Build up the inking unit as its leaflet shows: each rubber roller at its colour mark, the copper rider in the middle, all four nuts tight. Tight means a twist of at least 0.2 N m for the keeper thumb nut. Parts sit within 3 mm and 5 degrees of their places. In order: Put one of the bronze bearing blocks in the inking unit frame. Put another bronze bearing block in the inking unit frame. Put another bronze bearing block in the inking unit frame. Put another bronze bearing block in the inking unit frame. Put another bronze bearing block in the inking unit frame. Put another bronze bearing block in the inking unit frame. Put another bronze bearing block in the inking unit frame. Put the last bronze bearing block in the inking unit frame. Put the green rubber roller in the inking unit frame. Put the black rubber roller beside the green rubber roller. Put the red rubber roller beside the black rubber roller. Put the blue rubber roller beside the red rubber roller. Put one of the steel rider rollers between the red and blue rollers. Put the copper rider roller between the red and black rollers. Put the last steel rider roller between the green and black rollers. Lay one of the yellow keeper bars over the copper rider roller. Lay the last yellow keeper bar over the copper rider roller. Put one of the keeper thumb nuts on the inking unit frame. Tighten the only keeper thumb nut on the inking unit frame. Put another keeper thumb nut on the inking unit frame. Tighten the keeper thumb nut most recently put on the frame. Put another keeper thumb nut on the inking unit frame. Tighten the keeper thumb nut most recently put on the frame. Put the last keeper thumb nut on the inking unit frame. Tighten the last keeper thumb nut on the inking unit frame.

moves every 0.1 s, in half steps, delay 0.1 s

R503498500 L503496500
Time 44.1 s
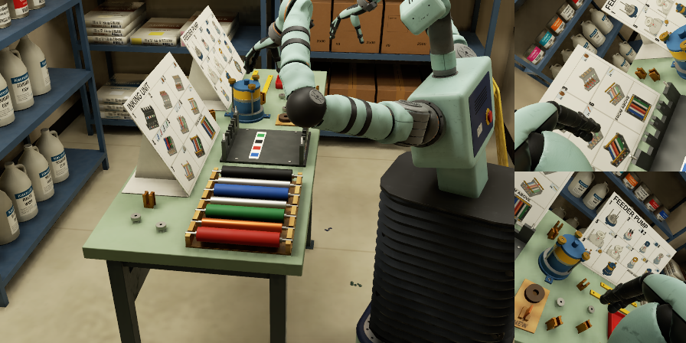C530 R567643693500600500415500552081t513490603i518589604m503590605e634617736 L503644624500600500585500448081t513510603i518411604m503410605e525636547

R504490498e504490498 L504488498e504488498
R507472497502500501500e514468490 L507470497502500501500e515464493
R510454497e521452488 L510454497e519446491
R507450497e519446487 L508450496e517444497
R503456500e515450489 L503454500e513448499
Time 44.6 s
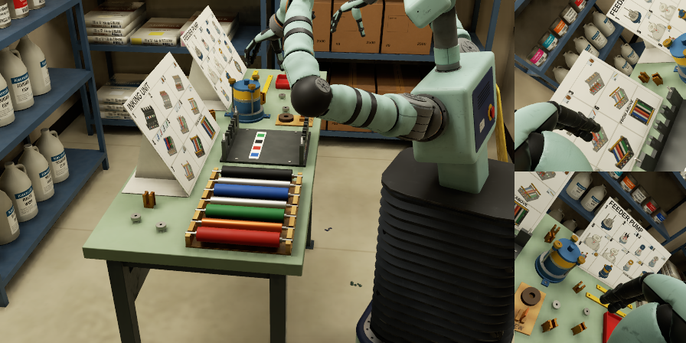C530 R568636693500600500415499552081t513490603i518589604m503590605e637611734 L504637624500600501585501448081t513510603i518411604m503410605e528629545

R498470503e509460494 L498470503e509456501
R494488505498500499500e504476498 L494488505498500499500e504472501
L497500505
hold
L503496500
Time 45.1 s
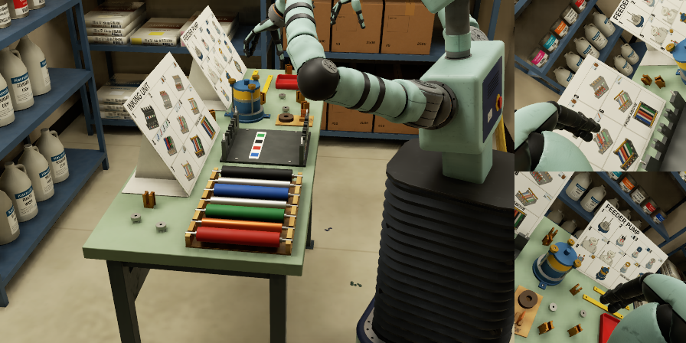C530 R567632693500600500415501552081t513490603i518589604m503590605e640601732 L503633624501600500585499448081t513510603i518411604m503410605e531619545

hold
hold
L504494498502500501500
L500492503503500502500
L495490507507500507500
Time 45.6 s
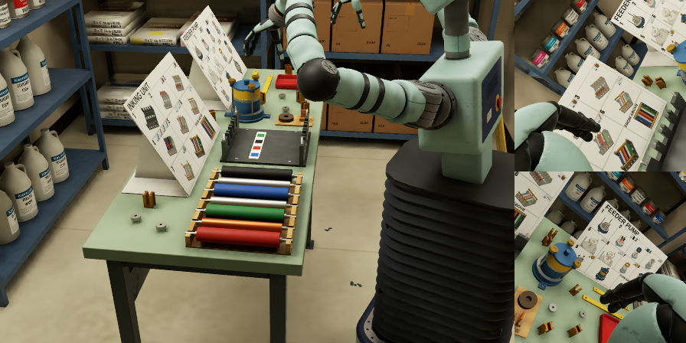C530 R567631693500600500415500552081t513490603i518589604m503590605e640601732 L503632624500600500585500448081t513510603i518411604m503410605e531619544

L492484511512498511500e502498497
L490478515515498513500e505496493
L487470515521502519500e506496492
L483462517523504526500e506500487
L481454521523508533500e508496489
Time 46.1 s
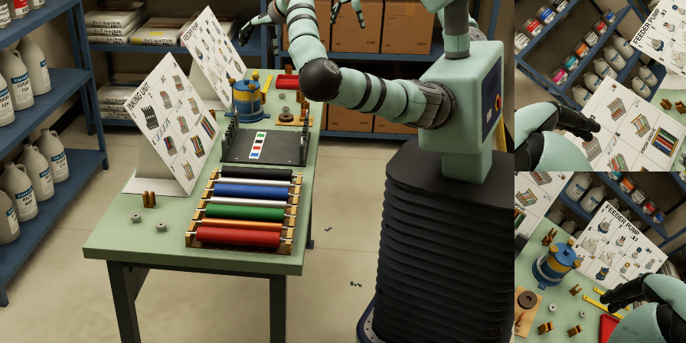C530 R567631693500600500415500552081t513490603i518589604m503590605e640601732 L498627629486598515584519449081t513510603i518411604m503410605e532619543

L479446522522514542500e509500484
L481436521518518554500e510500483
L486432520510524566500e510500483
L492426519500528576500e510500483
L500426517491530586500e512498484
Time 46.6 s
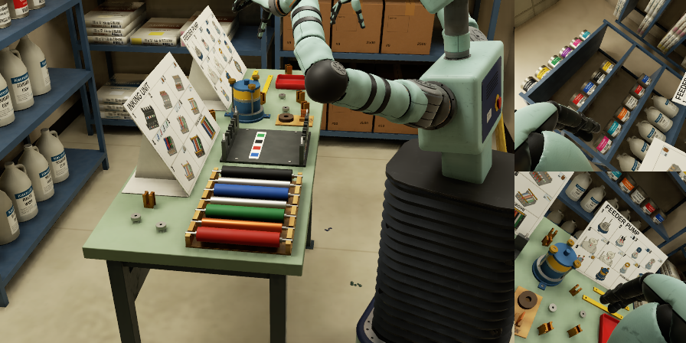C530 R567631693500600500415500552081t513490603i518589604m503590605e640601732 L492610635447578534553562442081t513510603i518411604m503410605e535618538

L511428515481530597500e512500484
L526432516473530608500e510504483
L542440517464528617500e512500484
L559456520458526622500e512500484
L574474520453526629500e512502484
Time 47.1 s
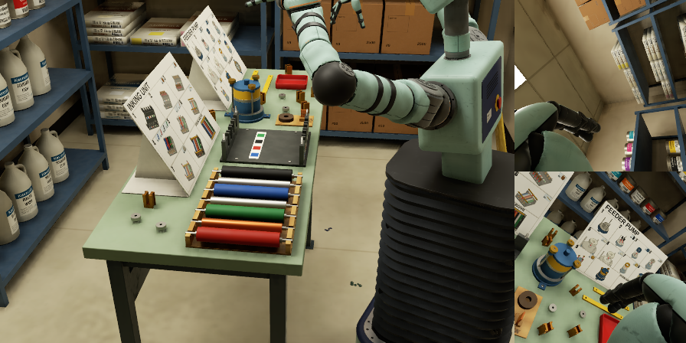C530 R567631693500600500415500552081t513490603i518589604m503590605e640601732 L497591640410512543469553421081t513510603i518411604m503410605e538617533

L584496520450526634500
L591520517446526636500
L590546512445528637500
L583572504442530635500
L566596493438532633500
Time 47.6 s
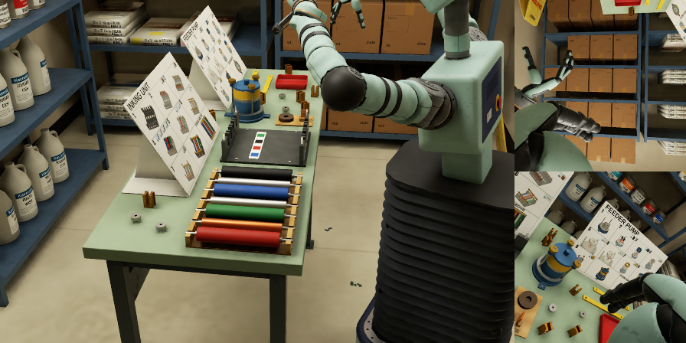C530 R567631693500600500415500552081t513490603i518589604m503590605e640601732 L521595646459448575447447434081t513510603i518411604m503410605e542618528

L547612479436534629500
L524624463434534622500
L502626448429534611500
L484622432426534602500
L469610419425532589500e511498491
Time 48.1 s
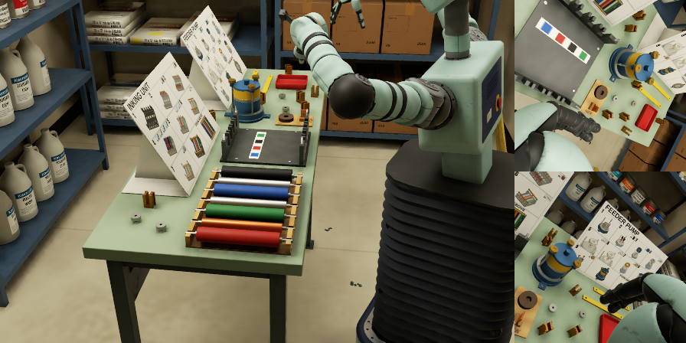C530 R567631693500600500415500552081t513490603i518589604m503590605e640602732 L530629636528501596532406492081t513510603i518411604m503410605e546620523

L457594411424530576500
L453576403424526566500
L453560401428520557500
L453542403433514546500
L458528407437510537500
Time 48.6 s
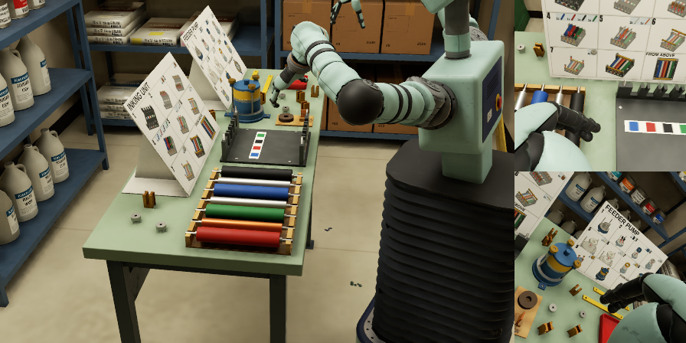C530 R567631693500600500415500552081t513490603i518589604m503590605e640601732 L517654609523576561584453527081t513510603i518411604m503410605e550622519

L468518414442508530500
L474510423449504523500
L481502433456500518500
L486498444462500512500
L491496454469500510500
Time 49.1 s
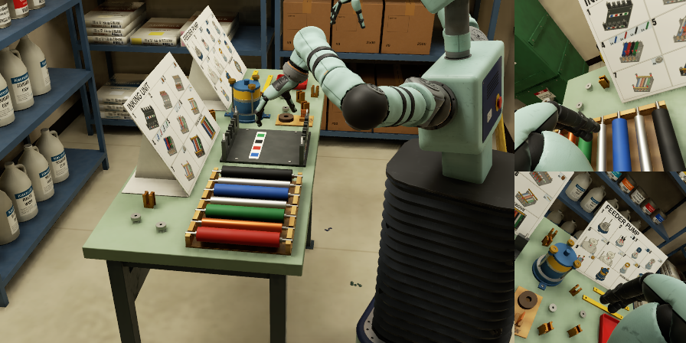C530 R567631693500600500415500552081t513490603i518589604m503590605e640601732 L508659586505598518592488537081t513510603i518411604m503410605e552623516

L494496464477498508500
L497496473484498506500
L500496483488498504500
L501496491
L502496497497500500500
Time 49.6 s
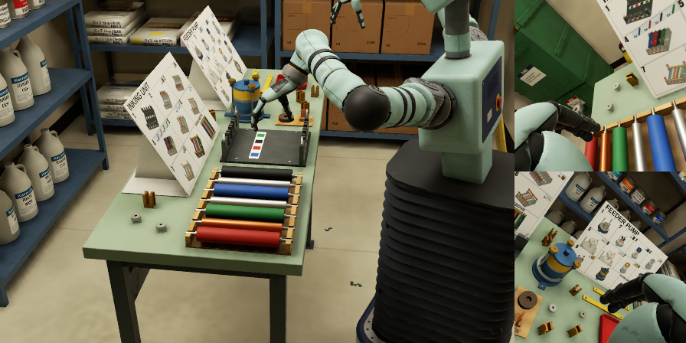C530 R567631693500600500415500552081t513490603i518589604m503590605e640601732 L506659577500600501592500539081t513510603i518411604m503410605e553624516

hold
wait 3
L506494502
hold
hold
hold
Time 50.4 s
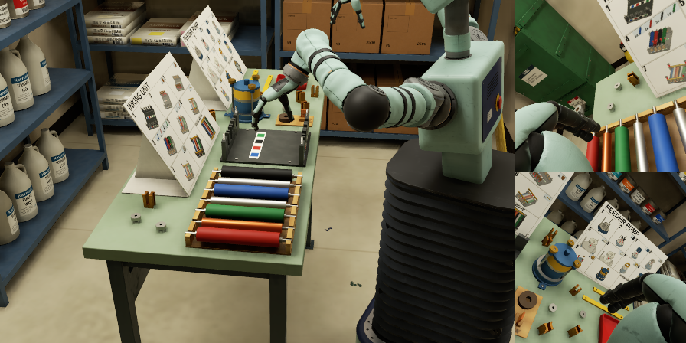C530 R567631693500600500415500552081t513490603i518589604m503590605e640601732 L507659577500600500592500539081t513510603i518411604m503410605e553623516

R498516516500506500500t500505501i500495501m500494500
R492538536500514500500t500511501i500489501m500489500
R488560555499526502500t500511501i500488501m500488500
R483576569499536502500t500512500i500489500m500488500
R481586579500546500500t500511500i500489500m500488500
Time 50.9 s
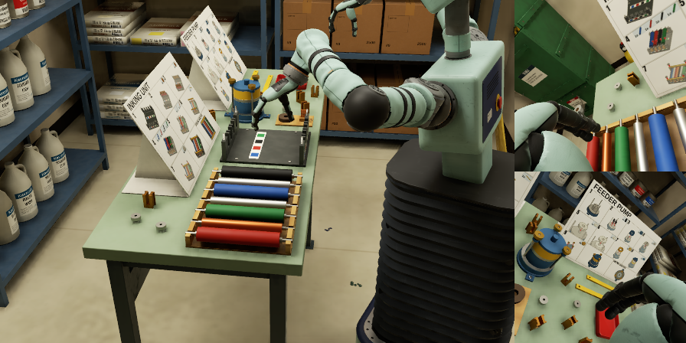C530 R564642702500600499423500564065t513500605i518577606m503578605e640605735 L507659577500600500592500539081t513510603i518411604m503410605e553623516

R478592583502556501500t500512500i500489500m500488500
R478592580502560501500t500512500i500489500m500488500
R479590578502562501500t500505500i500498500m500499500
R480590581503562500500t501516497i500491498m500495499
R478590583502562501500t500502500i500497500m500497500
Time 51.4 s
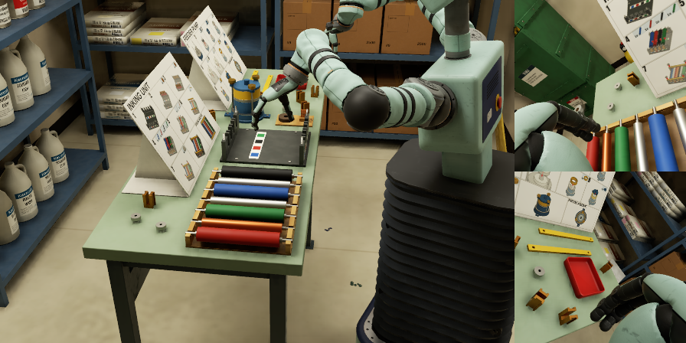C530 R558667724500600499467501594036t513515605i518564606m503565605e633614738 L507659577500600500592500539081t513510603i518411604m503410605e553623516

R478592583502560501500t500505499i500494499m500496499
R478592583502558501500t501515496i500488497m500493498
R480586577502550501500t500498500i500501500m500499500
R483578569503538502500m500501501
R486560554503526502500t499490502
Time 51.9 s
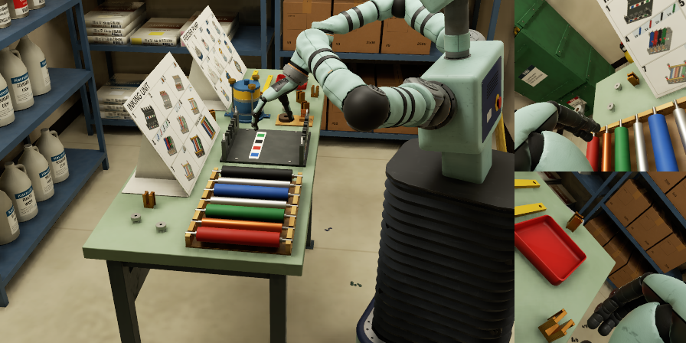C530 R552690745501600499515501599015t513528602i518553604m503558604e619628738 L507659577500600500592500539081t513510603i518411604m503410605e553624516

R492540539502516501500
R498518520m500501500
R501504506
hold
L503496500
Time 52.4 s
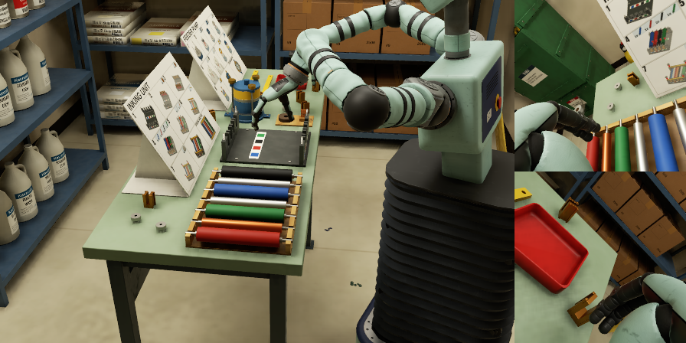C530 R549700754500600500529500596029t513518604i518560605m503561605e615636737 L507659577500600500592500539081t513510603i518411604m503410605e553624516

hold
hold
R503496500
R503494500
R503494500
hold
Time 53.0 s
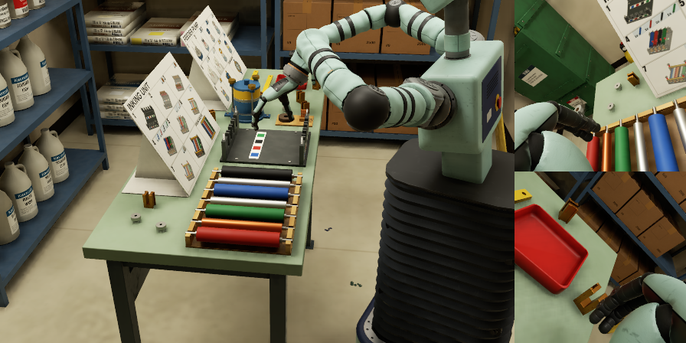C530 R549700753500600500528500596030t513518604i518560605m503561605e615636737 L507659577500600500592500539081t513510603i518411604m503410605e553624516

hold
R505484518500506500500
R508472540500514500500
R512480562502522501500
R515498576502526501500e490524498
R512512567500522500500
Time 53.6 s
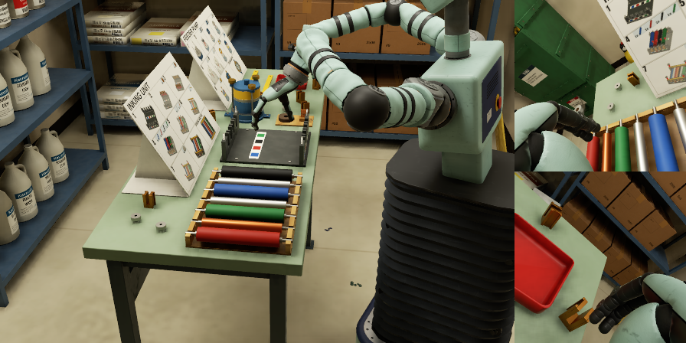C530 R551697762500600500538500593030t513518604i518560605m503561605e615635737 L507659577500600500592500539081t513510603i518411604m503410605e553623516

R509520543500514500500
R506514519502506501500
R504504505
R503498500
hold
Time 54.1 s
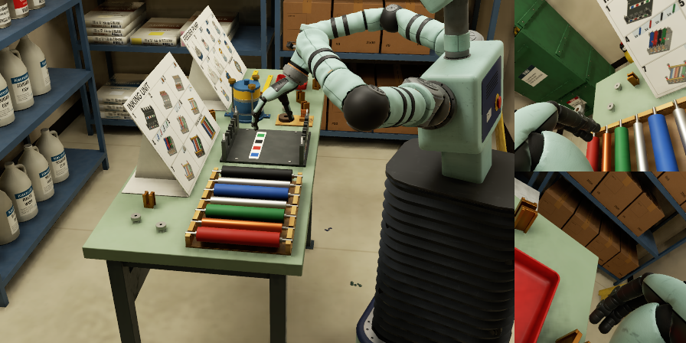C530 R552700772500600500548500588030t513518604i518560605m503561605e613640736 L507659577500600500592500539081t513510603i518411604m503410605e553623516

R503500500
R504514498
R507530497
R506540499
R506544499
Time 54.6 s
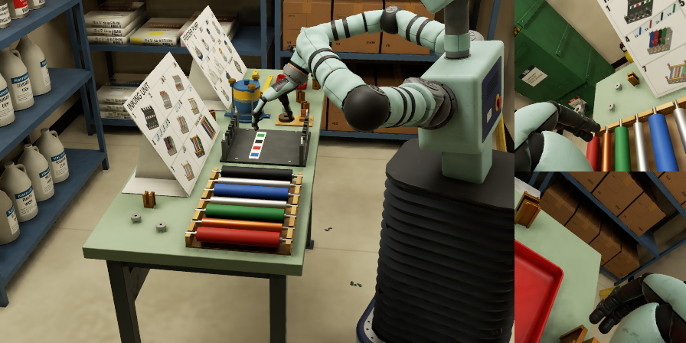C530 R552704772500600501548500588030t513518604i518560605m503561605e613642736 L507659577500600500592500539081t513510603i518411604m503410605e553623516

R503538500
R503526500
R503512500
hold
hold
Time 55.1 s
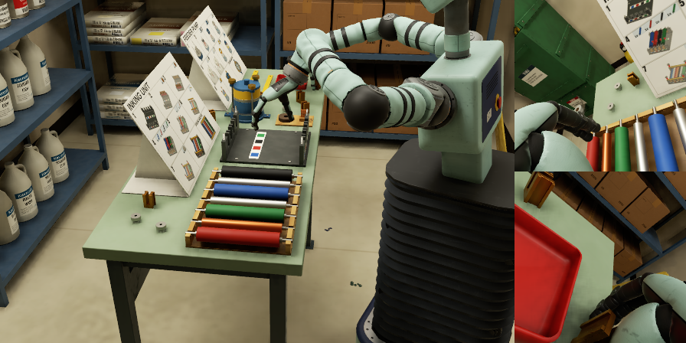C530 R553713772500600500548500588030t513518604i518560605m503561605e612647736 L507659577500600500592500539081t513510603i518411604m503410605e553623516

hold
Rt500505500i500496500m500495500
hold
Ri500496500m500495500
Rt500504500i500496500m500495500
Ri500496500m500495500
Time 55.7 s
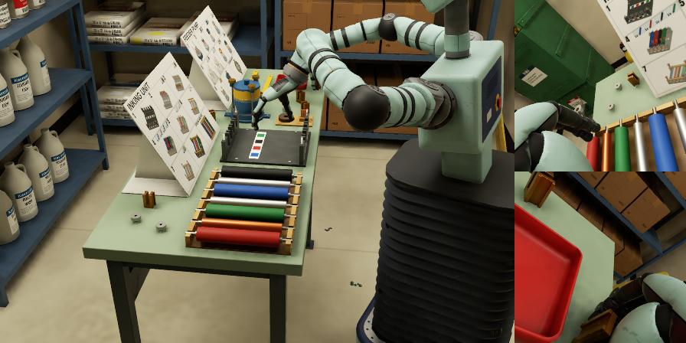C530 R553713772500600501548500588021t513523604i518556605m503556605e612647736 L507659577500600500592500539081t513510603i518411604m503410605e553623516

Rt500499500i500496500m500500499
Rt500502499i500499499m500499499
Rt501507498i500498499m500498499
Rt501512497i500495498m500496499
hold
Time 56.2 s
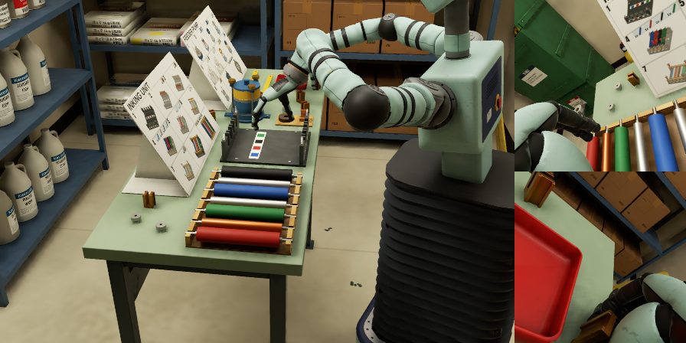C530 R553713772500600501548500588018t513523604i518554605m503554605e612647736 L507659577500600500592500539081t513510603i518411604m503410605e553623516

hold
hold
R502472497500496500500
R501442491500488500500
R500422468500472500500
R495416441500456500500
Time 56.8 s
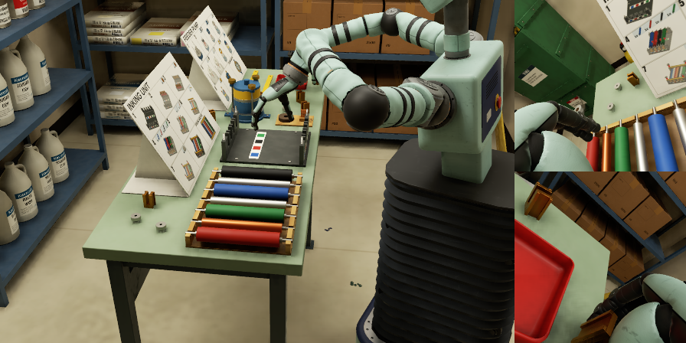C530 R552705770500600501542499591017t513525604i518554605m503554605e614643737 L507659578500600500592500539081t513510603i518411604m503410605e553623516

R493426419500446500500e535454513
R491444408498440499500
R490458407498436499500
R489466409498436499500
R490470407498436499500
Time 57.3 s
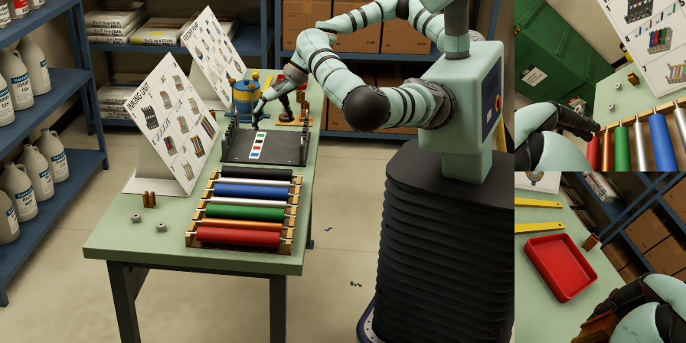C530 R550690747500600501488499599017t513525604i518554605m503554605e624630740 L507659577500600500592500539081t513510603i518411604m503410605e553624516

R490472407498436499500
R491474405497436500500
R489474401497436500500
R488474396497438500500
R487474393500442500500
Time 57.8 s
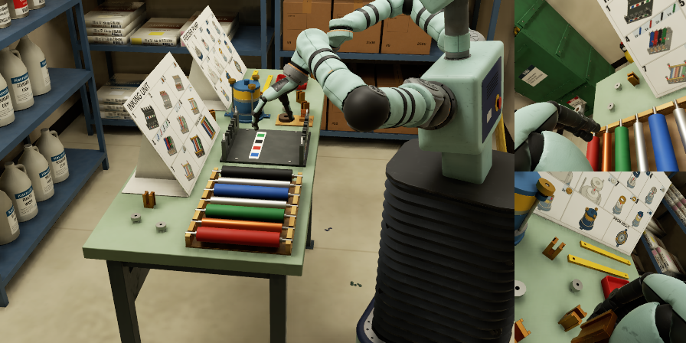C530 R546683721500600501434499575017t513525604i518554605m503554605e627626741 L507659577500600500592500539081t513510603i518411604m503410605e553624516

R489478404500456500500
R491482425497470500500
R496488458497484500500
hold
hold
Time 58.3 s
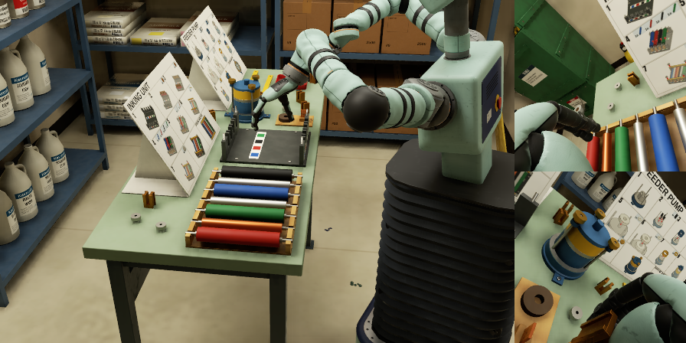C530 R543679702499600501415499552017t513525604i518554605m503554605e621624737 L507659577500600500592500539081t513510603i518411604m503410605e553624516

hold
hold
hold
B503500504
Rt500509498m500495498 B511500516
B523500532
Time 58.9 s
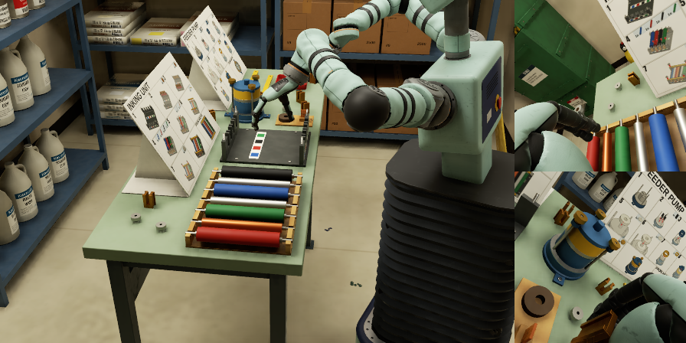C530 R543679702499600500415499552017t513525604i518554605m503554605e620624738 L507659577500600500592500540081t513510603i518411604m503410605e553624516

B534500546
B542501557
B547502565
B549502567
B547502565
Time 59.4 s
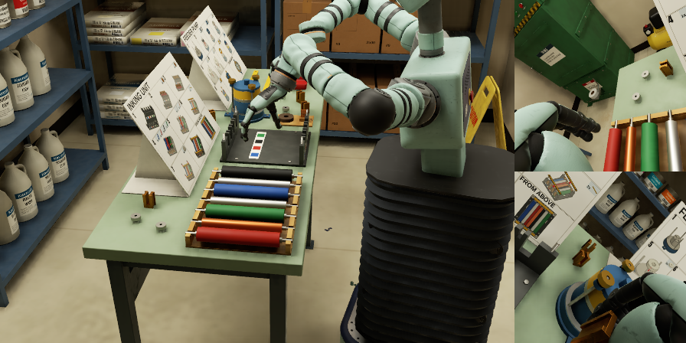C530 R511680692500600500407500536017t513524604i518554605m503554605e581625740 L498659562500600500583500556081t513510603i518411604m503410605e555624510

B541501558
B533501546
B523500531
B511500515
hold
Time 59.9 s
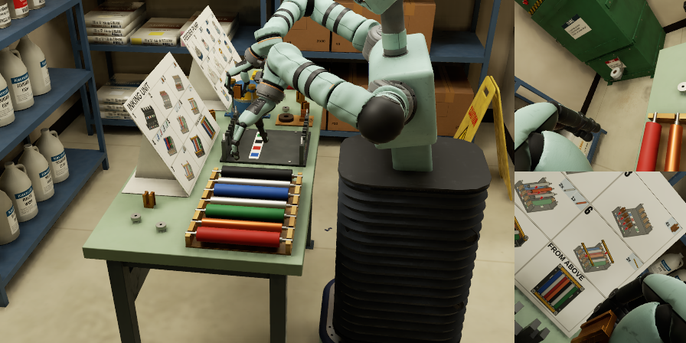C530 R480680673500600500401500517017t513524604i518554605m503554605e540624735 L492659544500600500571500571081t513510603i518411604m503410605e559624504

hold
hold
hold
hold
hold
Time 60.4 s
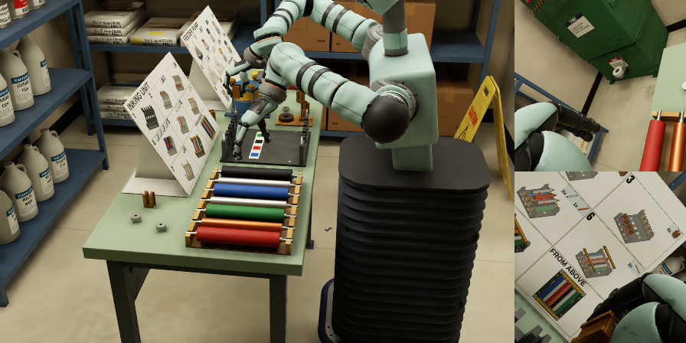C530 R480679673499600500401499516017t513524604i518554605m503554605e538624735 L494658543500600500570500571081t513510603i518411604m503410605e559624504

hold
hold
R500524497
R493554495500498500500
R494560498
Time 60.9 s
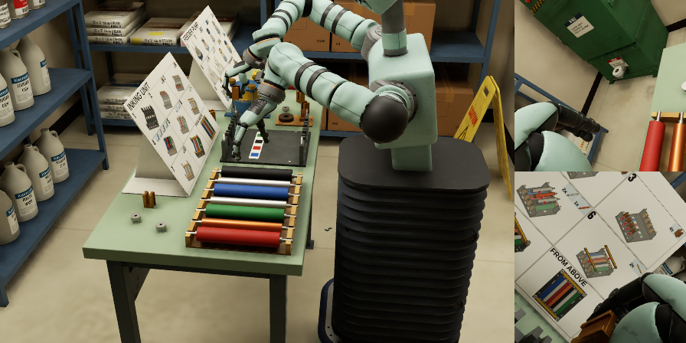C530 R480680673499600500401499516017t513524604i518554605m503554605e537626734 L493659543500600500570500571081t513510603i518411604m503410605e559624504

R497552500
R502530501
hold
hold
hold
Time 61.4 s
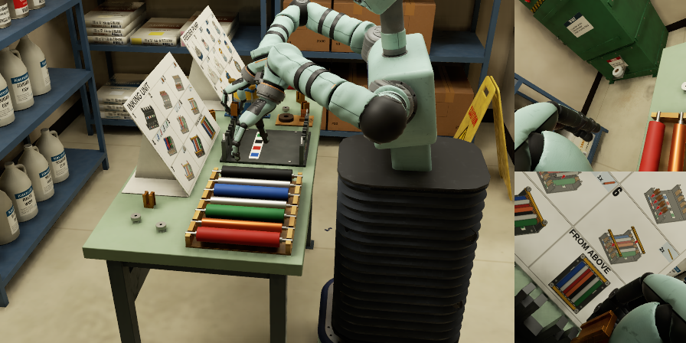C530 R478693672500600500401500515017t513524604i518554605m503554605e535632734 L493659543500600500570500571081t513510603i518411604m503410605e559624504

hold
R500498503500498500500
R500500503501496498500
R500502503501496498500
R499502502501496498500
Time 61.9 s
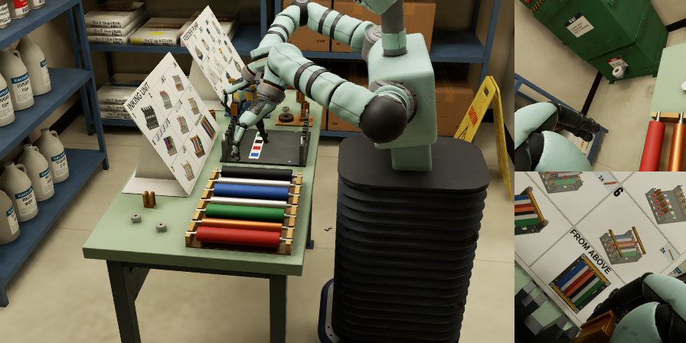C530 R478694672500600500401500514017t513524604i518554605m503554605e535632734 L493659543500600500570500571081t513510603i518411604m503410605e559624504

R500504503
R502506501
R502506501
R503506502
R504508501
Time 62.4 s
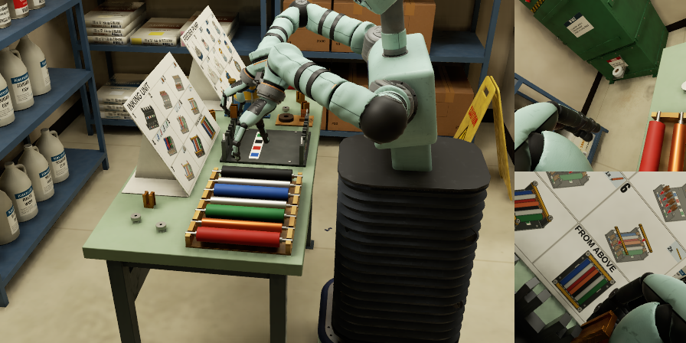C530 R477696672501600501401501512017t513524604i518554605m503554605e535633734 L493659543500600500570500571081t513510603i518411604m503410605e559624504

R503508500
R502506501
R503506502
R504506501
R503508500
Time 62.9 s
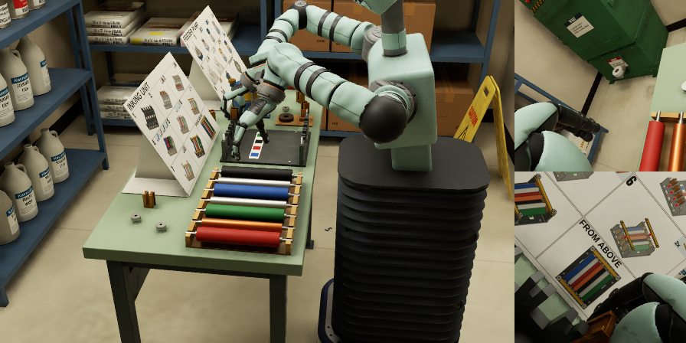C530 R478699672501600501401501512017t513524604i518554605m503554605e534635734 L493659543500600500570500571081t513510603i518411604m503410605e559624504

R502508501
R503506502
R503506500
R503508500
R503508502
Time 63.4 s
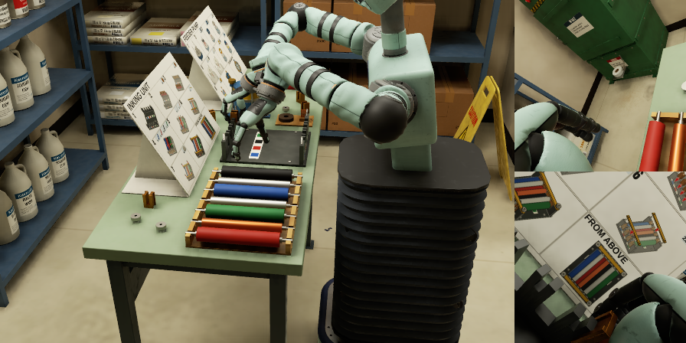C530 R478702672501600501401501512017t513524604i518554605m503554605e534636734 L493659543500600500570500571081t513510603i518411604m503410605e559624504

R502506501
R503506500
R504506501
R502508501
R502508501
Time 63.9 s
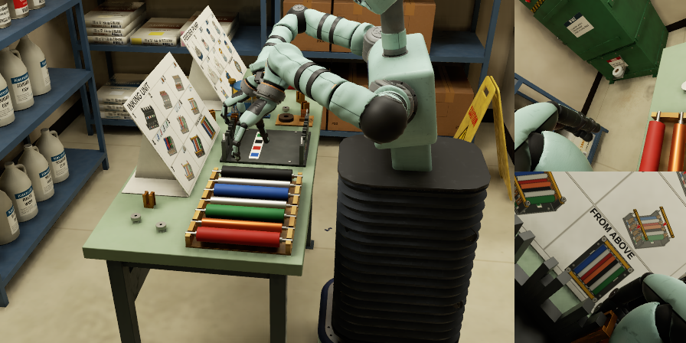C530 R478704672501600501401501512017t513525604i518554605m503554605e533638733 L493659543500600500570500571081t513510603i518411604m503410605e559624504

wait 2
Rt500507498i499496499m501496498
Rt500502500i500499500m500499500
Rt500499500i500501500m500501500
Rt500499500i500501500m500501500
Rt500498500i500502500m500502500
Rt500498500i500503500m500503500
Rt500496500i500504500m500504500
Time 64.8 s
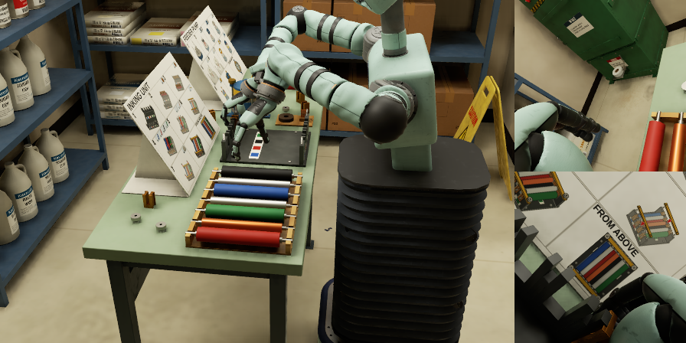C530 R478706672501600501401501512021t512522605i518556605m503556605e533639733 L493659543500600500570500571081t513510603i518411604m503410605e559624504

Rm500504500
hold
Ri500501500
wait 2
R503494502i500501500
R503472502
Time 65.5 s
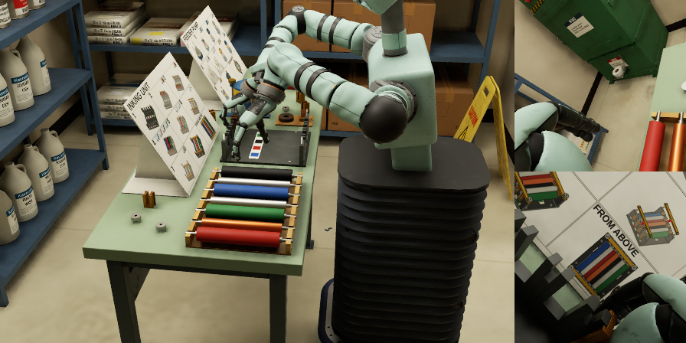C530 R478706672501600501401501512029t512519605i518560605m503560605e533639733 L493659543500600500570500571081t513510603i518411604m503410605e559624504

R503446502
R506420512
R514402529
R528402554500506500500
R543414577500512500500
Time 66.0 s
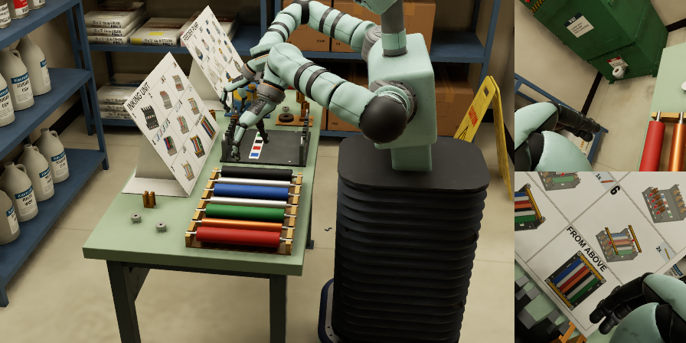C530 R479690675500600501401500512029t512519605i518561605m503560605e538629737 L493659543500600500570500571081t513510603i518411604m503410605e559624504

R548432598500520500500
R548450609501528498500
R545466617501534498500
R541480622500538500500
R538496623500538500500
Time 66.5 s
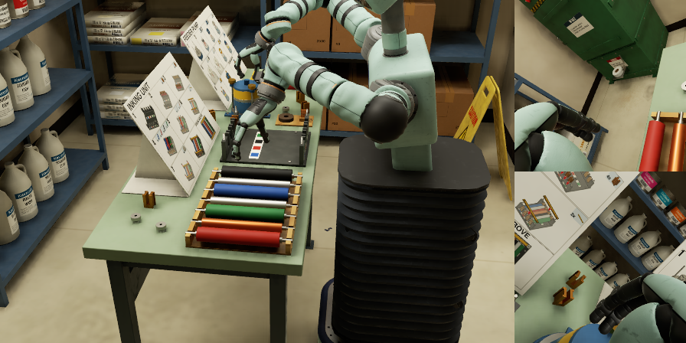C530 R490673702500600500405500533029t512519605i518561605m503560605e561621751 L493659543500600500570500571081t513510603i518411604m503410605e559624504

R535516620501536498500
R531544612501530498500
R526568599503522500500
R519586570502514501500
R512592542
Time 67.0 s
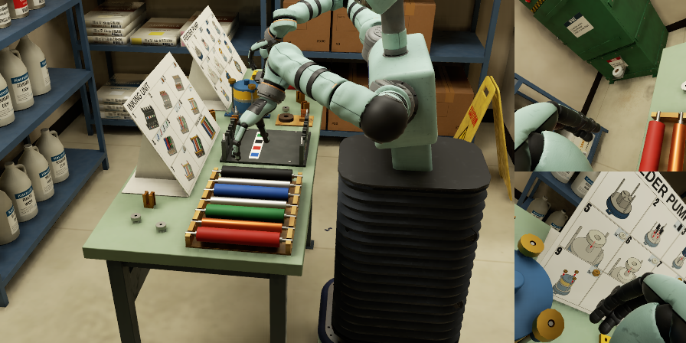C530 R499682732500600500419500558029t512519605i518561605m503560605e580626760 L493659543500600500570500571081t513510603i518411604m503410605e559624504

R503580520
R499558504
R500530500
hold
hold
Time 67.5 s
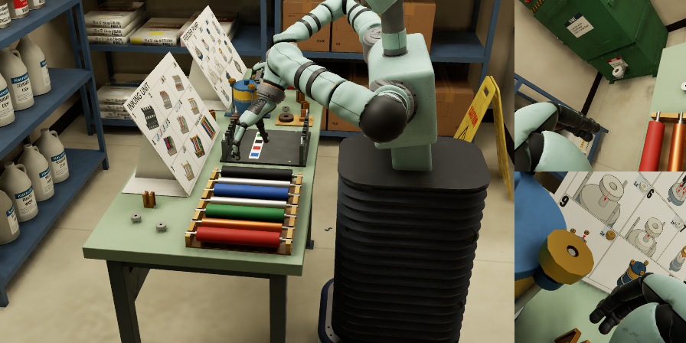C530 R499700738500600500420500560029t512519605i518561605m503560605e579631761 L493659543500600500570500571081t513510603i518411604m503410605e559624504

hold
R502512501500498500500
R500530503
R500540503
R502542501500500500500
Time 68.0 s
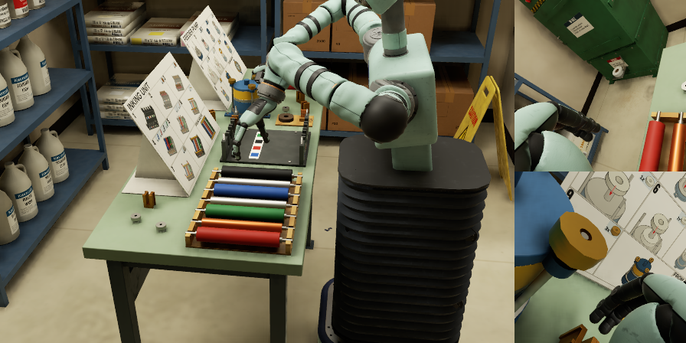C530 R499704738500600500420500560029t512519605i518561605m503560605e578632761 L493659543500600500570500571081t513510603i518411604m503410605e559624504

R503536500
R503526500
R503512500
R503502500
hold
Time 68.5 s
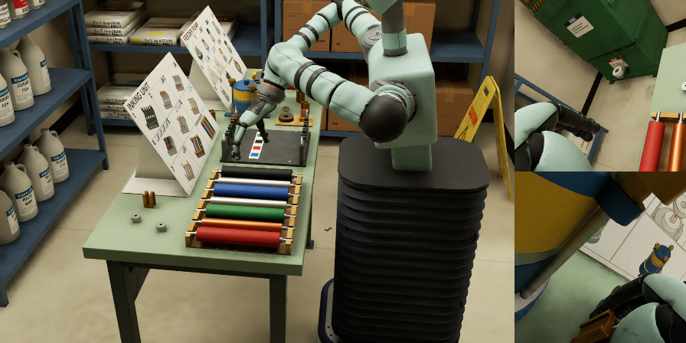C530 R499713739500600500420500560029t512519605i518561605m503560605e575636761 L493659543500600500570500571081t513510603i518411604m503410605e559624504

hold
Rt500505500i500496500m500496500
hold
Rt500505500i500496500m500496500
Rt500505500i500496500m500496500
Rt500504500i500496500m500496500
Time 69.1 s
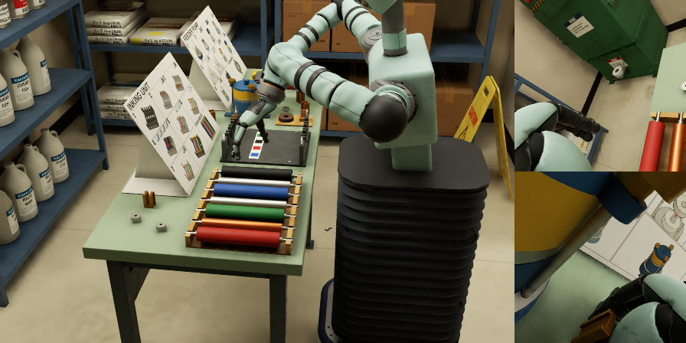C530 R499713739500600500420500560021t512523605i518557605m503556605e575636761 L493659543500600500570500571081t513510603i518411604m503410605e559624504

Rt500499500i500496500m500501500
Rt500503499i500499500m500499500
Rt501508498i500497499m500498499
Rt501513496i500495498m500496498
Rm500497499
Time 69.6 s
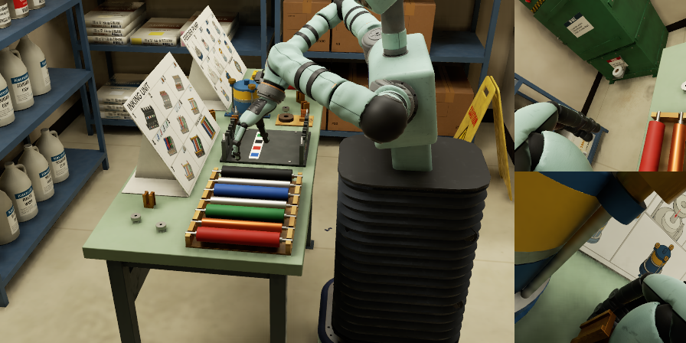C530 R499713739500600500420500560018t512524605i518555605m503555605e575636761 L493659543500600500570500571081t513510603i518411604m503410605e559624504

Rt501511497i499494498m500496499
hold
hold
R500472503
R497444505
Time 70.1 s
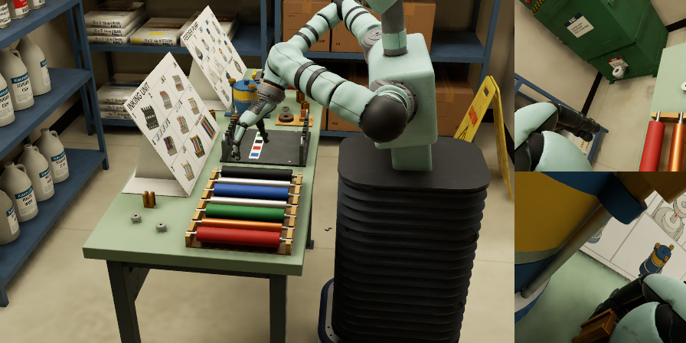C530 R499712739500600500420500560017t513526604i517555605m503555605e575636761 L493659543500600500570500571081t513510603i518411604m503410605e559624504

R483420503500498500500
R468400497500496500500e497464490
R452394481500490500500e476468485
R442396461500484500500
R437410441500480500500
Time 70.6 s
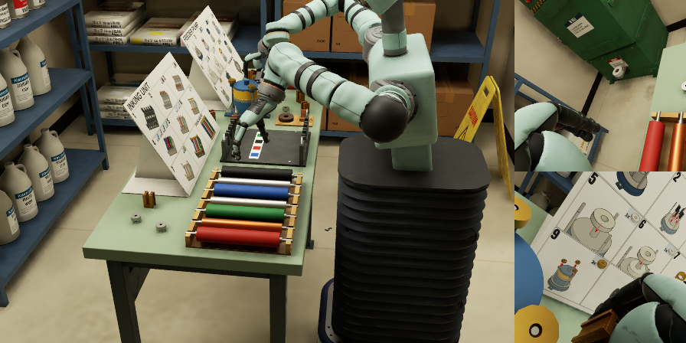C530 R492691738500600500417500556017t513526604i517555605m503555605e576629760 L493659543500600500570500571081t513510603i518411604m503410605e559624504

R437424423500478500500
R445442405502476501500
R455462390500474503500
R469482380499474502500
R482496377499474502500
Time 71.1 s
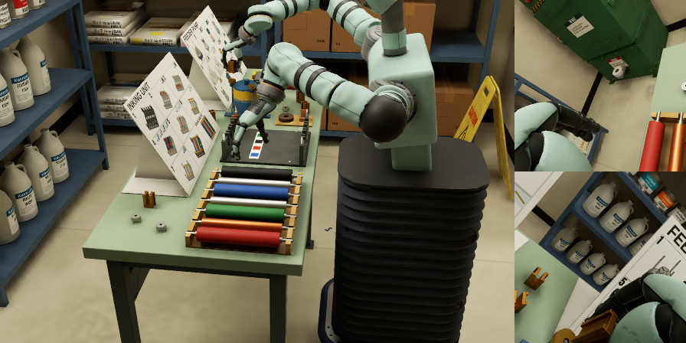C530 R476674715500600501407500537017t513526604i517555605m503555605e558624751 L493659543500600500570500571081t513510603i518411604m503410605e559624504

R494510376499476502500
R505520379499478502500t500510497
R512530379499482502500
R514538383499486502500
R514548400
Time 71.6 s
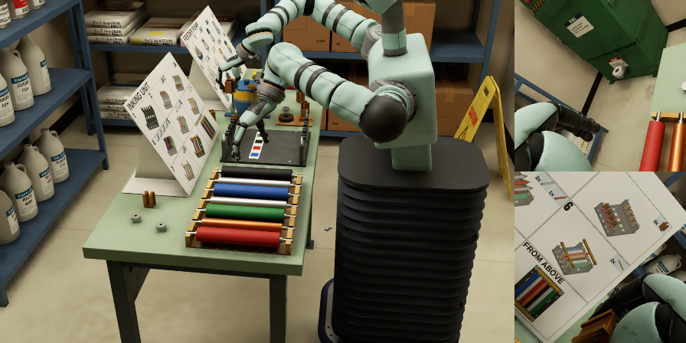C530 R475679677499600501401499516017t513526604i517555605m503555605e541624738 L493659543500600500570500571081t513510603i518411604m503410605e559624504

R513556419
R510552448
R506542475
R503522492
hold
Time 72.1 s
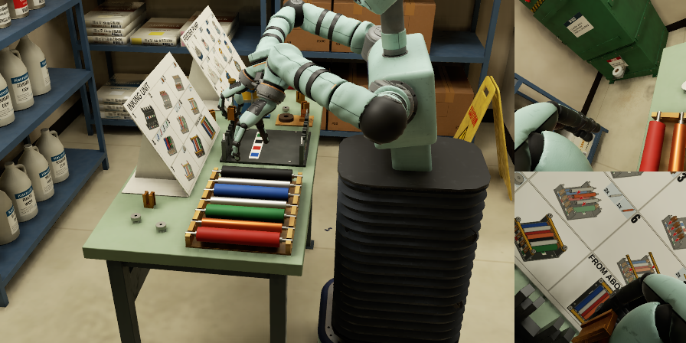C530 R476693661499600500401499514017t512526604i517555605m503555605e529631725 L493659543500600500570500571081t513510603i518411604m503410605e559624504

R503498502
hold
hold
R500498503502498501500
R502500504
R502502504504498501500
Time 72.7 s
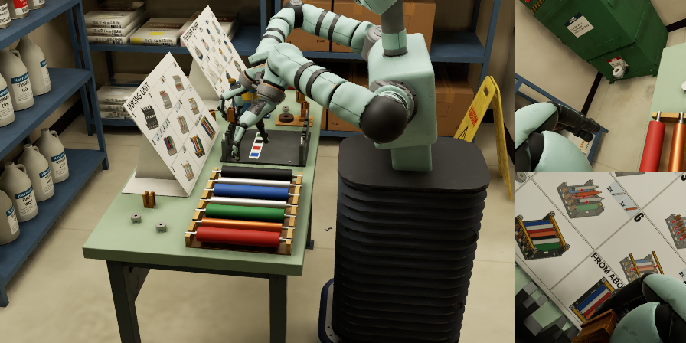C530 R476694661499600501401499513017t512526604i517555605m503555605e529631725 L493659543500600500570500571081t513510603i518411604m503410605e559624504

R502502504
R502504501503500500500
R502506501t499510497m501495498
R503506502
R503506502
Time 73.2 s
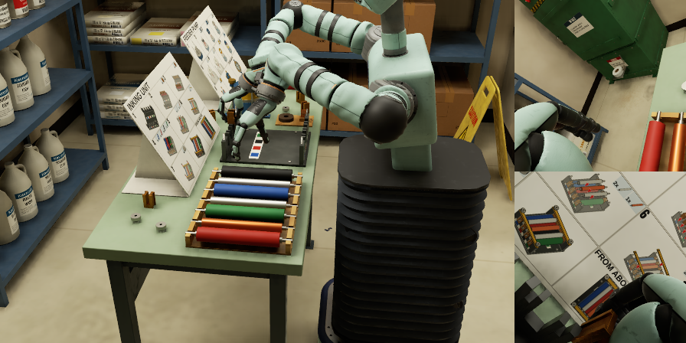C530 R476696661499600503401499513017t512526604i517555605m503555605e529632724 L493659543500600500570500571081t513510603i518411604m503410605e559624504

R503506502
R503506502
R502508501
R502508501
R503506502
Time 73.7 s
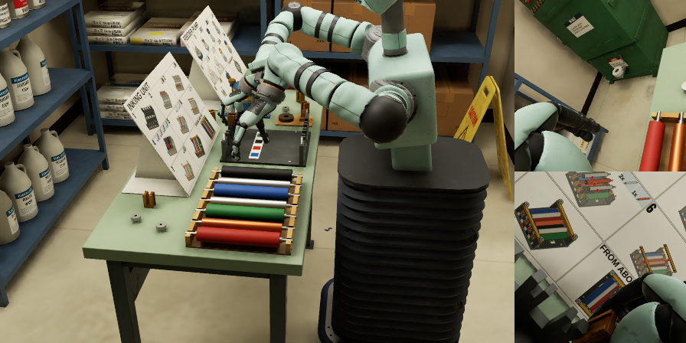C530 R476699661499600503401499513017t512526604i517555605m504555605e528633724 L493659543500600500570500571081t513510603i518411604m503410605e559624504

R503506502
R504508501
R502508501
R502506501
R503506502
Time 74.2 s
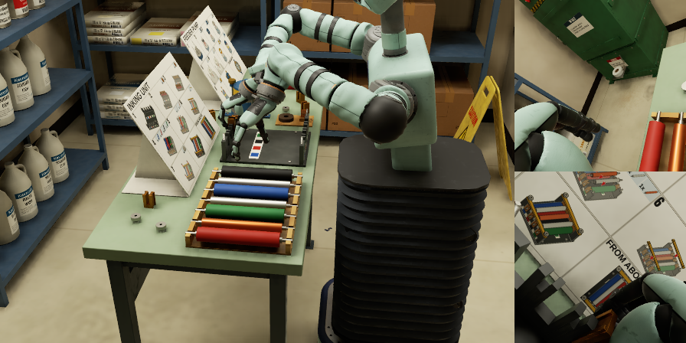C530 R476701661499600503401499513017t512526604i517555605m504555605e528635724 L493659543500600500570500571081t513510603i518411604m503410605e559624504

R503506502
R503506502t501510497i501494498
R503506502
R502508501
R503508500
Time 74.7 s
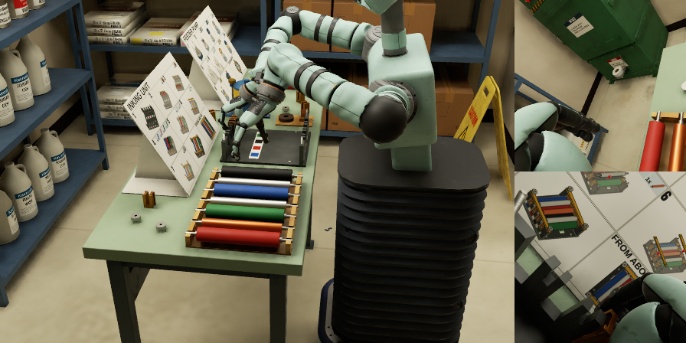C530 R476704662499600503401499513017t512526604i518555605m504555605e527637723 L493659543500600500570500571081t513510603i518411604m503410605e559624504

R504506501
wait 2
R502500501t501507498i499495499m500496498
Rt500502500i500498500m500499500
Rt500499500i500501500m500501500
Rt500499500i500501500m500501500
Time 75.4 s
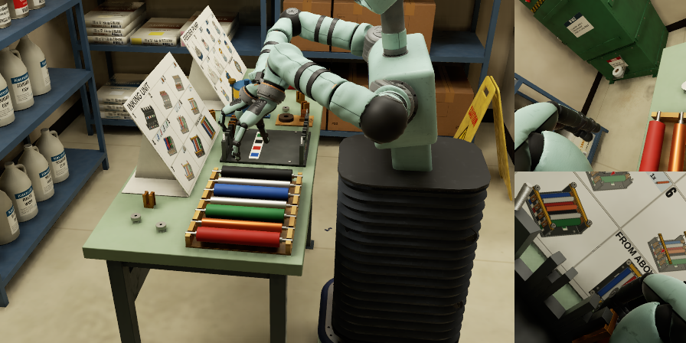C530 R476706661499600503401498513018t512525604i518555605m504555605e527638723 L493659543500600500570500571081t513510603i518411604m503410605e559624504

Rt500498500i500502500m500502500
Rt500498500i500503500m500503500
Rt500497500i500504500m500504500
Rt500496500i500502500
hold
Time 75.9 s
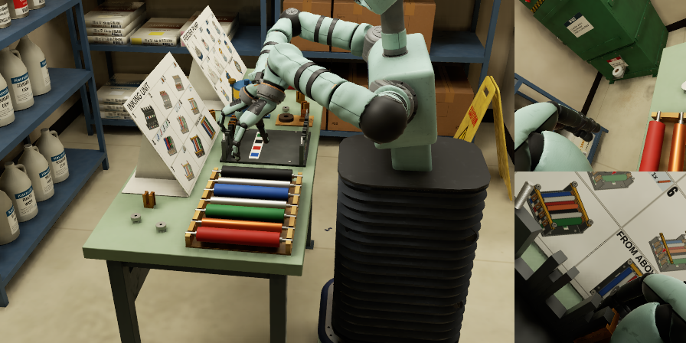C530 R476706661499600503401499513025t512522604i518560605m504560605e527638723 L493659543500600500570500571081t513510603i518411604m503410605e559624504

Rt501497500
Ri500501500
hold
R503492502
R503468502
R502440504
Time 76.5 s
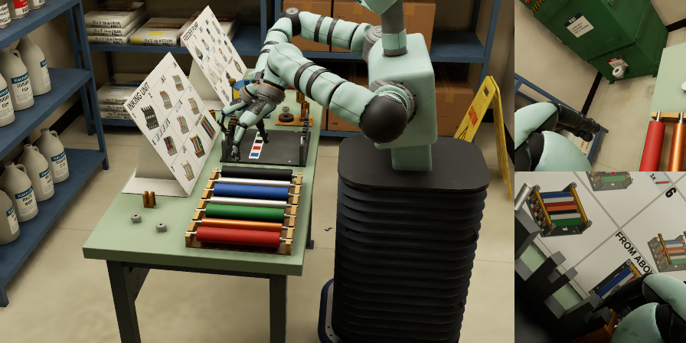C530 R476705662499600503401499513030t513518604i518561605m504561605e527638723 L493659543500600500570500571081t513510603i518411604m503410605e559624504

R503412517499510502500
R505394538497524500500
R510406576497536500500
R514428608497546500500
R521450627497554500500
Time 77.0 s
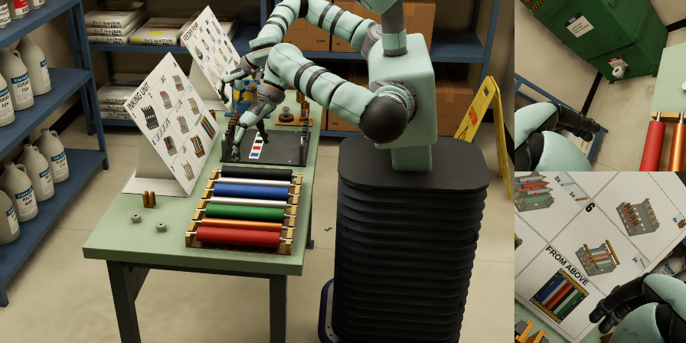C530 R477682673498600501405498533030t513518604i518561605m504561605e534624729 L493659543500600500570500571081t513510603i518411604m503410605e559624504

R526466636497558500500
R529478636496562502500
R533486631496566502500
R537492629498568503500
R537496624499568504500
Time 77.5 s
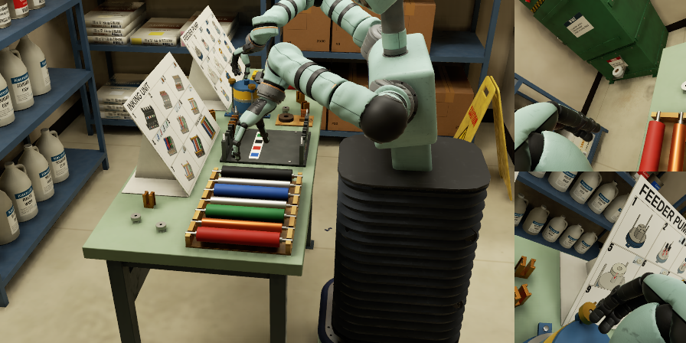C530 R484675709496600498438499579030t513518604i518561605m504561605e551619744 L493659543500600500570500571081t513510603i518411604m503410605e559624504

R538500620499568504500
R540504616499568504500
R541506615500568503500
R543508613502568504500
R545510613502568504500
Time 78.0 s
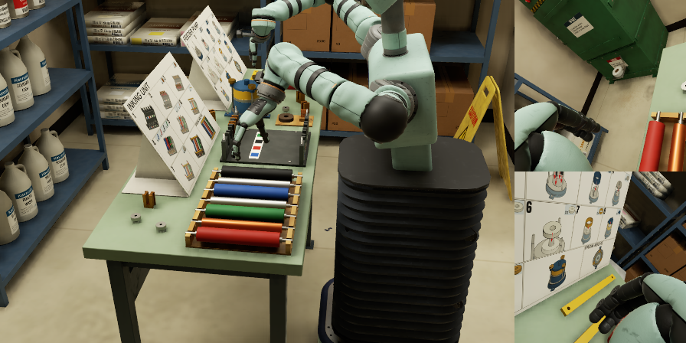C530 R494676741491600500497500600030t513518604i518561605m504561605e563620752 L493659543500600500570500571081t513510603i518411604m503410605e559624504

R547512614502568504500
R551516615504566505500
R553518616505566506500
R556522618504566505500
R561528619505566503500
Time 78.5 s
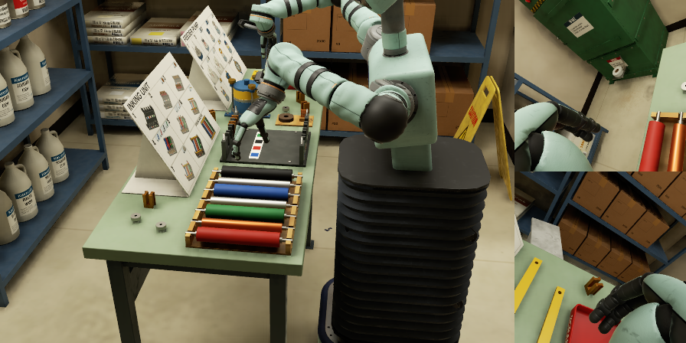C530 R507681772488599508556500583030t513518604i518561605m504561605e571623757 L493659543500600500570500571081t513510603i518411604m503410605e559624504

R565536619506562502500
R566542615506556502500
R564548604506548502500
R560552589506540502500
R545550561506530502500
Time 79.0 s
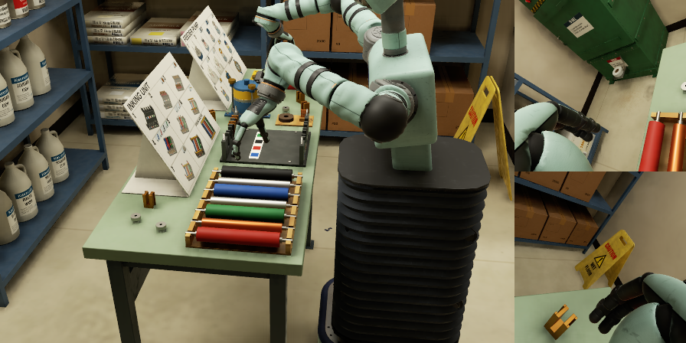C530 R524693802492598516590500543030t513518604i518561605m504561605e573630759 L493659544500600500570500571081t513510603i518411604m503410605e559624504

R527544534504518501500
R514526515503508500500
hold
hold
hold
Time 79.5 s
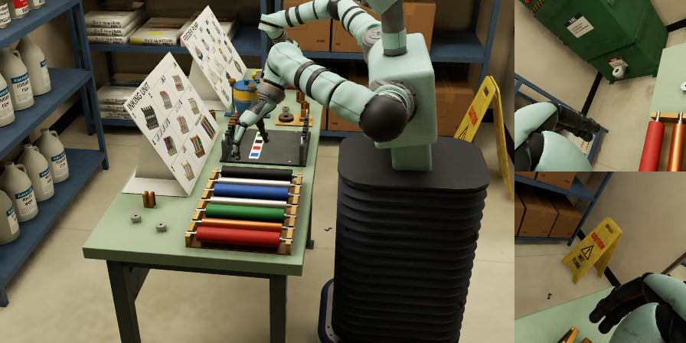C530 R529701809494598519595499532030t513518604i518561605m504561605e571636760 L493659544500600500570500571081t513510603i518411604m503410605e559624504

hold
hold
R502496497
hold
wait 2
R502514501502502501500
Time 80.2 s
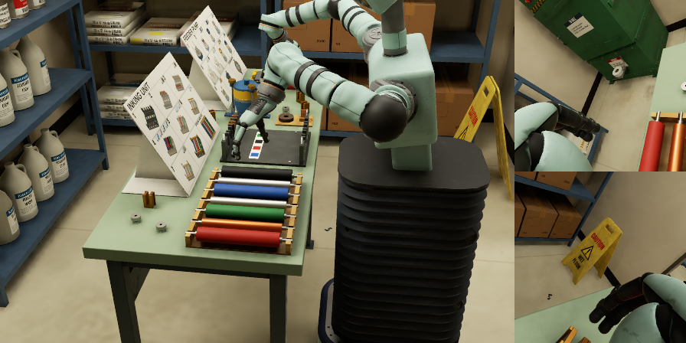C530 R529700809494598519595499532030t513518604i518561605m504561605e572636760 L493659543500600500570500571081t513510603i518411604m503410605e559624504

R502530504500502503500
R500538507
R499540509
R501534506
R500524503
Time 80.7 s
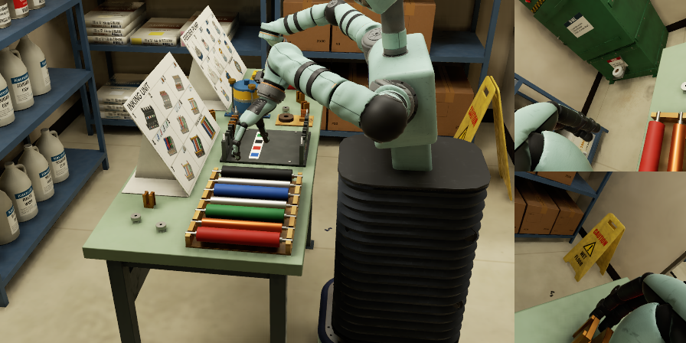C530 R528710811494598519595500531030t513518604i518561605m504561605e569640760 L493659544500600500570500571081t513510603i518411604m503410605e559624504

R502512501
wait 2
R501496498
Rt500503500i499498500m500498500
Rt500505500i499496500m500495500
hold
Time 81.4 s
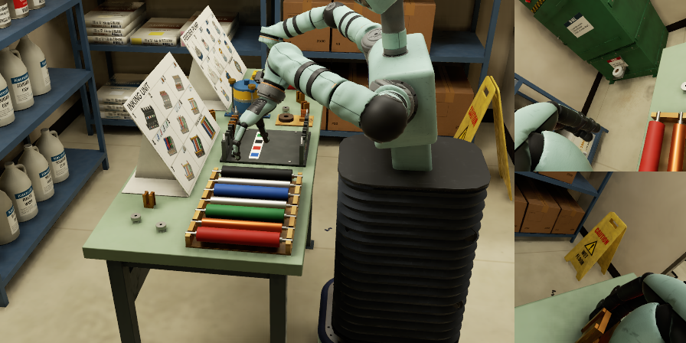C530 R528713811493598519595500531029t513519604i518560605m504560605e568643760 L493659543500600500570500571081t513510603i518411604m503410605e559624504

Rt500504500i500496500m500495500
Rt500504500i500496500m500495500
Rt500501500i500496500m500495500
Rt500498500i500496500m500501500
Rt500503499i501500500m500499499
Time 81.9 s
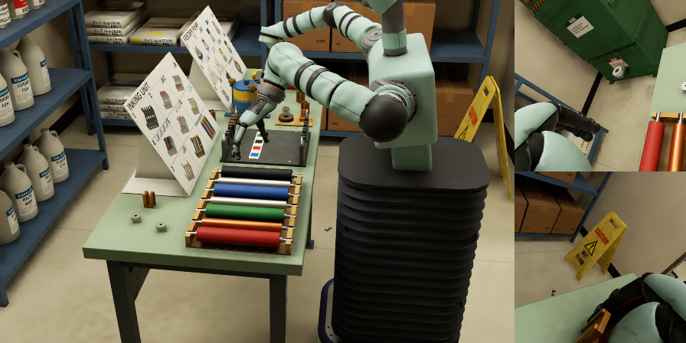C530 R528713811493598519595500531019t513523605i517555605m504554606e568643760 L493659543500600500570500571081t513510603i518411604m503410605e559624504

Rt500509498i500499499m500498499
Rt501513497i500496499m500496499
Ri500495498
Ri500494498m500495498
hold
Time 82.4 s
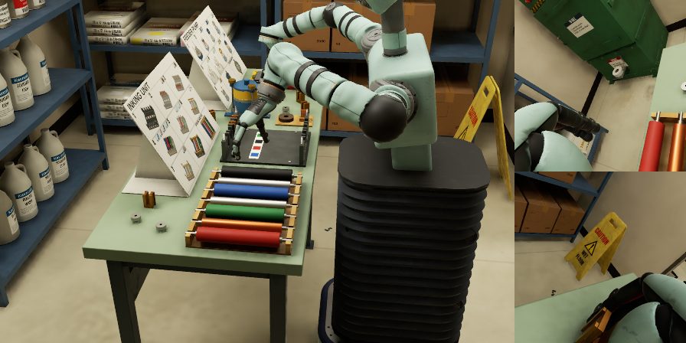C530 R528713811493598519595500531017t513525604i518554605m504554605e568643760 L493659543500600500570500571081t513510603i518411604m503410605e559624504

hold
R501470498500498500500
R500442493500494500500
R495418477500484500500
R490402456500474500500
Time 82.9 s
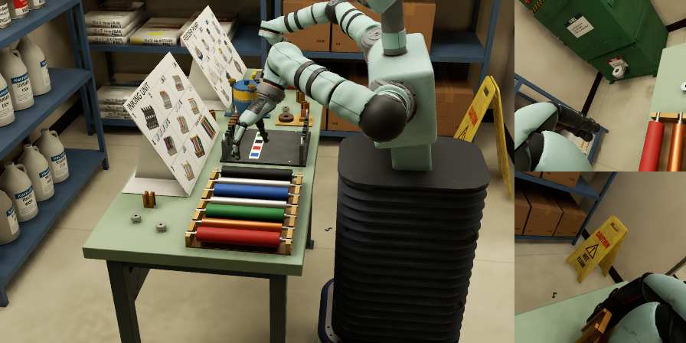C530 R528705810493598519594500535017t513525604i518554605m503554605e570639760 L493659544500600500570500571081t513510603i518411604m503410605e559624504

R482404428500468500500
R475416407500464500500
R467432394501458498500
R465444387500454497500
R463454383498452499500
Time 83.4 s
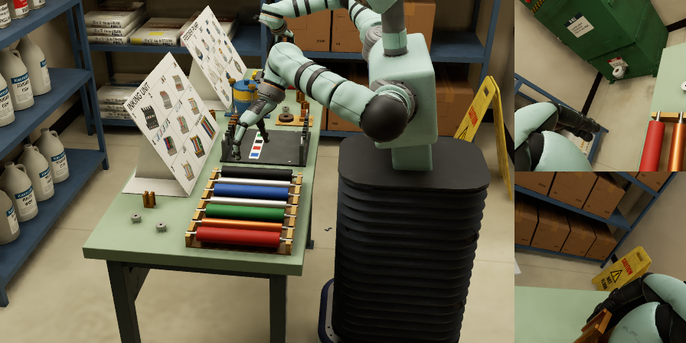C530 R522685791487598517579500562017t513525604i518554605m503554605e581627760 L493659543500600500570500571081t513510603i518411604m503410605e559624504

R465462380498448499500
R465468380498446499500
R463472379498444499500
R463476376498442499500
R461478375497440500500
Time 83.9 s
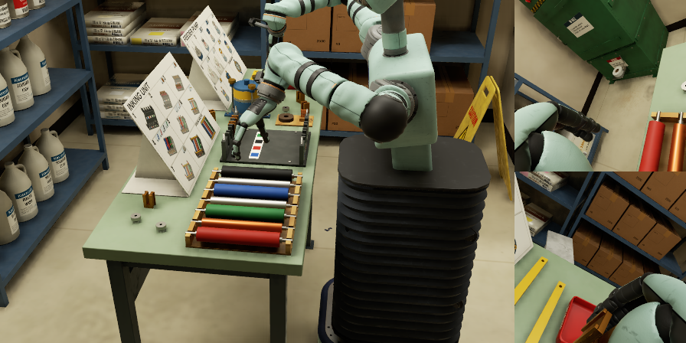C530 R510675755481598508535499594017t513525604i518554605m503554605e579622758 L493659543500600500570500571081t513510603i518411604m503410605e559624504

R462482377497438500500
R462484377498438499500
R463488376498438499500
R463490376497438500500
R463492376497438500500
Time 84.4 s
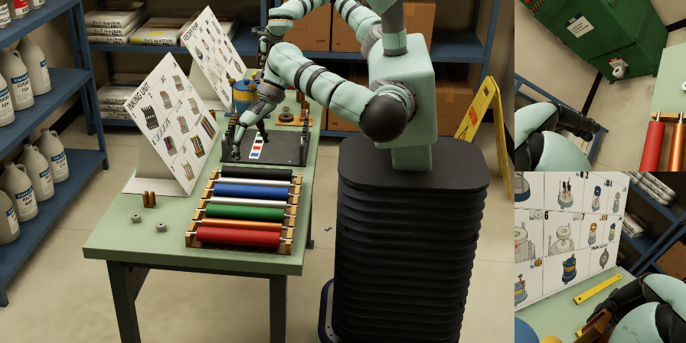C530 R500671724480598498484499599017t513525604i518554605m503554605e566619753 L493659543500600500570500571081t513510603i518411604m503410605e559624504

R461494375497438500500
R460498376497440500500
R460500376497442500500
R461502375497444500500
R461506375497444500500
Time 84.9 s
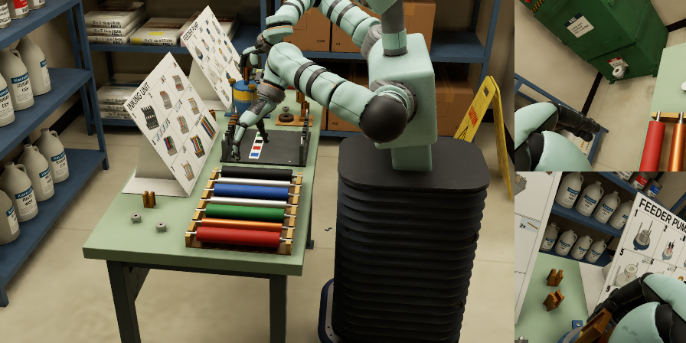C530 R489671690485598487433500575017t513525604i518554605m503554605e549619742 L493659543500600500570500571081t513510603i518411604m503410605e559624504

R463512376497448500500
R463518379498452503500
R463526379496454502500
R464536384497458500500
R470554403497464500500
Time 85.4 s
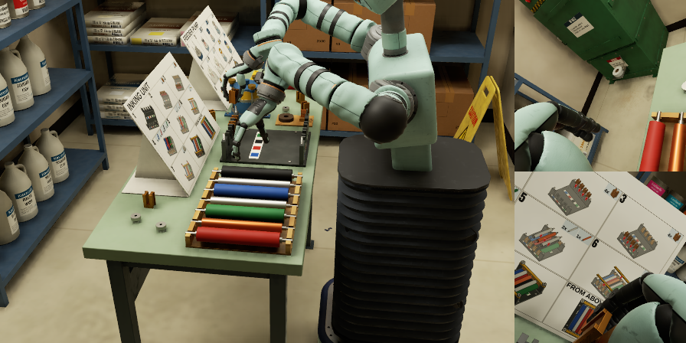C530 R477677653494598482405500533017t513525604i518554605m503554605e531624725 L493659543500600500570500571081t513510603i518411604m503410605e559624504

R479568426496472502500
R490564459496480502500
R497552483498488503500
R502530497499494502500
hold
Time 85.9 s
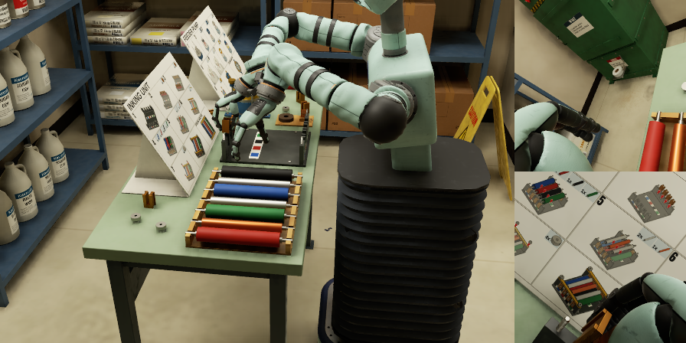C530 R473692639497598480401500514017t513525604i518554605m503554605e523636714 L493659543500600500570500571081t513510603i518411604m503410605e559624504

hold
hold
R499498502
R498500503501498498500
R499500504502498497500
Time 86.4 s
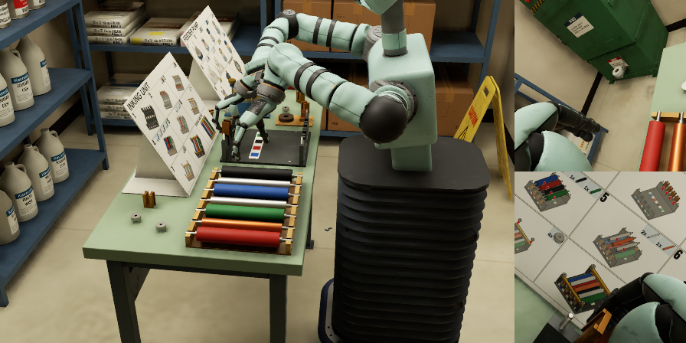C530 R473694639498598480401500513017t513525604i518554605m503554605e523637714 L493659543500600500570500571081t513510603i518411604m503410605e559624504

R499500504502498494500
R500502503501498496500
R503504502501498498500
R503506502
R503508502
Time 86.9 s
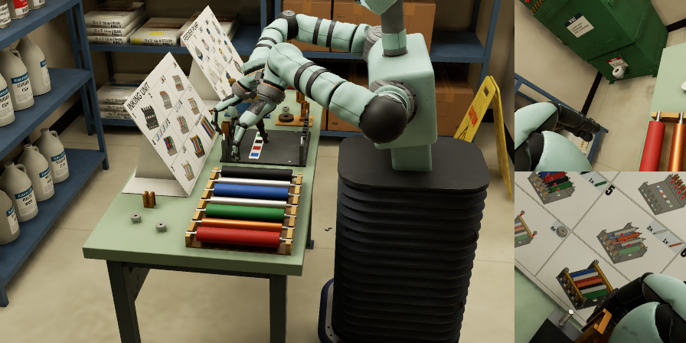C530 R472695640501598482401503511017t513525604i518554605m503554605e523638714 L493659543500600500570500571081t513510603i518411604m503410605e559624504

R503508502
R502506501
R502506501
R502506501
R502506501
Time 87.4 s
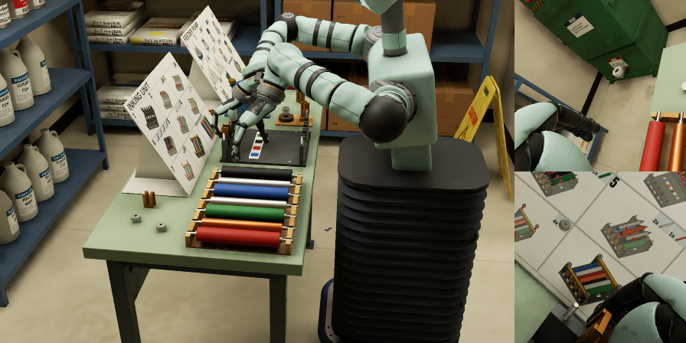C530 R472698640502598482401504511017t513525604i518554605m503554605e523639714 L493659543500600500570500571081t513510603i518411604m503410605e559624504

R502506501
R503508502
R503508502
R502506501
R502506501
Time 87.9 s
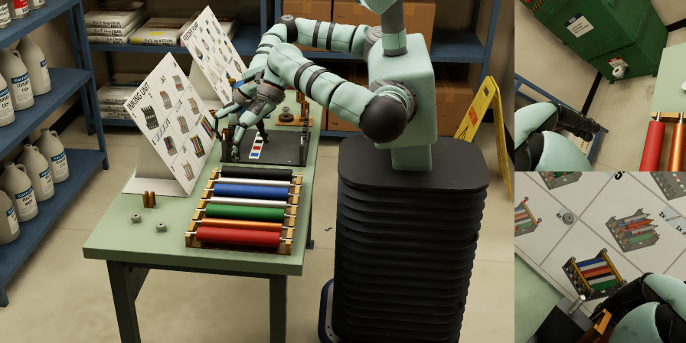C530 R472701640501598482401503511017t513525604i518554605m503554605e522641714 L493659543500600500570500571081t513510603i518411604m503410605e559624504

R503508502
R503508502
R502506501
R502506501
R503506500
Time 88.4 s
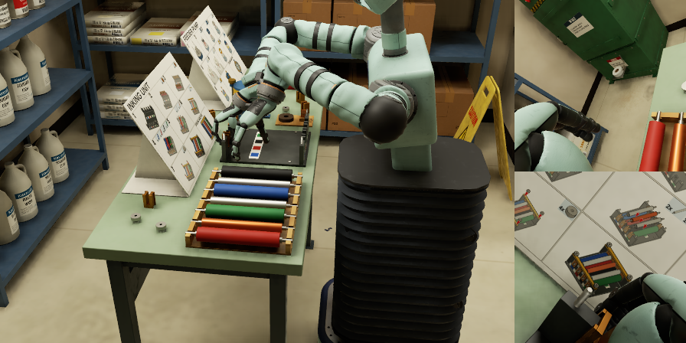C530 R472704640501598482401503511017t513525604i518554605m503554605e522643713 L493659543500600500570500571081t513510603i518411604m503410605e559624504

R503506500
R503504502
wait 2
R502500501t500508498i499496499m500497499
Rt500503500i500499500m500499500
Rt500499500i500501500m500501500
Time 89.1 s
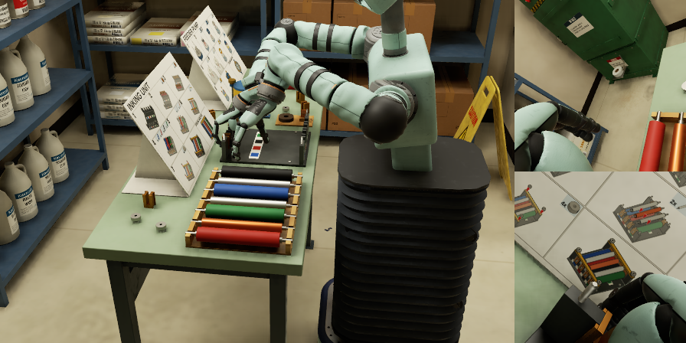C530 R472706640501598482401503511017t513524605i518554605m503554605e522644713 L493659543500600500570500571081t513510603i518411604m503410605e559624504

Rt500499500i500501500m500501500
Rt500498500i500502500m500502500
Rt500498500i500503500m500503500
Rt500496500i500504500m500504500
Ri500502500m500504500
Ri500502500m500503500
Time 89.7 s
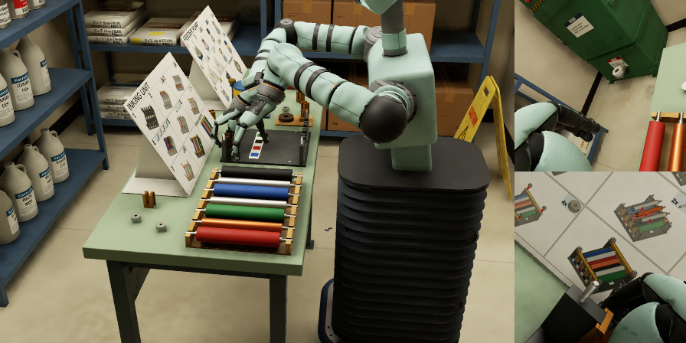C530 R472706640501598482401503511024t513521605i518558605m503557605e522644713 L493659543500600500570500571081t513510603i518411604m503410605e559624504

hold
hold
Ri500501501
R503492502
R503470502
R502442501500502500500
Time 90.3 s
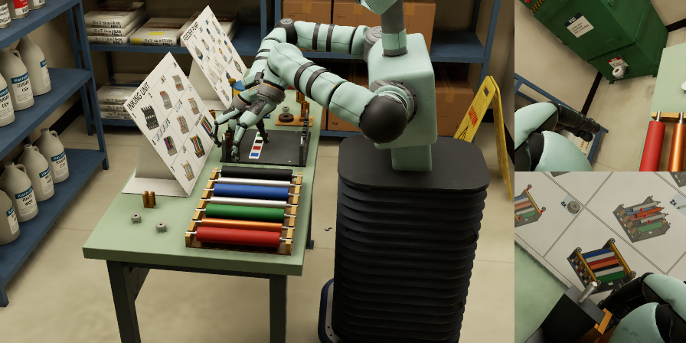C530 R472705640501598482401503511029t513518605i518560606m503560605e522644713 L493659543500600500570500571081t513510603i518411604m503410605e559624504

R502412504501518498500
R501394508501536496500
R500394517502550494500
R496404529503560492500
R493418541501564491500
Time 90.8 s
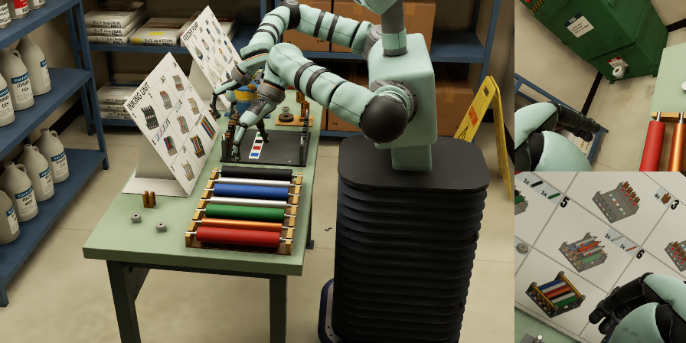C530 R472683642500598482406506534029t513518605i518560606m503560605e524628710 L493659543500600500570500571081t513510603i518411604m503410605e559624504

R490434552500564490500
R486450561499564492500e508472486
R487464567500564493500e504484488
R488478570499566492500
R486488568497564493500
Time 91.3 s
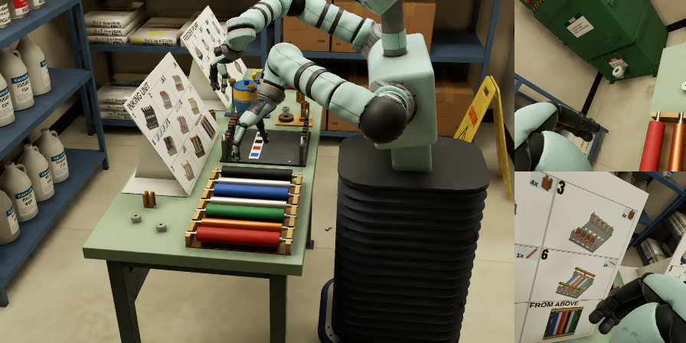C530 R468667656497598482443513581029t513518605i518560606m503560605e527616706 L493659543500600500570500571081t513510603i518411604m503410605e559624504

R486494568496564495500
R489502568495564494500
R489510568493564495500
R487516567495564497500
R488522565495564497500
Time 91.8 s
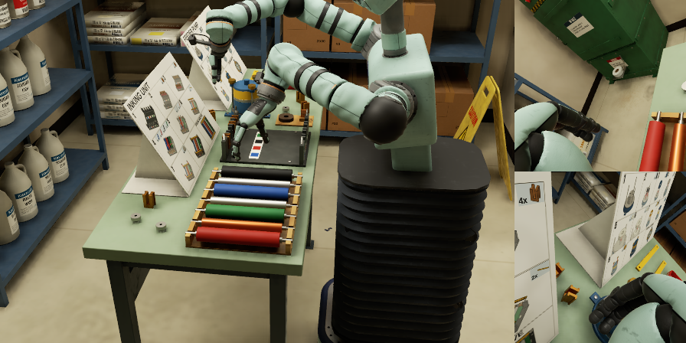C530 R464668676491597480507521598029t513518605i518560606m503560605e526617706 L493659543500600500570500571081t513510603i518411604m503410605e559624504

R489526564494562498500
R491532562493562500500
R492540560492564501500
R491550557492562501500
R491560555493562503500
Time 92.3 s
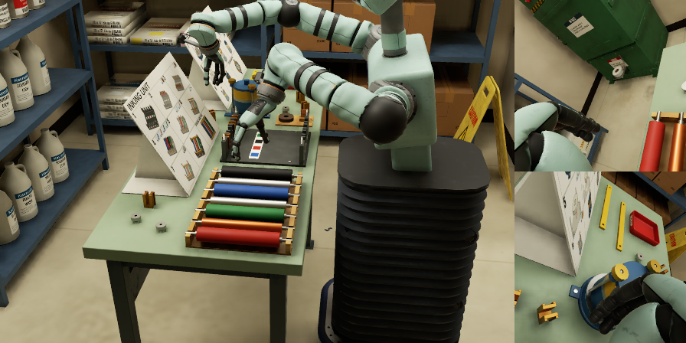C530 R460676691481596481557526578029t513518605i518560606m503560605e524625708 L493659543500600500570500571081t513510603i518411604m503410605e559624504

R494570547495560504500
R497574539495554504500
R500568524495540504500
R502554511498528503500
R504528505499514502500
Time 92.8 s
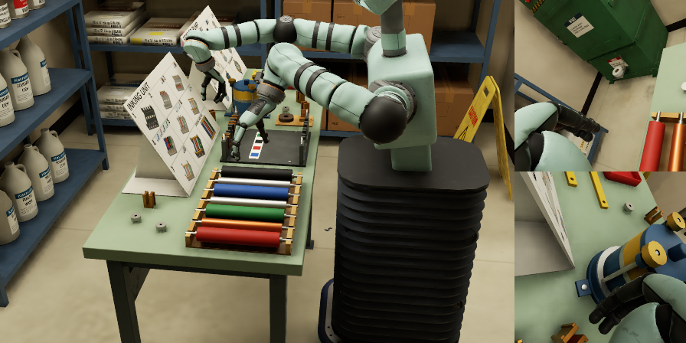C530 R457695702471595488587532538029t513518605i518560606m503560605e521641710 L493659543500600500570500571081t513510603i518411604m503410605e559624504

hold
R504498501
hold
R504500501
R506514502
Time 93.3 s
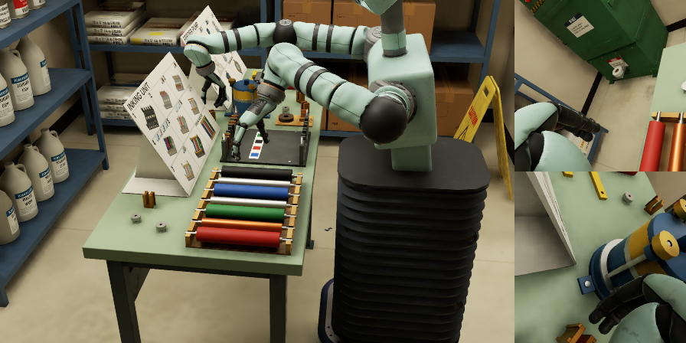C530 R457699703470595489589532532029t513518605i518560606m503560605e521643710 L493659543500600500570500571081t513510603i518411604m503410605e559624504

R506528502e500528500
R504538501e499536494
R503544502
R503536502
R504526501
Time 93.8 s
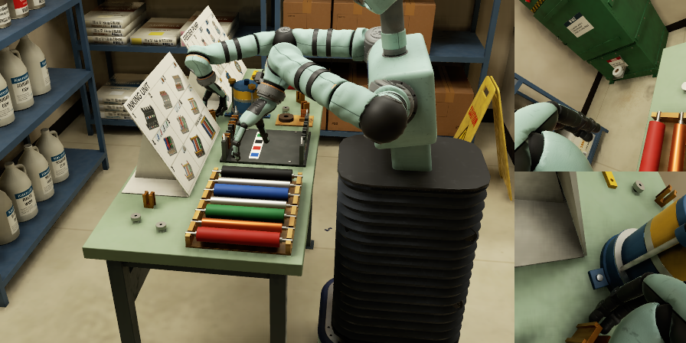C530 R457709703470595489589532532029t513518605i518560606m503560605e521650710 L493659543500600500570500571081t513510603i518411604m503410605e559624504

R504512501
hold
hold
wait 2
R507498505
hold
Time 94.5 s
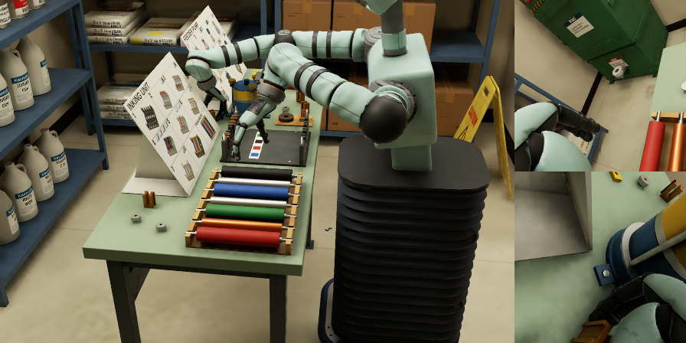C530 R457712703470595489589532532029t513518605i518560606m503560605e521652710 L493659543500600500570500571081t513510603i518411604m503410605e559624504

hold
hold
Rt500506500i500494500m500495500
hold
Rt500506500i500493500m500495500
Rt500499500i500498500m500495500
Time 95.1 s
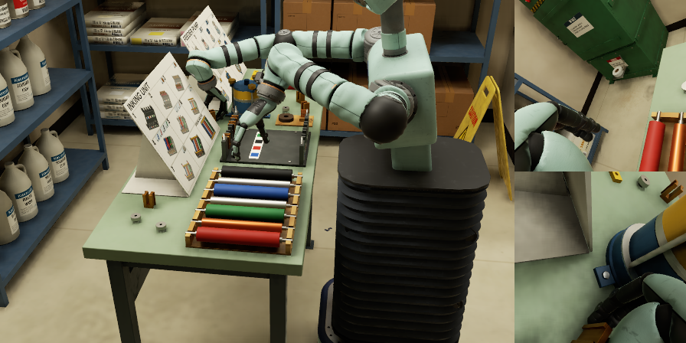C530 R457712703470595489589532532024t513521605i518557606m503558605e521652710 L493659543500600500570500571081t513510603i518411604m503410605e559624504

Rt500501499i500497499m500499500
Rt500506498i500495498
Rt501512497i500493498m500499499
Rt501513497i499492498m500497499
hold
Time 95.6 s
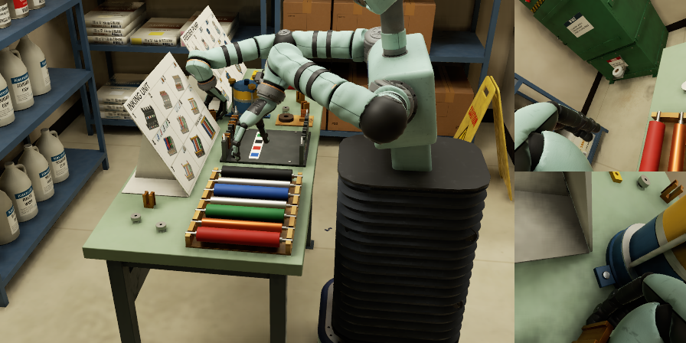C530 R457712703470595489589532532019t513523604i518554605m503555605e521652710 L493659543500600500570500571081t513510603i518411604m503410605e559624504

Rt501510498m500497499
hold
hold
R504472501
R505442496
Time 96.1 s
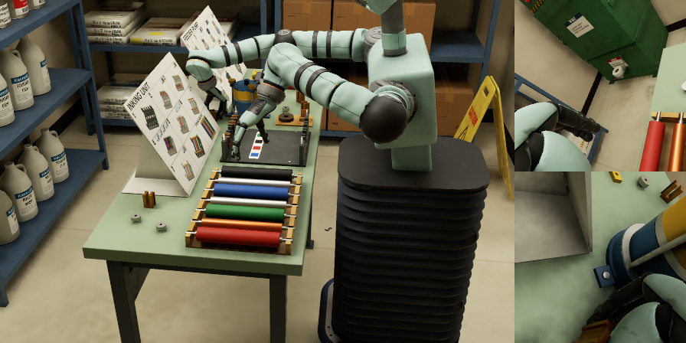C530 R457712703470595489589532532018t513524604i517554606m503555605e521652710 L493659543500600500570500571081t513510603i518411604m503410605e559624504

R509414487
R514398473
R522398445
R529410425500498500500
R529434425501478498500
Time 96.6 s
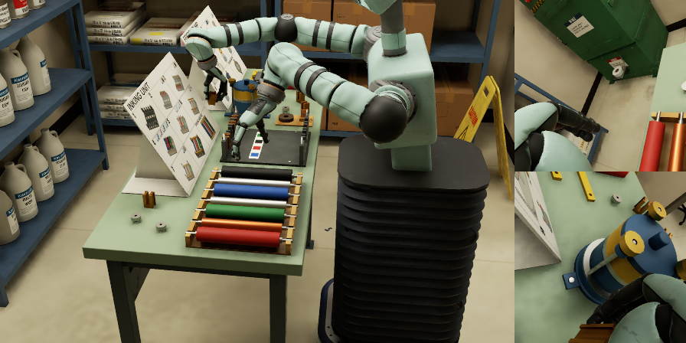C530 R460690696469595489589533532017t513524604i517554606m503554605e522638712 L493659543500600500570500571081t513510603i518411604m503410605e559624504

R524458434500456497500
R520474448500444497500
R514482459500438497500
R514488466502438497500
R514488466502438497500
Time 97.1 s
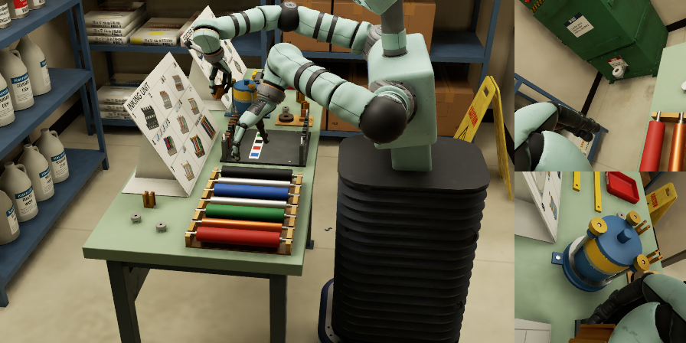C530 R465680680476595481573531561017t513524604i517554606m503554605e523628708 L493659543500600500570500571081t513510603i518411604m503410605e559624504

R513490468501438498500e502492494
R511492471501438498500
R510492473501440498500
R511494471503440500500
R511494471502438501500
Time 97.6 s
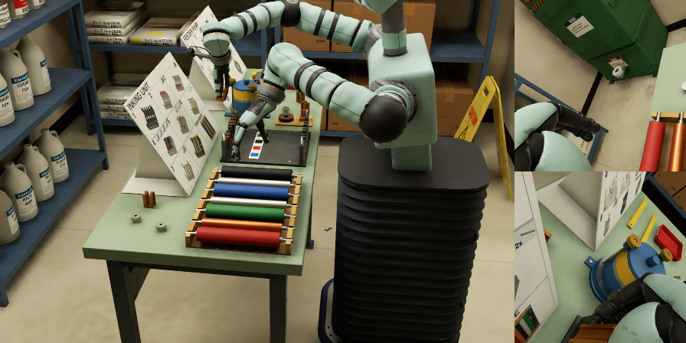C530 R468678670494596473521528594017t513524604i517554606m503554605e524624706 L493659543500600500570500571081t513510603i518411604m503410605e559623504

R511496471502438501500
R511498471502440501500
R511498471502440501500
R511500471502440501500
R512504469502438501500e497512505
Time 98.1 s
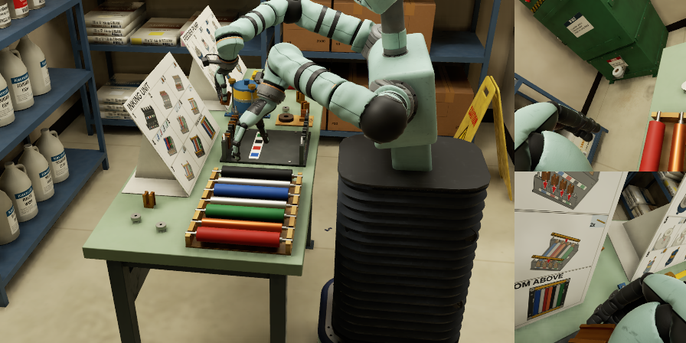C530 R471678661509597476465525590017t513524604i517554606m503554605e525622706 L493659543500600500570500571081t513510603i518411604m503410605e559623504

R510508468502438501500
R511510471500440503500
R512518472500440503500
R511524474500440503500
R508530481499442502500
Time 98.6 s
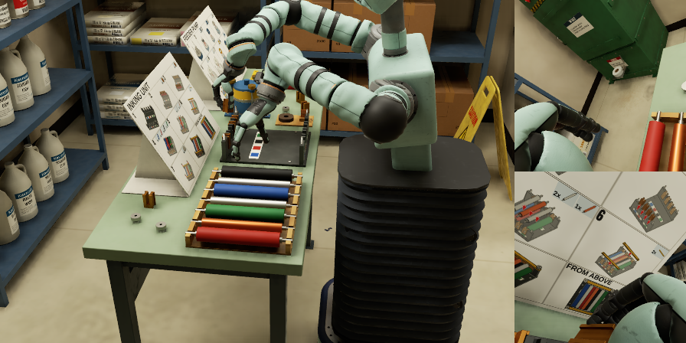C530 R473682653518597487420522556017t513524604i517554606m503554605e524624709 L493659543500600500570500571081t513510603i518411604m503410605e559623504

R506536487499448502500
R505536493499464502500
R503530500499478502500
R503516502
R503502502500498500500
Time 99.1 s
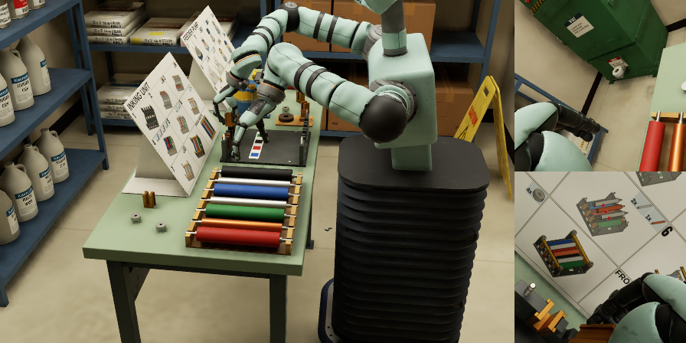C530 R474691649521598495404521520017t513524604i517554606m503554605e524631712 L493659543500600500570500571081t513510603i518411604m503410605e559623504

hold
hold
R502498501508496503500
R502498501517494504500
R501498498519494504500
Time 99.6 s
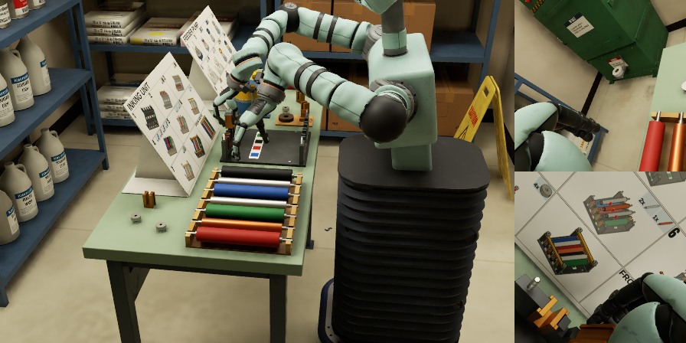C530 R474693649519598501403519516017t513524604i517554606m503554605e523631712 L493659543500600500570500571081t513510603i518411604m503410605e559623504

R501498498520494502500
R503496500520492502500
R502496501519492504500
R502498501519494504500
R502498501518494503500
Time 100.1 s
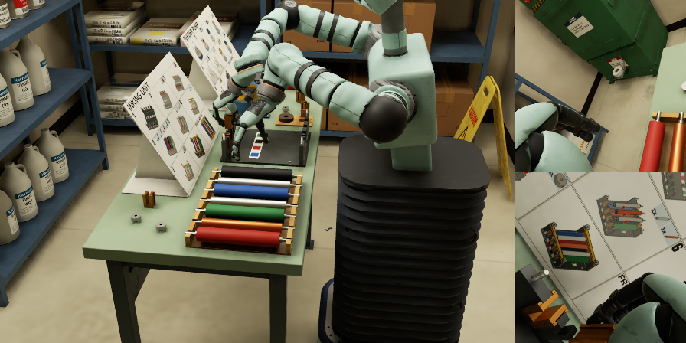C530 R474693650516597520402514513017t513524604i517554606m503554605e522626704 L493659543500600500570500571081t513510603i518411604m503410605e559623504

R503496500510496502500
hold
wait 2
R502498501
R502500501501502498500
R502502501
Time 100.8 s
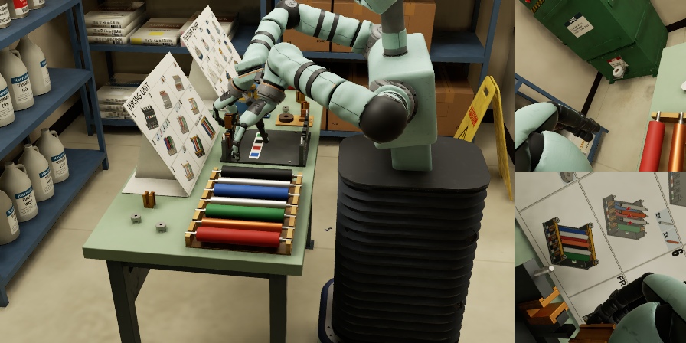C530 R474693650514595527401512512017t513524604i517554606m503554605e522625700 L493659543500600500570500571081t513510603i518411604m503410605e559623504

R502504501
R503506502
R503506502
R503506502
R503508502
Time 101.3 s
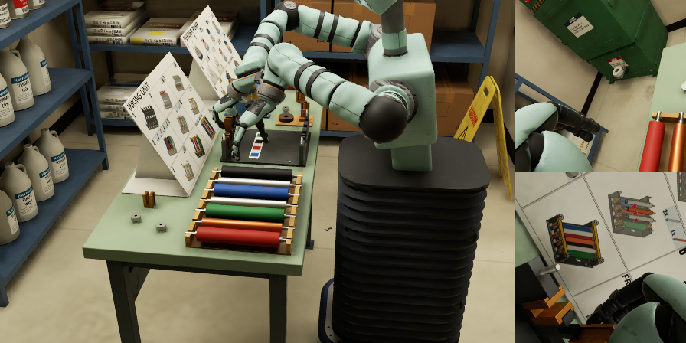C530 R474695649515595527402512513017t513524604i517554606m503554605e522626699 L493659543500600500570500571081t513510603i518411604m503410605e559623504

R502508501e496516502
R502506501
R502506501t500509497i500491497
R503506502
R503506502
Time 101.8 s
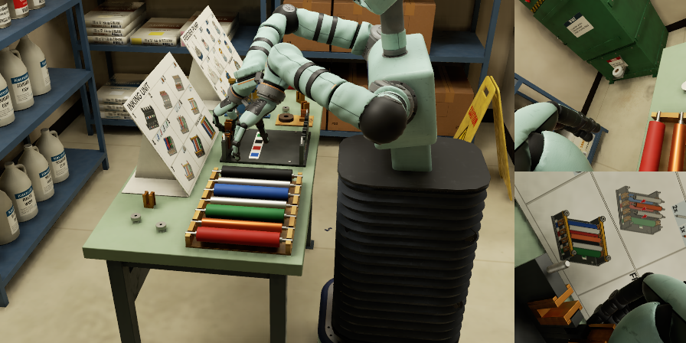C530 R474698649515595527402512513017t513524604i517554606m503554605e521629699 L493659543500600500570500571081t513510603i518411604m503410605e559624504

R503508502
R502508501
R502506501
R503506502
R503506502
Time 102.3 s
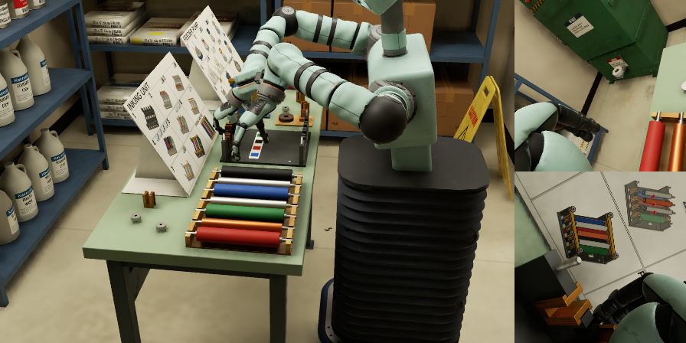C530 R474701649516595527402512513017t512524604i518553605m503554605e521630699 L493659543500600500570500571081t513510603i518411604m503410605e559624504

R502506501
R502508501
R503508502
R503506502
R503504502
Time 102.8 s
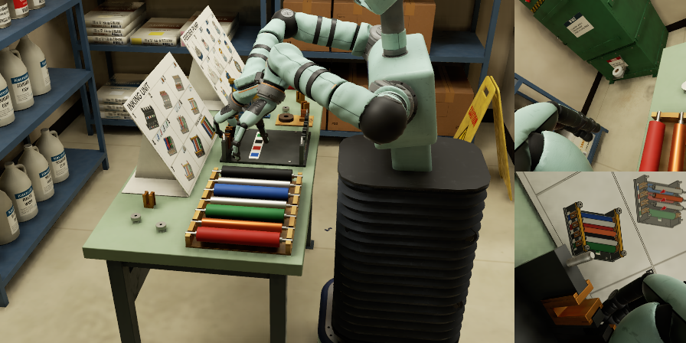C530 R474704650515595527402512513017t512524604i518553605m503554605e520632699 L493659543500600500570500571081t513510603i518411604m503410605e559624504

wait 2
R502496501
hold
Rt502510498i500493498m500498499
R503498502
Rt502509498i500494498
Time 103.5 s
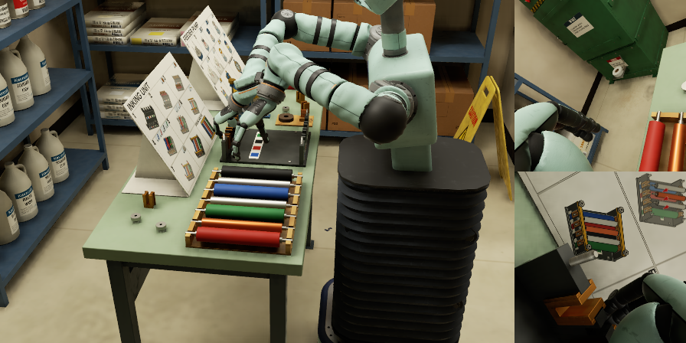C530 R474704649515595527402512513017t512524604i518553605m503553605e520632698 L493659543500600500570500571081t513510603i518411604m503410605e559624504

Rt500504499i500497499m500499500
Rt499500500i499500500m500501500
Rt500499500i500501500
Rt500498500i500502500m500502500
Rt500498500i500502500m500503500
Rt500496500i500504500m500505500
Rt500497500i500505500
hold
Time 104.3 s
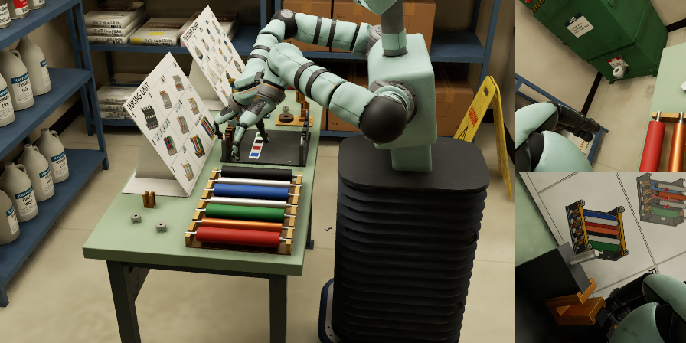C530 R474704650515595527402512513026t512520604i518558605m503558605e520632699 L493659543500600500570500571081t513510603i518411604m503410605e559624504

hold
Rt501499500m500501501
hold
R502496501
R502476501
R503448502
R512422518499500502500
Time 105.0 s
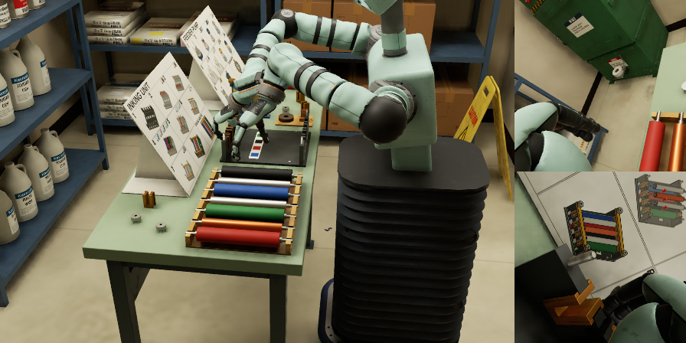C530 R474704650515595527402512513030t513518604i518561605m503561606e520631699 L493659543500600500570500571081t513510603i518411604m503410605e559624504

R522406538496502502500
R529418574492502504500
R533444609489500505500
R518470630488500506500e559502628
R496490637487502508500
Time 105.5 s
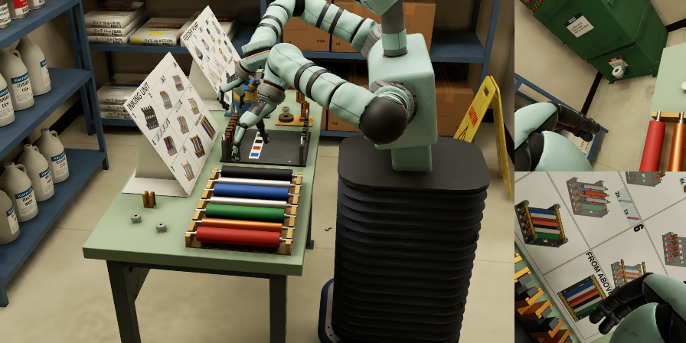C530 R478684661512597523401510513030t513518604i518561605m503561606e530618717 L493659543500600500570500571081t513510603i518411604m503410605e559624504

R468508629485502507500
R441520615485502507500
R419530594487502508500
R401538575487502508500
R395546551490500508500
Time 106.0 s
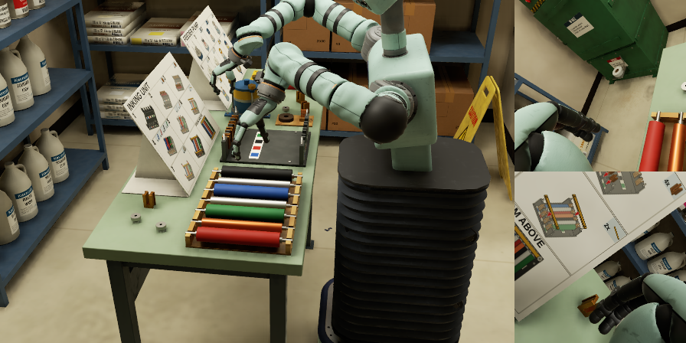C530 R467686696505600508401504513030t513518604i518561605m503561606e542628740 L493659543500600500570500571081t513510603i518411604m503410605e559624504

R398550531491500509500
R422546513493500507500
R451540504495500507500
R478524499
R494508498
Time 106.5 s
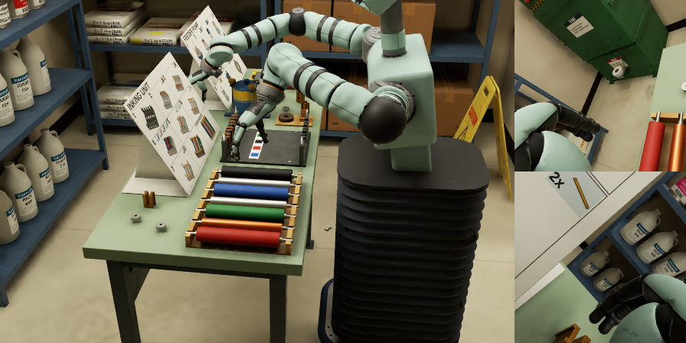C530 R443699704501600500401501513030t513518604i518561605m503561606e533641733 L493659543500600500570500571081t513510603i518411604m503410605e559624504

hold
hold
hold
R503498500
hold
R503498500
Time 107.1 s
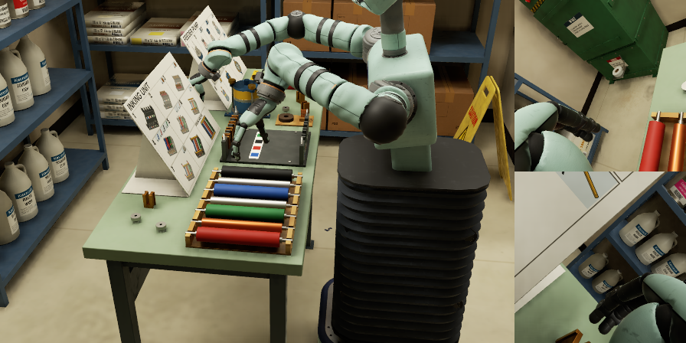C530 R442701704500600500401500513030t513518604i518561605m503561606e532643733 L493659543500600500570500571081t513510603i518411604m503410605e559624504

hold
R503496500
R503496500
hold
R502504501
R502518504
R504530505
R504540505
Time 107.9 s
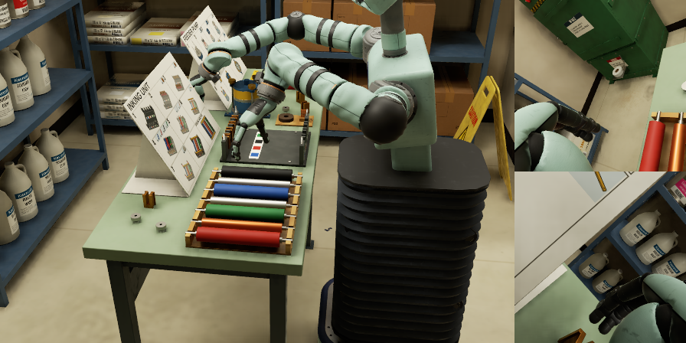C530 R442702704500600500401500513030t513518604i518561605m503561606e532644732 L493659543500600500570500571081t513510603i518411604m503410605e559624504

R503542502
R503534502
R503520500
R503508500
hold
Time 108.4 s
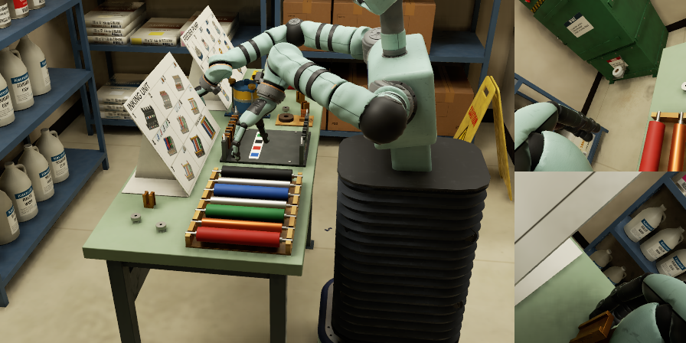C530 R442713705500600500401500513030t513518604i518561605m503561606e531649732 L493659543500600500570500571081t513510603i518411604m503410605e559624504

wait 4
R503496502
hold
hold
Rt500502500i500498500m500498500
Rt500505500i500495500m500494500
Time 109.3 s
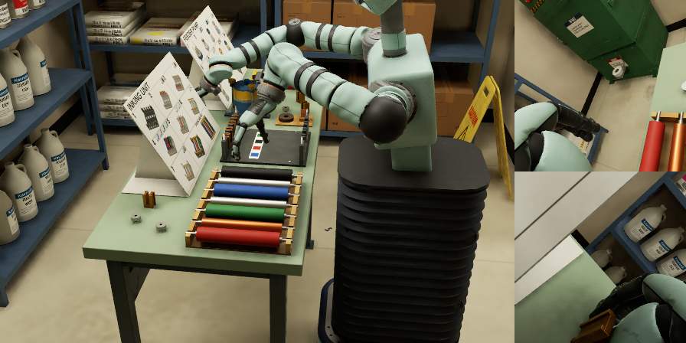C530 R442713705500600500401500513030t513518604i518561605m503560606e531649732 L493659543500600500570500571081t513510603i518411604m503410605e559624504

Ri500495500
Rt500504500i500494500m500494500
Rt500504500i500494500m500494500
Rt500504500i500494500m500499499
Rt500502499i500498499m500498499
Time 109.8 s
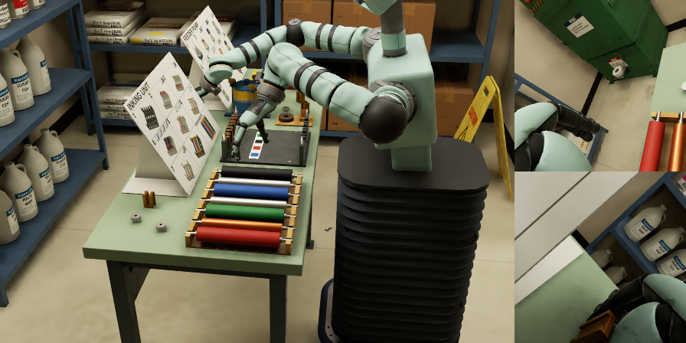C530 R442713705500600500401500513019t513523605i518554606m503554606e531649732 L493659543500600500570500571081t513510603i518411604m503410605e559624504

Rt500506498i500497498m501498498
Rt501510497i499494498m501496499
Rt501511497i499494498
Ri500493498m500496499
Ri500493498
hold
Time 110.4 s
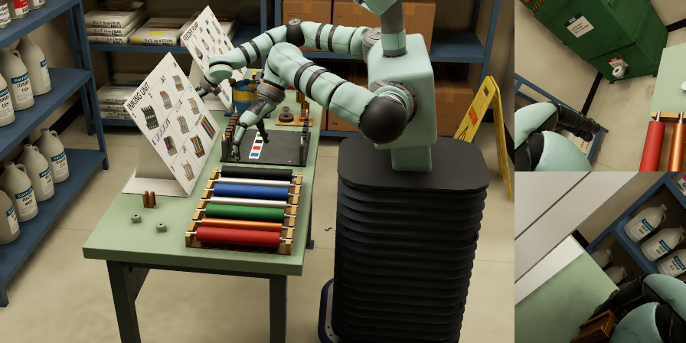C530 R442713705500600500401500513017t513524604i518553605m504553605e531649732 L493659543500600500570500571081t513510603i518411604m503410605e559624504

hold
R504470501
R508442499
R529418491
R553404481
R578410469498502499500
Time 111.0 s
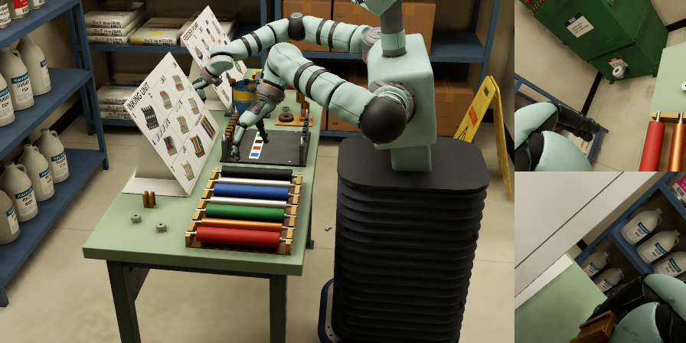C530 R443705704500600500401500513017t513524604i518553605m504553606e533643734 L493659543500600500570500571081t513510603i518411604m503410605e559624504

R597426456
R607442446
R610454438
R609464432
R608470427
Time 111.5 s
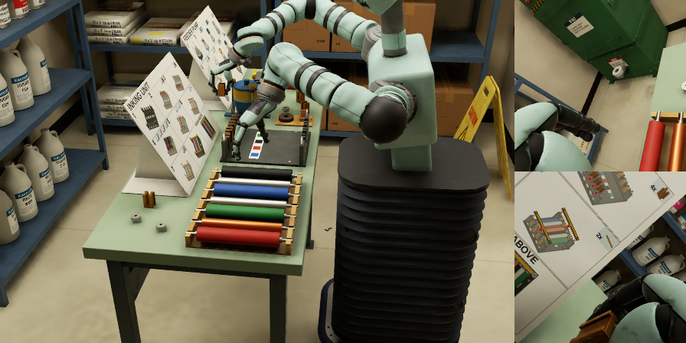C530 R467685693499600500401499514017t513524604i518553605m504553606e544628742 L493659543500600500570500571081t513510603i518411604m503410605e559624504

R607476421
R605480417
R601486412
R599490408500502500500
R596494406
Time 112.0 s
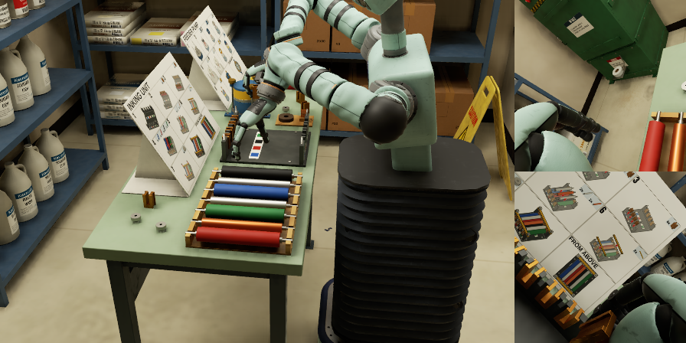C530 R498679669499600500401499514017t513524604i518553605m504553606e543619737 L493659543500600500570500571081t513510603i518411604m503410605e559624504

R594500402
R589508399
R583516400
R569534409
R553548422e464532384
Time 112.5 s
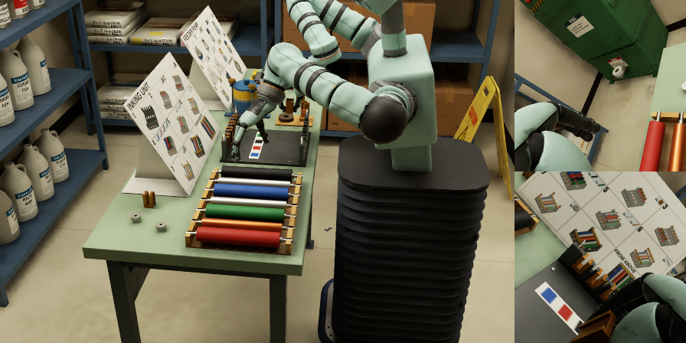C530 R520680645498600500401498515017t513524604i518553605m504553606e529612707 L493659543500600500570500571081t513510603i518411604m503410605e559624504

R531552453e473544424
R514548483e483538461
R507526497
hold
hold
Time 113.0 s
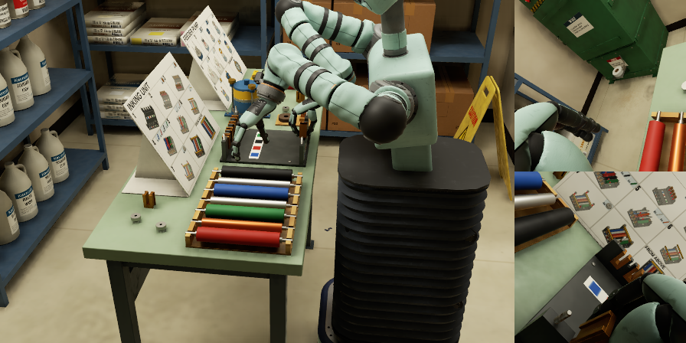C530 R529693631499600500401499515017t513524604i518553605m504553606e523620688 L493659543500600500570500571081t513510603i518411604m503410605e559624504

hold
R502498501
R500500503
R500502503503500500500
R500504503504500501500
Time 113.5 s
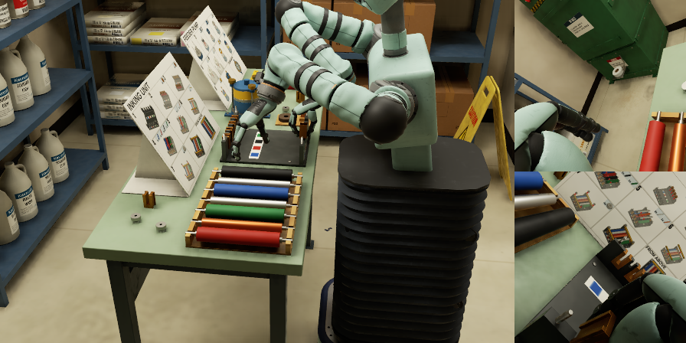C530 R529694631499600500401499514017t513524604i518553605m504553606e523620688 L493659543500600500570500571081t513510603i518411604m503410605e559624504

R502504501504500501500
R503504502
R503506502
R502506501
R502506501
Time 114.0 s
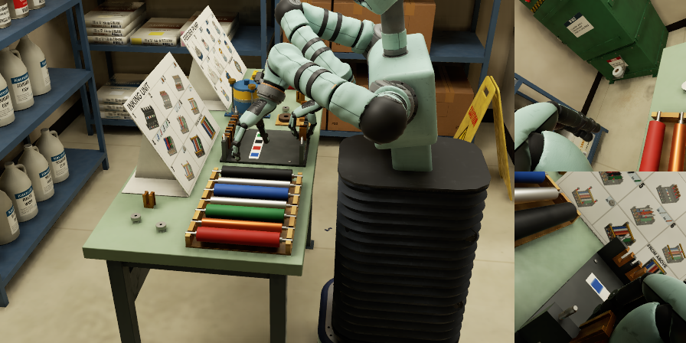C530 R529696631499600503401499514017t513524604i518553605m504553606e523620686 L493659543500600500570500571081t513510603i518411604m503410605e559624504

R503508502
R503508502
R502506501
R502506501
R502506501
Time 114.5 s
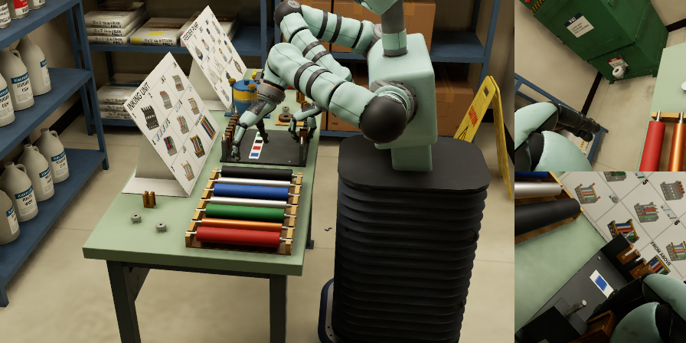C530 R529699631499600503401499514017t513524604i518553605m504553606e522622685 L493659543500600500570500571081t513510603i518411604m503410605e559624504

R503508502e500498497
R503508502e502496490
R503506500e501494496
R502506501
R502504501
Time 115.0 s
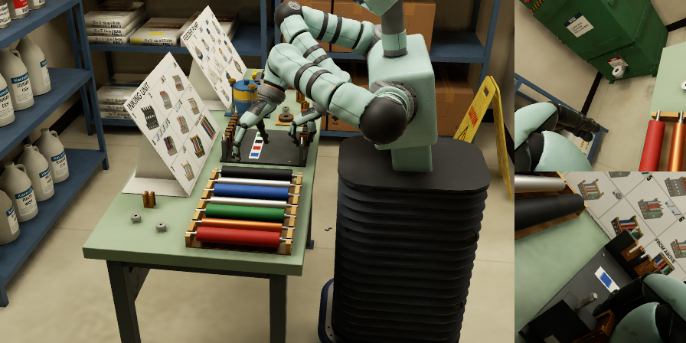C530 R529702631499600503401499514017t513524604i518553605m504553606e522622683 L493659543500600500570500571081t513510603i518411604m503410605e559624504

R503508502
R503508502
R502508501
R502506501e501496496
R503506502e503490492
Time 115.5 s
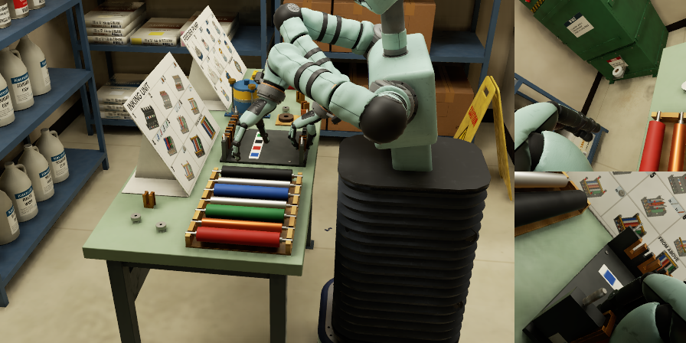C530 R529704631499600503401499514017t513524604i518553605m504553606e522624682 L493659543500600500570500571081t513510603i518411604m503410605e559624504

R503506502e502492494
hold
R502500501
hold
hold
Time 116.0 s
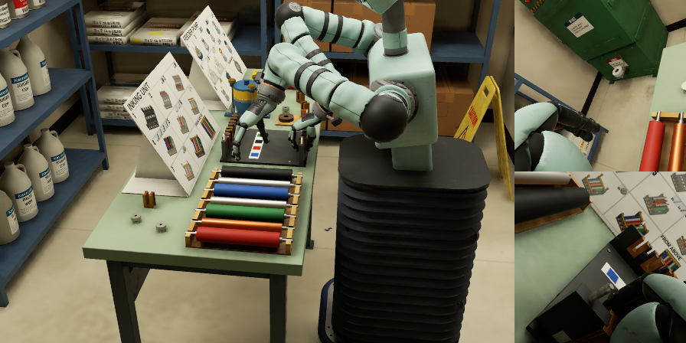C530 R529706631499600503401499514017t513524604i518553605m504553605e523622680 L493659543500600500570500571081t513510603i518411604m503410605e559623504

R502496501
hold
R502498501
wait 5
Rt502510498i500494498
Rt501505499i500497499m500498499
Rt499500500i500501500m500501500
Rt500499500
Rt500498500i500502500m500502500
Rt500498500i500502500m500502500
Rt500497500i500503500m500504500
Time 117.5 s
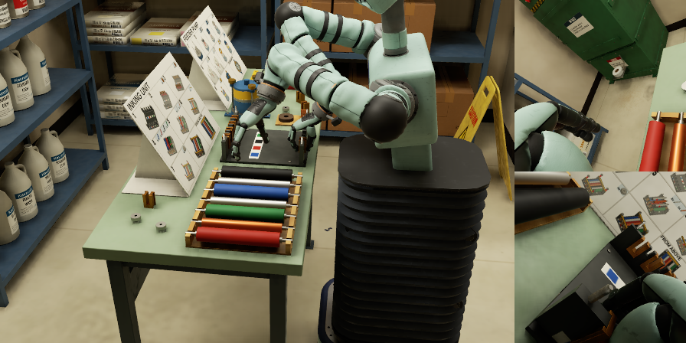C530 R529706631499600503401499514021t513521604i518555605m504555605e523622681 L493659543500600500570500571081t513510603i518411604m503410605e559623504

Rt500496500i500505500m500506500
Rt500498500i500505500
hold
hold
hold
hold
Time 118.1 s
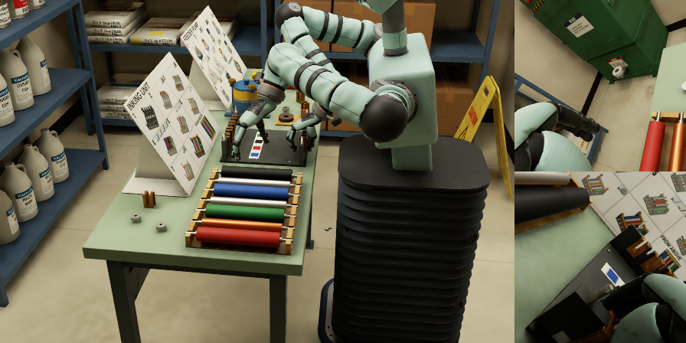C530 R529706631499600503401499514030t513518604i518561605m503561606e523622681 L493659543500600500570500571081t513510603i518411604m503410605e559623504

R503480502
R503456502
R496436519500510500500
R487424547500524500500
R482436578500540500500
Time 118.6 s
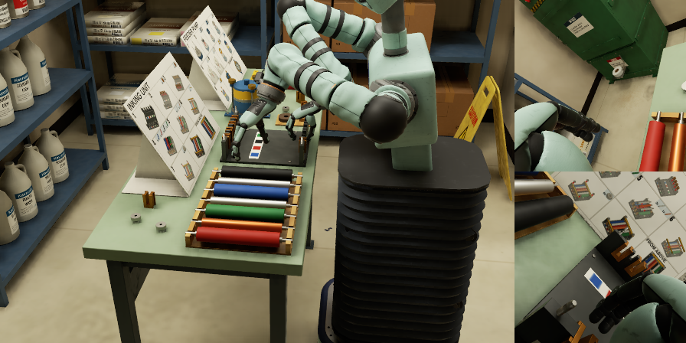C530 R528695634499600502402499520030t513518604i518561605m504561606e525616685 L493659543500600500570500571081t513510603i518411604m503410605e559623504

R479464605500556500500
R481486614500564500500e513500585
R487496608500566500500e512510580
R493500603502566501500
R497504598503566500500
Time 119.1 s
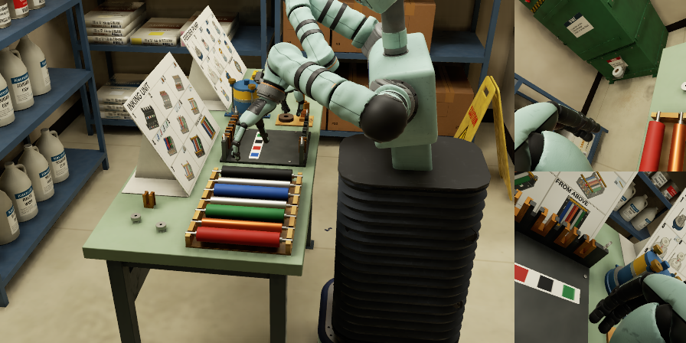C530 R523689659500600501422500563030t513518604i518561605m504561606e530611708 L493659543500600500570500571081t513510603i518411604m503410605e559623504

R499504595503566500500
R503506593502566501500
R506506592502566501500
R507508591502568501500
R508508589502568501500
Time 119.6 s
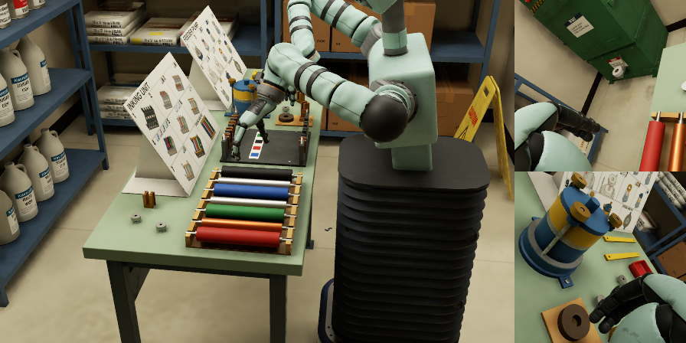C530 R523690687501600500480500598030t513518604i518561605m504561606e537614726 L493659543500600500570500571081t513510603i518411604m503410605e559623504

R511508591500566500500
R513510592502566501500
R518512596503566500500
R520512600502564501500
R525514603502566501500
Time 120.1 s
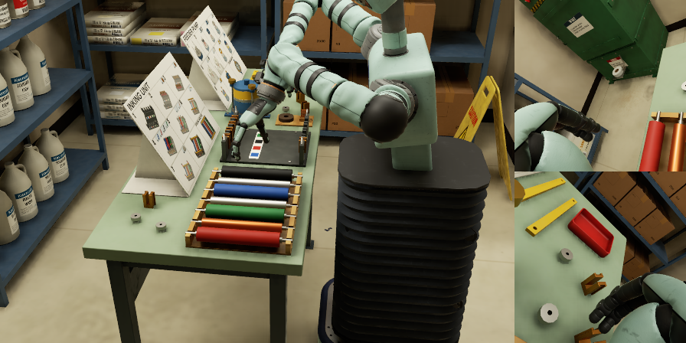C530 R525693709501600500535500593030t513518604i518561605m504561606e550619744 L493659543500600500570500571081t513510603i518411604m503410605e559623504

R531518605503562500500
R536520606503556500500
R536520591502546501500
R529520567502530501500
R520516538503516500500
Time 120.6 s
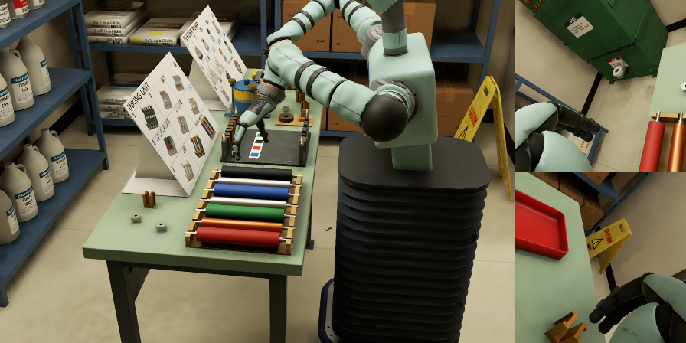C530 R534699738500600499580501559030t513518604i518561605m504561606e570625757 L493659543500600500570500571081t513510603i518411604m503410605e559623504

hold
hold
hold
hold
hold
R502514501
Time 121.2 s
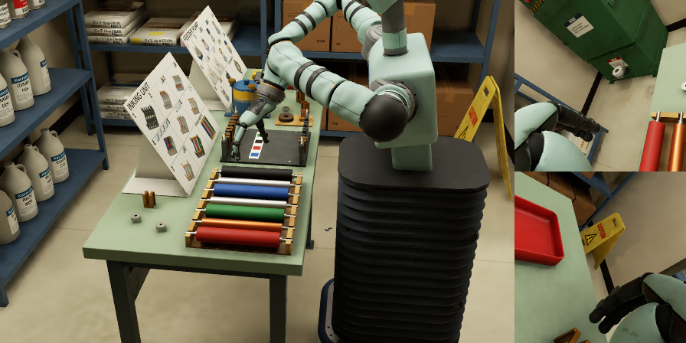C530 R535701741500600500583500556030t513518604i518561605m504561606e573626758 L493659543500600500570500571081t513510603i518411604m503410605e559623504

R502530501499502502500
R503540500
R503544500
R503536500
R503524500
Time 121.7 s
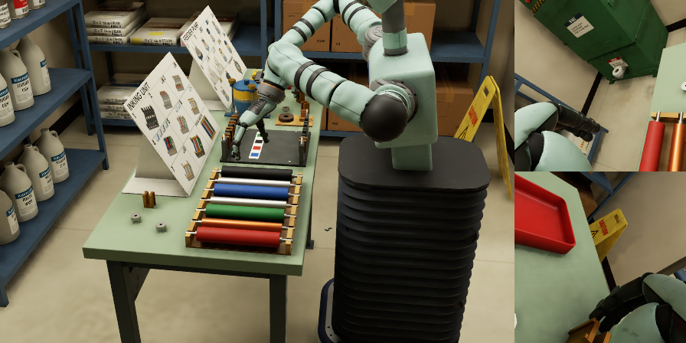C530 R535709741500600500583500555030t513518604i518561605m504561606e570630758 L493659543500600500570500571081t513510603i518411604m503410605e559623504

R503512500
hold
hold
hold
Rt500505500i500495500m500494500
hold
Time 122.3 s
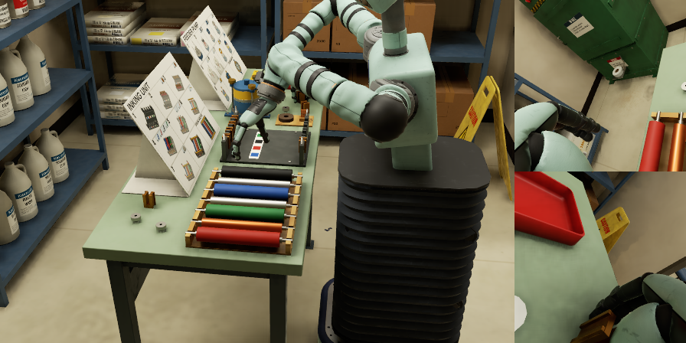C530 R536713741500600500583500555030t513518604i518561605m504561606e569631758 L493659543500600500570500571081t513510603i518411604m503410605e559623504

Rt500505500i500495500m500494500
Rt500504500i500495500m500494500
Rt500499500i500495500m500494500
Ri500494500m500499499
R500498500t500504499i500498499m500499499
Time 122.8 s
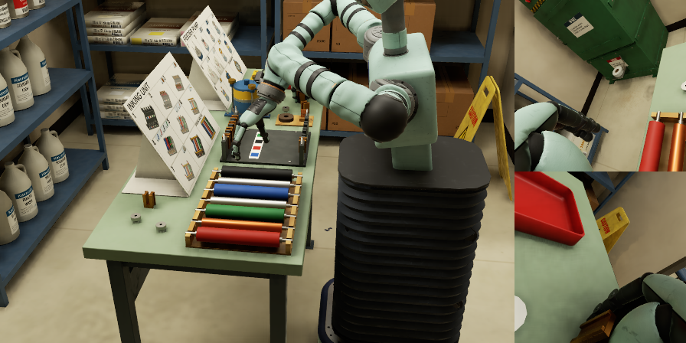C530 R536713741500600500583500555019t513522605i518554606m503553606e569631758 L493659543500600500570500571081t513510603i518411604m503410605e559623504

Rt501511498i499498499m500499499
Rt501514497i499496498m500496499
Rt501512497
Ri500493498m500494498
hold
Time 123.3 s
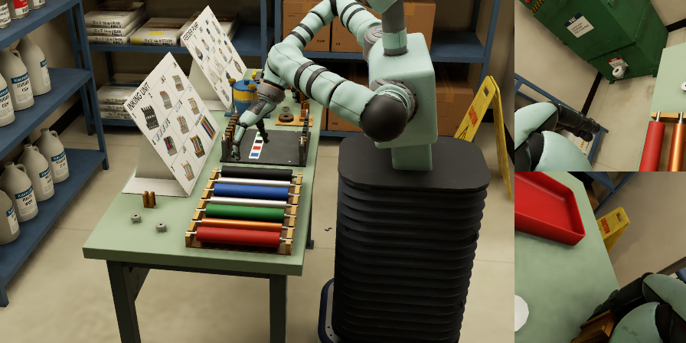C530 R535713741500600500583500555017t513524604i517553605m503553606e569631758 L493659543500600500570500571081t513510603i518411604m503410605e559623504

hold
R503478500
R504456501500502500500
R508438506500506500500
R515430510500510500500
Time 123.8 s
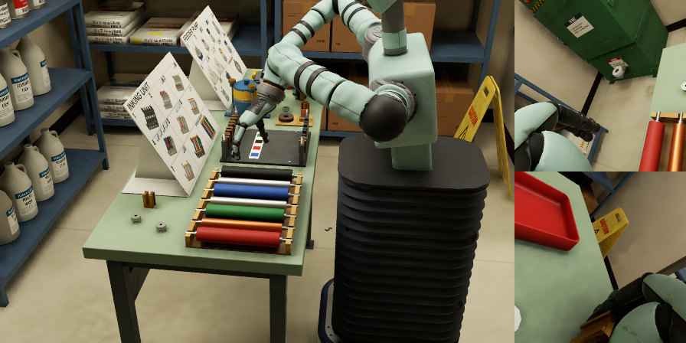C530 R536709741500600500584500555017t513524604i518553605m503553606e571629759 L493659543500600500570500571081t513510603i518411604m503410605e559623504

R520436514501510498500
R520452517501506498500
R512472511
hold
hold
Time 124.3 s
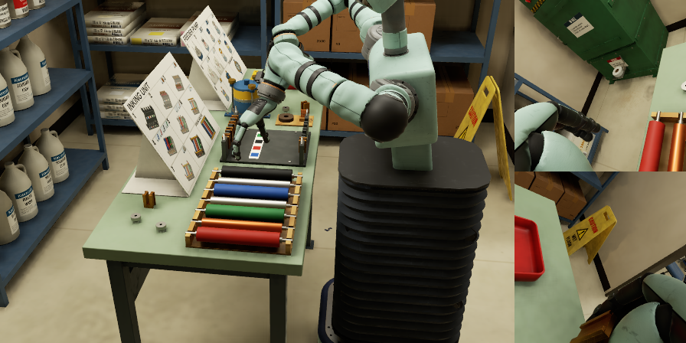C530 R539695745500600500587500549016t513524604i518553605m503552606e581625760 L493659543500600500570500571081t513510603i518411604m503410605e559623504

hold
hold
hold
hold
R504498498
hold
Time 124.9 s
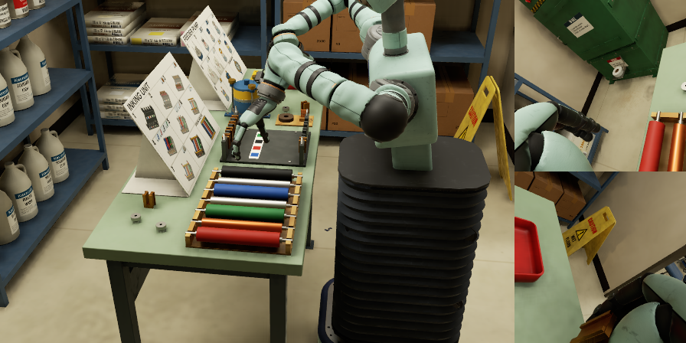C530 R539695745500600500587500549016t513524604i518553605m503552606e580625760 L493659543500600500570500571081t513510603i518411604m503410605e559623504

Rt499511497
hold
hold
B500502500
B501509500
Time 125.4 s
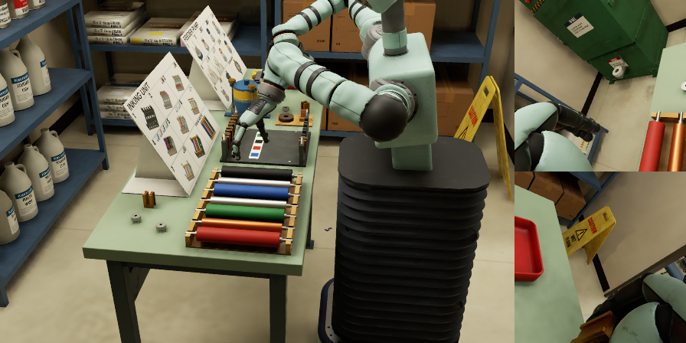C530 R540695744500600500587500549016t512524604i518553605m503553606e580625760 L493659543500600500570500571081t513510603i518411604m503410605e559623504

B502518500
B503528500
B504537501
B505545501
B506552501
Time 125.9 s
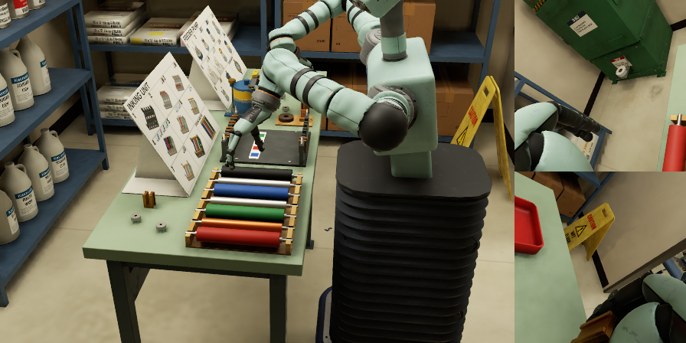C530 R536695731500600500587500550016t512524604i518553605m503553606e577625748 L490658530500600500570500571081t513510603i518411604m503410605e556623492

B507557501
B508562501
B508566501
B507567501
B507567501
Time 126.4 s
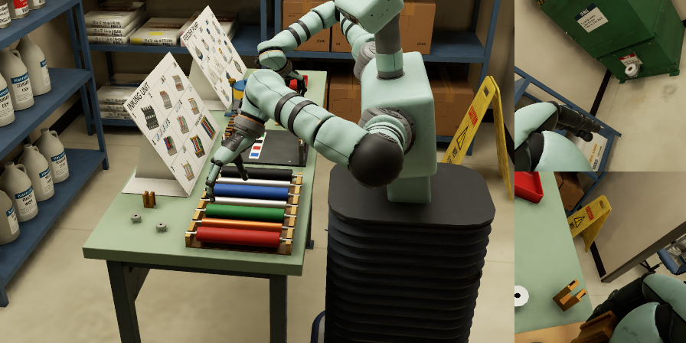C530 R526695698500600500587500550016t512524604i518553605m503553606e568625717 L481659497500600500570500572081t513510603i518411604m503410605e547623461

B508566501
B508564501
B507560501
B506554501
B505548500
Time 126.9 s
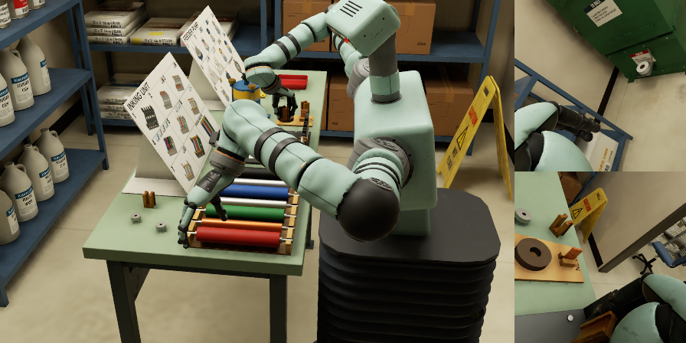C530 R516695663500600500587500550016t512524604i518553605m503553606e558625682 L471659462500600500569500572081t513510603i518411604m503410605e539623426

B505540500
B504531501
B502522501
B501513500
hold
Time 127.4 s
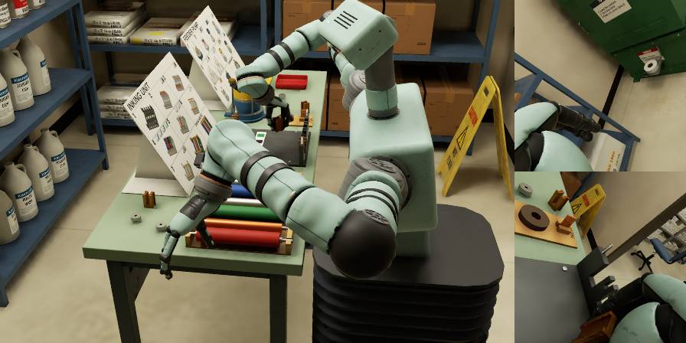C530 R511695646500600500586500550016t512524604i518553605m503553606e553625662 L467659445500600500569500572081t513510603i518411604m503410605e533623406

hold
hold
hold
Rt501511497i500494498
hold
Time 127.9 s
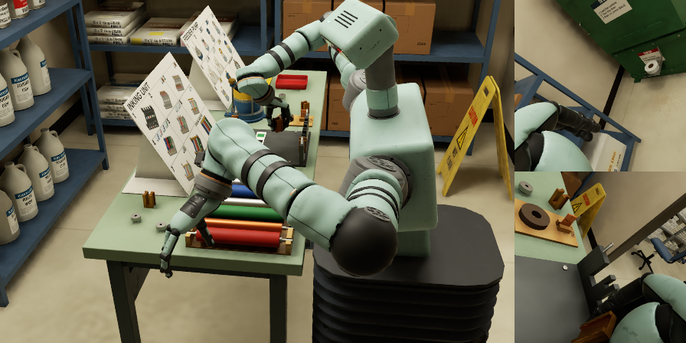C530 R512695646500600500586500550016t512524604i518553605m503553606e552625661 L467658445500600500569500572081t513510603i518411604m503410605e533623405

hold
hold
R518490513500508500500
R535482527500520500500
R548478536500532500500
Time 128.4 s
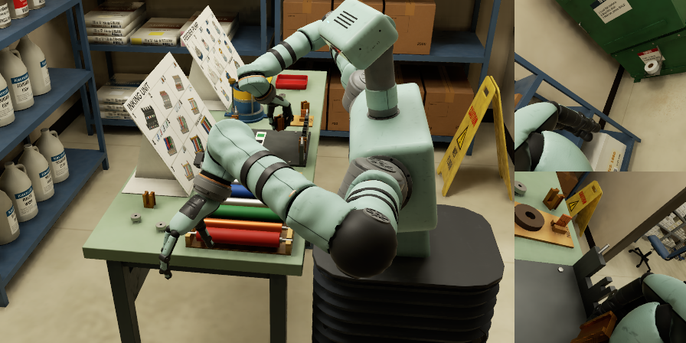C530 R514694648500600500589500546017t513523604i518553605m503553606e554625662 L467659444500600500569500572081t513510603i518411604m503410605e533623405

R556474542500542500500
R559474544500548500500
R560478547500552500500
R560488547500550500500
R556500542501542498500
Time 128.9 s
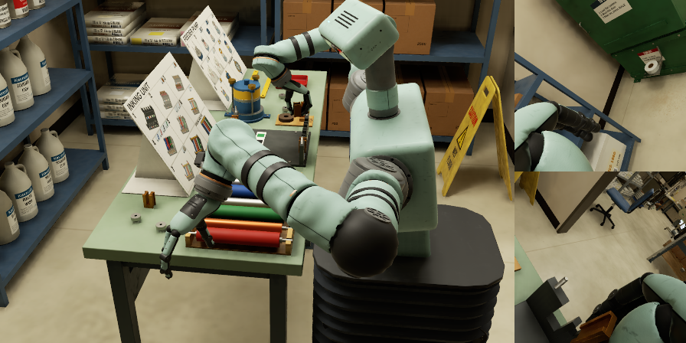C530 R529689660499600499600501505017t513523604i518553605m503553606e573627663 L467659444500600500569500572081t513510603i518411604m503410605e533623405

R538518527501530498500
R516528512500516500500
R503518502500506500500
R501504498
hold
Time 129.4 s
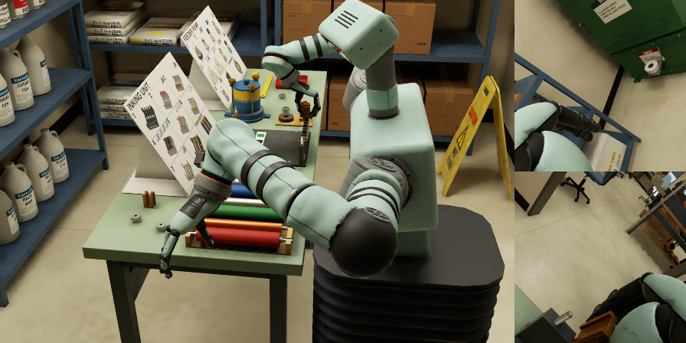C530 R535694665500600499599500485017t513523604i518553605m503553606e581629662 L467659444500600500569500572081t513510603i518411604m503410605e533623405

hold
hold
R501500498
R500504497499502502500
R501506498
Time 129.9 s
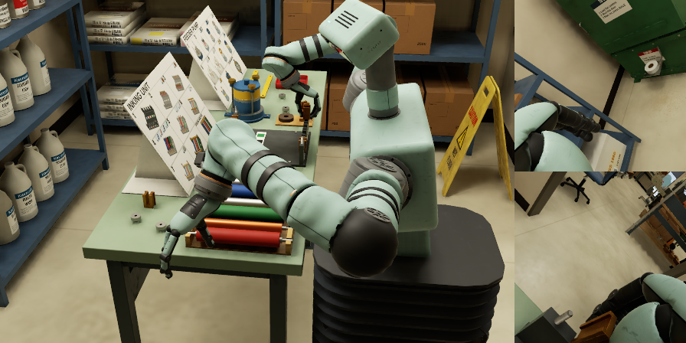C530 R536694665500600499599500485017t513523604i518553605m503553606e581629663 L467659444500600500569500572081t513510603i518411604m503410605e533623405

R504506498
R503506500
R501506498
R501506498
R503506500
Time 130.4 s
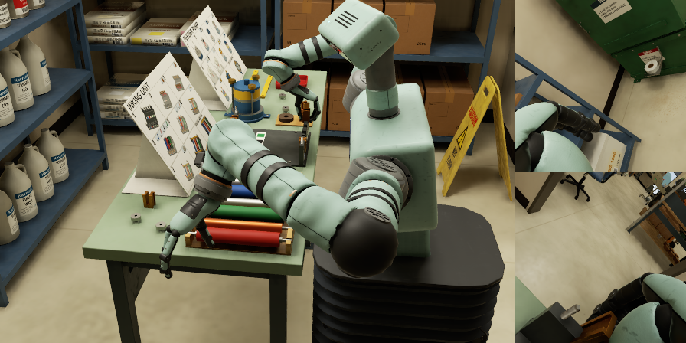C530 R535697665499600499599501485017t513523604i518552605m503553606e580629663 L467659444500600500569500572081t513510603i518411604m503410605e533623405

R503506500t501511497i499495499m501494497
R501506498
R501508498
R503508500
R503506500
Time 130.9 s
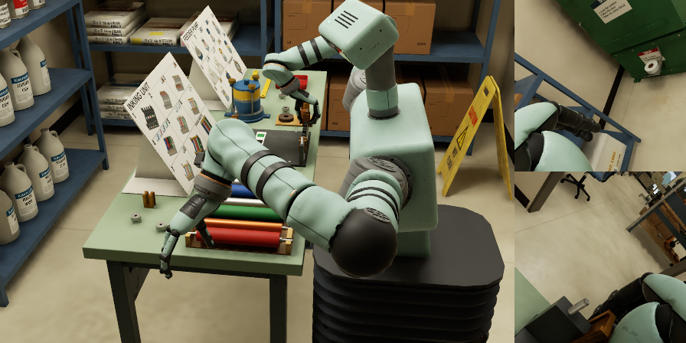C530 R535700665499600499599501485017t513523604i517553605m504552605e579629663 L467659444500600500569500572081t513510603i518411604m503410605e533623405

R503506500
R503506500
R501506498
R501506498
R503506500
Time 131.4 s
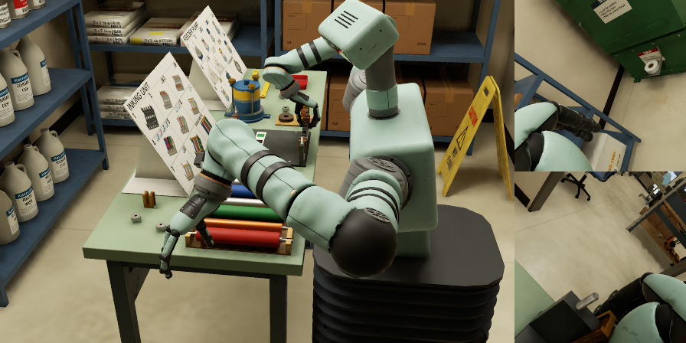C530 R535703665499600499599501485017t513523604i517553605m504552605e578629663 L467659444500600500569500572081t513510603i518411604m503410605e533623405

R503506500
R501508498
R501508498
R503506500
hold
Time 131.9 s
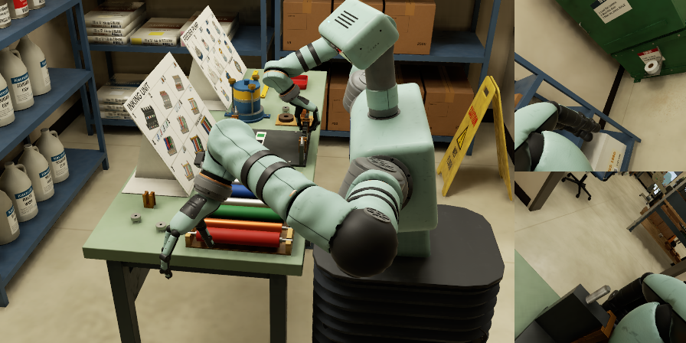C530 R535706665499600499599501485017t513523604i517553605m504552605e576629663 L467659444500600500569500572081t513510603i518411604m503410605e533623405

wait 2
Rt500509498i500496499m500496499
Rt500503500i500499500m500499500
Rt500499500i500501500m500501500
Rt500499500i500501500m500501500
R503500500498500499500t500498500i500502500m500502500
Rt500498500i500503500m500503500
Rt500495500i500507500m500506500
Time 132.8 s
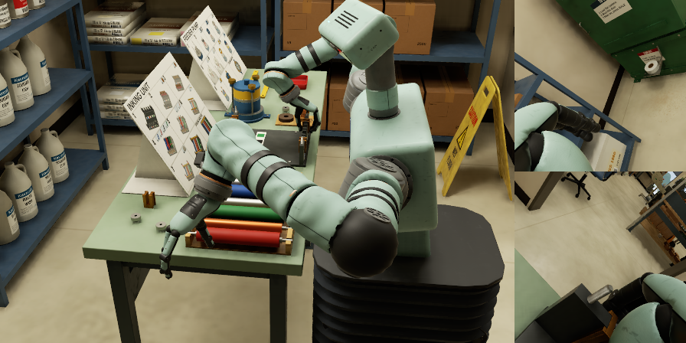C530 R535706665499600498599500485020t513521605i518554606m504554605e576629663 L467659444500600500569500572081t513510603i518411604m503410605e533623405

R501496498m500506500
Rt500499500
hold
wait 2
R503494500
R503472500
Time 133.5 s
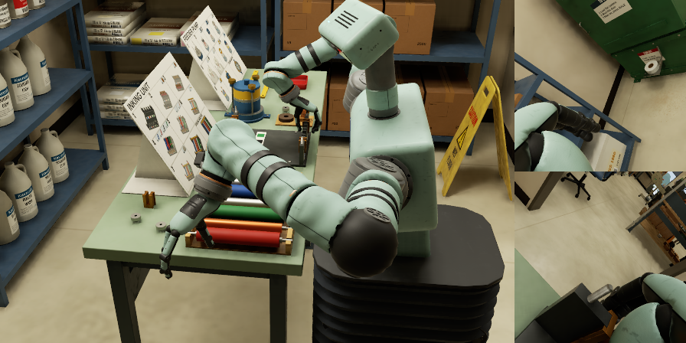C530 R535706665499600498599500485030t513518605i518561606m504560605e576629663 L467659444500600500569500572081t513510603i518411604m503410605e533623405

R502446501
R503420507500494500500
R503406520500488500500
R504420557500478500500
R505446594501470498500e497474493
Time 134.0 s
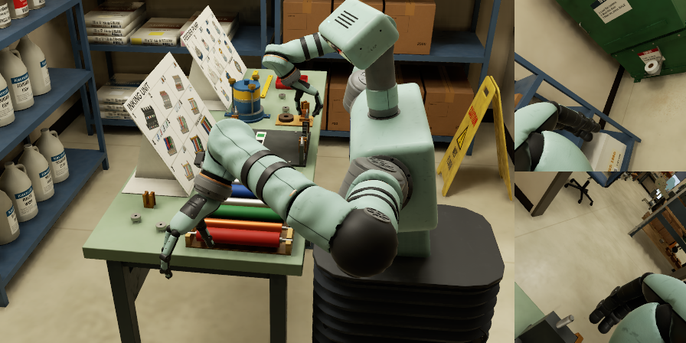C530 R536690667499600498599501489030t513518605i518561606m504561605e582629662 L467659444500600500569500572081t513510603i518411604m503410605e533623405

R507476615501464498500e486476495
R507502622501460498500
R507520622503458500500
R509534616504460501500
R509546602504466501500
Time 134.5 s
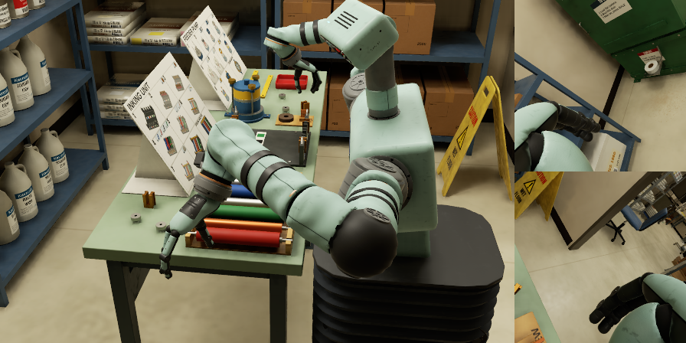C530 R537686697500600497597501522030t513518605i518561606m504561605e579625662 L467659444500600500569500572081t513510603i518411604m503410605e533623405

R507552583504472501500
R505550555504480501500
R504542530504488501500
R504522512
R503504502
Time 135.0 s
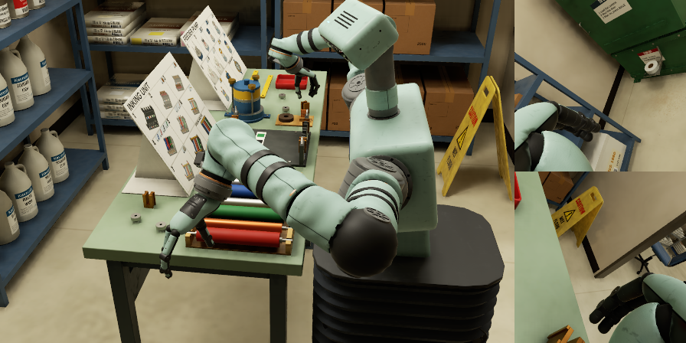C530 R538699716501600498591500542030t513518605i518561606m504561605e572629664 L467659445500600500569500572081t513510603i518411604m503410605e533623405

hold
hold
hold
hold
R500496497
R500496497
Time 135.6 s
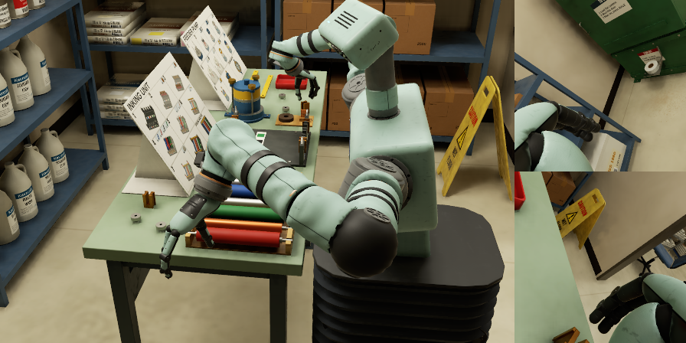C530 R538701717501600499590500544030t513518605i518561606m504561605e572630664 L467659444500600500569500572081t513510603i518411604m503410605e533623405

hold
hold
R502514501502500501500
R502530501
R501540498
R501542498
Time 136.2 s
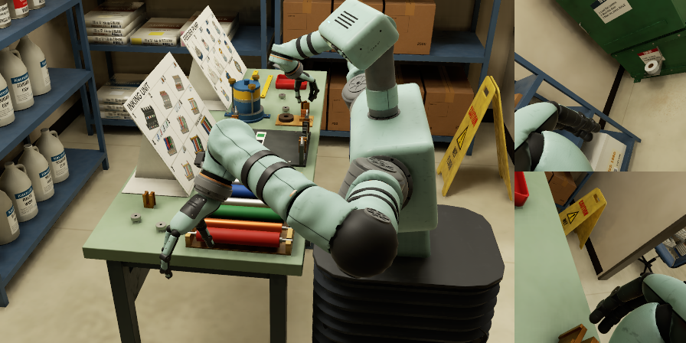C530 R538703717500600500590500544030t513518605i518561606m504561605e570631664 L467659444500600500569500572081t513510603i518411604m503410605e533623405

R503536500
R501526498
R502510497
hold
hold
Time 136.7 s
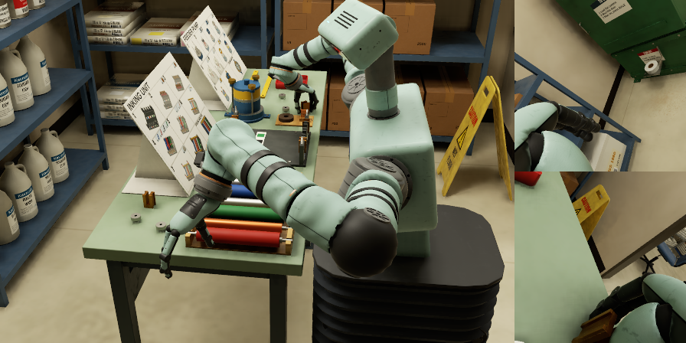C530 R538713717500600500590500544030t513518605i518561606m504561605e567633665 L467659444500600500569500572081t513510603i518411604m503410605e533623405

hold
Rt500507500i500494500m499495500
hold
R503498500t500507500i500494500m500495500
Rt500506500i500493500m500495500
Rt500501500i500493500m500495500
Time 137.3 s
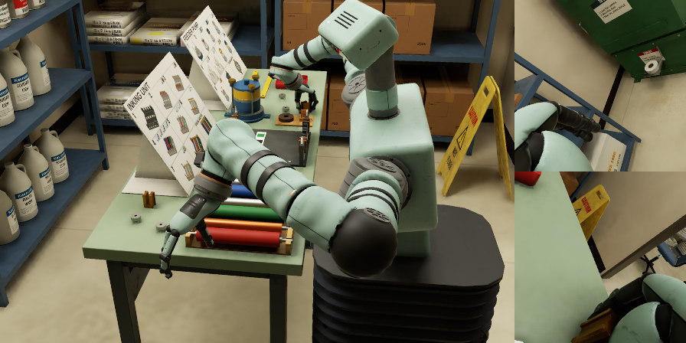C530 R538713717500600500590500544020t513524605i518556606m503556605e567633665 L467659444500600500569500572081t513510603i518411604m503410605e533623405

R501498498t500503499i500497499m500499499
Rt500508498i500495498m500499499
Rt501514496i500494497m500498498
Rt501514496i500493498
Ri499492498m500497499
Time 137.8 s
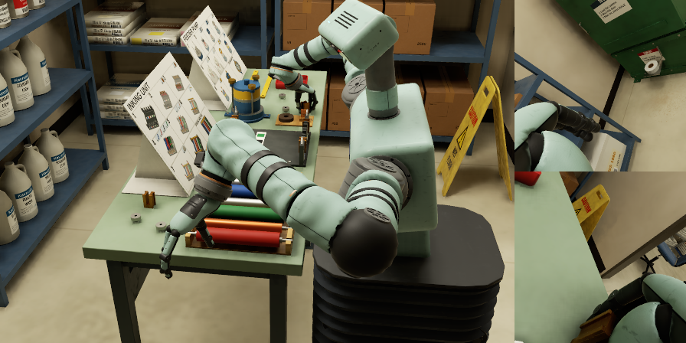C530 R538713717500600500590500544017t513524605i518553606m503554605e567633665 L467659444500600500569500572081t513510603i518411604m503410605e533623405

hold
Ri499492497
hold
R501482498
R502456497500504500500
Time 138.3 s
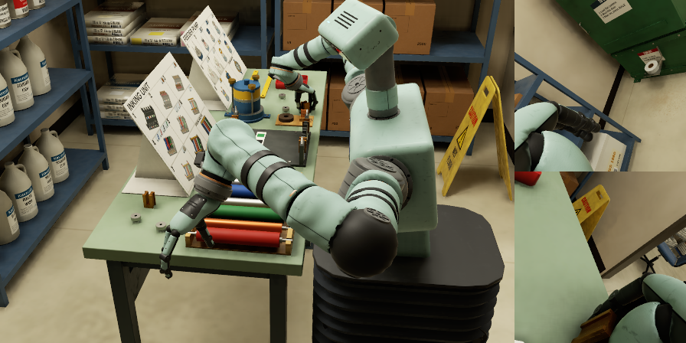C530 R538713717500600500590500544017t512525605i517554605m503555605e567633665 L467659444500600500569500572081t513510603i518411604m503410605e533623405

R501430481500510500500
R498410454500516500500
R495410423500524500500
R495426396500532500500
R492444379500538500500
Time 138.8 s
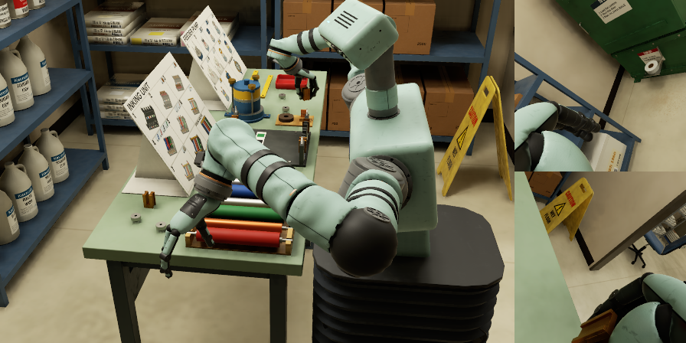C530 R537695708500600501594500533017t512525605i517554605m503555605e575627663 L467658445500600500569500572081t513510603i518411604m503410605e533623405

R491458371498540499500
R490470368496540499500e510502500
R491478367496538499500
R493492371497534498500
R495512382497530498500
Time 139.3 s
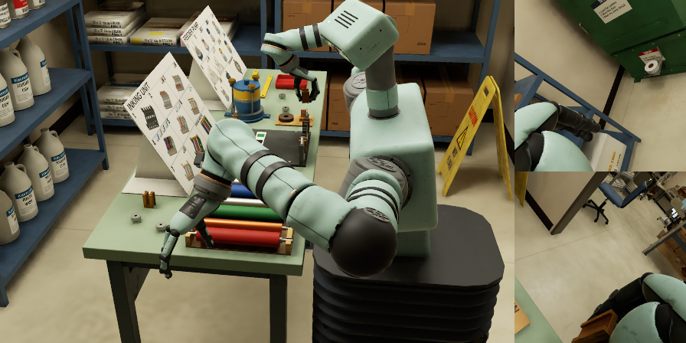C530 R535685677499600501600501501017t512525605i517554605m503555605e581625661 L467659444500600500569500572081t513510603i518411604m503410605e533623405

R496530412497522500500
R499542453497514500500
R501534481
R502514494497504500500
hold
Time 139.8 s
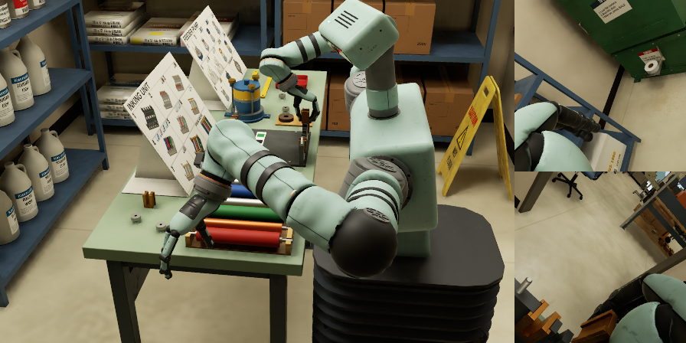C530 R533693654500600501598500481017t512525605i517554605m503555605e577627662 L467659444500600500569500572081t513510603i518411604m503410605e533623405

hold
hold
R501500498497498500500
R500502500497496500500
R502502501497496500500
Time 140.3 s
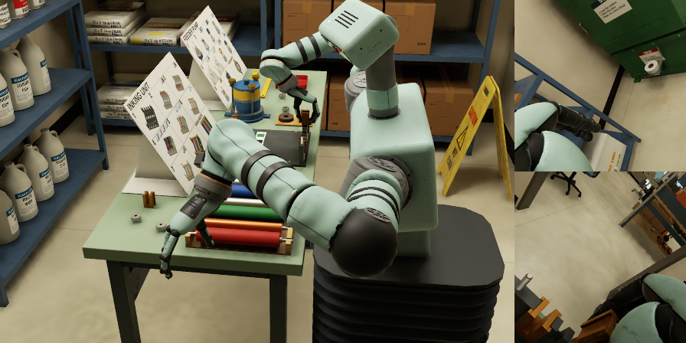C530 R533694654500600500598500480017t512525605i517554605m503555605e577627662 L467659444500600500569500572081t513510603i518411604m503410605e533623405

R502502501496496502500
R501502498497496500500
R501504498
R501508498
R501508498
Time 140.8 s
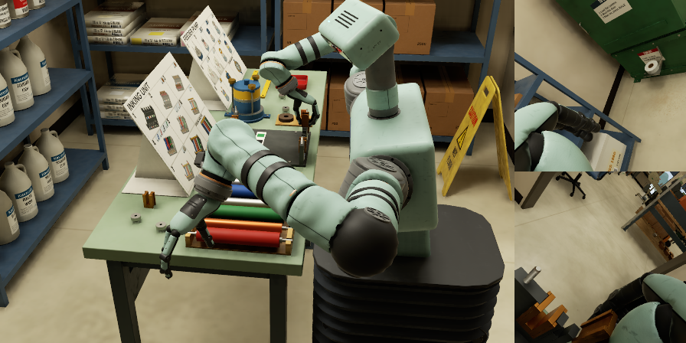C530 R533695654500600497599500484017t512525605i517554605m503555605e576627663 L467659444500600500569500572081t513510603i518411604m503410605e533623405

R503506500
R503506500
R503506500
R503506500t502512497m501496499
R501508498
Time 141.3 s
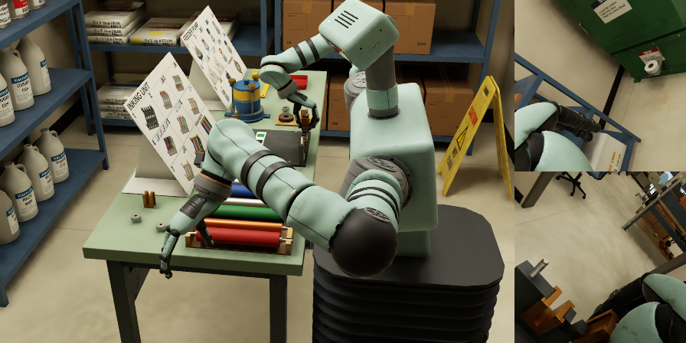C530 R533698654500600497599500484017t512525605i517554605m503555605e575627663 L467659444500600500569500572081t513510603i518411604m503410605e533623405

R501508498
R501506498
R503506500
R503506500
R501506498
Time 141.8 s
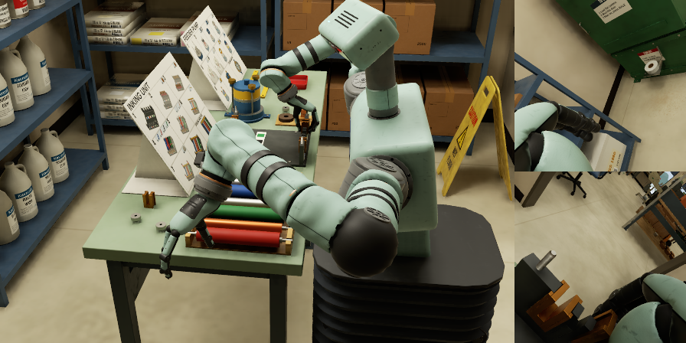C530 R533701654500600497599500484017t513525605i517554605m504554606e574627663 L467659444500600500569500572081t513510603i518411604m503410605e533623405

R501506498
R503508500
R503508500
R501506498
R501506498
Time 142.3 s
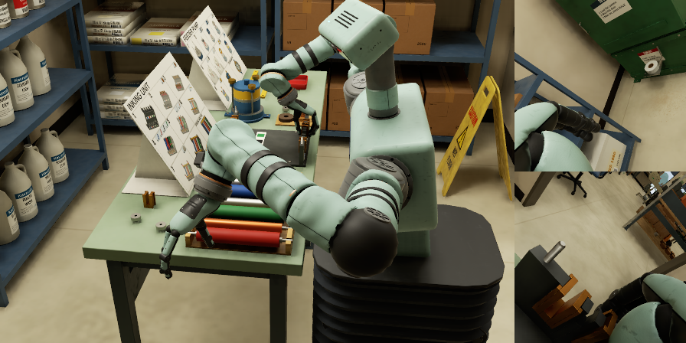C530 R533704654500600497599500484017t513525605i517554605m504554606e573628663 L467659444500600500569500572081t513510603i518411604m503410605e533623405

R503506500
R503504500
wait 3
R503498500
hold
hold
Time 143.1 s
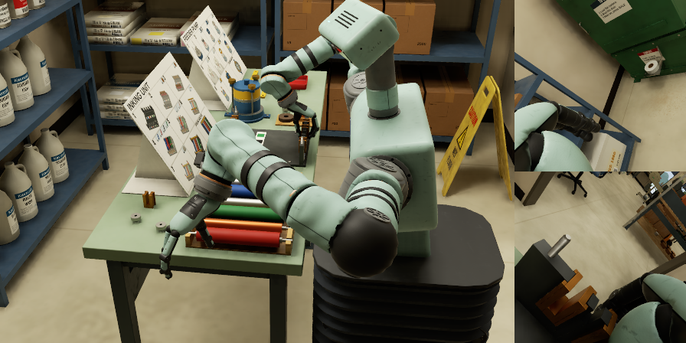C530 R533706654500600497599500484018t513524605i517554606m504554606e572628663 L467659444500600500569500572081t513510603i518411604m503410605e533623405

hold
Rt501507498i500495499m500497499
Rt500501500i500499500m500499500
Rt500499500i500501500m500501500
Rt500499500i500502500m500502500
R500498500t500499500i500502500m500503500
Rt500498500i500503500m500503500
Rt500494500i500505500m500505500
Rt500495500
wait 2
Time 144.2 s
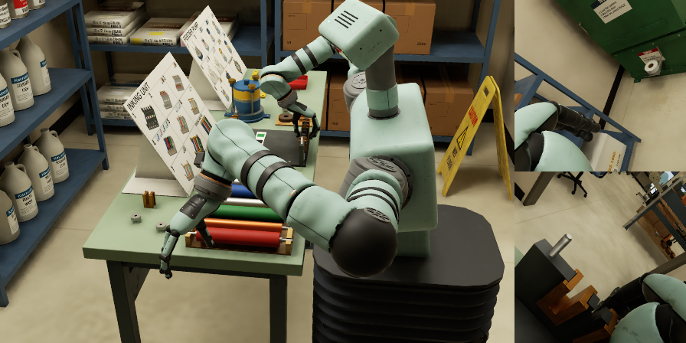C530 R533706654500600497599500484029t513519605i517560606m504560606e572628663 L467659444500600500569500572081t513510603i518411604m503410605e533623405

hold
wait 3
R503488500
R503466500
R502440490
R503420468
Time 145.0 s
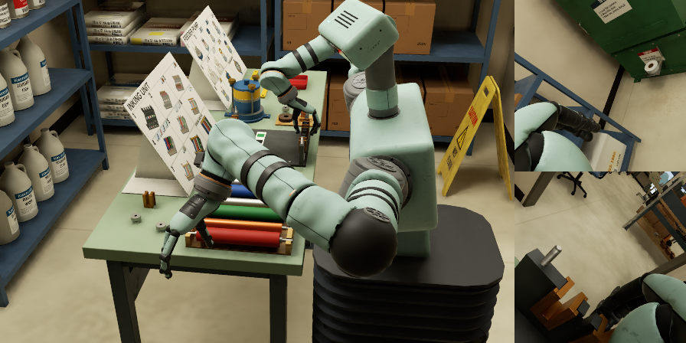C530 R533703654500600497599500484031t513518605i518561606m504561606e574628663 L467659444500600500569500572081t513510603i518411604m503410605e533623405

R503418441
R497438407
R488460381498500499500
R479474373
R469482373
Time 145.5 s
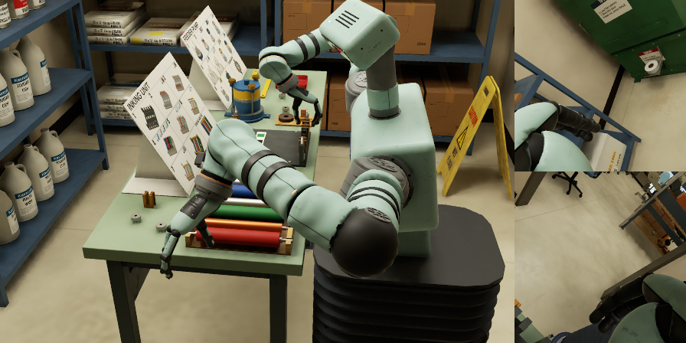C530 R532686634499600498599501484031t513517605i517561606m504561606e573626663 L467659444500600500569500572081t513510603i518411604m503410605e533623405

R458486375e378502492
R450492379e365498476
R440496384497500500500
R428498390497494500500
R421500397500480500500
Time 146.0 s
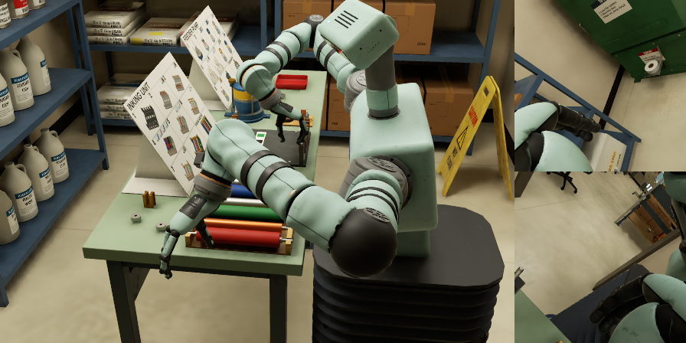C530 R517683598500600499599500486031t513517605i517561606m504561606e539626658 L467659444500600500569500572081t513510603i518411604m503410605e533623405

R410504405502464501500
R402508414503452502500
R398510423507444505500
R396510436508440506500
R394510449508438506500
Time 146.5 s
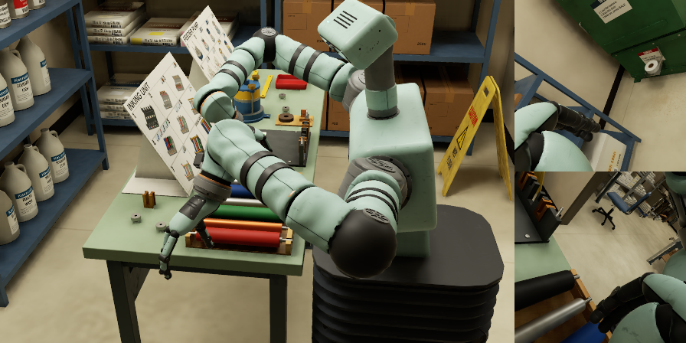C530 R490686575500600503596499526031t513517605i517561606m504561606e505626629 L467659444500600500569500572081t513510603i518411604m503410605e533623405

R393512461507438507500
R390514472506438509500
R389516480508436510500
R385518490506436512500
R381520499505438511500
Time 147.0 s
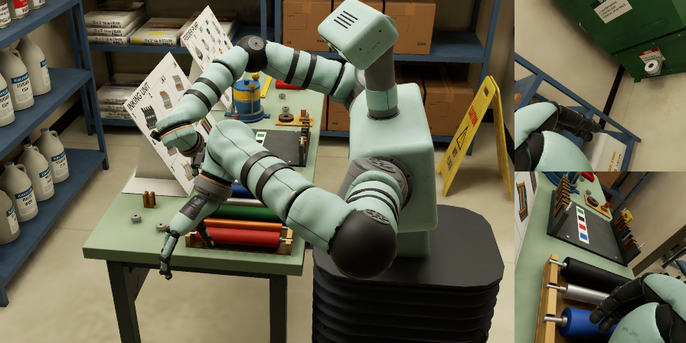C530 R463690567494600508570499571031t513517605i517561606m504561606e495621595 L467659444500600500569500572081t513510603i518411604m503410605e533623405

R381522509504442512500
R388526516504448512500
R406528519503460510500
R434528517501472508500
R461522514501484506500
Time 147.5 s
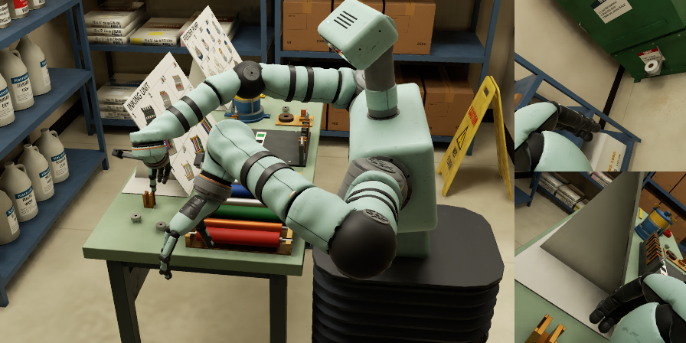C530 R430698569484599505527499596031t513517605i517561606m504561606e493632581 L467659444500600500569500572081t513510603i518411604m503410605e533623405

R484510508499492504500
R498500503
hold
hold
hold
hold
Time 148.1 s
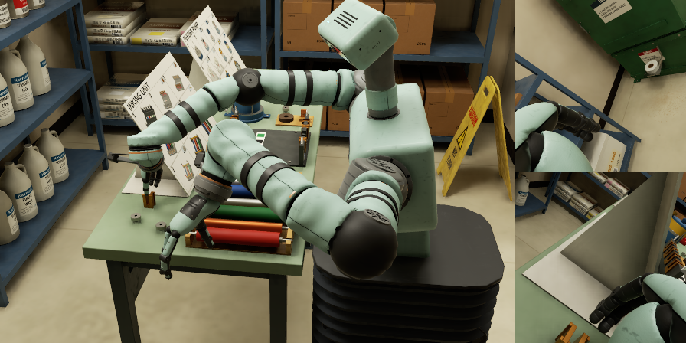C530 R426700570481598504522500598031t513517605i517561606m504561606e492636580 L467659444500600500569500572081t513510603i518411604m503410605e533623405

R504498505
hold
hold
hold
R501512506502500501500
R496528509
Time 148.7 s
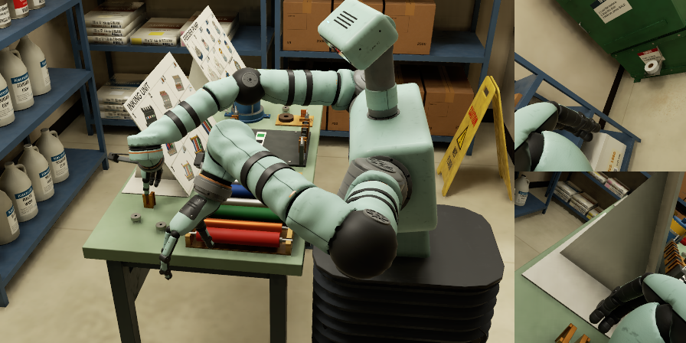C530 R426701571481598504522500598031t513517605i517561606m504561606e492636580 L467659444500600500569500572081t513510603i518411604m503410605e533623405

R493538507
R495542504
R498536503
R498524503
R500510503
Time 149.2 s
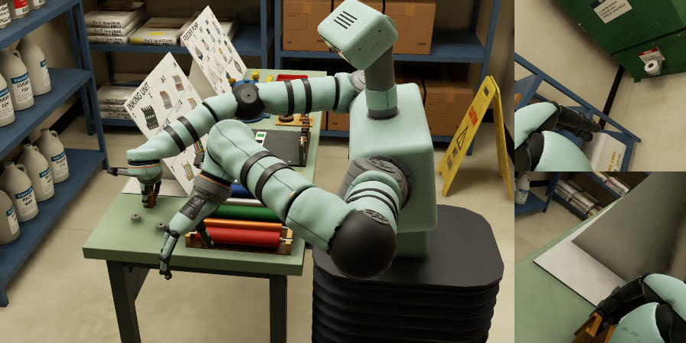C530 R424711572481598505522499598031t513517605i517561606m504561606e492646577 L467659444500600500569500572081t513510603i518411604m503410605e533623405

hold
R505498503
hold
Rt500506500i500496500m500497500
Rt500508500i500494500m500494500
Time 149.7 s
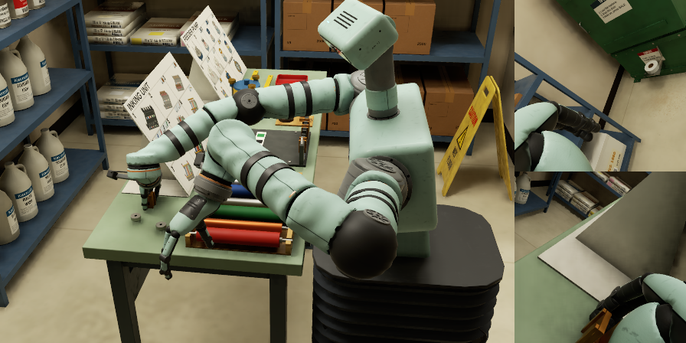C530 R424713572481598505522499598031t513517605i517561606m504561606e492648577 L467659444500600500569500572081t513510603i518411604m503410605e533623405

Rt500508500i500494500
Rt500507500i500494500m500494500
Rt500501500m500494500
Rt500504498i500497499m500499499
Rt500509497i500495498m500499498
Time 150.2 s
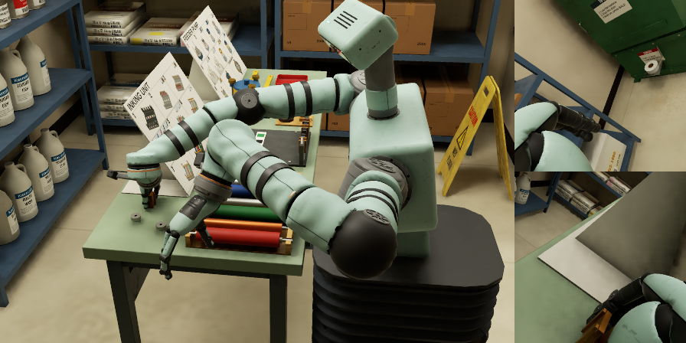C530 R424713572481598505522499598018t513523606i518554606m504554606e492648577 L467659444500600500569500572081t513510603i518411604m503410605e533623405

Rt501514496i500494498m500498498
Rt501514496i500492498m500496499
hold
hold
hold
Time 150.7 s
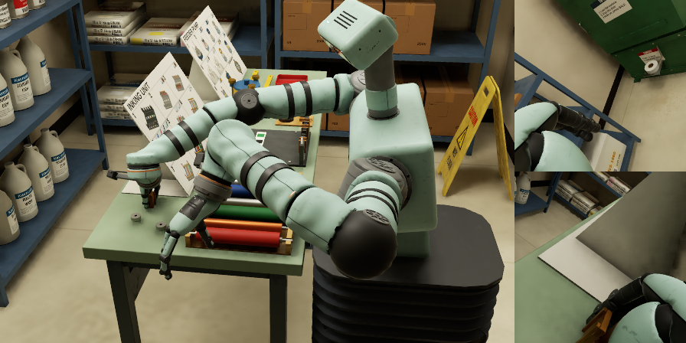C530 R424713572481598505522499598017t513526605i518554606m504555605e492648577 L467659444500600500569500572081t513510603i518411604m503410605e533623405

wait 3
R515474493500502500500
R530456482500508500500
R566448483500518500500
R602446491500528500500
R622448510500538500500
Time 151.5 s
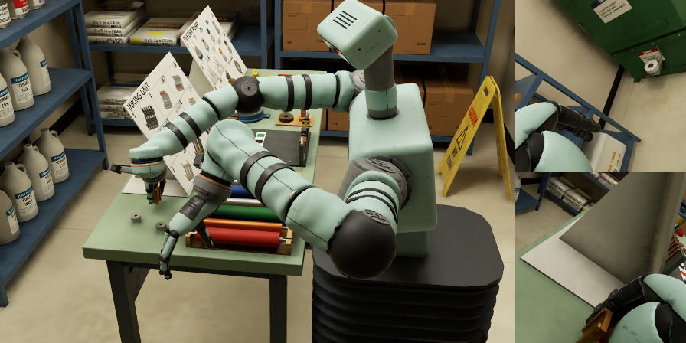C530 R430706569481598506528499596017t513526605i518554606m504555606e492638580 L467659444500600500569500572081t513510603i518411604m503410605e533623405

R627452531500546497500
R624458550500552497500e518452589
R618462566501556496500e521470603
R609466582501560496500t503512497m500495498e530482610
R601470593501562496500e539488611
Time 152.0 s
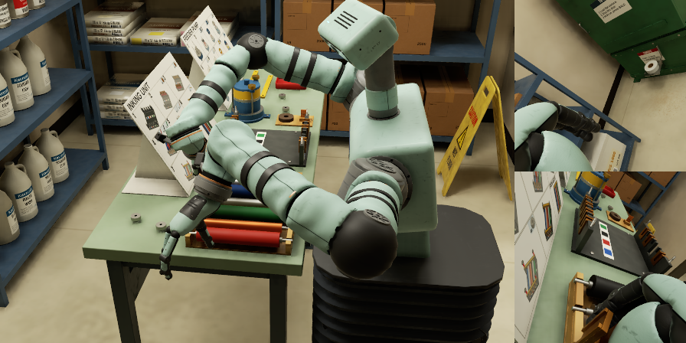C530 R460695576483598513561501579017t512526605i518554606m504555606e497620604 L467659444500600500569500572081t513510603i518411604m503410605e533623405

R595474601501562496500
R590478608501560496500
R589480609501558496500
R592482606501556496500
R598486601501554496500
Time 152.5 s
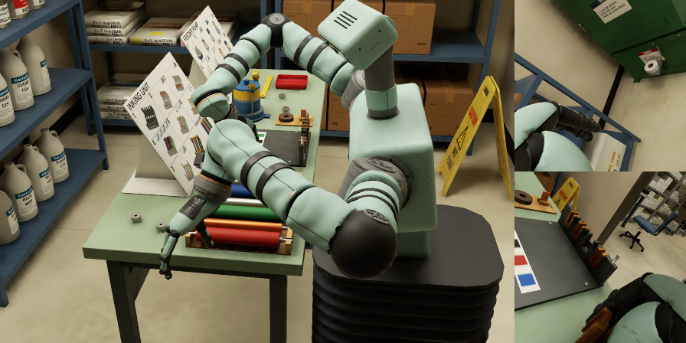C530 R488688606494598519596500529016t514525605i518554606m504554605e514618637 L467659444500600500569500572081t513510603i518411604m503410605e534623405

R604490595501550498500
R609496589501542498500
R610502583501534496500t500513496i499491497
R607510578501522496500
R596518568501510498500
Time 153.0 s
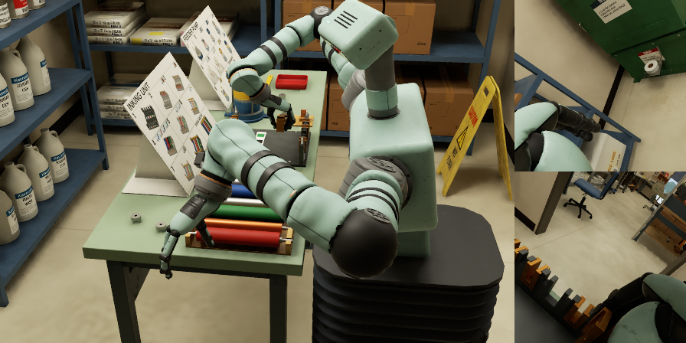C530 R516687631504598519599499488016t514525605i518554606m504554605e548621659 L467659444500600500569500572081t513510603i518411604m503410605e533623405

R569524551
R543524533
R520514517
hold
hold
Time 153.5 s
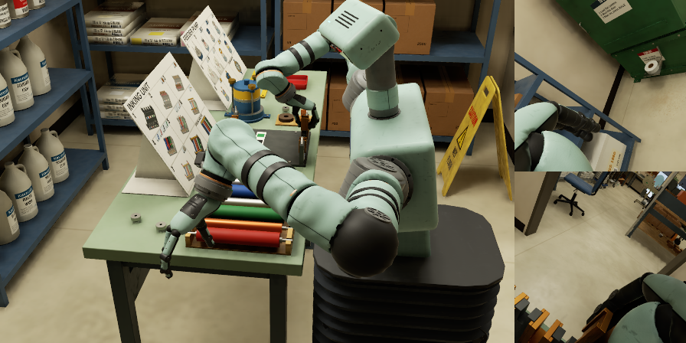C530 R532693644505598519599498483016t513525605i517554605m504554605e568627663 L467659444500600500569500572081t513510603i518411604m503410605e533623405

hold
hold
hold
R501498498
R500498497
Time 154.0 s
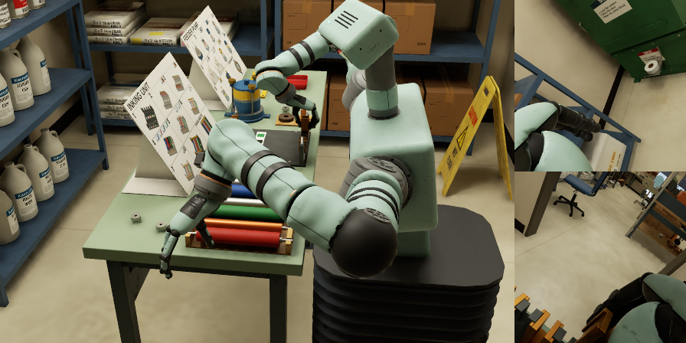C530 R532693644505598520599498483016t513525605i517554605m504554605e568627663 L467659444500600500569500572081t513510603i518411604m503410605e533623405

hold
hold
hold
R503498500
R501502498497498500500
R500502500496496502500
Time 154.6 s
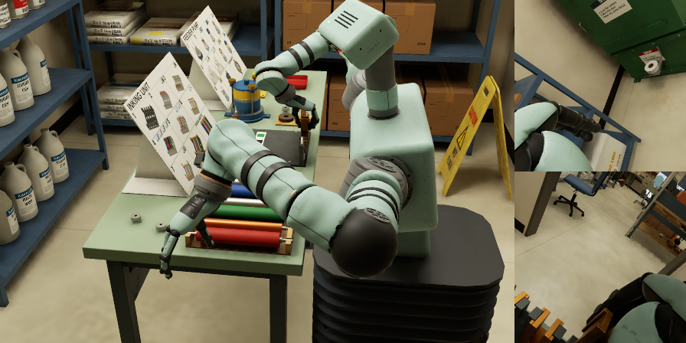C530 R532693644505598519599498483016t513525605i517554605m504554605e568626663 L467659444500600500569500572081t513510603i518411604m503410605e533623405

R500502500498496503500
R501504498498496503500
R501506498
R503506500
R503506500
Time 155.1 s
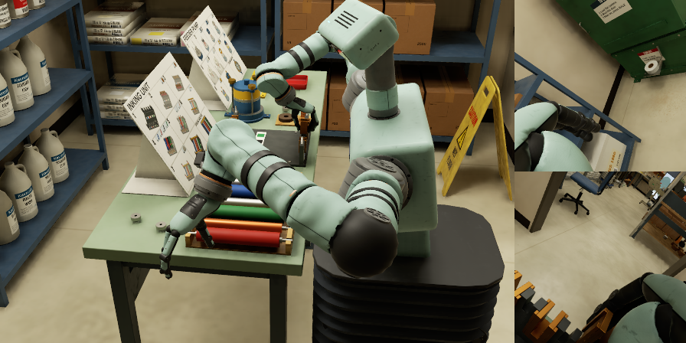C530 R531695643503598517599499486016t513525605i517554605m504554605e568627663 L467659444500600500569500572081t513510603i518411604m503410605e533623405

R501508498
R501506498
R503506500500500500500
R503506500
R501506498
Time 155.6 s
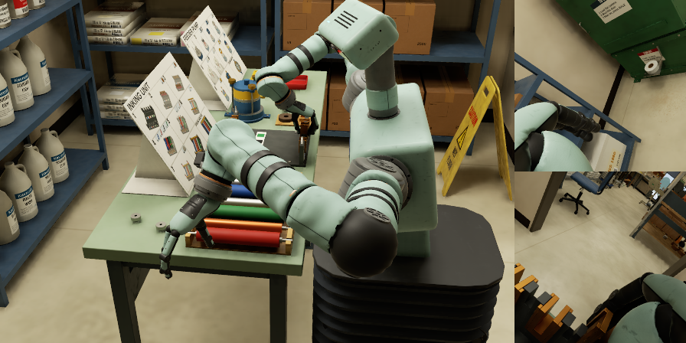C530 R532698643503598517599499486016t513525605i517554605m504554605e566627663 L467659444500600500569500572081t513510603i518411604m503410605e533623405

R500508500
R503508500
R503506500
R503506500
R503506500t500512496
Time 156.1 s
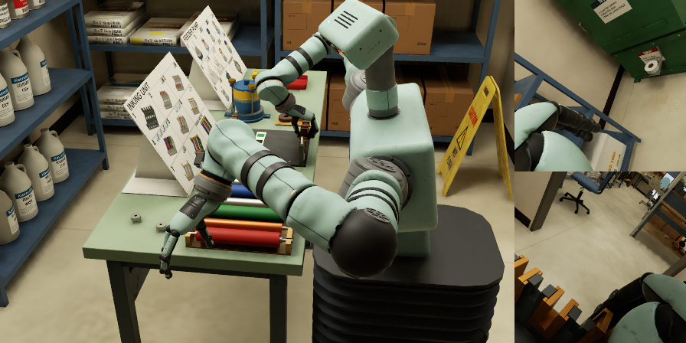C530 R531701643503598517599499487016t513525605i517554605m504554605e565627663 L467659444500600500569500572081t513510603i518411604m503410605e533623405

R501506498
R501508498
R503508500
R503506500
R501506498
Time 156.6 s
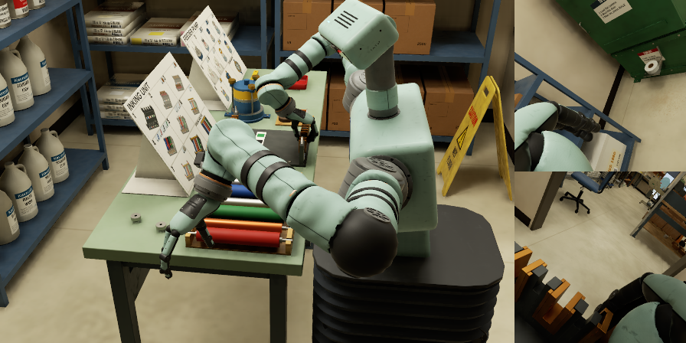C530 R532704643503598517599499487016t513525605i517554605m504554605e563627663 L467659444500600500569500572081t513510603i518411604m503410605e533623405

R501506498
R501504498
hold
hold
R501496498
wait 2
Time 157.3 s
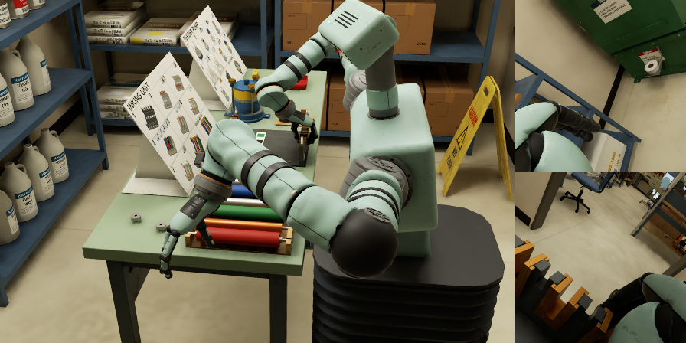C530 R531705643503598517599499486016t513525605i517554605m504554605e562627663 L467659444500600500569500572081t513510603i518411604m503410605e533623405

R503498500
R501496498
R501496498
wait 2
Rt501512497i500492498m500497499 Lm500501500
Rt500506499i500496499m500498499 Lt500494501i500506501m500506500
Rt500499500i499500500m500501500 Lt500489501i500511501m500512500
Ri500501500 Lt500488501i500512501m500512500
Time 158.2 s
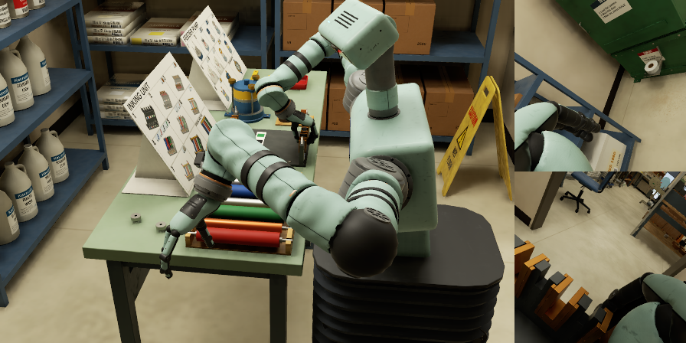C530 R531705643503598517599499487017t513525605i518554606m504554605e562627663 L467659444500600500569500572081t513509604i518413605m503412605e533623405

Rt500498500i500502500m500502500 Lt500488500i500511500m500512500
Rt500498500i500502500m500502500 Lt500489500i500511500m500512500
Rt500497500i500503500m500503500 Lt500489500i500510500m500511500
Rt500495500i500504500m500504500 Lt500494500i500502500m500502500
Lt501482498i500510499m500505499
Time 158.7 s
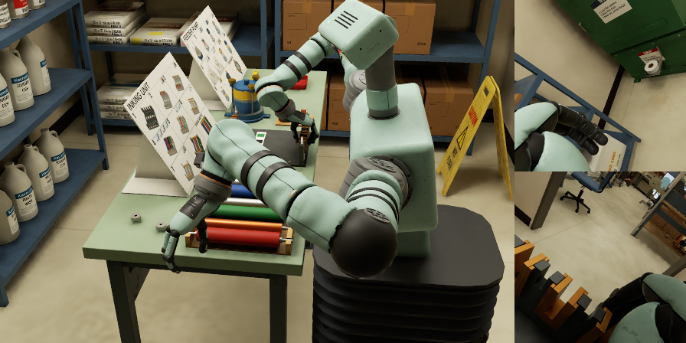C530 R531705643503598517599499487023t513522605i517557606m504557605e562627663 L467659444500600500569500572047t513491605i518432606m504432605e533623405

Lt500497500i500503500m500502500
Lt500491498i500509498m500506499
Lt499506500i500498500m500501500
hold
hold
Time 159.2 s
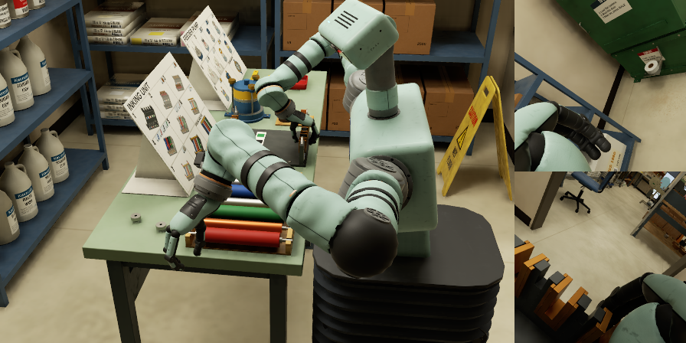C530 R531705643503598517599499487030t513518605i517560606m504560605e562627663 L467659444500600500569500572029t513480604i518440605m504437605e533623405

hold
R503482500
R502458501
R498434516500490500500
R496416537498474499500
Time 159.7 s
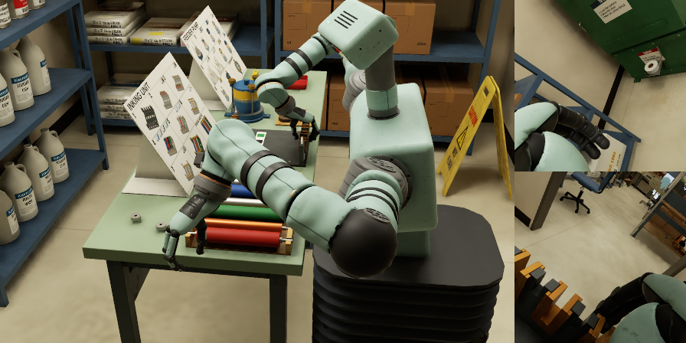C530 R531701643503599517599499487030t513518605i517560606m504560605e565627663 L467659444500600500569500572038t512486604i518436605m504436605e533623405

R491422557498458499500
R485442577496446499500
R479458585496440499500
R477466584498436499500
R475470578500436497500
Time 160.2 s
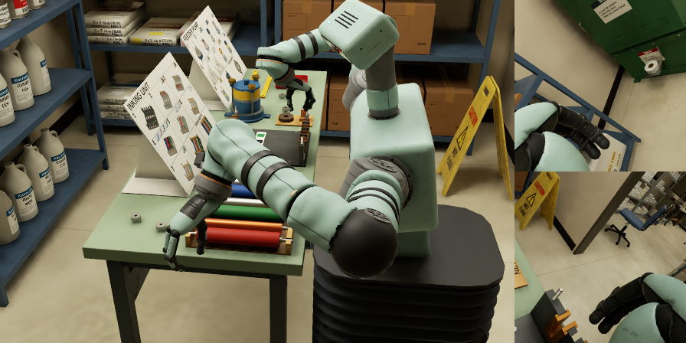C530 R528685658497599513598500521030t513518605i517560606m504560605e575627663 L467659444500600500569500572038t512486604i518436605m504436605e533623405

R472472571498436496500e516488494
R465474563497436498500e512484494
R456472555498436499500
R448470532500436497500 L497508490500496500500
R442472503500436497500 L486526478499492502500
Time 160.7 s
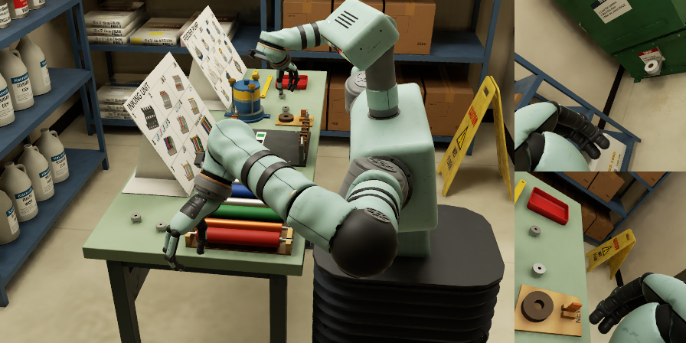C530 R518677678494600505564500577030t513518605i517560606m504560605e579625662 L467659444500600500569500572038t512486604i518436605m504436605e533623405

R444474472500434497500 L475546463495482504500
R452478447500434497500 L467564450494470505500
R461482431500436497500 L461576441490460508500
R468484424500436497500 L457584436487452508500
R471486416500438497500 L457586436487450508500
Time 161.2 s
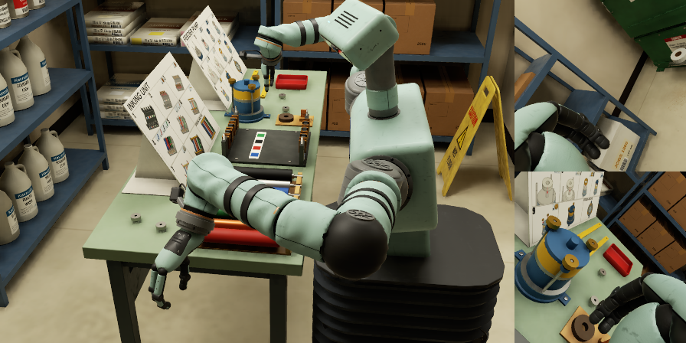C530 R505672672496600501515499599030t513518605i517560606m504560605e577625662 L461671435498600496555504583038t512486604i518436605m504436605e529625406

R472488407499440494500 L458584438488454506500
R480490407499446494500 L462572446489464505500
R484492418500458497500 L470556456492478504500
R492494443498474499500 L482532473495488504500
R500496476 L495510489
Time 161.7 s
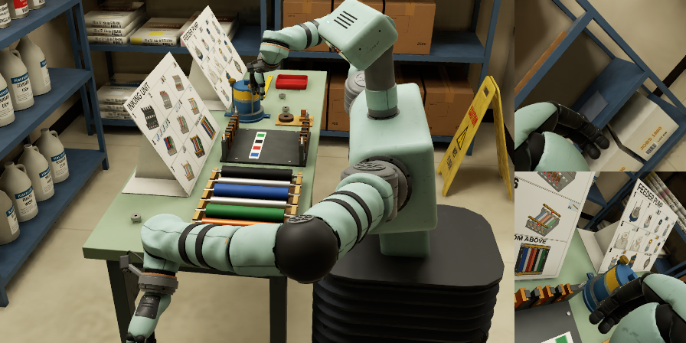C530 R497669646500600501459499591030t513518605i517560606m504560605e572624662 L448694417498599484517516597038t512486604i518436605m504436605e514630411

hold
hold
L503496502500500500500
L502498501
hold
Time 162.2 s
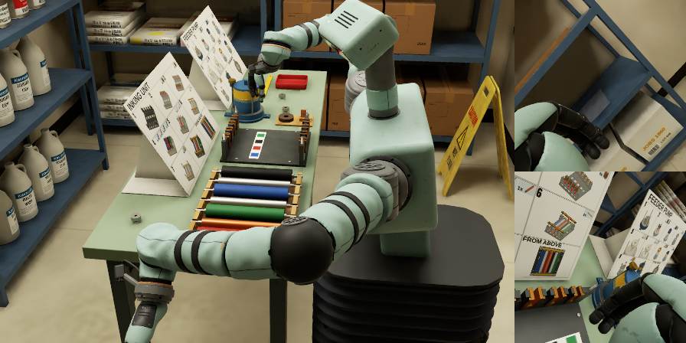C530 R497669643500600500455500589030t513518605i517560606m504560605e571624662 L447696416497599483515517597038t512486604i518436605m504436605e513630411

R501498498 L500498500
hold
hold
R502496501
B500498500
B499492500
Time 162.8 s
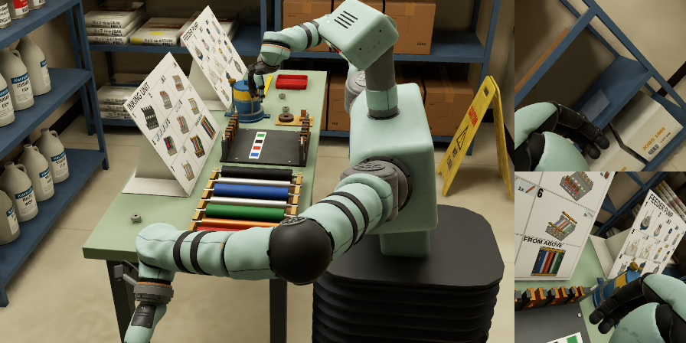C530 R497669643500600500455500589030t513518605i517560606m504560605e571624662 L447696416497599483515517597038t512486604i518436605m504436605e512631411

L502496501 B497485500
B496477500
B496470500
B495463500
B493457499
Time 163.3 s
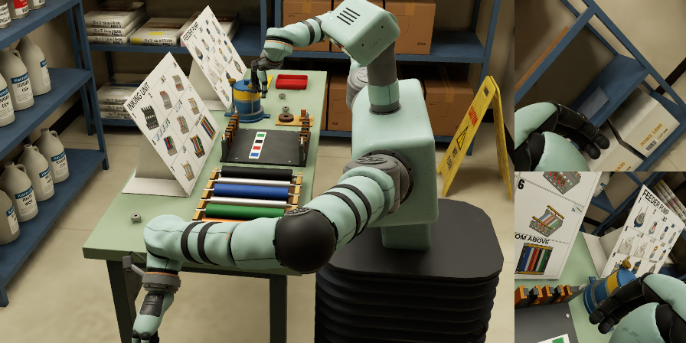C530 R499669650500600500455500589030t513518605i517560606m504560605e574624672 L449697423497599484515517598038t512486604i518436605m504436605e515630421

B492451499
B492445500
B491441500
R502500504 B490437499
B490434499
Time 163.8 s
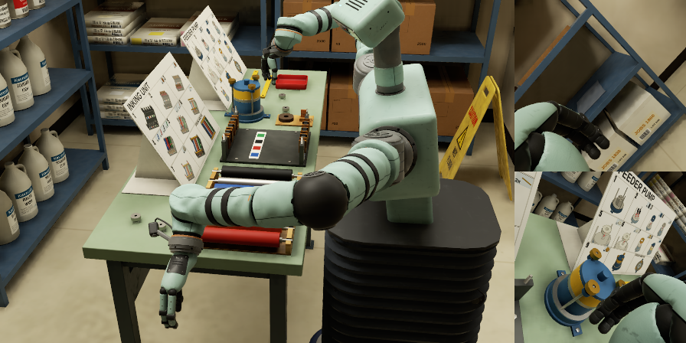C530 R507669676500600500455500589030t513518605i517560606m504560605e583624699 L457697449497599484515517597038t512486604i518436605m504436605e524631448

B490432500
B489431500
B489430499
B489430499
B490432499
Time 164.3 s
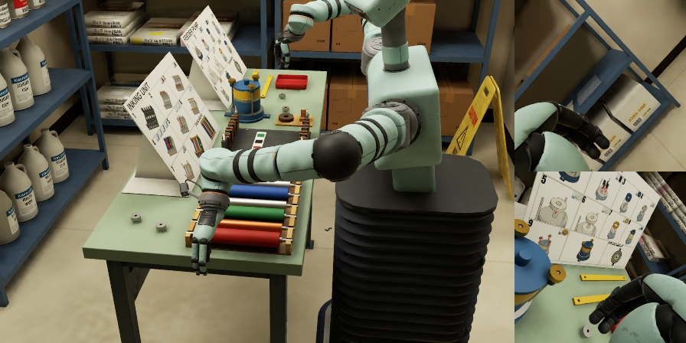C530 R518669712500600500455500589030t513518605i517560606m504560605e594624735 L468696486497599483515517597038t512486604i518436605m504436605e535631484

B490434500
B490437500
B491441499
B492445499
B492450500
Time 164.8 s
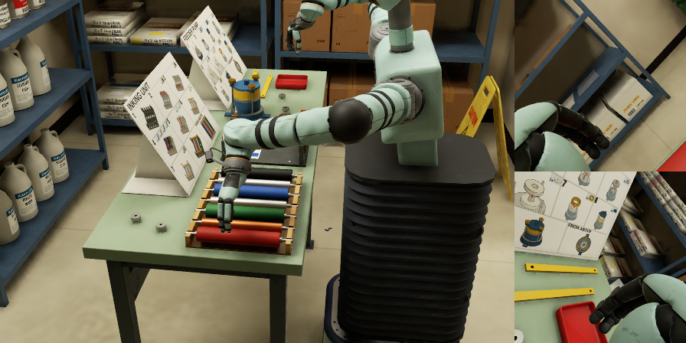C530 R531669751500600500455500589030t513518605i517560606m504560605e605624769 L480696525497599483516517597038t512486604i518436605m504436605e545631519

B493456500
B494462500
B495469500
B497477500
B498484500
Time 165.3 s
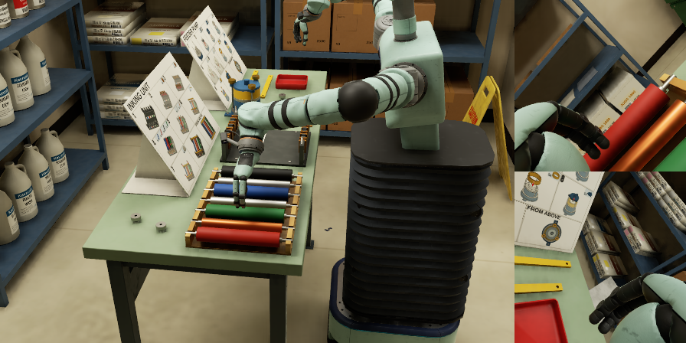C530 R537669772500600500455500590030t513518605i517560606m504560605e612624792 L487696546497599483516517597038t512486604i518436605m504436605e552631541

B499491500
hold
hold
hold
hold
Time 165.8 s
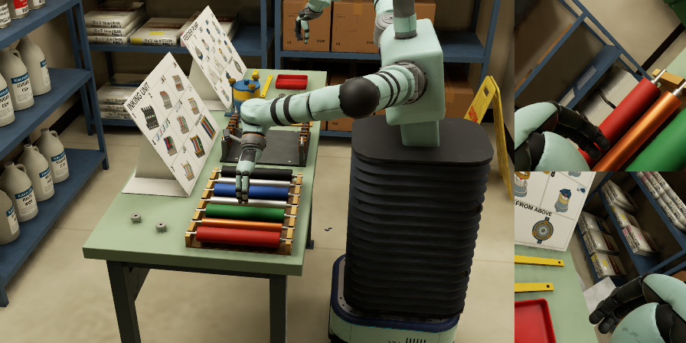C530 R539669778500600500455500590030t513518605i517560606m504560605e613624796 L488696551497599483516517597038t512486604i518436605m504436605e553631545

hold
hold
hold
hold
L506514499
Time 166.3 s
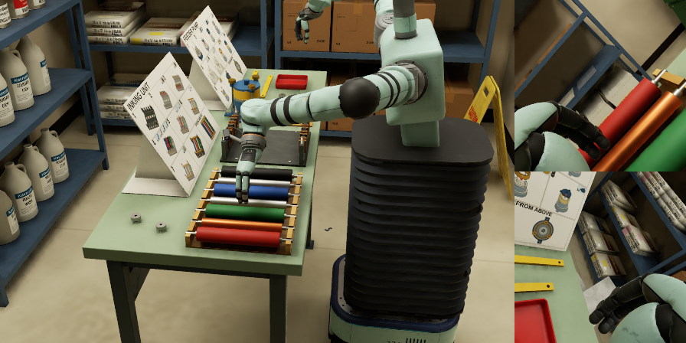C530 R539669777500600500455500590030t513518605i517560606m504560605e613624796 L488696551497599483516517597038t512486604i518436605m504436605e553631545

L506530499500498500500
L504538498
L502542494
L502536494
L502524494
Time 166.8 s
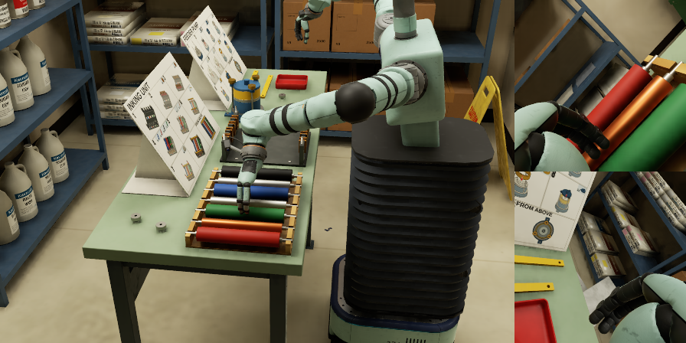C530 R539669777500600500455500590030t513518605i517560606m504560605e613624796 L488703550498599483515517597038t512486604i518436605m504436605e551634546

L502512497
hold
hold
Lt500500501
Li500503500m500502500
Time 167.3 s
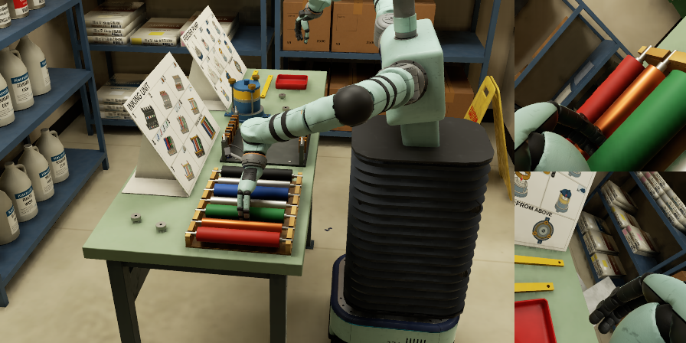C530 R539669777500600500455500590030t513518605i517560606m504560605e613624796 L489708549498599483515517598037t513486604i518436605m504436605e551635546

Li500505500m500504500
hold
Li500505500m500504500
Li500505500m500504500
Lt500497499i500501500m500499500
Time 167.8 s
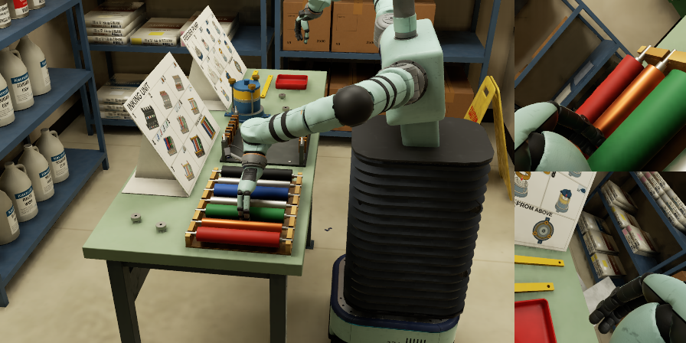C530 R539669777500600500455500590030t513518605i517560606m504560605e613624796 L488709549498599484515517598034t512486605i518440605m504440605e551635546

Lt501486497i500506498m500502499
Lt502476494i499512496m500505498
Lt503471491i499517494m500509497
Lt503473492
Lt503473492i500518495
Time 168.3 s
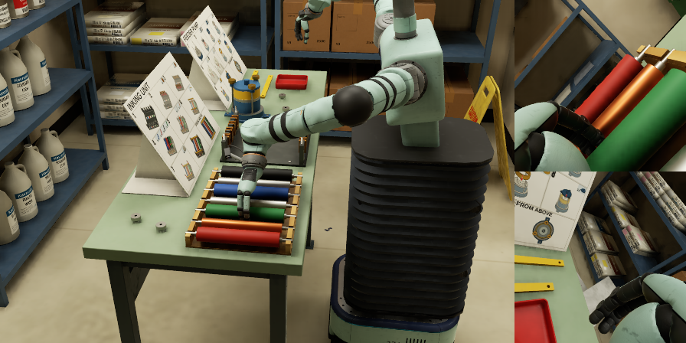C530 R539669777500600500455500590030t513518605i517560606m504560605e613624796 L488709549498599483515517597030t512483604i517441605m503440605e550635546

Li500517495
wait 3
L503494500
L503492500
hold
hold
L502466501
L502436504502500501500
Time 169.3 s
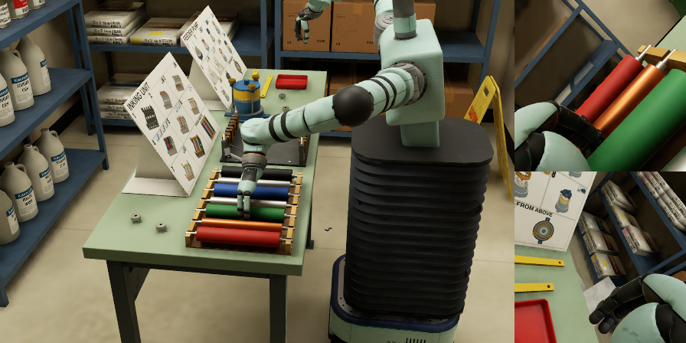C530 R539669777500600500455500590030t513518605i517560606m504560605e613624796 L488709549498599483515517597030t512483605i518442605m503441605e551635546

L507412525506500499500
L512400552511500498500
L516412585516500499500
L519434611518500495500
L519452626521500495500
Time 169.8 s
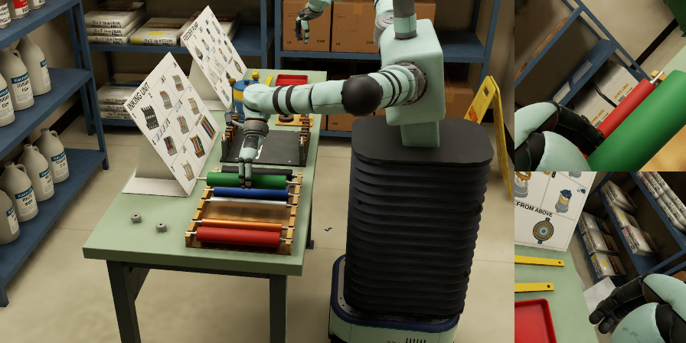C530 R539669777500600500455500590030t513518605i517560606m504560605e613624796 L490688560498600491515509598030t513483605i518441605m503441605e554628546

L519464629523500495500
L521474630525498496500
L523478631528500495500
L525484631528500495500
L524488629528500495500
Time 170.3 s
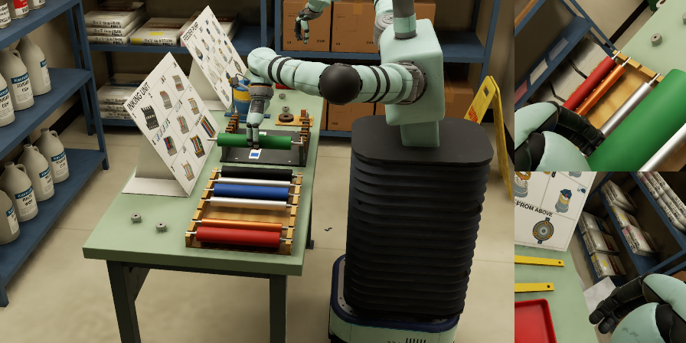C530 R539669777500600500455500590030t513518605i517560606m504560605e613624796 L495680596501599513515487598030t513483605i518441605m503441605e543625555

L523490631529500494500
L523494631529500494500
L523498631528500495500
L523502631527500497500
L524508629527500497500
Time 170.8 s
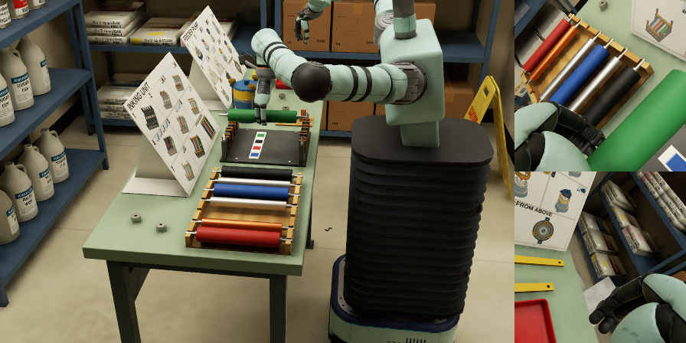C530 R539669777500600500455500590030t513518605i517560606m504560605e613624796 L501679632506593536514463592030t513483605i518441605m503441605e528630570

L523518627525500496500
L521536613520500497500
L519552591517500497500
L512554555513500499500
L507548522e495552514
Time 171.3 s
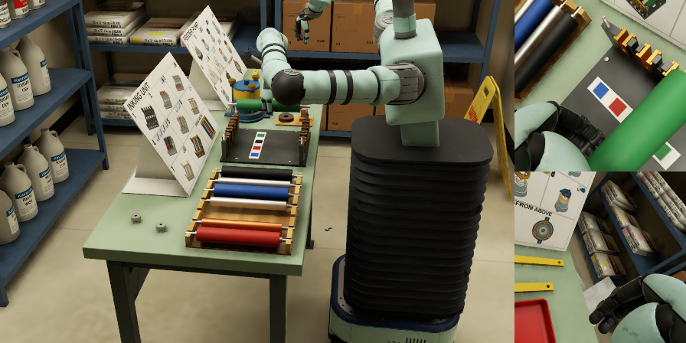C530 R539669778500600500455500590030t513518605i517560606m504560605e613624796 L506687665508584553513446584029t513483605i518441605m503440605e517643589

L505528503504500501500e499536502
Le500514500
hold
hold
hold
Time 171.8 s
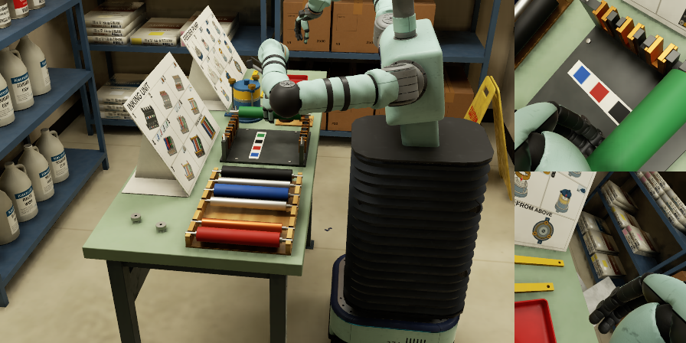C530 R539669777500600500455500590030t513518605i517560606m504560605e614624796 L507694668508583556513444582029t513483605i518441605m503440605e517650591

Lt501473491i499518494m501509497
L502496497
L502498494
hold
hold
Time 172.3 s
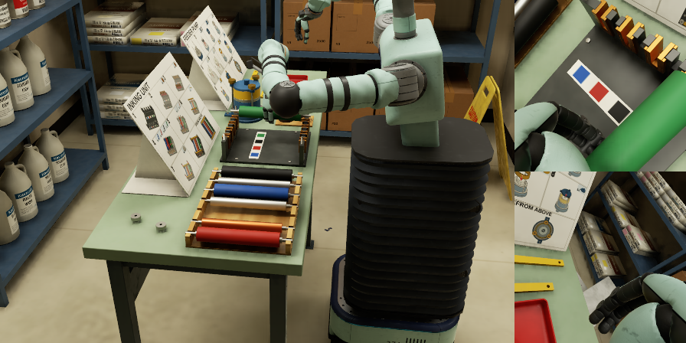C530 R539669778500600500455500590030t513518605i517560606m504560605e614624796 L507695668508583556513444582029t511482604i517441605m504440605e517650591

Lt504474492
hold
L503498500501496498500
L502502501501492496500
L500504500499492494500
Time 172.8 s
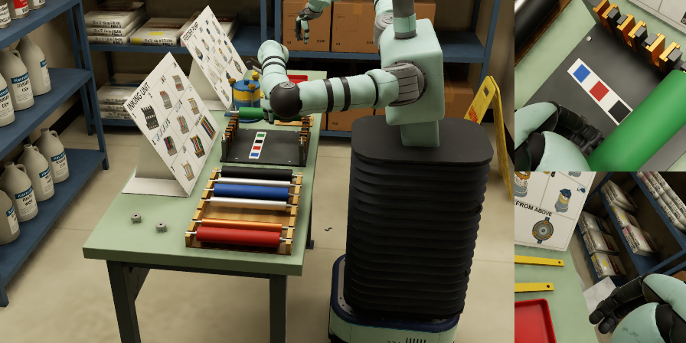C530 R539669778500600500455500590030t513518605i517560606m504560605e614624796 L507695668508582556511443582029t512482604i517441605m504440605e517650591

hold
hold
hold
hold
hold
L504496498502504504500
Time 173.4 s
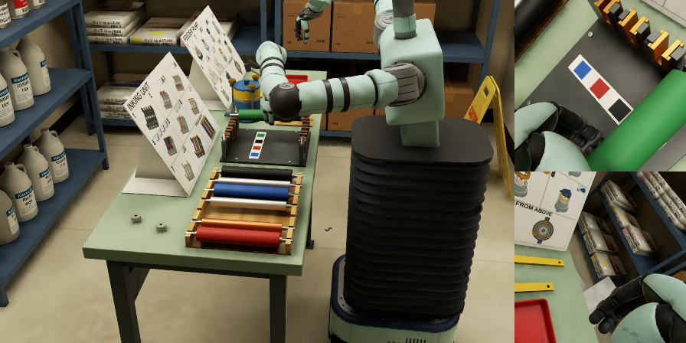C530 R539669778500600500455500590030t513518605i517560606m504560605e614624796 L506696668508582556507444582029t512482604i517441605m504440605e517651592

L504498498503506507500
L502500497
L501504496
L502506497
L502506497
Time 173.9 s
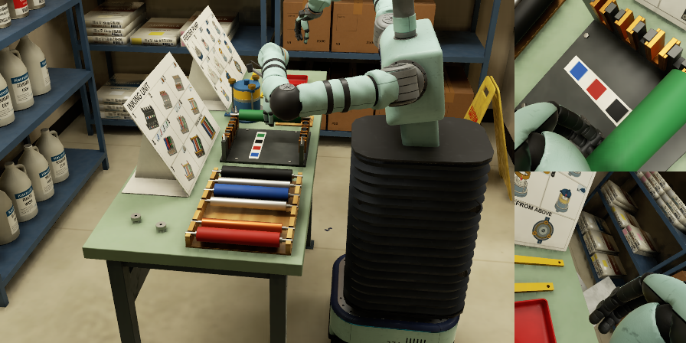C530 R539669778500600500455500590030t513518605i517560606m504560605e614624796 L507697668508582557511443581029t512482604i517441605m504440605e517652591

L501506498
L501504498
L502504497
L502506497
L502506497
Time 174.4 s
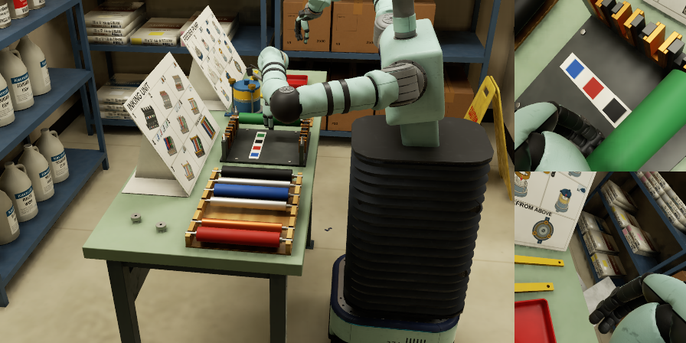C530 R539669778500600500455500590030t513518605i517560606m504560605e613624796 L506700668507582557511443581029t512482604i517441605m504440605e517654591

L502504497
L504504498
L504506498
L502506497
L501506498
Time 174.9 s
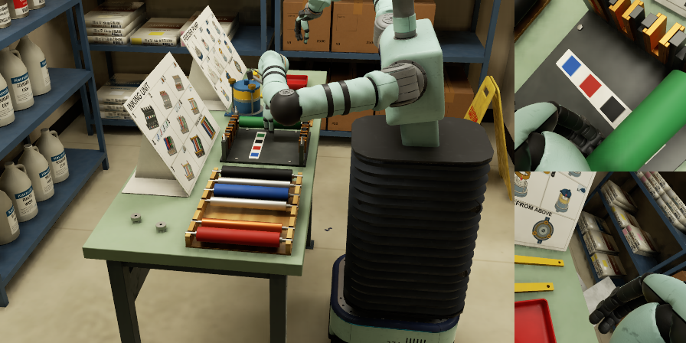C530 R539669778500600500455500590030t513518605i517560606m504560605e614624796 L507703668507582557511443581029t512482604i517441605m504440605e517656591

L501506498
L502504497
L502500497
hold
hold
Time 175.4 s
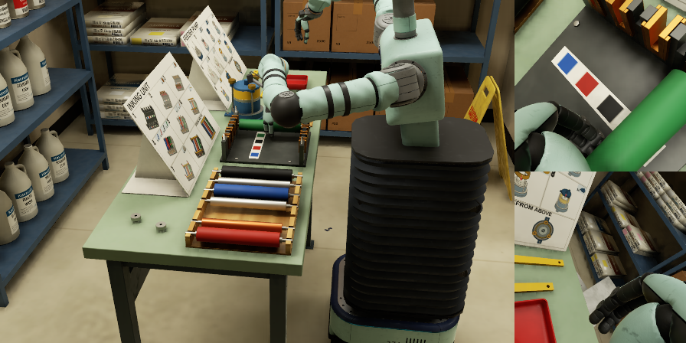C530 R539669778500600500455500590030t513518605i517560606m504560605e614624796 L507706668507582557511443581029t512482604i517441605m504440605e517657591

L502494497
hold
L501496498
hold
L501498498t502484496i500511497m499506498
Lt500497500i500502500m500501500
Lt500501500i500499500m500499500
Lt500501500i500498500m501498500
Lt500501500i500498500m500498500
Lt500502500i500498500m500497500
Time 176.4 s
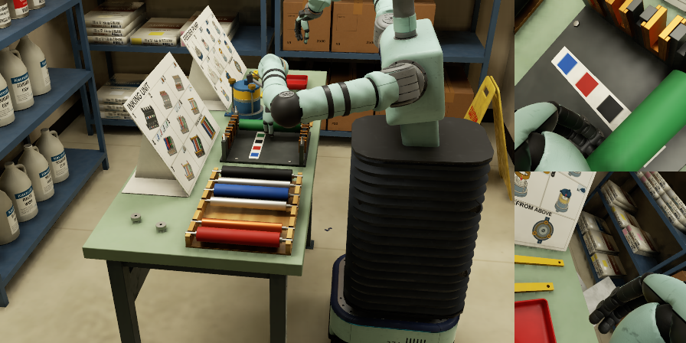C530 R539669778500600500455500590030t513518605i517560606m504560605e613624796 L506706668507582557511443581034t512485605i517439605m504438605e517657591

Lt500504500i500497500m500497500
Lm500499500
Lt501501500m500499500
Li500499500
Lt501499500
Lt500499500
Lt500499500
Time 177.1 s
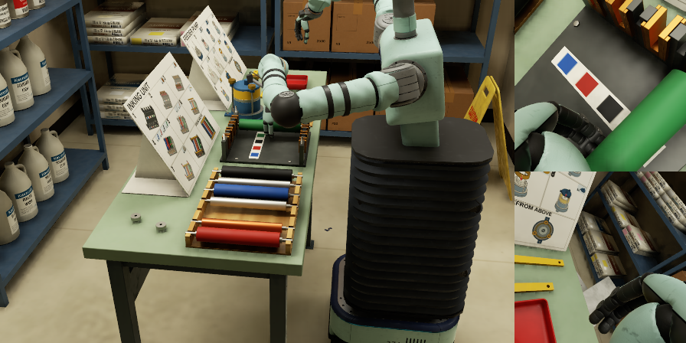C530 R539669778500600500455500590030t513518605i517560606m504560605e613624796 L506706668507582557511443581040t513488605i518435605m504435605e517657591

Lm499500500
L502490494
L501474481
L498456462497500500500
L492446438489500502500
L490450417479500502500
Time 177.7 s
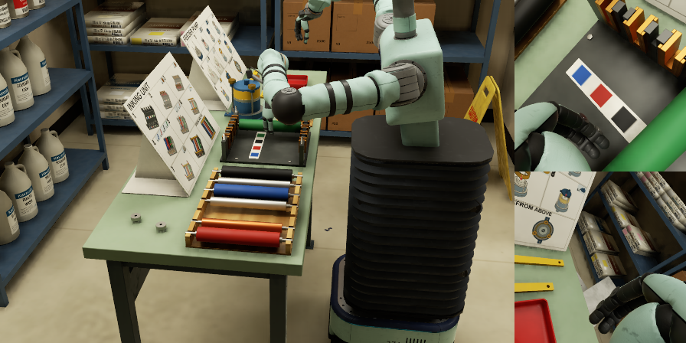C530 R539669778500600500455500590030t513518605i517560606m504560605e613624796 L506699662507583555511445583039t513487605i518435605m503435605e518653587

L487468400468502504500
L484484388458502504500
L484494384451500507500
L484500384448500508500
L484502384448500508500
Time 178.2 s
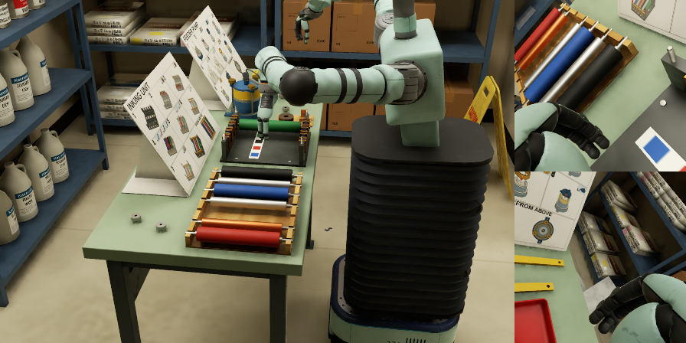C530 R539669778500600500455500590030t513518605i517560606m504560605e613624796 L501694633502597523514477596039t513487605i518435605m503435605e523635577

L485504386451502507500
L484506394459502506500e517456497
L487504410468500504500e513466499
L492502431478500504500e510484492
L496504453487500501500e507498490
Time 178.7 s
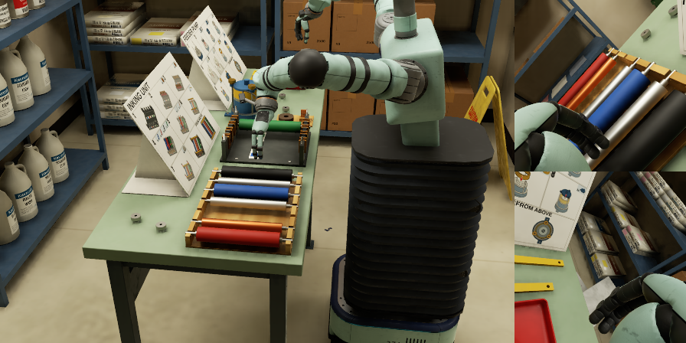C530 R539669777500600500455500590030t513518605i517560606m504560605e613624796 L497696606498599489515511598039t513487605i518435605m503435605e528623574

L496498478494500501500e503494500
Le499500502
hold
hold
L501514496
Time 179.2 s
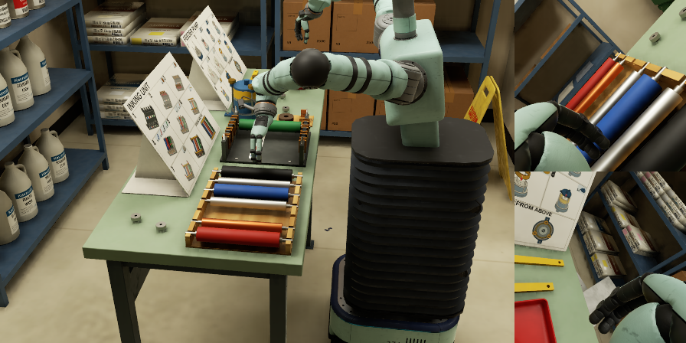C530 R539669777500600500455500590030t513518605i517560606m504560605e613624796 L496696600498599483515517597039t513487605i518435605m503435605e529623572

L500530493
L500540493
L501542491
L500534493
L502524494
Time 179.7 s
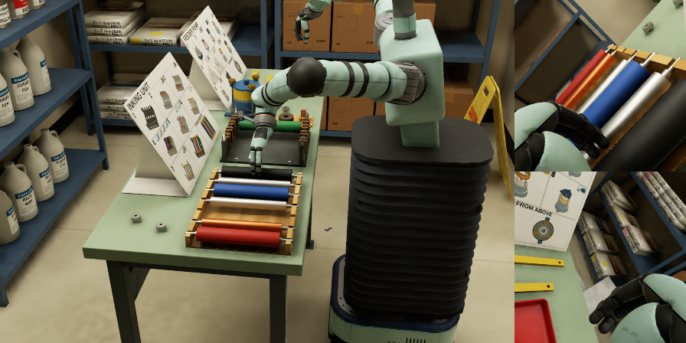C530 R539669777500600500455500590030t513518605i517560606m504560605e613624796 L496706599498599483515517597039t513487605i518435605m503435605e527628572

L502512497
hold
hold
Lt500497500i500503500m500502500
Lt500494500i500505500m500505500
Li500505500
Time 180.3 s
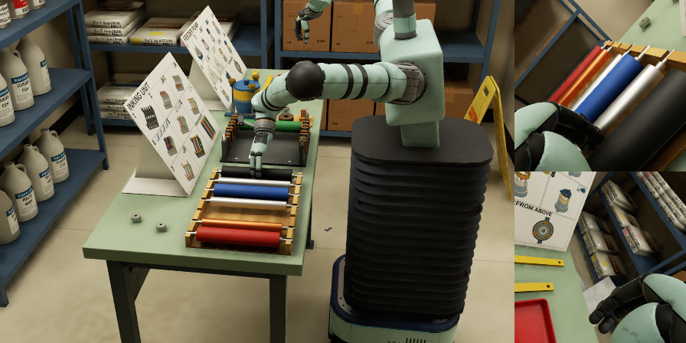C530 R539669777500600500455500590030t513518605i517560606m504560605e613624796 L496709598498599483515517597037t513486605i518437605m503436605e527630572

Lt500500499m500505500
Lt500494499i500504499m500501500
Lt501483496i500510497m501504498
Lt502473492i500516495m501507497
Lt503472491i499516495m500508497
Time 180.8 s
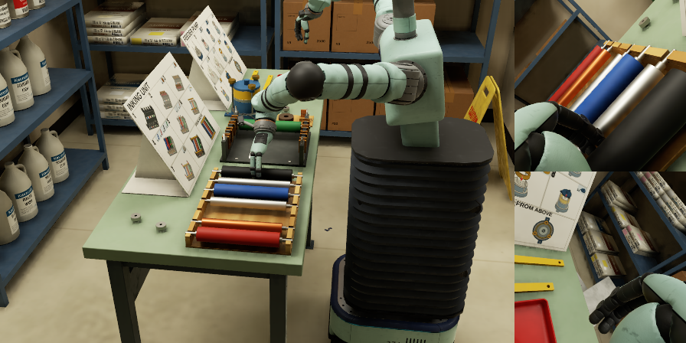C530 R539669777500600500455500590030t513518605i517560606m504560605e613624796 L496709598498599483515517597032t513484604i518440605m504439605e527630572

Li499517496m500508498
hold
hold
Li500517495
hold
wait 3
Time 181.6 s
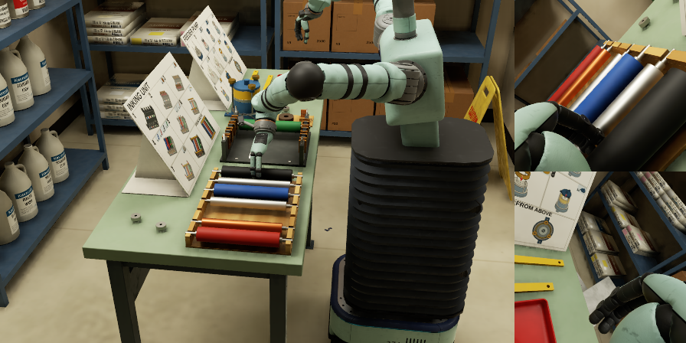C530 R539669777500600500455500590030t513518605i517560606m504560605e613624796 L496709598498599483515517597031t513482604i518440605m504439605e527631572

L501494498
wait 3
L503466500
L503434502503500500500
L505406518513500499500
L510386539524500497500
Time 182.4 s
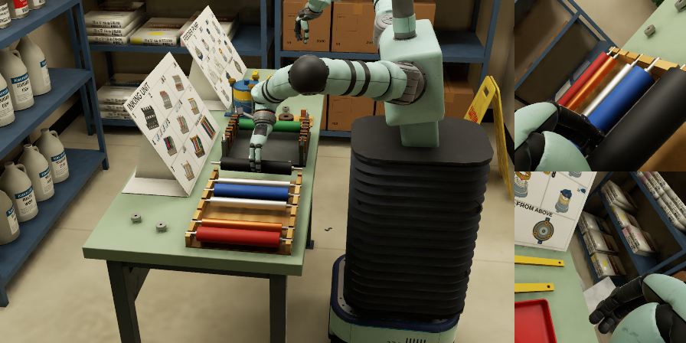C530 R539669777500600500455500590030t513518605i517560606m504560605e613624796 L496700599498599486515515598031t513482604i518440605m504439605e529626571

L514398574532500496500
L518422603539500493500
L520448621545500492500
L519468629547500492500
L521488630547500492500e460546536
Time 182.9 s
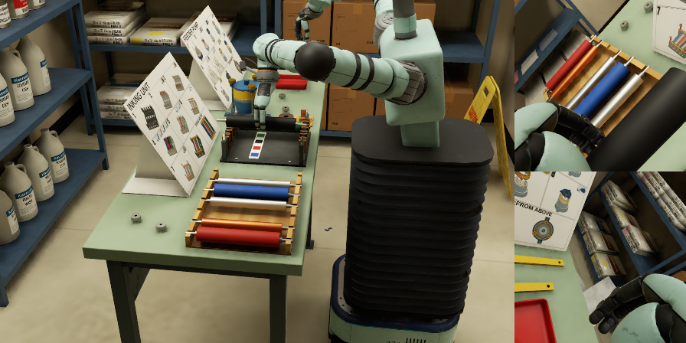C530 R539669777500600500455500590030t513518605i517560606m504560605e613624796 L500680625502598520515480597031t513482604i518439605m504439605e532618572

L522504628546500493500e458560539
L522534611541500494500e463568532
L518560589533500494500
L510562551525498496500t502474492i499518495m500510497
L506554516514498498500
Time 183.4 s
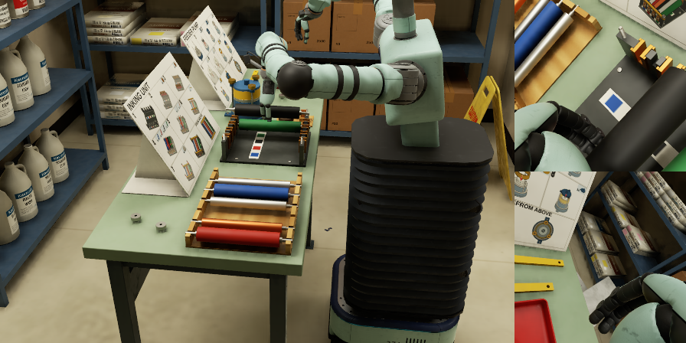C530 R539669778500600500455500590030t513518605i517560606m504560605e613624796 L505688656508585552513448584031t513482604i518439605m504438605e521633581

L504530501507500500500
L504508498
hold
hold
hold
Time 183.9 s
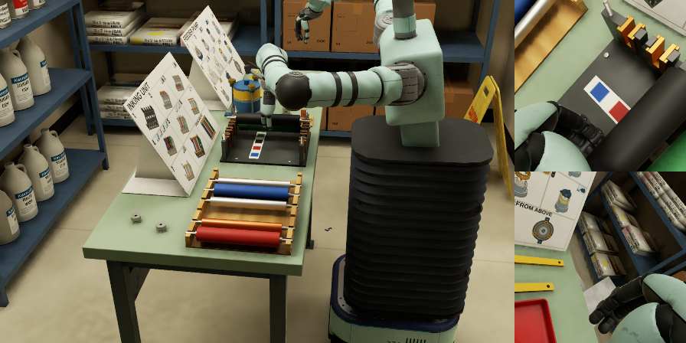C530 R539669777500600500455500590030t513518605i517560606m504560605e614624796 L505694657508583556512444582031t513482604i518439605m503438605e521640581

hold
hold
L502496497
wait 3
L503496500
L503500500
L503504500500502500500
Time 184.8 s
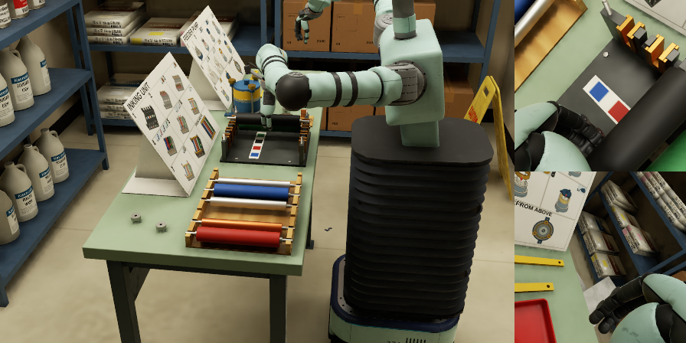C530 R539669778500600500455500590030t513518605i517560606m504560605e613624796 L505695657508583556512444582031t513482604i518439605m503438605e521640581

L503504500501502498500
L503504500
L501504498500500500500
L501504498
L503504500
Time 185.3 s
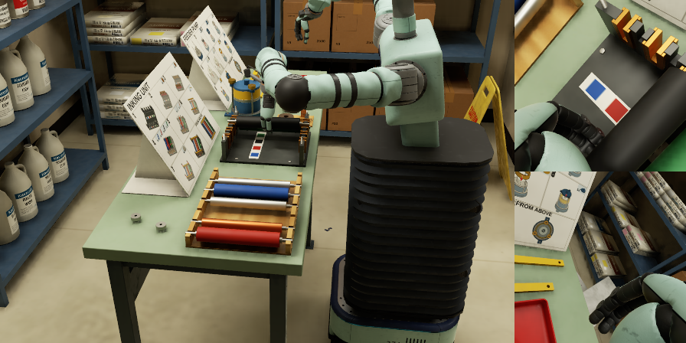C530 R539669778500600500455500590030t513518605i517560606m504560605e613624796 L505698657509583556512443582031t513482604i518439605m503438605e520642581

L504504498
L502506497
L502506497
L502506497
L501506498
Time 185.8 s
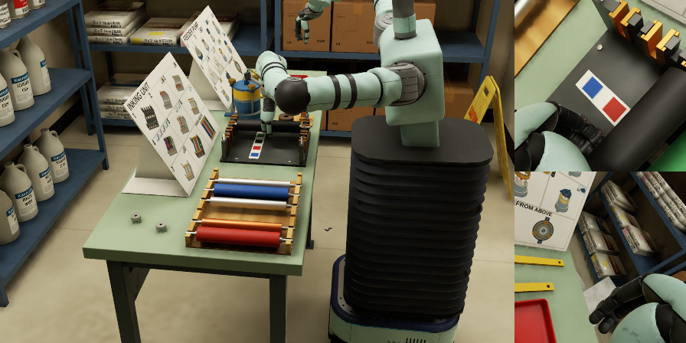C530 R539669778500600500455500590030t513518605i517560606m504560605e614624796 L505700657509582556512443582031t513482604i518439605m503438605e520644581

L501504498
L502504497
L502506497
L502506497
L502504497
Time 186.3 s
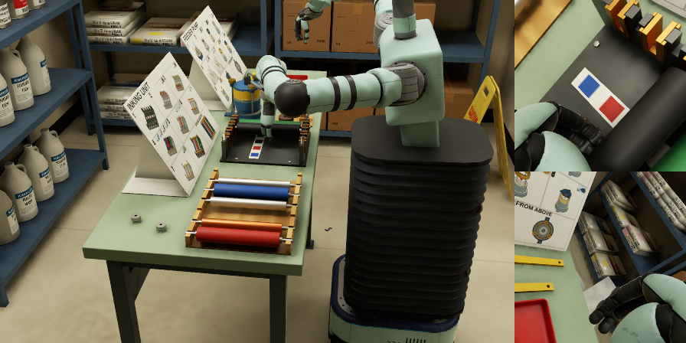C530 R539669778500600500455500590030t513518605i517560606m504560605e614624796 L505703657509582556513443582031t513482604i518439605m503438605e520645581

L501504498
L501506498
hold
L504498498
hold
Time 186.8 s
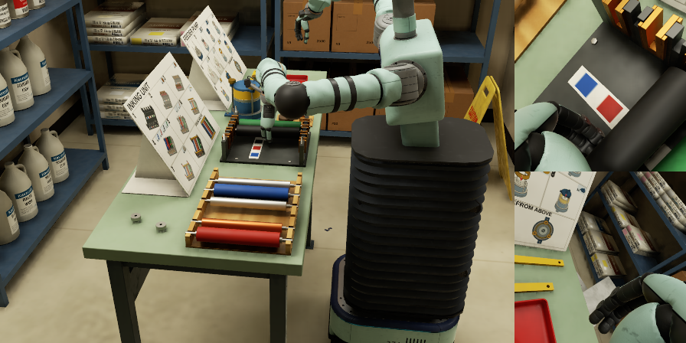C530 R539669778500600500455500590030t513518605i517560606m504560605e614624796 L505705657509582556512443582031t513482604i518439605m503439605e520647581

hold
L501494498
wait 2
L502496497
L501498498t502478494i499516495m500509497
Lt501491498i499507499m500504499
Lt500501500i500499500m500499500
hold
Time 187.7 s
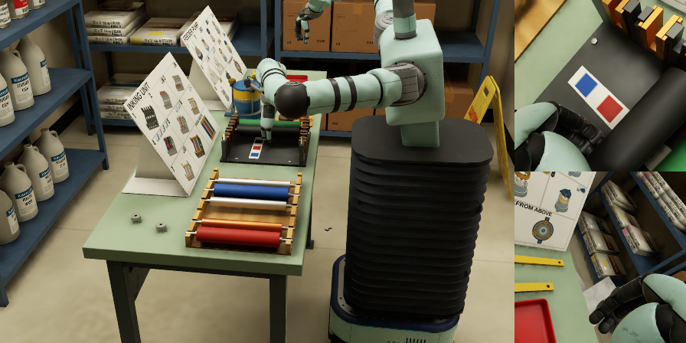C530 R539669777500600500455500590030t513518605i517560606m504560605e613624796 L505705657509582556512443582032t513483604i518439606m503439605e520647581

L503498500t500501500i500498500m500498500
Lt500502500i500498500m500498500
Lt500504500i500496500m500496500
Lm500498500
Lt500504500i500499500
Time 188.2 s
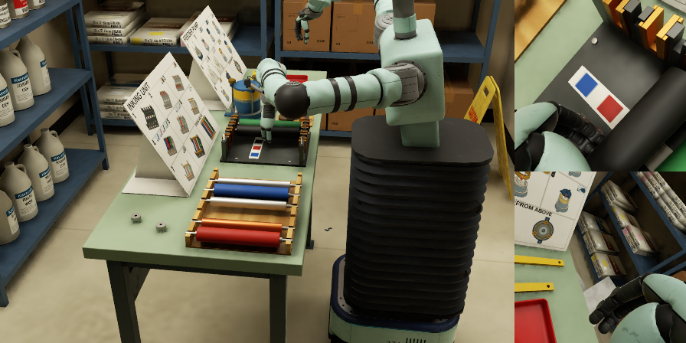C530 R539669777500600500455500590030t513518605i517560606m504560605e613624796 L505705657509582556512443581038t513485604i518435606m503434605e520647581

Lt500504500m500501500
Lt500504500
Lt500504500
L501496498t500504500
L501480488
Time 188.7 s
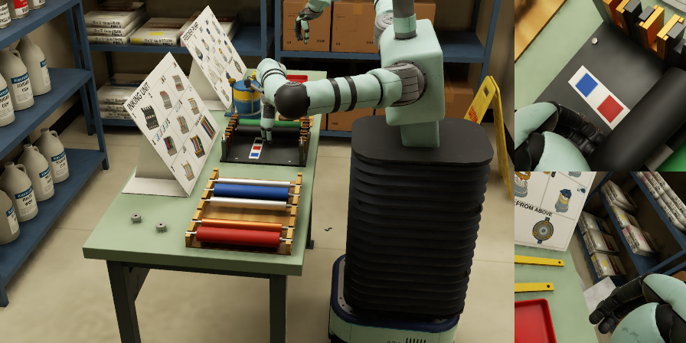C530 R539669777500600500455500590030t513518605i517560606m504560605e613624796 L505705657509582556512443581039t513487604i518434606m503435605e520647581

L498462472t500504500
L494452442497500500500t500500501
L489450411494500501500t500498501
L485464389493500500500t500497500
L483480375490500500500
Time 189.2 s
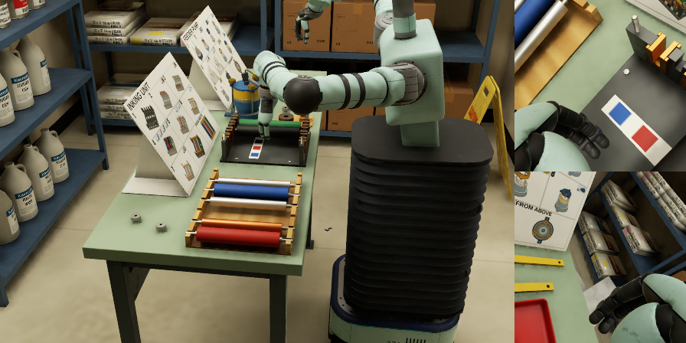C530 R539669778500600500455500590030t513518605i517560606m504560605e613624796 L503695642508584554513445583042t513489605i518434606m503435605e525639571

L482490370487500501500
L481494367486500502500
L483496368483500503500
L483498368483500503500
L482500370483500503500
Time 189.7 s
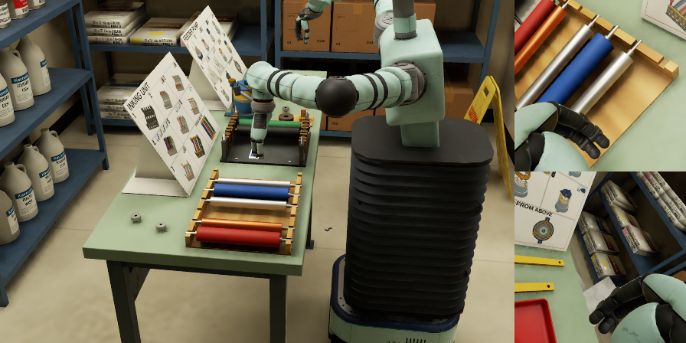C530 R539669777500600500455500590030t513518605i517560606m504560605e613624796 L497694607507590544514456589040t513487604i518434606m503435605e542632553

L480500369482500502500
L482502370482500502500
L483502368482500505500
L483502368482500505500
L482502370483500503500
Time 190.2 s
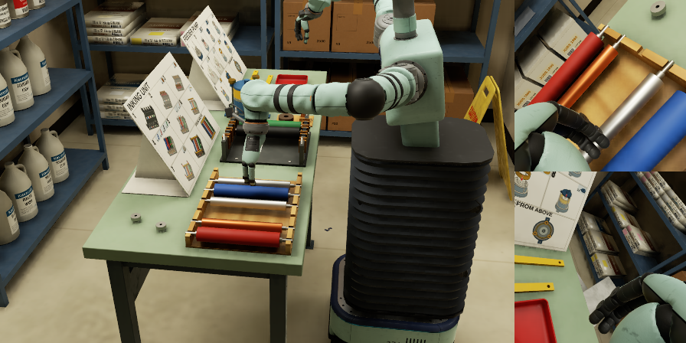C530 R539669777500600500455500589030t513518605i517560606m504560605e613624796 L492695570505595530515469594040t513487604i518434606m503435605e557630544

L482502370483500503500
L483502368483498503500
L483502375486500502500
L483502385489500502500
L488500406490500503500
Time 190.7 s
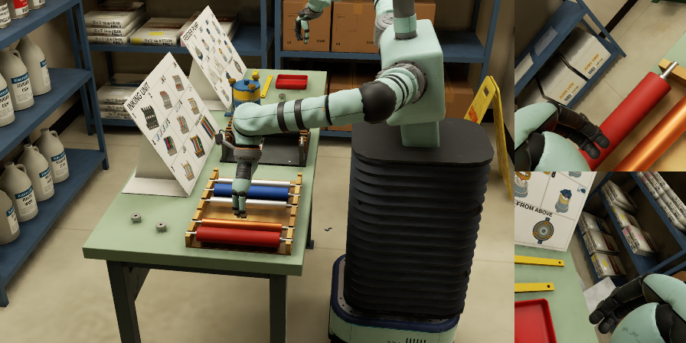C530 R539669777500600500455500590030t513518605i517560606m504560605e613624796 L487696535504598518515481597040t513487604i518434606m503435605e562631541

L493500434
L497500463
hold
L503496500
hold
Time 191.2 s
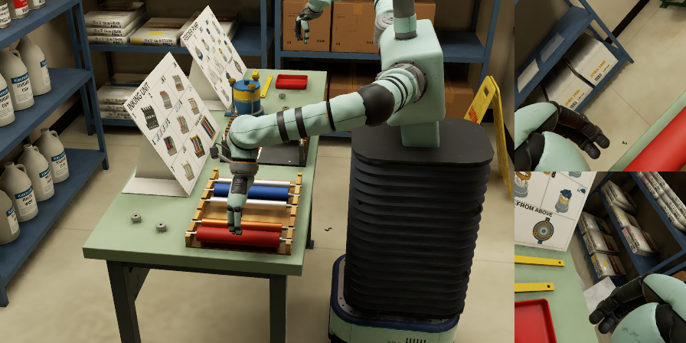C530 R539669777500600500455500590030t513518605i517560606m504560605e613624796 L485697523503599516515484598040t513487604i518434606m503435605e561632541

hold
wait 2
L500496503
hold
hold
L504514505
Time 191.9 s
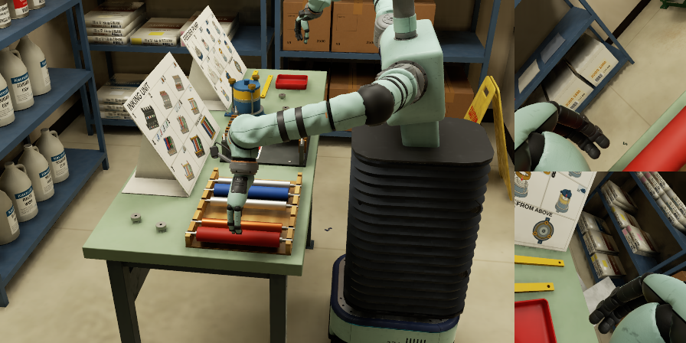C530 R539669777500600500455500590030t513518605i517560606m504560605e613624796 L485696523502599515515485598040t513487604i518434606m503435605e561632541

L504530508
L504538508499498502500
L504542508
L504536505500500500500
L504524505
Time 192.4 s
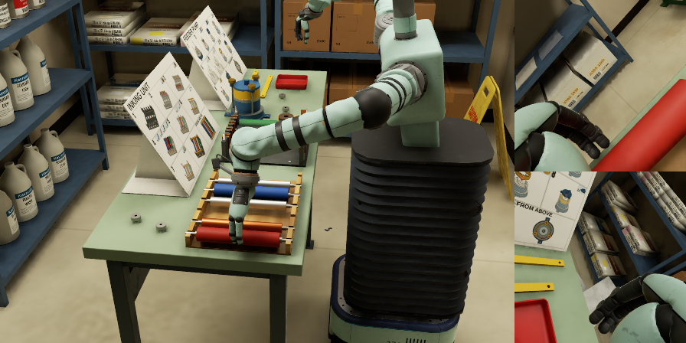C530 R539669777500600500455500590030t513518605i517560606m504560605e613624796 L485706525502599515514485598040t513487604i518434606m503435605e560635541

L503510502
hold
hold
L502496501
Lt499497500i500503500m500503500
Lt499495500i500506500m500505500
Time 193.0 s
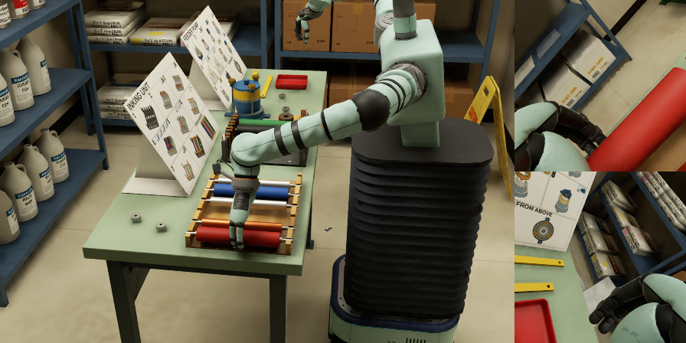C530 R539669777500600500455500590030t513518605i517560606m504560605e613624796 L485709525502599515514485598040t513487604i518435606m503435605e559636541

Lm500505500
Lt500496500i500506500m500505500
Lt501500500i500502499m500501499
Lt501490498i499508498m500503498
Lt502480495i499513496m500506498
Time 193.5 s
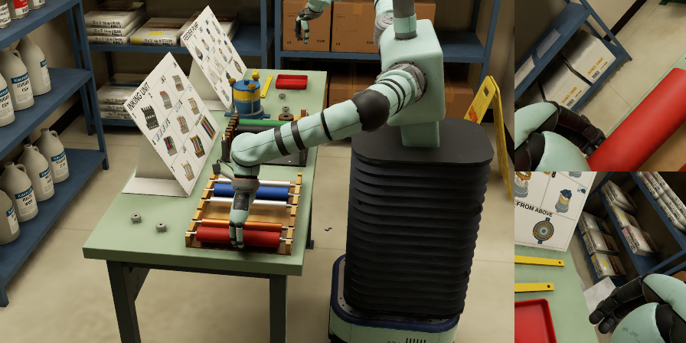C530 R539669777500600500455500590030t513518605i517560606m504560605e613624796 L485709525502599515514485598032t513484604i518440605m503439605e559636541

Lt502473492i499517495m500509498
hold
Li500518495m501510497
hold
hold
hold
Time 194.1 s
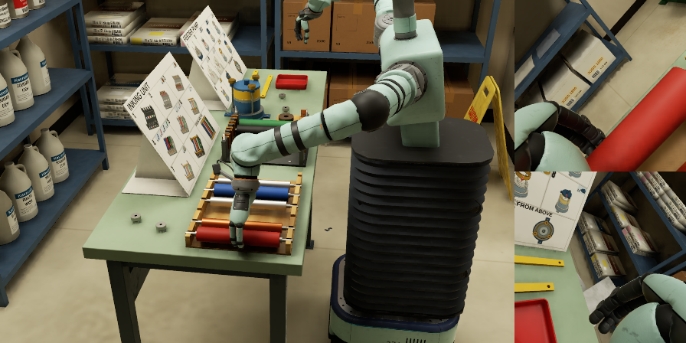C530 R539669777500600500455500590030t513518605i517560606m504560605e613624796 L485709525502599515514485598029t513482604i518441605m504440605e559636541

hold
L502492501
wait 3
L503466502
L503434507
L506412529503500500500
L512400555507500500500
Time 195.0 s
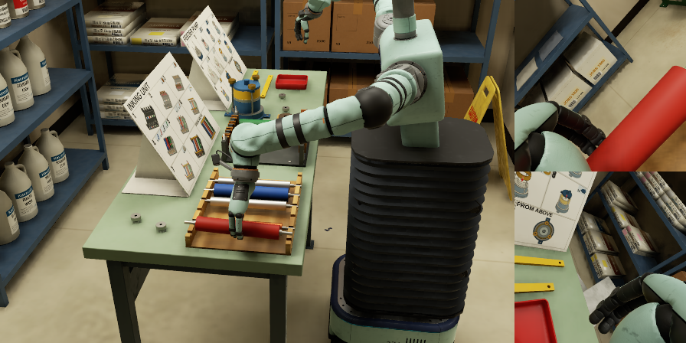C530 R539669777500600500455500590030t513518605i517560606m504560605e613624796 L485703526502599515514485598029t513482604i519441605m504440605e560634541

L517410588508500499500
L517432615511500498500
L519452629514500498500e489484509
L521464633515500496500
L523472634515500496500t503474491
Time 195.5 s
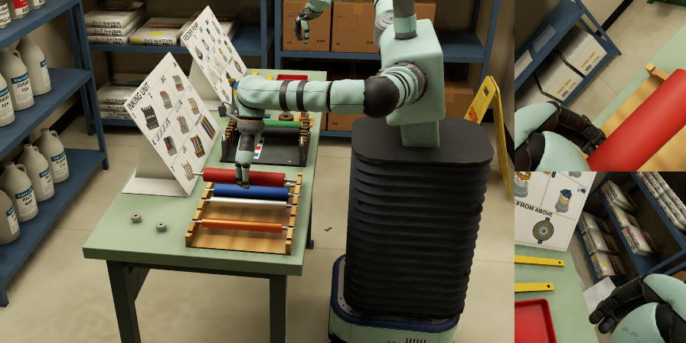C530 R539669777500600500455500590030t513518605i517560606m504560605e613624796 L489682554503597524514476596029t512482604i519441605m504440605e563628541

L522480635517500497500
L522484635518500495500
L522486635518500495500
L522490635517502497500
L524494637517502497500e441502539
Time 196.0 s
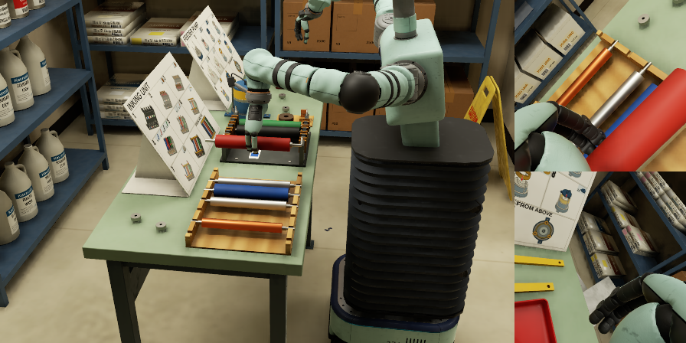C530 R539669777500600500455500590030t513518605i517560606m504560605e613624796 L495679591505592538513462591028t513481604i519441605m504440605e554627546

L525496635517500497500e439502545
L525500635517500497500
L523508634517500497500
L521516633514500498500
L522534618511500498500
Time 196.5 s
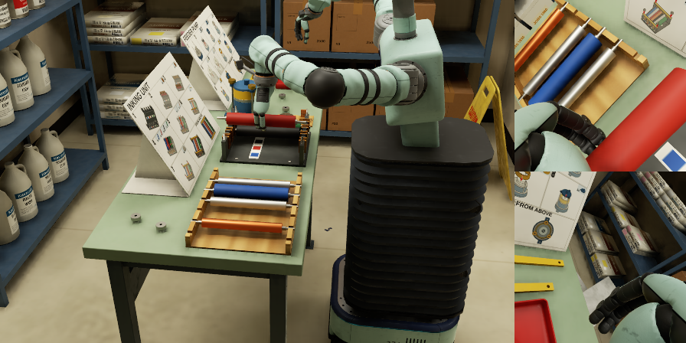C530 R539669777500600500455500590030t513518605i517560606m504560605e613624796 L500680625507587549513451586028t513481604i519441605m504440605e537629559

L518550596511500498500
L513554558508500499500
L508548523506500499500
L505528506
hold
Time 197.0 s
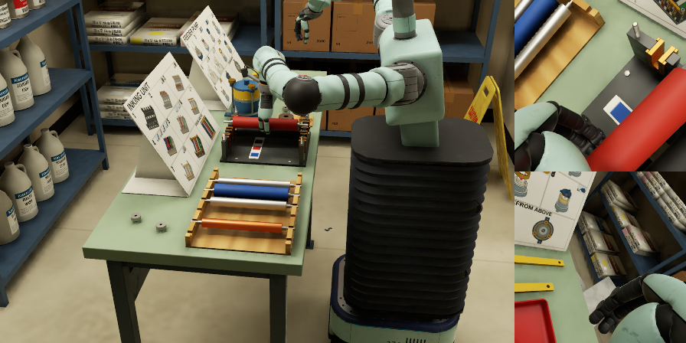C530 R539669778500600500455500590030t513518605i517560606m504560605e613624796 L503694646509583555512444582028t513481604i519441606m504440605e525639572

hold
hold
hold
hold
L502498497
hold
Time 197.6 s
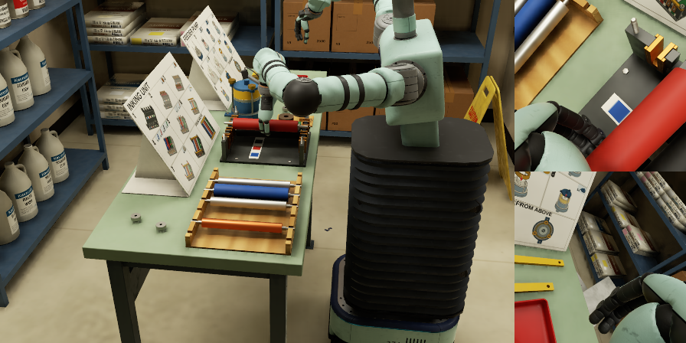C530 R539669778500600500455500590030t513518605i517560606m504560605e613624796 L503694646508583555512444582028t513481604i519441606m504440605e525640572

L502496497
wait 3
L503498500
L503502500502498501500
L504504498
L504504498500498500500
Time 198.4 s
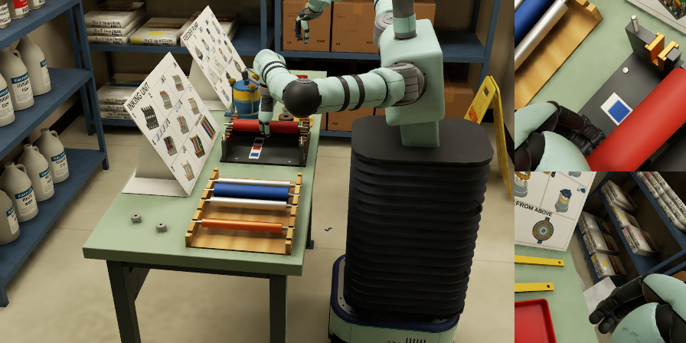C530 R539669777500600500455500590030t513518605i517560606m504560605e613624796 L503695646508583556512444582028t513481604i519441606m504440605e525641572

L504504498
L503506500
L503506500
L501504498
L502504497
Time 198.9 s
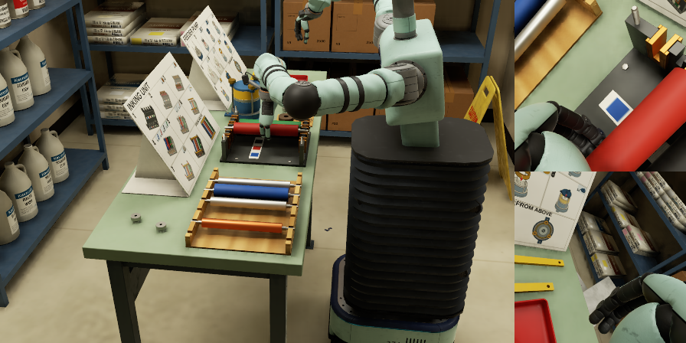C530 R539669777500600500455500590030t513518605i517560606m504560605e613624796 L504698646508583556511444582028t513481604i519441606m504440605e525643572

L504506498
L503506500
L501506498
L502506497
L502504497
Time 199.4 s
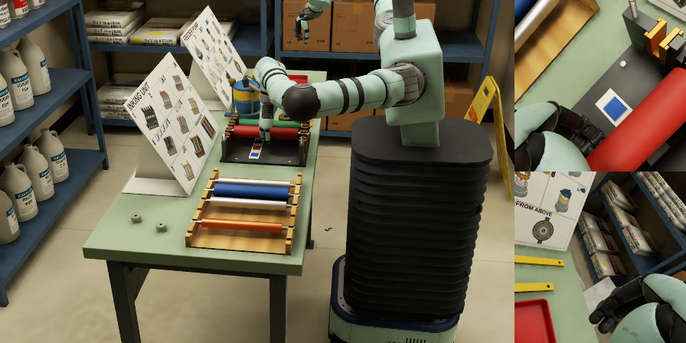C530 R539669777500600500455500590030t513518605i517560606m504560605e613624796 L504701646508583556511444582028t513481604i519441606m504440605e525644572

L501504498
L503506500
L503506500
L502506497
L502506497
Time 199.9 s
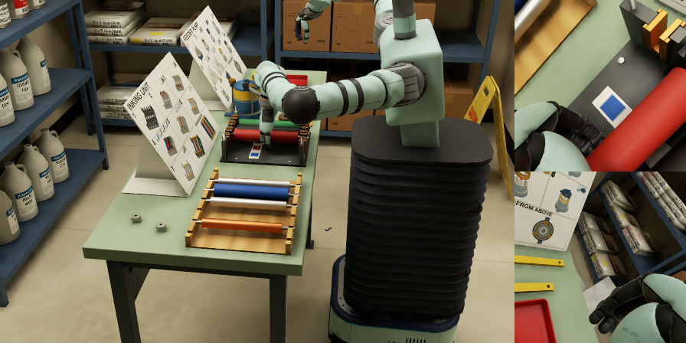C530 R539669777500600500455500590030t513518605i517560606m504560605e613624796 L504704647508583556511444582028t513481604i519441606m504440605e524646572

L502504497
L501500498
hold
hold
hold
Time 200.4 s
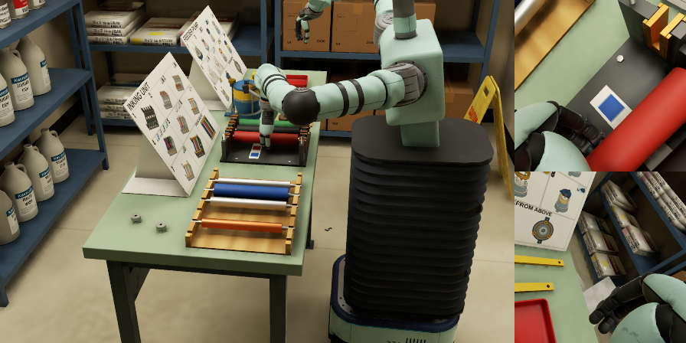C530 R539669778500600500455500590030t513518605i517560606m504560605e613624796 L504706646508583556511444582028t513481604i519441606m504440605e524647572

L501496498
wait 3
L501498498t502484496i499511497m500506498
Lt500497500i500502500m500501500
Lt500501500i500499500m500499500
Lt500501500i500498500m500498500
Lt500501500i500498500m500498500
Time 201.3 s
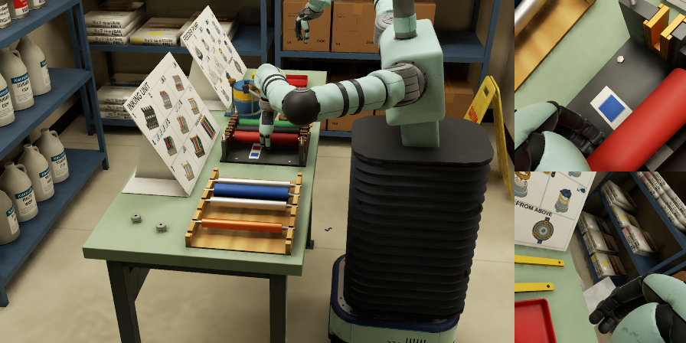C530 R539669777500600500455500590030t513518605i517560606m504560605e613624796 L504706646507583556511444582032t513483604i519439606m504439605e524647572

Lt500502500i500498500m500497500
Lt500505500i500495500m500496500
Lt500506500m500497500
Li499497500
hold
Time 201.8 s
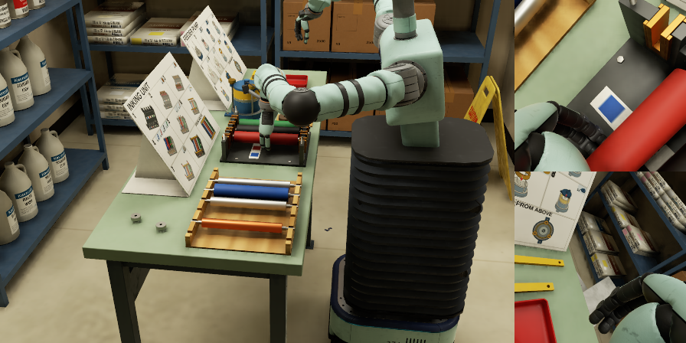C530 R539669777500600500455500590030t513518605i517560606m504560605e613624796 L504706646508583556511444582039t513485604i519434606m504434605e524647572

Li499500500
Lt500505501
hold
hold
L502490497
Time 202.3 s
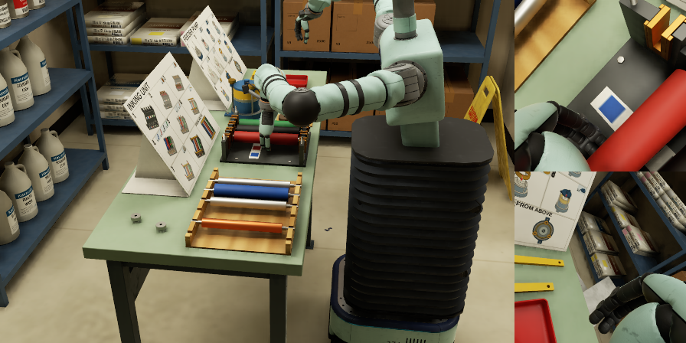C530 R539669777500600500455500590030t513518605i517560606m504560605e613624796 L504706646507583556511444582040t513487605i517434606m504434605e524647572

L502472484
L498456464496500502500t500502500
L493448437489500502500t500498500
L489450411479500502500t500497500
L484468394468502504500
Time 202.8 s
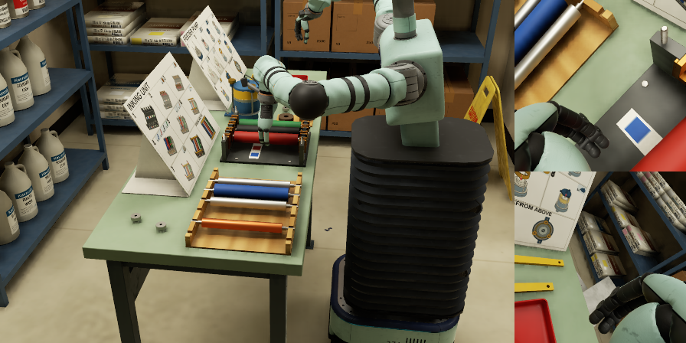C530 R539669778500600500455500590030t513518605i517560606m504560605e613624796 L502696636506586551511449585043t513489605i517434606m504434605e528640566

L483486385459502506500
L483496382452500505500
L482500380448500508500
L482502380450502509500
L483504382453502508500
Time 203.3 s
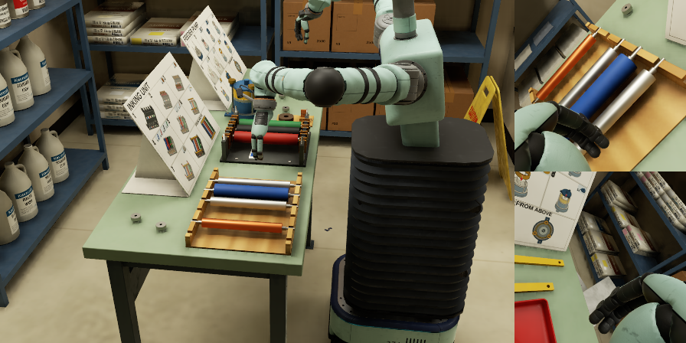C530 R539669777500600500455500590030t513518605i517560606m504560605e613624796 L497694603502599513514486598041t513488605i517434606m504434605e536629559

L484506391459500506500
L487504408468500504500
L491502430478502504500
L495502452488502504500
L497500476493500503500
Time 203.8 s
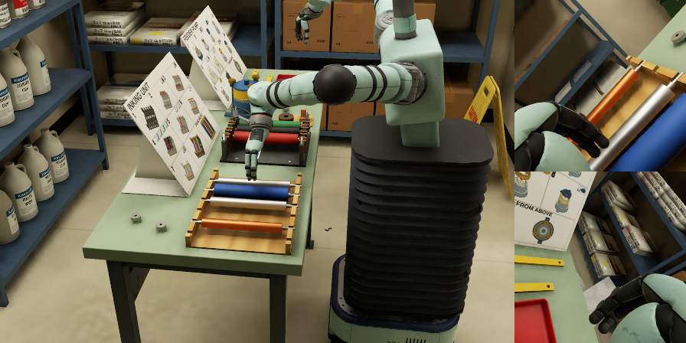C530 R539669777500600500455500590030t513518605i517560606m504560605e613624796 L493696577498599485515515598041t513488605i517434606m504434605e541626555

hold
hold
L501514498
L498530496
L497538493
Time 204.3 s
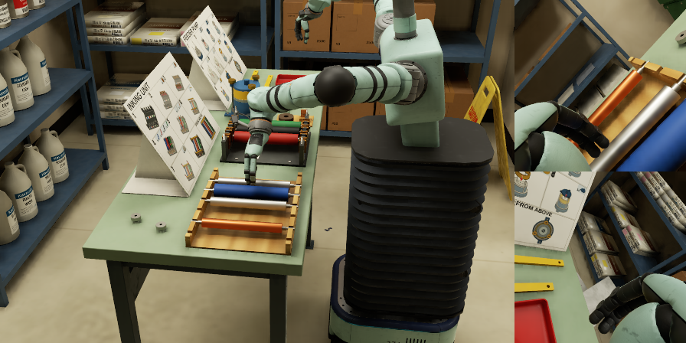C530 R539669777500600500455500590030t513518605i517560606m504560605e613624796 L493698575497599483515517597041t513488605i517434606m504434605e542627555

L500540493
L502534494
L502524494
L502512497
hold
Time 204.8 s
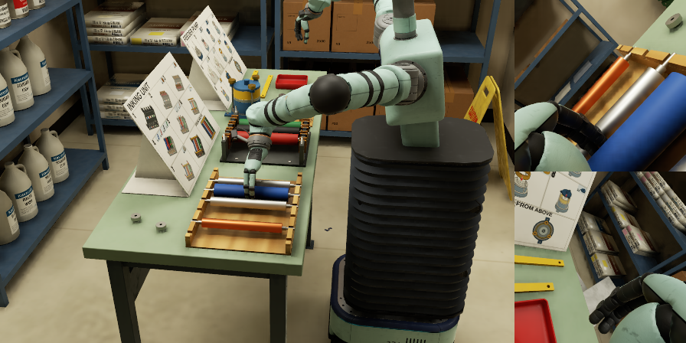C530 R539669777500600500455500590030t513518605i517560606m504560605e613624796 L492708574497599483515517597041t513488605i517434606m504434605e539632555

hold
Lt500497500i500504500m500503500
Lt500494500i500506500m500505500
Li500506500m500505500
Lt500500499i500507500m500505500
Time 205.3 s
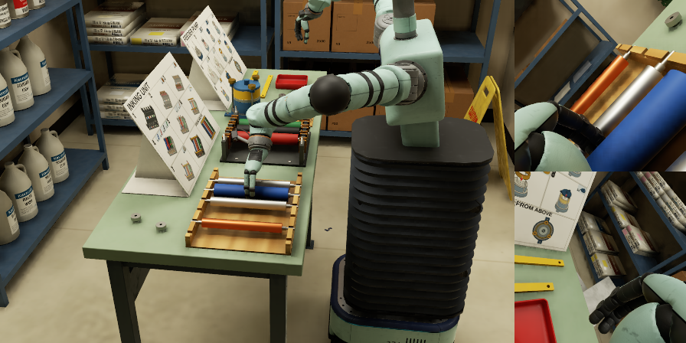C530 R539669777500600500455500590030t513518605i517560606m504560605e613624796 L492708574497599483515517597035t513485605i517438606m504437605e539633555

Lt500493499i500505499m500502500
Lt501482496i500511497m500505498
Lt502472492i500516495m500507497
Lt503470491i499518495m500508497
Li499518494m500509497
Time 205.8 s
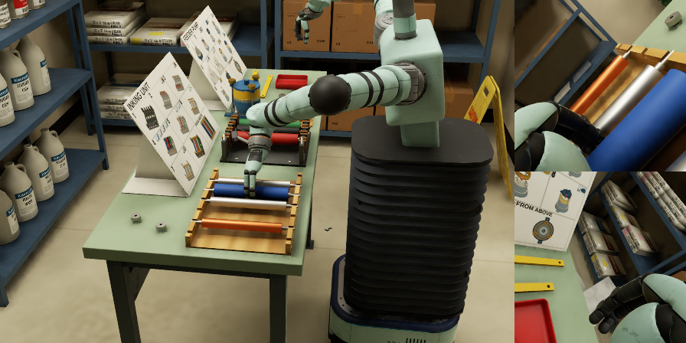C530 R539669777500600500455500590030t513518605i517560606m504560605e613624796 L492709574497599483515517597032t513484605i518440605m504439605e539633555

hold
hold
hold
L503496500500498500500
L503480500
L503452500501500498500
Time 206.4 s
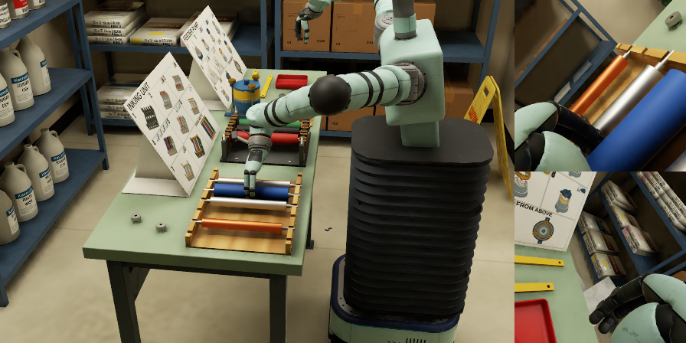C530 R539669777500600500455500590030t513518605i517560606m504560605e613624796 L492709574497599483515517597032t513484605i517440605m504439605e539633556

L504420505506500499500
L504388515514500498500
L507376535522500496500
L512384562530500496500
L516404592533500494500
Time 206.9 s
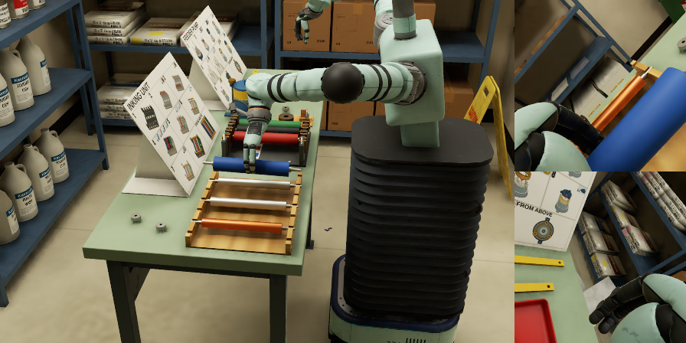C530 R539669777500600500455500590030t513518605i517560606m504560605e613624796 L493687578499600493515507599032t513484605i517440605m504440605e546623553

L518430613536500494500
L520456624539500493500
L522478628542500493500
L524500629541500494500
L523524627539500493500
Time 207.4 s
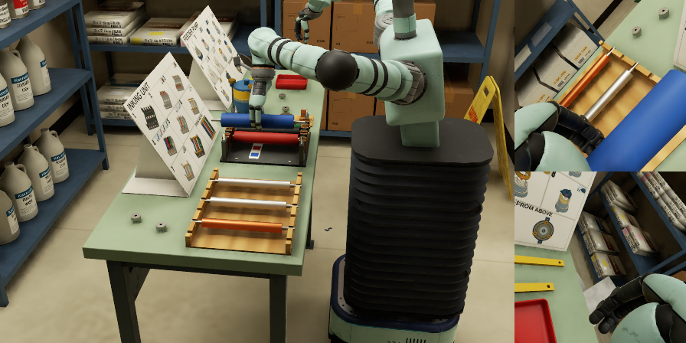C530 R539669777500600500455500590030t513518605i517560606m504560605e613624796 L497672609504596527514472595032t513484605i517440605m504439605e542619559

L520552607536500494500
L513580575531500495500
L510586541522500496500
L507572517516500499500
L505544503
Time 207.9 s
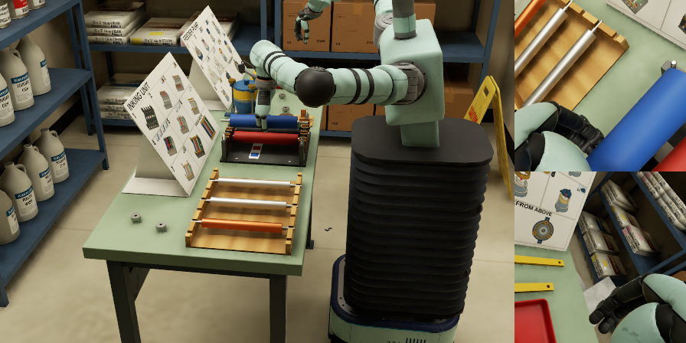C530 R539669778500600500455500590030t513518605i517560606m504560605e613624796 L501688635509585553512447584032t513483605i517440605m504439605e531633564

L504516498
hold
L503496500
hold
L503498500
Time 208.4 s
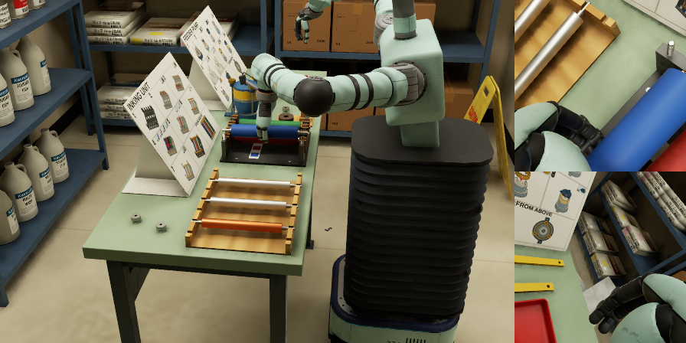C530 R539669777500600500455500590030t513518605i517560606m504560605e613624796 L502694635508583556513444582032t513483605i517440605m504439605e531637563

L500502500
L500504500502502501500
L502504501
L503504500
L501506498t501472491
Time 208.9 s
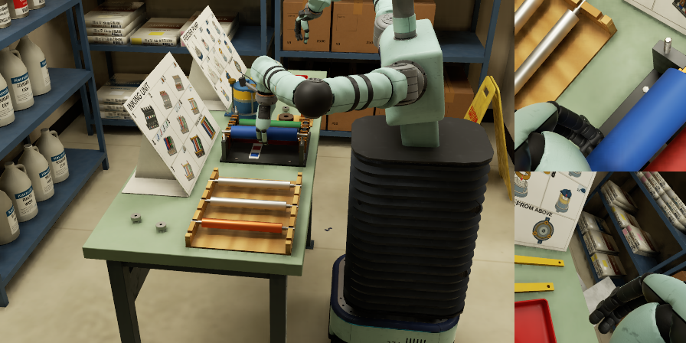C530 R539669777500600500455500590030t513518605i517560606m504560605e613624796 L501696636509582556513443581031t513483605i517440605m504439605e531638564

L501506498
L501504498
L502504497
L504506498
L503506500
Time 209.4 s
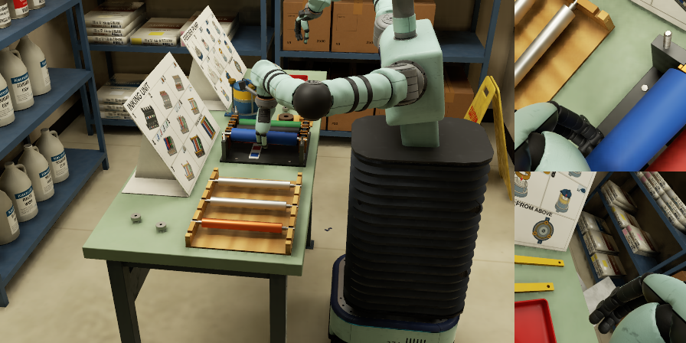C530 R539669777500600500455500590030t513518605i517560606m504560605e613624796 L501699636509582556513443581032t512483605i517440605m504439605e530639564

L503504500
L503504500
L503506500
L501506498
L501506498
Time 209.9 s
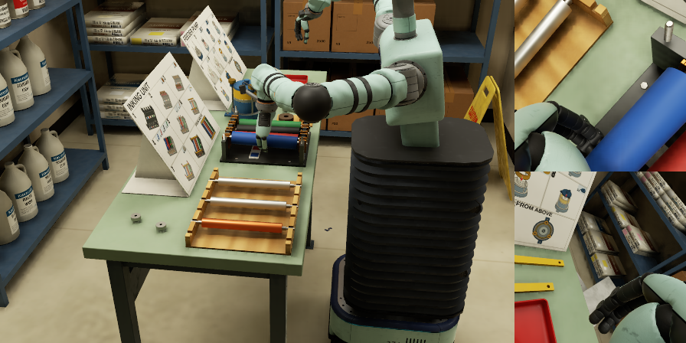C530 R539669777500600500455500590030t513518605i517560606m504560605e613624796 L501702636509582556513443581032t512483605i517439605m504439605e530641564

L503504500
L504504498
L504506498
L503506500t504472491
L501502498
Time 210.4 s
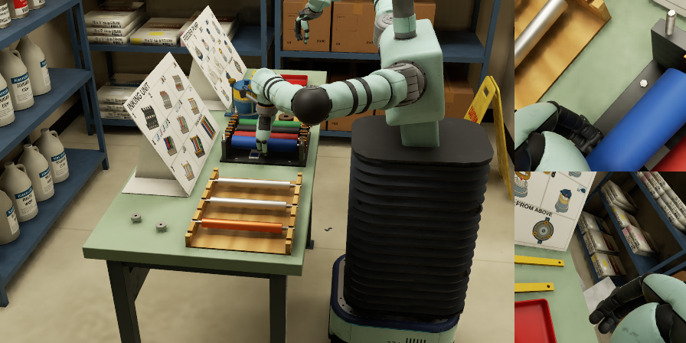C530 R539669777500600500455500590030t513518605i517560606m504560605e613624796 L501705636509582556513443581032t512483605i517439605m504439605e530642564

L501500498
hold
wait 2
L501496498
hold
L501496498
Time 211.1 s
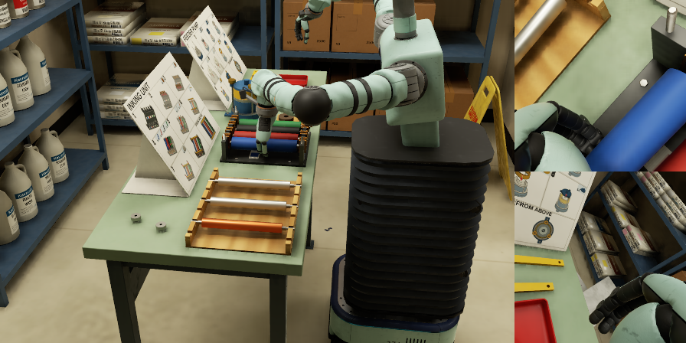C530 R539669777500600500455500590030t513518605i517560606m504560605e613624796 L501706636509582556513443581031t513483605i517440605m504439605e530643564

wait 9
Lt502477493i500515496m500507498
Lt501491498i500506499m500503499
Lt500501500i500499500m500499500
Lt500501500i500499500m500499500
L503498500t500501500i500498500m500498500
L503498500t500502500i500498500m500498500
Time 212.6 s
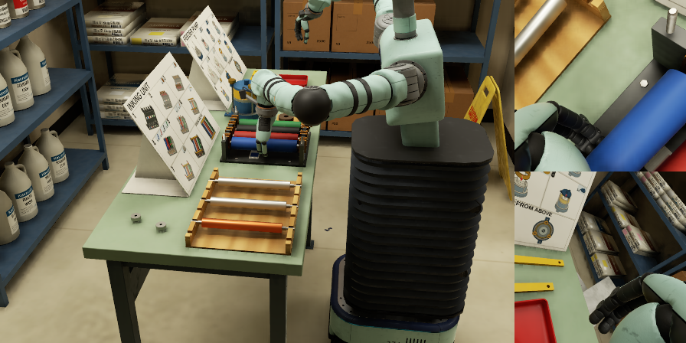C530 R539669777500600500455500590030t513518605i517560606m504560605e613624796 L501705636509582556513443581035t512485605i517438605m504437605e530642564

Lt500504500i500497500m500496500
Lt500504500m500498500
Lt500505500i500499500m501500500
Lm500501500
Lt500505500i500501500
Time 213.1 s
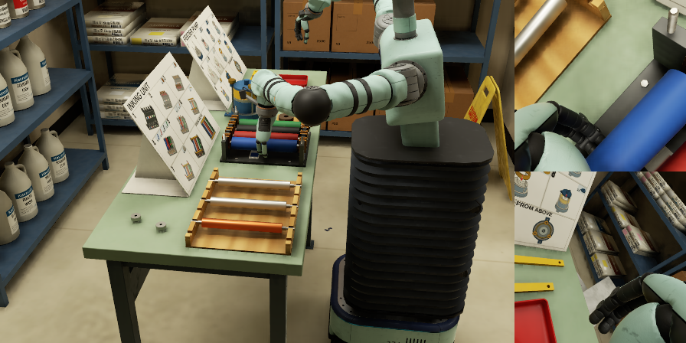C530 R539669777500600500455500590030t513518605i517560606m504560605e613624796 L501705635509582556513443581040t513487604i517435605m504434605e530643564

hold
L501494498t500505500
L499478487t500505500
L497460469499500502500t500503500
L494448439486500502500t500499500i500499500
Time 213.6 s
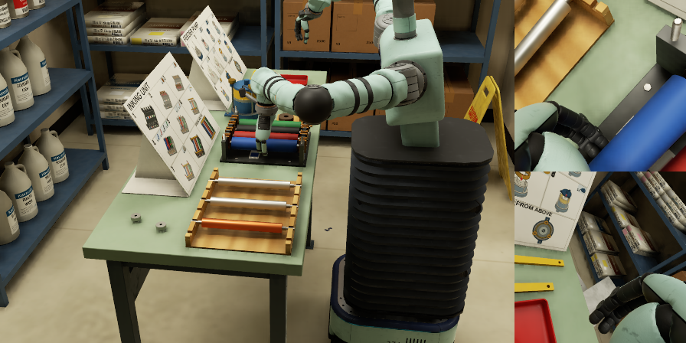C530 R539669777500600500455500590030t513518605i517560606m504560605e613624796 L501704634509582556513443581043t513491604i517435605m504435605e531641563

L490444410472500505500t500497500
L485462389457500506500t500496500
L482486377445498508500m500499500
L483500378443498508500t500498500
L486506385448498508500
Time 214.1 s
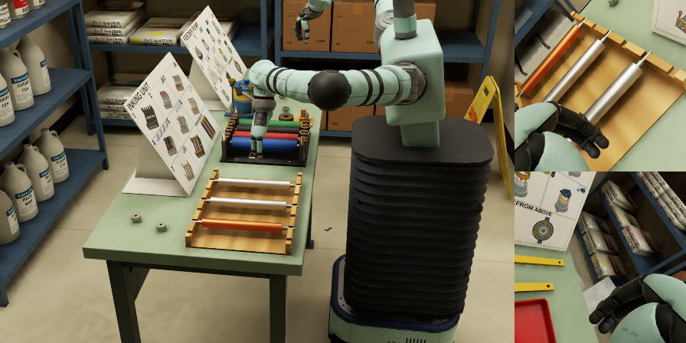C530 R539669777500600500455500590030t513518605i517560606m504560605e613624796 L497694605503597525515475596041t513488604i517435605m504435605e539630557

L487506408462500505500
L493504434476500503500
L497502463488500504500
hold
hold
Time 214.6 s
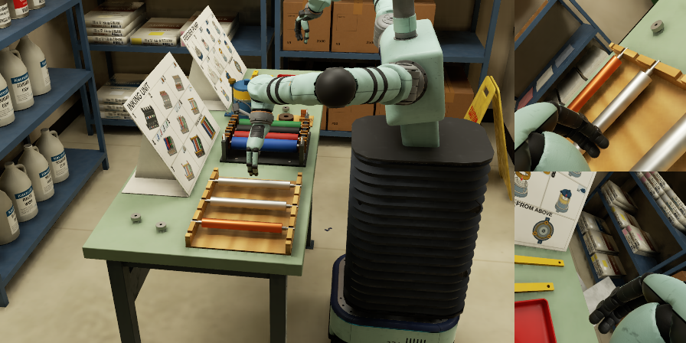C530 R539669777500600500455500590030t513518605i517560606m504560605e613624796 L494696586500600501515499599041t513487604i517435605m504434605e542628555

L503498500
Lt500498500i500502500m500502500
L502512501t500497500m500501500
L500526503498498499500t501489498i500507499m500503499
L502536501t500497500i500503500m500503500
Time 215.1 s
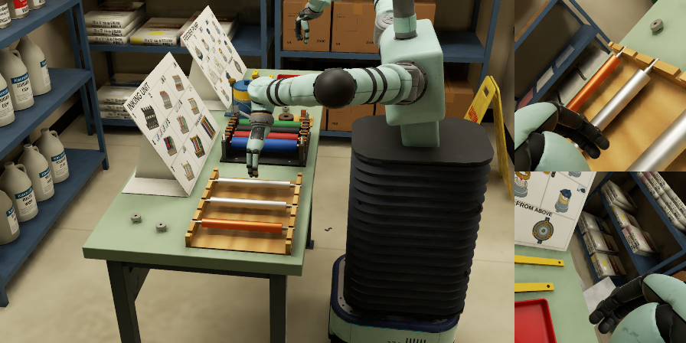C530 R539669777500600500455500590030t513518605i517560606m504560605e613624796 L494699586500600500515500599037t513485604i517436605m504435605e542628555

L502540501t500492499i500506499m500504500
L503536500t499502501i500499501m500500501
L503526500m500500501
L503512500
Lt500502500m500501500
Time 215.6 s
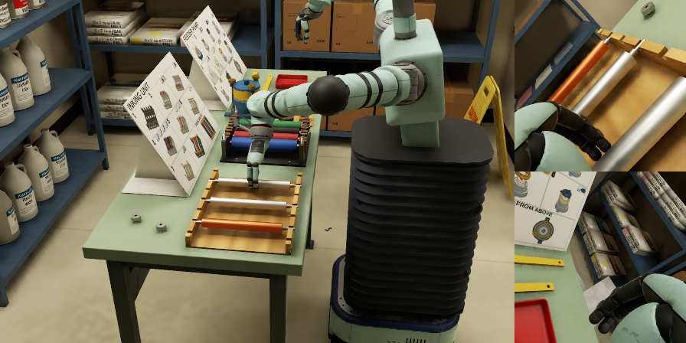C530 R539669777500600500455500590030t513518605i517560606m504560605e613624796 L494708586500600499515501599031t513482604i517439606m504438606e538633556

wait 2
L501498498t500495500i500507500m500506500
Lt500495500
Li500507499m500506499
Lt500496500i500502499m500506499
Lt500501500i500502499m500501500
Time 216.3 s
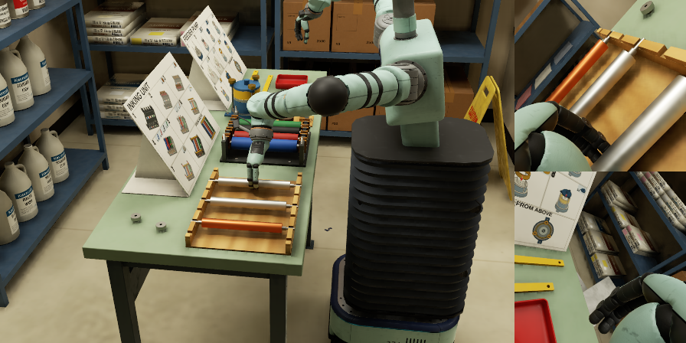C530 R539669777500600500455500590030t513518605i517560606m504560605e613624796 L494708586500600500515500599022t513479604i517444606m504444605e538633556

Lt501490498i500508498m500502499
Lt502479493i500515495m500506497
Lt503471488i499520492m500509496
hold
Li500520493m500510497
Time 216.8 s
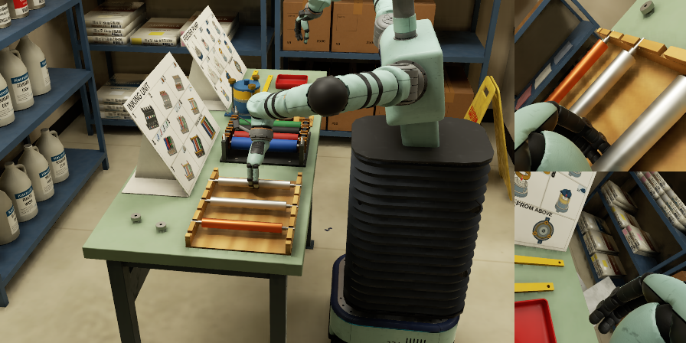C530 R539669777500600500455500590030t513518605i517560606m504560605e613624796 L494708586500600500515500599019t513477604i518446605m503445605e538634556

Li501520492
Lm501510496
hold
L503484500
L503462500
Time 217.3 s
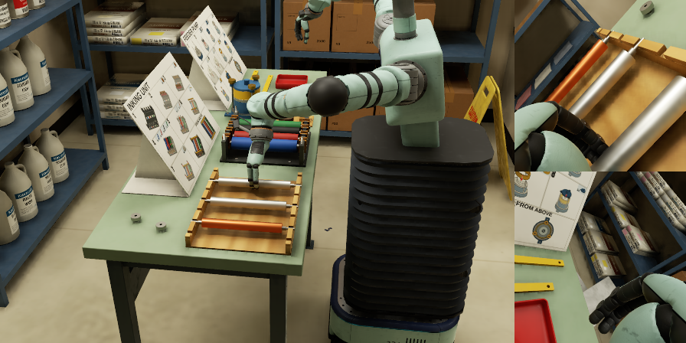C530 R539669777500600500455500590030t513518605i517560606m504560605e613624796 L494708586500600500515500599018t512476604i515446605m503445605e538634556

L503438510
L508414527
L511412554
L515430589
L519452611
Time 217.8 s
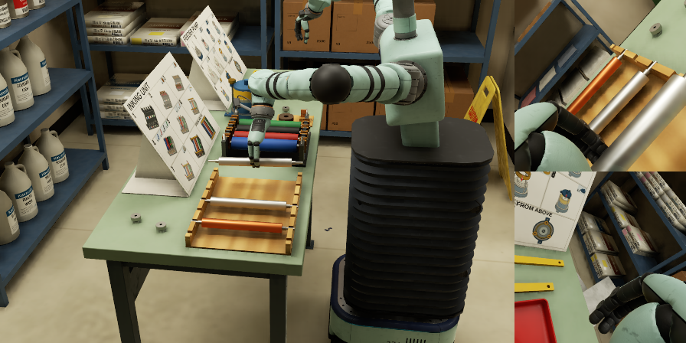C530 R539669777500600500455500590030t513518605i517560606m504560605e613624796 L495692592500600500515500599018t513476604i515446605m504446605e539625558

L518466620e446476587
L518478623e447480600
L523488624
L523500617
L519520601503500500500
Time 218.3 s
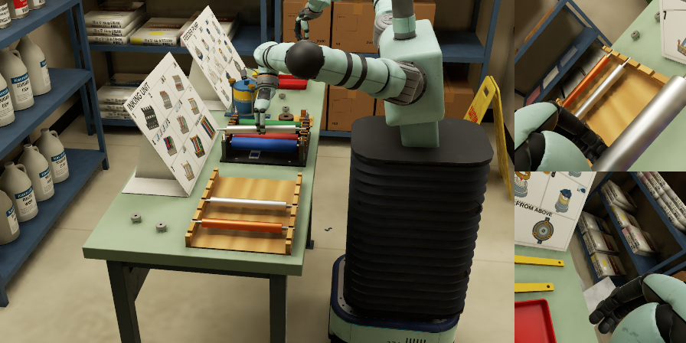C530 R539669778500600500455500590030t513518605i517560606m504560605e613625796 L500685625500600499515501599018t513476604i515446605m504446605e526620582

L514538574t501473489i502521492
L510544539
L505534511
L503516500i499519492
hold
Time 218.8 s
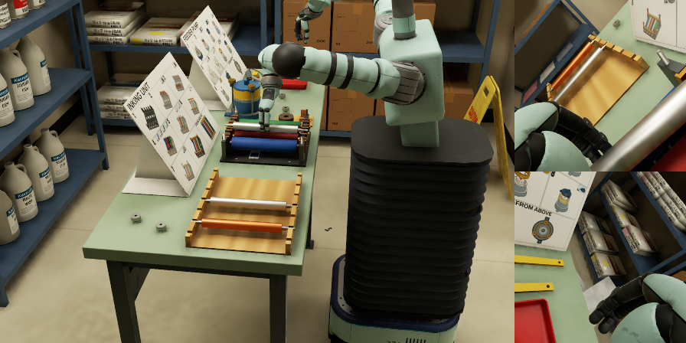C530 R539669778500600500455500590030t513518605i517560606m504560605e613625796 L503694641500600499514500599018t511477604i519447605m504445605e519627597

hold
Lt505472489i497518493
L501496498500498500500
L501498498502490501500
L501500498502486501500
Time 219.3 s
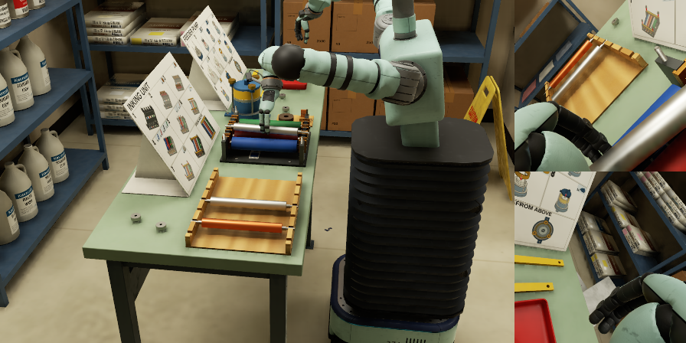C530 R539669778500600500455500590030t513518605i517560606m504560605e614625796 L503695641500600500514500599018t510477604i518447605m504445605e518628597

L501500498499484502500
L501498498499488502500t506473489i500520492e499500509
hold
L502494497502498501500
hold
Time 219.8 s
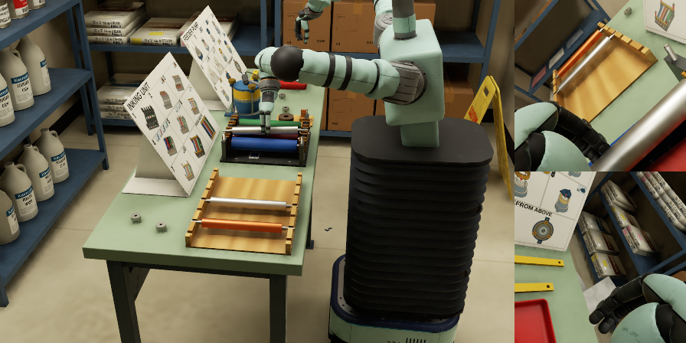C530 R539669778500600500455500590030t513518605i517560606m504560605e614624796 L502696642499600500503500600018t512477604i517447606m504446605e518628598

hold
hold
L503496500500506500500
L503496500499510502500
L502496497500510503500
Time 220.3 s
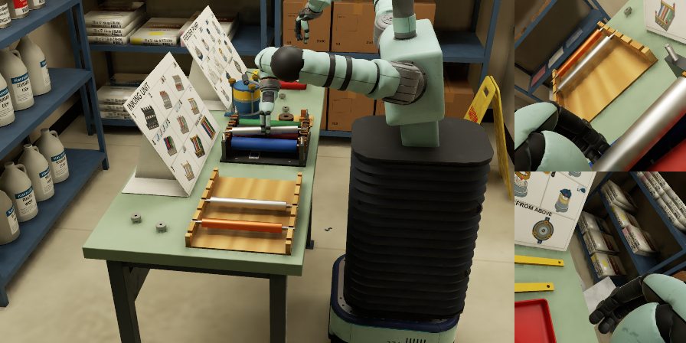C530 R539669778500600500455500590030t513518605i517560606m504560605e613624796 L502696641499600500504500600018t513477604i517447606m504446605e518628598

L502496497500512503500
L501496498500512503500
L503496500502510501500
L504496498500506500500
hold
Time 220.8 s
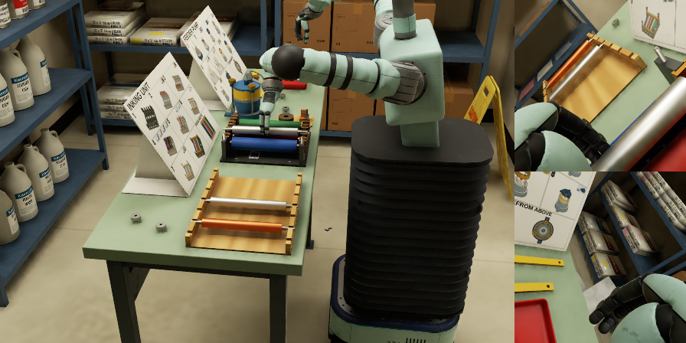C530 R539669778500600500455500590030t513518605i517560606m504560605e613624796 L502696642497600501515500599018t513477604i517447606m504446605e518628597

hold
hold
Lt503472488m500508497
L501496496502502501500
L501500496
L502502497
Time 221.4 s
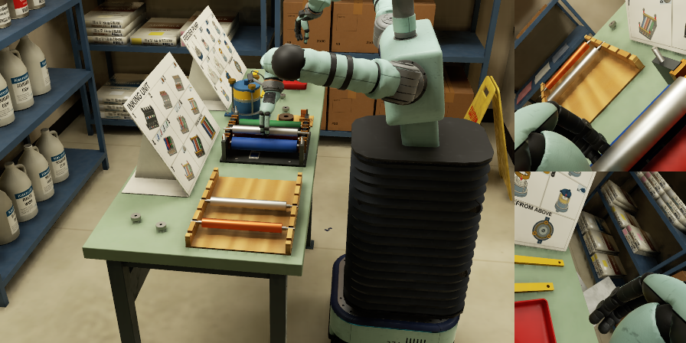C530 R539669778500600500455500590030t513518605i517560606m504560605e613624796 L502696641497600501516500599018t513477604i517447606m504446605e518627597

L504504498
L503504500
L501502498
L501502498
hold
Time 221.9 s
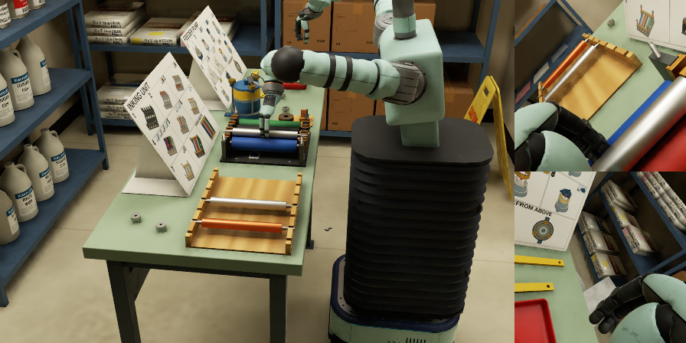C530 R539669778500600500455500590030t513518605i517560606m504560605e613624796 L502698641497600501516500599018t513477604i517447606m504446605e518629597

hold
hold
L502500497t501485496i500510497m500504499
Lt500499500i500500501m500501500
Lt500501500i500499500m500499500
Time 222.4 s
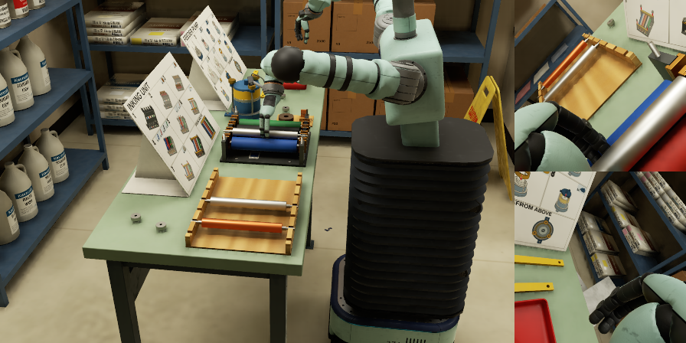C530 R539669778500600500455500590030t513518605i517560606m504560605e613624796 L502698641497600501516500599019t513477604i517446606m504446605e518629597

Lt500501500i500498500m500498500
Lt500501499i500497499m500498499
Lt500502500i500496500m500497500
Li500495500m500496500
Lt500502500
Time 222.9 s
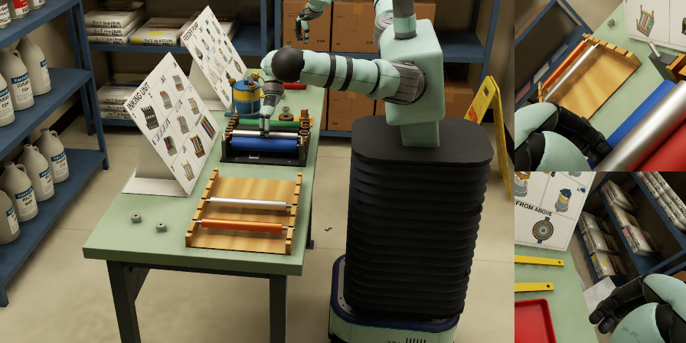C530 R539669778500600500455500590030t513518605i517560606m504560605e613624796 L502698641497600501516500599024t513480604i517445605m504443605e518629597

Li499495501m500496501
Lm500496501
Li499495501
hold
L503488492i500495501
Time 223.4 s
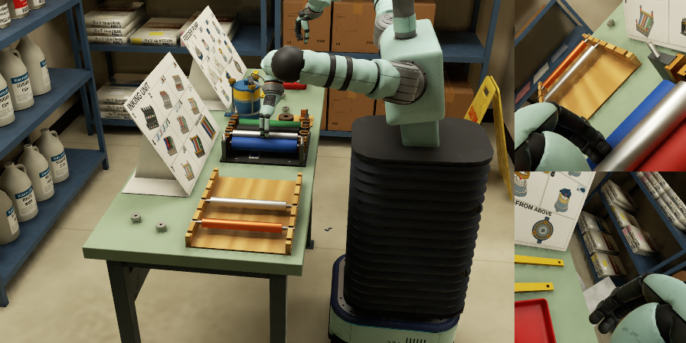C530 R539669778500600500455500590030t513518605i517560606m504560605e613624796 L502698642497600501517500599027t513482604i517443605m504441605e518629597

L501464488
L497452463i500499500m500501500
L489462421t500499500i501502499m500503499
L486480388
L483492371500498497500i501502500m500501500
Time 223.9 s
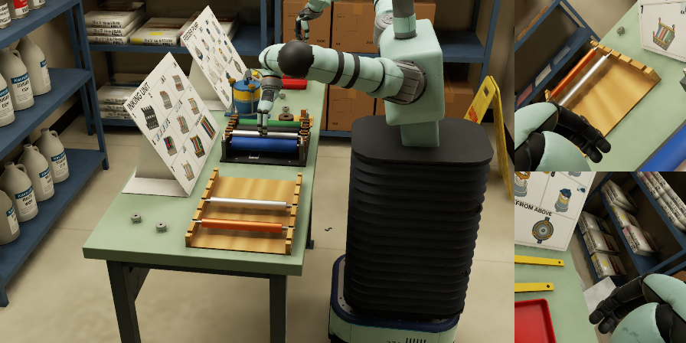C530 R539669778500600500455500589030t513518605i517560606m504560605e613624796 L501690630497600501517499599029t513481604i517440605m504441605e522623588

L481500367
L481504367
L483504368
L483506368498500499500t500499500
L481508367
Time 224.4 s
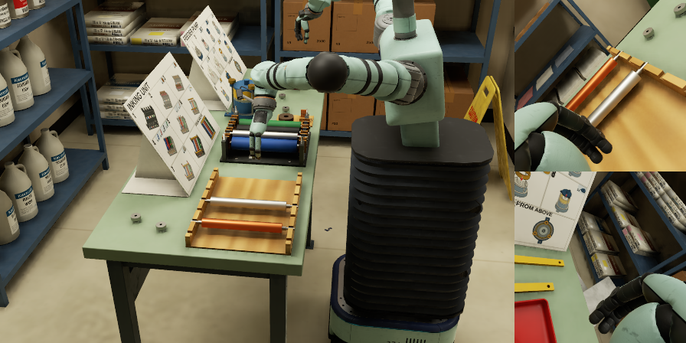C530 R539669777500600500455500590030t513518605i517560606m504560605e613624796 L495691594498600502516499599027t513481604i518441606m504441605e538621561

L482510365497498500500
L481508367497498500500
L481508367498500499500
L481508371
L483508378497500500500
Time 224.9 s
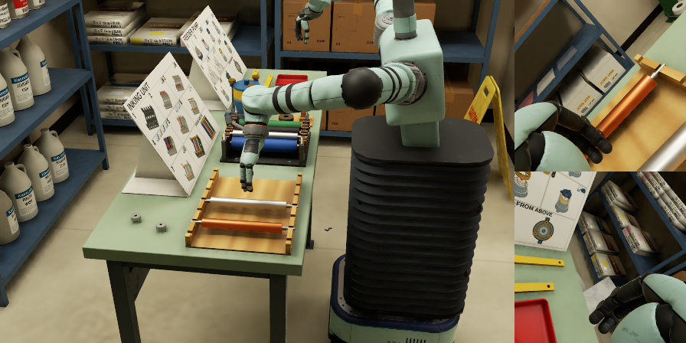C530 R539669777500600500455500589030t513518605i517560606m504560605e613624796 L490694558500600502515498599026t513480604i518441606m504441605e555625546

L488506399
L491504425
L493500454
hold
hold
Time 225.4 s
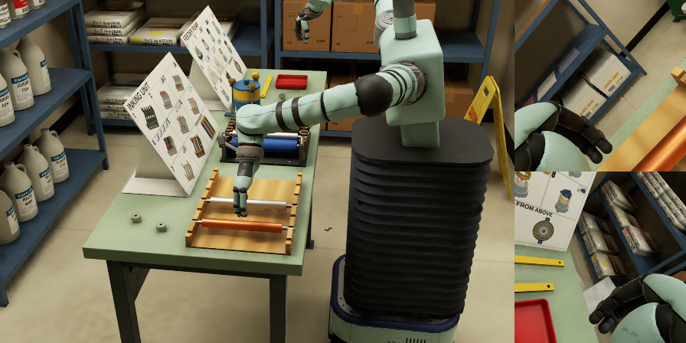C530 R539669777500600500455500590030t513518605i517560606m504560605e613624796 L487696537500600501515499599026t513480604i518441606m504441605e560628543

L502496501
hold
L502506501t500503500i500497500m500497500
L500522503
L499536504498498499500m500498500
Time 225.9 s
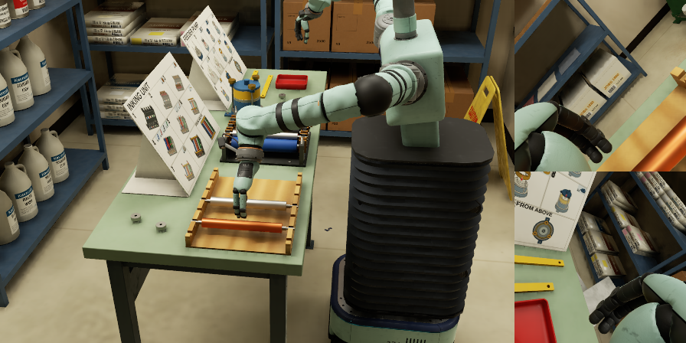C530 R539669777500600500455500590030t513518605i517560606m504560605e613624796 L487697537500600500515500599029t513481604i518440606m504440605e560628543

L500542503
L502540501499500502500
L503532500
L503518500
L503506500
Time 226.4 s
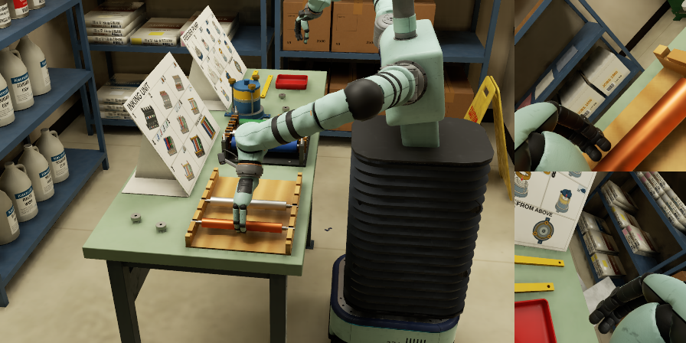C530 R539669777500600500455500590030t513518605i517560606m504560605e613624796 L487708537500600499514501599032t513483604i518438606m504438605e556631544

hold
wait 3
Lt500495500i500506500m500505500
hold
Li500506500m500505500
Lt500501500i500506500m500505500
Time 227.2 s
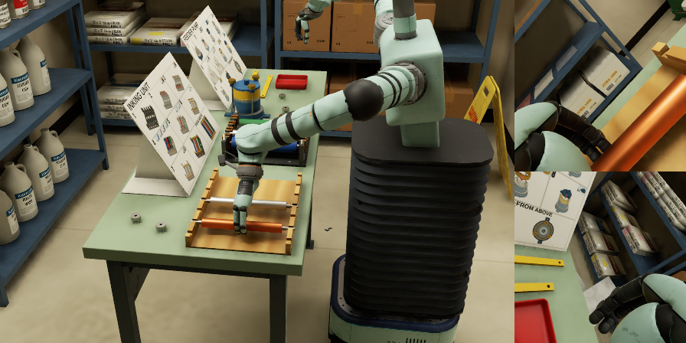C530 R539669777500600500455500590030t513518605i517560606m504560605e613624796 L487709537500600500514501599025t513480604i518443606m504442605e555631544

Li500506500m500505500
Li500503500m500505500
Lt500495499i500505498m500501499
L503496502t501483496i499511496m500503498
Lt502473491i499517493m500507496
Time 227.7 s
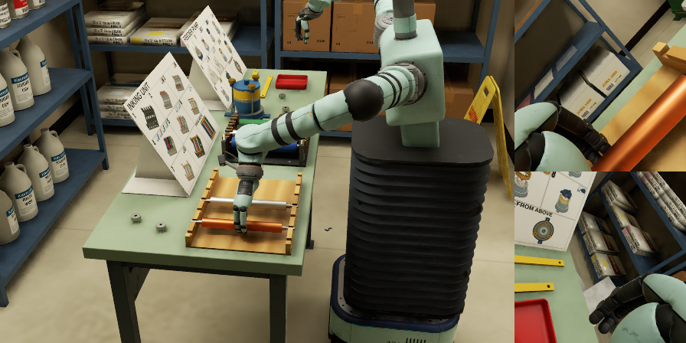C530 R539669777500600500455500590030t513518605i517560606m504560605e613624796 L487709537500600500514501599021t513481604i518448606m504447606e556631544

Lt503471489i499519492m500509496
Li499520491m500509496
Lt503472489m501510496
hold
hold
hold
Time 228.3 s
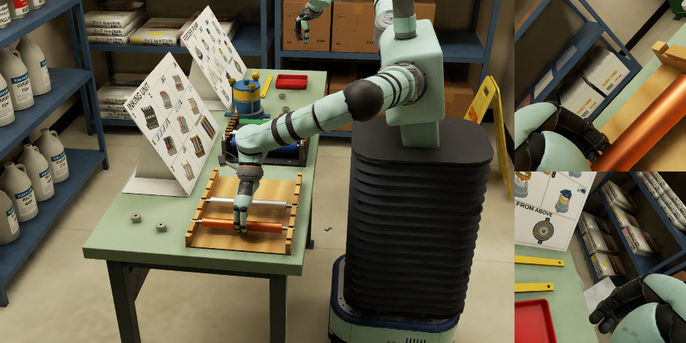C530 R539669777500600500455500590030t513518605i517560606m504560605e613624796 L487709537500600500514500599017t513478604i519449605m504448605e556631544

hold
L502492501
hold
L503492502
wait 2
L502494501
L502478501
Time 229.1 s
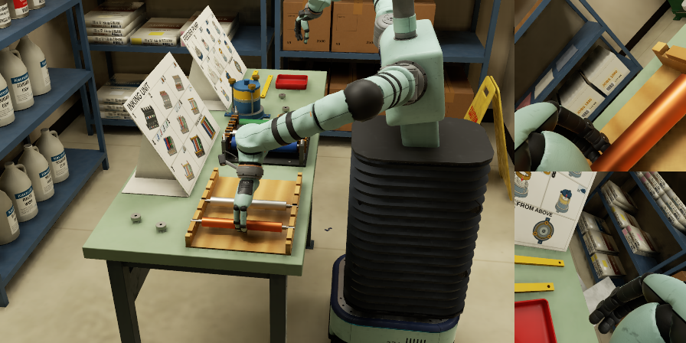C530 R539669777500600500455500590030t513518605i517560606m504560605e613624796 L487709537500600500514500599017t513478604i519449605m504448605e556631544

L502452501
L505430523
L512416560
L516422592
L519444619t505472489
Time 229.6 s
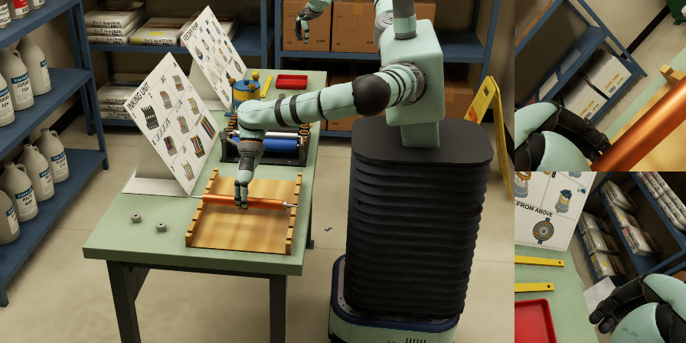C530 R539669777500600500455500590030t513518605i517560606m504560605e613624796 L488696543499600500515501599017t512478604i519449605m504447605e559628543

L520462634501500498500e454478534
L522472638e446474542
L524478639
L524482639
L524484639
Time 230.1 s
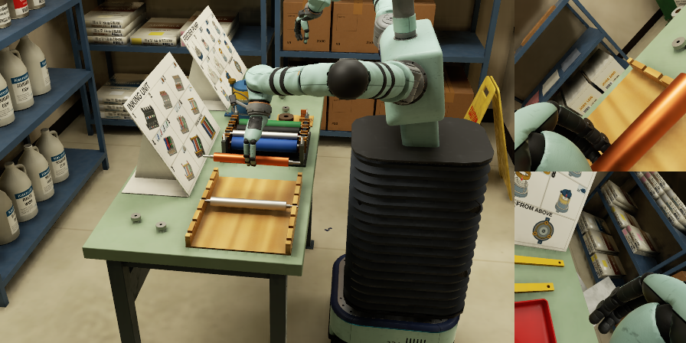C530 R539669777500600500455500590030t513518605i517560606m504560605e613624796 L493686582499600499514501599017t514478604i519449605m504448605e548622552

L524486639
L526490641
L526492641
L524496639t503471488i498519492m499508497
L524500639
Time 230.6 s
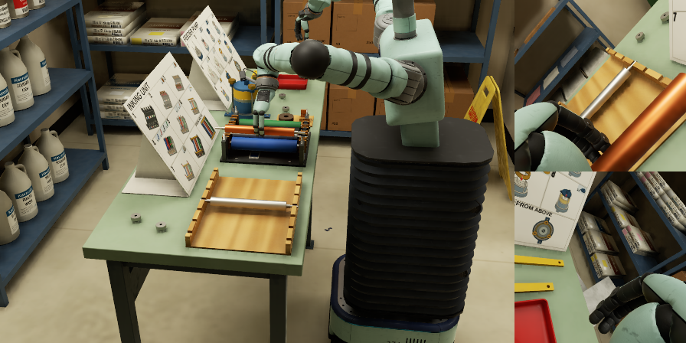C530 R539669777500600500455500590030t513518605i517560606m504560605e613624796 L499684616500600499514501599017t514478604i519449605m504448605e530618575

L524510632503500500500
L523522624t504471488m501511495
L519532594
L512542552t506471488i491517492e481548548
L506536519e486544520
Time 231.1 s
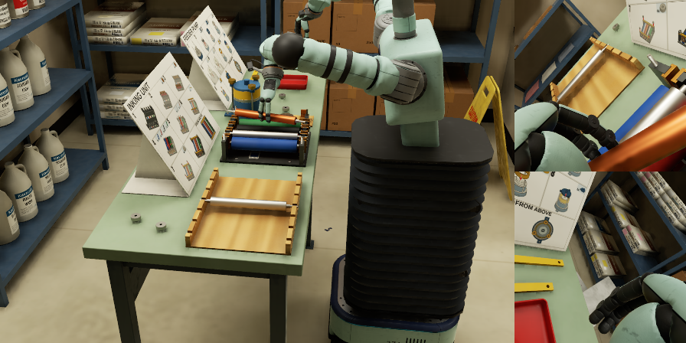C530 R539669778500600500455500590030t513518605i517560606m504560605e613624796 L504689649500600499514501599017t512478604i526452604m504446606e519623605

L503516502e494522505
L504500498t507472488i502518492m499507496e499504502
Le500498503
Lt501473489i502519492m500506498
L503496500i496521490
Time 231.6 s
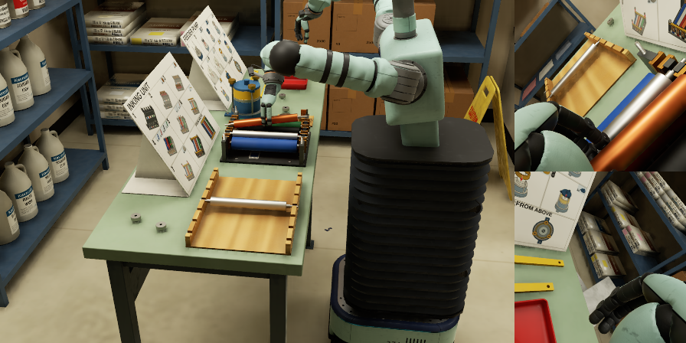C530 R539669778500600500455500590030t513518605i517560606m504560605e614624796 L504694652500600500514500599015t517476604i522449605m503449604e517628607

hold
Lt503474489i492521490m500511495
L502498494t503485494i496514494m500505498
Lt504486494
L502498497t505484493m500502500
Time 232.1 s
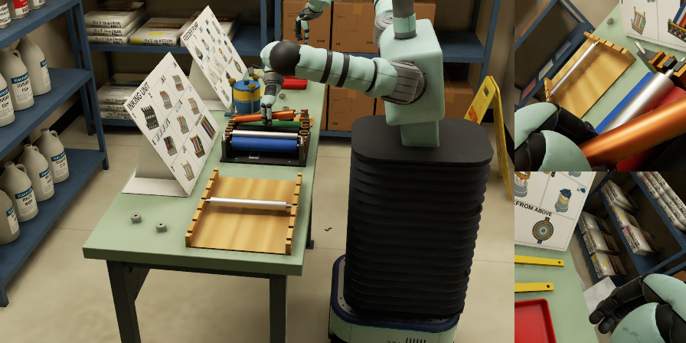C530 R539669778500600500455500590030t513518605i517560606m504560605e613624796 L504694652500600500514500599000t513464600i518457603m503458601e517628607

Li499517493
Lm500502499
Lt504482492i499518492m500502499
L501490498i499518491
L501484498
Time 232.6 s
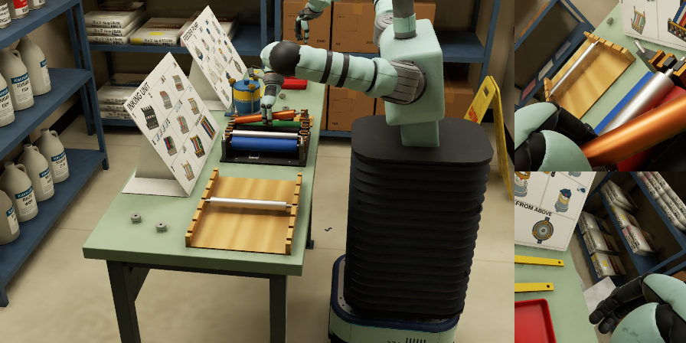C530 R539669778500600500455500590030t513518605i517560606m504560605e613624796 L504695652500600500514500599000t513465601i517456605m503460601e517628607

L502484497502496501500
L504492498502490501500
L504496498500486503500
L504498498500486503500
L506498499500486503500
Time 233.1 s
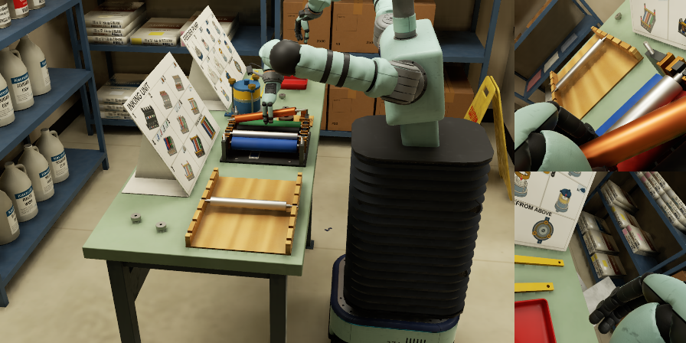C530 R539669778500600500455500590030t513518605i517560606m504560605e613624796 L504693652499600501507499600000t513465601i517457604m503460601e517628607

L504498501500486503500
L504496501500486503500
L506496499502486501500
L504496498502490501500
hold
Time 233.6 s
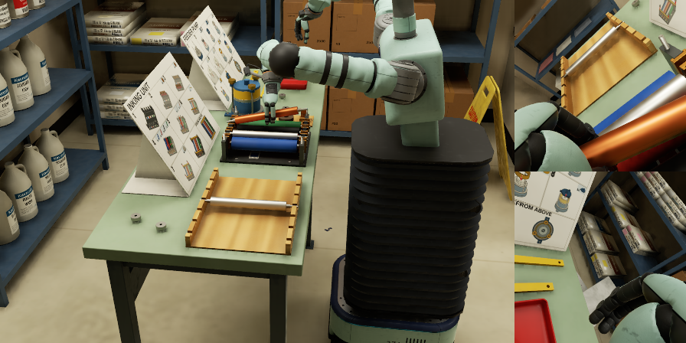C530 R539669778500600500455500590030t513518605i517560606m504560605e613624796 L505694652497600501494499600000t513465601i517457604m503460601e517630607

hold
L502496497
L502498497500498500500
L502500497
L502500497500498500500
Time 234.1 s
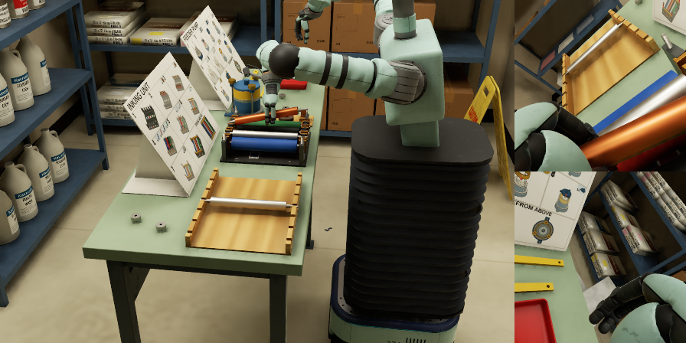C530 R539669778500600500455500590030t513518605i517560606m504560605e613624796 L505694652497600501492499600000t513465601i517457604m503460601e517630607

L501500498
L501502498
L502504497
L502506497
L502506497
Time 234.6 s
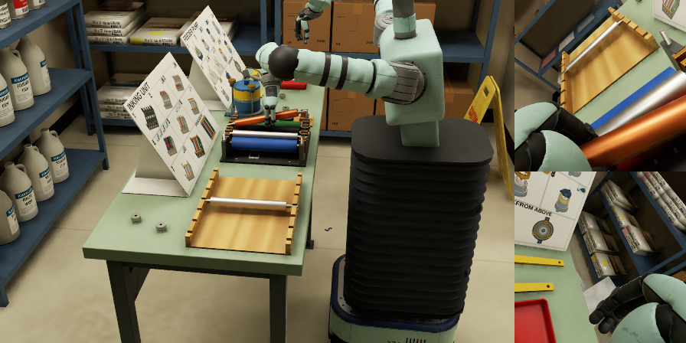C530 R539669778500600500455500590030t513518605i517560606m504560605e613624796 L505696652497600501491499600000t513465601i517457604m503460601e516631607

L502504497
L502502497
L501500498
Lt504482492i499518490
hold
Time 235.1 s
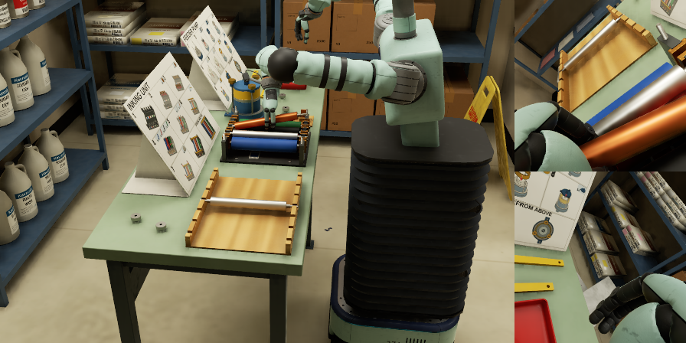C530 R539669778500600500455500590030t513518605i517560606m504560605e613624796 L505698652497600501491499600000t513465601i517457604m503460601e516633607

hold
L504496498t503488495i499511495
Lt501497499i500503499m500501500
Lt501501500i501500500m500499500
Lt501501500i502499500m500498500
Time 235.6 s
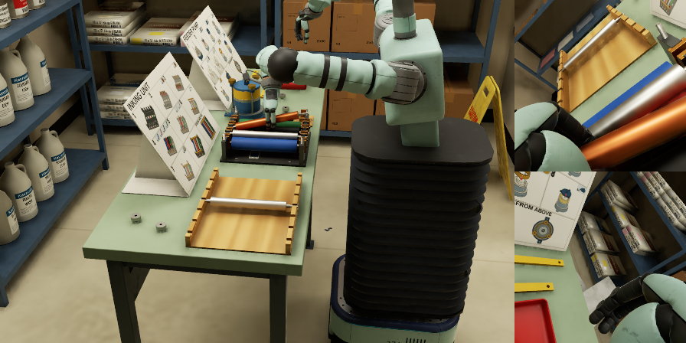C530 R539669778500600500455500590030t513518605i517560606m504560605e613624796 L505698652497600501492499600000t511467602i515456604m503460601e516633607

Lt501501500i501499500m500497500
Lt501501500i501498500m500497500
Lt501501500i501498500m500497501
Li500499499m500498500
Lt500500499i500500499
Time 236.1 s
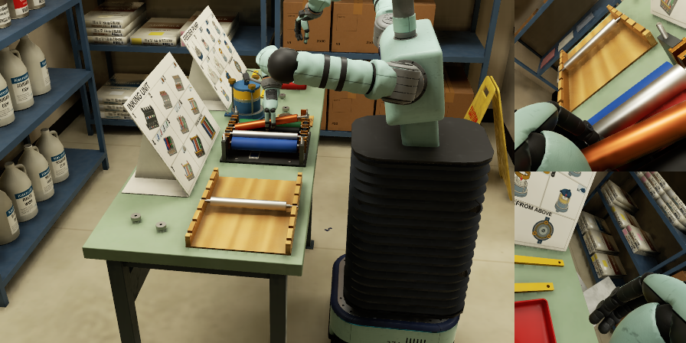C530 R539669778500600500455500590030t513518605i517560606m504560605e613624796 L505698652497600501491499600004t512470602i517452605m503456602e516633607

hold
hold
Li500501500m499500500
Lt501499500i500502500
L502496497498506499500
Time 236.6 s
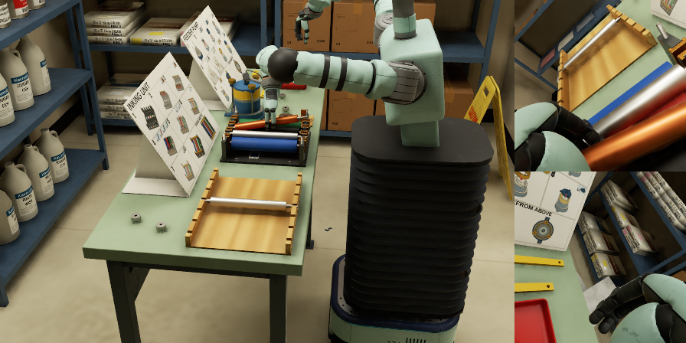C530 R539669778500600500455500590030t513518605i517560606m504560605e613624796 L505698652497600501491499600006t512471602i517451604m503455602e516633607

L502496497500514497500m500501499
L501496498500516497500t501498499i500502499
L501496498500516497500
L501496498501516498500t500497499
L502496497500514500500
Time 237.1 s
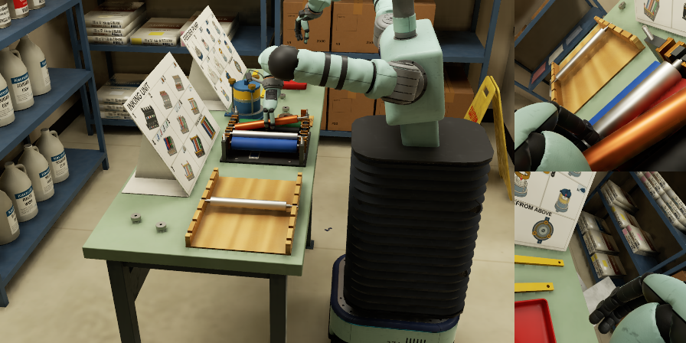C530 R539669778500600500455500590030t513518605i517560606m504560605e613624796 L505698652499600500504500600006t513471602i517452604m502455601e516632608

L502496497498514499500i500502499m501501499
L501496498500514497500
L501494498t499497500
Li499503500
Lm500501500
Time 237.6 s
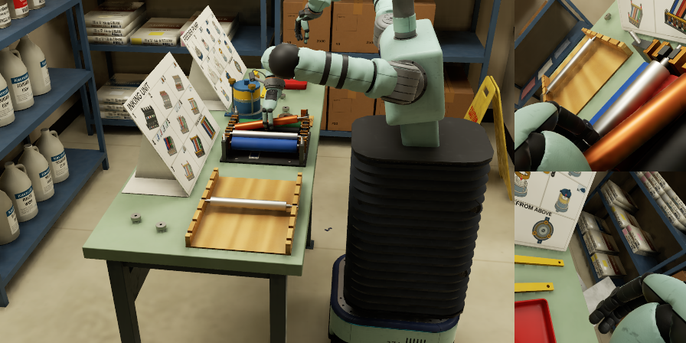C530 R539669778500600500455500590030t513518605i517560606m504560605e613624796 L505698652501600500514500599005t513471602i517452604m503455601e517630607

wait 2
Lt500496499
Lt500496498
Li501504498
Lt500496498
hold
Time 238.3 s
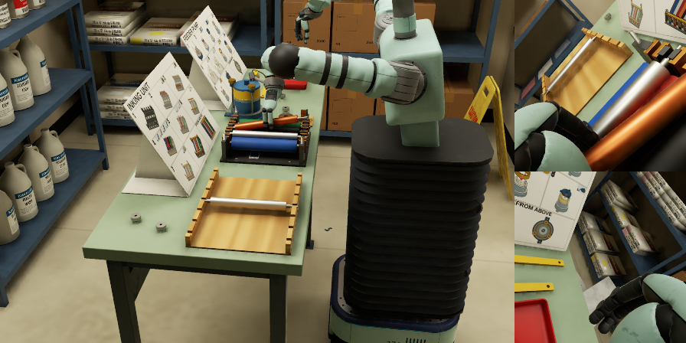C530 R539669778500600500455500590030t513518605i517560606m504560605e613624796 L505698652501600500514500599005t513471602i517452604m503455602e517630607

Lm500501499
Lt500496499
hold
hold
hold
hold
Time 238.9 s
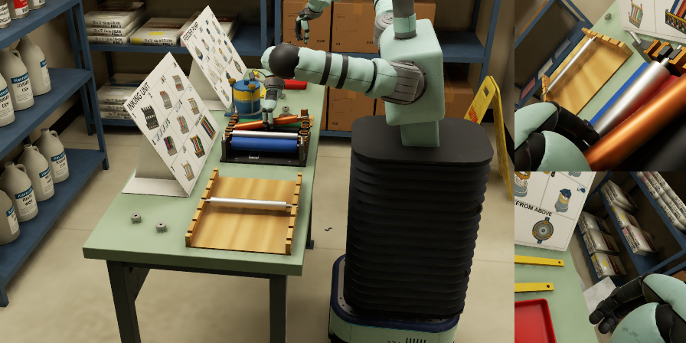C530 R539669778500600500455500590030t513518605i517560606m504560605e613624796 L505698652501600500514500599004t513471602i518453604m503455601e517630607

hold
Lt499495499i499503499
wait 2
Lm500501500
Lt500496498
Lt500499499i500498500m500495501
Lt500503500i501495500m500490502
L502496497t501506502i501493501m500488503
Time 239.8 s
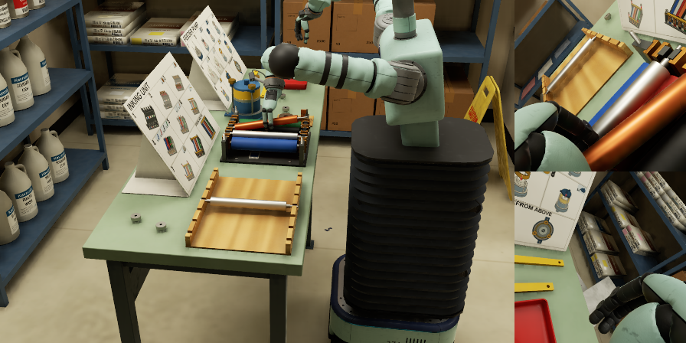C530 R539669778500600500455500590030t513518605i517560606m504560605e613624796 L505698652501600500514500599006t512471602i517451604m503453602e517630607

Lt501508502i501494501m501493502
Lt501507502i501496501m501497502
L501498498t501506501i501498500m501499501
Lt501505501i500499500
Lt501505501i500501500m500501500
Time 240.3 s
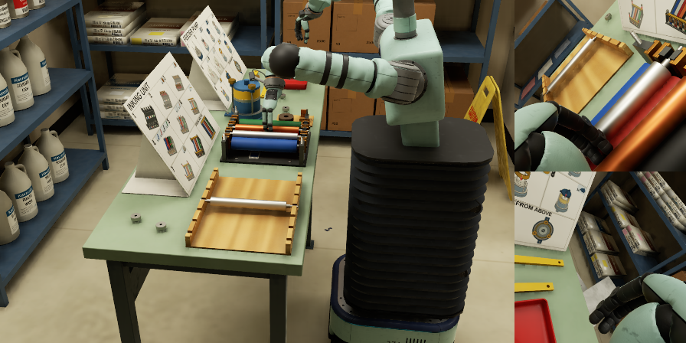C530 R539669778500600500455500590030t513518605i517560606m504560605e613624796 L505698652501600500514500599024t512479604i518442605m504443605e517630607

hold
hold
Lt501504501
hold
hold
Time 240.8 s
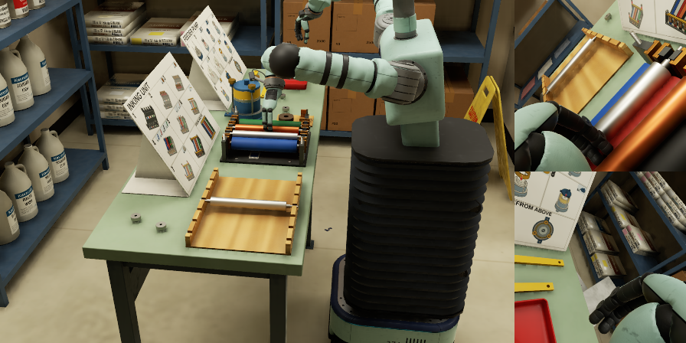C530 R539669778500600500455500590030t513518605i517560606m504560605e613624796 L505698652501600500514500599025t513481605i518444605m504444605e517630607

hold
hold
Lt501500500
L501492496t500502500i500498500m500497500
L500470493t500501499
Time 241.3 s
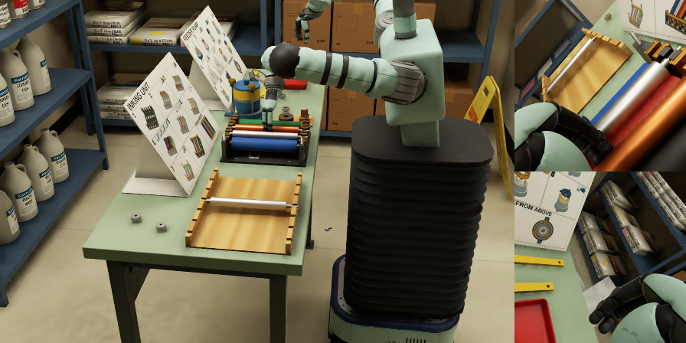C530 R539669778500600500455500590030t513518605i517560606m504560605e613624796 L505698652501600500514500599028t513483605i518443605m504443606e517630607

L499452477t500499500
L493458434t500496500
L487474393m500501500
L482490372m500501500
L480500366499500502500
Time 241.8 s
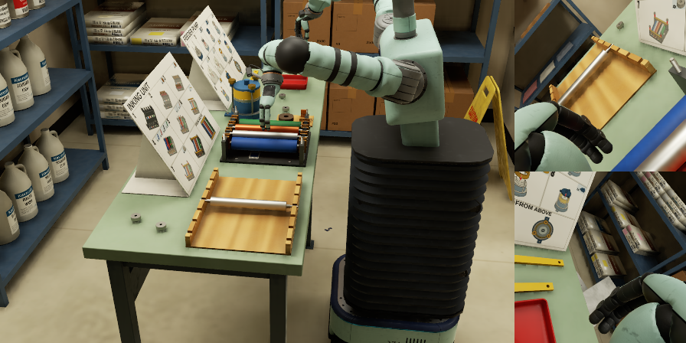C530 R539669778500600500455500590030t513518605i517560606m504560605e613624796 L502689635500600501514499599027t513481605i518442605m504441606e521622594

L480506366e545500395
L480508366e551508399
L480510366
L481510364
L481510364
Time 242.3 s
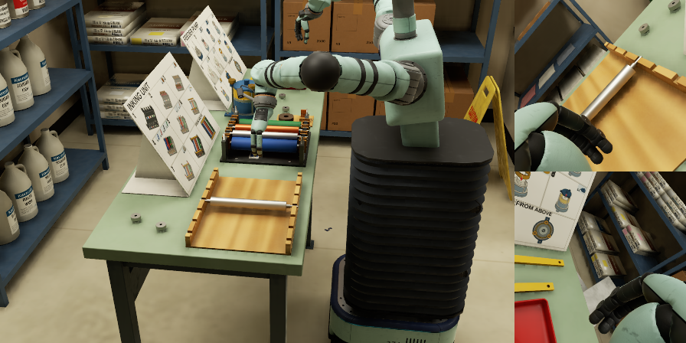C530 R539669777500600500455500590030t513518605i517560606m504560605e613624796 L496692599500600501515499599026t513480605i518442605m504442605e534622565

L481510367
L483510375
L484510391
L489506414
L493502444
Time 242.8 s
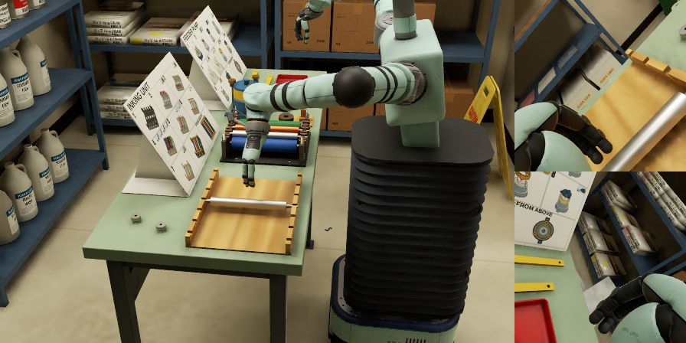C530 R539669777500600500455500590030t513518605i517560606m504560605e613624796 L491695566500600501514499599026t513480605i518442605m504442605e551625549

L497500473499502502500
L500498493
hold
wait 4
L502496501
hold
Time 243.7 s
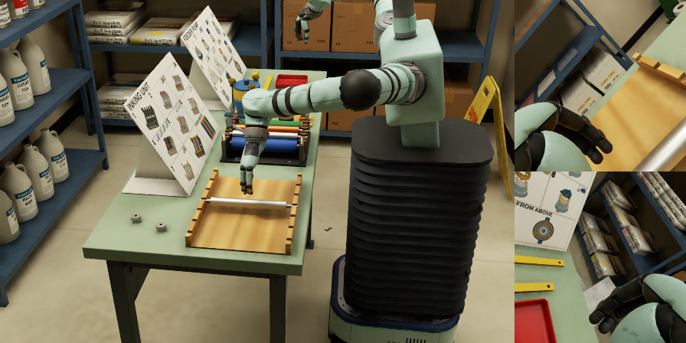C530 R539669777500600500455500590030t513518605i517560606m504560605e613624796 L491696561500600500515500599026t513480605i518442605m504442605e554626547

hold
L500512503m500499500
L500530503500498500500t499503500i500497500m500497500
L502540501
L502542501
L503534500
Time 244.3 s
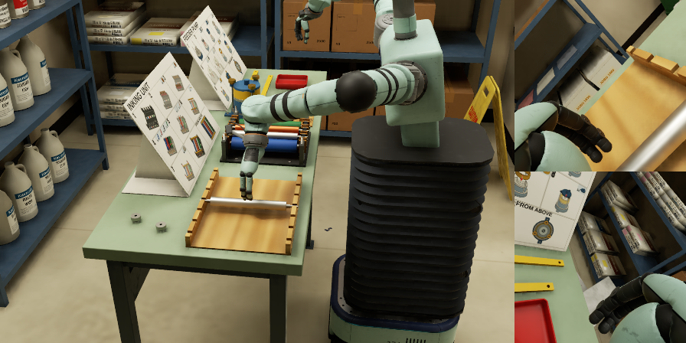C530 R539669777500600500455500590030t513518605i517560606m504560605e613624796 L490700562500600500514500599029t513482605i518440605m504440606e551628548

L503524500500500500500
L503512500
hold
hold
hold
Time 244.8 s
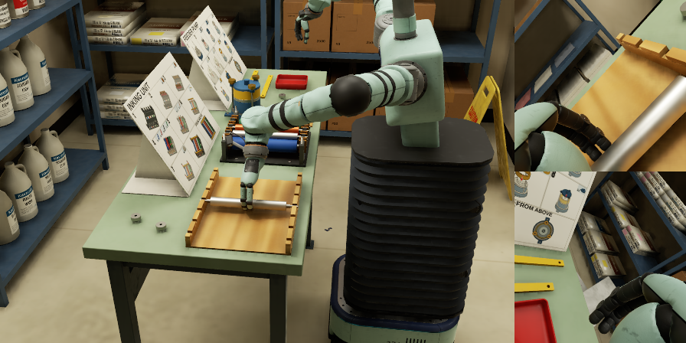C530 R539669777500600500455500590030t513518605i517560606m504560605e613624796 L490708562500600500514500599032t512483605i518439605m504439606e549630548

Lt500493500i499505500m500506500
hold
Lt500493500i500506500m500506500
Lt500494500i500506500m500501500
Lt500496499i500503499m500502499
Lt501488496i500507498m500505498
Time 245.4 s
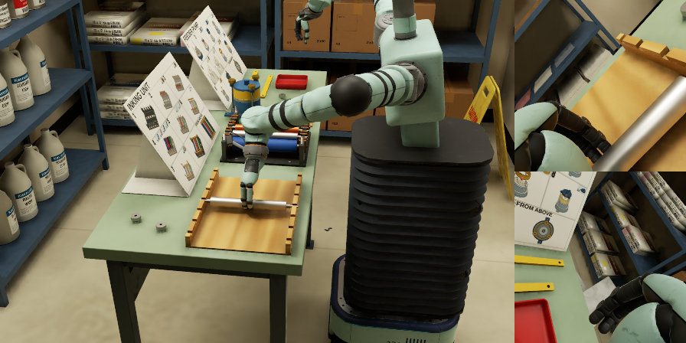C530 R539669777500600500455500590030t513518605i517560606m504560605e613624796 L490708562500600500514500599022t512477605i518443606m504443606e549630548

Lt502481493i499511496m500508497
Lt502479493i499513496m500508497
Li499514496m500509497
Lt502480493
hold
L502496501
hold
L502482501
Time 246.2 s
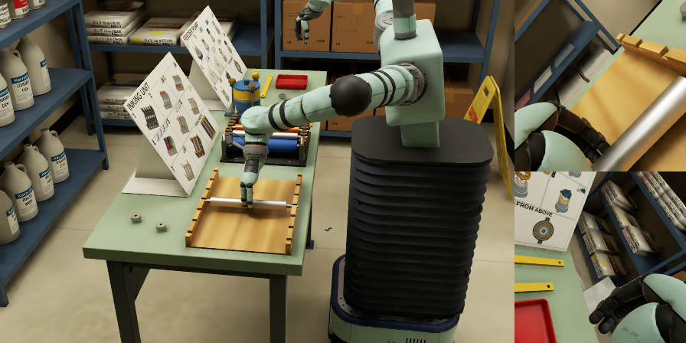C530 R539669777500600500455500590030t513518605i517560606m504560605e613624796 L490708562500600500514500599019t512476605i517445606m503444605e549630548

L502460501
L504436515
L510418541
L514422574
L518442603
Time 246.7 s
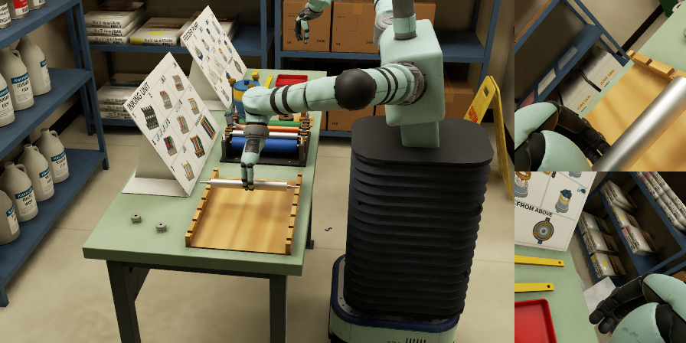C530 R539669777500600500455500590030t513518605i517560606m504560605e613624796 L491694568499600500514500599019t513476605i517445606m503445605e552626548

L519460619
L520470624
L521476627
L523482627
L523484627
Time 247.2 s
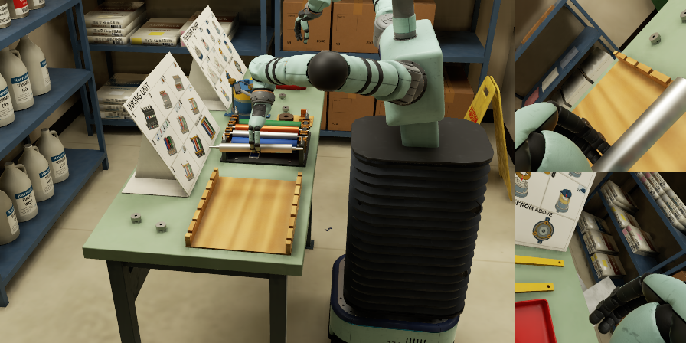C530 R539669777500600500455500590030t513518605i517560606m504560605e613624796 L496686600500600500514500599019t513476605i517445606m503445605e538620562

L522486628
L522490628
L523494627
L522498625
L522500625
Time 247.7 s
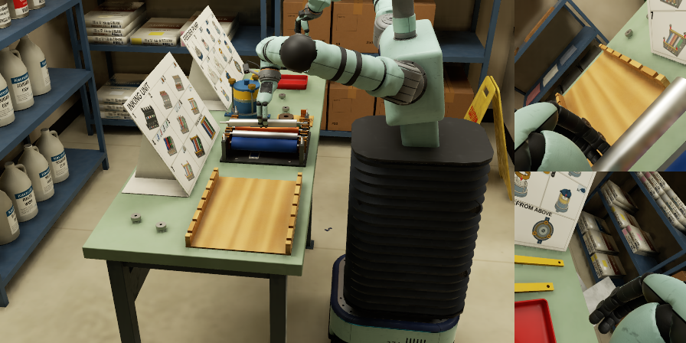C530 R539669778500600500455500590030t513518605i517560606m504560605e613624796 L501684631500600499514501599019t513476605i517445606m503445605e524619588

L522510618
L521524605
L516536578
L510540541
L505532513
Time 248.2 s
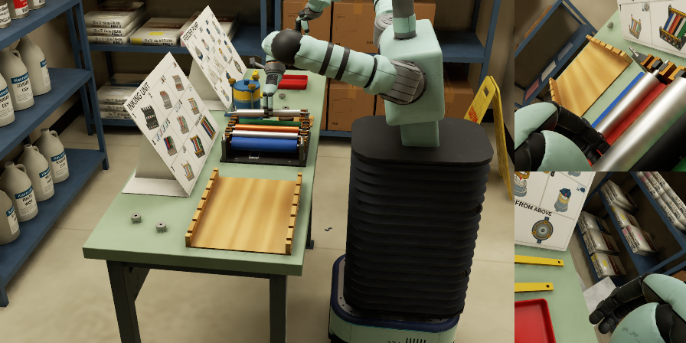C530 R539669778500600500455500590030t513518605i517560606m504560605e613624796 L506691662500600499514501599019t513476605i517445606m503445605e519624616

hold
L504500498
hold
Lt501479492i500513495m501507497
hold
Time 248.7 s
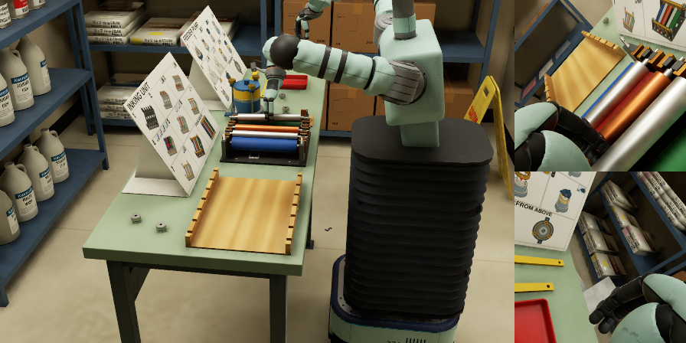C530 R539669778500600500455500590030t513518605i517560606m504560605e613624796 L506694663500600500514500599019t513476605i517445606m503445605e518628618

hold
L501496496
hold
hold
L502494497
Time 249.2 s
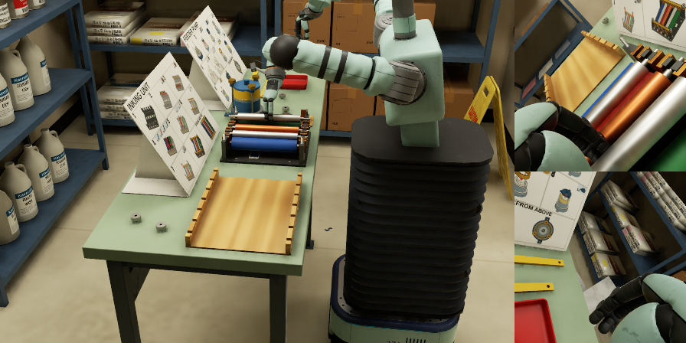C530 R539669778500600500455500590030t513518605i517560606m504560605e613624796 L506695663500600500514500599019t512476604i517445605m504444605e518628618

hold
hold
L501500498
L501504498e496516502
L503506500e497516505
L503504500
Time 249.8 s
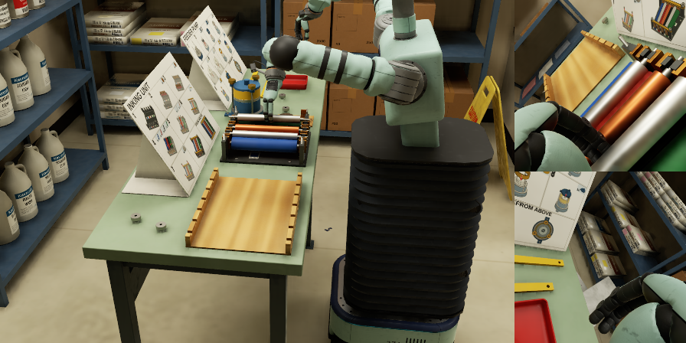C530 R539669778500600500455500590030t513518605i517560606m504560605e613624796 L506695663500600500514500599019t512476604i517445605m504444605e517629618

L502502497
L502504497
L502504497
L501502498
hold
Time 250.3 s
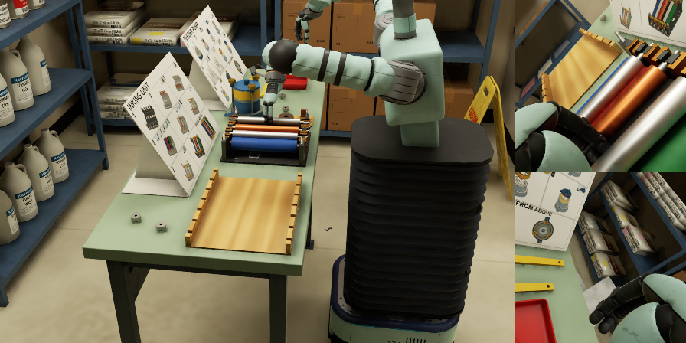C530 R539669778500600500455500590030t513518605i517560606m504560605e613624796 L506698663500600500514500599019t512476604i517445605m504444605e517631618

hold
hold
hold
Rt500497500i500505500m500497498
Rt500489501i499514501m500486489
Rt500479500i497522500m501478474
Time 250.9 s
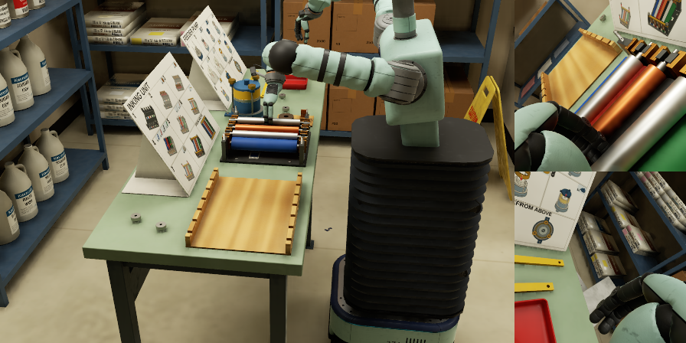C530 R539669778500600500455500590032t513516605i517563606m504558604e613624796 L506698663500600500514500599019t512475604i517445605m504444605e517631618

Rt500476498i496521498m501481467
Rt500482497i496515497m501490473
Rt500490498
Ri499503499m500499494
Rm500500496
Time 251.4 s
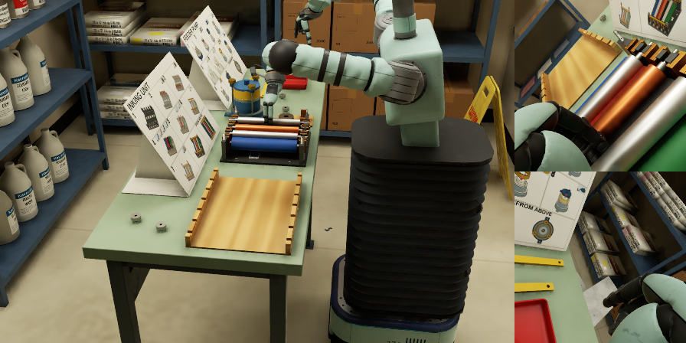C530 R539669778500600500455500590059t513491603i513589604m505536567e613624796 L506698663500600500514500599019t512475604i517445605m504444605e517631618

Rt500507501i500497501m500501497 L502498497t501485495i500510497m500506498
Rt500511498i500492501 Lt500495499i500503499m500502499
Rt500512494i500489497 Lt500501500i500499500m500499500
Rt500513488i500488491 Lt500501500i500498500m500499500
Rt500511489i500488487 Lt500501500i500498500m500498500
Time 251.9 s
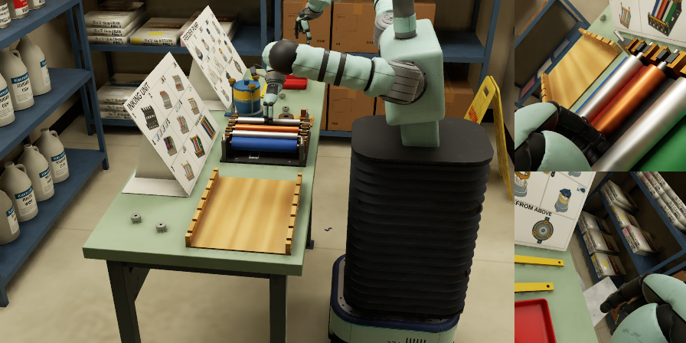C530 R539669778500600500455500590043t513502600i513578603m505537563e613624796 L506698663500600500514500599021t512477604i517444605m504443606e517631618

Rt501512492i501490490 Lt500502500i500497500m500497500
Rt501510496i501490495 Lm500498500
Ri501491499 Lt500502500
Rt500504500i500495500
Rt500501500i500496500 Lt500502500i500498500
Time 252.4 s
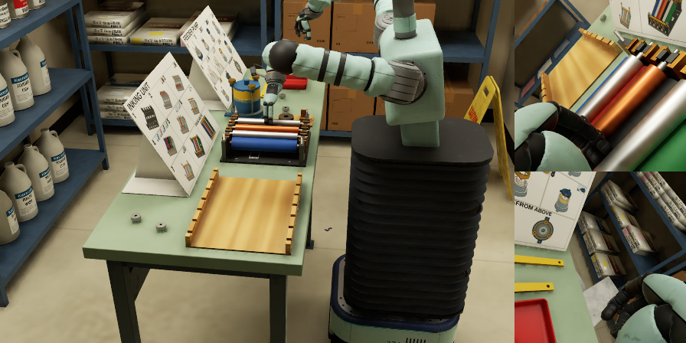C530 R539669778500600500455500590019t514517590i514561592m505537563e613624796 L506698663500600500514500599025t512479604i518442605m504441605e517631618

hold
Rt500501500
Rt500499500i500498500m500500499 Li499498501
Rt500502499i501496498m500500498
Rt500500499i500499500m501500500
Rt500502500i500501500m500500501 Lt500499500
Rm500500501 Lt500499500
hold
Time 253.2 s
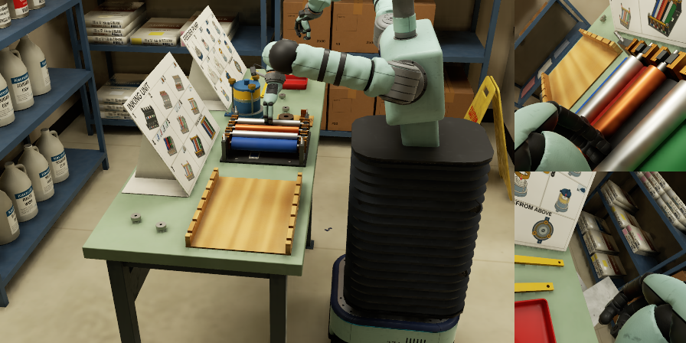C530 R539669778500600500455500590015t514520590i514558591m505537562e613624796 L506698663500600500514500599026t512480604i517441605m504441605e517631618

Ri500501500 L504496498
L502476497
L501450491500502500500i500498500
L503430468500508500500t500501500i501501500
R501498498 L504422439500514500500i501502500
R483510503500492500500 L504432407500520500500
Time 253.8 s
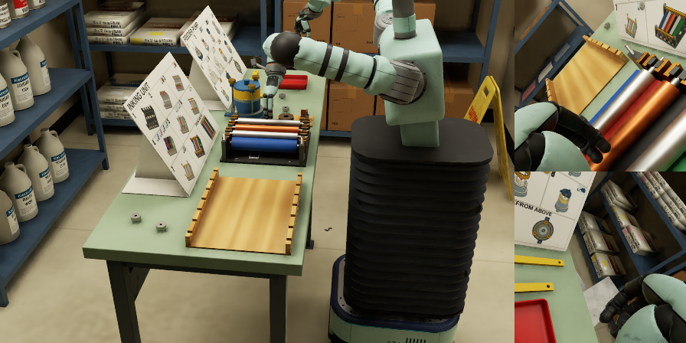C530 R539669778500600500455500590015t514520590i514559591m505537563e613624796 L506691662500600500516500599027t512479604i517439606m504441605e519623614

R463528508500484500500 L506450384500524500500e529458386
R438546515502470501500 L504464376500526500500e538472373
R421560522502456501500 L502470372498530499500e554476372
R414566525499446502500 L503474370498532499500e571484369
R414568525498440503500 L507476373498530499500e584496371
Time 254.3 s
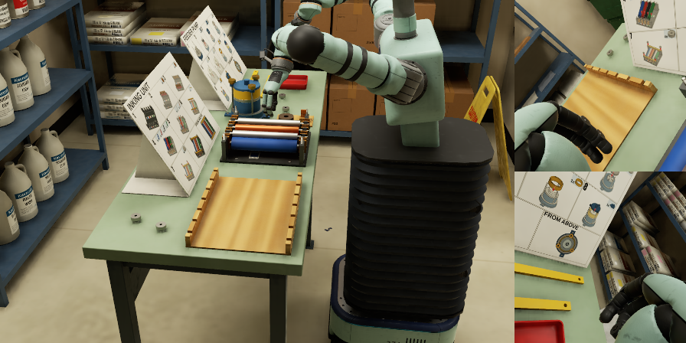C530 R526679781501600500437501578015t514520590i514559591m505537563e607626797 L507676630499600501540499592027t512480604i518441606m504441605e529612582

R414568525499438504500 L507480373497528500500
R414566525499438504500 L505482371497528500500
R416566526500444503500 L506482374498526499500
R421562525502454504500 L506484380498522499500
R437548519501466506500 L504486397497516500500
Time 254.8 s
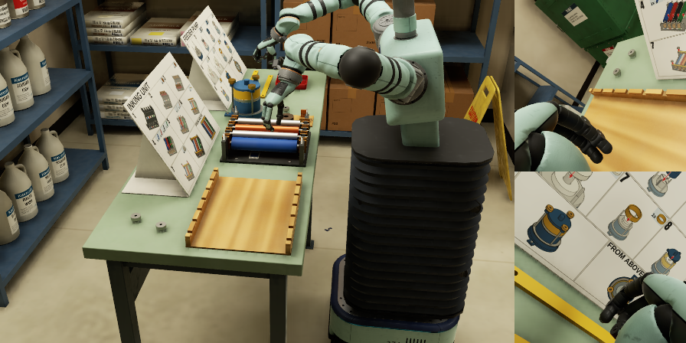C530 R504697788502600499407502537015t514520590i514559591m505537563e593634797 L508671600500600501562499579027t512480604i518441606m504441605e558616548

R456532513499480504500 L504490422497510500500
R477516508500492503500 L504492456
hold
hold
hold
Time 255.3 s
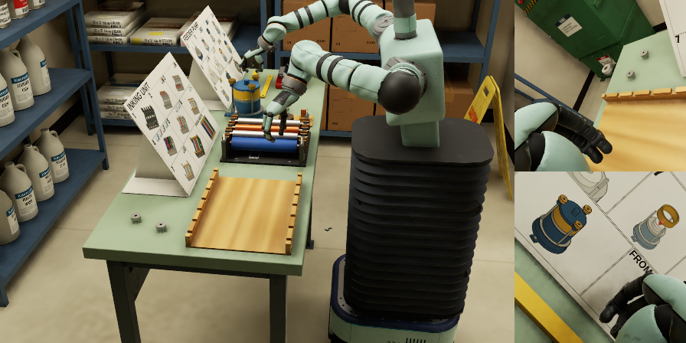C530 R491707792500600500401500516015t514520590i514559591m505537562e584640796 L508669579500600500570500572027t512480604i518441606m504441605e574625539

hold
hold
R504496498
hold
hold
hold
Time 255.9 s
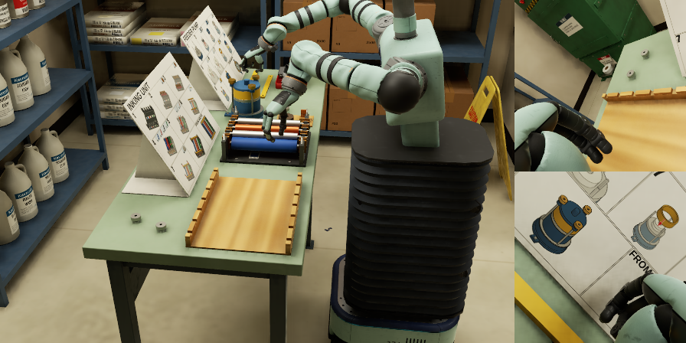C530 R491707792500600500401500516015t514520590i514559591m505537563e585640796 L508669579500600500570500572027t512480604i518441606m504441605e574625539

R500510503500498500500
R499524504
R500532503
R502534501
R503530500
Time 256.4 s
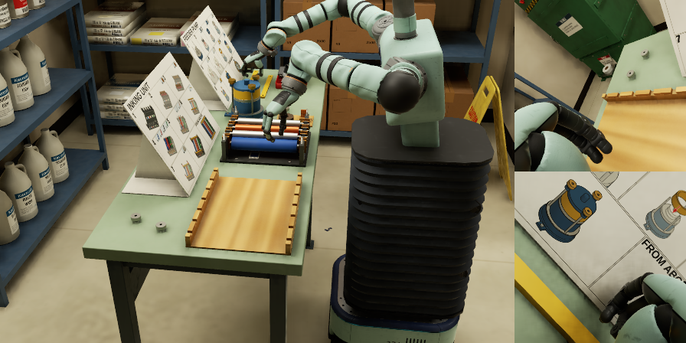C530 R491713793500600500401500515015t514520590i514559591m505537563e584643796 L508669579500600500570500572027t512480604i518441606m504441605e574625539

R501520498
R501508498
R503500500
hold
hold
Rt501503500i500498500
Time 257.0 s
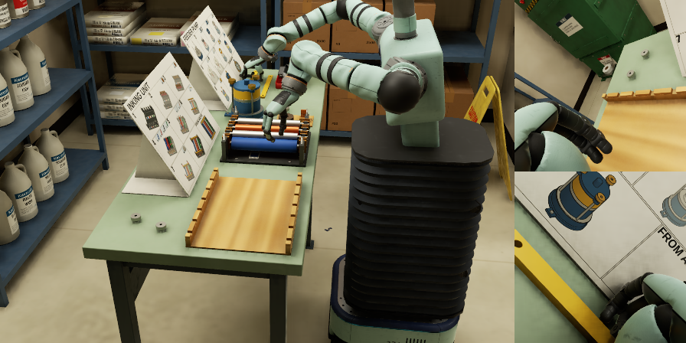C530 R491717793500600500401500515015t514520590i514559591m505537563e582645796 L508669579500600500570500572027t512480604i518441606m504441605e574625539

Rt501505500i500495500
hold
Ri500496500
Ri501496500
Rt500501500i501496500
Rt500498500i500499500
Rt500502498i500497498m500500499
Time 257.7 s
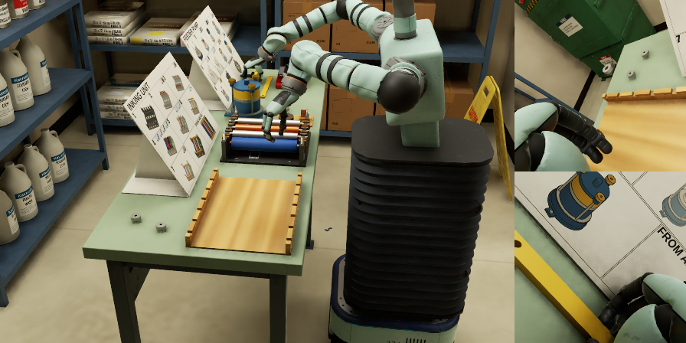C530 R491717793500600500401500515008t515524590i515553591m505537562e582645796 L508669579500600500570500572027t512480604i518441606m504441605e574625539

Rt500507496i501493496m500500497
Rt501510496i502490495
Rm500500497
Rt501510496i502489495m500500497
hold
Rm500500497
hold
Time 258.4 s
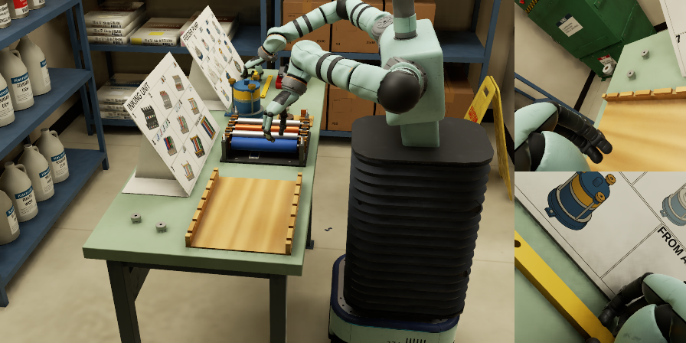C530 R491717793500600500401500515006t515526590i515552591m505537558e582645796 L508669579500600500570500572027t512480604i518441606m504441605e574625539

R501492498
R503468495m500500498
R509442487
R531442453
R550456418t501511495m500501498
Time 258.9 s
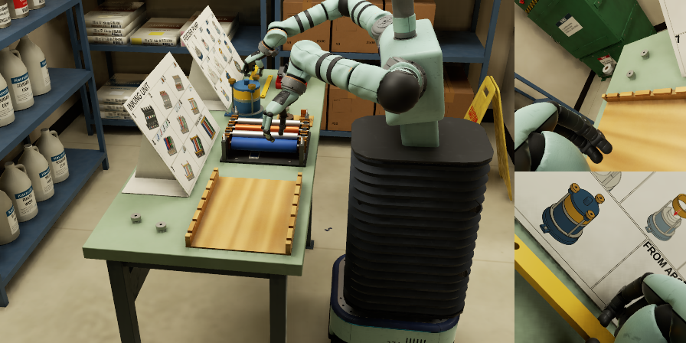C530 R493710790500600500401500515006t515526590i515552591m505537554e584642796 L508669580500600500570500572027t512480604i518441606m504441605e574625539

R553478415
R544494428
R524502458
R508500486
hold
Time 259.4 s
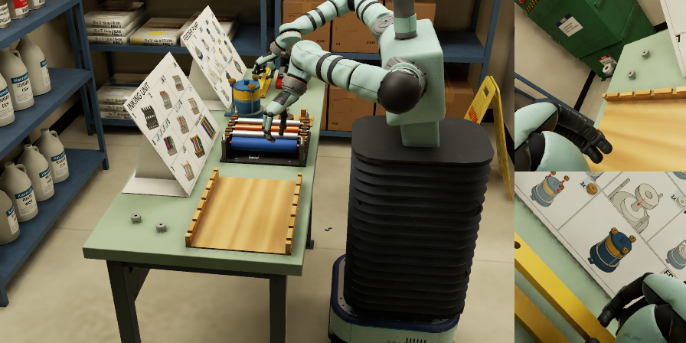C530 R503707773500600501401499515007t515526590i515552591m505538552e591638797 L508669579500600500570500572027t512480604i518441606m504441605e574625539

hold
B499501500
B495509500
B489522500
B483533500
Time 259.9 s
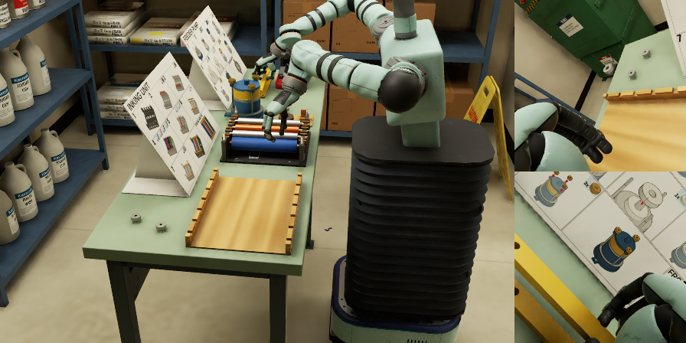C530 R503708772500600500401500515007t515526590i515552591m505538552e591638796 L509668578500600499570500572027t512480604i518441606m504441605e575625537

B479538501
B481535501
B487524500
hold
hold
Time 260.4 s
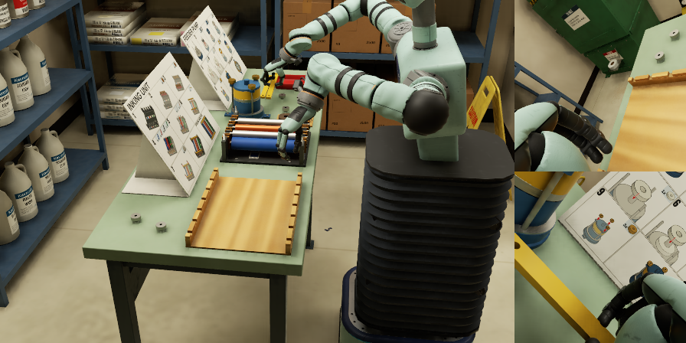C530 R510705751499600501401499515007t515526590i515552591m505538552e597638777 L516669556499600501570500572027t512480604i518441606m504441605e581625519

hold
hold
hold
hold
hold
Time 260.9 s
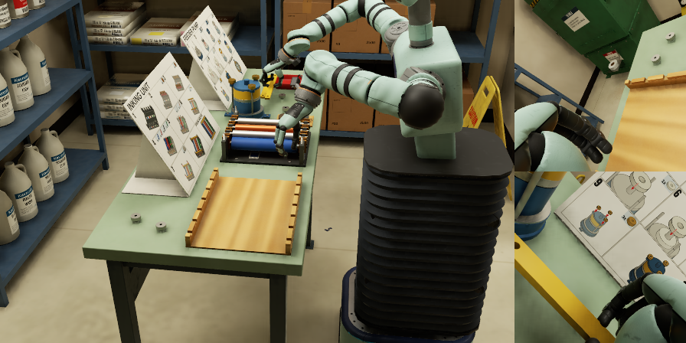C530 R510707753500600500401500515007t515526590i515552591m505538552e598638777 L516669559500600500570500572027t512480604i518441606m504441605e581625519

hold
hold
hold
R512474484
R519452462
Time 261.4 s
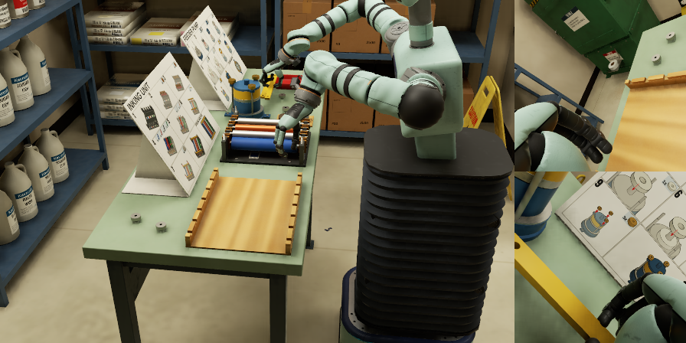C530 R510707753500600500401500515007t515526590i515552591m505538552e597638777 L515669560500600500570500572027t512480604i518441606m504441605e581625519

R526438435
R531434411
R526438394
R517442382
R506446374
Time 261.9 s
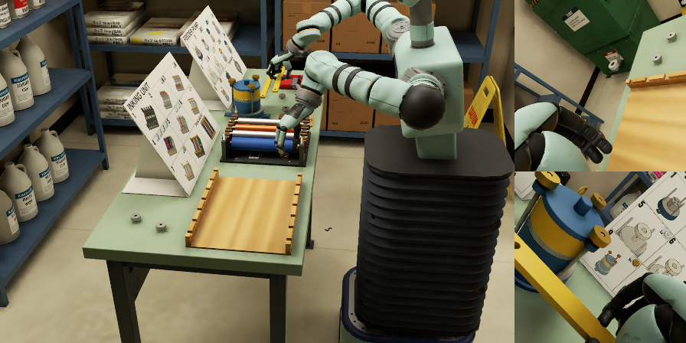C530 R516693734499600500401499515007t515526590i515552591m505538552e596633776 L516669559500600500570500572027t512480604i518441606m504441605e581625519

R495452372
R483458371e389482439
R472462373
R460468376
R449476381
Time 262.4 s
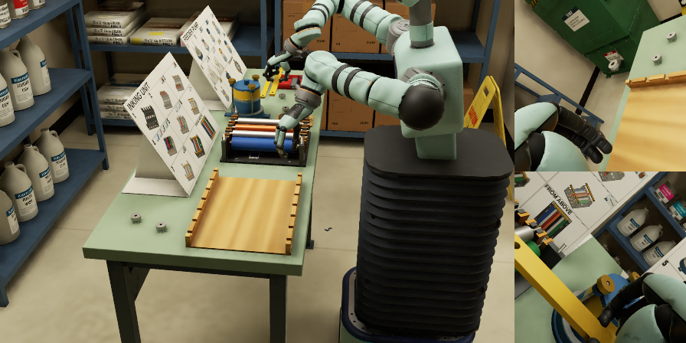C530 R511680696500600501401500515007t515526590i515552591m505538552e570629762 L515669559500600500570500572027t512480604i518441606m504441605e581625519

R436484386
R426490394499498502500
R416502404
R406512414
R410530434
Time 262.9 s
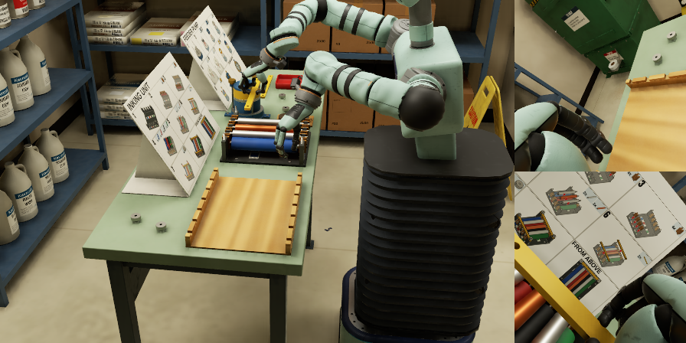C530 R491679666501600501401501514007t515526590i515552591m505538552e548629733 L515669559500600500570500572027t512480604i518441606m504441605e581625519

R420546454
R448550476e482556453
R477546494
R494528505
hold
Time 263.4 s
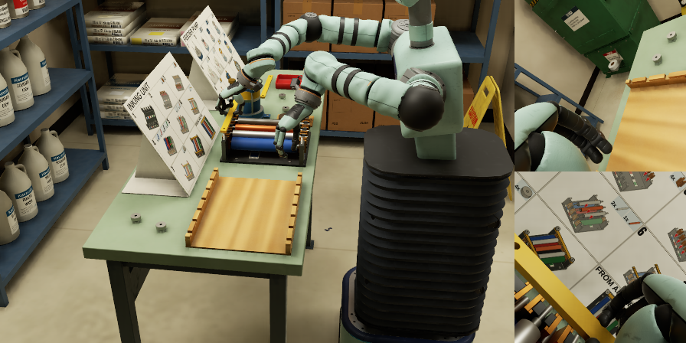C530 R476692656501600501401501514007t515526590i515552591m505538552e541640715 L515669559500600500570500572027t512480604i518441606m504441605e581624519

hold
hold
hold
hold
hold
R504496505
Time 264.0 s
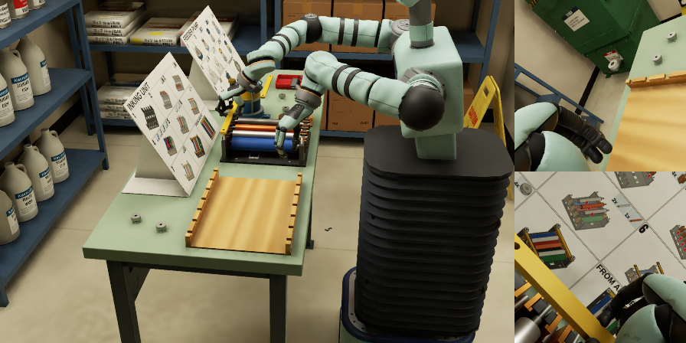C530 R475692657500600500401500514007t515526590i515552591m505538552e541641716 L515669559500600500570500572027t512480604i518441606m504441605e581624519

hold
hold
hold
R500498503497500500500
R499500504493500500500
hold
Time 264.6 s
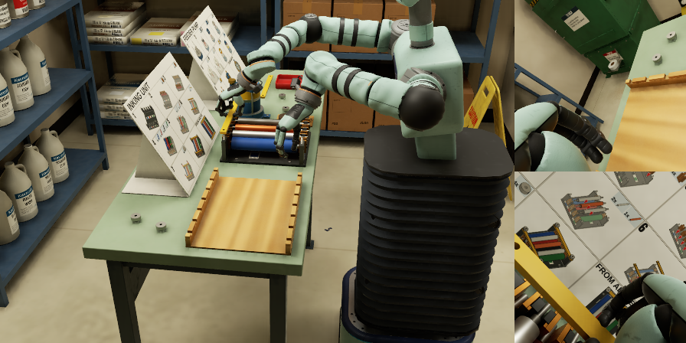C530 R475692657500600499401500514007t515526590i515552591m505538552e541641716 L515669559500600500570500572027t512480604i518441606m504441605e581624519

hold
hold
hold
hold
hold
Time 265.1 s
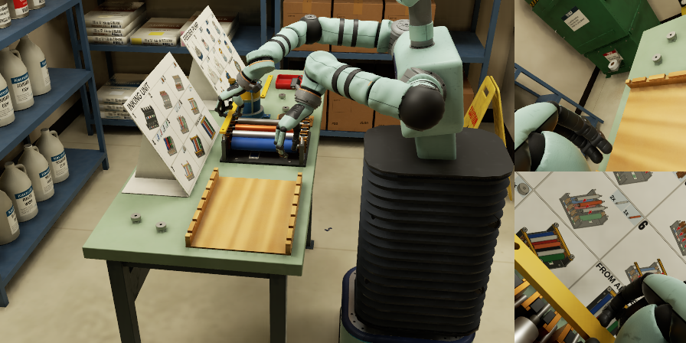C530 R475693657500600497401501514007t515526590i515552591m505538552e541642717 L515669559500600500570500572027t512480604i518441606m504441605e581625519

R504494501
hold
hold
hold
R503496502500498500500
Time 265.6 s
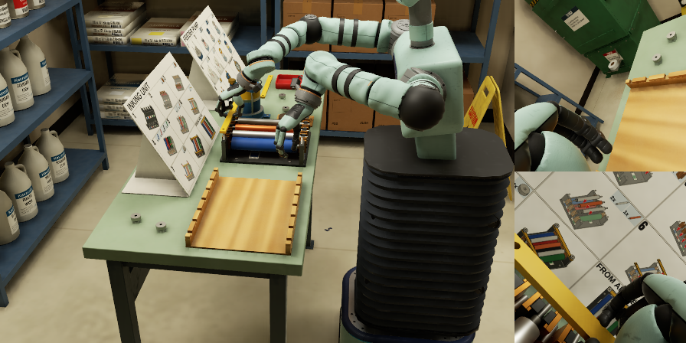C530 R475693657500600497401501514007t515526590i515552591m505538552e541642717 L515669559500600500570500572027t512480604i518441606m504441605e581624519

R503500502
R503502502
R504502501
R504504501
R503506502
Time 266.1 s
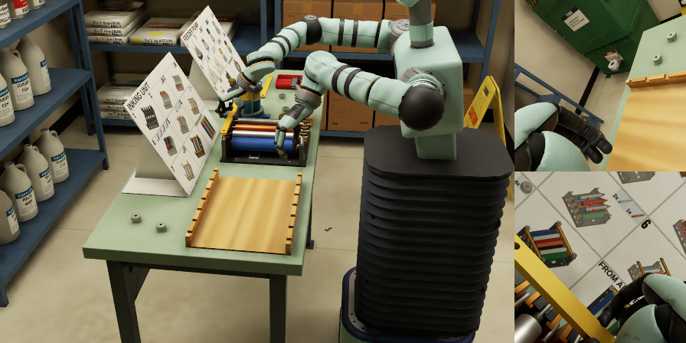C530 R475694657500600497401501513007t515526590i515552591m505538552e541643717 L515669559500600500570500572027t512480604i518441606m504441605e581624519

R503506502
R503504502
R503504502
R503506502
R503506502
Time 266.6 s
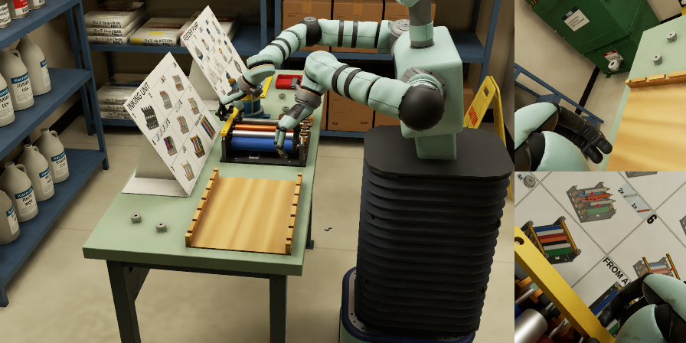C530 R475696657500600497401501513007t515526590i515552591m505538552e541644718 L515669559500600500570500572027t512480604i518441606m504441605e581625519

R502504501
R503502500
hold
hold
R503496502
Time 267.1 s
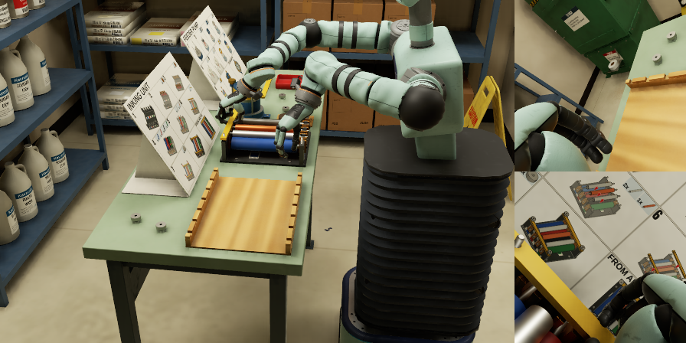C530 R475699657500600497401501513007t515526590i515552592m505538552e541645717 L515669559500600500570500572027t512480604i518441606m504441605e581624519

R503498502t500508497i501491496
Rt500503499i500497499
Rt500499500i500501500
Rt500498500
Rt500497500i500502499
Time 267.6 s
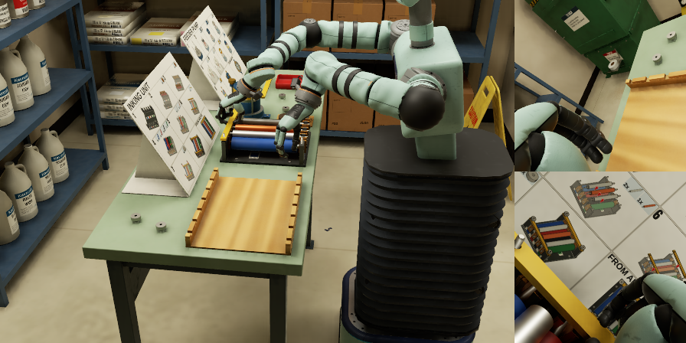C530 R475699657500600497401501513007t515526590i515553592m505538552e541645717 L515669559500600500570500572027t512480604i518441606m504441605e581624519

Rt500496500i500502499
Rt499493502i499506500m500500502
Rt498490501i499507500m500499505
Rt498490501m500498506
Rm500499506
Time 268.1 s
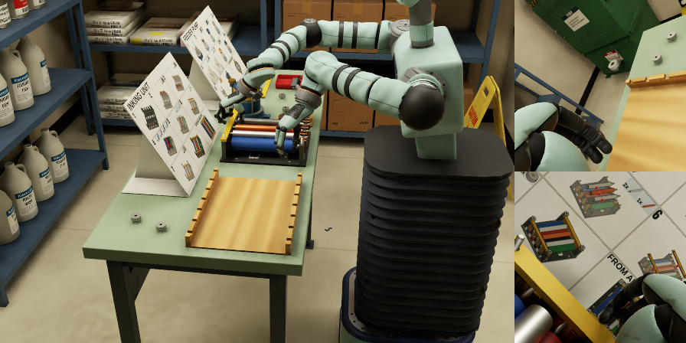C530 R475698657500600497401501513016t514520590i514559592m505537555e541645717 L515669559500600500570500572027t512480604i518441606m504441605e581624519

Rt500495500m500500505
Rt500497501
R503494502
R503472502t501499500
R504446505500500500500t501502500m500500501
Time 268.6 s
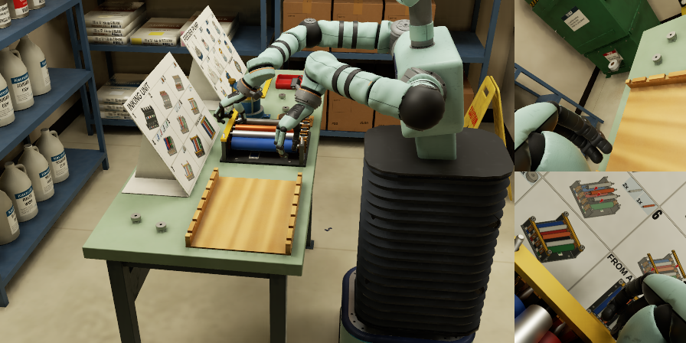C530 R475698657501600497401501513024t513513591i514562591m505536562e541645717 L515669559500600500570500572027t512480604i518441606m504441605e581624519

R508420523t500504500
R515406548t500504500
R524418581
R530440607501500498500e535472589
R531462622503502500500e546488598
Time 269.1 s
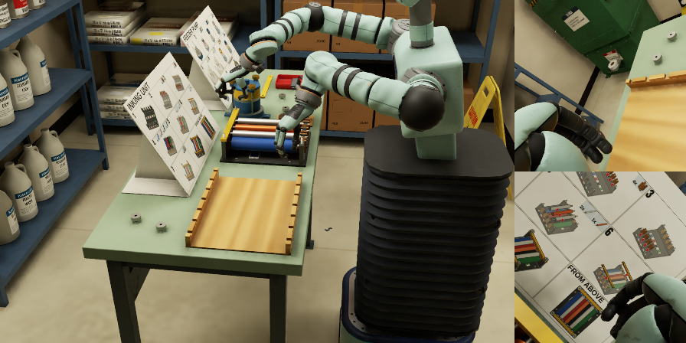C530 R478679667500600497401500513020t514516591i514562591m505536562e545633727 L515669559500600500570500572027t512480604i518441606m504441605e581624519

R533478626
R535490627
R537502629
R537510629
R534516629501502498500
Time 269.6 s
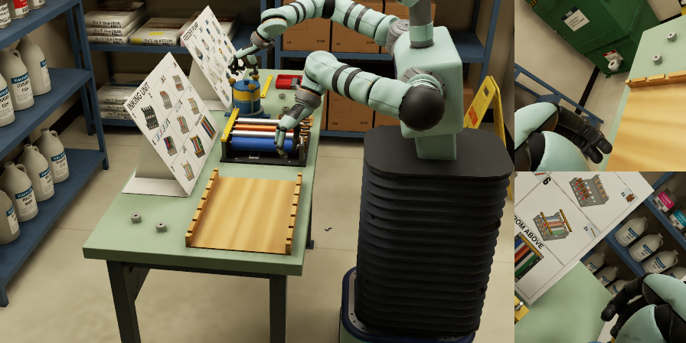C530 R487675701500600498401500514020t514517591i514562591m505536563e561631754 L515669559500600500570500572027t512480604i518441606m504441605e581625519

R535522627
R534528625
R532536621503502500500
R533542616
R533552613
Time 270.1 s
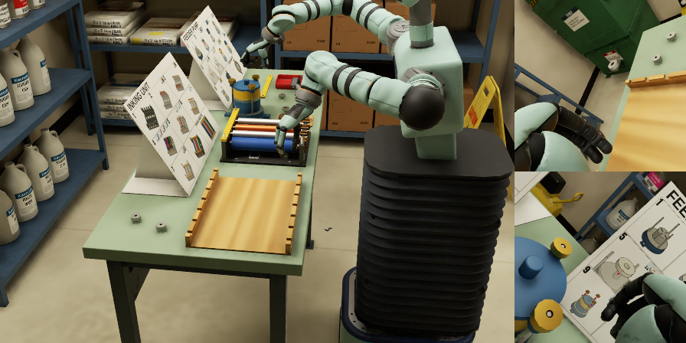C530 R496682735500600499401500515020t514517591i514562591m505536563e583634771 L515669559500600500570500572027t512480604i518441606m504441605e581625519

R532560608
R526568594
R520570575
R514562549
R509548526502502501500
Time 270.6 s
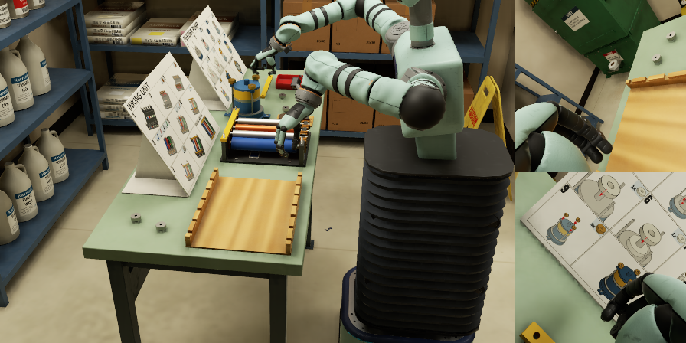C530 R503700763500600500401500515020t514517591i514562591m505536563e596639777 L515669559500600500570500572027t512480604i518441606m504441605e581625519

R506526509
hold
hold
hold
hold
hold
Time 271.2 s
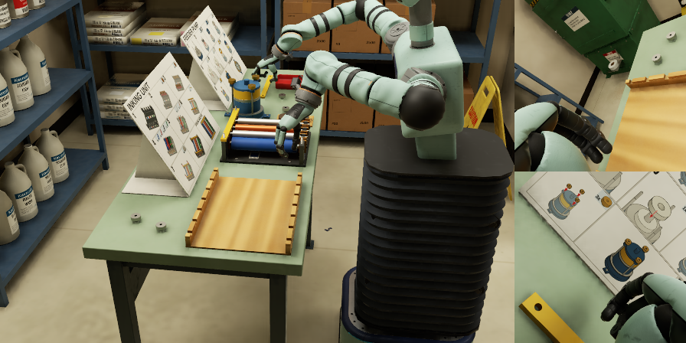C530 R504707766500600500401500516020t514517591i514562591m505536563e596641778 L515669559500600500570500572027t512480604i518441606m504441605e581625519

R500498497
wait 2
R501496498
hold
R503498500t500502500i500497500
R502510501t500501500i500499500
R500524500t500504499i501495499m500500498
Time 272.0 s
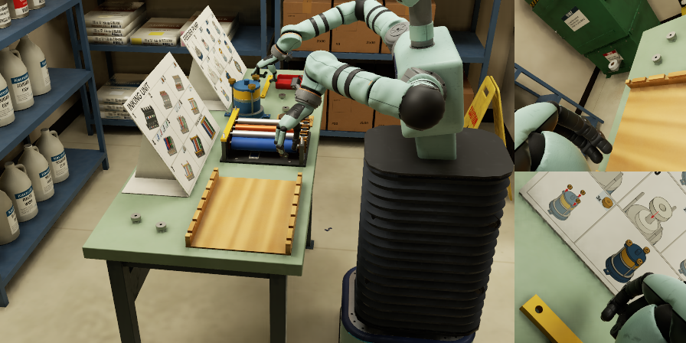C530 R503707766500600500401500516019t514517591i514561591m505536563e596642777 L515669559500600500570500572027t512480604i518441606m504441605e581625519

R502532501t500501500i500499500m500501500
R503532500t501504499i501496499m500500499
R504528498t501500500i500501500m500500501
R501520498
R501510498t500499501
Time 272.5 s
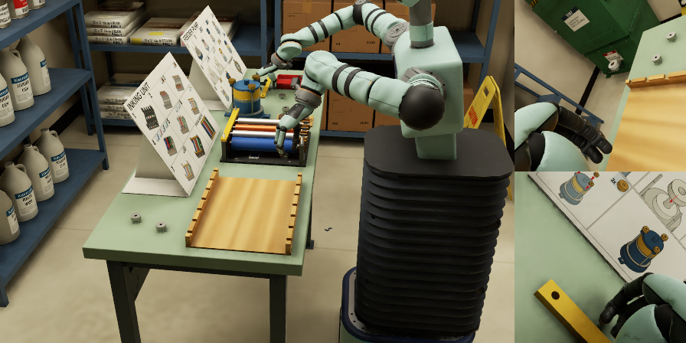C530 R503716766500600500401500516013t514521590i515557591m505537562e594645777 L515669559500600500570500572027t512480604i518441606m504441605e581625519

Ri500501501
hold
hold
Rt500503500i500498501
Rt500505500i500495501
Ri500495500
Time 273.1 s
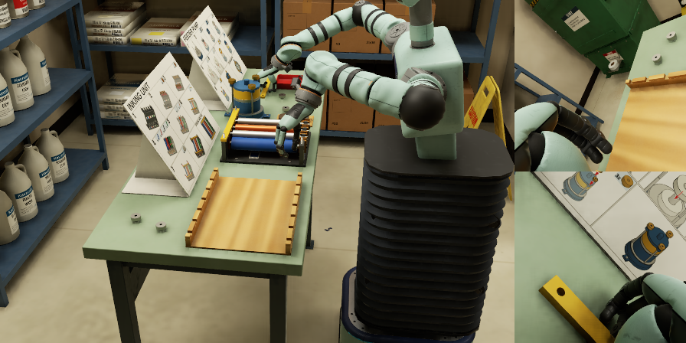C530 R503717766500600500401500516014t514520591i514558591m505537562e594646777 L515669559500600500570500572027t512480604i518441606m504441605e581625519

Ri500495500
Rt500501500i501495500
Rt500497499i501495500
Rt500499499i500498499
Rt501505497i501495497m500500498
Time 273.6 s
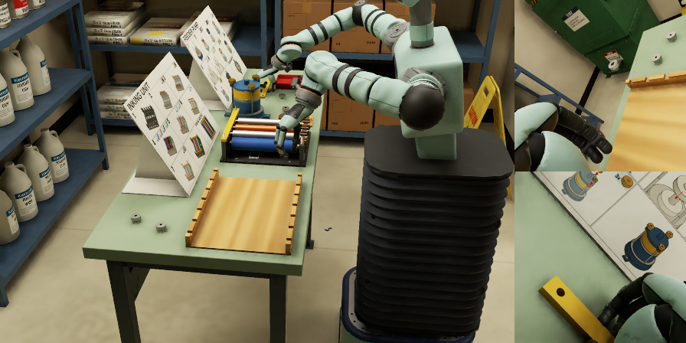C530 R503717766500600500401500516008t514524591i515552592m505537562e594646777 L515669559500600500570500572027t512480604i518441606m504441605e581625519

Rt501511496i501493496m500500497
Rt501511496i502492496
Rt501512496i502490496m500500497
hold
Ri501489495m500500497
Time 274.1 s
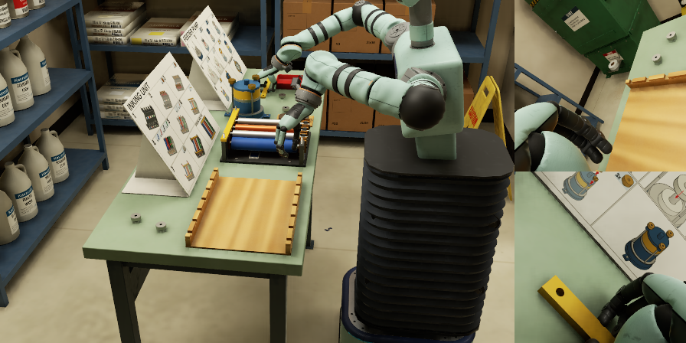C530 R503717766500600500401500516006t515525590i516551591m505537559e594646777 L515669559500600500570500572027t512480604i518441606m504441605e581625519

Rt501511495
hold
R501498498m500500498
R499498487
R497498473
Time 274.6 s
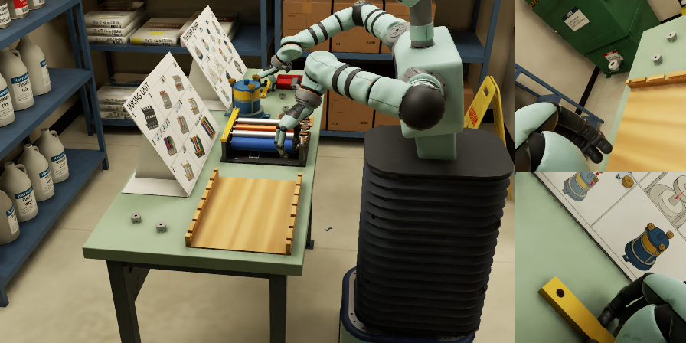C530 R503717765500600500401500516006t514525591i515551592m505537555e594646777 L515669559500600500570500572027t512480604i518441606m504441605e581625519

R497498463m500501498
R496498460
R497498463
R496498468
R498498482
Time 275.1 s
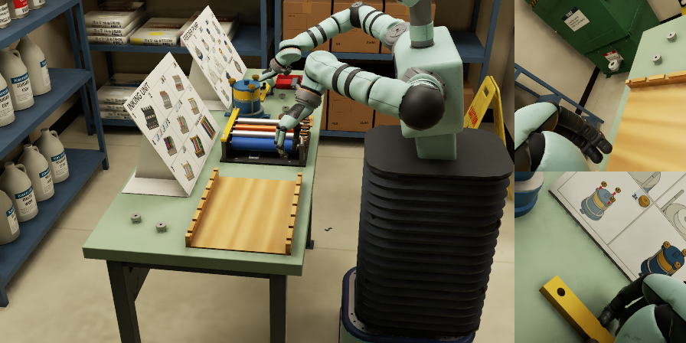C530 R502717756500600500401500516007t515525590i515551591m505538553e591647776 L515669559500600500570500572027t512480604i518441606m504441605e581625519

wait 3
Rt500506498i501494498
Rt500500499i500499500
Rt500499500i500501500
Rt500498500i500502500
Rt500497500i500503500
Rt500497500i500503500
Rt499495500i499507500m500499503
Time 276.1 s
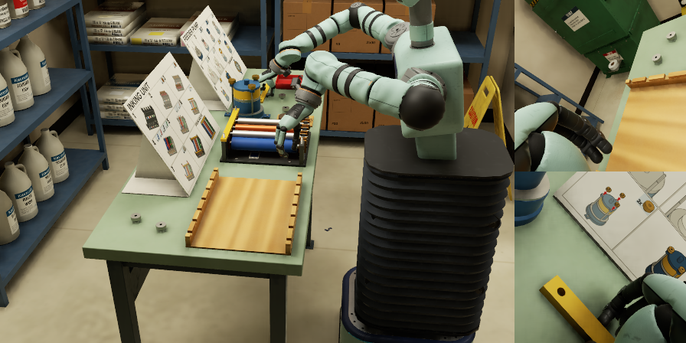C530 R502717755500600500401500516009t515523591i515552591m505538553e590648776 L515669559500600500570500572027t512480604i518441606m504441605e581625519

Rt499497500i498508500m500499506
Rt499498500m500499506
Ri499504500m500500505
Rt500501500i499502501m500500504
hold
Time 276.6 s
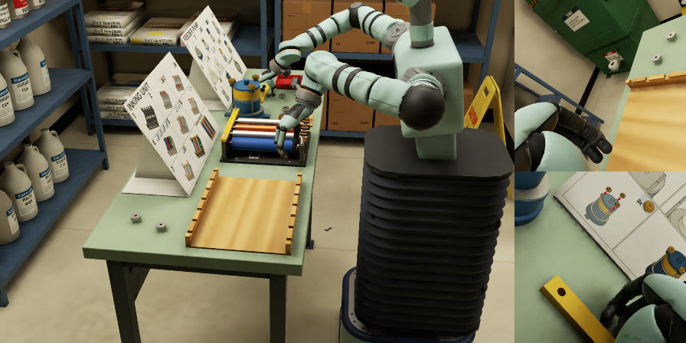C530 R502717755500600500401500516017t514518590i514561591m505536560e590648776 L515669559500600500570500572027t512480604i518441606m504441605e581625519

R502486501
R502464501t500501500i499500501
R504452515i500498500
R510452541
R511464554i500498499
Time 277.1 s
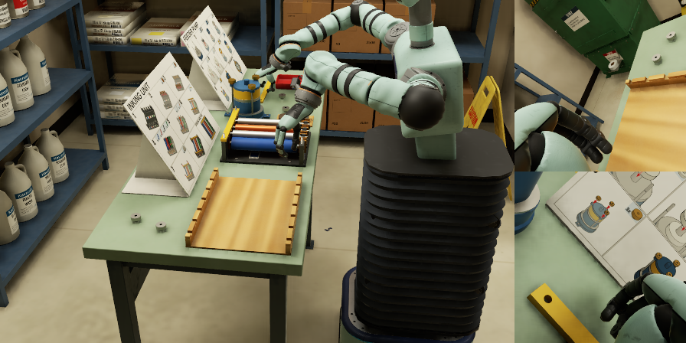C530 R502711756500600500401500516016t514520590i514561592m505536562e592645776 L515669559500600500570500572027t512480604i518441606m504441605e581625519

R510482551
R509496536i500499500
R506498516
hold
hold
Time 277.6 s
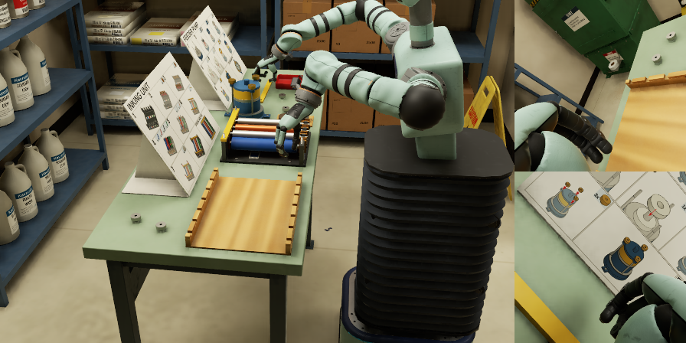C530 R504707767500600500401500516015t514520590i514559591m505536562e597642778 L515669559500600500570500572027t512480604i518441606m504441605e581625519

hold
R504496498500502500500
R506496499500504500500
R506496499500504500500
hold
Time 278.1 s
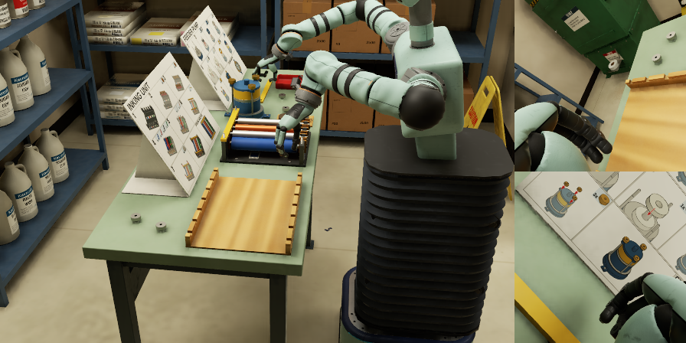C530 R504707767500600500402500518015t514520590i514559592m505536562e597642778 L515669559500600500570500572027t512480604i518441606m504441605e581625519

hold
hold
R502510501
R502524504
R503532502
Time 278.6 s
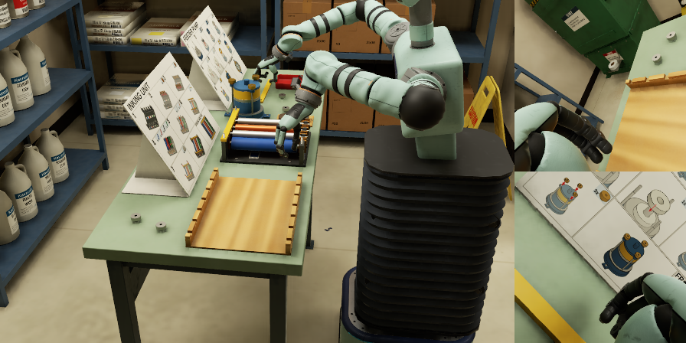C530 R504708767500600500402500519015t514520590i514559592m505536562e597642778 L515669559500600500570500572027t512480604i518441606m504441605e581625519

R502536501
R503530500
R503522500
hold
R503500500
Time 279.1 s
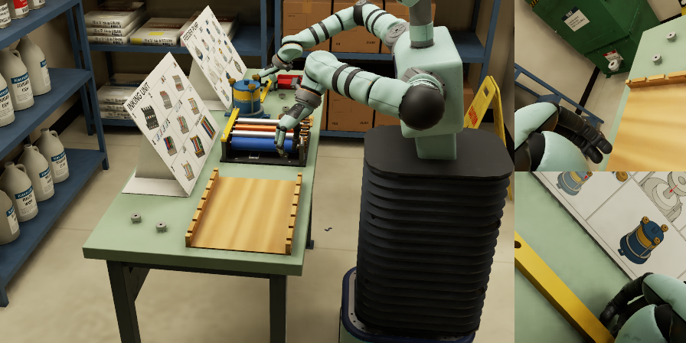C530 R504717768500600500402500518015t514520590i514559591m505536562e595646778 L515669559500600500570500572027t512480604i518441606m504441605e581625519

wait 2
Rt500502500i500497500
Rt501504500i501495500
Rt501504500
Rt501503500i501495500
Rt500502500i500496501
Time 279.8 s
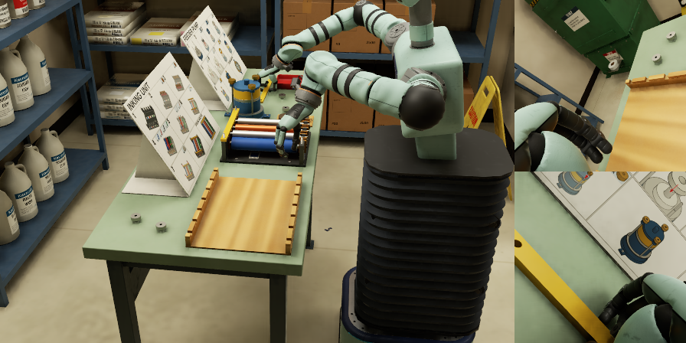C530 R504717768500600500402500518009t515524590i515554591m505536562e595646778 L515669559500600500570500572027t512480604i518441606m504441605e581625519

Rt500502500i500500501
Rt500499500i499500500
Rt500502498i501496498m500500499
Rt500507496i501492496m500500497
Rt501510496i502489495
Rm500500497
Rt501511496i502489495m500500497
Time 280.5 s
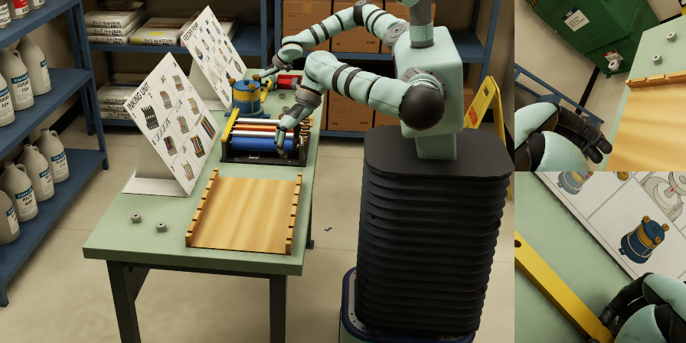C530 R504717768500600500402500518006t515525590i515552591m505536560e595646778 L515669559500600500570500572027t512480604i518441606m504441605e581625519

hold
Rm500500497
hold
R501494498
R501470498m500500498
R502440497
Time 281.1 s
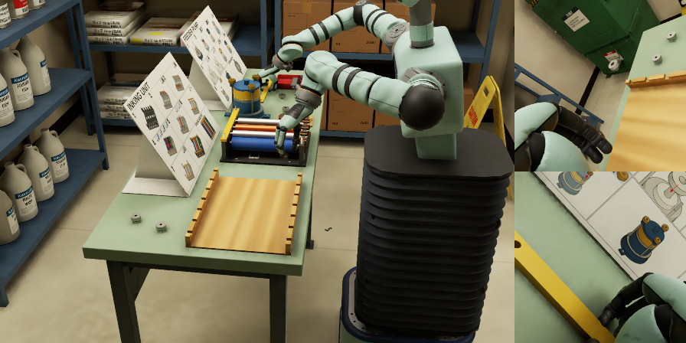C530 R504717767500600500402500518006t515525590i515552591m505536555e595646778 L515669559500600500570500572027t512480604i518441606m504441605e581625519

R504408488
R506386477m500501499
R513378458
R517380438
R519392421
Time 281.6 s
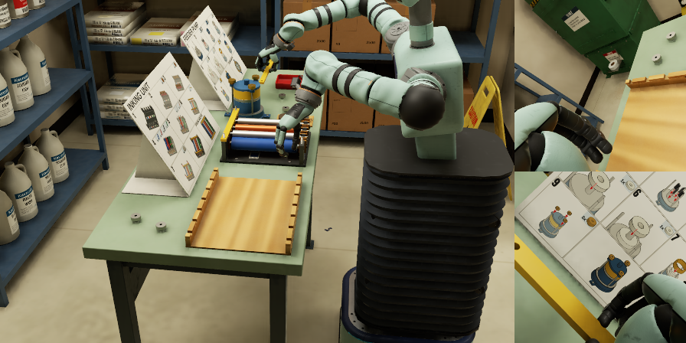C530 R506693763500600500402499519007t515525591i515552592m505537553e600636778 L515669559500600500570500572027t512480604i518441606m504441605e581625519

R521404407
R523418394501498498500e475470487
R527430385e464472485
R529442379498498499500
R530452374
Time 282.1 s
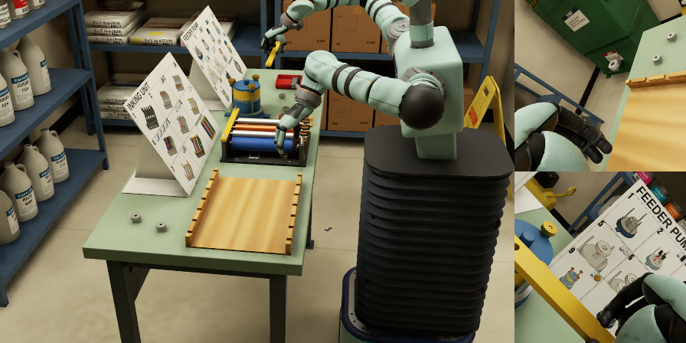C530 R512669737500600501402500518007t515525591i515551592m505537553e596628775 L515669559500600500570500572027t512480604i518441606m504441605e581624519

R531464373
R531472370500498500500
R532480368
R532486368498498499500
R533496369
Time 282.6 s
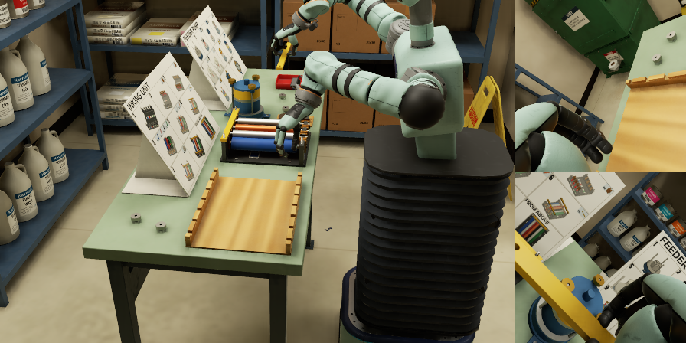C530 R519661706500600501401499517007t515525591i515551592m505537553e577622764 L515669559500600500570500572027t512480604i518441606m504441605e581624519

R532506371
R531516373500498500500
R532530378
R531550387
R527568399497498500500
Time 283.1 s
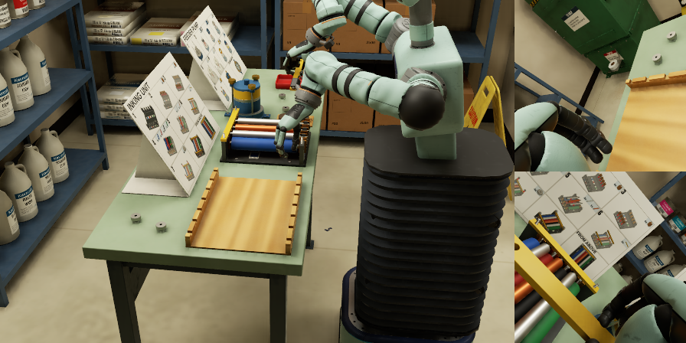C530 R528665666500600501401500516007t515525591i515551592m505537553e554616737 L515669559500600500570500572027t512480604i518441606m504441605e581624519

R520584426
R514592456e470544442
R508578479e482532463
R505558493e490520483
R503528502e497506493
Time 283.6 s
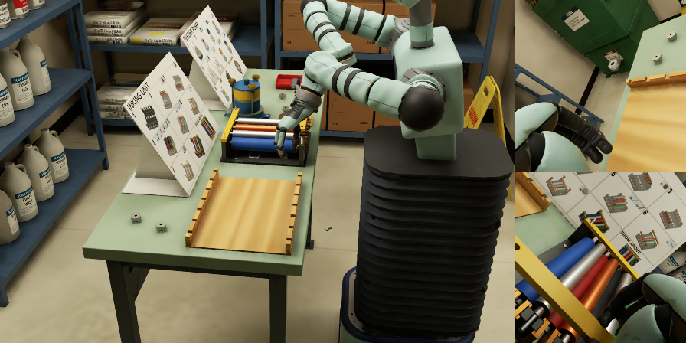C530 R532688648500600501401500515007t515525591i515551592m505537553e544625715 L515669559500600500570500572027t512480604i518441606m504441605e581625519

R503506502
hold
hold
hold
hold
R502496504
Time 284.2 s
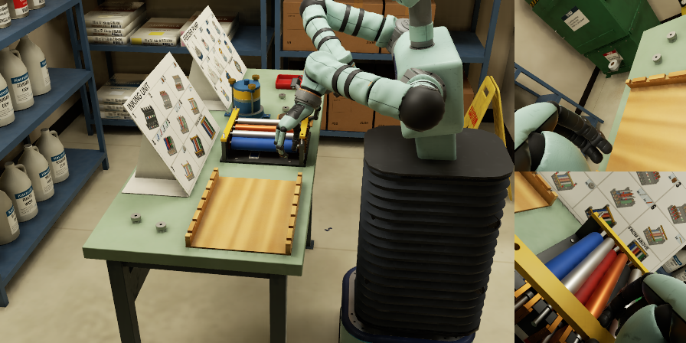C530 R532692648500600500401500515007t515525591i515551592m505537553e544625714 L515669559500600500570500572027t512480604i518441606m504441605e581625519

R504496505
hold
hold
hold
R499498504496498502500
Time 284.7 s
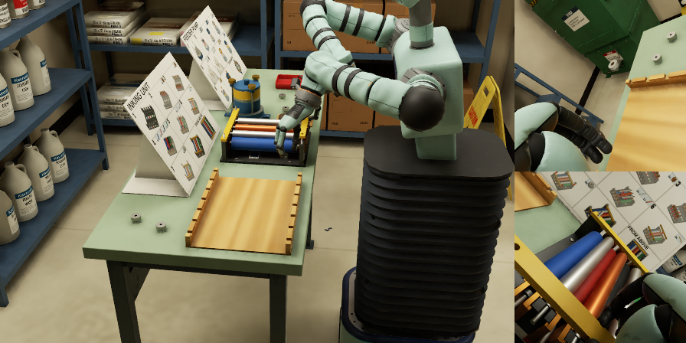C530 R532692648500600500401500515007t515525591i515551592m505537553e544625714 L515669559500600500570500572027t512480604i518441606m504441605e581625519

R499500504493496503500e502500518
R500498503494496501500
hold
hold
R502496501
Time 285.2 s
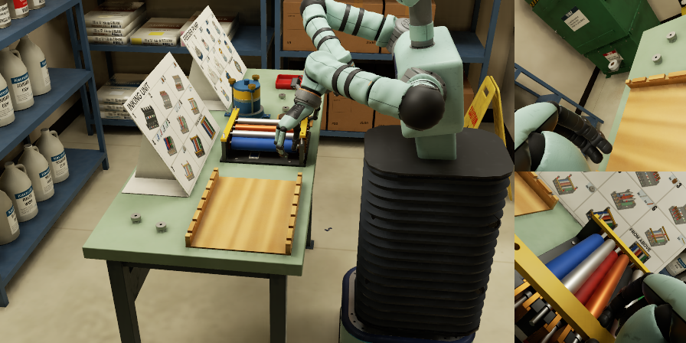C530 R532693648499600497401500513007t515525591i515551592m505537553e544625717 L515669559500600500570500572027t512480604i518441606m504441605e581624519

R502500501500502500500
R503502502
R503502502
R502504501
R502506501
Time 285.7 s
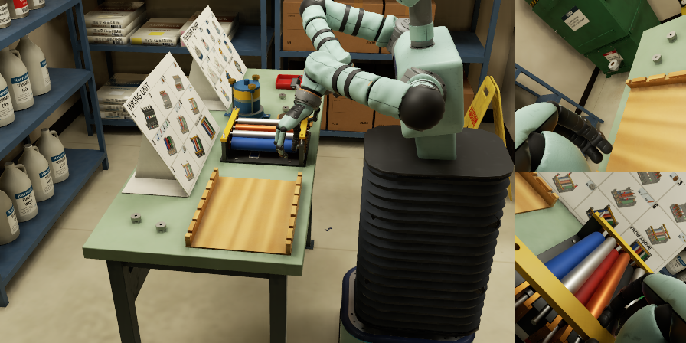C530 R532694648499600497401500514007t515525591i515551592m505537553e544626716 L515669559500600500570500572027t512480604i518441606m504441605e581625519

R503506502
R503506502
R502506501e500498493
R502504501e502490490
R503504502e502490494
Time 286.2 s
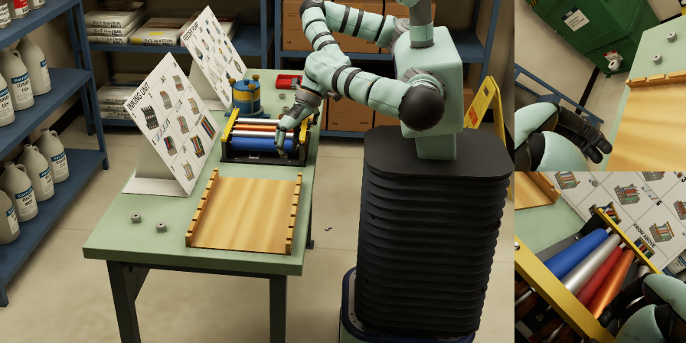C530 R532697648499600497401500514007t515525591i515551592m505537553e543627715 L515669559500600500570500572027t512480604i518441606m504441605e581625519

R503504502500500500500
R503506502
hold
hold
R502496501
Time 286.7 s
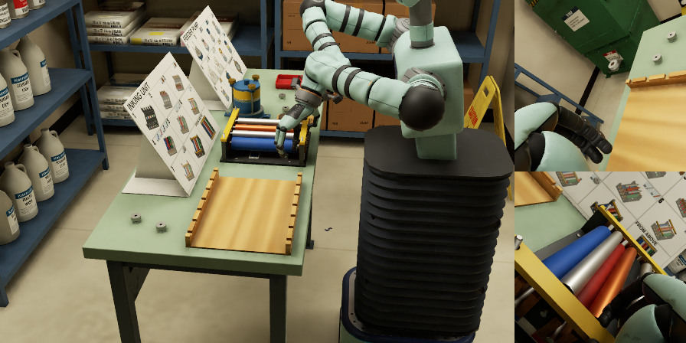C530 R532698648499600497401500514007t515525591i515551591m505537553e543626714 L515669559500600500570500572027t512480604i518441606m504441605e581625519

hold
hold
hold
R503498502t501509495i502491495
Rt501504498i501496498
Rt500499500i500501500
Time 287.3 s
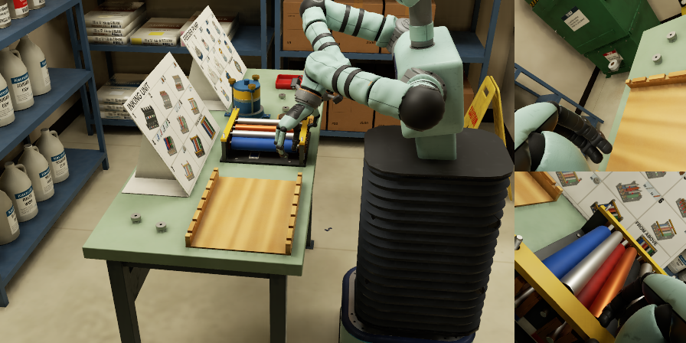C530 R532698648499600497401500514007t515525591i515551591m505537553e543626714 L515669559500600500570500572027t512480604i518441606m504441605e581625519

hold
Rt499498500i499502500
Rt499497500i499503500
Rt499495501i499506500
Rt499493501i498511500m500499504
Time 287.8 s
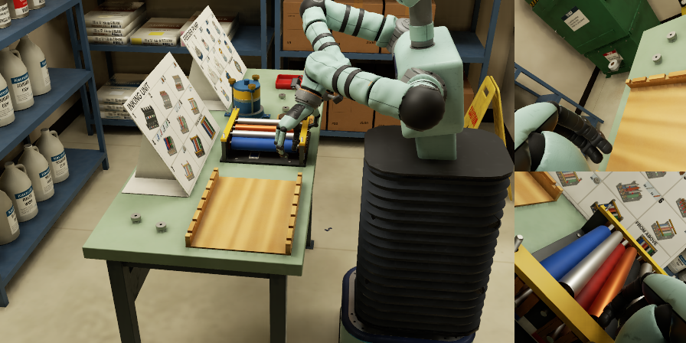C530 R532698648500600497401500514011t514522591i515553591m505537553e543626714 L515669559500600500570500572027t512480604i518441606m504441605e581625519

Rt500496500i499512501m500499506
R499496502t500498499i498512501m500499506
Ri498513502m500500505
Ri498513502
Ri498514502m500500502
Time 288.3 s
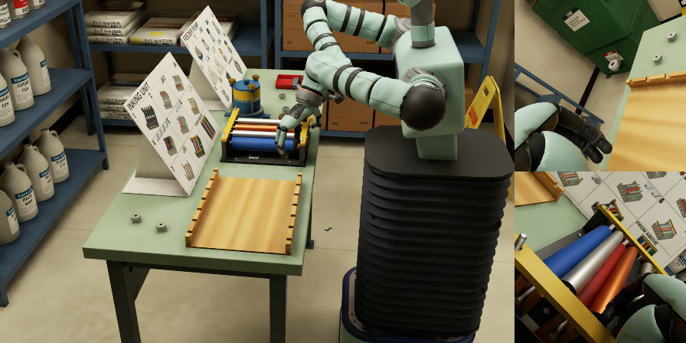C530 R533698648500600497401500513017t514517591i515557590m505536561e543626714 L516669559500600500570500572027t512480604i518441606m504441605e581625519

Ri498514502
Ri498515502m500500501
R493480503i498516503
R493458503i497517503
R499442502i499503501
R504436501i501492499
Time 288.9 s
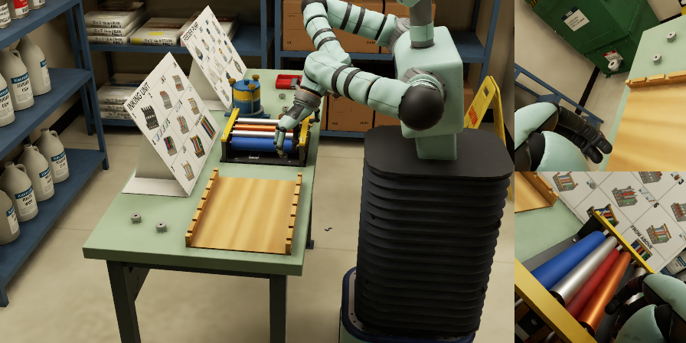C530 R531693648500600497401500514025t514517590i512573592m505536562e544623715 L515669559500600500570500572027t512480604i518441606m504441605e581624519

R506454502i501490499
R506480502i501493499
R502494501
hold
hold
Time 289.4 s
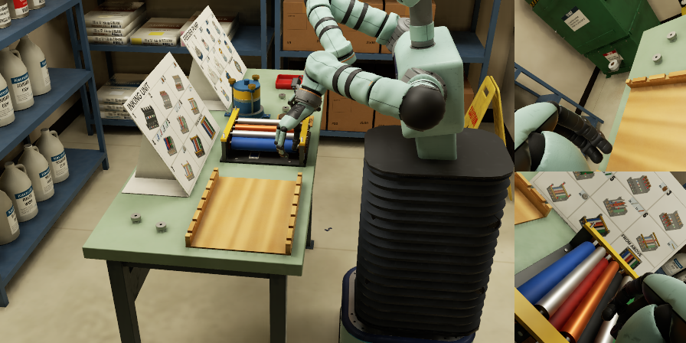C530 R532685648500600497401500514020t514517590i514562591m505536562e547617717 L515669559500600500570500572027t512480604i518441606m504441605e581625519

hold
Ri500500501
Rt500497505i500505507m500500507
Rt501489512i501515513m499508525
Rt500479513i502523511m498531539
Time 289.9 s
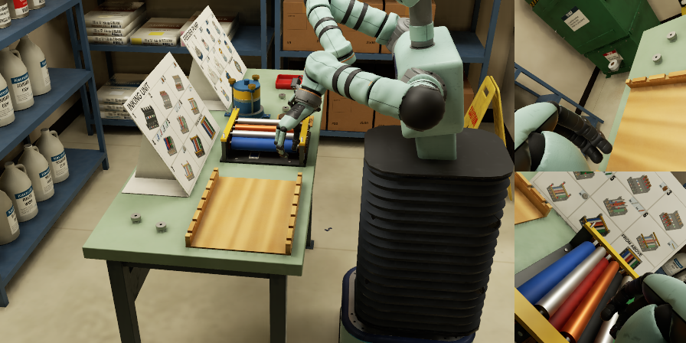C530 R532685648500600497401500514023t514515594i513565597m505536567e547617717 L515669559500600500570500572027t512480604i518441606m504441605e581625519

Rt500477507i504518505m499551533
Rt499484501i502508500m499545516
Rt499493499i502504499m500524502
Rt499497499m500509499
hold
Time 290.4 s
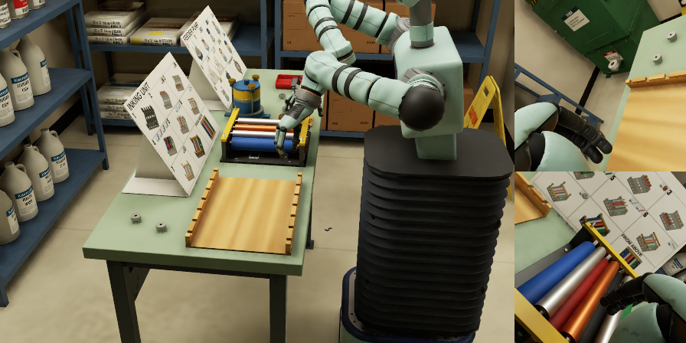C530 R532686648500600497401500514081t513491604i517587604m503586605e547617717 L515669559500600500570500572027t512480604i518441606m504441605e581625519

hold
Rt500499500
hold
hold
hold
R488492521500506500500t500504501i500491501m500494500
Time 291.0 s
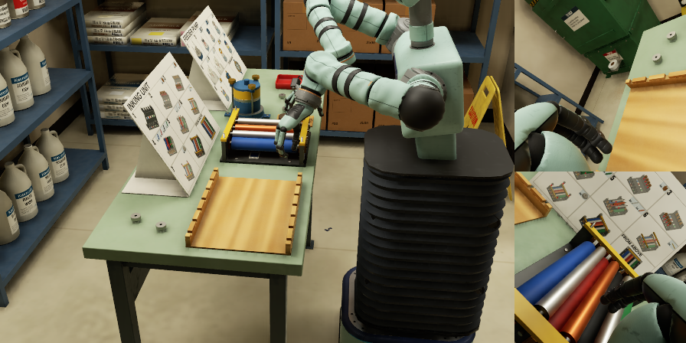C530 R532686648500600497401500514081t513489603i517589604m503589605e547617717 L515669559500600500570500572027t512480604i518441606m504441605e581625519

R472486544500514500500t500510501i500486501m500489500
R460492570500524500500t500511501i500485501m500487501
R453500594503536500500t500513500i500487500m500487500
R456508611503546500500t500512500i500488500m500488500e517512559
R465516619502554501500t500512500i500495500m500488500
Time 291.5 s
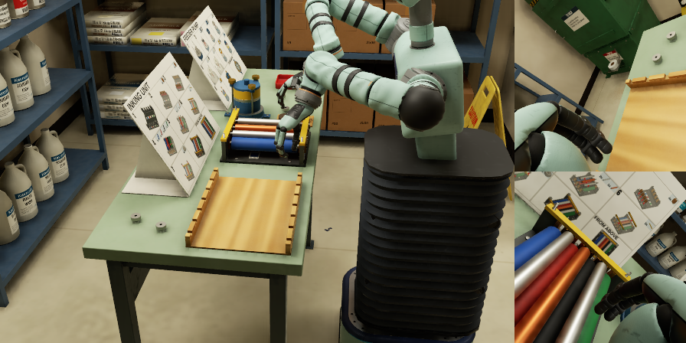C530 R523685663500600498405500532060t513501605i517572605m504575605e550617727 L515669559500600500570500572027t512480604i518441606m504441605e581625519

R476522625502558501500t500511500i500495500m500495500
R486526627503560500500t500504500m500495500
R496532627503560500500t500503500
R506538624503558500500m500499500
R515542614503550500500t500508498i500494499m500497499
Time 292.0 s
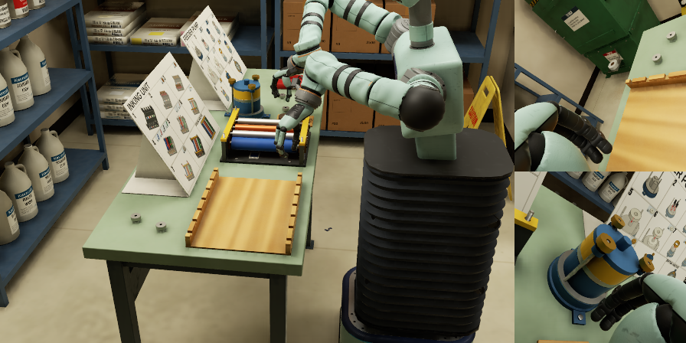C530 R516691693499600498431501572038t513514605i517564605m504564605e557621744 L515669559500600500570500572027t512480604i518441606m504441605e581625519

R522544597503538500500t500502500i500499500m500499500
R522538569501526498500t500507499i500495500m500497500
R518530544501516498500t500498501i500503501m500501501
R511516522e505518511
R505504506502502501500m500501500
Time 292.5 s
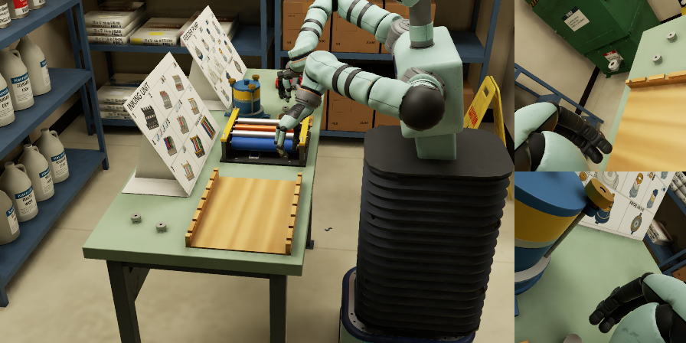C530 R520702718500600499462501592028t513520604i517559605m504561605e563627755 L515669559500600500570500572027t512480604i518441606m504441605e581625519

hold
hold
R502516501
R502536501
R502538501
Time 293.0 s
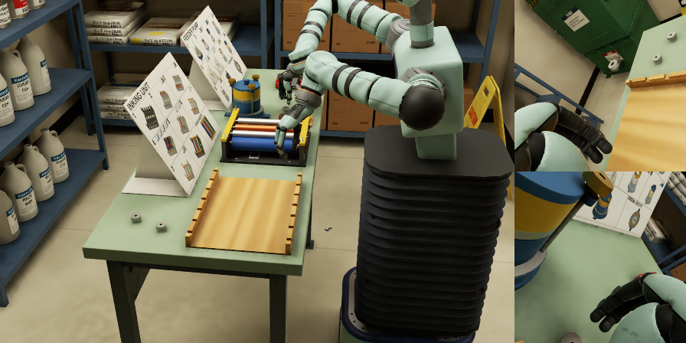C530 R521704720500600500463500593033t513517605i517563606m504562605e563629756 L515669559500600500570500572027t512480604i518441606m504441605e581625519

R502530501
R502516501
R503504500
hold
hold
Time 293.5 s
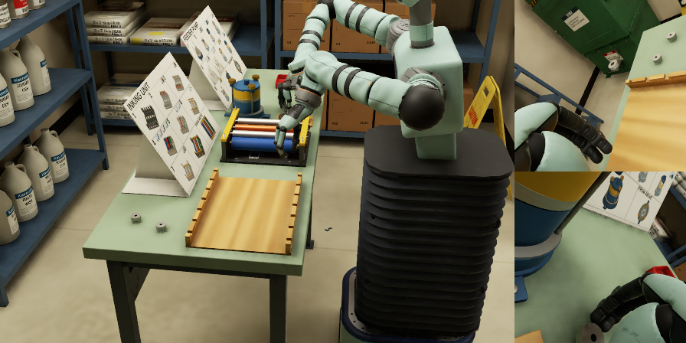C530 R521712720500600500463500593033t513517605i517563606m504562605e561633755 L515669559500600500570500572027t512480604i518441606m504441605e581625519

Rt500504500i500495500m500497500
Rt500506500i500493500m500495500
Ri500493500
Rt500505500i500493500m500495500
Rt500505500i500493499m500495500
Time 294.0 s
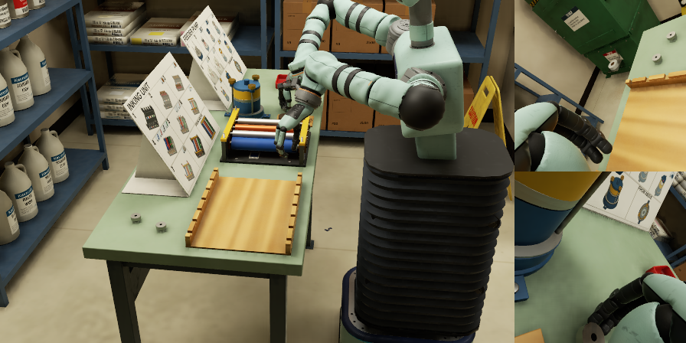C530 R521713720500600500463500593023t513522605i517557606m504558605e561633755 L515669559500600500570500572027t512480604i518441606m504441605e581625519

Rt499500500i500498499m500495500
Rm500495500
Rt500505499i500496499m500500499
Rt501510498i500493499
Rt501513497i500492498m500499499
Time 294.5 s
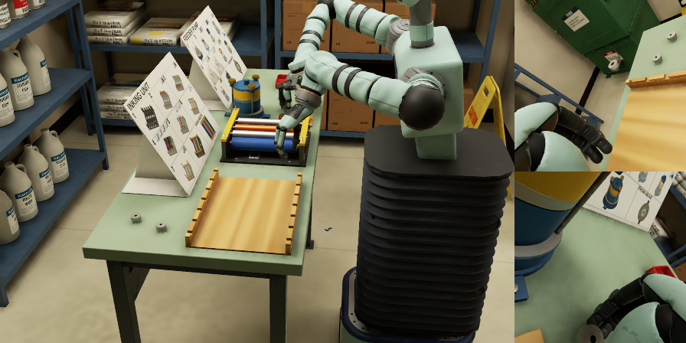C530 R521713720500600500463500593020t513521605i517554606m504554605e561633755 L515669559500600500570500572027t512480604i518441606m504441605e581625519

Rt501511497
hold
hold
R503472500
R504444491
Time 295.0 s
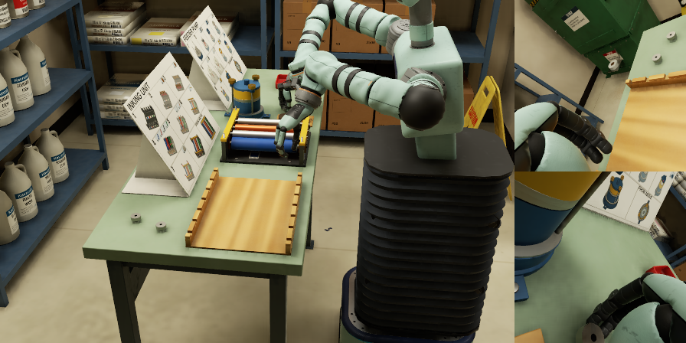C530 R521712720500600500463500593019t512523605i518554606m504554605e561633755 L515669559500600500570500572027t512480604i518441606m504441605e581625519

R513422468
R522414442t502511498i499491498m500497499
R527420414t502512497
R533434394500502500500t502513497i499490497
R537446384m500497499
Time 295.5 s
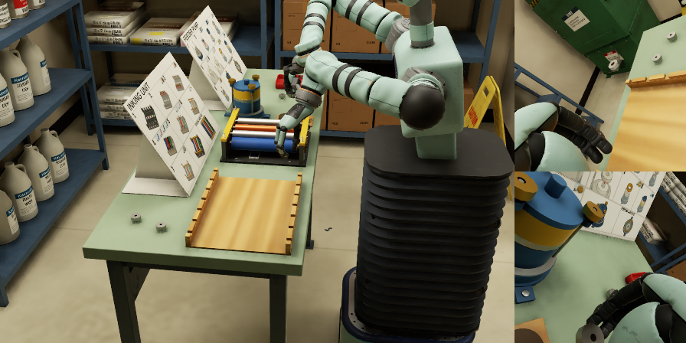C530 R526692705499600500463500593019t513523605i517555606m503554605e560621749 L516669559500600500570500572027t512480604i518441606m504441605e581625519

R539456383e455482407
R538468387i500490497e458496404
R534482399
R524508431
R513526465
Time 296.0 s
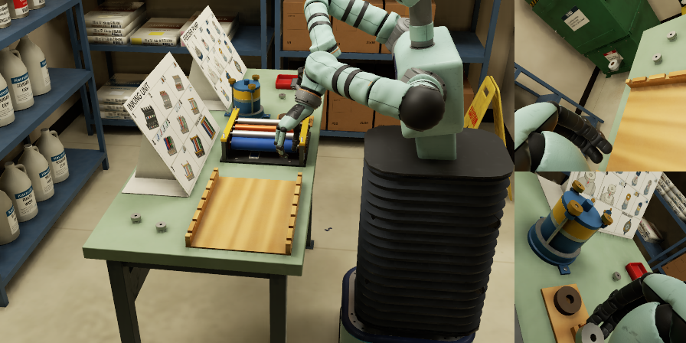C530 R535684675499600500464499593018t513523605i518554606m503553605e549616724 L515669559500600500570500572027t512480604i518441606m504441605e581625519

R507522490
R504506501
hold
hold
R503498500
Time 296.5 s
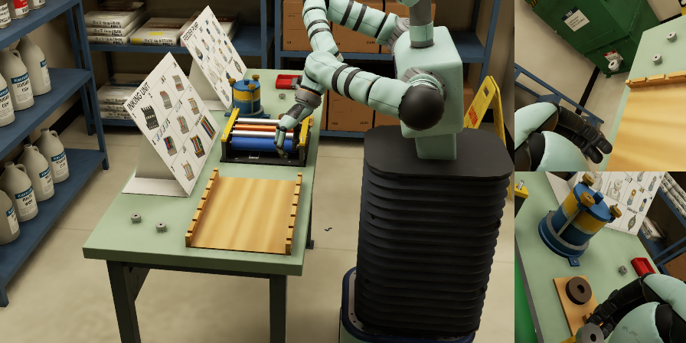C530 R536688673500600500464500593018t513523605i518554606m503554605e546620719 L515669559500600500570500572027t512480604i518441606m504441605e581625519

R501500498500500503500
R501500498
R503502500
R502504501
R503506502
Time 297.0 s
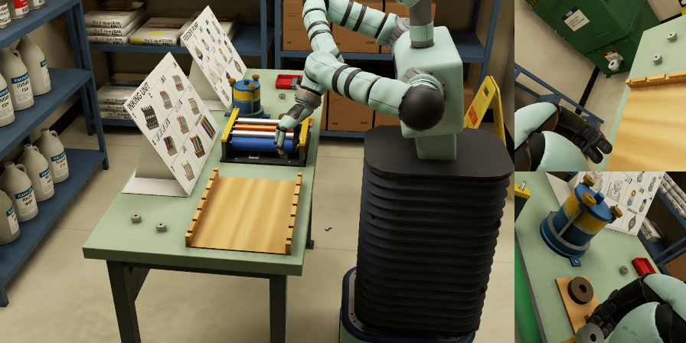C530 R536689672498600500464499593018t513523605i518554606m503554605e546620718 L515669559500600500570500572027t512480604i518441606m504441605e581625519

R503506502
R503506502
R503496502
hold
hold
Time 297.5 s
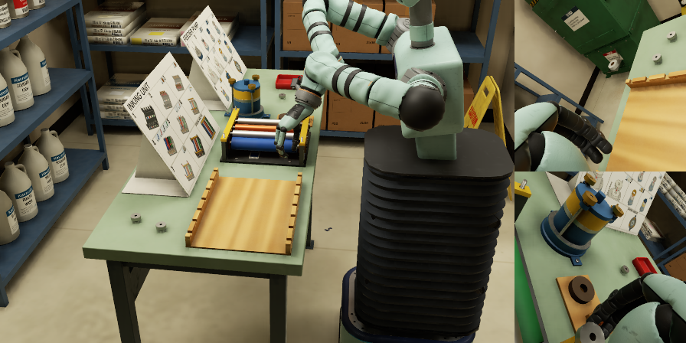C530 R536689672498600500464499593018t513523605i518554606m503553605e546621718 L515669559500600500570500572027t512480604i518441606m504441605e581625519

hold
hold
hold
R502496501
R502494501
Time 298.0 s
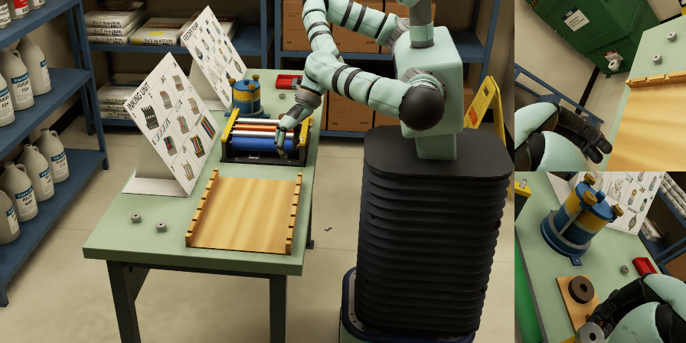C530 R536690672498600500464499593018t513523605i518554606m503553605e546621718 L515669559500600500570500572027t512480604i518441606m504441605e581625519

R503492502499500502500
R503492502497500505500
R503496502494500508500
R505498503494500508500
R504498505493500507500
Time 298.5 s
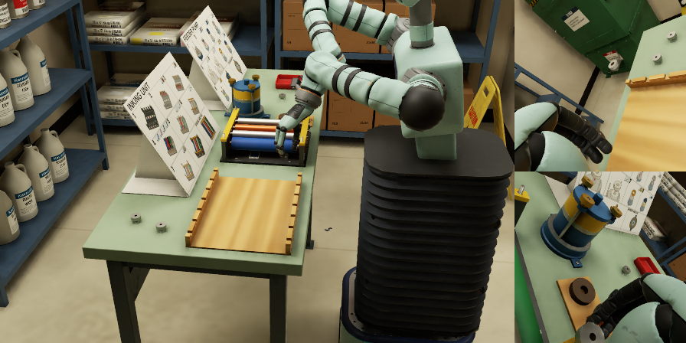C530 R536689672494600497464500593018t513523605i518554606m503553605e546620719 L515669559500600500570500572027t512480604i518441606m504441605e581625519

R502498504493500507500
R503498502495500507500t500513497
R503502502
R502504501
R502506501
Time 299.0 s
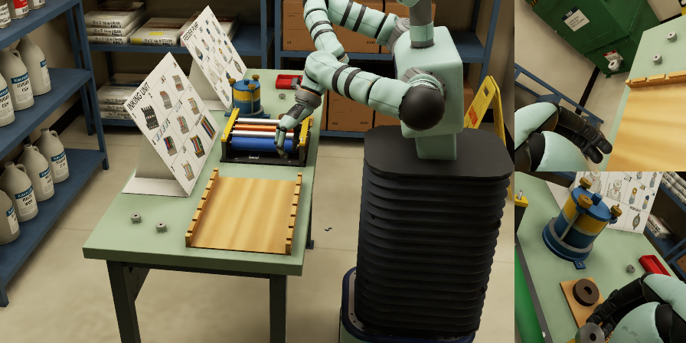C530 R536689672490599493464503593018t512523605i518554606m503553605e546621722 L515669559500600500570500572027t512480604i518441606m504441605e581625519

R503506502
R503506502
R502504501
R502504501
R503504502
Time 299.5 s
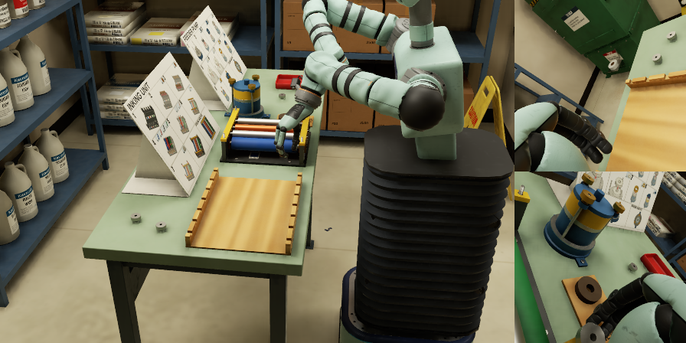C530 R536692672490599493464502593018t512523605i518554606m503554605e546623721 L515669559500600500570500572027t512480604i518441606m504441605e581625519

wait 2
Rt502511497i499491497
Rt501504499i500496499m500499500
Rt500499500i500501500m500501500
Rt500499500i500501500
Rt500498500i500502500m500502500
Rt500498500i500502500m500503500
Rt500496500i500504500m500504500
R502498501t500497500m500502500
Rt501499500i500501500
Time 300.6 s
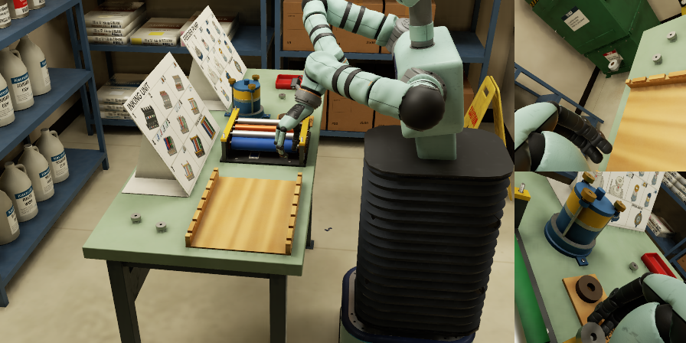C530 R536692672490599493464502593025t512520605i518558606m503557605e546623721 L515669559500600500570500572027t512480604i518441606m504441605e581625519

Rt501501500
Ri500499499
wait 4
R500500500506500492500
R500504497511500481500
R518502498512500484500
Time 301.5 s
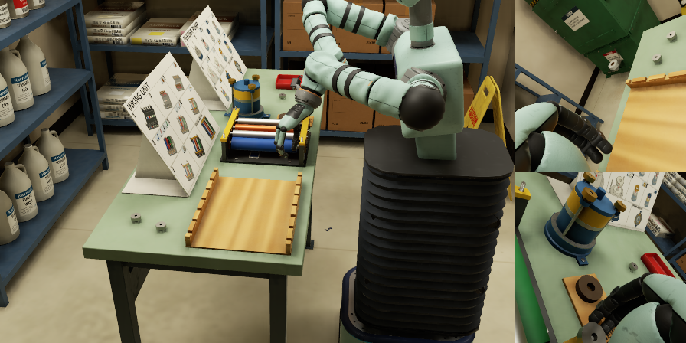C530 R536693672492600495464502593027t512520605i518559605m503558605e545623720 L515669559500600500570500572027t512480604i518441606m504441605e581625519

R539498500
R531498515
R505498528i499497500
R465498512
R431498483i500499500e495506487
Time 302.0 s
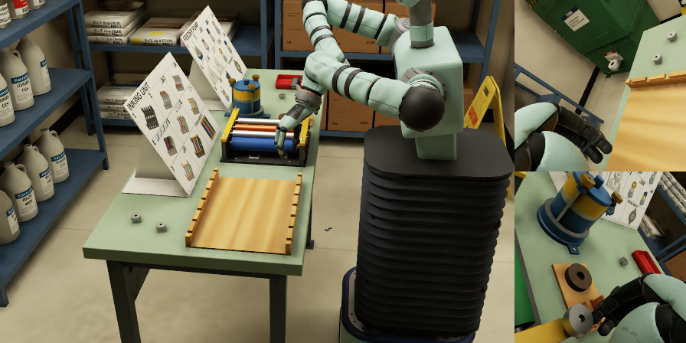C530 R540693675499600500464500593027t512520605i518559605m503558605e546623720 L516669559500600500570500572027t512480604i518441606m504441605e581625519

R447496468
R488498465t504505499
R538498488
R574496520
R561496538
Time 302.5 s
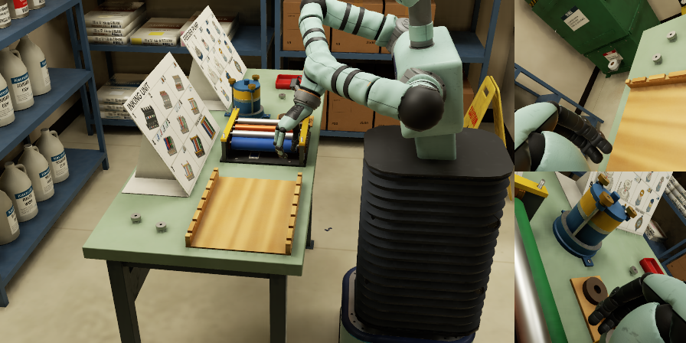C530 R533694669499600500464499593027t513520604i518558605m504562606e544623715 L515669559500600500570500572027t512480604i518441606m504441605e581625519

R524494539
R471496514
R431498483t500499500
R445498466
R485500465t504504500
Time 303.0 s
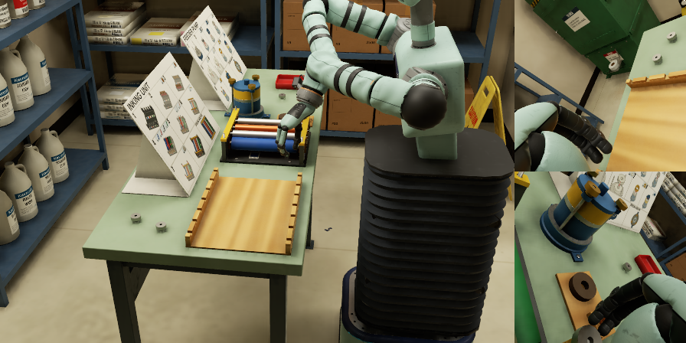C530 R533693673500600500464500593030t509516604i518558605m503558605e545622718 L516669559500600500570500572027t512480604i518441606m504441605e581625519

R537498489t501502500e495510489
R575496521e500510517
R563496539
R521496537m500496499
R468496511m500499500
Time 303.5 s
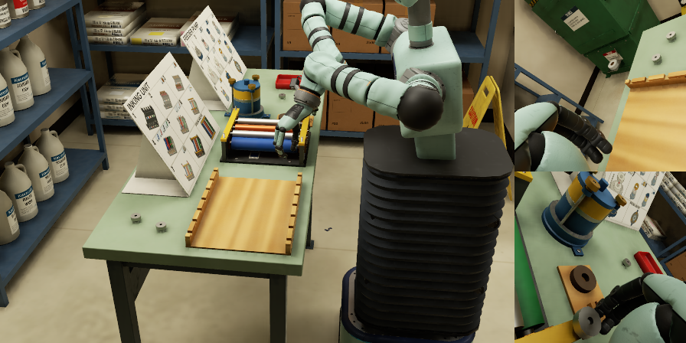C530 R540693673499600500464500593027t513520604i518560606m503559605e545623718 L515669559500600500570500572027t512480604i518441606m504441605e581625519

R429498482
R445498466
R487498466
R539498490
R577496520e499512519
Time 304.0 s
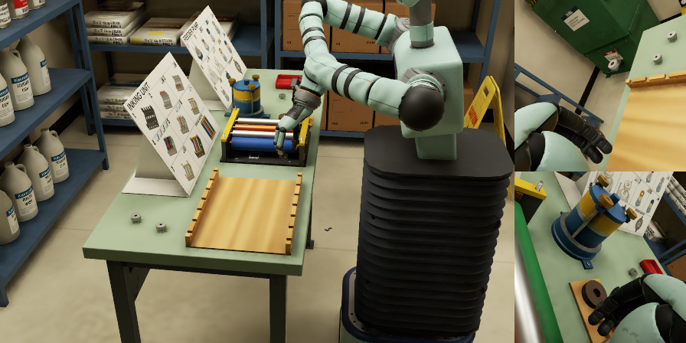C530 R530693670500600501464499593027t512519604i518558605m503558605e544623715 L515669559500600500570500572027t512480604i518441606m504441605e581624519

R562496537e503508534
R520496538
R468498511
R429500482
R445498466
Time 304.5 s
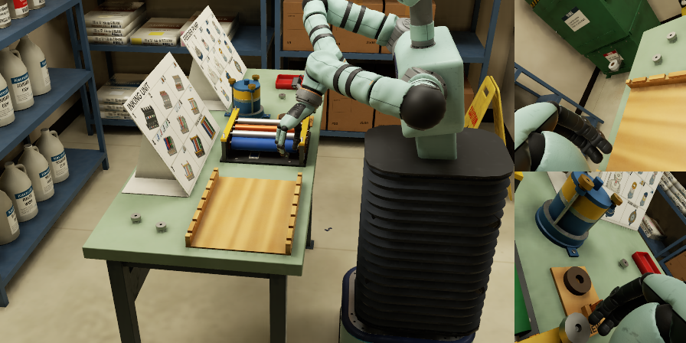C530 R537693675499600500464500593026t512520604i518559605m503558606e545623720 L516669559500600500570500572027t512480604i518441606m504441605e581625519

R487498466
R539498490
R575496521
R562496537
R527496538m499495498e505506538
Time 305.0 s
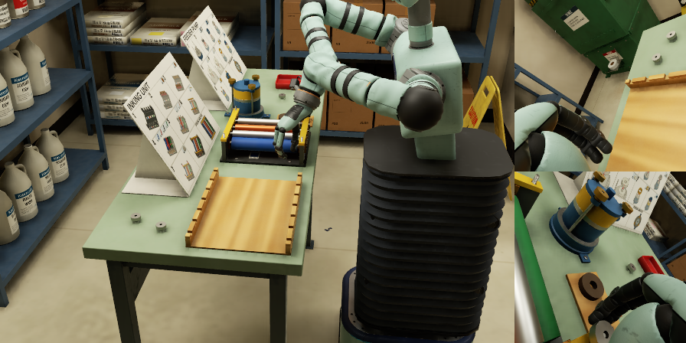C530 R535693670499600500464500593029t513520604i518559605m505565607e545623716 L515669559500600500570500572027t512480604i518441606m504441605e581625519

R488496514m500499499
R467498484
R473500479
R490498490
hold
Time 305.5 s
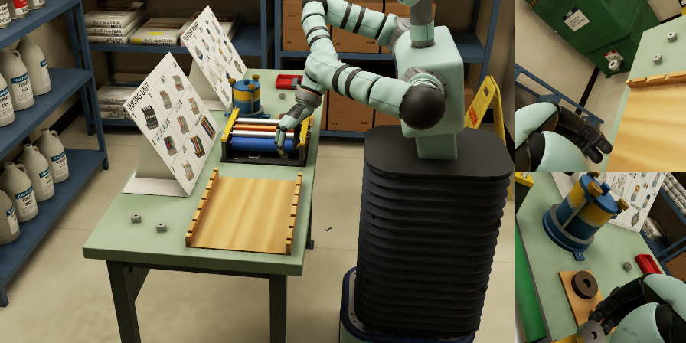C530 R536693673500600500464500593026t513520604i518558605m503558605e545623718 L516669559500600500570500572027t512480604i518441606m504441605e581624519

hold
hold
hold
R523498502
R543498506498500499500
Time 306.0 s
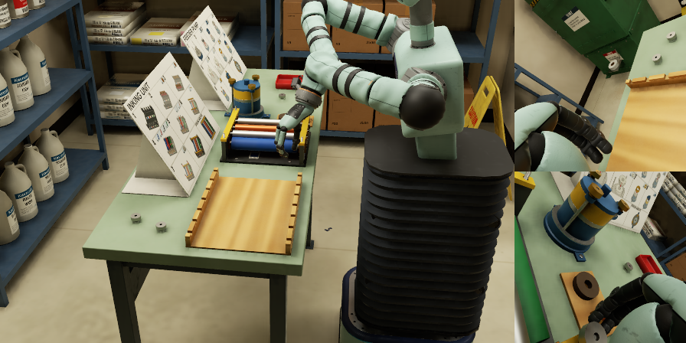C530 R536693672499600500464500593026t513520604i518558605m503559605e545623718 L515669559500600500570500572027t512480604i518441606m504441605e581624519

R527498517
R497496525
R458498507501500498500
R431498480
R453498467
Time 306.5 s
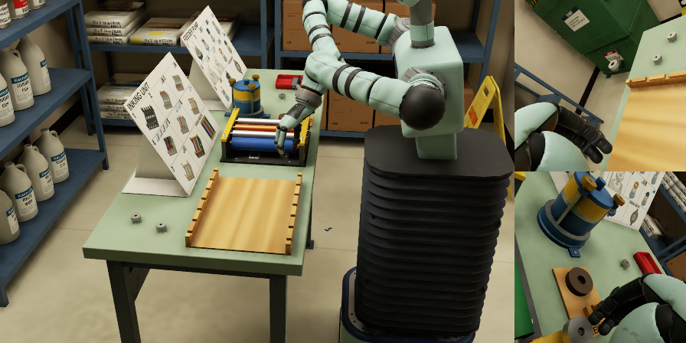C530 R537693675501600500464500593027t510519604i518558605m503559605e546623720 L516669559500600500570500572027t512480604i518441606m504441605e581624519

R497498469
R548496495e497508498
R574496523e500510524
R554498538
R510496534
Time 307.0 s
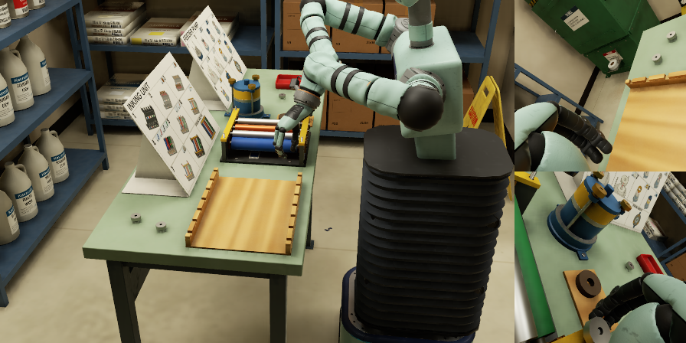C530 R536693670500600500464500593030t513520604i518561606m504563606e545624717 L515669559500600500570500572027t512480604i518441606m504441605e581624519

R458496507
R429498479
R453498467
R497498469
R548498495
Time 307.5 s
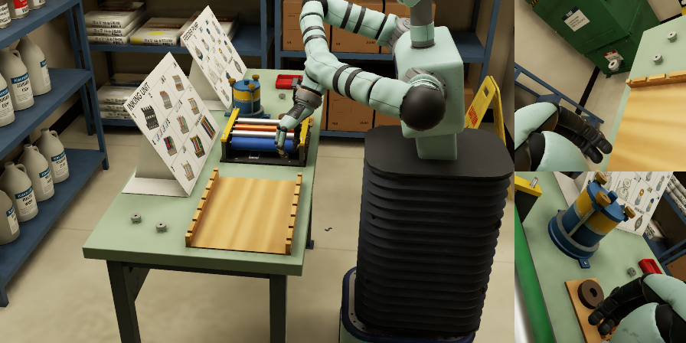C530 R530693671501600500464500593027t512519604i518558605m503559605e545623717 L515669559500600500570500572027t512480604i518441606m504441605e581625519

R576496524
R554498538
R510498534m500497500e505508535
R458498507
R429498479
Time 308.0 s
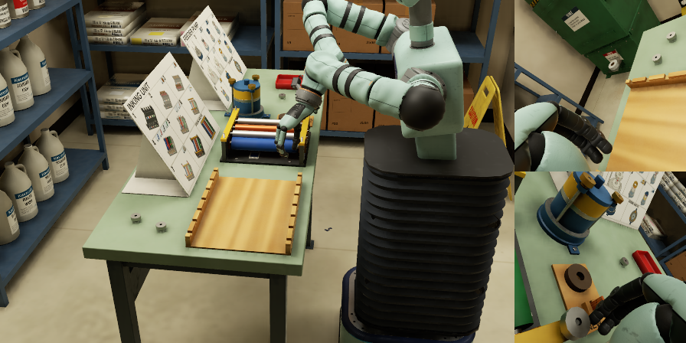C530 R540693675500600500464500593026t513520604i518559605m503559605e545623721 L516669559500600500570500572027t512480604i518441606m504441605e581625519

R451498465
R497498469
R549496496
R576496524
R554498538
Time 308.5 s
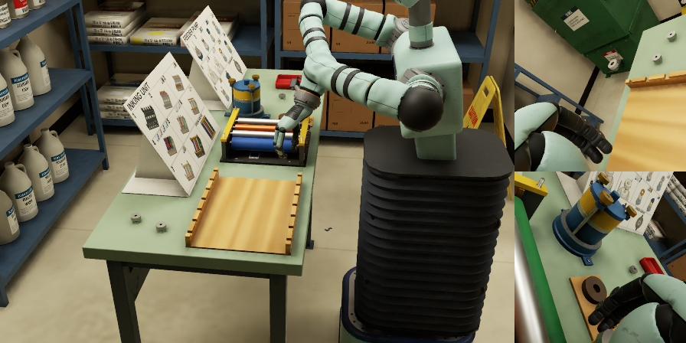C530 R534693669500600500464500593029t513520604i518558605m504563607e544623716 L515669559500600500570500572027t512480604i518441606m504441605e581625519

R510496534
R458498507
R429498479e494508481
R453498467e491506467
R497500469e493504468
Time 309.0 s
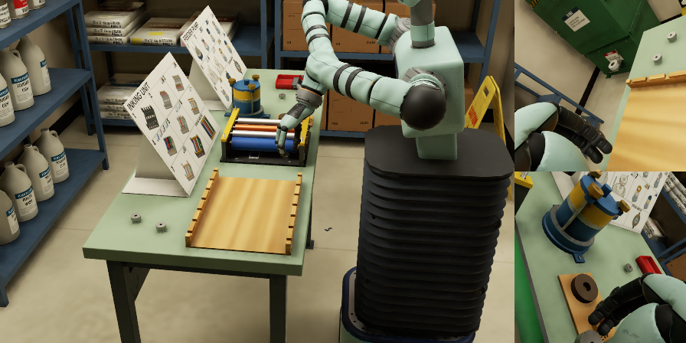C530 R532693673501600500464500593030t510516605i518558605m504558605e545623719 L516669559500600500570500572027t512480604i518441606m504441605e581624519

R548498495e497506498
R576494524
R556496539
R510498534
R458498507
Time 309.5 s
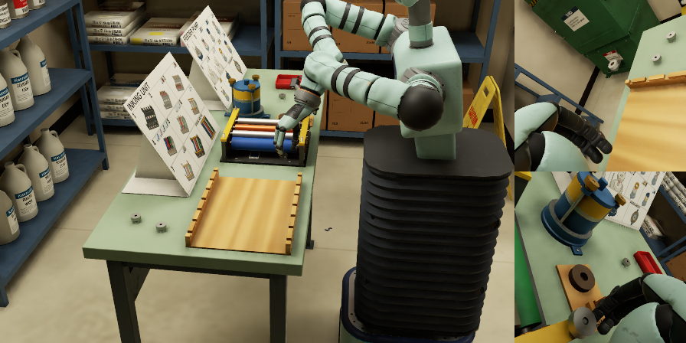C530 R540693674500600500463500593027t513520604i518560605m504559606e545623719 L515669559500600500570500572027t512480604i518441606m504441605e581625519

R429498479
R451498465
R496498468
R549498496
R578496525e501510523
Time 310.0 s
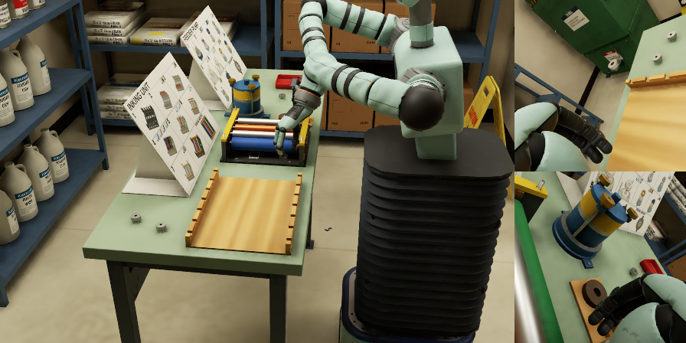C530 R531693669501600500464500593026t512520604i518558605m504558605e544623715 L515669559500600500570500572027t512480604i518441606m504441605e581624519

R556496539e503510537
R516496533e506500529
R483498507
R467498481
R477500481
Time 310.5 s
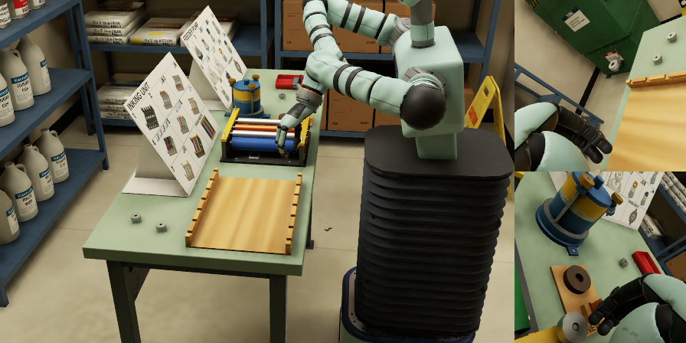C530 R539693675500600500464500593026t513520604i518559605m504558605e545623720 L516669559500600500570500572027t512480604i518441606m504441605e581624519

hold
R503496502
R505496503
hold
hold
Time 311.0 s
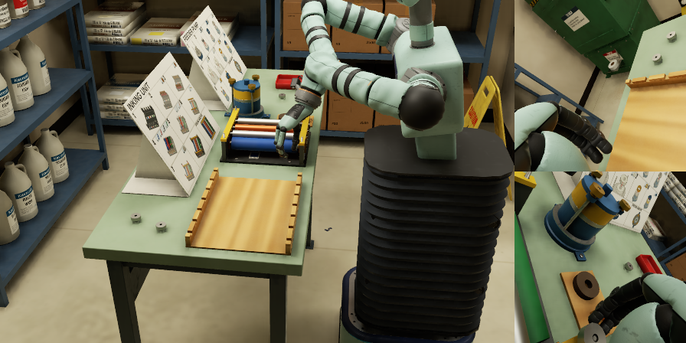C530 R536693672501600500464500593026t513520604i518558605m504558605e545623718 L515669559500600500570500572027t512480604i518441606m504441605e581624519

R523498499
R542498503500500503500
R527498517
R497496525
R457496506
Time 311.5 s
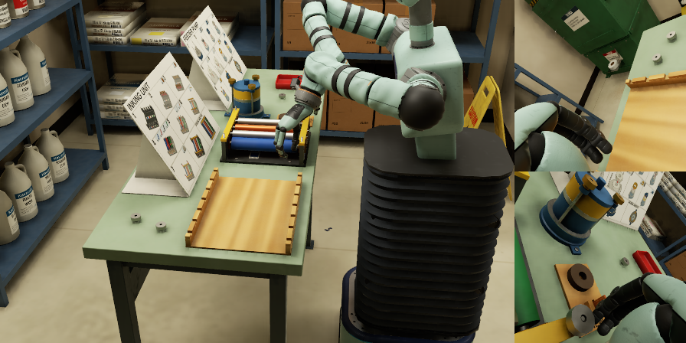C530 R540693673499600500464499593026t513520604i518559605m504558605e545623719 L515669559500600500570500572027t512480604i518441606m504441605e581624519

R431498480
R453498467
R493498468e491512474
R525498496e497508498
R535496523e502504521
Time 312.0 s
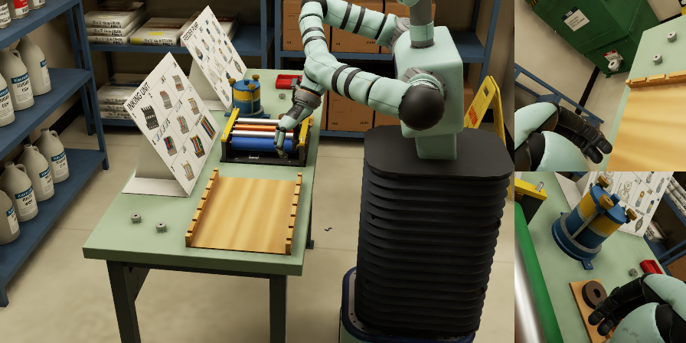C530 R531693669500600501464499593026t512520604i518558605m504558605e544623715 L515669559500600500570500572027t512480604i518441606m504441605e581624519

R528496522e502502521
Re501498506
hold
R500498500
hold
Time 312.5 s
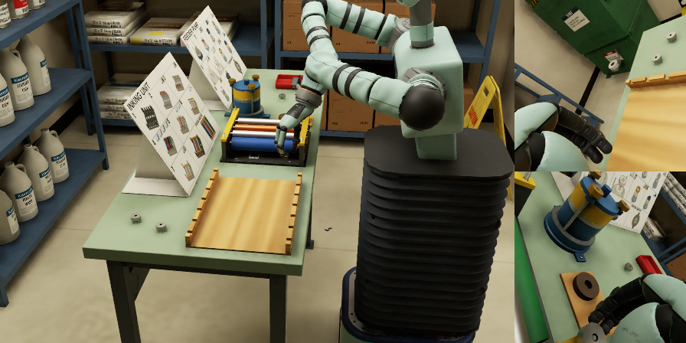C530 R536693672499600500464500593026t513520604i518558605m504558605e545623718 L516669559500600500570500572027t512480604i518441606m504441605e581625519

hold
R504496505498500499500t500504500i500495500m500495500
hold
Rt500504500i500495500m500494500
R502498501500506500500t500504499i500497499m500498499
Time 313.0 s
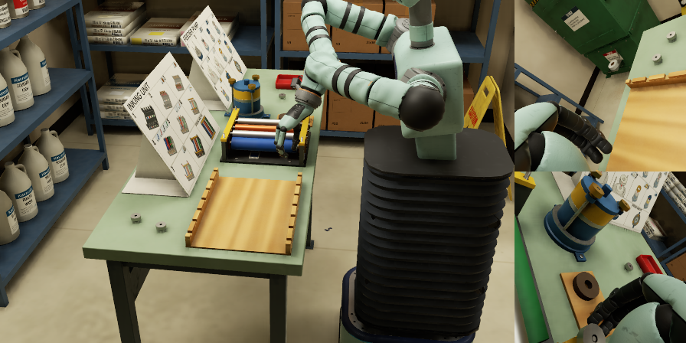C530 R535693672500600500464500593021t513522605i518556605m504555606e545623718 L515669559500600500570500572027t512480604i518441606m504441605e581625519

R502498501500532500500t501514496i499491497m500495498
R503498502500560500500t502524491i499486494m500492496
R503498502500574500500t504526490i499484494m500491496
R503498502500576500500t505523492i499485495
R503496502500576500500t507518495i499489497m500493498
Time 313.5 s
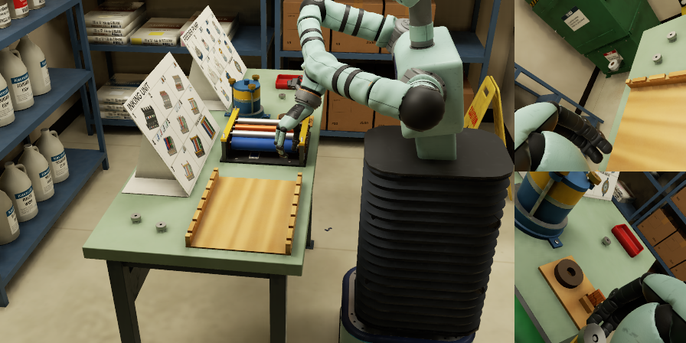C530 R535693672500600500494500600017t510524604i518554605m503554605e544627717 L515669559500600500570500572027t512480604i518441606m504441605e581625519

R503496502500570500500t510520493i498488496m501492497
R504498501500544500500t511523492i498486495
Rt513526490i498485494m501490496
Rm500490496
Rt514526490
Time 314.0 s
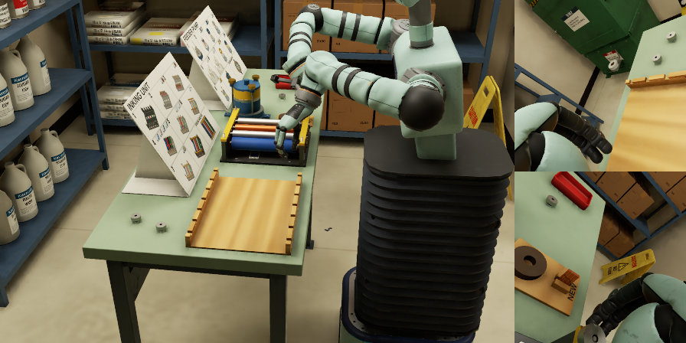C530 R535693673500600500548500588016t506524604i518553605m504554605e542634719 L515669559500600500570500572027t512480604i518441606m504441605e581625519

R502496501500506500500t515526490e501494498
R502496501500534500500e501504506
R504498501499562502500
R503498502499576502500t516526489i499484494
R500498503500574500500
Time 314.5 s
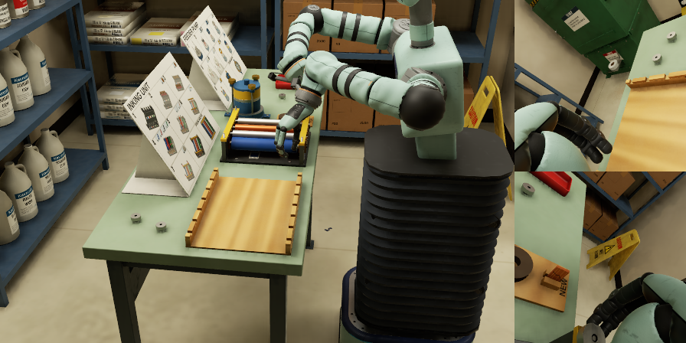C530 R536693673500600500567500574016t506525604i518554605m504554605e542636721 L515669559500600500570500572027t512480604i518441606m504441605e581624519

R500498503500546500500
R500498503500518500500t519526489i498482493
Rm500494497
hold
R497496508499504502500
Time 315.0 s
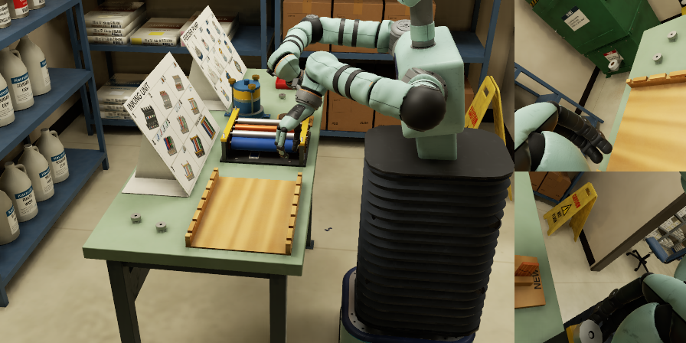C530 R536693672501600501589499546013t507526603i518554605m503550604e543644725 L516669558500600500570500572027t512480604i518441606m504441605e581624519

R497496508499520502500
R497498508499534502500
R499498509499526502500
R500498507
R501498506500502500500t514526488m500494498
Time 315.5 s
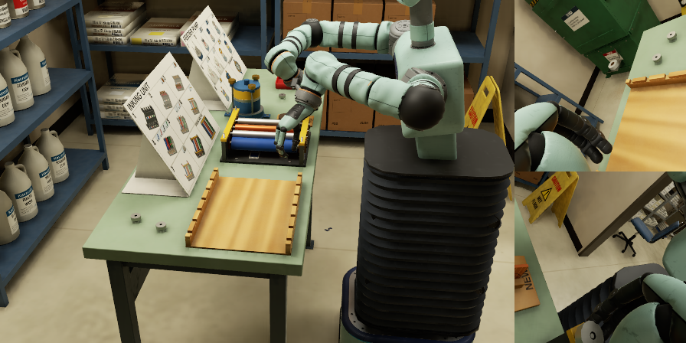C530 R536693672500600500595500530016t511525604i518554605m503552604e544649728 L515669559500600500570500572027t512480604i518441606m504441605e581624519

hold
R503498502
hold
R502498504
Rt513526488i498481492m501496498
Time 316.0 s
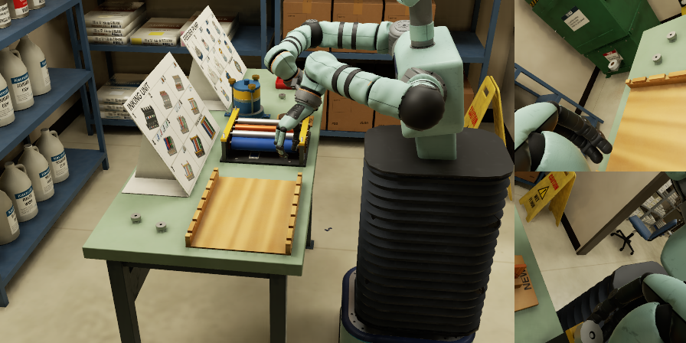C530 R536693672501600500595499530016t513525604i518554605m502551604e543649728 L515669559500600500570500572027t512480604i518441606m504441605e581624519

R503498502
hold
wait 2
R503498502500500500500
hold
hold
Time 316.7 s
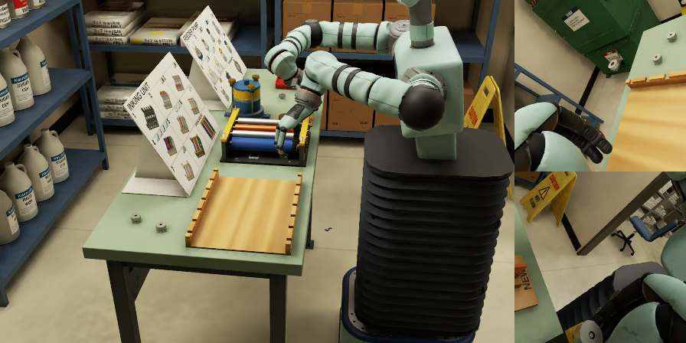C530 R536693672501600500595499531016t514524604i516555605m503551604e543649727 L515669559500600500570500572027t512480604i518441606m504441605e581624519

Rt511527489i501481493m500496500
hold
R502498504499498502500t506515495i501489497m500498499
R500498507499488502500t501501500i499499500m500500499
R499498509500478500500t500499500i499501500m500501499
R500498507500474500500t501498500i499501500m500502500
R499498504500474500500t501498500i499502500m500502500
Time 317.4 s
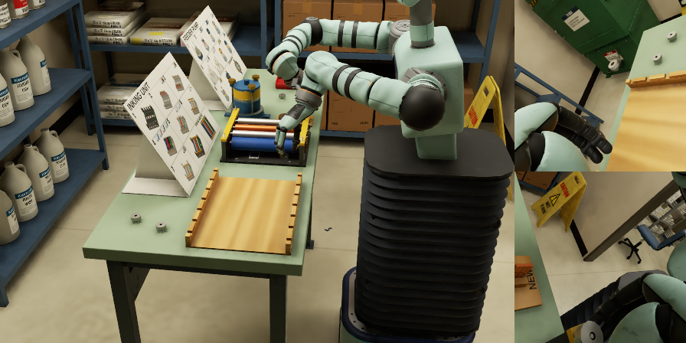C530 R536693672500600500592500540019t513522604i516556606m502552604e543646726 L516669559500600500570500572027t512480604i518441606m504441605e581624519

R500498503500474500500t501498500i499503500m500503500
R501486506499476502500t500493500i500507500m501508500
R501464513499482502500t500495500i502505500m501509500
R496458534500476500500m501507500e513434509
R489478568500458500500t500499500i502500500m501502501e523426526
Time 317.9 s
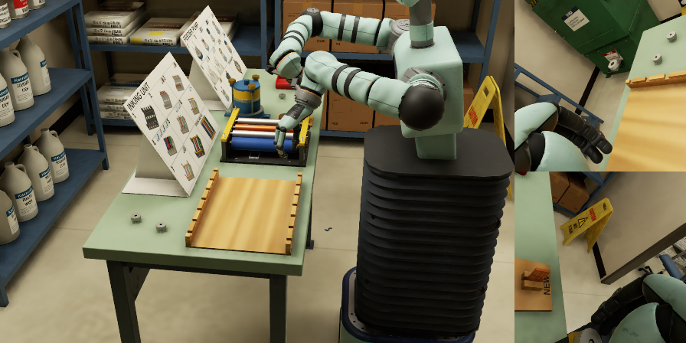C530 R535690674500600500581500559032t513517604i516562606m503561605e543637724 L515669559500600500570500572027t512480604i518441606m504441605e581624519

R484496589500444500500
R485506590500436500500
R486512583502434501500
R487514577502434501500
R487514574502434501500
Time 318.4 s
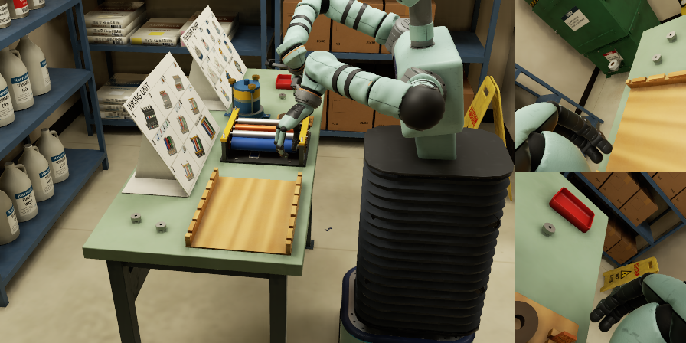C530 R531689695500600499541501591034t513516604i518563606m504563606e551621734 L515669559500600500570500572027t512480604i518441606m504441605e581625519

R486516571502432501500
R488516570500432500500
R488514570500434500500
R489516571502434501500
R489516571500434503500e567512572
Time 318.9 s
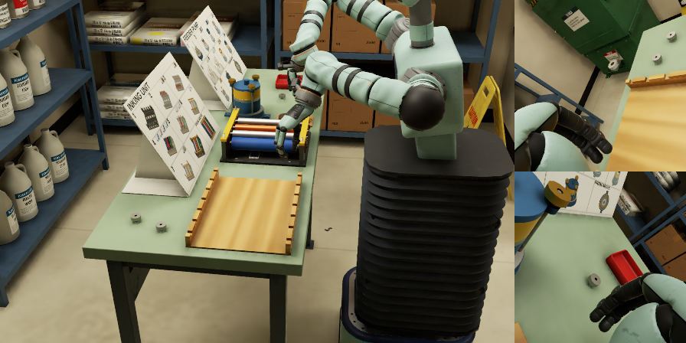C530 R527694714501600500479501598034t513516604i518563606m504563606e563617749 L515669559500600500570500572027t512480604i518441606m504441605e581625519

R488518572499434502500e580522578
R486518576499434502500
R485520580499434502500
R484522584499438502500
R485520580500448503500
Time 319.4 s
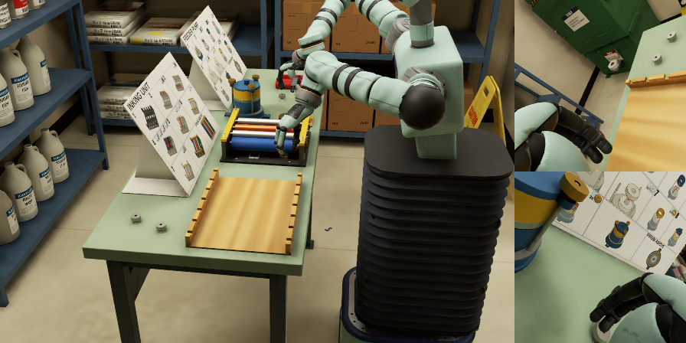C530 R522700734501600500425501566034t513516604i518563606m504563606e585622769 L515669559500600500570500572027t512480604i518441606m504441605e581624519

R489516568500462503500
R491510547499476502500
R497502522
hold
hold
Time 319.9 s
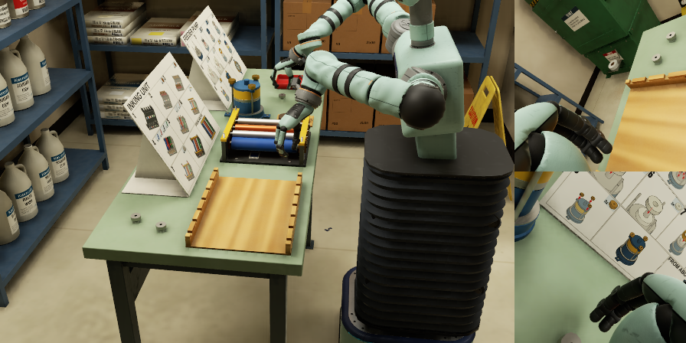C530 R519704750500600500408500540034t513516604i518563606m504563606e598626775 L515669559500600500570500572027t512480604i518441606m504441605e581624519

hold
hold
R501516498
R501536498502500501500
R500538500
R500530500
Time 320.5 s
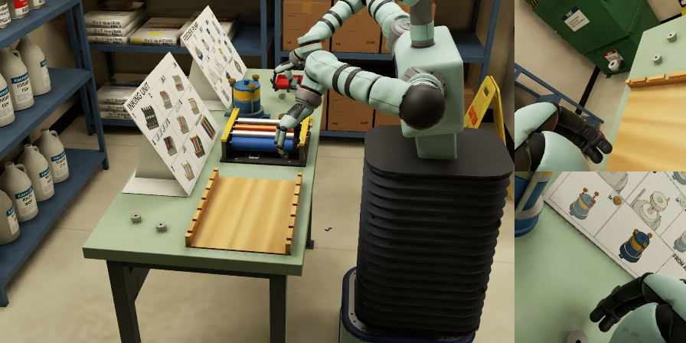C530 R519708749500600500408500540034t513516604i518563606m504563606e596627775 L515669559500600500570500572027t512480604i518441606m504441605e581624519

R503516500
hold
hold
hold
hold
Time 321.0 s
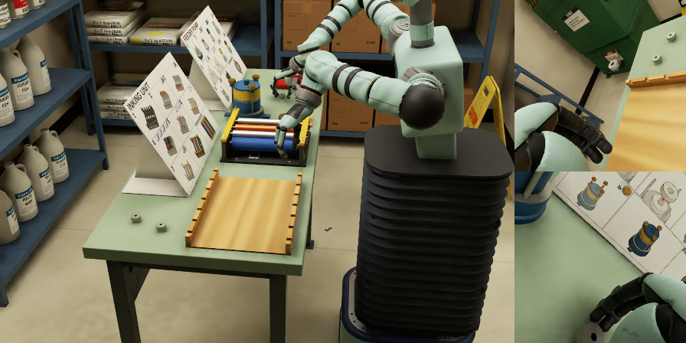C530 R519712749500600501408500540034t513516604i518563606m504563606e594629775 L515669559500600500570500572027t512480604i518441606m504441605e581624519

hold
Rt499505500i500494500m500495500
hold
Rt500505500i500494500m500494500
Rt500504500i500493500m500494500
Rt500504500i500493500m500494500
Rt500499500i500498499m499494499
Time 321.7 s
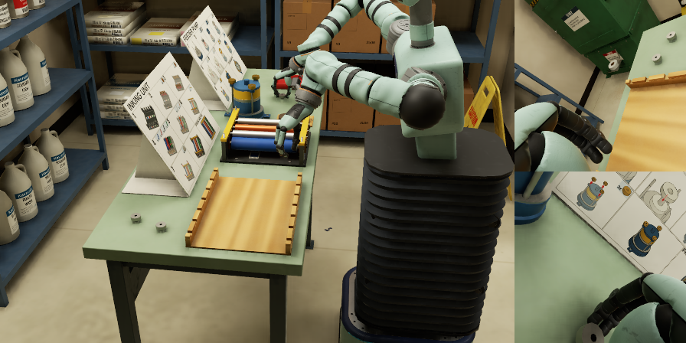C530 R519712749500600501408500540023t513521604i518556606m504557606e594629775 L515669559500600500570500572027t512480604i518441606m504441605e581624519

Rt500502500i500496499m500499500
Rt501507498i500494498m500499499
Rt501512497i500492498m500499499
Rt501514497i499492498m500497499
Rt501512497i499491497
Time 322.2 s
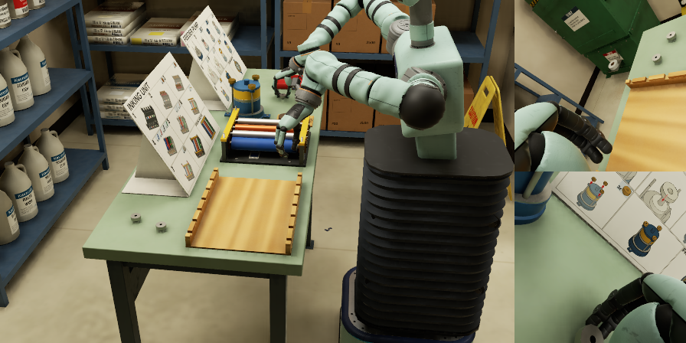C530 R519712749500600501408500540019t513521604i518553606m504553605e594629775 L515669559500600500570500572027t512480604i518441606m504441605e581624519

hold
Rm500497498
hold
hold
R501472498500498500500
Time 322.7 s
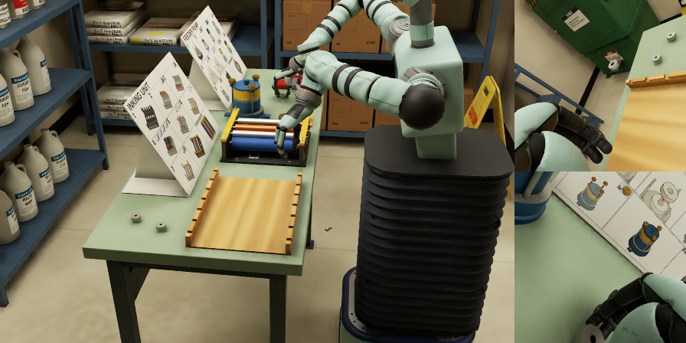C530 R519713749500600501408500540019t512522604i518553606m503553605e594629775 L515669559500600500570500572027t512480604i518441606m504441605e581624519

R501448491500494500500
R501432467500488500500
R499426438500480500500
R497434410500472500500
R498448391500468500500
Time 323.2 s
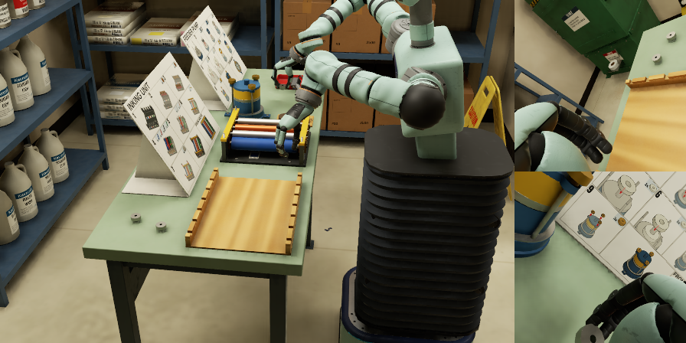C530 R519701744500600501406499533019t512522604i518553606m503553605e597625774 L515669559500600500570500572027t512480604i518441606m504441605e581624519

R498460381500466500500
R498468378500464500500e437474465
R497474383500468500500
R500476390500472500500
R501480408498480499500
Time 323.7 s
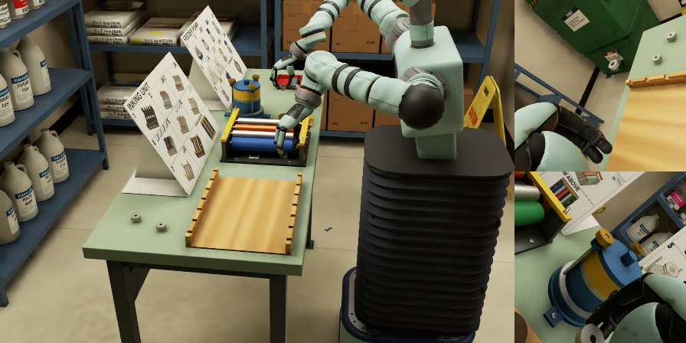C530 R518690714499600501400499503019t512522604i518553606m503553605e583618766 L515669559500600500570500572027t512480604i518441606m504441605e581624519

R500486431497488500500
R501492464499494502500
hold
hold
hold
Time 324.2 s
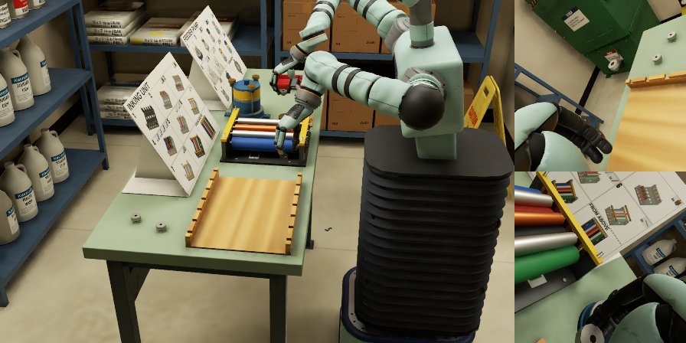C530 R517686695499600502401499490019t512522604i518553606m503553605e574616759 L515669559500600500570500572027t512480604i518441606m504441605e581624519

Rm500498500 B501501500
B507506500
B517516500
B527527500
R490500490 B534533501
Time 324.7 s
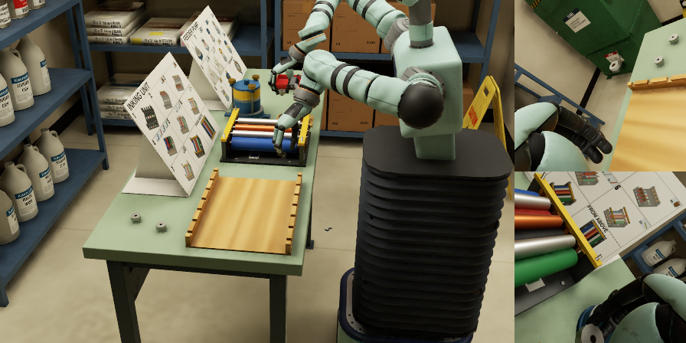C530 R516686695499600501401499490019t512522604i518553606m503553605e570616757 L514668558499600500570501572027t512480604i518441606m504441605e577624516

B535534501
B532531500
B523522500
B511511501
hold
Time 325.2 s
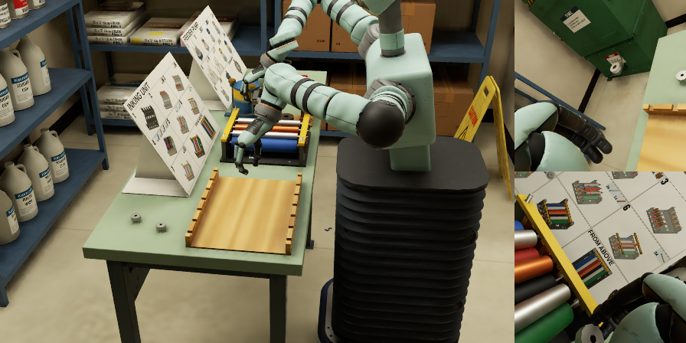C530 R493687678500600502401500489019t512522604i518553606m503553605e551616743 L491670541501600501569499572027t512480604i518441606m504441605e559624503

hold
hold
hold
hold
hold
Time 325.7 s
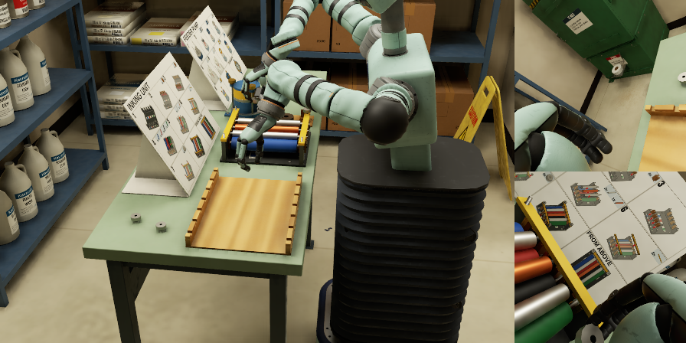C530 R494686679499600501401499489019t512522604i518553606m503553605e550616742 L493669542500600500569500572027t512480604i518441606m504441605e558624502

hold
hold
hold
R480490503
R458484507
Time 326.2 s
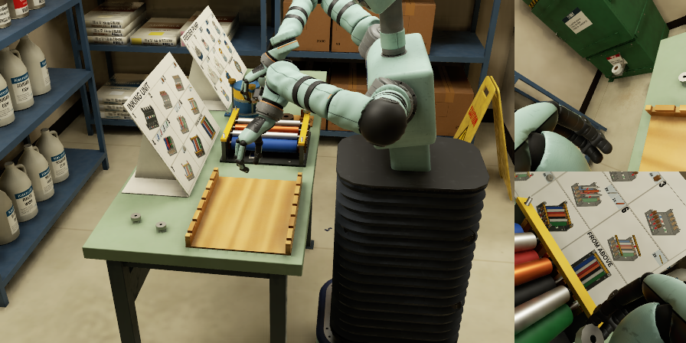C530 R494686678499600501401499489019t512522604i518553606m503553605e550616742 L492669542500600500569500572027t512480604i518441606m504441605e558624502

R441484510
R434490510
R455508508
R482524505499498502500
R498520503
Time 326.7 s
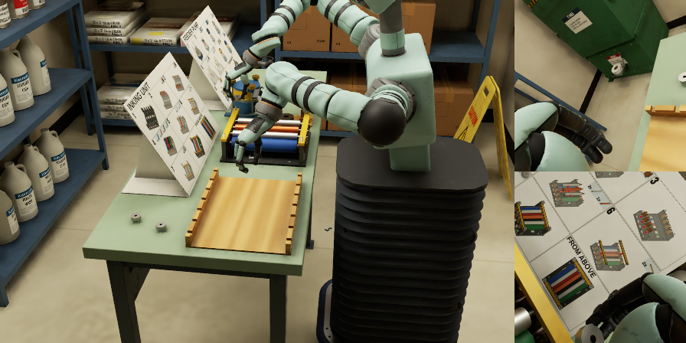C530 R480685680500600501401500489019t512522604i518553606m503553605e546617739 L492669542500600500569500572027t512480604i518441606m504441605e558624502

hold
hold
hold
R502498501
R499500504498502499500
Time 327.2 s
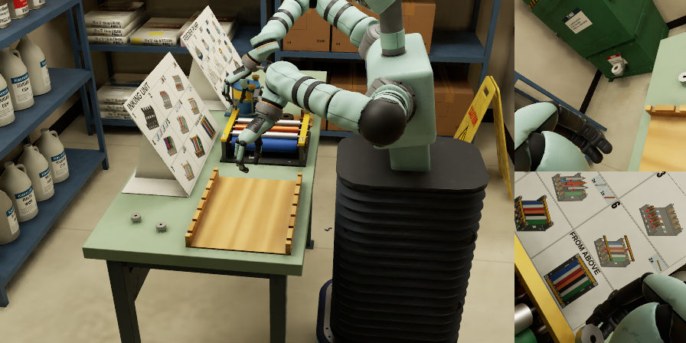C530 R479688680499600501401499488019t512522604i518553606m503553605e545619740 L492669542500600500569500572027t512480604i518441606m504441605e558624502

R499504504
R500504503
R502504501
R504504501
R504506501
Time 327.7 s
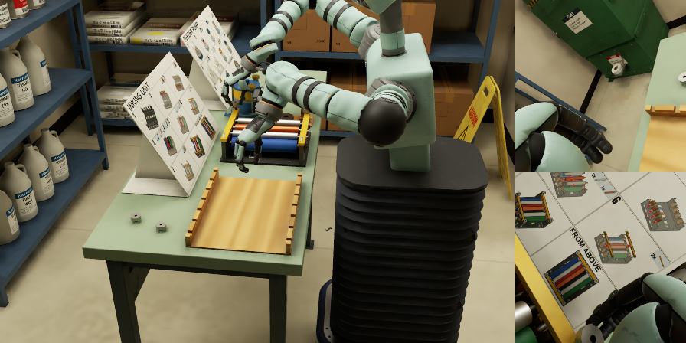C530 R478690681500600500401500489019t512522604i518553606m503553605e544620740 L492669542500600500569500572027t512480604i518441606m504441605e558624502

R502506501
R502506501
R502506501
hold
hold
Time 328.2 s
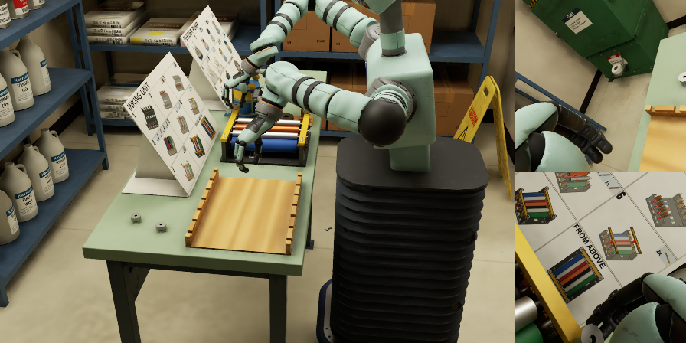C530 R479692681500600500401500489019t512521604i518553605m503552605e544621740 L492669542500600500569500572027t512480604i518441606m504441605e558624502

R502500501
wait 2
Rt500506499i500496499m500499500
Rt500499500i500499500m500499500
Ri500501500m500501500
Rt500499500i500502500m500502500
Rt500498500i500502500m500503500
Rt500498500i500503500m500503500
hold
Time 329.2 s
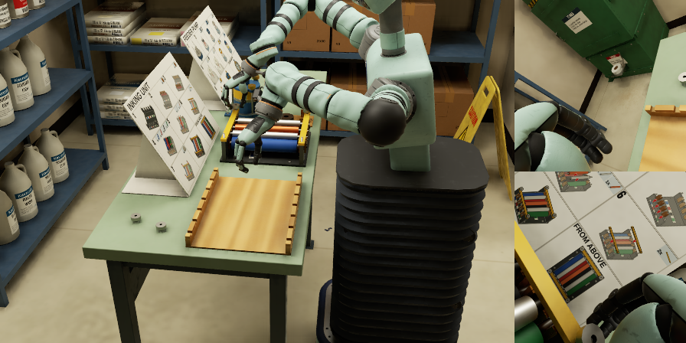C530 R478692681500600500401500489023t512519604i518555606m503554605e544622740 L492669542500600500569500572027t512480604i518441606m504441605e558624502

Rt501500500i500503500m500503500
R506498512t501502500m500503500
R516504533
R507504535
R485502518
R479498481
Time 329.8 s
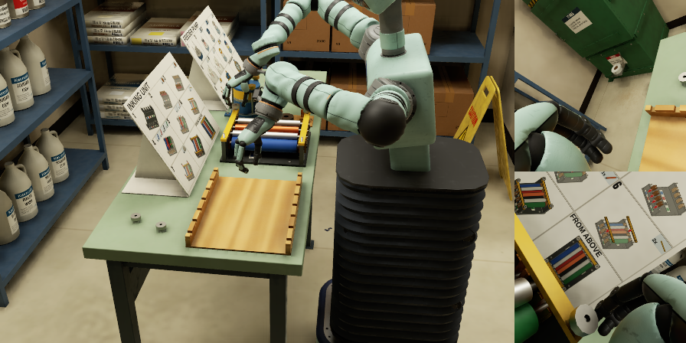C530 R480693686500600500401500489027t513520604i518559606m503559605e547622743 L492669542500600500569500572027t512480604i518441606m504441605e558624502

R494498435
R514498432
R531494463t503504500
R528496515500500500500
R512496567e541496536
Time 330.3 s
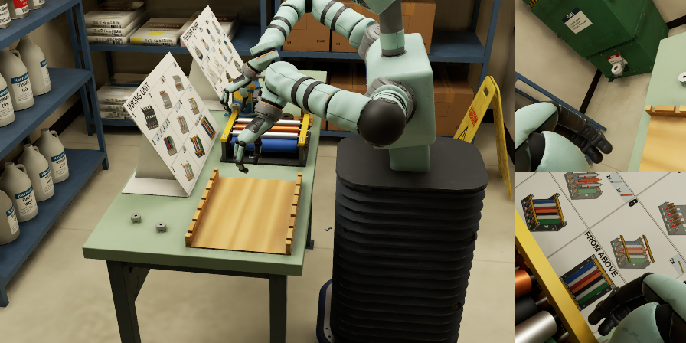C530 R479694676500600500401500489028t512519605i518559606m503559605e541622737 L492669542500600500569500572027t512480604i518441606m504441605e558624502

R490498574
R474498540500500500500m500495499
R478496487i499497499m500499500
R493496434
R514496429
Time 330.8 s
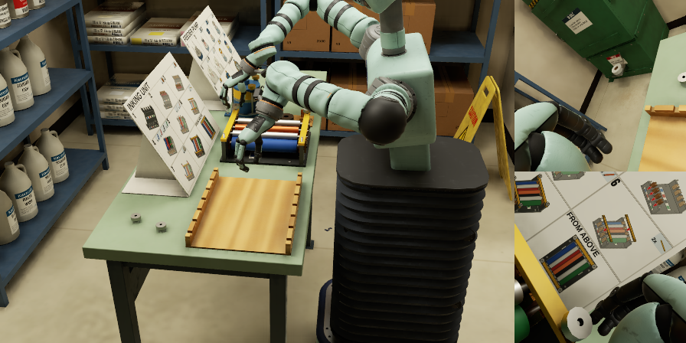C530 R478694686500600500401500489026t513520605i518559606m503558605e544622741 L492669542500600500569500572027t512480604i518441606m504441605e558624502

R531496463
R530496516
R512498567
R490500574
R474498543m500495499
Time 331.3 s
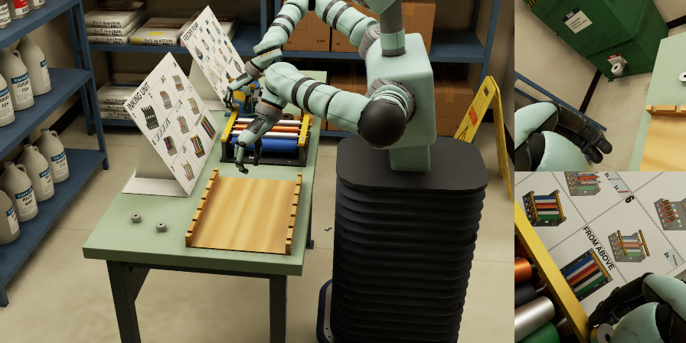C530 R481693679500600501401500488028t513520605i518558605m504563607e545621741 L492669541500600500569500572027t512480604i518441606m504441605e558624502

R476496488
R493498434
R514498429
R532496461
R528496515
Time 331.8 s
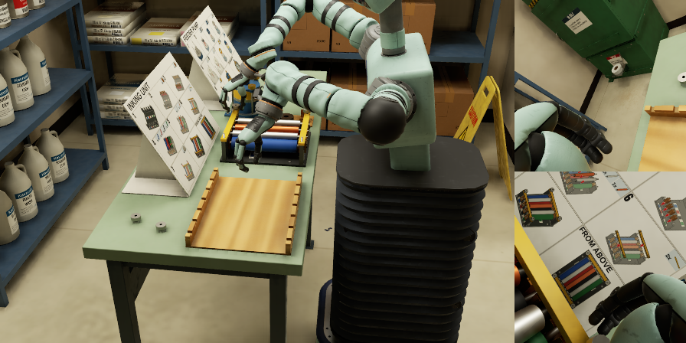C530 R478694677500600500401500489028t511518605i518559605m503558606e540622737 L492669542500600500569500572027t512480604i518441606m504441605e558624502

R512496567m500501500
R491498575
R476498542m500496498e505500503
R478498487
R493496434
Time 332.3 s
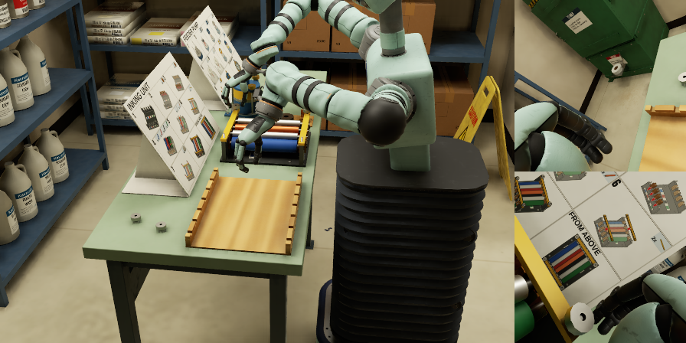C530 R478694687500600500401500489027t513520605i518559605m504559605e546622742 L492669542500600500569500572027t512480604i518441606m504441605e558624502

R512496430
R529496462
R528496515
R513496568
R493498573
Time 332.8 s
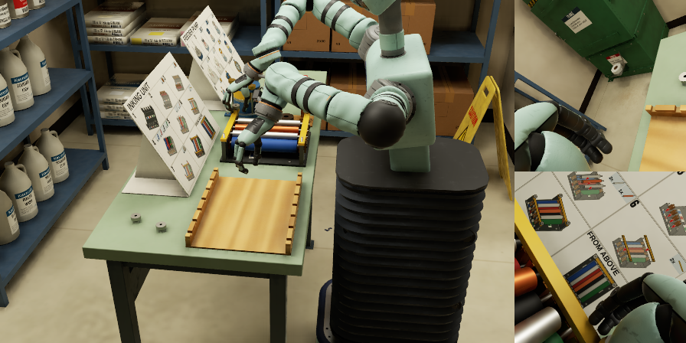C530 R481694676500600501401500489026t513520605i518559605m504558605e542621738 L492669541500600500569500572027t512480604i518441606m504441605e558625502

R476500542
R476498488
R492498435
R514496429
R530496460
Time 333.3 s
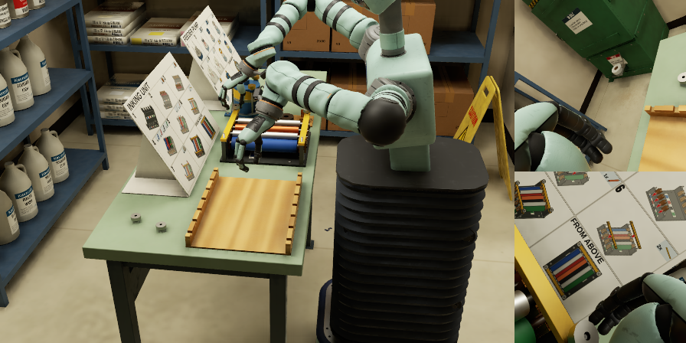C530 R477694683500600500401500489027t511519605i518559605m504559605e542622738 L492669542500600500569500572027t512480604i518441606m504441605e558625502

R528498515
R510498569
R491498575e534502531
R476500542e503498502
R481496499e483500486
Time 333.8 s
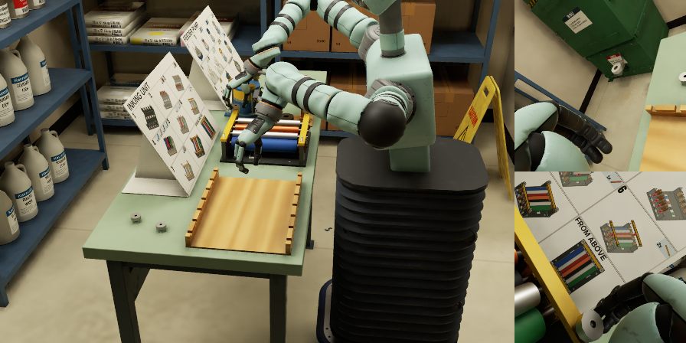C530 R480694685500600500401500489028t513520605i518561606m504560605e546621742 L492669542500600500569500572027t512480604i518441606m504441605e558625502

R503498468
R514498466
R510496483
hold
hold
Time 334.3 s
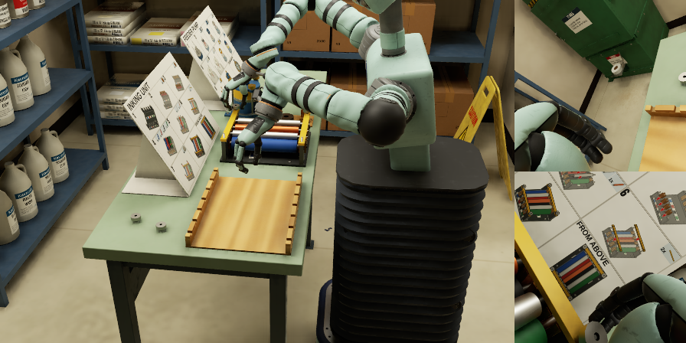C530 R479694681500600501401500489026t513520605i518559605m504559605e543621739 L492669542500600500569500572027t512480604i518441606m504441605e558624502

hold
R508496523
R513494541
R495494531
R478496504
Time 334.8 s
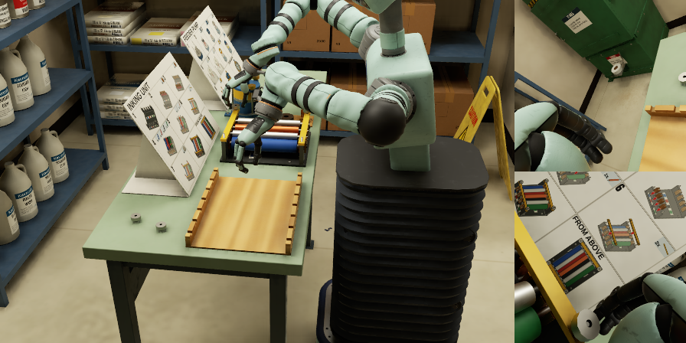C530 R480693685500600500401500489027t513520605i518560605m504559605e547621742 L492669542500600500569500572027t512480604i518441606m504441605e558624502

R484498457
R501498425
R522496445
R534496487
R523496543
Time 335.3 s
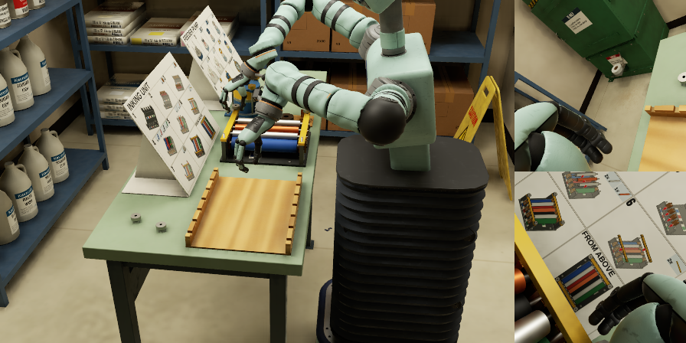C530 R479693676500600501401500489027t512519605i518559605m504559605e540621736 L492669542500600500569500572027t512480604i518441606m504441605e558624502

R502498577
R482500561
R473500518
R484498460500502500500
R503496423e455494453
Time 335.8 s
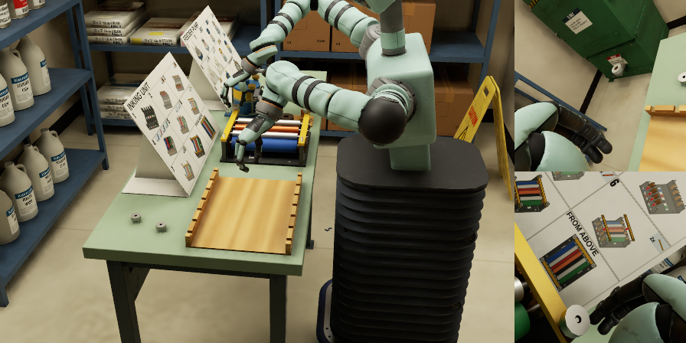C530 R478693686500600500401500489026t513520605i518559605m504559605e545622742 L492669542500600500569500572027t512480604i518441606m504441605e558624502

R523496443e478486472
R532496489e506492502
R520496544
R501498579
R483500562
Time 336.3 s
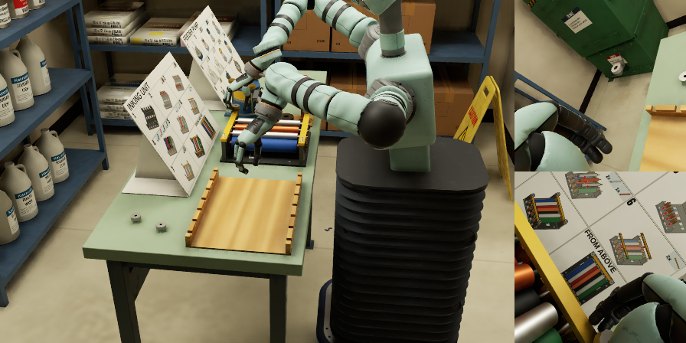C530 R481693677500600500401500489027t513520605i518559605m504560605e544620739 L492669541500600500569500572027t512480604i518441606m504441605e558625502

R474498516
R483496458
R503498423
R523496443
R532496489
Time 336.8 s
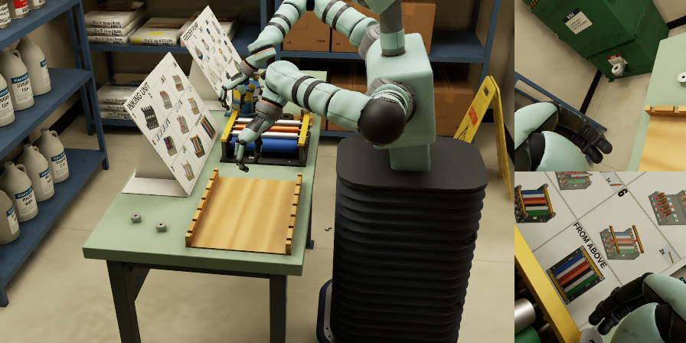C530 R477693681500600500401500490030t509517605i518559605m504559605e541621737 L492669542500600500569500572027t512480604i518441606m504441605e558625502

R522496545
R502498577
R482500561
R473500518
R484498460
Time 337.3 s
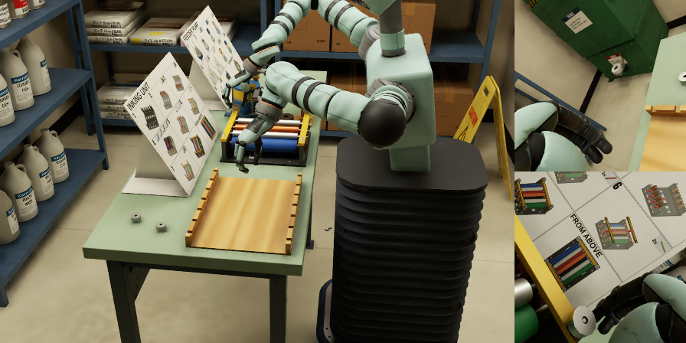C530 R480693685500600500401500489028t513520605i518562606m504560605e547621742 L492669542500600500569500572027t512480604i518441606m504441605e558625502

R504496425
R523496443
R531496487
R520496544e533496530
R502498577e541498536
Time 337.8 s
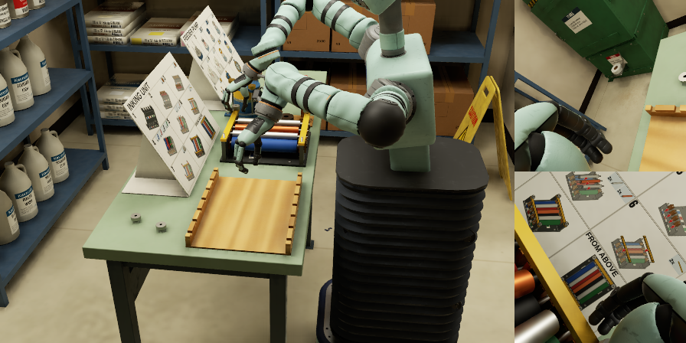C530 R481693676500600501401500490026t513520605i518559605m504559605e541621737 L492669541500600500569500572027t512480604i518441606m504441605e558625502

R483500562e521502519
R473498520m499497500e492506497
R483498461e466500471
R503498423
R523496443
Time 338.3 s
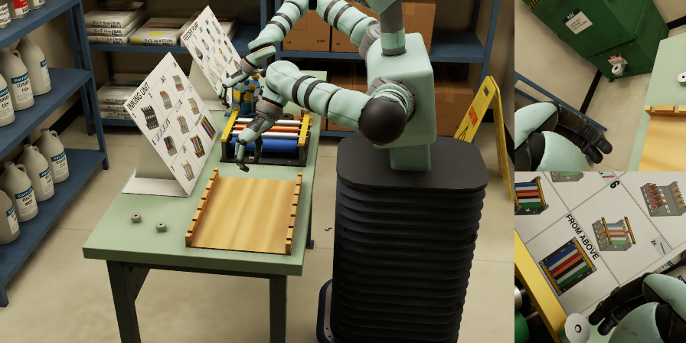C530 R477693685500600500401500489026t513520605i518559605m503559605e543620739 L492669542500600500569500572027t512480604i518441606m504441605e558624502

R532496483
R515496520
R493496541
R490498532
hold
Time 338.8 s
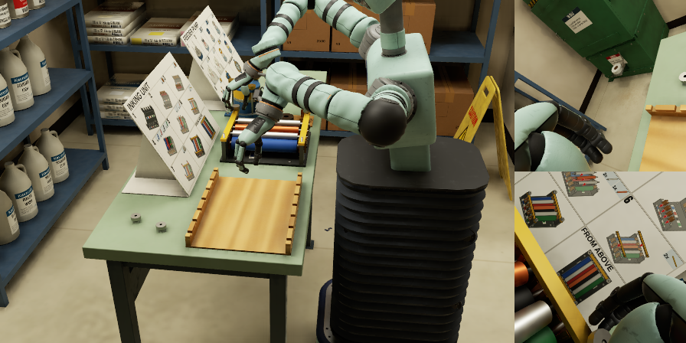C530 R480693678500600500401500489027t513520605i518559605m503560606e543620739 L492669541500600500569500572027t512480604i518441606m504441605e558624502

R502498501
hold
hold
hold
R508498523
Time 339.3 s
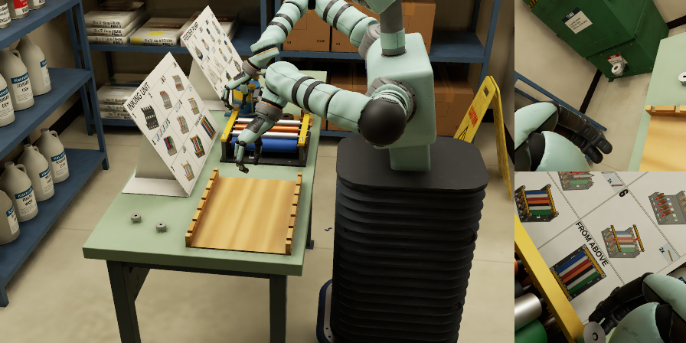C530 R479693681500600500401500490026t513520605i518559605m503558605e544620739 L492669542500600500569500572027t512480604i518441606m504441605e558624502

R510498541
R494496530
R477496501
R484498457
R503498426
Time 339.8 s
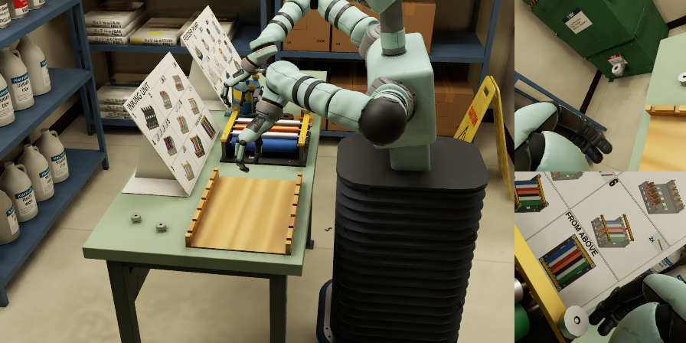C530 R478693686500600500401500489026t513520605i518559605m503558605e545621741 L492669542500600500569500572027t512480604i518441606m504441605e558624502

R523496443
R533496481t505505499
R515496520499500502500t501502500
R493496541
R490498532
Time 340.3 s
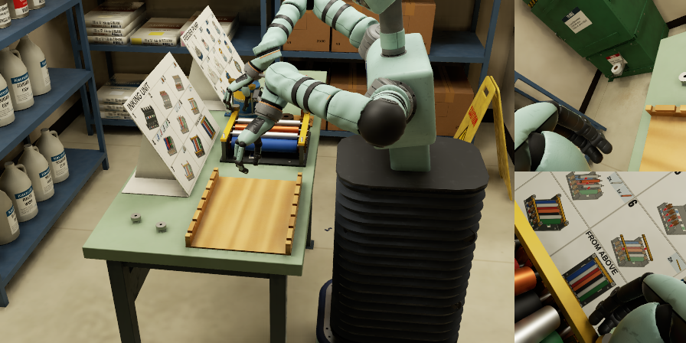C530 R481693677499600500401499489026t513520604i518559605m503559606e542620738 L492669541500600500569500572027t512480604i518441606m504441605e558624502

hold
hold
hold
hold
hold
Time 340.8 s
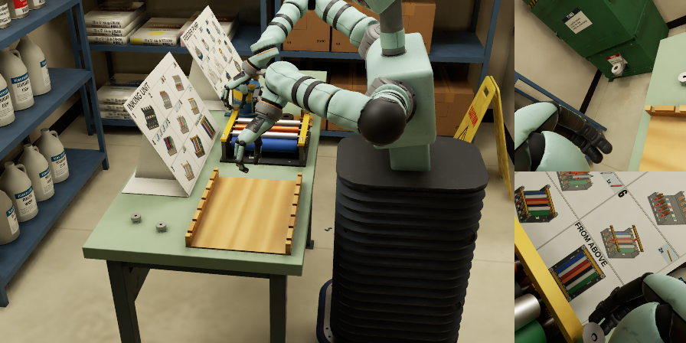C530 R479693681500600500401500489025t513520605i518559605m503558605e544620739 L492669542500600500569500572027t512480604i518441606m504441605e558624502

Rt500506500i500496500m500494500
hold
R503498500t500506500i500496500m500494500
R503498500500504500500t500506498i500497499m500498499
R503500500500532500500t501516494i500491497m501495497
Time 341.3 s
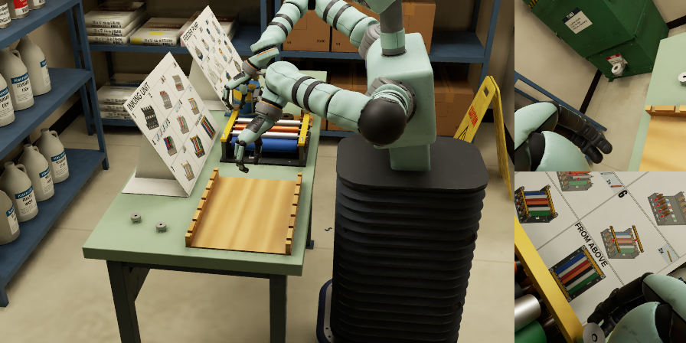C530 R479693681500600500401500490020t513523605i518556606m503555606e544620739 L492669542500600500569500572027t512480604i518441606m504441605e558624502

R502500501501560498500t503526490i499485495m501492496
R502498501500574500500t504527489i499483494m501491496
R500496500502578501500
R500496503503578500500t508526489m500491496
R500496503502572501500t511526489i499486495
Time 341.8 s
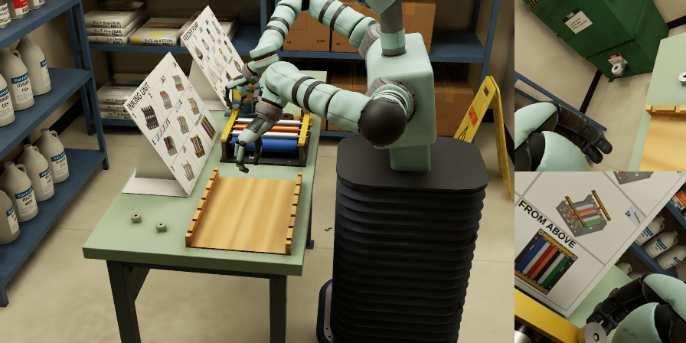C530 R479693681500600500412500547016t506525604i518554605m504554605e536618730 L492669542500600500569500572027t512480604i518441606m504441605e558624502

R503496502502544501500
R503496502500516500500t514526489m500490496
hold
Rt516526489
R503496502500506500500
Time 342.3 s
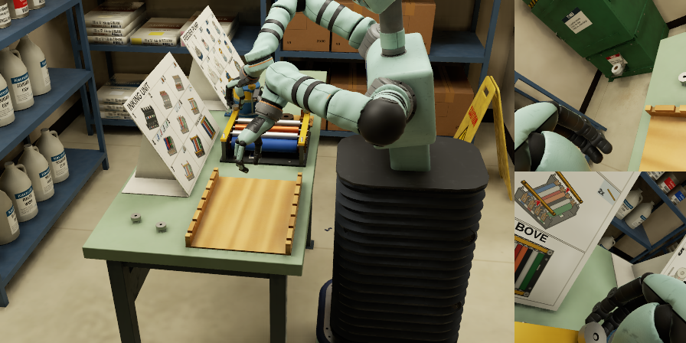C530 R479693681500600500428500569015t506526603i520553605m503555605e531617723 L492669542500600500569500572027t512480604i518441606m504441605e558624502

R500496503500532500500
R499496502500562500500t516526488i497485494
R500496500502574501500i497484494m501494498
R499496502502572501500t517527488
R499496502500546500500
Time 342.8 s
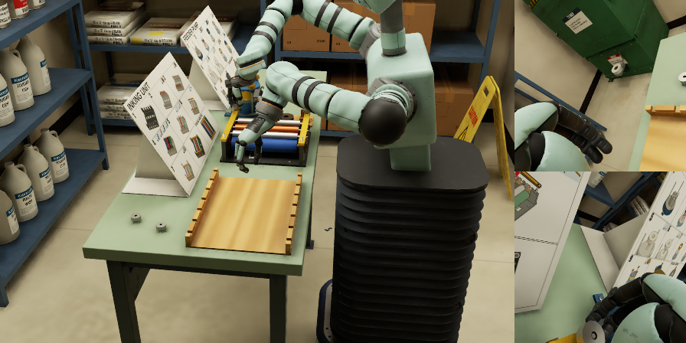C530 R479693681500600500464500593014t506526603i520555605m503552604e528618715 L492669542500600500569500572027t512480604i518441606m504441605e558624502

Rt519526488
hold
hold
R493496500500520500500
R493496500500536500500i498482493
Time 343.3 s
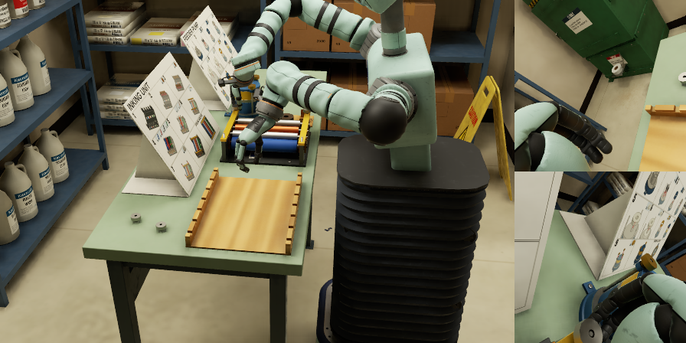C530 R480693681501600500479500598012t506528603i518554605m503550604e526619712 L492669542500600500569500572027t512480604i518441606m504441605e558624502

R493496500499528502500
Rt509523491i499485495
hold
hold
R496496499500516500500
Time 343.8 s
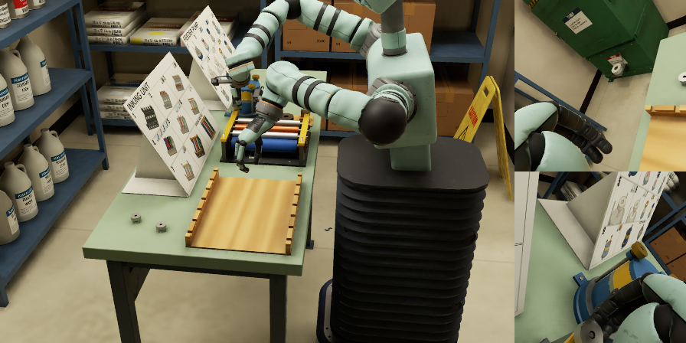C530 R480694681501600500494500600009t503530602i518554605m503550604e524620709 L492669542500600500569500572027t512480604i518441606m504441605e558624502

R496496499500528500500
R494496498500520500500
Rt513522492i498482494m500493498
hold
hold
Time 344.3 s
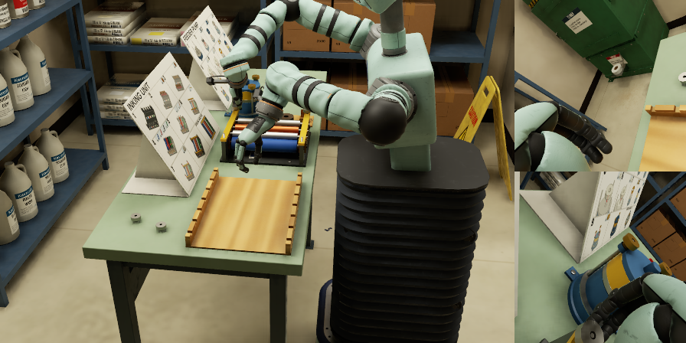C530 R480694681501600501508499600007t501533601i518554605m503550604e523621707 L492669542500600500569500572027t512480604i518441606m504441605e558624502

R496496499
R496492499
R496488499
R497484498
R497480498t515521491i499481492m501491496
R497478498
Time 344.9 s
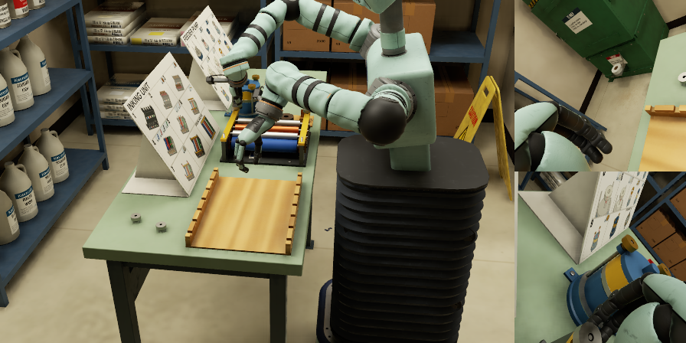C530 R480693681501600500508500600004t500535601i517554606m503549605e524620707 L492669542500600500569500572027t512480604i518441606m504441605e558624502

R495476497
R495478494
R497484493t509511495i501488495
R501492498
Rt505487506i502511505m501500500
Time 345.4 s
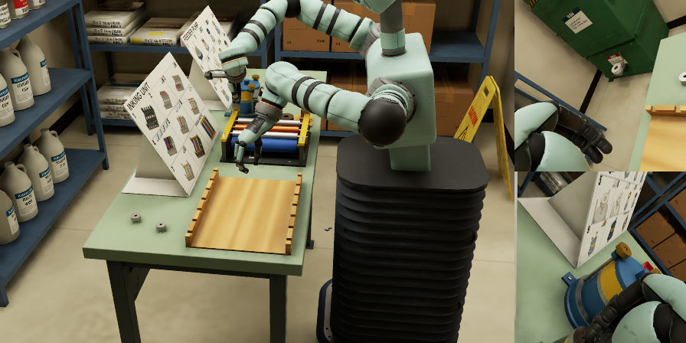C530 R478689680501600500508500600000t508544598i516540601m503549605e524618706 L492669541500600500569500572027t512480604i518441606m504441605e558624502

Rt505492506i502506505m501495501
hold
Rt503499502i500497501m500495500
Ri500494499m500496499
Rt500499501i500498500m499500500
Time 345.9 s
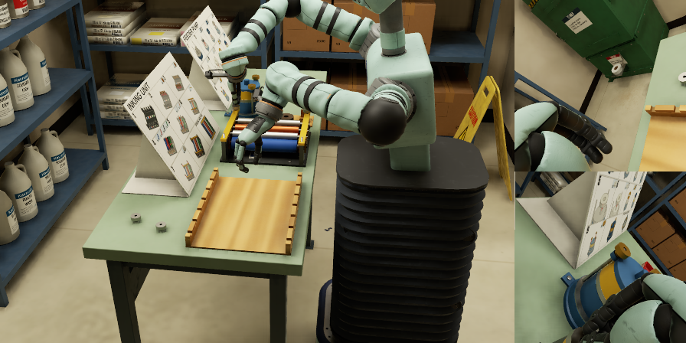C530 R479689681501600500508500600000t512536604i518546606m504544606e525618707 L492669542500600500569500572027t512480604i518441606m504441605e558624502

Rt500491501i500507501m500509501
Rt500485500i501517501m500515500
Rt500485499i500515499
Rm500510499
hold
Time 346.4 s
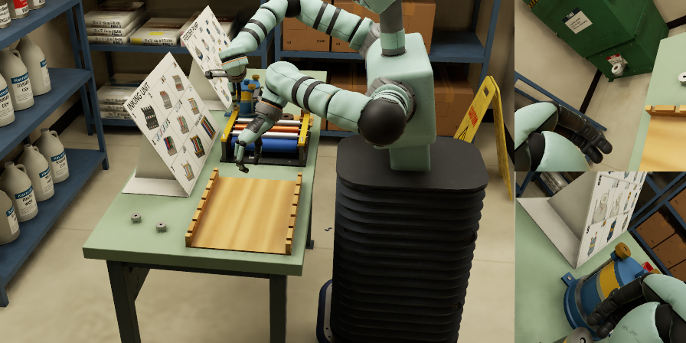C530 R479689681501600500508500600023t512522605i518558606m503557606e525618707 L492669542500600500569500572027t512480604i518441606m504441605e558624502

hold
hold
hold
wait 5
R503498502500476500500
R503498502500446500500
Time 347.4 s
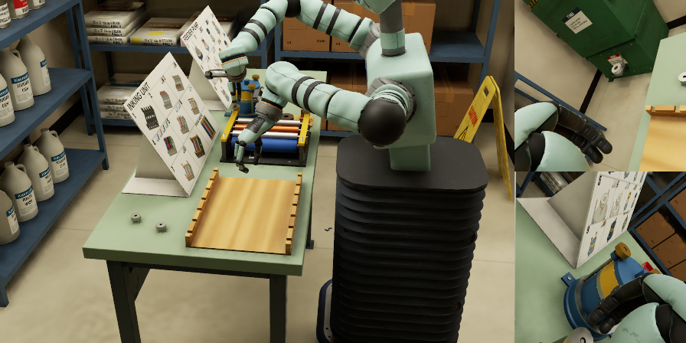C530 R479689681501600500505500600030t512518604i518561605m503561605e525618707 L492669542500600500569500572027t512480604i518441606m504441605e558624502

R503496502499430502500
R505496503497424500500
R506496502498422499500
R504496501500424500500
R502498501499424502500
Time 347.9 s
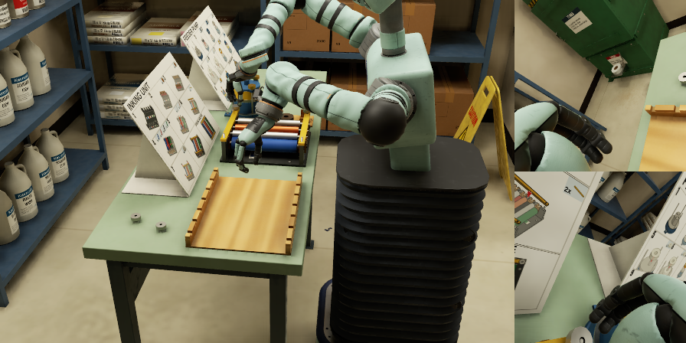C530 R479689681501600500440500580030t512518604i518561605m503561605e530614717 L492669542500600500569500572027t512480604i518441606m504441605e558624502

R503498502497426500500
R503498502498426499500
R503498502498424499500
R503498502497424500500
R502498504497426500500
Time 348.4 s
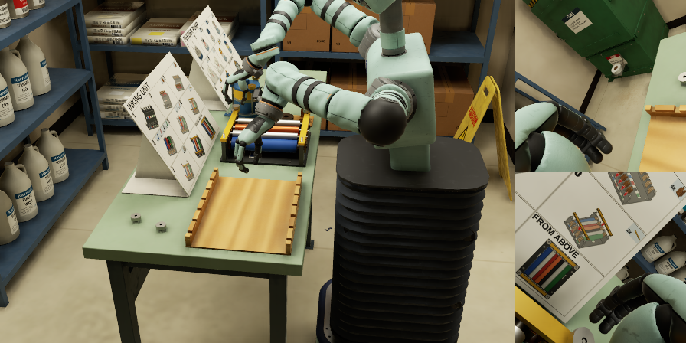C530 R479689681501600501404501527030t512518604i518561605m503561605e539615732 L492669542500600500569500572027t512480604i518441606m504441605e558624502

R502500504499448502500
R500506503497478500500
R502510501
R502512501
R502512501
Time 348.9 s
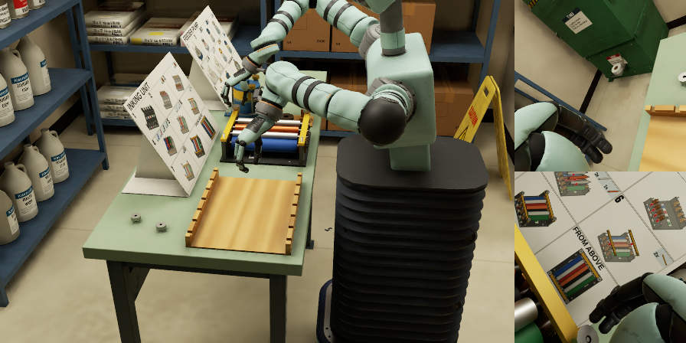C530 R479690681500600500401500489030t512518604i518561605m503561605e544619740 L492669542500600500569500572027t512480604i518441606m504441605e558624502

R502510501
R502506501
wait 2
Rt500498500i500501500m500501500 Lt501501500i500499500m500499500
Ri500502500m500502500 Lt501504500i500496500m500496500
hold
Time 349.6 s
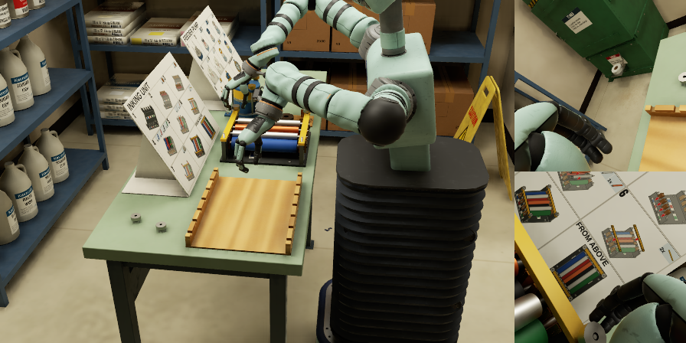C530 R479693681500600500401500489030t512518604i518561605m503561605e544621740 L492669542500600500569500572027t512480604i518441606m504441605e558624502

Lm500498500
Lt500501500
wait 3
R504496501
R503478502500502500500 L485504504500502500500
R504454505502506501500 L463516508500506500500
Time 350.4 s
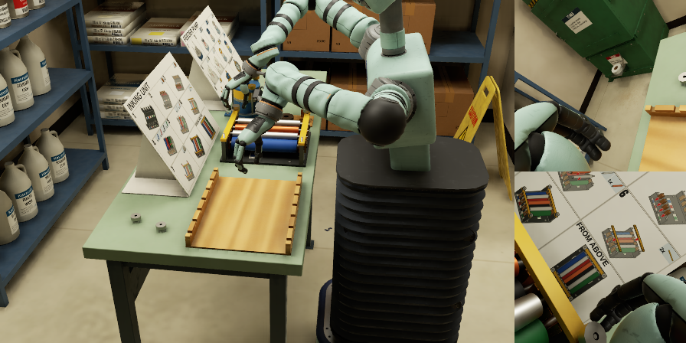C530 R479693681500600500401500489033t512517604i518563605m503563605e544621740 L492669542500600500569500572034t513484604i518437606m504437605e558624502

R519436525502518501500 L435530513500514500500
R541428553500534500500 L410540517499522502500
R558436578500548500500 L396546522500530503500
R568452594500556500500 L388550524500536503500
R573468598501562498500 L383552523500538503500
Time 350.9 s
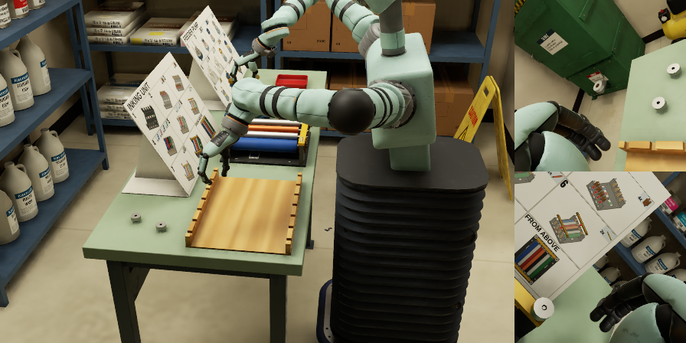C530 R489677694499600500402499519034t512517604i518563605m503563605e556613745 L469680546501600500582499557034t513484604i518437606m504437605e544621508

R573476598501564498500 L385554521500540503500e424514545
R571480597501566498500 L383554520502540504500
R573482598502566497500 L383552520502538504500
R575482599502562497500 L387550521502534504500
R575484602502556497500 L396546519499528504500
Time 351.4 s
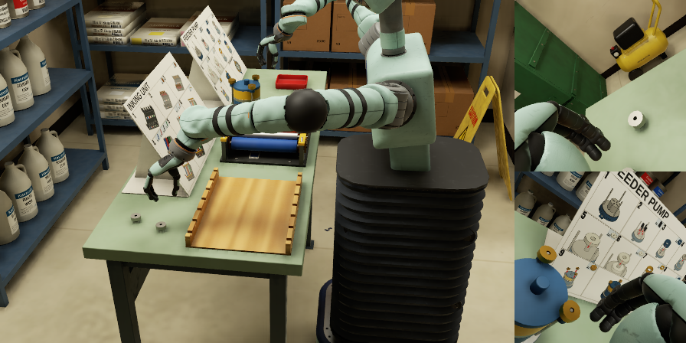C530 R508671721499600500430500571034t512517604i518563605m503563605e577614754 L436696552502600500597498525034t513484604i518437606m504437605e523626521

R569488590502546497500 L418536516499520504500
R555490571503532500500 L440526512501512506500
R535492544503518500500 L467514506501506506500
R515494518
L498498499
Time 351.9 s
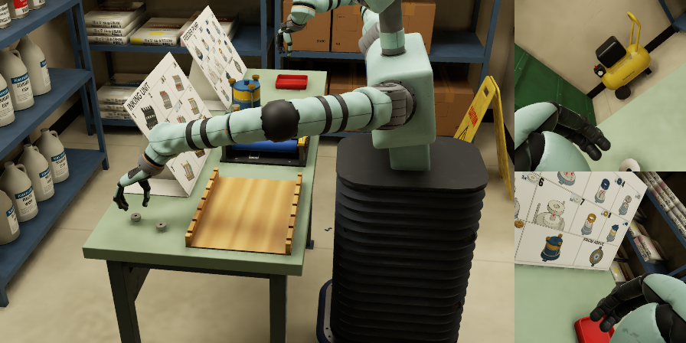C530 R521669739499600500454500589034t512517604i518563605m503563605e596623759 L419704555501600500599499512034t513484604i518437606m504437605e510638534

hold
R503498500
hold
hold
L504494501
hold
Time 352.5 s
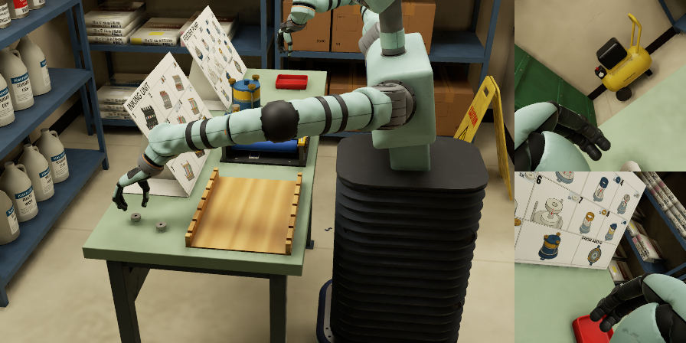C530 R521669740500600501455499589034t512517604i518563605m503563605e596623759 L419704555500600500599500512034t513484604i518437606m504437605e510638534

hold
L502518501500502500500
L502536501500502497500
L500538500
L500530500
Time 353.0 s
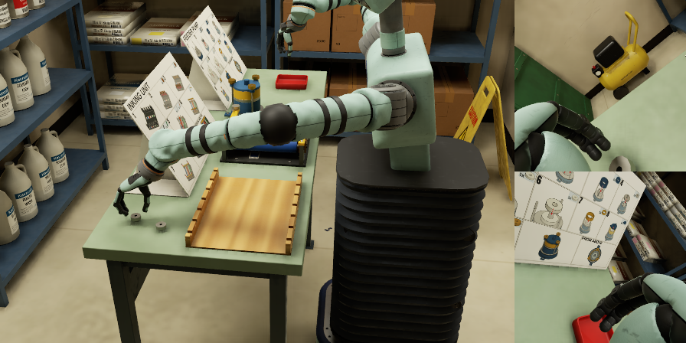C530 R521669740500600501455499589034t512517604i518563605m503563605e596623759 L419709555501600500599499511034t513484604i518437606m504437605e509640535

L503516500
hold
hold
hold
Lt500497500i500504500m500503500
Lt500495500i500506500m500505500
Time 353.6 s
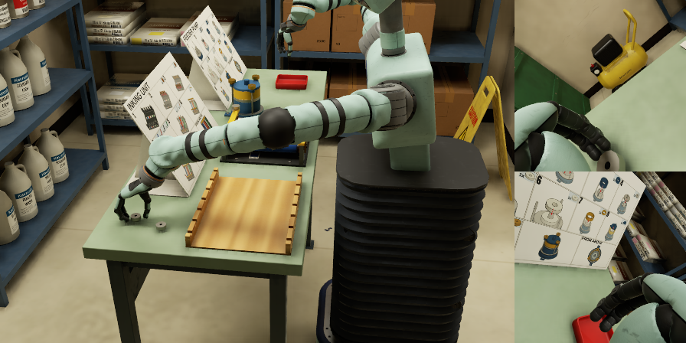C530 R521669740500600501455499589034t512517604i518563605m503563605e596623759 L419712555501600500599499511034t513484604i518437606m504437605e508643535

Li500506500m500505500
Lt500496500i500507500m500506500
Lt500496500i500507500m500506500
Lt500499500i500503499m500506499
Lt500501500i500501499m500506500
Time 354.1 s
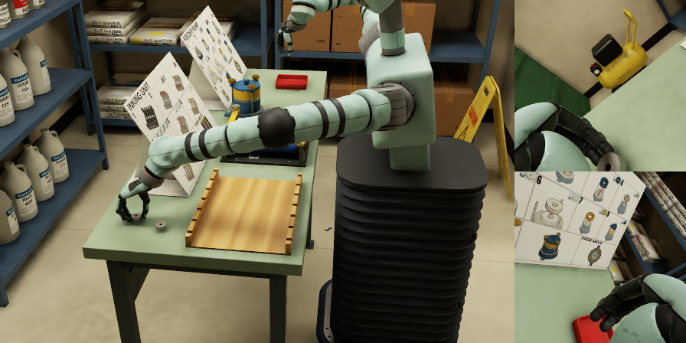C530 R521669740500600501455499589034t512517604i518563605m503563605e596623759 L418712555501600500599499511022t513479604i518445606m504445606e508643535

Lt500497500i500505499m500501500
Lt500492498i500507498m500500499
Lt500491498i500506499
Lt501491498i500506499m500501499
Lt502491498i499507498
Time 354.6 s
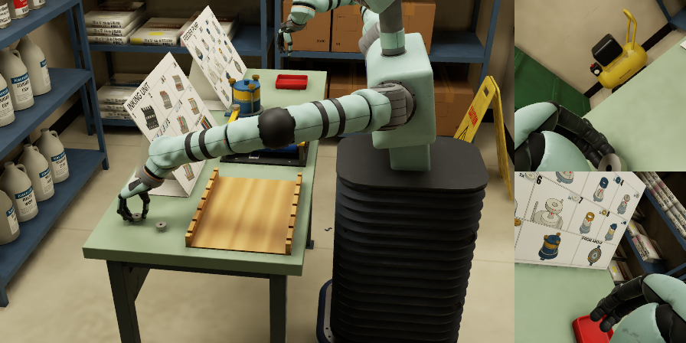C530 R521669740500600501455499589034t512517604i518563605m503563605e596623759 L418712555501600500599499511020t512480605i518447605m504448605e508643535

hold
Lm500502499
Lt502491498
L504492501t502490498i500508498
L506472502502498501500
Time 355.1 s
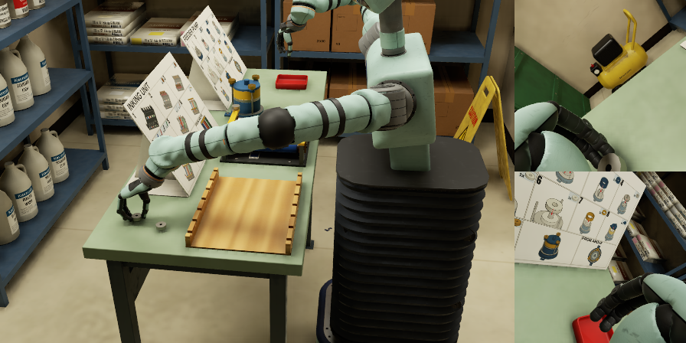C530 R521669740500600501455499589034t512517604i518563605m503563605e596623759 L418713555501600500599499511019t512479604i518447606m504448605e508643535

L514448508500494503500
L540434523499486502500
L566430542500476500500t501489497i499509497
L584438562503470500500t502488497i499510497m500502500
L592448577503464500500
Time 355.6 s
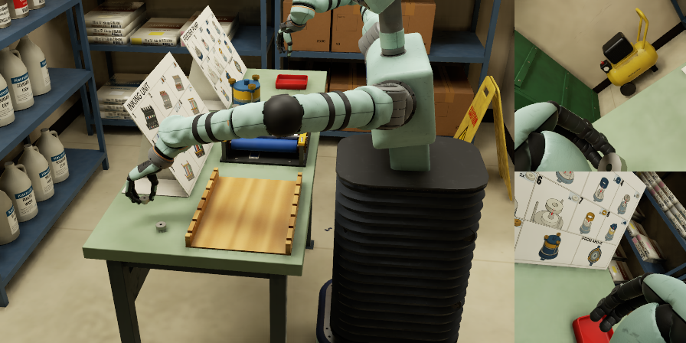C530 R521669739500600501455499589034t512517604i518563605m503563605e596623759 L426700560499600500598501521019t513478604i518447606m504448605e512632531

L591458586500462500500
L586464593500464500500
L582468599500466500500
L578472604501470498500
L575474609501482498500
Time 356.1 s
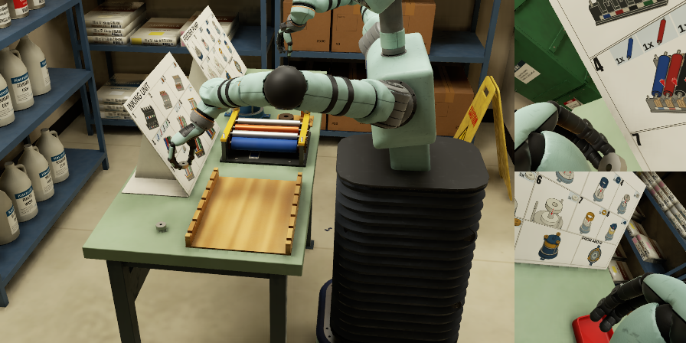C530 R521669740500600501455499589034t512517604i518563605m503563605e595623759 L450689584497600501585502552018t513478604i518447606m503448605e513619538

L569476610500492497500
L561478614
L555482617
L545492613
L535502600500500500500
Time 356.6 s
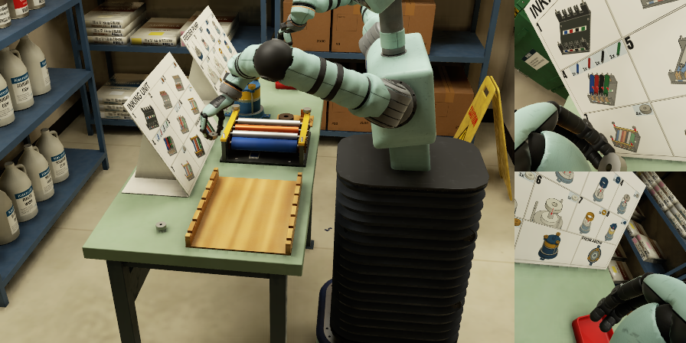C530 R521669740500600501455499589034t512517604i518563605m503563605e595623759 L467683615497600501580502560018t513478604i518447606m503448605e508612562

L520516568
L509526533
L503518510
L503504500
hold
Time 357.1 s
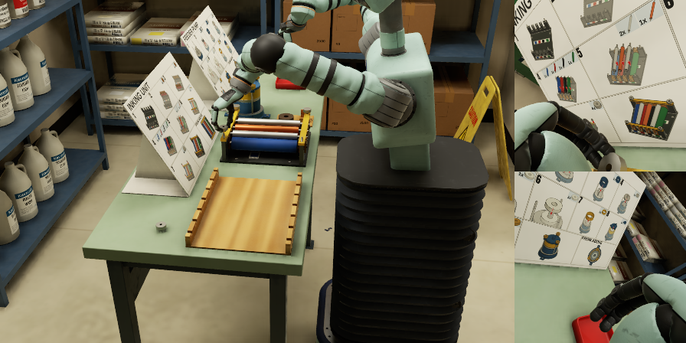C530 R521669740500600501455500589034t512517604i518563605m503563605e595623759 L471688632497600500580502560018t513478604i518447606m503448605e506615578

hold
hold
L500500500
L500504500497500500500
L501504498
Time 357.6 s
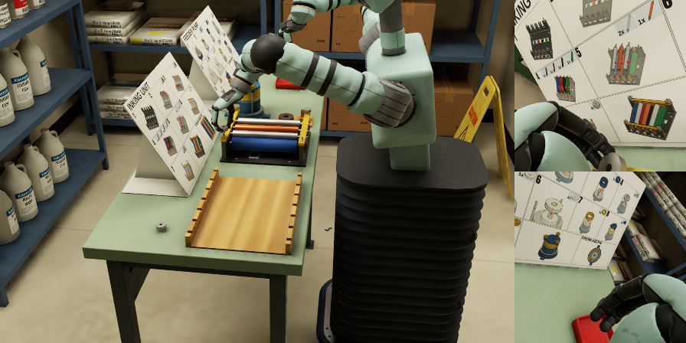C530 R521669740500600501455500589034t512517604i518563605m503563605e595623759 L471688632497600501580502559018t513478604i518447606m503448605e505616578

L502504497
L502504497
L502504497
L502506497
L501506498
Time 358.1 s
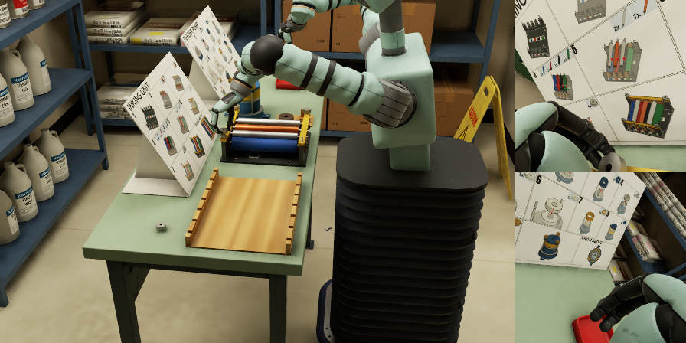C530 R521669740500600501455499589034t512517604i518563605m503563605e595623759 L471690632497600499580503560018t513478604i518447606m503448605e505617579

L501504498
L502504497
hold
hold
L501500498t501491498i499508498
Lt500497500i500503500m500501500
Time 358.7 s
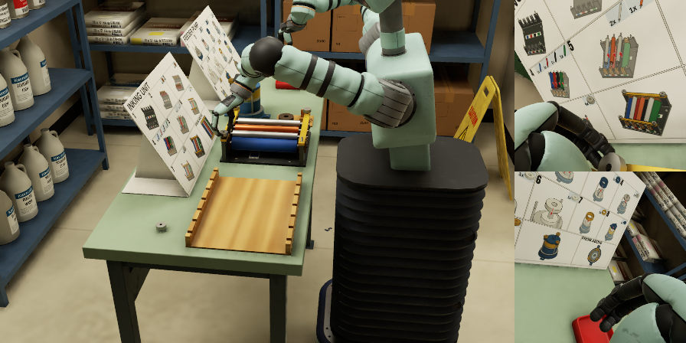C530 R521669740500600501455499589034t512517604i518563605m503563605e595623759 L471692632497600499580503559018t513478604i518447606m503448605e505618579

Lt500501500i500499500m500499500
Lt500501500i500499500m500498500
Lt500502500i500498500m500498500
Lt500502500i500498500m500497500
Lt501503500i500497500m500497500
Li500497499m500497500
Lt500499500i500497499m500497500
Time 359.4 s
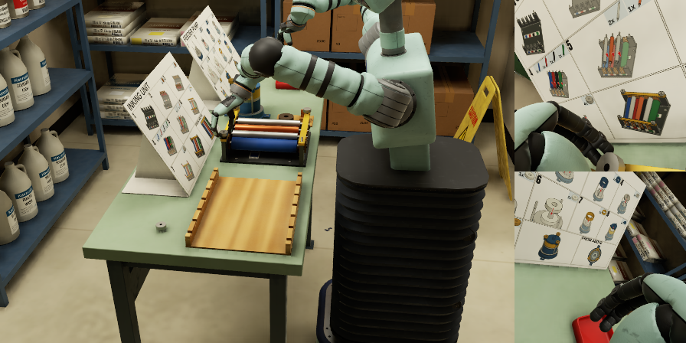C530 R521669740500600501455500589034t512517604i518563605m503563605e595623759 L471692632497600499580503559025t512482605i518443606m503444605e505618579

hold
L502496501i500499500
L498500520501500498500
L495506535502500494500t500499500
L483504517i500501500
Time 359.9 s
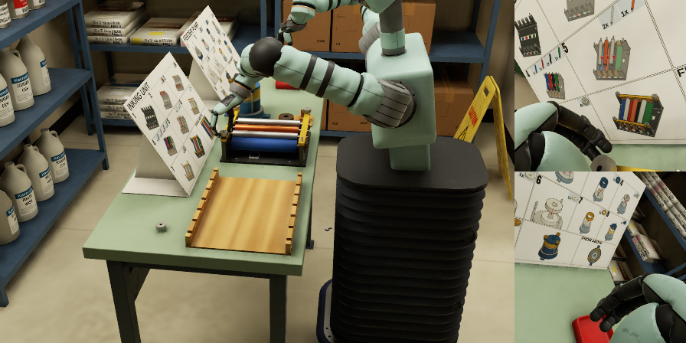C530 R521669740500600501455499589034t512517604i518563605m503563605e595623759 L471693634498600500580502560028t512481605i518441606m503441605e505618581

L480498486
L510496451
L540498433
L548498460
L535496503
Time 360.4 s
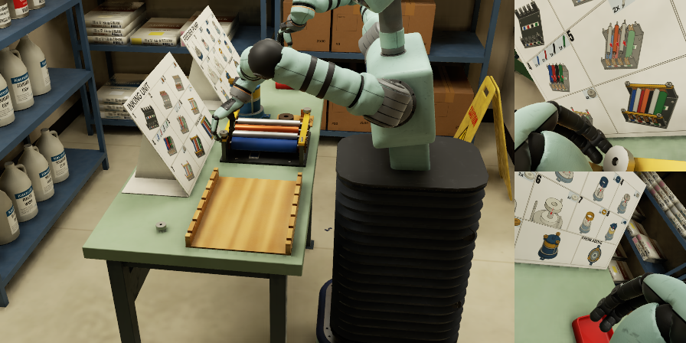C530 R521669740500600501455500589034t512517604i518563605m503563605e595623759 L473694628499600500580500559028t514482605i518442606m503441605e504618576

L496496544
L461498563
L456498538
L471496496
L508496454
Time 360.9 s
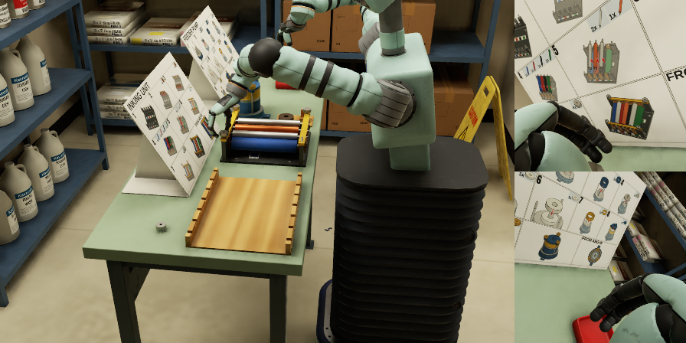C530 R521669740500600501455500589034t512517604i518563605m503563605e595623759 L469694636500600500580500560027t513480605i518441606m503440606e504620584

L541496431
L549496459
L533496501
L496498544
L462498564
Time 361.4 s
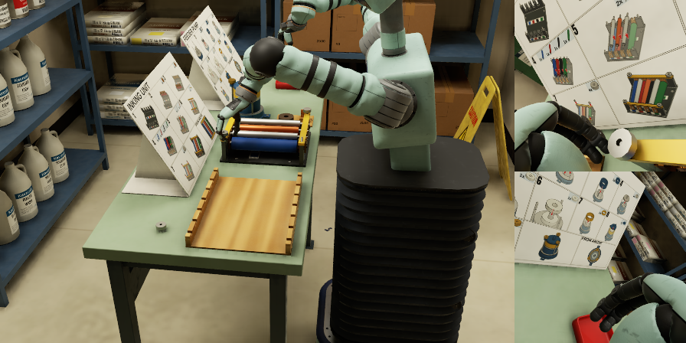C530 R522668739500600501455499589034t512517604i518563605m503563605e595623759 L476693628499600501580500559027t513481605i518441606m503441605e505617576

L456498538
L471496496
L507496451
L541496431e498490437
L549496459
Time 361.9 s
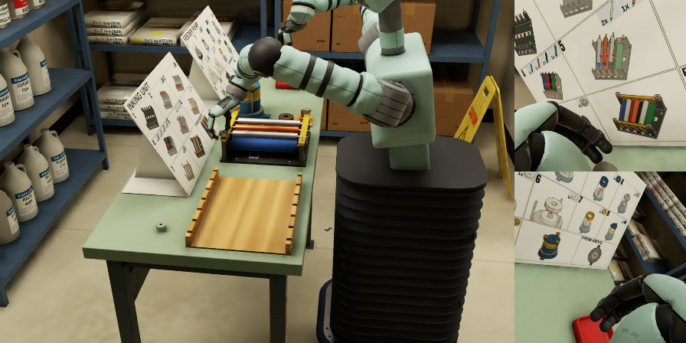C530 R521669740500600500455500589034t512517604i518563605m503563605e595623759 L471693631500600500580500559030t516483605i518441606m503441605e504618579

L533498501
L495498545
L461498566
L456498538
L472496495
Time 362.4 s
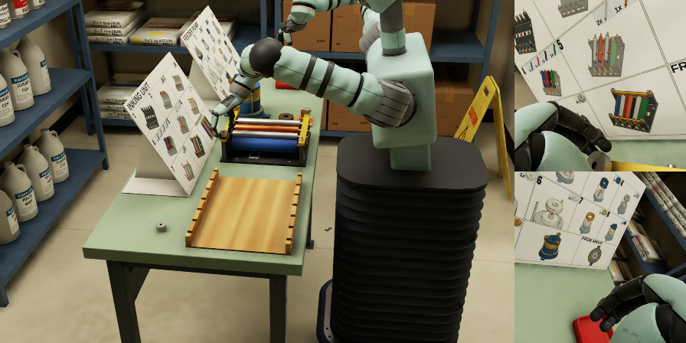C530 R521669740500600501455499589034t512517604i518563605m503563605e595623759 L470694636500600500580500560029t513480605i518440606m503438606e505619582

L509496453
L541496431
L547496457
L533496501
L497498547
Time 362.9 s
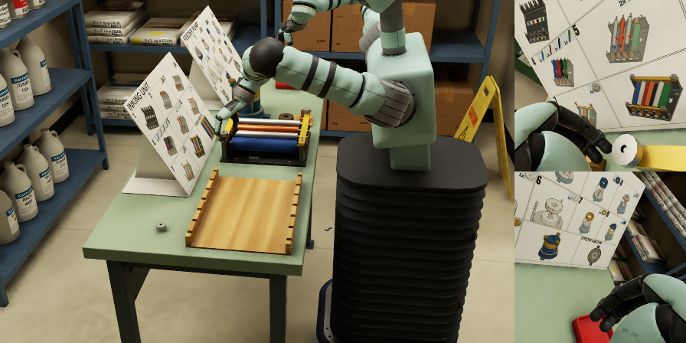C530 R522668739500600501455499589034t512517604i518563605m503563605e595623759 L475693627499600501580500559027t513481605i518441606m503441605e505617575

L461498566
L456498538
L472498495
L507496451
L541496431
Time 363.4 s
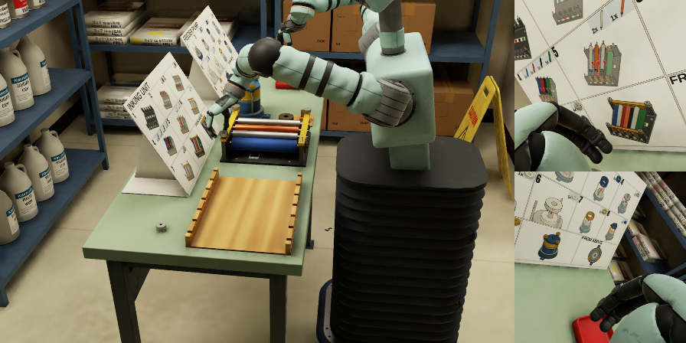C530 R521669740500600500455500589034t512517604i518563605m503563605e595623759 L468694634500600500580500560027t513480605i518441606m503441605e504619583

L549496459
L533498501e498506503
L495498545e496518544
L461498566
L456496538
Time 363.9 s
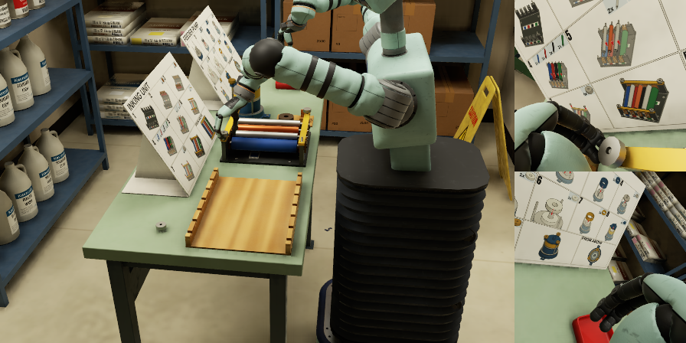C530 R521669739500600501455499589034t512517604i518563605m503563605e595623759 L473693633500600500580500560029t513480605i517437606m503440606e504618579

L470498498
L504496473
L532496469
L527496480
hold
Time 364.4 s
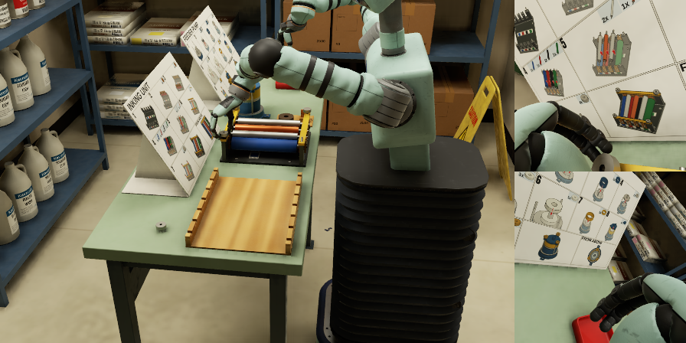C530 R522668740500600501455499589034t512517604i518563605m503563605e595623759 L472693632499600500580500559027t513480605i518441606m503441605e504619580

hold
hold
L502498497
hold
L500496507
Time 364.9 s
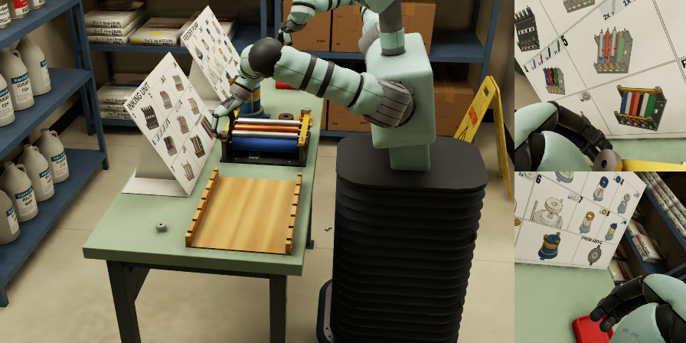C530 R521669740500600501455500589034t512517604i518563605m503563605e595623759 L472694632500600500580500559027t513480605i518441606m503441605e504618579

L495494528
L486496527
L476496503
L493496468m500503499
L528496436m500501500
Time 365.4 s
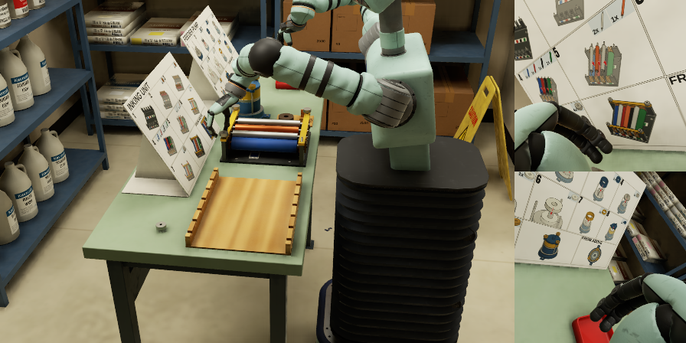C530 R521669740500600501455500589034t512517604i518563605m503563605e595623759 L468693635500600500580500560027t513480605i518441606m503441605e504619583

L548496443
L545498478
L515498523
L475498560
L456498555
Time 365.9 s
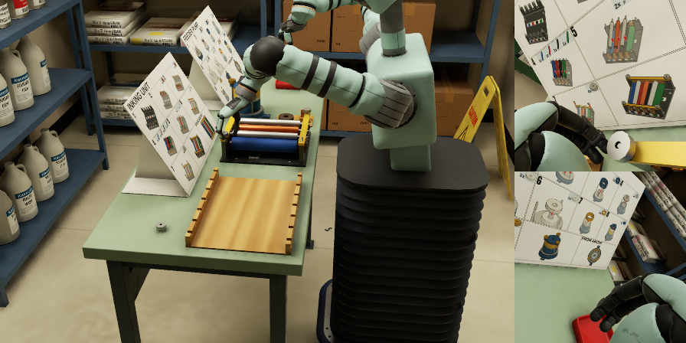C530 R522668739500600501455499589034t512517604i518563605m503563605e595623759 L475693631500600500580500560028t513480605i518439606m503442605e505616577

L461498517
L488498472
L528496436e497492442
L549496441e500488444
L545498478e502494484
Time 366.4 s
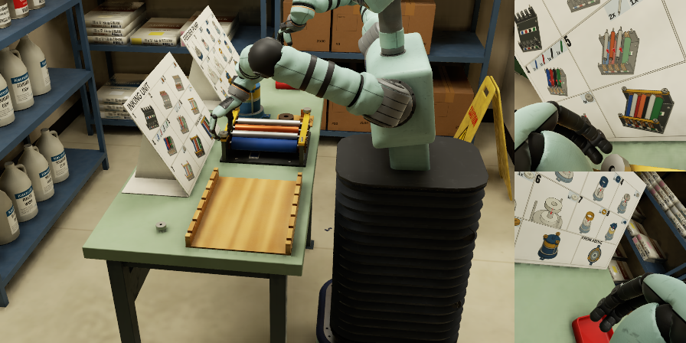C530 R521669740500600501455500589034t512517604i518563605m503563605e595623759 L472693629499600500580500559030t515484605i518441606m503441606e504618577

L514498525
L476498562
L456496555
L460498516
L488498472m501504499
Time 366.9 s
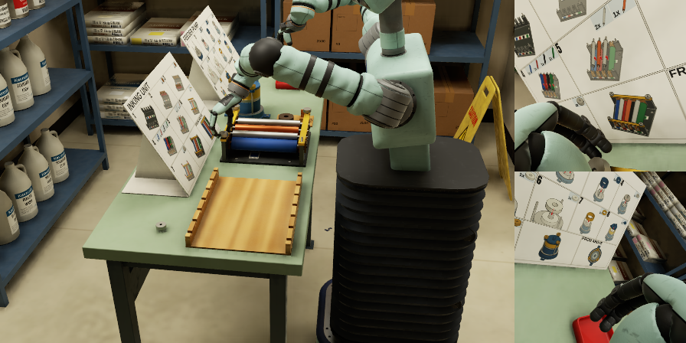C530 R521669740500600501455500589034t512517604i518563605m503563605e595623759 L469693636500600500580500560028t513480605i518441606m503440606e505619583

L528496436
L549494441m500500499
L545496478
L514498525m500499500
L475500560
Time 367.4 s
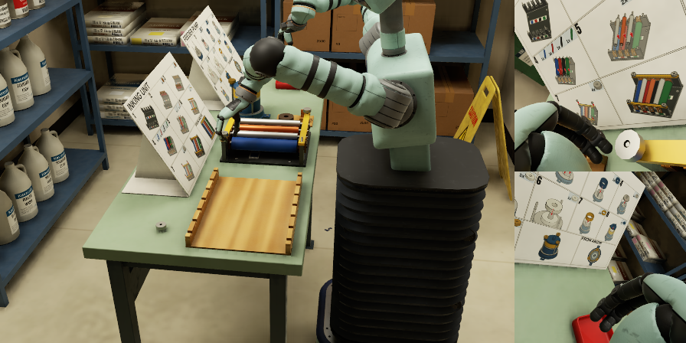C530 R522668739500600501455499589034t512517604i518563605m503563605e595623759 L476693628499600501580500559027t513481605i518441606m503442605e505616575

L455498554
L461498517
L488496472m500503500
L529496435m500501500
L549496441e500490448
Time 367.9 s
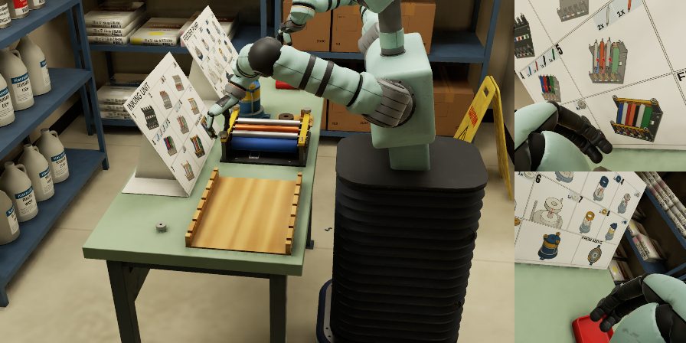C530 R521669740500600500455500589034t512517604i518563605m503563605e595623759 L468693634500600500580500560027t513480605i518441606m504441605e505619581

L545498478
L514498525
L473498562
L455498554
L461498517
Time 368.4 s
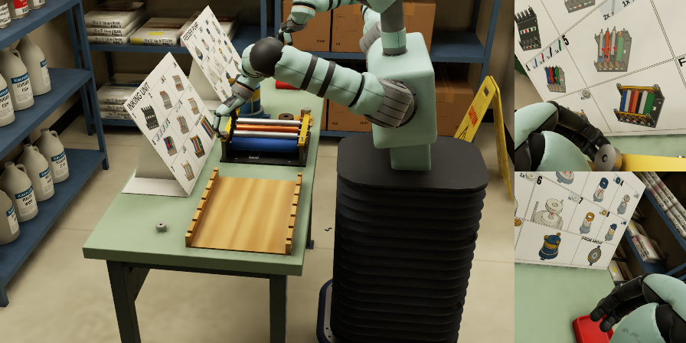C530 R522668739500600501455499589034t512517604i518563605m503563605e595623759 L473693633500600500580500560029t513480605i517437606m503441605e505618581

L486496485m500503499
L520494468
L531496470
L518496485
hold
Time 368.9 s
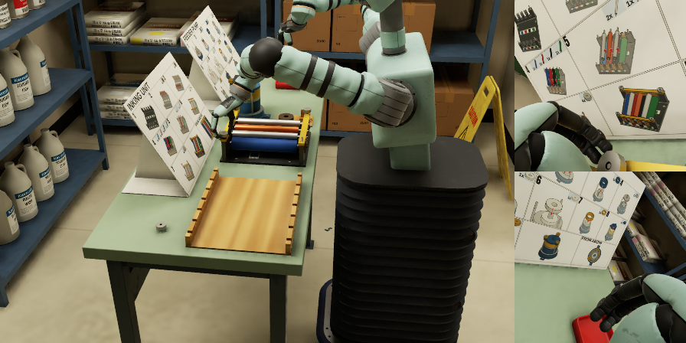C530 R522668739500600501455499589034t512517604i518563605m503563605e595623759 L472693631499600500580500559027t513480605i518441606m503441605e505618579

hold
hold
hold
hold
L503498495
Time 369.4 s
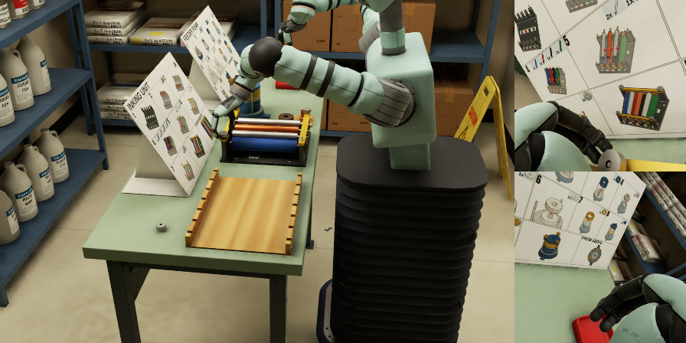C530 R521669740500600501455500589034t512517604i518563605m503563605e595623759 L472693632500600500580500559026t513480605i518441606m503441605e505618579

hold
hold
hold
L495496521
L488496541
L479498522
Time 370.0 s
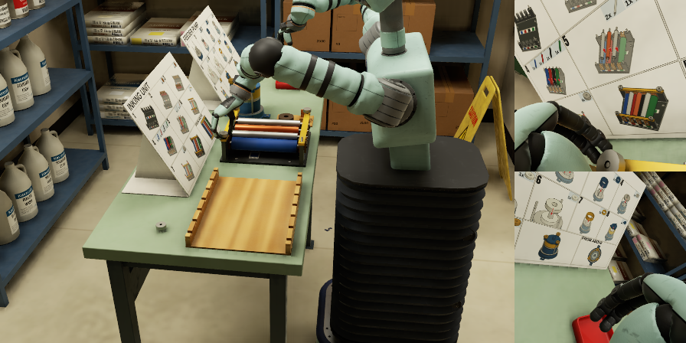C530 R521669740500600501455499589034t512517604i518563605m503563605e595623759 L472693633500600500580500560026t513480605i518441606m503441605e505618580

L479498488
L509496450
L542496434
L548496460
L534498497t497496499
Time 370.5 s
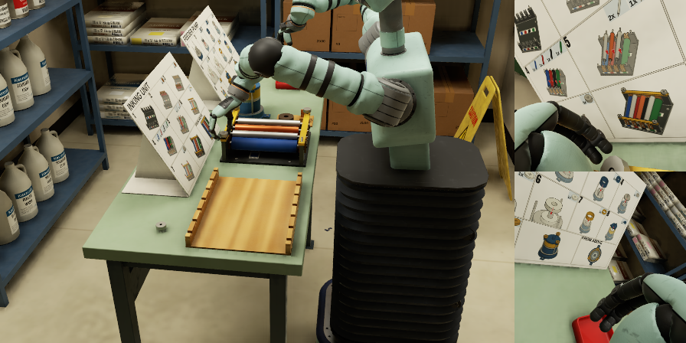C530 R521669740500600501455500589034t512517604i518563605m503563605e595623759 L472693629499600500580500559030t515484605i518441606m503441605e505617576

L502498521
L474498526
L477498515
hold
hold
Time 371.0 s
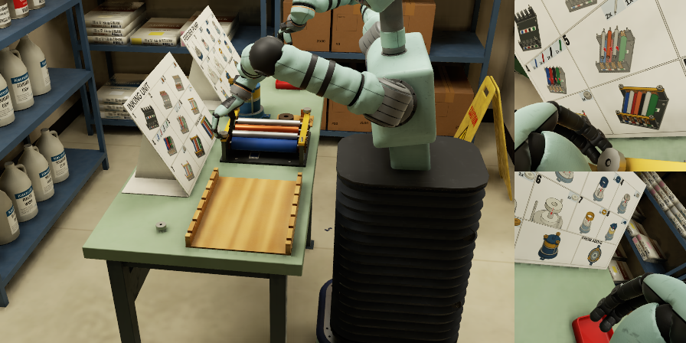C530 R521669740500600501455500589034t512517604i518563605m503563605e595623759 L472693632500600500580500560026t513480604i518441606m503441605e505617579

hold
Lt500498500i500504499m500502500
L504498498t500496500i500506499m500504500
Li500505500m500504500
L502498497501506498500t500496500i500499500m500505500
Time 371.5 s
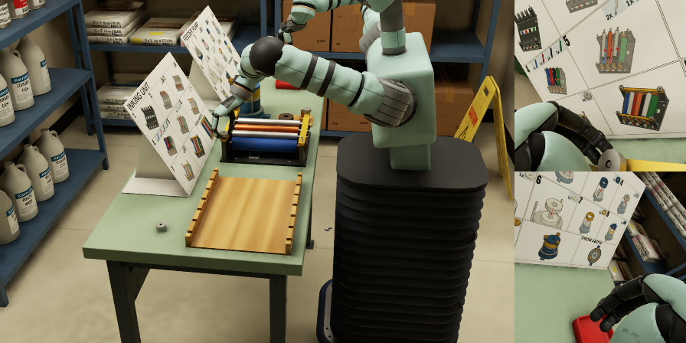C530 R521669740500600501455499589034t512517604i518563605m503563605e595623759 L472693632500600500580500559022t513478604i518444605m503443605e505617579

L502498497501532498500t500501500m500505500e496504470
L501498498500560500500m500505500
L501496498500574500500t501495499i499506499m500500499
L503496500502576501500t502484496i499512497m501503498
L503498500502576501500t502477492i499517495m501506497
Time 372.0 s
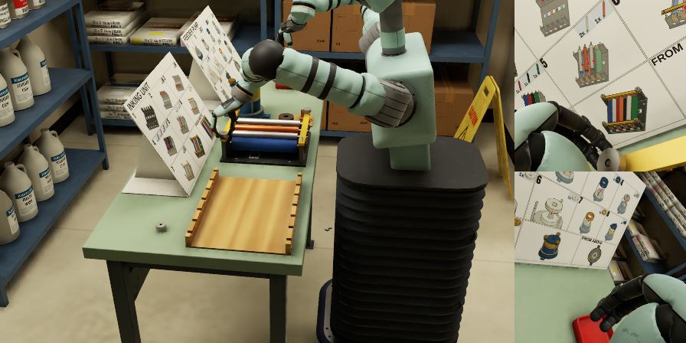C530 R521669740500600501455499589034t512517604i518563605m503563605e595623759 L472693631501600500597500525020t513478604i518443605m503449605e505617570

L503498500500572500500t501481494i500515496m501505498
L503496500500544500500t500480492i500517494m500506497
L503496502t501478491i500520493
L504496505501502498500t501478491i499521493
Lt501477491i499521492m501505498
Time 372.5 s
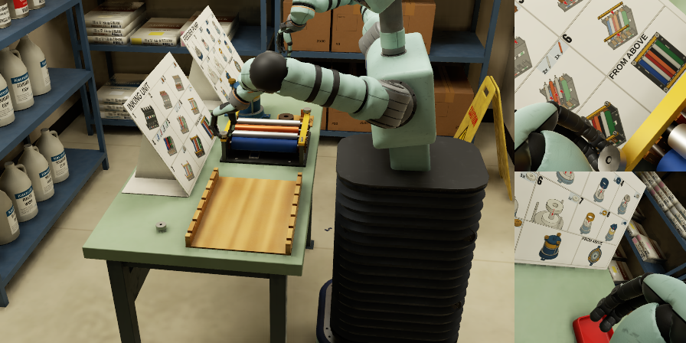C530 R521669739500600501455499589034t512517604i518563605m503563605e596623759 L472693631500600500597500477015t513474604i518443605m503450604e505619558

hold
L503496502500504500500
L505496503500534500500
L505496503500568500500
L505496503501582498500
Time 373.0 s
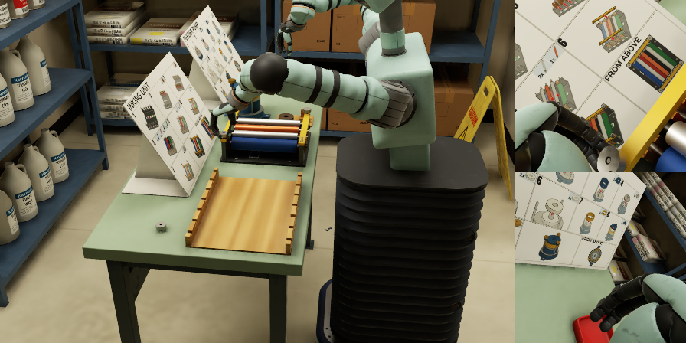C530 R521669739500600501455499589034t512517604i518563605m503563605e596623759 L472693631500600500594500466014t513473604i516443605m503451604e506620555

L507496505501578498500
L508496506500550500500t499478491i501523492m501502499
hold
L510496507501504498500
hold
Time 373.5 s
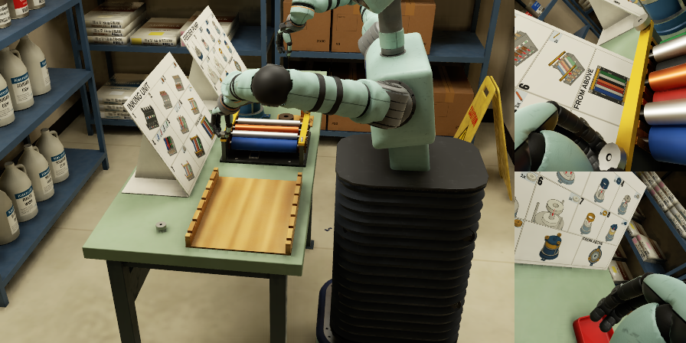C530 R521669739500600501455499589034t512517604i518563605m503563605e596623759 L471693630500600500564500423012t516473604i515442605m503453603e507622547

Lt496478491
L511496508500504500500
L511496508500520500500m500500501
L511496508498534499500
L511496508500526500500t495479491
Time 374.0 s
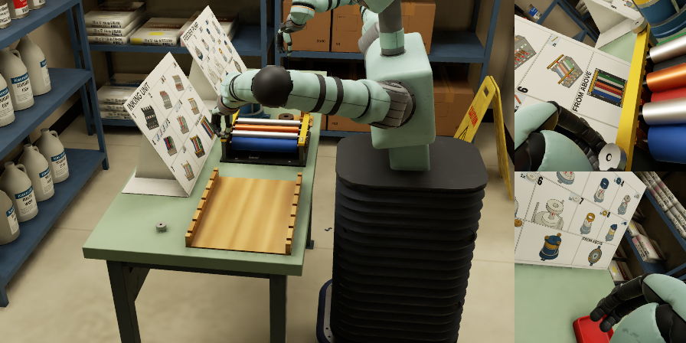C530 R521669739500600501455499589034t512517604i518563605m503563605e596623759 L471693630500600500562500421012t516472604i515442606m503453603e507623546

hold
hold
L505496503500500500500
Lt494479491i501524491
hold
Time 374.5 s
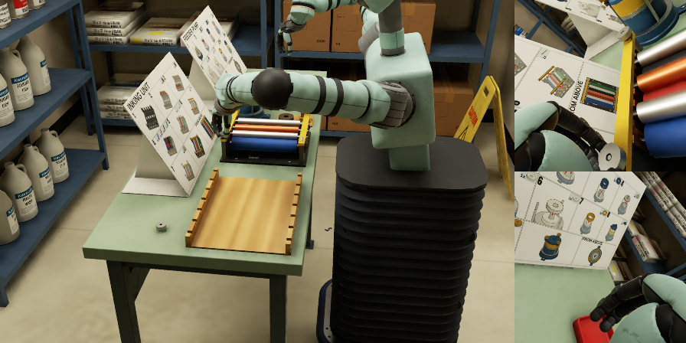C530 R521669739500600501455499589034t512517604i518563605m503563605e596623759 L471693630499600501550501413012t516472604i515442606m503453604e507624545

hold
L503498500500500500500t493479490i503525490
hold
hold
L506496499t503486495i504525490
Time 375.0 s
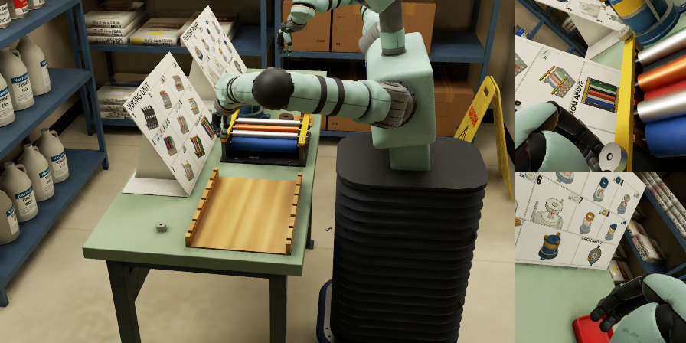C530 R521669740500600501455499589034t512517604i518563605m503563605e596623759 L471694631498600501550502413006t506468601i512444605m503454604e507624545

Lt511487495i504519494m501504497
Lm501505497
hold
Li499519493
L514496498500498497500m500505498
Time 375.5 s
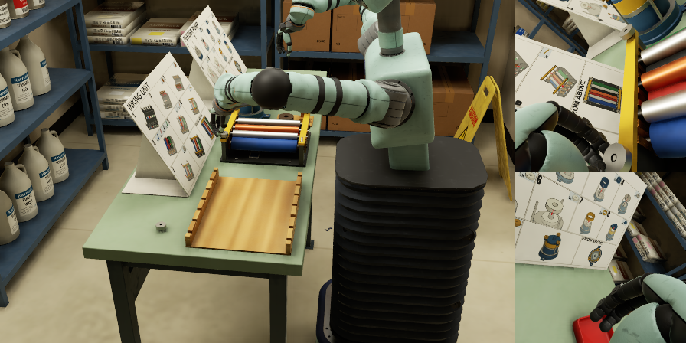C530 R521669740500600501455500589034t512517604i518563605m503563605e596623759 L470693631498600501550502413000t506458598i518446605m504453604e507624545

L517496500498490496500t508500500i499514496m499500500
L522496503498482496500t505515504i498501498m499491501
L522496503498476496500t503525505i499493499m499485501
L519498501500474497500t506526505i499491499m500486501
L513502499500472497500t509526505i499492500
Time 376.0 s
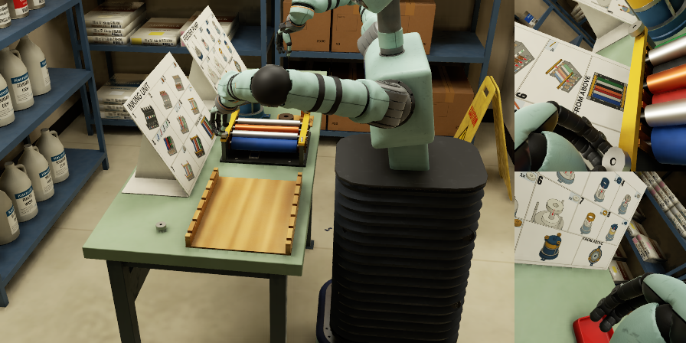C530 R521669740500600501455499589034t512517604i518563605m503563605e596623759 L471693631500600500560500420008t504465599i518444605m503445605e508622547

L503498500500474500500t509516502i499495500m500497500
L497478498500482500500t504503501i500499500
L494456488500488500500t501496501m500501500
L483452454500486500500t499495501i500502501
L472462419500478500500
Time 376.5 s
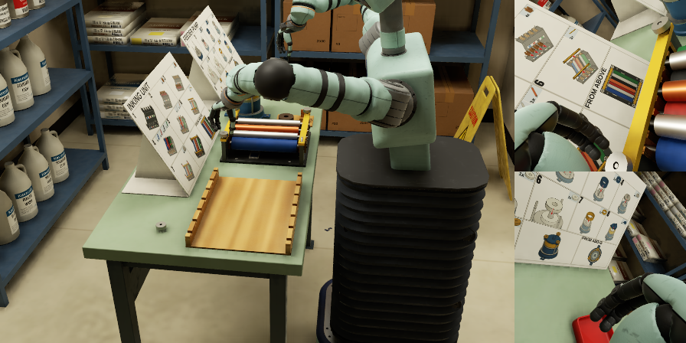C530 R521669740500600501455500589034t512517604i518563605m503563605e595623759 L472688631500600500574500433039t514488604i517436605m503437606e509619547

L462482395500468500500t499498500i500501500
L456498386498462499500
L453510383498456499500
L451516385500452500500e525504461
L453518386499450502500e520508468
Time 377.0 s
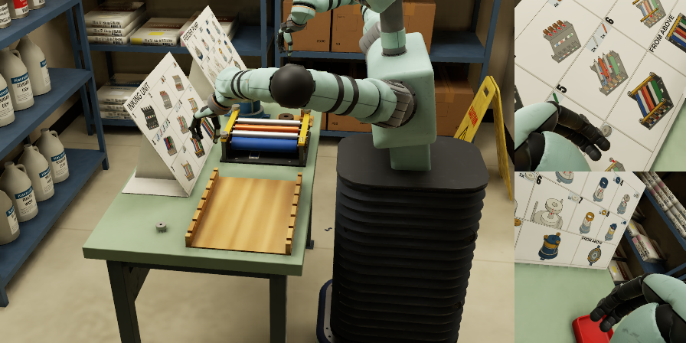C530 R522669740500600501455499589034t512517604i518563605m503563605e595623759 L462684607501600500589500455034t513484605i517438605m503437606e517618532

L454520384497450500500e515516472
L454524384498450499500e511516478
L456528386499450502500e506516485
L455532387499454502500
L455534390499458502500
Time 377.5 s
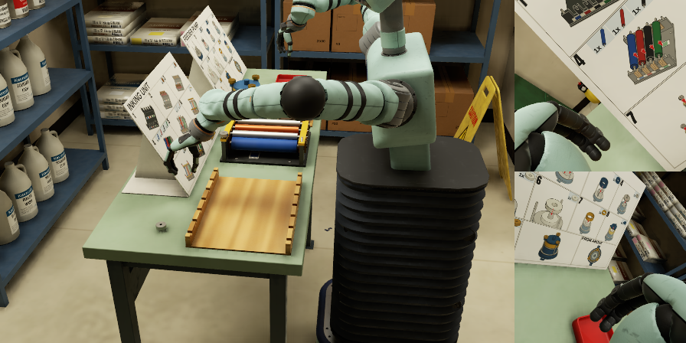C530 R521669740500600501455499589034t512517604i518563605m503563605e595623759 L449691575501600501600499500034t513484605i517437605m503437606e522622524

L459534398499464502500
L466534410499470502500
L474532433499480502500
L483526458497488500500
L492514480
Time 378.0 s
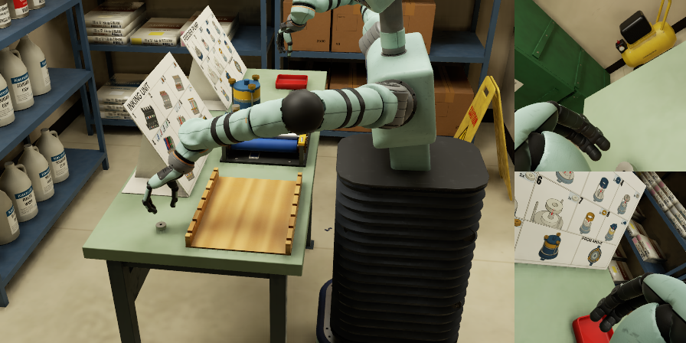C530 R521669739500600501455499589034t512517604i518563605m503563605e596623759 L437702547501600501594499534034t513484604i517437605m503437606e521628522

L499502494499498502500
hold
hold
hold
L502498501
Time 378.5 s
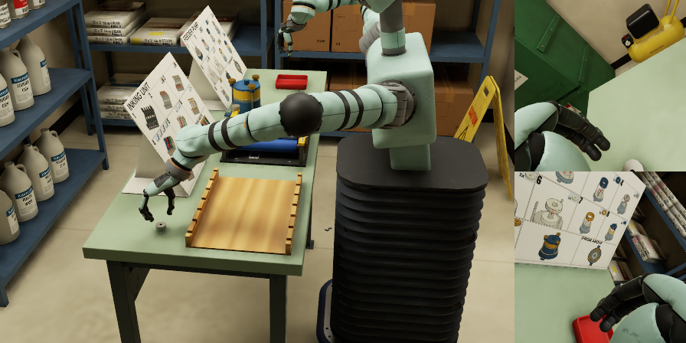C530 R521669740500600501455499589034t512517604i518563605m503563605e596623759 L436704544500600500593500537034t513484605i517437605m503437606e520629522

L502498504
L502498504
hold
hold
L502516501
L500534503
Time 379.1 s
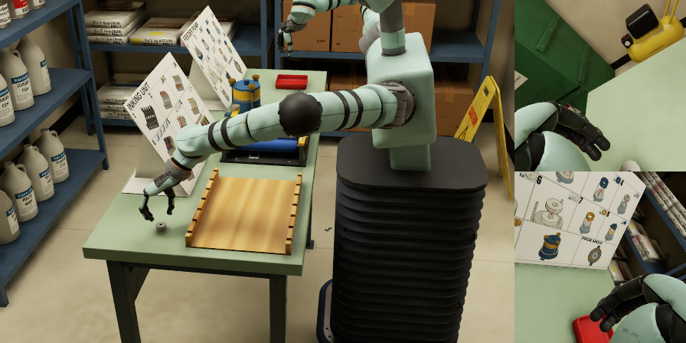C530 R521669740500600501455499589034t512517604i518563605m503563605e595623759 L436704545500600500593500537034t513484605i517437605m503437606e520630523

L502536501
L502530501
L503516500
hold
hold
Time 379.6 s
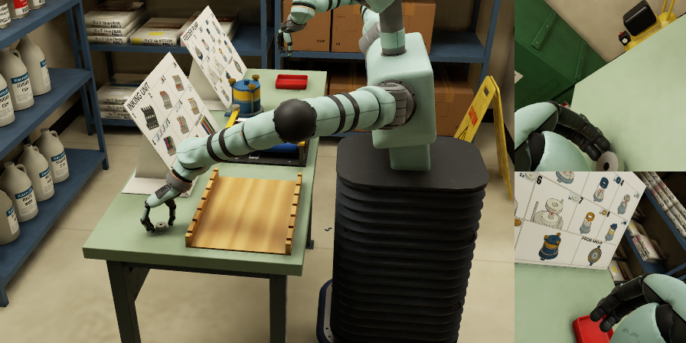C530 R521669740500600501455499589034t512517604i518563605m503563605e595623759 L436713545500600500593500537034t513484605i517437605m503437606e517634524

hold
Lt500497500i500502500m500504500
Lt500495500i500505500m500506500
Lm500506500
Lt500496500i500505500m500506500
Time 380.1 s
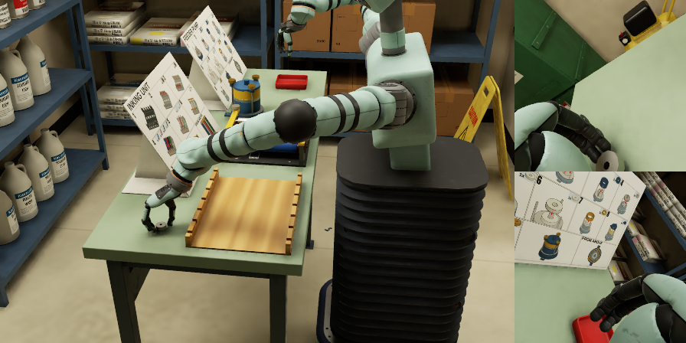C530 R521669740500600501455499589034t512517604i518563605m503563605e595623759 L436713545500600500593500537027t513481605i517440605m503442606e518634524

Lt500496500i500505500m500506500
Lt500496500i500505500m500506499
Lt500501500i500503500m500501499
Lt500495499m500502499
Lt501490498i500503499m500503499
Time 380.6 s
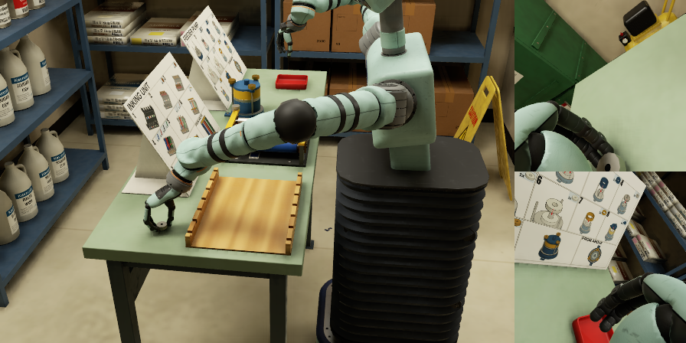C530 R521669740500600501455499589034t512517604i518563605m503563605e595623759 L436713545500600500593500537021t513480605i517445606m503446606e518634524

Lt501487497i500505498m500504499
hold
Lt500488497i500507498m501506498
hold
hold
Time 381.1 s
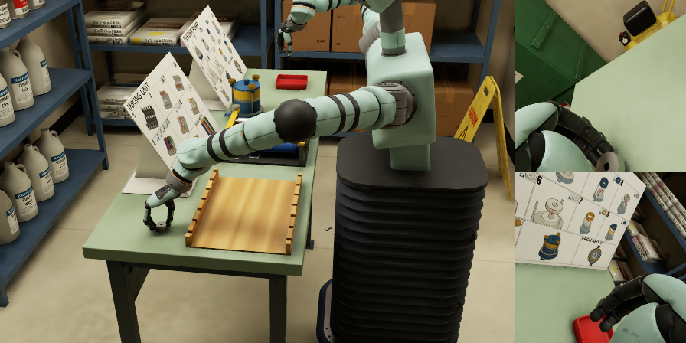C530 R521669740500600501455499589034t512517604i518563605m503563605e595623759 L436713545500600500593500537019t513477605i518446605m503446606e518634524

L505472503500498500500
L513448509500492500500
L536436528500480500500
L562436551500470500500
L580444566500460500500e502454518
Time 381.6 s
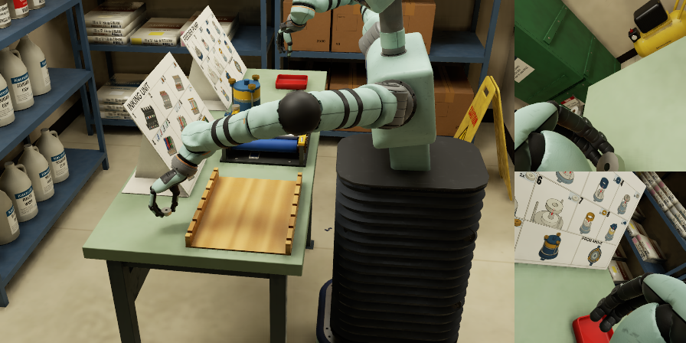C530 R521669739500600501455499589034t512517604i518563605m503563605e596623759 L441702550500600501589500546019t513477605i518446605m504446606e520628523

L592454575498452499500e491454533
L596462580498448499500e480458549
L597470581500444497500
L597474581498440496500
L597474578498438496500
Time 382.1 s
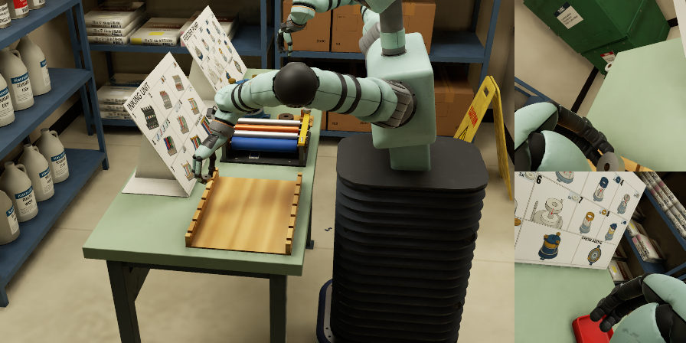C530 R521669740500600501455499589034t512517604i518563605m503563605e595623759 L466692570499600500558501582019t513477605i518446605m504446606e518617531

L595476577500436497500
L597480578500436497500
L597482578500438497500
L597482578501438496500
L598482579501438496500
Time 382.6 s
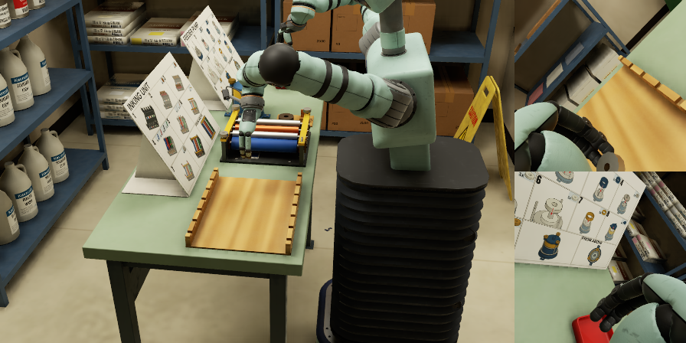C530 R521669740500600501455499589034t512517604i518563605m503563605e595623759 L492686592499600499503501600019t513477605i518446605m504446606e510612550

L600484580501442496500
L602488581501446496500
L600492580501450496500t502488497
L593498573502458497500e474570555
L583504563502466497500e479574551
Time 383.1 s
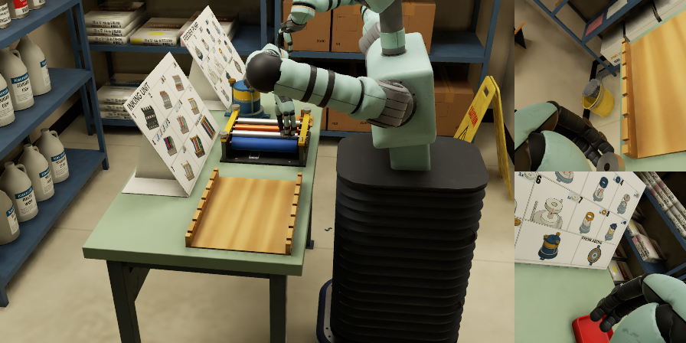C530 R521669740500600501455499589034t512517604i518563605m503563605e595623759 L518683614501600499454501589019t513477605i518446605m504447606e503622566

L558518543502476497500
L533528523501486498500
L516520509501494498500
hold
hold
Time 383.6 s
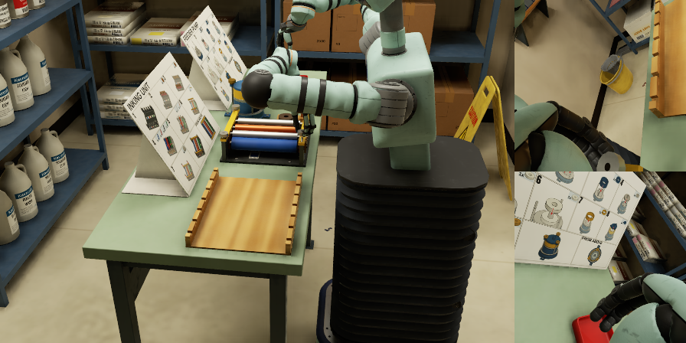C530 R521669740500600501455499589034t512517604i518563605m503563605e595623759 L528688623501600500441501581019t514477605i518446605m504447606e500636575

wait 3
L502498497
hold
Lt499488497
hold
hold
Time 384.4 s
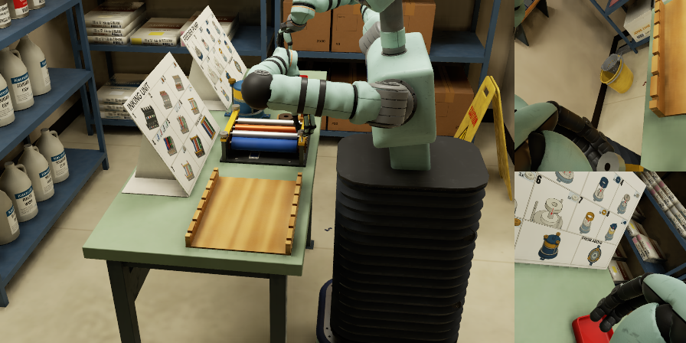C530 R521669740500600501455499589034t512517604i518563605m503563605e595623759 L529688623502600500441501581019t514477605i518446605m504447606e499636574

L503504495
L506510495503500500500
L507512497506500499500
L507510497
L505508496503500500500
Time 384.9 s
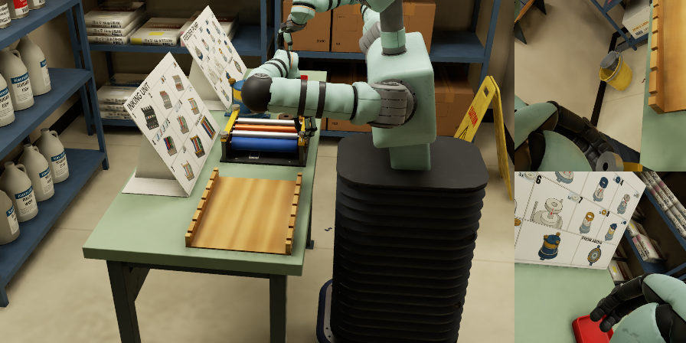C530 R521669740500600501455499589034t512517604i518563605m503563605e595623759 L529690623502600502441500581018t513477605i518446605m504447606e499638573

hold
hold
Lt501490497m500506498
hold
L502494497
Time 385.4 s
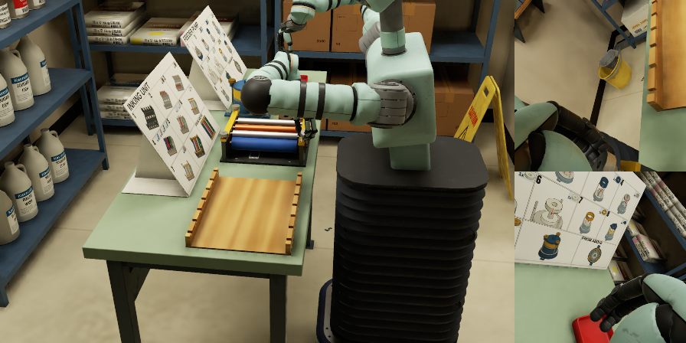C530 R521669740500600501455500589034t512517604i518563605m503563605e595623759 L530691623502600503441499581014t513474604i518448605m504447606e499639573

L501492498498500499500
L500492500493500493500
L497496500486500485500
L496496502482498480500
L496498502480498476500
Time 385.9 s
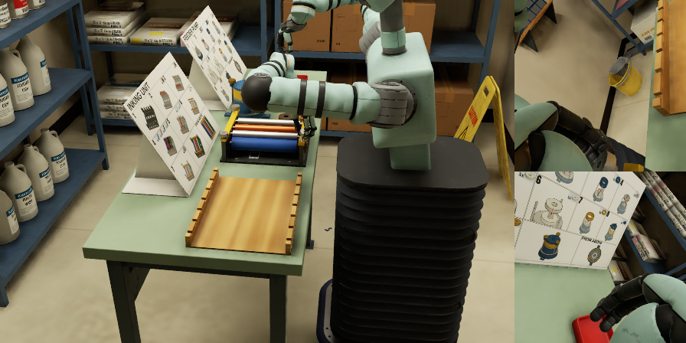C530 R521669740500600501455499589034t512517604i518563605m503563605e595623759 L529690623511599496441510580014t514474604i518448605m504448606e499638575

L497498500478500475500
L494498501478500475500
L494500501480500476500t499491498
L497500500482500480500
L501498498490500490500
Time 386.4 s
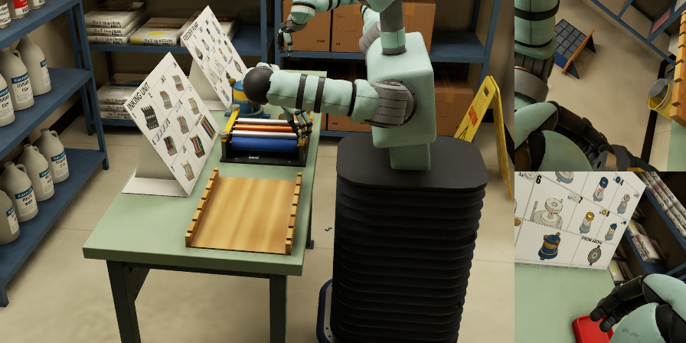C530 R521669740500600501455499589034t512517604i518563605m503563605e595623759 L528690623534591476446539575014t514474604i518448605m504448606e500637584

hold
hold
hold
hold
L501498498
L501500498501500498500
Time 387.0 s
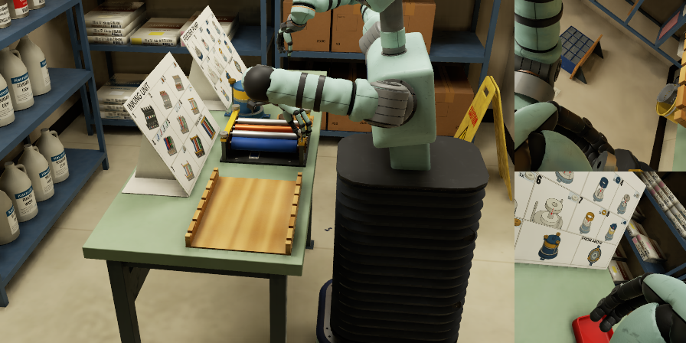C530 R521669740500600501455499589034t512517604i518563605m503563605e595623759 L528690623536590474447543574014t514475604i518448605m504448606e501637586

L502502497
L502502497
L502502497
L502504497
L502504497
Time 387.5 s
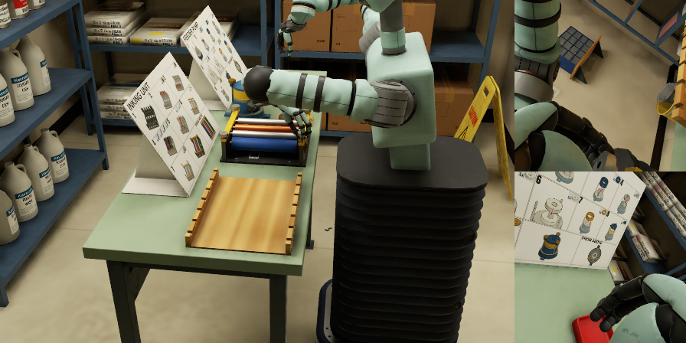C530 R521669740500600501455499589034t512517604i518563605m503563605e595623759 L528691623537589474448543574014t514475604i518448605m504448606e501638586

L501504498
L501502498
L502502497
L502498497
hold
hold
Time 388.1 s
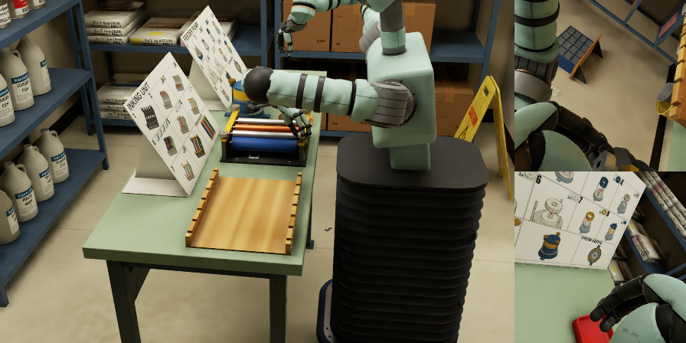C530 R521669740500600501455500589034t512517604i518563605m503563605e595623759 L528692623536589474448543574014t513474604i518448605m504447606e501638586

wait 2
Lm500507497
Lt500492497
L504498498t500496499i500502500m500503499
Lt500500501i500499500m501500500
Lt500501500m500499500
Lt499502500i500498500m500498500
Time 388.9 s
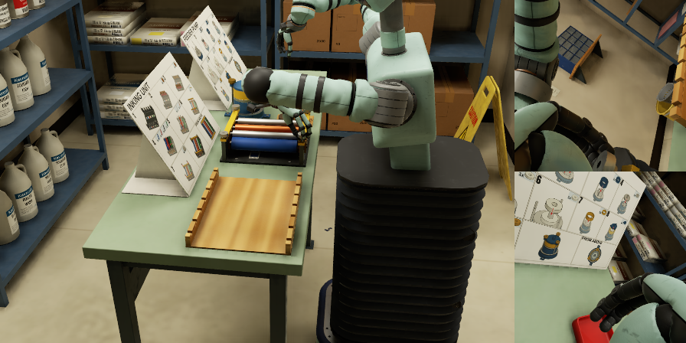C530 R521669740500600501455499589034t512517604i518563605m503563605e595623759 L528692623537589474448543574015t514474604i518447605m503447606e501638586

Lt499503500i500498500m500498500
Lt499504500i500497500m500497500
Lt499512500i500491500m500490499
Lt499515500
Lt499515500
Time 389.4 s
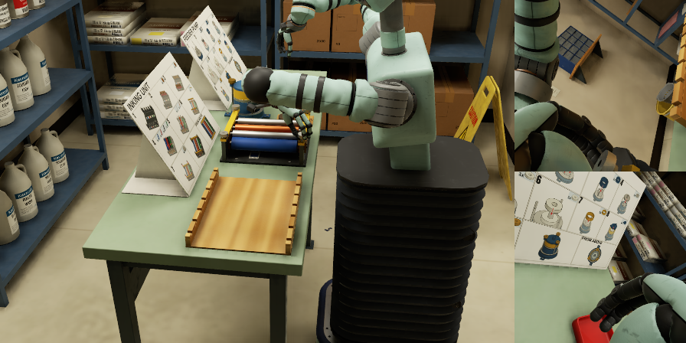C530 R521669740500600501455499589034t512517604i518563605m503563605e595623759 L528692623537589474448543574023t513477604i518442605m503441606e501638586

Lt499513500m500498500
Lt499512500i500499500
Lt499507501
Lt500497501
Lt501493501
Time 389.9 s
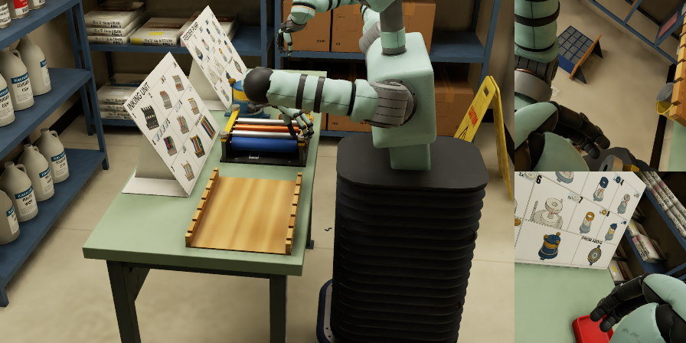C530 R521669740500600501455500589034t512517604i518563605m503563605e595623759 L528692623537589474448543574045t512493604i518436605m503435605e500638586

hold
hold
hold
hold
L501498498504500505500
L503496500511502512500
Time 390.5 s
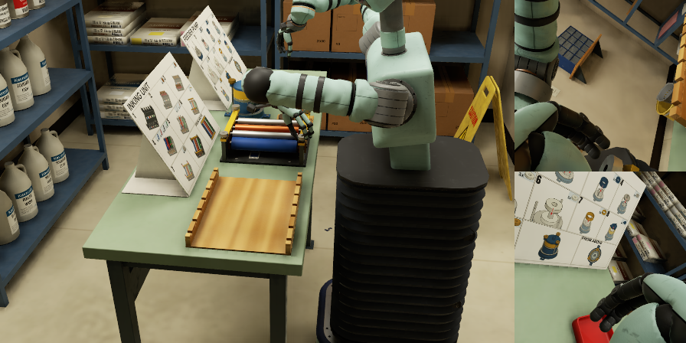C530 R521669740500600501455499589034t512517604i518563605m503563605e595623759 L528692623537589474448543574039t513487605i518436605m503435605e500638586

L506496499515502520500
L504496498517500524500
L505496496520500527500
L508496496521500529500
L508496496519500528500
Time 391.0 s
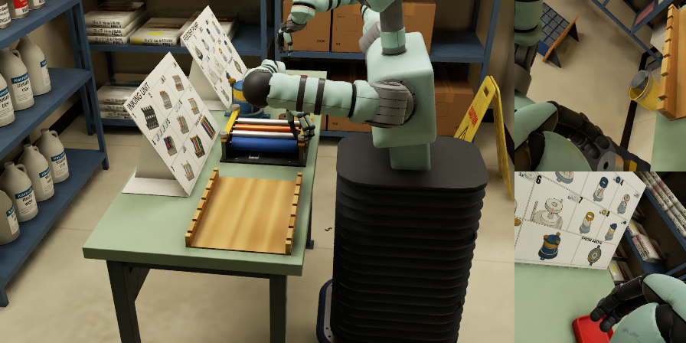C530 R521669740500600501455500589034t512517604i518563605m503563605e595623759 L528692623521597485443524578038t513486605i518436605m503435605e500638580

L508496496518502523500
L505498496511502515500
L502498497504500505500
hold
hold
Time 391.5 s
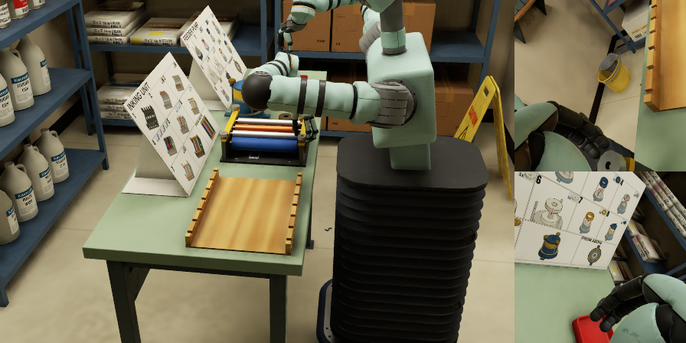C530 R521669740500600501455499589034t512517604i518563605m503563605e595623759 L529692623500600500441500581038t513486605i518436605m503435605e499638576

Lt500497500i500503500m500504500
Lt500495500i500504500m500505500
Lt500495500i500504501m500505500
Lt500495500i500504501m500505500
Lt499495500i500505500m500505500
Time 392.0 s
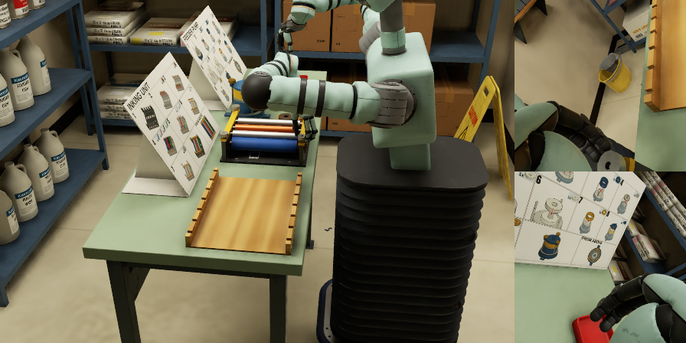C530 R521669740500600501455499589034t512517604i518563605m503563605e595623759 L529692623501600500441501581031t513483605i518439605m503440605e499638576

Lt499494500i500507500m500505500
Lt500494500i500507500m500505500
Lt500499500i500502500m500505500
Lt500497499i499504499m500501500
Lt500492498i499507498m500501499
Lt501487496i499509497m500502498
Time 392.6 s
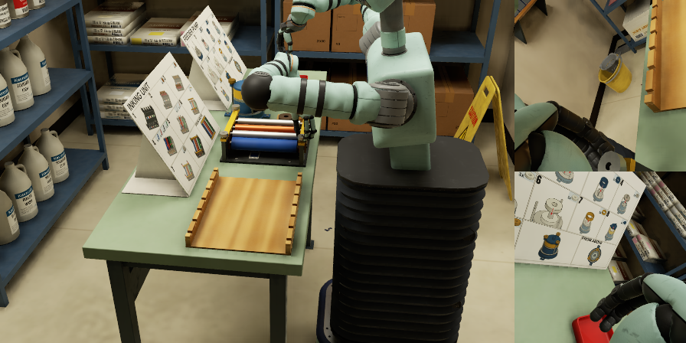C530 R521669740500600501455499589034t512517604i518563605m503563605e595623759 L529692623501600500441501581020t513478605i518445606m503446606e499638576

Lt501489498
Lt501490498
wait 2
Lt500493498i500506498
Lt500498500i500502500m500501500
Lt500501500i500499500m500499500
Lt500501500i500499500m500498500
Lt500502500i500498500m500498500
Lt500502500i500498500m500497500
Lt500503500i500497500
Lm500498500
Lt500500499i500500499
hold
L498500496
L479502492502500501500
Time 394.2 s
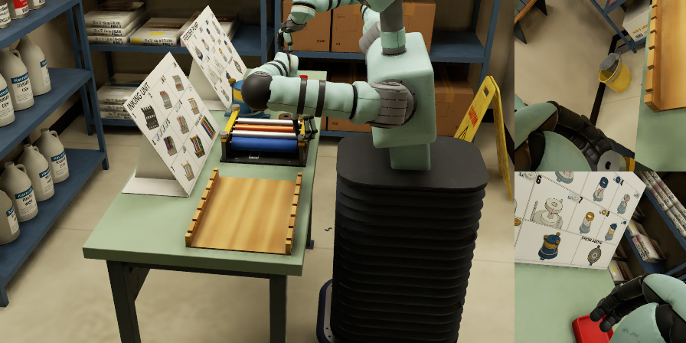C530 R521669740500600501455499589034t512517604i518563605m503563605e595623759 L529692623501600500441501581027t513481604i518441605m503442605e499638576

L466504486
L487502476500500503500
L518498478
L550498509
L563498539
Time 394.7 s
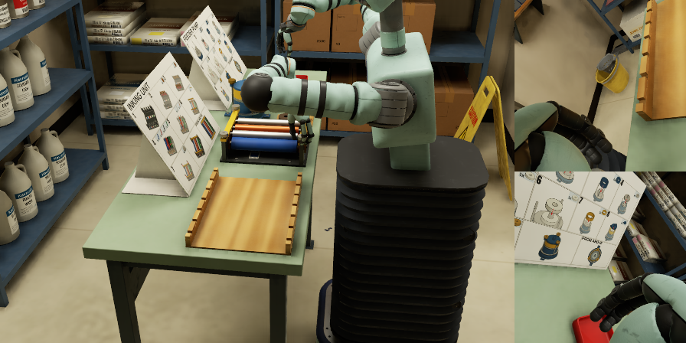C530 R521669740500600501455499589034t512517604i518563605m503563605e595623759 L526693620499600500441499581027t513480604i518441605m503441605e499637571

L537498545t496497500
L495498528t497495500
L455498488t499498500
L439498455
L465498449i500504500
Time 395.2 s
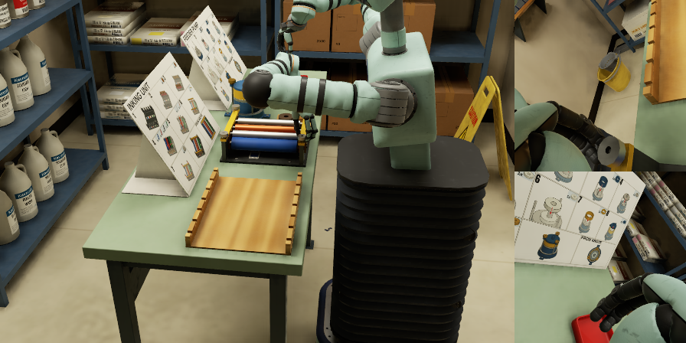C530 R522669740500600501455500589034t512517604i518563605m503563605e595623759 L528693625500600500441500581029t512480605i518437606m503441605e500638578

L507498469m501503499
L549498510e496528519
L566496542
L537496545
L495496528
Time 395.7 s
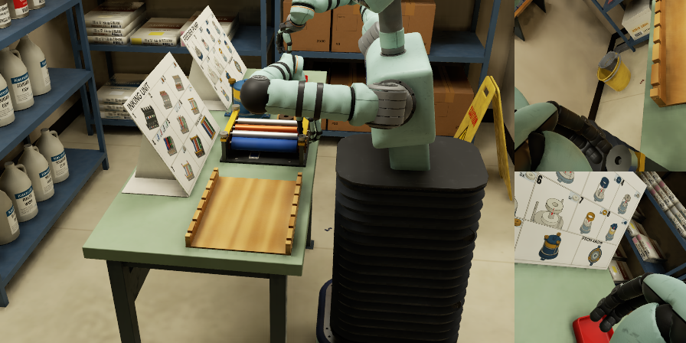C530 R521669740500600501455500589034t512517604i518563605m503563605e595623759 L533693625499600500441499581028t513482605i518441605m503441605e499640577

L455498488
L439498452
L465498449
L507498469
L549498510
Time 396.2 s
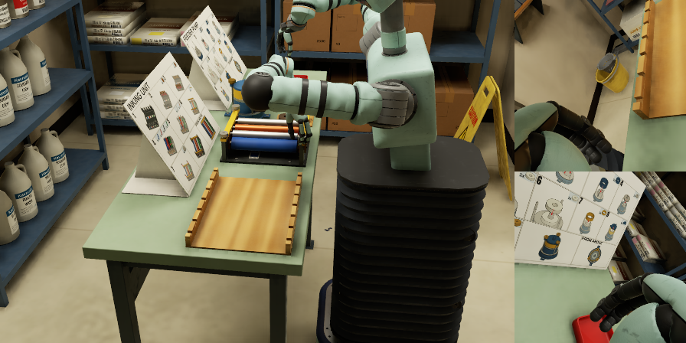C530 R521668739500600501455499589034t512517604i518563605m503563605e595623759 L525693621500600501441499581027t512480604i518441606m503440605e499637572

L566498542
L537496545
L495496528
L453498487
L439500452
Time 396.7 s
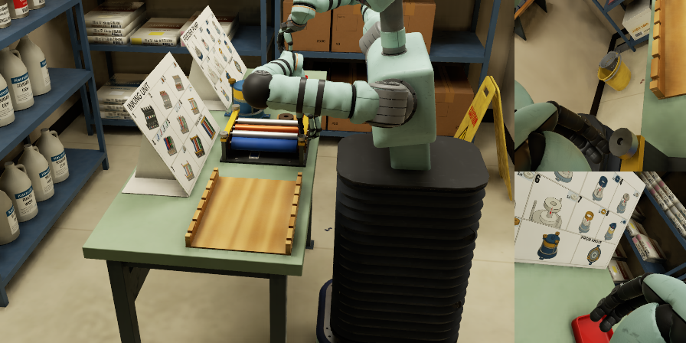C530 R522669740500600501455500589034t512517604i518563605m503563605e596623759 L531693628499600500441500581027t512480605i518441606m503441605e500639581

L467498450
L509498470
L549498510
L566496542
L538496544
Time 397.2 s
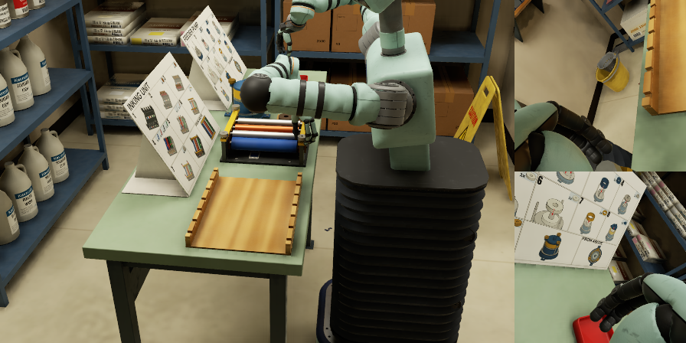C530 R521669740500600501455499589034t512517604i518563605m503563605e595623759 L530693622499600501441499581031t516484605i518441606m503441605e499638574

L493498527
L453498487t500499500
L439498455
L467498450
L507498469e498510474
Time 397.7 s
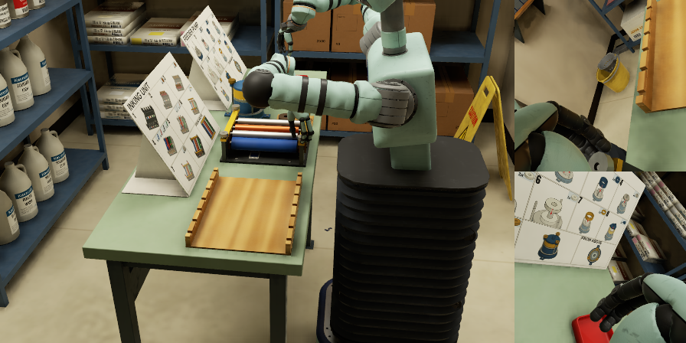C530 R522669740500600501455499589034t512517604i518563605m503563605e595623759 L526693623500600500441500581029t512480605i517439606m503438606e500636575

L547498509
L566498542
L537496545
L495496528t497496499
L455498488
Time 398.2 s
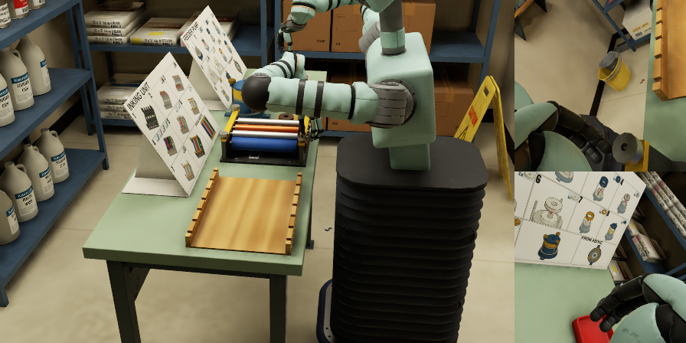C530 R522669740500600501455500589034t512517604i518563605m503563605e596623759 L533693628499600500441500581027t513481605i518441606m503441605e499640580

L437500453
L465498449
L503498468
L525498503
L529496528
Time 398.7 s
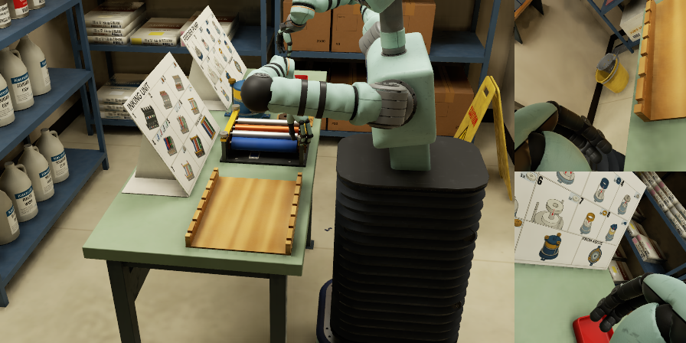C530 R521669739500600501455499589034t512517604i518563605m503563605e595623759 L526693620499600501441499581026t513480604i518441606m503441605e499637571

L520496524
hold
hold
hold
hold
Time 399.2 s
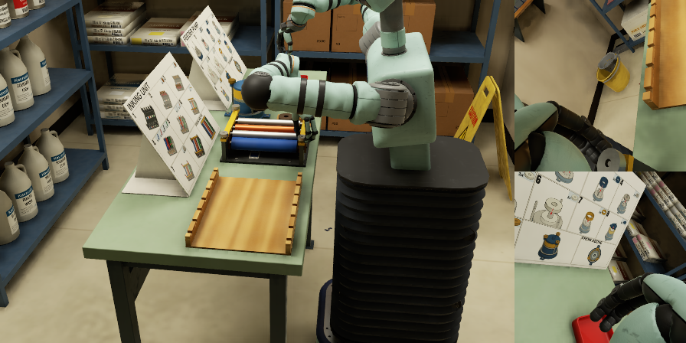C530 R521669740500600501455500589034t512517604i518563605m503563605e595623759 L529693624499600500441499581026t513480604i518441606m503441605e499638576

L479498492501500498500
L463498486
L483498476
L513498475500500500500
L547498503
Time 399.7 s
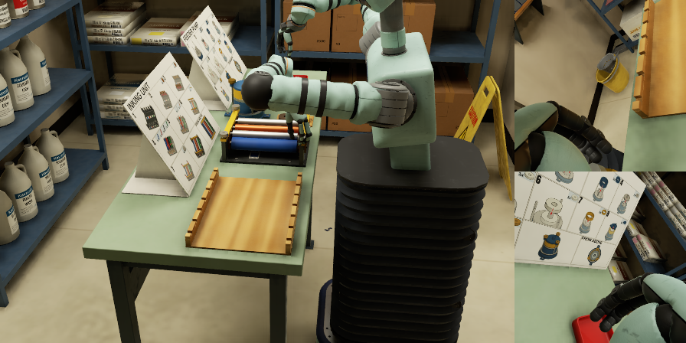C530 R521669740500600501455499589034t512517604i518563605m503563605e595623759 L525693620500600501441500581026t512480604i518441606m503441605e499636572

L564496538
L539496545
L500498532t496495500
L459498493t499498500
L438498456
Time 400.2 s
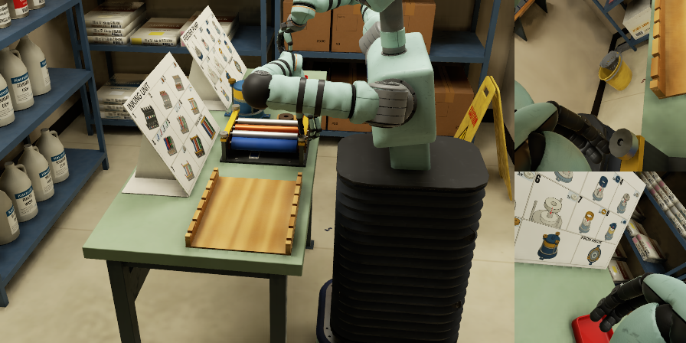C530 R522669740500600501455500589034t512517604i518563605m503563605e596623759 L531693628500600500441500581026t512480605i518441606m503441605e500639580

L462498449t501500500
L503498465
L544498504
L566496539e499534553
L541496546t497499500
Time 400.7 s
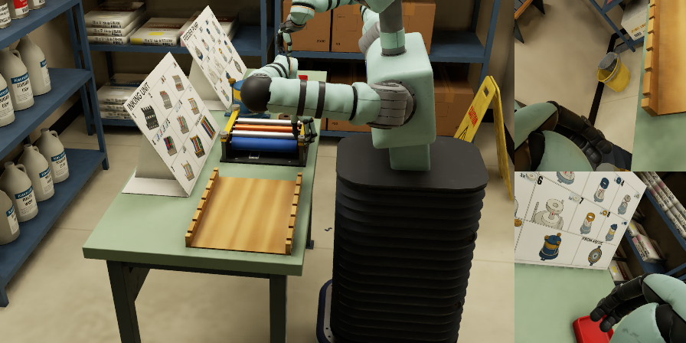C530 R521669739500600501455499589034t512517604i518563605m503563605e595623759 L530693622500600501441499581030t518484605i518441606m503441605e499637573

L501498530t495495499
L458498490t498498500
L438498456
L461498451t501500500
L503498465
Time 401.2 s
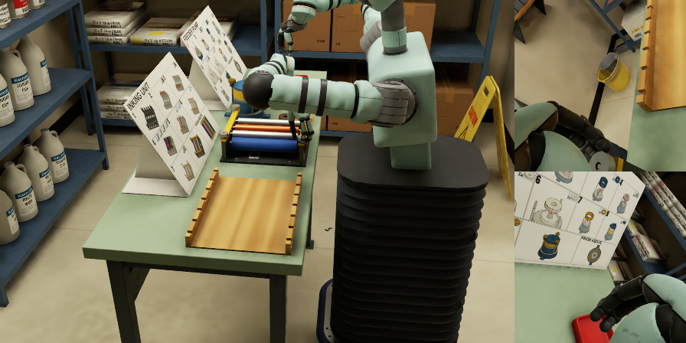C530 R522668740500600501455499589034t512517604i518563605m503563605e595622759 L525693622501600501441500581028t512480605i517440606m503438606e500637575

L545498505
L567498540
L541496546t497499500
L501496530t495495499
L458498490t499499500
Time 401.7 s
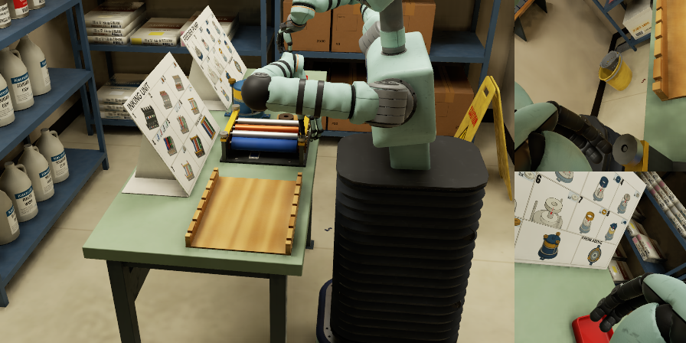C530 R522669740500600501455500589034t512517604i518563605m503563605e596622759 L533693627500600500441500581027t513481605i518441606m503441605e499640580

L436498455
L462498449
L504498466
L545498505
L566498539
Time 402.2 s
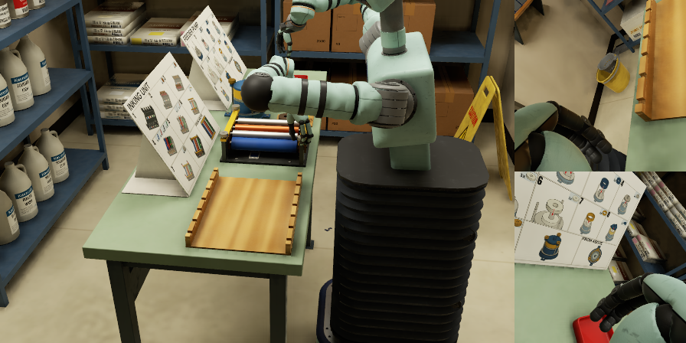C530 R521669739500600501455499589034t512517604i518563605m503563605e595622759 L526693619501600501441500581027t513480605i518441606m503441605e500636571

L541498546
L500496532t496495499
L457496492
L438498456
L461500448e498490447
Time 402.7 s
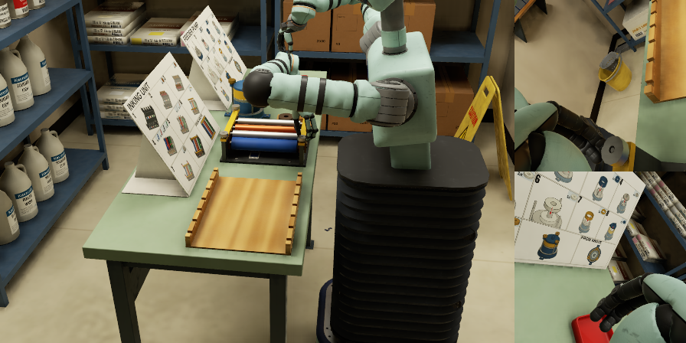C530 R522669740500600501455500589034t512517604i518563605m503563605e595622759 L530693627501600500441500581028t513480605i516438606m503441605e500637578

L498500462i501504499
L523498499i500501500
L531496529
L522496525
hold
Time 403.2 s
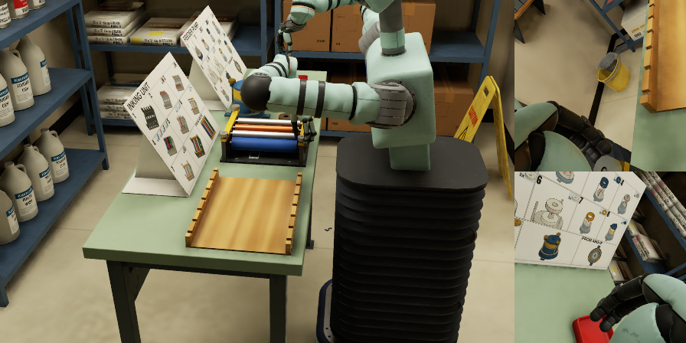C530 R521669740500600501455500589034t512517604i518563605m503563605e595623759 L529693623500600500441500581026t513480604i518442606m503441605e499638575

L502498497
hold
L498498496
L479498492
L463498486499500502500
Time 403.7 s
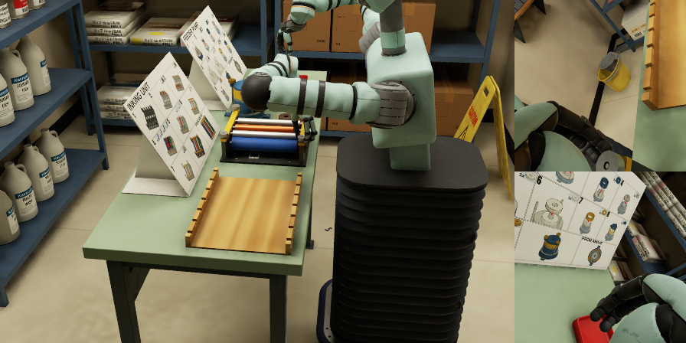C530 R521669740500600501455499589034t512517604i518563605m503563605e595623759 L528693623501600501441500581026t512480604i518442606m503441605e499638576

L483498476
L513498475
L548496505
L565496536
L539498545
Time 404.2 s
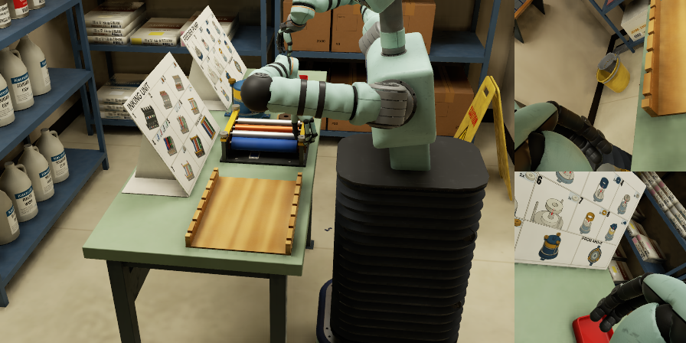C530 R521669739500600501455499589034t512517604i518563605m503563605e595623759 L530693622499600500441499581031t519484605i518442606m503441605e499637573

L504498532t495494499
L482496497t499498500
L476498468
L482498470
hold
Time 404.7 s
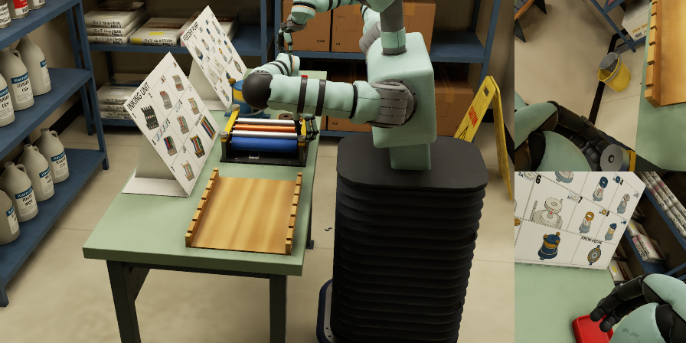C530 R521669740500600501455499589034t512517604i518563605m503563605e595623759 L529693624500600500441500581026t512480605i517441606m503441605e499638577

hold
Lt501500500
hold
hold
L501498496
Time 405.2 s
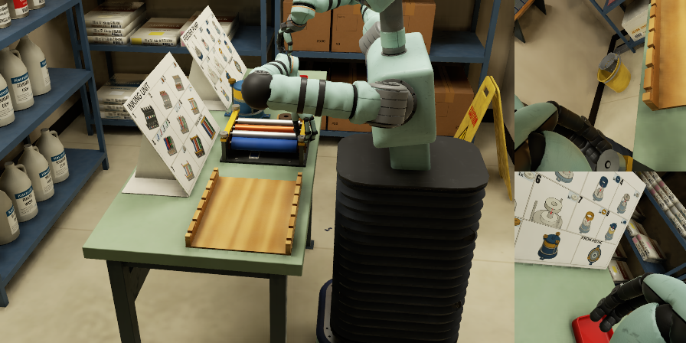C530 R521669740500600501455500589034t512517604i518563605m503563605e595623759 L529693624500600500441500581026t513480605i517441606m503441605e499637576

L501498496
hold
hold
L504498501t500496500i500504500m500502500
L504498501t500494500i500506500m500505500
L504496501i500506500
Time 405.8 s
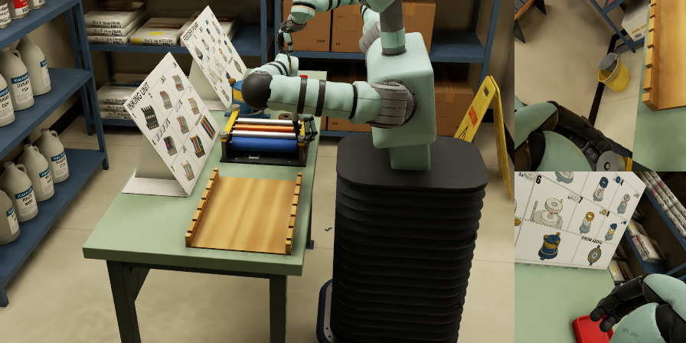C530 R521669740500600501455500589034t512517604i518563605m503563605e595623759 L529693623500600500441500581026t513480605i517442606m503441605e499637576

L503496500500504500500t500500499i500502499m500505500
L501498498502532501500m500505500
L503498500502562501500m500505500
L503496500500574500500t500495499i500505499m500500499
L501496498500576500500t501484496i500512497m500503498
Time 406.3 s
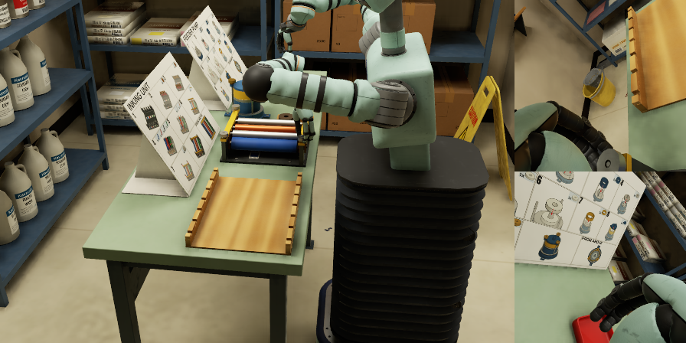C530 R521669740500600501455499589034t512517604i518563605m503563605e595623759 L529693624500600501462499592020t513478604i518443606m503449605e501632581

L498498499500576500500t502476492i499519494m500505497
L497498498500570500500t502476491i499522492m501507497e517460524
L498498499500544500500t502477491i499523492
L498496499502516501500m501505498
L496496499t500477491
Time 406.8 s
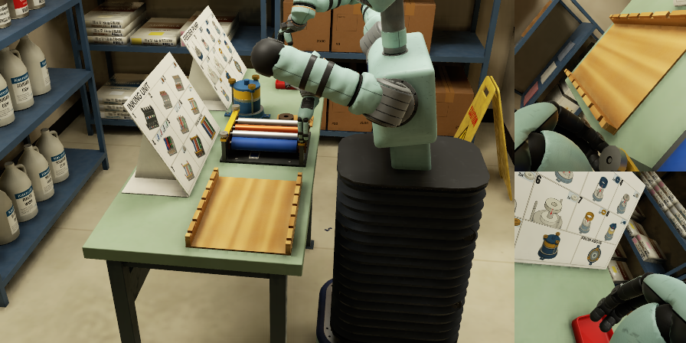C530 R522668740500600501455499589034t512517604i518563605m503563605e595622759 L530693624501600500522500597014t515474604i515443606m503452604e505621589

Li502523491
L497498500500506500500
L497498500502536501500
L494498501502568501500t499477490m500503499
L496498502502582501500
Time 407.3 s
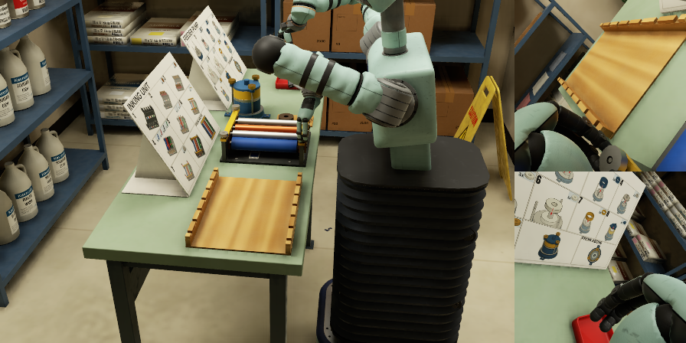C530 R522669740500600501455499589034t512517604i518563605m503563605e595622759 L530693623500600500535500594014t515474604i519444606m503452604e506619590

L496496502500580500500
L495496504501550498500
L497496505503518500500
Lt496477490
hold
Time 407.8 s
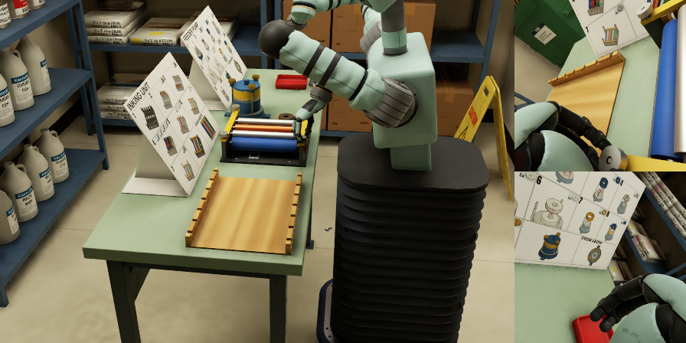C530 R521668739500600501455499589034t512517604i518563605m503563605e595622759 L530693623501600500577500564014t517474604i518443606m503452604e510611590

L502498501500500500500
hold
Lt494477490m501502499
hold
L501498498500500500500
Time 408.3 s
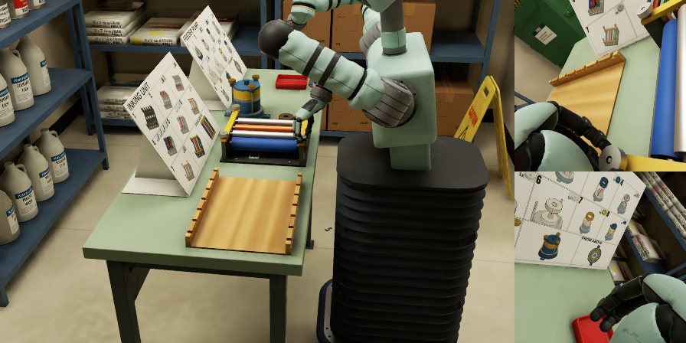C530 R521669740500600501455499589034t512517604i518563605m503563605e595623759 L530693623501600499577500564014t517474604i518443606m503452604e510611591

hold
hold
hold
L502498497500500500500
Lt493477490
L501498498
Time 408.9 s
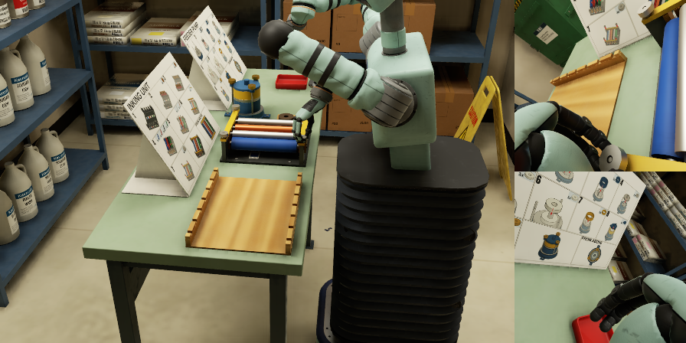C530 R521669740500600501455499589034t512517604i518563605m503563605e595623759 L530693623501600498576501565014t516474604i519443606m503452604e510611591

hold
hold
L499498502504494501500t496487496i499513496m500501500
L497496505504484501500t500499500i500501500m500501500
L497496505502478501500t500501500i500499500m500499500
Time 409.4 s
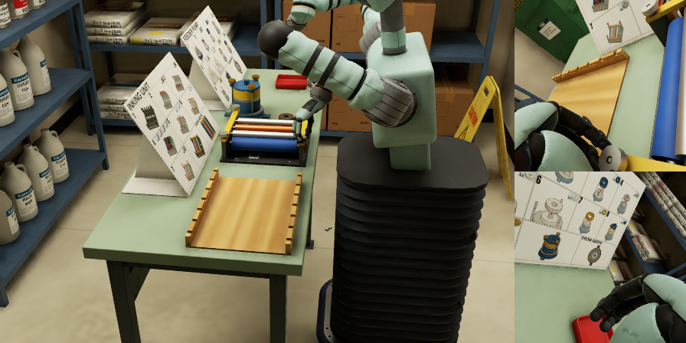C530 R522669740500600501455499589034t512517604i518563605m503563605e595623759 L530693623501600500573500569015t515475604i518443606m503451604e510611591

L498498506500476500500t501501500i500498500
L499498504500476500500t501501499i500498499m500498499
L499494502502476501500t501502500i500498500m500498499
L500478497502484501500t499507500i500493499m501490499
L502456490500492500500t498507501i500495500m501489500
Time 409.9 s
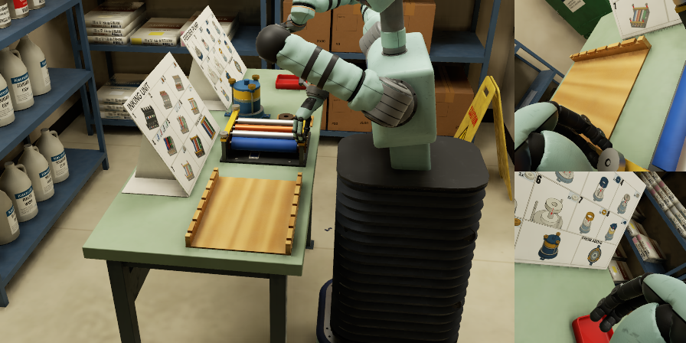C530 R521669740500600501455500589034t512517604i518563605m503563605e595623759 L529692624500600500556500583023t516478604i519440606m502446605e509614591

L506434470500484500500i499499499
L510422451501472498500t498502500i499501500m500497501
L522426437501464498500
L532438430498462499500i500501500m500501500
L532460437498474499500
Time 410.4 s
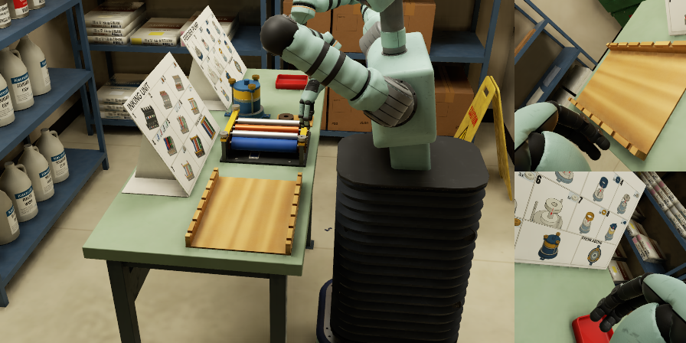C530 R521669740500600501455499589034t512517604i518563605m503563605e595623759 L532675613501600501536498593034t513483604i518437605m503437605e511604577

L529480452498488499500
L518492471t500501500
L508496489498498499500
hold
hold
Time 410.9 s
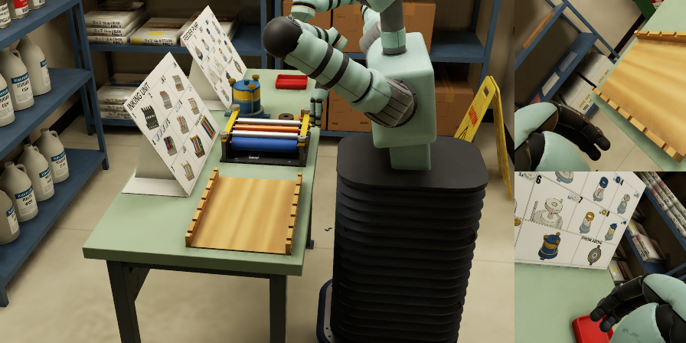C530 R521669740500600501455500589034t512517604i518563605m503563605e595623759 L537671604501600501528499596034t513484604i518437605m503437605e513602567

hold
hold
hold
hold
hold
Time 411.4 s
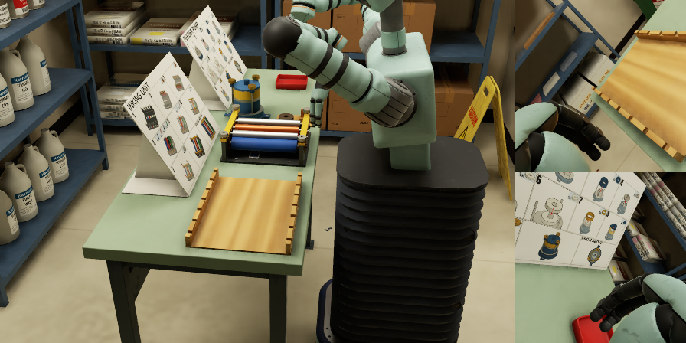C530 R521669740500600501455499589034t512517604i518563605m503563605e595623759 L537671604501600501527499596034t513484604i518437605m503437605e513602567

hold
hold
hold
hold
hold
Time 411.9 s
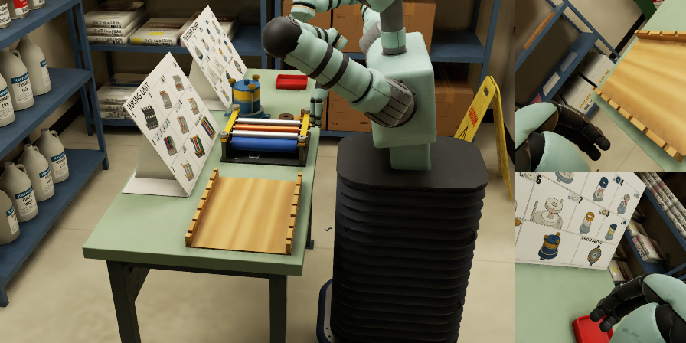C530 R521669740500600501455499589034t512517604i518563605m503563605e595623759 L537671604501600501527499596034t513484604i518437605m503437605e513602567

done
